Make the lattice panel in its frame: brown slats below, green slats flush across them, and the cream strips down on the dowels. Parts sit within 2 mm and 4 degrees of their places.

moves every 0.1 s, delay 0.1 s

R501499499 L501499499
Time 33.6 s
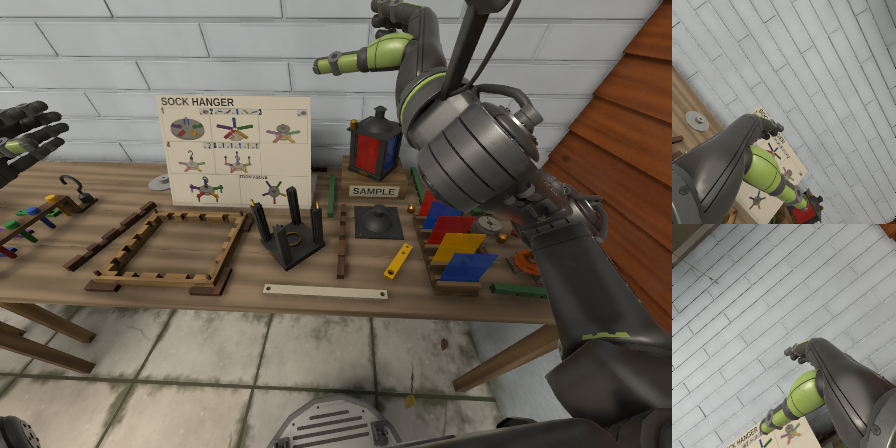C544 R505507341425498566562462569096t515488623i521606624m504606625r487607622l472604602e585560315 L396529331584484552553508416096t515512623i521394624m504394625r487393622l472396602e387604248

R502497499 L501497499
R502492499e500493500 L502491499e500493500
R502485499e500485500 L502484499e501485500
R501478499e500479500 L502477499e500479500
R501474499e499476501 L501474499e498476501
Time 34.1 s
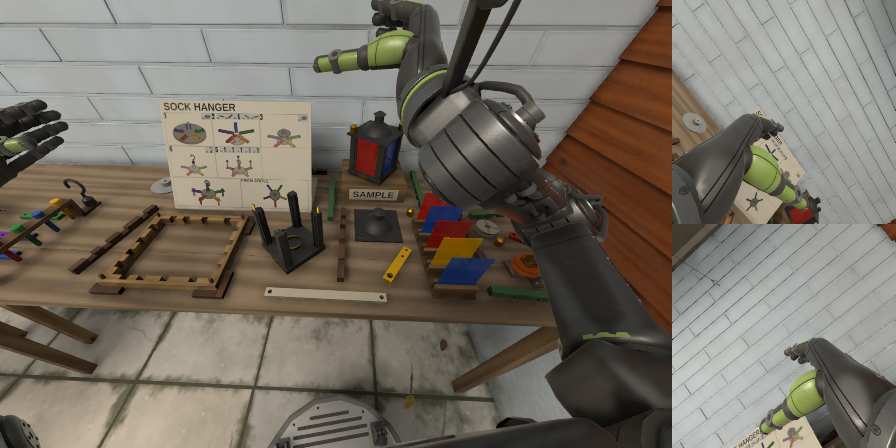C544 R506507341425498566562462569096t515488623i521606624m504606625r487607622l472604602e585561315 L396529331584484552553508416096t515512623i521394624m504394625r487393622l472396602e387605248

R501473498e498476501 L501473499e497476501
R502476498e499478500 L501476498e499478500
R502479498e501480500 L502478498e501480500
R502479499e500480500 L502478499e500480500
R501480499e500481500 L502479499e500480500
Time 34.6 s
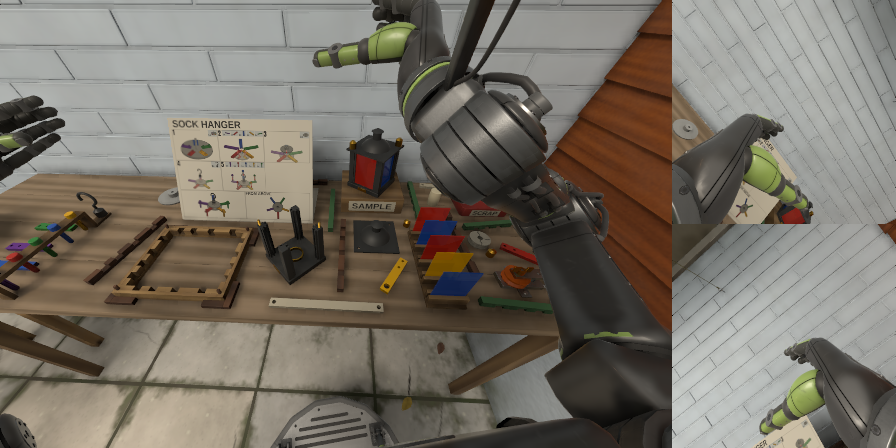C544 R506506341425498566562462569096t515488623i521606624m504606625r487607622l472604602e585560315 L396528331584484552553508416096t515512623i521394624m504394625r487393622l472396602e386604248

R501480499e500481500 L501480499e501481500
R501480499e500481500 L501480499e501481500
R502479499e500480500 L501479499e500480500
R502480498e501481500 L502479499e500481500
R502484498e502483499 L502483499e502483499
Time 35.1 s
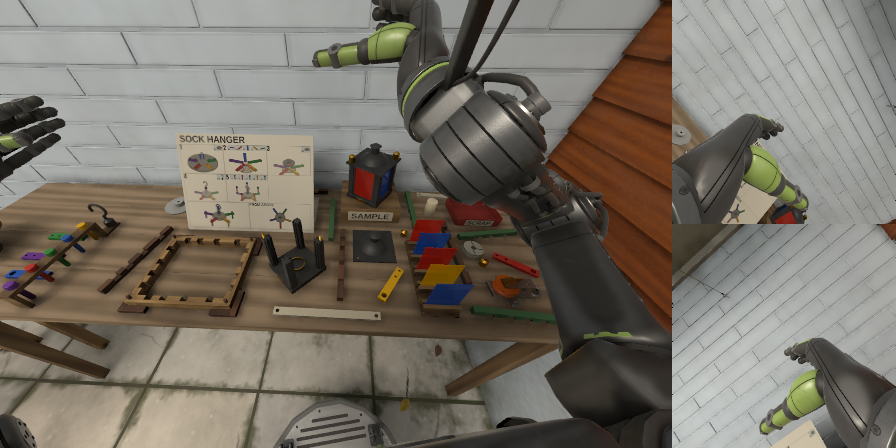C544 R506506341425498566562462569096t515488623i521606624m504606625r487607622l472604602e584560315 L396528331584484552553508416096t515512623i521394624m504394625r487393622l472396602e386604248

R501491499e502490499 L501490498e504490498
hold
R502499499 L502499499
hold
hold
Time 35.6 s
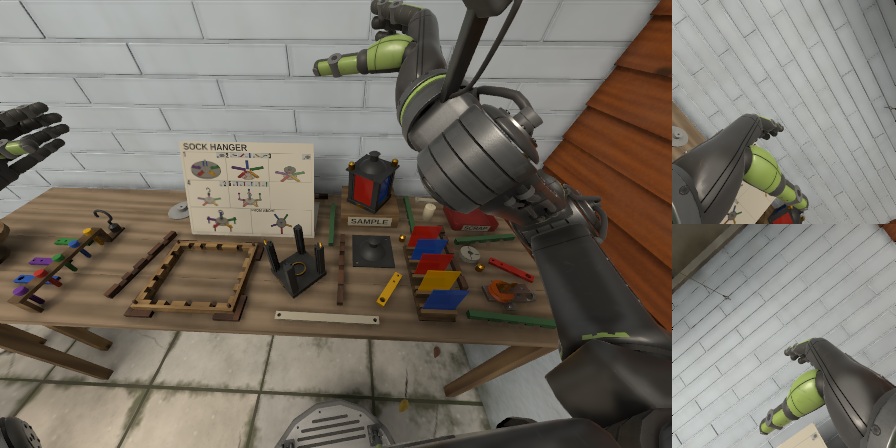C544 R506508341425498566562462569096t515488623i521606624m504606625r487607622l472604602e585560315 L396530331584484552553508416096t515512623i521394624m504394625r487393622l472396602e387605247

hold
L501498499m500501500
Li498500500m500515500r500508501l500501501
Li496500500m500547485r500538496l502520507
Li495500500m501554465r502562471l505552498
Lm502539454r503551451l507561471
Li498500500m502516466r503524453l505538452
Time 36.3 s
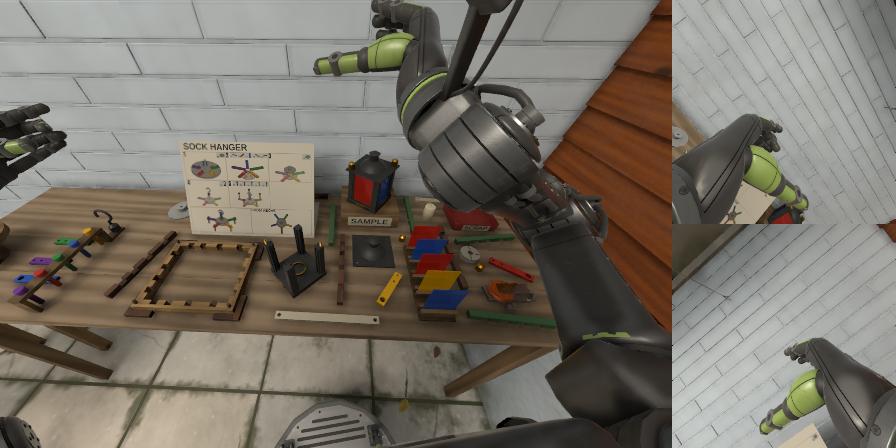C544 R506508341425498566562462569096t515488623i521606624m504606625r487607622l472604602e585560315 L396529331584484552553508416080t515512623i517394624m504441609r487436614l474423609e387604247

Ll502511465
Lr500500491l500499484
Lr500500498
Rm500499500 Lr500500499
Ri498500500m500485500r500492501l500499501 Ll500500499
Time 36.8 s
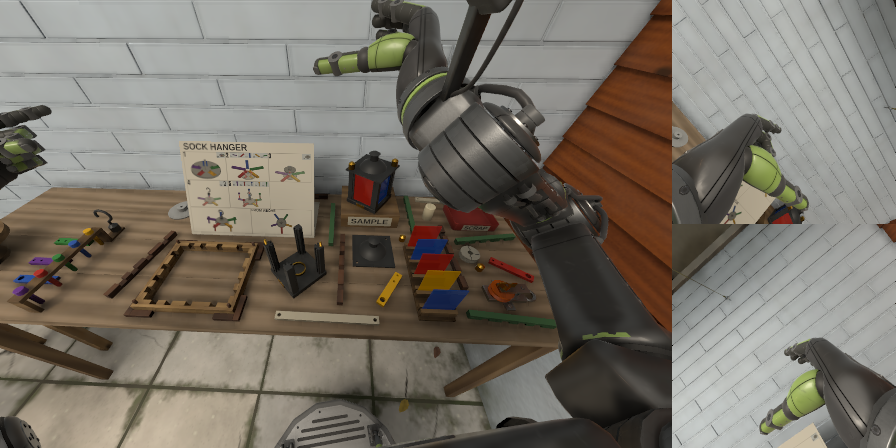C544 R506507341425498566562462569096t515488623i521606624m504606625r487607622l472604602e585560315 L396529331584484552553508416072t515512623i515394624m506457575r490460567l479461561e387604247

Ri496500500m500453485r500462496l502480507
Ri495500500m501446465r502438471l505448498
Rm502461454r503449450l507439471
Ri498500500m502484466r503477453l505462452
Rl502489465
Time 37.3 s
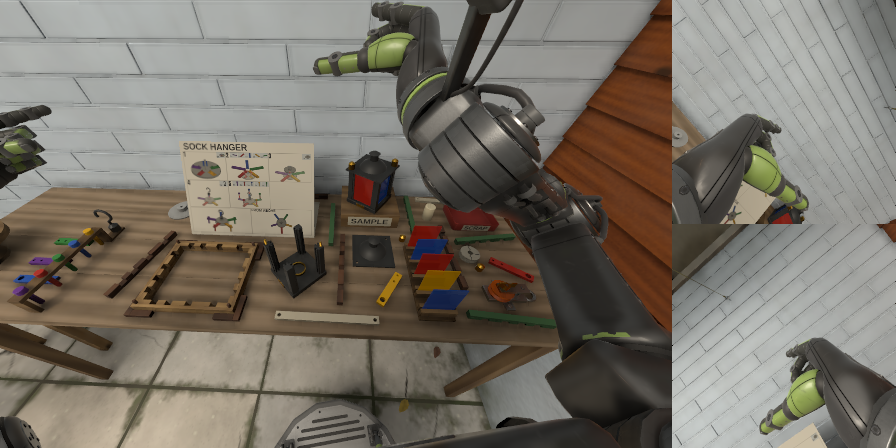C544 R506507341425498566562462569074t515488623i516604624m505548591r489544592l477550598e585560315 L396529331584484552553508416072t515512623i515394624m506457575r490460566l478461560e387604248

Rr500500492l500501484
hold
R506499504498502498500t500511501i500489501r500500499l500500497 L501505499498500503500t500489502i500511502
R516499513494504495500r500500499 L501518499495501509500
R527503521489507490500t500514501i500486501 L500533496491503515500t500487501i500514501
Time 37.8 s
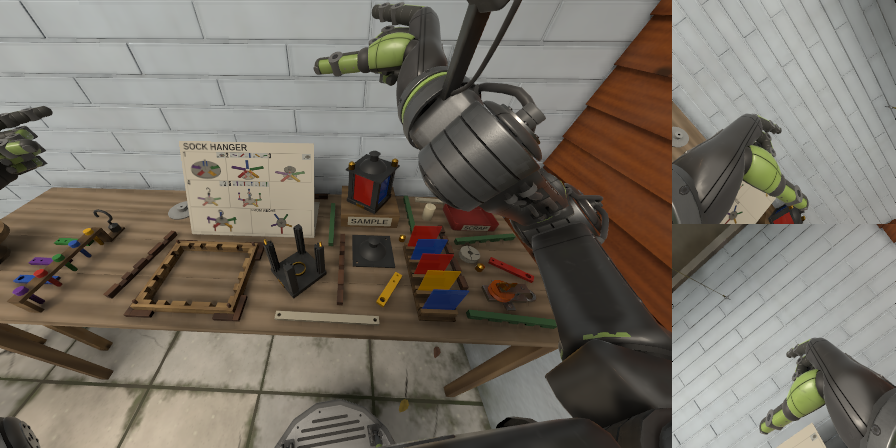C544 R506508342426500567562462568067t515491624i515602625m506543575r490540567l479539560e585559315 L396531331584486552553508416067t515509624i515398625m506457575r490460566l478461560e387604247

R536511526486508486500t500512500i500487500e525490487 L500546492488505521500t500490500i500511500
R541519527483508484500t500513500i500487500e530490483 L499553487486507524500t500491499i500510499
R543524524482507484500t500512500i500488500e531493481 L499554482486510524500t500491499i500510499
R544528518482505484500t500511500i500488500 L498551477487512523500t500490500i500512500
R543533513482503484500t500510500i500490500 L498548474488513520500t500489500i500512500
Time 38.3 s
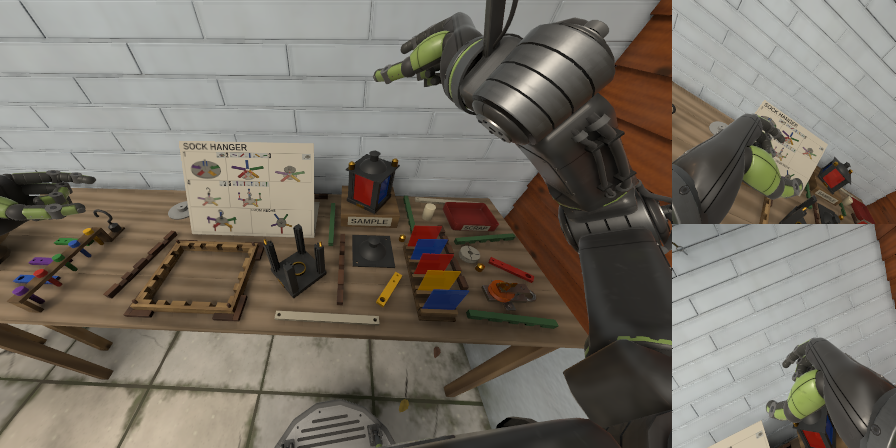C544 R526517356440536571562465570035t515512624i515580625m506543575r490540566l478539560e599555307 L395558325586530541541507409039t515491624i515418625m506457575r490460566l478461560e383603236

R542534508483502484500t500508500i500495500 L498537476490512516500t500490500i500505500
R542536503483500484500t500501499i500496499m500500499 L498527480493510512500t500495500i500501500
R541537499483498485500t501512497i502484496m500500497r500500498l501500498 L500514487496507507500t500495499i500509499m500500499r500499499l501500499
R540537495484497486500t500503499i500496499m499500500r500500499l501500500 L501504494t500498500i500503500
R539539491484496487500t501513498i501490498m500500499r500500498l500500499e525501467 Lt501490498i501509498
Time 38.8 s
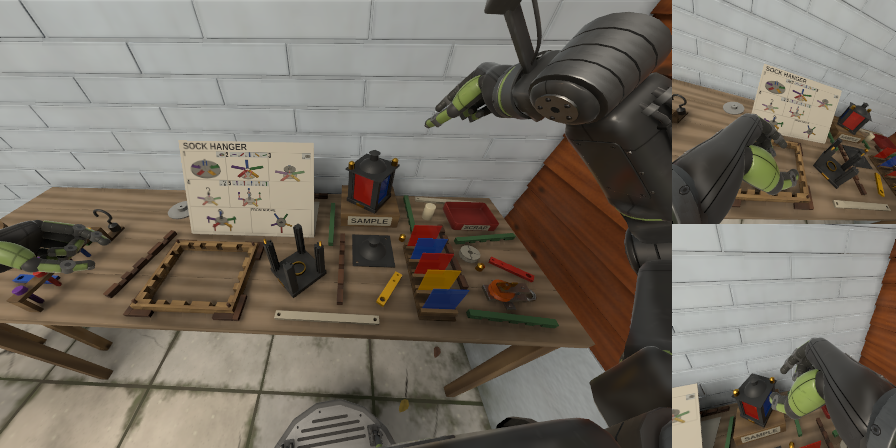C544 R549538359457573554554473580016t515524623i516565624m507543573r490540566l479539559e614556294 L393577314581557518521500402021t515479624i515430625m506457574r490460566l479461560e381601228

R538539488484494487500t499496501i498509502m500500502r500500501l500500501e523498465 Lt502478494i503518494m500500497r500500497l500500498
R537538484485492488500t499495502 Lt500498500i500502500m500499500r500501500l499500500
R535538482486491489500 Lt499509503i498490503r500500501l500500501
R533539480486491489500 L500500499t499512503m500500502
R529537479487490490500 Lt499506501
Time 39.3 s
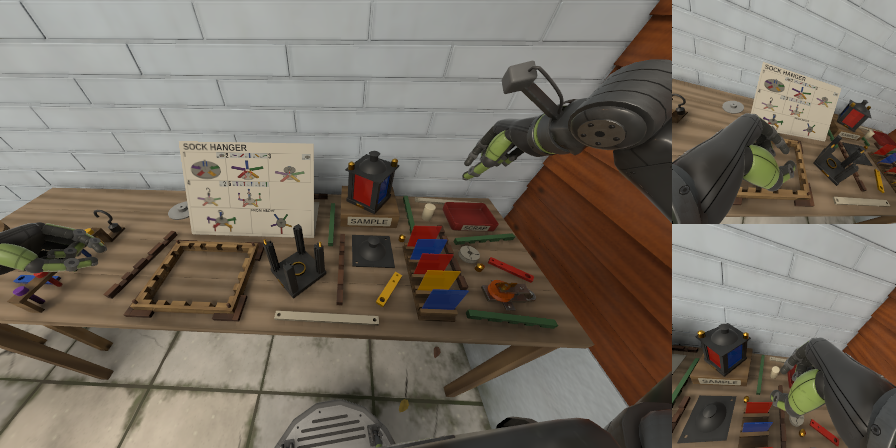C544 R570561351472593524538487592017t515524624i515569625m506543575r490540566l479539559e626556273 L393578314580557517521500402009t516471623i516437624m507456573r490460565l478461559e381601228

R524533481490491492500
R518525486493493494500
R510516491496495496500
R504506497498498499500 L500499500
hold
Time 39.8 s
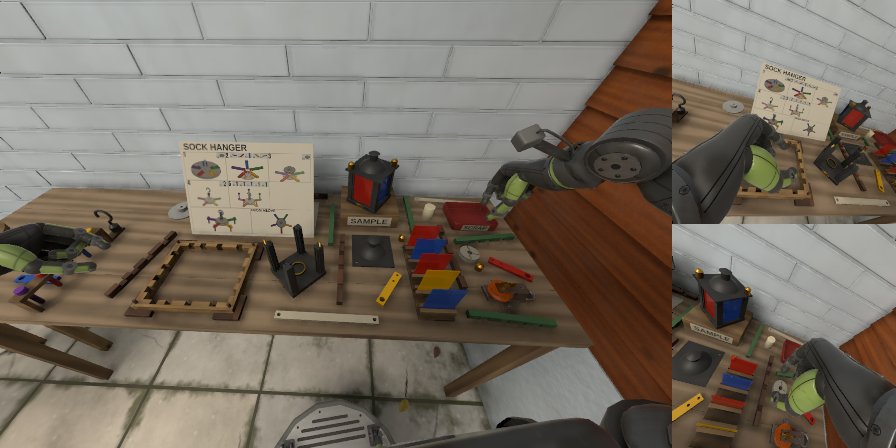C544 R582577342483598505523499597018t515524625i515570625m506543575r490540566l479539560e631552258 L393578314580557517521500402018t515477624i515431626m507457574r490460566l479461560e381601228

hold
R500499499
hold
hold
hold
L500498499
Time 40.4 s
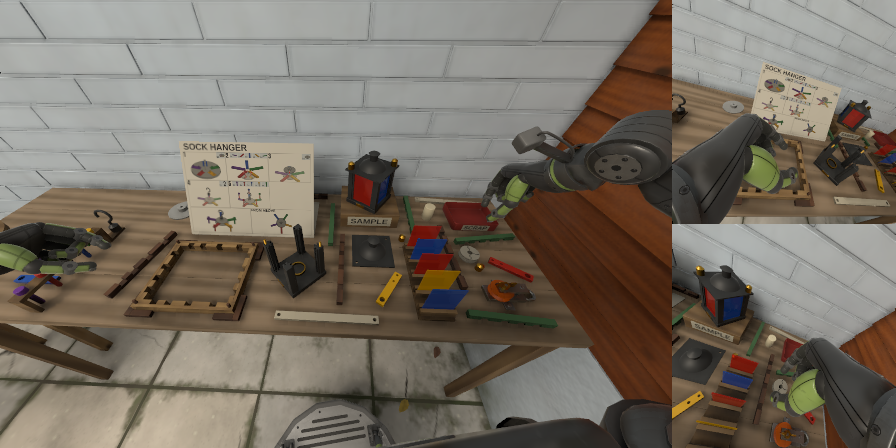C544 R582578342483598504523500597018t515524625i515570625m506543575r490540566l479539560e631552258 L393578314580557517521500402018t515477624i515431626m507457574r490460566l479461560e381601228

hold
L501499499
hold
R500500500500499499500
R502503503500494497500
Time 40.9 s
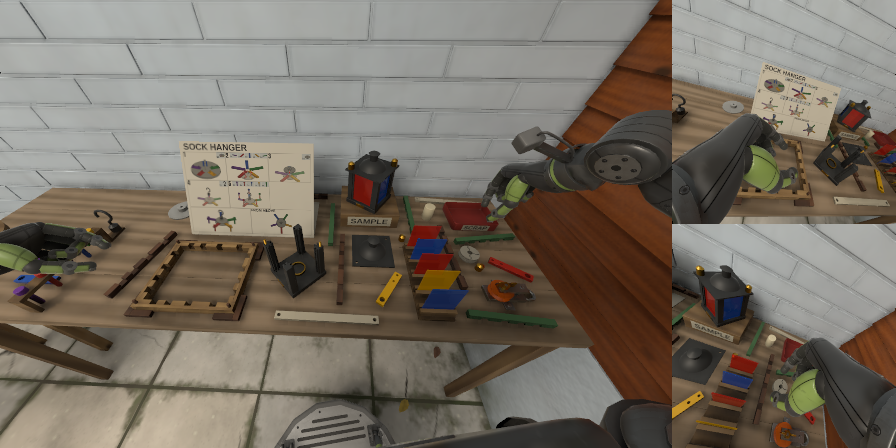C544 R582578342483598504523500597018t515524625i515570625m506543575r490540566l479539560e631552258 L393578314580557517521500402018t515477624i515431626m507457574r490460566l479461560e381601228

R505506507499487494500
R507511510499479491500
R508515512501474489500
R508518511502472488500 L500499499
R507519510503471487500
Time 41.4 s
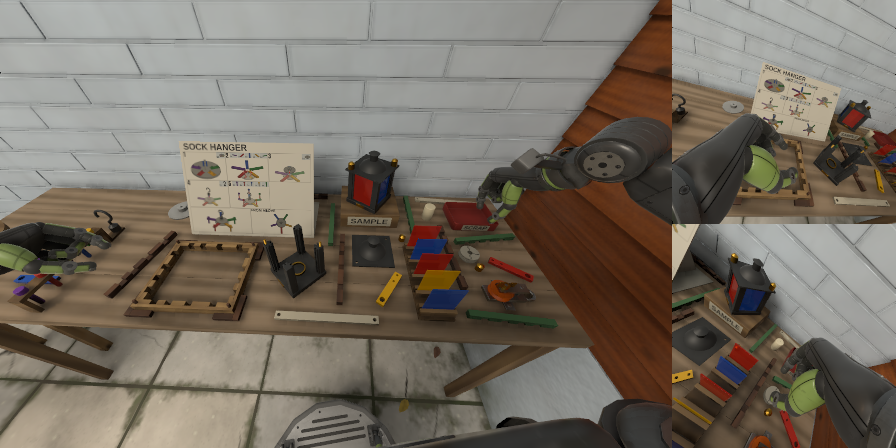C544 R585584346497600500488500599018t515524625i515570625m506543575r490540566l479539560e631553260 L393578314580557517521500402018t515477624i515431626m507457574r490460566l479461560e381601228

R506520508504471488500
R505521506506471489500
R505522504507472489500
R504523502508472489500
R503523500509471491500
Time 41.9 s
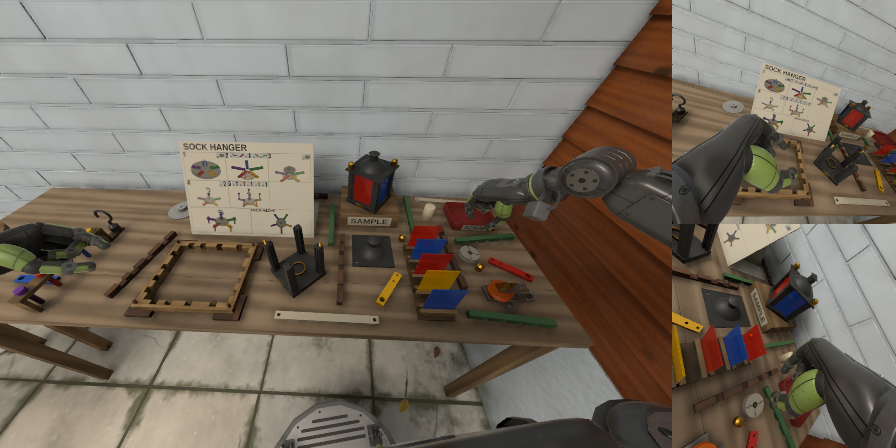C544 R589596351517598513437500578018t515524625i515570625m506543575r490540566l479539560e631555260 L393578313580557517521500402018t515477624i515431626m507457574r490460566l479461560e381601228

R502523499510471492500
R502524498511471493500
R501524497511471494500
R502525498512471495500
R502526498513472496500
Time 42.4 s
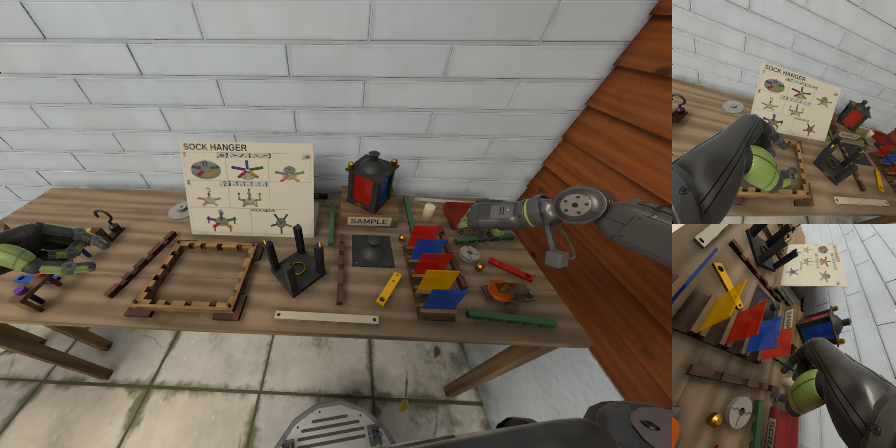C544 R590609351514590541406500534018t515524625i515570625m506543575r490540566l479539560e631553257 L393578314580557517521500402018t515477624i515431626m507457574r490460566l479461560e381601228

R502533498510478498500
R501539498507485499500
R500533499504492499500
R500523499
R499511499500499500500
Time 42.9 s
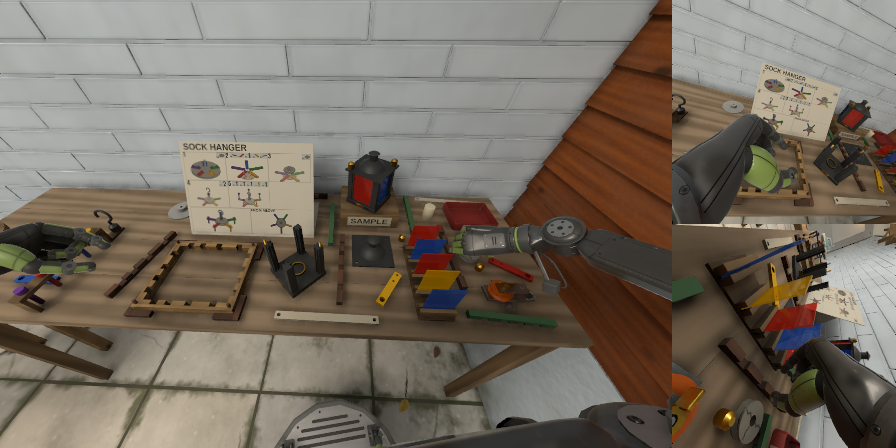C544 R590627351502583555400500505018t515524625i515570625m506543575r490540566l479539560e630558259 L393578313580557517521500402018t515477624i515431626m507457574r490460566l479461560e380601228

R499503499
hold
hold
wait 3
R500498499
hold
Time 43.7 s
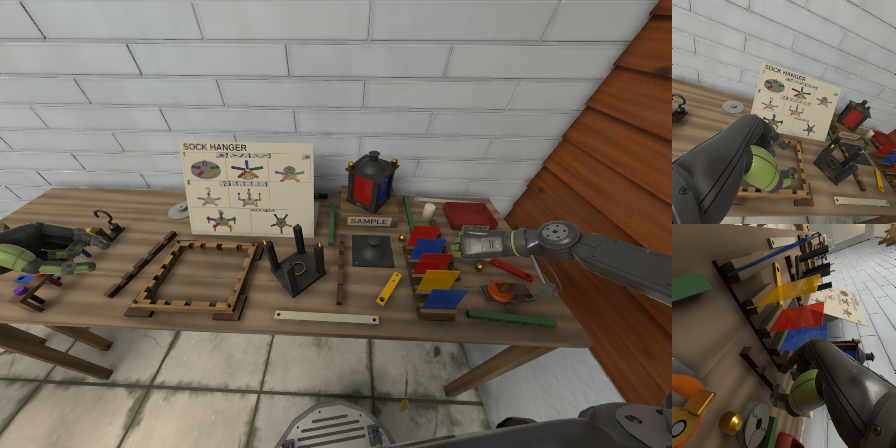C544 R590629351502584555400500504018t515524625i515570625m506543575r490540566l479539560e630559260 L393578313580557517521500402018t515477624i515431626m507457574r490460566l479461560e381601228

hold
hold
R500486499 L493507506499495502500
R500472499498501500500 L485516513499489505500
R499461500491508501500 L477526521498482506500
R497457501482515502500 L472533527497477507500
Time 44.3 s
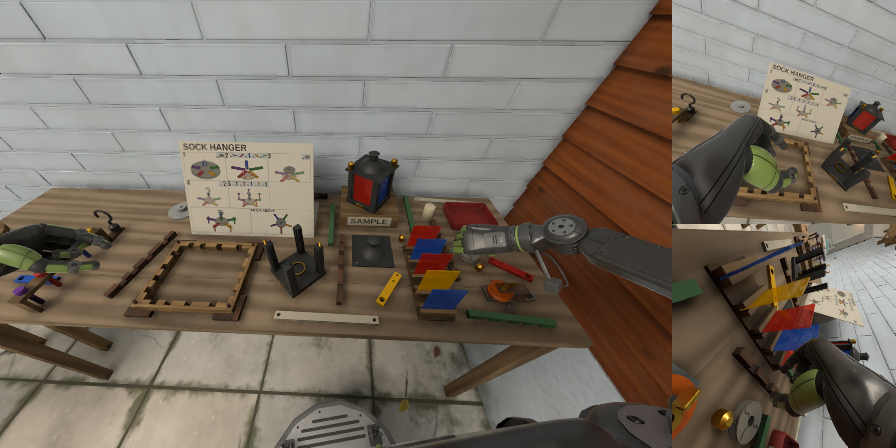C544 R590623351502584554400500505018t515524625i515570625m506543575r490540566l479539560e631557259 L390581317577560523529500404018t515477624i515431626m507457574r490460566l479461560e381601228

R498458500478519504500 L469537530496474508500
R497462497476521506500 L469538532495473509500
R496464493476521508500 L469538532494473508500
R495466489477521510500 L469537532493473507500e506507520
R494469483478520512500 L469537532493473507500
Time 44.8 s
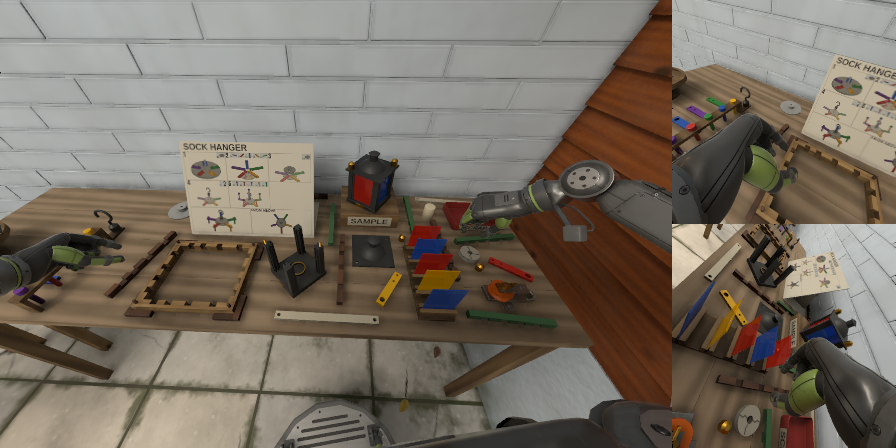C544 R589602349506599516408499538018t515524625i515570625m506543575r490540566l479539560e630558263 L373602334551572547568499427018t515477624i515431626m507457574r490460566l479461560e383604229

R493473480478520513500 L471536532493474506500
R492476477479520514500 L473537529493475505500
R491479475481520516500 L477537525493477504500
R491481474483520517500 L486530516495483503500
R493483475486518516500 L494520507497491502500
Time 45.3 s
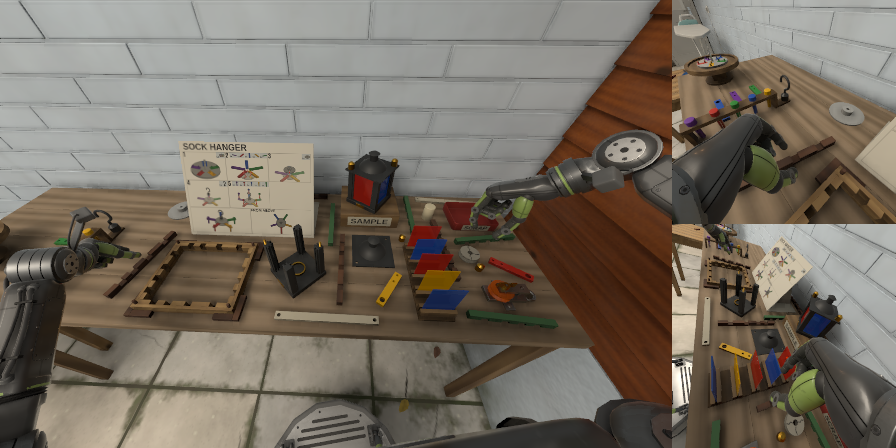C544 R583588337479595479429500571018t515524625i515570625m506543575r490540566l479539560e630554260 L356623351520583553594500466018t515477624i515431626m507457574r490460566l479461560e390609246

R495487480490514513500e504487477 L497511501498496501500
R496490487493509509500e502494485 L499504500500498500500
R497495494497504505500e501498493
hold
R500499499500500500500
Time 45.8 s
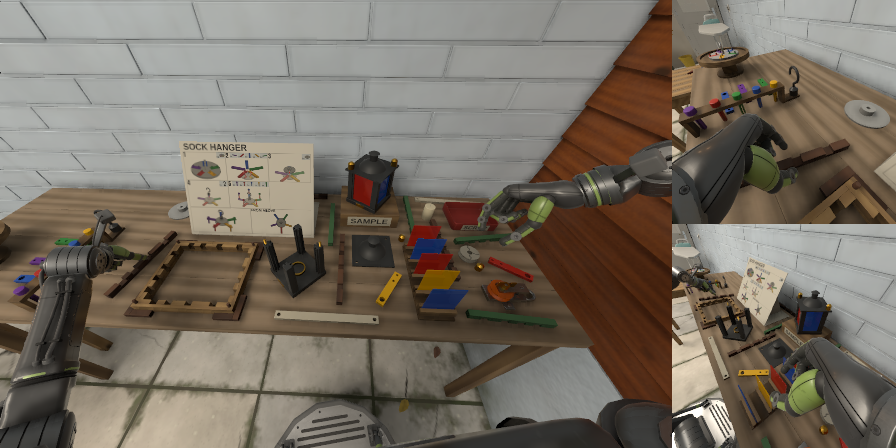C544 R579582328454584471447500585018t515524625i515570625m506543575r490540566l479539560e632549250 L354629354514584552597500474018t515477624i515431626m507457574r490460566l479461560e393610251

R500499499
L499499499
L498504499500499500500
L496509499
L497513499
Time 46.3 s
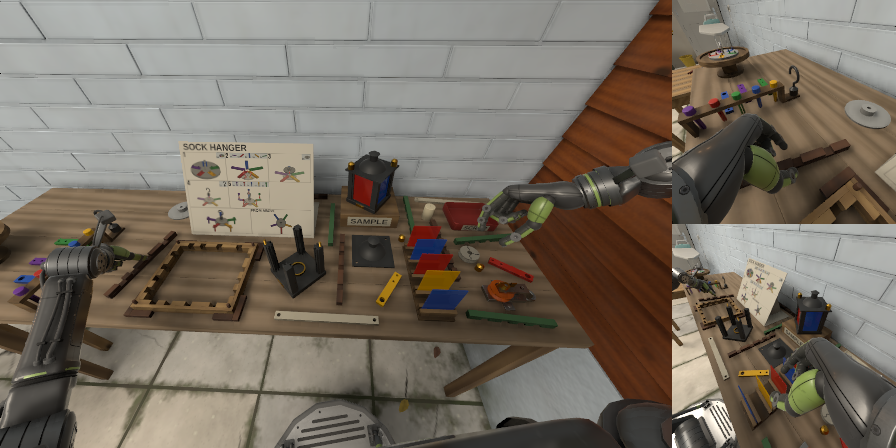C544 R579582328454584471447500585018t515524625i515570625m506543575r490540566l479539560e632549249 L354630354513584552597500475018t515477624i515431626m507457574r490460566l479461560e393610251

L498513498
L500510499
L500506499
L500503499
hold
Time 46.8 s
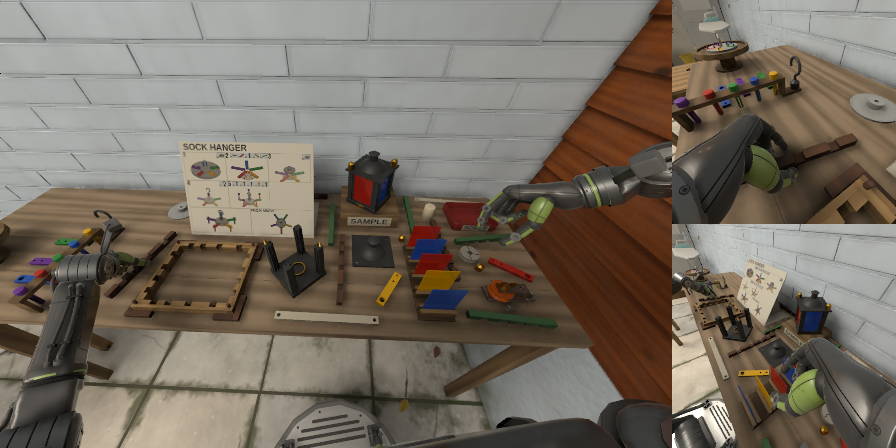C544 R579582328454584471447500585018t515524625i515570625m506543575r490540566l479539560e632549249 L353636354513584552597500475018t515477624i515431626m507457574r490460566l479461560e394612250

hold
Lt500494500i500506500
hold
Lt500495500i500506500
Lt500495500i500506500
Lt500496500i501506500
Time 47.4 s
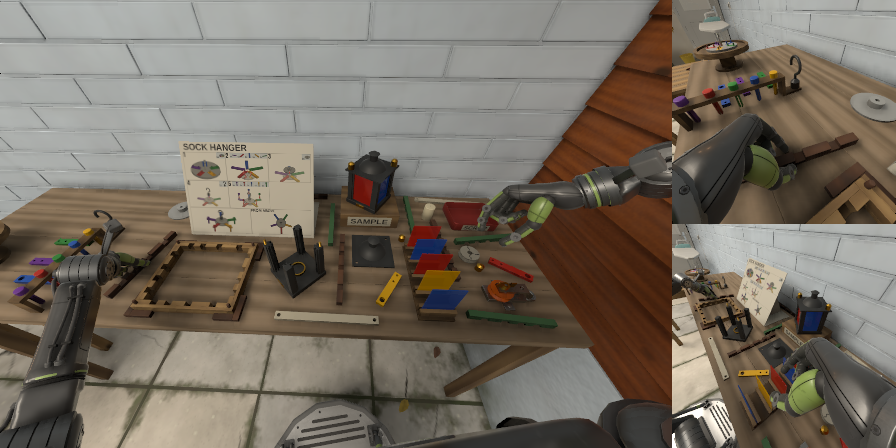C544 R579582328454584471447500585018t515524625i515570625m506543575r490540566l479539560e632549249 L353637354513584552597500475010t515471624i515436626m507457574r490460566l479461560e394612250

Lt500495500i501507500
Lt500499499i500503499
Lt501493498i501508497m500500499r500500499l500500499
Lt501488496i502512495m500500497r500500497l500500497
Lt501484495i502514495l501500497
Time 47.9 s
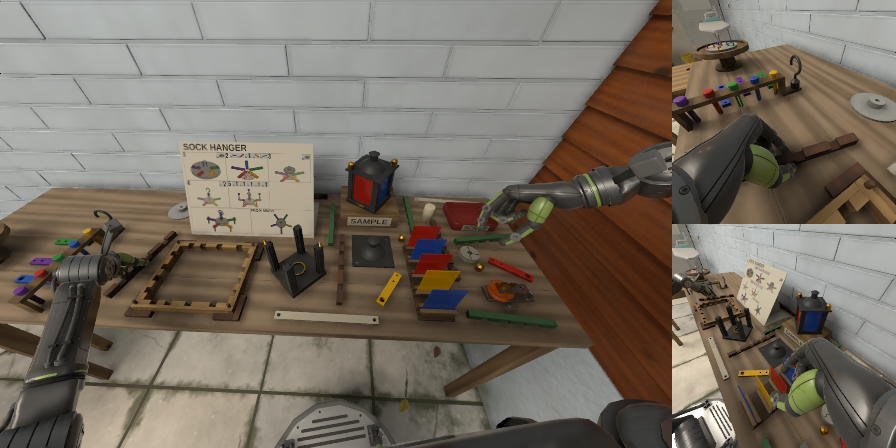C544 R579582328454584471447500585018t515524625i515570625m506543575r490540566l479539560e632549249 L353637354513584552597500475005t515469624i516442626m507457574r490460566l479461559e394612250

L500498499m500500497r500500497
L500495499m500500497r500500497l501499498
L500490499t502486496m500500497l500500498
L499484499m500500497r500500497l500500498
L499481499m500500497l500500498
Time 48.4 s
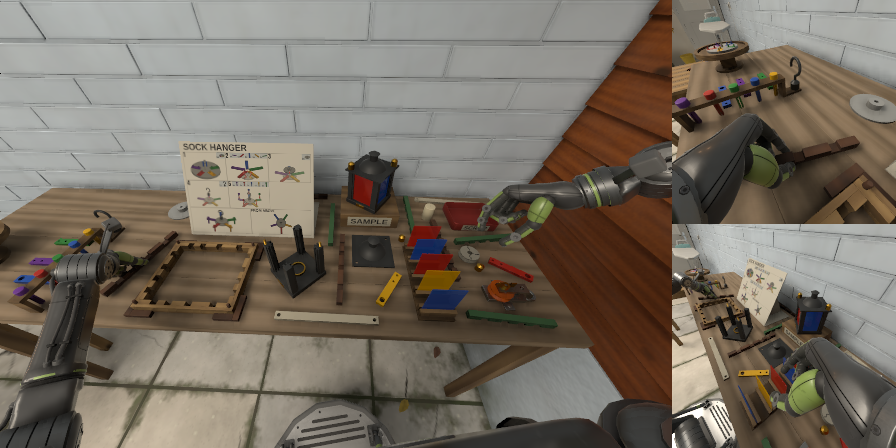C544 R579582328454584471447500585018t515524625i515570625m506543575r490540566l479539560e632549249 L353635354513584552597500475004t514468624i516442625m507456569r491460561l479460555e394611250

L500481499m500500497r499500497l500499498
L500483499
L499490499m500500497r500499498l500499498
L500496499
hold
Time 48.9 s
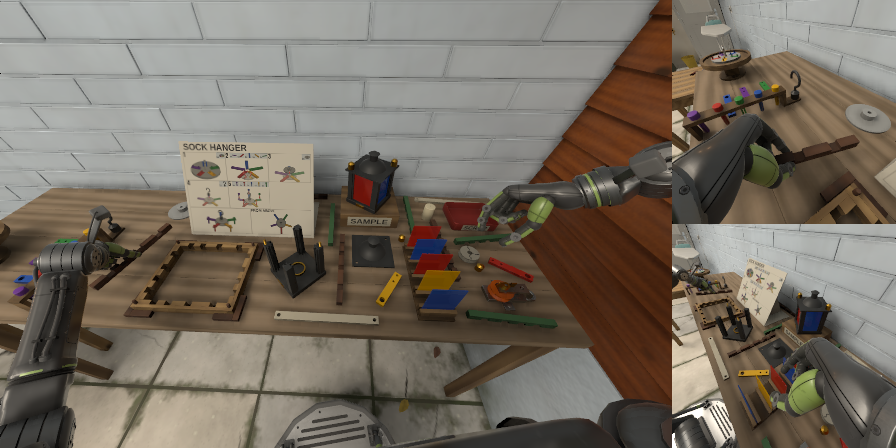C544 R579582328454584471447500585018t515524625i515570625m506543575r490540566l479539560e632549249 L353627353513584552597500475004t515468624i516442625m507456565r490460557l478459552e392609251

Lm500499499r499499499l500499499
L500497499
L503487500500504500500
L508477500501510501500r500498500
L519475501502519503500
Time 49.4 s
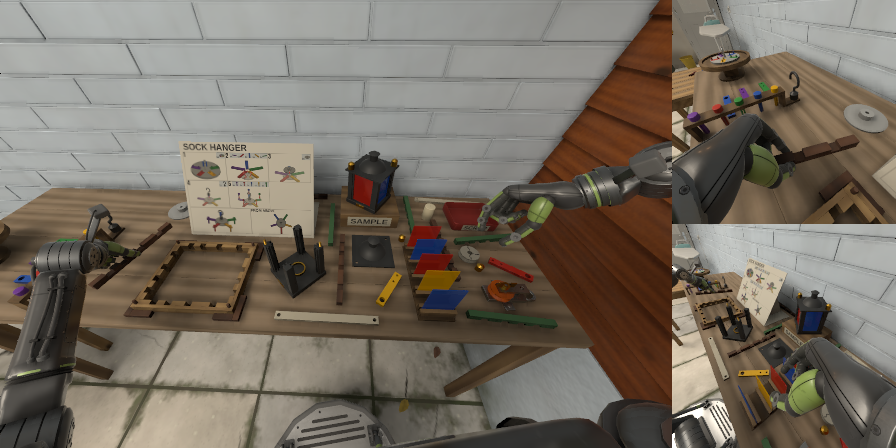C544 R579582328454584471447500585018t515524625i515570625m506543575r490540566l479539560e632549249 L354624354514584552596500473004t515468624i516442626m507455563r490458556l478458551e392609251

L531478503502528504500
L540486504502532504500e487491488
L543493504503532503500
L544497504504533502500
L544499505505533502500
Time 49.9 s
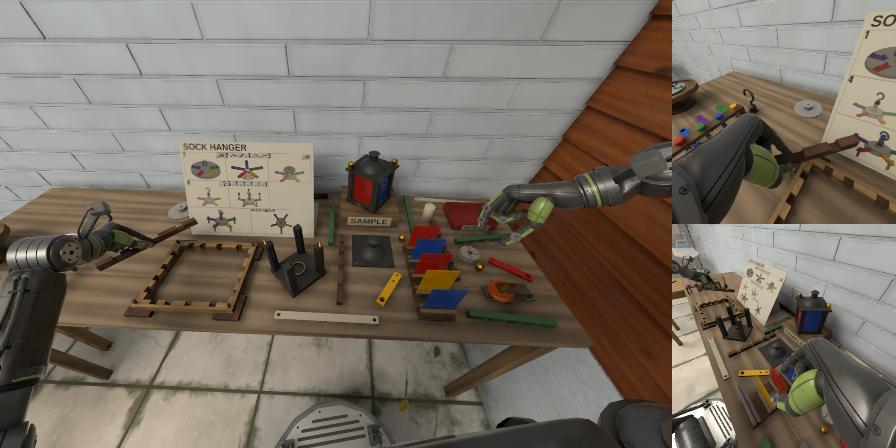C544 R579582328454584471447500585018t515524625i515570625m506543575r490540566l479539560e632549250 L372615355532584543572508431004t515468624i516442626m507455563r490457556l478458551e386604246

L543501505505532502500
L544503505505532501500
L540509505505531500500
L534516504505528500500t503486496
L521520502504520500500
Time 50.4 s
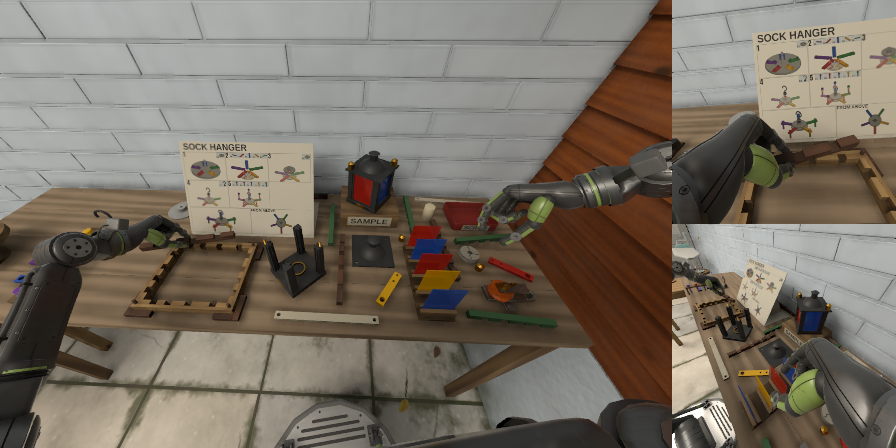C544 R579582328454584471447500585018t515524625i515570625m506543575r490540566l479539560e632549250 L396617357550583524519517403004t515468624i516442626m507455563r490457556l478458551e386604250

L510519500502511500500
L503511499
L500504499500501500500
L499500499
hold
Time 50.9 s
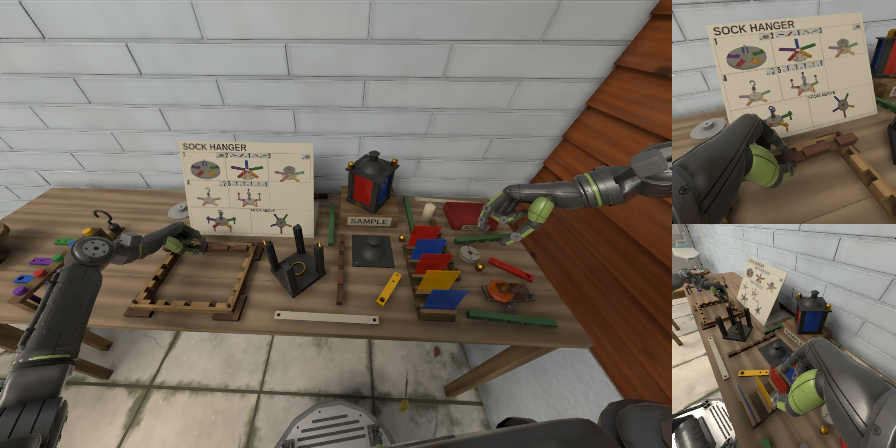C544 R579582328454584471447500585018t515524625i515570625m506543575r490540566l479539560e632548249 L402625358554582516499520402004t516468624i516442626m507455563r490457556l478458551e390605254

hold
L498506501502503500500
L497513503503505501500
L498513502
L499509500
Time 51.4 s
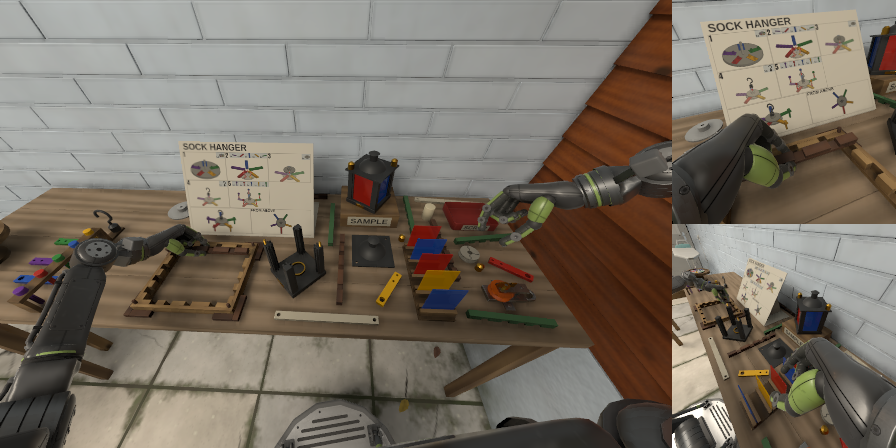C544 R579582328454584471447500585018t515524625i515570625m506543575r490540566l479539560e632549249 L402629359555582516495522403004t516468624i516442626m507455563r490457556l478458551e391606256

L499505499
L500503498
L503503498500500499500
L505503498500500498500
L504504497
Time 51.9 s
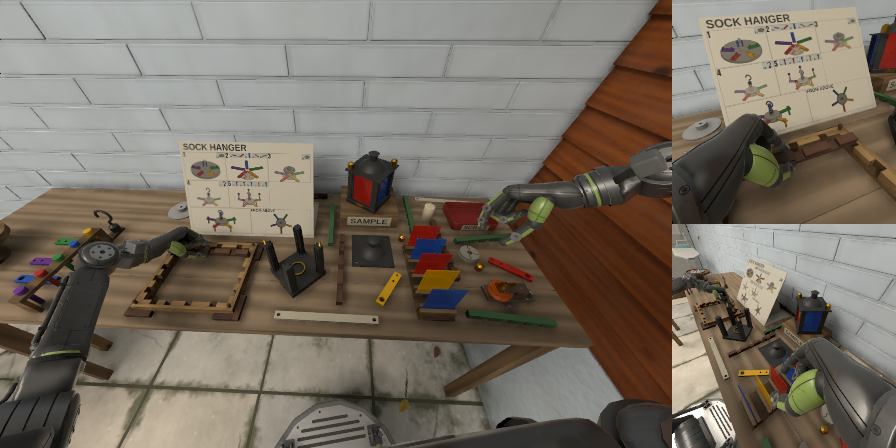C544 R579582328454584471447500585018t515524625i515570625m506543575r490540566l479539560e632549250 L402631359555582516495523403004t516467624i516442626m507455563r490457556l478458551e392607256

L502504495
L501503493
L500503493498500500500t500486496
L500502496495500500500
L500503499491500500500
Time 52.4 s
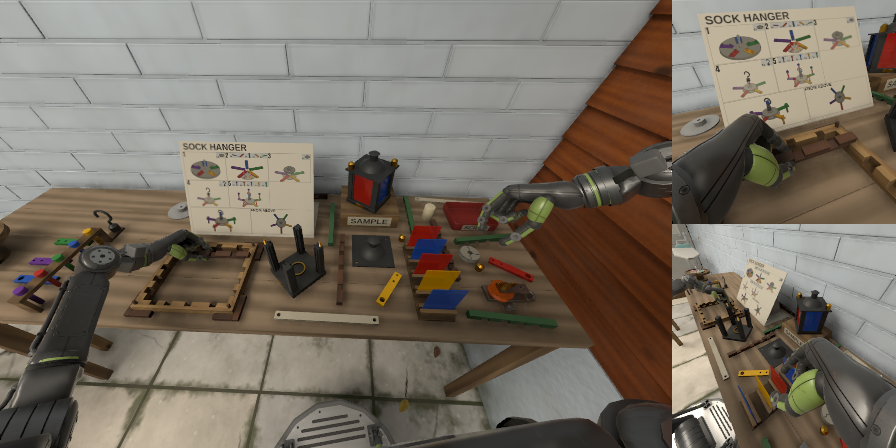C544 R579582328454584471447500585018t515524625i515570625m506543575r490540566l479539560e632549249 L403632357556581515495521402003t515466624i516440626m507455563r490457556l478458551e392608254

L500504501489500500500
L499505501489501501500
L499505501491501501500
L499505501493500500500
L499503501t501488496i503516494
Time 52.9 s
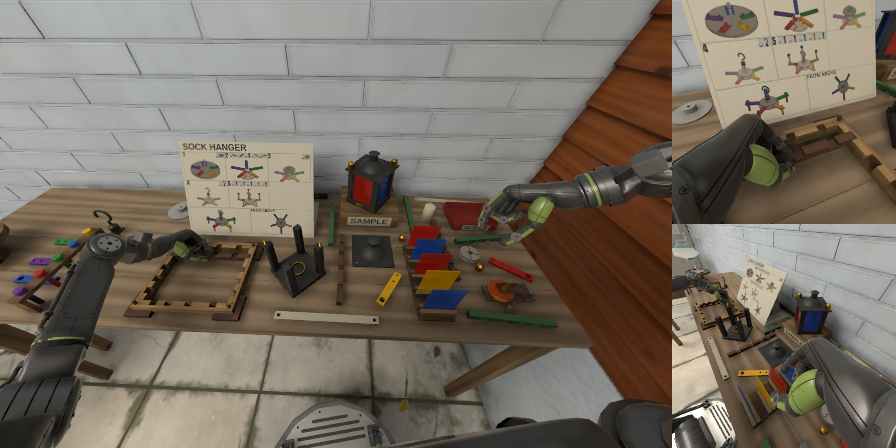C544 R579582328454584471447500585018t515524625i515570625m506543575r490540566l479539560e632548249 L402635358555583501495505400003t515466624i516440626m507455563r490457556l478458551e391603260

L500503500
hold
hold
L500501499t500490497i501511496
L500499500t500496499i500504499
Lt500501500i500499500
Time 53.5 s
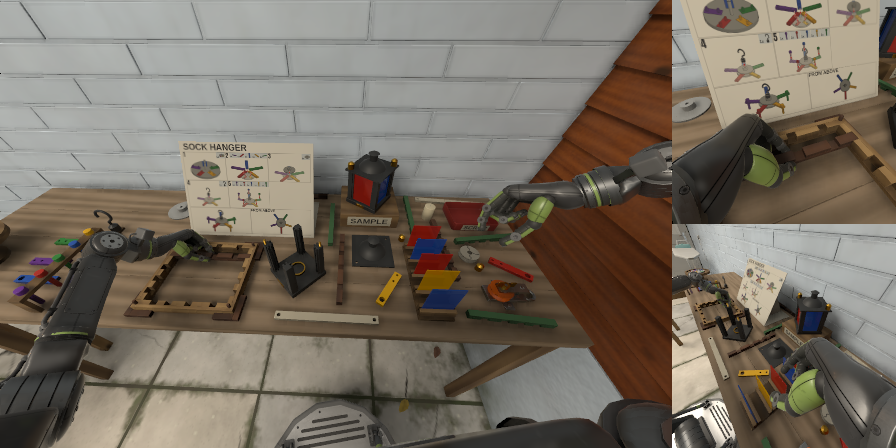C544 R579582328454584471447500585018t515524625i515570625m506543575r490540566l479539560e632549250 L402635358556583499495502400004t516468624i516442625m507455563r490457556l478458551e392603263

Lt500503500i500496500
L499499499t500504500i500495500
L499497499
L499490499t500501500
L500480499t500503500i500492500m500500502r500501502l500501501
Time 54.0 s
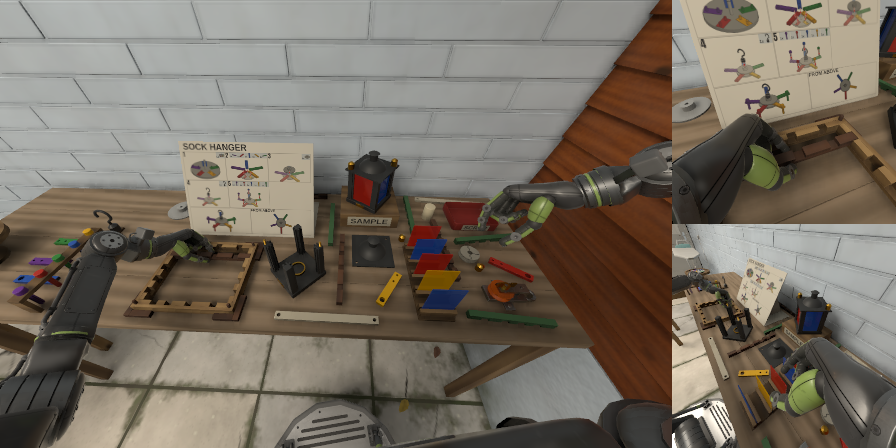C544 R579582328454584471447500585018t515524625i515570625m506543575r490540566l479539560e632549249 L402635358556583499495502400011t516472624i516438625m507455563r490457556l478458551e392603262

L500462500500503502500t500504500m500501505r500502503l500502504
L500447499500507505500i499496500m500500506r500503504l501503504
L502437499501512508500t499502500i499499500m499500506r500500504l501501505
L507437496501515510500m499500506r500500504
L519443487501517512500m500501504r500500504l500500503
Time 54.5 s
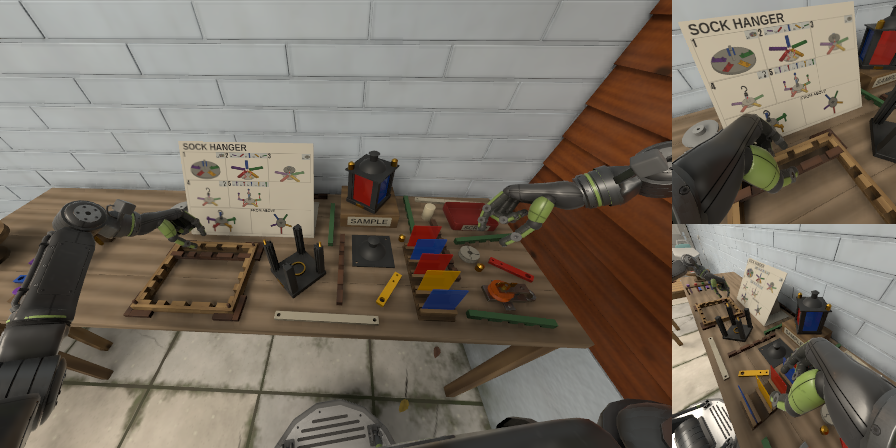C544 R579582328454584471447500585018t515524625i515570625m506543575r490540566l479539560e632548249 L403613358549587494485502401018t516476624i515430625m507456569r490459561l478461555e387594267

L533455476501518513500m500501503r500500502
L543474467502518512500r500500502l500500502
L550487462504519511500m500500501
L553497460504519511500r500501501
L552499460504518511500r500501501
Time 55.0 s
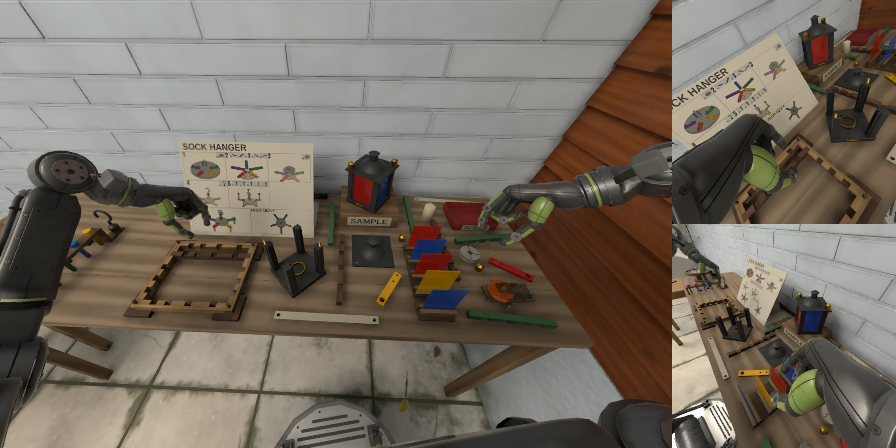C544 R579582328454584471447500585018t515524625i515570625m506543575r490540566l479539560e632548249 L418594346526596486456499410018t515476624i515430625m506457574r490459565l478461559e385588269

L552500460505518510500
L553500459506518510500
L553500458507519509500
L553499459508519509500
L556499465508518508500e520499526
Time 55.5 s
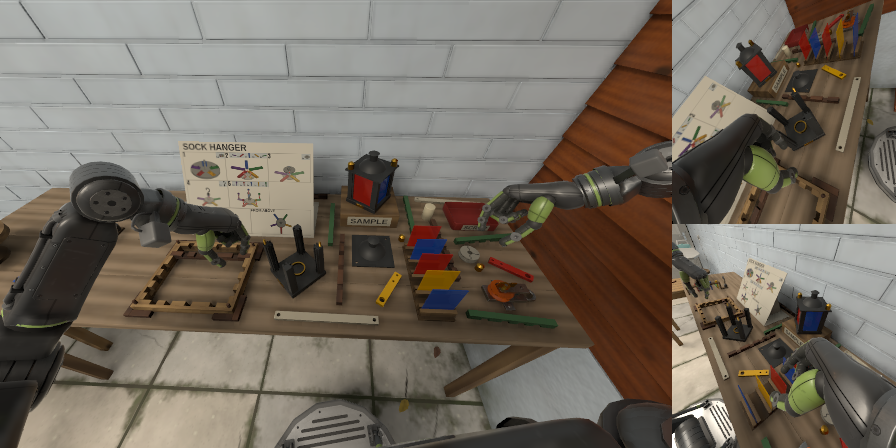C544 R579582328454584471447500585018t515524625i515570625m506543575r490540566l479539560e632549249 L448594323498600494427494432018t515476624i515430625m506457574r490460566l478461559e387591270

L558500476508518508500e524491534
R499499499 L558500496509518507500
L556499516510518506500
L551500532511519506500
L544501540512518505500
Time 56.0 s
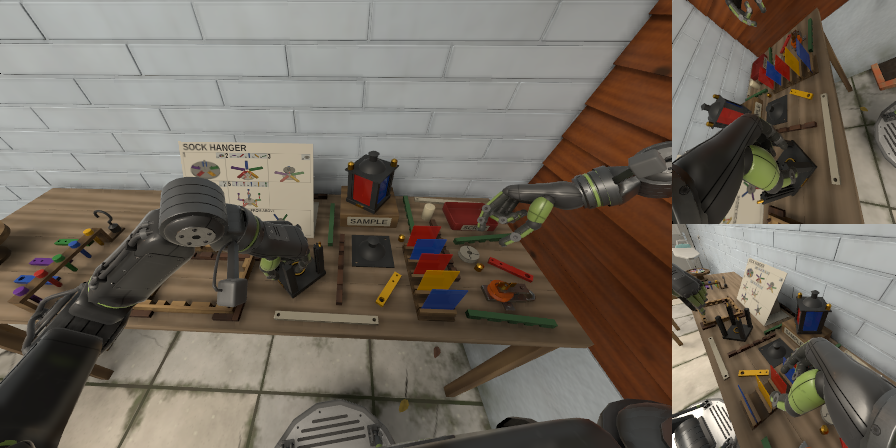C544 R579582328454584471447500585018t515524625i515570625m506543575r490540566l479539560e632549249 L479594317483598514409491460018t515476624i515430625m506457574r490460566l478461559e404588289

L541506543512518504500
L537515540512518503500
L528533530513518502500
L518550520513518501500
L507558510511515501500
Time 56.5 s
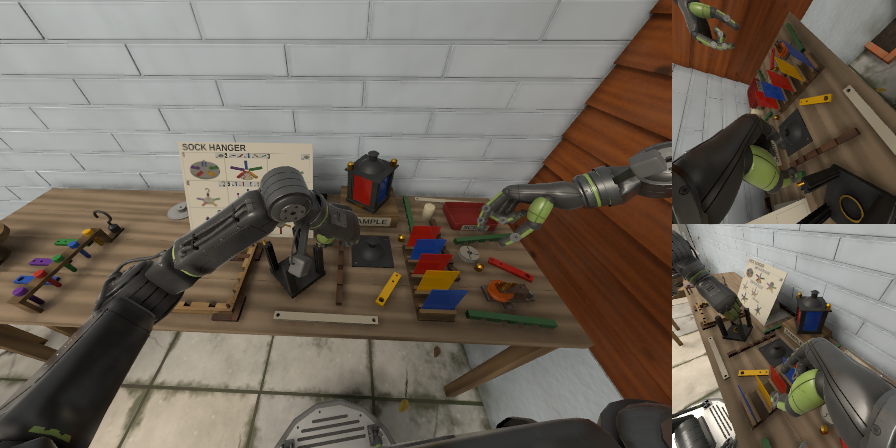C544 R579582328454584471447500585018t515524625i515570625m506543575r490540566l479539560e631548249 L501601338484590541401487490018t515476624i515430625m506457574r490460566l478461559e420586297

L499557502508511500500
L498546499505506499500
L498532499503503499500
L499516499501501500500
L499506499
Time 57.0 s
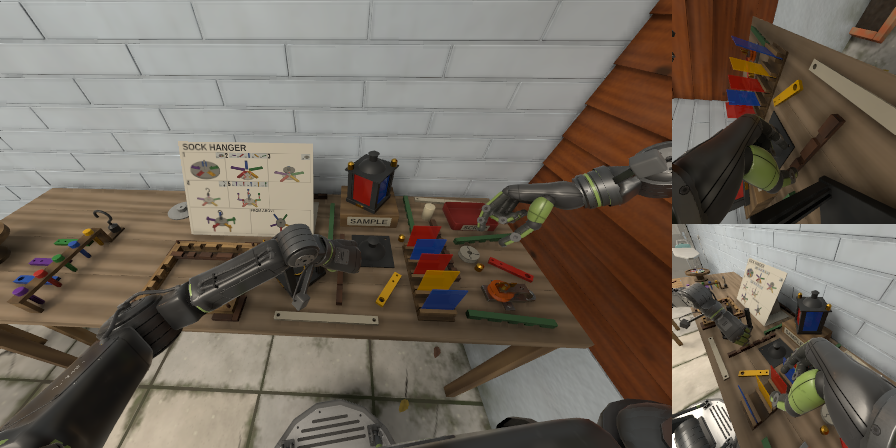C544 R579582328454584471447500585018t515524625i515570625m506543575r490540566l479539560e632548249 L503628341492583555401486507018t515476624i515430625m506457574r490460566l478461559e417599288

L499500499
hold
hold
hold
hold
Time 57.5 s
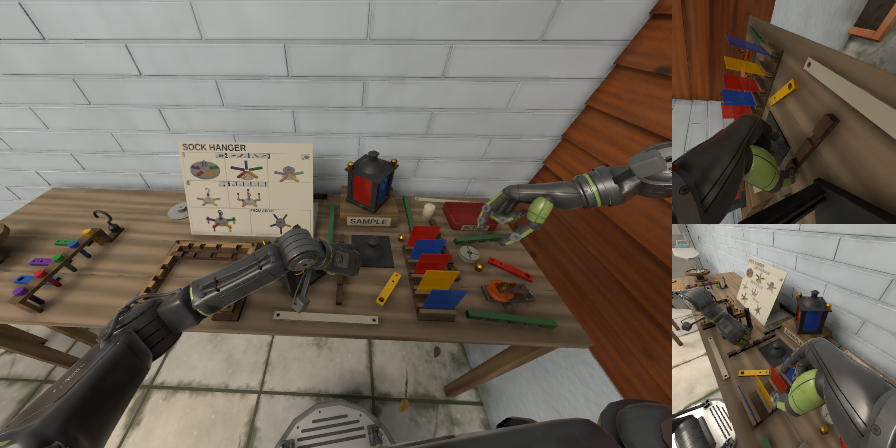C544 R579582328454584471447500585018t515524625i515570625m506543575r490540566l479539560e631548249 L503629341492583555401486507018t515476624i515430625m506457574r490460566l478461559e417599288

L498498499
hold
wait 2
L500505500
L501511501
L501514500
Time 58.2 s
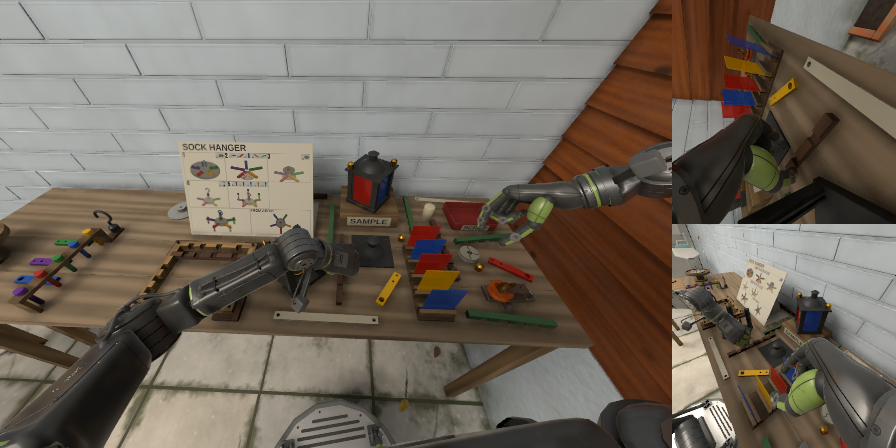C544 R579582328454584471447500585018t515524625i515570625m506543575r490540566l479539560e631548249 L503630342492583555401486506018t515476624i515430625m506457574r490460566l478461559e417600288

L500513499
L499510498
L499506499
L499502499
hold
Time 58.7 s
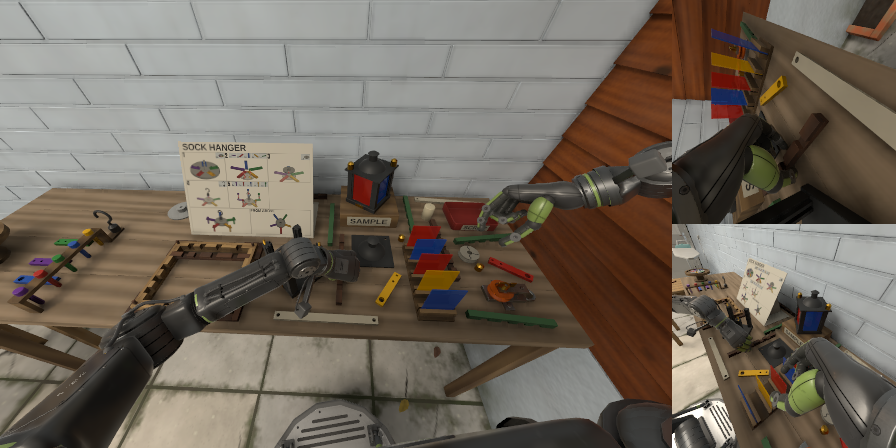C544 R579582328454584471447500585018t515524625i515570625m506543575r490540566l479539560e631548249 L503636342492583555401486507018t515476624i515430625m506457574r490460566l478461559e418602286

Lt500495500i500505500
hold
Lt500495500i500505500
Lt500496500i500506500
Lt500496500
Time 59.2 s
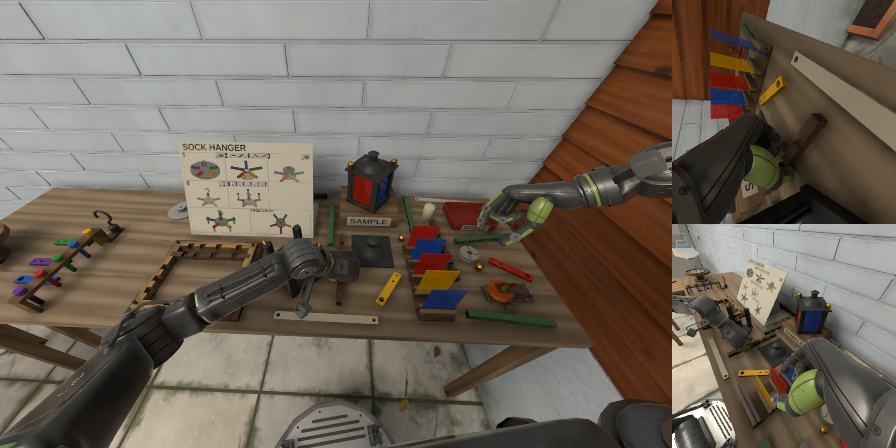C544 R579582328454584471447500585018t515524625i515570625m506543575r490540566l479539560e631548249 L503637342492583555401486507011t515472624i515435626m506457574r490460566l478461559e418602286

Lt500496500i501506500
Lt500496500i501506500
Lt501496499i501505499
Lt501486495i502514494m500500498r500500498l501500498
Lt502477491i504522490m500500497r500500497
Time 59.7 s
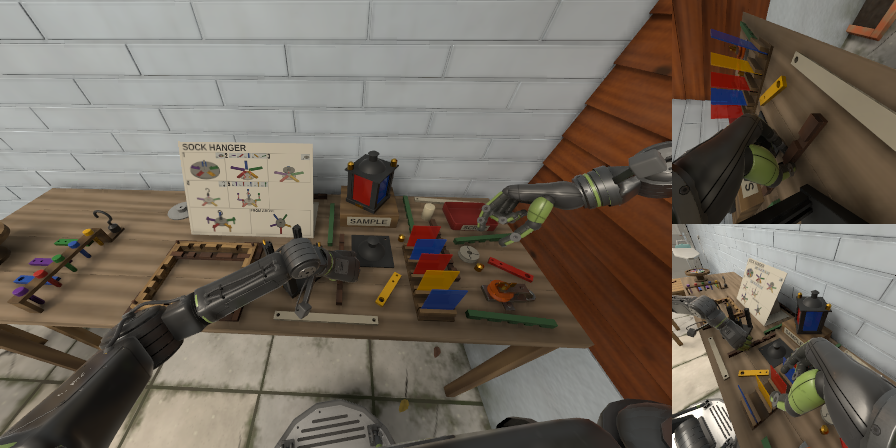C544 R579582328454584471447500585018t515524625i515570625m506543575r490540566l479539560e631548249 L503636342492583555401486507005t515468625i516440626m506457574r490460566l478461559e418602286

Lt502475490i504524489m500500497r500500497l501500497
L499496499t503476490i503524489m500500497r500500497
L499492499i501525489m500500497r500500497l501500498
L499485499t504477491m500500497r500500497l501499498
L499480499m500500497r500500497l500500498
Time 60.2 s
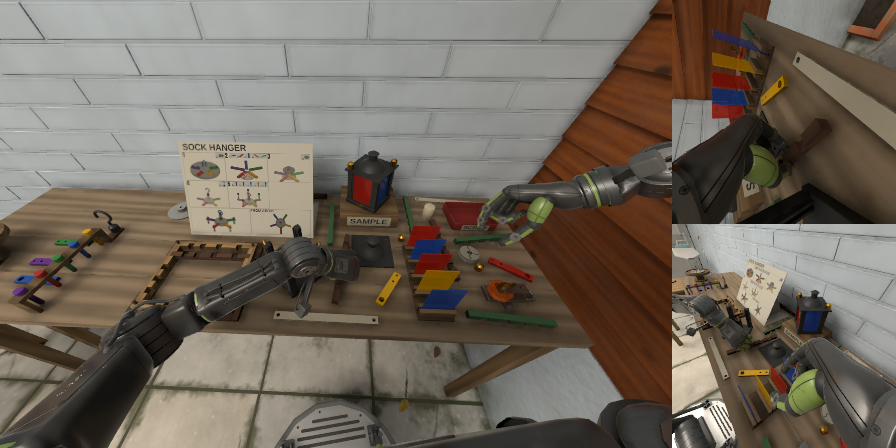C544 R579582328454584471447500585018t515524625i515570625m506543575r490540566l479539560e631548249 L503635342492583555401486506002t513465623i517441625m506457570r490460561l479461556e418602286

L500480499t506477491m500500497l500500498
L500483499m500500497r500499497l500500498
L499489499
L499496499m500499498l500499499
hold
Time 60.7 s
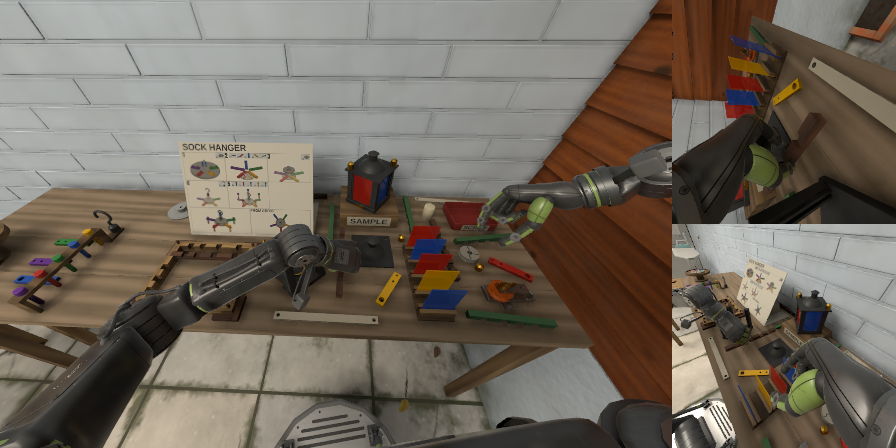C544 R579582328454584471447500585018t515524625i515570625m506543575r490540566l479539560e631548249 L503627342492583555401486507002t515466624i516441626m507456565r490459557l479460552e417598289

Lm500499498r499499499l500499499
L499496499
L499484499
L500469499501499499500r500498499l500499499
L500454499501494498500
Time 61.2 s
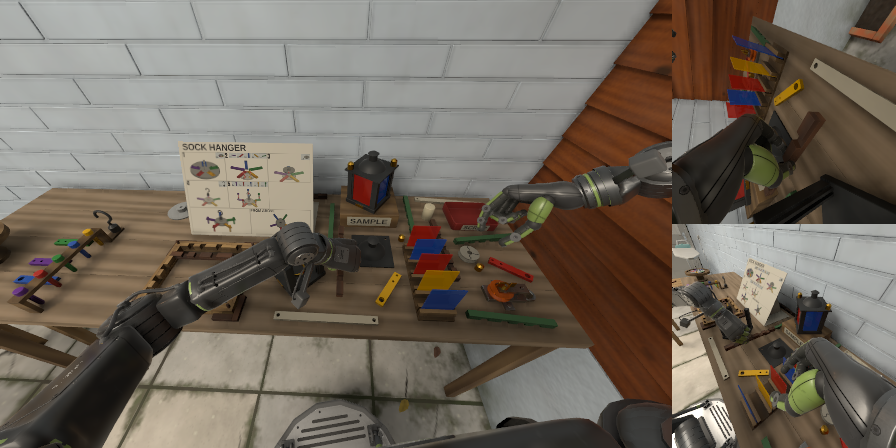C544 R579582328454584471447500585018t515524625i515570625m506543575r490540566l479539560e631548249 L503624342492583555401486506003t515466624i516441626m507455563r490458556l478459551e417597290

L499443499500489498500
L496438499500485497500
L489440500501481496500
L472453500502479496500
L456465501502479496500
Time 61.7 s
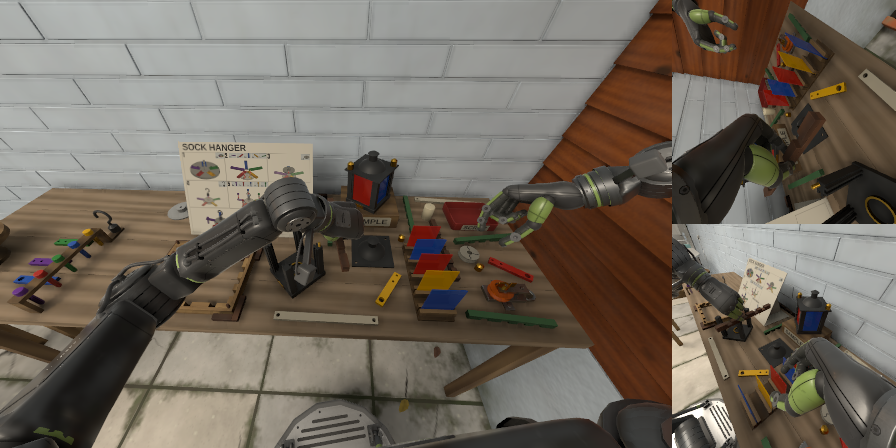C544 R579582328454584471447500585018t515524625i515570625m506543575r490540566l479539560e631548249 L502598342486583553401491488003t516466624i516441626m507455563r490457556l478458551e420586298

L444481502502479497500
L439493502502479497500
L439499501503479497500
L439499501503479497500
L440499502503479497500
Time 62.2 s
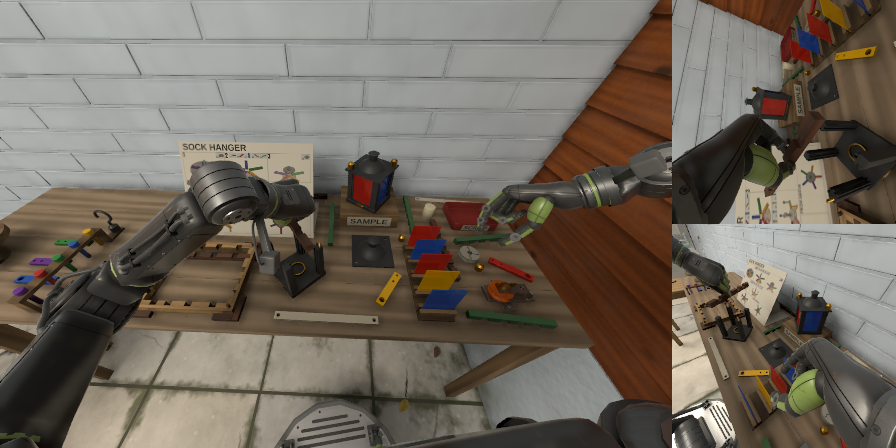C544 R579582328454584471447500585018t515524625i515570625m506543575r490540566l479539560e632548249 L472585343470583547416500446003t516466624i516441626m507455563r490457556l478458551e404584291

L440499502503480498500
L438500502504479498500
L439500502504479498500
L439501502504479499500
L440504502504479499500
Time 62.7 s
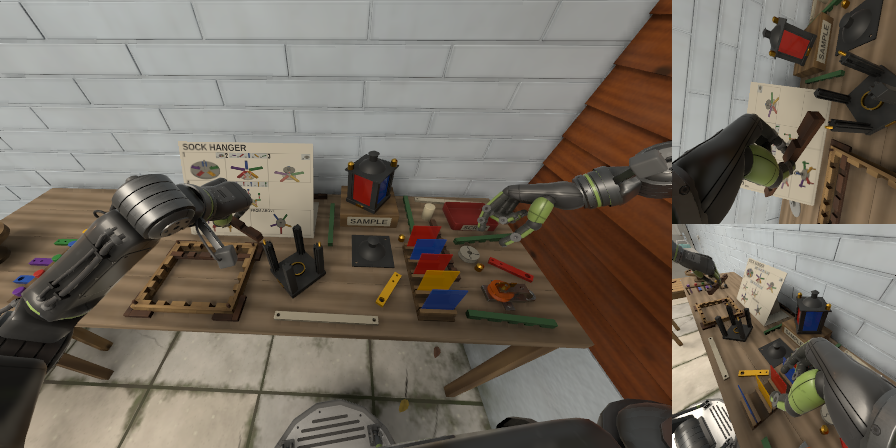C544 R579582328454584471447500585018t515524625i515570625m506543575r490540566l479539560e632548249 L438585345458582538443508418003t516466624i516441626m507455563r490457556l478458551e387584275

L446518501504479499500
L455533501504479500500
L472547501505480501500
L488556501505481501500
L498559500504484500500
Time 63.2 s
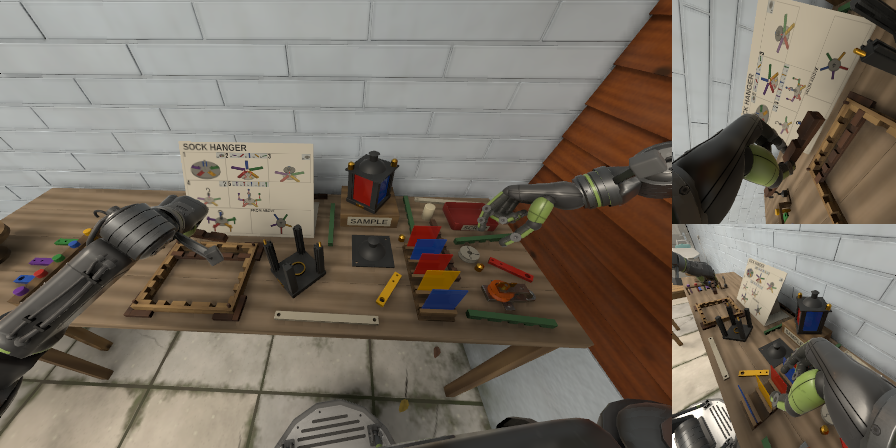C544 R579582328454584471447500585018t515524625i515570625m506543575r490540566l479539560e632548249 L412599346446581525479516404003t516466624i516441626m507455563r490457556l478458551e381589261

L501554499502489500500
L501542498501495501500
L500528498
L500514499
L500505499
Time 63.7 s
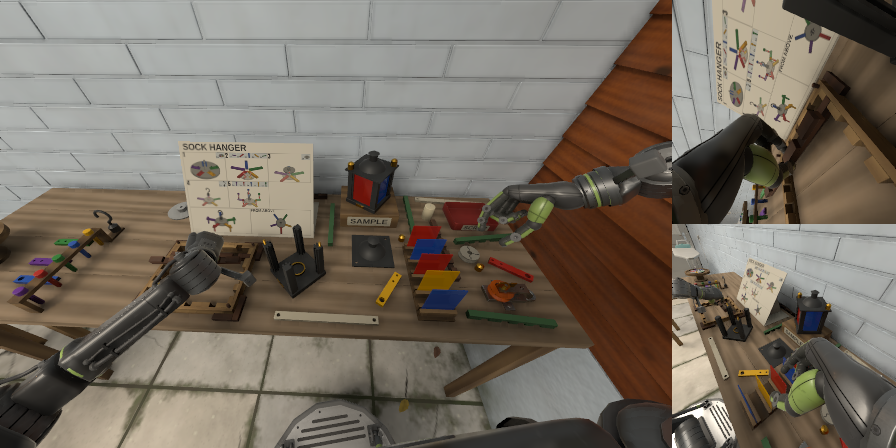C544 R579582328454584471447500585018t515524625i515570625m506543575r490540566l479539560e632548249 L411624346442579519496520402003t516466624i516441626m507455563r490457556l478458551e387601256

hold
hold
L501503499500502500500
L502508499500505500500e496497496
L501511498
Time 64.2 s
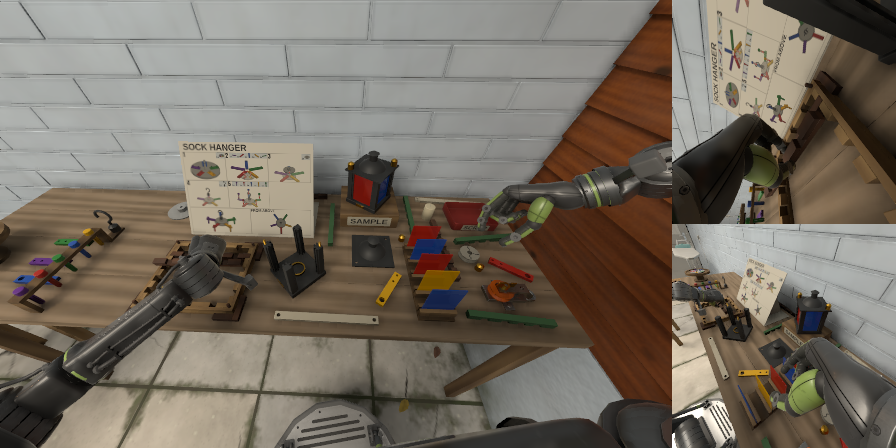C544 R579582328454584471447500585018t515524625i515570625m506543575r490540566l479539560e632549249 L412627346443579520493520402003t516466624i516441626m507455563r490457556l478458551e387602256

L499510499
L499510499
L500509499500500500500
L500509499
L500509499
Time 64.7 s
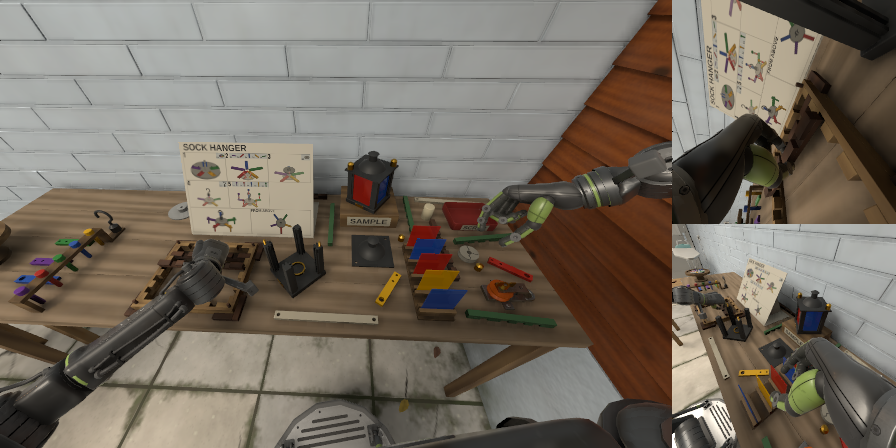C544 R579582328454584471447500585018t515524625i515570625m506543575r490540566l479539560e631549250 L412631347442579522491521403003t514466624i516441626m507455563r490457556l478458551e386602255

L502508498
L504508497498500498500
L504508496t507478491
L503506495499501498500
L502506493
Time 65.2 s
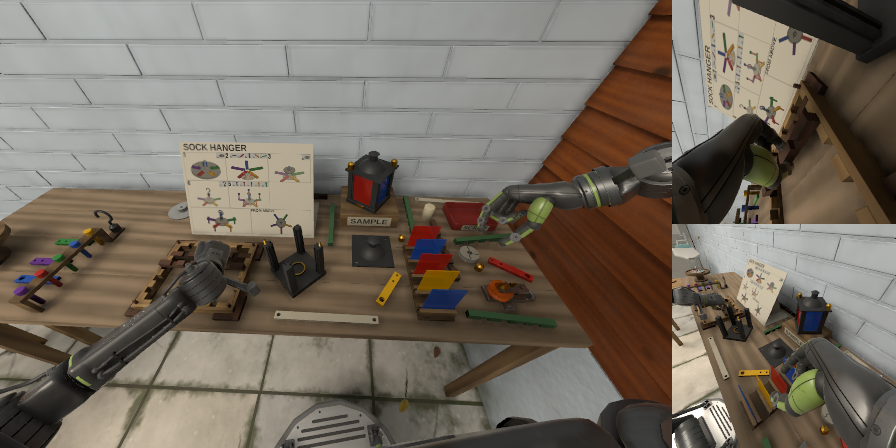C544 R579582328454584471447500585018t515524625i515570625m506543575r490540566l479539560e632549250 L413632346443579522492521403002t513465623i516441626m507455563r490457556l478458551e387603255

L500505492498500499500
L500504496495500500500
L500505498490500500500
L500505499488500500500
L500505500489500500500t507479493i505526488
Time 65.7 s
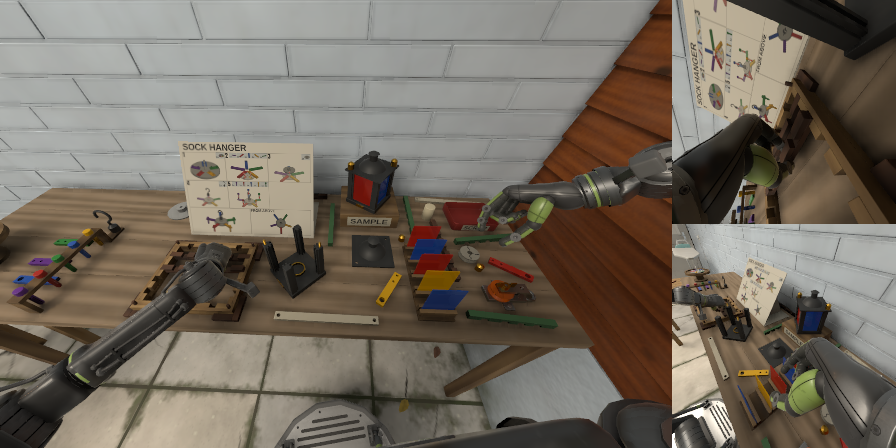C544 R579582328454584471447500585018t515524625i515570625m506543575r490540566l479539560e632548249 L413634345444581514491511401002t514465623i516440626m507455563r490457556l478458551e387602255

L500505501491500500500
L500506500493500500500
L499505500
L499505499t506476491
hold
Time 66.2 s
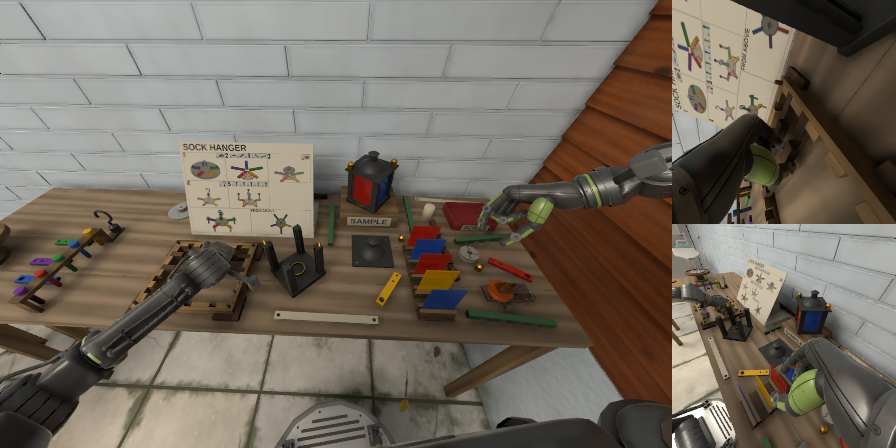C544 R579582328454584471447500585018t515524625i515570625m506543575r490540566l479539560e631548249 L413636346443582505491500400003t516467624i516442625m507455563r490457556l478458551e389602260

hold
R500501506500507498500 L499502499t503487496i502512496
R501504513500514496500 L499500499500500500500t499500500i500500501
R502507519500521495500 L499499500t500502500i500498500
R502509524499527493500 Lt500504500i499496500
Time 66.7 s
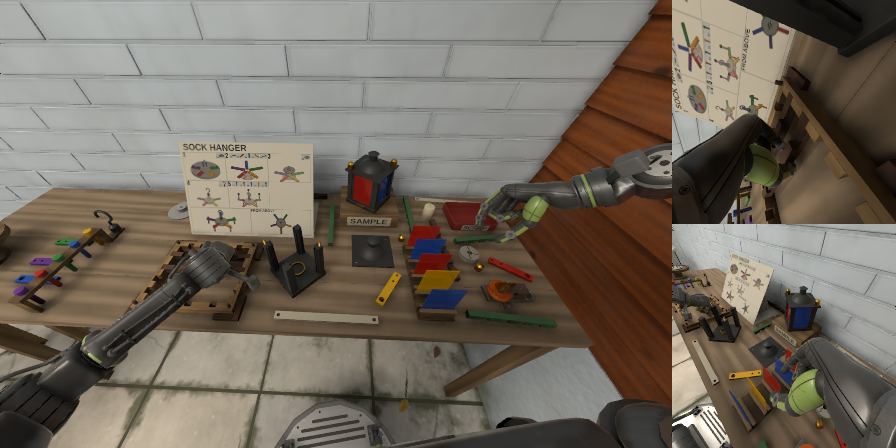C544 R580584332454586477460502591018t515524625i515570625m506543575r490540566l479539560e632548249 L413636346443582505491500400006t515468625i516441626m507455563r490457556l478458551e389602260

R502510526498529492500 L499499499t500504500i499495499m500500502r500501502l500501501
R502510527497530492500 L499498499i499495500m500503504r500504504l501503503
R502510527497530493500 L499493499500500499500t500501500i500497500m500501507r500501505l500501504
R502510528496530493500 L498486497500499497500t500504500i500495500m500500504r500501503l500501503
R503510528495530493500 L496472492500497490500m500500503r500499504l501501506
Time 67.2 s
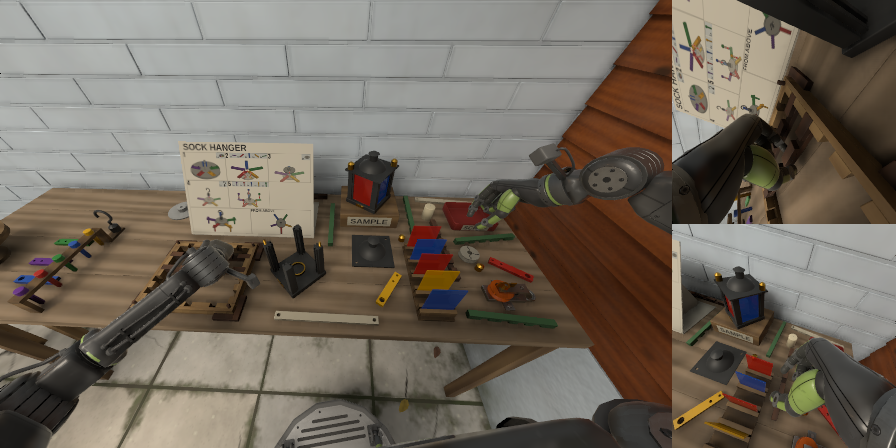C544 R582589346458591495508509599018t515524625i515570625m506543575r490540566l479539560e631551254 L413635346443582505491500400011t515472625i515435625m507457567r490459559l478460553e389602260

R503511528495531494500 L492459486499495482500i500497500m500500502r500499504e481481493
R502512527494531495500 L487452477499494475500m500500502r500499503
R502514526493530495500 L482450468500492470500m500500502r500500502
R502518524492530496500 L480452461500492468500m499500502r500501501
R501520520492529497500 L481456459501493469500m499500502r500501501
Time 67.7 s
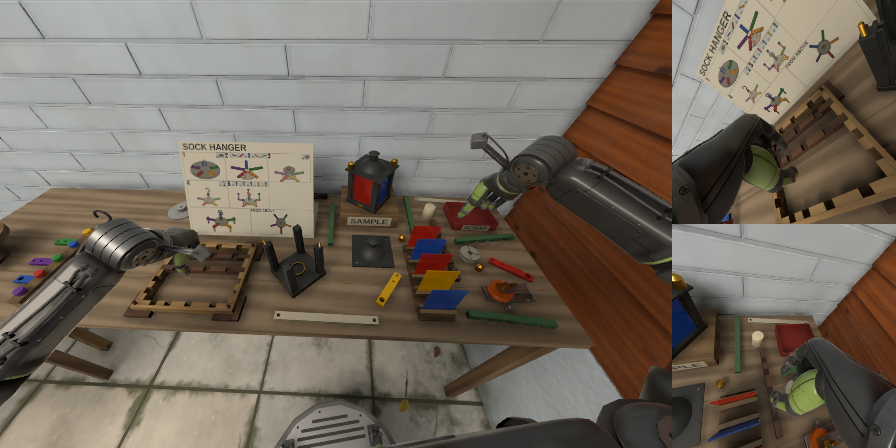C544 R585598364469595506565516574018t515524625i515570625m506543575r490540566l479539560e624564275 L408612334482598500502501400017t515476625i515430625m507457571r490459565l479461559e378592252

R501518514494524498500 L484464465501494475500m500500502r500501501
R501516508495518499500e484506521 L488472473501495480500
R501515506495516499500 L491476478502495483500e494484466
R501516505495516500500 L491476478502495483500m500499501e505513476
R501521505494520501500 L488472474502495480500e515538483
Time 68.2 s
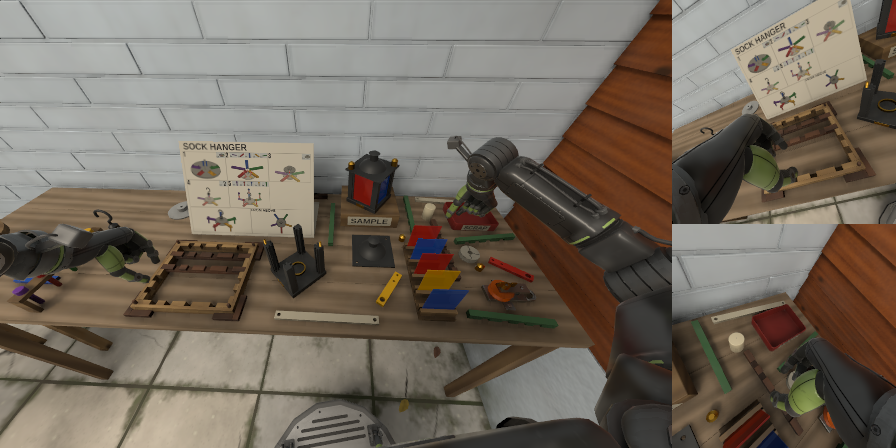C544 R586606370474596507588521543018t515524625i515570625m506543575r490540566l479539560e614570290 L403597319520598503512501401017t515476625i515430625m507457573r490460566l479461559e368576227

R501525504494524501500 L485470470503495478500
R500531502494523501500 L487474472503495481500
R500537499495520501500 L491481478502496486500
R500533499497513501500 L495489487501498492500
R501524499499505501500 L499495496
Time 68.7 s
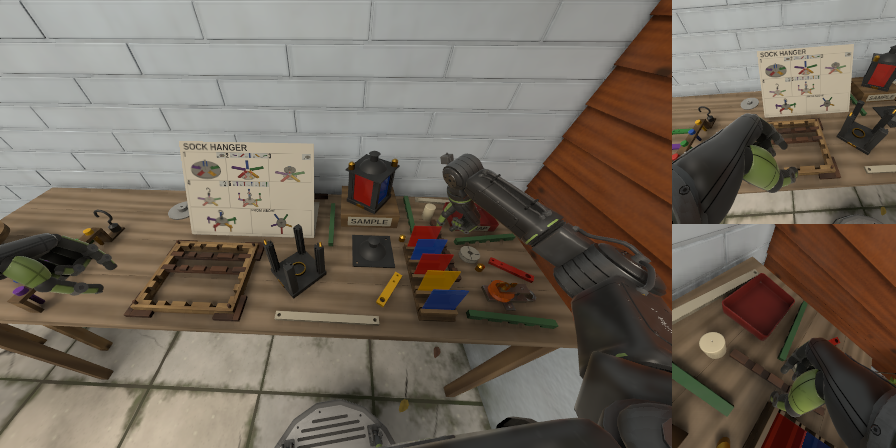C544 R586625372475596507597525501018t515524625i515570625m506543575r490540566l479539560e605576298 L398582306553584511521500402018t515476625i515430625m506456574r490460566l479461559e376593220

R501513499500501500500
R501505499
hold
hold
hold
hold
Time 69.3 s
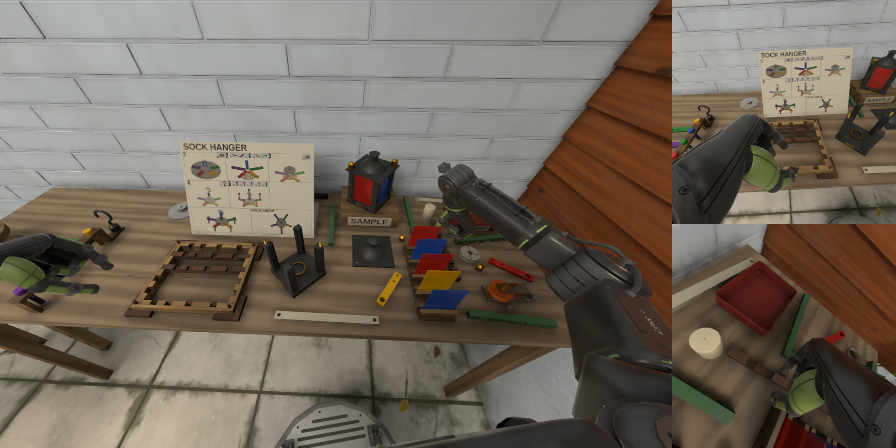C544 R586630372475596507597526498018t515524625i515570625m506543575r490540566l479539560e603579298 L398582305554584511521499402018t515476625i515430625m506456574r490460566l479461559e377594220

L501499499
L502499499
hold
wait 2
R504504498
R508510498
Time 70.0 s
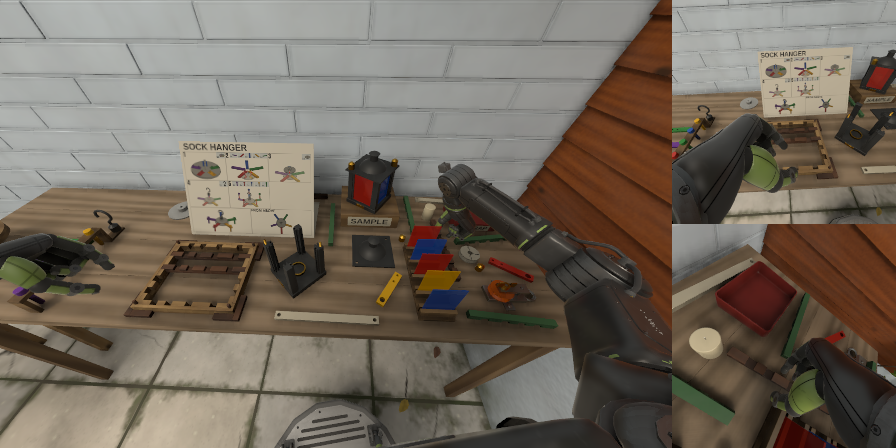C544 R586630372475596507597526499018t515524625i515570625m506543575r490540566l479539560e603579298 L398582305554584511521500402018t515476625i515430625m506456574r490460566l479461559e377594220

R508514498500499501500
R504515498
R502513498
R500508499t500507499i500496500
R500503499
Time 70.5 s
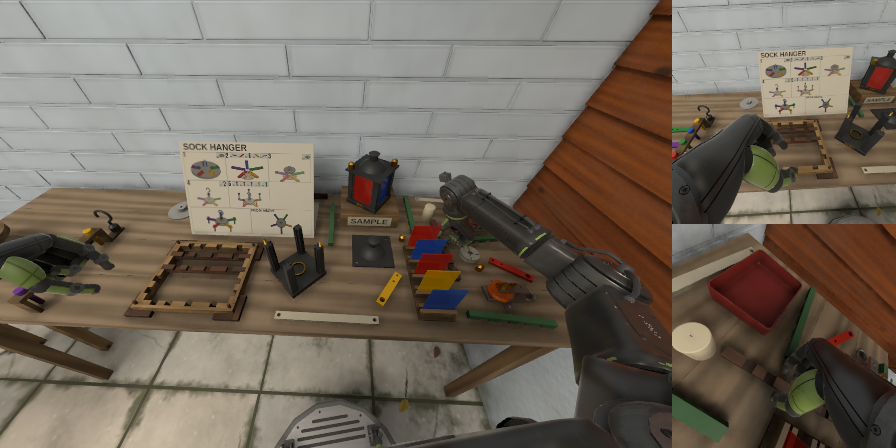C544 R589637372474596507596526499018t515524625i515569625m506543575r490540566l479539560e604582296 L398582305554584511521500402018t515476625i515430625m506456574r490460566l479461559e376594220

Rt500506500i500496501
Rt500504500i500496500
Rt500503500i500495500
Rt500504500i500495500
R499501499t500504500i500496500
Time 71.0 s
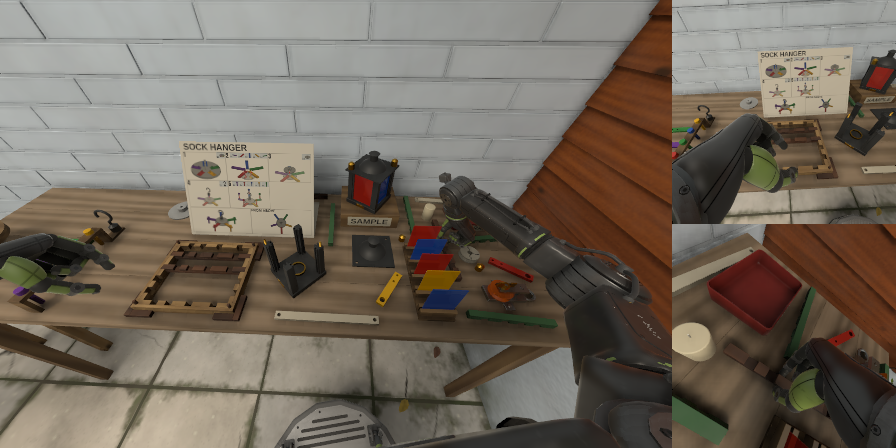C544 R589638372474596507597526499006t515532624i515562625m506543575r490540566l479539560e604582297 L398582306554584511521499402018t515476625i515430625m506456574r490460566l479461559e376594220

Rt501508498i501493498m500500499r500500499l500500499
Rt502517494i503484494m500500497r500500497l500500498
Rt503524490i504477490l501500497
R499500499m500500497r500500497
R499496499t503524490i505476490m500500497r500500497l501501497
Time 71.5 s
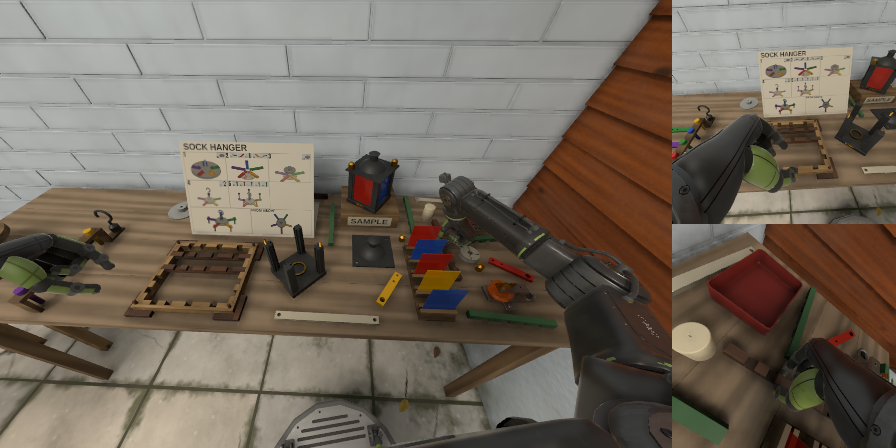C544 R589638372474596507597526499002t515535624i515560625m506543572r490540563l479539557e604582297 L398582306554584511521499402018t515476625i515430625m506456574r490460566l479461559e376594220

R499490499m500500497r500500497
R500480499t502523491m500500497r500500497l500500498
R501470499m500500497r500500497l500500498e504486504
R501455499
R501445498m500500497r499501498l500501498
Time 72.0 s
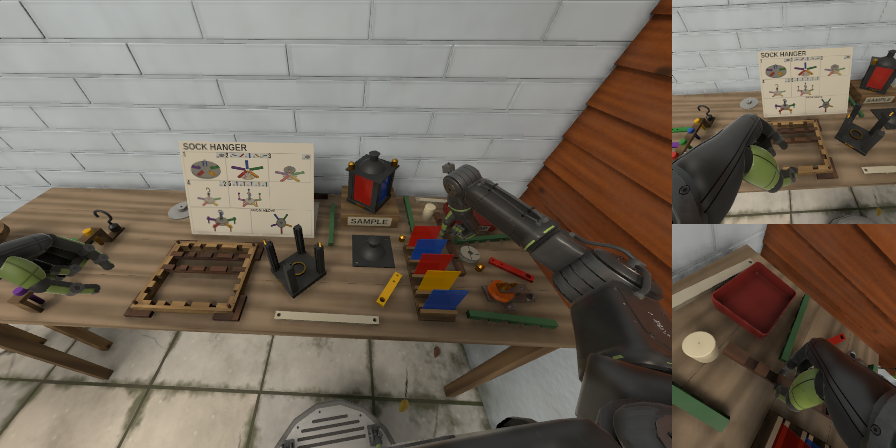C544 R589627372474596507597526499002t515535624i515561625m507544567r491540559l479540553e605579297 L398582305554584511521499402018t515476625i515430625m506456574r490460566l479461559e376593220

R500442498
R499441498m500500497e501472508
R495443491i505475489m500501498r500501499l500501499e506465503
R490448482e510462497
R482462469e514462491
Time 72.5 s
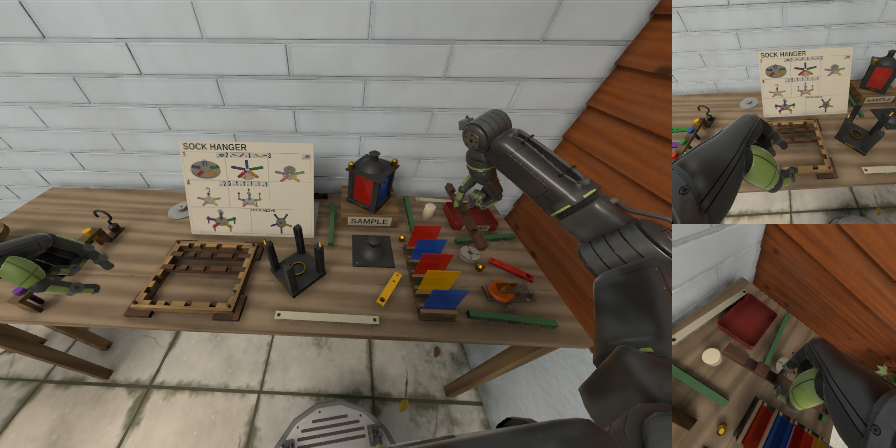C544 R587597369474596507596526499002t515535624i515561625m507544564r490541557l478541551e607564299 L398582305554584511521499402018t515476625i515430625m506456574r490460566l479461559e376594220

R476476457m500501499r500502499e516465485 Le500501500
R475490453e514475484
R476497457e510482487
R481501467e506490492
R487501478e504495495
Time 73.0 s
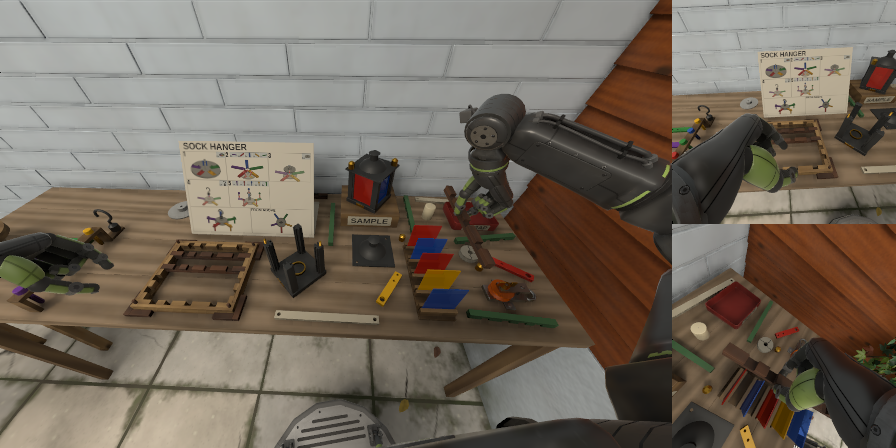C544 R574587348474596508597526499003t515535624i515561625m507546563r490543556l478541551e615548293 L398581306554584511521500402018t515476625i515430625m506456574r490460566l479461559e376593221

R493500489
R498500496
hold
hold
hold
B500500501
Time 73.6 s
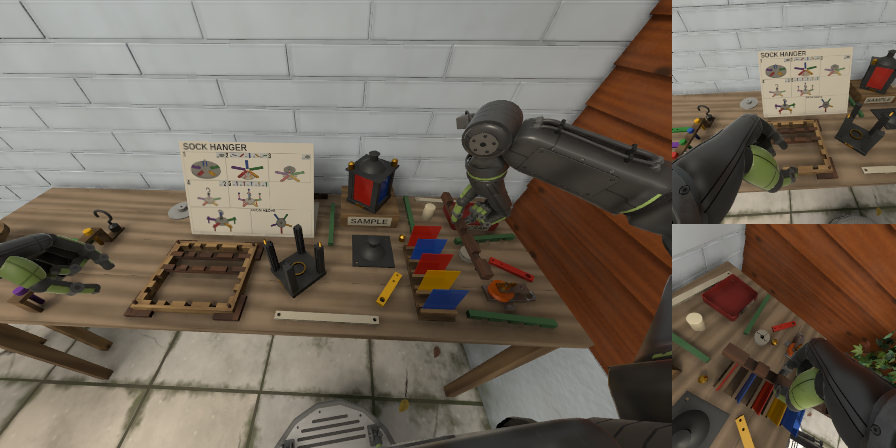C544 R572588344474596507596526499003t515535624i515561625m507546563r490543556l478541551e616547291 L398582306554584511521499402018t515476625i515430625m506456574r490460566l479461559e376594220

B501502507
B504506518
B507510532
B509513544
B510517554
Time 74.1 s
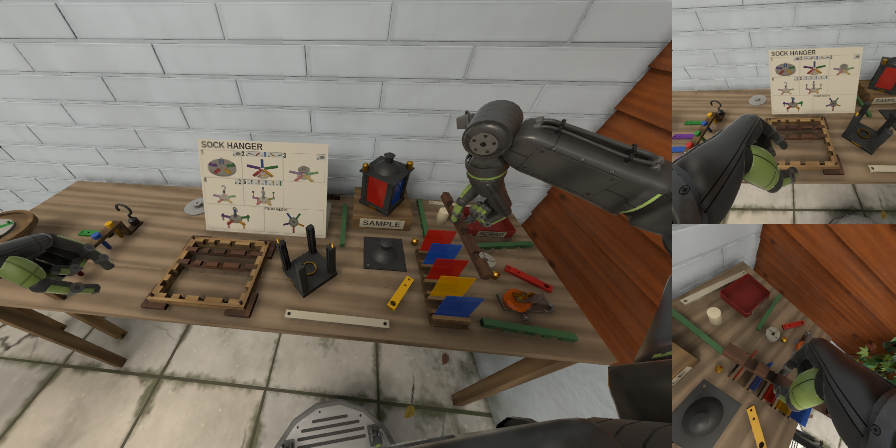C544 R571588344473596507596527499003t515535624i515561625m507546563r490543556l478541551e617547289 L398581306553584511521500402018t515476625i515430625m506456574r490460566l479461559e376594223

B512520562
B513521568
B513522572
B514523575
B514522573
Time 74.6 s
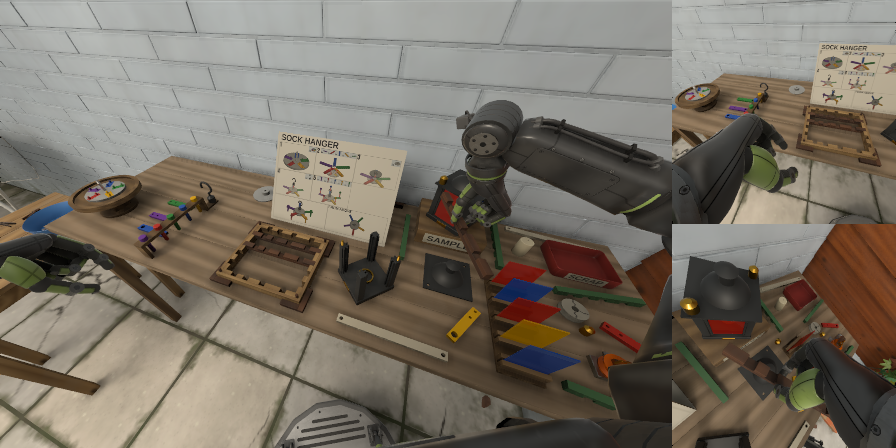C544 R572588344474596507596526499003t515535624i515561625m507546563r490543556l478541551e619547287 L398582305553584511521499402018t515476625i515430625m506456574r490460566l479461559e377594223

B513521569
B512520563
Rt504522491 B510517555
B508514545
B506510534
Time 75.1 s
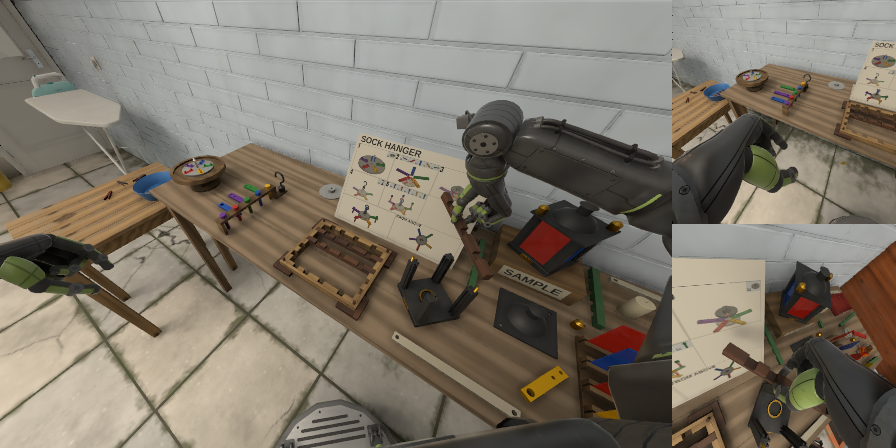C544 R572588344474596507597526499003t515535624i515560625m507546563r490543556l478541551e618547288 L398582305554584511521499402018t515476625i515430625m506456574r490460566l479461559e378594222

B505506521
B502502508
hold
hold
hold
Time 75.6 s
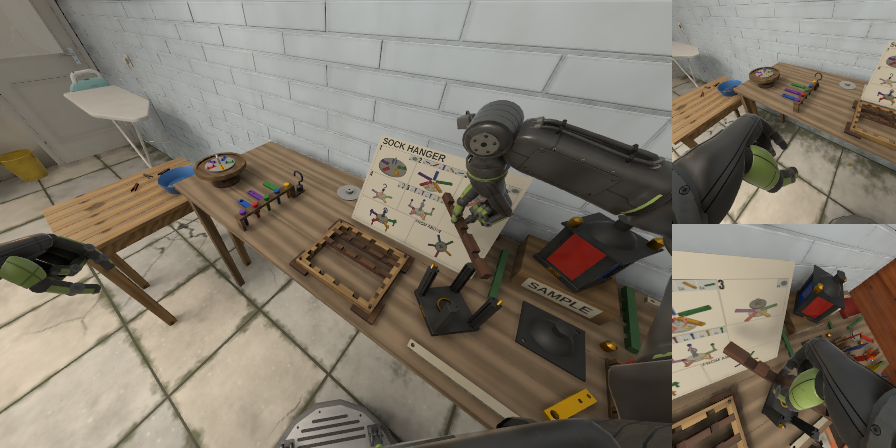C544 R572588344474596507596526499003t516535624i515560625m507546563r490543556l478541551e616547291 L398582305554584511521500402018t515476625i515430625m506456574r490460566l479461559e376594220

hold
hold
hold
hold
hold
R487501500500496498500e493494508
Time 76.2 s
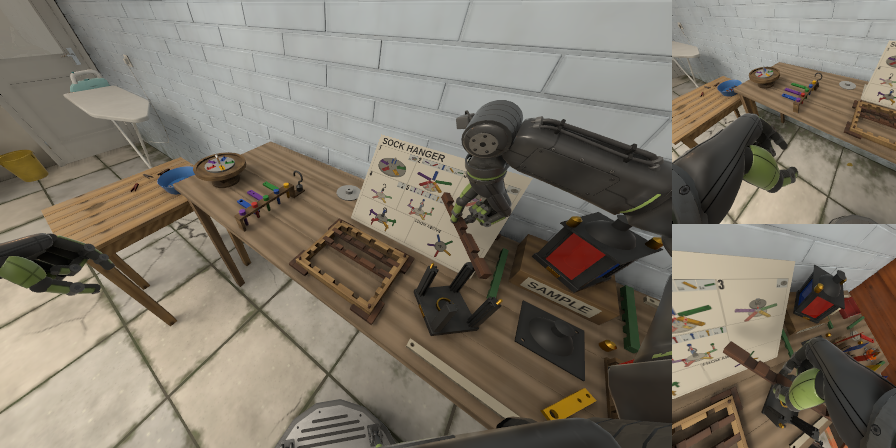C544 R572588344474596507596526499003t516535624i515560625m507546563r490543556l478541551e616547291 L398582306554584511521499402018t515476625i515430625m506456574r490460566l479461559e377594220

R471502503500491496500e482483518
R454504505501486494500e471476526
R442505506501483493500e458468531
R437506506501482492500e447462531
R439506506502482491500e443466527
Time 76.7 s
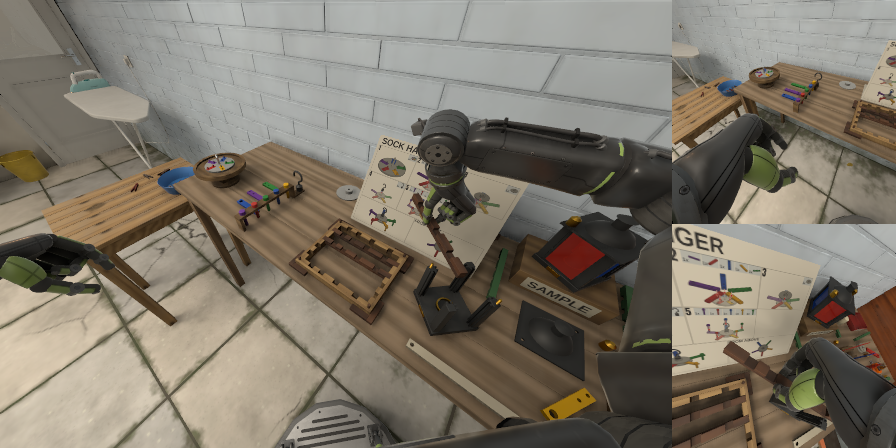C544 R553590346481598503597518518003t516535624i515560625m507546563r490543556l478541551e603537302 L398582306553584511521499402018t515476625i515430625m506456574r490460566l479461559e376594220

R439506506503481492500e441481525
R440506506504481493500e443494522
R441511505504482493500e443502519
R443517505505482493500e445506515
R452531504505481494500e452515512
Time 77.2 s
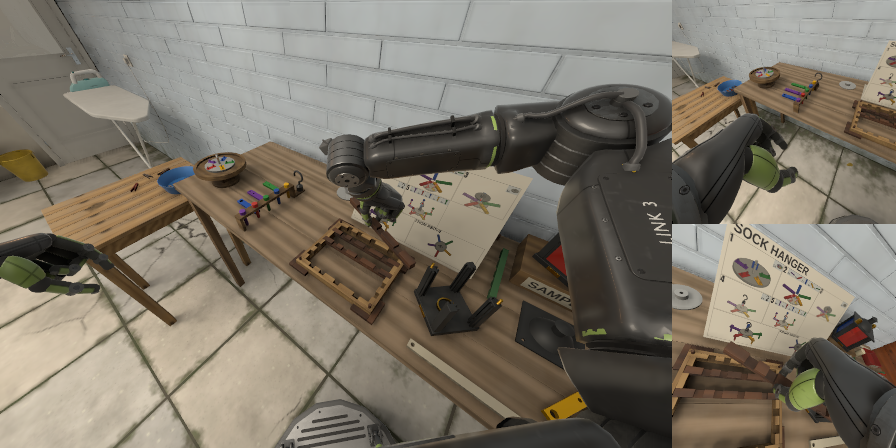C544 R520595351496600504586501551003t516535624i516560625m507546563r490543556l478541551e571528316 L398582305554584511521500402018t515476625i515430625m506456574r490460566l479461559e377593220

R465544503505481494500e465528511
R482553501505484495500e478534509
R495552500504488497500e488530506
R501541499503493499500t502522492
R502526499e499523503
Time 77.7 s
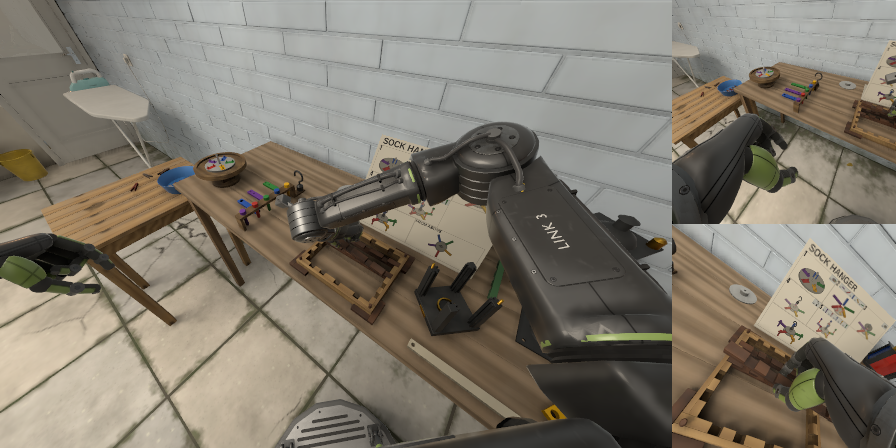C544 R504616353505599512567488573003t516535624i516560625m507546563r490543556l478541551e554541321 L399582305554584511521499402018t515476625i515430625m506456574r490460566l479461559e377593220

R502513499e502519502
R502504499e503511501
hold
hold
hold
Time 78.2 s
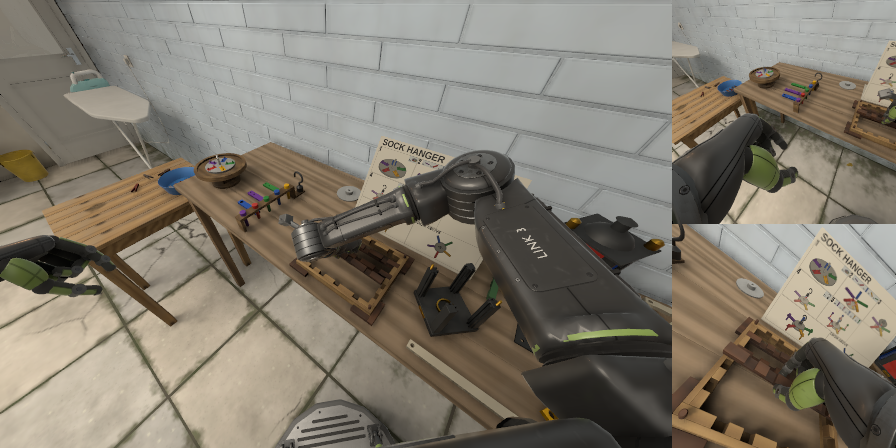C544 R504628352504599514564487576003t515535624i516560625m507546563r490543556l478541551e554550322 L398583305554584511521500402018t515476625i515430625m506456574r490460566l479461559e377594220

hold
hold
R502499499
R503499499
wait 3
R503501499497497502500
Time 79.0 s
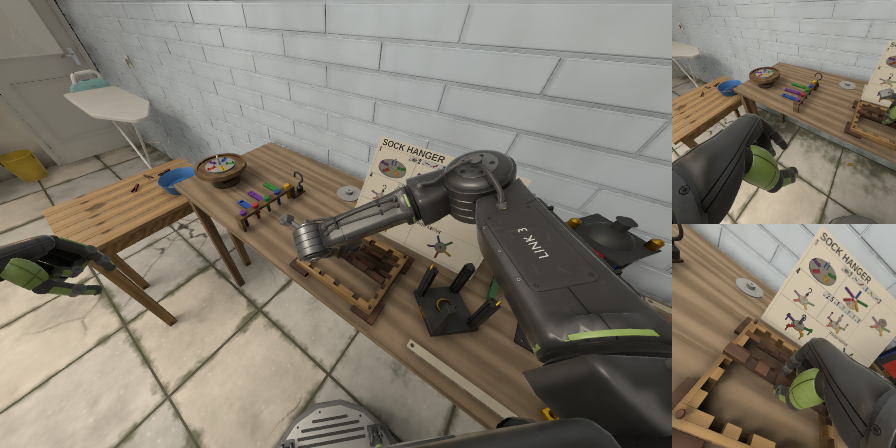C544 R504628352504599514564487576003t515535624i516560625m507546563r490543556l478541551e555550322 L398583305554584511521500402018t515476625i515430625m506456574r490460566l479461559e377594220

R505504498495495504500
R505505499497496503500
R502505499
R501506499
R500507499
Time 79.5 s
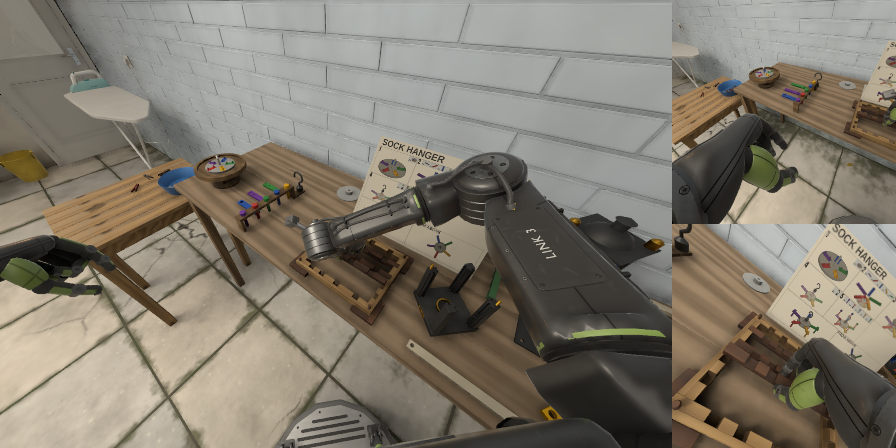C544 R505630352500600509560492580003t515535624i516560625m507546563r490543556l478541551e559550322 L398583305554584511521500402018t515476625i515430625m506456574r490460566l479461559e377594220

R501505499
R502502498
R504502497499500500500
R505502496498500499500
R503502495
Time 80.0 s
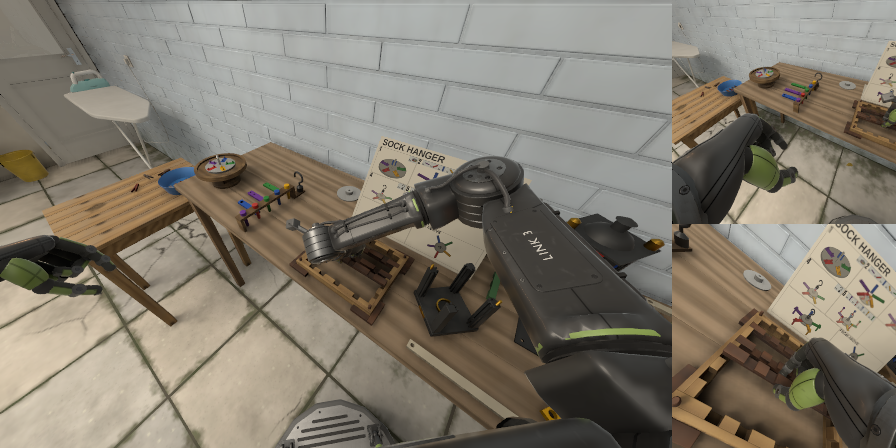C544 R506633352500600509560493580003t515535624i516560625m507546563r490543556l478541551e559552322 L398583305554584511521500402018t515476625i515430625m506456574r490460566l479461559e377594220

R501501494
R500501493
R500501493
R500502495496500502500
R502503498492500505500
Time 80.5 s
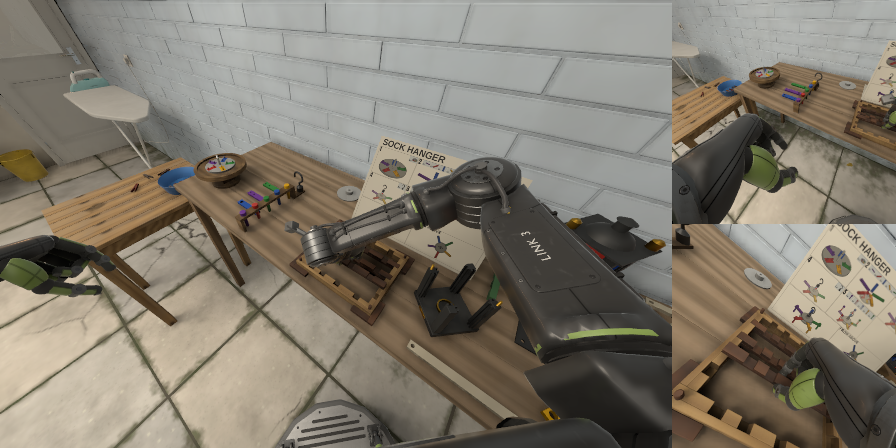C544 R505633350501600508560493580003t516535624i516561625m507546563r490543556l478541551e558552321 L399583305554584511521499402018t515476625i515430625m506456574r490460566l479461559e378594220

R503505499490500507500
R503506500491500507500
R503506500493500505500
R503505500494500504500
R502504499
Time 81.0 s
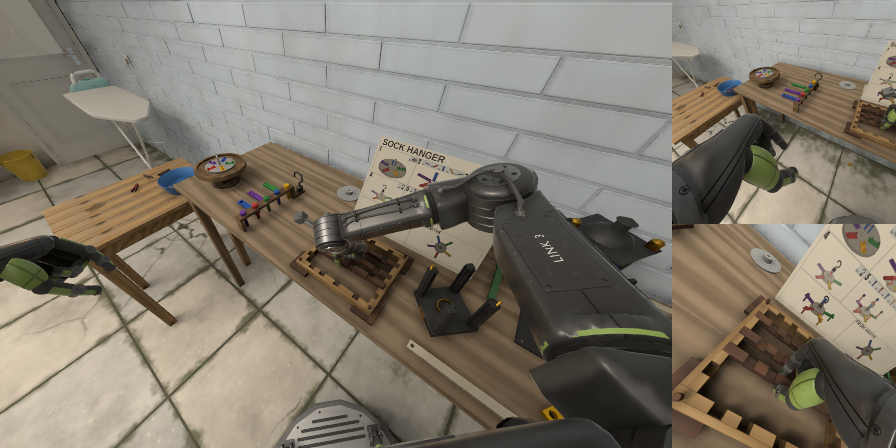C544 R505636351490599493560511579003t516535624i516560625m507546563r490543556l478541551e564554321 L398583305554584511521499402018t515476625i515430625m506456574r490460566l479461559e377594220

R502504499e500500500
Re499500500
hold
hold
hold
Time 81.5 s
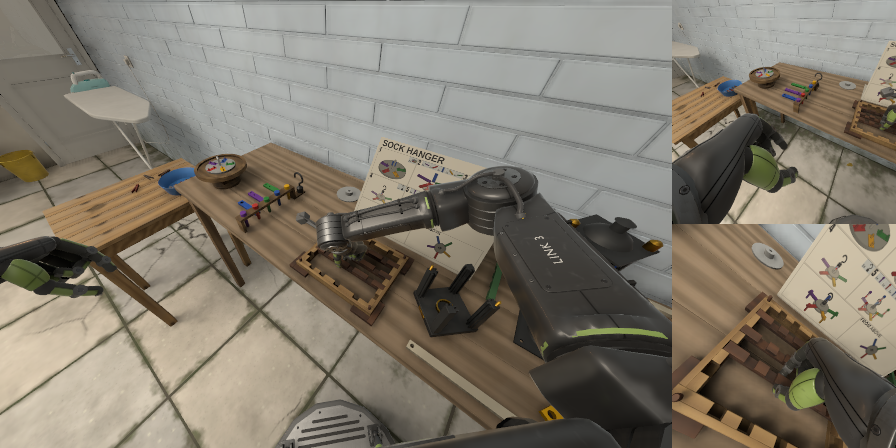C544 R506638351489599492560514579003t516535624i516560625m507546563r490543556l478541551e565556321 L398584305554584511521499402018t515476625i515430625m506456574r490460566l479461559e378595220

R501499499t500517494i503481492
R501499500t500506498i501493498
Rt500499500i500501500
R501499500t501497500i500503500
Rt501496500i500504500
R501497500
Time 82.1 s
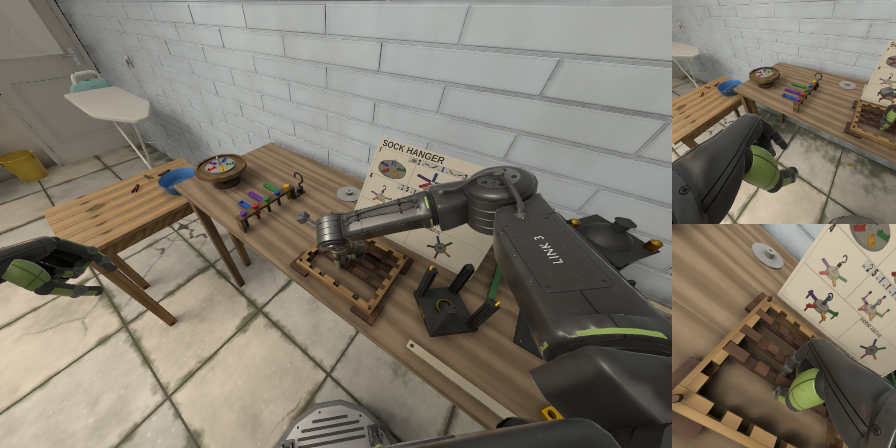C544 R505637351489599491560514579007t516532624i516562625m507546563r490543556l478541551e565556321 L398584305554584511521499402018t515476625i515430625m506456574r490460566l479461559e378595220

R501492500i500503500
R502485499501499501500t499494500i499507500m500500502r500499502l500499501
R506470497502497502500i499505500m500498506r500498504l500499503e515480497
R512456496504494504500m500498507r500499503l500499503e524472494
R523451491506491505500i500501500m500499507r500499506l501499505e543472487
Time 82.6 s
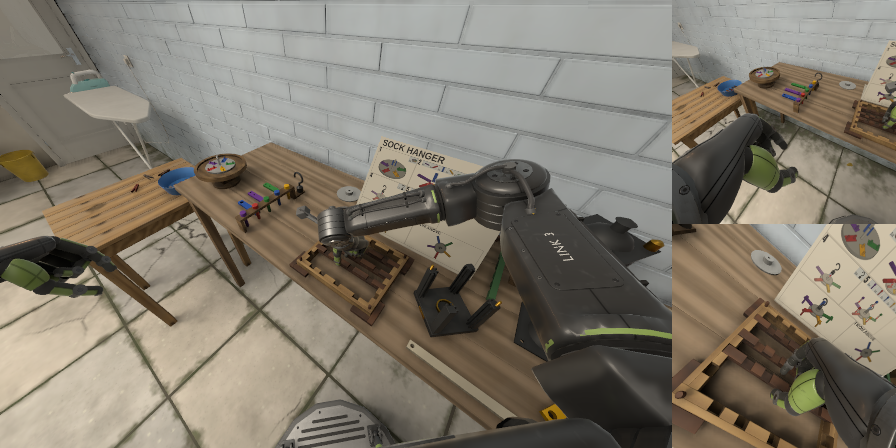C544 R506629351488599493558513581017t516526624i515569625m507545565r490542558l478541552e568550320 L398583305554584511521499402018t515476625i515430625m506456574r490460566l479461559e377594220

R536453488507489507500m500500505e558476478
R548463484506488508500m500500503r500500504l500500503e571484466
R553469483506487508500m499500502r500500502l500500502e575493454
R557474481506487508500r500500502e576503440
R557475481505488509500m500500501
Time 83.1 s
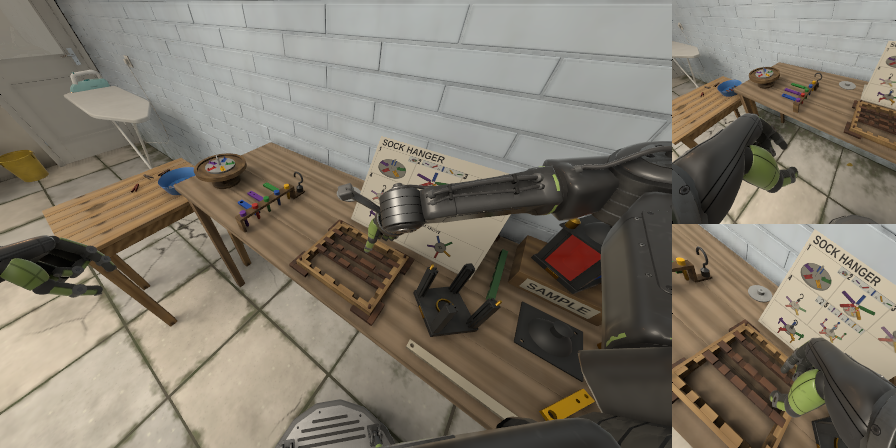C544 R526607345476597501538509592018t515524624i515570625m506543573r490541564l478540558e601540305 L398583305554584511521499402018t515476625i515430625m506456574r490460566l479461559e377594220

R557475482505488509500r500499501l500500501
R557475482505488509500
R557475482504488510500
R557475483504488510500
R555477484503489509500
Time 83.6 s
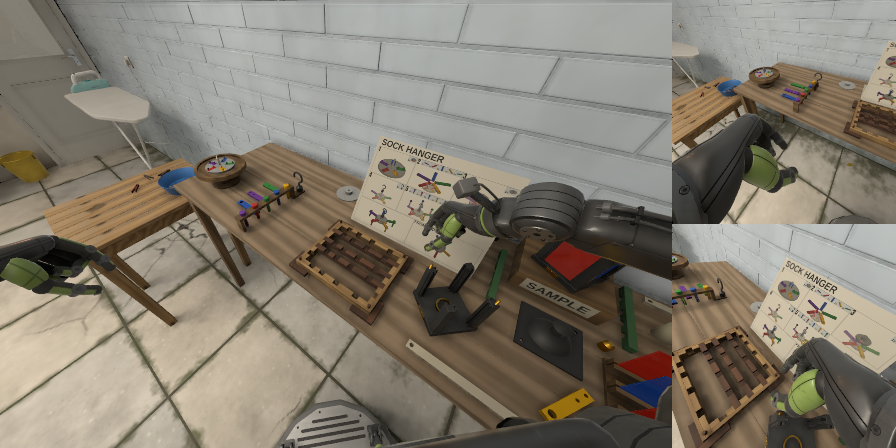C544 R556593335458591502515504599018t515524624i515570625m507543574r490540566l478539559e631552259 L398583306554584511521500402018t515476625i515430625m506456574r490460566l479461559e377594220

R550479485502489508500e499528454
R539483488502491506500
R525489492502493504500
R512495496500496502500
hold
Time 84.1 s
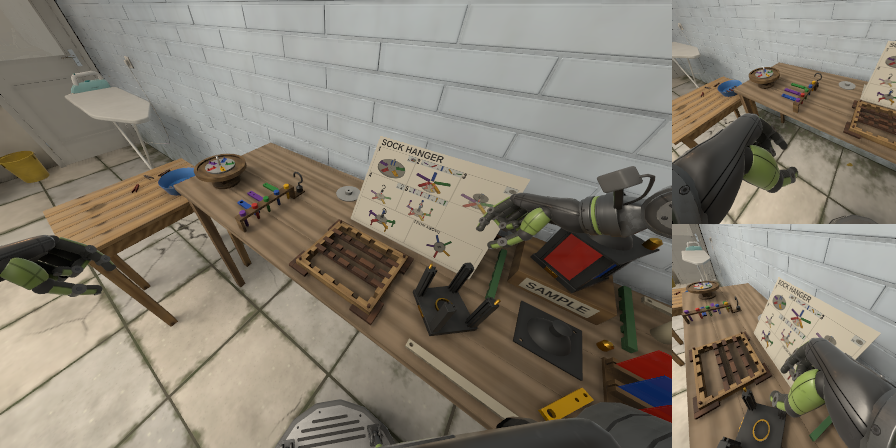C544 R578583328446584499498500600018t515524624i515570625m507543574r490540566l478539559e631565236 L398583306553584511521500402018t515476625i515430625m506456574r490460566l479461559e377594221

hold
hold
hold
hold
R500500501
R499501501
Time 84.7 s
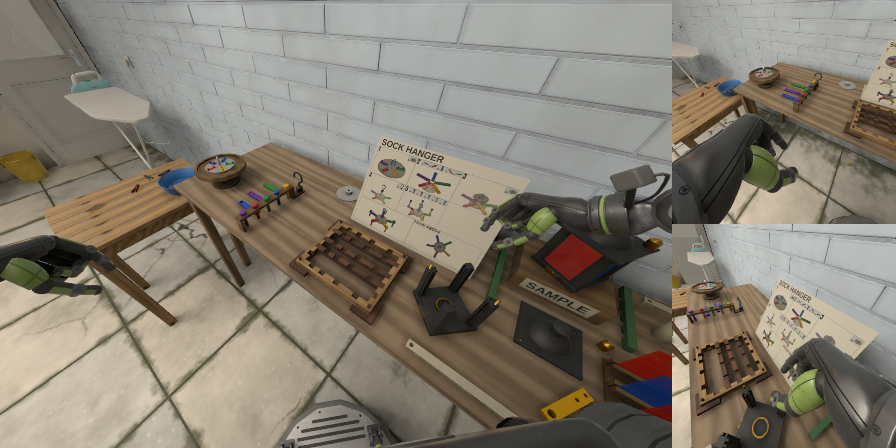C544 R579583327445584498496500600018t515524624i515570625m507543574r490540566l478539559e631565236 L398583306554584511521500402018t515476625i515430625m506456574r490460566l479461559e377594221

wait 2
R500499500
hold
B501500497
B503501489
B506502477
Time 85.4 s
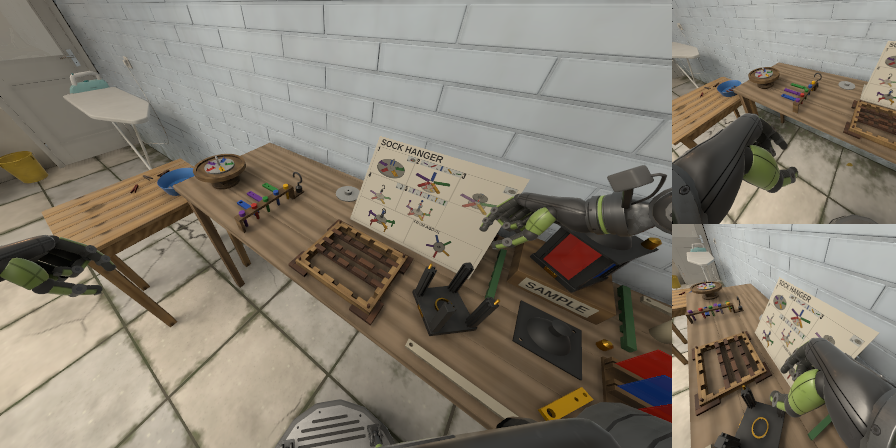C544 R579583328445584498496500600018t515524624i515570625m507543574r490540566l478539559e631565236 L398583306553584511521500402018t515476625i515430625m506456574r490460566l479461559e377594220

B508503465
B511505453
B514506444
B516506437
B518505431
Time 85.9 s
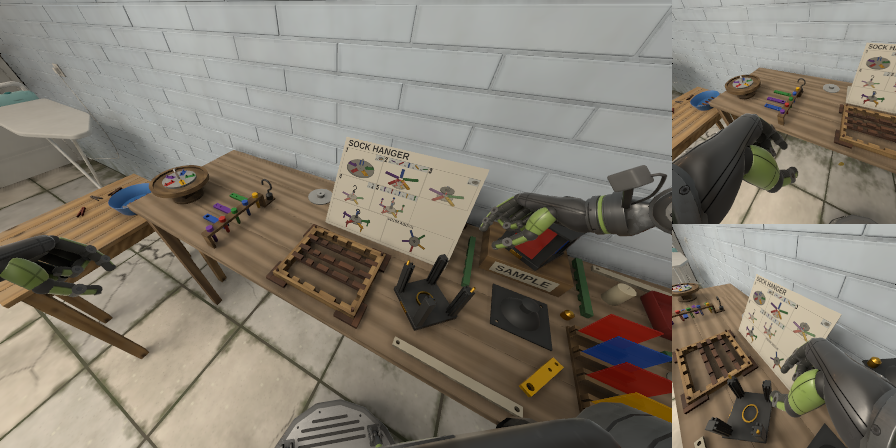C544 R579583328445584498496500600018t515524624i515570625m507543574r490540566l478539559e631565239 L398583306554584511521500402018t515476625i515430625m506456574r490460566l479461559e377594217

B519506426
B519506424
B519506424
B518506427
B517506429
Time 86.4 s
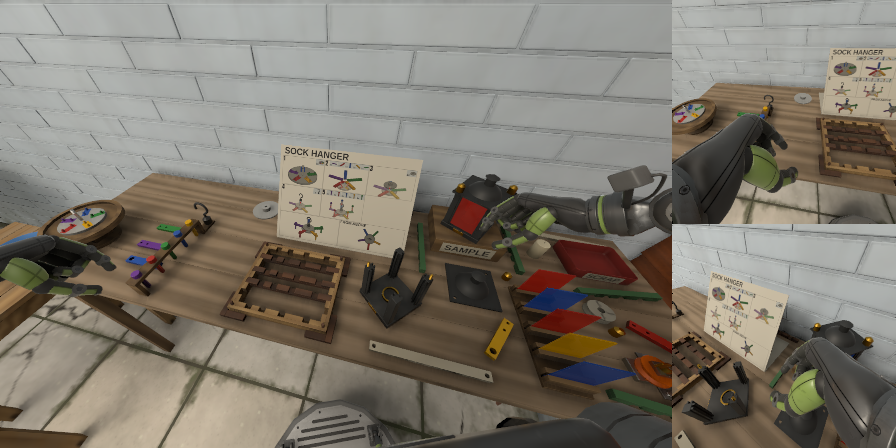C544 R579583328445584498496500600018t515524624i515570625m507543574r490540566l478539559e632565238 L398583306554584511521499402018t515476625i515430625m506456574r490460566l479461559e378594216

B516506435
B514505443
B512504452
B509504463
B506503475
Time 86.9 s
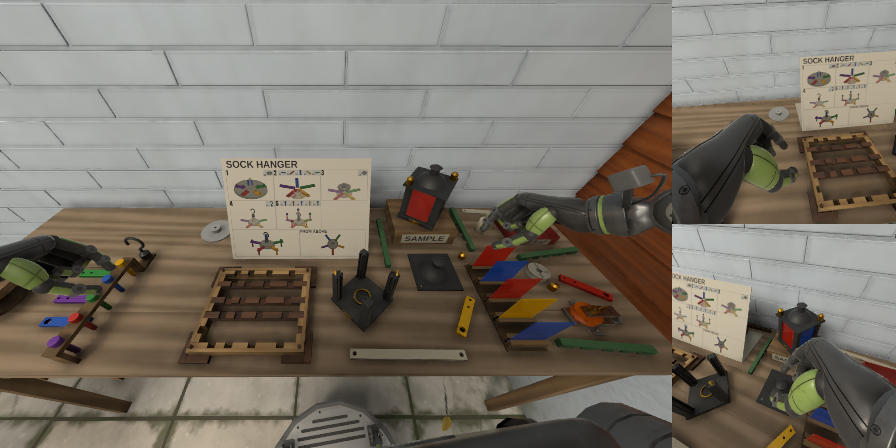C544 R579583328445584498496500600018t515524624i515570625m507543574r490540566l478539559e632565237 L398583306554584511521499402018t515476625i515430625m506456574r490460566l479461559e377594218

B503501487
hold
hold
hold
hold
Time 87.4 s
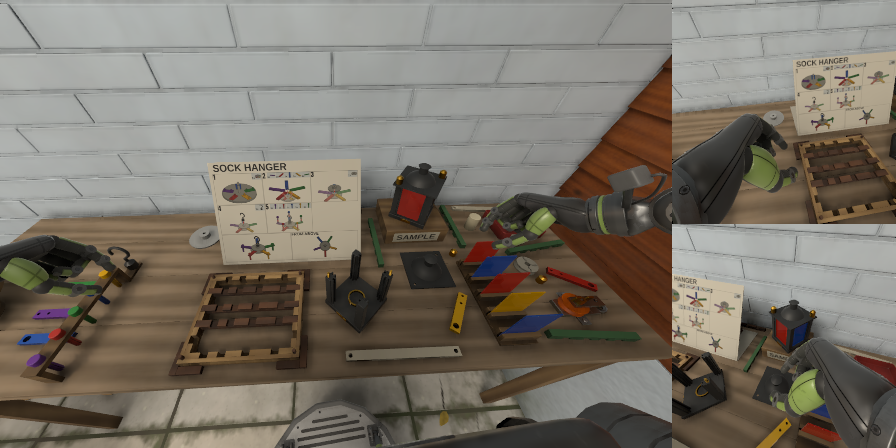C544 R579583328445584498496500600018t515524624i515570625m507543574r490540566l478539559e631565236 L398583306553584511521500402018t515476625i515430625m506456574r490460566l479461559e377594221

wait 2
Lt500504500i500494501m500500504r500500501
Lt500515502i500484502m499499520r500503512l500501504
Lt500527500i501473500m497478541r498488541l501499526
Lt500530498i503473498m496445544r497460553l497476546
Lt500521497i506482497m499448527r497435538l491441538
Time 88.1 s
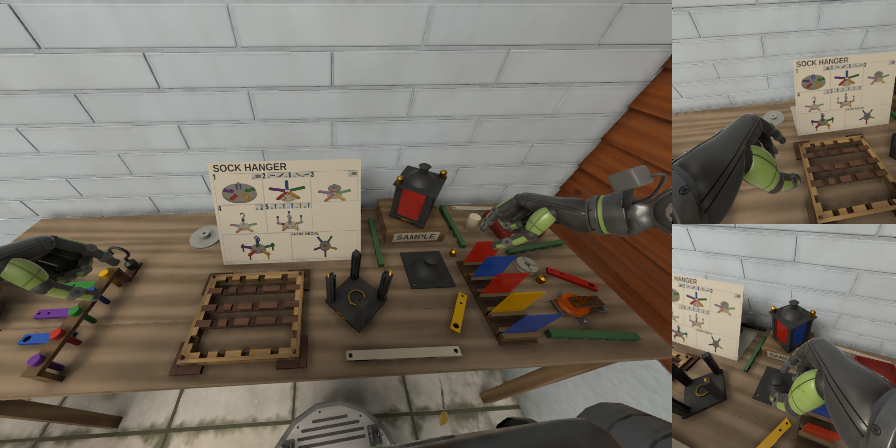C544 R579583328445584498496500600018t515524624i515570625m507543574r490540566l478539559e631565236 L398583306553584511521500402043t515491626i515413627m505453599r490462585l480464569e377594221

Lm501466507r500454514l491441515
Lm501483499r501478500l497466497
Lr500489498l501488495
L500497501500500499500t500495501i500507501m500507500r500501498l502504502
L499486509500500495500t500484501i500515501m500513500r500508499l501509504
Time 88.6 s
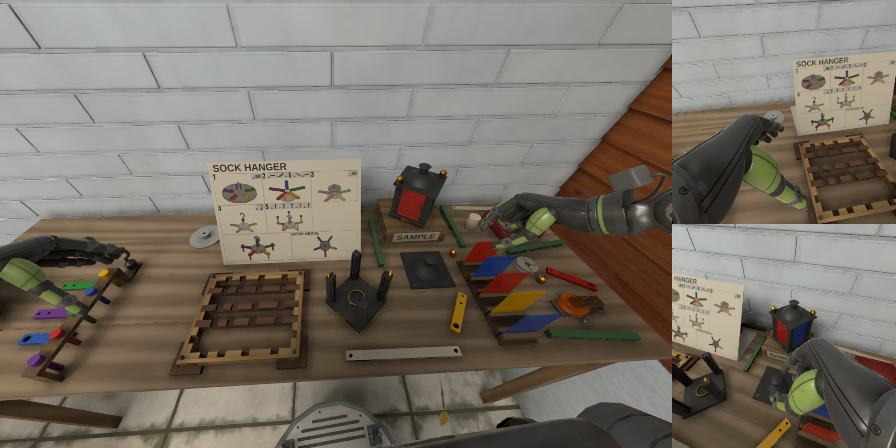C544 R579583328445584498496500600018t515524624i515570625m507543574r490540566l478539559e631565236 L398583306554584511521500402096t515512623i521395624m504395625r488399623l472401605e377594221

L499474520500499490500i500514500m500512500r500510499l500509504
L502468533500500484500t500488500i500511500m500512500r500511500l500510502
L505468543500501481500t500488500i500512500m500512500r500512500l500512501
L508474544500502483500t500487500i500512500m500512500r500512500l500509500
L511481540499502485500t500497500i500501500m500499500r500506500l500501499e495481532
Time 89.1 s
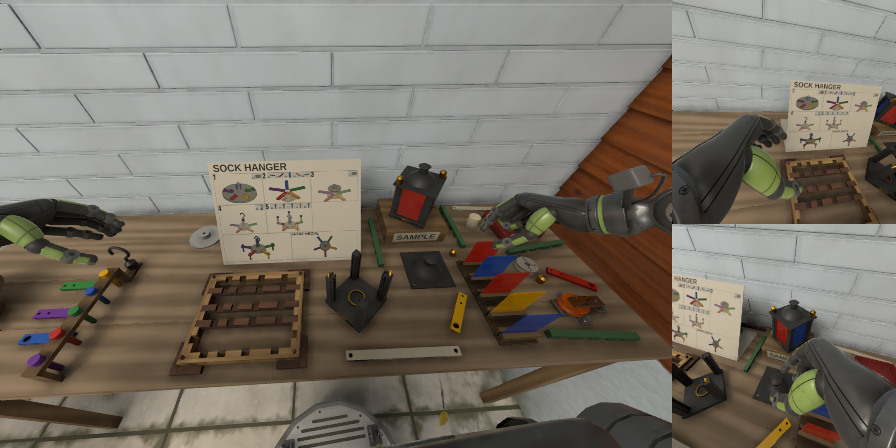C544 R579583328446584498496500600018t515524624i515570625m507543574r490540566l478539559e631565236 L400569319571570510519494402062t515492624i521415626m504415625r488413622l473417610e370581230

L515485539499502487500t501489499i500504500m500502500r500506500l500501500e505501544
L523486544498504487500t500497500m500505500e515512560
L531487549497506488500m500505500l500502500
L538489551497507491500t500498500i500502500m500501500
L541490548497507494500t500501500i500501500m500501500
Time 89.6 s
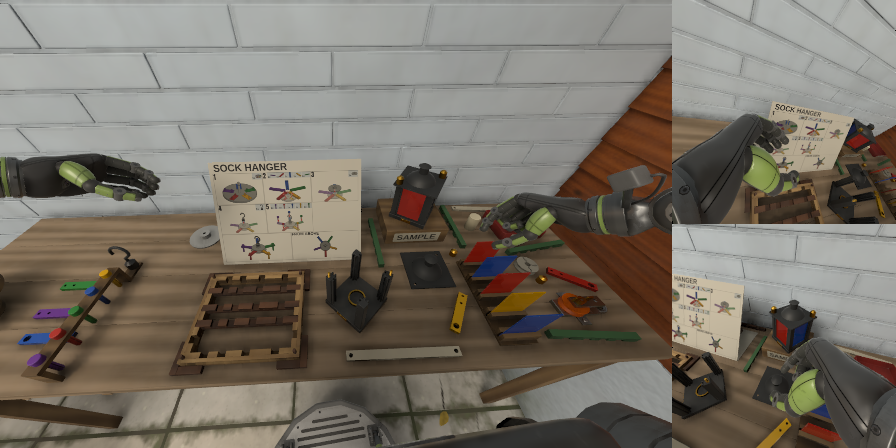C544 R579583328446584498496500600018t515524624i515570625m507543574r490540566l478539559e631565236 L411560342587550501509486401044t515482624i521424625m504422625r488423622l472421609e374579257

L543491545496507496500i500499500
L544493542496506499500i500499500
L546496541497506502500
L547499540497506505500
L547503540497505509500
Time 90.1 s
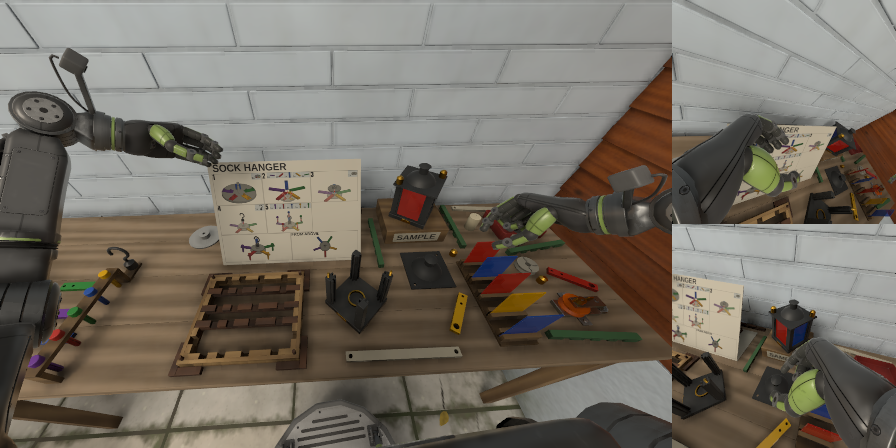C544 R579583327446584498496500600018t515524624i515570625m507543574r490540566l478539559e631565235 L432556364589545487496479402044t515483624i521424625m504423625r488423622l472421609e392572286

L544507541498503513500
L536512541500500519500
L524516537502497523500
L510517527503495520500
L500516516504495514500
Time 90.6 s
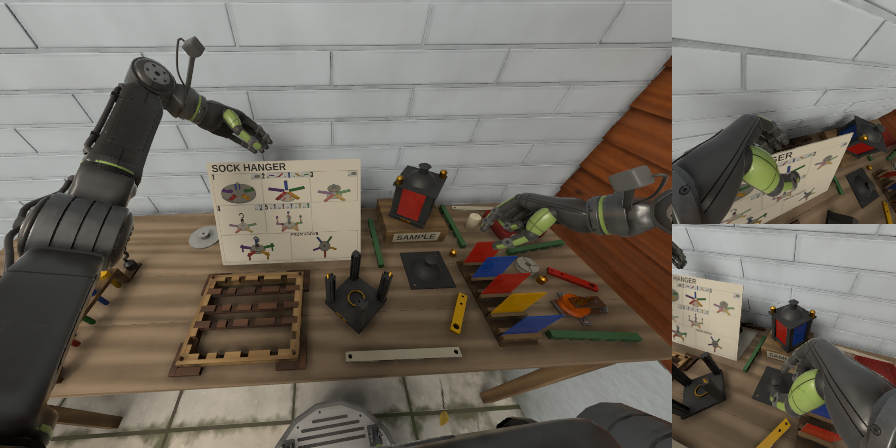C544 R579583327445584498496500600018t515524624i515570625m507543574r490540566l478539559e631565235 L455562389571567480498474404044t515483624i521424625m504423625r488423622l472421609e418552304

L496511507503497507500
hold
L498501499
hold
hold
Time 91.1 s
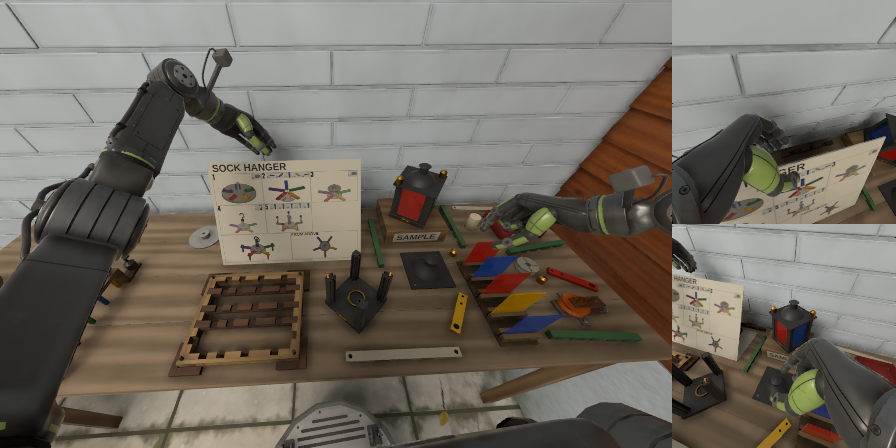C544 R579583327446584498496500600018t515524624i515570625m507543574r490540566l478539559e631565235 L455567394563577485505477403044t515483624i521424625m504423625r488423622l472421609e422551305

hold
hold
hold
L498499498
L498499497
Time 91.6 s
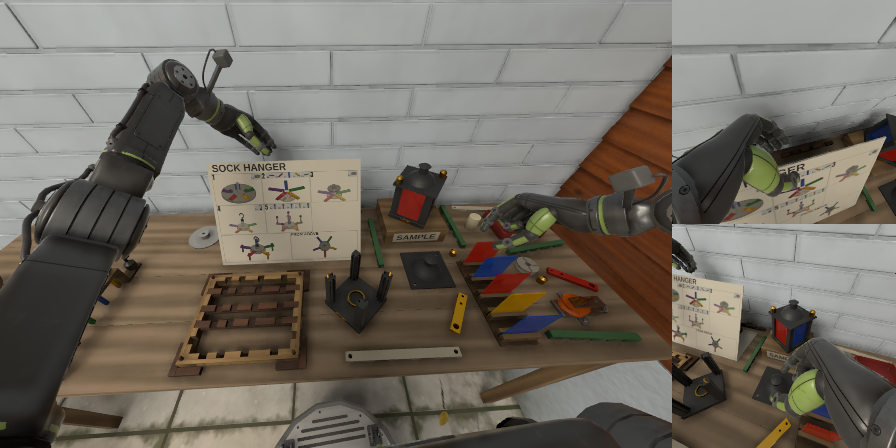C544 R579583327445584498496500600018t515524624i515570625m507543574r490540566l478539559e631565235 L455568394563577486505477403044t515483624i521424625m504423625r488423622l472421609e422551305

L498499497
hold
hold
L504505497
L509511496
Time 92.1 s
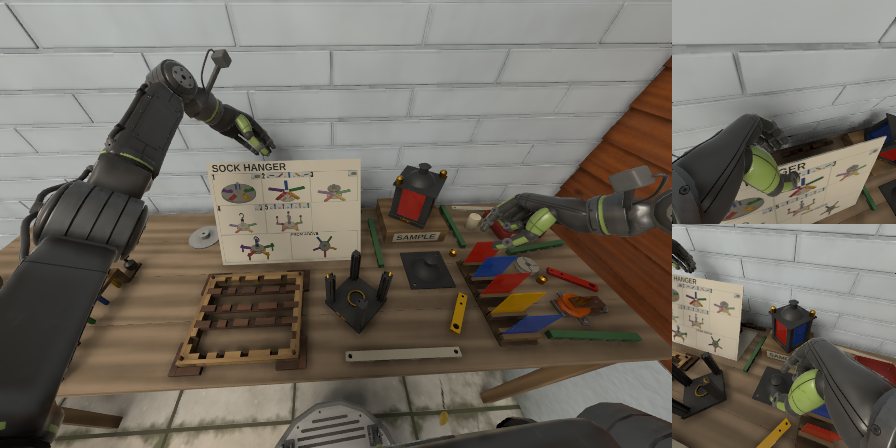C544 R579583327445584498496500600018t515524624i515570625m507543574r490540566l478539559e631565235 L455568393563577486505477403044t515483624i521424625m504423625r488423622l472421609e421551305

L512516496
L514517495500501500500
L514516495
L512514496
L509510496
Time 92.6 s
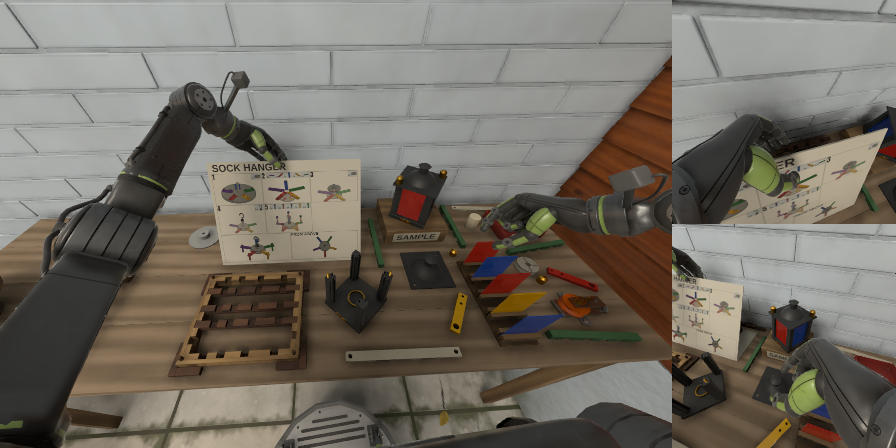C544 R579583327445584498496500600018t515524624i515570625m507543574r490540566l478539559e631565235 L462577392562577485505477403044t515483624i521424625m504423625r488423622l472421609e420560304

L505506497
L501502498
hold
Lt500495500i500505500m500505500r500505500l500505500
L499499498
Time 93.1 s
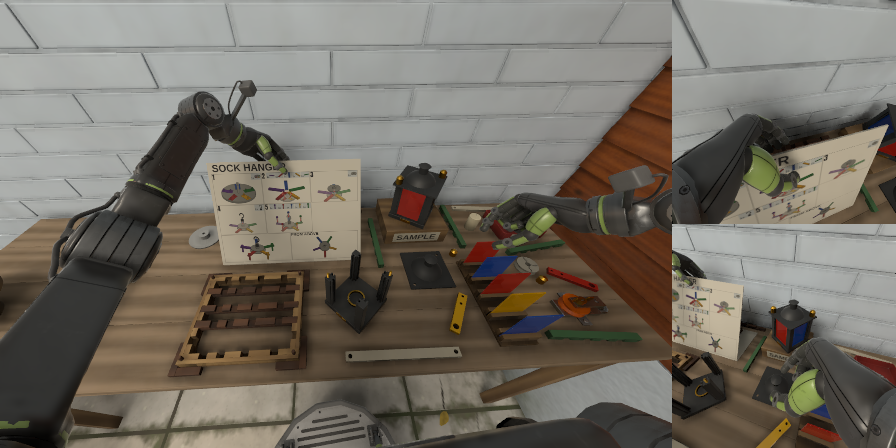C544 R579583327445584498496500600018t515524624i515570625m507543574r490540566l478539559e631565235 L465580391562577485505477403044t515483624i521424625m504424625r488424622l472422609e420563304

Lt500495500i500505500m500505500r500505500l500505500
Lt500496500i500505500m500505500r500505500l500505500
Lt500496500i500505500m500505500r500505500l500505500
Lt500496500i500505500m500505500r500505500l500505500
Lt500496500i500505500m500505500r500505500l500505500
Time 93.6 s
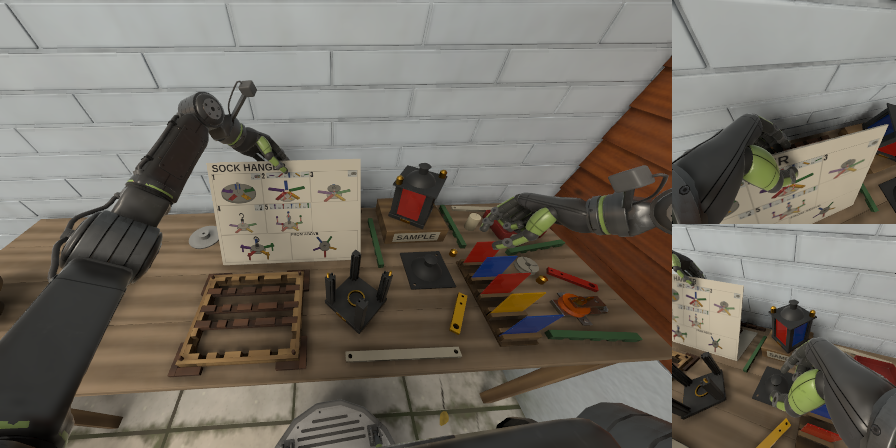C544 R579583327445584498496500600018t515524624i515570625m507543574r490540566l478539559e631565235 L465580391562577485505477403028t515475624i521433625m504433625r488432622l472431609e420563304

Lt499496500i500505500m500505500r500505500l500505500
Lt499496500i500506500m500505500r500505500l500505500
Lt500495500i500506500m500505500r500505500l500505500
Lt500495500i500506500m500505500r500505500l500505500
Lt500495500i500506500m500505500r500505500l500505500
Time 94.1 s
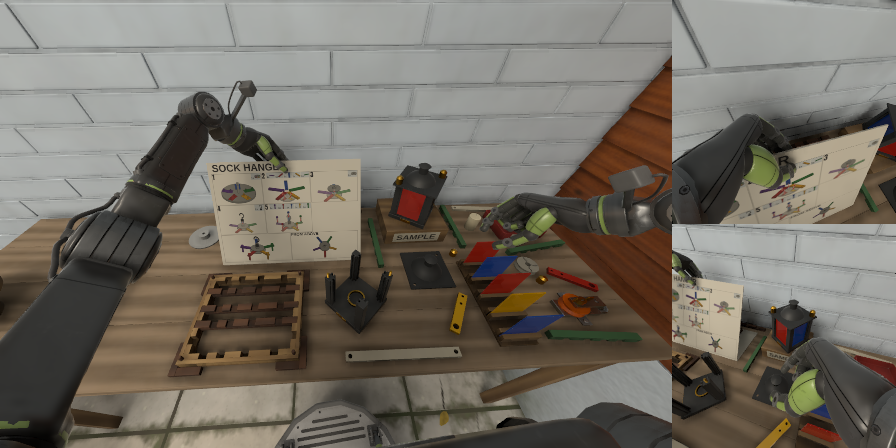C544 R579583327445584498496500600018t515524624i515570625m507543574r490540566l478539559e631565235 L465580391562577485505477403013t515469624i521441626m504440625r488440622l472439609e420563304

Lt500495500i500506500m500505500r500505500l501505500
Lt500499500i500506500m500505500r500505500l501505500
Lt500498500i500503500m500503500r500506500l500505500
Lt501490497i499505498m500501499r500506500l500505500
Lt502479492i499510495m500503497
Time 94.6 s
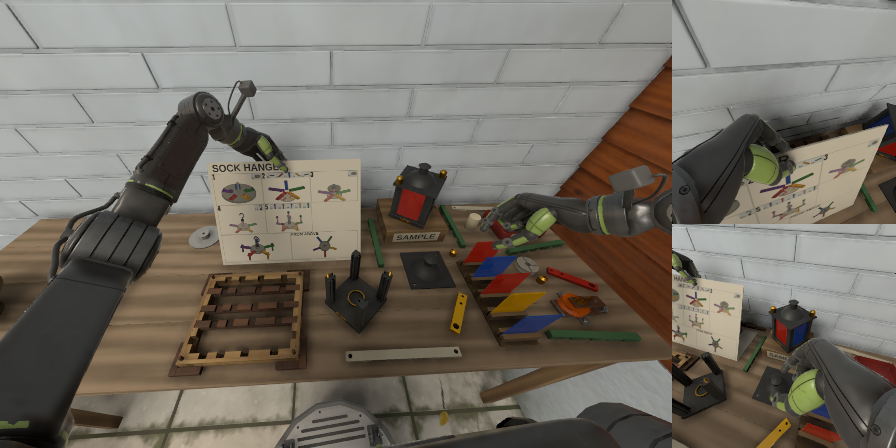C544 R579583327445584498496500600018t515524624i515570625m507543574r490540566l478539559e631565235 L465580391562577485505477403003t515466625i521448626m504447626r488449622l472447609e420563304

Lt503470486i499515492m500506496
Li499517491
Lt503473488i498519491m501505498r501506497l500501500
Lt503473487i499520490m501506497
Ll500501500
Lt503471486i500521490m500507497
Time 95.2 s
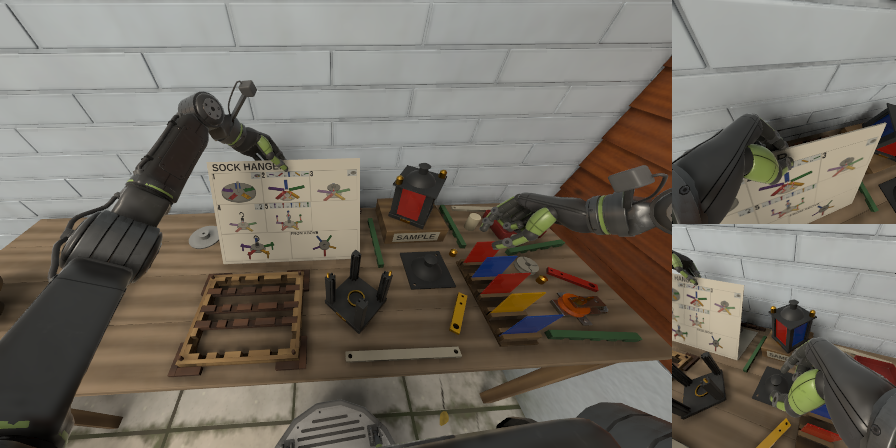C544 R579583327445584498496500600018t515524624i515570625m507543574r490540566l478539559e631565235 L465580391562577485505477403000t515460623i519448625m505449624r488452622l472450609e420563304

L499498498
L500496495
L500494490
L500490482e484503494
L500485474
L500479466
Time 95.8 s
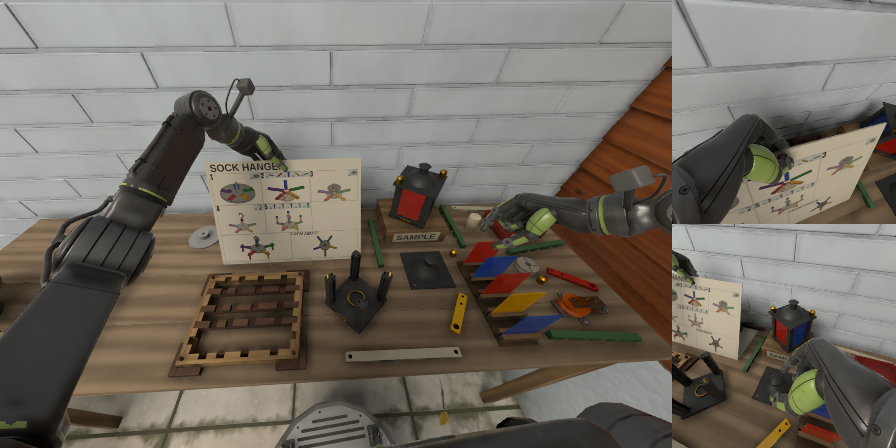C544 R579583327445584498496500600018t515524624i515570625m507543574r490540566l478539559e631565235 L465578387562577485505477403000t515460623i520448625m504449624r488451622l472450609e415564302

L498473462
L491469465
L482467471500501500500
L469474480
L458484486
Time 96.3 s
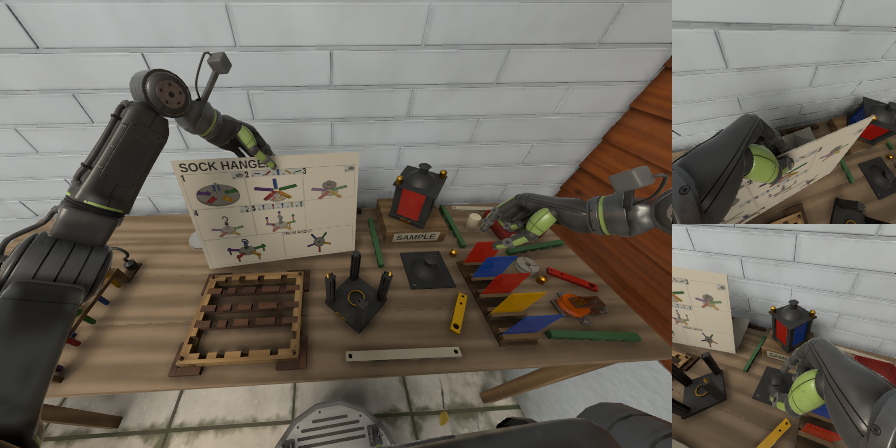C544 R579583327445584498496500600018t515524624i515570625m507543574r490540566l478539559e631565235 L461564370562577486505478403000t515461624i520449625m504450624r488452622l472450609e403565296

L452492489
L452497490
L454499490
L459498491
L469498493
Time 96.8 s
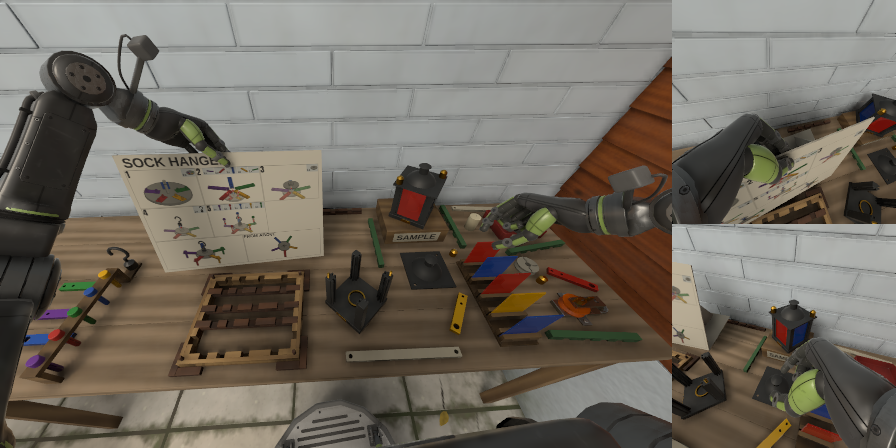C544 R579583327445584498496500600018t515524624i515570625m507543574r490540566l478539559e631565235 L438560364562577485504478403000t515461624i520449625m504450624r488452622l472450609e392564288

L480498495
L490498497
L496498498
hold
hold
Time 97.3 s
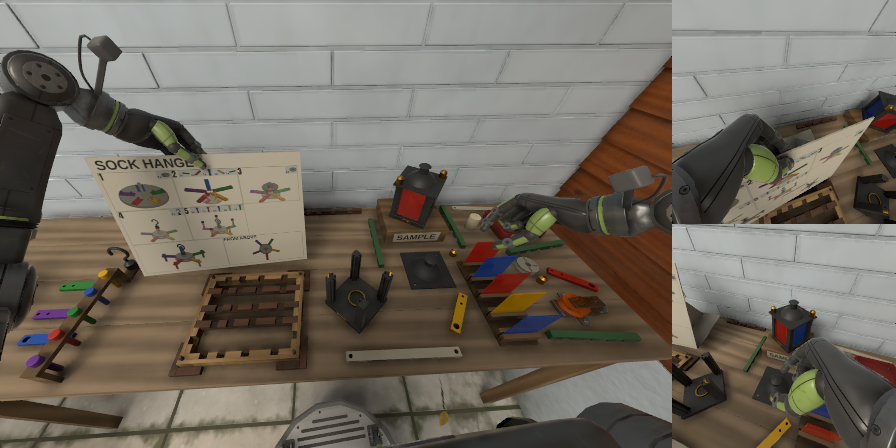C544 R579583327445584498496500600018t515524624i515570625m507543574r490540566l478539559e631565235 L428560362562577485504478403000t515461624i520449625m504450624r488452622l472450609e389563285

hold
hold
hold
L501498499
hold
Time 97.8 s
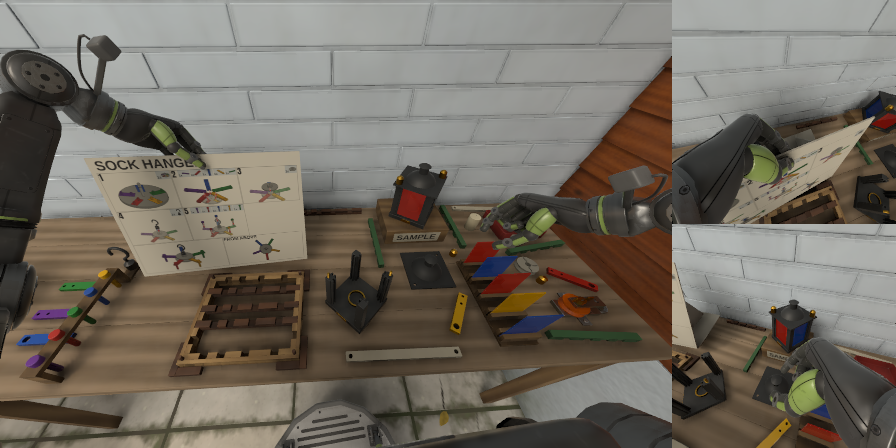C544 R579583327445584498496500600018t515524624i515570625m507543574r490540566l478539559e631565235 L428560362562577485504478403000t515461624i520449625m504450624r488452622l472450609e389563285

hold
hold
R488504503t500487500i500512500
R474510508t500479500i500520500
R460515513
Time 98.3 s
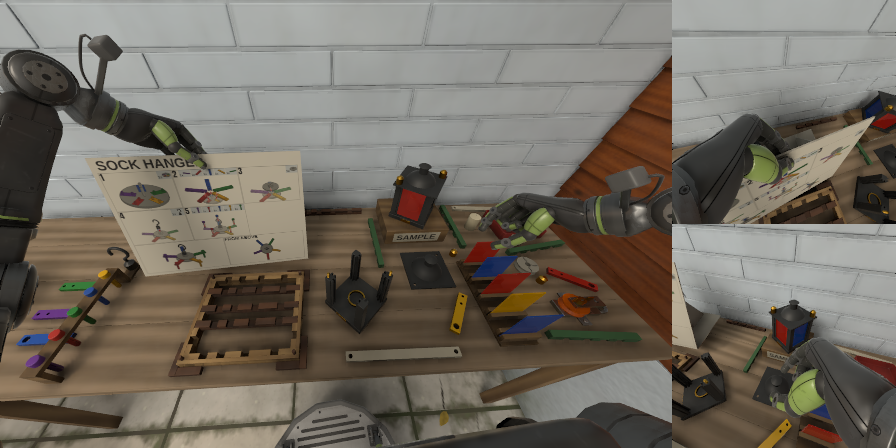C544 R577584328445584498496500600022t515521625i515573625m507543574r490540566l478539559e631564236 L428560362562577485504478403000t515461624i520449625m504450624r488452622l472450609e389563285

R450519516t500491500
R446521517 L499499499t502470485i499519491m501506496r501505497
R446521518
R447521519
R448521521e479479563
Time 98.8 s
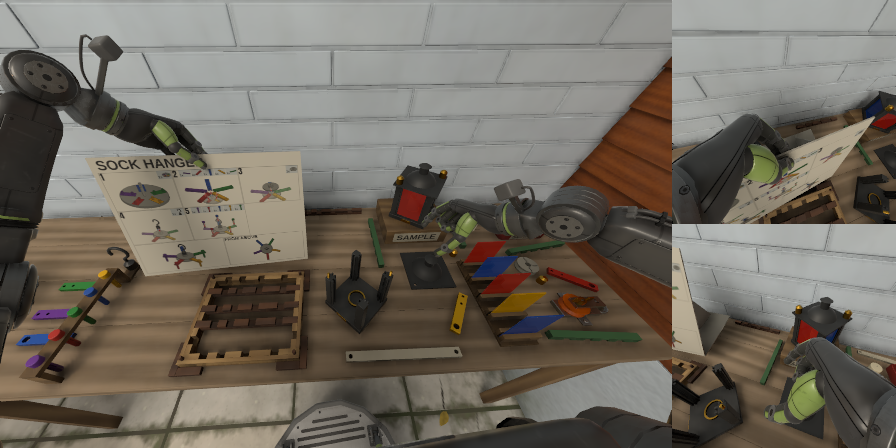C544 R552595337446584497496501600048t515504625i515590625m507543574r490540566l478539559e631553257 L428560362562577485504478403000t515461624i521449625m505450623r488452621l472450609e389563285

R451520527 Le498497498
R454518534
R460518540
R464517545
R468516548
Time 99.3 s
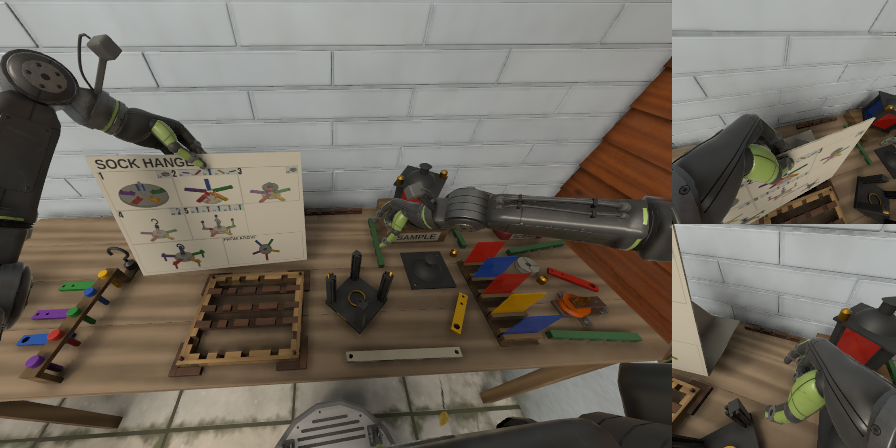C544 R528605352446584497496501600048t515504625i515590625m507543574r490540566l478539559e616546290 L428560362562577485504478403000t515461624i521449625m505450623r488452621l472450609e388563284

R469515550501501501500e456505540
R471514550e453504536
R471514550501500501500e448503533
R471515551e444510530
R471514551501501501500e445522524
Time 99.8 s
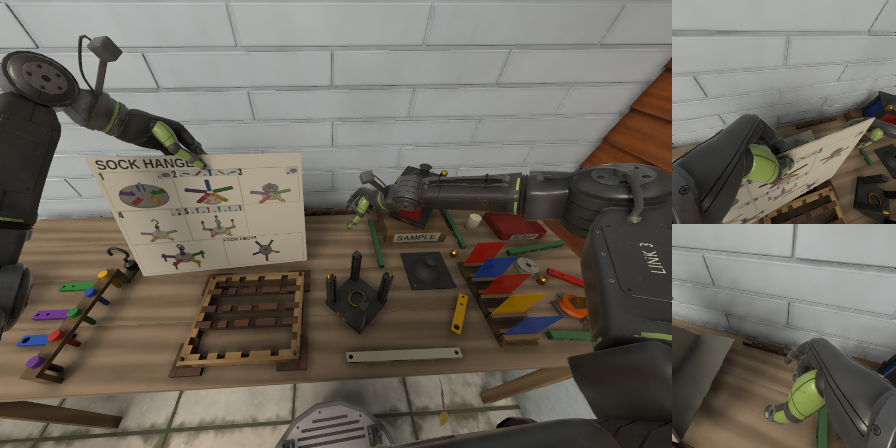C544 R509616381445583496495501600048t515504625i515590625m507543574r490540566l478539559e591548311 L428561362562577485504478403000t515461624i521449625m505450623r488452621l472450609e388563284

R474515547501501502500e447533518
R479518540e450543511
R486520528e458541504
R493520515e468531501
R499511507e482517498
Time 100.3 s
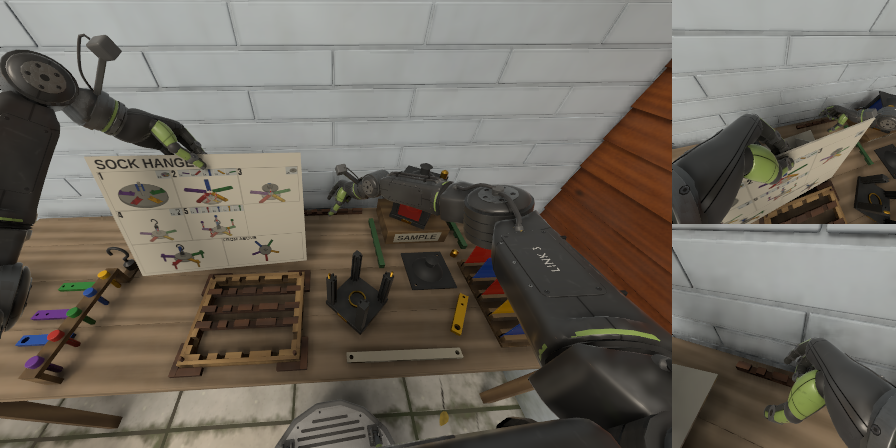C544 R496627403443582496495501600048t515504625i515590625m507543574r490540566l478539559e566565319 L428561362562577485504478403000t515461624i521449625m505450623r488452621l472450609e389563283

R501504501e491509499
R502499499501500501500e496503500
Re496502501
hold
hold
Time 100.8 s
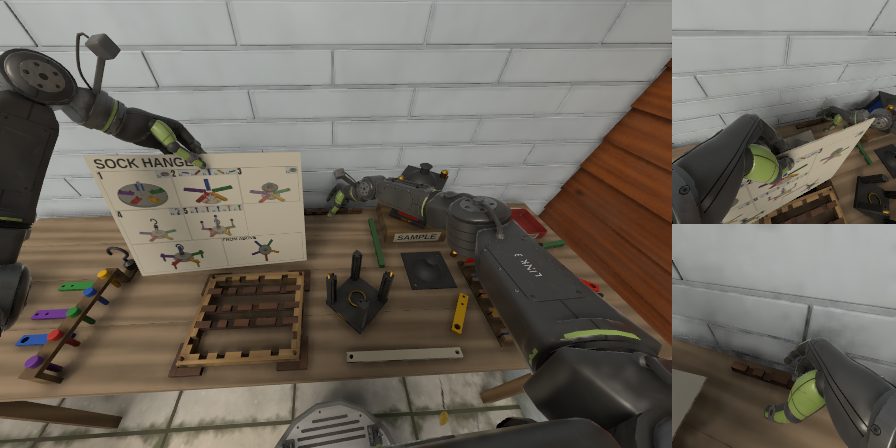C544 R495630406443582497495500600048t515504625i515590625m507543574r490540566l478539559e562569319 L428560362562577485504478403000t515461624i521449625m505450623r488452621l472450609e388563283

hold
hold
R501498497
R502497495
hold
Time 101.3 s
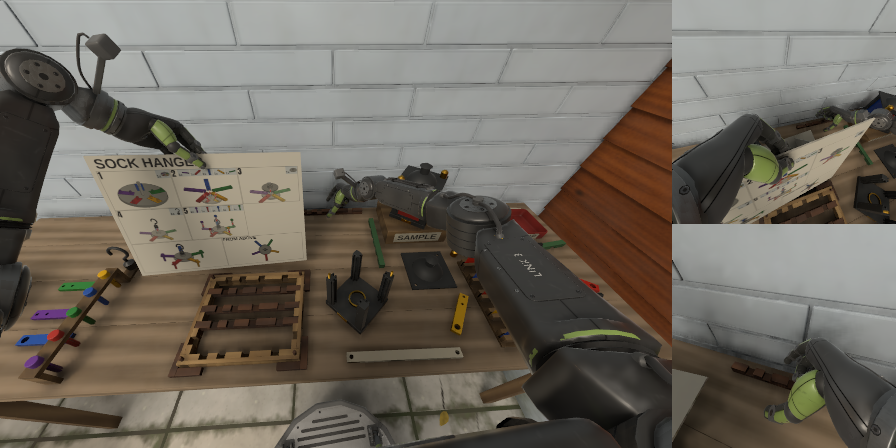C544 R495630406443582497495500600048t515504625i515590625m507543574r490540566l478539559e562569319 L428560362562577485504478403000t515461624i521449625m505450623r488452621l472450609e389563283

hold
hold
R502504496 Lt502471486m500507496
R504511495
R504516495
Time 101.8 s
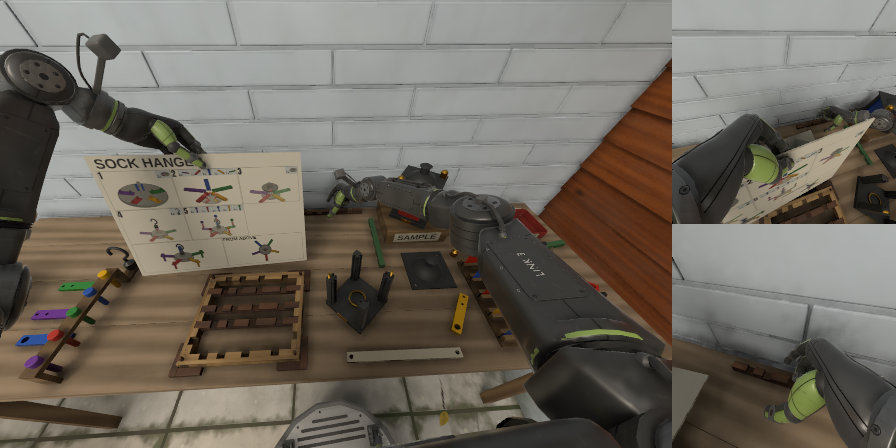C544 R495631405443582497495500600048t515504625i515590625m507543574r490540566l478539559e563568319 L428560362562577485504478403000t515461624i521449625m505450623r488452621l472450609e389563283

R502516497
R501512497
R501507498
R501503498500500499500
R500499497
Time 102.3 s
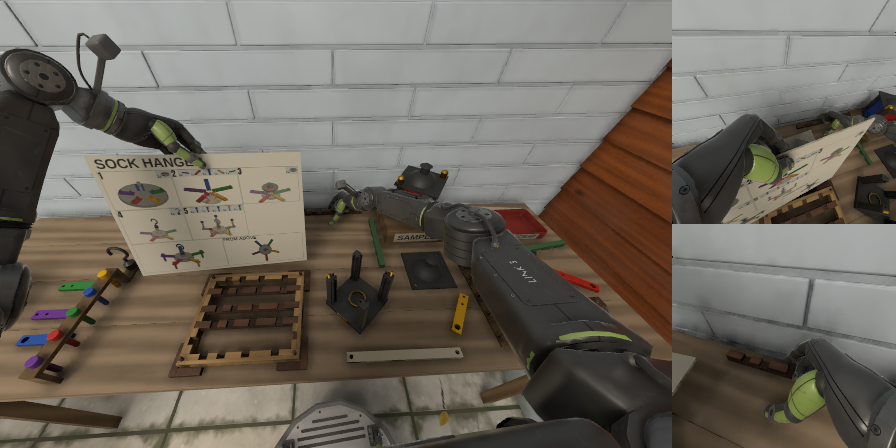C544 R496638404443582497495500600048t515504625i515590625m507543574r490540566l478539559e561574318 L428560362562577485504478403000t515461624i521449625m505450623r488452621l472450609e389563283

hold
Rt500503500i500497500
Ri500494500
Ri500498500
Rt500504500i500495500
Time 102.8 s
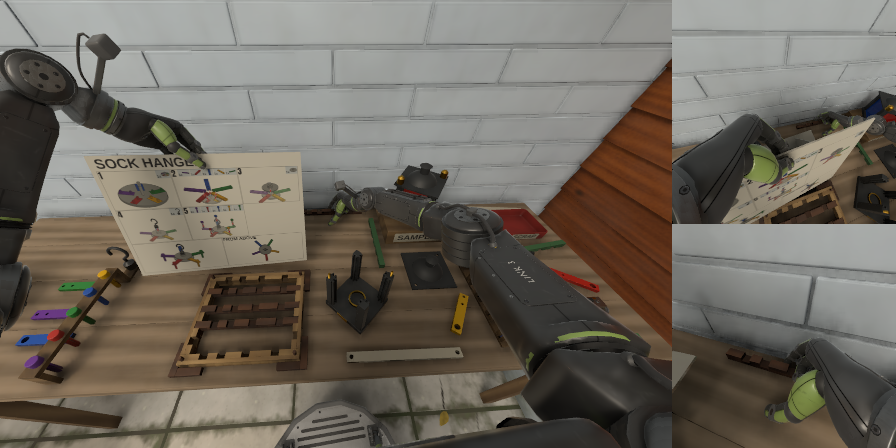C544 R496639404443582497495500600045t515506625i515587625m507543574r490540566l478539559e561574318 L428560362562577485504478403000t515461624i521449625m505450623r488452621l472450609e389563283

Rt500503500i500498500
Ri500495500
Rt500502500i500498500
Rt500503500
Rt500502500i500496500
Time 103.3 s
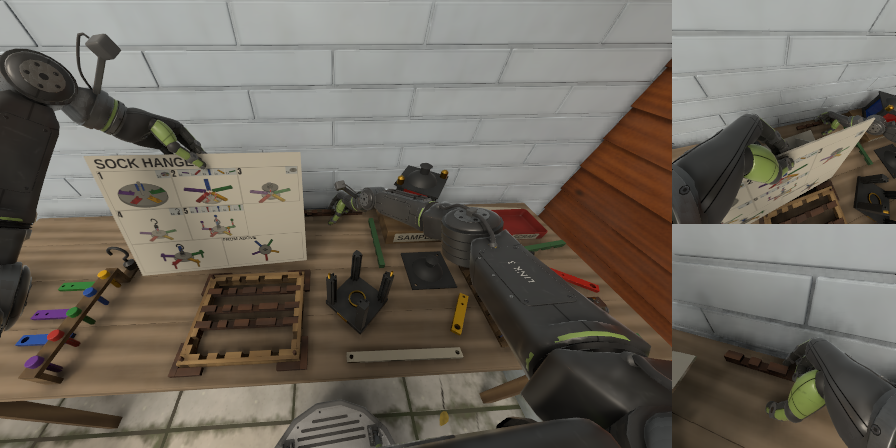C544 R496639404443582497495500600039t515509625i515582625m507543574r490540566l478539559e561574318 L428560362562577485504478403000t515461624i521449625m505450623r488452621l472450609e389563283

Rt500507500i500491500m500500498r500501498l501500498
Rt500501500i500498500m500500501r500501500l501500500
Rt500507499i500494499m500500499r500500499l500500499
Rt500503500i500499500m500500501r500500501l500500501
Ri500496500
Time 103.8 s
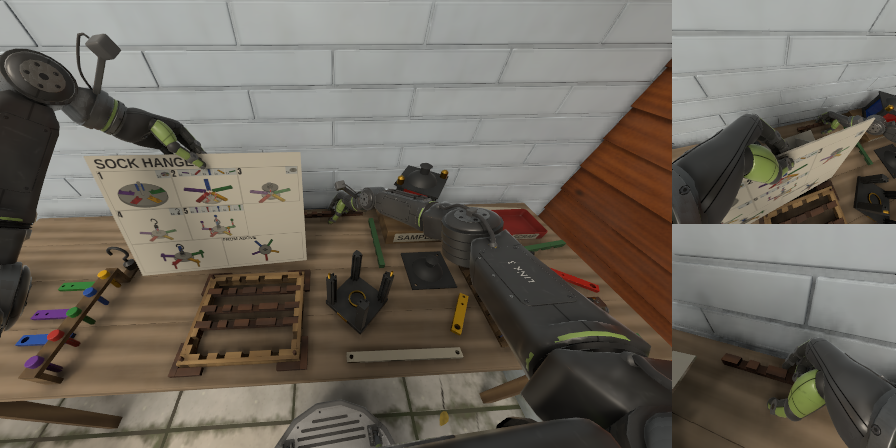C544 R496639404443582497495500600030t515515624i515576625m507543574r490540565l479540559e561574318 L428560362562577485504478403000t515461624i521449625m505450623r488452621l472450609e389563283

Rt500503500i500499500
Rt500504500i500497500
Rt500503500i500500501
Rt500504499i501495499
Rt500503500i500498500
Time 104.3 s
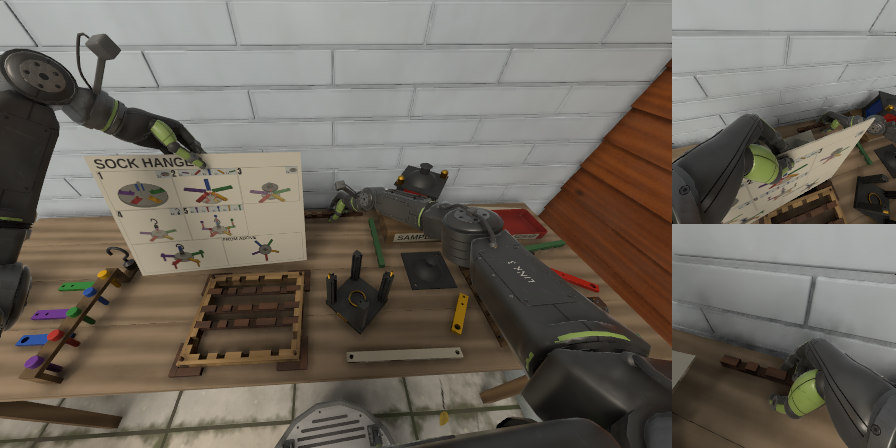C544 R496639404443582497495500600023t515520624i515573625m507543574r490540566l479540559e561574318 L428560362562577485504478403000t515461624i521449625m505450623r488452621l472450609e389563283

Rt500504499i500496499
Rt500501500i499500500
Rt500504500i500496500
Rt500502501i500498501
Rt500502500i501497500
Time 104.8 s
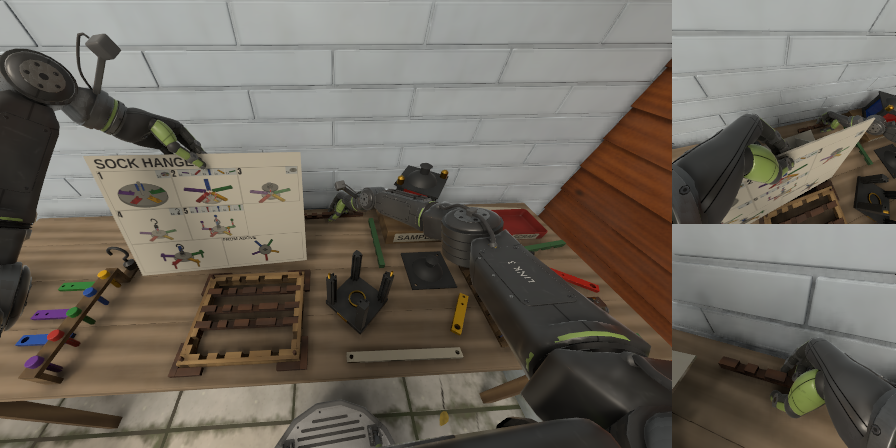C544 R496639404443582497495500600017t516525624i515569625m507543574r490540566l479540559e561574318 L428560362562577485504478403000t515461624i521449625m505450623r488452621l472450609e389563283

Rt500503500i500497500
Rt500504499i500496499
Rt499502500i499498500
Rt500504499i500496499
Rt500498500i500501500
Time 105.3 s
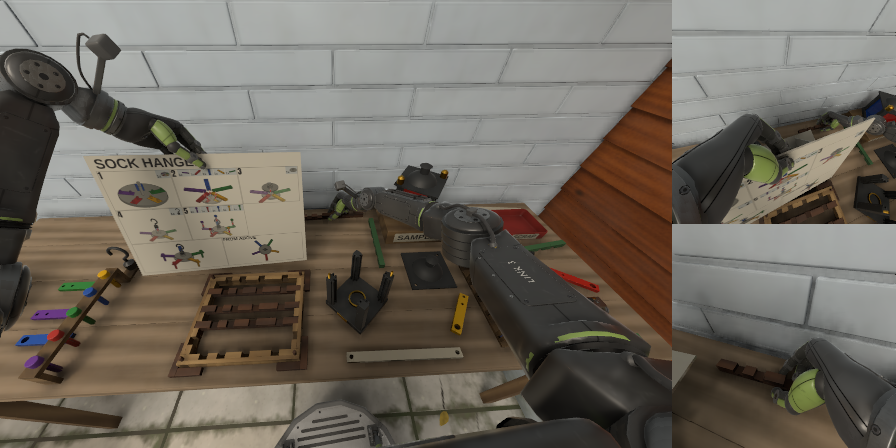C544 R496639404443582497495500600010t515529624i515565625m507543574r490540566l479540559e561574318 L428560362562577485504478403000t515461624i521449625m505450623r488452621l472450609e389563283

Rt500504499i501496499r500500499
Rt500502501i500498501r499500500
hold
Rt500502501i500497501r500500501
Rt500504500i501495500
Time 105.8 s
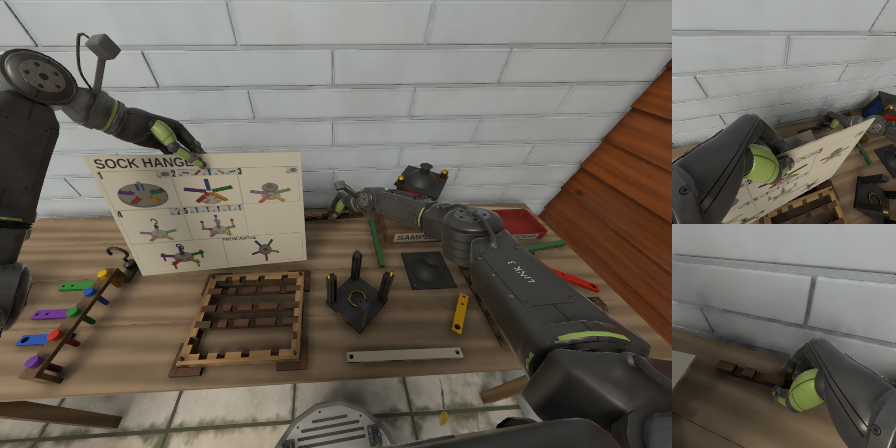C544 R496639404443582497495500600006t515532624i516562626m507543574r490540566l479540559e561574318 L428560362562577485504478403000t515461624i521449625m505450623r488452621l472450609e389563283

Rt500501500i500498500
Rt500506498i501494498r500500499
Rt501511496i502488495m500500497r500500497l500500498
Rt501515495i502485494
Rm500500497r500500497l501500497
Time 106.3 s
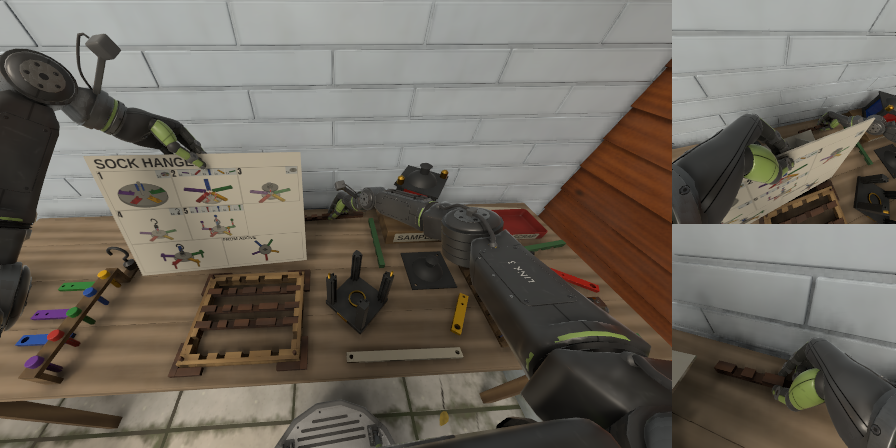C544 R496639404443582497495500600004t515533624i516560625m507543573r490540565l479540559e561574318 L428560362562577485504478403000t515461624i521449625m505450623r488452621l472450609e389563283

R501494498m500500497r500500497
R501489498i502487496m500500497r500500497l501501498
R502484498m500500497r500500497l500500498
R501480497
R501479498m500500497r500501497l500500498
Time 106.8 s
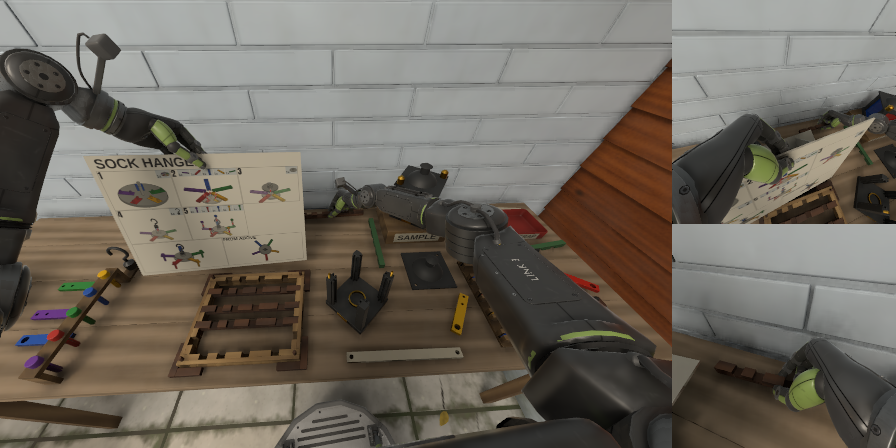C544 R496635404443582497495500600003t515533624i516559625m507544568r490540560l479540555e562571318 L428560362562577485504478403000t515461624i521449625m505450623r488452621l472450609e389563283

R501483498
R501489497m500500497r500501498l500501498 Lt503471486i499518491m499508495
hold
R501498498m500501498r499501498l500501498 Lm500506497
Li499519490m501502499
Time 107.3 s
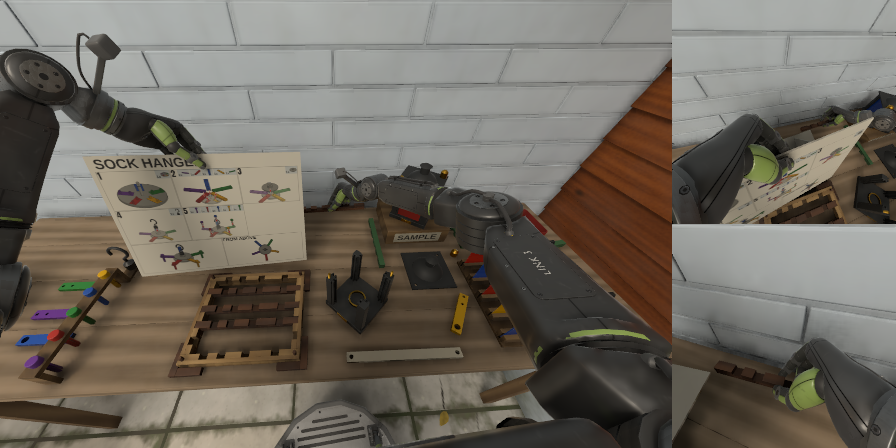C544 R496629404443582497495500600003t515533624i516559625m507544564r490541557l478541552e565566319 L428560362562577485504478403000t515461624i520449625m503450623r488453621l472450609e389563283

hold
Re498507499 Li499519491m501504498
Re499513498 Li497515493
Re500517496
Re499517496 Li496514494m500506497r501506496
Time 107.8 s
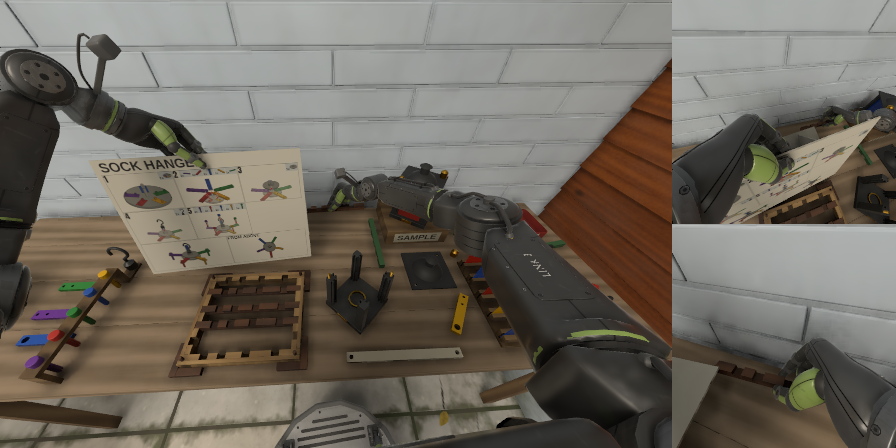C544 R496629404443582497495500600004t515533624i516559625m507545563r490542556l478541551e565569319 L428560362562577485504478403000t516461624i523449625m504450623r488452621l472450609e389563283

Re497516497 Lt500470486i493507497
Re496516496 Lt501471486i495511495r501507496
Re495516496 Lt502471487i497521491m501507497r501505497l500501500
Re494516496 Li497524489r501502499
Re493516495 Lt501471486i496522490m501505498r500501500
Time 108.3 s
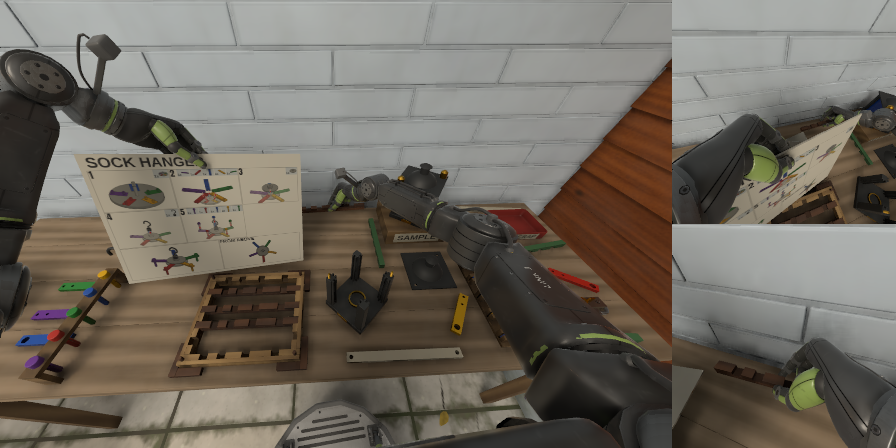C544 R496629404443582497495500600004t515533624i516559625m507545563r490542556l478541551e565577316 L428560362562577485504478403000t516461624i522447626m503451623r488455619l472451609e388563283

Re491515495 Lt501469485i496519491r500501499
Re490514495 Li496517492m501506497r501504498
hold
Li496515493m501507496
hold
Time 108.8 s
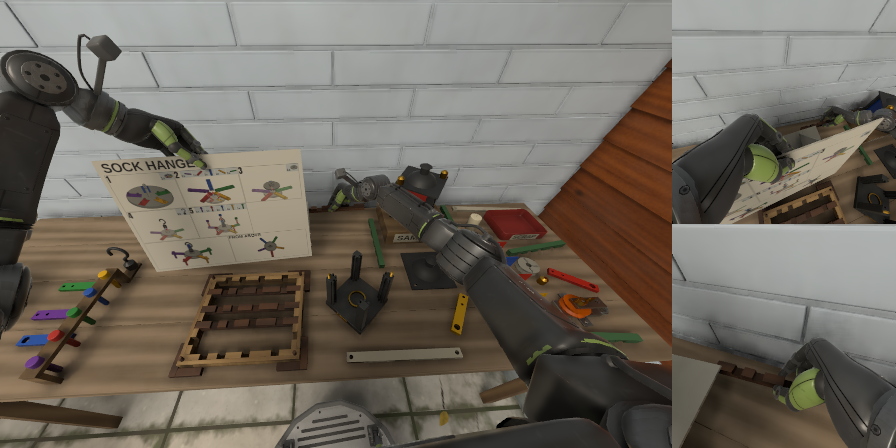C544 R496629404443582497495500600004t515533624i516559625m507545563r490542556l478541551e563585314 L428561362562577485504478403000t516462624i524450626m503450624r488451621l472451609e388563283

Li496517492r500504498
Li498522489
hold
R506493497500504500500t502514495r500501500e504503498 Li497520490
R513484495500509500500e516503497
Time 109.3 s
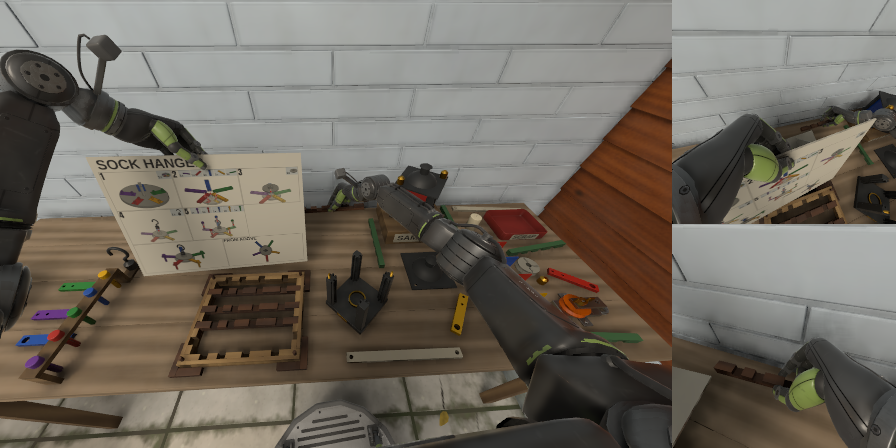C544 R496629404443582497495500600004t515533624i516559625m507545563r490542556l478541551e563585314 L428561362562577485504478403000t515461624i522449626m503450624r488452620l472451609e388563283

R521475489500514501500e531500494 L502498498
R527467480500517501500e538499491
R527465471500514500500e538498489 L502497498
R524466465500508500500
R519471459 Li497520490m502508495
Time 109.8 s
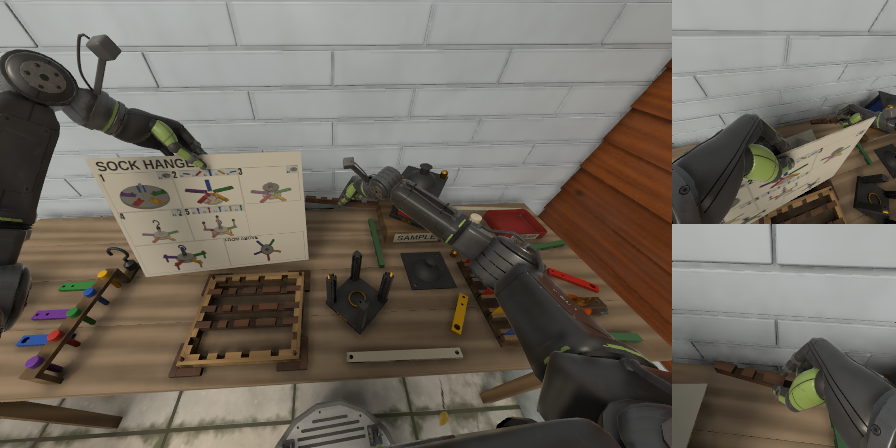C544 R507615397444582511519499598003t515534624i516560626m507545563r490543556l478541551e580585309 L428560362562577485504478403000t515461624i521448626m503450624r488452620l472451609e388563283

R515474456
R514476453
R513478453 L501498499500501500500i496519491m500510494
R513479451499497500500e528489484 L501498499500502500500
R513482450499495500500 L501498499500503500500
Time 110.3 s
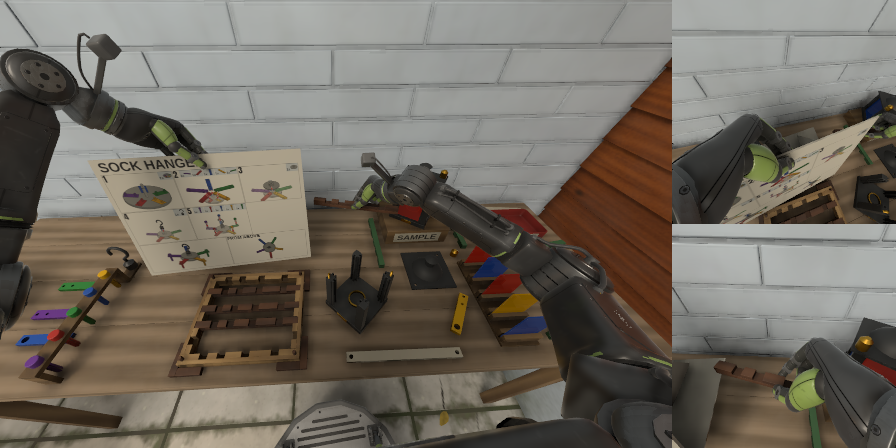C544 R515602376444582514522499597003t515534624i516560626m507545563r490543556l478541551e598583300 L428560362562577485504478403000t516461624i523449626m505450624r488452621l472451609e389562284

R513484450499491500500 L501498499500503500500
R512486450499486500500 L501498499500503500500
R511489451499484500500 L505498500
R511492454499484500500 L512498501500502501500
R509493461499486500500 L523498503500503501500
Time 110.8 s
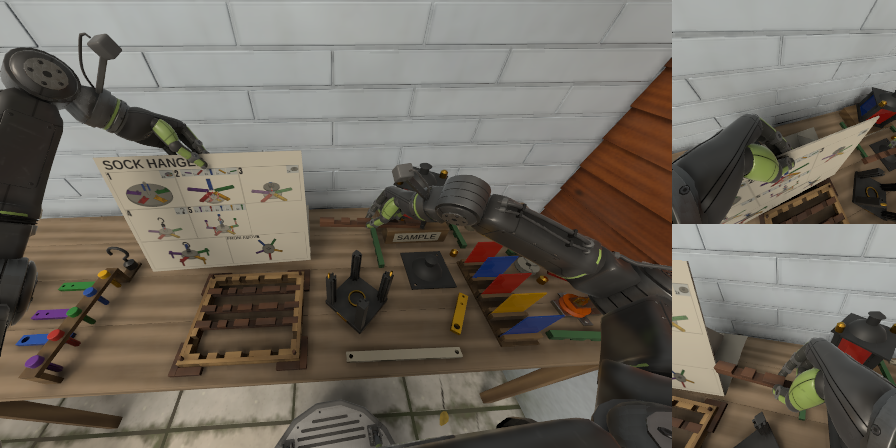C544 R522593347443582503504499600003t515534624i516560626m507545563r490543556l478541551e614576287 L429560362562577482499478403000t516461624i523449626m505450624r488452621l472451609e390562285

R506495473499489500500 L535498505500503500500
R504497484499493500500 L543499507
R502498493 L546499508500502500500
L546501509
L546505509
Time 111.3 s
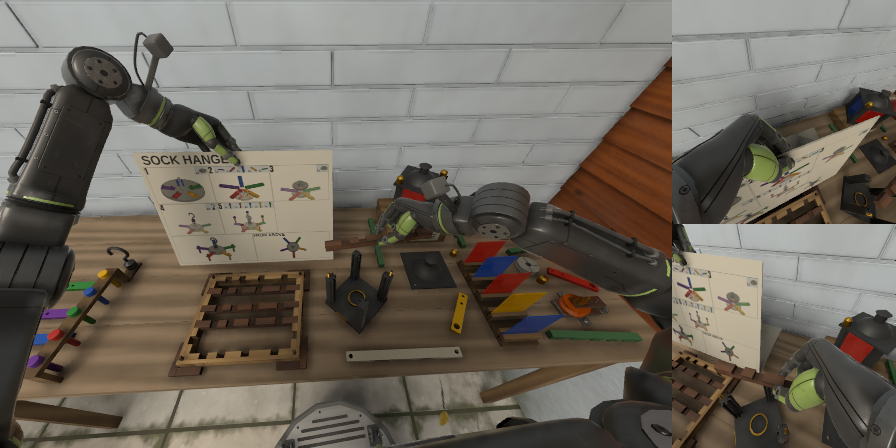C544 R524591334444582493488500599003t515534624i516560626m507545563r490543556l478541551e621571279 L448560366560577479494477403000t516461624i523449626m505450624r488452621l472451609e398562293

L538513513
R499499498 L527524519
L514528527r501503499
L504527534
L498521534
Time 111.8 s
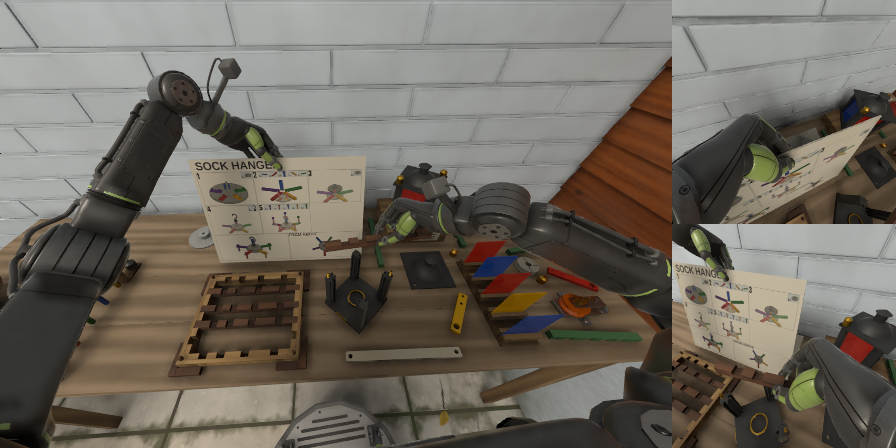C544 R524591334443582493488501599003t515534624i516560626m507545563r490543556l478541551e621571279 L466570376560577478494477403000t516461624i523449626m505450624r488452621l472451609e411564300

L497515529
L498513520
L498511512
L498509505t500470485i495521490r500502499
hold
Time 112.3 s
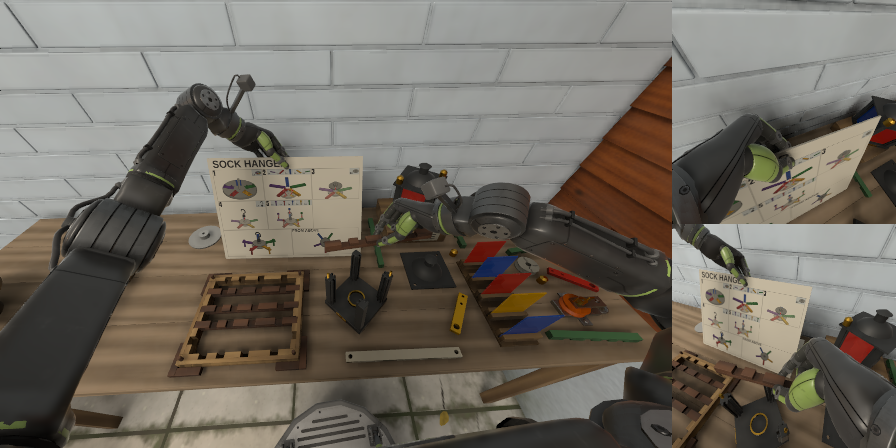C544 R524591333443582493488501599003t515534624i516560626m507545563r490543556l478541551e621571278 L466578391560577478494478403000t517461624i523448626m505450624r488453621l472451609e424558305

L497504498
Lt499471486i496523489
hold
hold
Li497524488
hold
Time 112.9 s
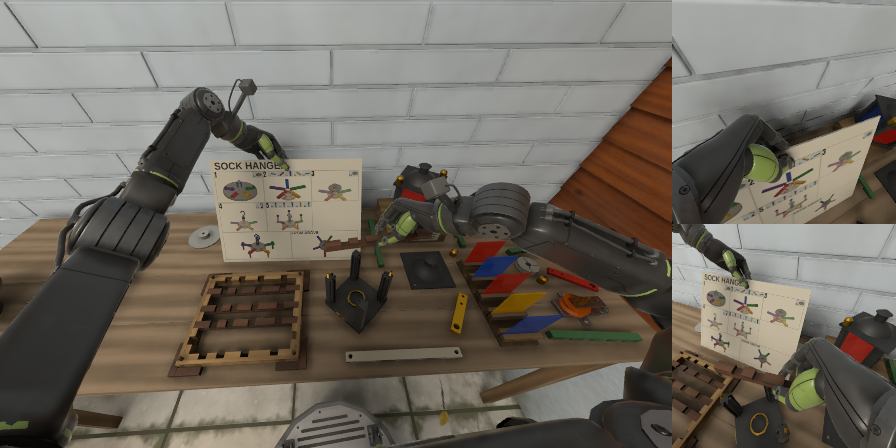C544 R524591333443582493488501599003t515534624i516560626m507545563r490543556l478541551e621571278 L465579391560577478494477403000t516460624i521447626m505450624r488453621l472451609e424558305

R498499500t502513496
R497499500
hold
hold
L498499497501501499500t499475489i497521491m500509495r500501500
L498499496t499489496i499509497m500504498
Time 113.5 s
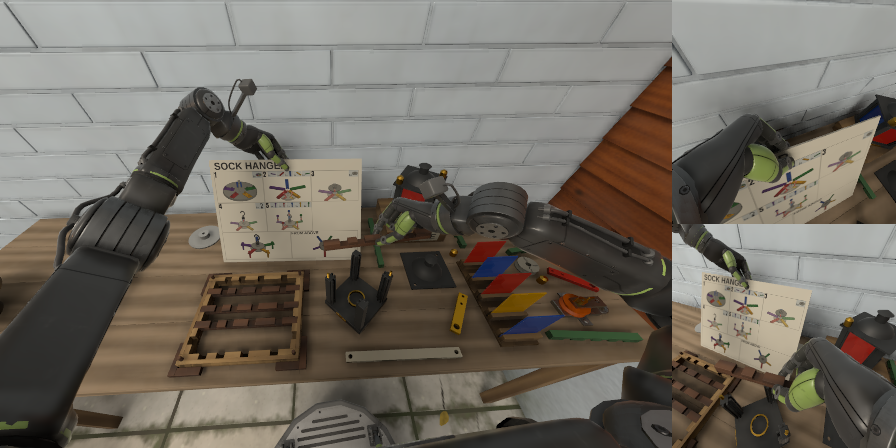C544 R524591334443582493488501599004t516534624i516560626m507545563r490543556l478541551e621571279 L465579391560577478494477403000t516461624i522448626m505450624r488453621l472451609e424558305

Lt500501500i500499500m500499500r500499500l500499500
Lt500502500i500497500m501497500r500497500l500497500
Lt500504500i500497500m500495500r500494500l500495500
Lt499513499i500485499m500485501r500486500l499479501
Lt498517499i500478497m500484501r500481501l499483501
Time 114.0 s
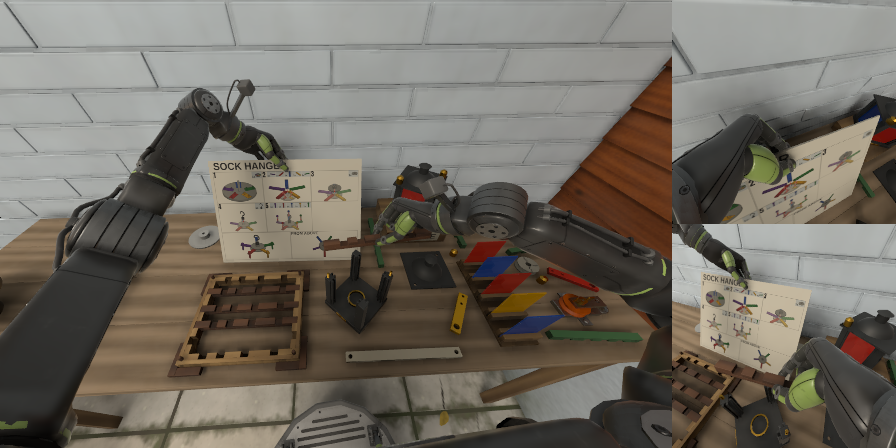C544 R524591334443582493488501599004t516534624i516560626m507545563r490543556l478541551e621571279 L465580391560577478493478403003t517465625i522446627m505448624r488450621l472449609e424559305

L499497498t498510500i499482496m500487501r500486501l500489500
L496494499500499500500t499502500i499494499r500491501l501494499
L492490499500497500500i499502501
L487485500500496500500
R499499499i503486494 L483480501500495500500m499500500
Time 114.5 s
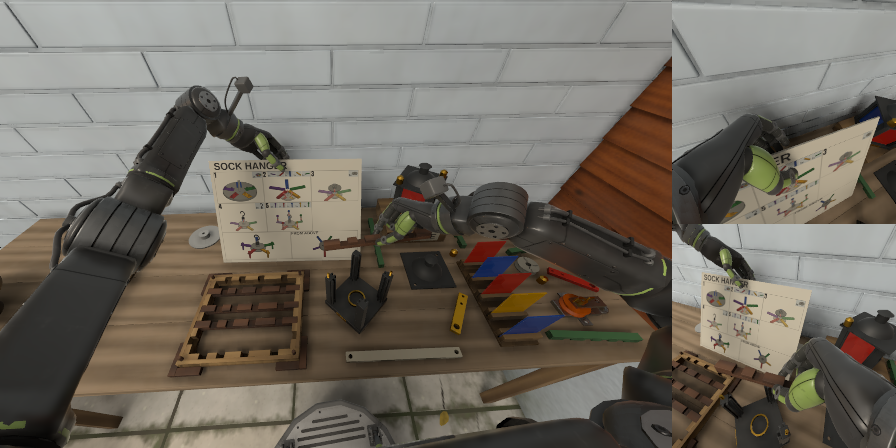C544 R524591334443582493488501599004t516534624i516560626m507545563r490543556l478541551e621571279 L464578391561577479495477403033t515477624i521428625m505430625r488430622l472429610e423558305

L483478501500494500500
L483480499500495499500
L482483489500500493500
L479489476500505487500
L468494464501507484500e458528480
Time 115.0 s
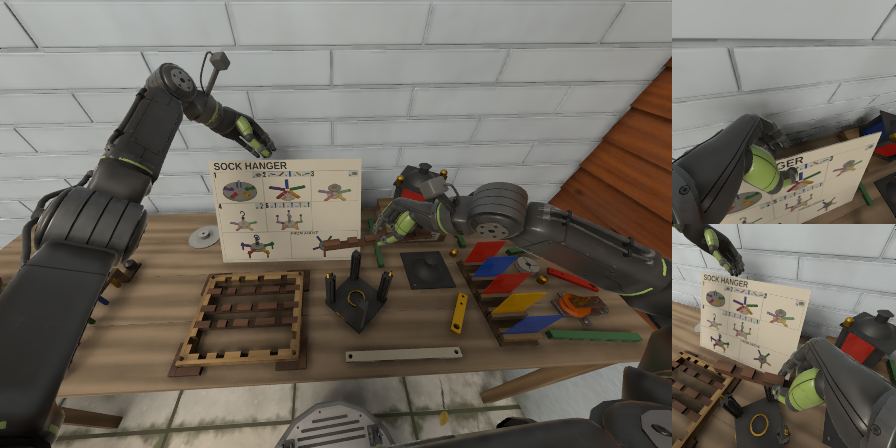C544 R524591334443582493488501599004t516534624i517559625m507545563r490543556l478541551e620571279 L455567391565574483501477403032t515477624i521430625m504430625r488430622l472428609e418554304

L458497456503508484500e453533472
L453499453505507487500e456533467
L453501452506505490500e460530464
L455502453506504494500e465525461
L458504452506503497500e468520460
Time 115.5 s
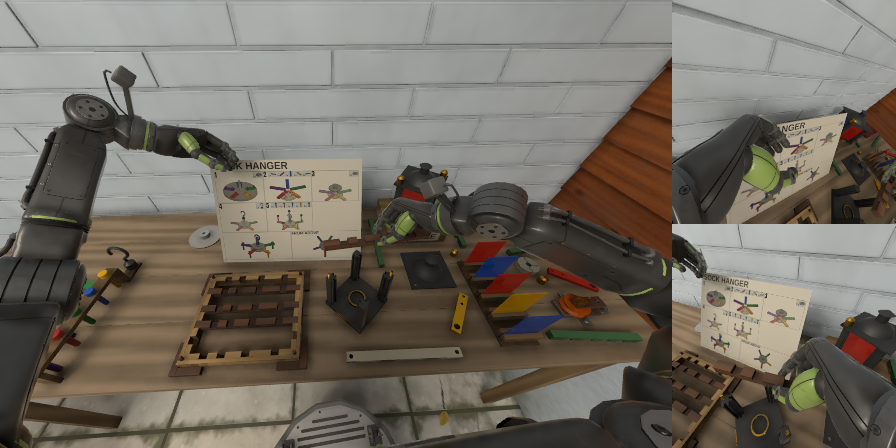C544 R524591334443582493488501599004t516534624i517559625m507545563r490543556l478541551e621571279 L434566369579557479485486402032t515477624i521430625m504430625r488430622l472428609e395571288

L459507450507503500500e469517456
L462507449507503502500
L464509447506503504500
L467510445506503507500
L472511444506504510500
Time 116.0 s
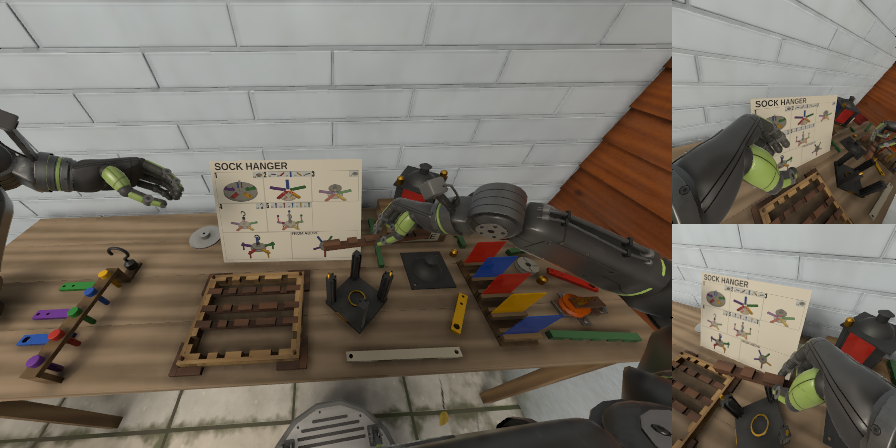C544 R524591334443582493488501599004t516534624i517559625m507545563r490543556l478541551e621571279 L412570342578561483480498402032t515477624i521430625m504430625r488430622l472428609e378580262

L477512443505504512500
L483514445504505513500e488495446
L489515449504506514500e498508460
L492516458503506513500e503514471
Rt503514496i501486496 L495515469501505510500
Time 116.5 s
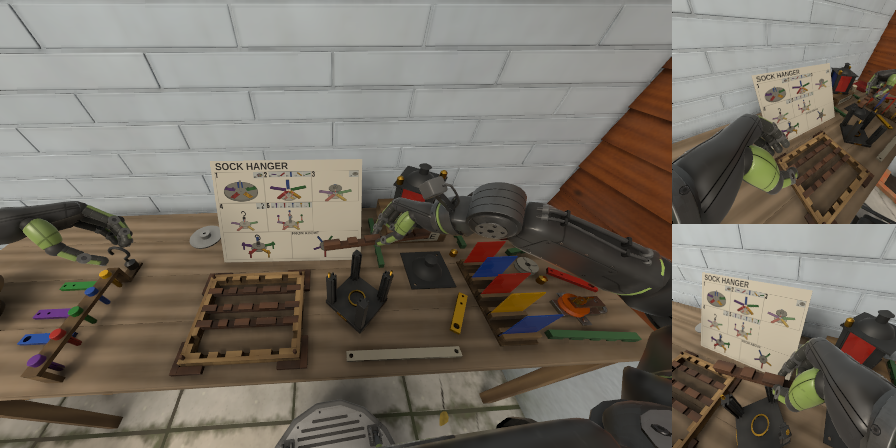C544 R524591334443582493488500599004t516534624i517559625m507545563r490543556l478541551e621571280 L400578316563576485474502403032t515477624i521430625m504430625r488430622l472428609e370580234

L498509482500503506500
L500503493
hold
hold
hold
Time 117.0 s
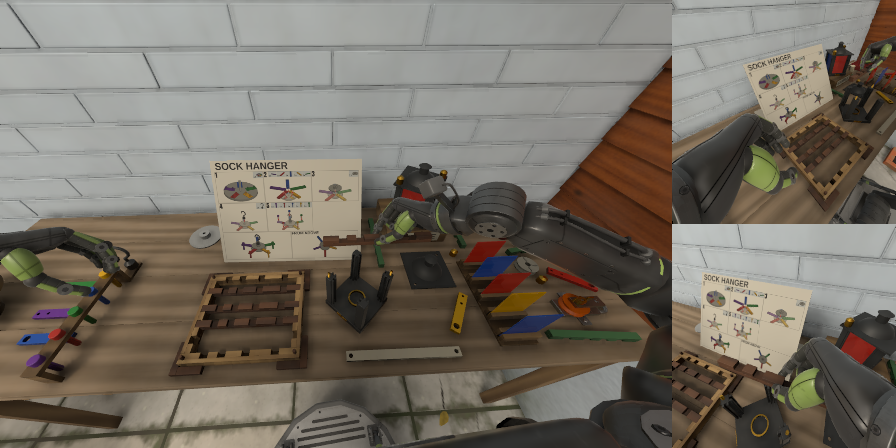C544 R524591335443582493488501599003t518534624i516560626m507545563r490543556l478541551e621571280 L397583305552584483469500405032t515477624i521430625m504430625r488430622l472428609e371584228

Rt500513496
L502499499
hold
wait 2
Lt500502501i500497501m500502499
Lt500512502i499486502m501514490r500507497l501503499
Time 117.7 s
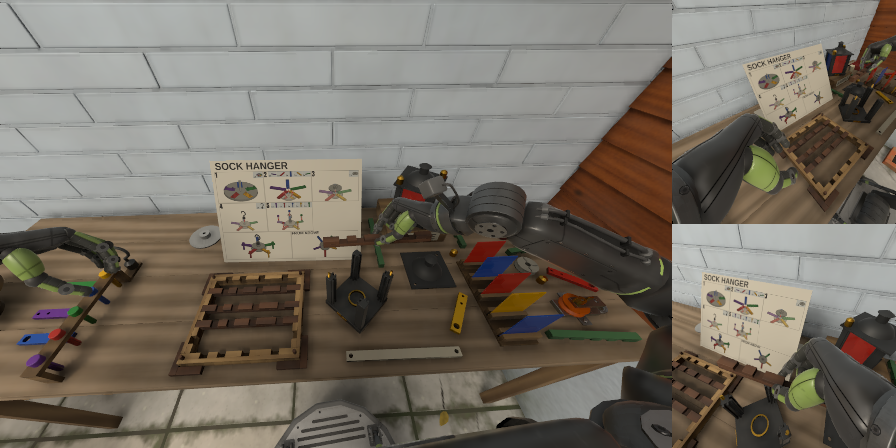C544 R524591335443582493488501599003t517534624i516560626m507545563r490543556l478541551e621571280 L398583305552584483469500405032t515477624i521430625m504430625r488430622l472428609e371583228

Lt500524501i497474501m501522474r501526478l504519492
Lt500528499i495473498m502522458r502528461l507530475
Lt500523497i497481497m500511465r503517456l505526459
Li497490497m501502480r501504469l503512462
Lm501501494r500501485l500502481
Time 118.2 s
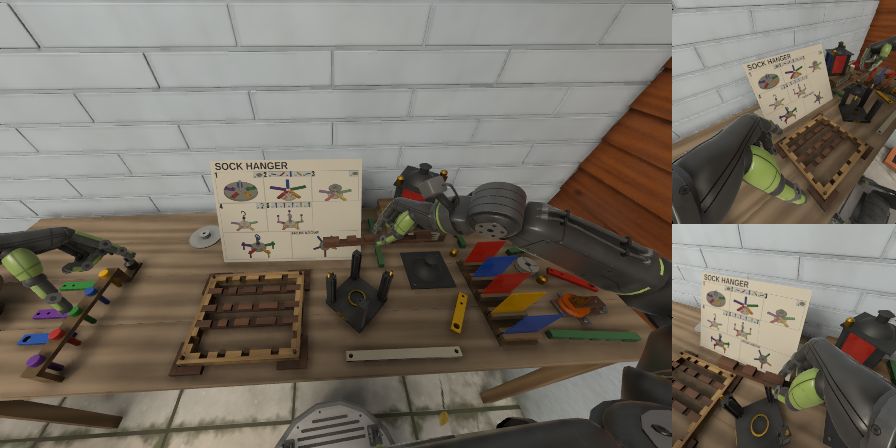C544 R524591335443582493488501599003t517534624i516560626m507545563r490543556l478541551e621571280 L398583305552584483469500405067t515509624i516397625m505457579r490460576l479461574e371583228

Rt499513496i502485495 Lm501500497r500500495
Lr500500498l500500498
hold
hold
Ll500500498
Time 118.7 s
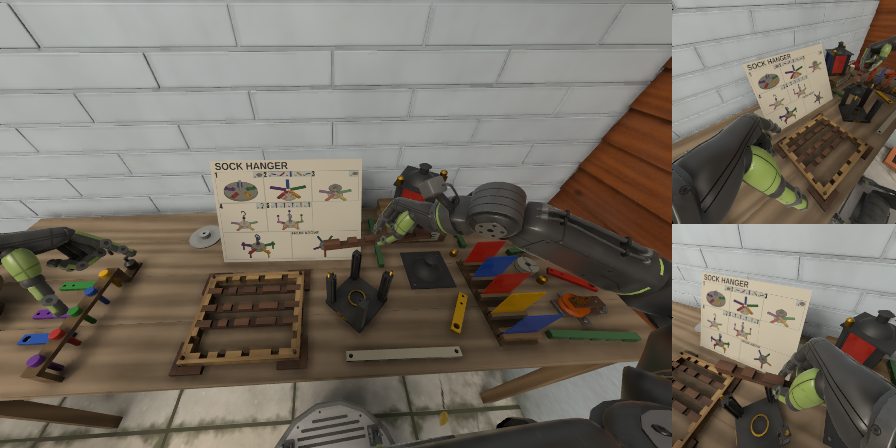C544 R524591335443582493488501599004t515534624i516559626m507545563r490543556l478541551e621571280 L398583305552584483469500405071t515512623i515394624m506457575r490460566l479461561e371584228

hold
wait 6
B494501508
B483502525
B472504542
L500497493 B466504551
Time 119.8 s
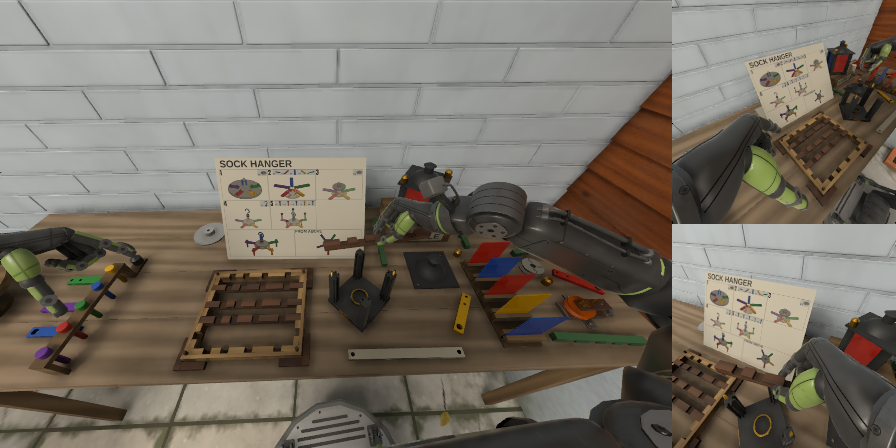C544 R524592334443582492488501599004t515534624i516559626m507545563r490543556l478541551e621571277 L397583304552584482469499405071t515512623i515394624m506457575r490460566l478461560e371583225

B467504549
B474504539
B487502520
hold
hold
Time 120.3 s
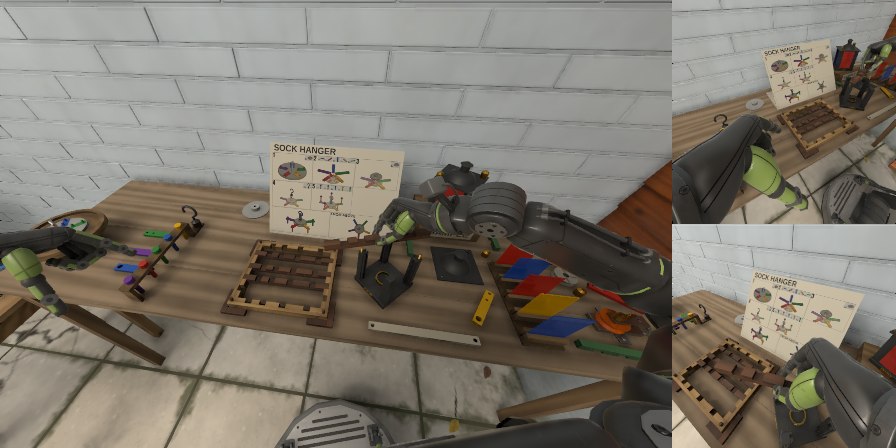C543 R524590335444582494488500599004t515534624i516559626m507545563r490543556l478541551e622572283 L398583306552584484469501405072t515512623i515394624m506457575r490460566l478461560e372584231

hold
hold
hold
hold
hold
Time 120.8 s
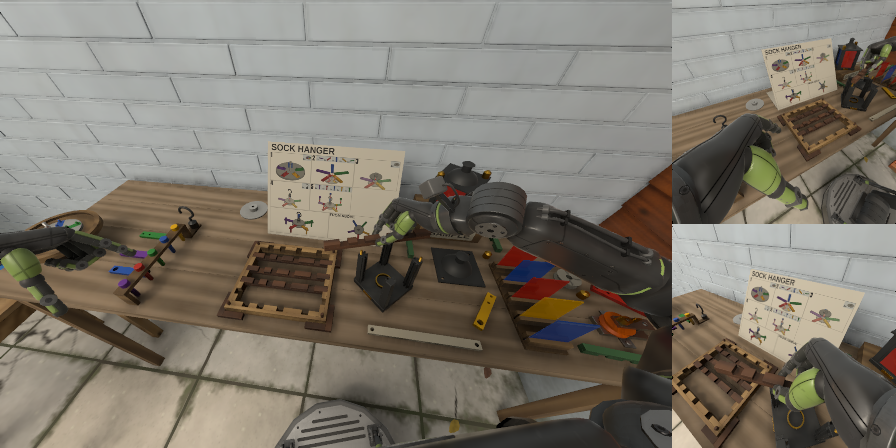C544 R524591334443582493488501599004t515534624i516559626m507545563r490543556l478541551e621571280 L398583305552584483469500405072t515512623i515394624m506457575r490460566l478461560e371583228

hold
hold
hold
hold
hold
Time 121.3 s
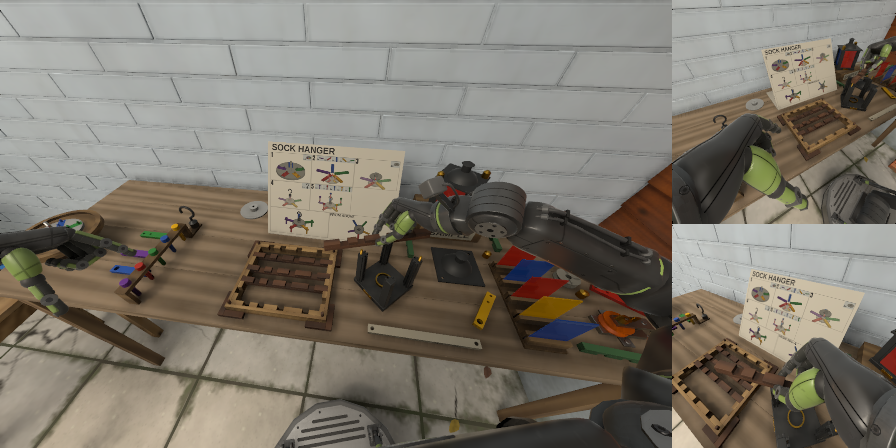C544 R524591335443582493488501599004t515534624i516559626m507545563r490543556l478541551e621571280 L398583305552584483469500405072t515512623i515394624m506457575r490460566l478461560e371583228

hold
hold
hold
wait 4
R499499499
R489500497
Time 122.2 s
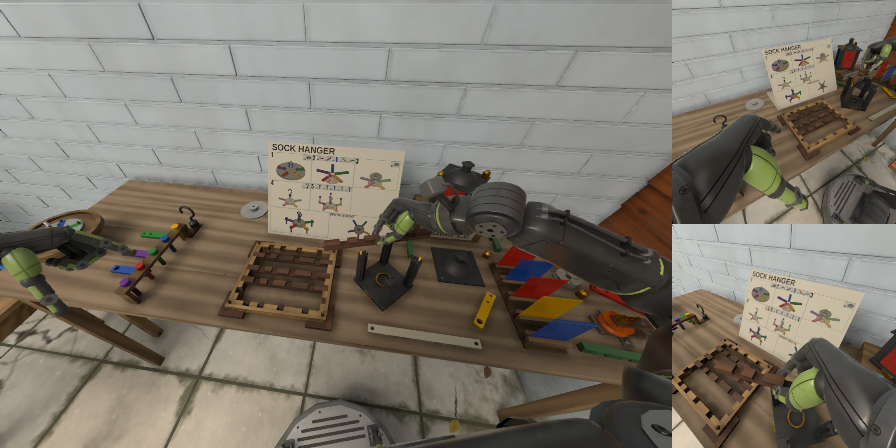C544 R524591335443582493488501599004t515534624i516559626m507545563r490543556l478541551e621571280 L398583306552584483469500405072t515512623i515394624m506457575r490460566l478461560e371583228

R476502495
R461504492
R450504491
R444504490
R444505490501501500500
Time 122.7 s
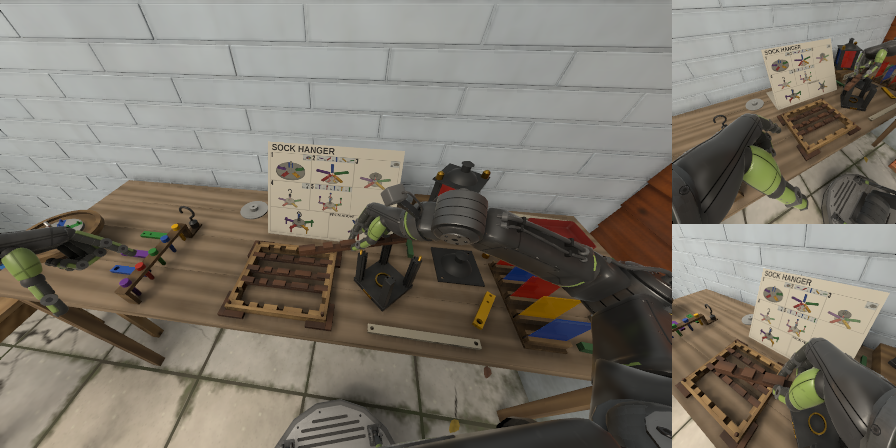C544 R507593332443582493488501599004t515534624i516559626m507545563r490543556l478541551e608580293 L398583306552584483469500405072t515512623i515394624m506457575r490460566l478461560e371583228

R445505489503504501500e440517531
R445506488505508501500e436517526
R447512487508512502500t502513496e431521516
R450520487511515502500e432525506
R462533490511515502500e447527493
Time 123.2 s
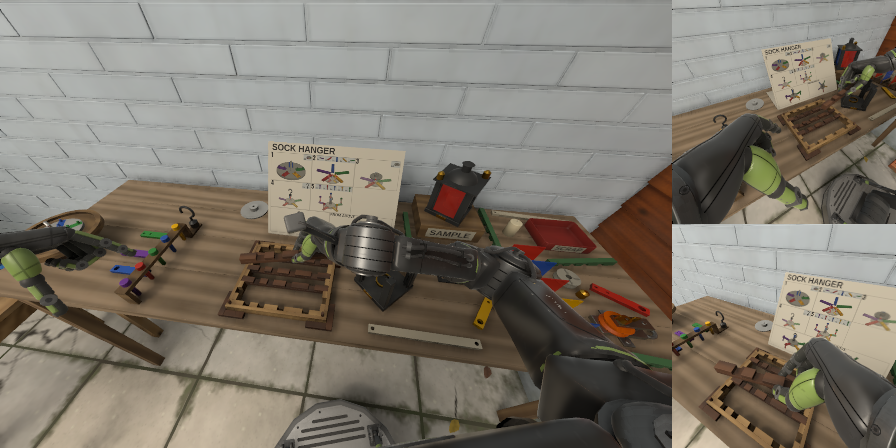C544 R476598327442582505500493600004t515534624i516559626m507545563r490543556l478541551e574591309 L398583305552584483469500405072t515512623i515394624m506457575r490460566l478461560e371583228

R474544492509513501500e465528485
R488549496506508501500e486524483
R497547498e502519486
R502536500e506512489
R502522500500500500500e504507493
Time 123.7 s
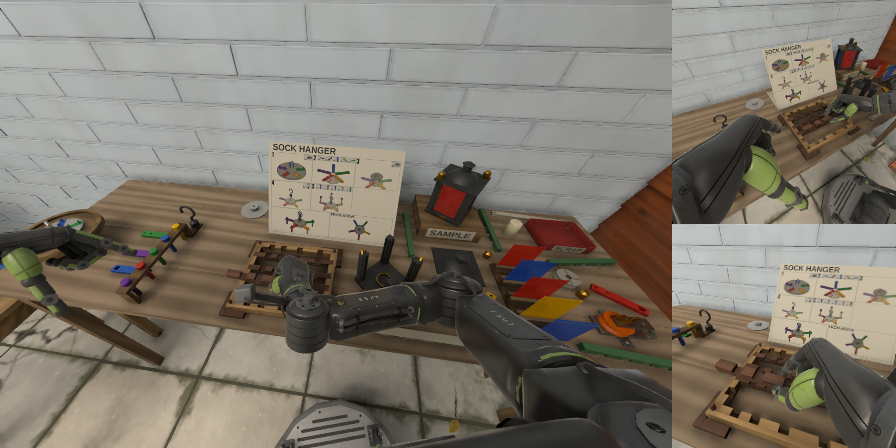C544 R464621325444578527518480596004t516534624i516559626m507545563r490543556l478541551e560604303 L398583305552584483469500405072t515512623i515394624m506457575r490460566l478461560e372583228

R501511500
hold
hold
hold
hold
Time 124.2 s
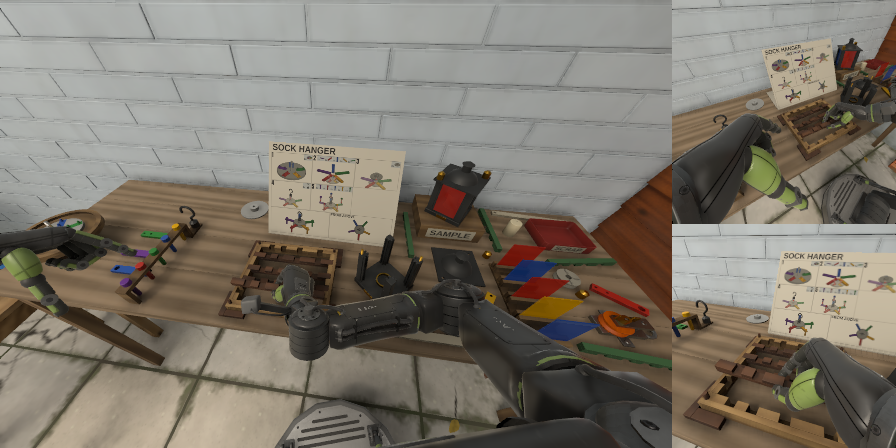C544 R463628325444578527518480596004t516534624i516559626m507545563r490543556l478541551e561607301 L398583305552584483469500405072t515512623i515394624m506457575r490460566l478461560e372583228

hold
hold
R503499499
hold
hold
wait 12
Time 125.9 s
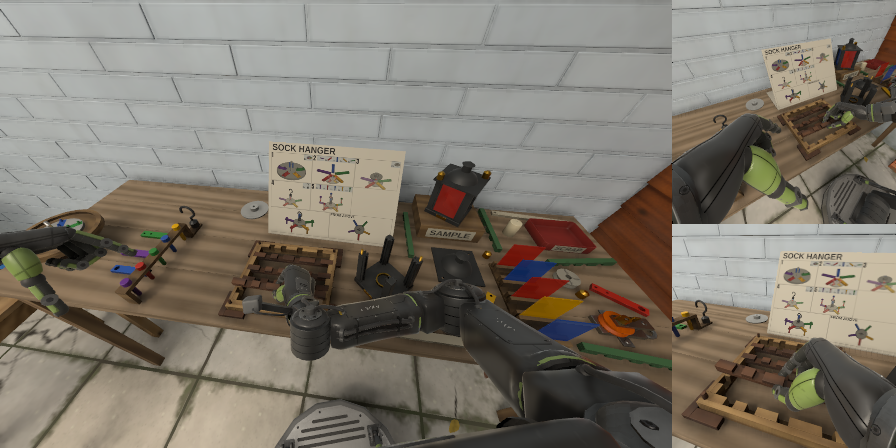C544 R464628325444578527518480596004t516534624i516559626m507545563r490543556l478541551e561607301 L398583305552584483469500405072t515512623i515394624m506457575r490460566l478461560e371583228

hold
R500504499502499499500
R499510499504498498500
R500511499
R501508499
R502505499501500500500
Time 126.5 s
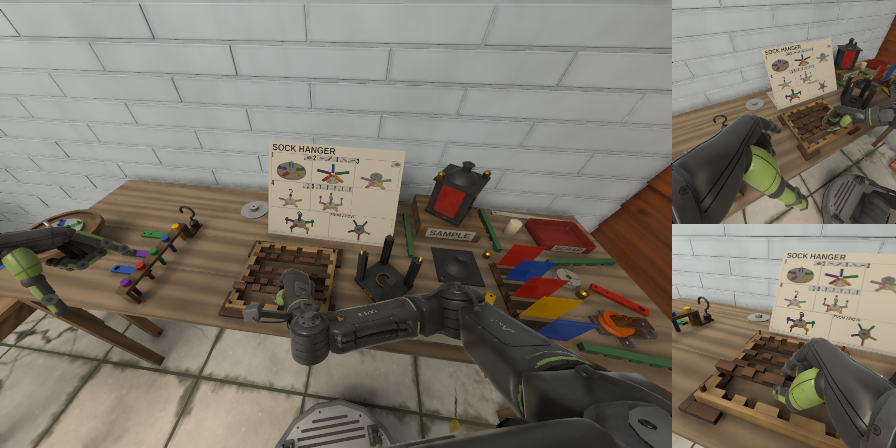C544 R463632325445579528516477596004t516534624i516559626m507545563r490543556l478541551e561608300 L398583305552584483469500405072t515512623i515394624m506457575r490460566l478461560e371583228

R502502499
R504502499500500499500t500513496i503485494
R506503498499500498500
R505503497
R504503496
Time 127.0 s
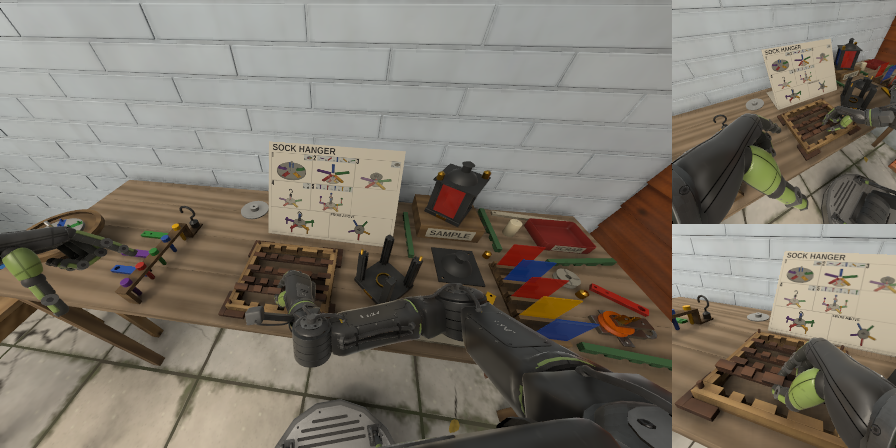C544 R465633324446579529515476596004t516533624i517559625m507545563r490543556l478541551e562608300 L398583306552584483469500405072t515512623i515394624m506457575r490460566l478461560e372583228

R502502494500500499500
R502502494499500499500e497499501
R501502496495500500500
R501503499491500501500
R501504500489500501500
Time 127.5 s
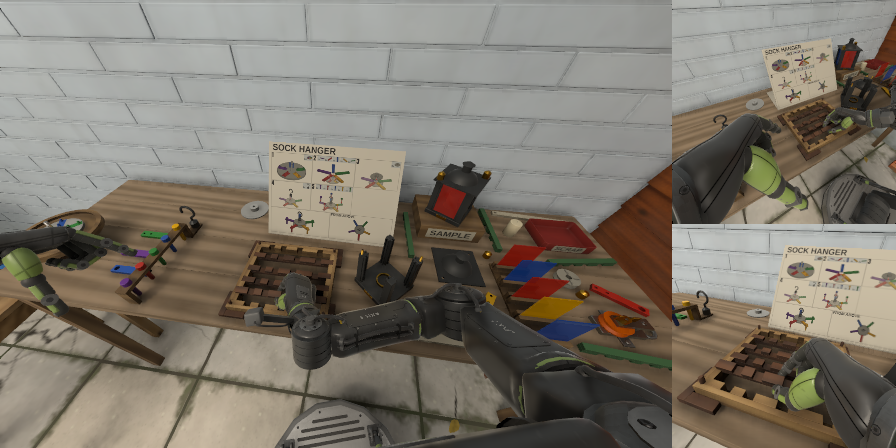C544 R465634323446580525516480597004t516534624i517559625m507545563r490543556l478541551e562608300 L398583305552584483469500405072t515512623i515394624m506457575r490460566l478461560e372583228

R501504502489500501500
R501505502491500501500
R501505501493500501500
R501503501
R501502501
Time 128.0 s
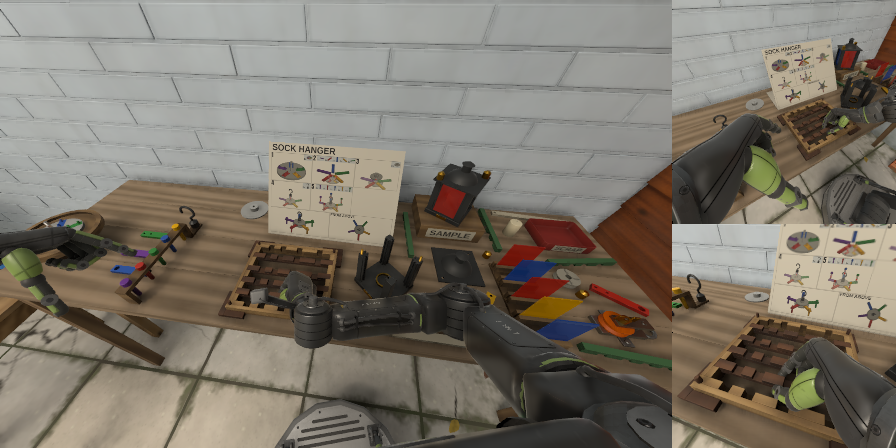C544 R464637324445582512516497599004t516533624i517559625m507545563r490543556l478541551e563608299 L398583305552584483469500405072t515512623i515394624m506457575r490460566l478461560e371583228

hold
hold
hold
hold
hold
hold
hold
hold
hold
hold
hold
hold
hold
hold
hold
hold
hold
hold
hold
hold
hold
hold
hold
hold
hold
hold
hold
Ri501486495
hold
hold
hold
hold
hold
hold
hold
hold
hold
hold
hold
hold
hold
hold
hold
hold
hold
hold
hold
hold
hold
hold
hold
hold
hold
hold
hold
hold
Rt499514495
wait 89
Rt498514495i502487495
hold
hold
hold
hold
hold
hold
hold
hold
hold
hold
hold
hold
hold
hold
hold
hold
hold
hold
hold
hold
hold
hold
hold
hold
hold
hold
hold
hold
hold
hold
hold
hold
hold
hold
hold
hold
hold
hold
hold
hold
Rt499514496i502487496
hold
hold
hold
hold
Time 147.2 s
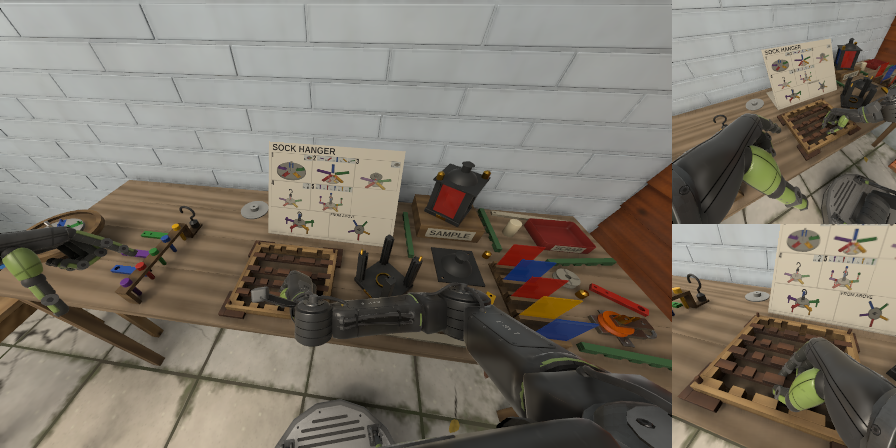C544 R464637324444582512516497599003t516534624i516559625m507545563r490543556l478541551e563608300 L398583306552584483469500405072t515512623i515394624m506457575r490460566l478461560e371583228

hold
hold
hold
hold
hold
hold
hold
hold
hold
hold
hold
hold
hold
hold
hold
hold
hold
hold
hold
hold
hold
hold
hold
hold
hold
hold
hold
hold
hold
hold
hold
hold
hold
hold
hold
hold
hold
Rt500514495
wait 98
Rt500513496i503486495
hold
hold
hold
hold
hold
hold
hold
hold
hold
hold
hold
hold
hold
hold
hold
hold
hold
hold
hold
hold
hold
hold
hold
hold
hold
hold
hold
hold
Rt501513496i501486495
hold
hold
hold
hold
hold
hold
hold
hold
hold
hold
hold
hold
hold
hold
hold
hold
hold
hold
Rt499513496
hold
hold
hold
hold
hold
hold
hold
hold
hold
hold
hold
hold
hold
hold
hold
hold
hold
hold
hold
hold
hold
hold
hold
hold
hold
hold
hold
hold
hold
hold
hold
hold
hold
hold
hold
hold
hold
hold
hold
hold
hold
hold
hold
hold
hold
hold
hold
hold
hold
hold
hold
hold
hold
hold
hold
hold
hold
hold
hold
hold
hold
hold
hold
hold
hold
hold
Rt498514496
hold
hold
hold
hold
hold
hold
hold
hold
hold
hold
hold
hold
hold
hold
hold
hold
Rt499513496i502487496
R501500500t500506498i501494498
R501499500t500499500i500501500
Rt500498500i500502500
R501499500t500496500i500504500
hold
R501497499
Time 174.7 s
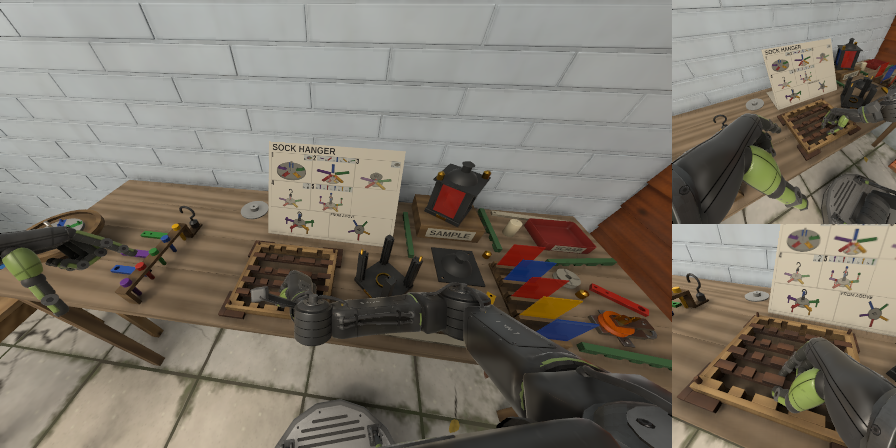C544 R464637324445583512516497599008t515530624i516562625m507545563r490543556l478541551e563608300 L398583306552584483469500405072t515512623i515394624m506457575r490460566l478461560e371583228

R501493499t500497500i499503500e499496504
R501488499t500493500i499507500m500500502r500499502l500499501e498494506
R501478499r500499504l500499503e497492508
R501469499t500497500m500498507e495491509
R501470499m499498508r500499506l501499505e494491509
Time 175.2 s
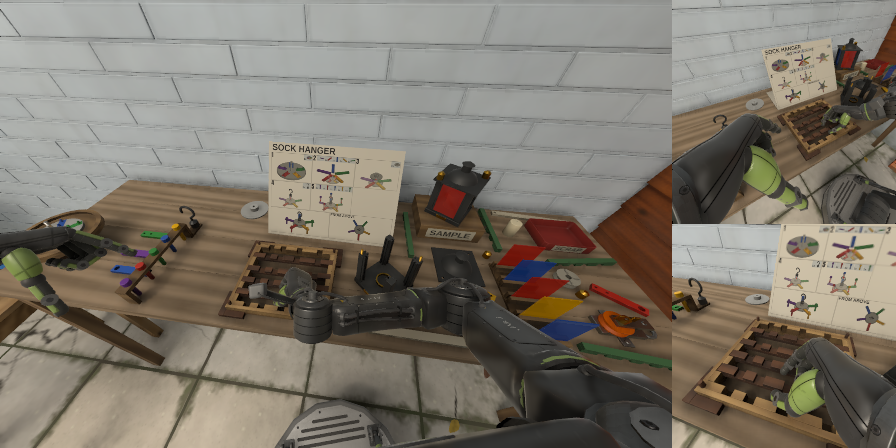C544 R464632324445582512516497599017t515524624i515568625m507545565r490542558l478540552e562606302 L398583305552584483469500405072t515512623i515394624m506457575r490460566l478461560e371583228

R501477499m499500507
R500487499m500500502r500499505l500500503
Rm500501502r500500502l500500502
Rr500500502
Rl501500501
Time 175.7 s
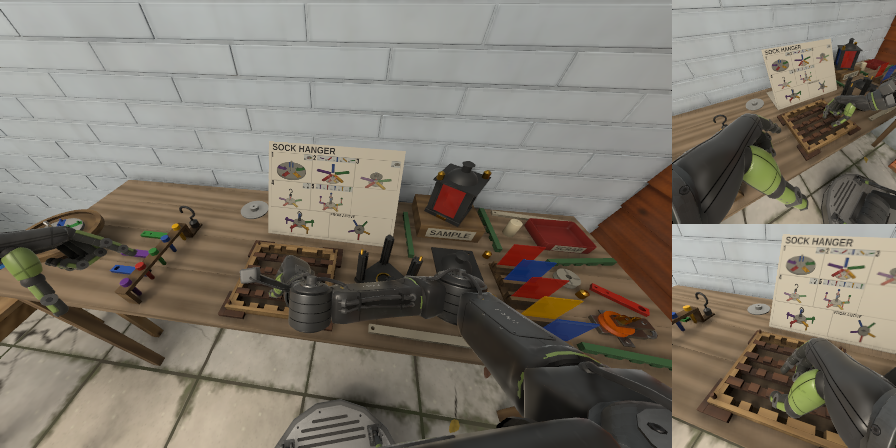C544 R464622324445582512516497599018t515524624i515570625m506543573r490540565l478540558e560602305 L398583305552584483469500405072t515512623i515394624m506457575r490460566l478461560e371583228

R502499499l501500501
hold
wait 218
R501497499
R501485499500499500500t500502500i500497500
R501469500500497498500t500507499i501493499m500500499r500500498l500500499
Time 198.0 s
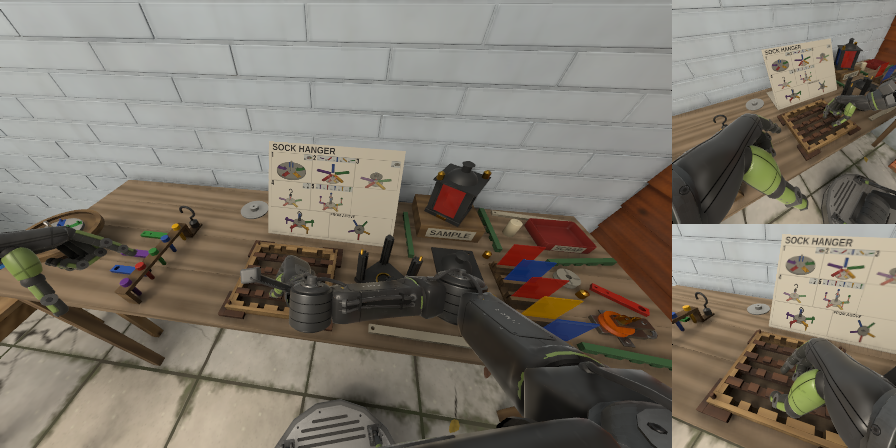C544 R464621324445582512516497599018t515524624i515570625m506543574r490540566l479539559e561602305 L398583305552584483469500405072t515512623i515394624m506457575r490460566l478461560e371583228

R502454502499492494500t500502500i500498500m500500501r500499500l500500501e491471520
R506445504499487490500t500507499i501494499m500500499r500500499l500500499e494460525
R518447511500483487500t500501500i500499500m500500501r500500501l500500501e510457523
R532457519500481486500t500505499i500494499m500500499r500501499l500500499
R544473526501481486500t499496501i499503501m500500501r500500501l500500501
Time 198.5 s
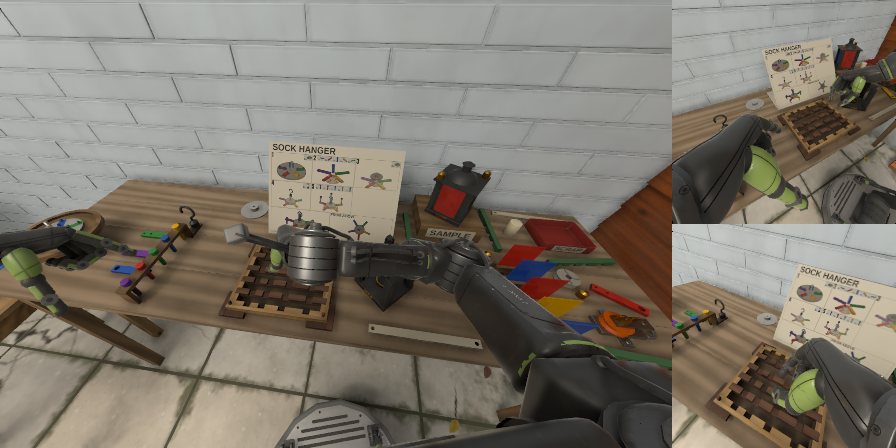C544 R468599326456590502497497600008t515530623i516564625m506543573r490540565l479539559e560587314 L398583305552584483469500405072t515512623i515394624m506457575r490460566l478461560e372583228

R549489529503481486500
R551496530504480486500t500496501
R552498530505480486500
R550498529506481486500i500501500
R551499529507480486500
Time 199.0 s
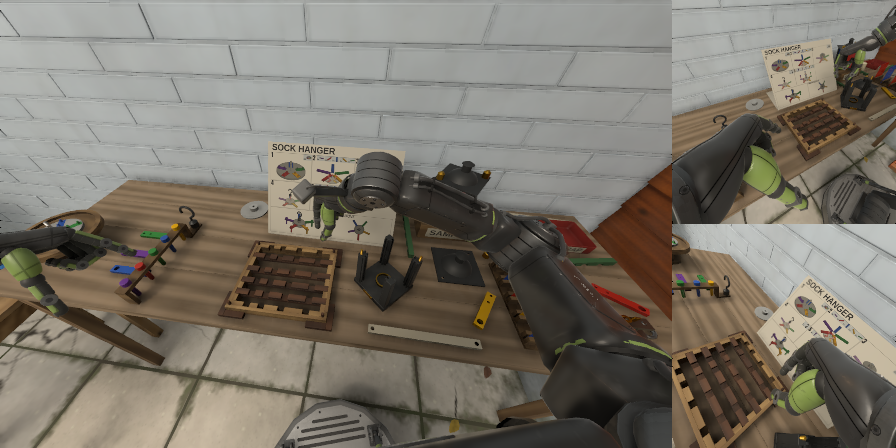C544 R495592342482598495460497592013t515527624i515566626m506543574r490540566l478539560e584574313 L398583305552584483469500405072t515512623i515394624m506457575r490460566l478461560e371583228

R551499529508480487500
R552499529509480488500
R553499529510480489500e529490482
R552500527511481489500e526491482
R553500527512481490500
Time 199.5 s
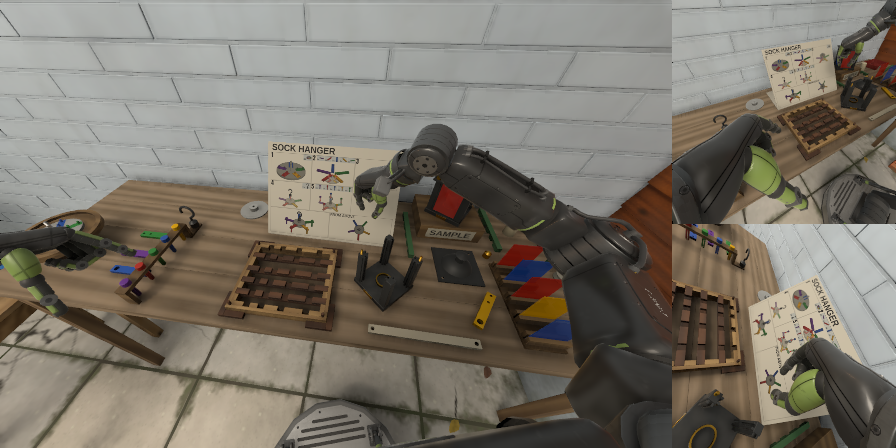C544 R524592359505600508429498570014t515527624i515567626m506543574r490540566l478539560e602568304 L398583305552584483469500405072t515512623i515394624m506457575r490460566l478461560e371583228

R552500527512480491500
R553503528513480492500
R551508527514480493500
R546522523515480493500
R536537517515481494500
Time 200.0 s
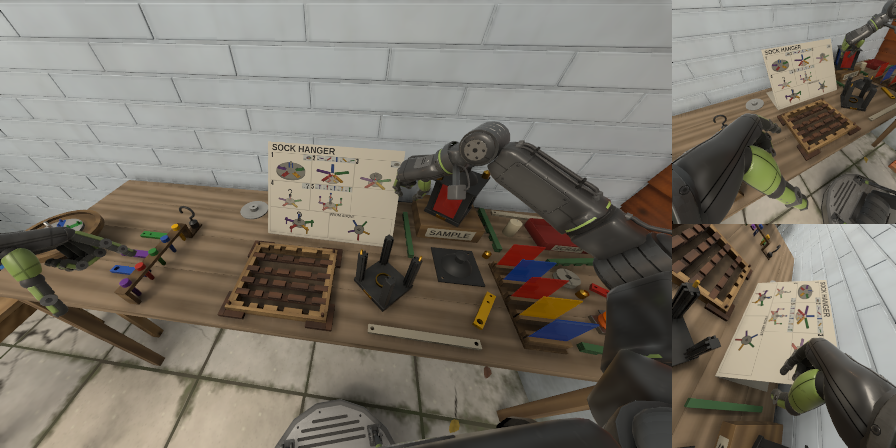C544 R552593375513593534408499539014t515527624i515567626m506543574r490540566l478539560e612567294 L398583305552584483469500405072t515512623i515394624m506457575r490460566l478461560e371583228

R522548510513483496500
R510551503510487497500
R503540500506493498500
R500527499503497499500e500506497
R500514498e500502499
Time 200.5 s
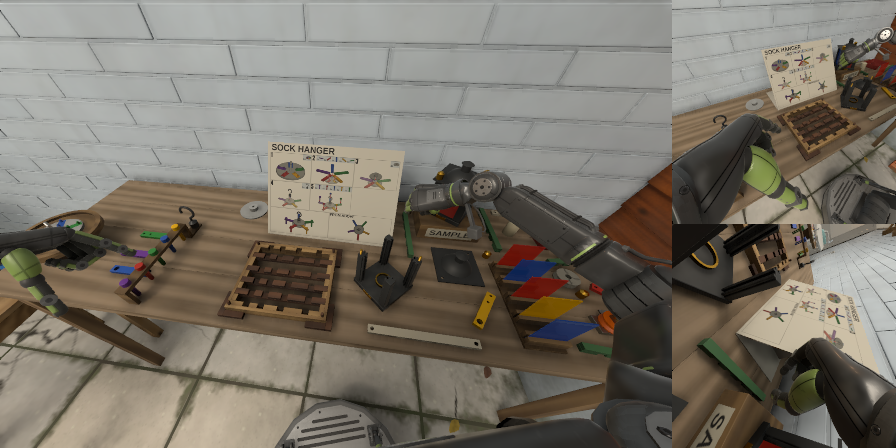C544 R563617381508583555401500514014t515527624i515567626m506543574r490540566l478539560e615576286 L397583305552584483469500405072t515512623i515394624m506457575r490460566l478461560e371583228

R500503499500499500500
hold
hold
hold
hold
hold
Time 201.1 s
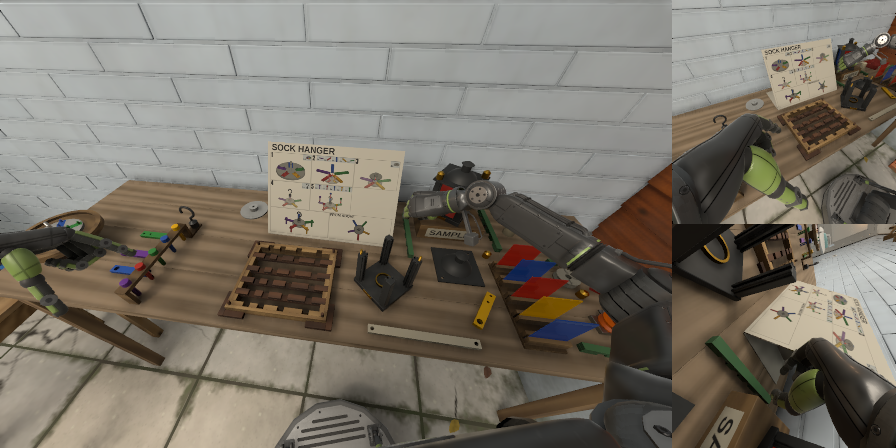C544 R563620381507583556401500512014t515527624i515567626m506543574r490540566l478539560e615577286 L398583305552584483469500405072t515512623i515394624m506457575r490460566l478461560e371583228

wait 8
R499503499
R498507499
R497511499
R498513499501501500500
R499513499
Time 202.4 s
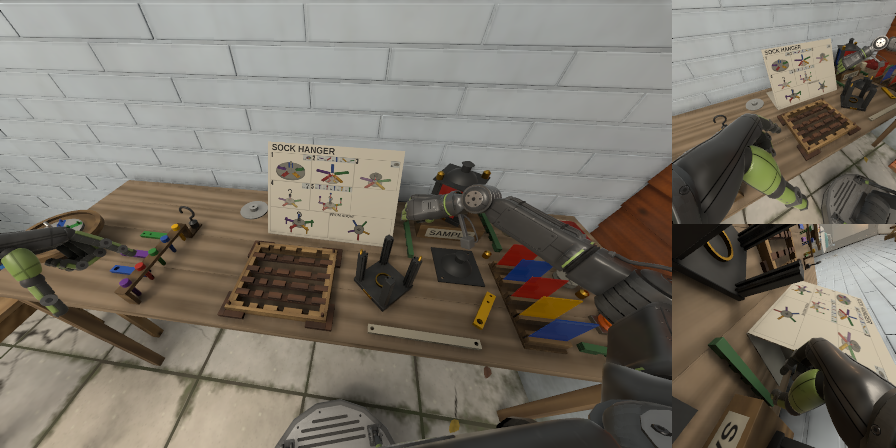C544 R562624381507583556401500512014t515527624i515567626m506543574r490540566l478539560e614578287 L398583305552584483469500405072t515512623i515394624m506457575r490460566l478461560e371583228

R499513499
R500514499
R500513499
R500513499
R501513499
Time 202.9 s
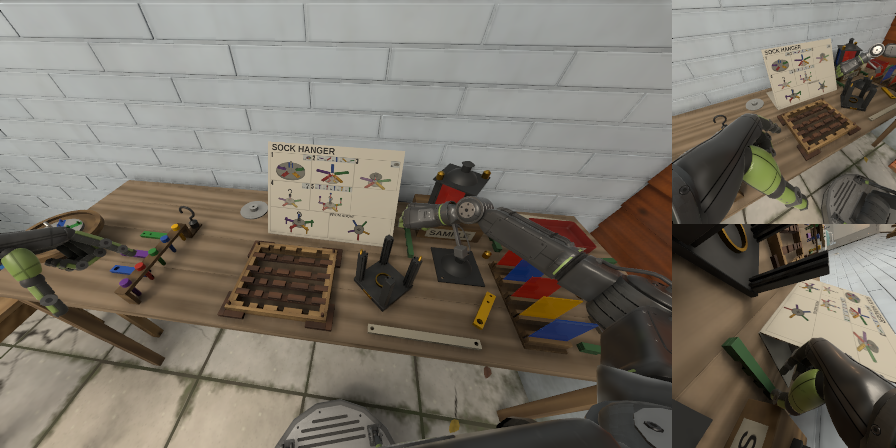C544 R561632381507582556401500513014t515527624i515567626m506543574r490540566l478539560e613581286 L398583305552584483469500405072t515512623i515394624m506457575r490460566l478461560e371583228

R501512499
R500510499
R500507499
R501504499t500501500i500499500
R502501499t500506499i500494499m500500499r500500499l500500499
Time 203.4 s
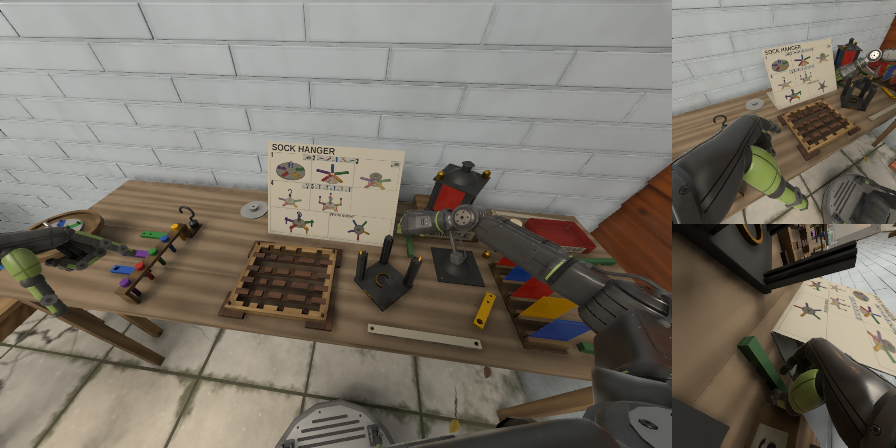C544 R561638381507582556401500513014t515527624i515567626m506543574r490540566l478539560e612584286 L398583305552584483469500405072t515512623i515394624m506457575r490460566l478461560e371583228

R502499499t500501500i500499500m500501500r500500499l501500500
R502499499t500505499i500495499m500500499l501500499
Rt500499500i500501500m500500501r500500501l500500501
hold
Rt500502501i500497501
Ri500497500
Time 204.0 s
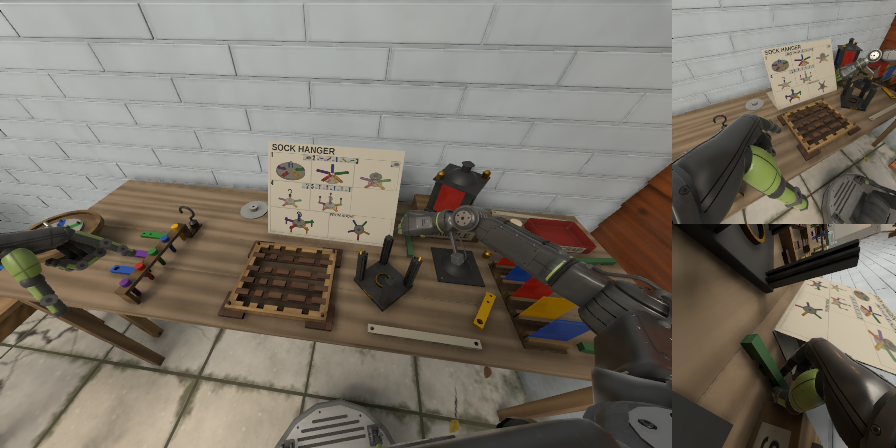C544 R562639381507582556401500513009t515530624i515564625m506543574r490540566l479539560e612584286 L398583305552584483469500405072t515512623i515394624m506457575r490460566l478461560e371583228

Rt500504500i500495500
Rt500506500i501494500
Rt500505498i501495498m500500499r500500499l501500499
Rt501510496i502490496m500500497r500500497l501500497
R501498499t501515494i502486494
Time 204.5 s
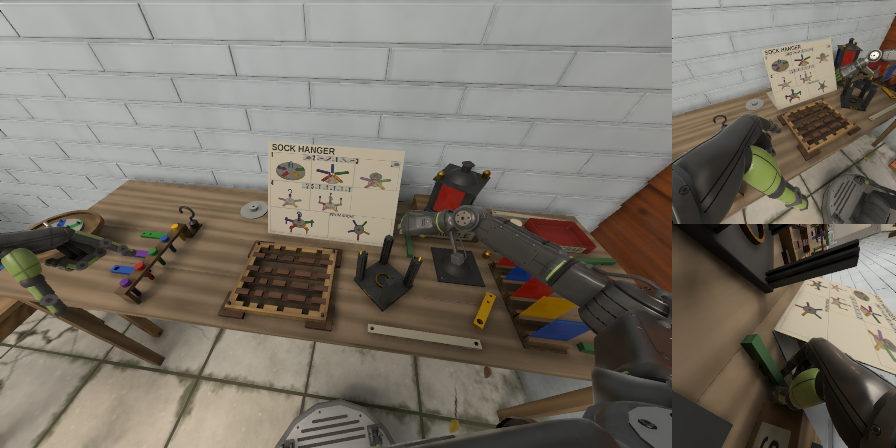C544 R562638381507582556401500513005t515533625i516560626m506544574r490540567l478539560e612584286 L398583305552584483469500405072t515512623i515394624m506457575r490460566l478461560e371583228

R501495499t501515495m500500497r500500497l501500497
R500490499t501514496m500500497r500500497
R500485499m500500497r500500497l500500498
R501481499m500500497r500500497l500500498
R501480499
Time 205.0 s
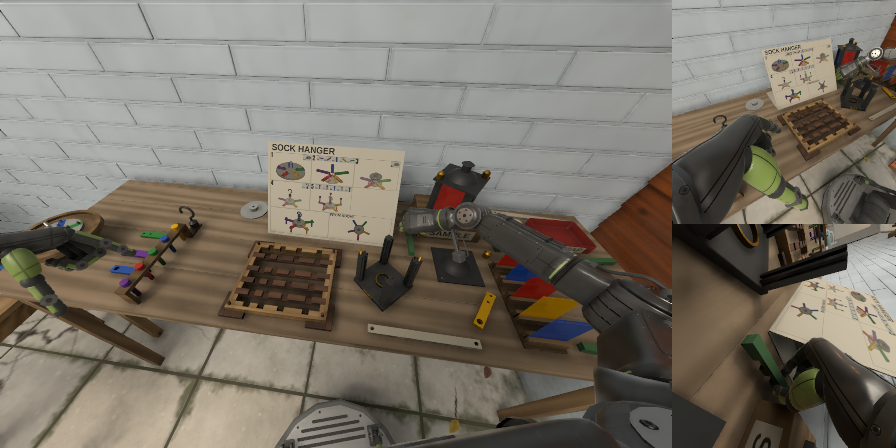C544 R562635381507582556401500513003t515534624i516559625m507544569r490540562l479539556e613583286 L398583305552584483469500405072t515512623i515394624m506457575r490460566l478461560e371583228

R500483499m500500497r500501497l500501498
R500490499
R500496499t502514496m500500497r500501498l500501498
hold
Rm500501498r499501498l500501498
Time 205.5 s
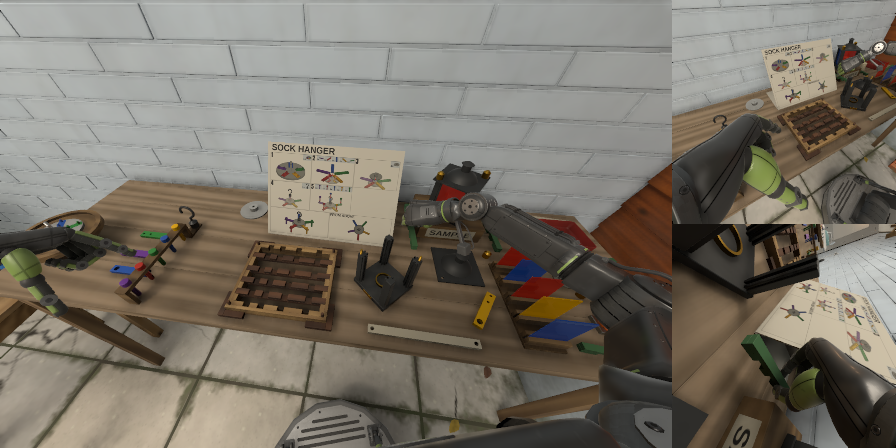C544 R562628381507582556401500513003t515534624i516559625m507544565r490541558l479541553e614580286 L398583305552584483469500405072t515512623i515394624m506457575r490460566l478461560e371583228

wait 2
Rm500500499r500502499
R500500499
hold
R500499499
hold
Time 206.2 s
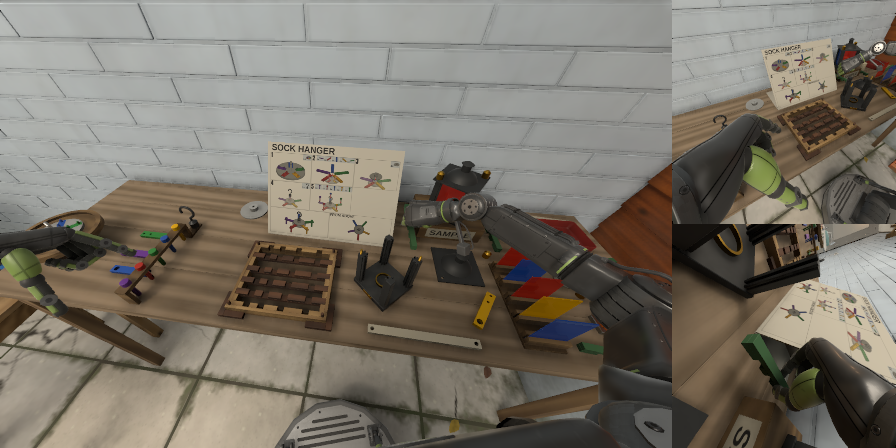C544 R562629381507582556401500513004t515534624i516559625m507545563r490543555l478542551e614580286 L398583305552584483469500405072t515512623i515394624m506457575r490460566l478461560e371583228

hold
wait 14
Re501496501
R500499499e502489504
Re503484505
Re503483505
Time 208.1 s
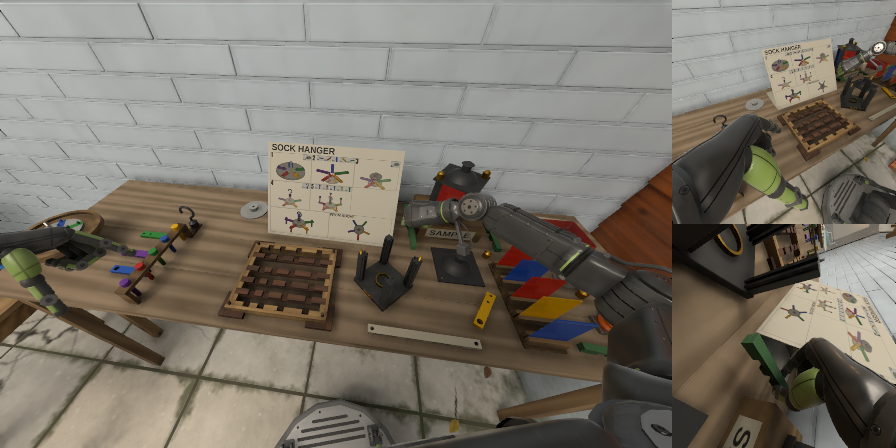C544 R561629381507582556401500513004t515534624i516559625m507545563r490543555l478542551e614578286 L398583305552584483469500405072t515512623i515394624m506457575r490460566l478461560e371583228

Re502484505
Re501483506
Re501483505
Re500484505
Re499484506
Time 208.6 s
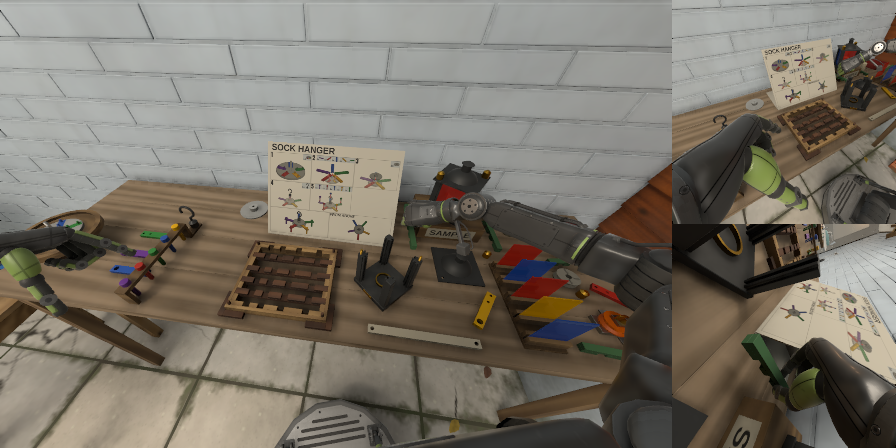C544 R562628381507582556401500513004t515534624i516559625m507545563r490543555l478542551e616569289 L398583305552584483469500405072t515512623i515394624m506457575r490460566l478461560e371583228

Re499485505
Re499486504
Re498485505
Re497485506
Re497486505
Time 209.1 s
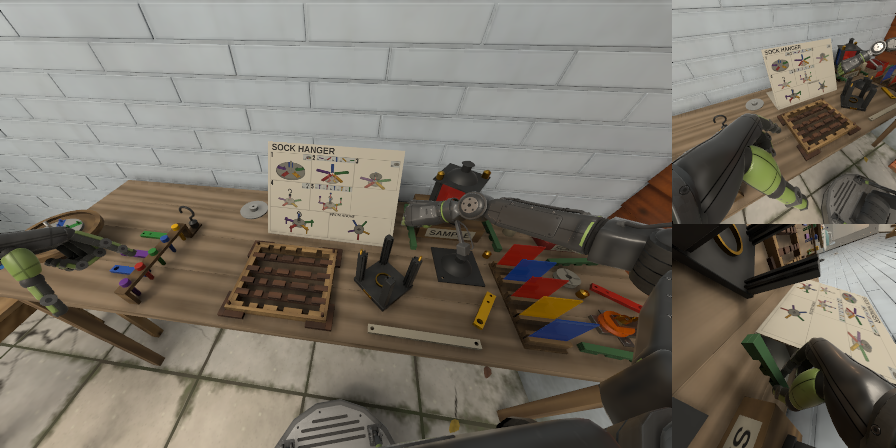C544 R562628381507582556401500513004t515534624i516559625m507545563r490543555l478542551e615560291 L398583305552584483469500405072t515512623i515394624m506457575r490460566l478461560e371583228

Re498489503
hold
hold
hold
hold
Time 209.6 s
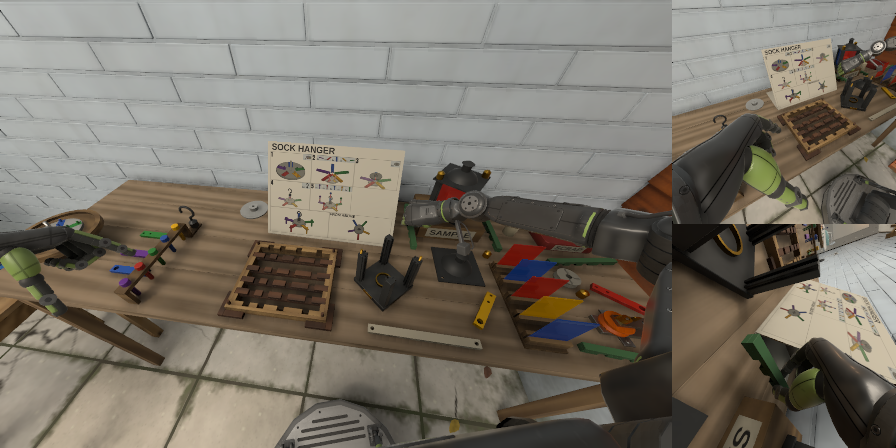C544 R562628381507582556401500513004t515534624i516559625m507545563r490543555l478542551e615556293 L398583305552584483469500405072t515512623i515394624m506457575r490460566l478461560e371583228

hold
R501484499
R501467499
R501452499500500501500e505478493
R500442498e506475490
R500437495501500502500e507478488
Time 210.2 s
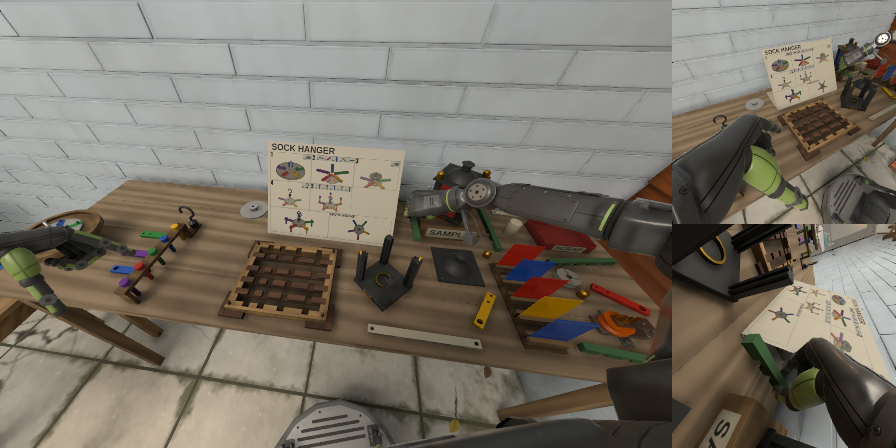C544 R562616381507582556401500513004t516534624i516559625m507545563r490543555l478542551e616550290 L398583305552584483469500405072t515512623i515394624m506457575r490460566l478461560e371583228

R500441488501500504500e510484483
R498452471501500505500e516491473
R494466455501500506500e520500465
R485483448502500506500e519506464
R474495449502500506500
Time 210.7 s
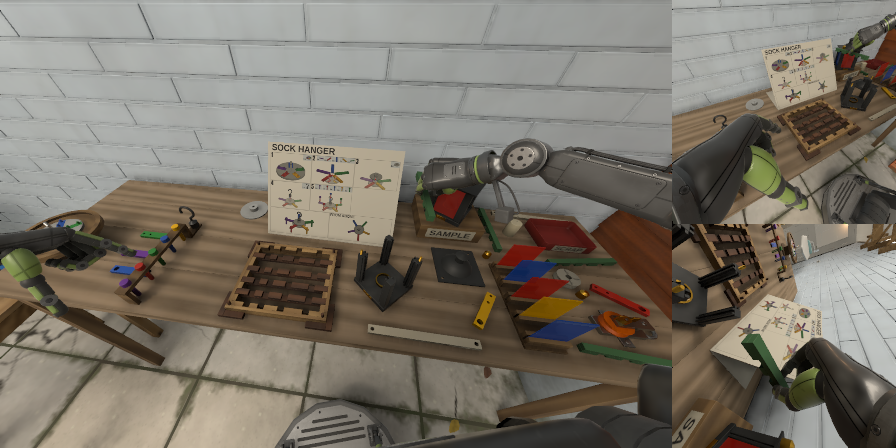C544 R560588369501581558401492513004t515534624i516559625m507545563r490543555l478542551e624543277 L398583305552584483469500405072t515512623i515394624m506457575r490460566l478461560e371584228

R459499460501500506500
R448500475501500506500
R441501484501499505500
R439500489500499504500
R439500491500500503500
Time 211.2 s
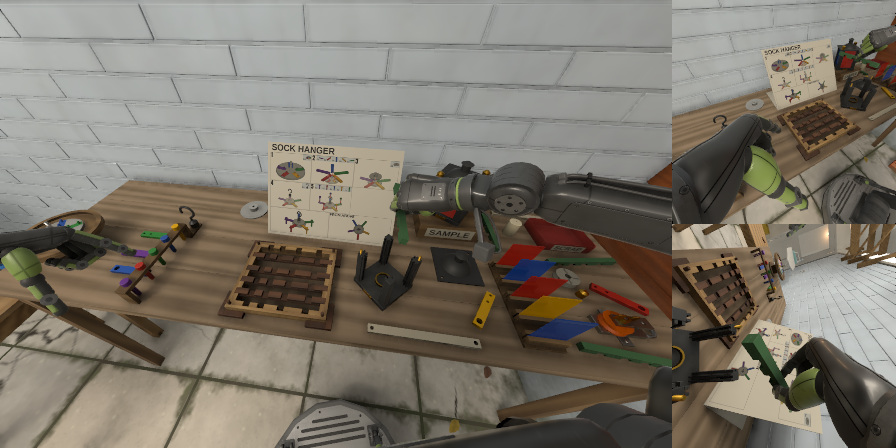C544 R539587352493579561402482513004t515534624i516559625m507545563r490543555l478542551e624542277 L397583306552584483469500405072t515512623i515394624m506457575r490460566l478461560e371583229

R438499491
R440498491
R440498491e454500545
R440499492e450498541
R440499492e444501537
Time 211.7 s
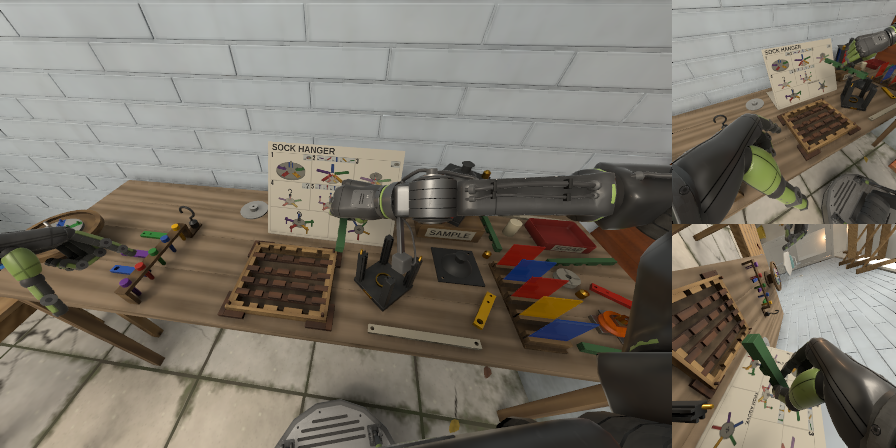C544 R505587347491579561403480512004t515534624i516559625m507545563r490543555l478542551e604540302 L398583305552584483469500405072t515512623i515394624m506457575r490460566l478461560e371583228

R440499491500500501500e442501531
R441498491e440501525
R441499490e440504520
R442503490e438505514
R447516492e442512509
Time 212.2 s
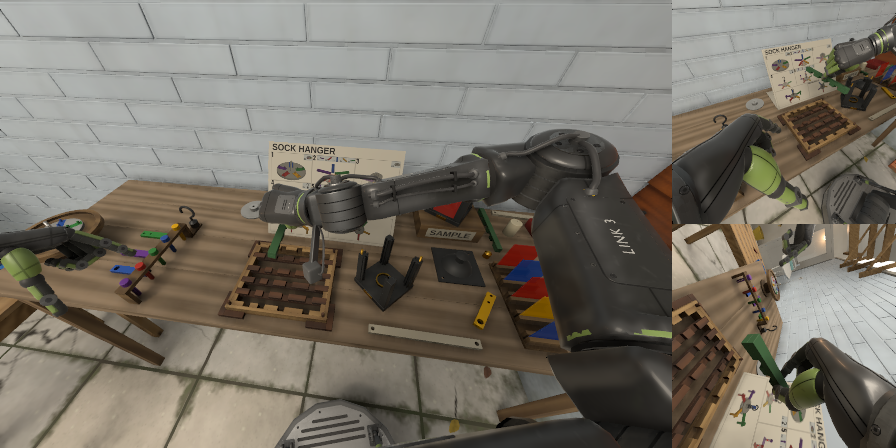C544 R468588343491579561403479512004t515534624i516559625m507545563r490543555l478542551e572541319 L398583305552584483469500405072t515512623i515394624m506457575r490460566l478461560e371583228

R455530493
R472545496
R489555498
R499558500e491544498
R502555500e494539496
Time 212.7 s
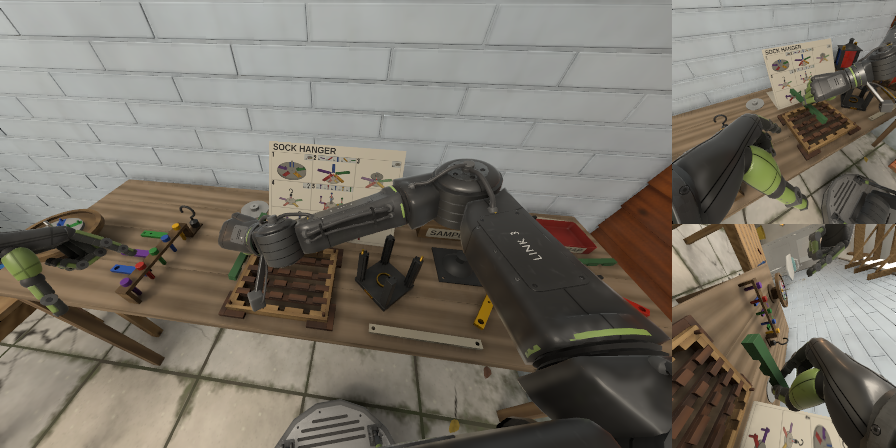C544 R448607340491579561403479513004t516534624i516559625m507545563r490543555l478542551e550555322 L398583305552584483469500405072t515512623i515394624m506457575r490460566l478461560e372583228

R502544498e495533495
R501530498e497523496
R501514499
R502504500
hold
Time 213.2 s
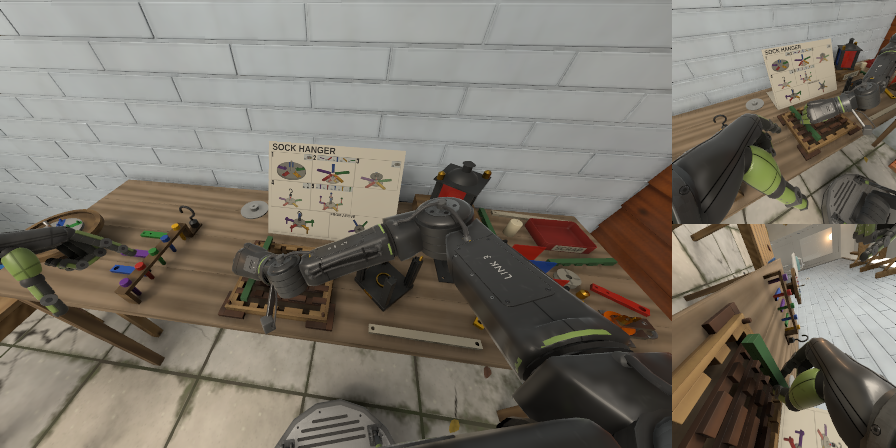C544 R447627340490579561403479512004t516534624i516559625m507545563r490543555l478542551e548570320 L398583305552584483469500405072t515512623i515394624m506457575r490460566l478461560e372583228

hold
R501499499
hold
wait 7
Rt502514495i502488496
hold
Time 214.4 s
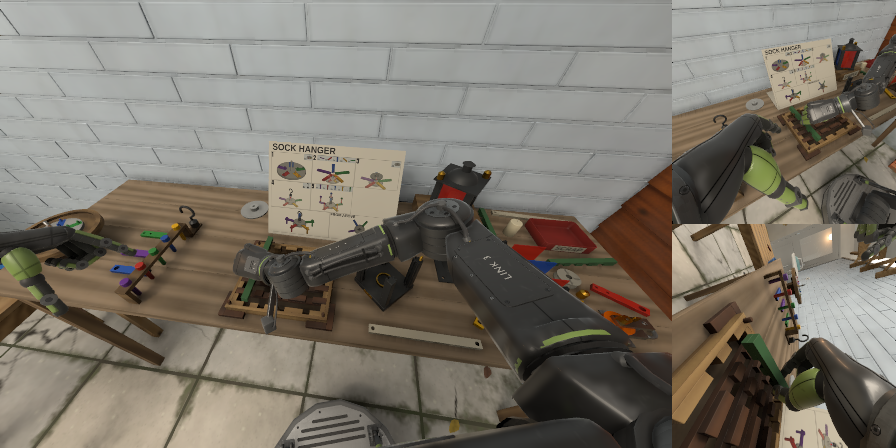C544 R447628340490579561403479512004t516534624i516559625m507545563r490543555l478542551e548570320 L398583305552584483469500405072t515512623i515394624m506457575r490460566l478461560e372583228

hold
hold
hold
hold
R499503498500500499500
R498508497500500498500
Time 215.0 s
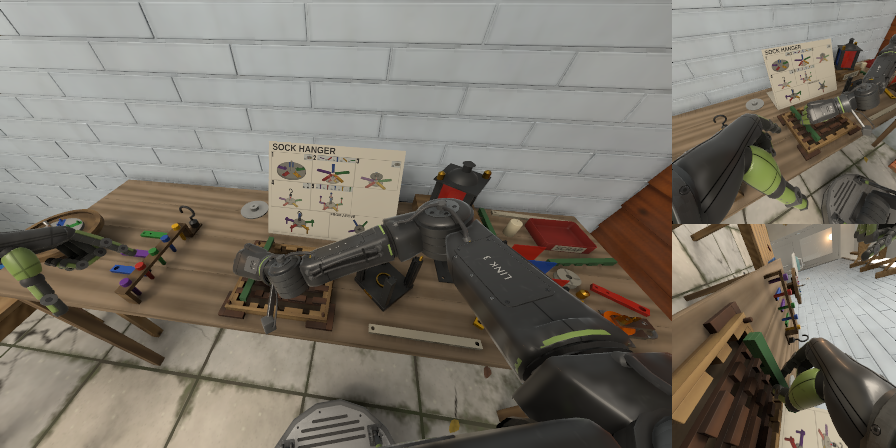C544 R447628340490579561403479512004t516534624i516560625m507545563r490543555l478542551e548570320 L398583305552584483469500405072t515512623i515394624m506457575r490460566l478461560e372583228

R498510498
R500508499
R501505498
hold
R501501496499500500500
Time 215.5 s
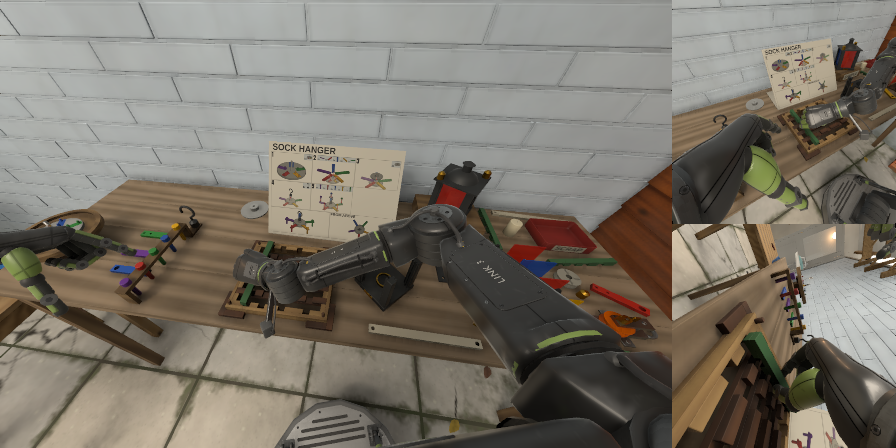C544 R446632340492579561403480512003t516534624i516560625m507545563r490543555l478542551e546573319 L398583305552584483469500405072t515512623i515394624m506457575r490460566l478461560e372583228

R501500495
R503500495498500500500
R504500495
R505500495
R506500495t501512496i502486495
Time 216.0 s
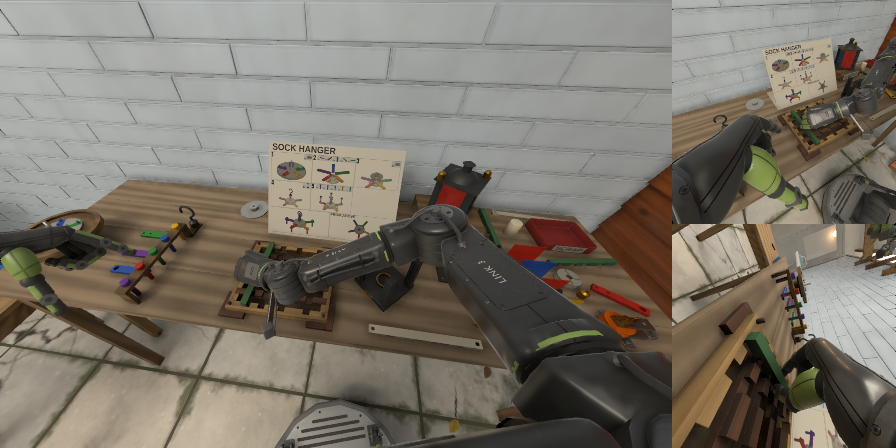C544 R447632339492580560403481513003t515535624i515561626m507545563r490543555l478542551e547573319 L398583305552584483469500405072t515512623i515394624m506457575r490460566l478461560e372583228

R504501496499500496500
R501502498499500491500
R499504498498499489500t502510497i503484495e478482501
R499505498498500489500
R499505498499500491500
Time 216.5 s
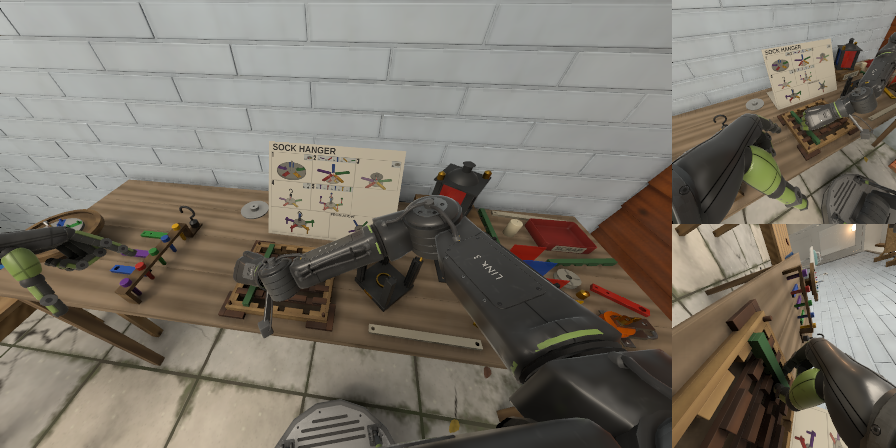C544 R448634339502581558401493513003t515536623i515562626m507545563r490543555l478542551e543569320 L398583305552584483469500405072t515512623i515394624m506457575r490460566l478461560e372584228

R499505498499500493500e489500498
R500504498e493508497
R501504498e499509498
Re500505499
hold
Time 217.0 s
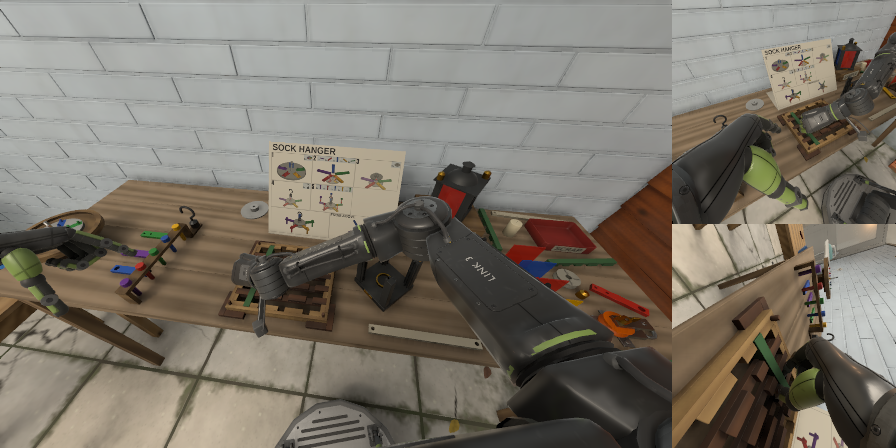C544 R447636339508581557401501513003t515535624i516561626m507545563r490543555l478542551e539568319 L398583305552584483469500405072t515512623i515394624m506457575r490460566l478461560e372583228

hold
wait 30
Rt503510497
hold
hold
hold
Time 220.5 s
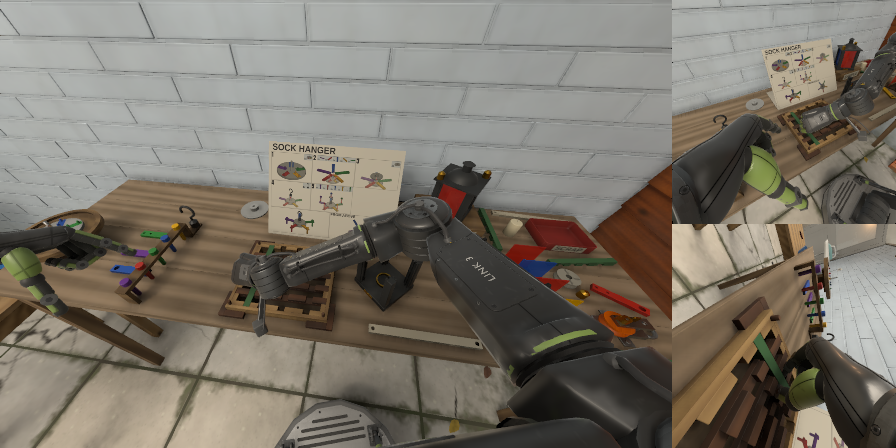C544 R447636339508582557401501513003t516535624i516561626m507545563r490543555l478542551e539569319 L398583305552584483469500405072t515512623i515394624m506457575r490460566l478461560e372583228

hold
hold
hold
hold
hold
hold
hold
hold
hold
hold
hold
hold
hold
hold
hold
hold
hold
Rt502510497i502484494
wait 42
Rt501510497
hold
hold
hold
hold
hold
hold
hold
hold
R501500499t501506498i502490497
R501499500500500500500t500501500i500498500
Rt500499500i500502500
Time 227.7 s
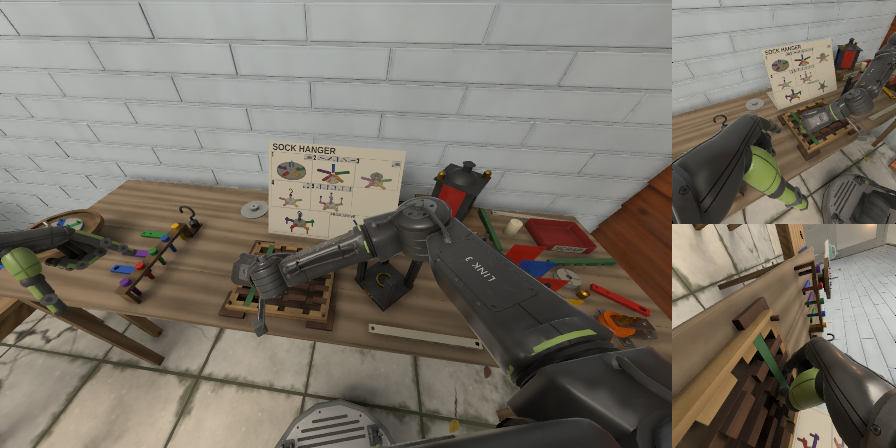C544 R447636339508582557401501513005t515533624i516561626m507545563r490543555l478542551e539569319 L398583305552584483469500405072t515512623i515394624m506457575r490460566l478461560e372583228

R501499499t500497500i500504500
Rt500497500
R500497499
R501490499i499502500
R501480499t500495500i499506500m500500502r500499501l500499501
R501462500t500494500i500505500r500499502
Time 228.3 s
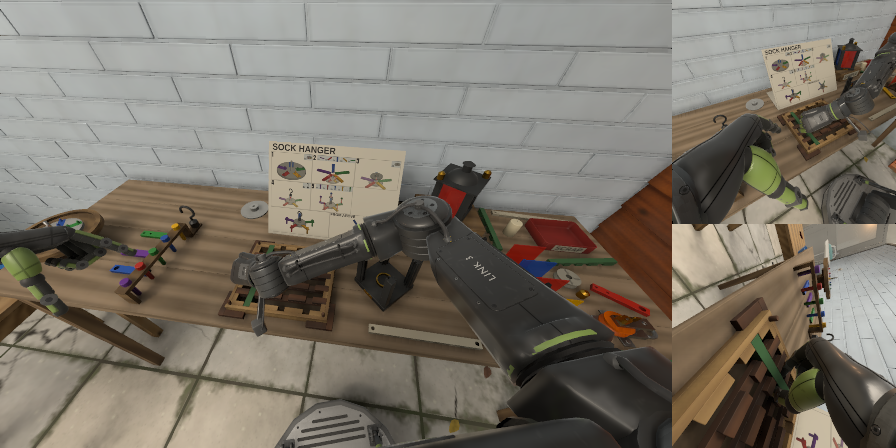C544 R447635339508582557401501513010t515530624i515565625m507545563r490543555l478542551e539568319 L398583305552584483469500405072t515512623i515394624m506457575r490460566l478461560e372583228

R502447499m500499507r500498506l501498505
R503439498m499500506r500499504l501499504e506460504
R508438499t500499500m499500506r500497504e508460502
R522446500m500500505r500498503l500500502e523465502
R538456501m500499504r500499503e537470501
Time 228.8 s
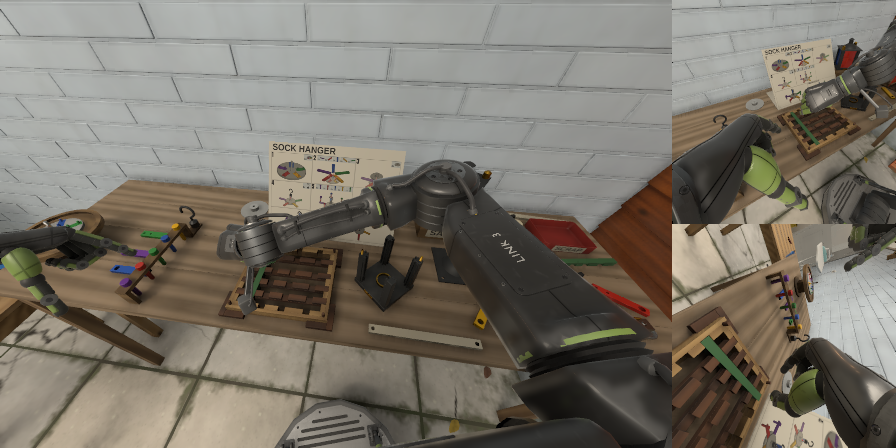C544 R448608339508581557401501513018t515525624i515570626m506544570r490540561l479540555e543551321 L398583305552584483469500405072t515512623i515394624m506457575r490460566l478461560e372583228

R552473503m500500502l500500502e548480499
R560489503m500500501r500500502e556491496
R564497503500500500500r500500502l500500502e562499492
R564500503r500501501e562500486
R563501503r500501501e563499480
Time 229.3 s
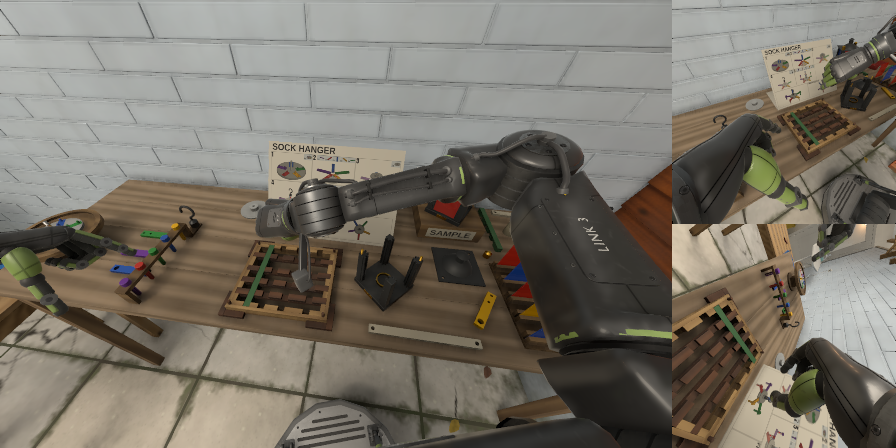C544 R475595341508581558401500513018t515524624i515570626m506543574r490539565l478540558e571542319 L398583305552584483469500405072t515512623i515394624m506457575r490460566l478461560e371583228

R564501502l501500501
R563499502
R563500503
R563499503
R564499503
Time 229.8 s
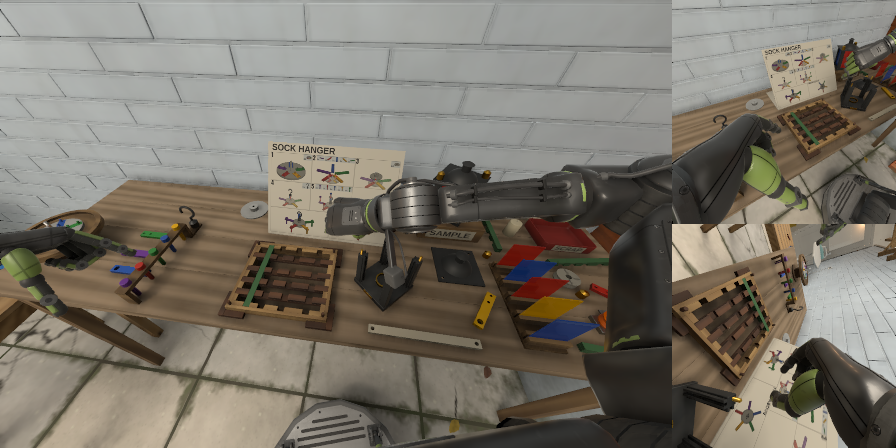C544 R509595342508581558401500513018t515524624i515570626m506543574r490540566l479539560e604543303 L398583305552584483469500405072t515512623i515394624m506457575r490460566l478461560e371584228

R563500503e543505447
R563500503
R563499503
R563499503
R563499504
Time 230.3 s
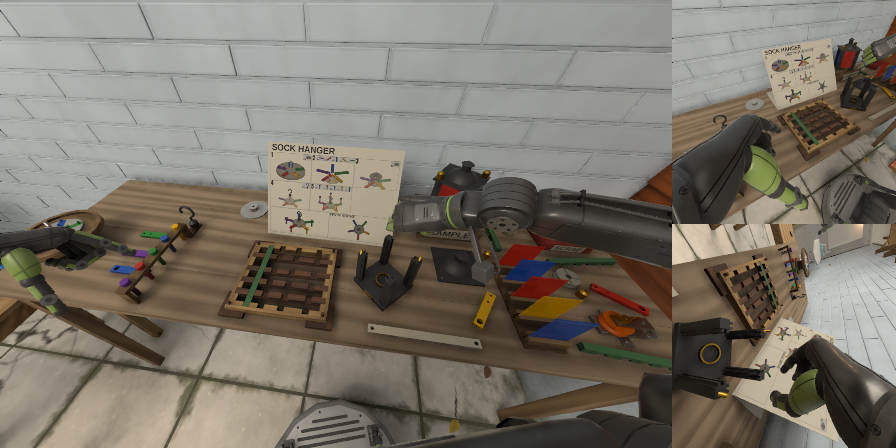C544 R543595344508582557401500513018t515524624i515570626m506543574r490540566l479539560e626548273 L398583305552584483469500405072t515512623i515394624m506457575r490460566l478461560e371583228

R562500503
R563500503
R562499503
R562499503500502499500
R561499503500506500500e500510480
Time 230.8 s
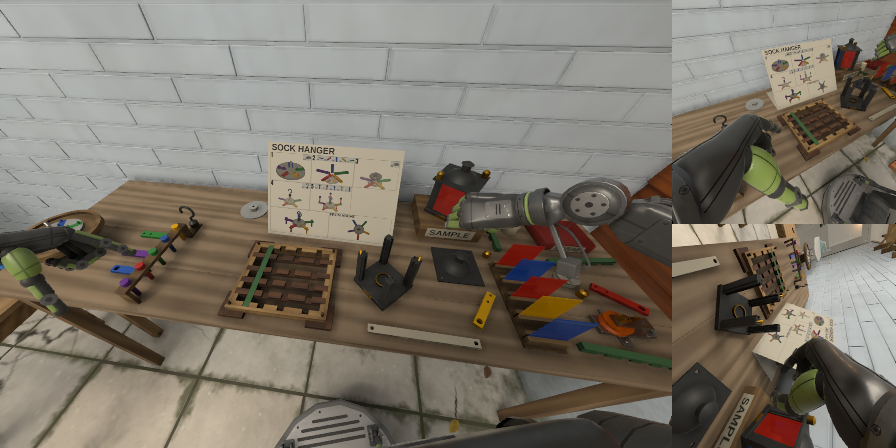C544 R578595346508582557401500513018t515524624i515570626m506543574r490540566l479539560e632555251 L397583306552584483469500405072t515512623i515394624m506457575r490460566l478461560e371583229

R560500503500511500500
R561499504500516500500
R560500503499521499500
R559499504500525499500
R560499504500527500500
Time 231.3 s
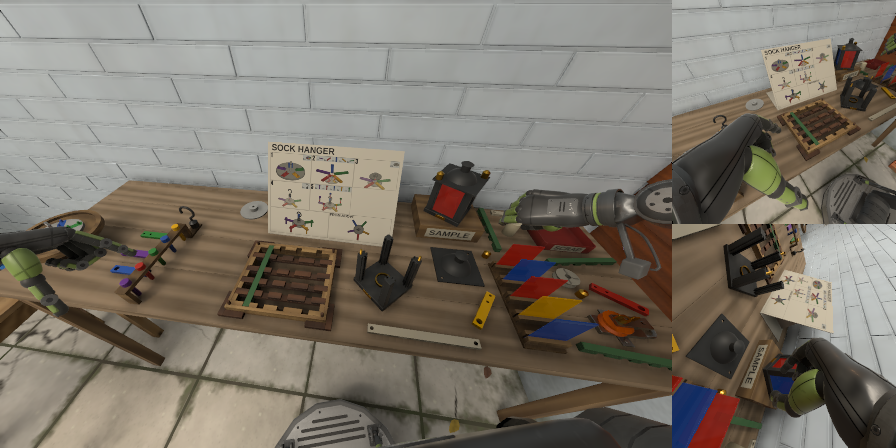C544 R612595347521582553407500536018t515524624i515570626m506543574r490540566l479539560e632559241 L397583306552584483469500405072t515512623i515394624m506457575r490460566l478461560e371584229

R560499504500527500500e500501498
R560498505500527500500e500501502
R560498506500528500500e500499506
R560498506500528500500
R560499506500528500500
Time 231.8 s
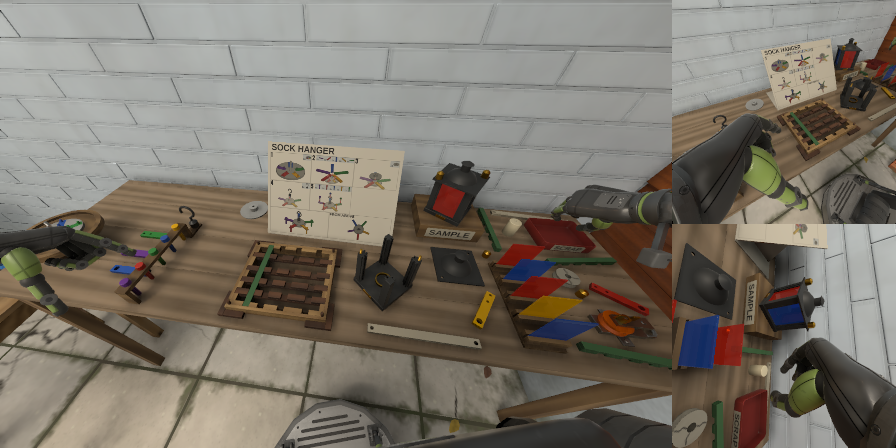C544 R646595349544583536437500577018t515524624i515570626m506543574r490540566l479539560e632559241 L397583306552584483469500405072t515512623i515394624m506457575r490460566l478461560e371583229

R559502506500527500500
R558506506500527499500
R551521506500525499500
R539536506500521500500
R523548504500515500500
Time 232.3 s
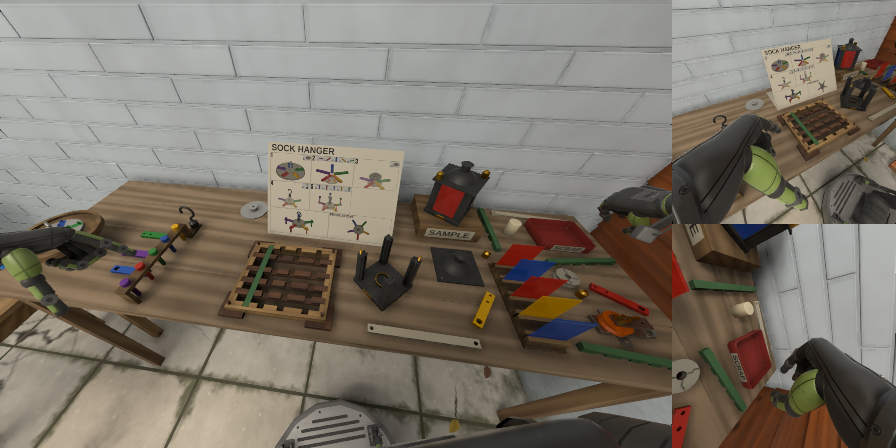C544 R679600350555583510482500598018t515524624i515570626m506543574r490540566l479539560e632555252 L397583306552584483469500405072t515512623i515394624m506457575r490460566l478461560e371584229

R508552502500510499500
R501545501
R498531500501502499500
R498516499
R498505500
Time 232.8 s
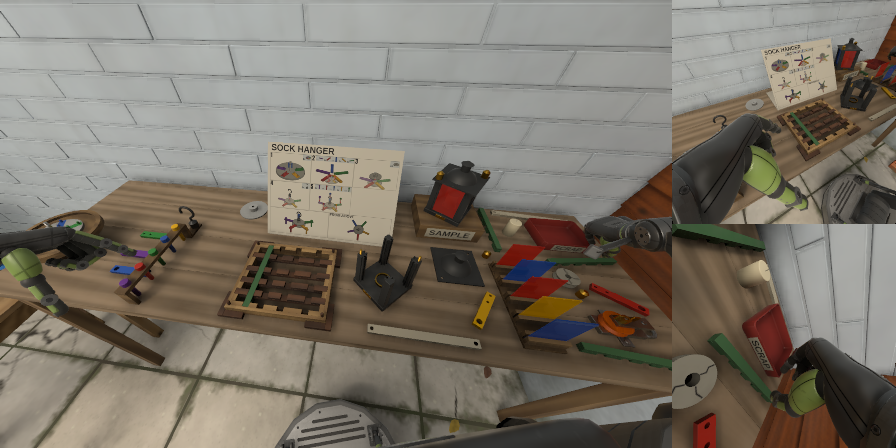C544 R685624350556583500500500600018t515524624i515570626m506543574r490540566l479539560e629555263 L397583305552584483469500405072t515512623i515394624m506457575r490460566l478461560e370584228

hold
hold
hold
hold
hold
R499498499
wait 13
R499504501500500502500
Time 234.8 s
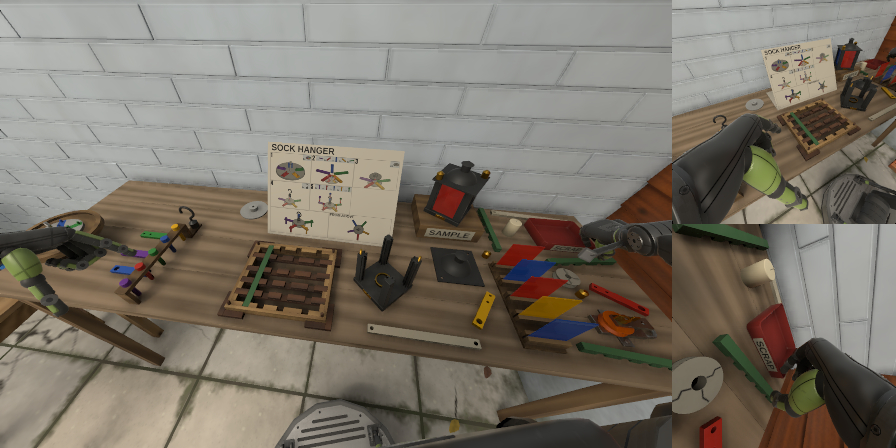C544 R685625351556583500500500600018t515524624i515570626m506543574r490540566l479539560e629556264 L397583306552584483469500405072t515512623i515394624m506457575r490460566l478461560e371583228

R499511503500499504500
R499516502500499504500
R500518501500499504500
R500518500
R500515499500500501500
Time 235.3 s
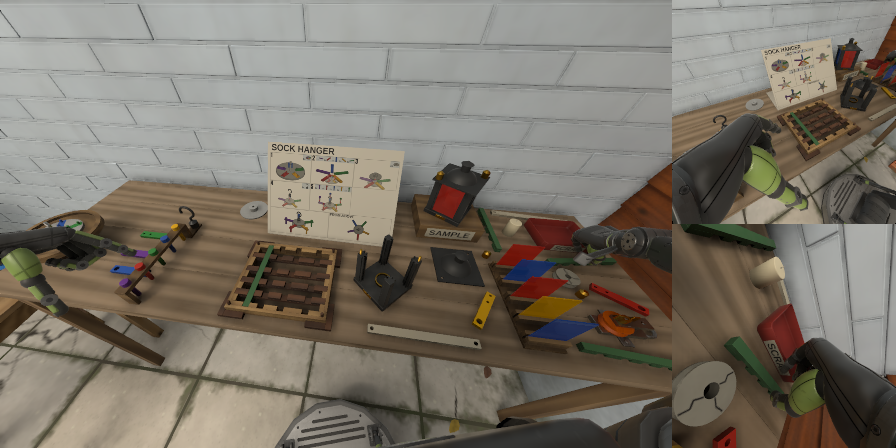C544 R685632352551586501499500600018t515524624i515570626m506543574r490540566l479539560e628558269 L397583306552584483469500405072t515512623i515394624m506457575r490460566l478461560e371583228

R499511498
R499506499
hold
hold
hold
R500499499t500504500i500495500
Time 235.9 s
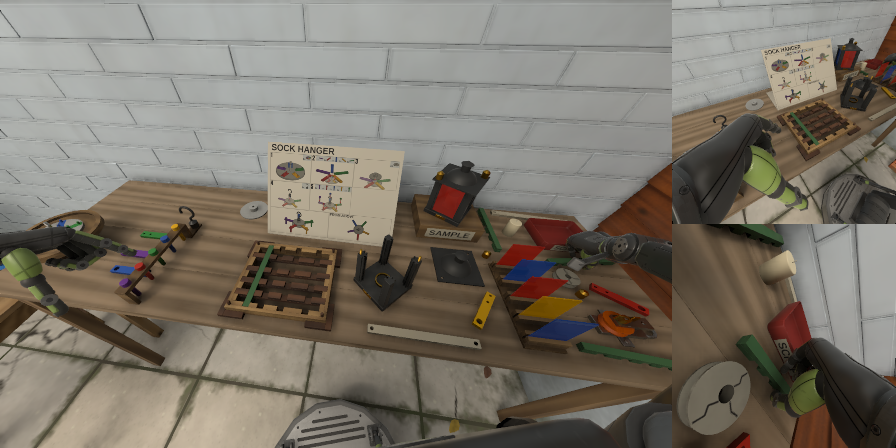C544 R685638352550587501499500600018t515524624i515570626m506543574r490540566l479539560e626561271 L397583306552584483469500405072t515512623i515394624m506457575r490460566l478461560e371584228

hold
Rt500504500i500494500
Rt500504500i500494500
Rt500504500i500494500
Rt500504500i501494500
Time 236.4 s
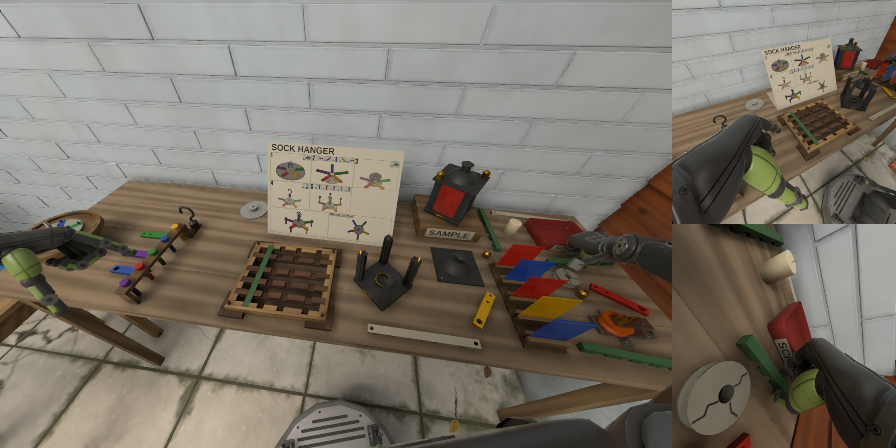C544 R685638352550587501499500600008t515530624i515562626m506544574r490540566l479539560e626561272 L397583306552584483469500405072t515512623i515394624m506457575r490460566l478461560e371583228

Rt500504500i501494500
Rt500502500i500496499
Rt500507498i501491497m500500498r500500498l500500499
Rt501513496i502487495m500500497r500500497l500500497
R499496499t501515495i502487495m500500497r500500497
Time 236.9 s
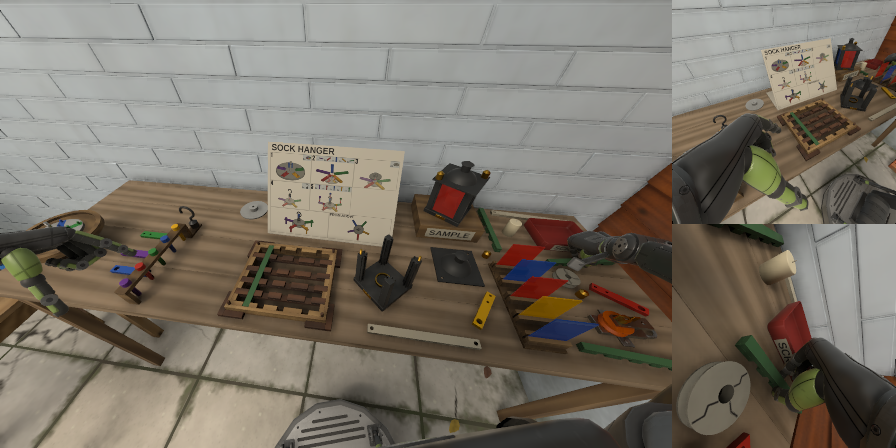C544 R685638352550587501499500600005t515531625i516558626m506544573r490540565l479540559e626561272 L397583306552584483469500405072t515512623i515394624m506457575r490460566l478461560e371583228

R499493499t501516495i502485495m500500497r500500497l501500497
R500487499m500500497r500500497e502492497
R500482499m500500497r500500497l501501498
R499479499i503485494m500500497r500500497l500500498
R499481499
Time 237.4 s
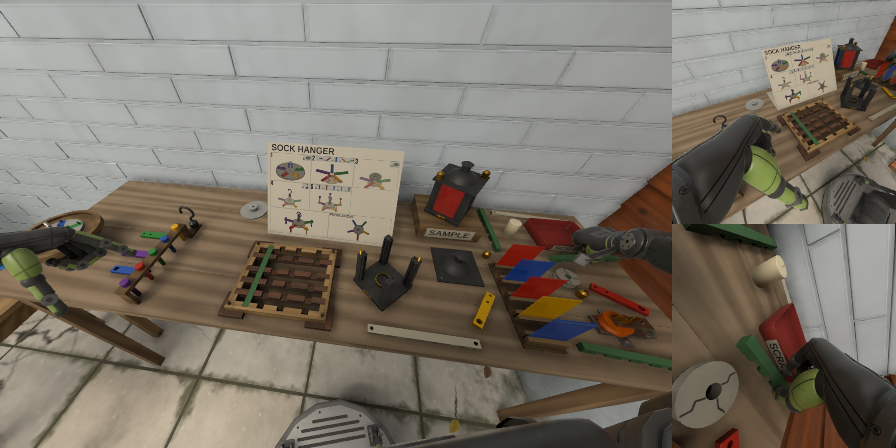C544 R685633352550587501499500600004t515532624i516558626m506544568r490540560l479540555e627558270 L397583306552584483469500405072t515512623i515394624m506457575r490460566l478461560e371583228

R499485499t502515495m500500497r500501497l500500498
hold
Rm500500497l500501498
hold
Rm500501498r499501499l500501499
hold
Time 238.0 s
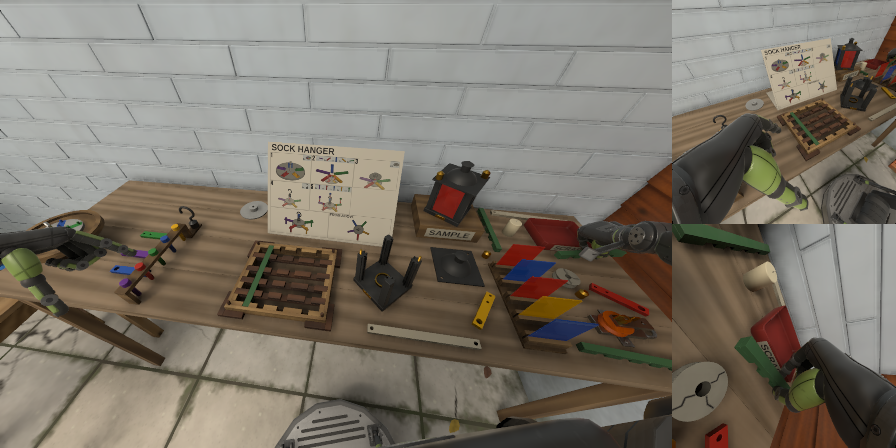C544 R684628352550587501499500600004t515532624i517558626m507545563r490541557l478541551e628556267 L397583306552584483469500405072t515512623i515394624m506457575r490460566l478461560e370584228

R500498499
Rt503515496r500502499
hold
hold
hold
hold
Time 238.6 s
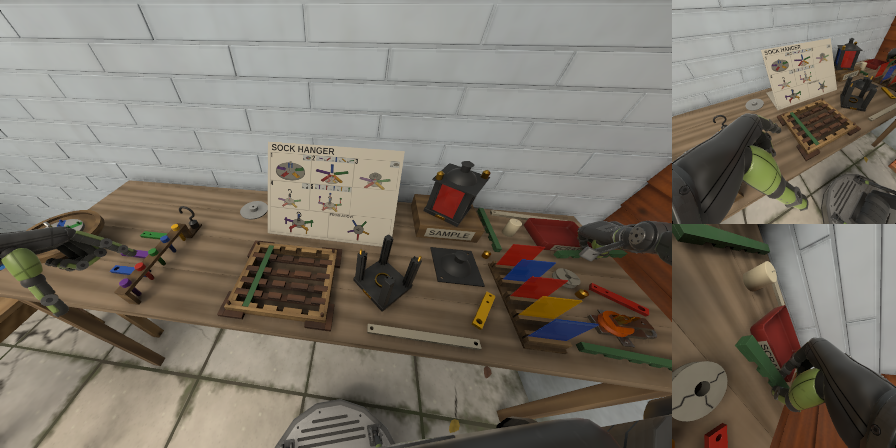C544 R685628352550587501499500600004t516532625i517558626m507545563r490543556l478541551e628556267 L397583306552584483469500405072t515512623i515394624m506457575r490460566l478461560e371584228

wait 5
R499496499
R499482499
R500466499
R499451499
R498442498
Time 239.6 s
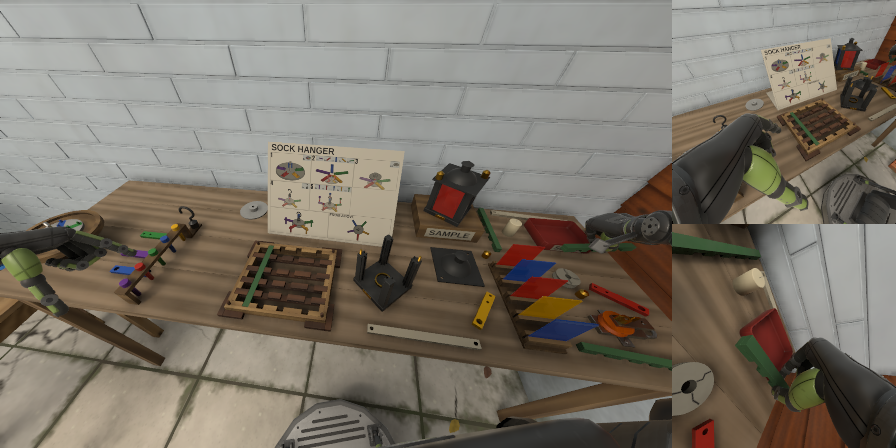C544 R685621352550587501499500600004t516532625i517558626m507545563r490543556l478541551e629555264 L397583305552584483469500405072t515512623i515394624m506457575r490460566l478461560e370584228

R494438498
R486441498
R469452498
R454468496
R445482496
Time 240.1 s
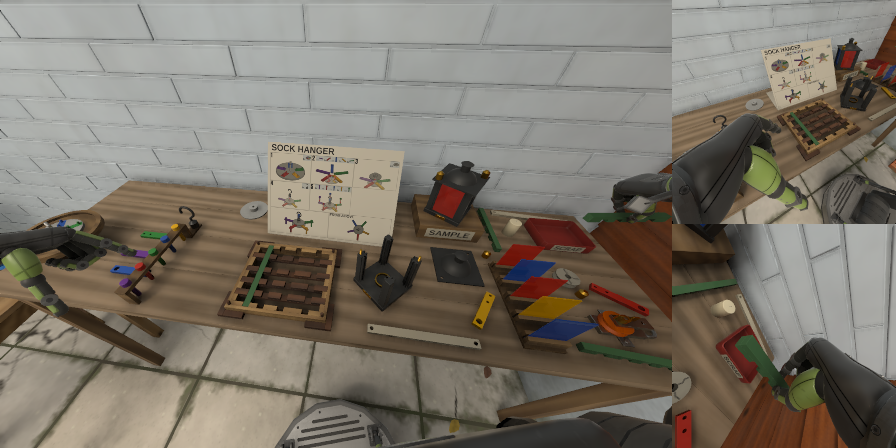C544 R675590352550587501499500600004t516532625i517558626m507545563r490543556l478541551e631553256 L397583306552584483469500405072t515512623i515394624m506457575r490460566l478461560e370584228

R439493496
R437500495e500504494
R438501496e500503499
R437501496e499500504
R437500496
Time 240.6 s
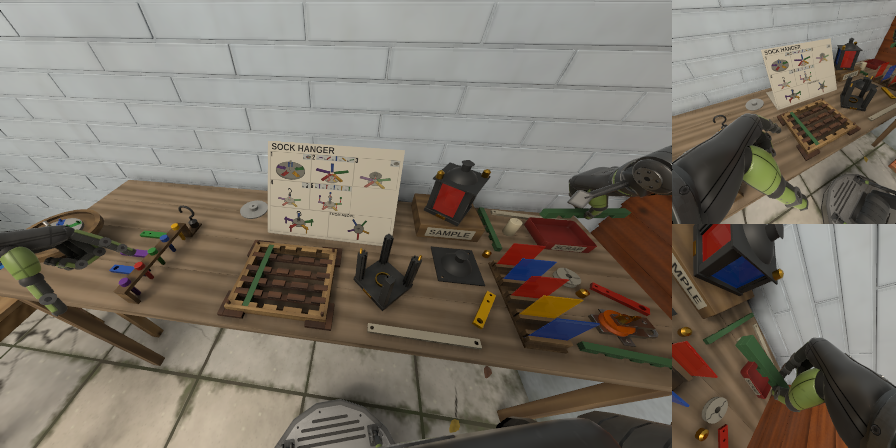C544 R642586350551586501499499600004t516532625i517558626m507545563r490543556l478541551e632554251 L397582306552584483469500405072t515512623i515394624m506457575r490460566l478461560e370583229

R437501496
R437500496
R438500496e493490526
R438500496e492485531 Le501500499
R438499496
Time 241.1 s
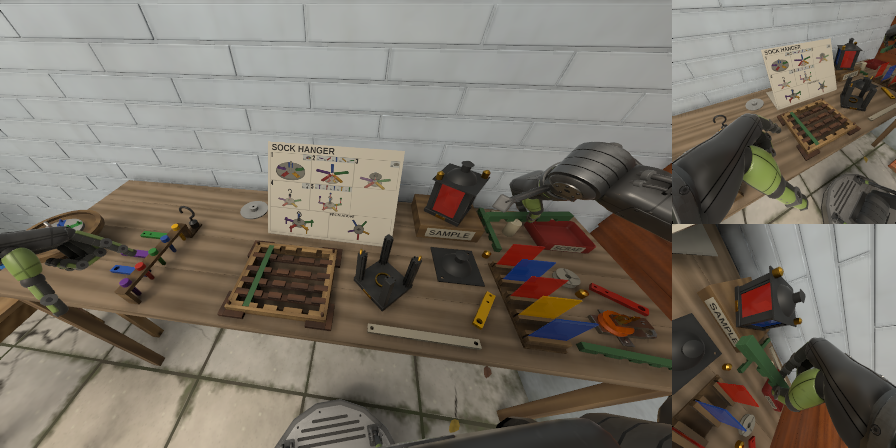C544 R608587348550586501499499600004t516532625i517558626m507545563r490543556l478541551e630552260 L397583306552584483469500405072t515512623i515394624m506457575r490460566l478461560e371584228

R440499495
R439500495t503516495i501486495
R439499495e472482547
R440499495e467482547
R439499495e461483547
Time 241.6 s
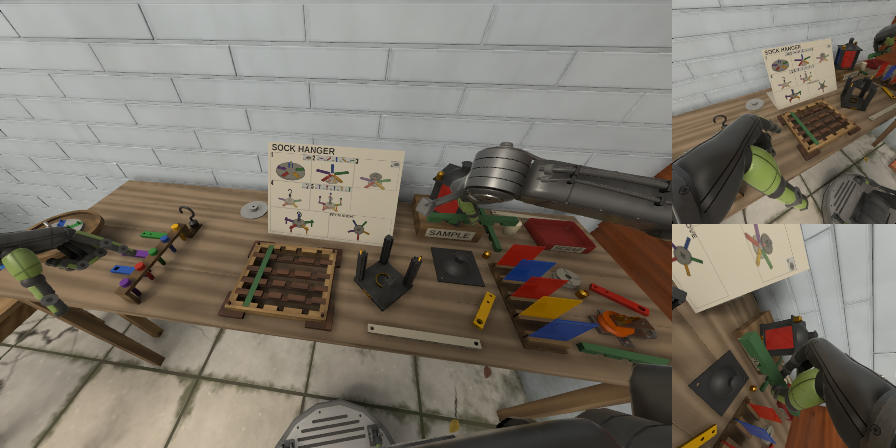C544 R574587346551586501499500600004t517532625i516558626m507545563r490543556l478541551e621543283 L398583306552584483469500405072t515512623i515394624m506457575r490460566l478461560e371583228

R440499495500499501500e456487544
R440499495500498501500e453489540
R440499495501494500500e452491535
R439499494502489500500e451486528
R441499493502484500500e455484520
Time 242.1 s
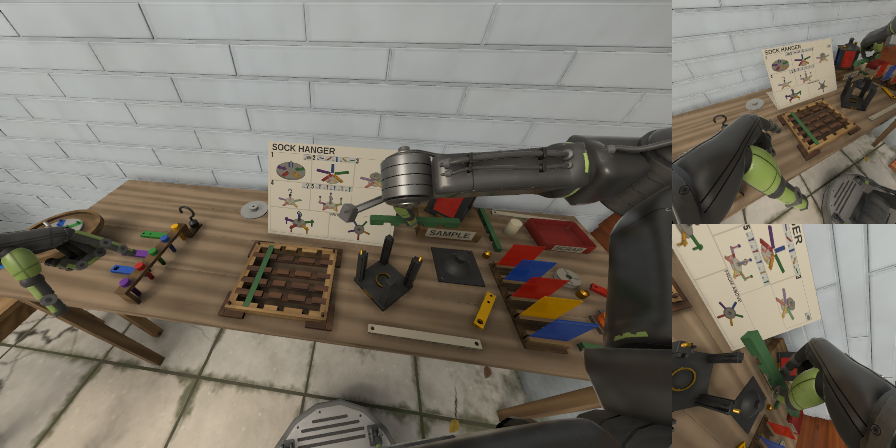C544 R540587344550586505492499600004t517533625i516558626m507545563r490543556l478541551e597535307 L398583305552584483469500405072t515512623i515394624m506457575r490460566l478461560e371583228

R441499493503480501500t500515495e458487515
R442500493504477501500e464494512
R441500493505475501500e466499511
R441499493504474502500e469502509
R442498494504474503500e473509509
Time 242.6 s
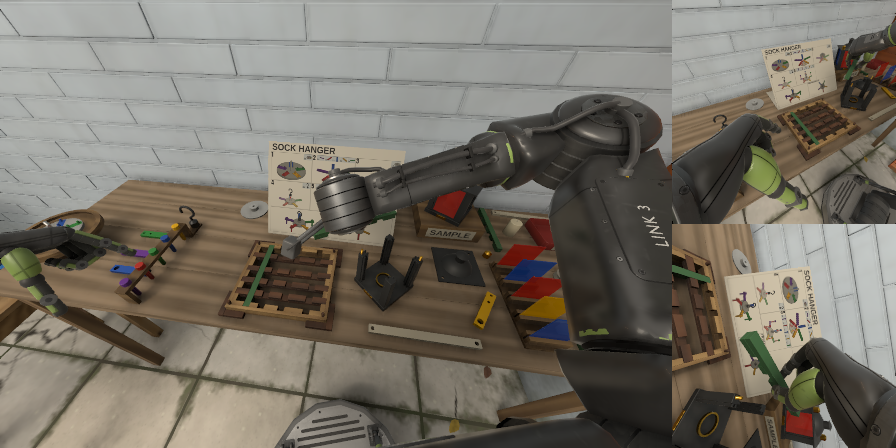C544 R507587342543585530453492588004t517533624i516558626m507545563r490543556l478541551e574530315 L398583305552584483469500405072t515512623i515394624m506457575r490460566l478461560e371583228

R442499494504474503500e474510508
R443500494504474503500e476508506
R442500494504474504500e475508504
R444502495504474504500e479510504
R450513496503475504500e483519505
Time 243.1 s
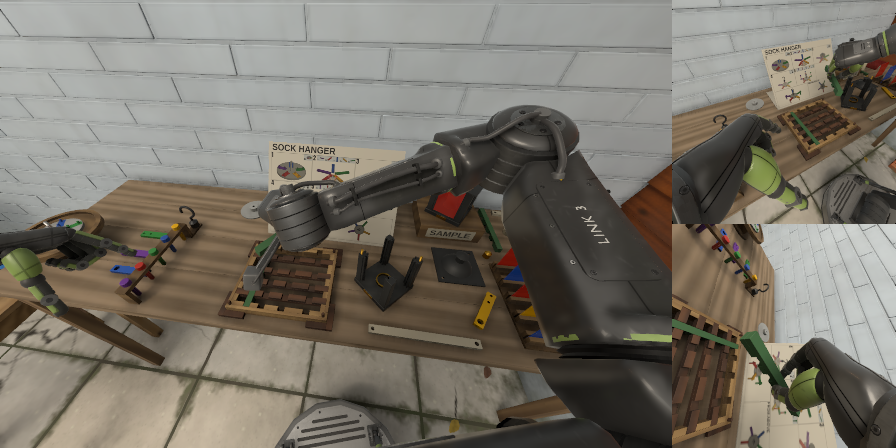C544 R473587340518584551418484555004t517533624i516558626m507545563r490543556l478541551e559534319 L398583305552584483469500405072t515512623i515394624m506457575r490460566l478461560e372583228

R457528497503476505500e485527505
R472544498502480504500
R488555499502484503500
R498557501501489503500
R503555501501494502500t500515495i503485495e503544499
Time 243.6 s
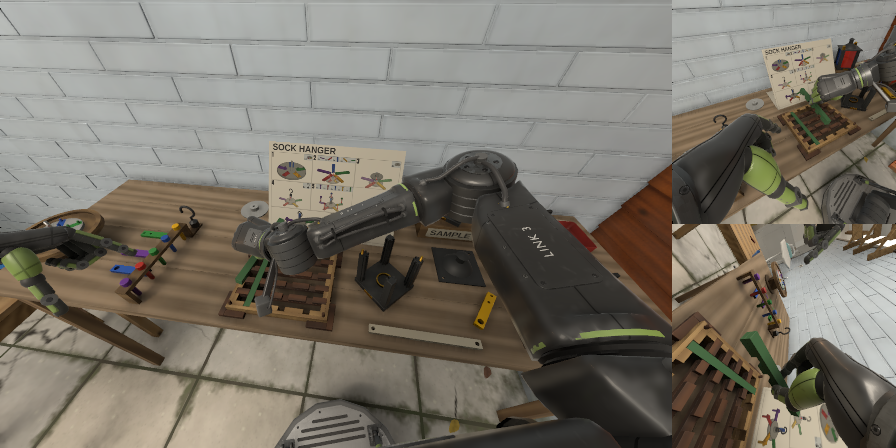C544 R455609339493582557405478521004t517533624i516558626m507545563r490543556l478541551e554549322 L398583305552584483469500405072t515512623i515394624m506457575r490460566l478461560e372583228

R503546499e500533498
R502530499
R501516500
hold
R502500499
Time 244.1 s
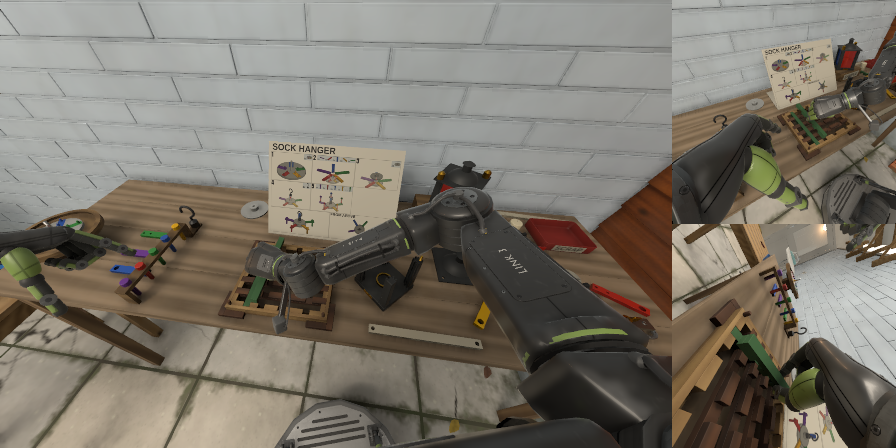C544 R455627339490582557405476518004t516533624i517559626m507545563r490543556l478541551e554565321 L398583305552584483469500405072t515512623i515394624m506457575r490460566l478461560e372583228

hold
hold
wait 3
R502499500
R503499500
hold
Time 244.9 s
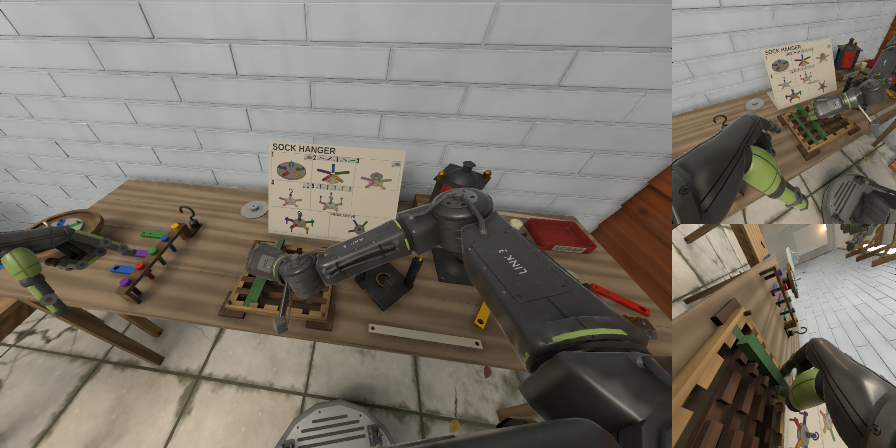C544 R455627339490582557405476518004t515533624i517559626m507545563r490543556l478541551e555566321 L398583305552584483469500405072t515512623i515394624m506457575r490460566l478461560e372583228

hold
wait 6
Rt503514495
hold
hold
hold
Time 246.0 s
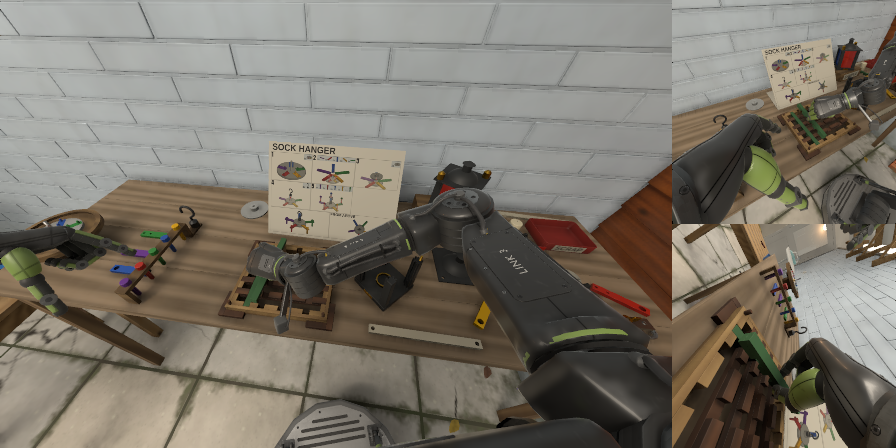C544 R456627339490582557405476518004t516533624i517559626m507545563r490543556l478541551e555566321 L398583305552584483469500405072t515512623i515394624m506457575r490460566l478461560e372583228

hold
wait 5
R502505498500497501500
R503510498500494502500
R503511499
R502508499
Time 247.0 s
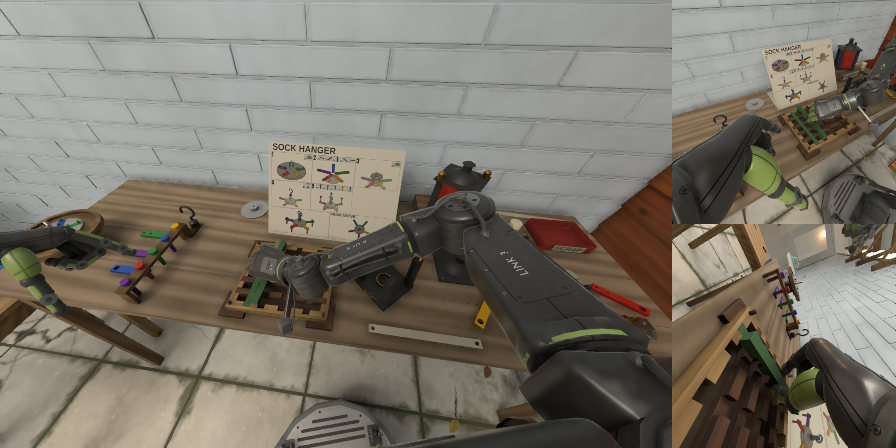C544 R456629339487582556404475514004t517533624i517559626m507545563r490543556l478541551e557568321 L398583305552584483469500405072t515512623i515394624m506457575r490460566l478461560e372583228

R500505498
R500502497
R501502495499500500500
R501502494498500501500
R502500496498500501500
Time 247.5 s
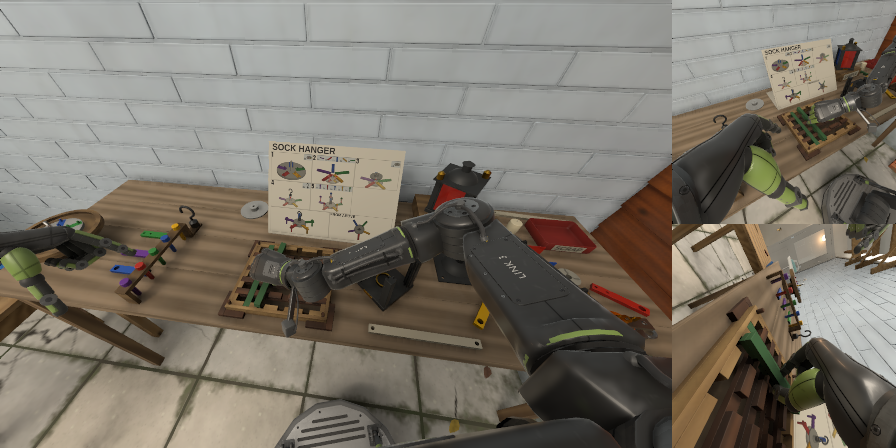C544 R456632338486582556404475513004t516533624i517559626m507545563r490543556l478541551e557570320 L398583305552584483469500405072t515512623i515394624m506457575r490460566l478461560e371583228

R504499495
R506500495
R507500495499499499500
R504501496499500495500
R501502498499500491500t503511497i502482494
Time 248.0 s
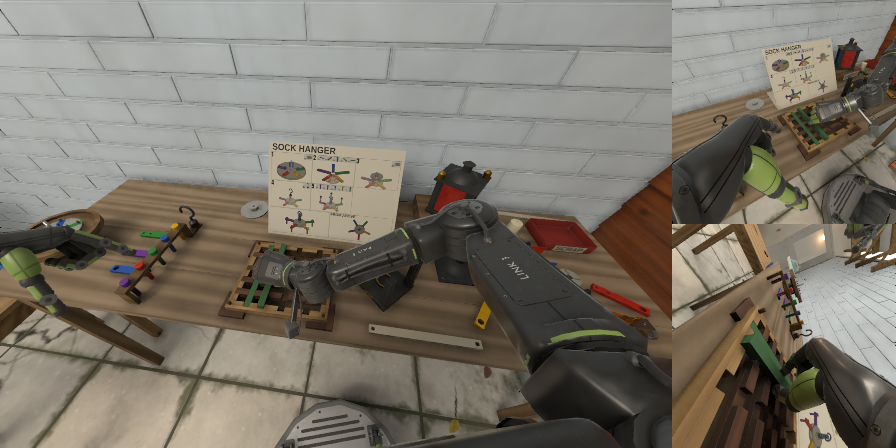C544 R457633337486583555404475513003t516535624i517560627m507545563r490543556l478541551e559570319 L398583305552584483469500405072t515512623i515394624m506457575r490460566l478461560e372583228

R499504498498500489500e478477504
R499505498498500489500
R499506499498500491500
R500506499499500493500
R501504499
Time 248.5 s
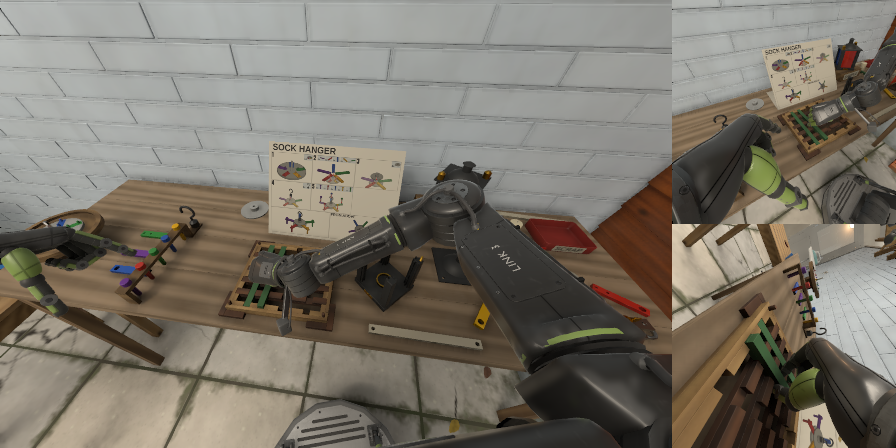C544 R457635338500585552401492513003t516534624i516560627m507545563r490543556l478541551e550562321 L398583305552584483469500405072t515512623i515394624m506457575r490460566l478461560e372584228

R501502499
hold
hold
hold
R502501499
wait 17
Ri502482493
hold
hold
hold
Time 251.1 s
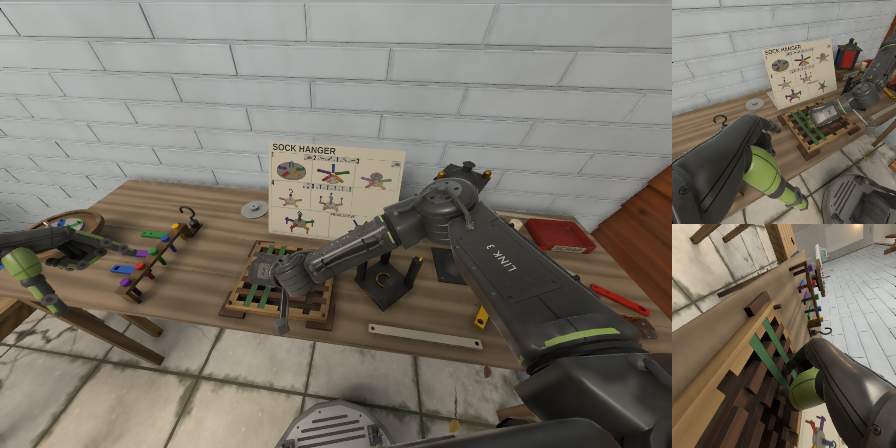C544 R456636338502585552401495513004t516534624i515559626m507545563r490543556l478541551e547561321 L398583305552584483469500405072t515512623i515394624m506457575r490460566l478461560e372583228

R502501499
hold
hold
hold
hold
hold
hold
hold
hold
hold
hold
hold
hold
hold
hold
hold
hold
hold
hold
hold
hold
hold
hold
Rt502512497i503482493
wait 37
R502499499t502510497i503486495
R501498499t501504499i501494498
Rt500499500i500501500
Rt500497500i499503500
Rt500495500i499504500
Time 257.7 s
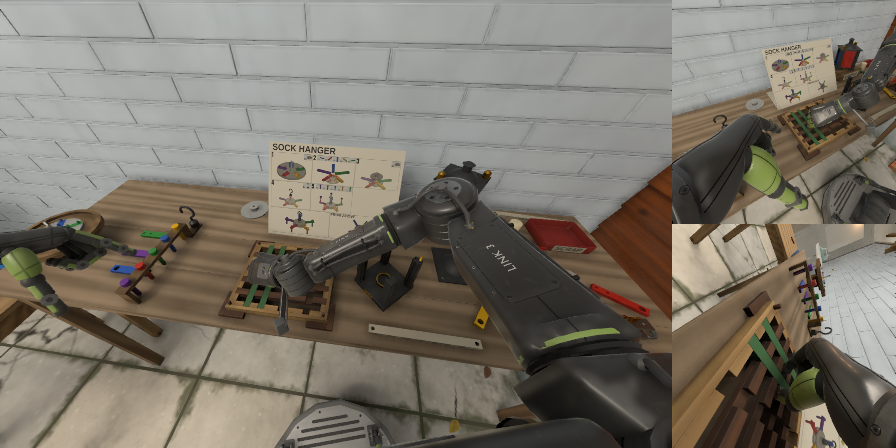C544 R456636338503585552401495514006t515532624i516561626m507545563r490543556l478541551e547561321 L398583305552584483469500405072t515512623i515394624m506457575r490460566l478461560e372583228

R501498499t500494500i499506499m500501503r500499502l501498502
R501494499t500494500i500504499m500500505r500498506l500498505
R501487499t500493500i500504500m500499504r500499504l500499504
R501477500t500496500i500504500m500498507r500497504l500500503
R501469499t500499500r500498504
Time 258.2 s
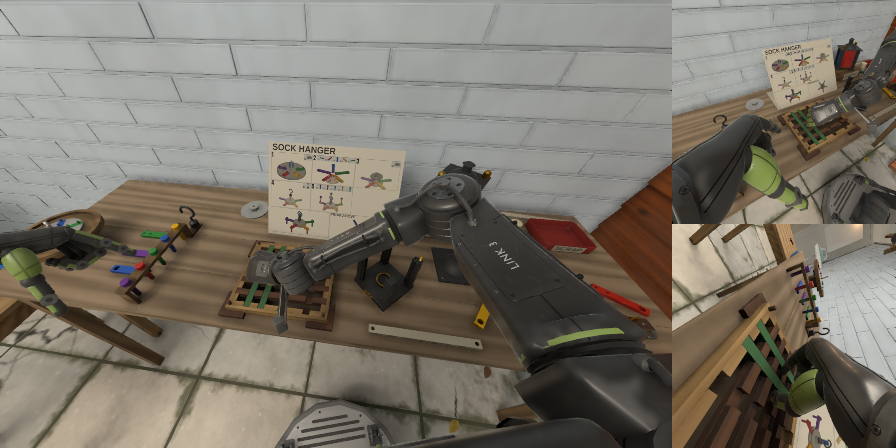C544 R456633338503585552401495513018t515523624i515567626m507544568r490541561l478540555e547559321 L398583305552584483469500405072t515512623i515394624m506457575r490460566l478461560e372583228

R501470499t500501500m500500505l500500502e500475500
R501477499
R501487499r500500502l500500502
Rr500501501
Rr500501501
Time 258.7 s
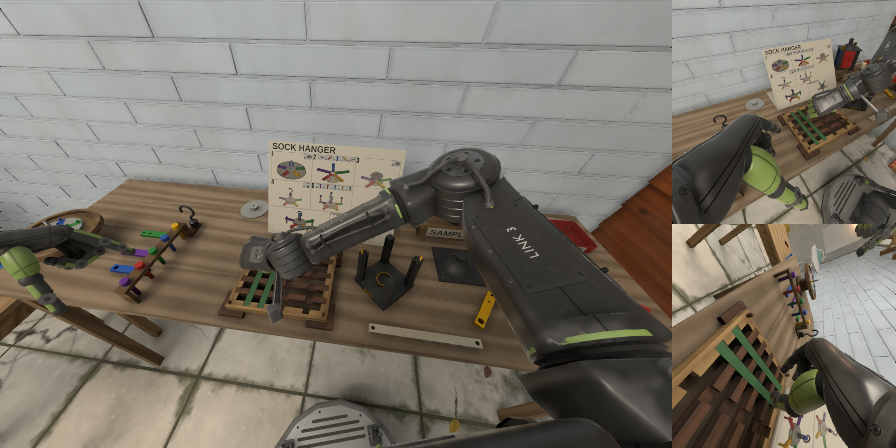C544 R456621338503585552401495513019t515524624i515570625m507544574r490539565l478540558e549549322 L398582305552584483469500405072t515512623i515394624m506457575r490460566l478461560e372583228

Rl501500501
Rr500500501
hold
B498494500
B495481499
R504498499 B492466498
B490457497
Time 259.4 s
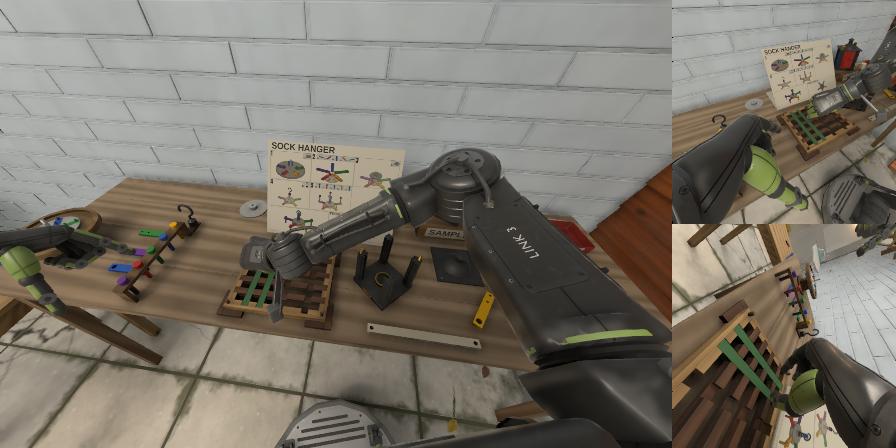C544 R457621338503585552401496513019t515524624i515570625m507544574r490540566l479539559e551549321 L399583305553583483469500405072t515512623i515394624m506457575r490460566l478461560e374583228

B489456497
B491465498
B495480499
hold
hold
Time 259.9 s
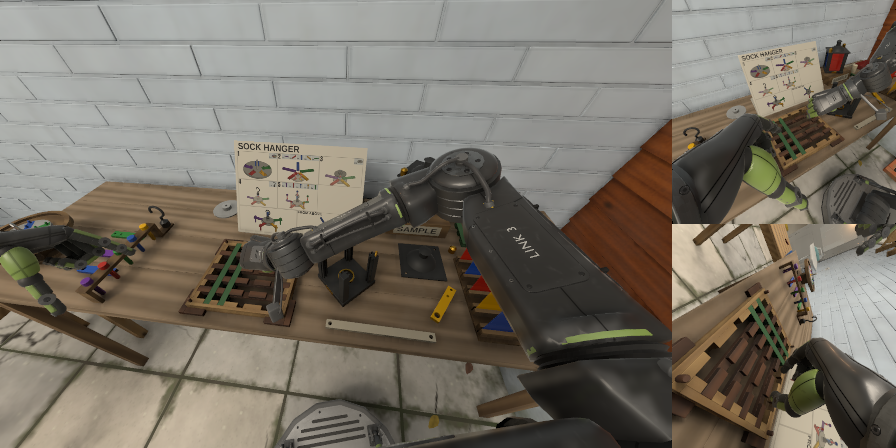C544 R454620338502585552401494513019t515524624i515570625m507544574r490540566l479539559e544549322 L397581305551584483469500405072t515512623i515394624m506457575r490460566l478461560e367583229

hold
hold
hold
hold
hold
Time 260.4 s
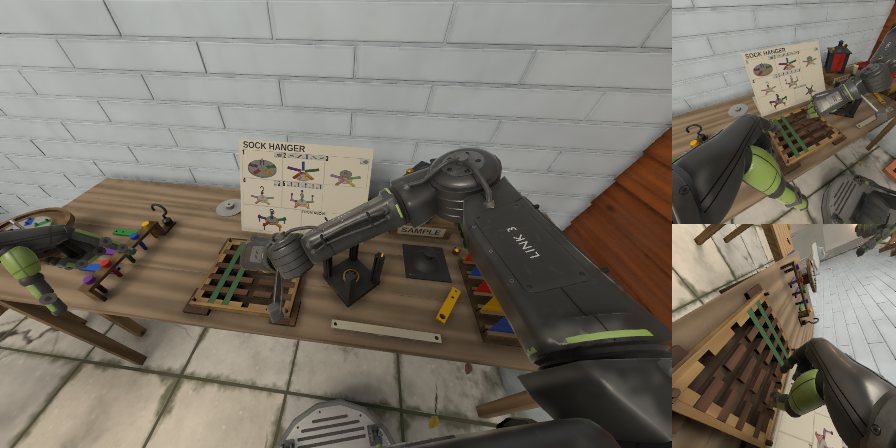C544 R457621338503585552401495514019t515524624i515570625m507544574r490540566l479539559e550549321 L399582305552584483469500405072t515512623i515394624m506457575r490460566l478461560e372583228

hold
hold
hold
hold
hold
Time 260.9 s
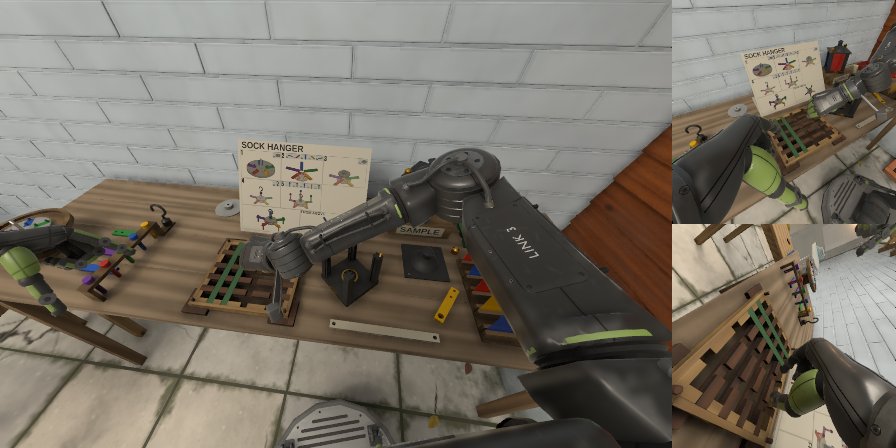C544 R456621338503585552401495513019t515524624i515570625m507544574r490540566l479539559e549549321 L398583305552584483469500405072t515512623i515394624m506457575r490460566l478461560e372583228

hold
hold
hold
hold
hold
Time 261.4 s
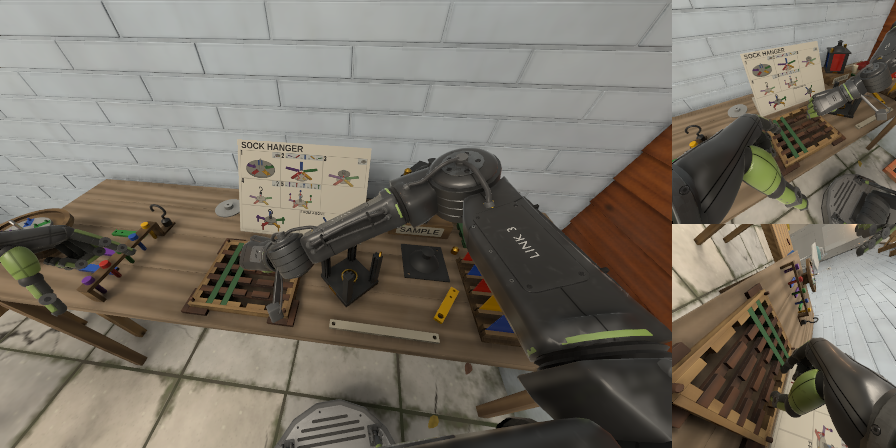C544 R456621338503585552401495513019t515524624i515570625m507544574r490540566l479539559e549549322 L398582305552584483469500405072t515512623i515394624m506457575r490460566l478461560e371583228

hold
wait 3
R501483499
R502466499
R503451499
R507443500e510457492
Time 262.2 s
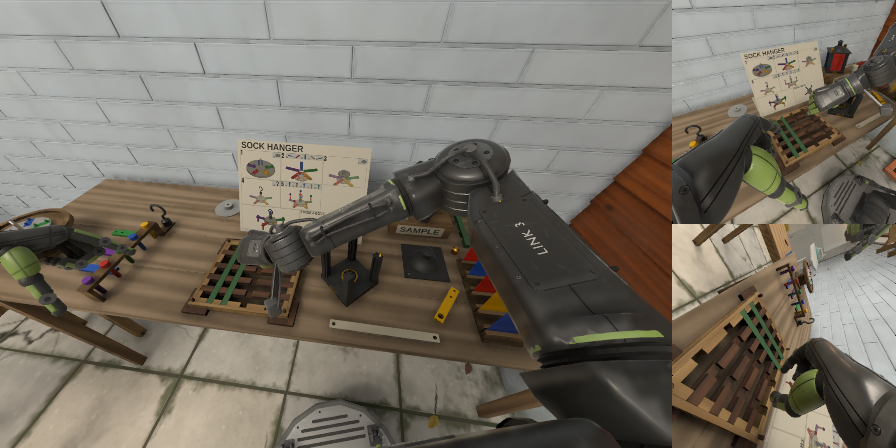C544 R456614338503585552401495514019t515524624i515570625m507544574r490540566l479539559e550544321 L398582305552584483469500405072t515512623i515394624m506457575r490460566l478461560e372583228

R520445505500501501500e523458490
R535453509e538467489
R548472513499501502500e550483489
R558487516e557493487
R561496516499501501500e557501485
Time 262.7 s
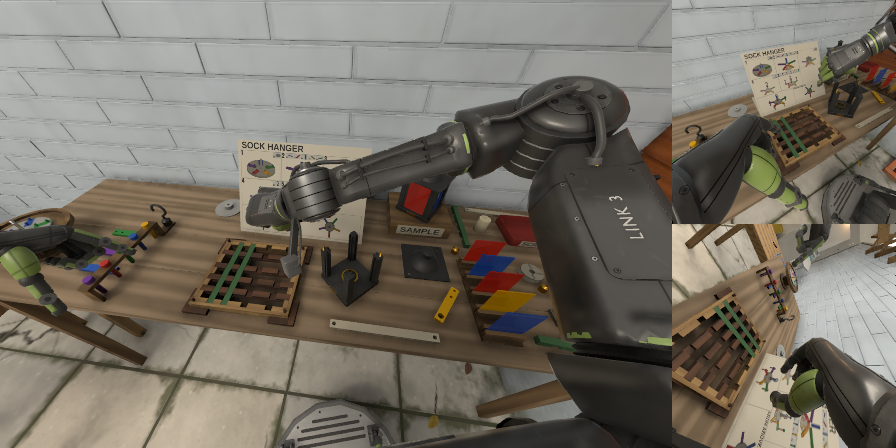C544 R470589342502585552401493515019t515524624i515570625m507544574r490540566l479539559e567526316 L398582305552584483469500405072t515512623i515394624m506457575r490460566l478461560e372583229

R561498517499501501500e556504481
R560500517500501501500e553504476
R560500516500501501500e549503472
R560499515499501501500
R561499516
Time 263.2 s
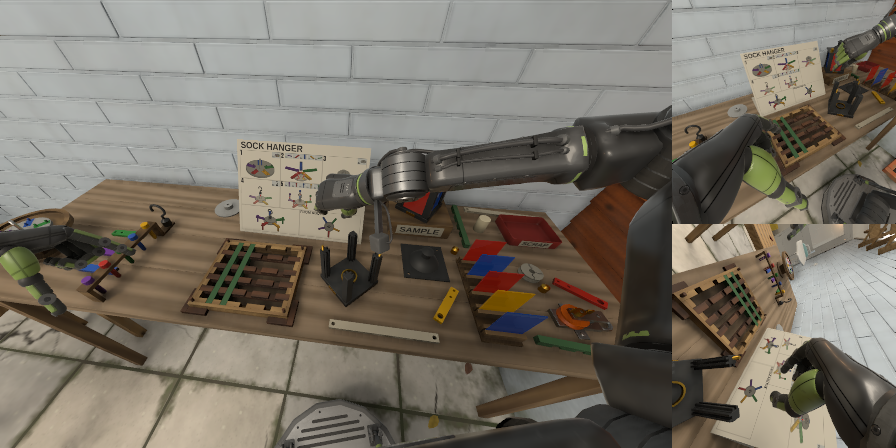C544 R503588351500586551402490516019t515524624i515570625m507544574r490540566l479539559e597527303 L398582305552584483469500405072t515512623i515394624m506457575r490460566l478461560e371583228

R560499517500500500500e538514469
R561499518e535522470
R562500517e530524471
R561499516e524523474
R560499516e518519478
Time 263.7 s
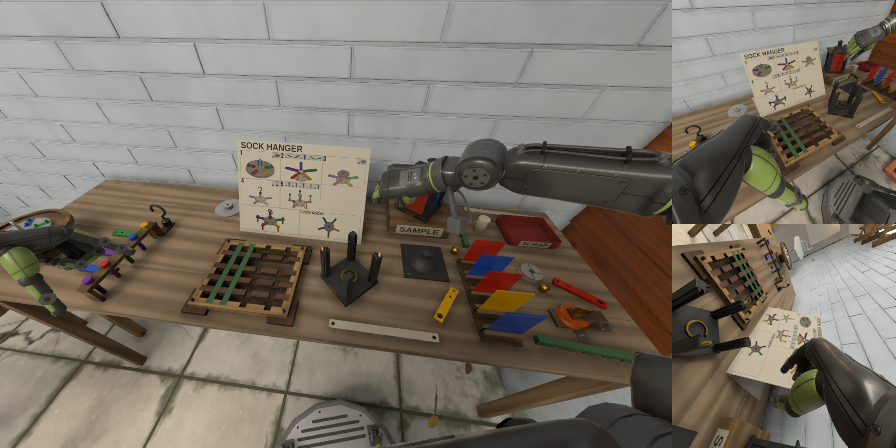C544 R536588360499586551402489517019t515524624i515570625m507544574r490540566l479539559e617536286 L398582305552584483469500405072t515512623i515394624m506457575r490460566l478461560e371583228

R560499517e513515482
R560499517e510513485
R560499516e507511489
R560499516e504506493
R560500516
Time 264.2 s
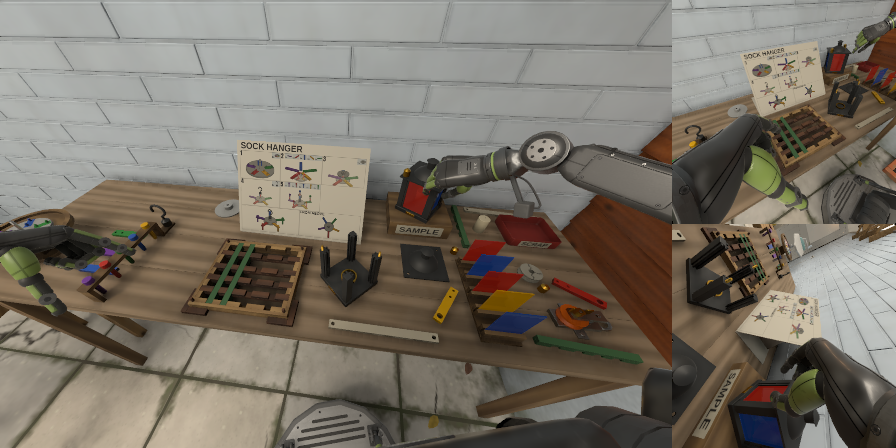C544 R569588370499586551402489517019t515524624i515570625m507544574r490540566l479539559e625545276 L398582305552584483469500405072t515512623i515394624m506457575r490460566l478461560e371583228

R560500517
R558504517
R552516515
R545531512
R529546508
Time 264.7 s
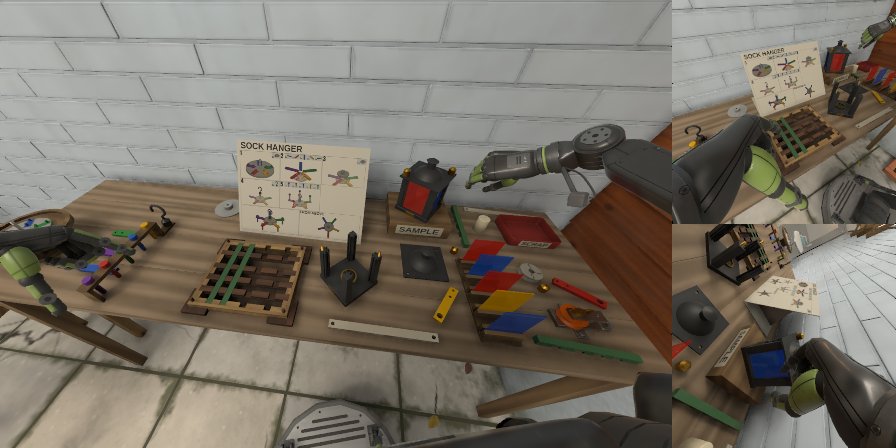C544 R601592379499586551402489516019t515524624i515570625m507544574r490540566l479539559e623548279 L397582306552584483469500405072t515512623i515394624m506457575r490460566l478461560e371583228

R514556504
R505557501e494531508 Le500500501
R501554499e494536505
R500544498e493528504
R500529498e494518504
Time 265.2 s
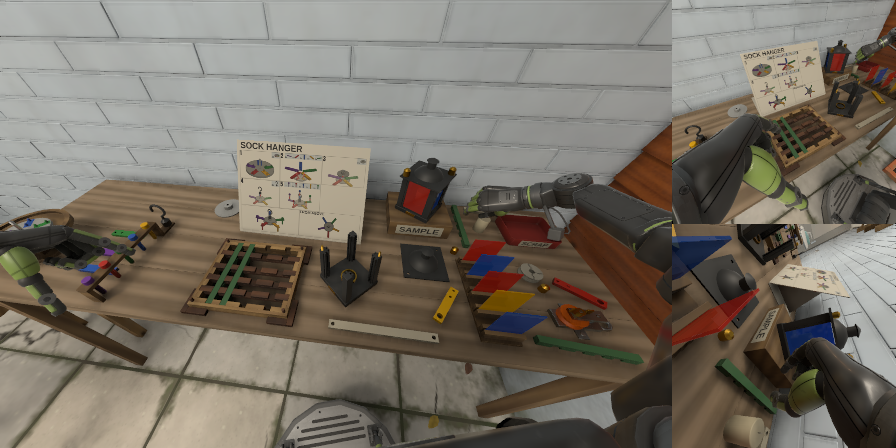C544 R609620381499586551402489516019t515524624i515570625m507544574r490540566l479539559e619562285 L397582305552584483469500405072t515512623i515394624m506457575r490460566l478461560e371583228

R500515499e496511502
hold
R500499499
hold
hold
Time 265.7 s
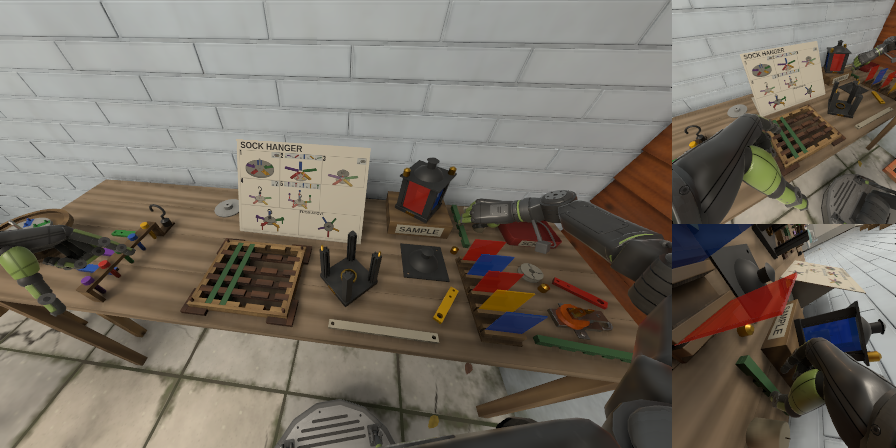C544 R609629381500586551402490517019t515524624i515570625m507544574r490540566l479539559e618567286 L398582305552584483469500405072t515512623i515394624m506457575r490460566l478461560e371583228

R499499499
hold
hold
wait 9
R498505499
R497511499e496511501
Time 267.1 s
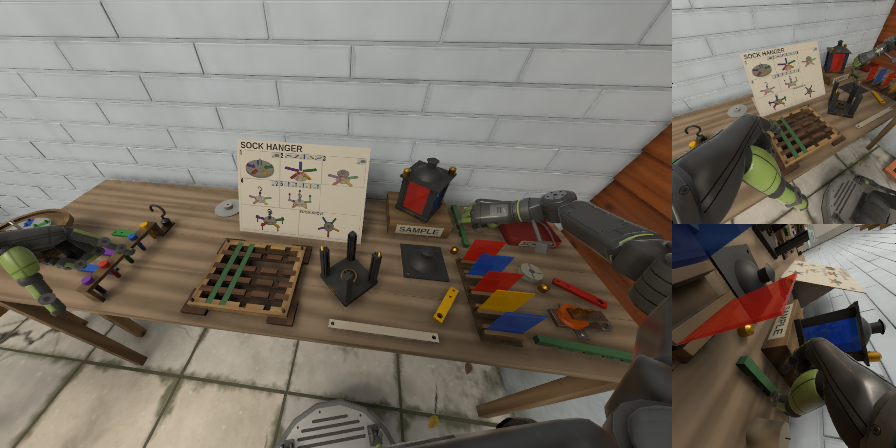C544 R609629381500586551402490517019t515524624i515570625m507544574r490540566l479539559e618567286 L397582305552584483469500405072t515512623i515394624m506457575r490460566l478461560e371583228

R498515499e495515502
R500516499500500501500e493515502
R500512499e494511503
R500507499e496505502
Re498502501
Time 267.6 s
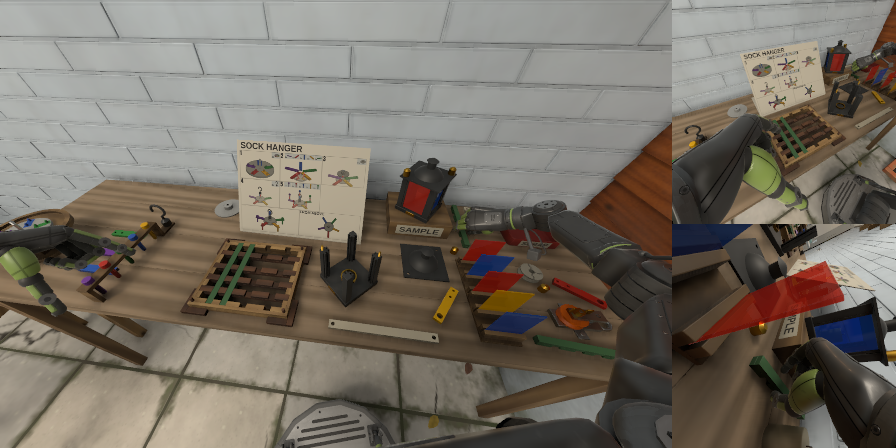C544 R608637381499586551402489517019t515524624i515570625m507544574r490540566l479539559e615574287 L397582305552584483469500405072t515512623i515394624m506457575r490460566l478461560e371583228

hold
hold
Rt500505500i500495500
R500499499
Rt500505500i500494500
Rt500504500i500494500
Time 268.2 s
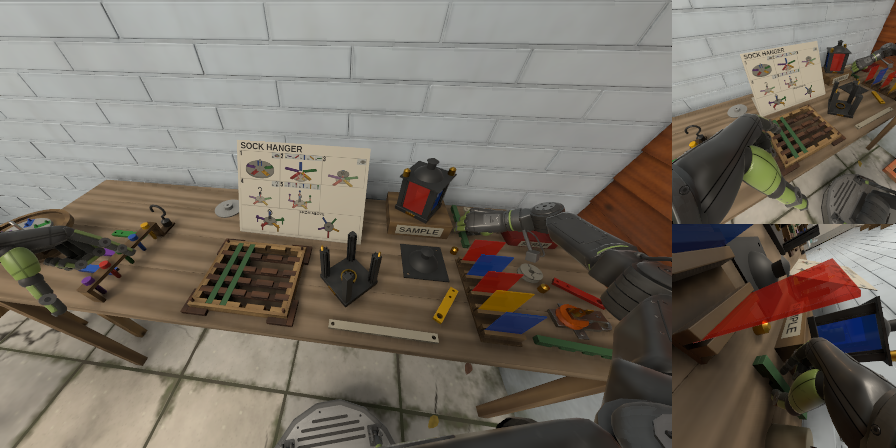C544 R608638381499586551402489516013t515527624i515566626m507544574r490540566l479539559e615575288 L397582305552584483469500405072t515512623i515394624m506457575r490460566l478461560e371583228

Rt500504500i501494500
Rt500504500i501494500
Rt500504500i501494500
Rt500505498i500494498
Rt501514495i502486494m500500498r500500497l500500498
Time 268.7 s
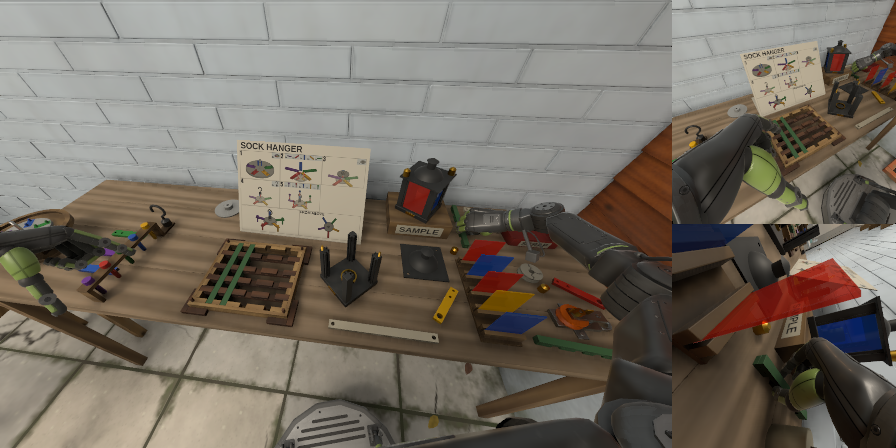C544 R608638381499586551402489516006t515531625i516560626m507544574r490540566l479539559e615575288 L397582305552584483469500405072t515512623i515394624m506457575r490460566l478461560e371583228

Rt502524491i504478490m500500497
R500498499t503525490i505477489m500500497r500500497l501500497
R500495499t503525490i504476489m500500497r500500497
R500490499m500500497r500500497l501500498
R500484499m500500497r500500497l500500498
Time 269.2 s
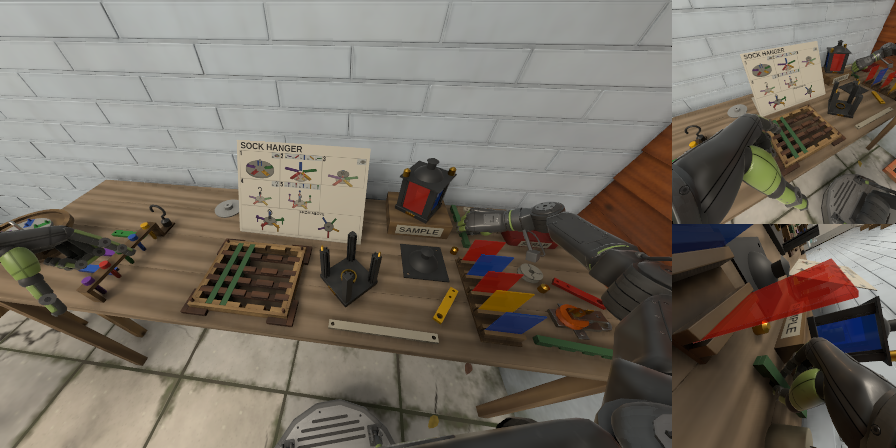C544 R608638381499586551402489516003t515533624i516558625m507544571r490540563l479540557e615574287 L397582305552584483469500405072t515512623i515394624m506457575r490460566l478461560e371583228

R500480499m500500497r500500497l500500498
R500480499
R499483499m500500497r500501498l500501498
R499490499
R500496499m500500497r499501498l500501498
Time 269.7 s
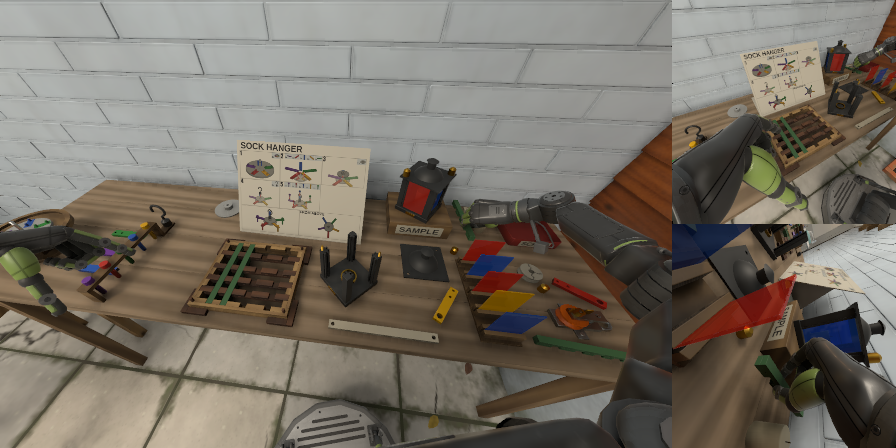C544 R608629381499586551402489516003t515533624i516558625m507544566r491540559l479540553e618570285 L397582305552584483469500405072t515512623i515394624m506457575r490460566l478461560e371583228

hold
R500499499
Rm500501499r500502499l500501499
hold
hold
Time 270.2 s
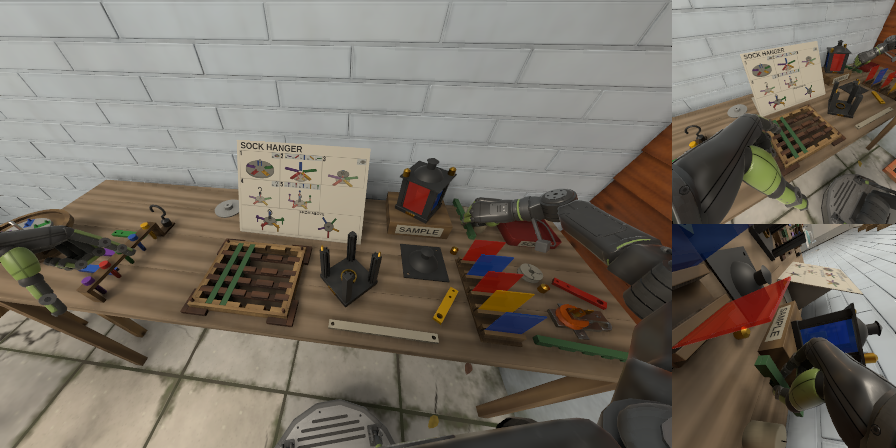C544 R608628381499586551402489517003t515533624i516558625m507544563r490541557l478541551e618570285 L397582305552584483469500405072t515512623i515394624m506457575r490460566l478461560e371583228

R499499498
hold
hold
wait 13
Rt504524490
hold
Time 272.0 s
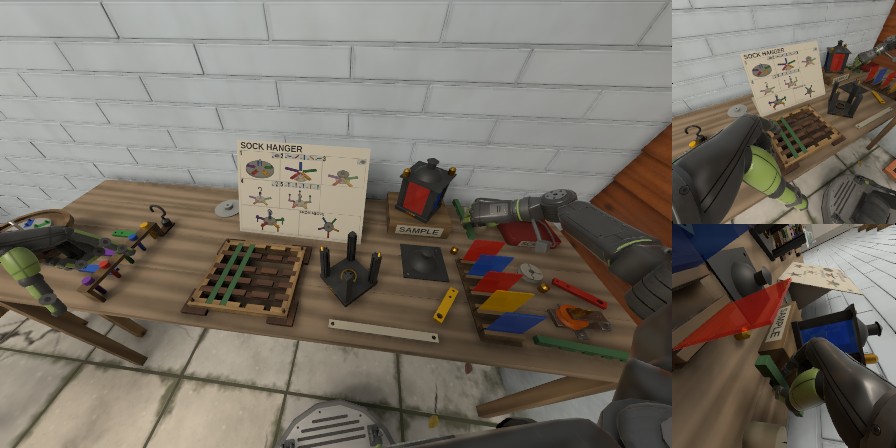C544 R608628380499586551402489516004t515533624i516558625m507545562r490542556l478542551e618570285 L397582305552584483469500405072t515512623i515394624m506457575r490460566l478461560e371583228

R500491499
R500476499
R500459499e507481495
R500445499
R500438498
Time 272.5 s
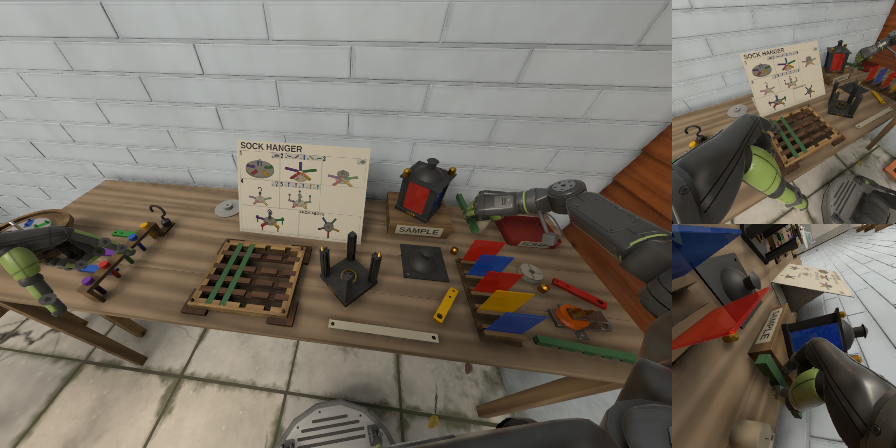C544 R608619381499586551402489516004t516533624i516558625m507545562r490542556l478542551e620566283 L397582305552584483469500405072t515512623i515394624m506457575r490460566l478461560e371583228

R500437498
R500437499
R499437499
R498437499e496478508 Le500501500
R496436498
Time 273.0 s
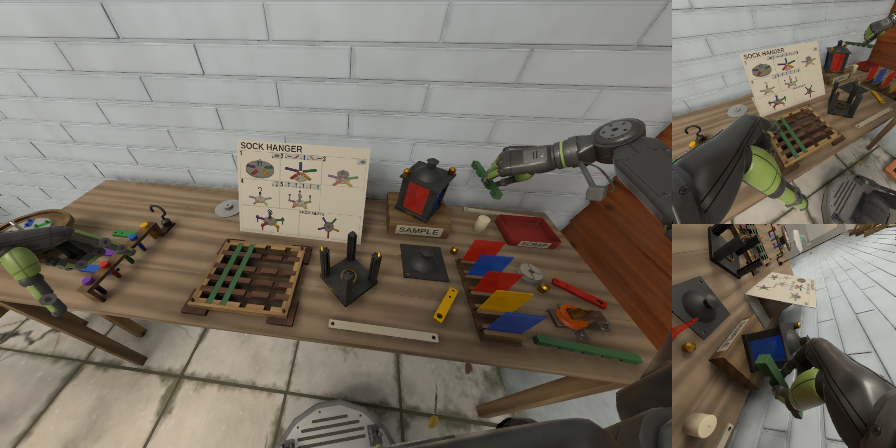C544 R608585381499586551402489517004t516533624i516558625m507545562r490542556l478542551e621556283 L397582305552584483469500405072t515512623i515394624m506457575r490460566l478461560e371583228

R487442494
R471452489
R457466485
R446481482
R441493481e505499492
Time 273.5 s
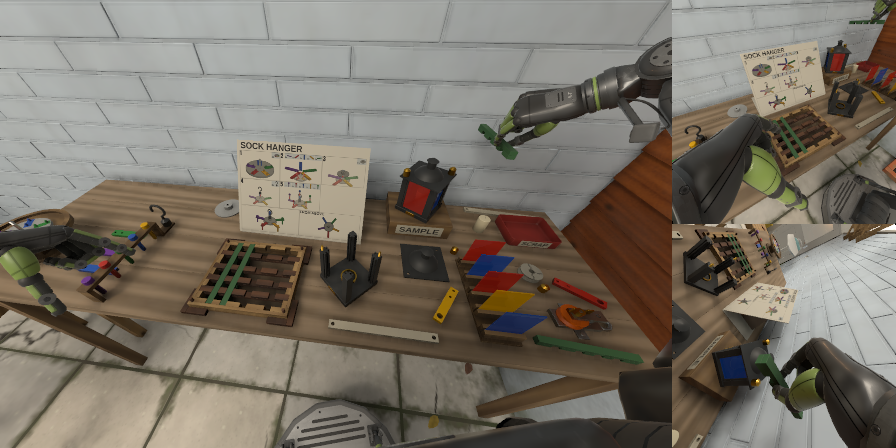C544 R596557377499586551402489517004t516533624i516558625m507545562r490542556l478542551e620547284 L397582305552584483469500405072t515512623i515394624m506457575r490460566l478461560e371583228

R440498481e503499495
R440499480e500498500
R440500480e497498505
R441500480e494496509
R441499480e491494513
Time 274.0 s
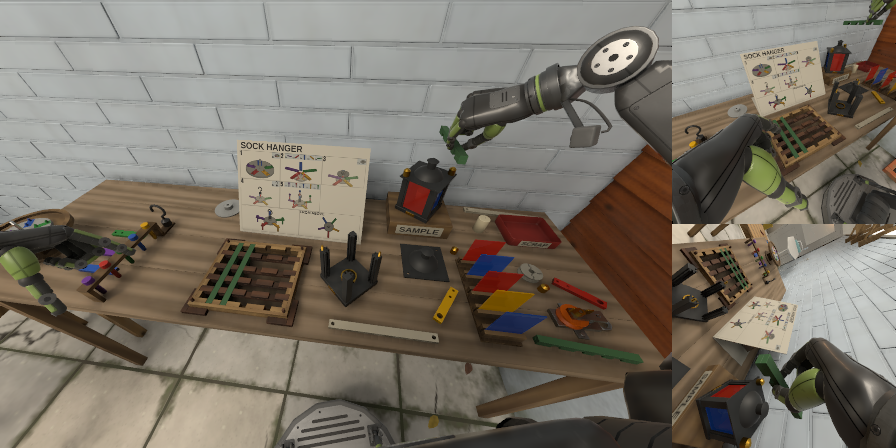C544 R563555367500586551402490517004t516533624i516558625m507545562r490542556l478542551e621546283 L397582305552584483469500405072t515512623i515394624m506457575r490460566l478461560e371583229

R441499480e487491517
R440499480
R442499480
R442498480
R442499480
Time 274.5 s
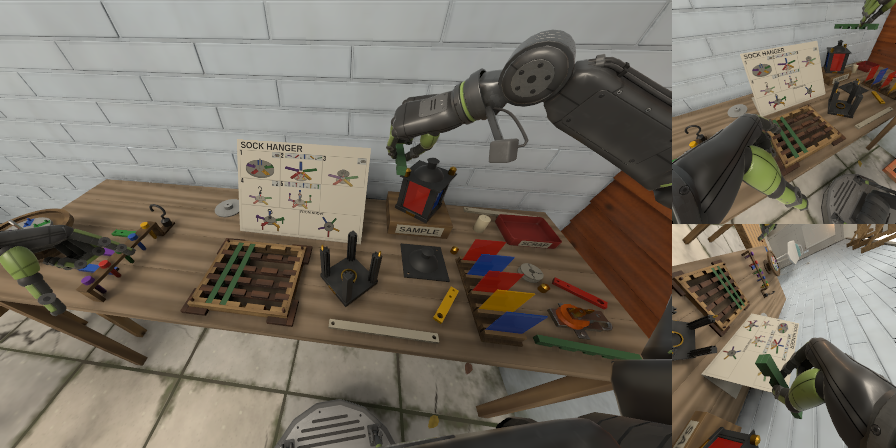C544 R531555357499586551402489517004t516533624i516558625m507545562r490542556l478542551e614541293 L398582305552584483469500405072t515512623i515394624m506457575r490460566l478461560e371583229

R442499480501500501500e468485526
R441499480501500502500e465484525
R442499480501500503500e461486524
R442500480502500503500e457488523
R444499480503500504500e455489520
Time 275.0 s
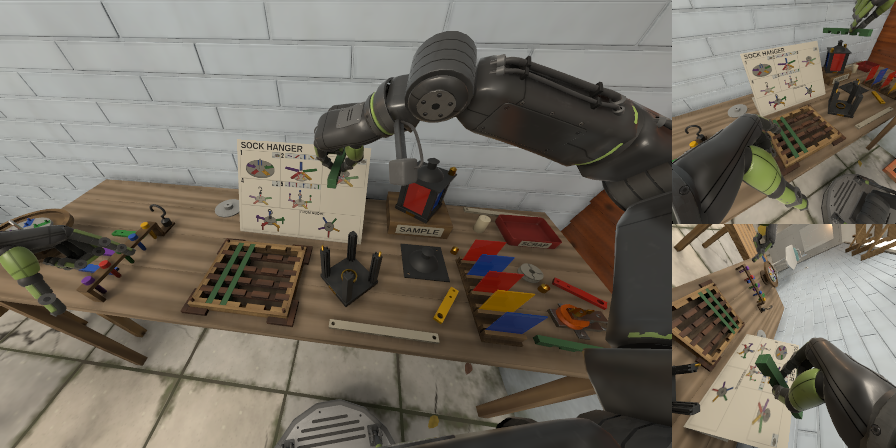C544 R497555347498585552402487517004t516533624i516558625m507545562r490542556l478542551e595533307 L398582305552584483469500405072t515512623i515394624m506457575r490460566l478461560e371583228

R443499480503500504500e451490518
R444499481502500504500e448491515
R444500480502499504500e446493511
R444502480503499504500
R447511481503500504500
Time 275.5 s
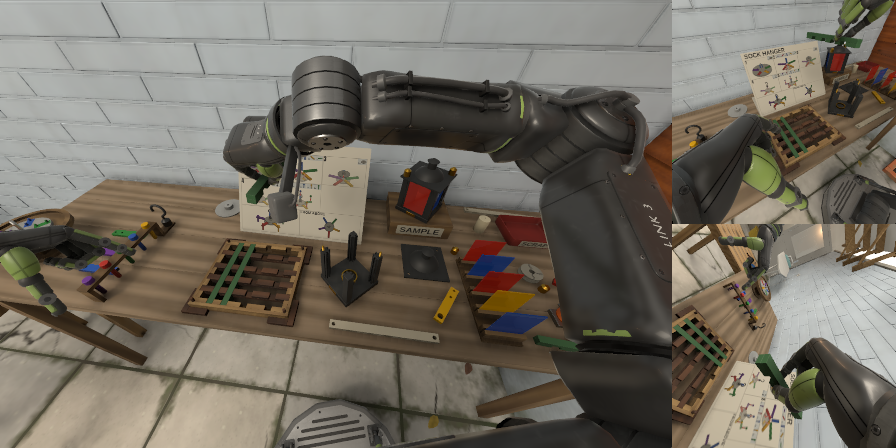C544 R465556337492583556403481516004t516533624i516558625m507545562r490542556l478542551e568528316 L398582305552584483469500405072t515512623i515394624m506457575r490460566l478461560e371583228

R455527484503500504500
R469543489503500504500
R485554494503500504500e482534507
R497559498502500503500e494539507
R502562499502499503500e496545505
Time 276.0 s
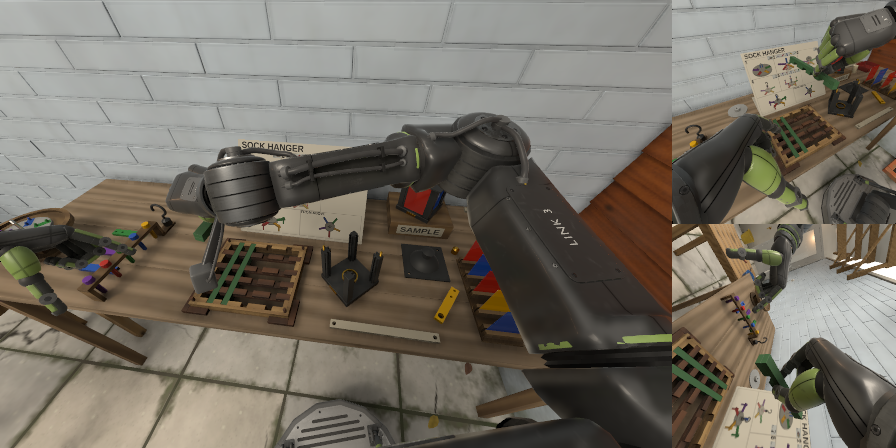C544 R444573331487579560405474515004t516533624i516558625m507545562r490542556l478542551e547538320 L398582305552584483469500405072t515512623i515394624m506457575r490460566l478461560e372583229

R502561499e497544503
R501562499e497544500
R500559499e496544497
R501557499e498542495
R502550499e497537493
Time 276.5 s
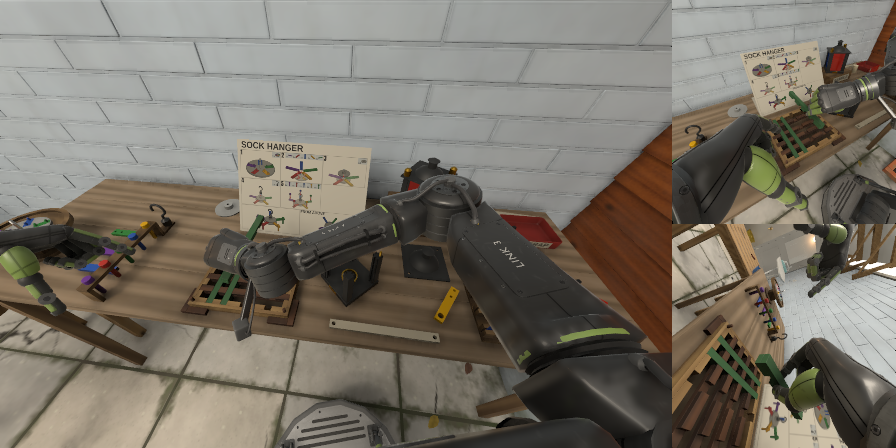C544 R443608330485578561405471514004t516533624i516558625m507545562r490542556l478542551e546562321 L398582305552584483469500405072t515512623i515394624m506457575r490460566l478461560e372583229

R502540500e498528494
R501524500e498516496
R501511499
R501502499
hold
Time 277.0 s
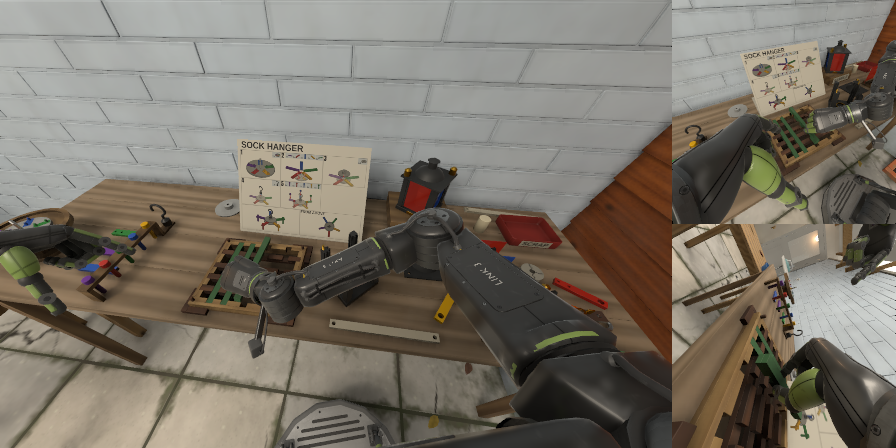C544 R443626330485578561405471513004t516533624i516558625m507545562r490542556l478542551e545575318 L398582305552584483469500405072t515512623i515394624m506457575r490460566l478461560e372583229

hold
hold
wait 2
R502498500
hold
R502498499
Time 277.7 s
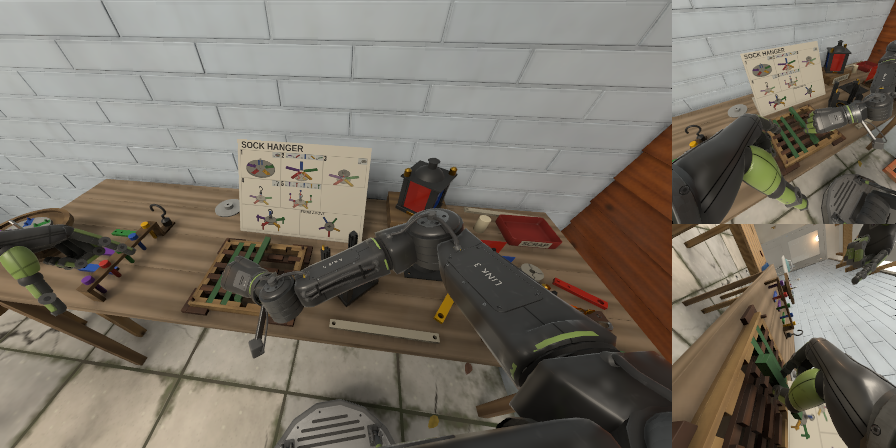C544 R443627331485578561405471513004t516533624i516558625m507545562r490542556l478542551e546575318 L398582305552584483469500405072t515512623i515394624m506457575r490460566l478461560e372583229

hold
hold
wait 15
R501505499501499499500
R501511500502497498500
R501511499501498498500
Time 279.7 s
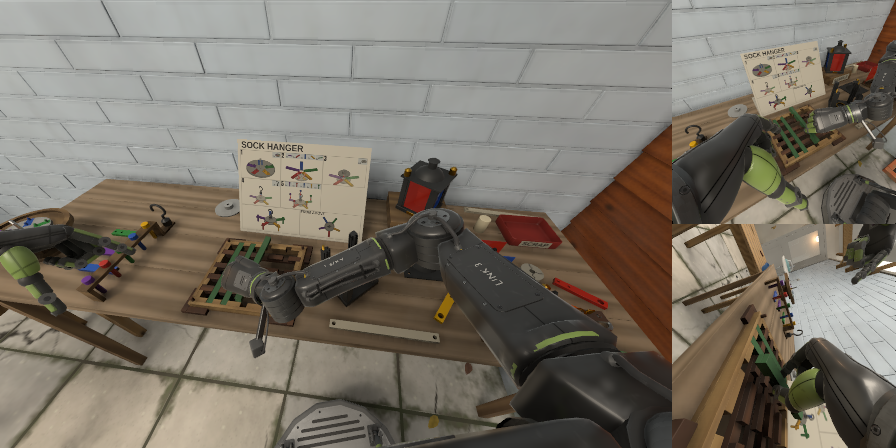C544 R443627331485578561405472513004t516533624i516558625m507545562r490542556l478542551e546575318 L398582305552584483469500405072t515512623i515394624m506457575r490460566l478461560e372583229

R501507499
R501504499
R501502498
R501501496499500500500
R501501494498500500500
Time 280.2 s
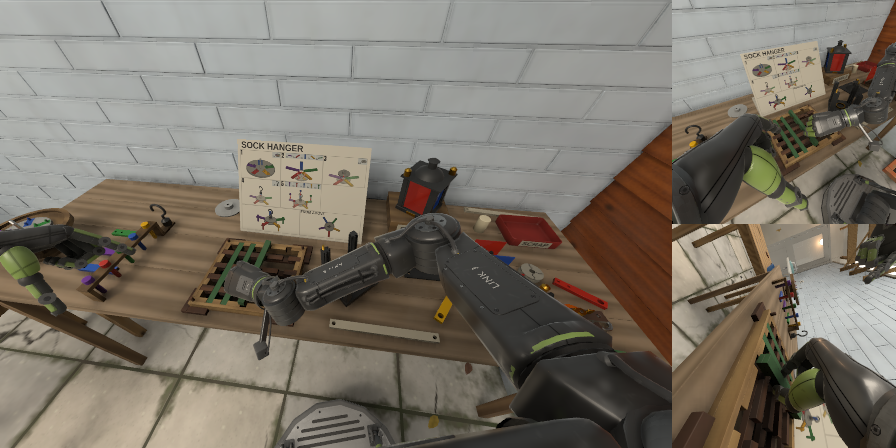C544 R443631331485577562404473511004t516533624i516558625m507545562r490542556l478542551e545577318 L398582305552584483469500405072t515512623i515394624m506457575r490460566l478461560e371583229

R503501494
R504501496
R506501497
R507501497
R504501498499499496500
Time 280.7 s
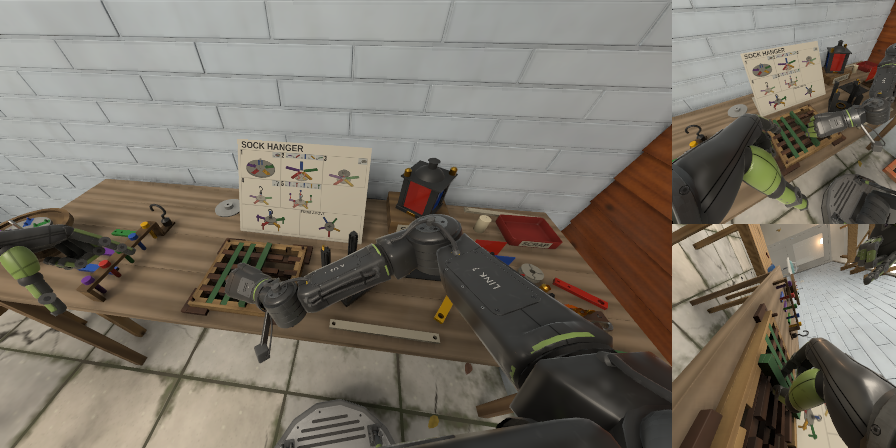C544 R444632329485578561404473511003t516534624i516558625m507545562r490542556l478542551e546578317 L398582305552584483469500405072t515512623i515394624m506457575r490460566l478461560e372583228

R502502499498500491500t503522492e486483503
R500504499498500489500
R500506499498500489500
R500506500499501490500
R500506500499501493500e489500498
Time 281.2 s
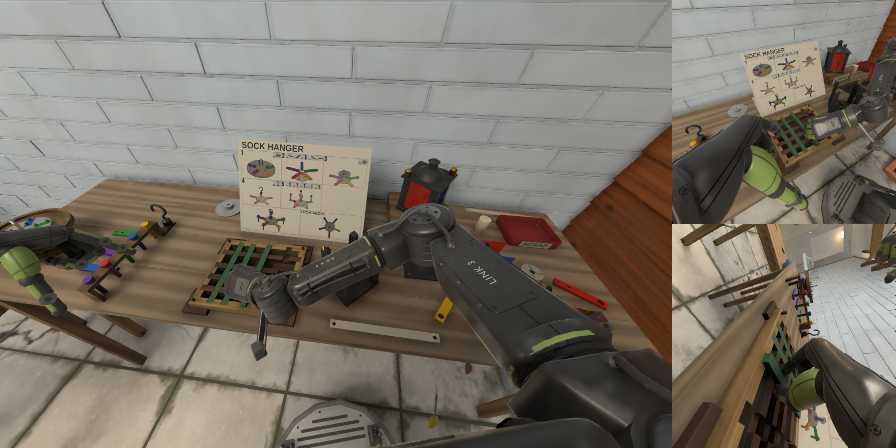C544 R445634329496581559401487511003t515535624i516559626m507545562r490542556l478542551e541572319 L398582305552584483469500405072t515512623i515394624m506457575r490460566l478461560e372583229

R501504500e495508497
R502502500500500499500e501508498
Re500507498
hold
hold
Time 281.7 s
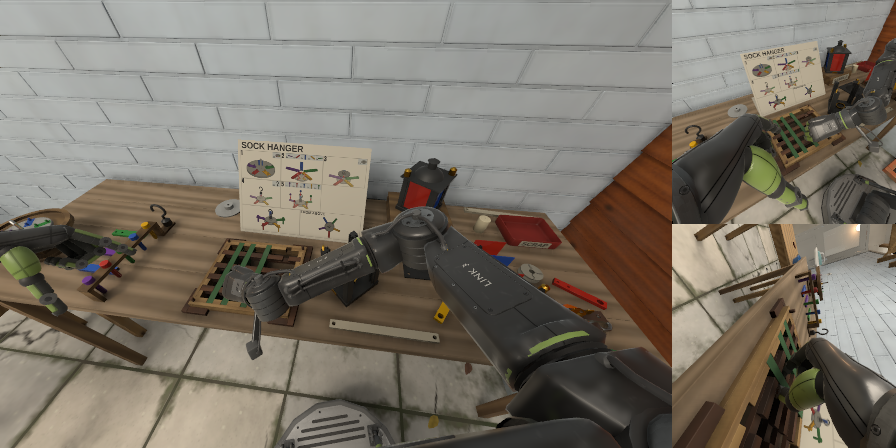C544 R444636330501582558401493511003t515534624i516559625m507545562r490542556l478542551e539574318 L398582305552584483469500405072t515512623i515394624m506457575r490460566l478461560e372583229

hold
hold
hold
hold
hold
hold
hold
hold
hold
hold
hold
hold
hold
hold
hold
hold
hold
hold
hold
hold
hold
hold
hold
Ri505474488
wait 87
Rt502521492i505473487
hold
hold
hold
R502502499
hold
hold
hold
hold
hold
hold
hold
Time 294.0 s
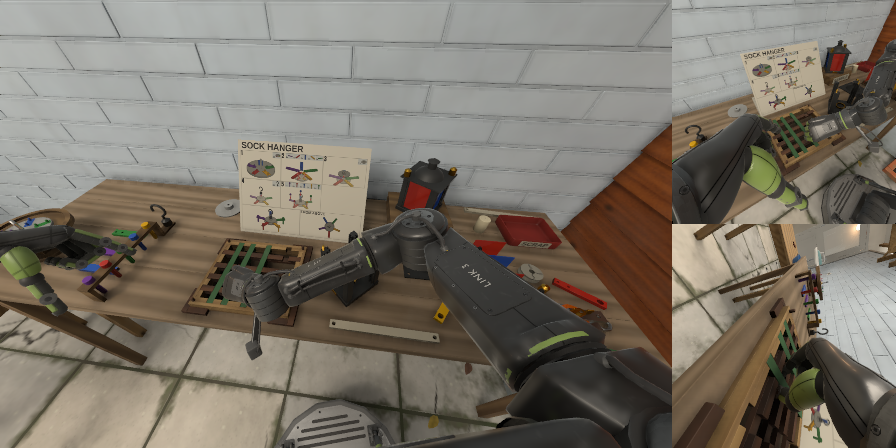C544 R444636330501581558401493512003t516534624i516559625m507545562r490542556l478542551e539574318 L398582305552584483469500405072t515512623i515394624m506457575r490460566l478461560e372583229

hold
hold
hold
hold
hold
hold
Rt503521492
hold
hold
hold
hold
hold
hold
hold
hold
hold
hold
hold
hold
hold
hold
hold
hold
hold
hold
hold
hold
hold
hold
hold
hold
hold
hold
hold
Rt504521492
hold
hold
R502501499
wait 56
R501500499t503514496i502482493
R501499499t501503499i501496499
R501498500t500499500i500502500
Rt500497500i500504500
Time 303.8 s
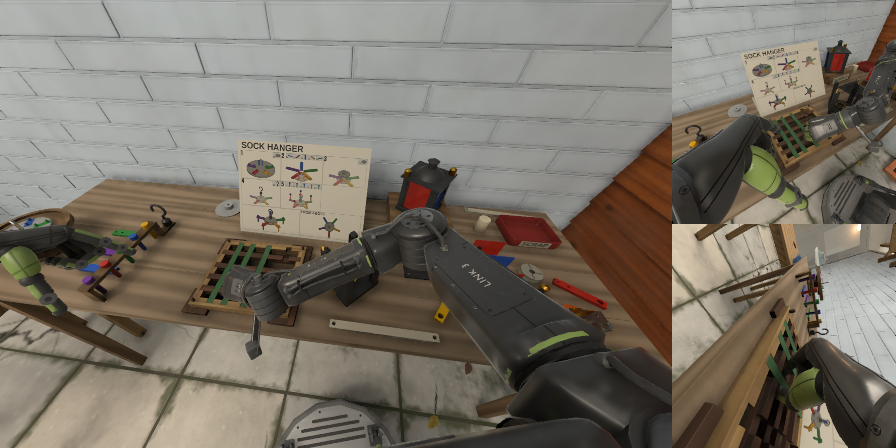C544 R444636330501582558401494512004t516533624i516559625m507545562r490542556l478542551e539574318 L398582305552584483469500405072t515512623i515394624m506457575r490460566l478461560e372583229

Rt500496500i500504500
R501498499t500496500i500503500
R501494499t500496500
R501488499t500495500i500503500m500499502r500499502l500499501
R502477499t499497500i499502500m500498507r500499504l500498504
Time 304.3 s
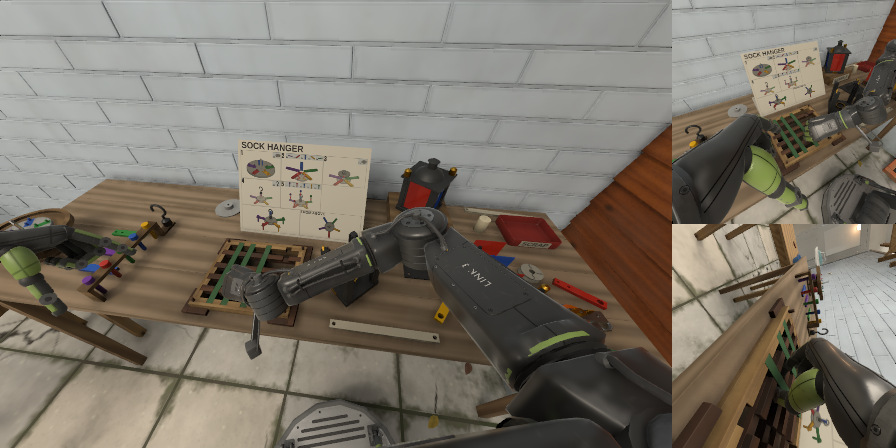C544 R444635330502582558401494512011t516529624i516564626m507545562r490542556l478542551e539573318 L398582305552584483469500405072t515512623i515394624m506457575r490460566l478461560e372583229

R501468499i499502500m499498507l501497504e501478505
R501471499t499500501m499499507r500499506l501499505e499479504
R501476499m500500502
R501487499t500501500m500500502r500499505l500500503
Rm500500502r500500502
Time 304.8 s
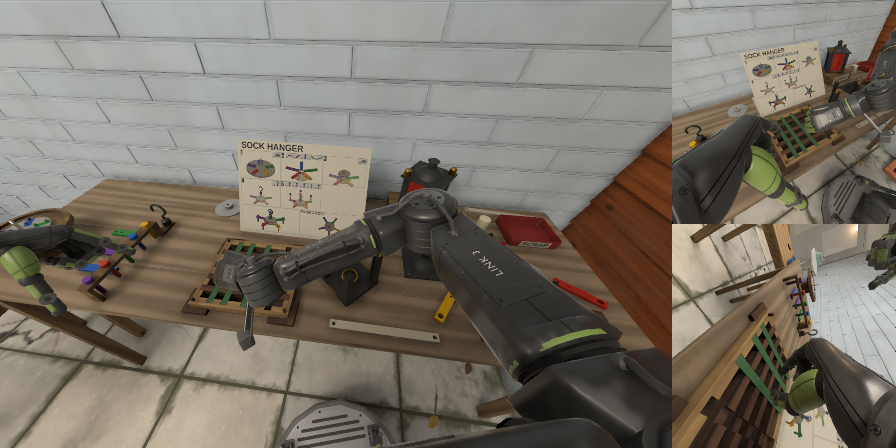C544 R444623330501581558401494512014t515526624i515567626m506543571r490541562l479539556e539564320 L398582305552584483469500405072t515512623i515394624m506457575r490460566l478461560e372583229

Rr500500502l500500502
Rm500501502
hold
hold
Rm500500501
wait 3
R501499499 B499500497
B494501488
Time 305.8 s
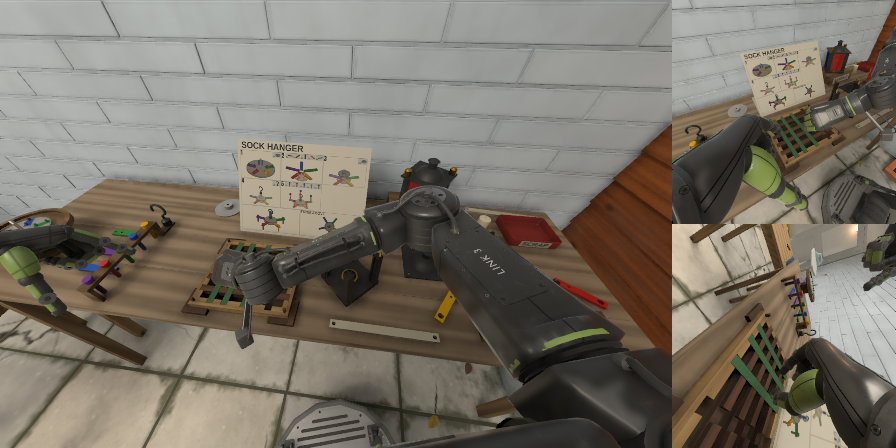C544 R444621330502582558401494512013t515527624i515567626m507543574r490540566l478539559e539564320 L398582305552584483469500405072t515512623i515394624m506457575r490460566l478461560e372583229

B487502474
B480503459
B475504448
B470505438
R501499499 B468506432
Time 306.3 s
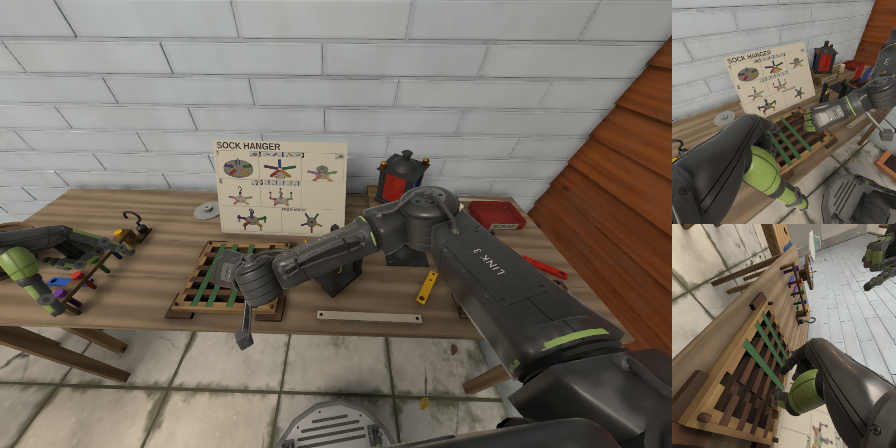C544 R444621329502582558401494512013t515527624i515567626m507543574r490540566l478539559e539564319 L398582305552584483469500405072t515512623i515394624m506457575r490460566l478461560e372583228

B466507429
B466507429
B468507432
B470506437
B475505447
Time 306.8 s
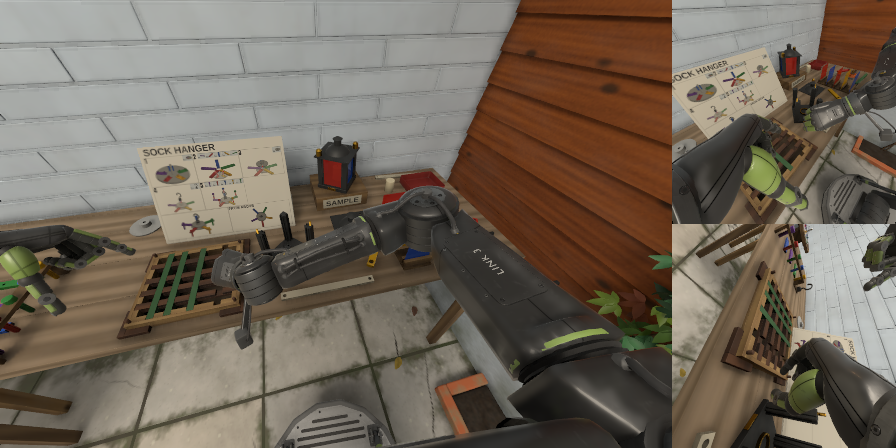C544 R444621330501581558401494512013t515527624i515567626m507543574r490540566l478539559e541564317 L398582305552584483469500405072t515512623i515394624m506457575r490460566l478461560e371583230

B481503459
B487502472
B494501487
hold
hold
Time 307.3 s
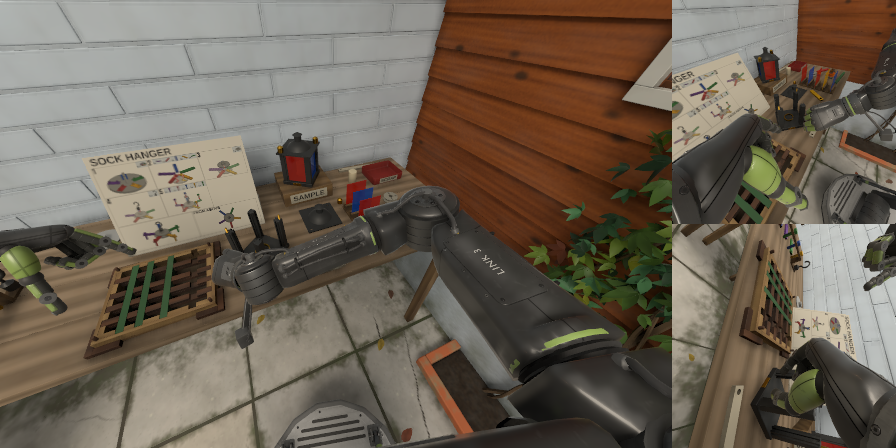C544 R444621330501581558401493512013t515527624i515567626m507543574r490540566l478539559e539564321 L398582306552584483469500405072t515512623i515394624m506457575r490460566l478461560e371583229

hold
hold
hold
hold
hold
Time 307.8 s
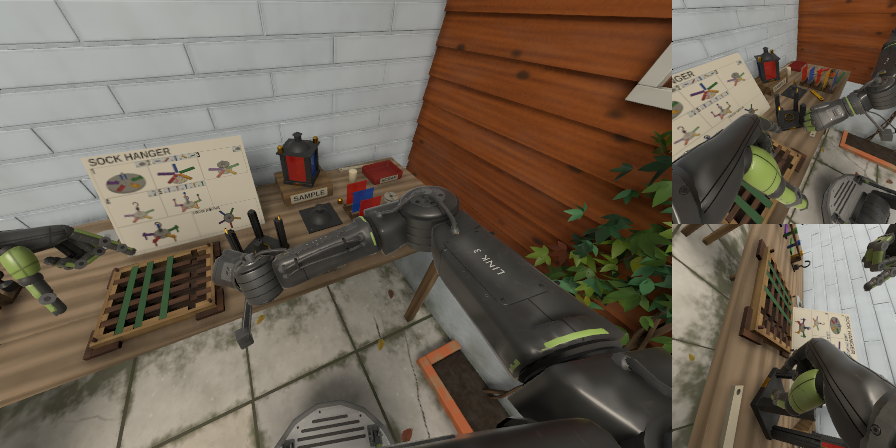C544 R444621330501582558401494512013t515527624i515567626m507543574r490540566l478539559e539564320 L398582305552584483469500405072t515512623i515394624m506457575r490460566l478461560e372583228

L501499500
hold
hold
hold
R502484499499501500500
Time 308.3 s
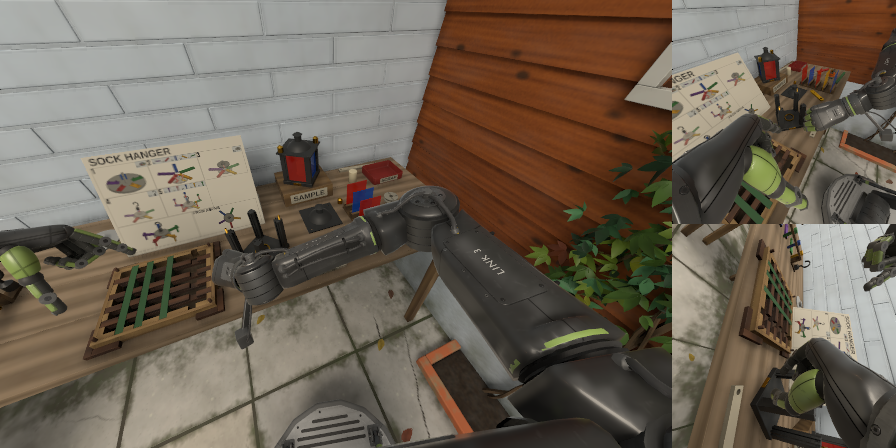C544 R444621330502582558401494512013t515527624i515567626m507543574r490540566l478539559e539564320 L398582305552584483469500405072t515512623i515394624m506457575r490460566l478461560e372583229

R504468501497503501500
R513455506494506501500
R525452510491508502500e523470505
R540463517490509503500e539477504 Le500499500
R552480522489510503500e550490502 Le499500500
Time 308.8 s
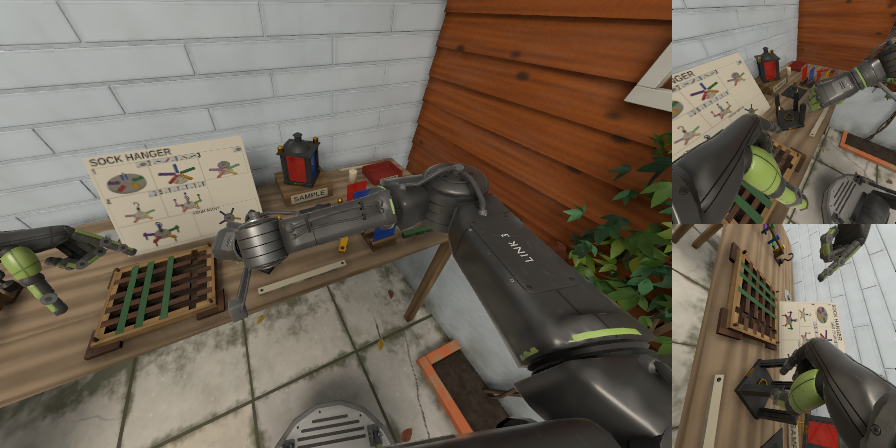C544 R452602333504587549403493522013t515527624i515567626m507543574r490540566l478539559e546554322 L398583305552584483469500405072t515512623i515394624m506457575r490460566l478461560e372584229

R557492524488511503500e555499498
R558495525489511504500e555502494
R558498525489511505500e555503490
R558499524489511505500e553503485 Le500500500
R557500524490510505500e550505482
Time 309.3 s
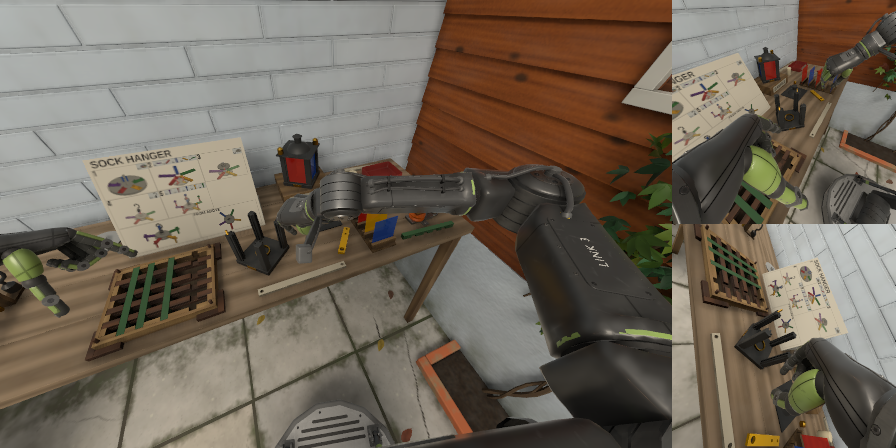C544 R482600346505596528410492543013t515527624i515567626m507543574r490540566l478539559e576553319 L398584305552584483469500405072t515512623i515394624m506457575r490460566l478461560e372584228

R558498524490510506500e547504479
R559498524490511506500e543502477
R559499525491511507500e538501476
R558499525491511507500e533503476
R558500524491511507500
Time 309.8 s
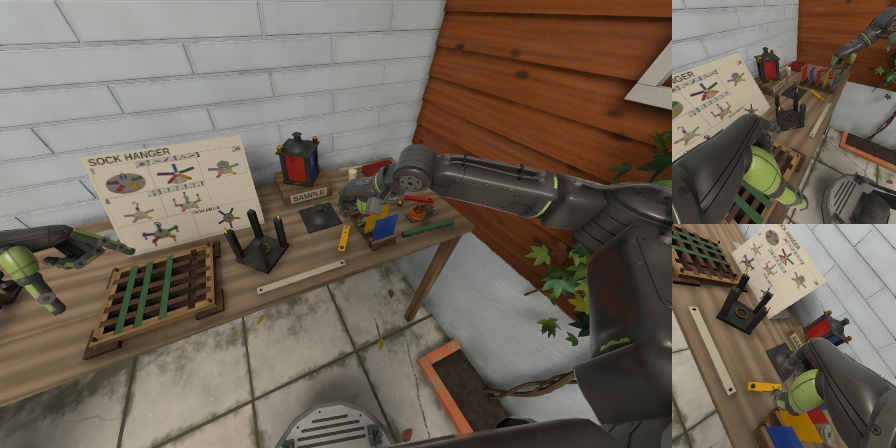C544 R514599359496599509422491562013t515527624i515567626m507543574r490540566l478539559e601553306 L398582305552584483469500405072t515512623i515394624m506457575r490460566l478461560e371583228

R559499524492510508500
R560499524492510509500
R559499523492511509500
R559500523492511509500
R559500524493511510500e507502492
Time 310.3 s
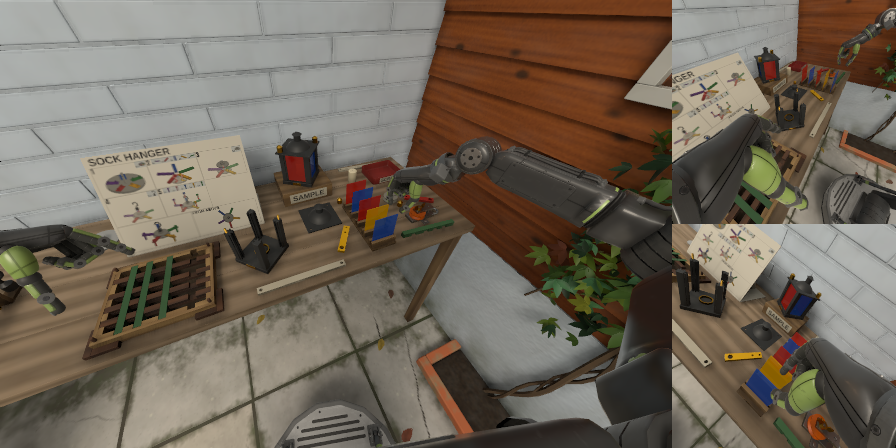C544 R545599371480598496438491578013t515527624i515567626m507543574r490540566l478539559e613557294 L397582305552584483469500405072t515512623i515394624m506457575r490460566l478461560e371583228

R559500524494511510500
R558502523495510510500
R557508522495511510500
R549524518495511510500
R538540514495510510500
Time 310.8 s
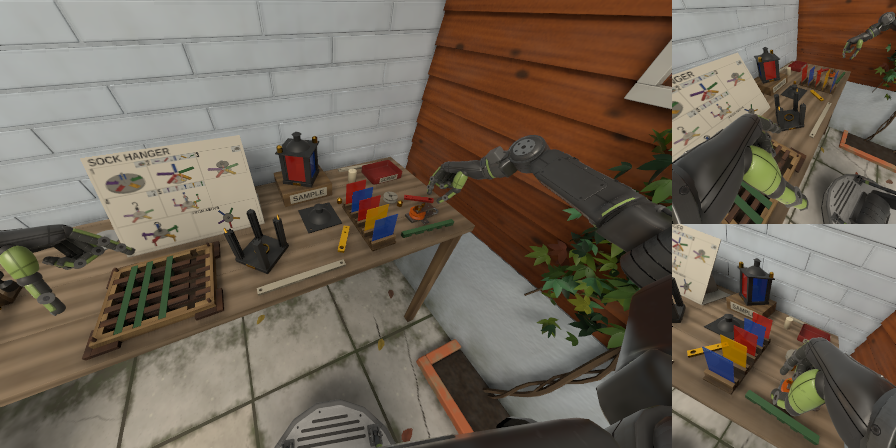C544 R576601384460591491457490590013t515527624i515567626m507543574r490540566l478539559e615560292 L397582305552584483469500405072t515512623i515394624m506457575r490460566l478461560e371583228

R523550508496509509500
R510552503498507507500e488524505
R503543500499505504500
R501529499
R500514499
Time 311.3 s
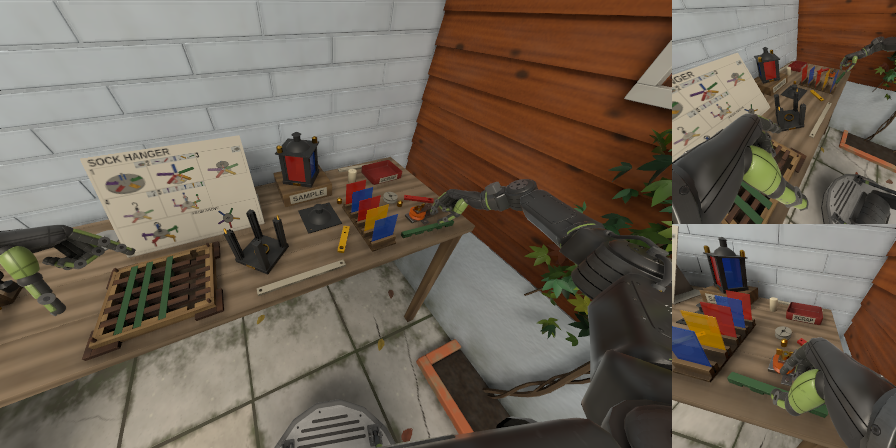C544 R584626387447584492470490595013t515527624i515567626m507543574r490540566l478539559e608573296 L397582305552584483469500405072t515512623i515394624m506457575r490460566l478461560e371583228

R500504499
hold
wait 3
R499498499
hold
hold
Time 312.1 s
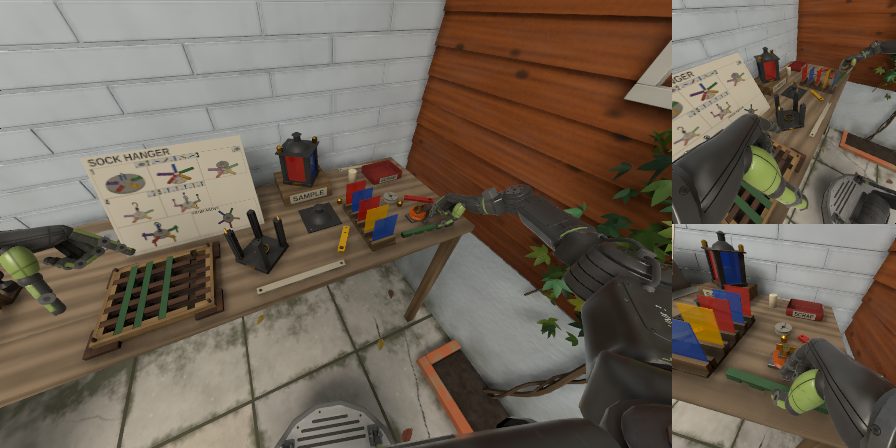C544 R584629387447585493470490595013t515527624i515567626m507543574r490540566l478539559e607575297 L398582305552584483469500405072t515512623i515394624m506457575r490460566l478461560e371583228

hold
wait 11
R500503500
R499507501
R499511501500500501500
R500513500500499501500
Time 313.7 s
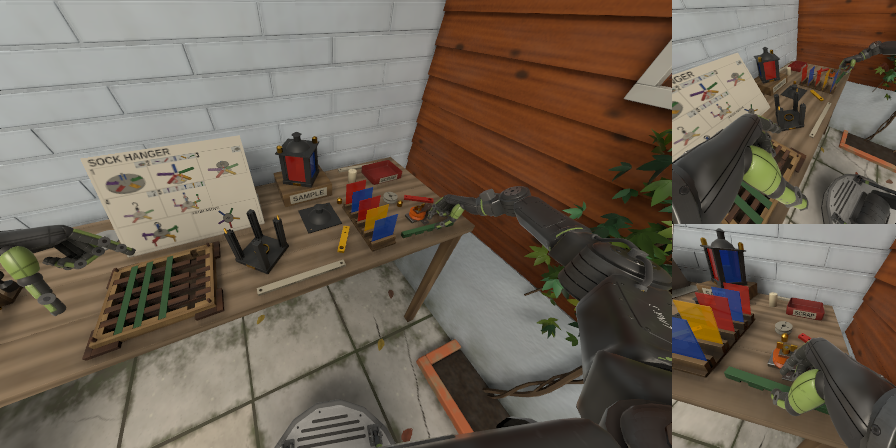C544 R584631388447585493470490595013t515527624i515567626m507543574r490540566l478539559e606575298 L397582305552584483469500405072t515512623i515394624m506457575r490460566l478461560e371583228

R500513499
R500510499
R500507499
R500504499i500499500
R499501500t500504499i500495499m500500499r500500499
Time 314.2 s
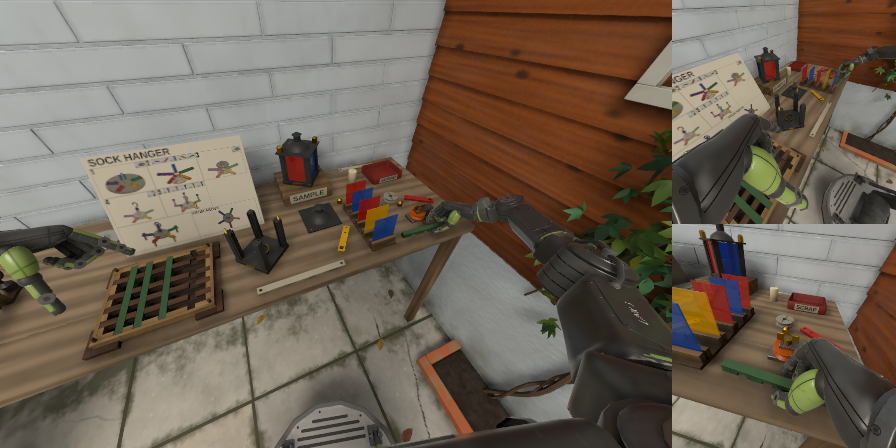C544 R584637388447584492469490595013t515527624i515567626m507543574r490540566l478539559e601579300 L397582305552584483469500405072t515512623i515394624m506457575r490460566l478461560e371583228

R499499501t500504500i500495500m500501500r499500500
Ri500495500r499500500
Rt499502500i500496500m500500501r500500501
Rt500503500i501495500r501500500
Rt500503500i501495500
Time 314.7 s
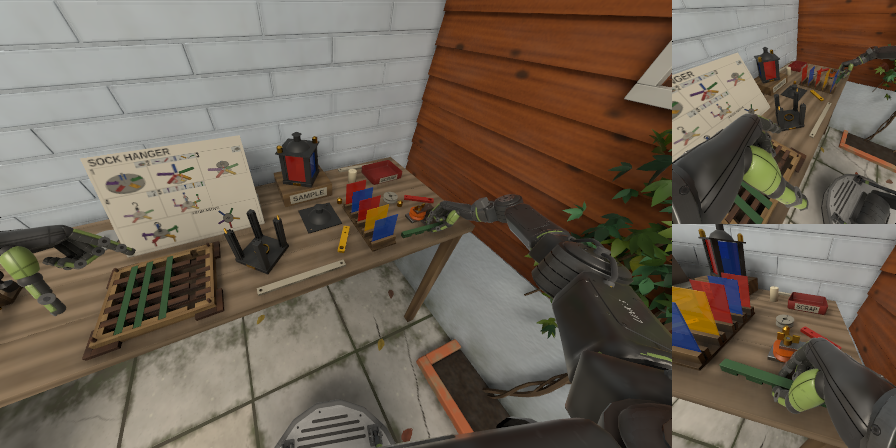C544 R584638388447584492469490595007t515531624i515561625m507544574r490540566l478539559e599579301 L398582305552584483469500405072t515512623i515394624m506457575r490460566l478461560e371583228

Rt500501500i500497499
Rt501506498i501493497m500500498r500500498l501500499
Rt501512496i502488495m500500497r500500497l501500497
Rt501514496i502488496m500500497
R500495499t501514496i502488496m500500497r500500497l500500497
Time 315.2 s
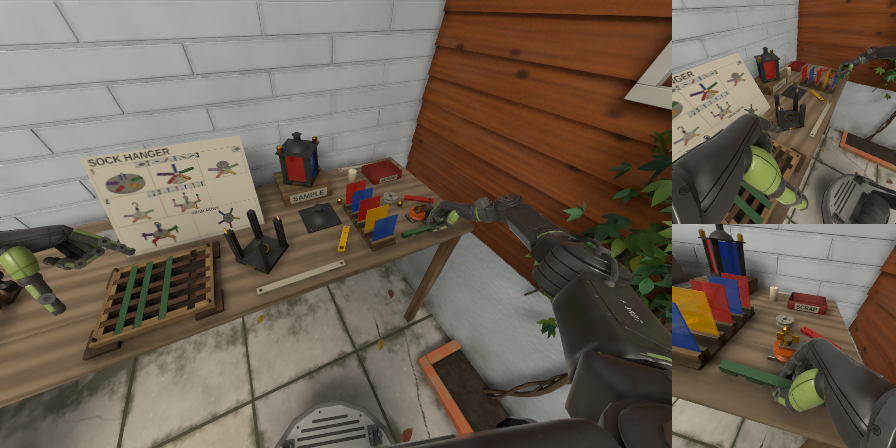C544 R584638388447584492469490595004t515532624i516558625m507544572r491540564l479539557e599579301 L398582305552584483469500405072t515512623i515394624m506457575r490460566l478461560e371583228

R500489498m500500497r500500497
R498481493m500500497l500500498
R494477486m500500497r499500497l501501498
R489480476e534485470
R484485467t502513496m500500497r500501497l500501498
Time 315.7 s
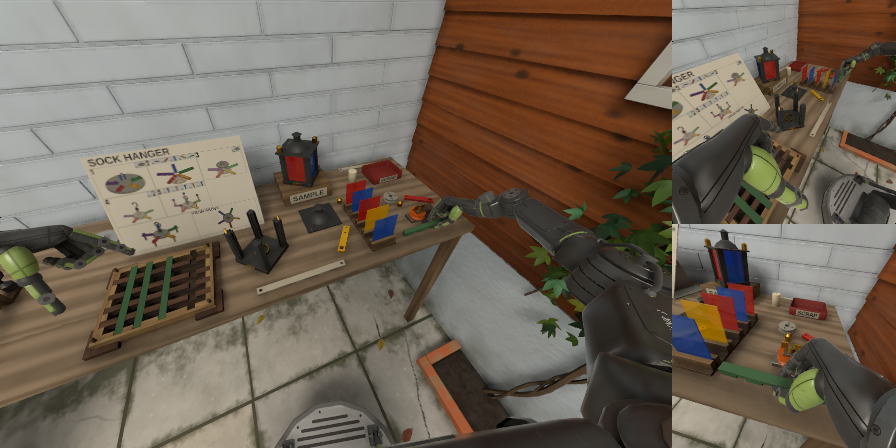C544 R582630384447584492470490595004t515532624i516558625m507544568r490540560l479540554e608576295 L397582305552584483469500405072t515512623i515394624m506457575r490460566l478461560e371583228

R481489461
R478494457m500500497r500501498l500501498
R477497456
R482498466
R488499478m500501498r500501499
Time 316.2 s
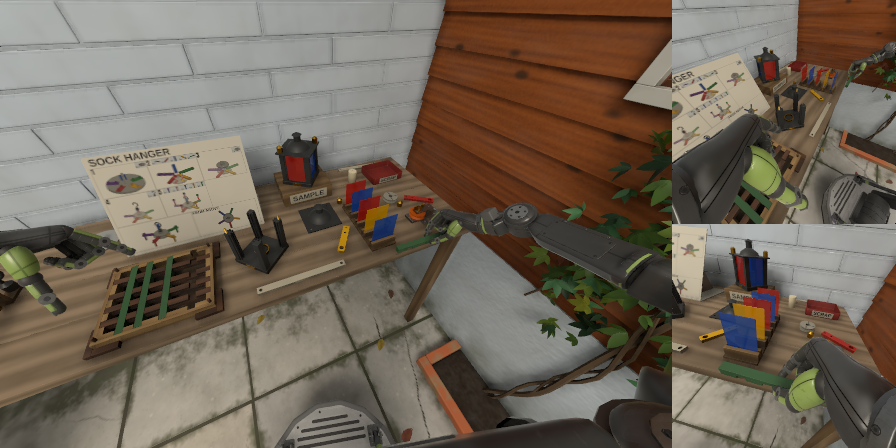C544 R571626363447584492470490595004t515532624i516558625m507544564r490541557l479542551e623568277 L397582306552584483469500405072t515512623i515394624m506457575r490460566l478461560e371583229

R494499489
hold
R500499499
hold
hold
hold
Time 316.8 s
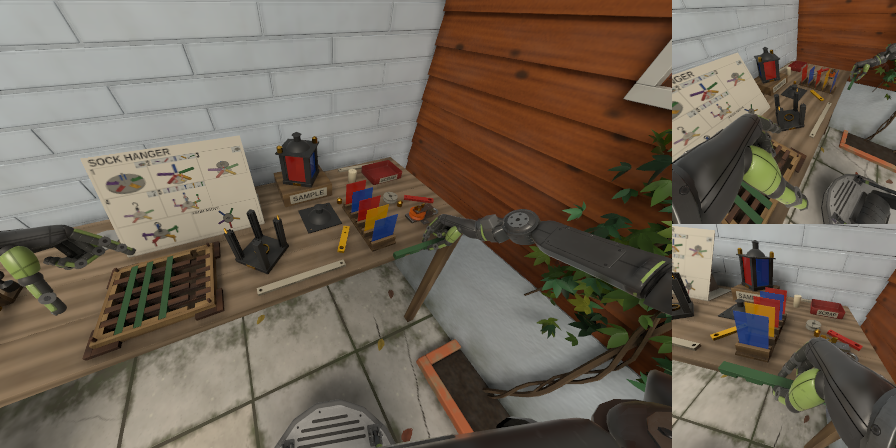C544 R569626359447584492470490595004t515532624i516558625m507545562r490542556l479542551e625566273 L397582306552584483469500405072t515512623i515394624m506457575r490460566l478461560e371583229

hold
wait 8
Rt503514496r499501499
hold
hold
B500501500
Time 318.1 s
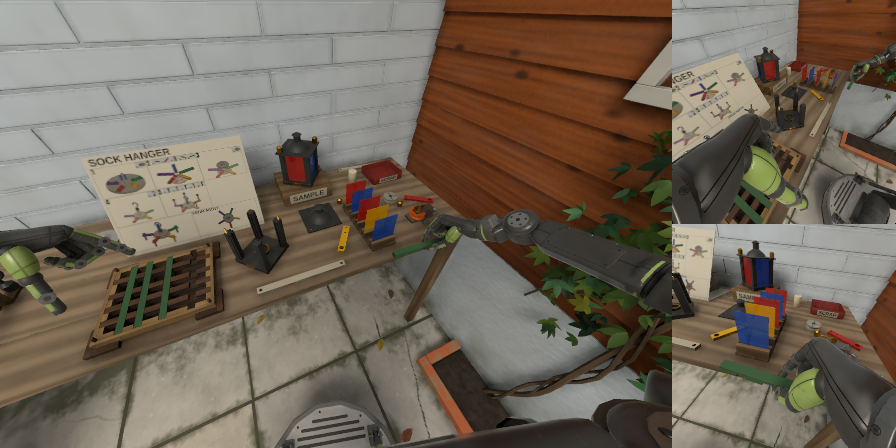C544 R569626360447584492470490595004t516533624i516558625m507545562r490543556l478542551e625566273 L397582306552584483469500405072t515512623i515394624m506457575r490460566l478461560e371583229

B499506500
B496514500
B494523500
B491532500
B489539500
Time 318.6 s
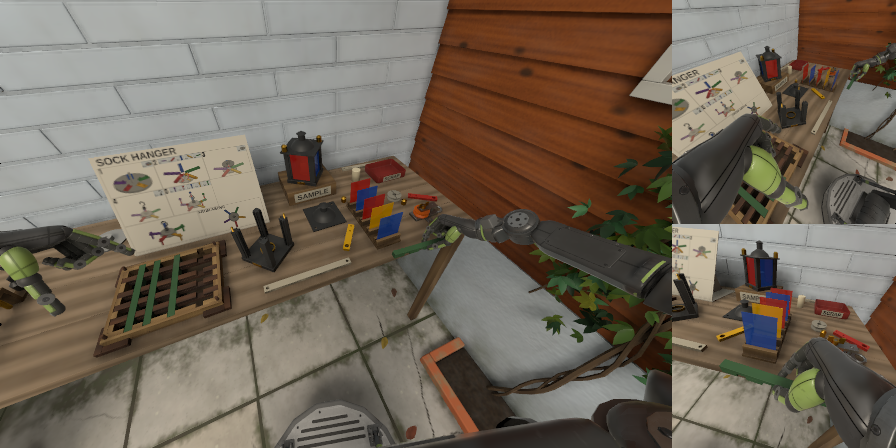C544 R568627359446584492470490595004t516533624i516558625m507545562r490543556l478542551e625566273 L397582305552584483469500405072t515512623i515394624m506457575r490460566l478461560e371583228

B488545500
B487551500
B485556500
B484560500
B484561500
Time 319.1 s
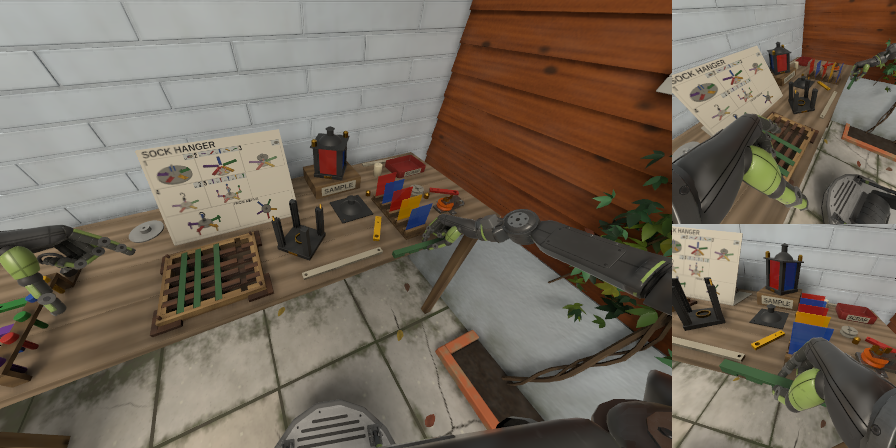C544 R569627359446584492469490595004t516533624i516558625m507545562r490543556l478542551e628566274 L397582305552584483469500405072t515512623i515394624m506457575r490460566l478461560e373583229

B484561501
B483562501
B484559500
B485557500
B486552500
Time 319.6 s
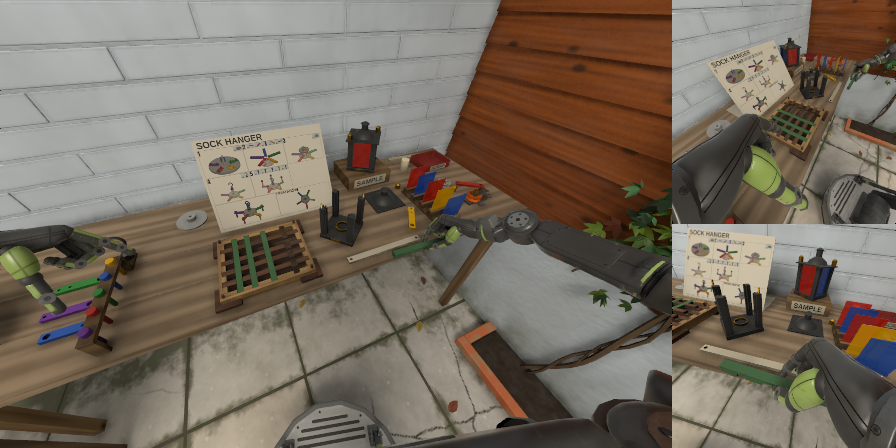C544 R569626360447584492469490595004t516533624i516558625m507545562r490543556l478542551e626566273 L398582306552584483469500405072t515512623i515394624m506457575r490460566l478461560e371583229

B487547500
B489541500
B491534500
B493526500
B495518500
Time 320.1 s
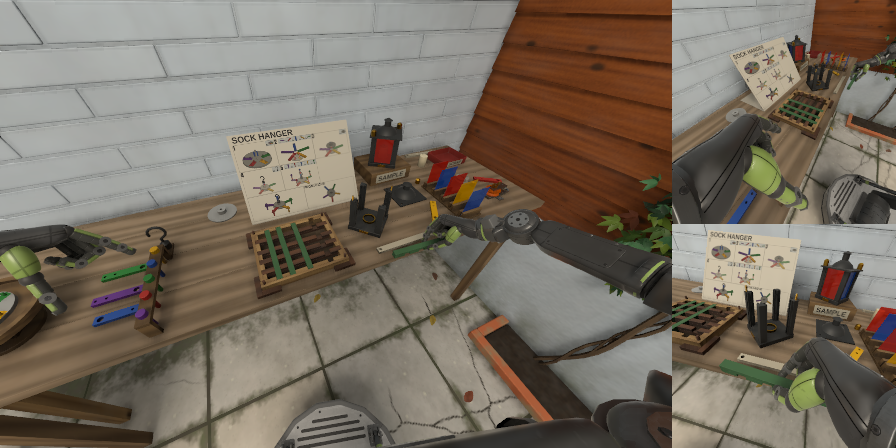C544 R569626360447584492469490595004t516533624i516558625m507545562r490543556l478542551e628567274 L398582306552584483469500405072t515512623i515394624m506457575r490460566l478461560e373583230

B498509500
hold
hold
hold
hold
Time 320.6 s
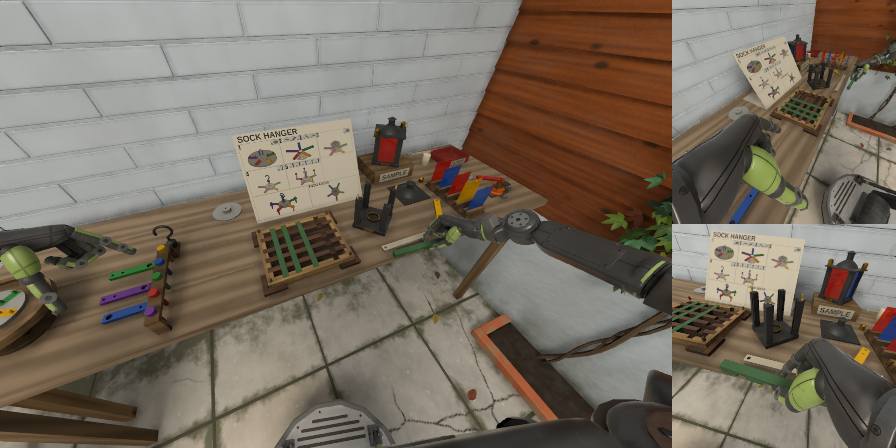C544 R569627360447584492470490595004t516533624i516558625m507545562r490543556l478542551e625567273 L398582306552584483469500405072t515512623i515394624m506457575r490460566l478461560e371583229

hold
hold
hold
hold
hold
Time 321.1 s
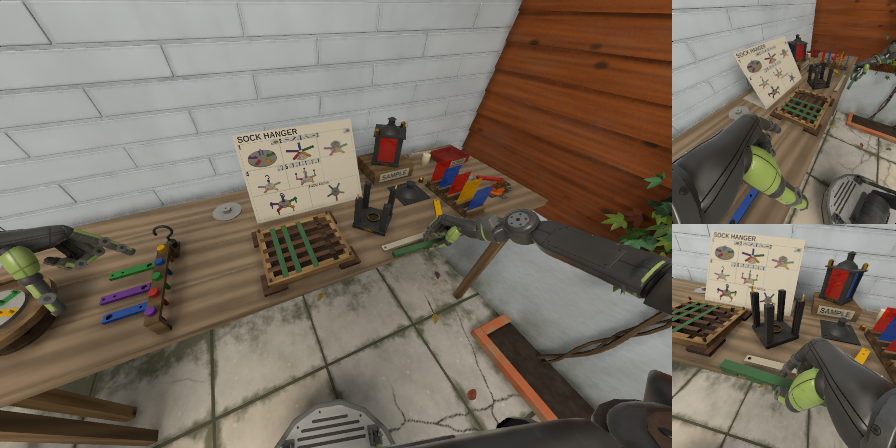C544 R569626360447584492470490595004t516533624i516558625m507545562r490543556l478542551e625566273 L398582306552584483469500405072t515512623i515394624m506457575r490460566l478461560e371583229

hold
Rt501513496
hold
R499493498500501500500
R496482497499504500500
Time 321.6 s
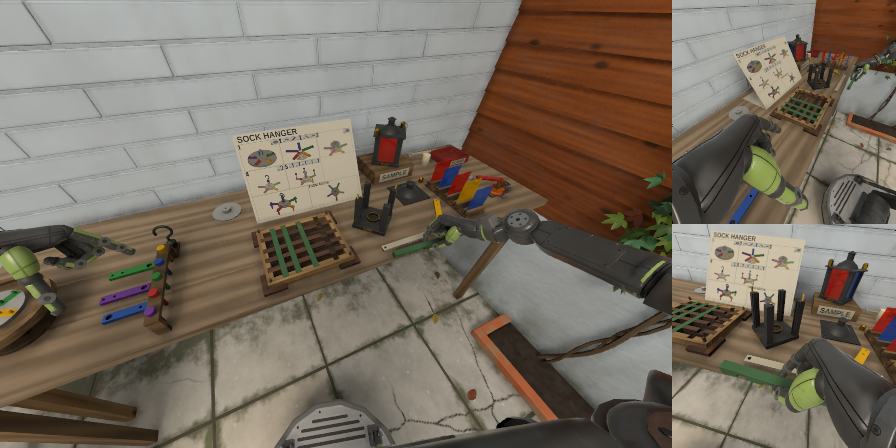C544 R569626359447584492470490595004t515533624i516558625m507545562r490543556l478542551e625566273 L397582306552584483469500405072t515512623i515394624m506457575r490460566l478461560e371583229

R491478495498508500500
R483482492498511499500
R477486490498512500500
R475487489497513501500
R474490489497514500500
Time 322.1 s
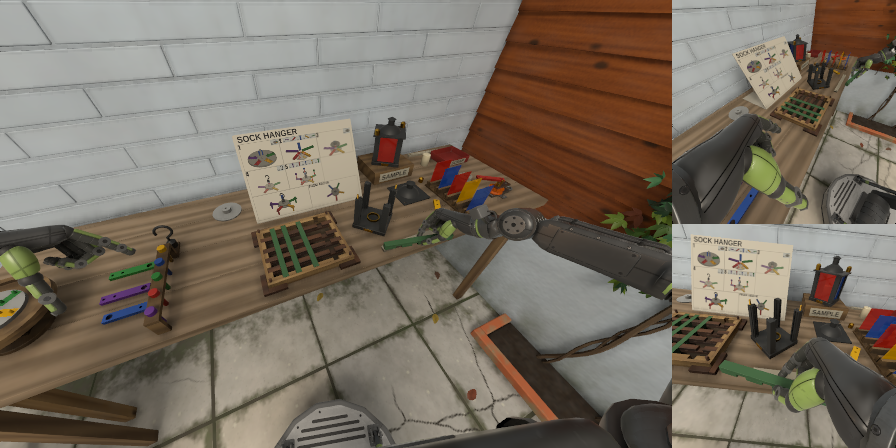C544 R560617356446584499487493599004t515533624i516558625m507545562r490543556l478542551e627561270 L398582306552584483469500405072t515512623i515394624m506457575r490460566l478461560e371583229

R474494489497514500500
R472498489497515501500e496511507
R472499490497515501500e494517510
R465499488496518501500e488523519
R453499487496523501500
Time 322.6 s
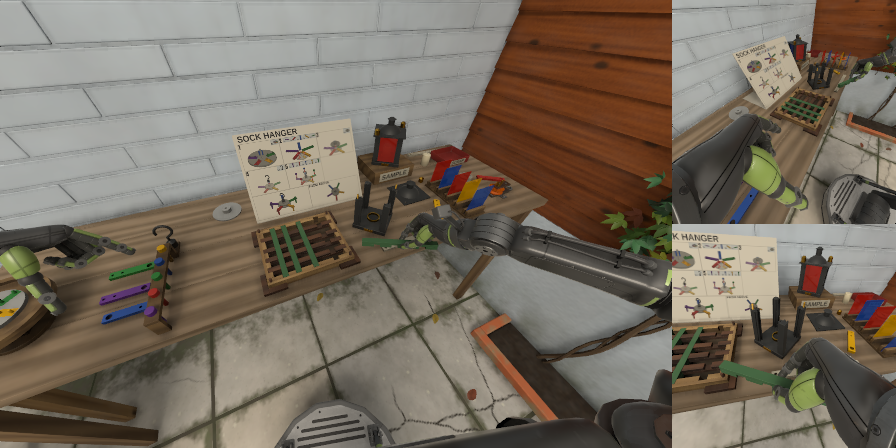C544 R545615351447584508514499599004t515533624i516558625m507545562r490543556l478542551e626564272 L397582306552584483469500405072t515512623i515394624m506457575r490460566l478461560e371583229

R445499493496527502500
R442498503496528503500
R445499514495528504500e429534557
R449499524495528504500e422523551
R451499530496528503500e419516541
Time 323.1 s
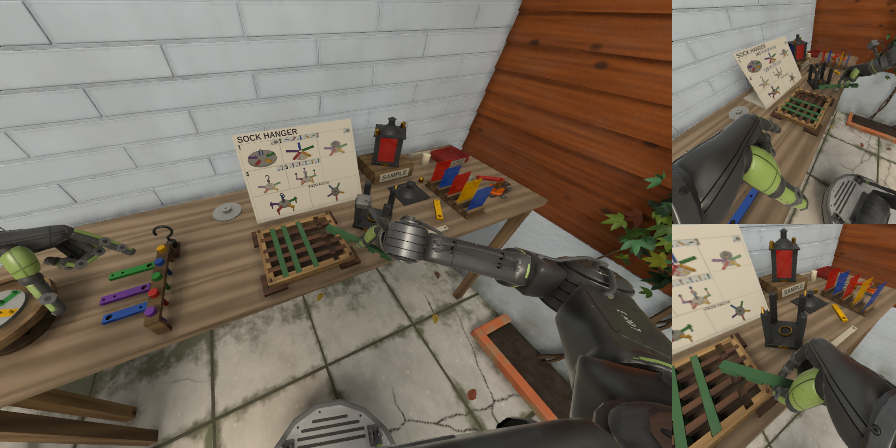C544 R516615354451583527560509579004t515533624i516558625m507545562r490543556l478542551e601584298 L398582306552584483469500405072t515512623i515394624m506457575r490460566l478461560e371583228

R453501532497528504500e419509531
R457506532498527504500
R463516529498525504500
R475521520499519504500
R489522509499511502500
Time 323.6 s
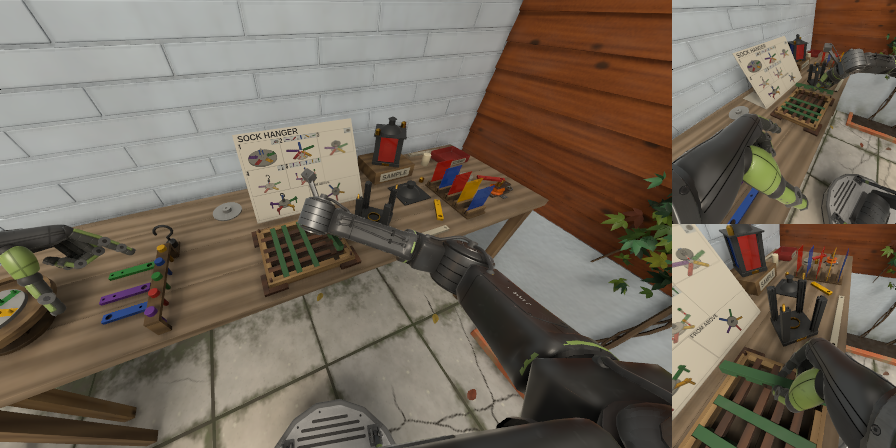C544 R493620372463582545590518541004t515533624i516558625m507545562r490543556l478542551e560589313 L398582305552584483469500405072t515512623i515394624m506457575r490460566l478461560e372583228

R498516503500505501500
R501508501
hold
hold
hold
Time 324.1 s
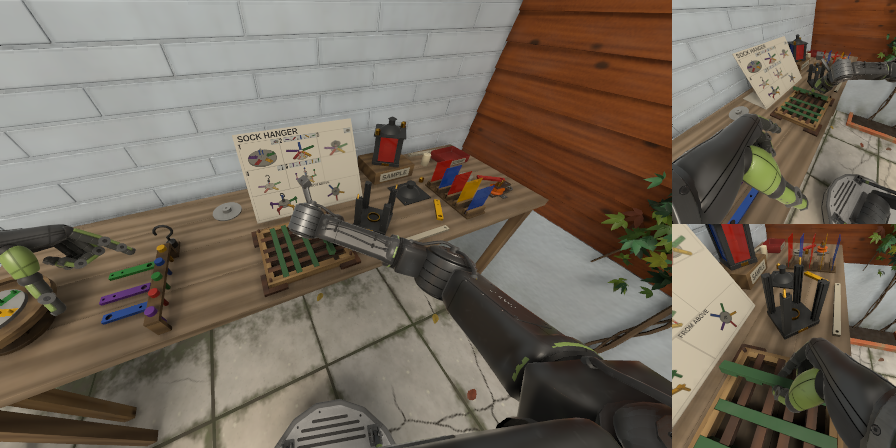C544 R491626374465581547592519534004t515533624i516558625m507545562r490543556l478542551e553592312 L398582305552584483469500405072t515512623i515394624m506457575r490460566l478461560e371583228

hold
hold
R502499499
hold
R502499499
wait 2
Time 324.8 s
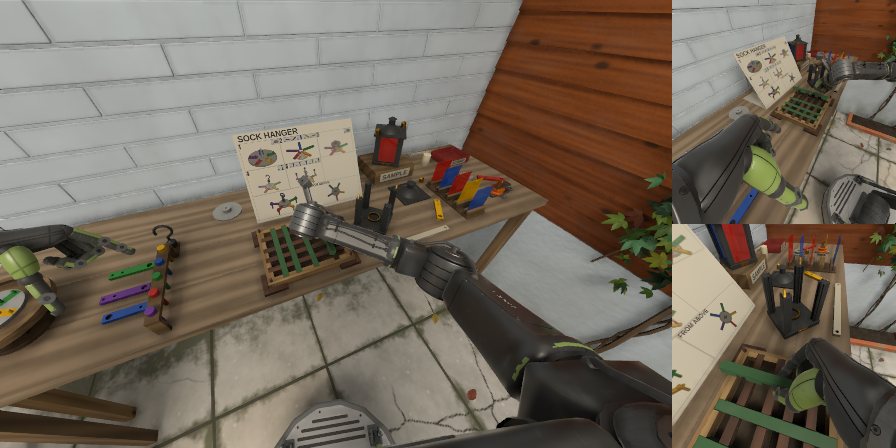C544 R491626373465581547592519534004t515533624i516558625m507545562r490543556l478542551e553592312 L398582305552584483469500405072t515512623i515394624m506457575r490460566l478461560e371583228

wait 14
R505507498501499500500
R508514498502498499500
R507513498e506503498
R503508499
R501505499
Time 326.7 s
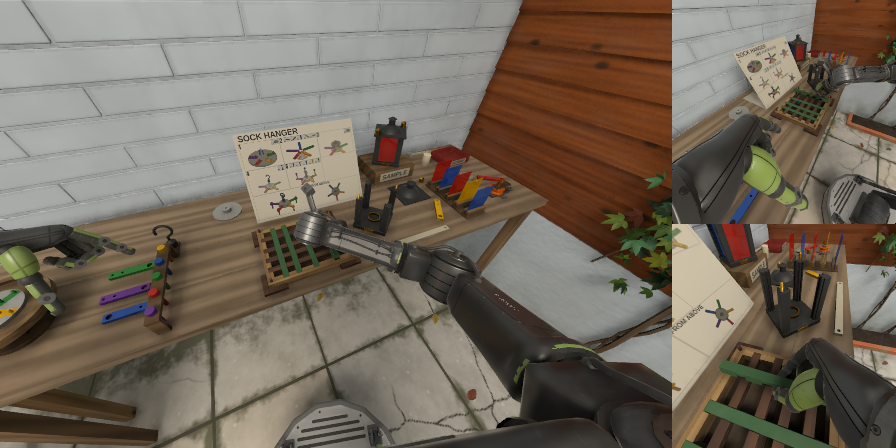C544 R493631373466581548592518536004t515533624i516558625m507545562r490543556l478542551e556594311 L398582305552584483469500405072t515512623i515394624m506457575r490460566l478461560e371583228

R501503498
R502502496499500500500
R503502495498500499500
R504502497
R505501498
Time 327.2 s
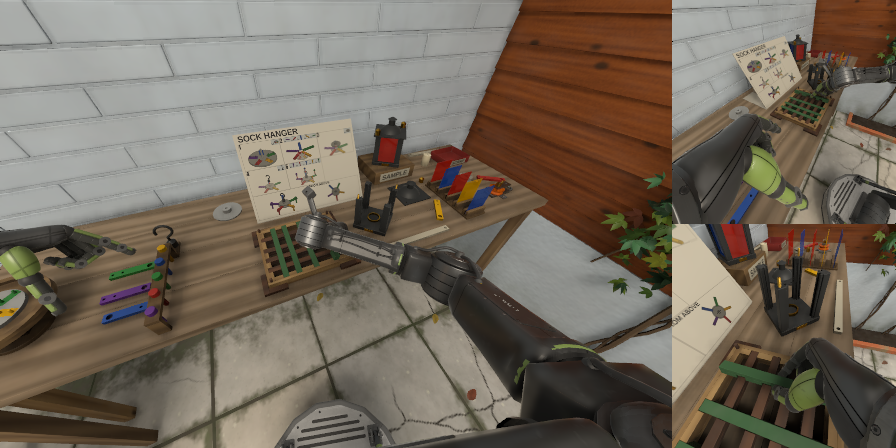C544 R494632372466581547592518536004t517533624i516558625m507545562r490543556l478542551e556595310 L398582305552584483469500405072t515512623i515394624m506457575r490460566l478461560e371583228

R507501499
R507502500500500499500
R505502500501500495500
R502503499503501492500
R500505499504501490500t498515495i501490496
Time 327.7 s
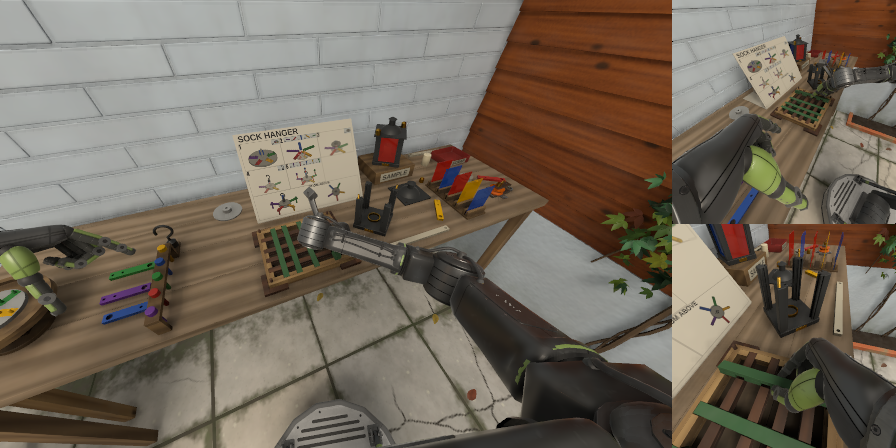C544 R495633373468582547592515537005t517532624i516557625m507545562r490543556l478542551e557595310 L398582305552584483469500405072t515512623i515394624m506457575r490460566l478461560e371583228

R500506499504501489500
R501506499503501491500
R501506499503500494500
R502505499
R502504499
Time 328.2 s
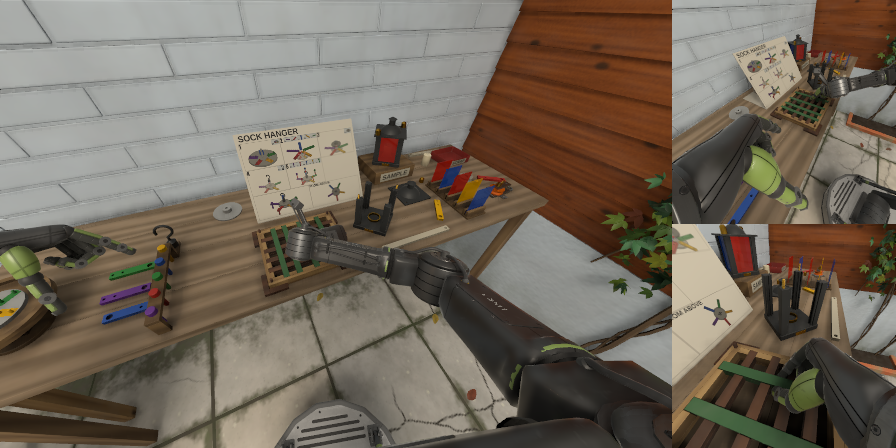C544 R495636373481583553593498537005t516532624i516557625m507545562r490543556l478542551e551595310 L398582305552584483469500405072t515512623i515394624m506457575r490460566l478461560e372583228

R502503499499501499500
hold
hold
R503503499
hold
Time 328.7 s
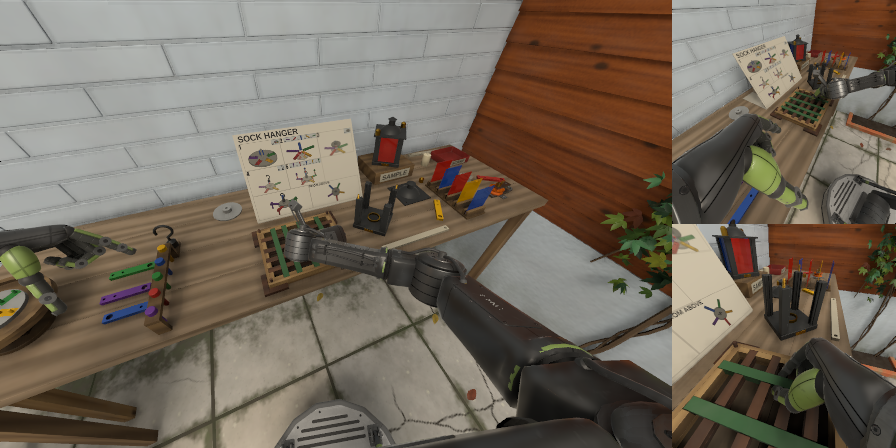C544 R494636373482583553593497536005t516532624i516558625m507545562r490543556l478542551e550595310 L398582306552584483469500405072t515512623i515394624m506457575r490460566l478461560e371583229

hold
hold
hold
hold
hold
hold
hold
hold
hold
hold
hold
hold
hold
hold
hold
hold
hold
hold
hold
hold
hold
Rt498514495
hold
hold
hold
hold
hold
hold
hold
hold
hold
hold
hold
hold
hold
hold
hold
hold
hold
Rt497515495
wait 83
Rt497514496
R502501499500500500500t498506498i501495499
R501499499t500499500i500501500
R501499499t500498500i500502500
Rt500497500i500503500
hold
R501498498
R502493498500499500500
R505488497500496500500t499494500i500506500m500500502r500499501l500499501e510494504
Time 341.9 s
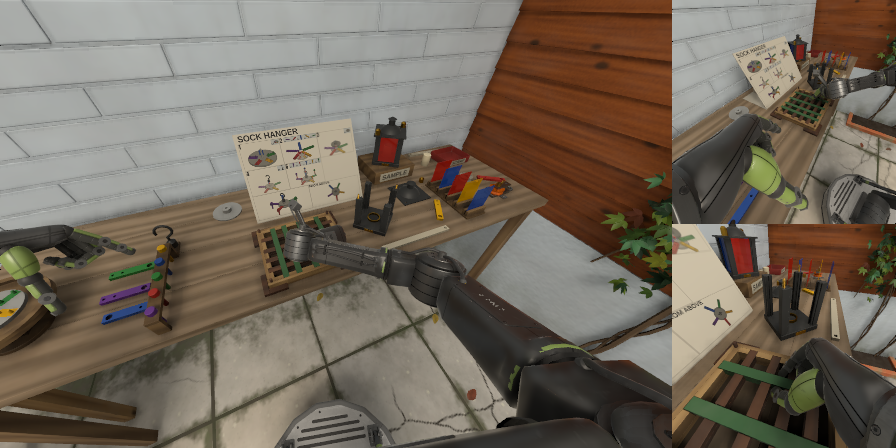C544 R494636373482583553593497536009t517529624i516562625m507545562r490543556l478542551e549595310 L398582305552584483469500405072t515512623i515394624m506457575r490460566l478461560e371583228

R515482493500490500500t498491500i499509500m500497504r500497503l501498503e531492505
R527478486500483501500t499494500i499508500m500499506r500498506l501498505e553492502
R541482479499476501500m499500506r500499504l500499504e574491493
R550489475499472500500i500502500m499500506e587487482
R555494475499470500500m500500505r500501504l500500502e590480470
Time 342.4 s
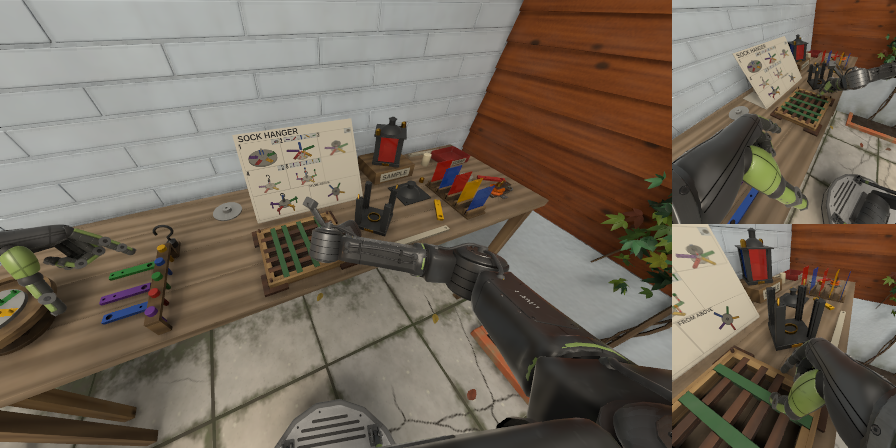C544 R504627367469583546581498558021t515522624i515571625m507543568r490540561l479539556e572591310 L398582305552584483469500405072t515512623i515394624m506457575r490460566l478461560e372583228

R555496480499470500500m500500502r500500504e586472460
R556497491499469500500m500501502r500501503l501500502e576464454
R556498501499470500500r500500502e562461453
R549497511499474501500l500500502e541465464
R542497517500478501500m500500501l500500501e522470480
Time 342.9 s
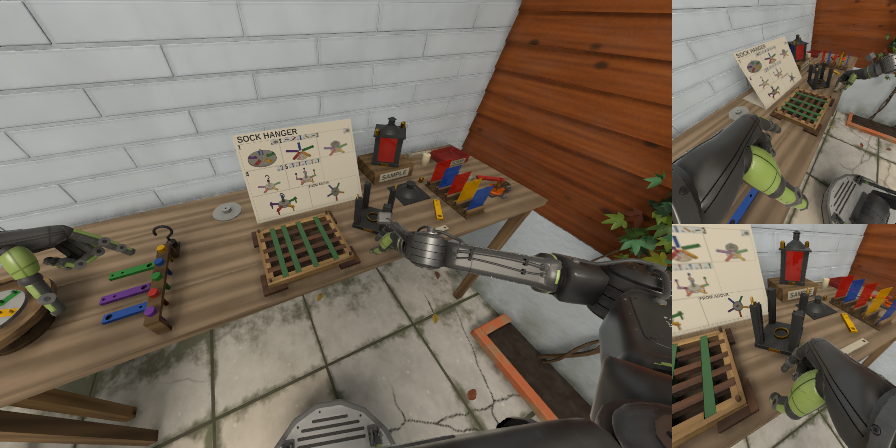C544 R533626358450584521537499593022t515521624i515572625m506544573r490541565l479539558e614575288 L397582305552584483469500405072t515512623i515394624m506457575r490460566l478461560e371583229

R536497519500480500500
R529496517500483500500
R524497515500487500500
R521498512500488500500
R520498511500488500500
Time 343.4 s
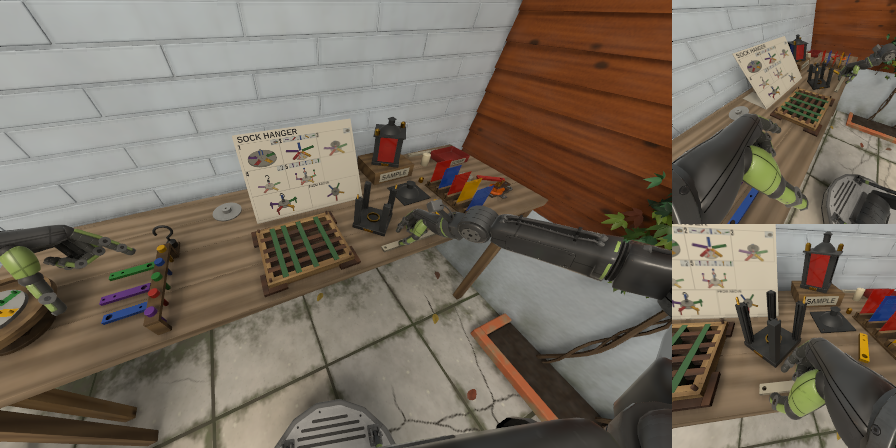C544 R551625367445584501503500600022t515521624i515572625m506543574r490540566l478539559e621563283 L397582306552584483469500405072t515512623i515394624m506457575r490460566l478461560e371583229

R521499512500488499500
R524502515500485499500e492518507
R528504518500482500500e486522514
R526507515500482501500
R518510510501487500500
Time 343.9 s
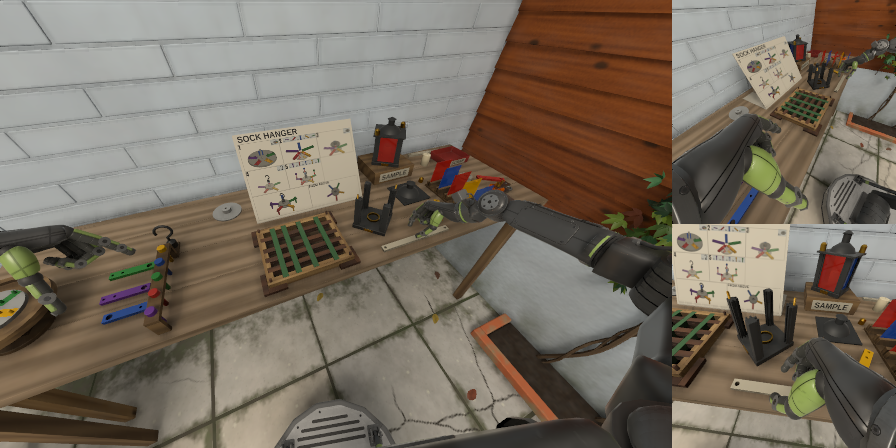C544 R564626374447584486477501597022t515521624i515572625m506543574r490540566l478539559e617568287 L398582306552584483469500405072t515512623i515394624m506457575r490460566l478461560e371583229

R510511505501492500500
R505507501
hold
hold
hold
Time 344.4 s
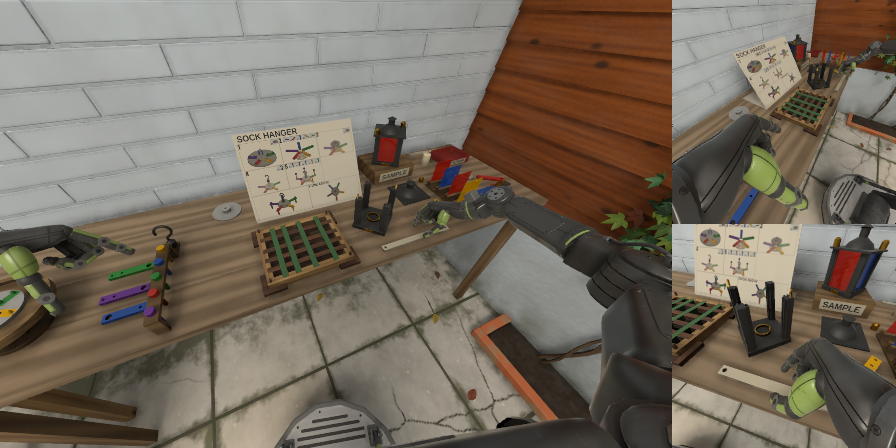C544 R570630377449583480464500593022t515521624i515572625m506543574r490540566l478539559e612573292 L398582305552584483469500405072t515512623i515394624m506457575r490460566l478461560e371583228

R500499500
hold
hold
hold
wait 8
R501506501500499499500
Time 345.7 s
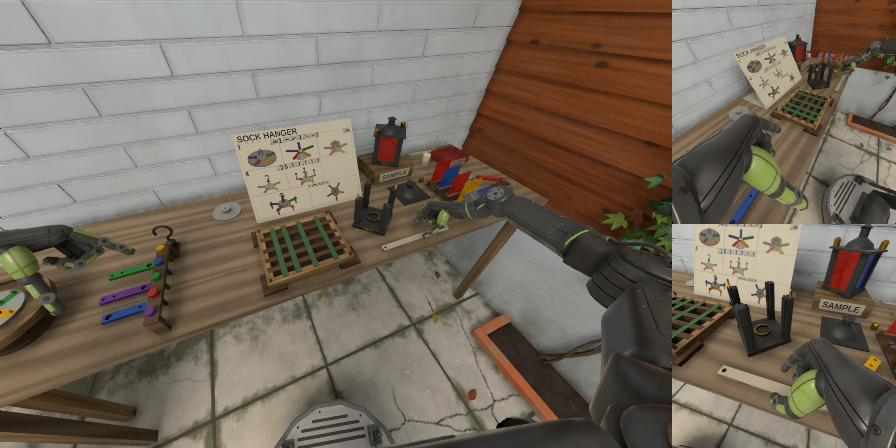C544 R570630377449584480464500593022t515521624i515572625m506543574r490540566l478539559e612573292 L397582305552584483469500405072t515512623i515394624m506457575r490460566l478461560e371583228

R501513502
R500517501501499500500
R500518500501499500500
R501514500
R500508499
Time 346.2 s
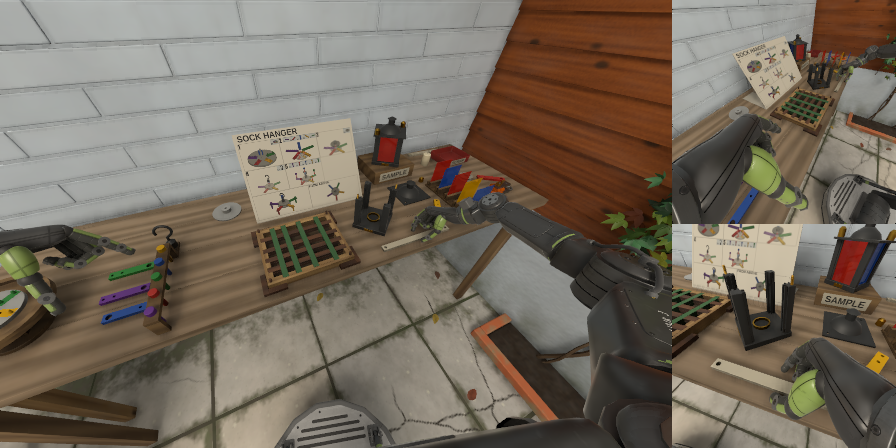C544 R570637378450584480462500593022t515521624i515572625m506543574r490540566l478539559e608577294 L398582305552584483469500405072t515512623i515394624m506457575r490460566l478461560e371583228

hold
Rt499501501
Rt499503500i500496499
Rt500508499i501491499m500500497r500500497l501500498
Rt500514497i501486497
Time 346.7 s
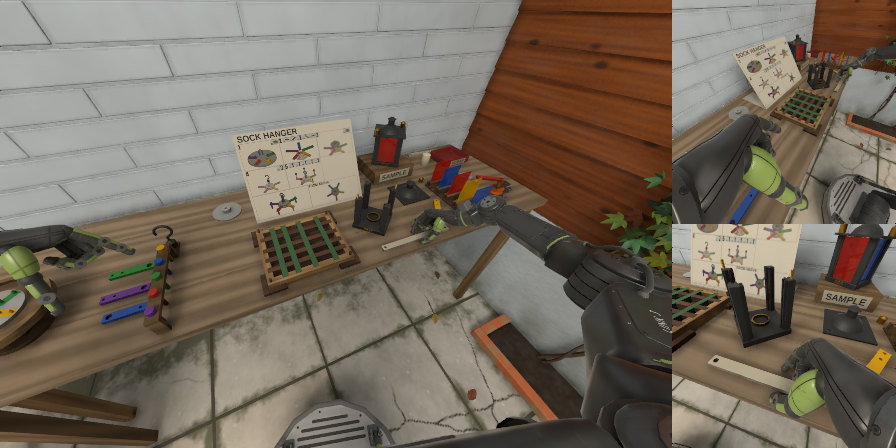C544 R570639378450584480462500593021t516522624i515571625m506543574r490540566l478539559e607578295 L398582306552584483469500405072t515512623i515394624m506457575r490460566l478461560e371583229

Ri501488497m500500497r500500497l501500497
Rt499511498i501491498m500500497r500500497
R501501499m500500497r500500497l501500498
Rm500500497r500500497l500500498
R500497499t499510498i501491498m500500497r500500497l500500498
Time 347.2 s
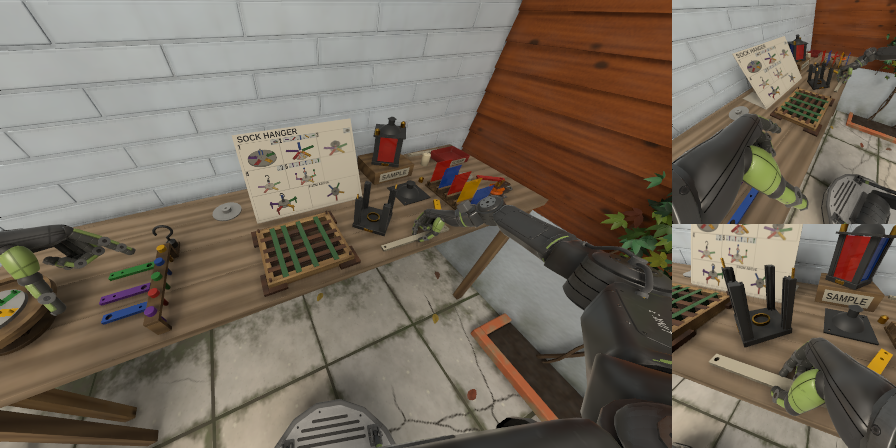C544 R570639378450584480462500593007t518530623i516561624m506543569r490540561l479539556e607578295 L397582306552584483469500405072t515512623i515394624m506457575r490460566l478461560e371583229

R500493499t498511497m500500497l500501498
R501486499t499509498i501491498m500500497r500501497l500501498
R501480499t500504499i500495499m500500497l500501498
R500479499t501503500i500497499m500501498r500501499l500501499
R500483498m500501500r500502500
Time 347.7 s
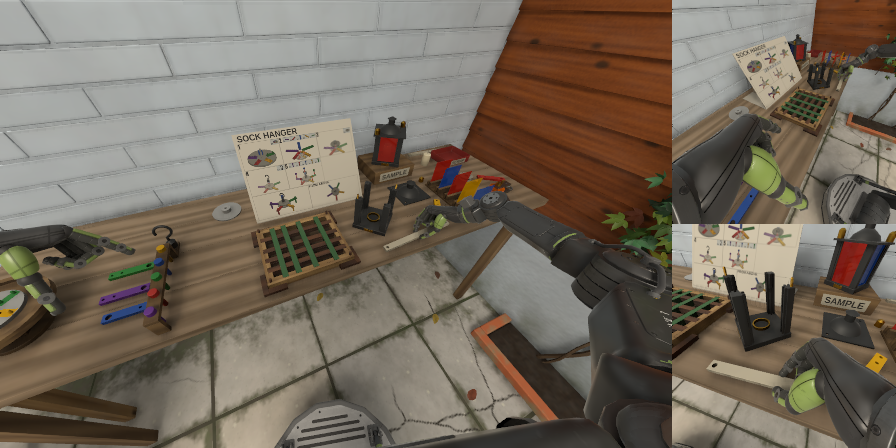C544 R570634378450584480462500593007t515531624i516561625m507544564r490541557l479540552e609576294 L397582305552584483469500405072t515512623i515394624m506457575r490460566l478461560e371583228

R500490499t501505499i501495499
Rm500500501l500500501
hold
hold
hold
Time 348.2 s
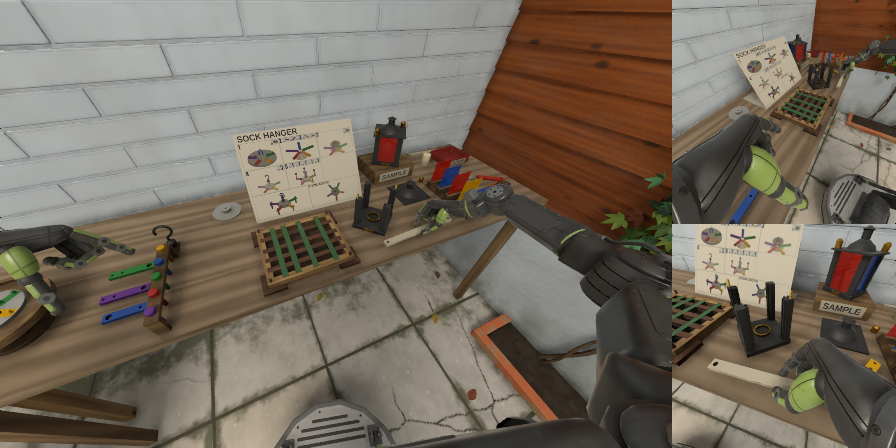C544 R570630378450584480462500593008t516530624i516562625m507544564r490543557l478541553e611574293 L397582305552584483469500405072t515512623i515394624m506457575r490460566l478461560e371583228

hold
hold
R500499498
hold
R500498499
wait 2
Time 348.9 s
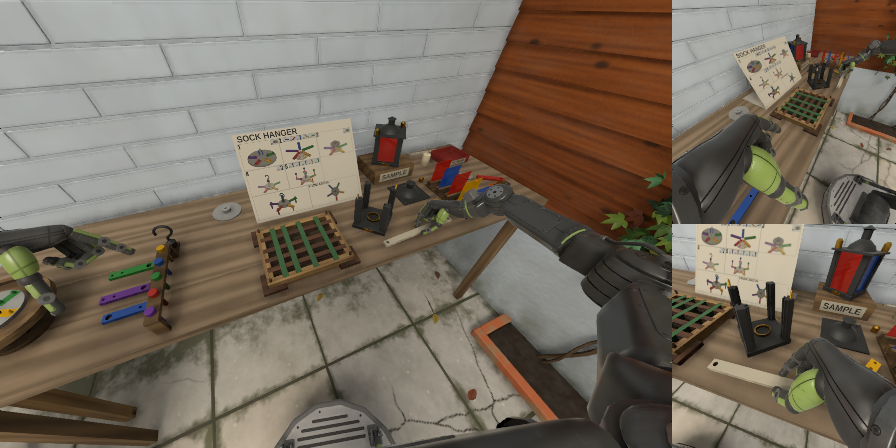C544 R570630378450584480462500593008t516530624i516562625m507544564r490543557l478541553e611574293 L397582305552584483469500405072t515512623i515394624m506457575r490460566l478461560e371583228

R500499499
hold
Rt502505499m500500501r500499500
hold
hold
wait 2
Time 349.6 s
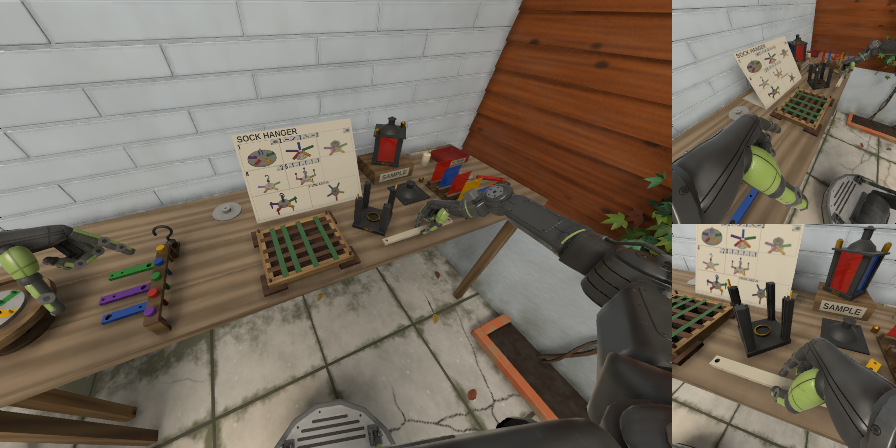C544 R570630378450584480462500593008t517531624i516562625m507544565r490542558l478541553e611574293 L397582305552584483469500405072t515512623i515394624m506457575r490460566l478461560e371583228

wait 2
R491498492e505495496
R481497482
R470495472
R461495465
R457495462t500506498i501493498
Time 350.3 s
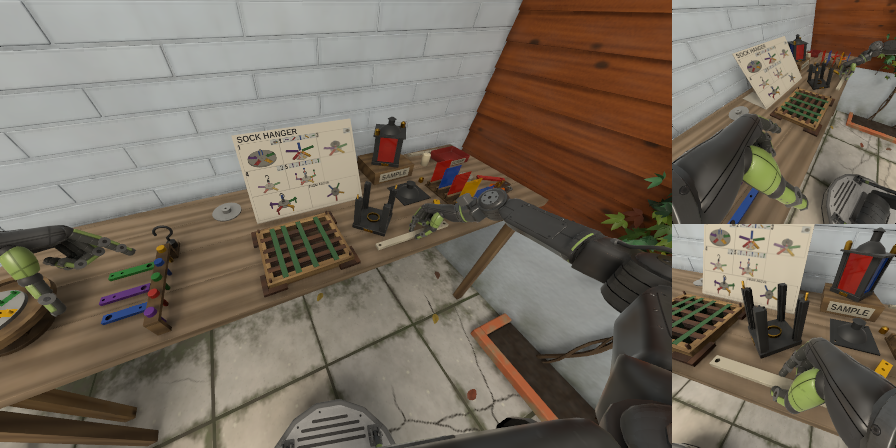C544 R561629371450584480462500593008t517531624i516562625m507544565r490542558l478541553e615571288 L397582305552584483469500405072t515512623i515394624m506457575r490460566l478461560e371583228

R456494462t500508498i501492498m500500499r499501500
R456494462t500509498i501491497r499501499l501500499e505489496
R456494463t500510498i501489497m500501498
R453494465t501512497i502488496l500501499
R451494469499500501500t501513496i502487496r500500499
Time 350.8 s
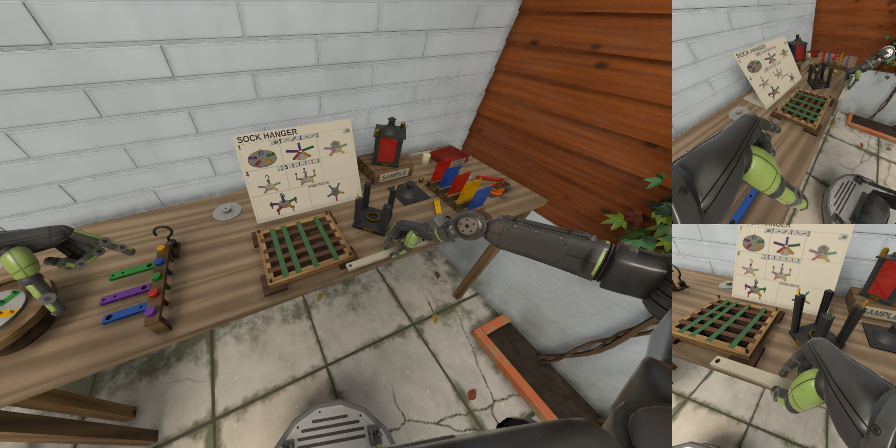C544 R537627351450585480462500593007t517531624i515561625m507544564r490543557l479541552e620566284 L397582306552584483469500405072t515512623i515394624m506457575r490460566l478461560e371583229

R448493478
R445492487498501501500t501511497i502490497l500500499
R445492496t500506498i501494498r500501499
R445493502498502501500t500505499i501495499m500500501r500501500l501500500
R448496505t500505499r500500501l501499501e461512531
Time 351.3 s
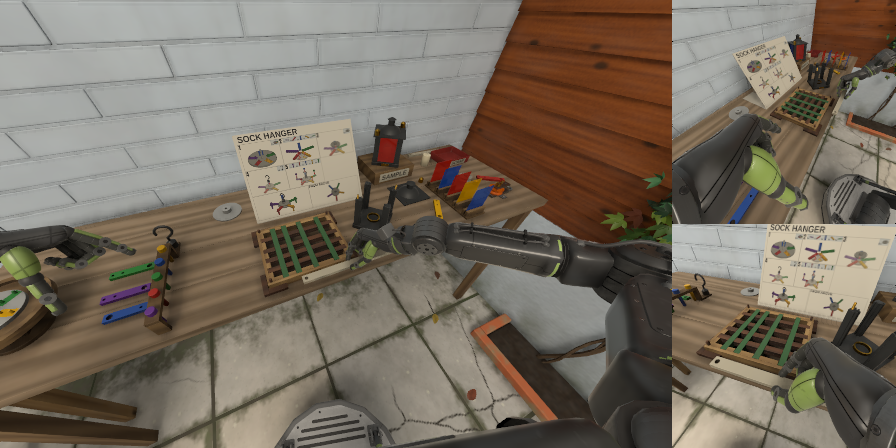C544 R508623342449583478463501593007t517531624i516561625m507545563r490543556l478542551e610571296 L398582306552584483469500405072t515512623i515394624m506457575r490460566l478461560e371583229

R454499506499501501500m500499502e462510526
R467504504t500507498i500493497e471510517
R483508501500501501500t500506499i500493498e484509507
R494507500i500495498
Ri501495499
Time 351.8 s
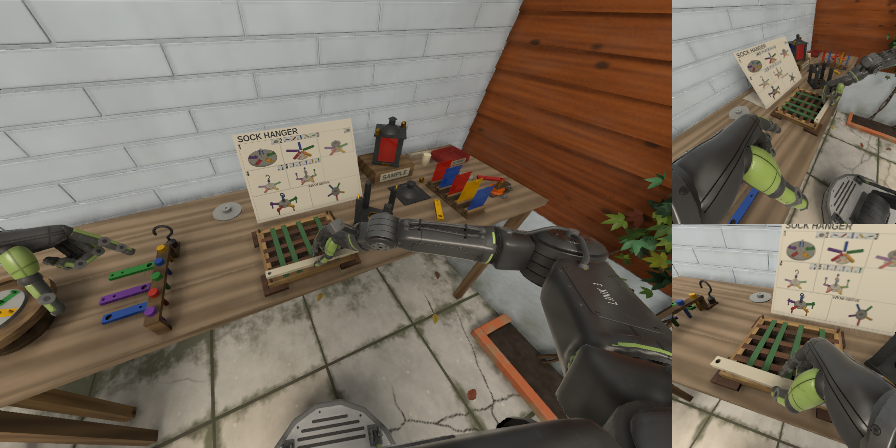C544 R487624344448582478464503593007t517530624i515561625m507544565r490543557l478541552e593576307 L398582305552584483469500405072t515512623i515394624m506457575r490460566l478461560e371583228

Rr500500501l500500501
R501499499
hold
hold
hold
hold
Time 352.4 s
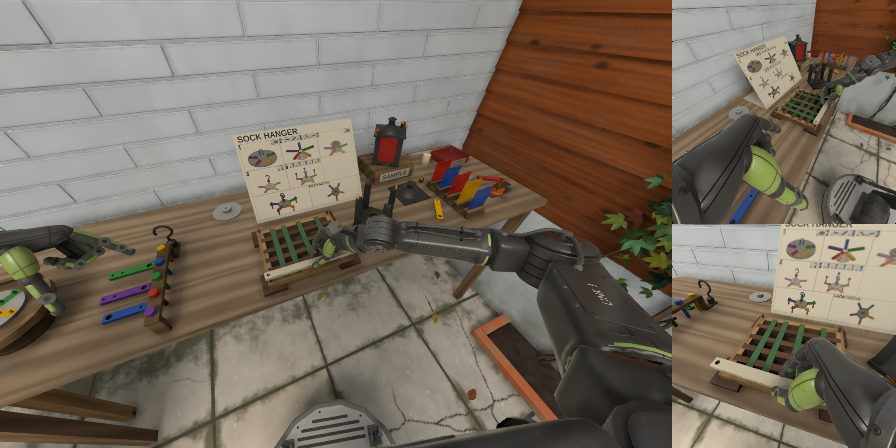C544 R486625344447582478465503594007t517531625i516562625m507544565r490543558l478541553e593577307 L398582305552584483469500405072t515512623i515394624m506457575r490460566l478461560e371583228

hold
R502499499
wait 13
Rt501505498l501500500
hold
hold
R501500500
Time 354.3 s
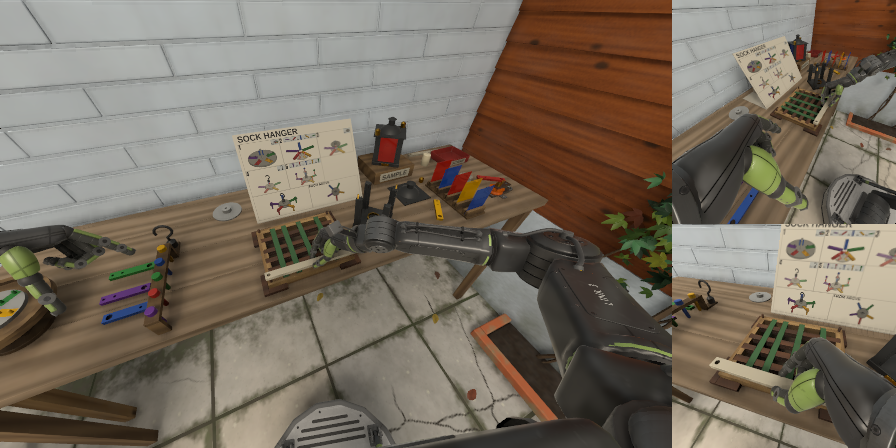C544 R486625344447582478465503594008t517531624i516562625m507544565r490543558l479541553e593577307 L398582305552584483469500405072t515512623i515394624m506457575r490460566l478461560e371583228

R500502501500499500500
R499504501
R499504502499499500500
R499504501499499500500
R499503501500499500500
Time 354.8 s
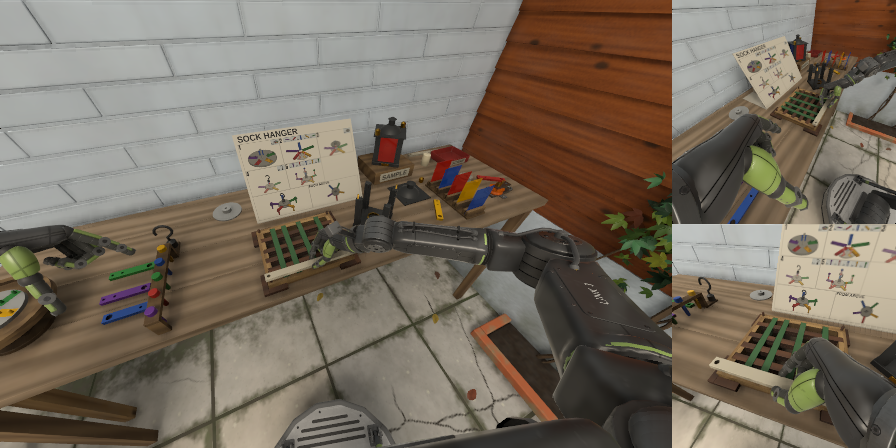C544 R485628345448582476463504593008t517531624i516562625m507544565r490543558l479541553e592578308 L398582305552584483469500405072t515512623i515394624m506457575r490460566l478461560e371583228

R500504501500499500500
R500503500
R501503499
R501504499
R501498499t500507499i500493498
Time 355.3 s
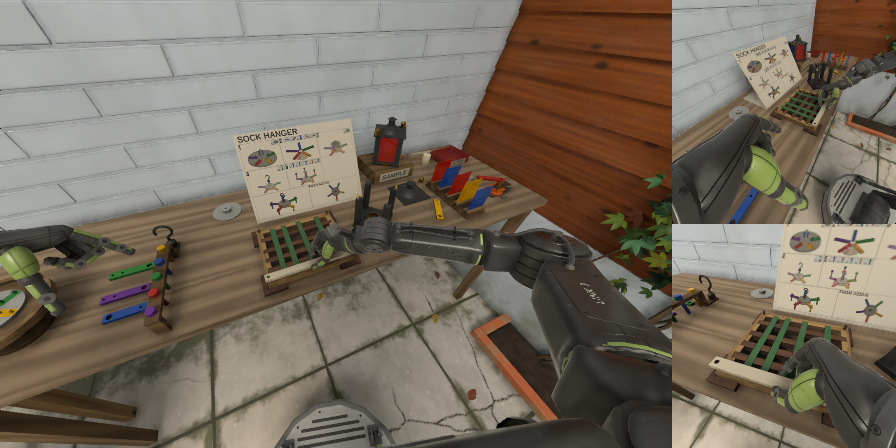C544 R485629346448582476462504592008t518531624i516562625m507544565r490543558l479541553e591578308 L398582305552584483469500405072t515512623i515394624m506457575r490460566l478461560e371583228

R501497499i501492497m500501499r500500499l500500499
Rt500508498r500500498l500501499
Ri501492498m500501498l500501499
hold
hold
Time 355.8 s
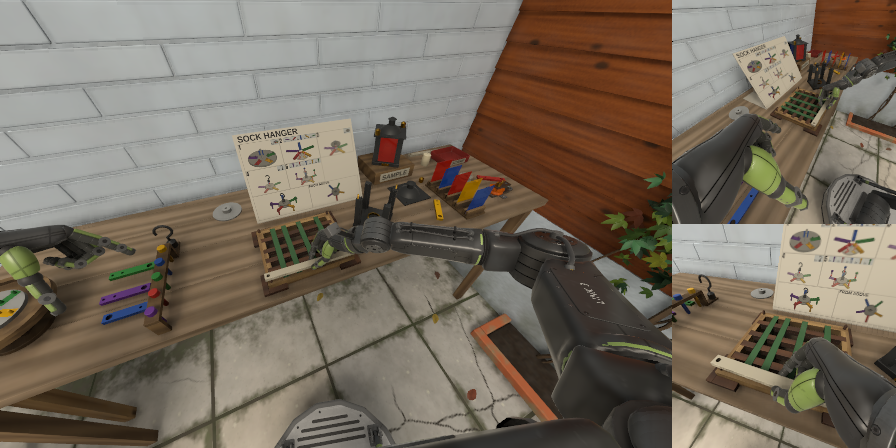C544 R485629346448582475462504593008t517531624i515561625m507545563r490543556l478542551e591578308 L398582305552584483469500405072t515512623i515394624m506457575r490460566l478461560e371583228

Rt500505499i501493498
Rm500499501r500500501
R502500501500499500500m500499502l501499501
R502500502t500506498i501494498
R500500501
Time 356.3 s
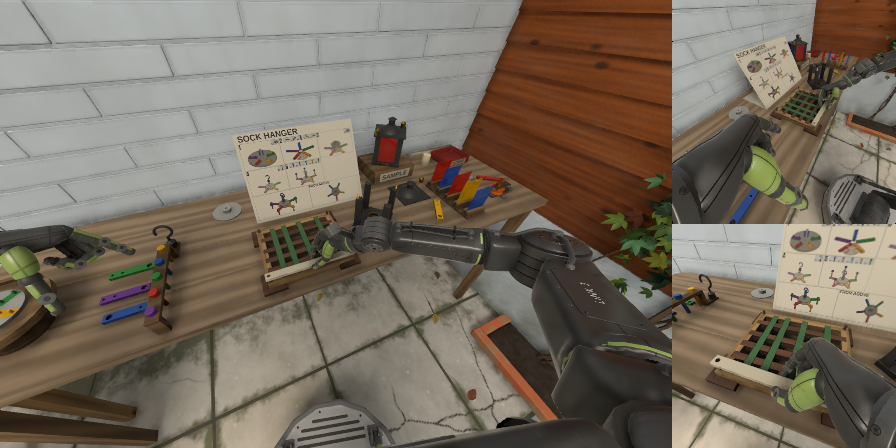C544 R485629346449582475461504592008t517530625i515561625m507544564r490543557l479541552e591578308 L398582305552584483469500405072t515512623i515394624m506457575r490460566l478461560e371583228

R499499499
R498499497
R498499496
R501499496
R504499496
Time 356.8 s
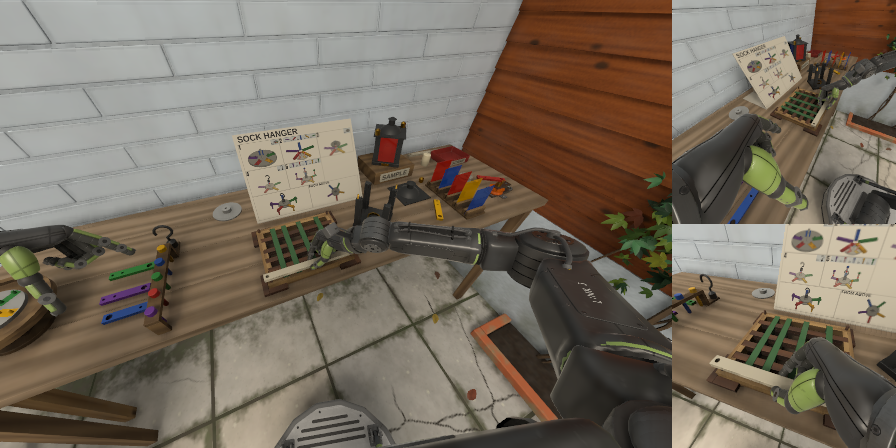C544 R484630346449582475461504592008t517530624i516561625m507544565r490543557l479541552e590578308 L398582305552584483469500405072t515512623i515394624m506457575r490460566l478461560e371583228

R505499498
R504499500
R502499501
R500499501499500500500
R499499500
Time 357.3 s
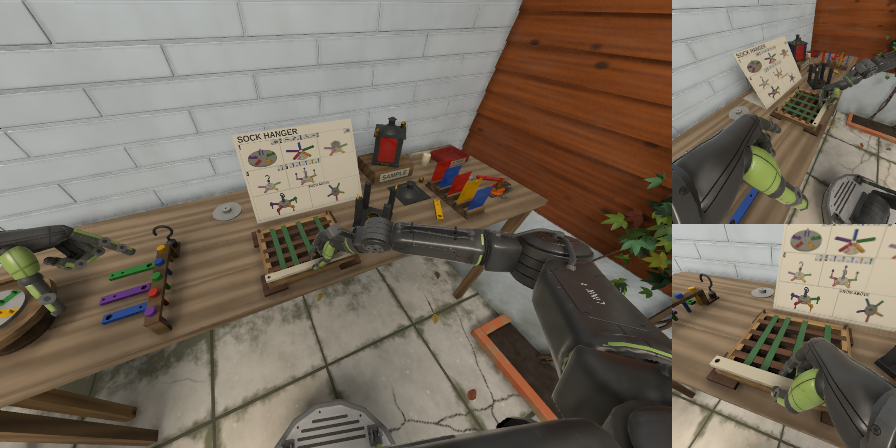C544 R485630346449582475461504592008t517530624i516561625m507544565r490543557l479541552e591578308 L398582305552584483469500405072t515512623i515394624m506457575r490460566l478461560e371583228

hold
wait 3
R501500500
R501502500
R501503499
R501504499t499508498i501493498
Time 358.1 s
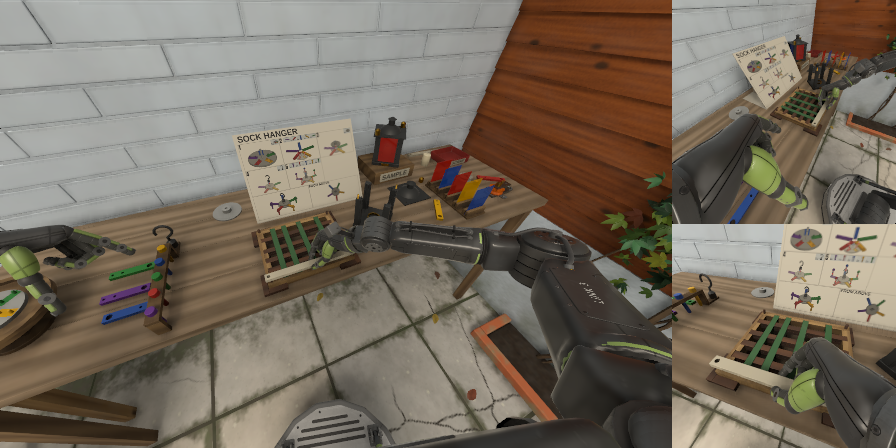C544 R485630346449582474461505592008t517530624i516561625m507544565r490543557l479541552e590578308 L398582305552584483469500405072t515512623i515394624m506457575r490460566l478461560e371583228

R501498499t499509498i501491498
Rm500501499r500500499l500501499
hold
hold
hold
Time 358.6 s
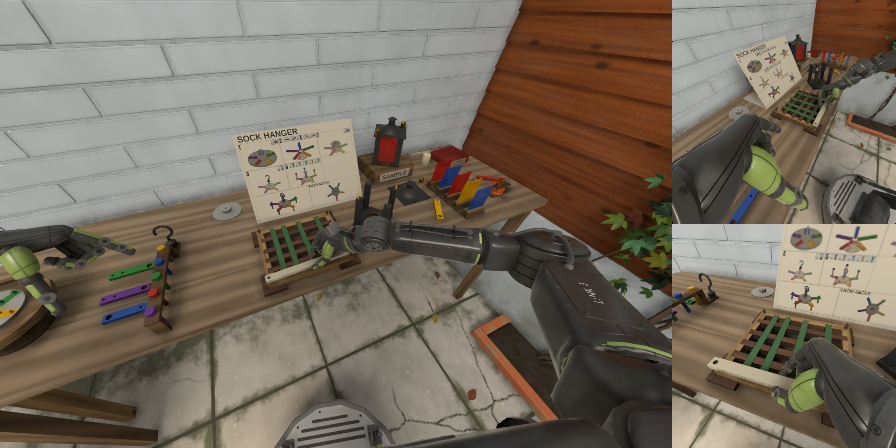C544 R485630346449582474461505592008t516530624i515561625m507545564r490543557l478542551e590578308 L398582305552584483469500405072t515512623i515394624m506457575r490460566l478461560e371583228

R501499499
Rt500506499i501494498
R502500500m500499501
R503500501501500500500r500500501l500499501
R502500501
R498500500
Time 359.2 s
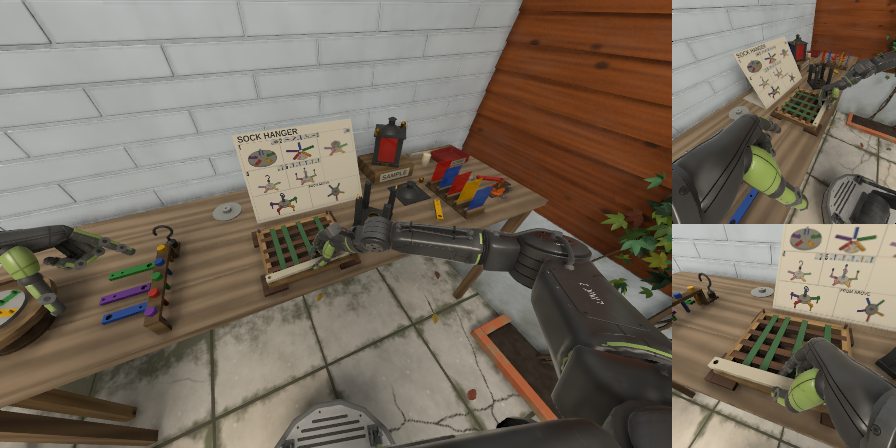C544 R485630346449582475461504592008t516530625i516561625m507544564r490543557l478541552e591578308 L398582305552584483469500405072t515512623i515394624m506457575r490460566l478461560e371583228

R497499498
R497499495
R499499494500500501500
R502498494t501507498i501493498
R504498496t502509498i501491498
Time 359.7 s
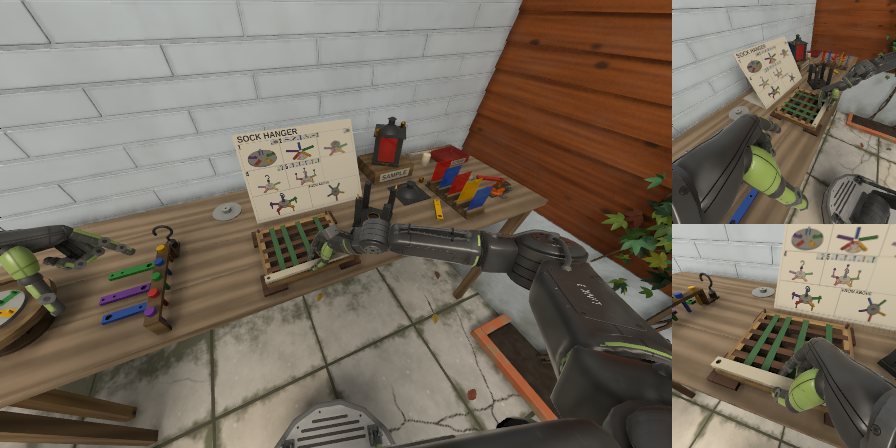C544 R484630345448582475462504592008t515530624i515561625m507544564r490543558l478541552e590579308 L398582305552584483469500405072t515512623i515394624m506457575r490460566l478461560e371583228

R505499499t502510497i501490497m500501499r500500499l500501499
Rt501506499i501494498
R501499502m499500500l501500500
R499499503r500500501
R500499501m500499501
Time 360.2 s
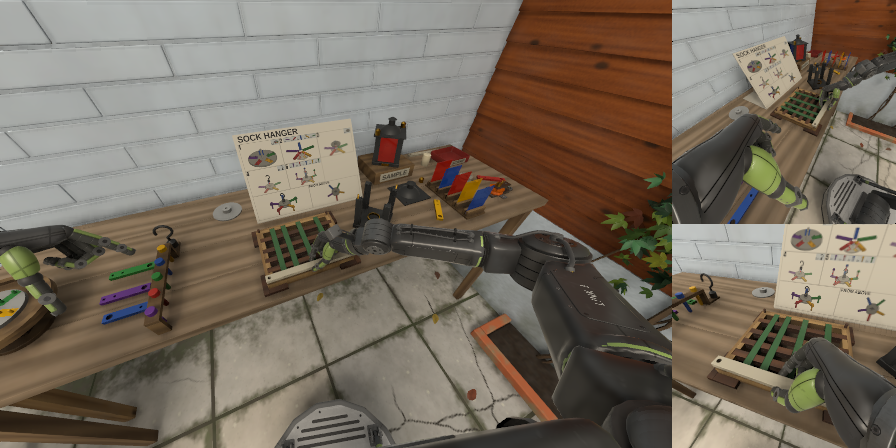C544 R485630345448582475461504592008t516530625i516561625m506545564r490542557l478541552e591579308 L398582305552584483469500405072t515512623i515394624m506457575r490460566l478461560e371583228

hold
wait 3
R501500499
R501501499
R501502500
R501503500
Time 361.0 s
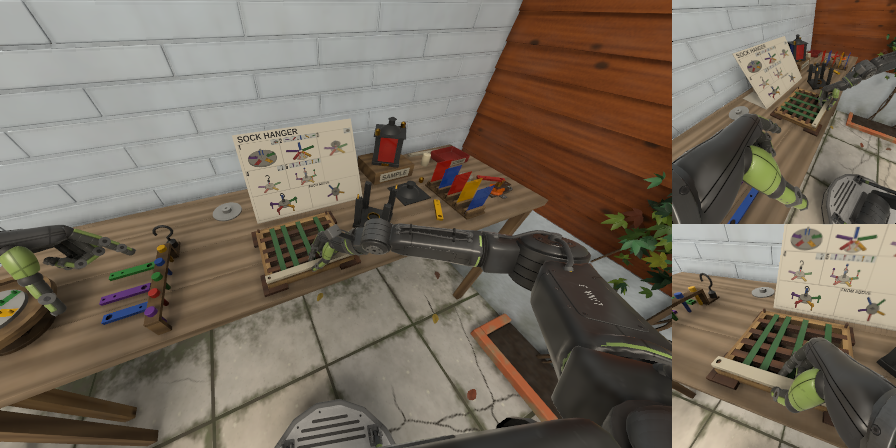C544 R485631345448582475461504592008t516530625i516561625m507544564r490542558l479541552e591579308 L398582305552584483469500405072t515512623i515394624m506457575r490460566l478461560e371583228

R501503499
R501503499
R501499499t502509498i501493498
R501498499m500501499r499500499
Rt501509497l500501499
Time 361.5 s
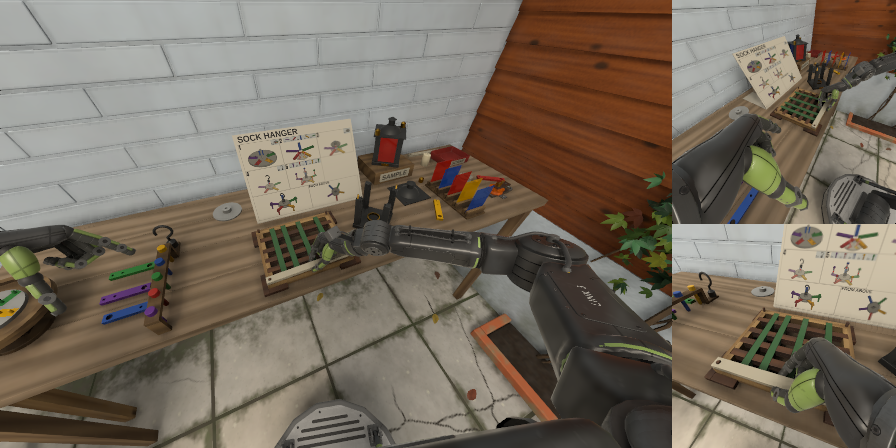C544 R485632346448582475461504592008t517530625i516561625m507544564r490542558l479541552e590580308 L398582305552584483469500405072t515512623i515394624m506457575r490460566l478461560e371583229

Ri501492498r500501498
Rm500500499
hold
Rt501506499i501494498
Rm500500501r500499501l500499501
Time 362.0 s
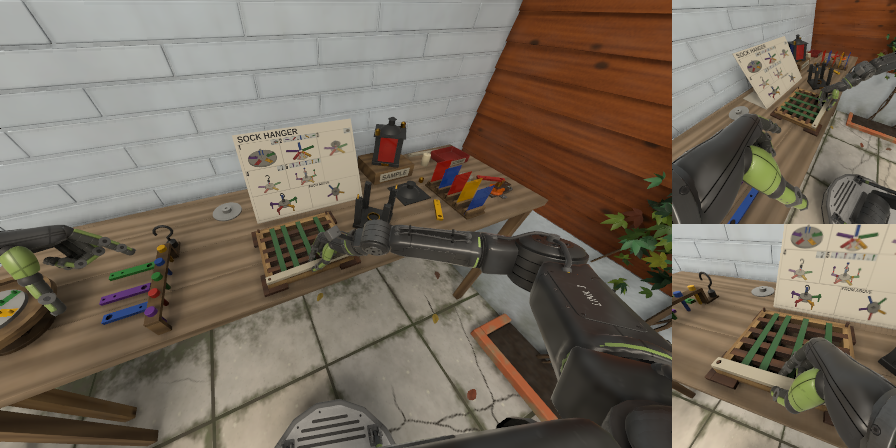C544 R485632346448582475461504592008t517530624i516561625m507545563r490543556l478542551e590580308 L398582305552584483469500405072t515512623i515394624m506457575r490460566l478461560e371583228

R501500501500501500500m500500502
R501500502t500507498
R500499502
hold
R501499499
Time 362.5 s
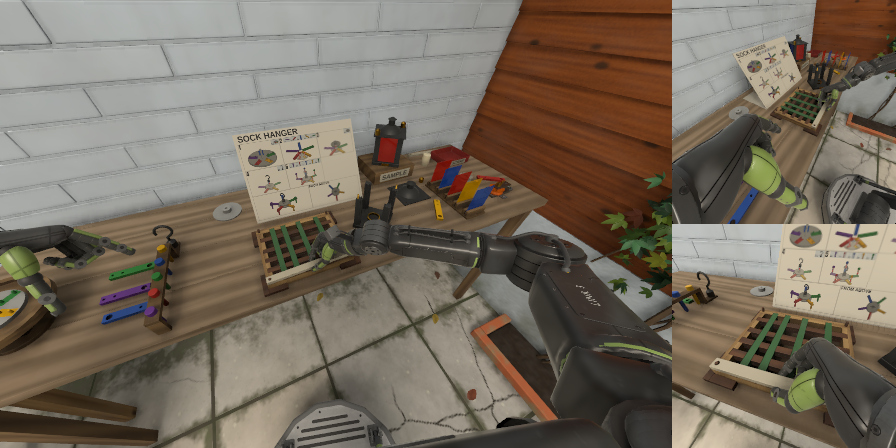C544 R485632346448582475462504592008t517530624i516561625m507545565r490542557l478541552e590580308 L398582305552584483469500405072t515512623i515394624m506457575r490460566l478461560e371583228

R502499497
R503499495
R503499494
hold
R502499498t502506499i501492498r500500501l501500501
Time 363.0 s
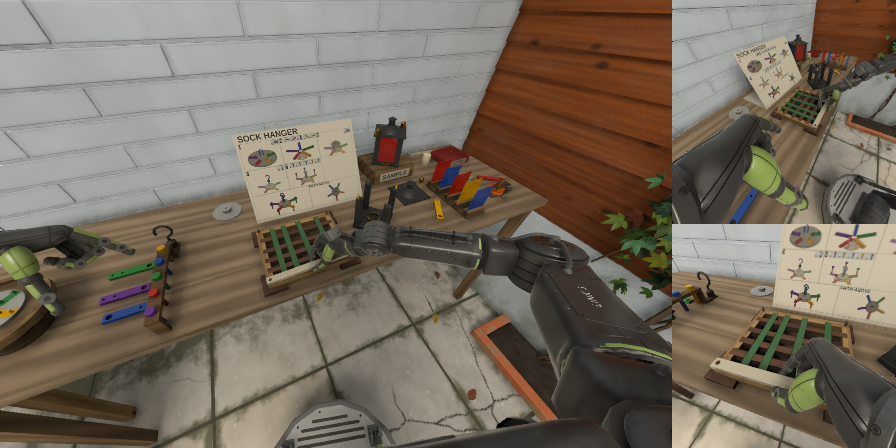C544 R485632345448582475462504593008t516531624i516562625m507545565r490542557l478541552e591580307 L398582305552584483469500405072t515512623i515394624m506457575r490460566l478461560e371583228

R501499500i501490497
R500499501t501507498i501488496m500500499r500500499l500501500
Rt501505499i501492498l500501499
Ri501494499l500500499
Rm500500501r499500500l501499500
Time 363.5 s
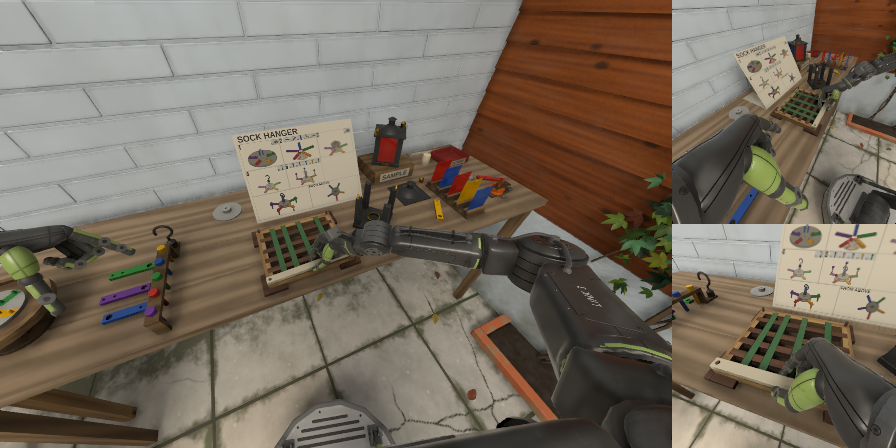C544 R485632346448582475462504592008t517530624i515561625m507545564r490542557l478542552e590580307 L398582305552584483469500405072t515512623i515394624m506457575r490460566l478461560e371583228

Ri501494498
Rr500500501
hold
R501501499
R501502499
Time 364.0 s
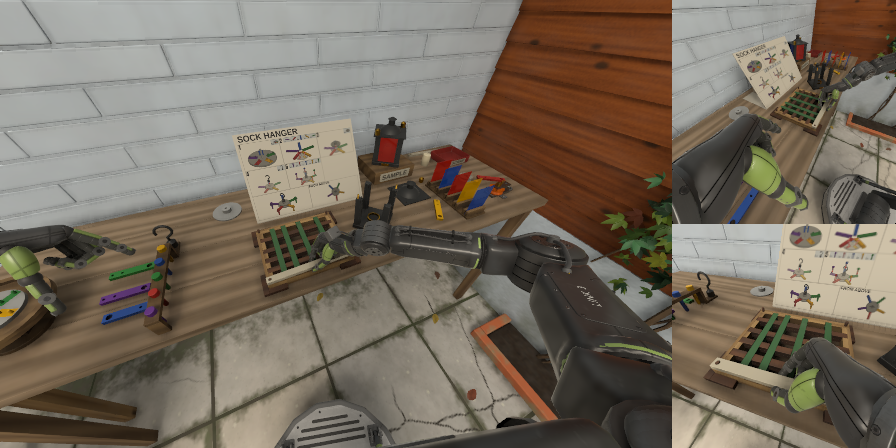C544 R485632346448582475462504592008t517530625i516561625m507545565r490542557l479541552e590580307 L398582305552584483469500405072t515512623i515394624m506457575r490460566l478461560e371583228

hold
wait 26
Rt500506498l500500501
hold
hold
hold
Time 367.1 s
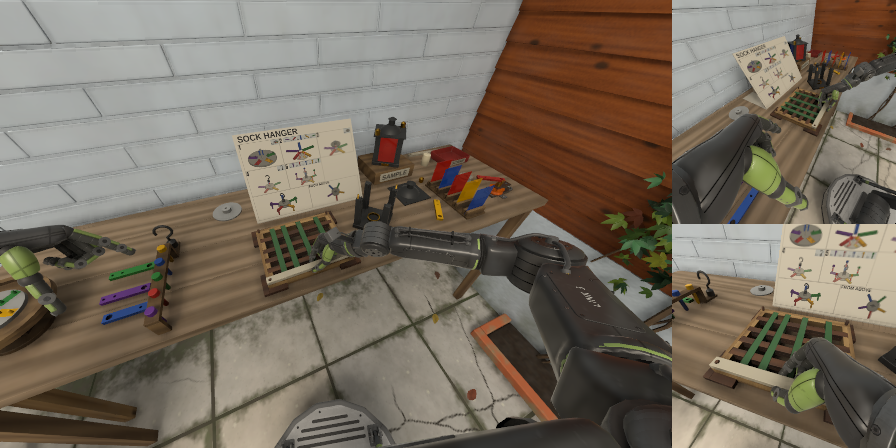C544 R485633346448582475462504592008t517530624i516561625m507545565r490542558l478541553e590581307 L398582305552584483469500405072t515512623i515394624m506457575r490460566l478461560e371583228

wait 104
R501500499t500505499
Rt500502500i500497500
R501500499t500499500i500501500
Rt500498500i500503500
Rt500496500i500505500
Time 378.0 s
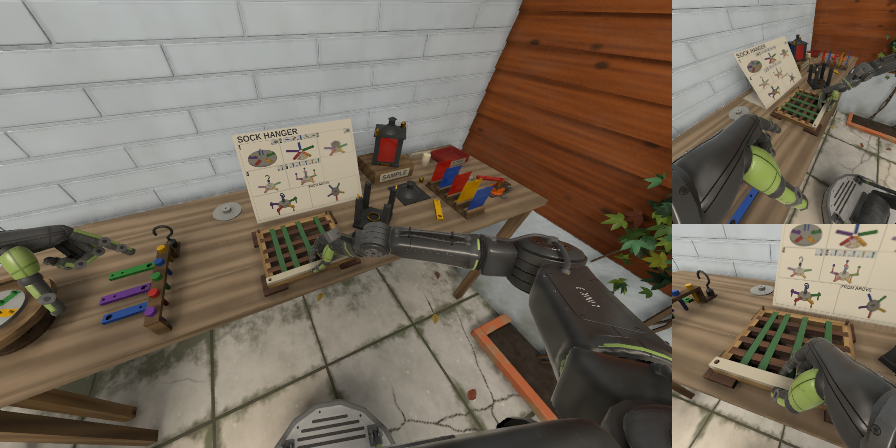C544 R485633346448582475462504592010t516529624i516562625m507545565r490542558l478541553e590581307 L398582305552584483469500405072t515512623i515394624m506457575r490460566l478461560e371583228

R501498499t501496500
R501494499i500503500
R502486499t500499500i500503500m500500501r500500501l500500501
R501472499t499499500m500499505r500500502l501498503
R501459500t498499500i499502500m499499507
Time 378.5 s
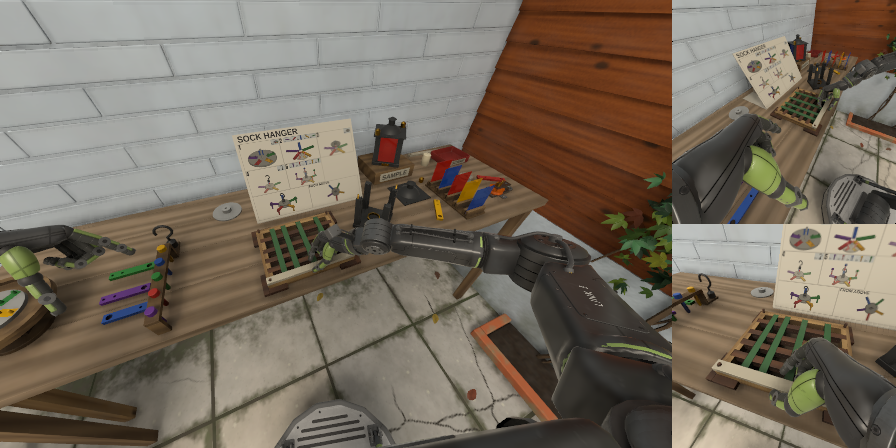C544 R485629345448582475462504593017t517525624i516568625m507545566r490542559l478541553e591580307 L398582305552584483469500405072t515512623i515394624m506457575r490460566l478461560e371583228

R501447499r500497504l501499503e503473507
R501440499r500498504l500500502e503469507
R501439499m500500502r500498503l500500502e502469506
R501445499500500500500m500500502r500500502l500500502e500473505
R501458499m500500502r500500502e498479504
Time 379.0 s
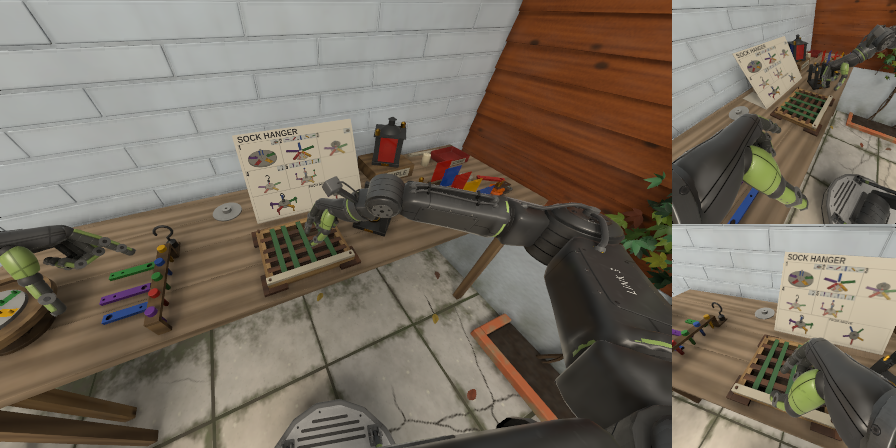C544 R485602346448582476463504593018t515524624i515570625m506543572r490540563l479539557e593566310 L398582305552584483469500405072t515512623i515394624m506457575r490460566l478461560e371583228

R501472498l500500502
R501486499r500501501
R501496499
Rr500500501
hold
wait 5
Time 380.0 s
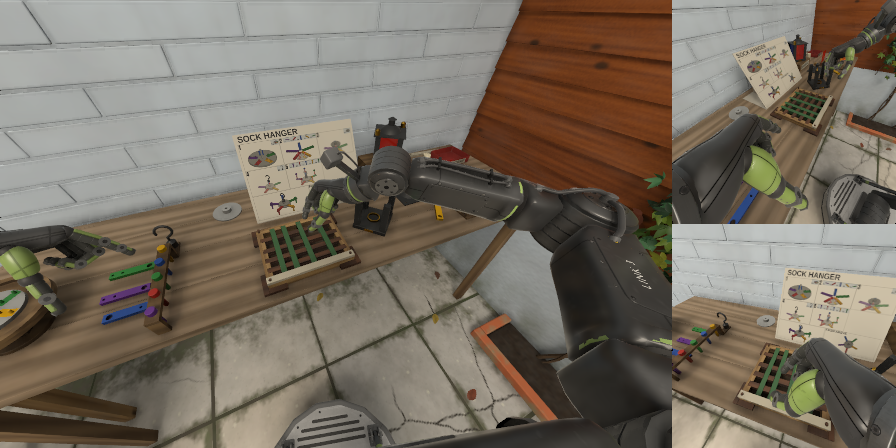C544 R485589346448582476463504593018t515524624i515570625m506543574r490540566l479539560e592559311 L398582305552584483469500405072t515512623i515394624m506457575r490460566l478461560e371583228

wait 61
B500498502
B501492505
B503486510
B504479514
B505473518
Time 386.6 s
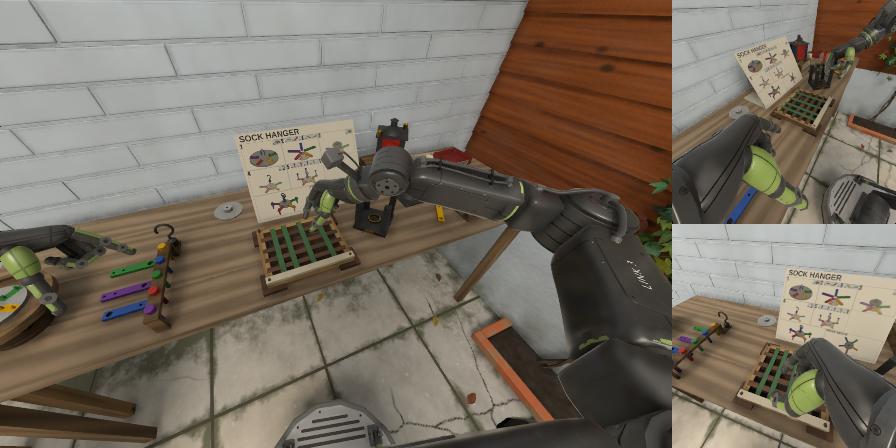C544 R486589346448582476462504593018t515524624i515570625m506543574r490540566l479539560e593559311 L398582306552584483469500405072t515512623i515394624m506457575r490460566l478461560e371583229

B506467522
B508462526
B509457529
B510453533
B511448536
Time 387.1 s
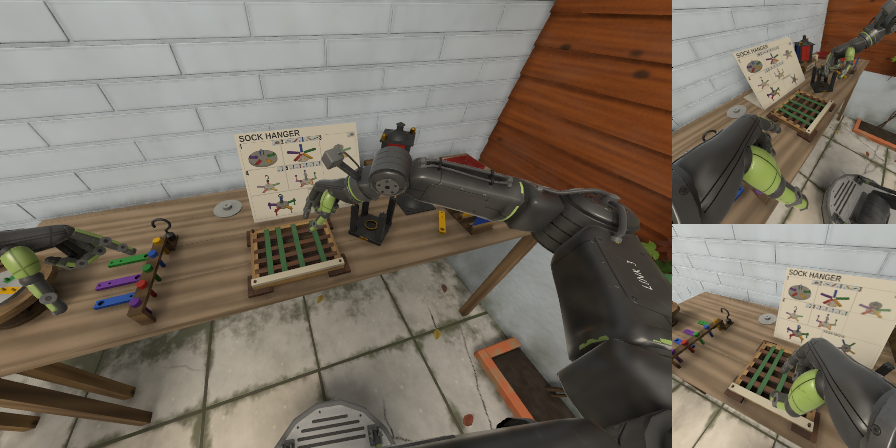C544 R485589346448582476463504593018t515524624i515570625m506543574r490540566l479539560e592560310 L398582306552584483469500405072t515512623i515394624m506457575r490460566l478461560e369583230

B512443539
B513440541
B514437543
B514434545
B515432547
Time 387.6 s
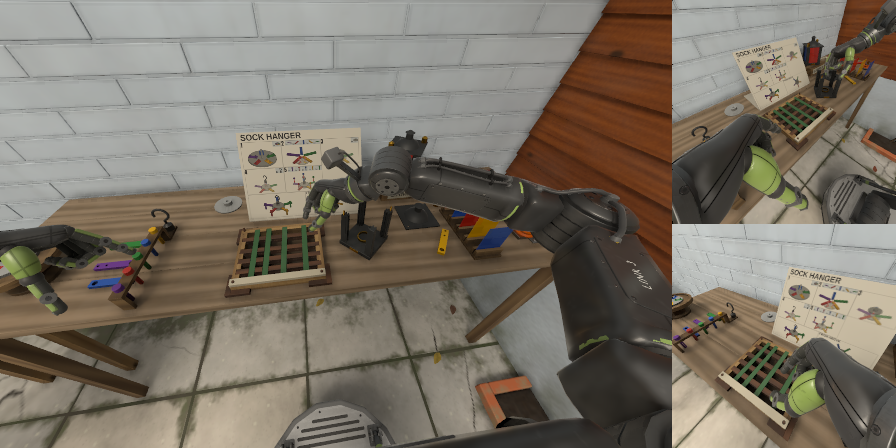C544 R485589346448582476463504593018t515524624i515570625m506543574r490540566l479539560e591560309 L398582306552584483469500405072t515512623i515394624m506457575r490460566l478461560e368583230

B515432548
B515430548
B515431547
B516431547
B515433547
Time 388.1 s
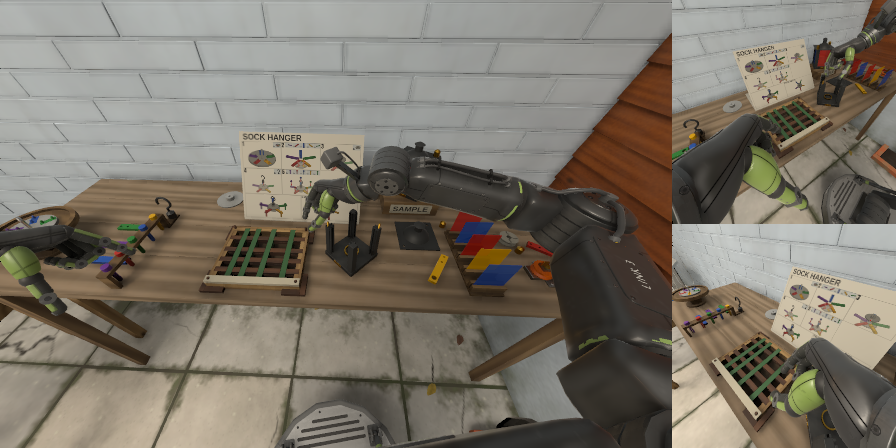C544 R485589346448582476463504593018t515524624i515570625m506543574r490540566l479539560e590559309 L398582306552584483469500405072t515512623i515394624m506457575r490460566l478461560e367583230

B515433547
B514435545
B514437543
B512442540
B511446537
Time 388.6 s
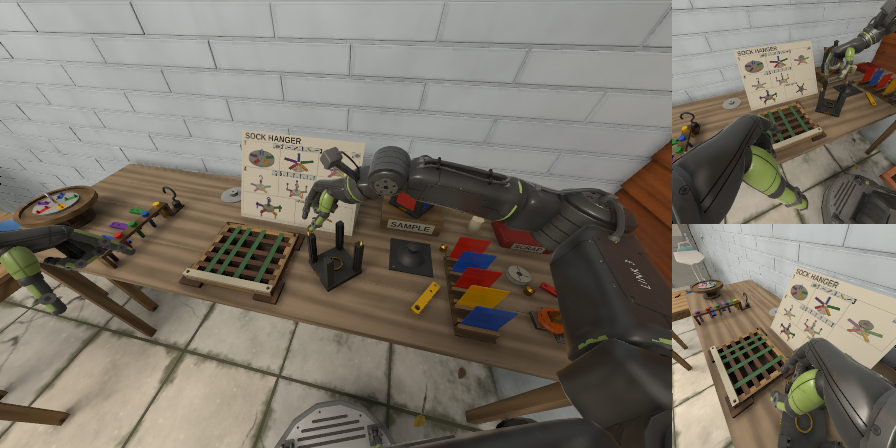C544 R485589346448582476462504593018t515524624i515570625m506543574r490540566l479539560e590559309 L397582306552584483469500405072t515512623i515394624m506457575r490460566l478461560e367583230

B510450534
B509454531
B508459528
B507464525
B506469521
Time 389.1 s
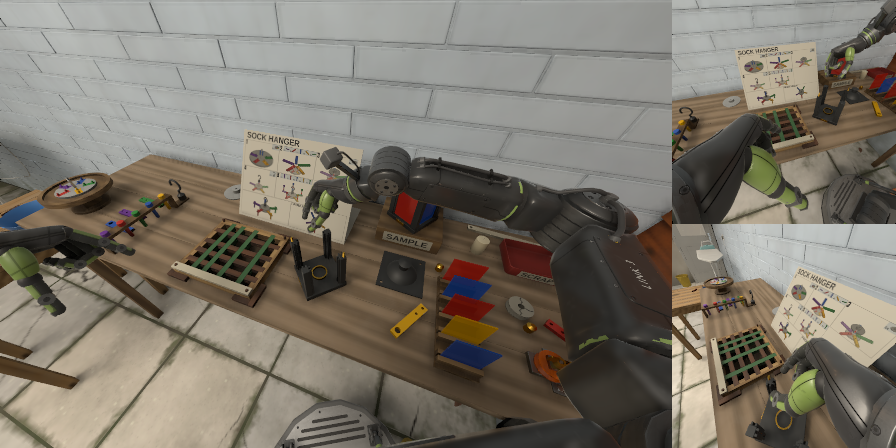C544 R485589345448582476462504593018t515524624i515570625m506543574r490540566l479539560e591559310 L397582305552584483469500405072t515512623i515394624m506457575r490460566l478461560e369583229

B505476517
B504482513
B503488509
B501494504
hold
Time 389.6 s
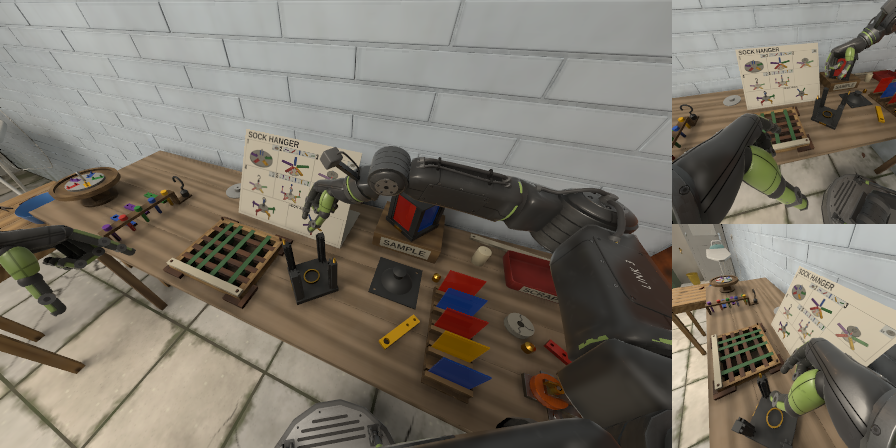C544 R485589345448582475462504593018t515524624i515570625m506543574r490540566l479539560e592559311 L397582305552584483469500405072t515512623i515394624m506457575r490460566l478461560e370583228

hold
hold
hold
hold
hold
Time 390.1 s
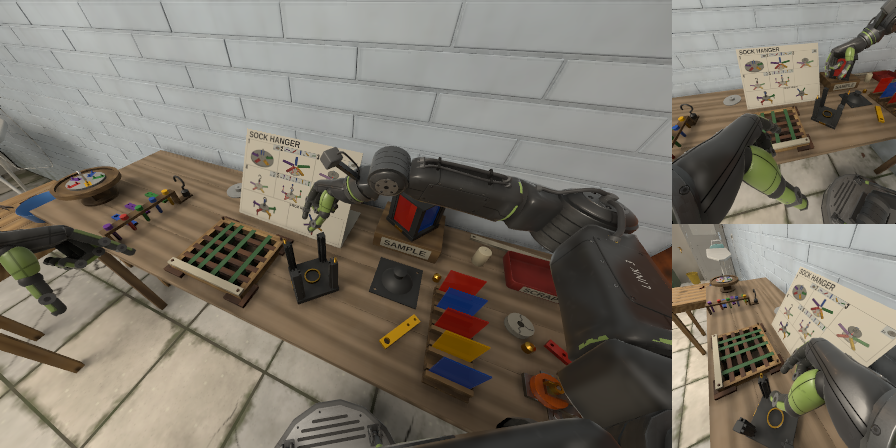C544 R485589346448582476462504593018t515524624i515570625m506543574r490540566l479539560e593559311 L398582305552584483469500405072t515512623i515394624m506457575r490460566l478461560e371583228

hold
hold
hold
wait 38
R515502497t500504500i500495500
R531505495t500504499i501496499r500500499l500500499
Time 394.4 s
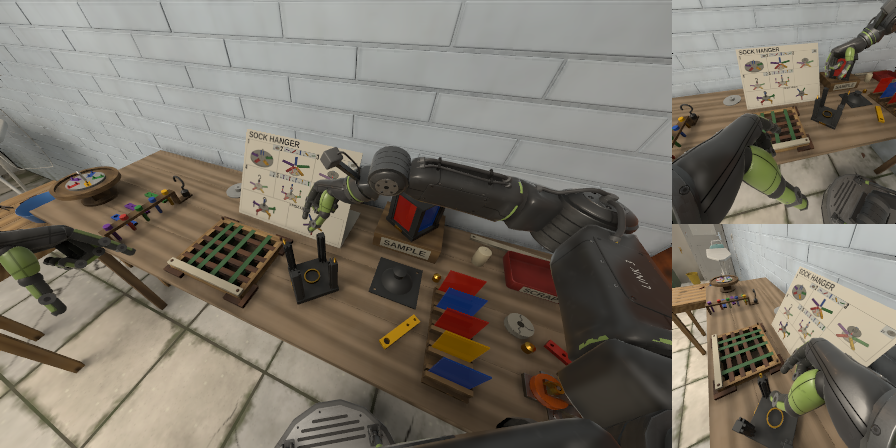C544 R485589346448582476463504593018t515524624i515570625m506543574r490540566l479539560e592559311 L398582305552584483469500405072t515512623i515394624m506457575r490460566l478461560e371583228

R547508492t500503500i500496500r499500500l501500500
R557511490t500503499i500497499
R560511490t499501500i499499500
R559511490t500503499i500497499r500500499l500500499
R559512490t500498501i500502501r501500500l500501500e537494453
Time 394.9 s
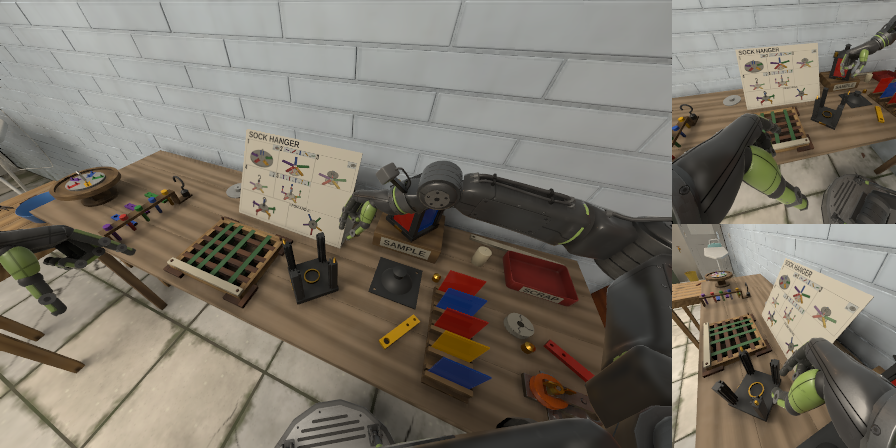C544 R509595342448582476463504593010t515529624i515564625m506543574r490540566l479539560e612561295 L398582305552584483469500405072t515512623i515394624m506457575r490460566l478461560e371583228

R559512490t500503500i500497500m500500499r500500499l500500499
R560512491t500509498i501491498m500500497r500500497l500500498
R561512492t500499500i500501500m500500501r500500501l500500501
R560512496t500496501l500500501
R560511501r500500502
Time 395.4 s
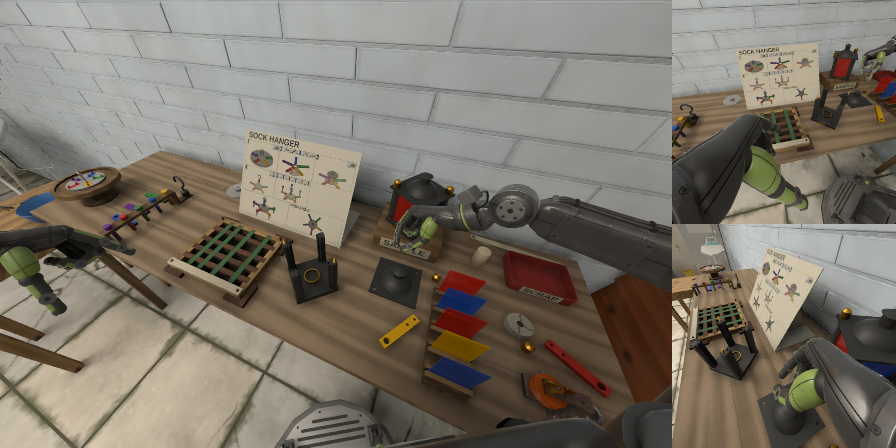C544 R542602337448582476463504593003t515534623i516560624m506543572r490540564l478539558e628558270 L397582306552584483469500405072t515512623i515394624m506457575r490460566l478461560e371583229

R560510506
R559510511
R558509515500502499500
R557508517500505498500
R557508517500511496500
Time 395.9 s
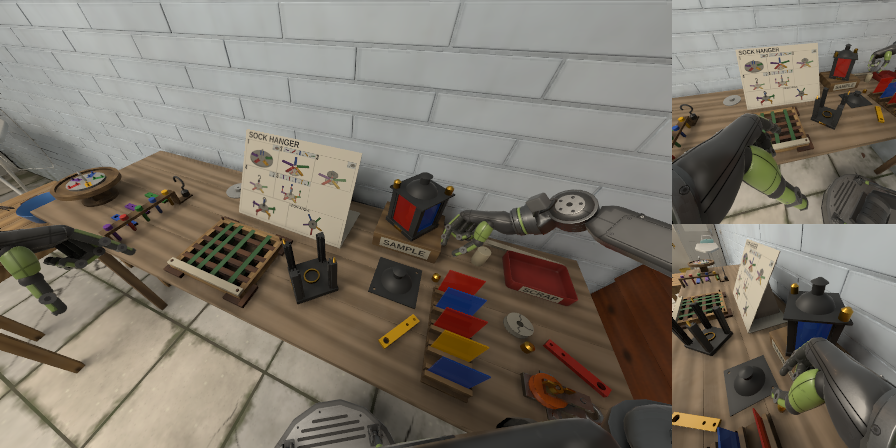C544 R575607341448582476464504593011t515529624i515565625m506543575r490540566l478539560e631555259 L397582306552584483469500405072t515512623i515394624m506457575r490460566l478461560e371583229

R557508517500517494500
R557508516500521493500
R556508516499522493500
R556508516498522492500
R556509517498522492500
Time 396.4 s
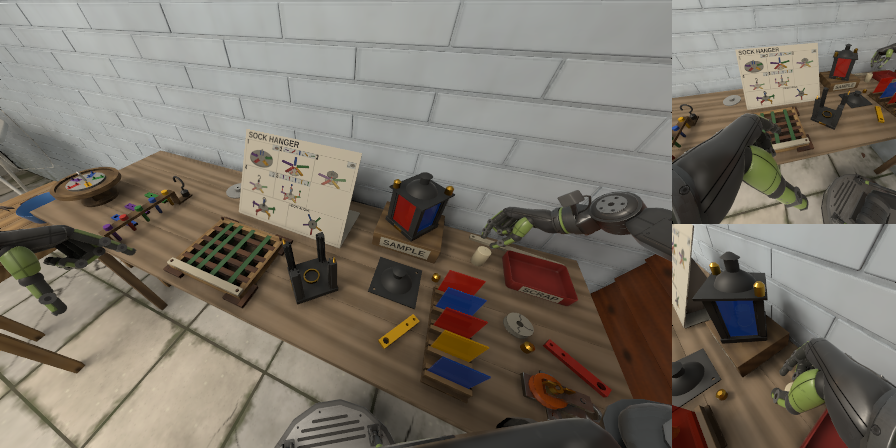C544 R606613351451587491495507600011t515528624i515565625m506543575r490540566l478539560e631554257 L397582306552584483469500405072t515512623i515394624m506457575r490460566l478461560e371583229

R556510518497523493500
R553511517497522494500
R548518516497520494500
R541526513497516495500e494509524
R524527508498510497500
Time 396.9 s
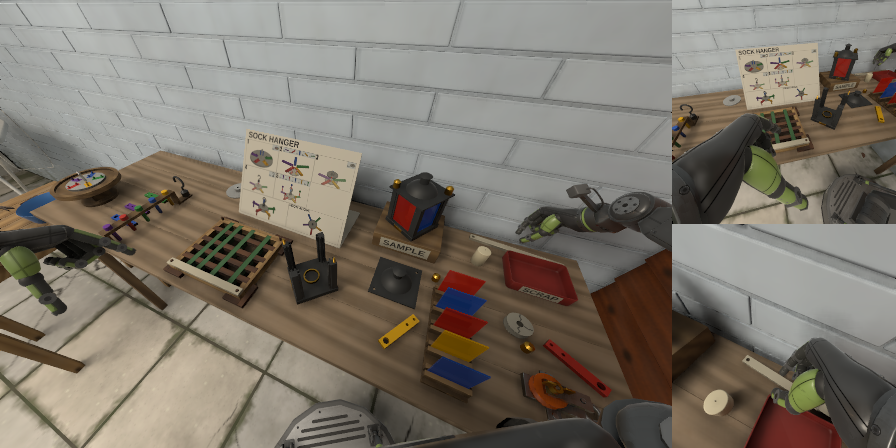C544 R637620360461592504537511592011t515528624i515565625m506543575r490540566l478539560e629558264 L397582306552584483469500405072t515512623i515394624m506457575r490460566l478461560e370583229

R510521505499506498500
R502514500
R500504499
R499500499
hold
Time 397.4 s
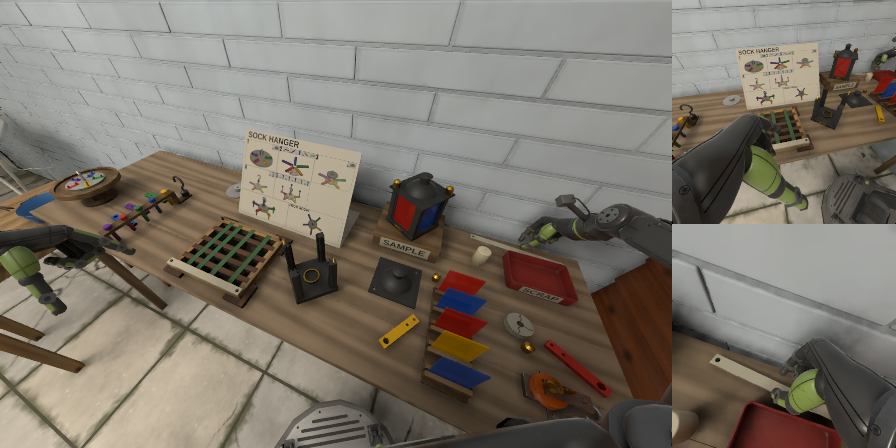C544 R644630363464593506546513588011t515528624i515565625m506543575r490540566l478539560e627561270 L397582306552584483469500405072t515512623i515394624m506457575r490460566l478461560e370583229

hold
hold
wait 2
R498498499
hold
R499498499
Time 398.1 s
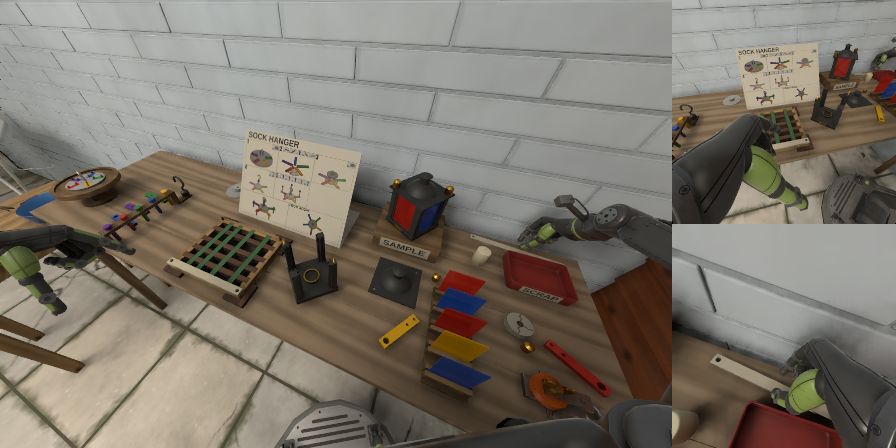C544 R644630363464593506546513588011t515528624i515565625m506543575r490540566l478539560e627561270 L397582306552584483469500405072t515512623i515394624m506457575r490460566l478461560e370583229

hold
hold
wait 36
R500503499501500499500
R501508498501501499500
R500512498501501499500
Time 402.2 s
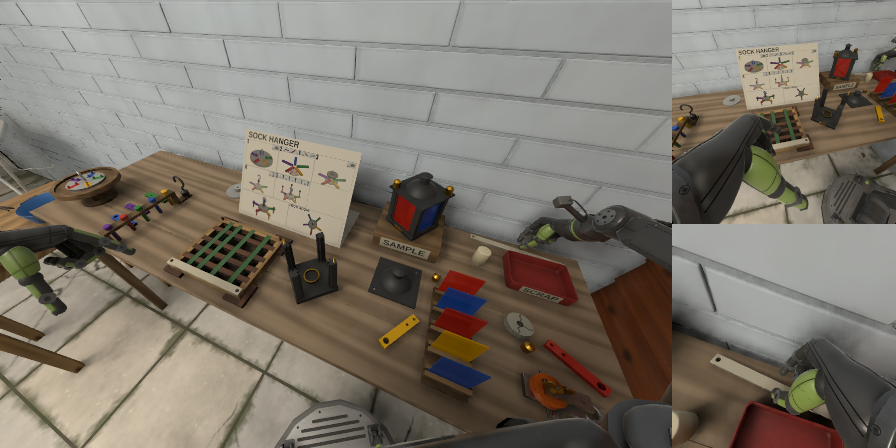C544 R644631363465593506547512588011t515528624i515565625m506543575r490540566l478539560e627561270 L397582306552584483469500405072t515512623i515394624m506457575r490460566l478461560e370583229

R500513499502501499500
R500513499
R500511499
R500508499
R500504499t500506500i500496500
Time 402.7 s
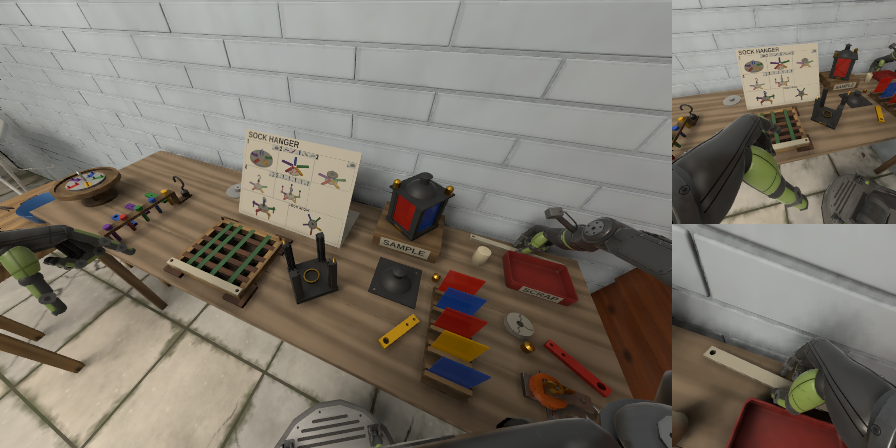C544 R644638363466594509548510587011t515528624i516565625m506543575r490540566l478539560e627563270 L397582306552584483469500405072t515512623i515394624m506457575r490460566l478461560e370583229

hold
R499504498499500500500
R499504498t500503499i500497499m500500499
Rt501509497i501492497m500500497r500501498l501500498
Rt501514495i502487496r500500497
R499503498m500500497r500500497l501500497
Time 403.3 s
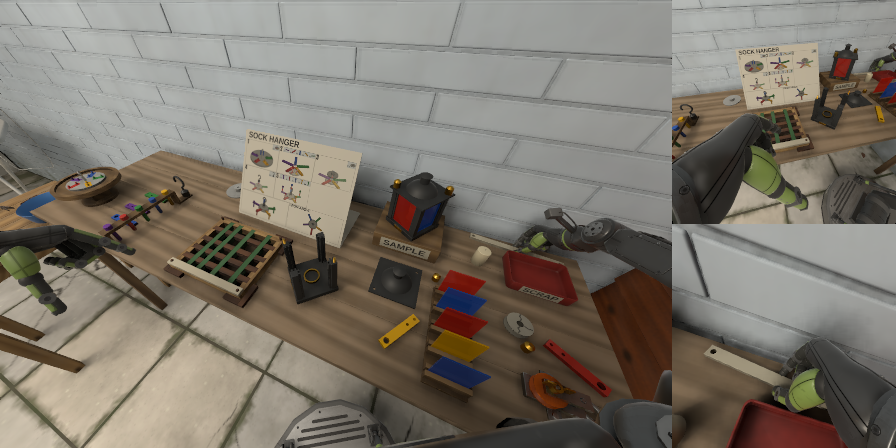C544 R644639363466594509548509587006t515532624i516563625m506544573r490540565l479539558e627564271 L397582306552584483469500405072t515512623i515394624m506457575r490460566l478461560e371583229

R499499497m500500497r500500497
R499493498m500500497r500500497l501500497
R499483499i501487496m500500497r500500497
R499471499t501508498i501491497m500500497r500500497l500500498
R500457498t501504499i501495499m500500497r500500497l500500498
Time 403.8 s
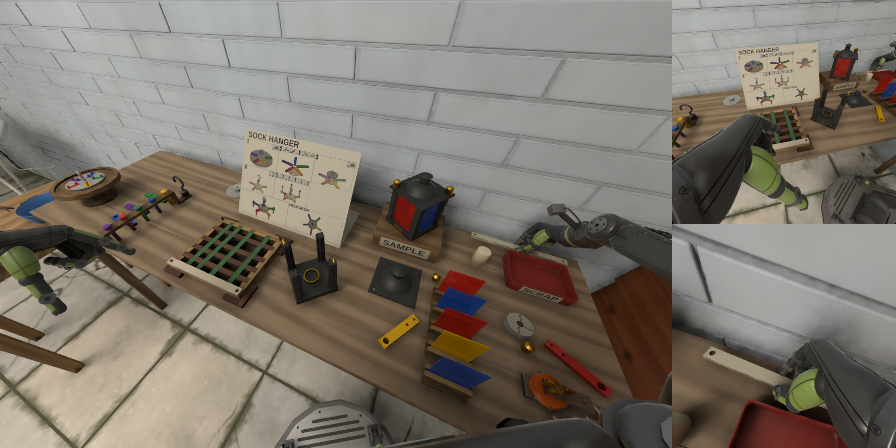C544 R644634363466594508548510587006t515533624i515563625m506544568r490540560l479539554e627562269 L397582306552584483469500405072t515512623i515394624m506457575r490460566l478461560e370583228

R500446498m500500497r500501498l500501498
R499441499m500501498l500501499
R499441499t500507498i500493498r499502499
R500442499t501508498i501492498m500501499l500501499
R500442499t501510497i501490497m500500499r500501499
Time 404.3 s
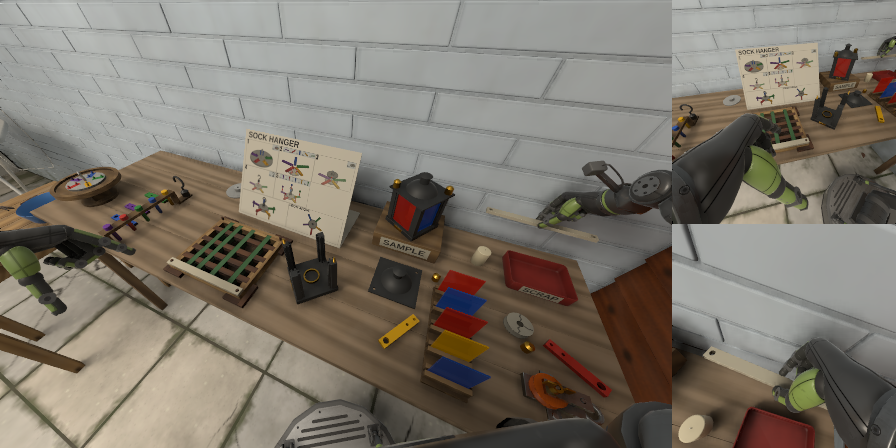C544 R644605363466594508548510587007t515532624i515563625m506545565r490541558l479540552e629556264 L397582306552584483469500405072t515512623i515394624m506457575r490460566l478461560e370583229

R499441499t501511497i501489497m500500499r500501499l500501499
R499443499t501513496i501488496m500500499r500501499
R499446499i502487496
R499453499t501514496r500501499
R499464499e494490511
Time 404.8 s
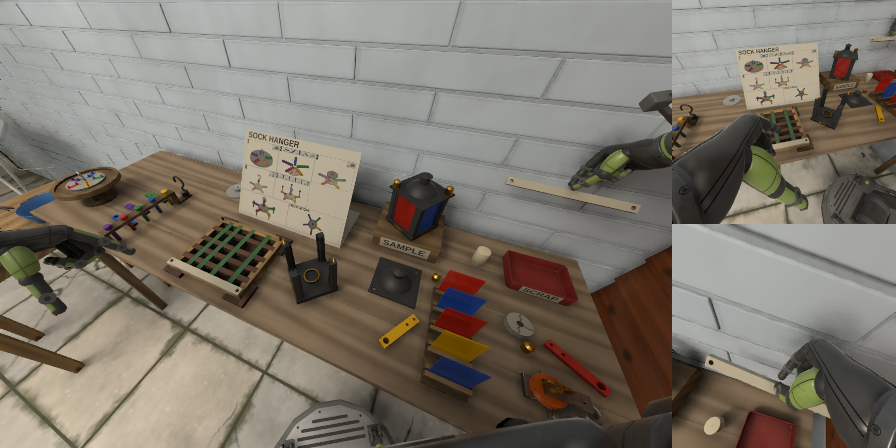C544 R644574363466594509548510587000t516541622i517553623m507545563r490542557l478542551e628552268 L397582306552584483469500405072t515512623i515394624m506457575r490460566l478461560e370583229

R499476499t501506499
R500487499t499496503i499504503m500499511r500497510l501497508
R500496499t499497503
Rt500500502i500501502
R500499499t500504500i500496500
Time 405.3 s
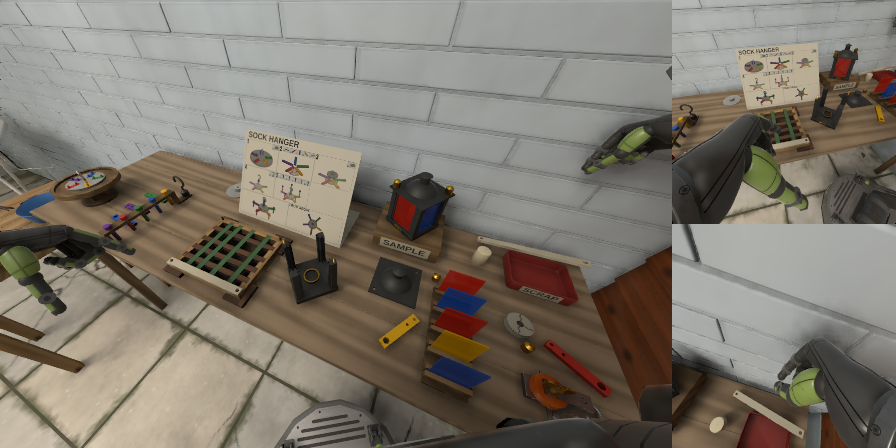C544 R644566363466594508548510587000t515539624i516557625m507543573r490540565l479539558e627549272 L397582306552584483469500405072t515512623i515394624m506457575r490460566l478461560e370583229

Ri500495500
Rt500501500i501495500
Rt501507498i501494498r500500499l500501500
Rt501513495i502488495m500500497r500500497l500501498
Rt501511496i501491496l501500497
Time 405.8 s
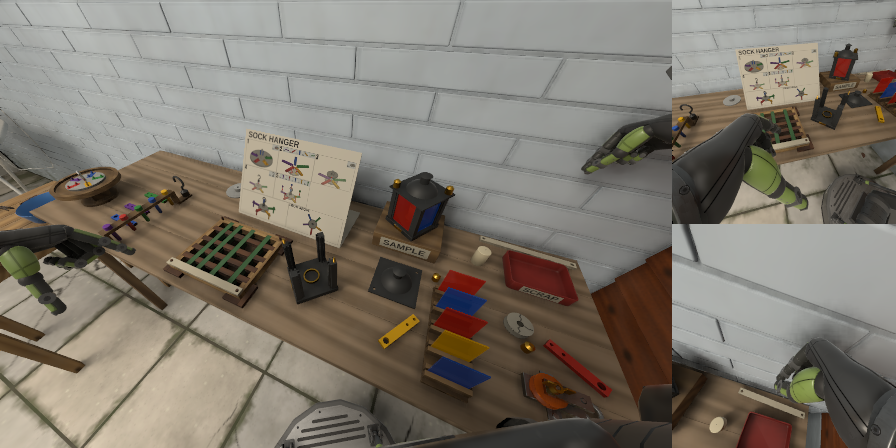C544 R644566363466594508548510587000t515542625i516553626m507544574r490540565l479539559e627549272 L397582306552584483469500405072t515512623i515394624m506457575r490460566l478461560e370583229

Rt501505499i501496499m500500497r500500497l501500497
Rt501504499i501496499m500500497r500500497l500500498
Ri501496499m500500497r500501498l500501498
hold
Rr500501499
hold
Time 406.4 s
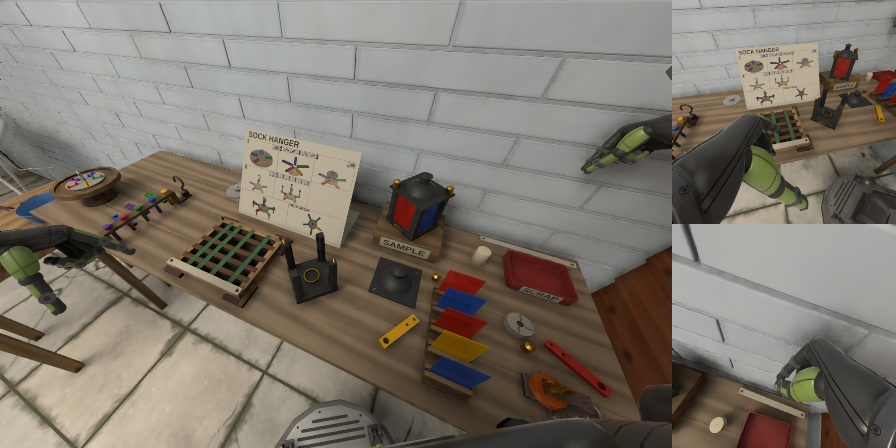C544 R644566363466594508548510587000t515543624i517554626m507544568r490541560l479540555e627549272 L397582306552584483469500405072t515512623i515394624m506457575r490460566l478461560e370583229

Rt500504498
hold
Ri501496498
hold
Rt501504499
Ri500497499
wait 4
Rt500503498
hold
hold
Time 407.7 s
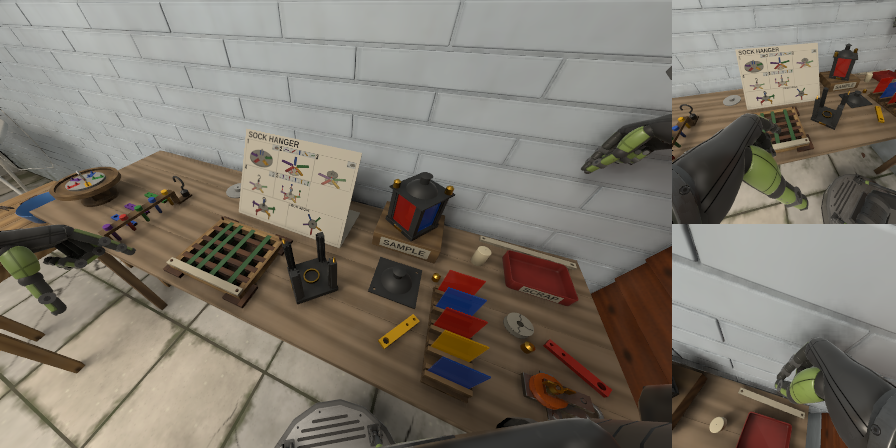C544 R644566363466594508548510587000t515543624i517554626m507544568r490541560l479540555e627549272 L397582306552584483469500405072t515512623i515394624m506457575r490460566l478461560e370583229

hold
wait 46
R501511498501500500500t500502499i500498499m500500501l500500501
R503527498502499500500t500495500i500504500m500500503r500500502l500500502
R505543497504499499500t500487501i499511501m500500505r500499504l500500503
R506555497505499499500t500485501i499513501m500500502r500499505
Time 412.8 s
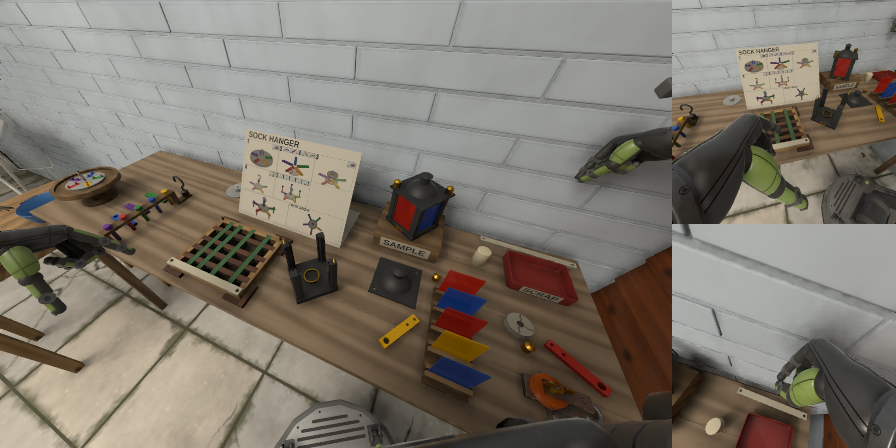C544 R645574363466594510547508588000t515540623i517556625m507544570r490541562l479540556e628551269 L397582306552584483469500405072t515512623i515394624m506457575r490460566l478461560e371583229

R507560496505498499500i499509500m500500502r500499503l500500502
R507561497505498499500t500496500i499504500m500500502r500500502
R507562497505499499500
R506561497505499499500l500499501
R506557497504499499500
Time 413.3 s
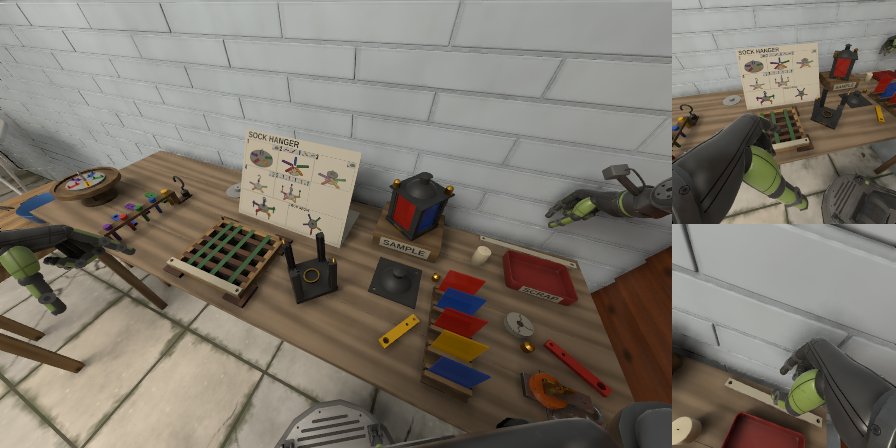C544 R649608362468593517545499589014t515527624i515568626m507544574r490540566l479540559e630555260 L397582306552584483469500405072t515512623i515394624m506457575r490460566l478461560e370583229

R506552498
R505539498
R503525499t500501500
R501512499
hold
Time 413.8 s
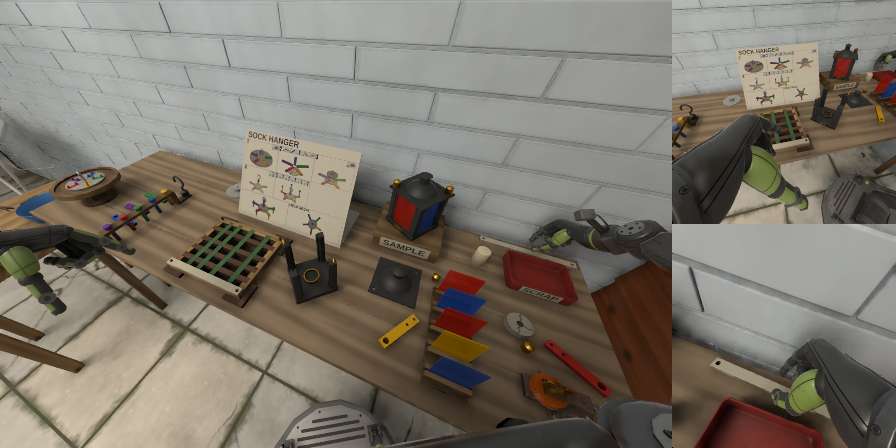C544 R651631361468593519544497590013t515528624i515568626m507544574r490540566l478539559e629560265 L397582306552584483469500405072t515512623i515394624m506457575r490460566l478461560e370583229

hold
hold
hold
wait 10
R500503500
R501508501
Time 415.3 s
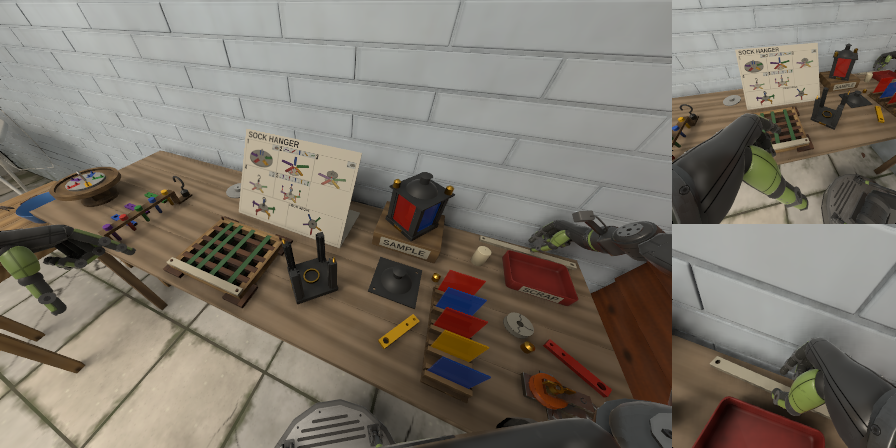C544 R651631361468593519544497590013t515528624i515568626m507544574r490540566l478539559e629561265 L397582306552584483469500405072t515512623i515394624m506457575r490460566l478461560e370583229

R501511501500500501500
R501512500
R500512499e497504505
R500511499e497502505
R500507499
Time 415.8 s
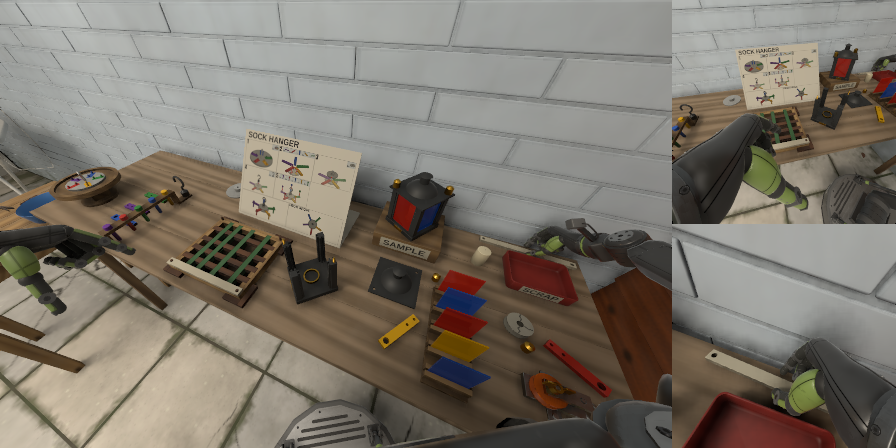C544 R652637361467593519544497590013t515528624i515568626m507544574r490540566l478539559e627564268 L397582306552584483469500405072t515512623i515394624m506457575r490460566l478461560e370583229

R498504499
hold
Rt500499501
R499503500t500502501i501494500
hold
Rt499504500i500494500
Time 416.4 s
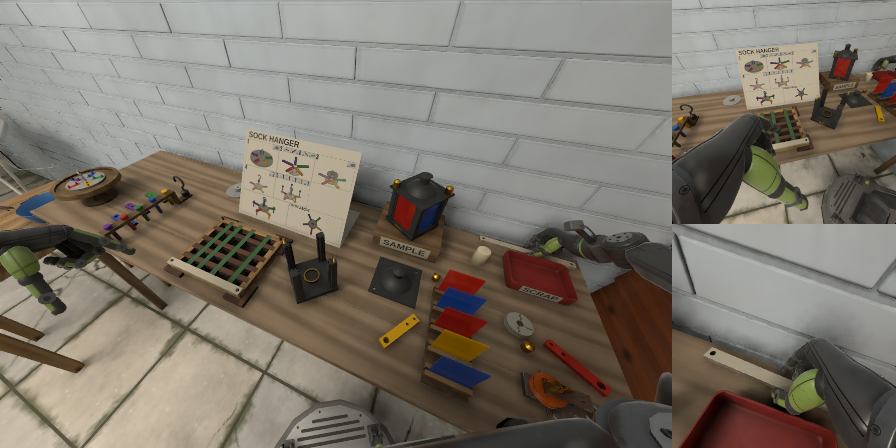C544 R652638362467592519544497590011t516529624i515566626m507544574r490540566l478539559e627564270 L397582306552584483469500405072t515512623i515394624m506457575r490460566l478461560e371583229

Rt499505500i500496500
Rt499504499i500495498
Rt500510497i501489496m500500498r500501498l500500498
Rt501515495i503485494m500500497r500500497l501500497
Rm500500497
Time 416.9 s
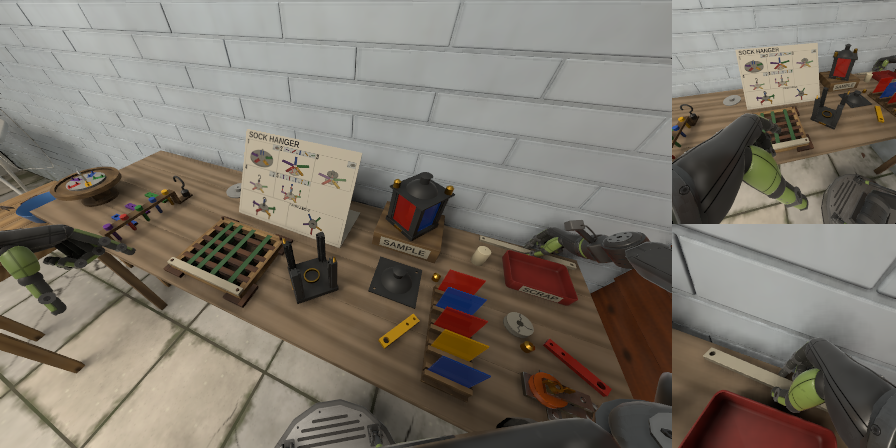C544 R652638362467593519544497590008t516530625i515561626m507544574r490540566l478539559e627564270 L397582306552584483469500405072t515512623i515394624m506457575r490460566l478461560e371583229

Rm500500497r500500497l501501497
R499501500i502486496m500500497r500500497
R499498500m500500497l500500498
R499493500i501485495m500500497r499500497l500500498
R499487499t501513496i500487495m500500497l500500498
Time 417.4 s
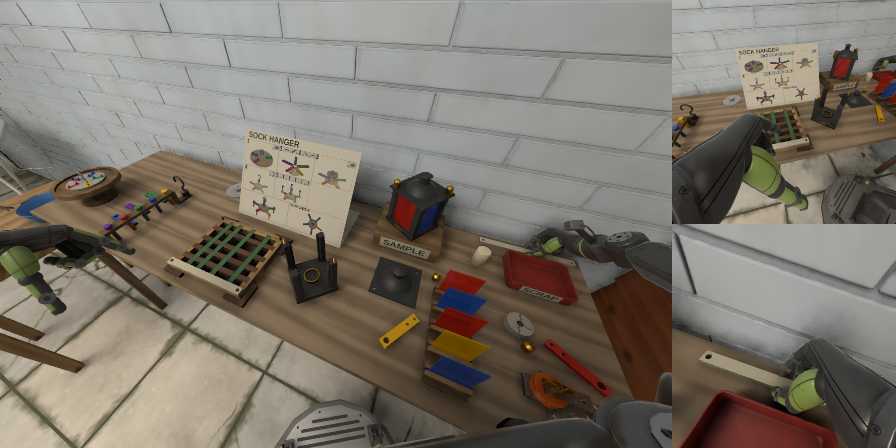C544 R652638361467593519544497590007t515531624i517561626m507544568r491540561l479540554e627564269 L397582306552584483469500405072t515512623i515394624m506457575r490460566l478461560e370583229

R499480499t501508498i500492497m500500497r500501497l500501498
R499476498t501507498i501493498m500500497
R499476497m500501499r500501499
R498479495r499502500
R497485495
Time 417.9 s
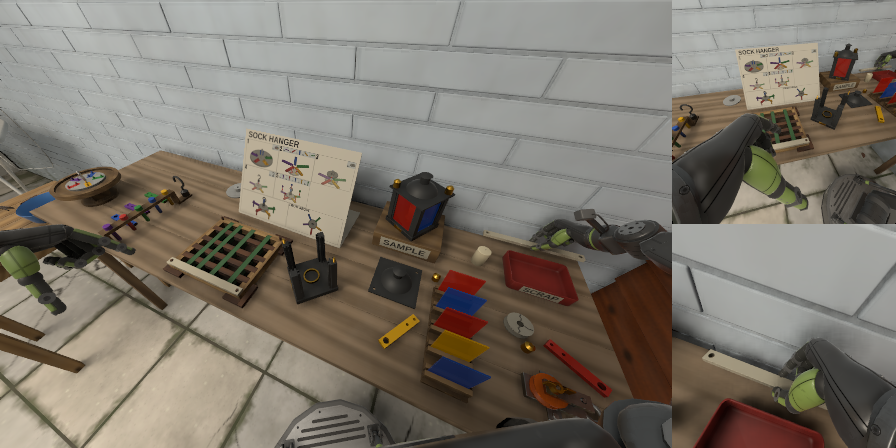C544 R652629361467593519544497590008t515531624i515561626m507544564r490541558l479541552e629560265 L397582306552584483469500405072t515512623i515394624m506457575r490460566l478461560e370583229

R498490496
R499495498
hold
hold
hold
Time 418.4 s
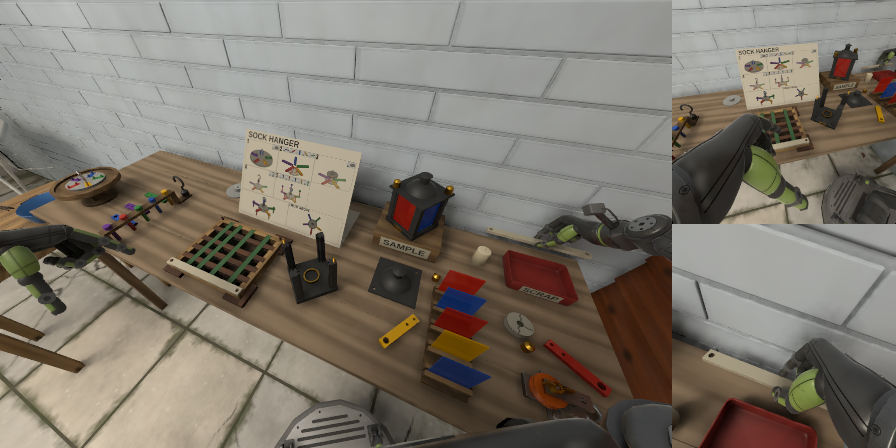C544 R651625360467593519544497590008t515531624i515561626m507545564r490542558l479541552e630558262 L397582306552584483469500405072t515512623i515394624m506457575r490460566l478461560e370583229

hold
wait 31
R497490497
R494479494
R491468491
R488462489
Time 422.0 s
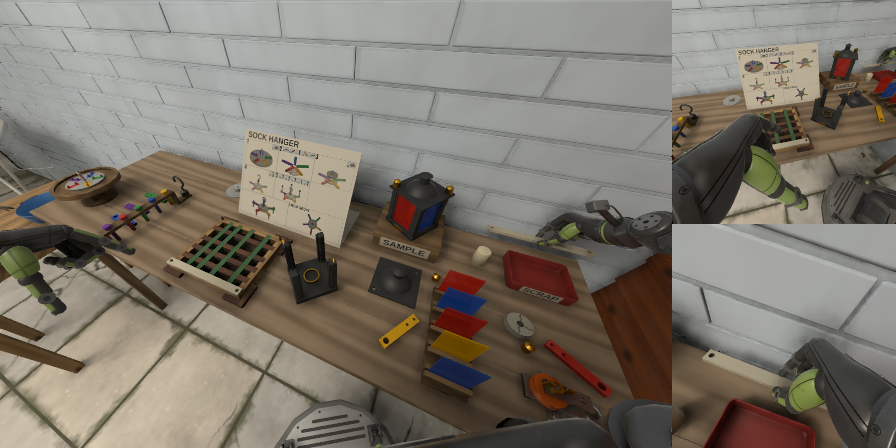C544 R650621359467593519544497590008t515531624i515561626m507545564r490542558l479541552e630556259 L397582306552584483469500405072t515512623i515394624m506457575r490460566l478461560e370583229

R484459486t501508498l500500501
R481460484t502510497i502490497l500501500
R478465481t502511497i502489497m500500499r500500499
R475468479t502512497i502488496l500501499
R474474478t501513496i502486495r500501498
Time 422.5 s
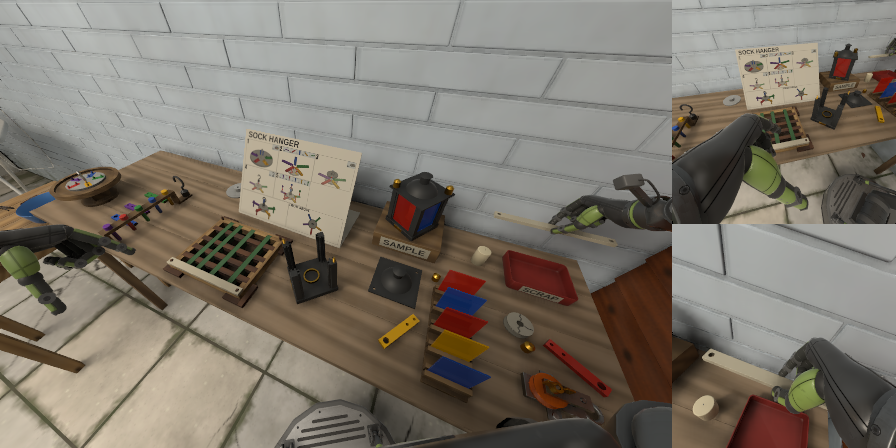C544 R641601351468593519544497590007t516531624i516561626m507545564r490543558l478541552e632550246 L397582306552584483469500405072t515512623i515394624m506457575r490460566l478461560e370583229

R474480478t501515496i502485495m500500499e499494476
R479487483
R486492489
R493497495t501513496i502487496
R498499498t501508498i501492498
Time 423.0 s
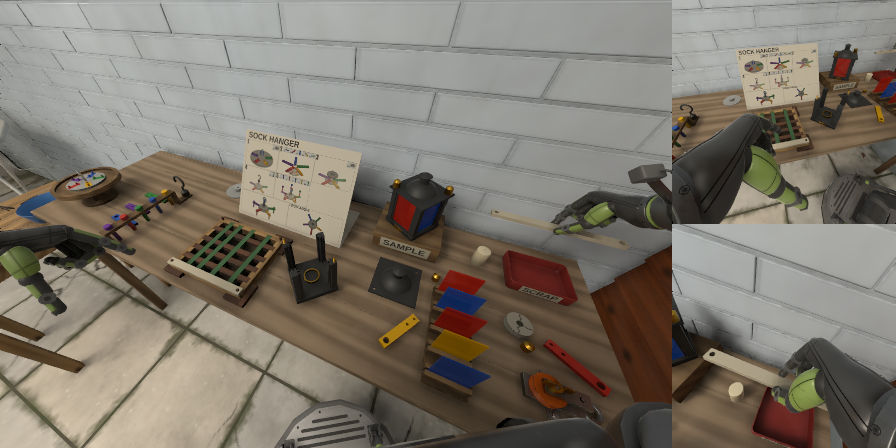C544 R629591342468593519544497590007t516531624i515561626m507545563r490543556l478542551e632546235 L397582306552584483469500405072t515512623i515394624m506457575r490460566l478461560e371583229

Rt501507498i501493498m500500501r500499500
Rr500499501l501499501
Rm500500502
Rr500500501
hold
R500500501
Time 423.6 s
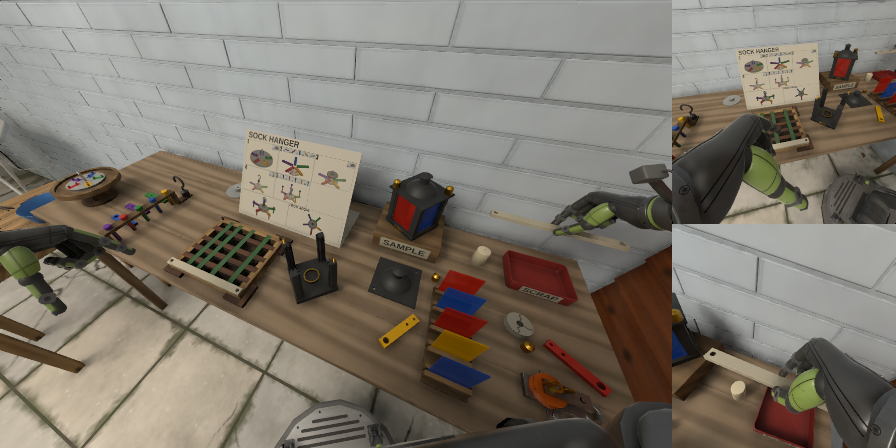C544 R629591341467593519544497590008t516531624i515561626m507545565r490542557l479541552e631546234 L397582306552584483469500405072t515512623i515394624m506457575r490460566l478461560e370583229

hold
hold
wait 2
B500501500
B499508499
B499520499
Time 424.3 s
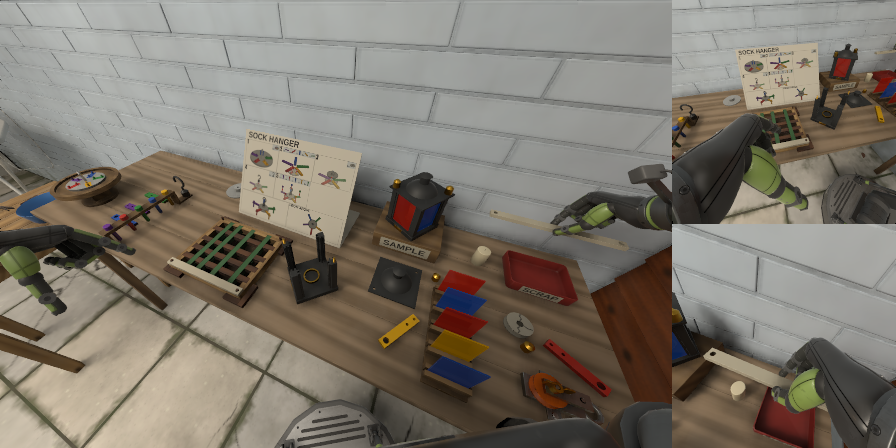C544 R629592342467593519544497590008t516531624i515561626m507545565r490543558l479541552e631546234 L397582306552584483469500405072t515512623i515394624m506457575r490460566l478461560e370583229

B498532498
B497542497
B497550497
B497555497
B497558496
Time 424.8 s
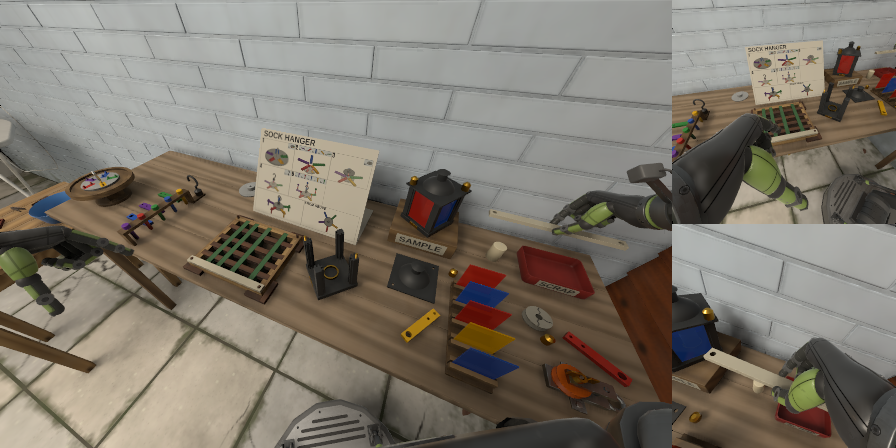C544 R628591342467593519544497590008t516531624i515561626m507545565r490543558l479541552e631546234 L396582306552584483469500405072t515512623i515394624m506457575r490460566l478461560e370583229

R501500500t499507498 B496557496
B496554496
B497550497
B498542497
B498531498
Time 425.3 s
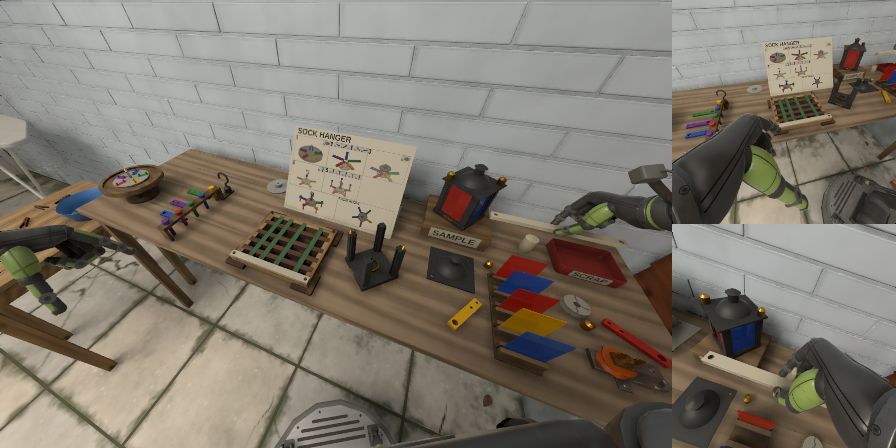C544 R629591342467593519544497590008t515531624i515561626m507545565r490543558l479541552e632546234 L398582306552584483469500405072t515512623i515394624m506457575r490460566l478461560e371583229

B498520498
B499509499
Rt502507498
hold
hold
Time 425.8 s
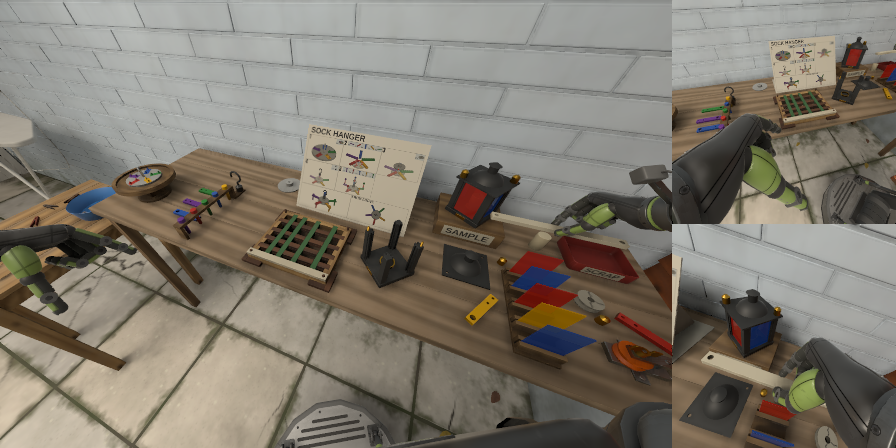C544 R630591342467593519544497590008t515531624i515561626m507545565r490543558l479541552e632546234 L398582306552584483469500405072t515512623i515394624m506457575r490460566l478461560e371583229

hold
hold
hold
hold
hold
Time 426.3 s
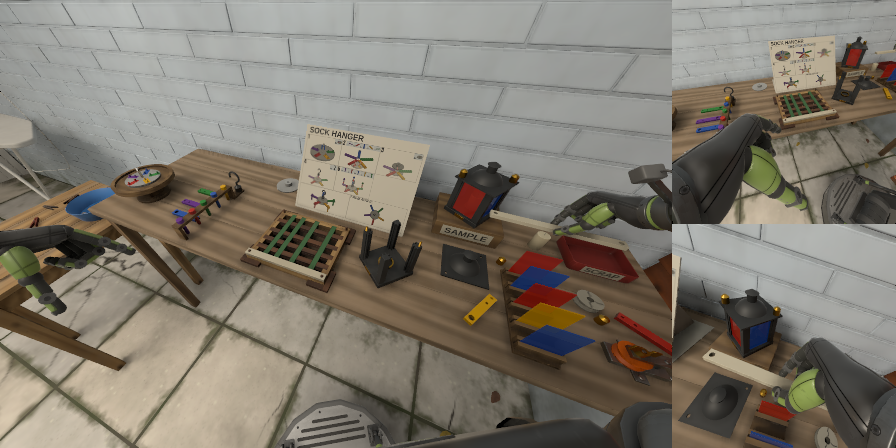C544 R629591342467593519544497590008t516531624i515561626m507545565r490543558l479541552e632546234 L397582306552584483469500405072t515512623i515394624m506457575r490460566l478461560e371583229

hold
hold
hold
hold
R485499505
R469500510
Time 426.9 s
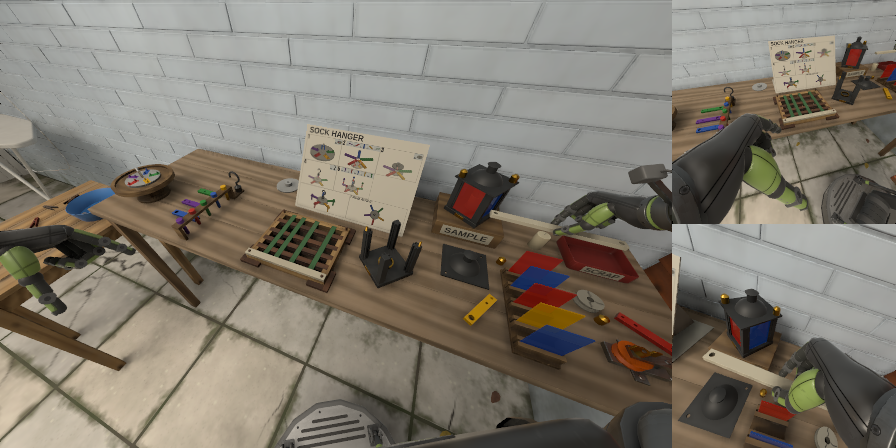C544 R629591342467593519544497590008t516531624i515561626m507545565r490543558l479541552e632546234 L397582306552584483469500405072t515512623i515394624m506457575r490460566l478461560e370583229

R454500515
R445500519
R441501521
R440501521t500507498
R441501520t500509498i501491498
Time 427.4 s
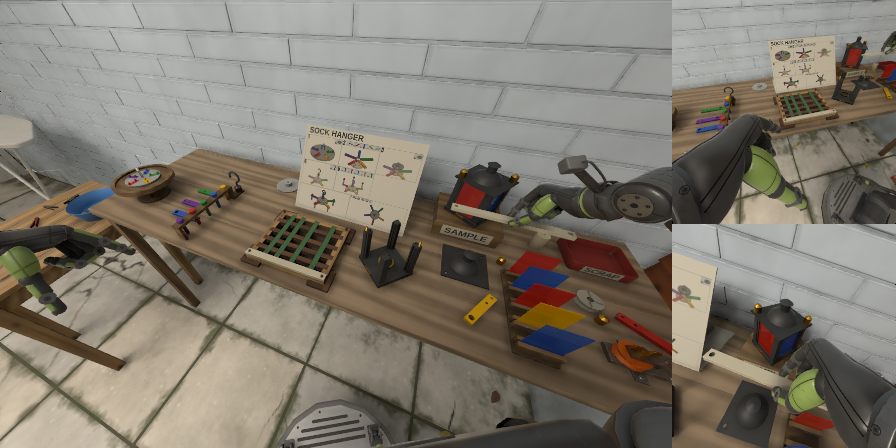C544 R607592349467593519544497590008t516531624i515561626m507545565r490543558l479541552e632549246 L397582306552584483469500405072t515512623i515394624m506457575r490460566l478461560e370583229

R441501519t500510498i502489497m499500499r500500499
R441500519t500509498i501491497l500501499
R441500520t500507499i501492498m500500499e481515554
R442500520t501507498i501493498
R441500520t501508498m500500501l500499501
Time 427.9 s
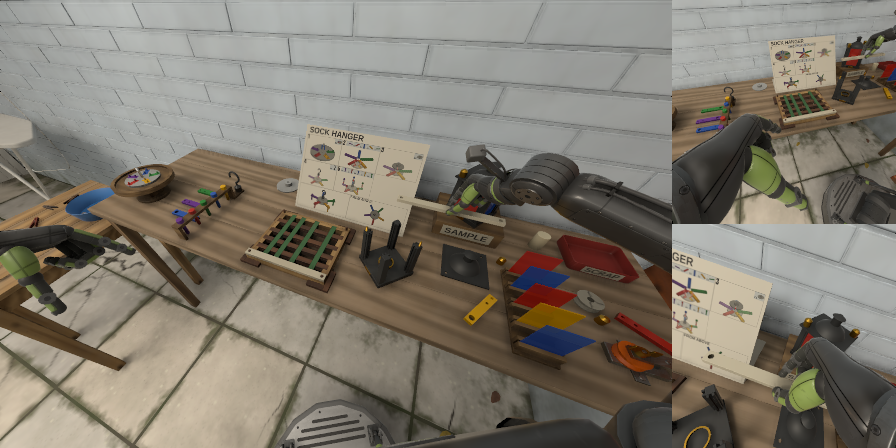C544 R571593362467593519544497590008t515530624i515561626m506545564r490542557l478542551e626558273 L397582306552584483469500405072t515512623i515394624m506457575r490460566l478461560e371583229

R441501519r500500501
R442500519
R441500519500499501500
R441500519e455503540
R442501519500499501500
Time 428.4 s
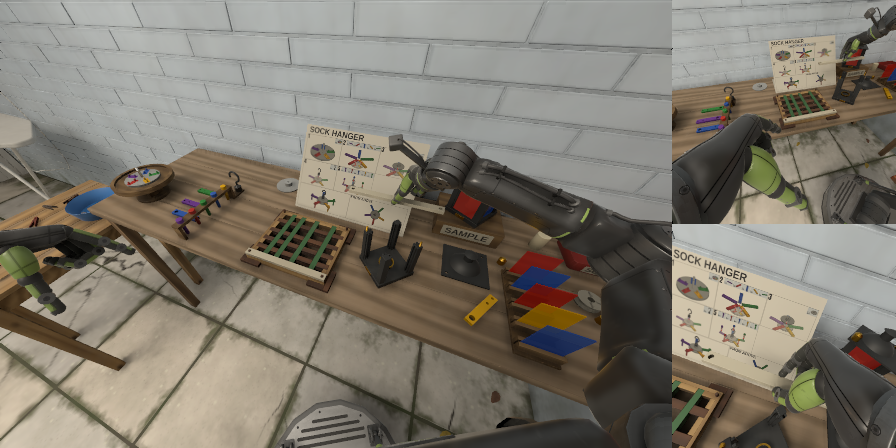C544 R542594373467593519544497590008t515531624i515561626m506545565r490542558l478541552e607565300 L398582305552584483469500405072t515512623i515394624m506457575r490460566l478461560e371583228

R442500519500499501500i501492498
R442501519499498501500t502510497i502490497r500500499
R442501520t502511497i502489497m500500499l501501499
R442503520500499501500t502512496i502487496e442497519
R444508519500499501500t501513496i502486495m500500498r500501499e442497514
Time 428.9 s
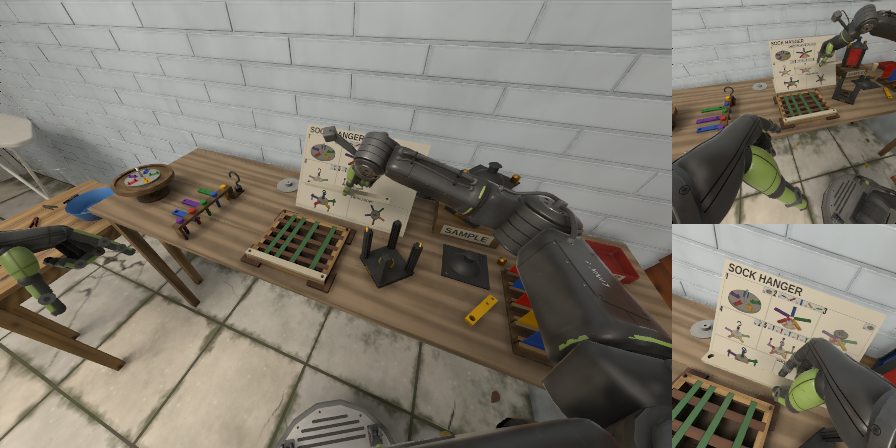C544 R507595385465592516542500591007t515531624i516561626m506545565r490542557l478541552e579566316 L398582305552584483469500405072t515512623i515394624m506457575r490460566l478461560e371583228

R454522516500499501500t501515496i502485495e450506507
R464538512501498501500e460517501
R481550507501499501500e476522497
R494553502t502515495
R502543500
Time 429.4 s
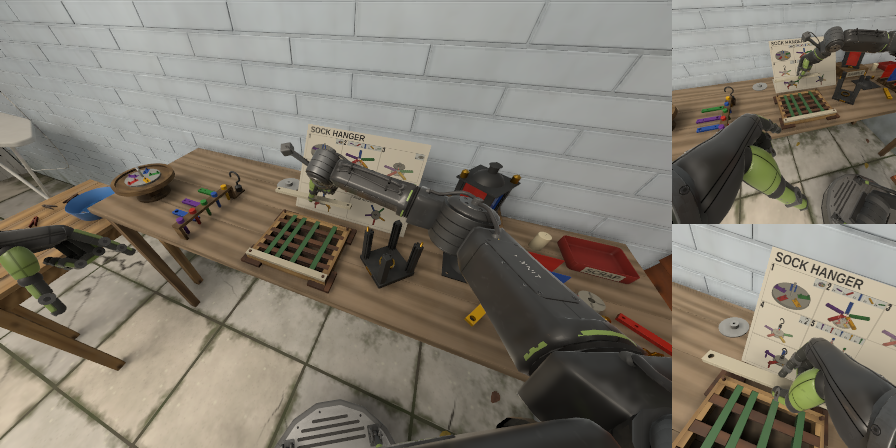C544 R483611393464592515540500592007t515531624i516561626m506545563r490543557l479542551e556570320 L398582305552584483469500405072t515512623i515394624m506457575r490460566l478461560e372583228

R502529499
R501515499t501512497i502487496r500500499
R501505499t501508498i501491497
Rt501507498i501493498m500500501
R502499499r500499501l500500501
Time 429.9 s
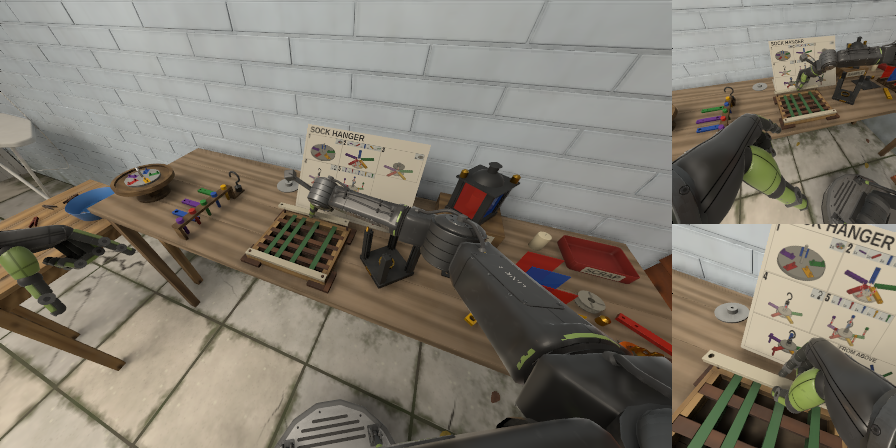C544 R483625394464592515540500592007t515531624i515561626m506545563r490543556l479542551e554577318 L398582305552584483469500405072t515512623i515394624m506457575r490460566l478461560e371583228

Rm500500502
Rl500499501
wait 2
R502498499
hold
R502498499
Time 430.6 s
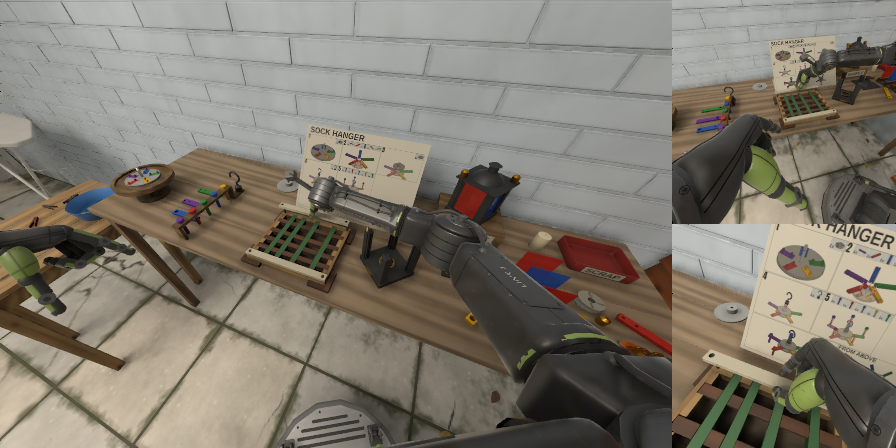C544 R483625394464592515540500592008t516531624i516561626m507545565r490542557l478541552e554578318 L398582305552584483469500405072t515512623i515394624m506457575r490460566l478461560e371583228

hold
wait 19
R501500498
R502502498
R502504498501500500500
R502504498
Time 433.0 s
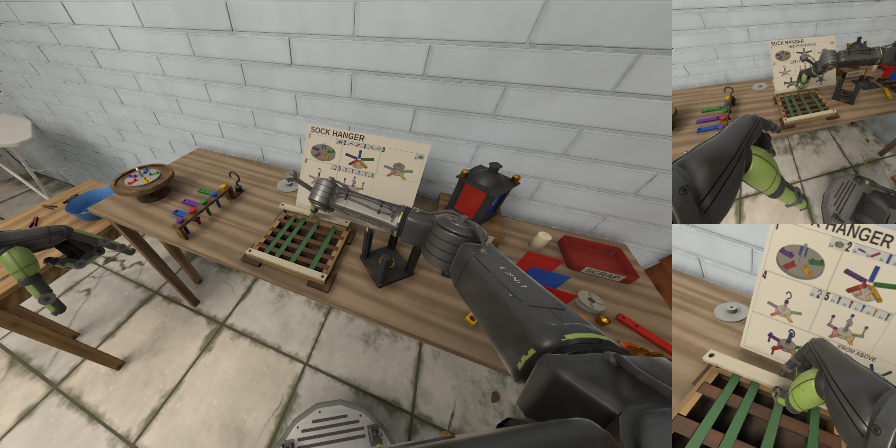C544 R484626393464592515540500592008t516531624i516561626m507545565r490542557l478541552e554578318 L398582305552584483469500405072t515512623i515394624m506457575r490460566l478461560e371583228

R502504498501500500500
R502505499
R502504499
R502503499
R501503499
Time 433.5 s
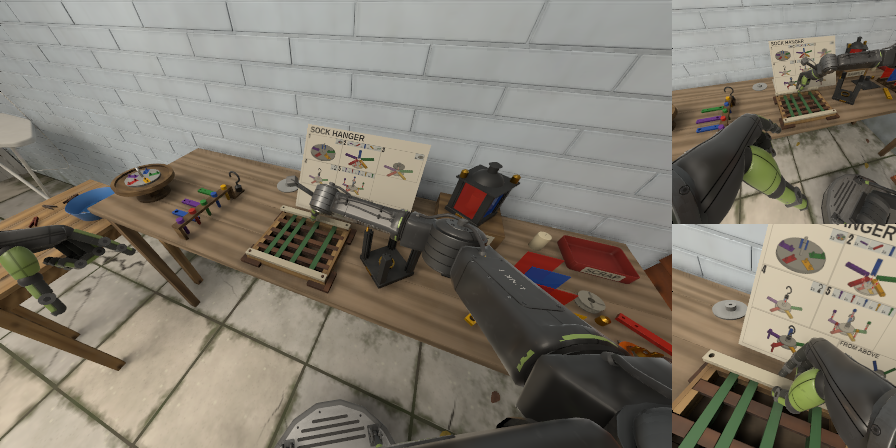C544 R484629393464592517540499592008t516531624i516561626m507545565r490542557l478541552e555580317 L398582305552584483469500405072t515512623i515394624m506457575r490460566l478461560e371583228

R501504499
R501503499501500500500
R501503499
R501503499
R501503499
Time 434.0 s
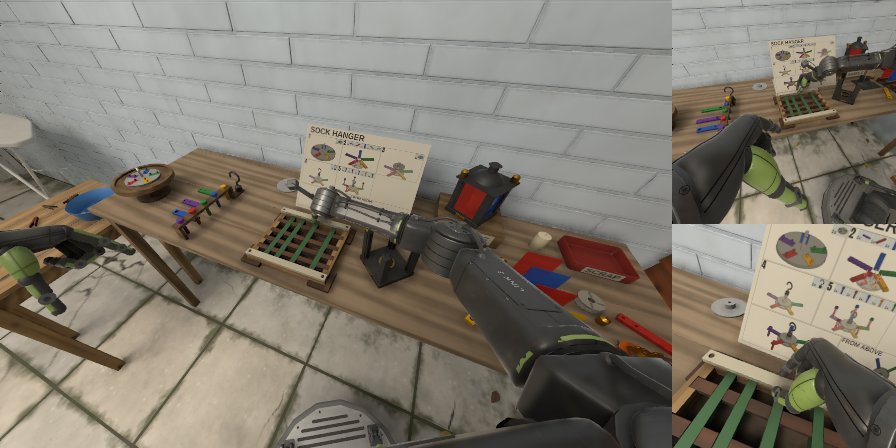C544 R484631393464592517540498592008t516531624i516561626m507545565r490542557l478541552e554581317 L398582305552584483469500405072t515512623i515394624m506457575r490460566l478461560e371583228

hold
hold
R501499499t500507498
hold
Rr500500501
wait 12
R501500499500500501500
R501501499501500502500
R501502499i501492498
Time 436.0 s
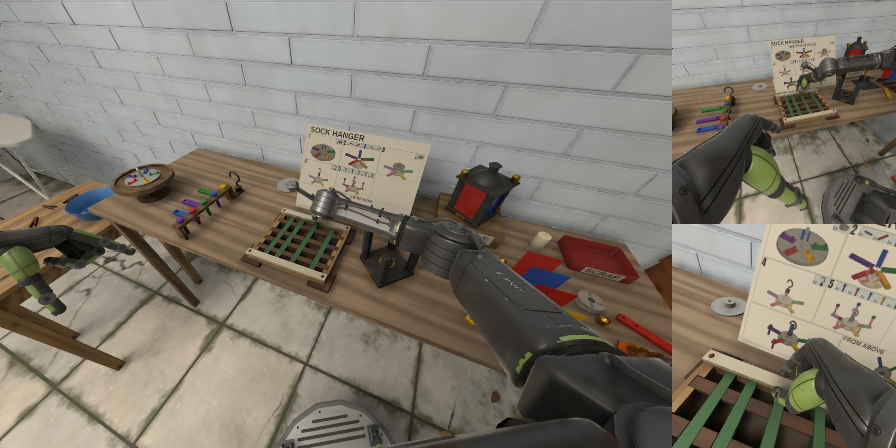C544 R484632393464592517540498592008t515531624i516561626m507545565r490542558l478541552e554581317 L398582305552584483469500405072t515512623i515394624m506457575r490460566l478461560e371583228

R501499499500500500500t501509498i501490497r500500499
Rt501510498i502489497m500500499l500501499
Rr499501498
Rm500500498
Ri501490497
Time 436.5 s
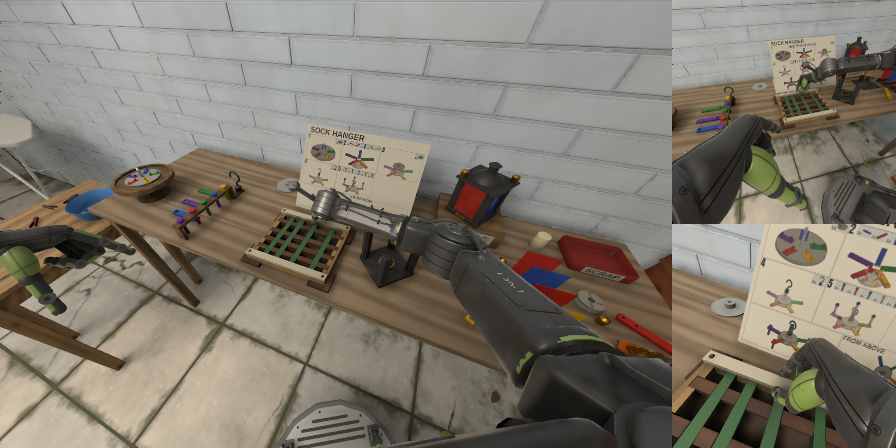C544 R484632393463591518540498592007t516531624i516561626m507545564r490542557l478542551e555582316 L398582305552584483469500405072t515512623i515394624m506457575r490460566l478461560e371583228

hold
Rt501508498i501492498
Rt501507498i501493498m500500501
Rt501508497i501491497r500500501
Rt501509498i501490497
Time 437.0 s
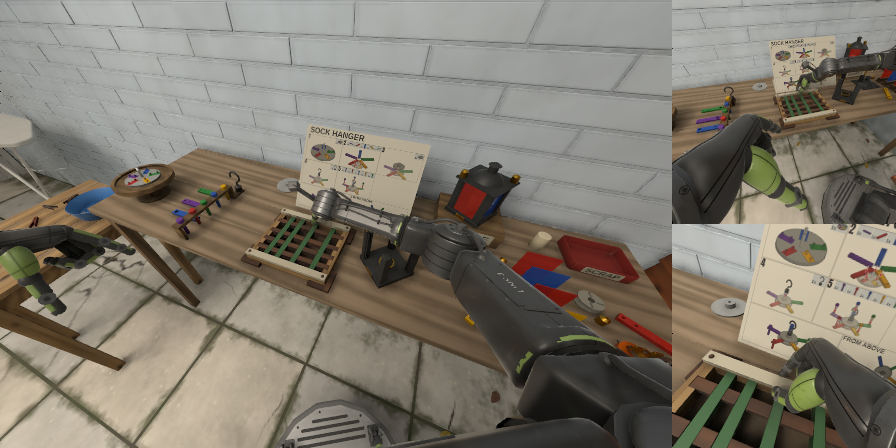C544 R484632393463591518540498592007t516531624i516561626m507545563r489543556l478542551e555582317 L398582305552584483469500405072t515512623i515394624m506457575r490460566l478461560e371583228

Rt501507498i501492498l501500501
Ri501493498m500500501
hold
hold
Rm500500501r500499500
Rl500499501
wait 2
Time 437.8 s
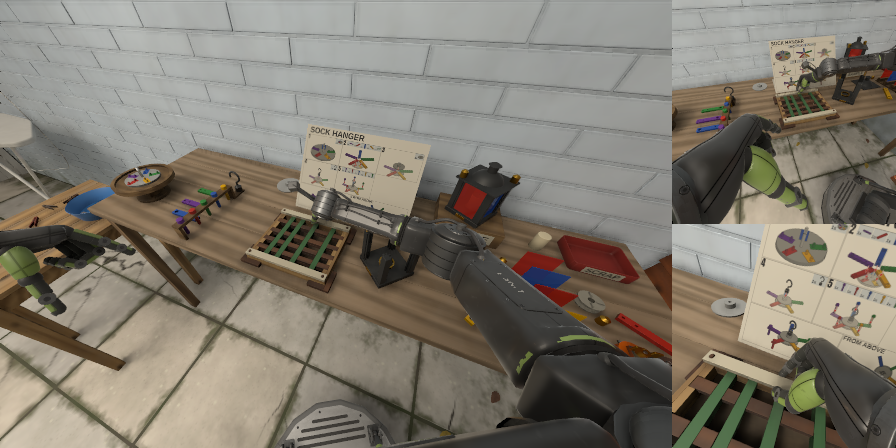C544 R484632393463591518540498592008t516531624i515561626m507545565r490542558l478541553e555582316 L398582305552584483469500405072t515512623i515394624m506457575r490460566l478461560e371583228

hold
hold
hold
hold
hold
hold
hold
hold
hold
hold
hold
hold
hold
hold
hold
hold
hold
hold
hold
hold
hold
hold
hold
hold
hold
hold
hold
Rt500507499i501492498
hold
hold
Rt500507498
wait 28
R501501499t500503499i501496499
R501502499t500499500i500501500
Rt500498500i500502500
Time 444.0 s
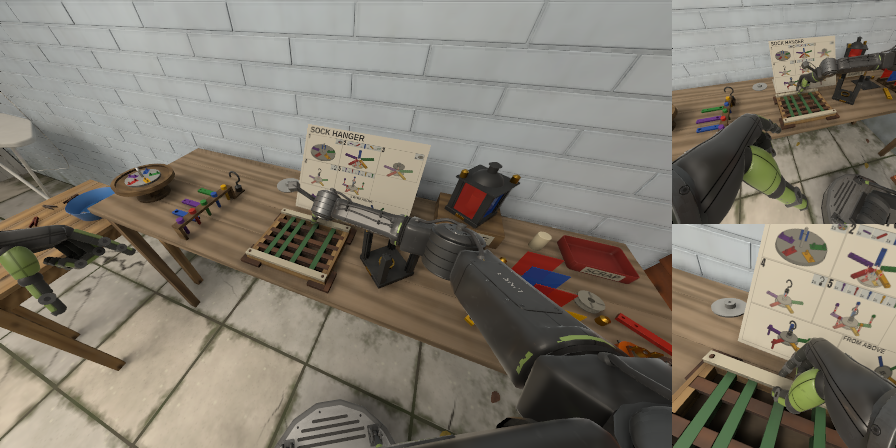C544 R484632393463591518540498592008t516531624i516562626m507545565r490542558l478541553e555582317 L398582305552584483469500405072t515512623i515394624m506457575r490460566l478461560e371583228

Rt499495500i499504500
Rt499491500i499508499m500500502r500500502l500500502
R500500499t499490500m500498504l500500503
R501494499i500503500m500500503r501497504l500500503
R502486499500499500500t499490500i501505500m500500502r501498504
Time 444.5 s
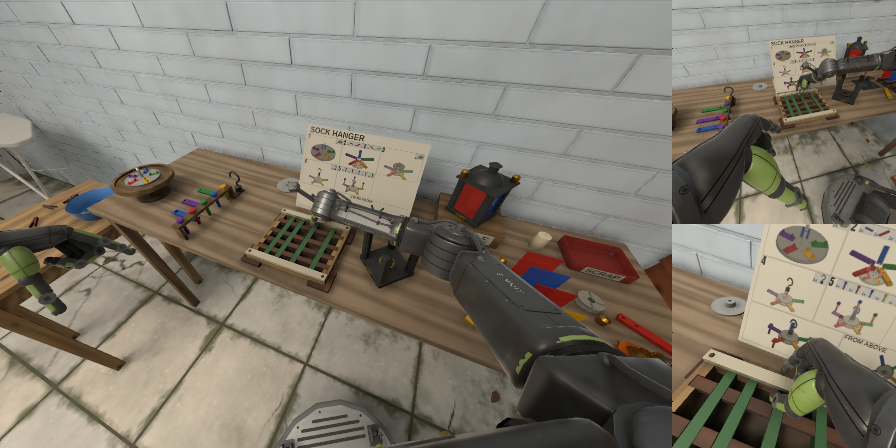C544 R484633393463591518540499592019t516523624i515570625m507544567r490542559l478541555e555582316 L398582305552584483469500405072t515512623i515394624m506457575r490460566l478461560e371583228

R502472499500498500500t499484500i500515500m500500502l501500502
R503459498500496501500t500489501m499500505r500501504l501499503
R507448492500492501500i500509500e520478506
R514445484501489502500m500500503e533476504
R524454472501488502500l500499501
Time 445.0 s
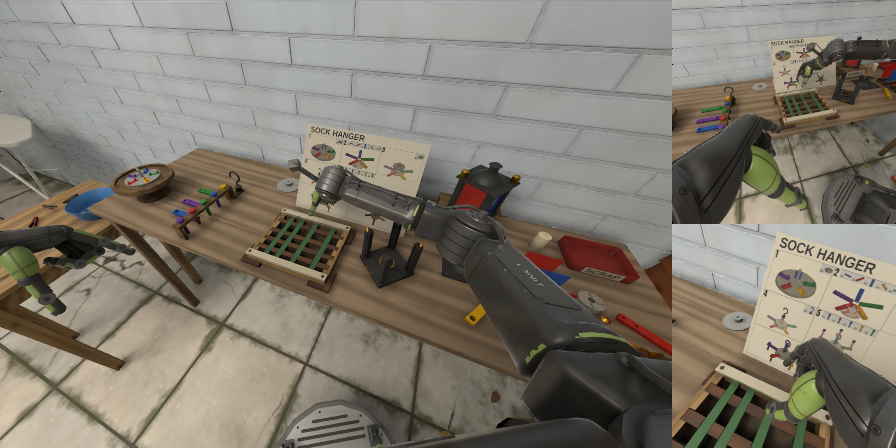C544 R486613391461591514531498595042t515508625i515585626m506544573r491540566l479540559e561575318 L398582305552584483469500405072t515512623i515394624m506457575r490460566l478461560e372583228

R532466462500487502500
R536477456499487502500
R539484453499487502500
R540489452499487502500e556496472
R540491451499486502500e555492467
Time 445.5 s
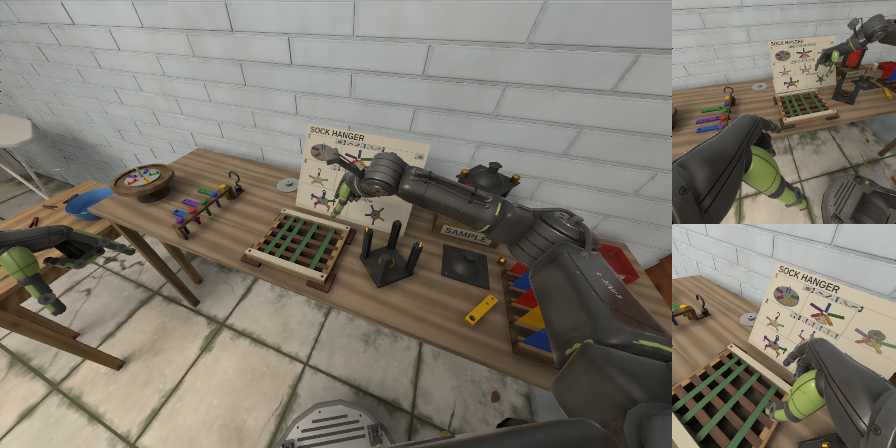C544 R503598369455589505509498600042t515508625i515585626m506544574r490541566l478539560e589570311 L398582305552584483469500405072t515512623i515394624m506457575r490460566l478461560e371583228

R538491454499487502500e552490463
R537492458499488502500
R529493467499491502500
R520496478499494501500
R510498489
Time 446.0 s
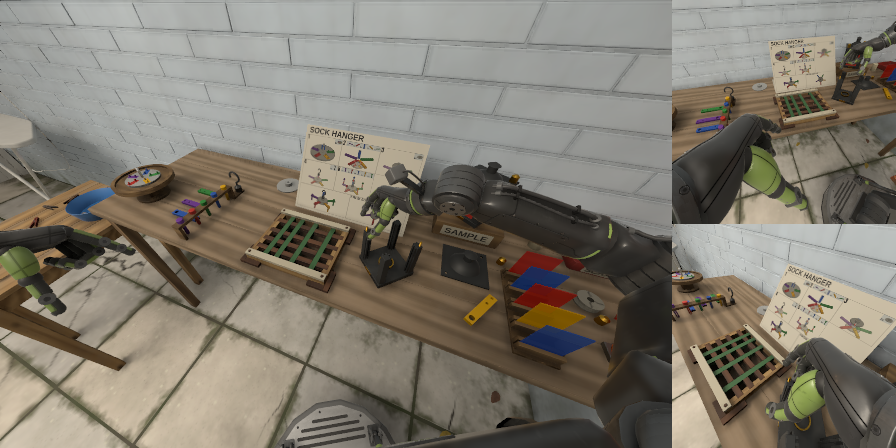C544 R520594347452588495488499599042t515508625i515585626m506544574r490541566l478539560e614566293 L397582306552584483469500405072t515512623i515394624m506457575r490460566l478461560e371583229

hold
hold
hold
hold
hold
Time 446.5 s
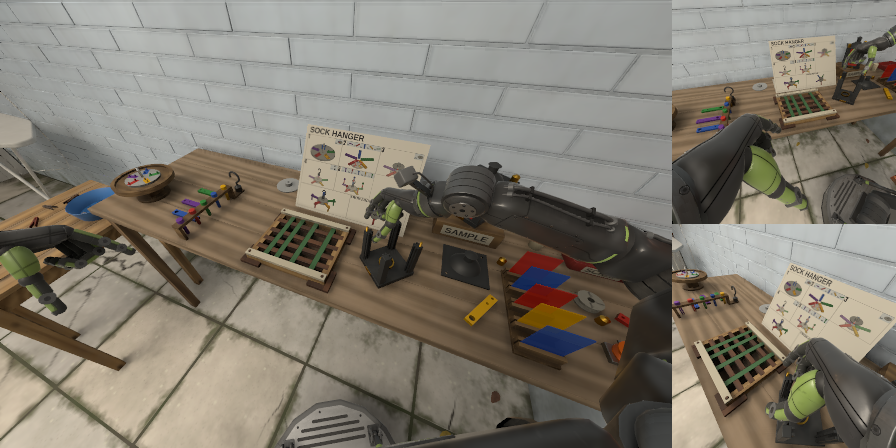C544 R522594345452588494487500599042t515508625i515585626m506544574r490541566l478539560e616565289 L398582306552584483469500405072t515512623i515394624m506457575r490460566l478461560e371583229

hold
hold
hold
hold
hold
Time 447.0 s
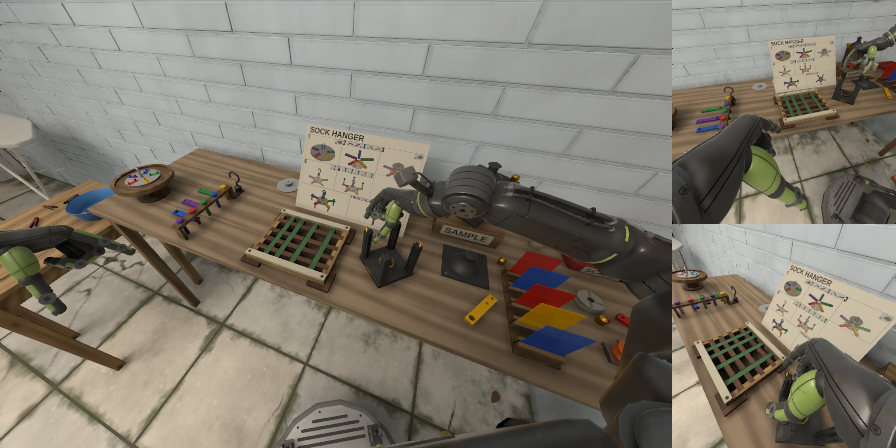C544 R522594346452588494487500599042t515508625i515585626m506544574r490541566l478539560e616565289 L398582306552584483469500405072t515512623i515394624m506457575r490460566l478461560e371583229

hold
hold
hold
hold
hold
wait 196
done
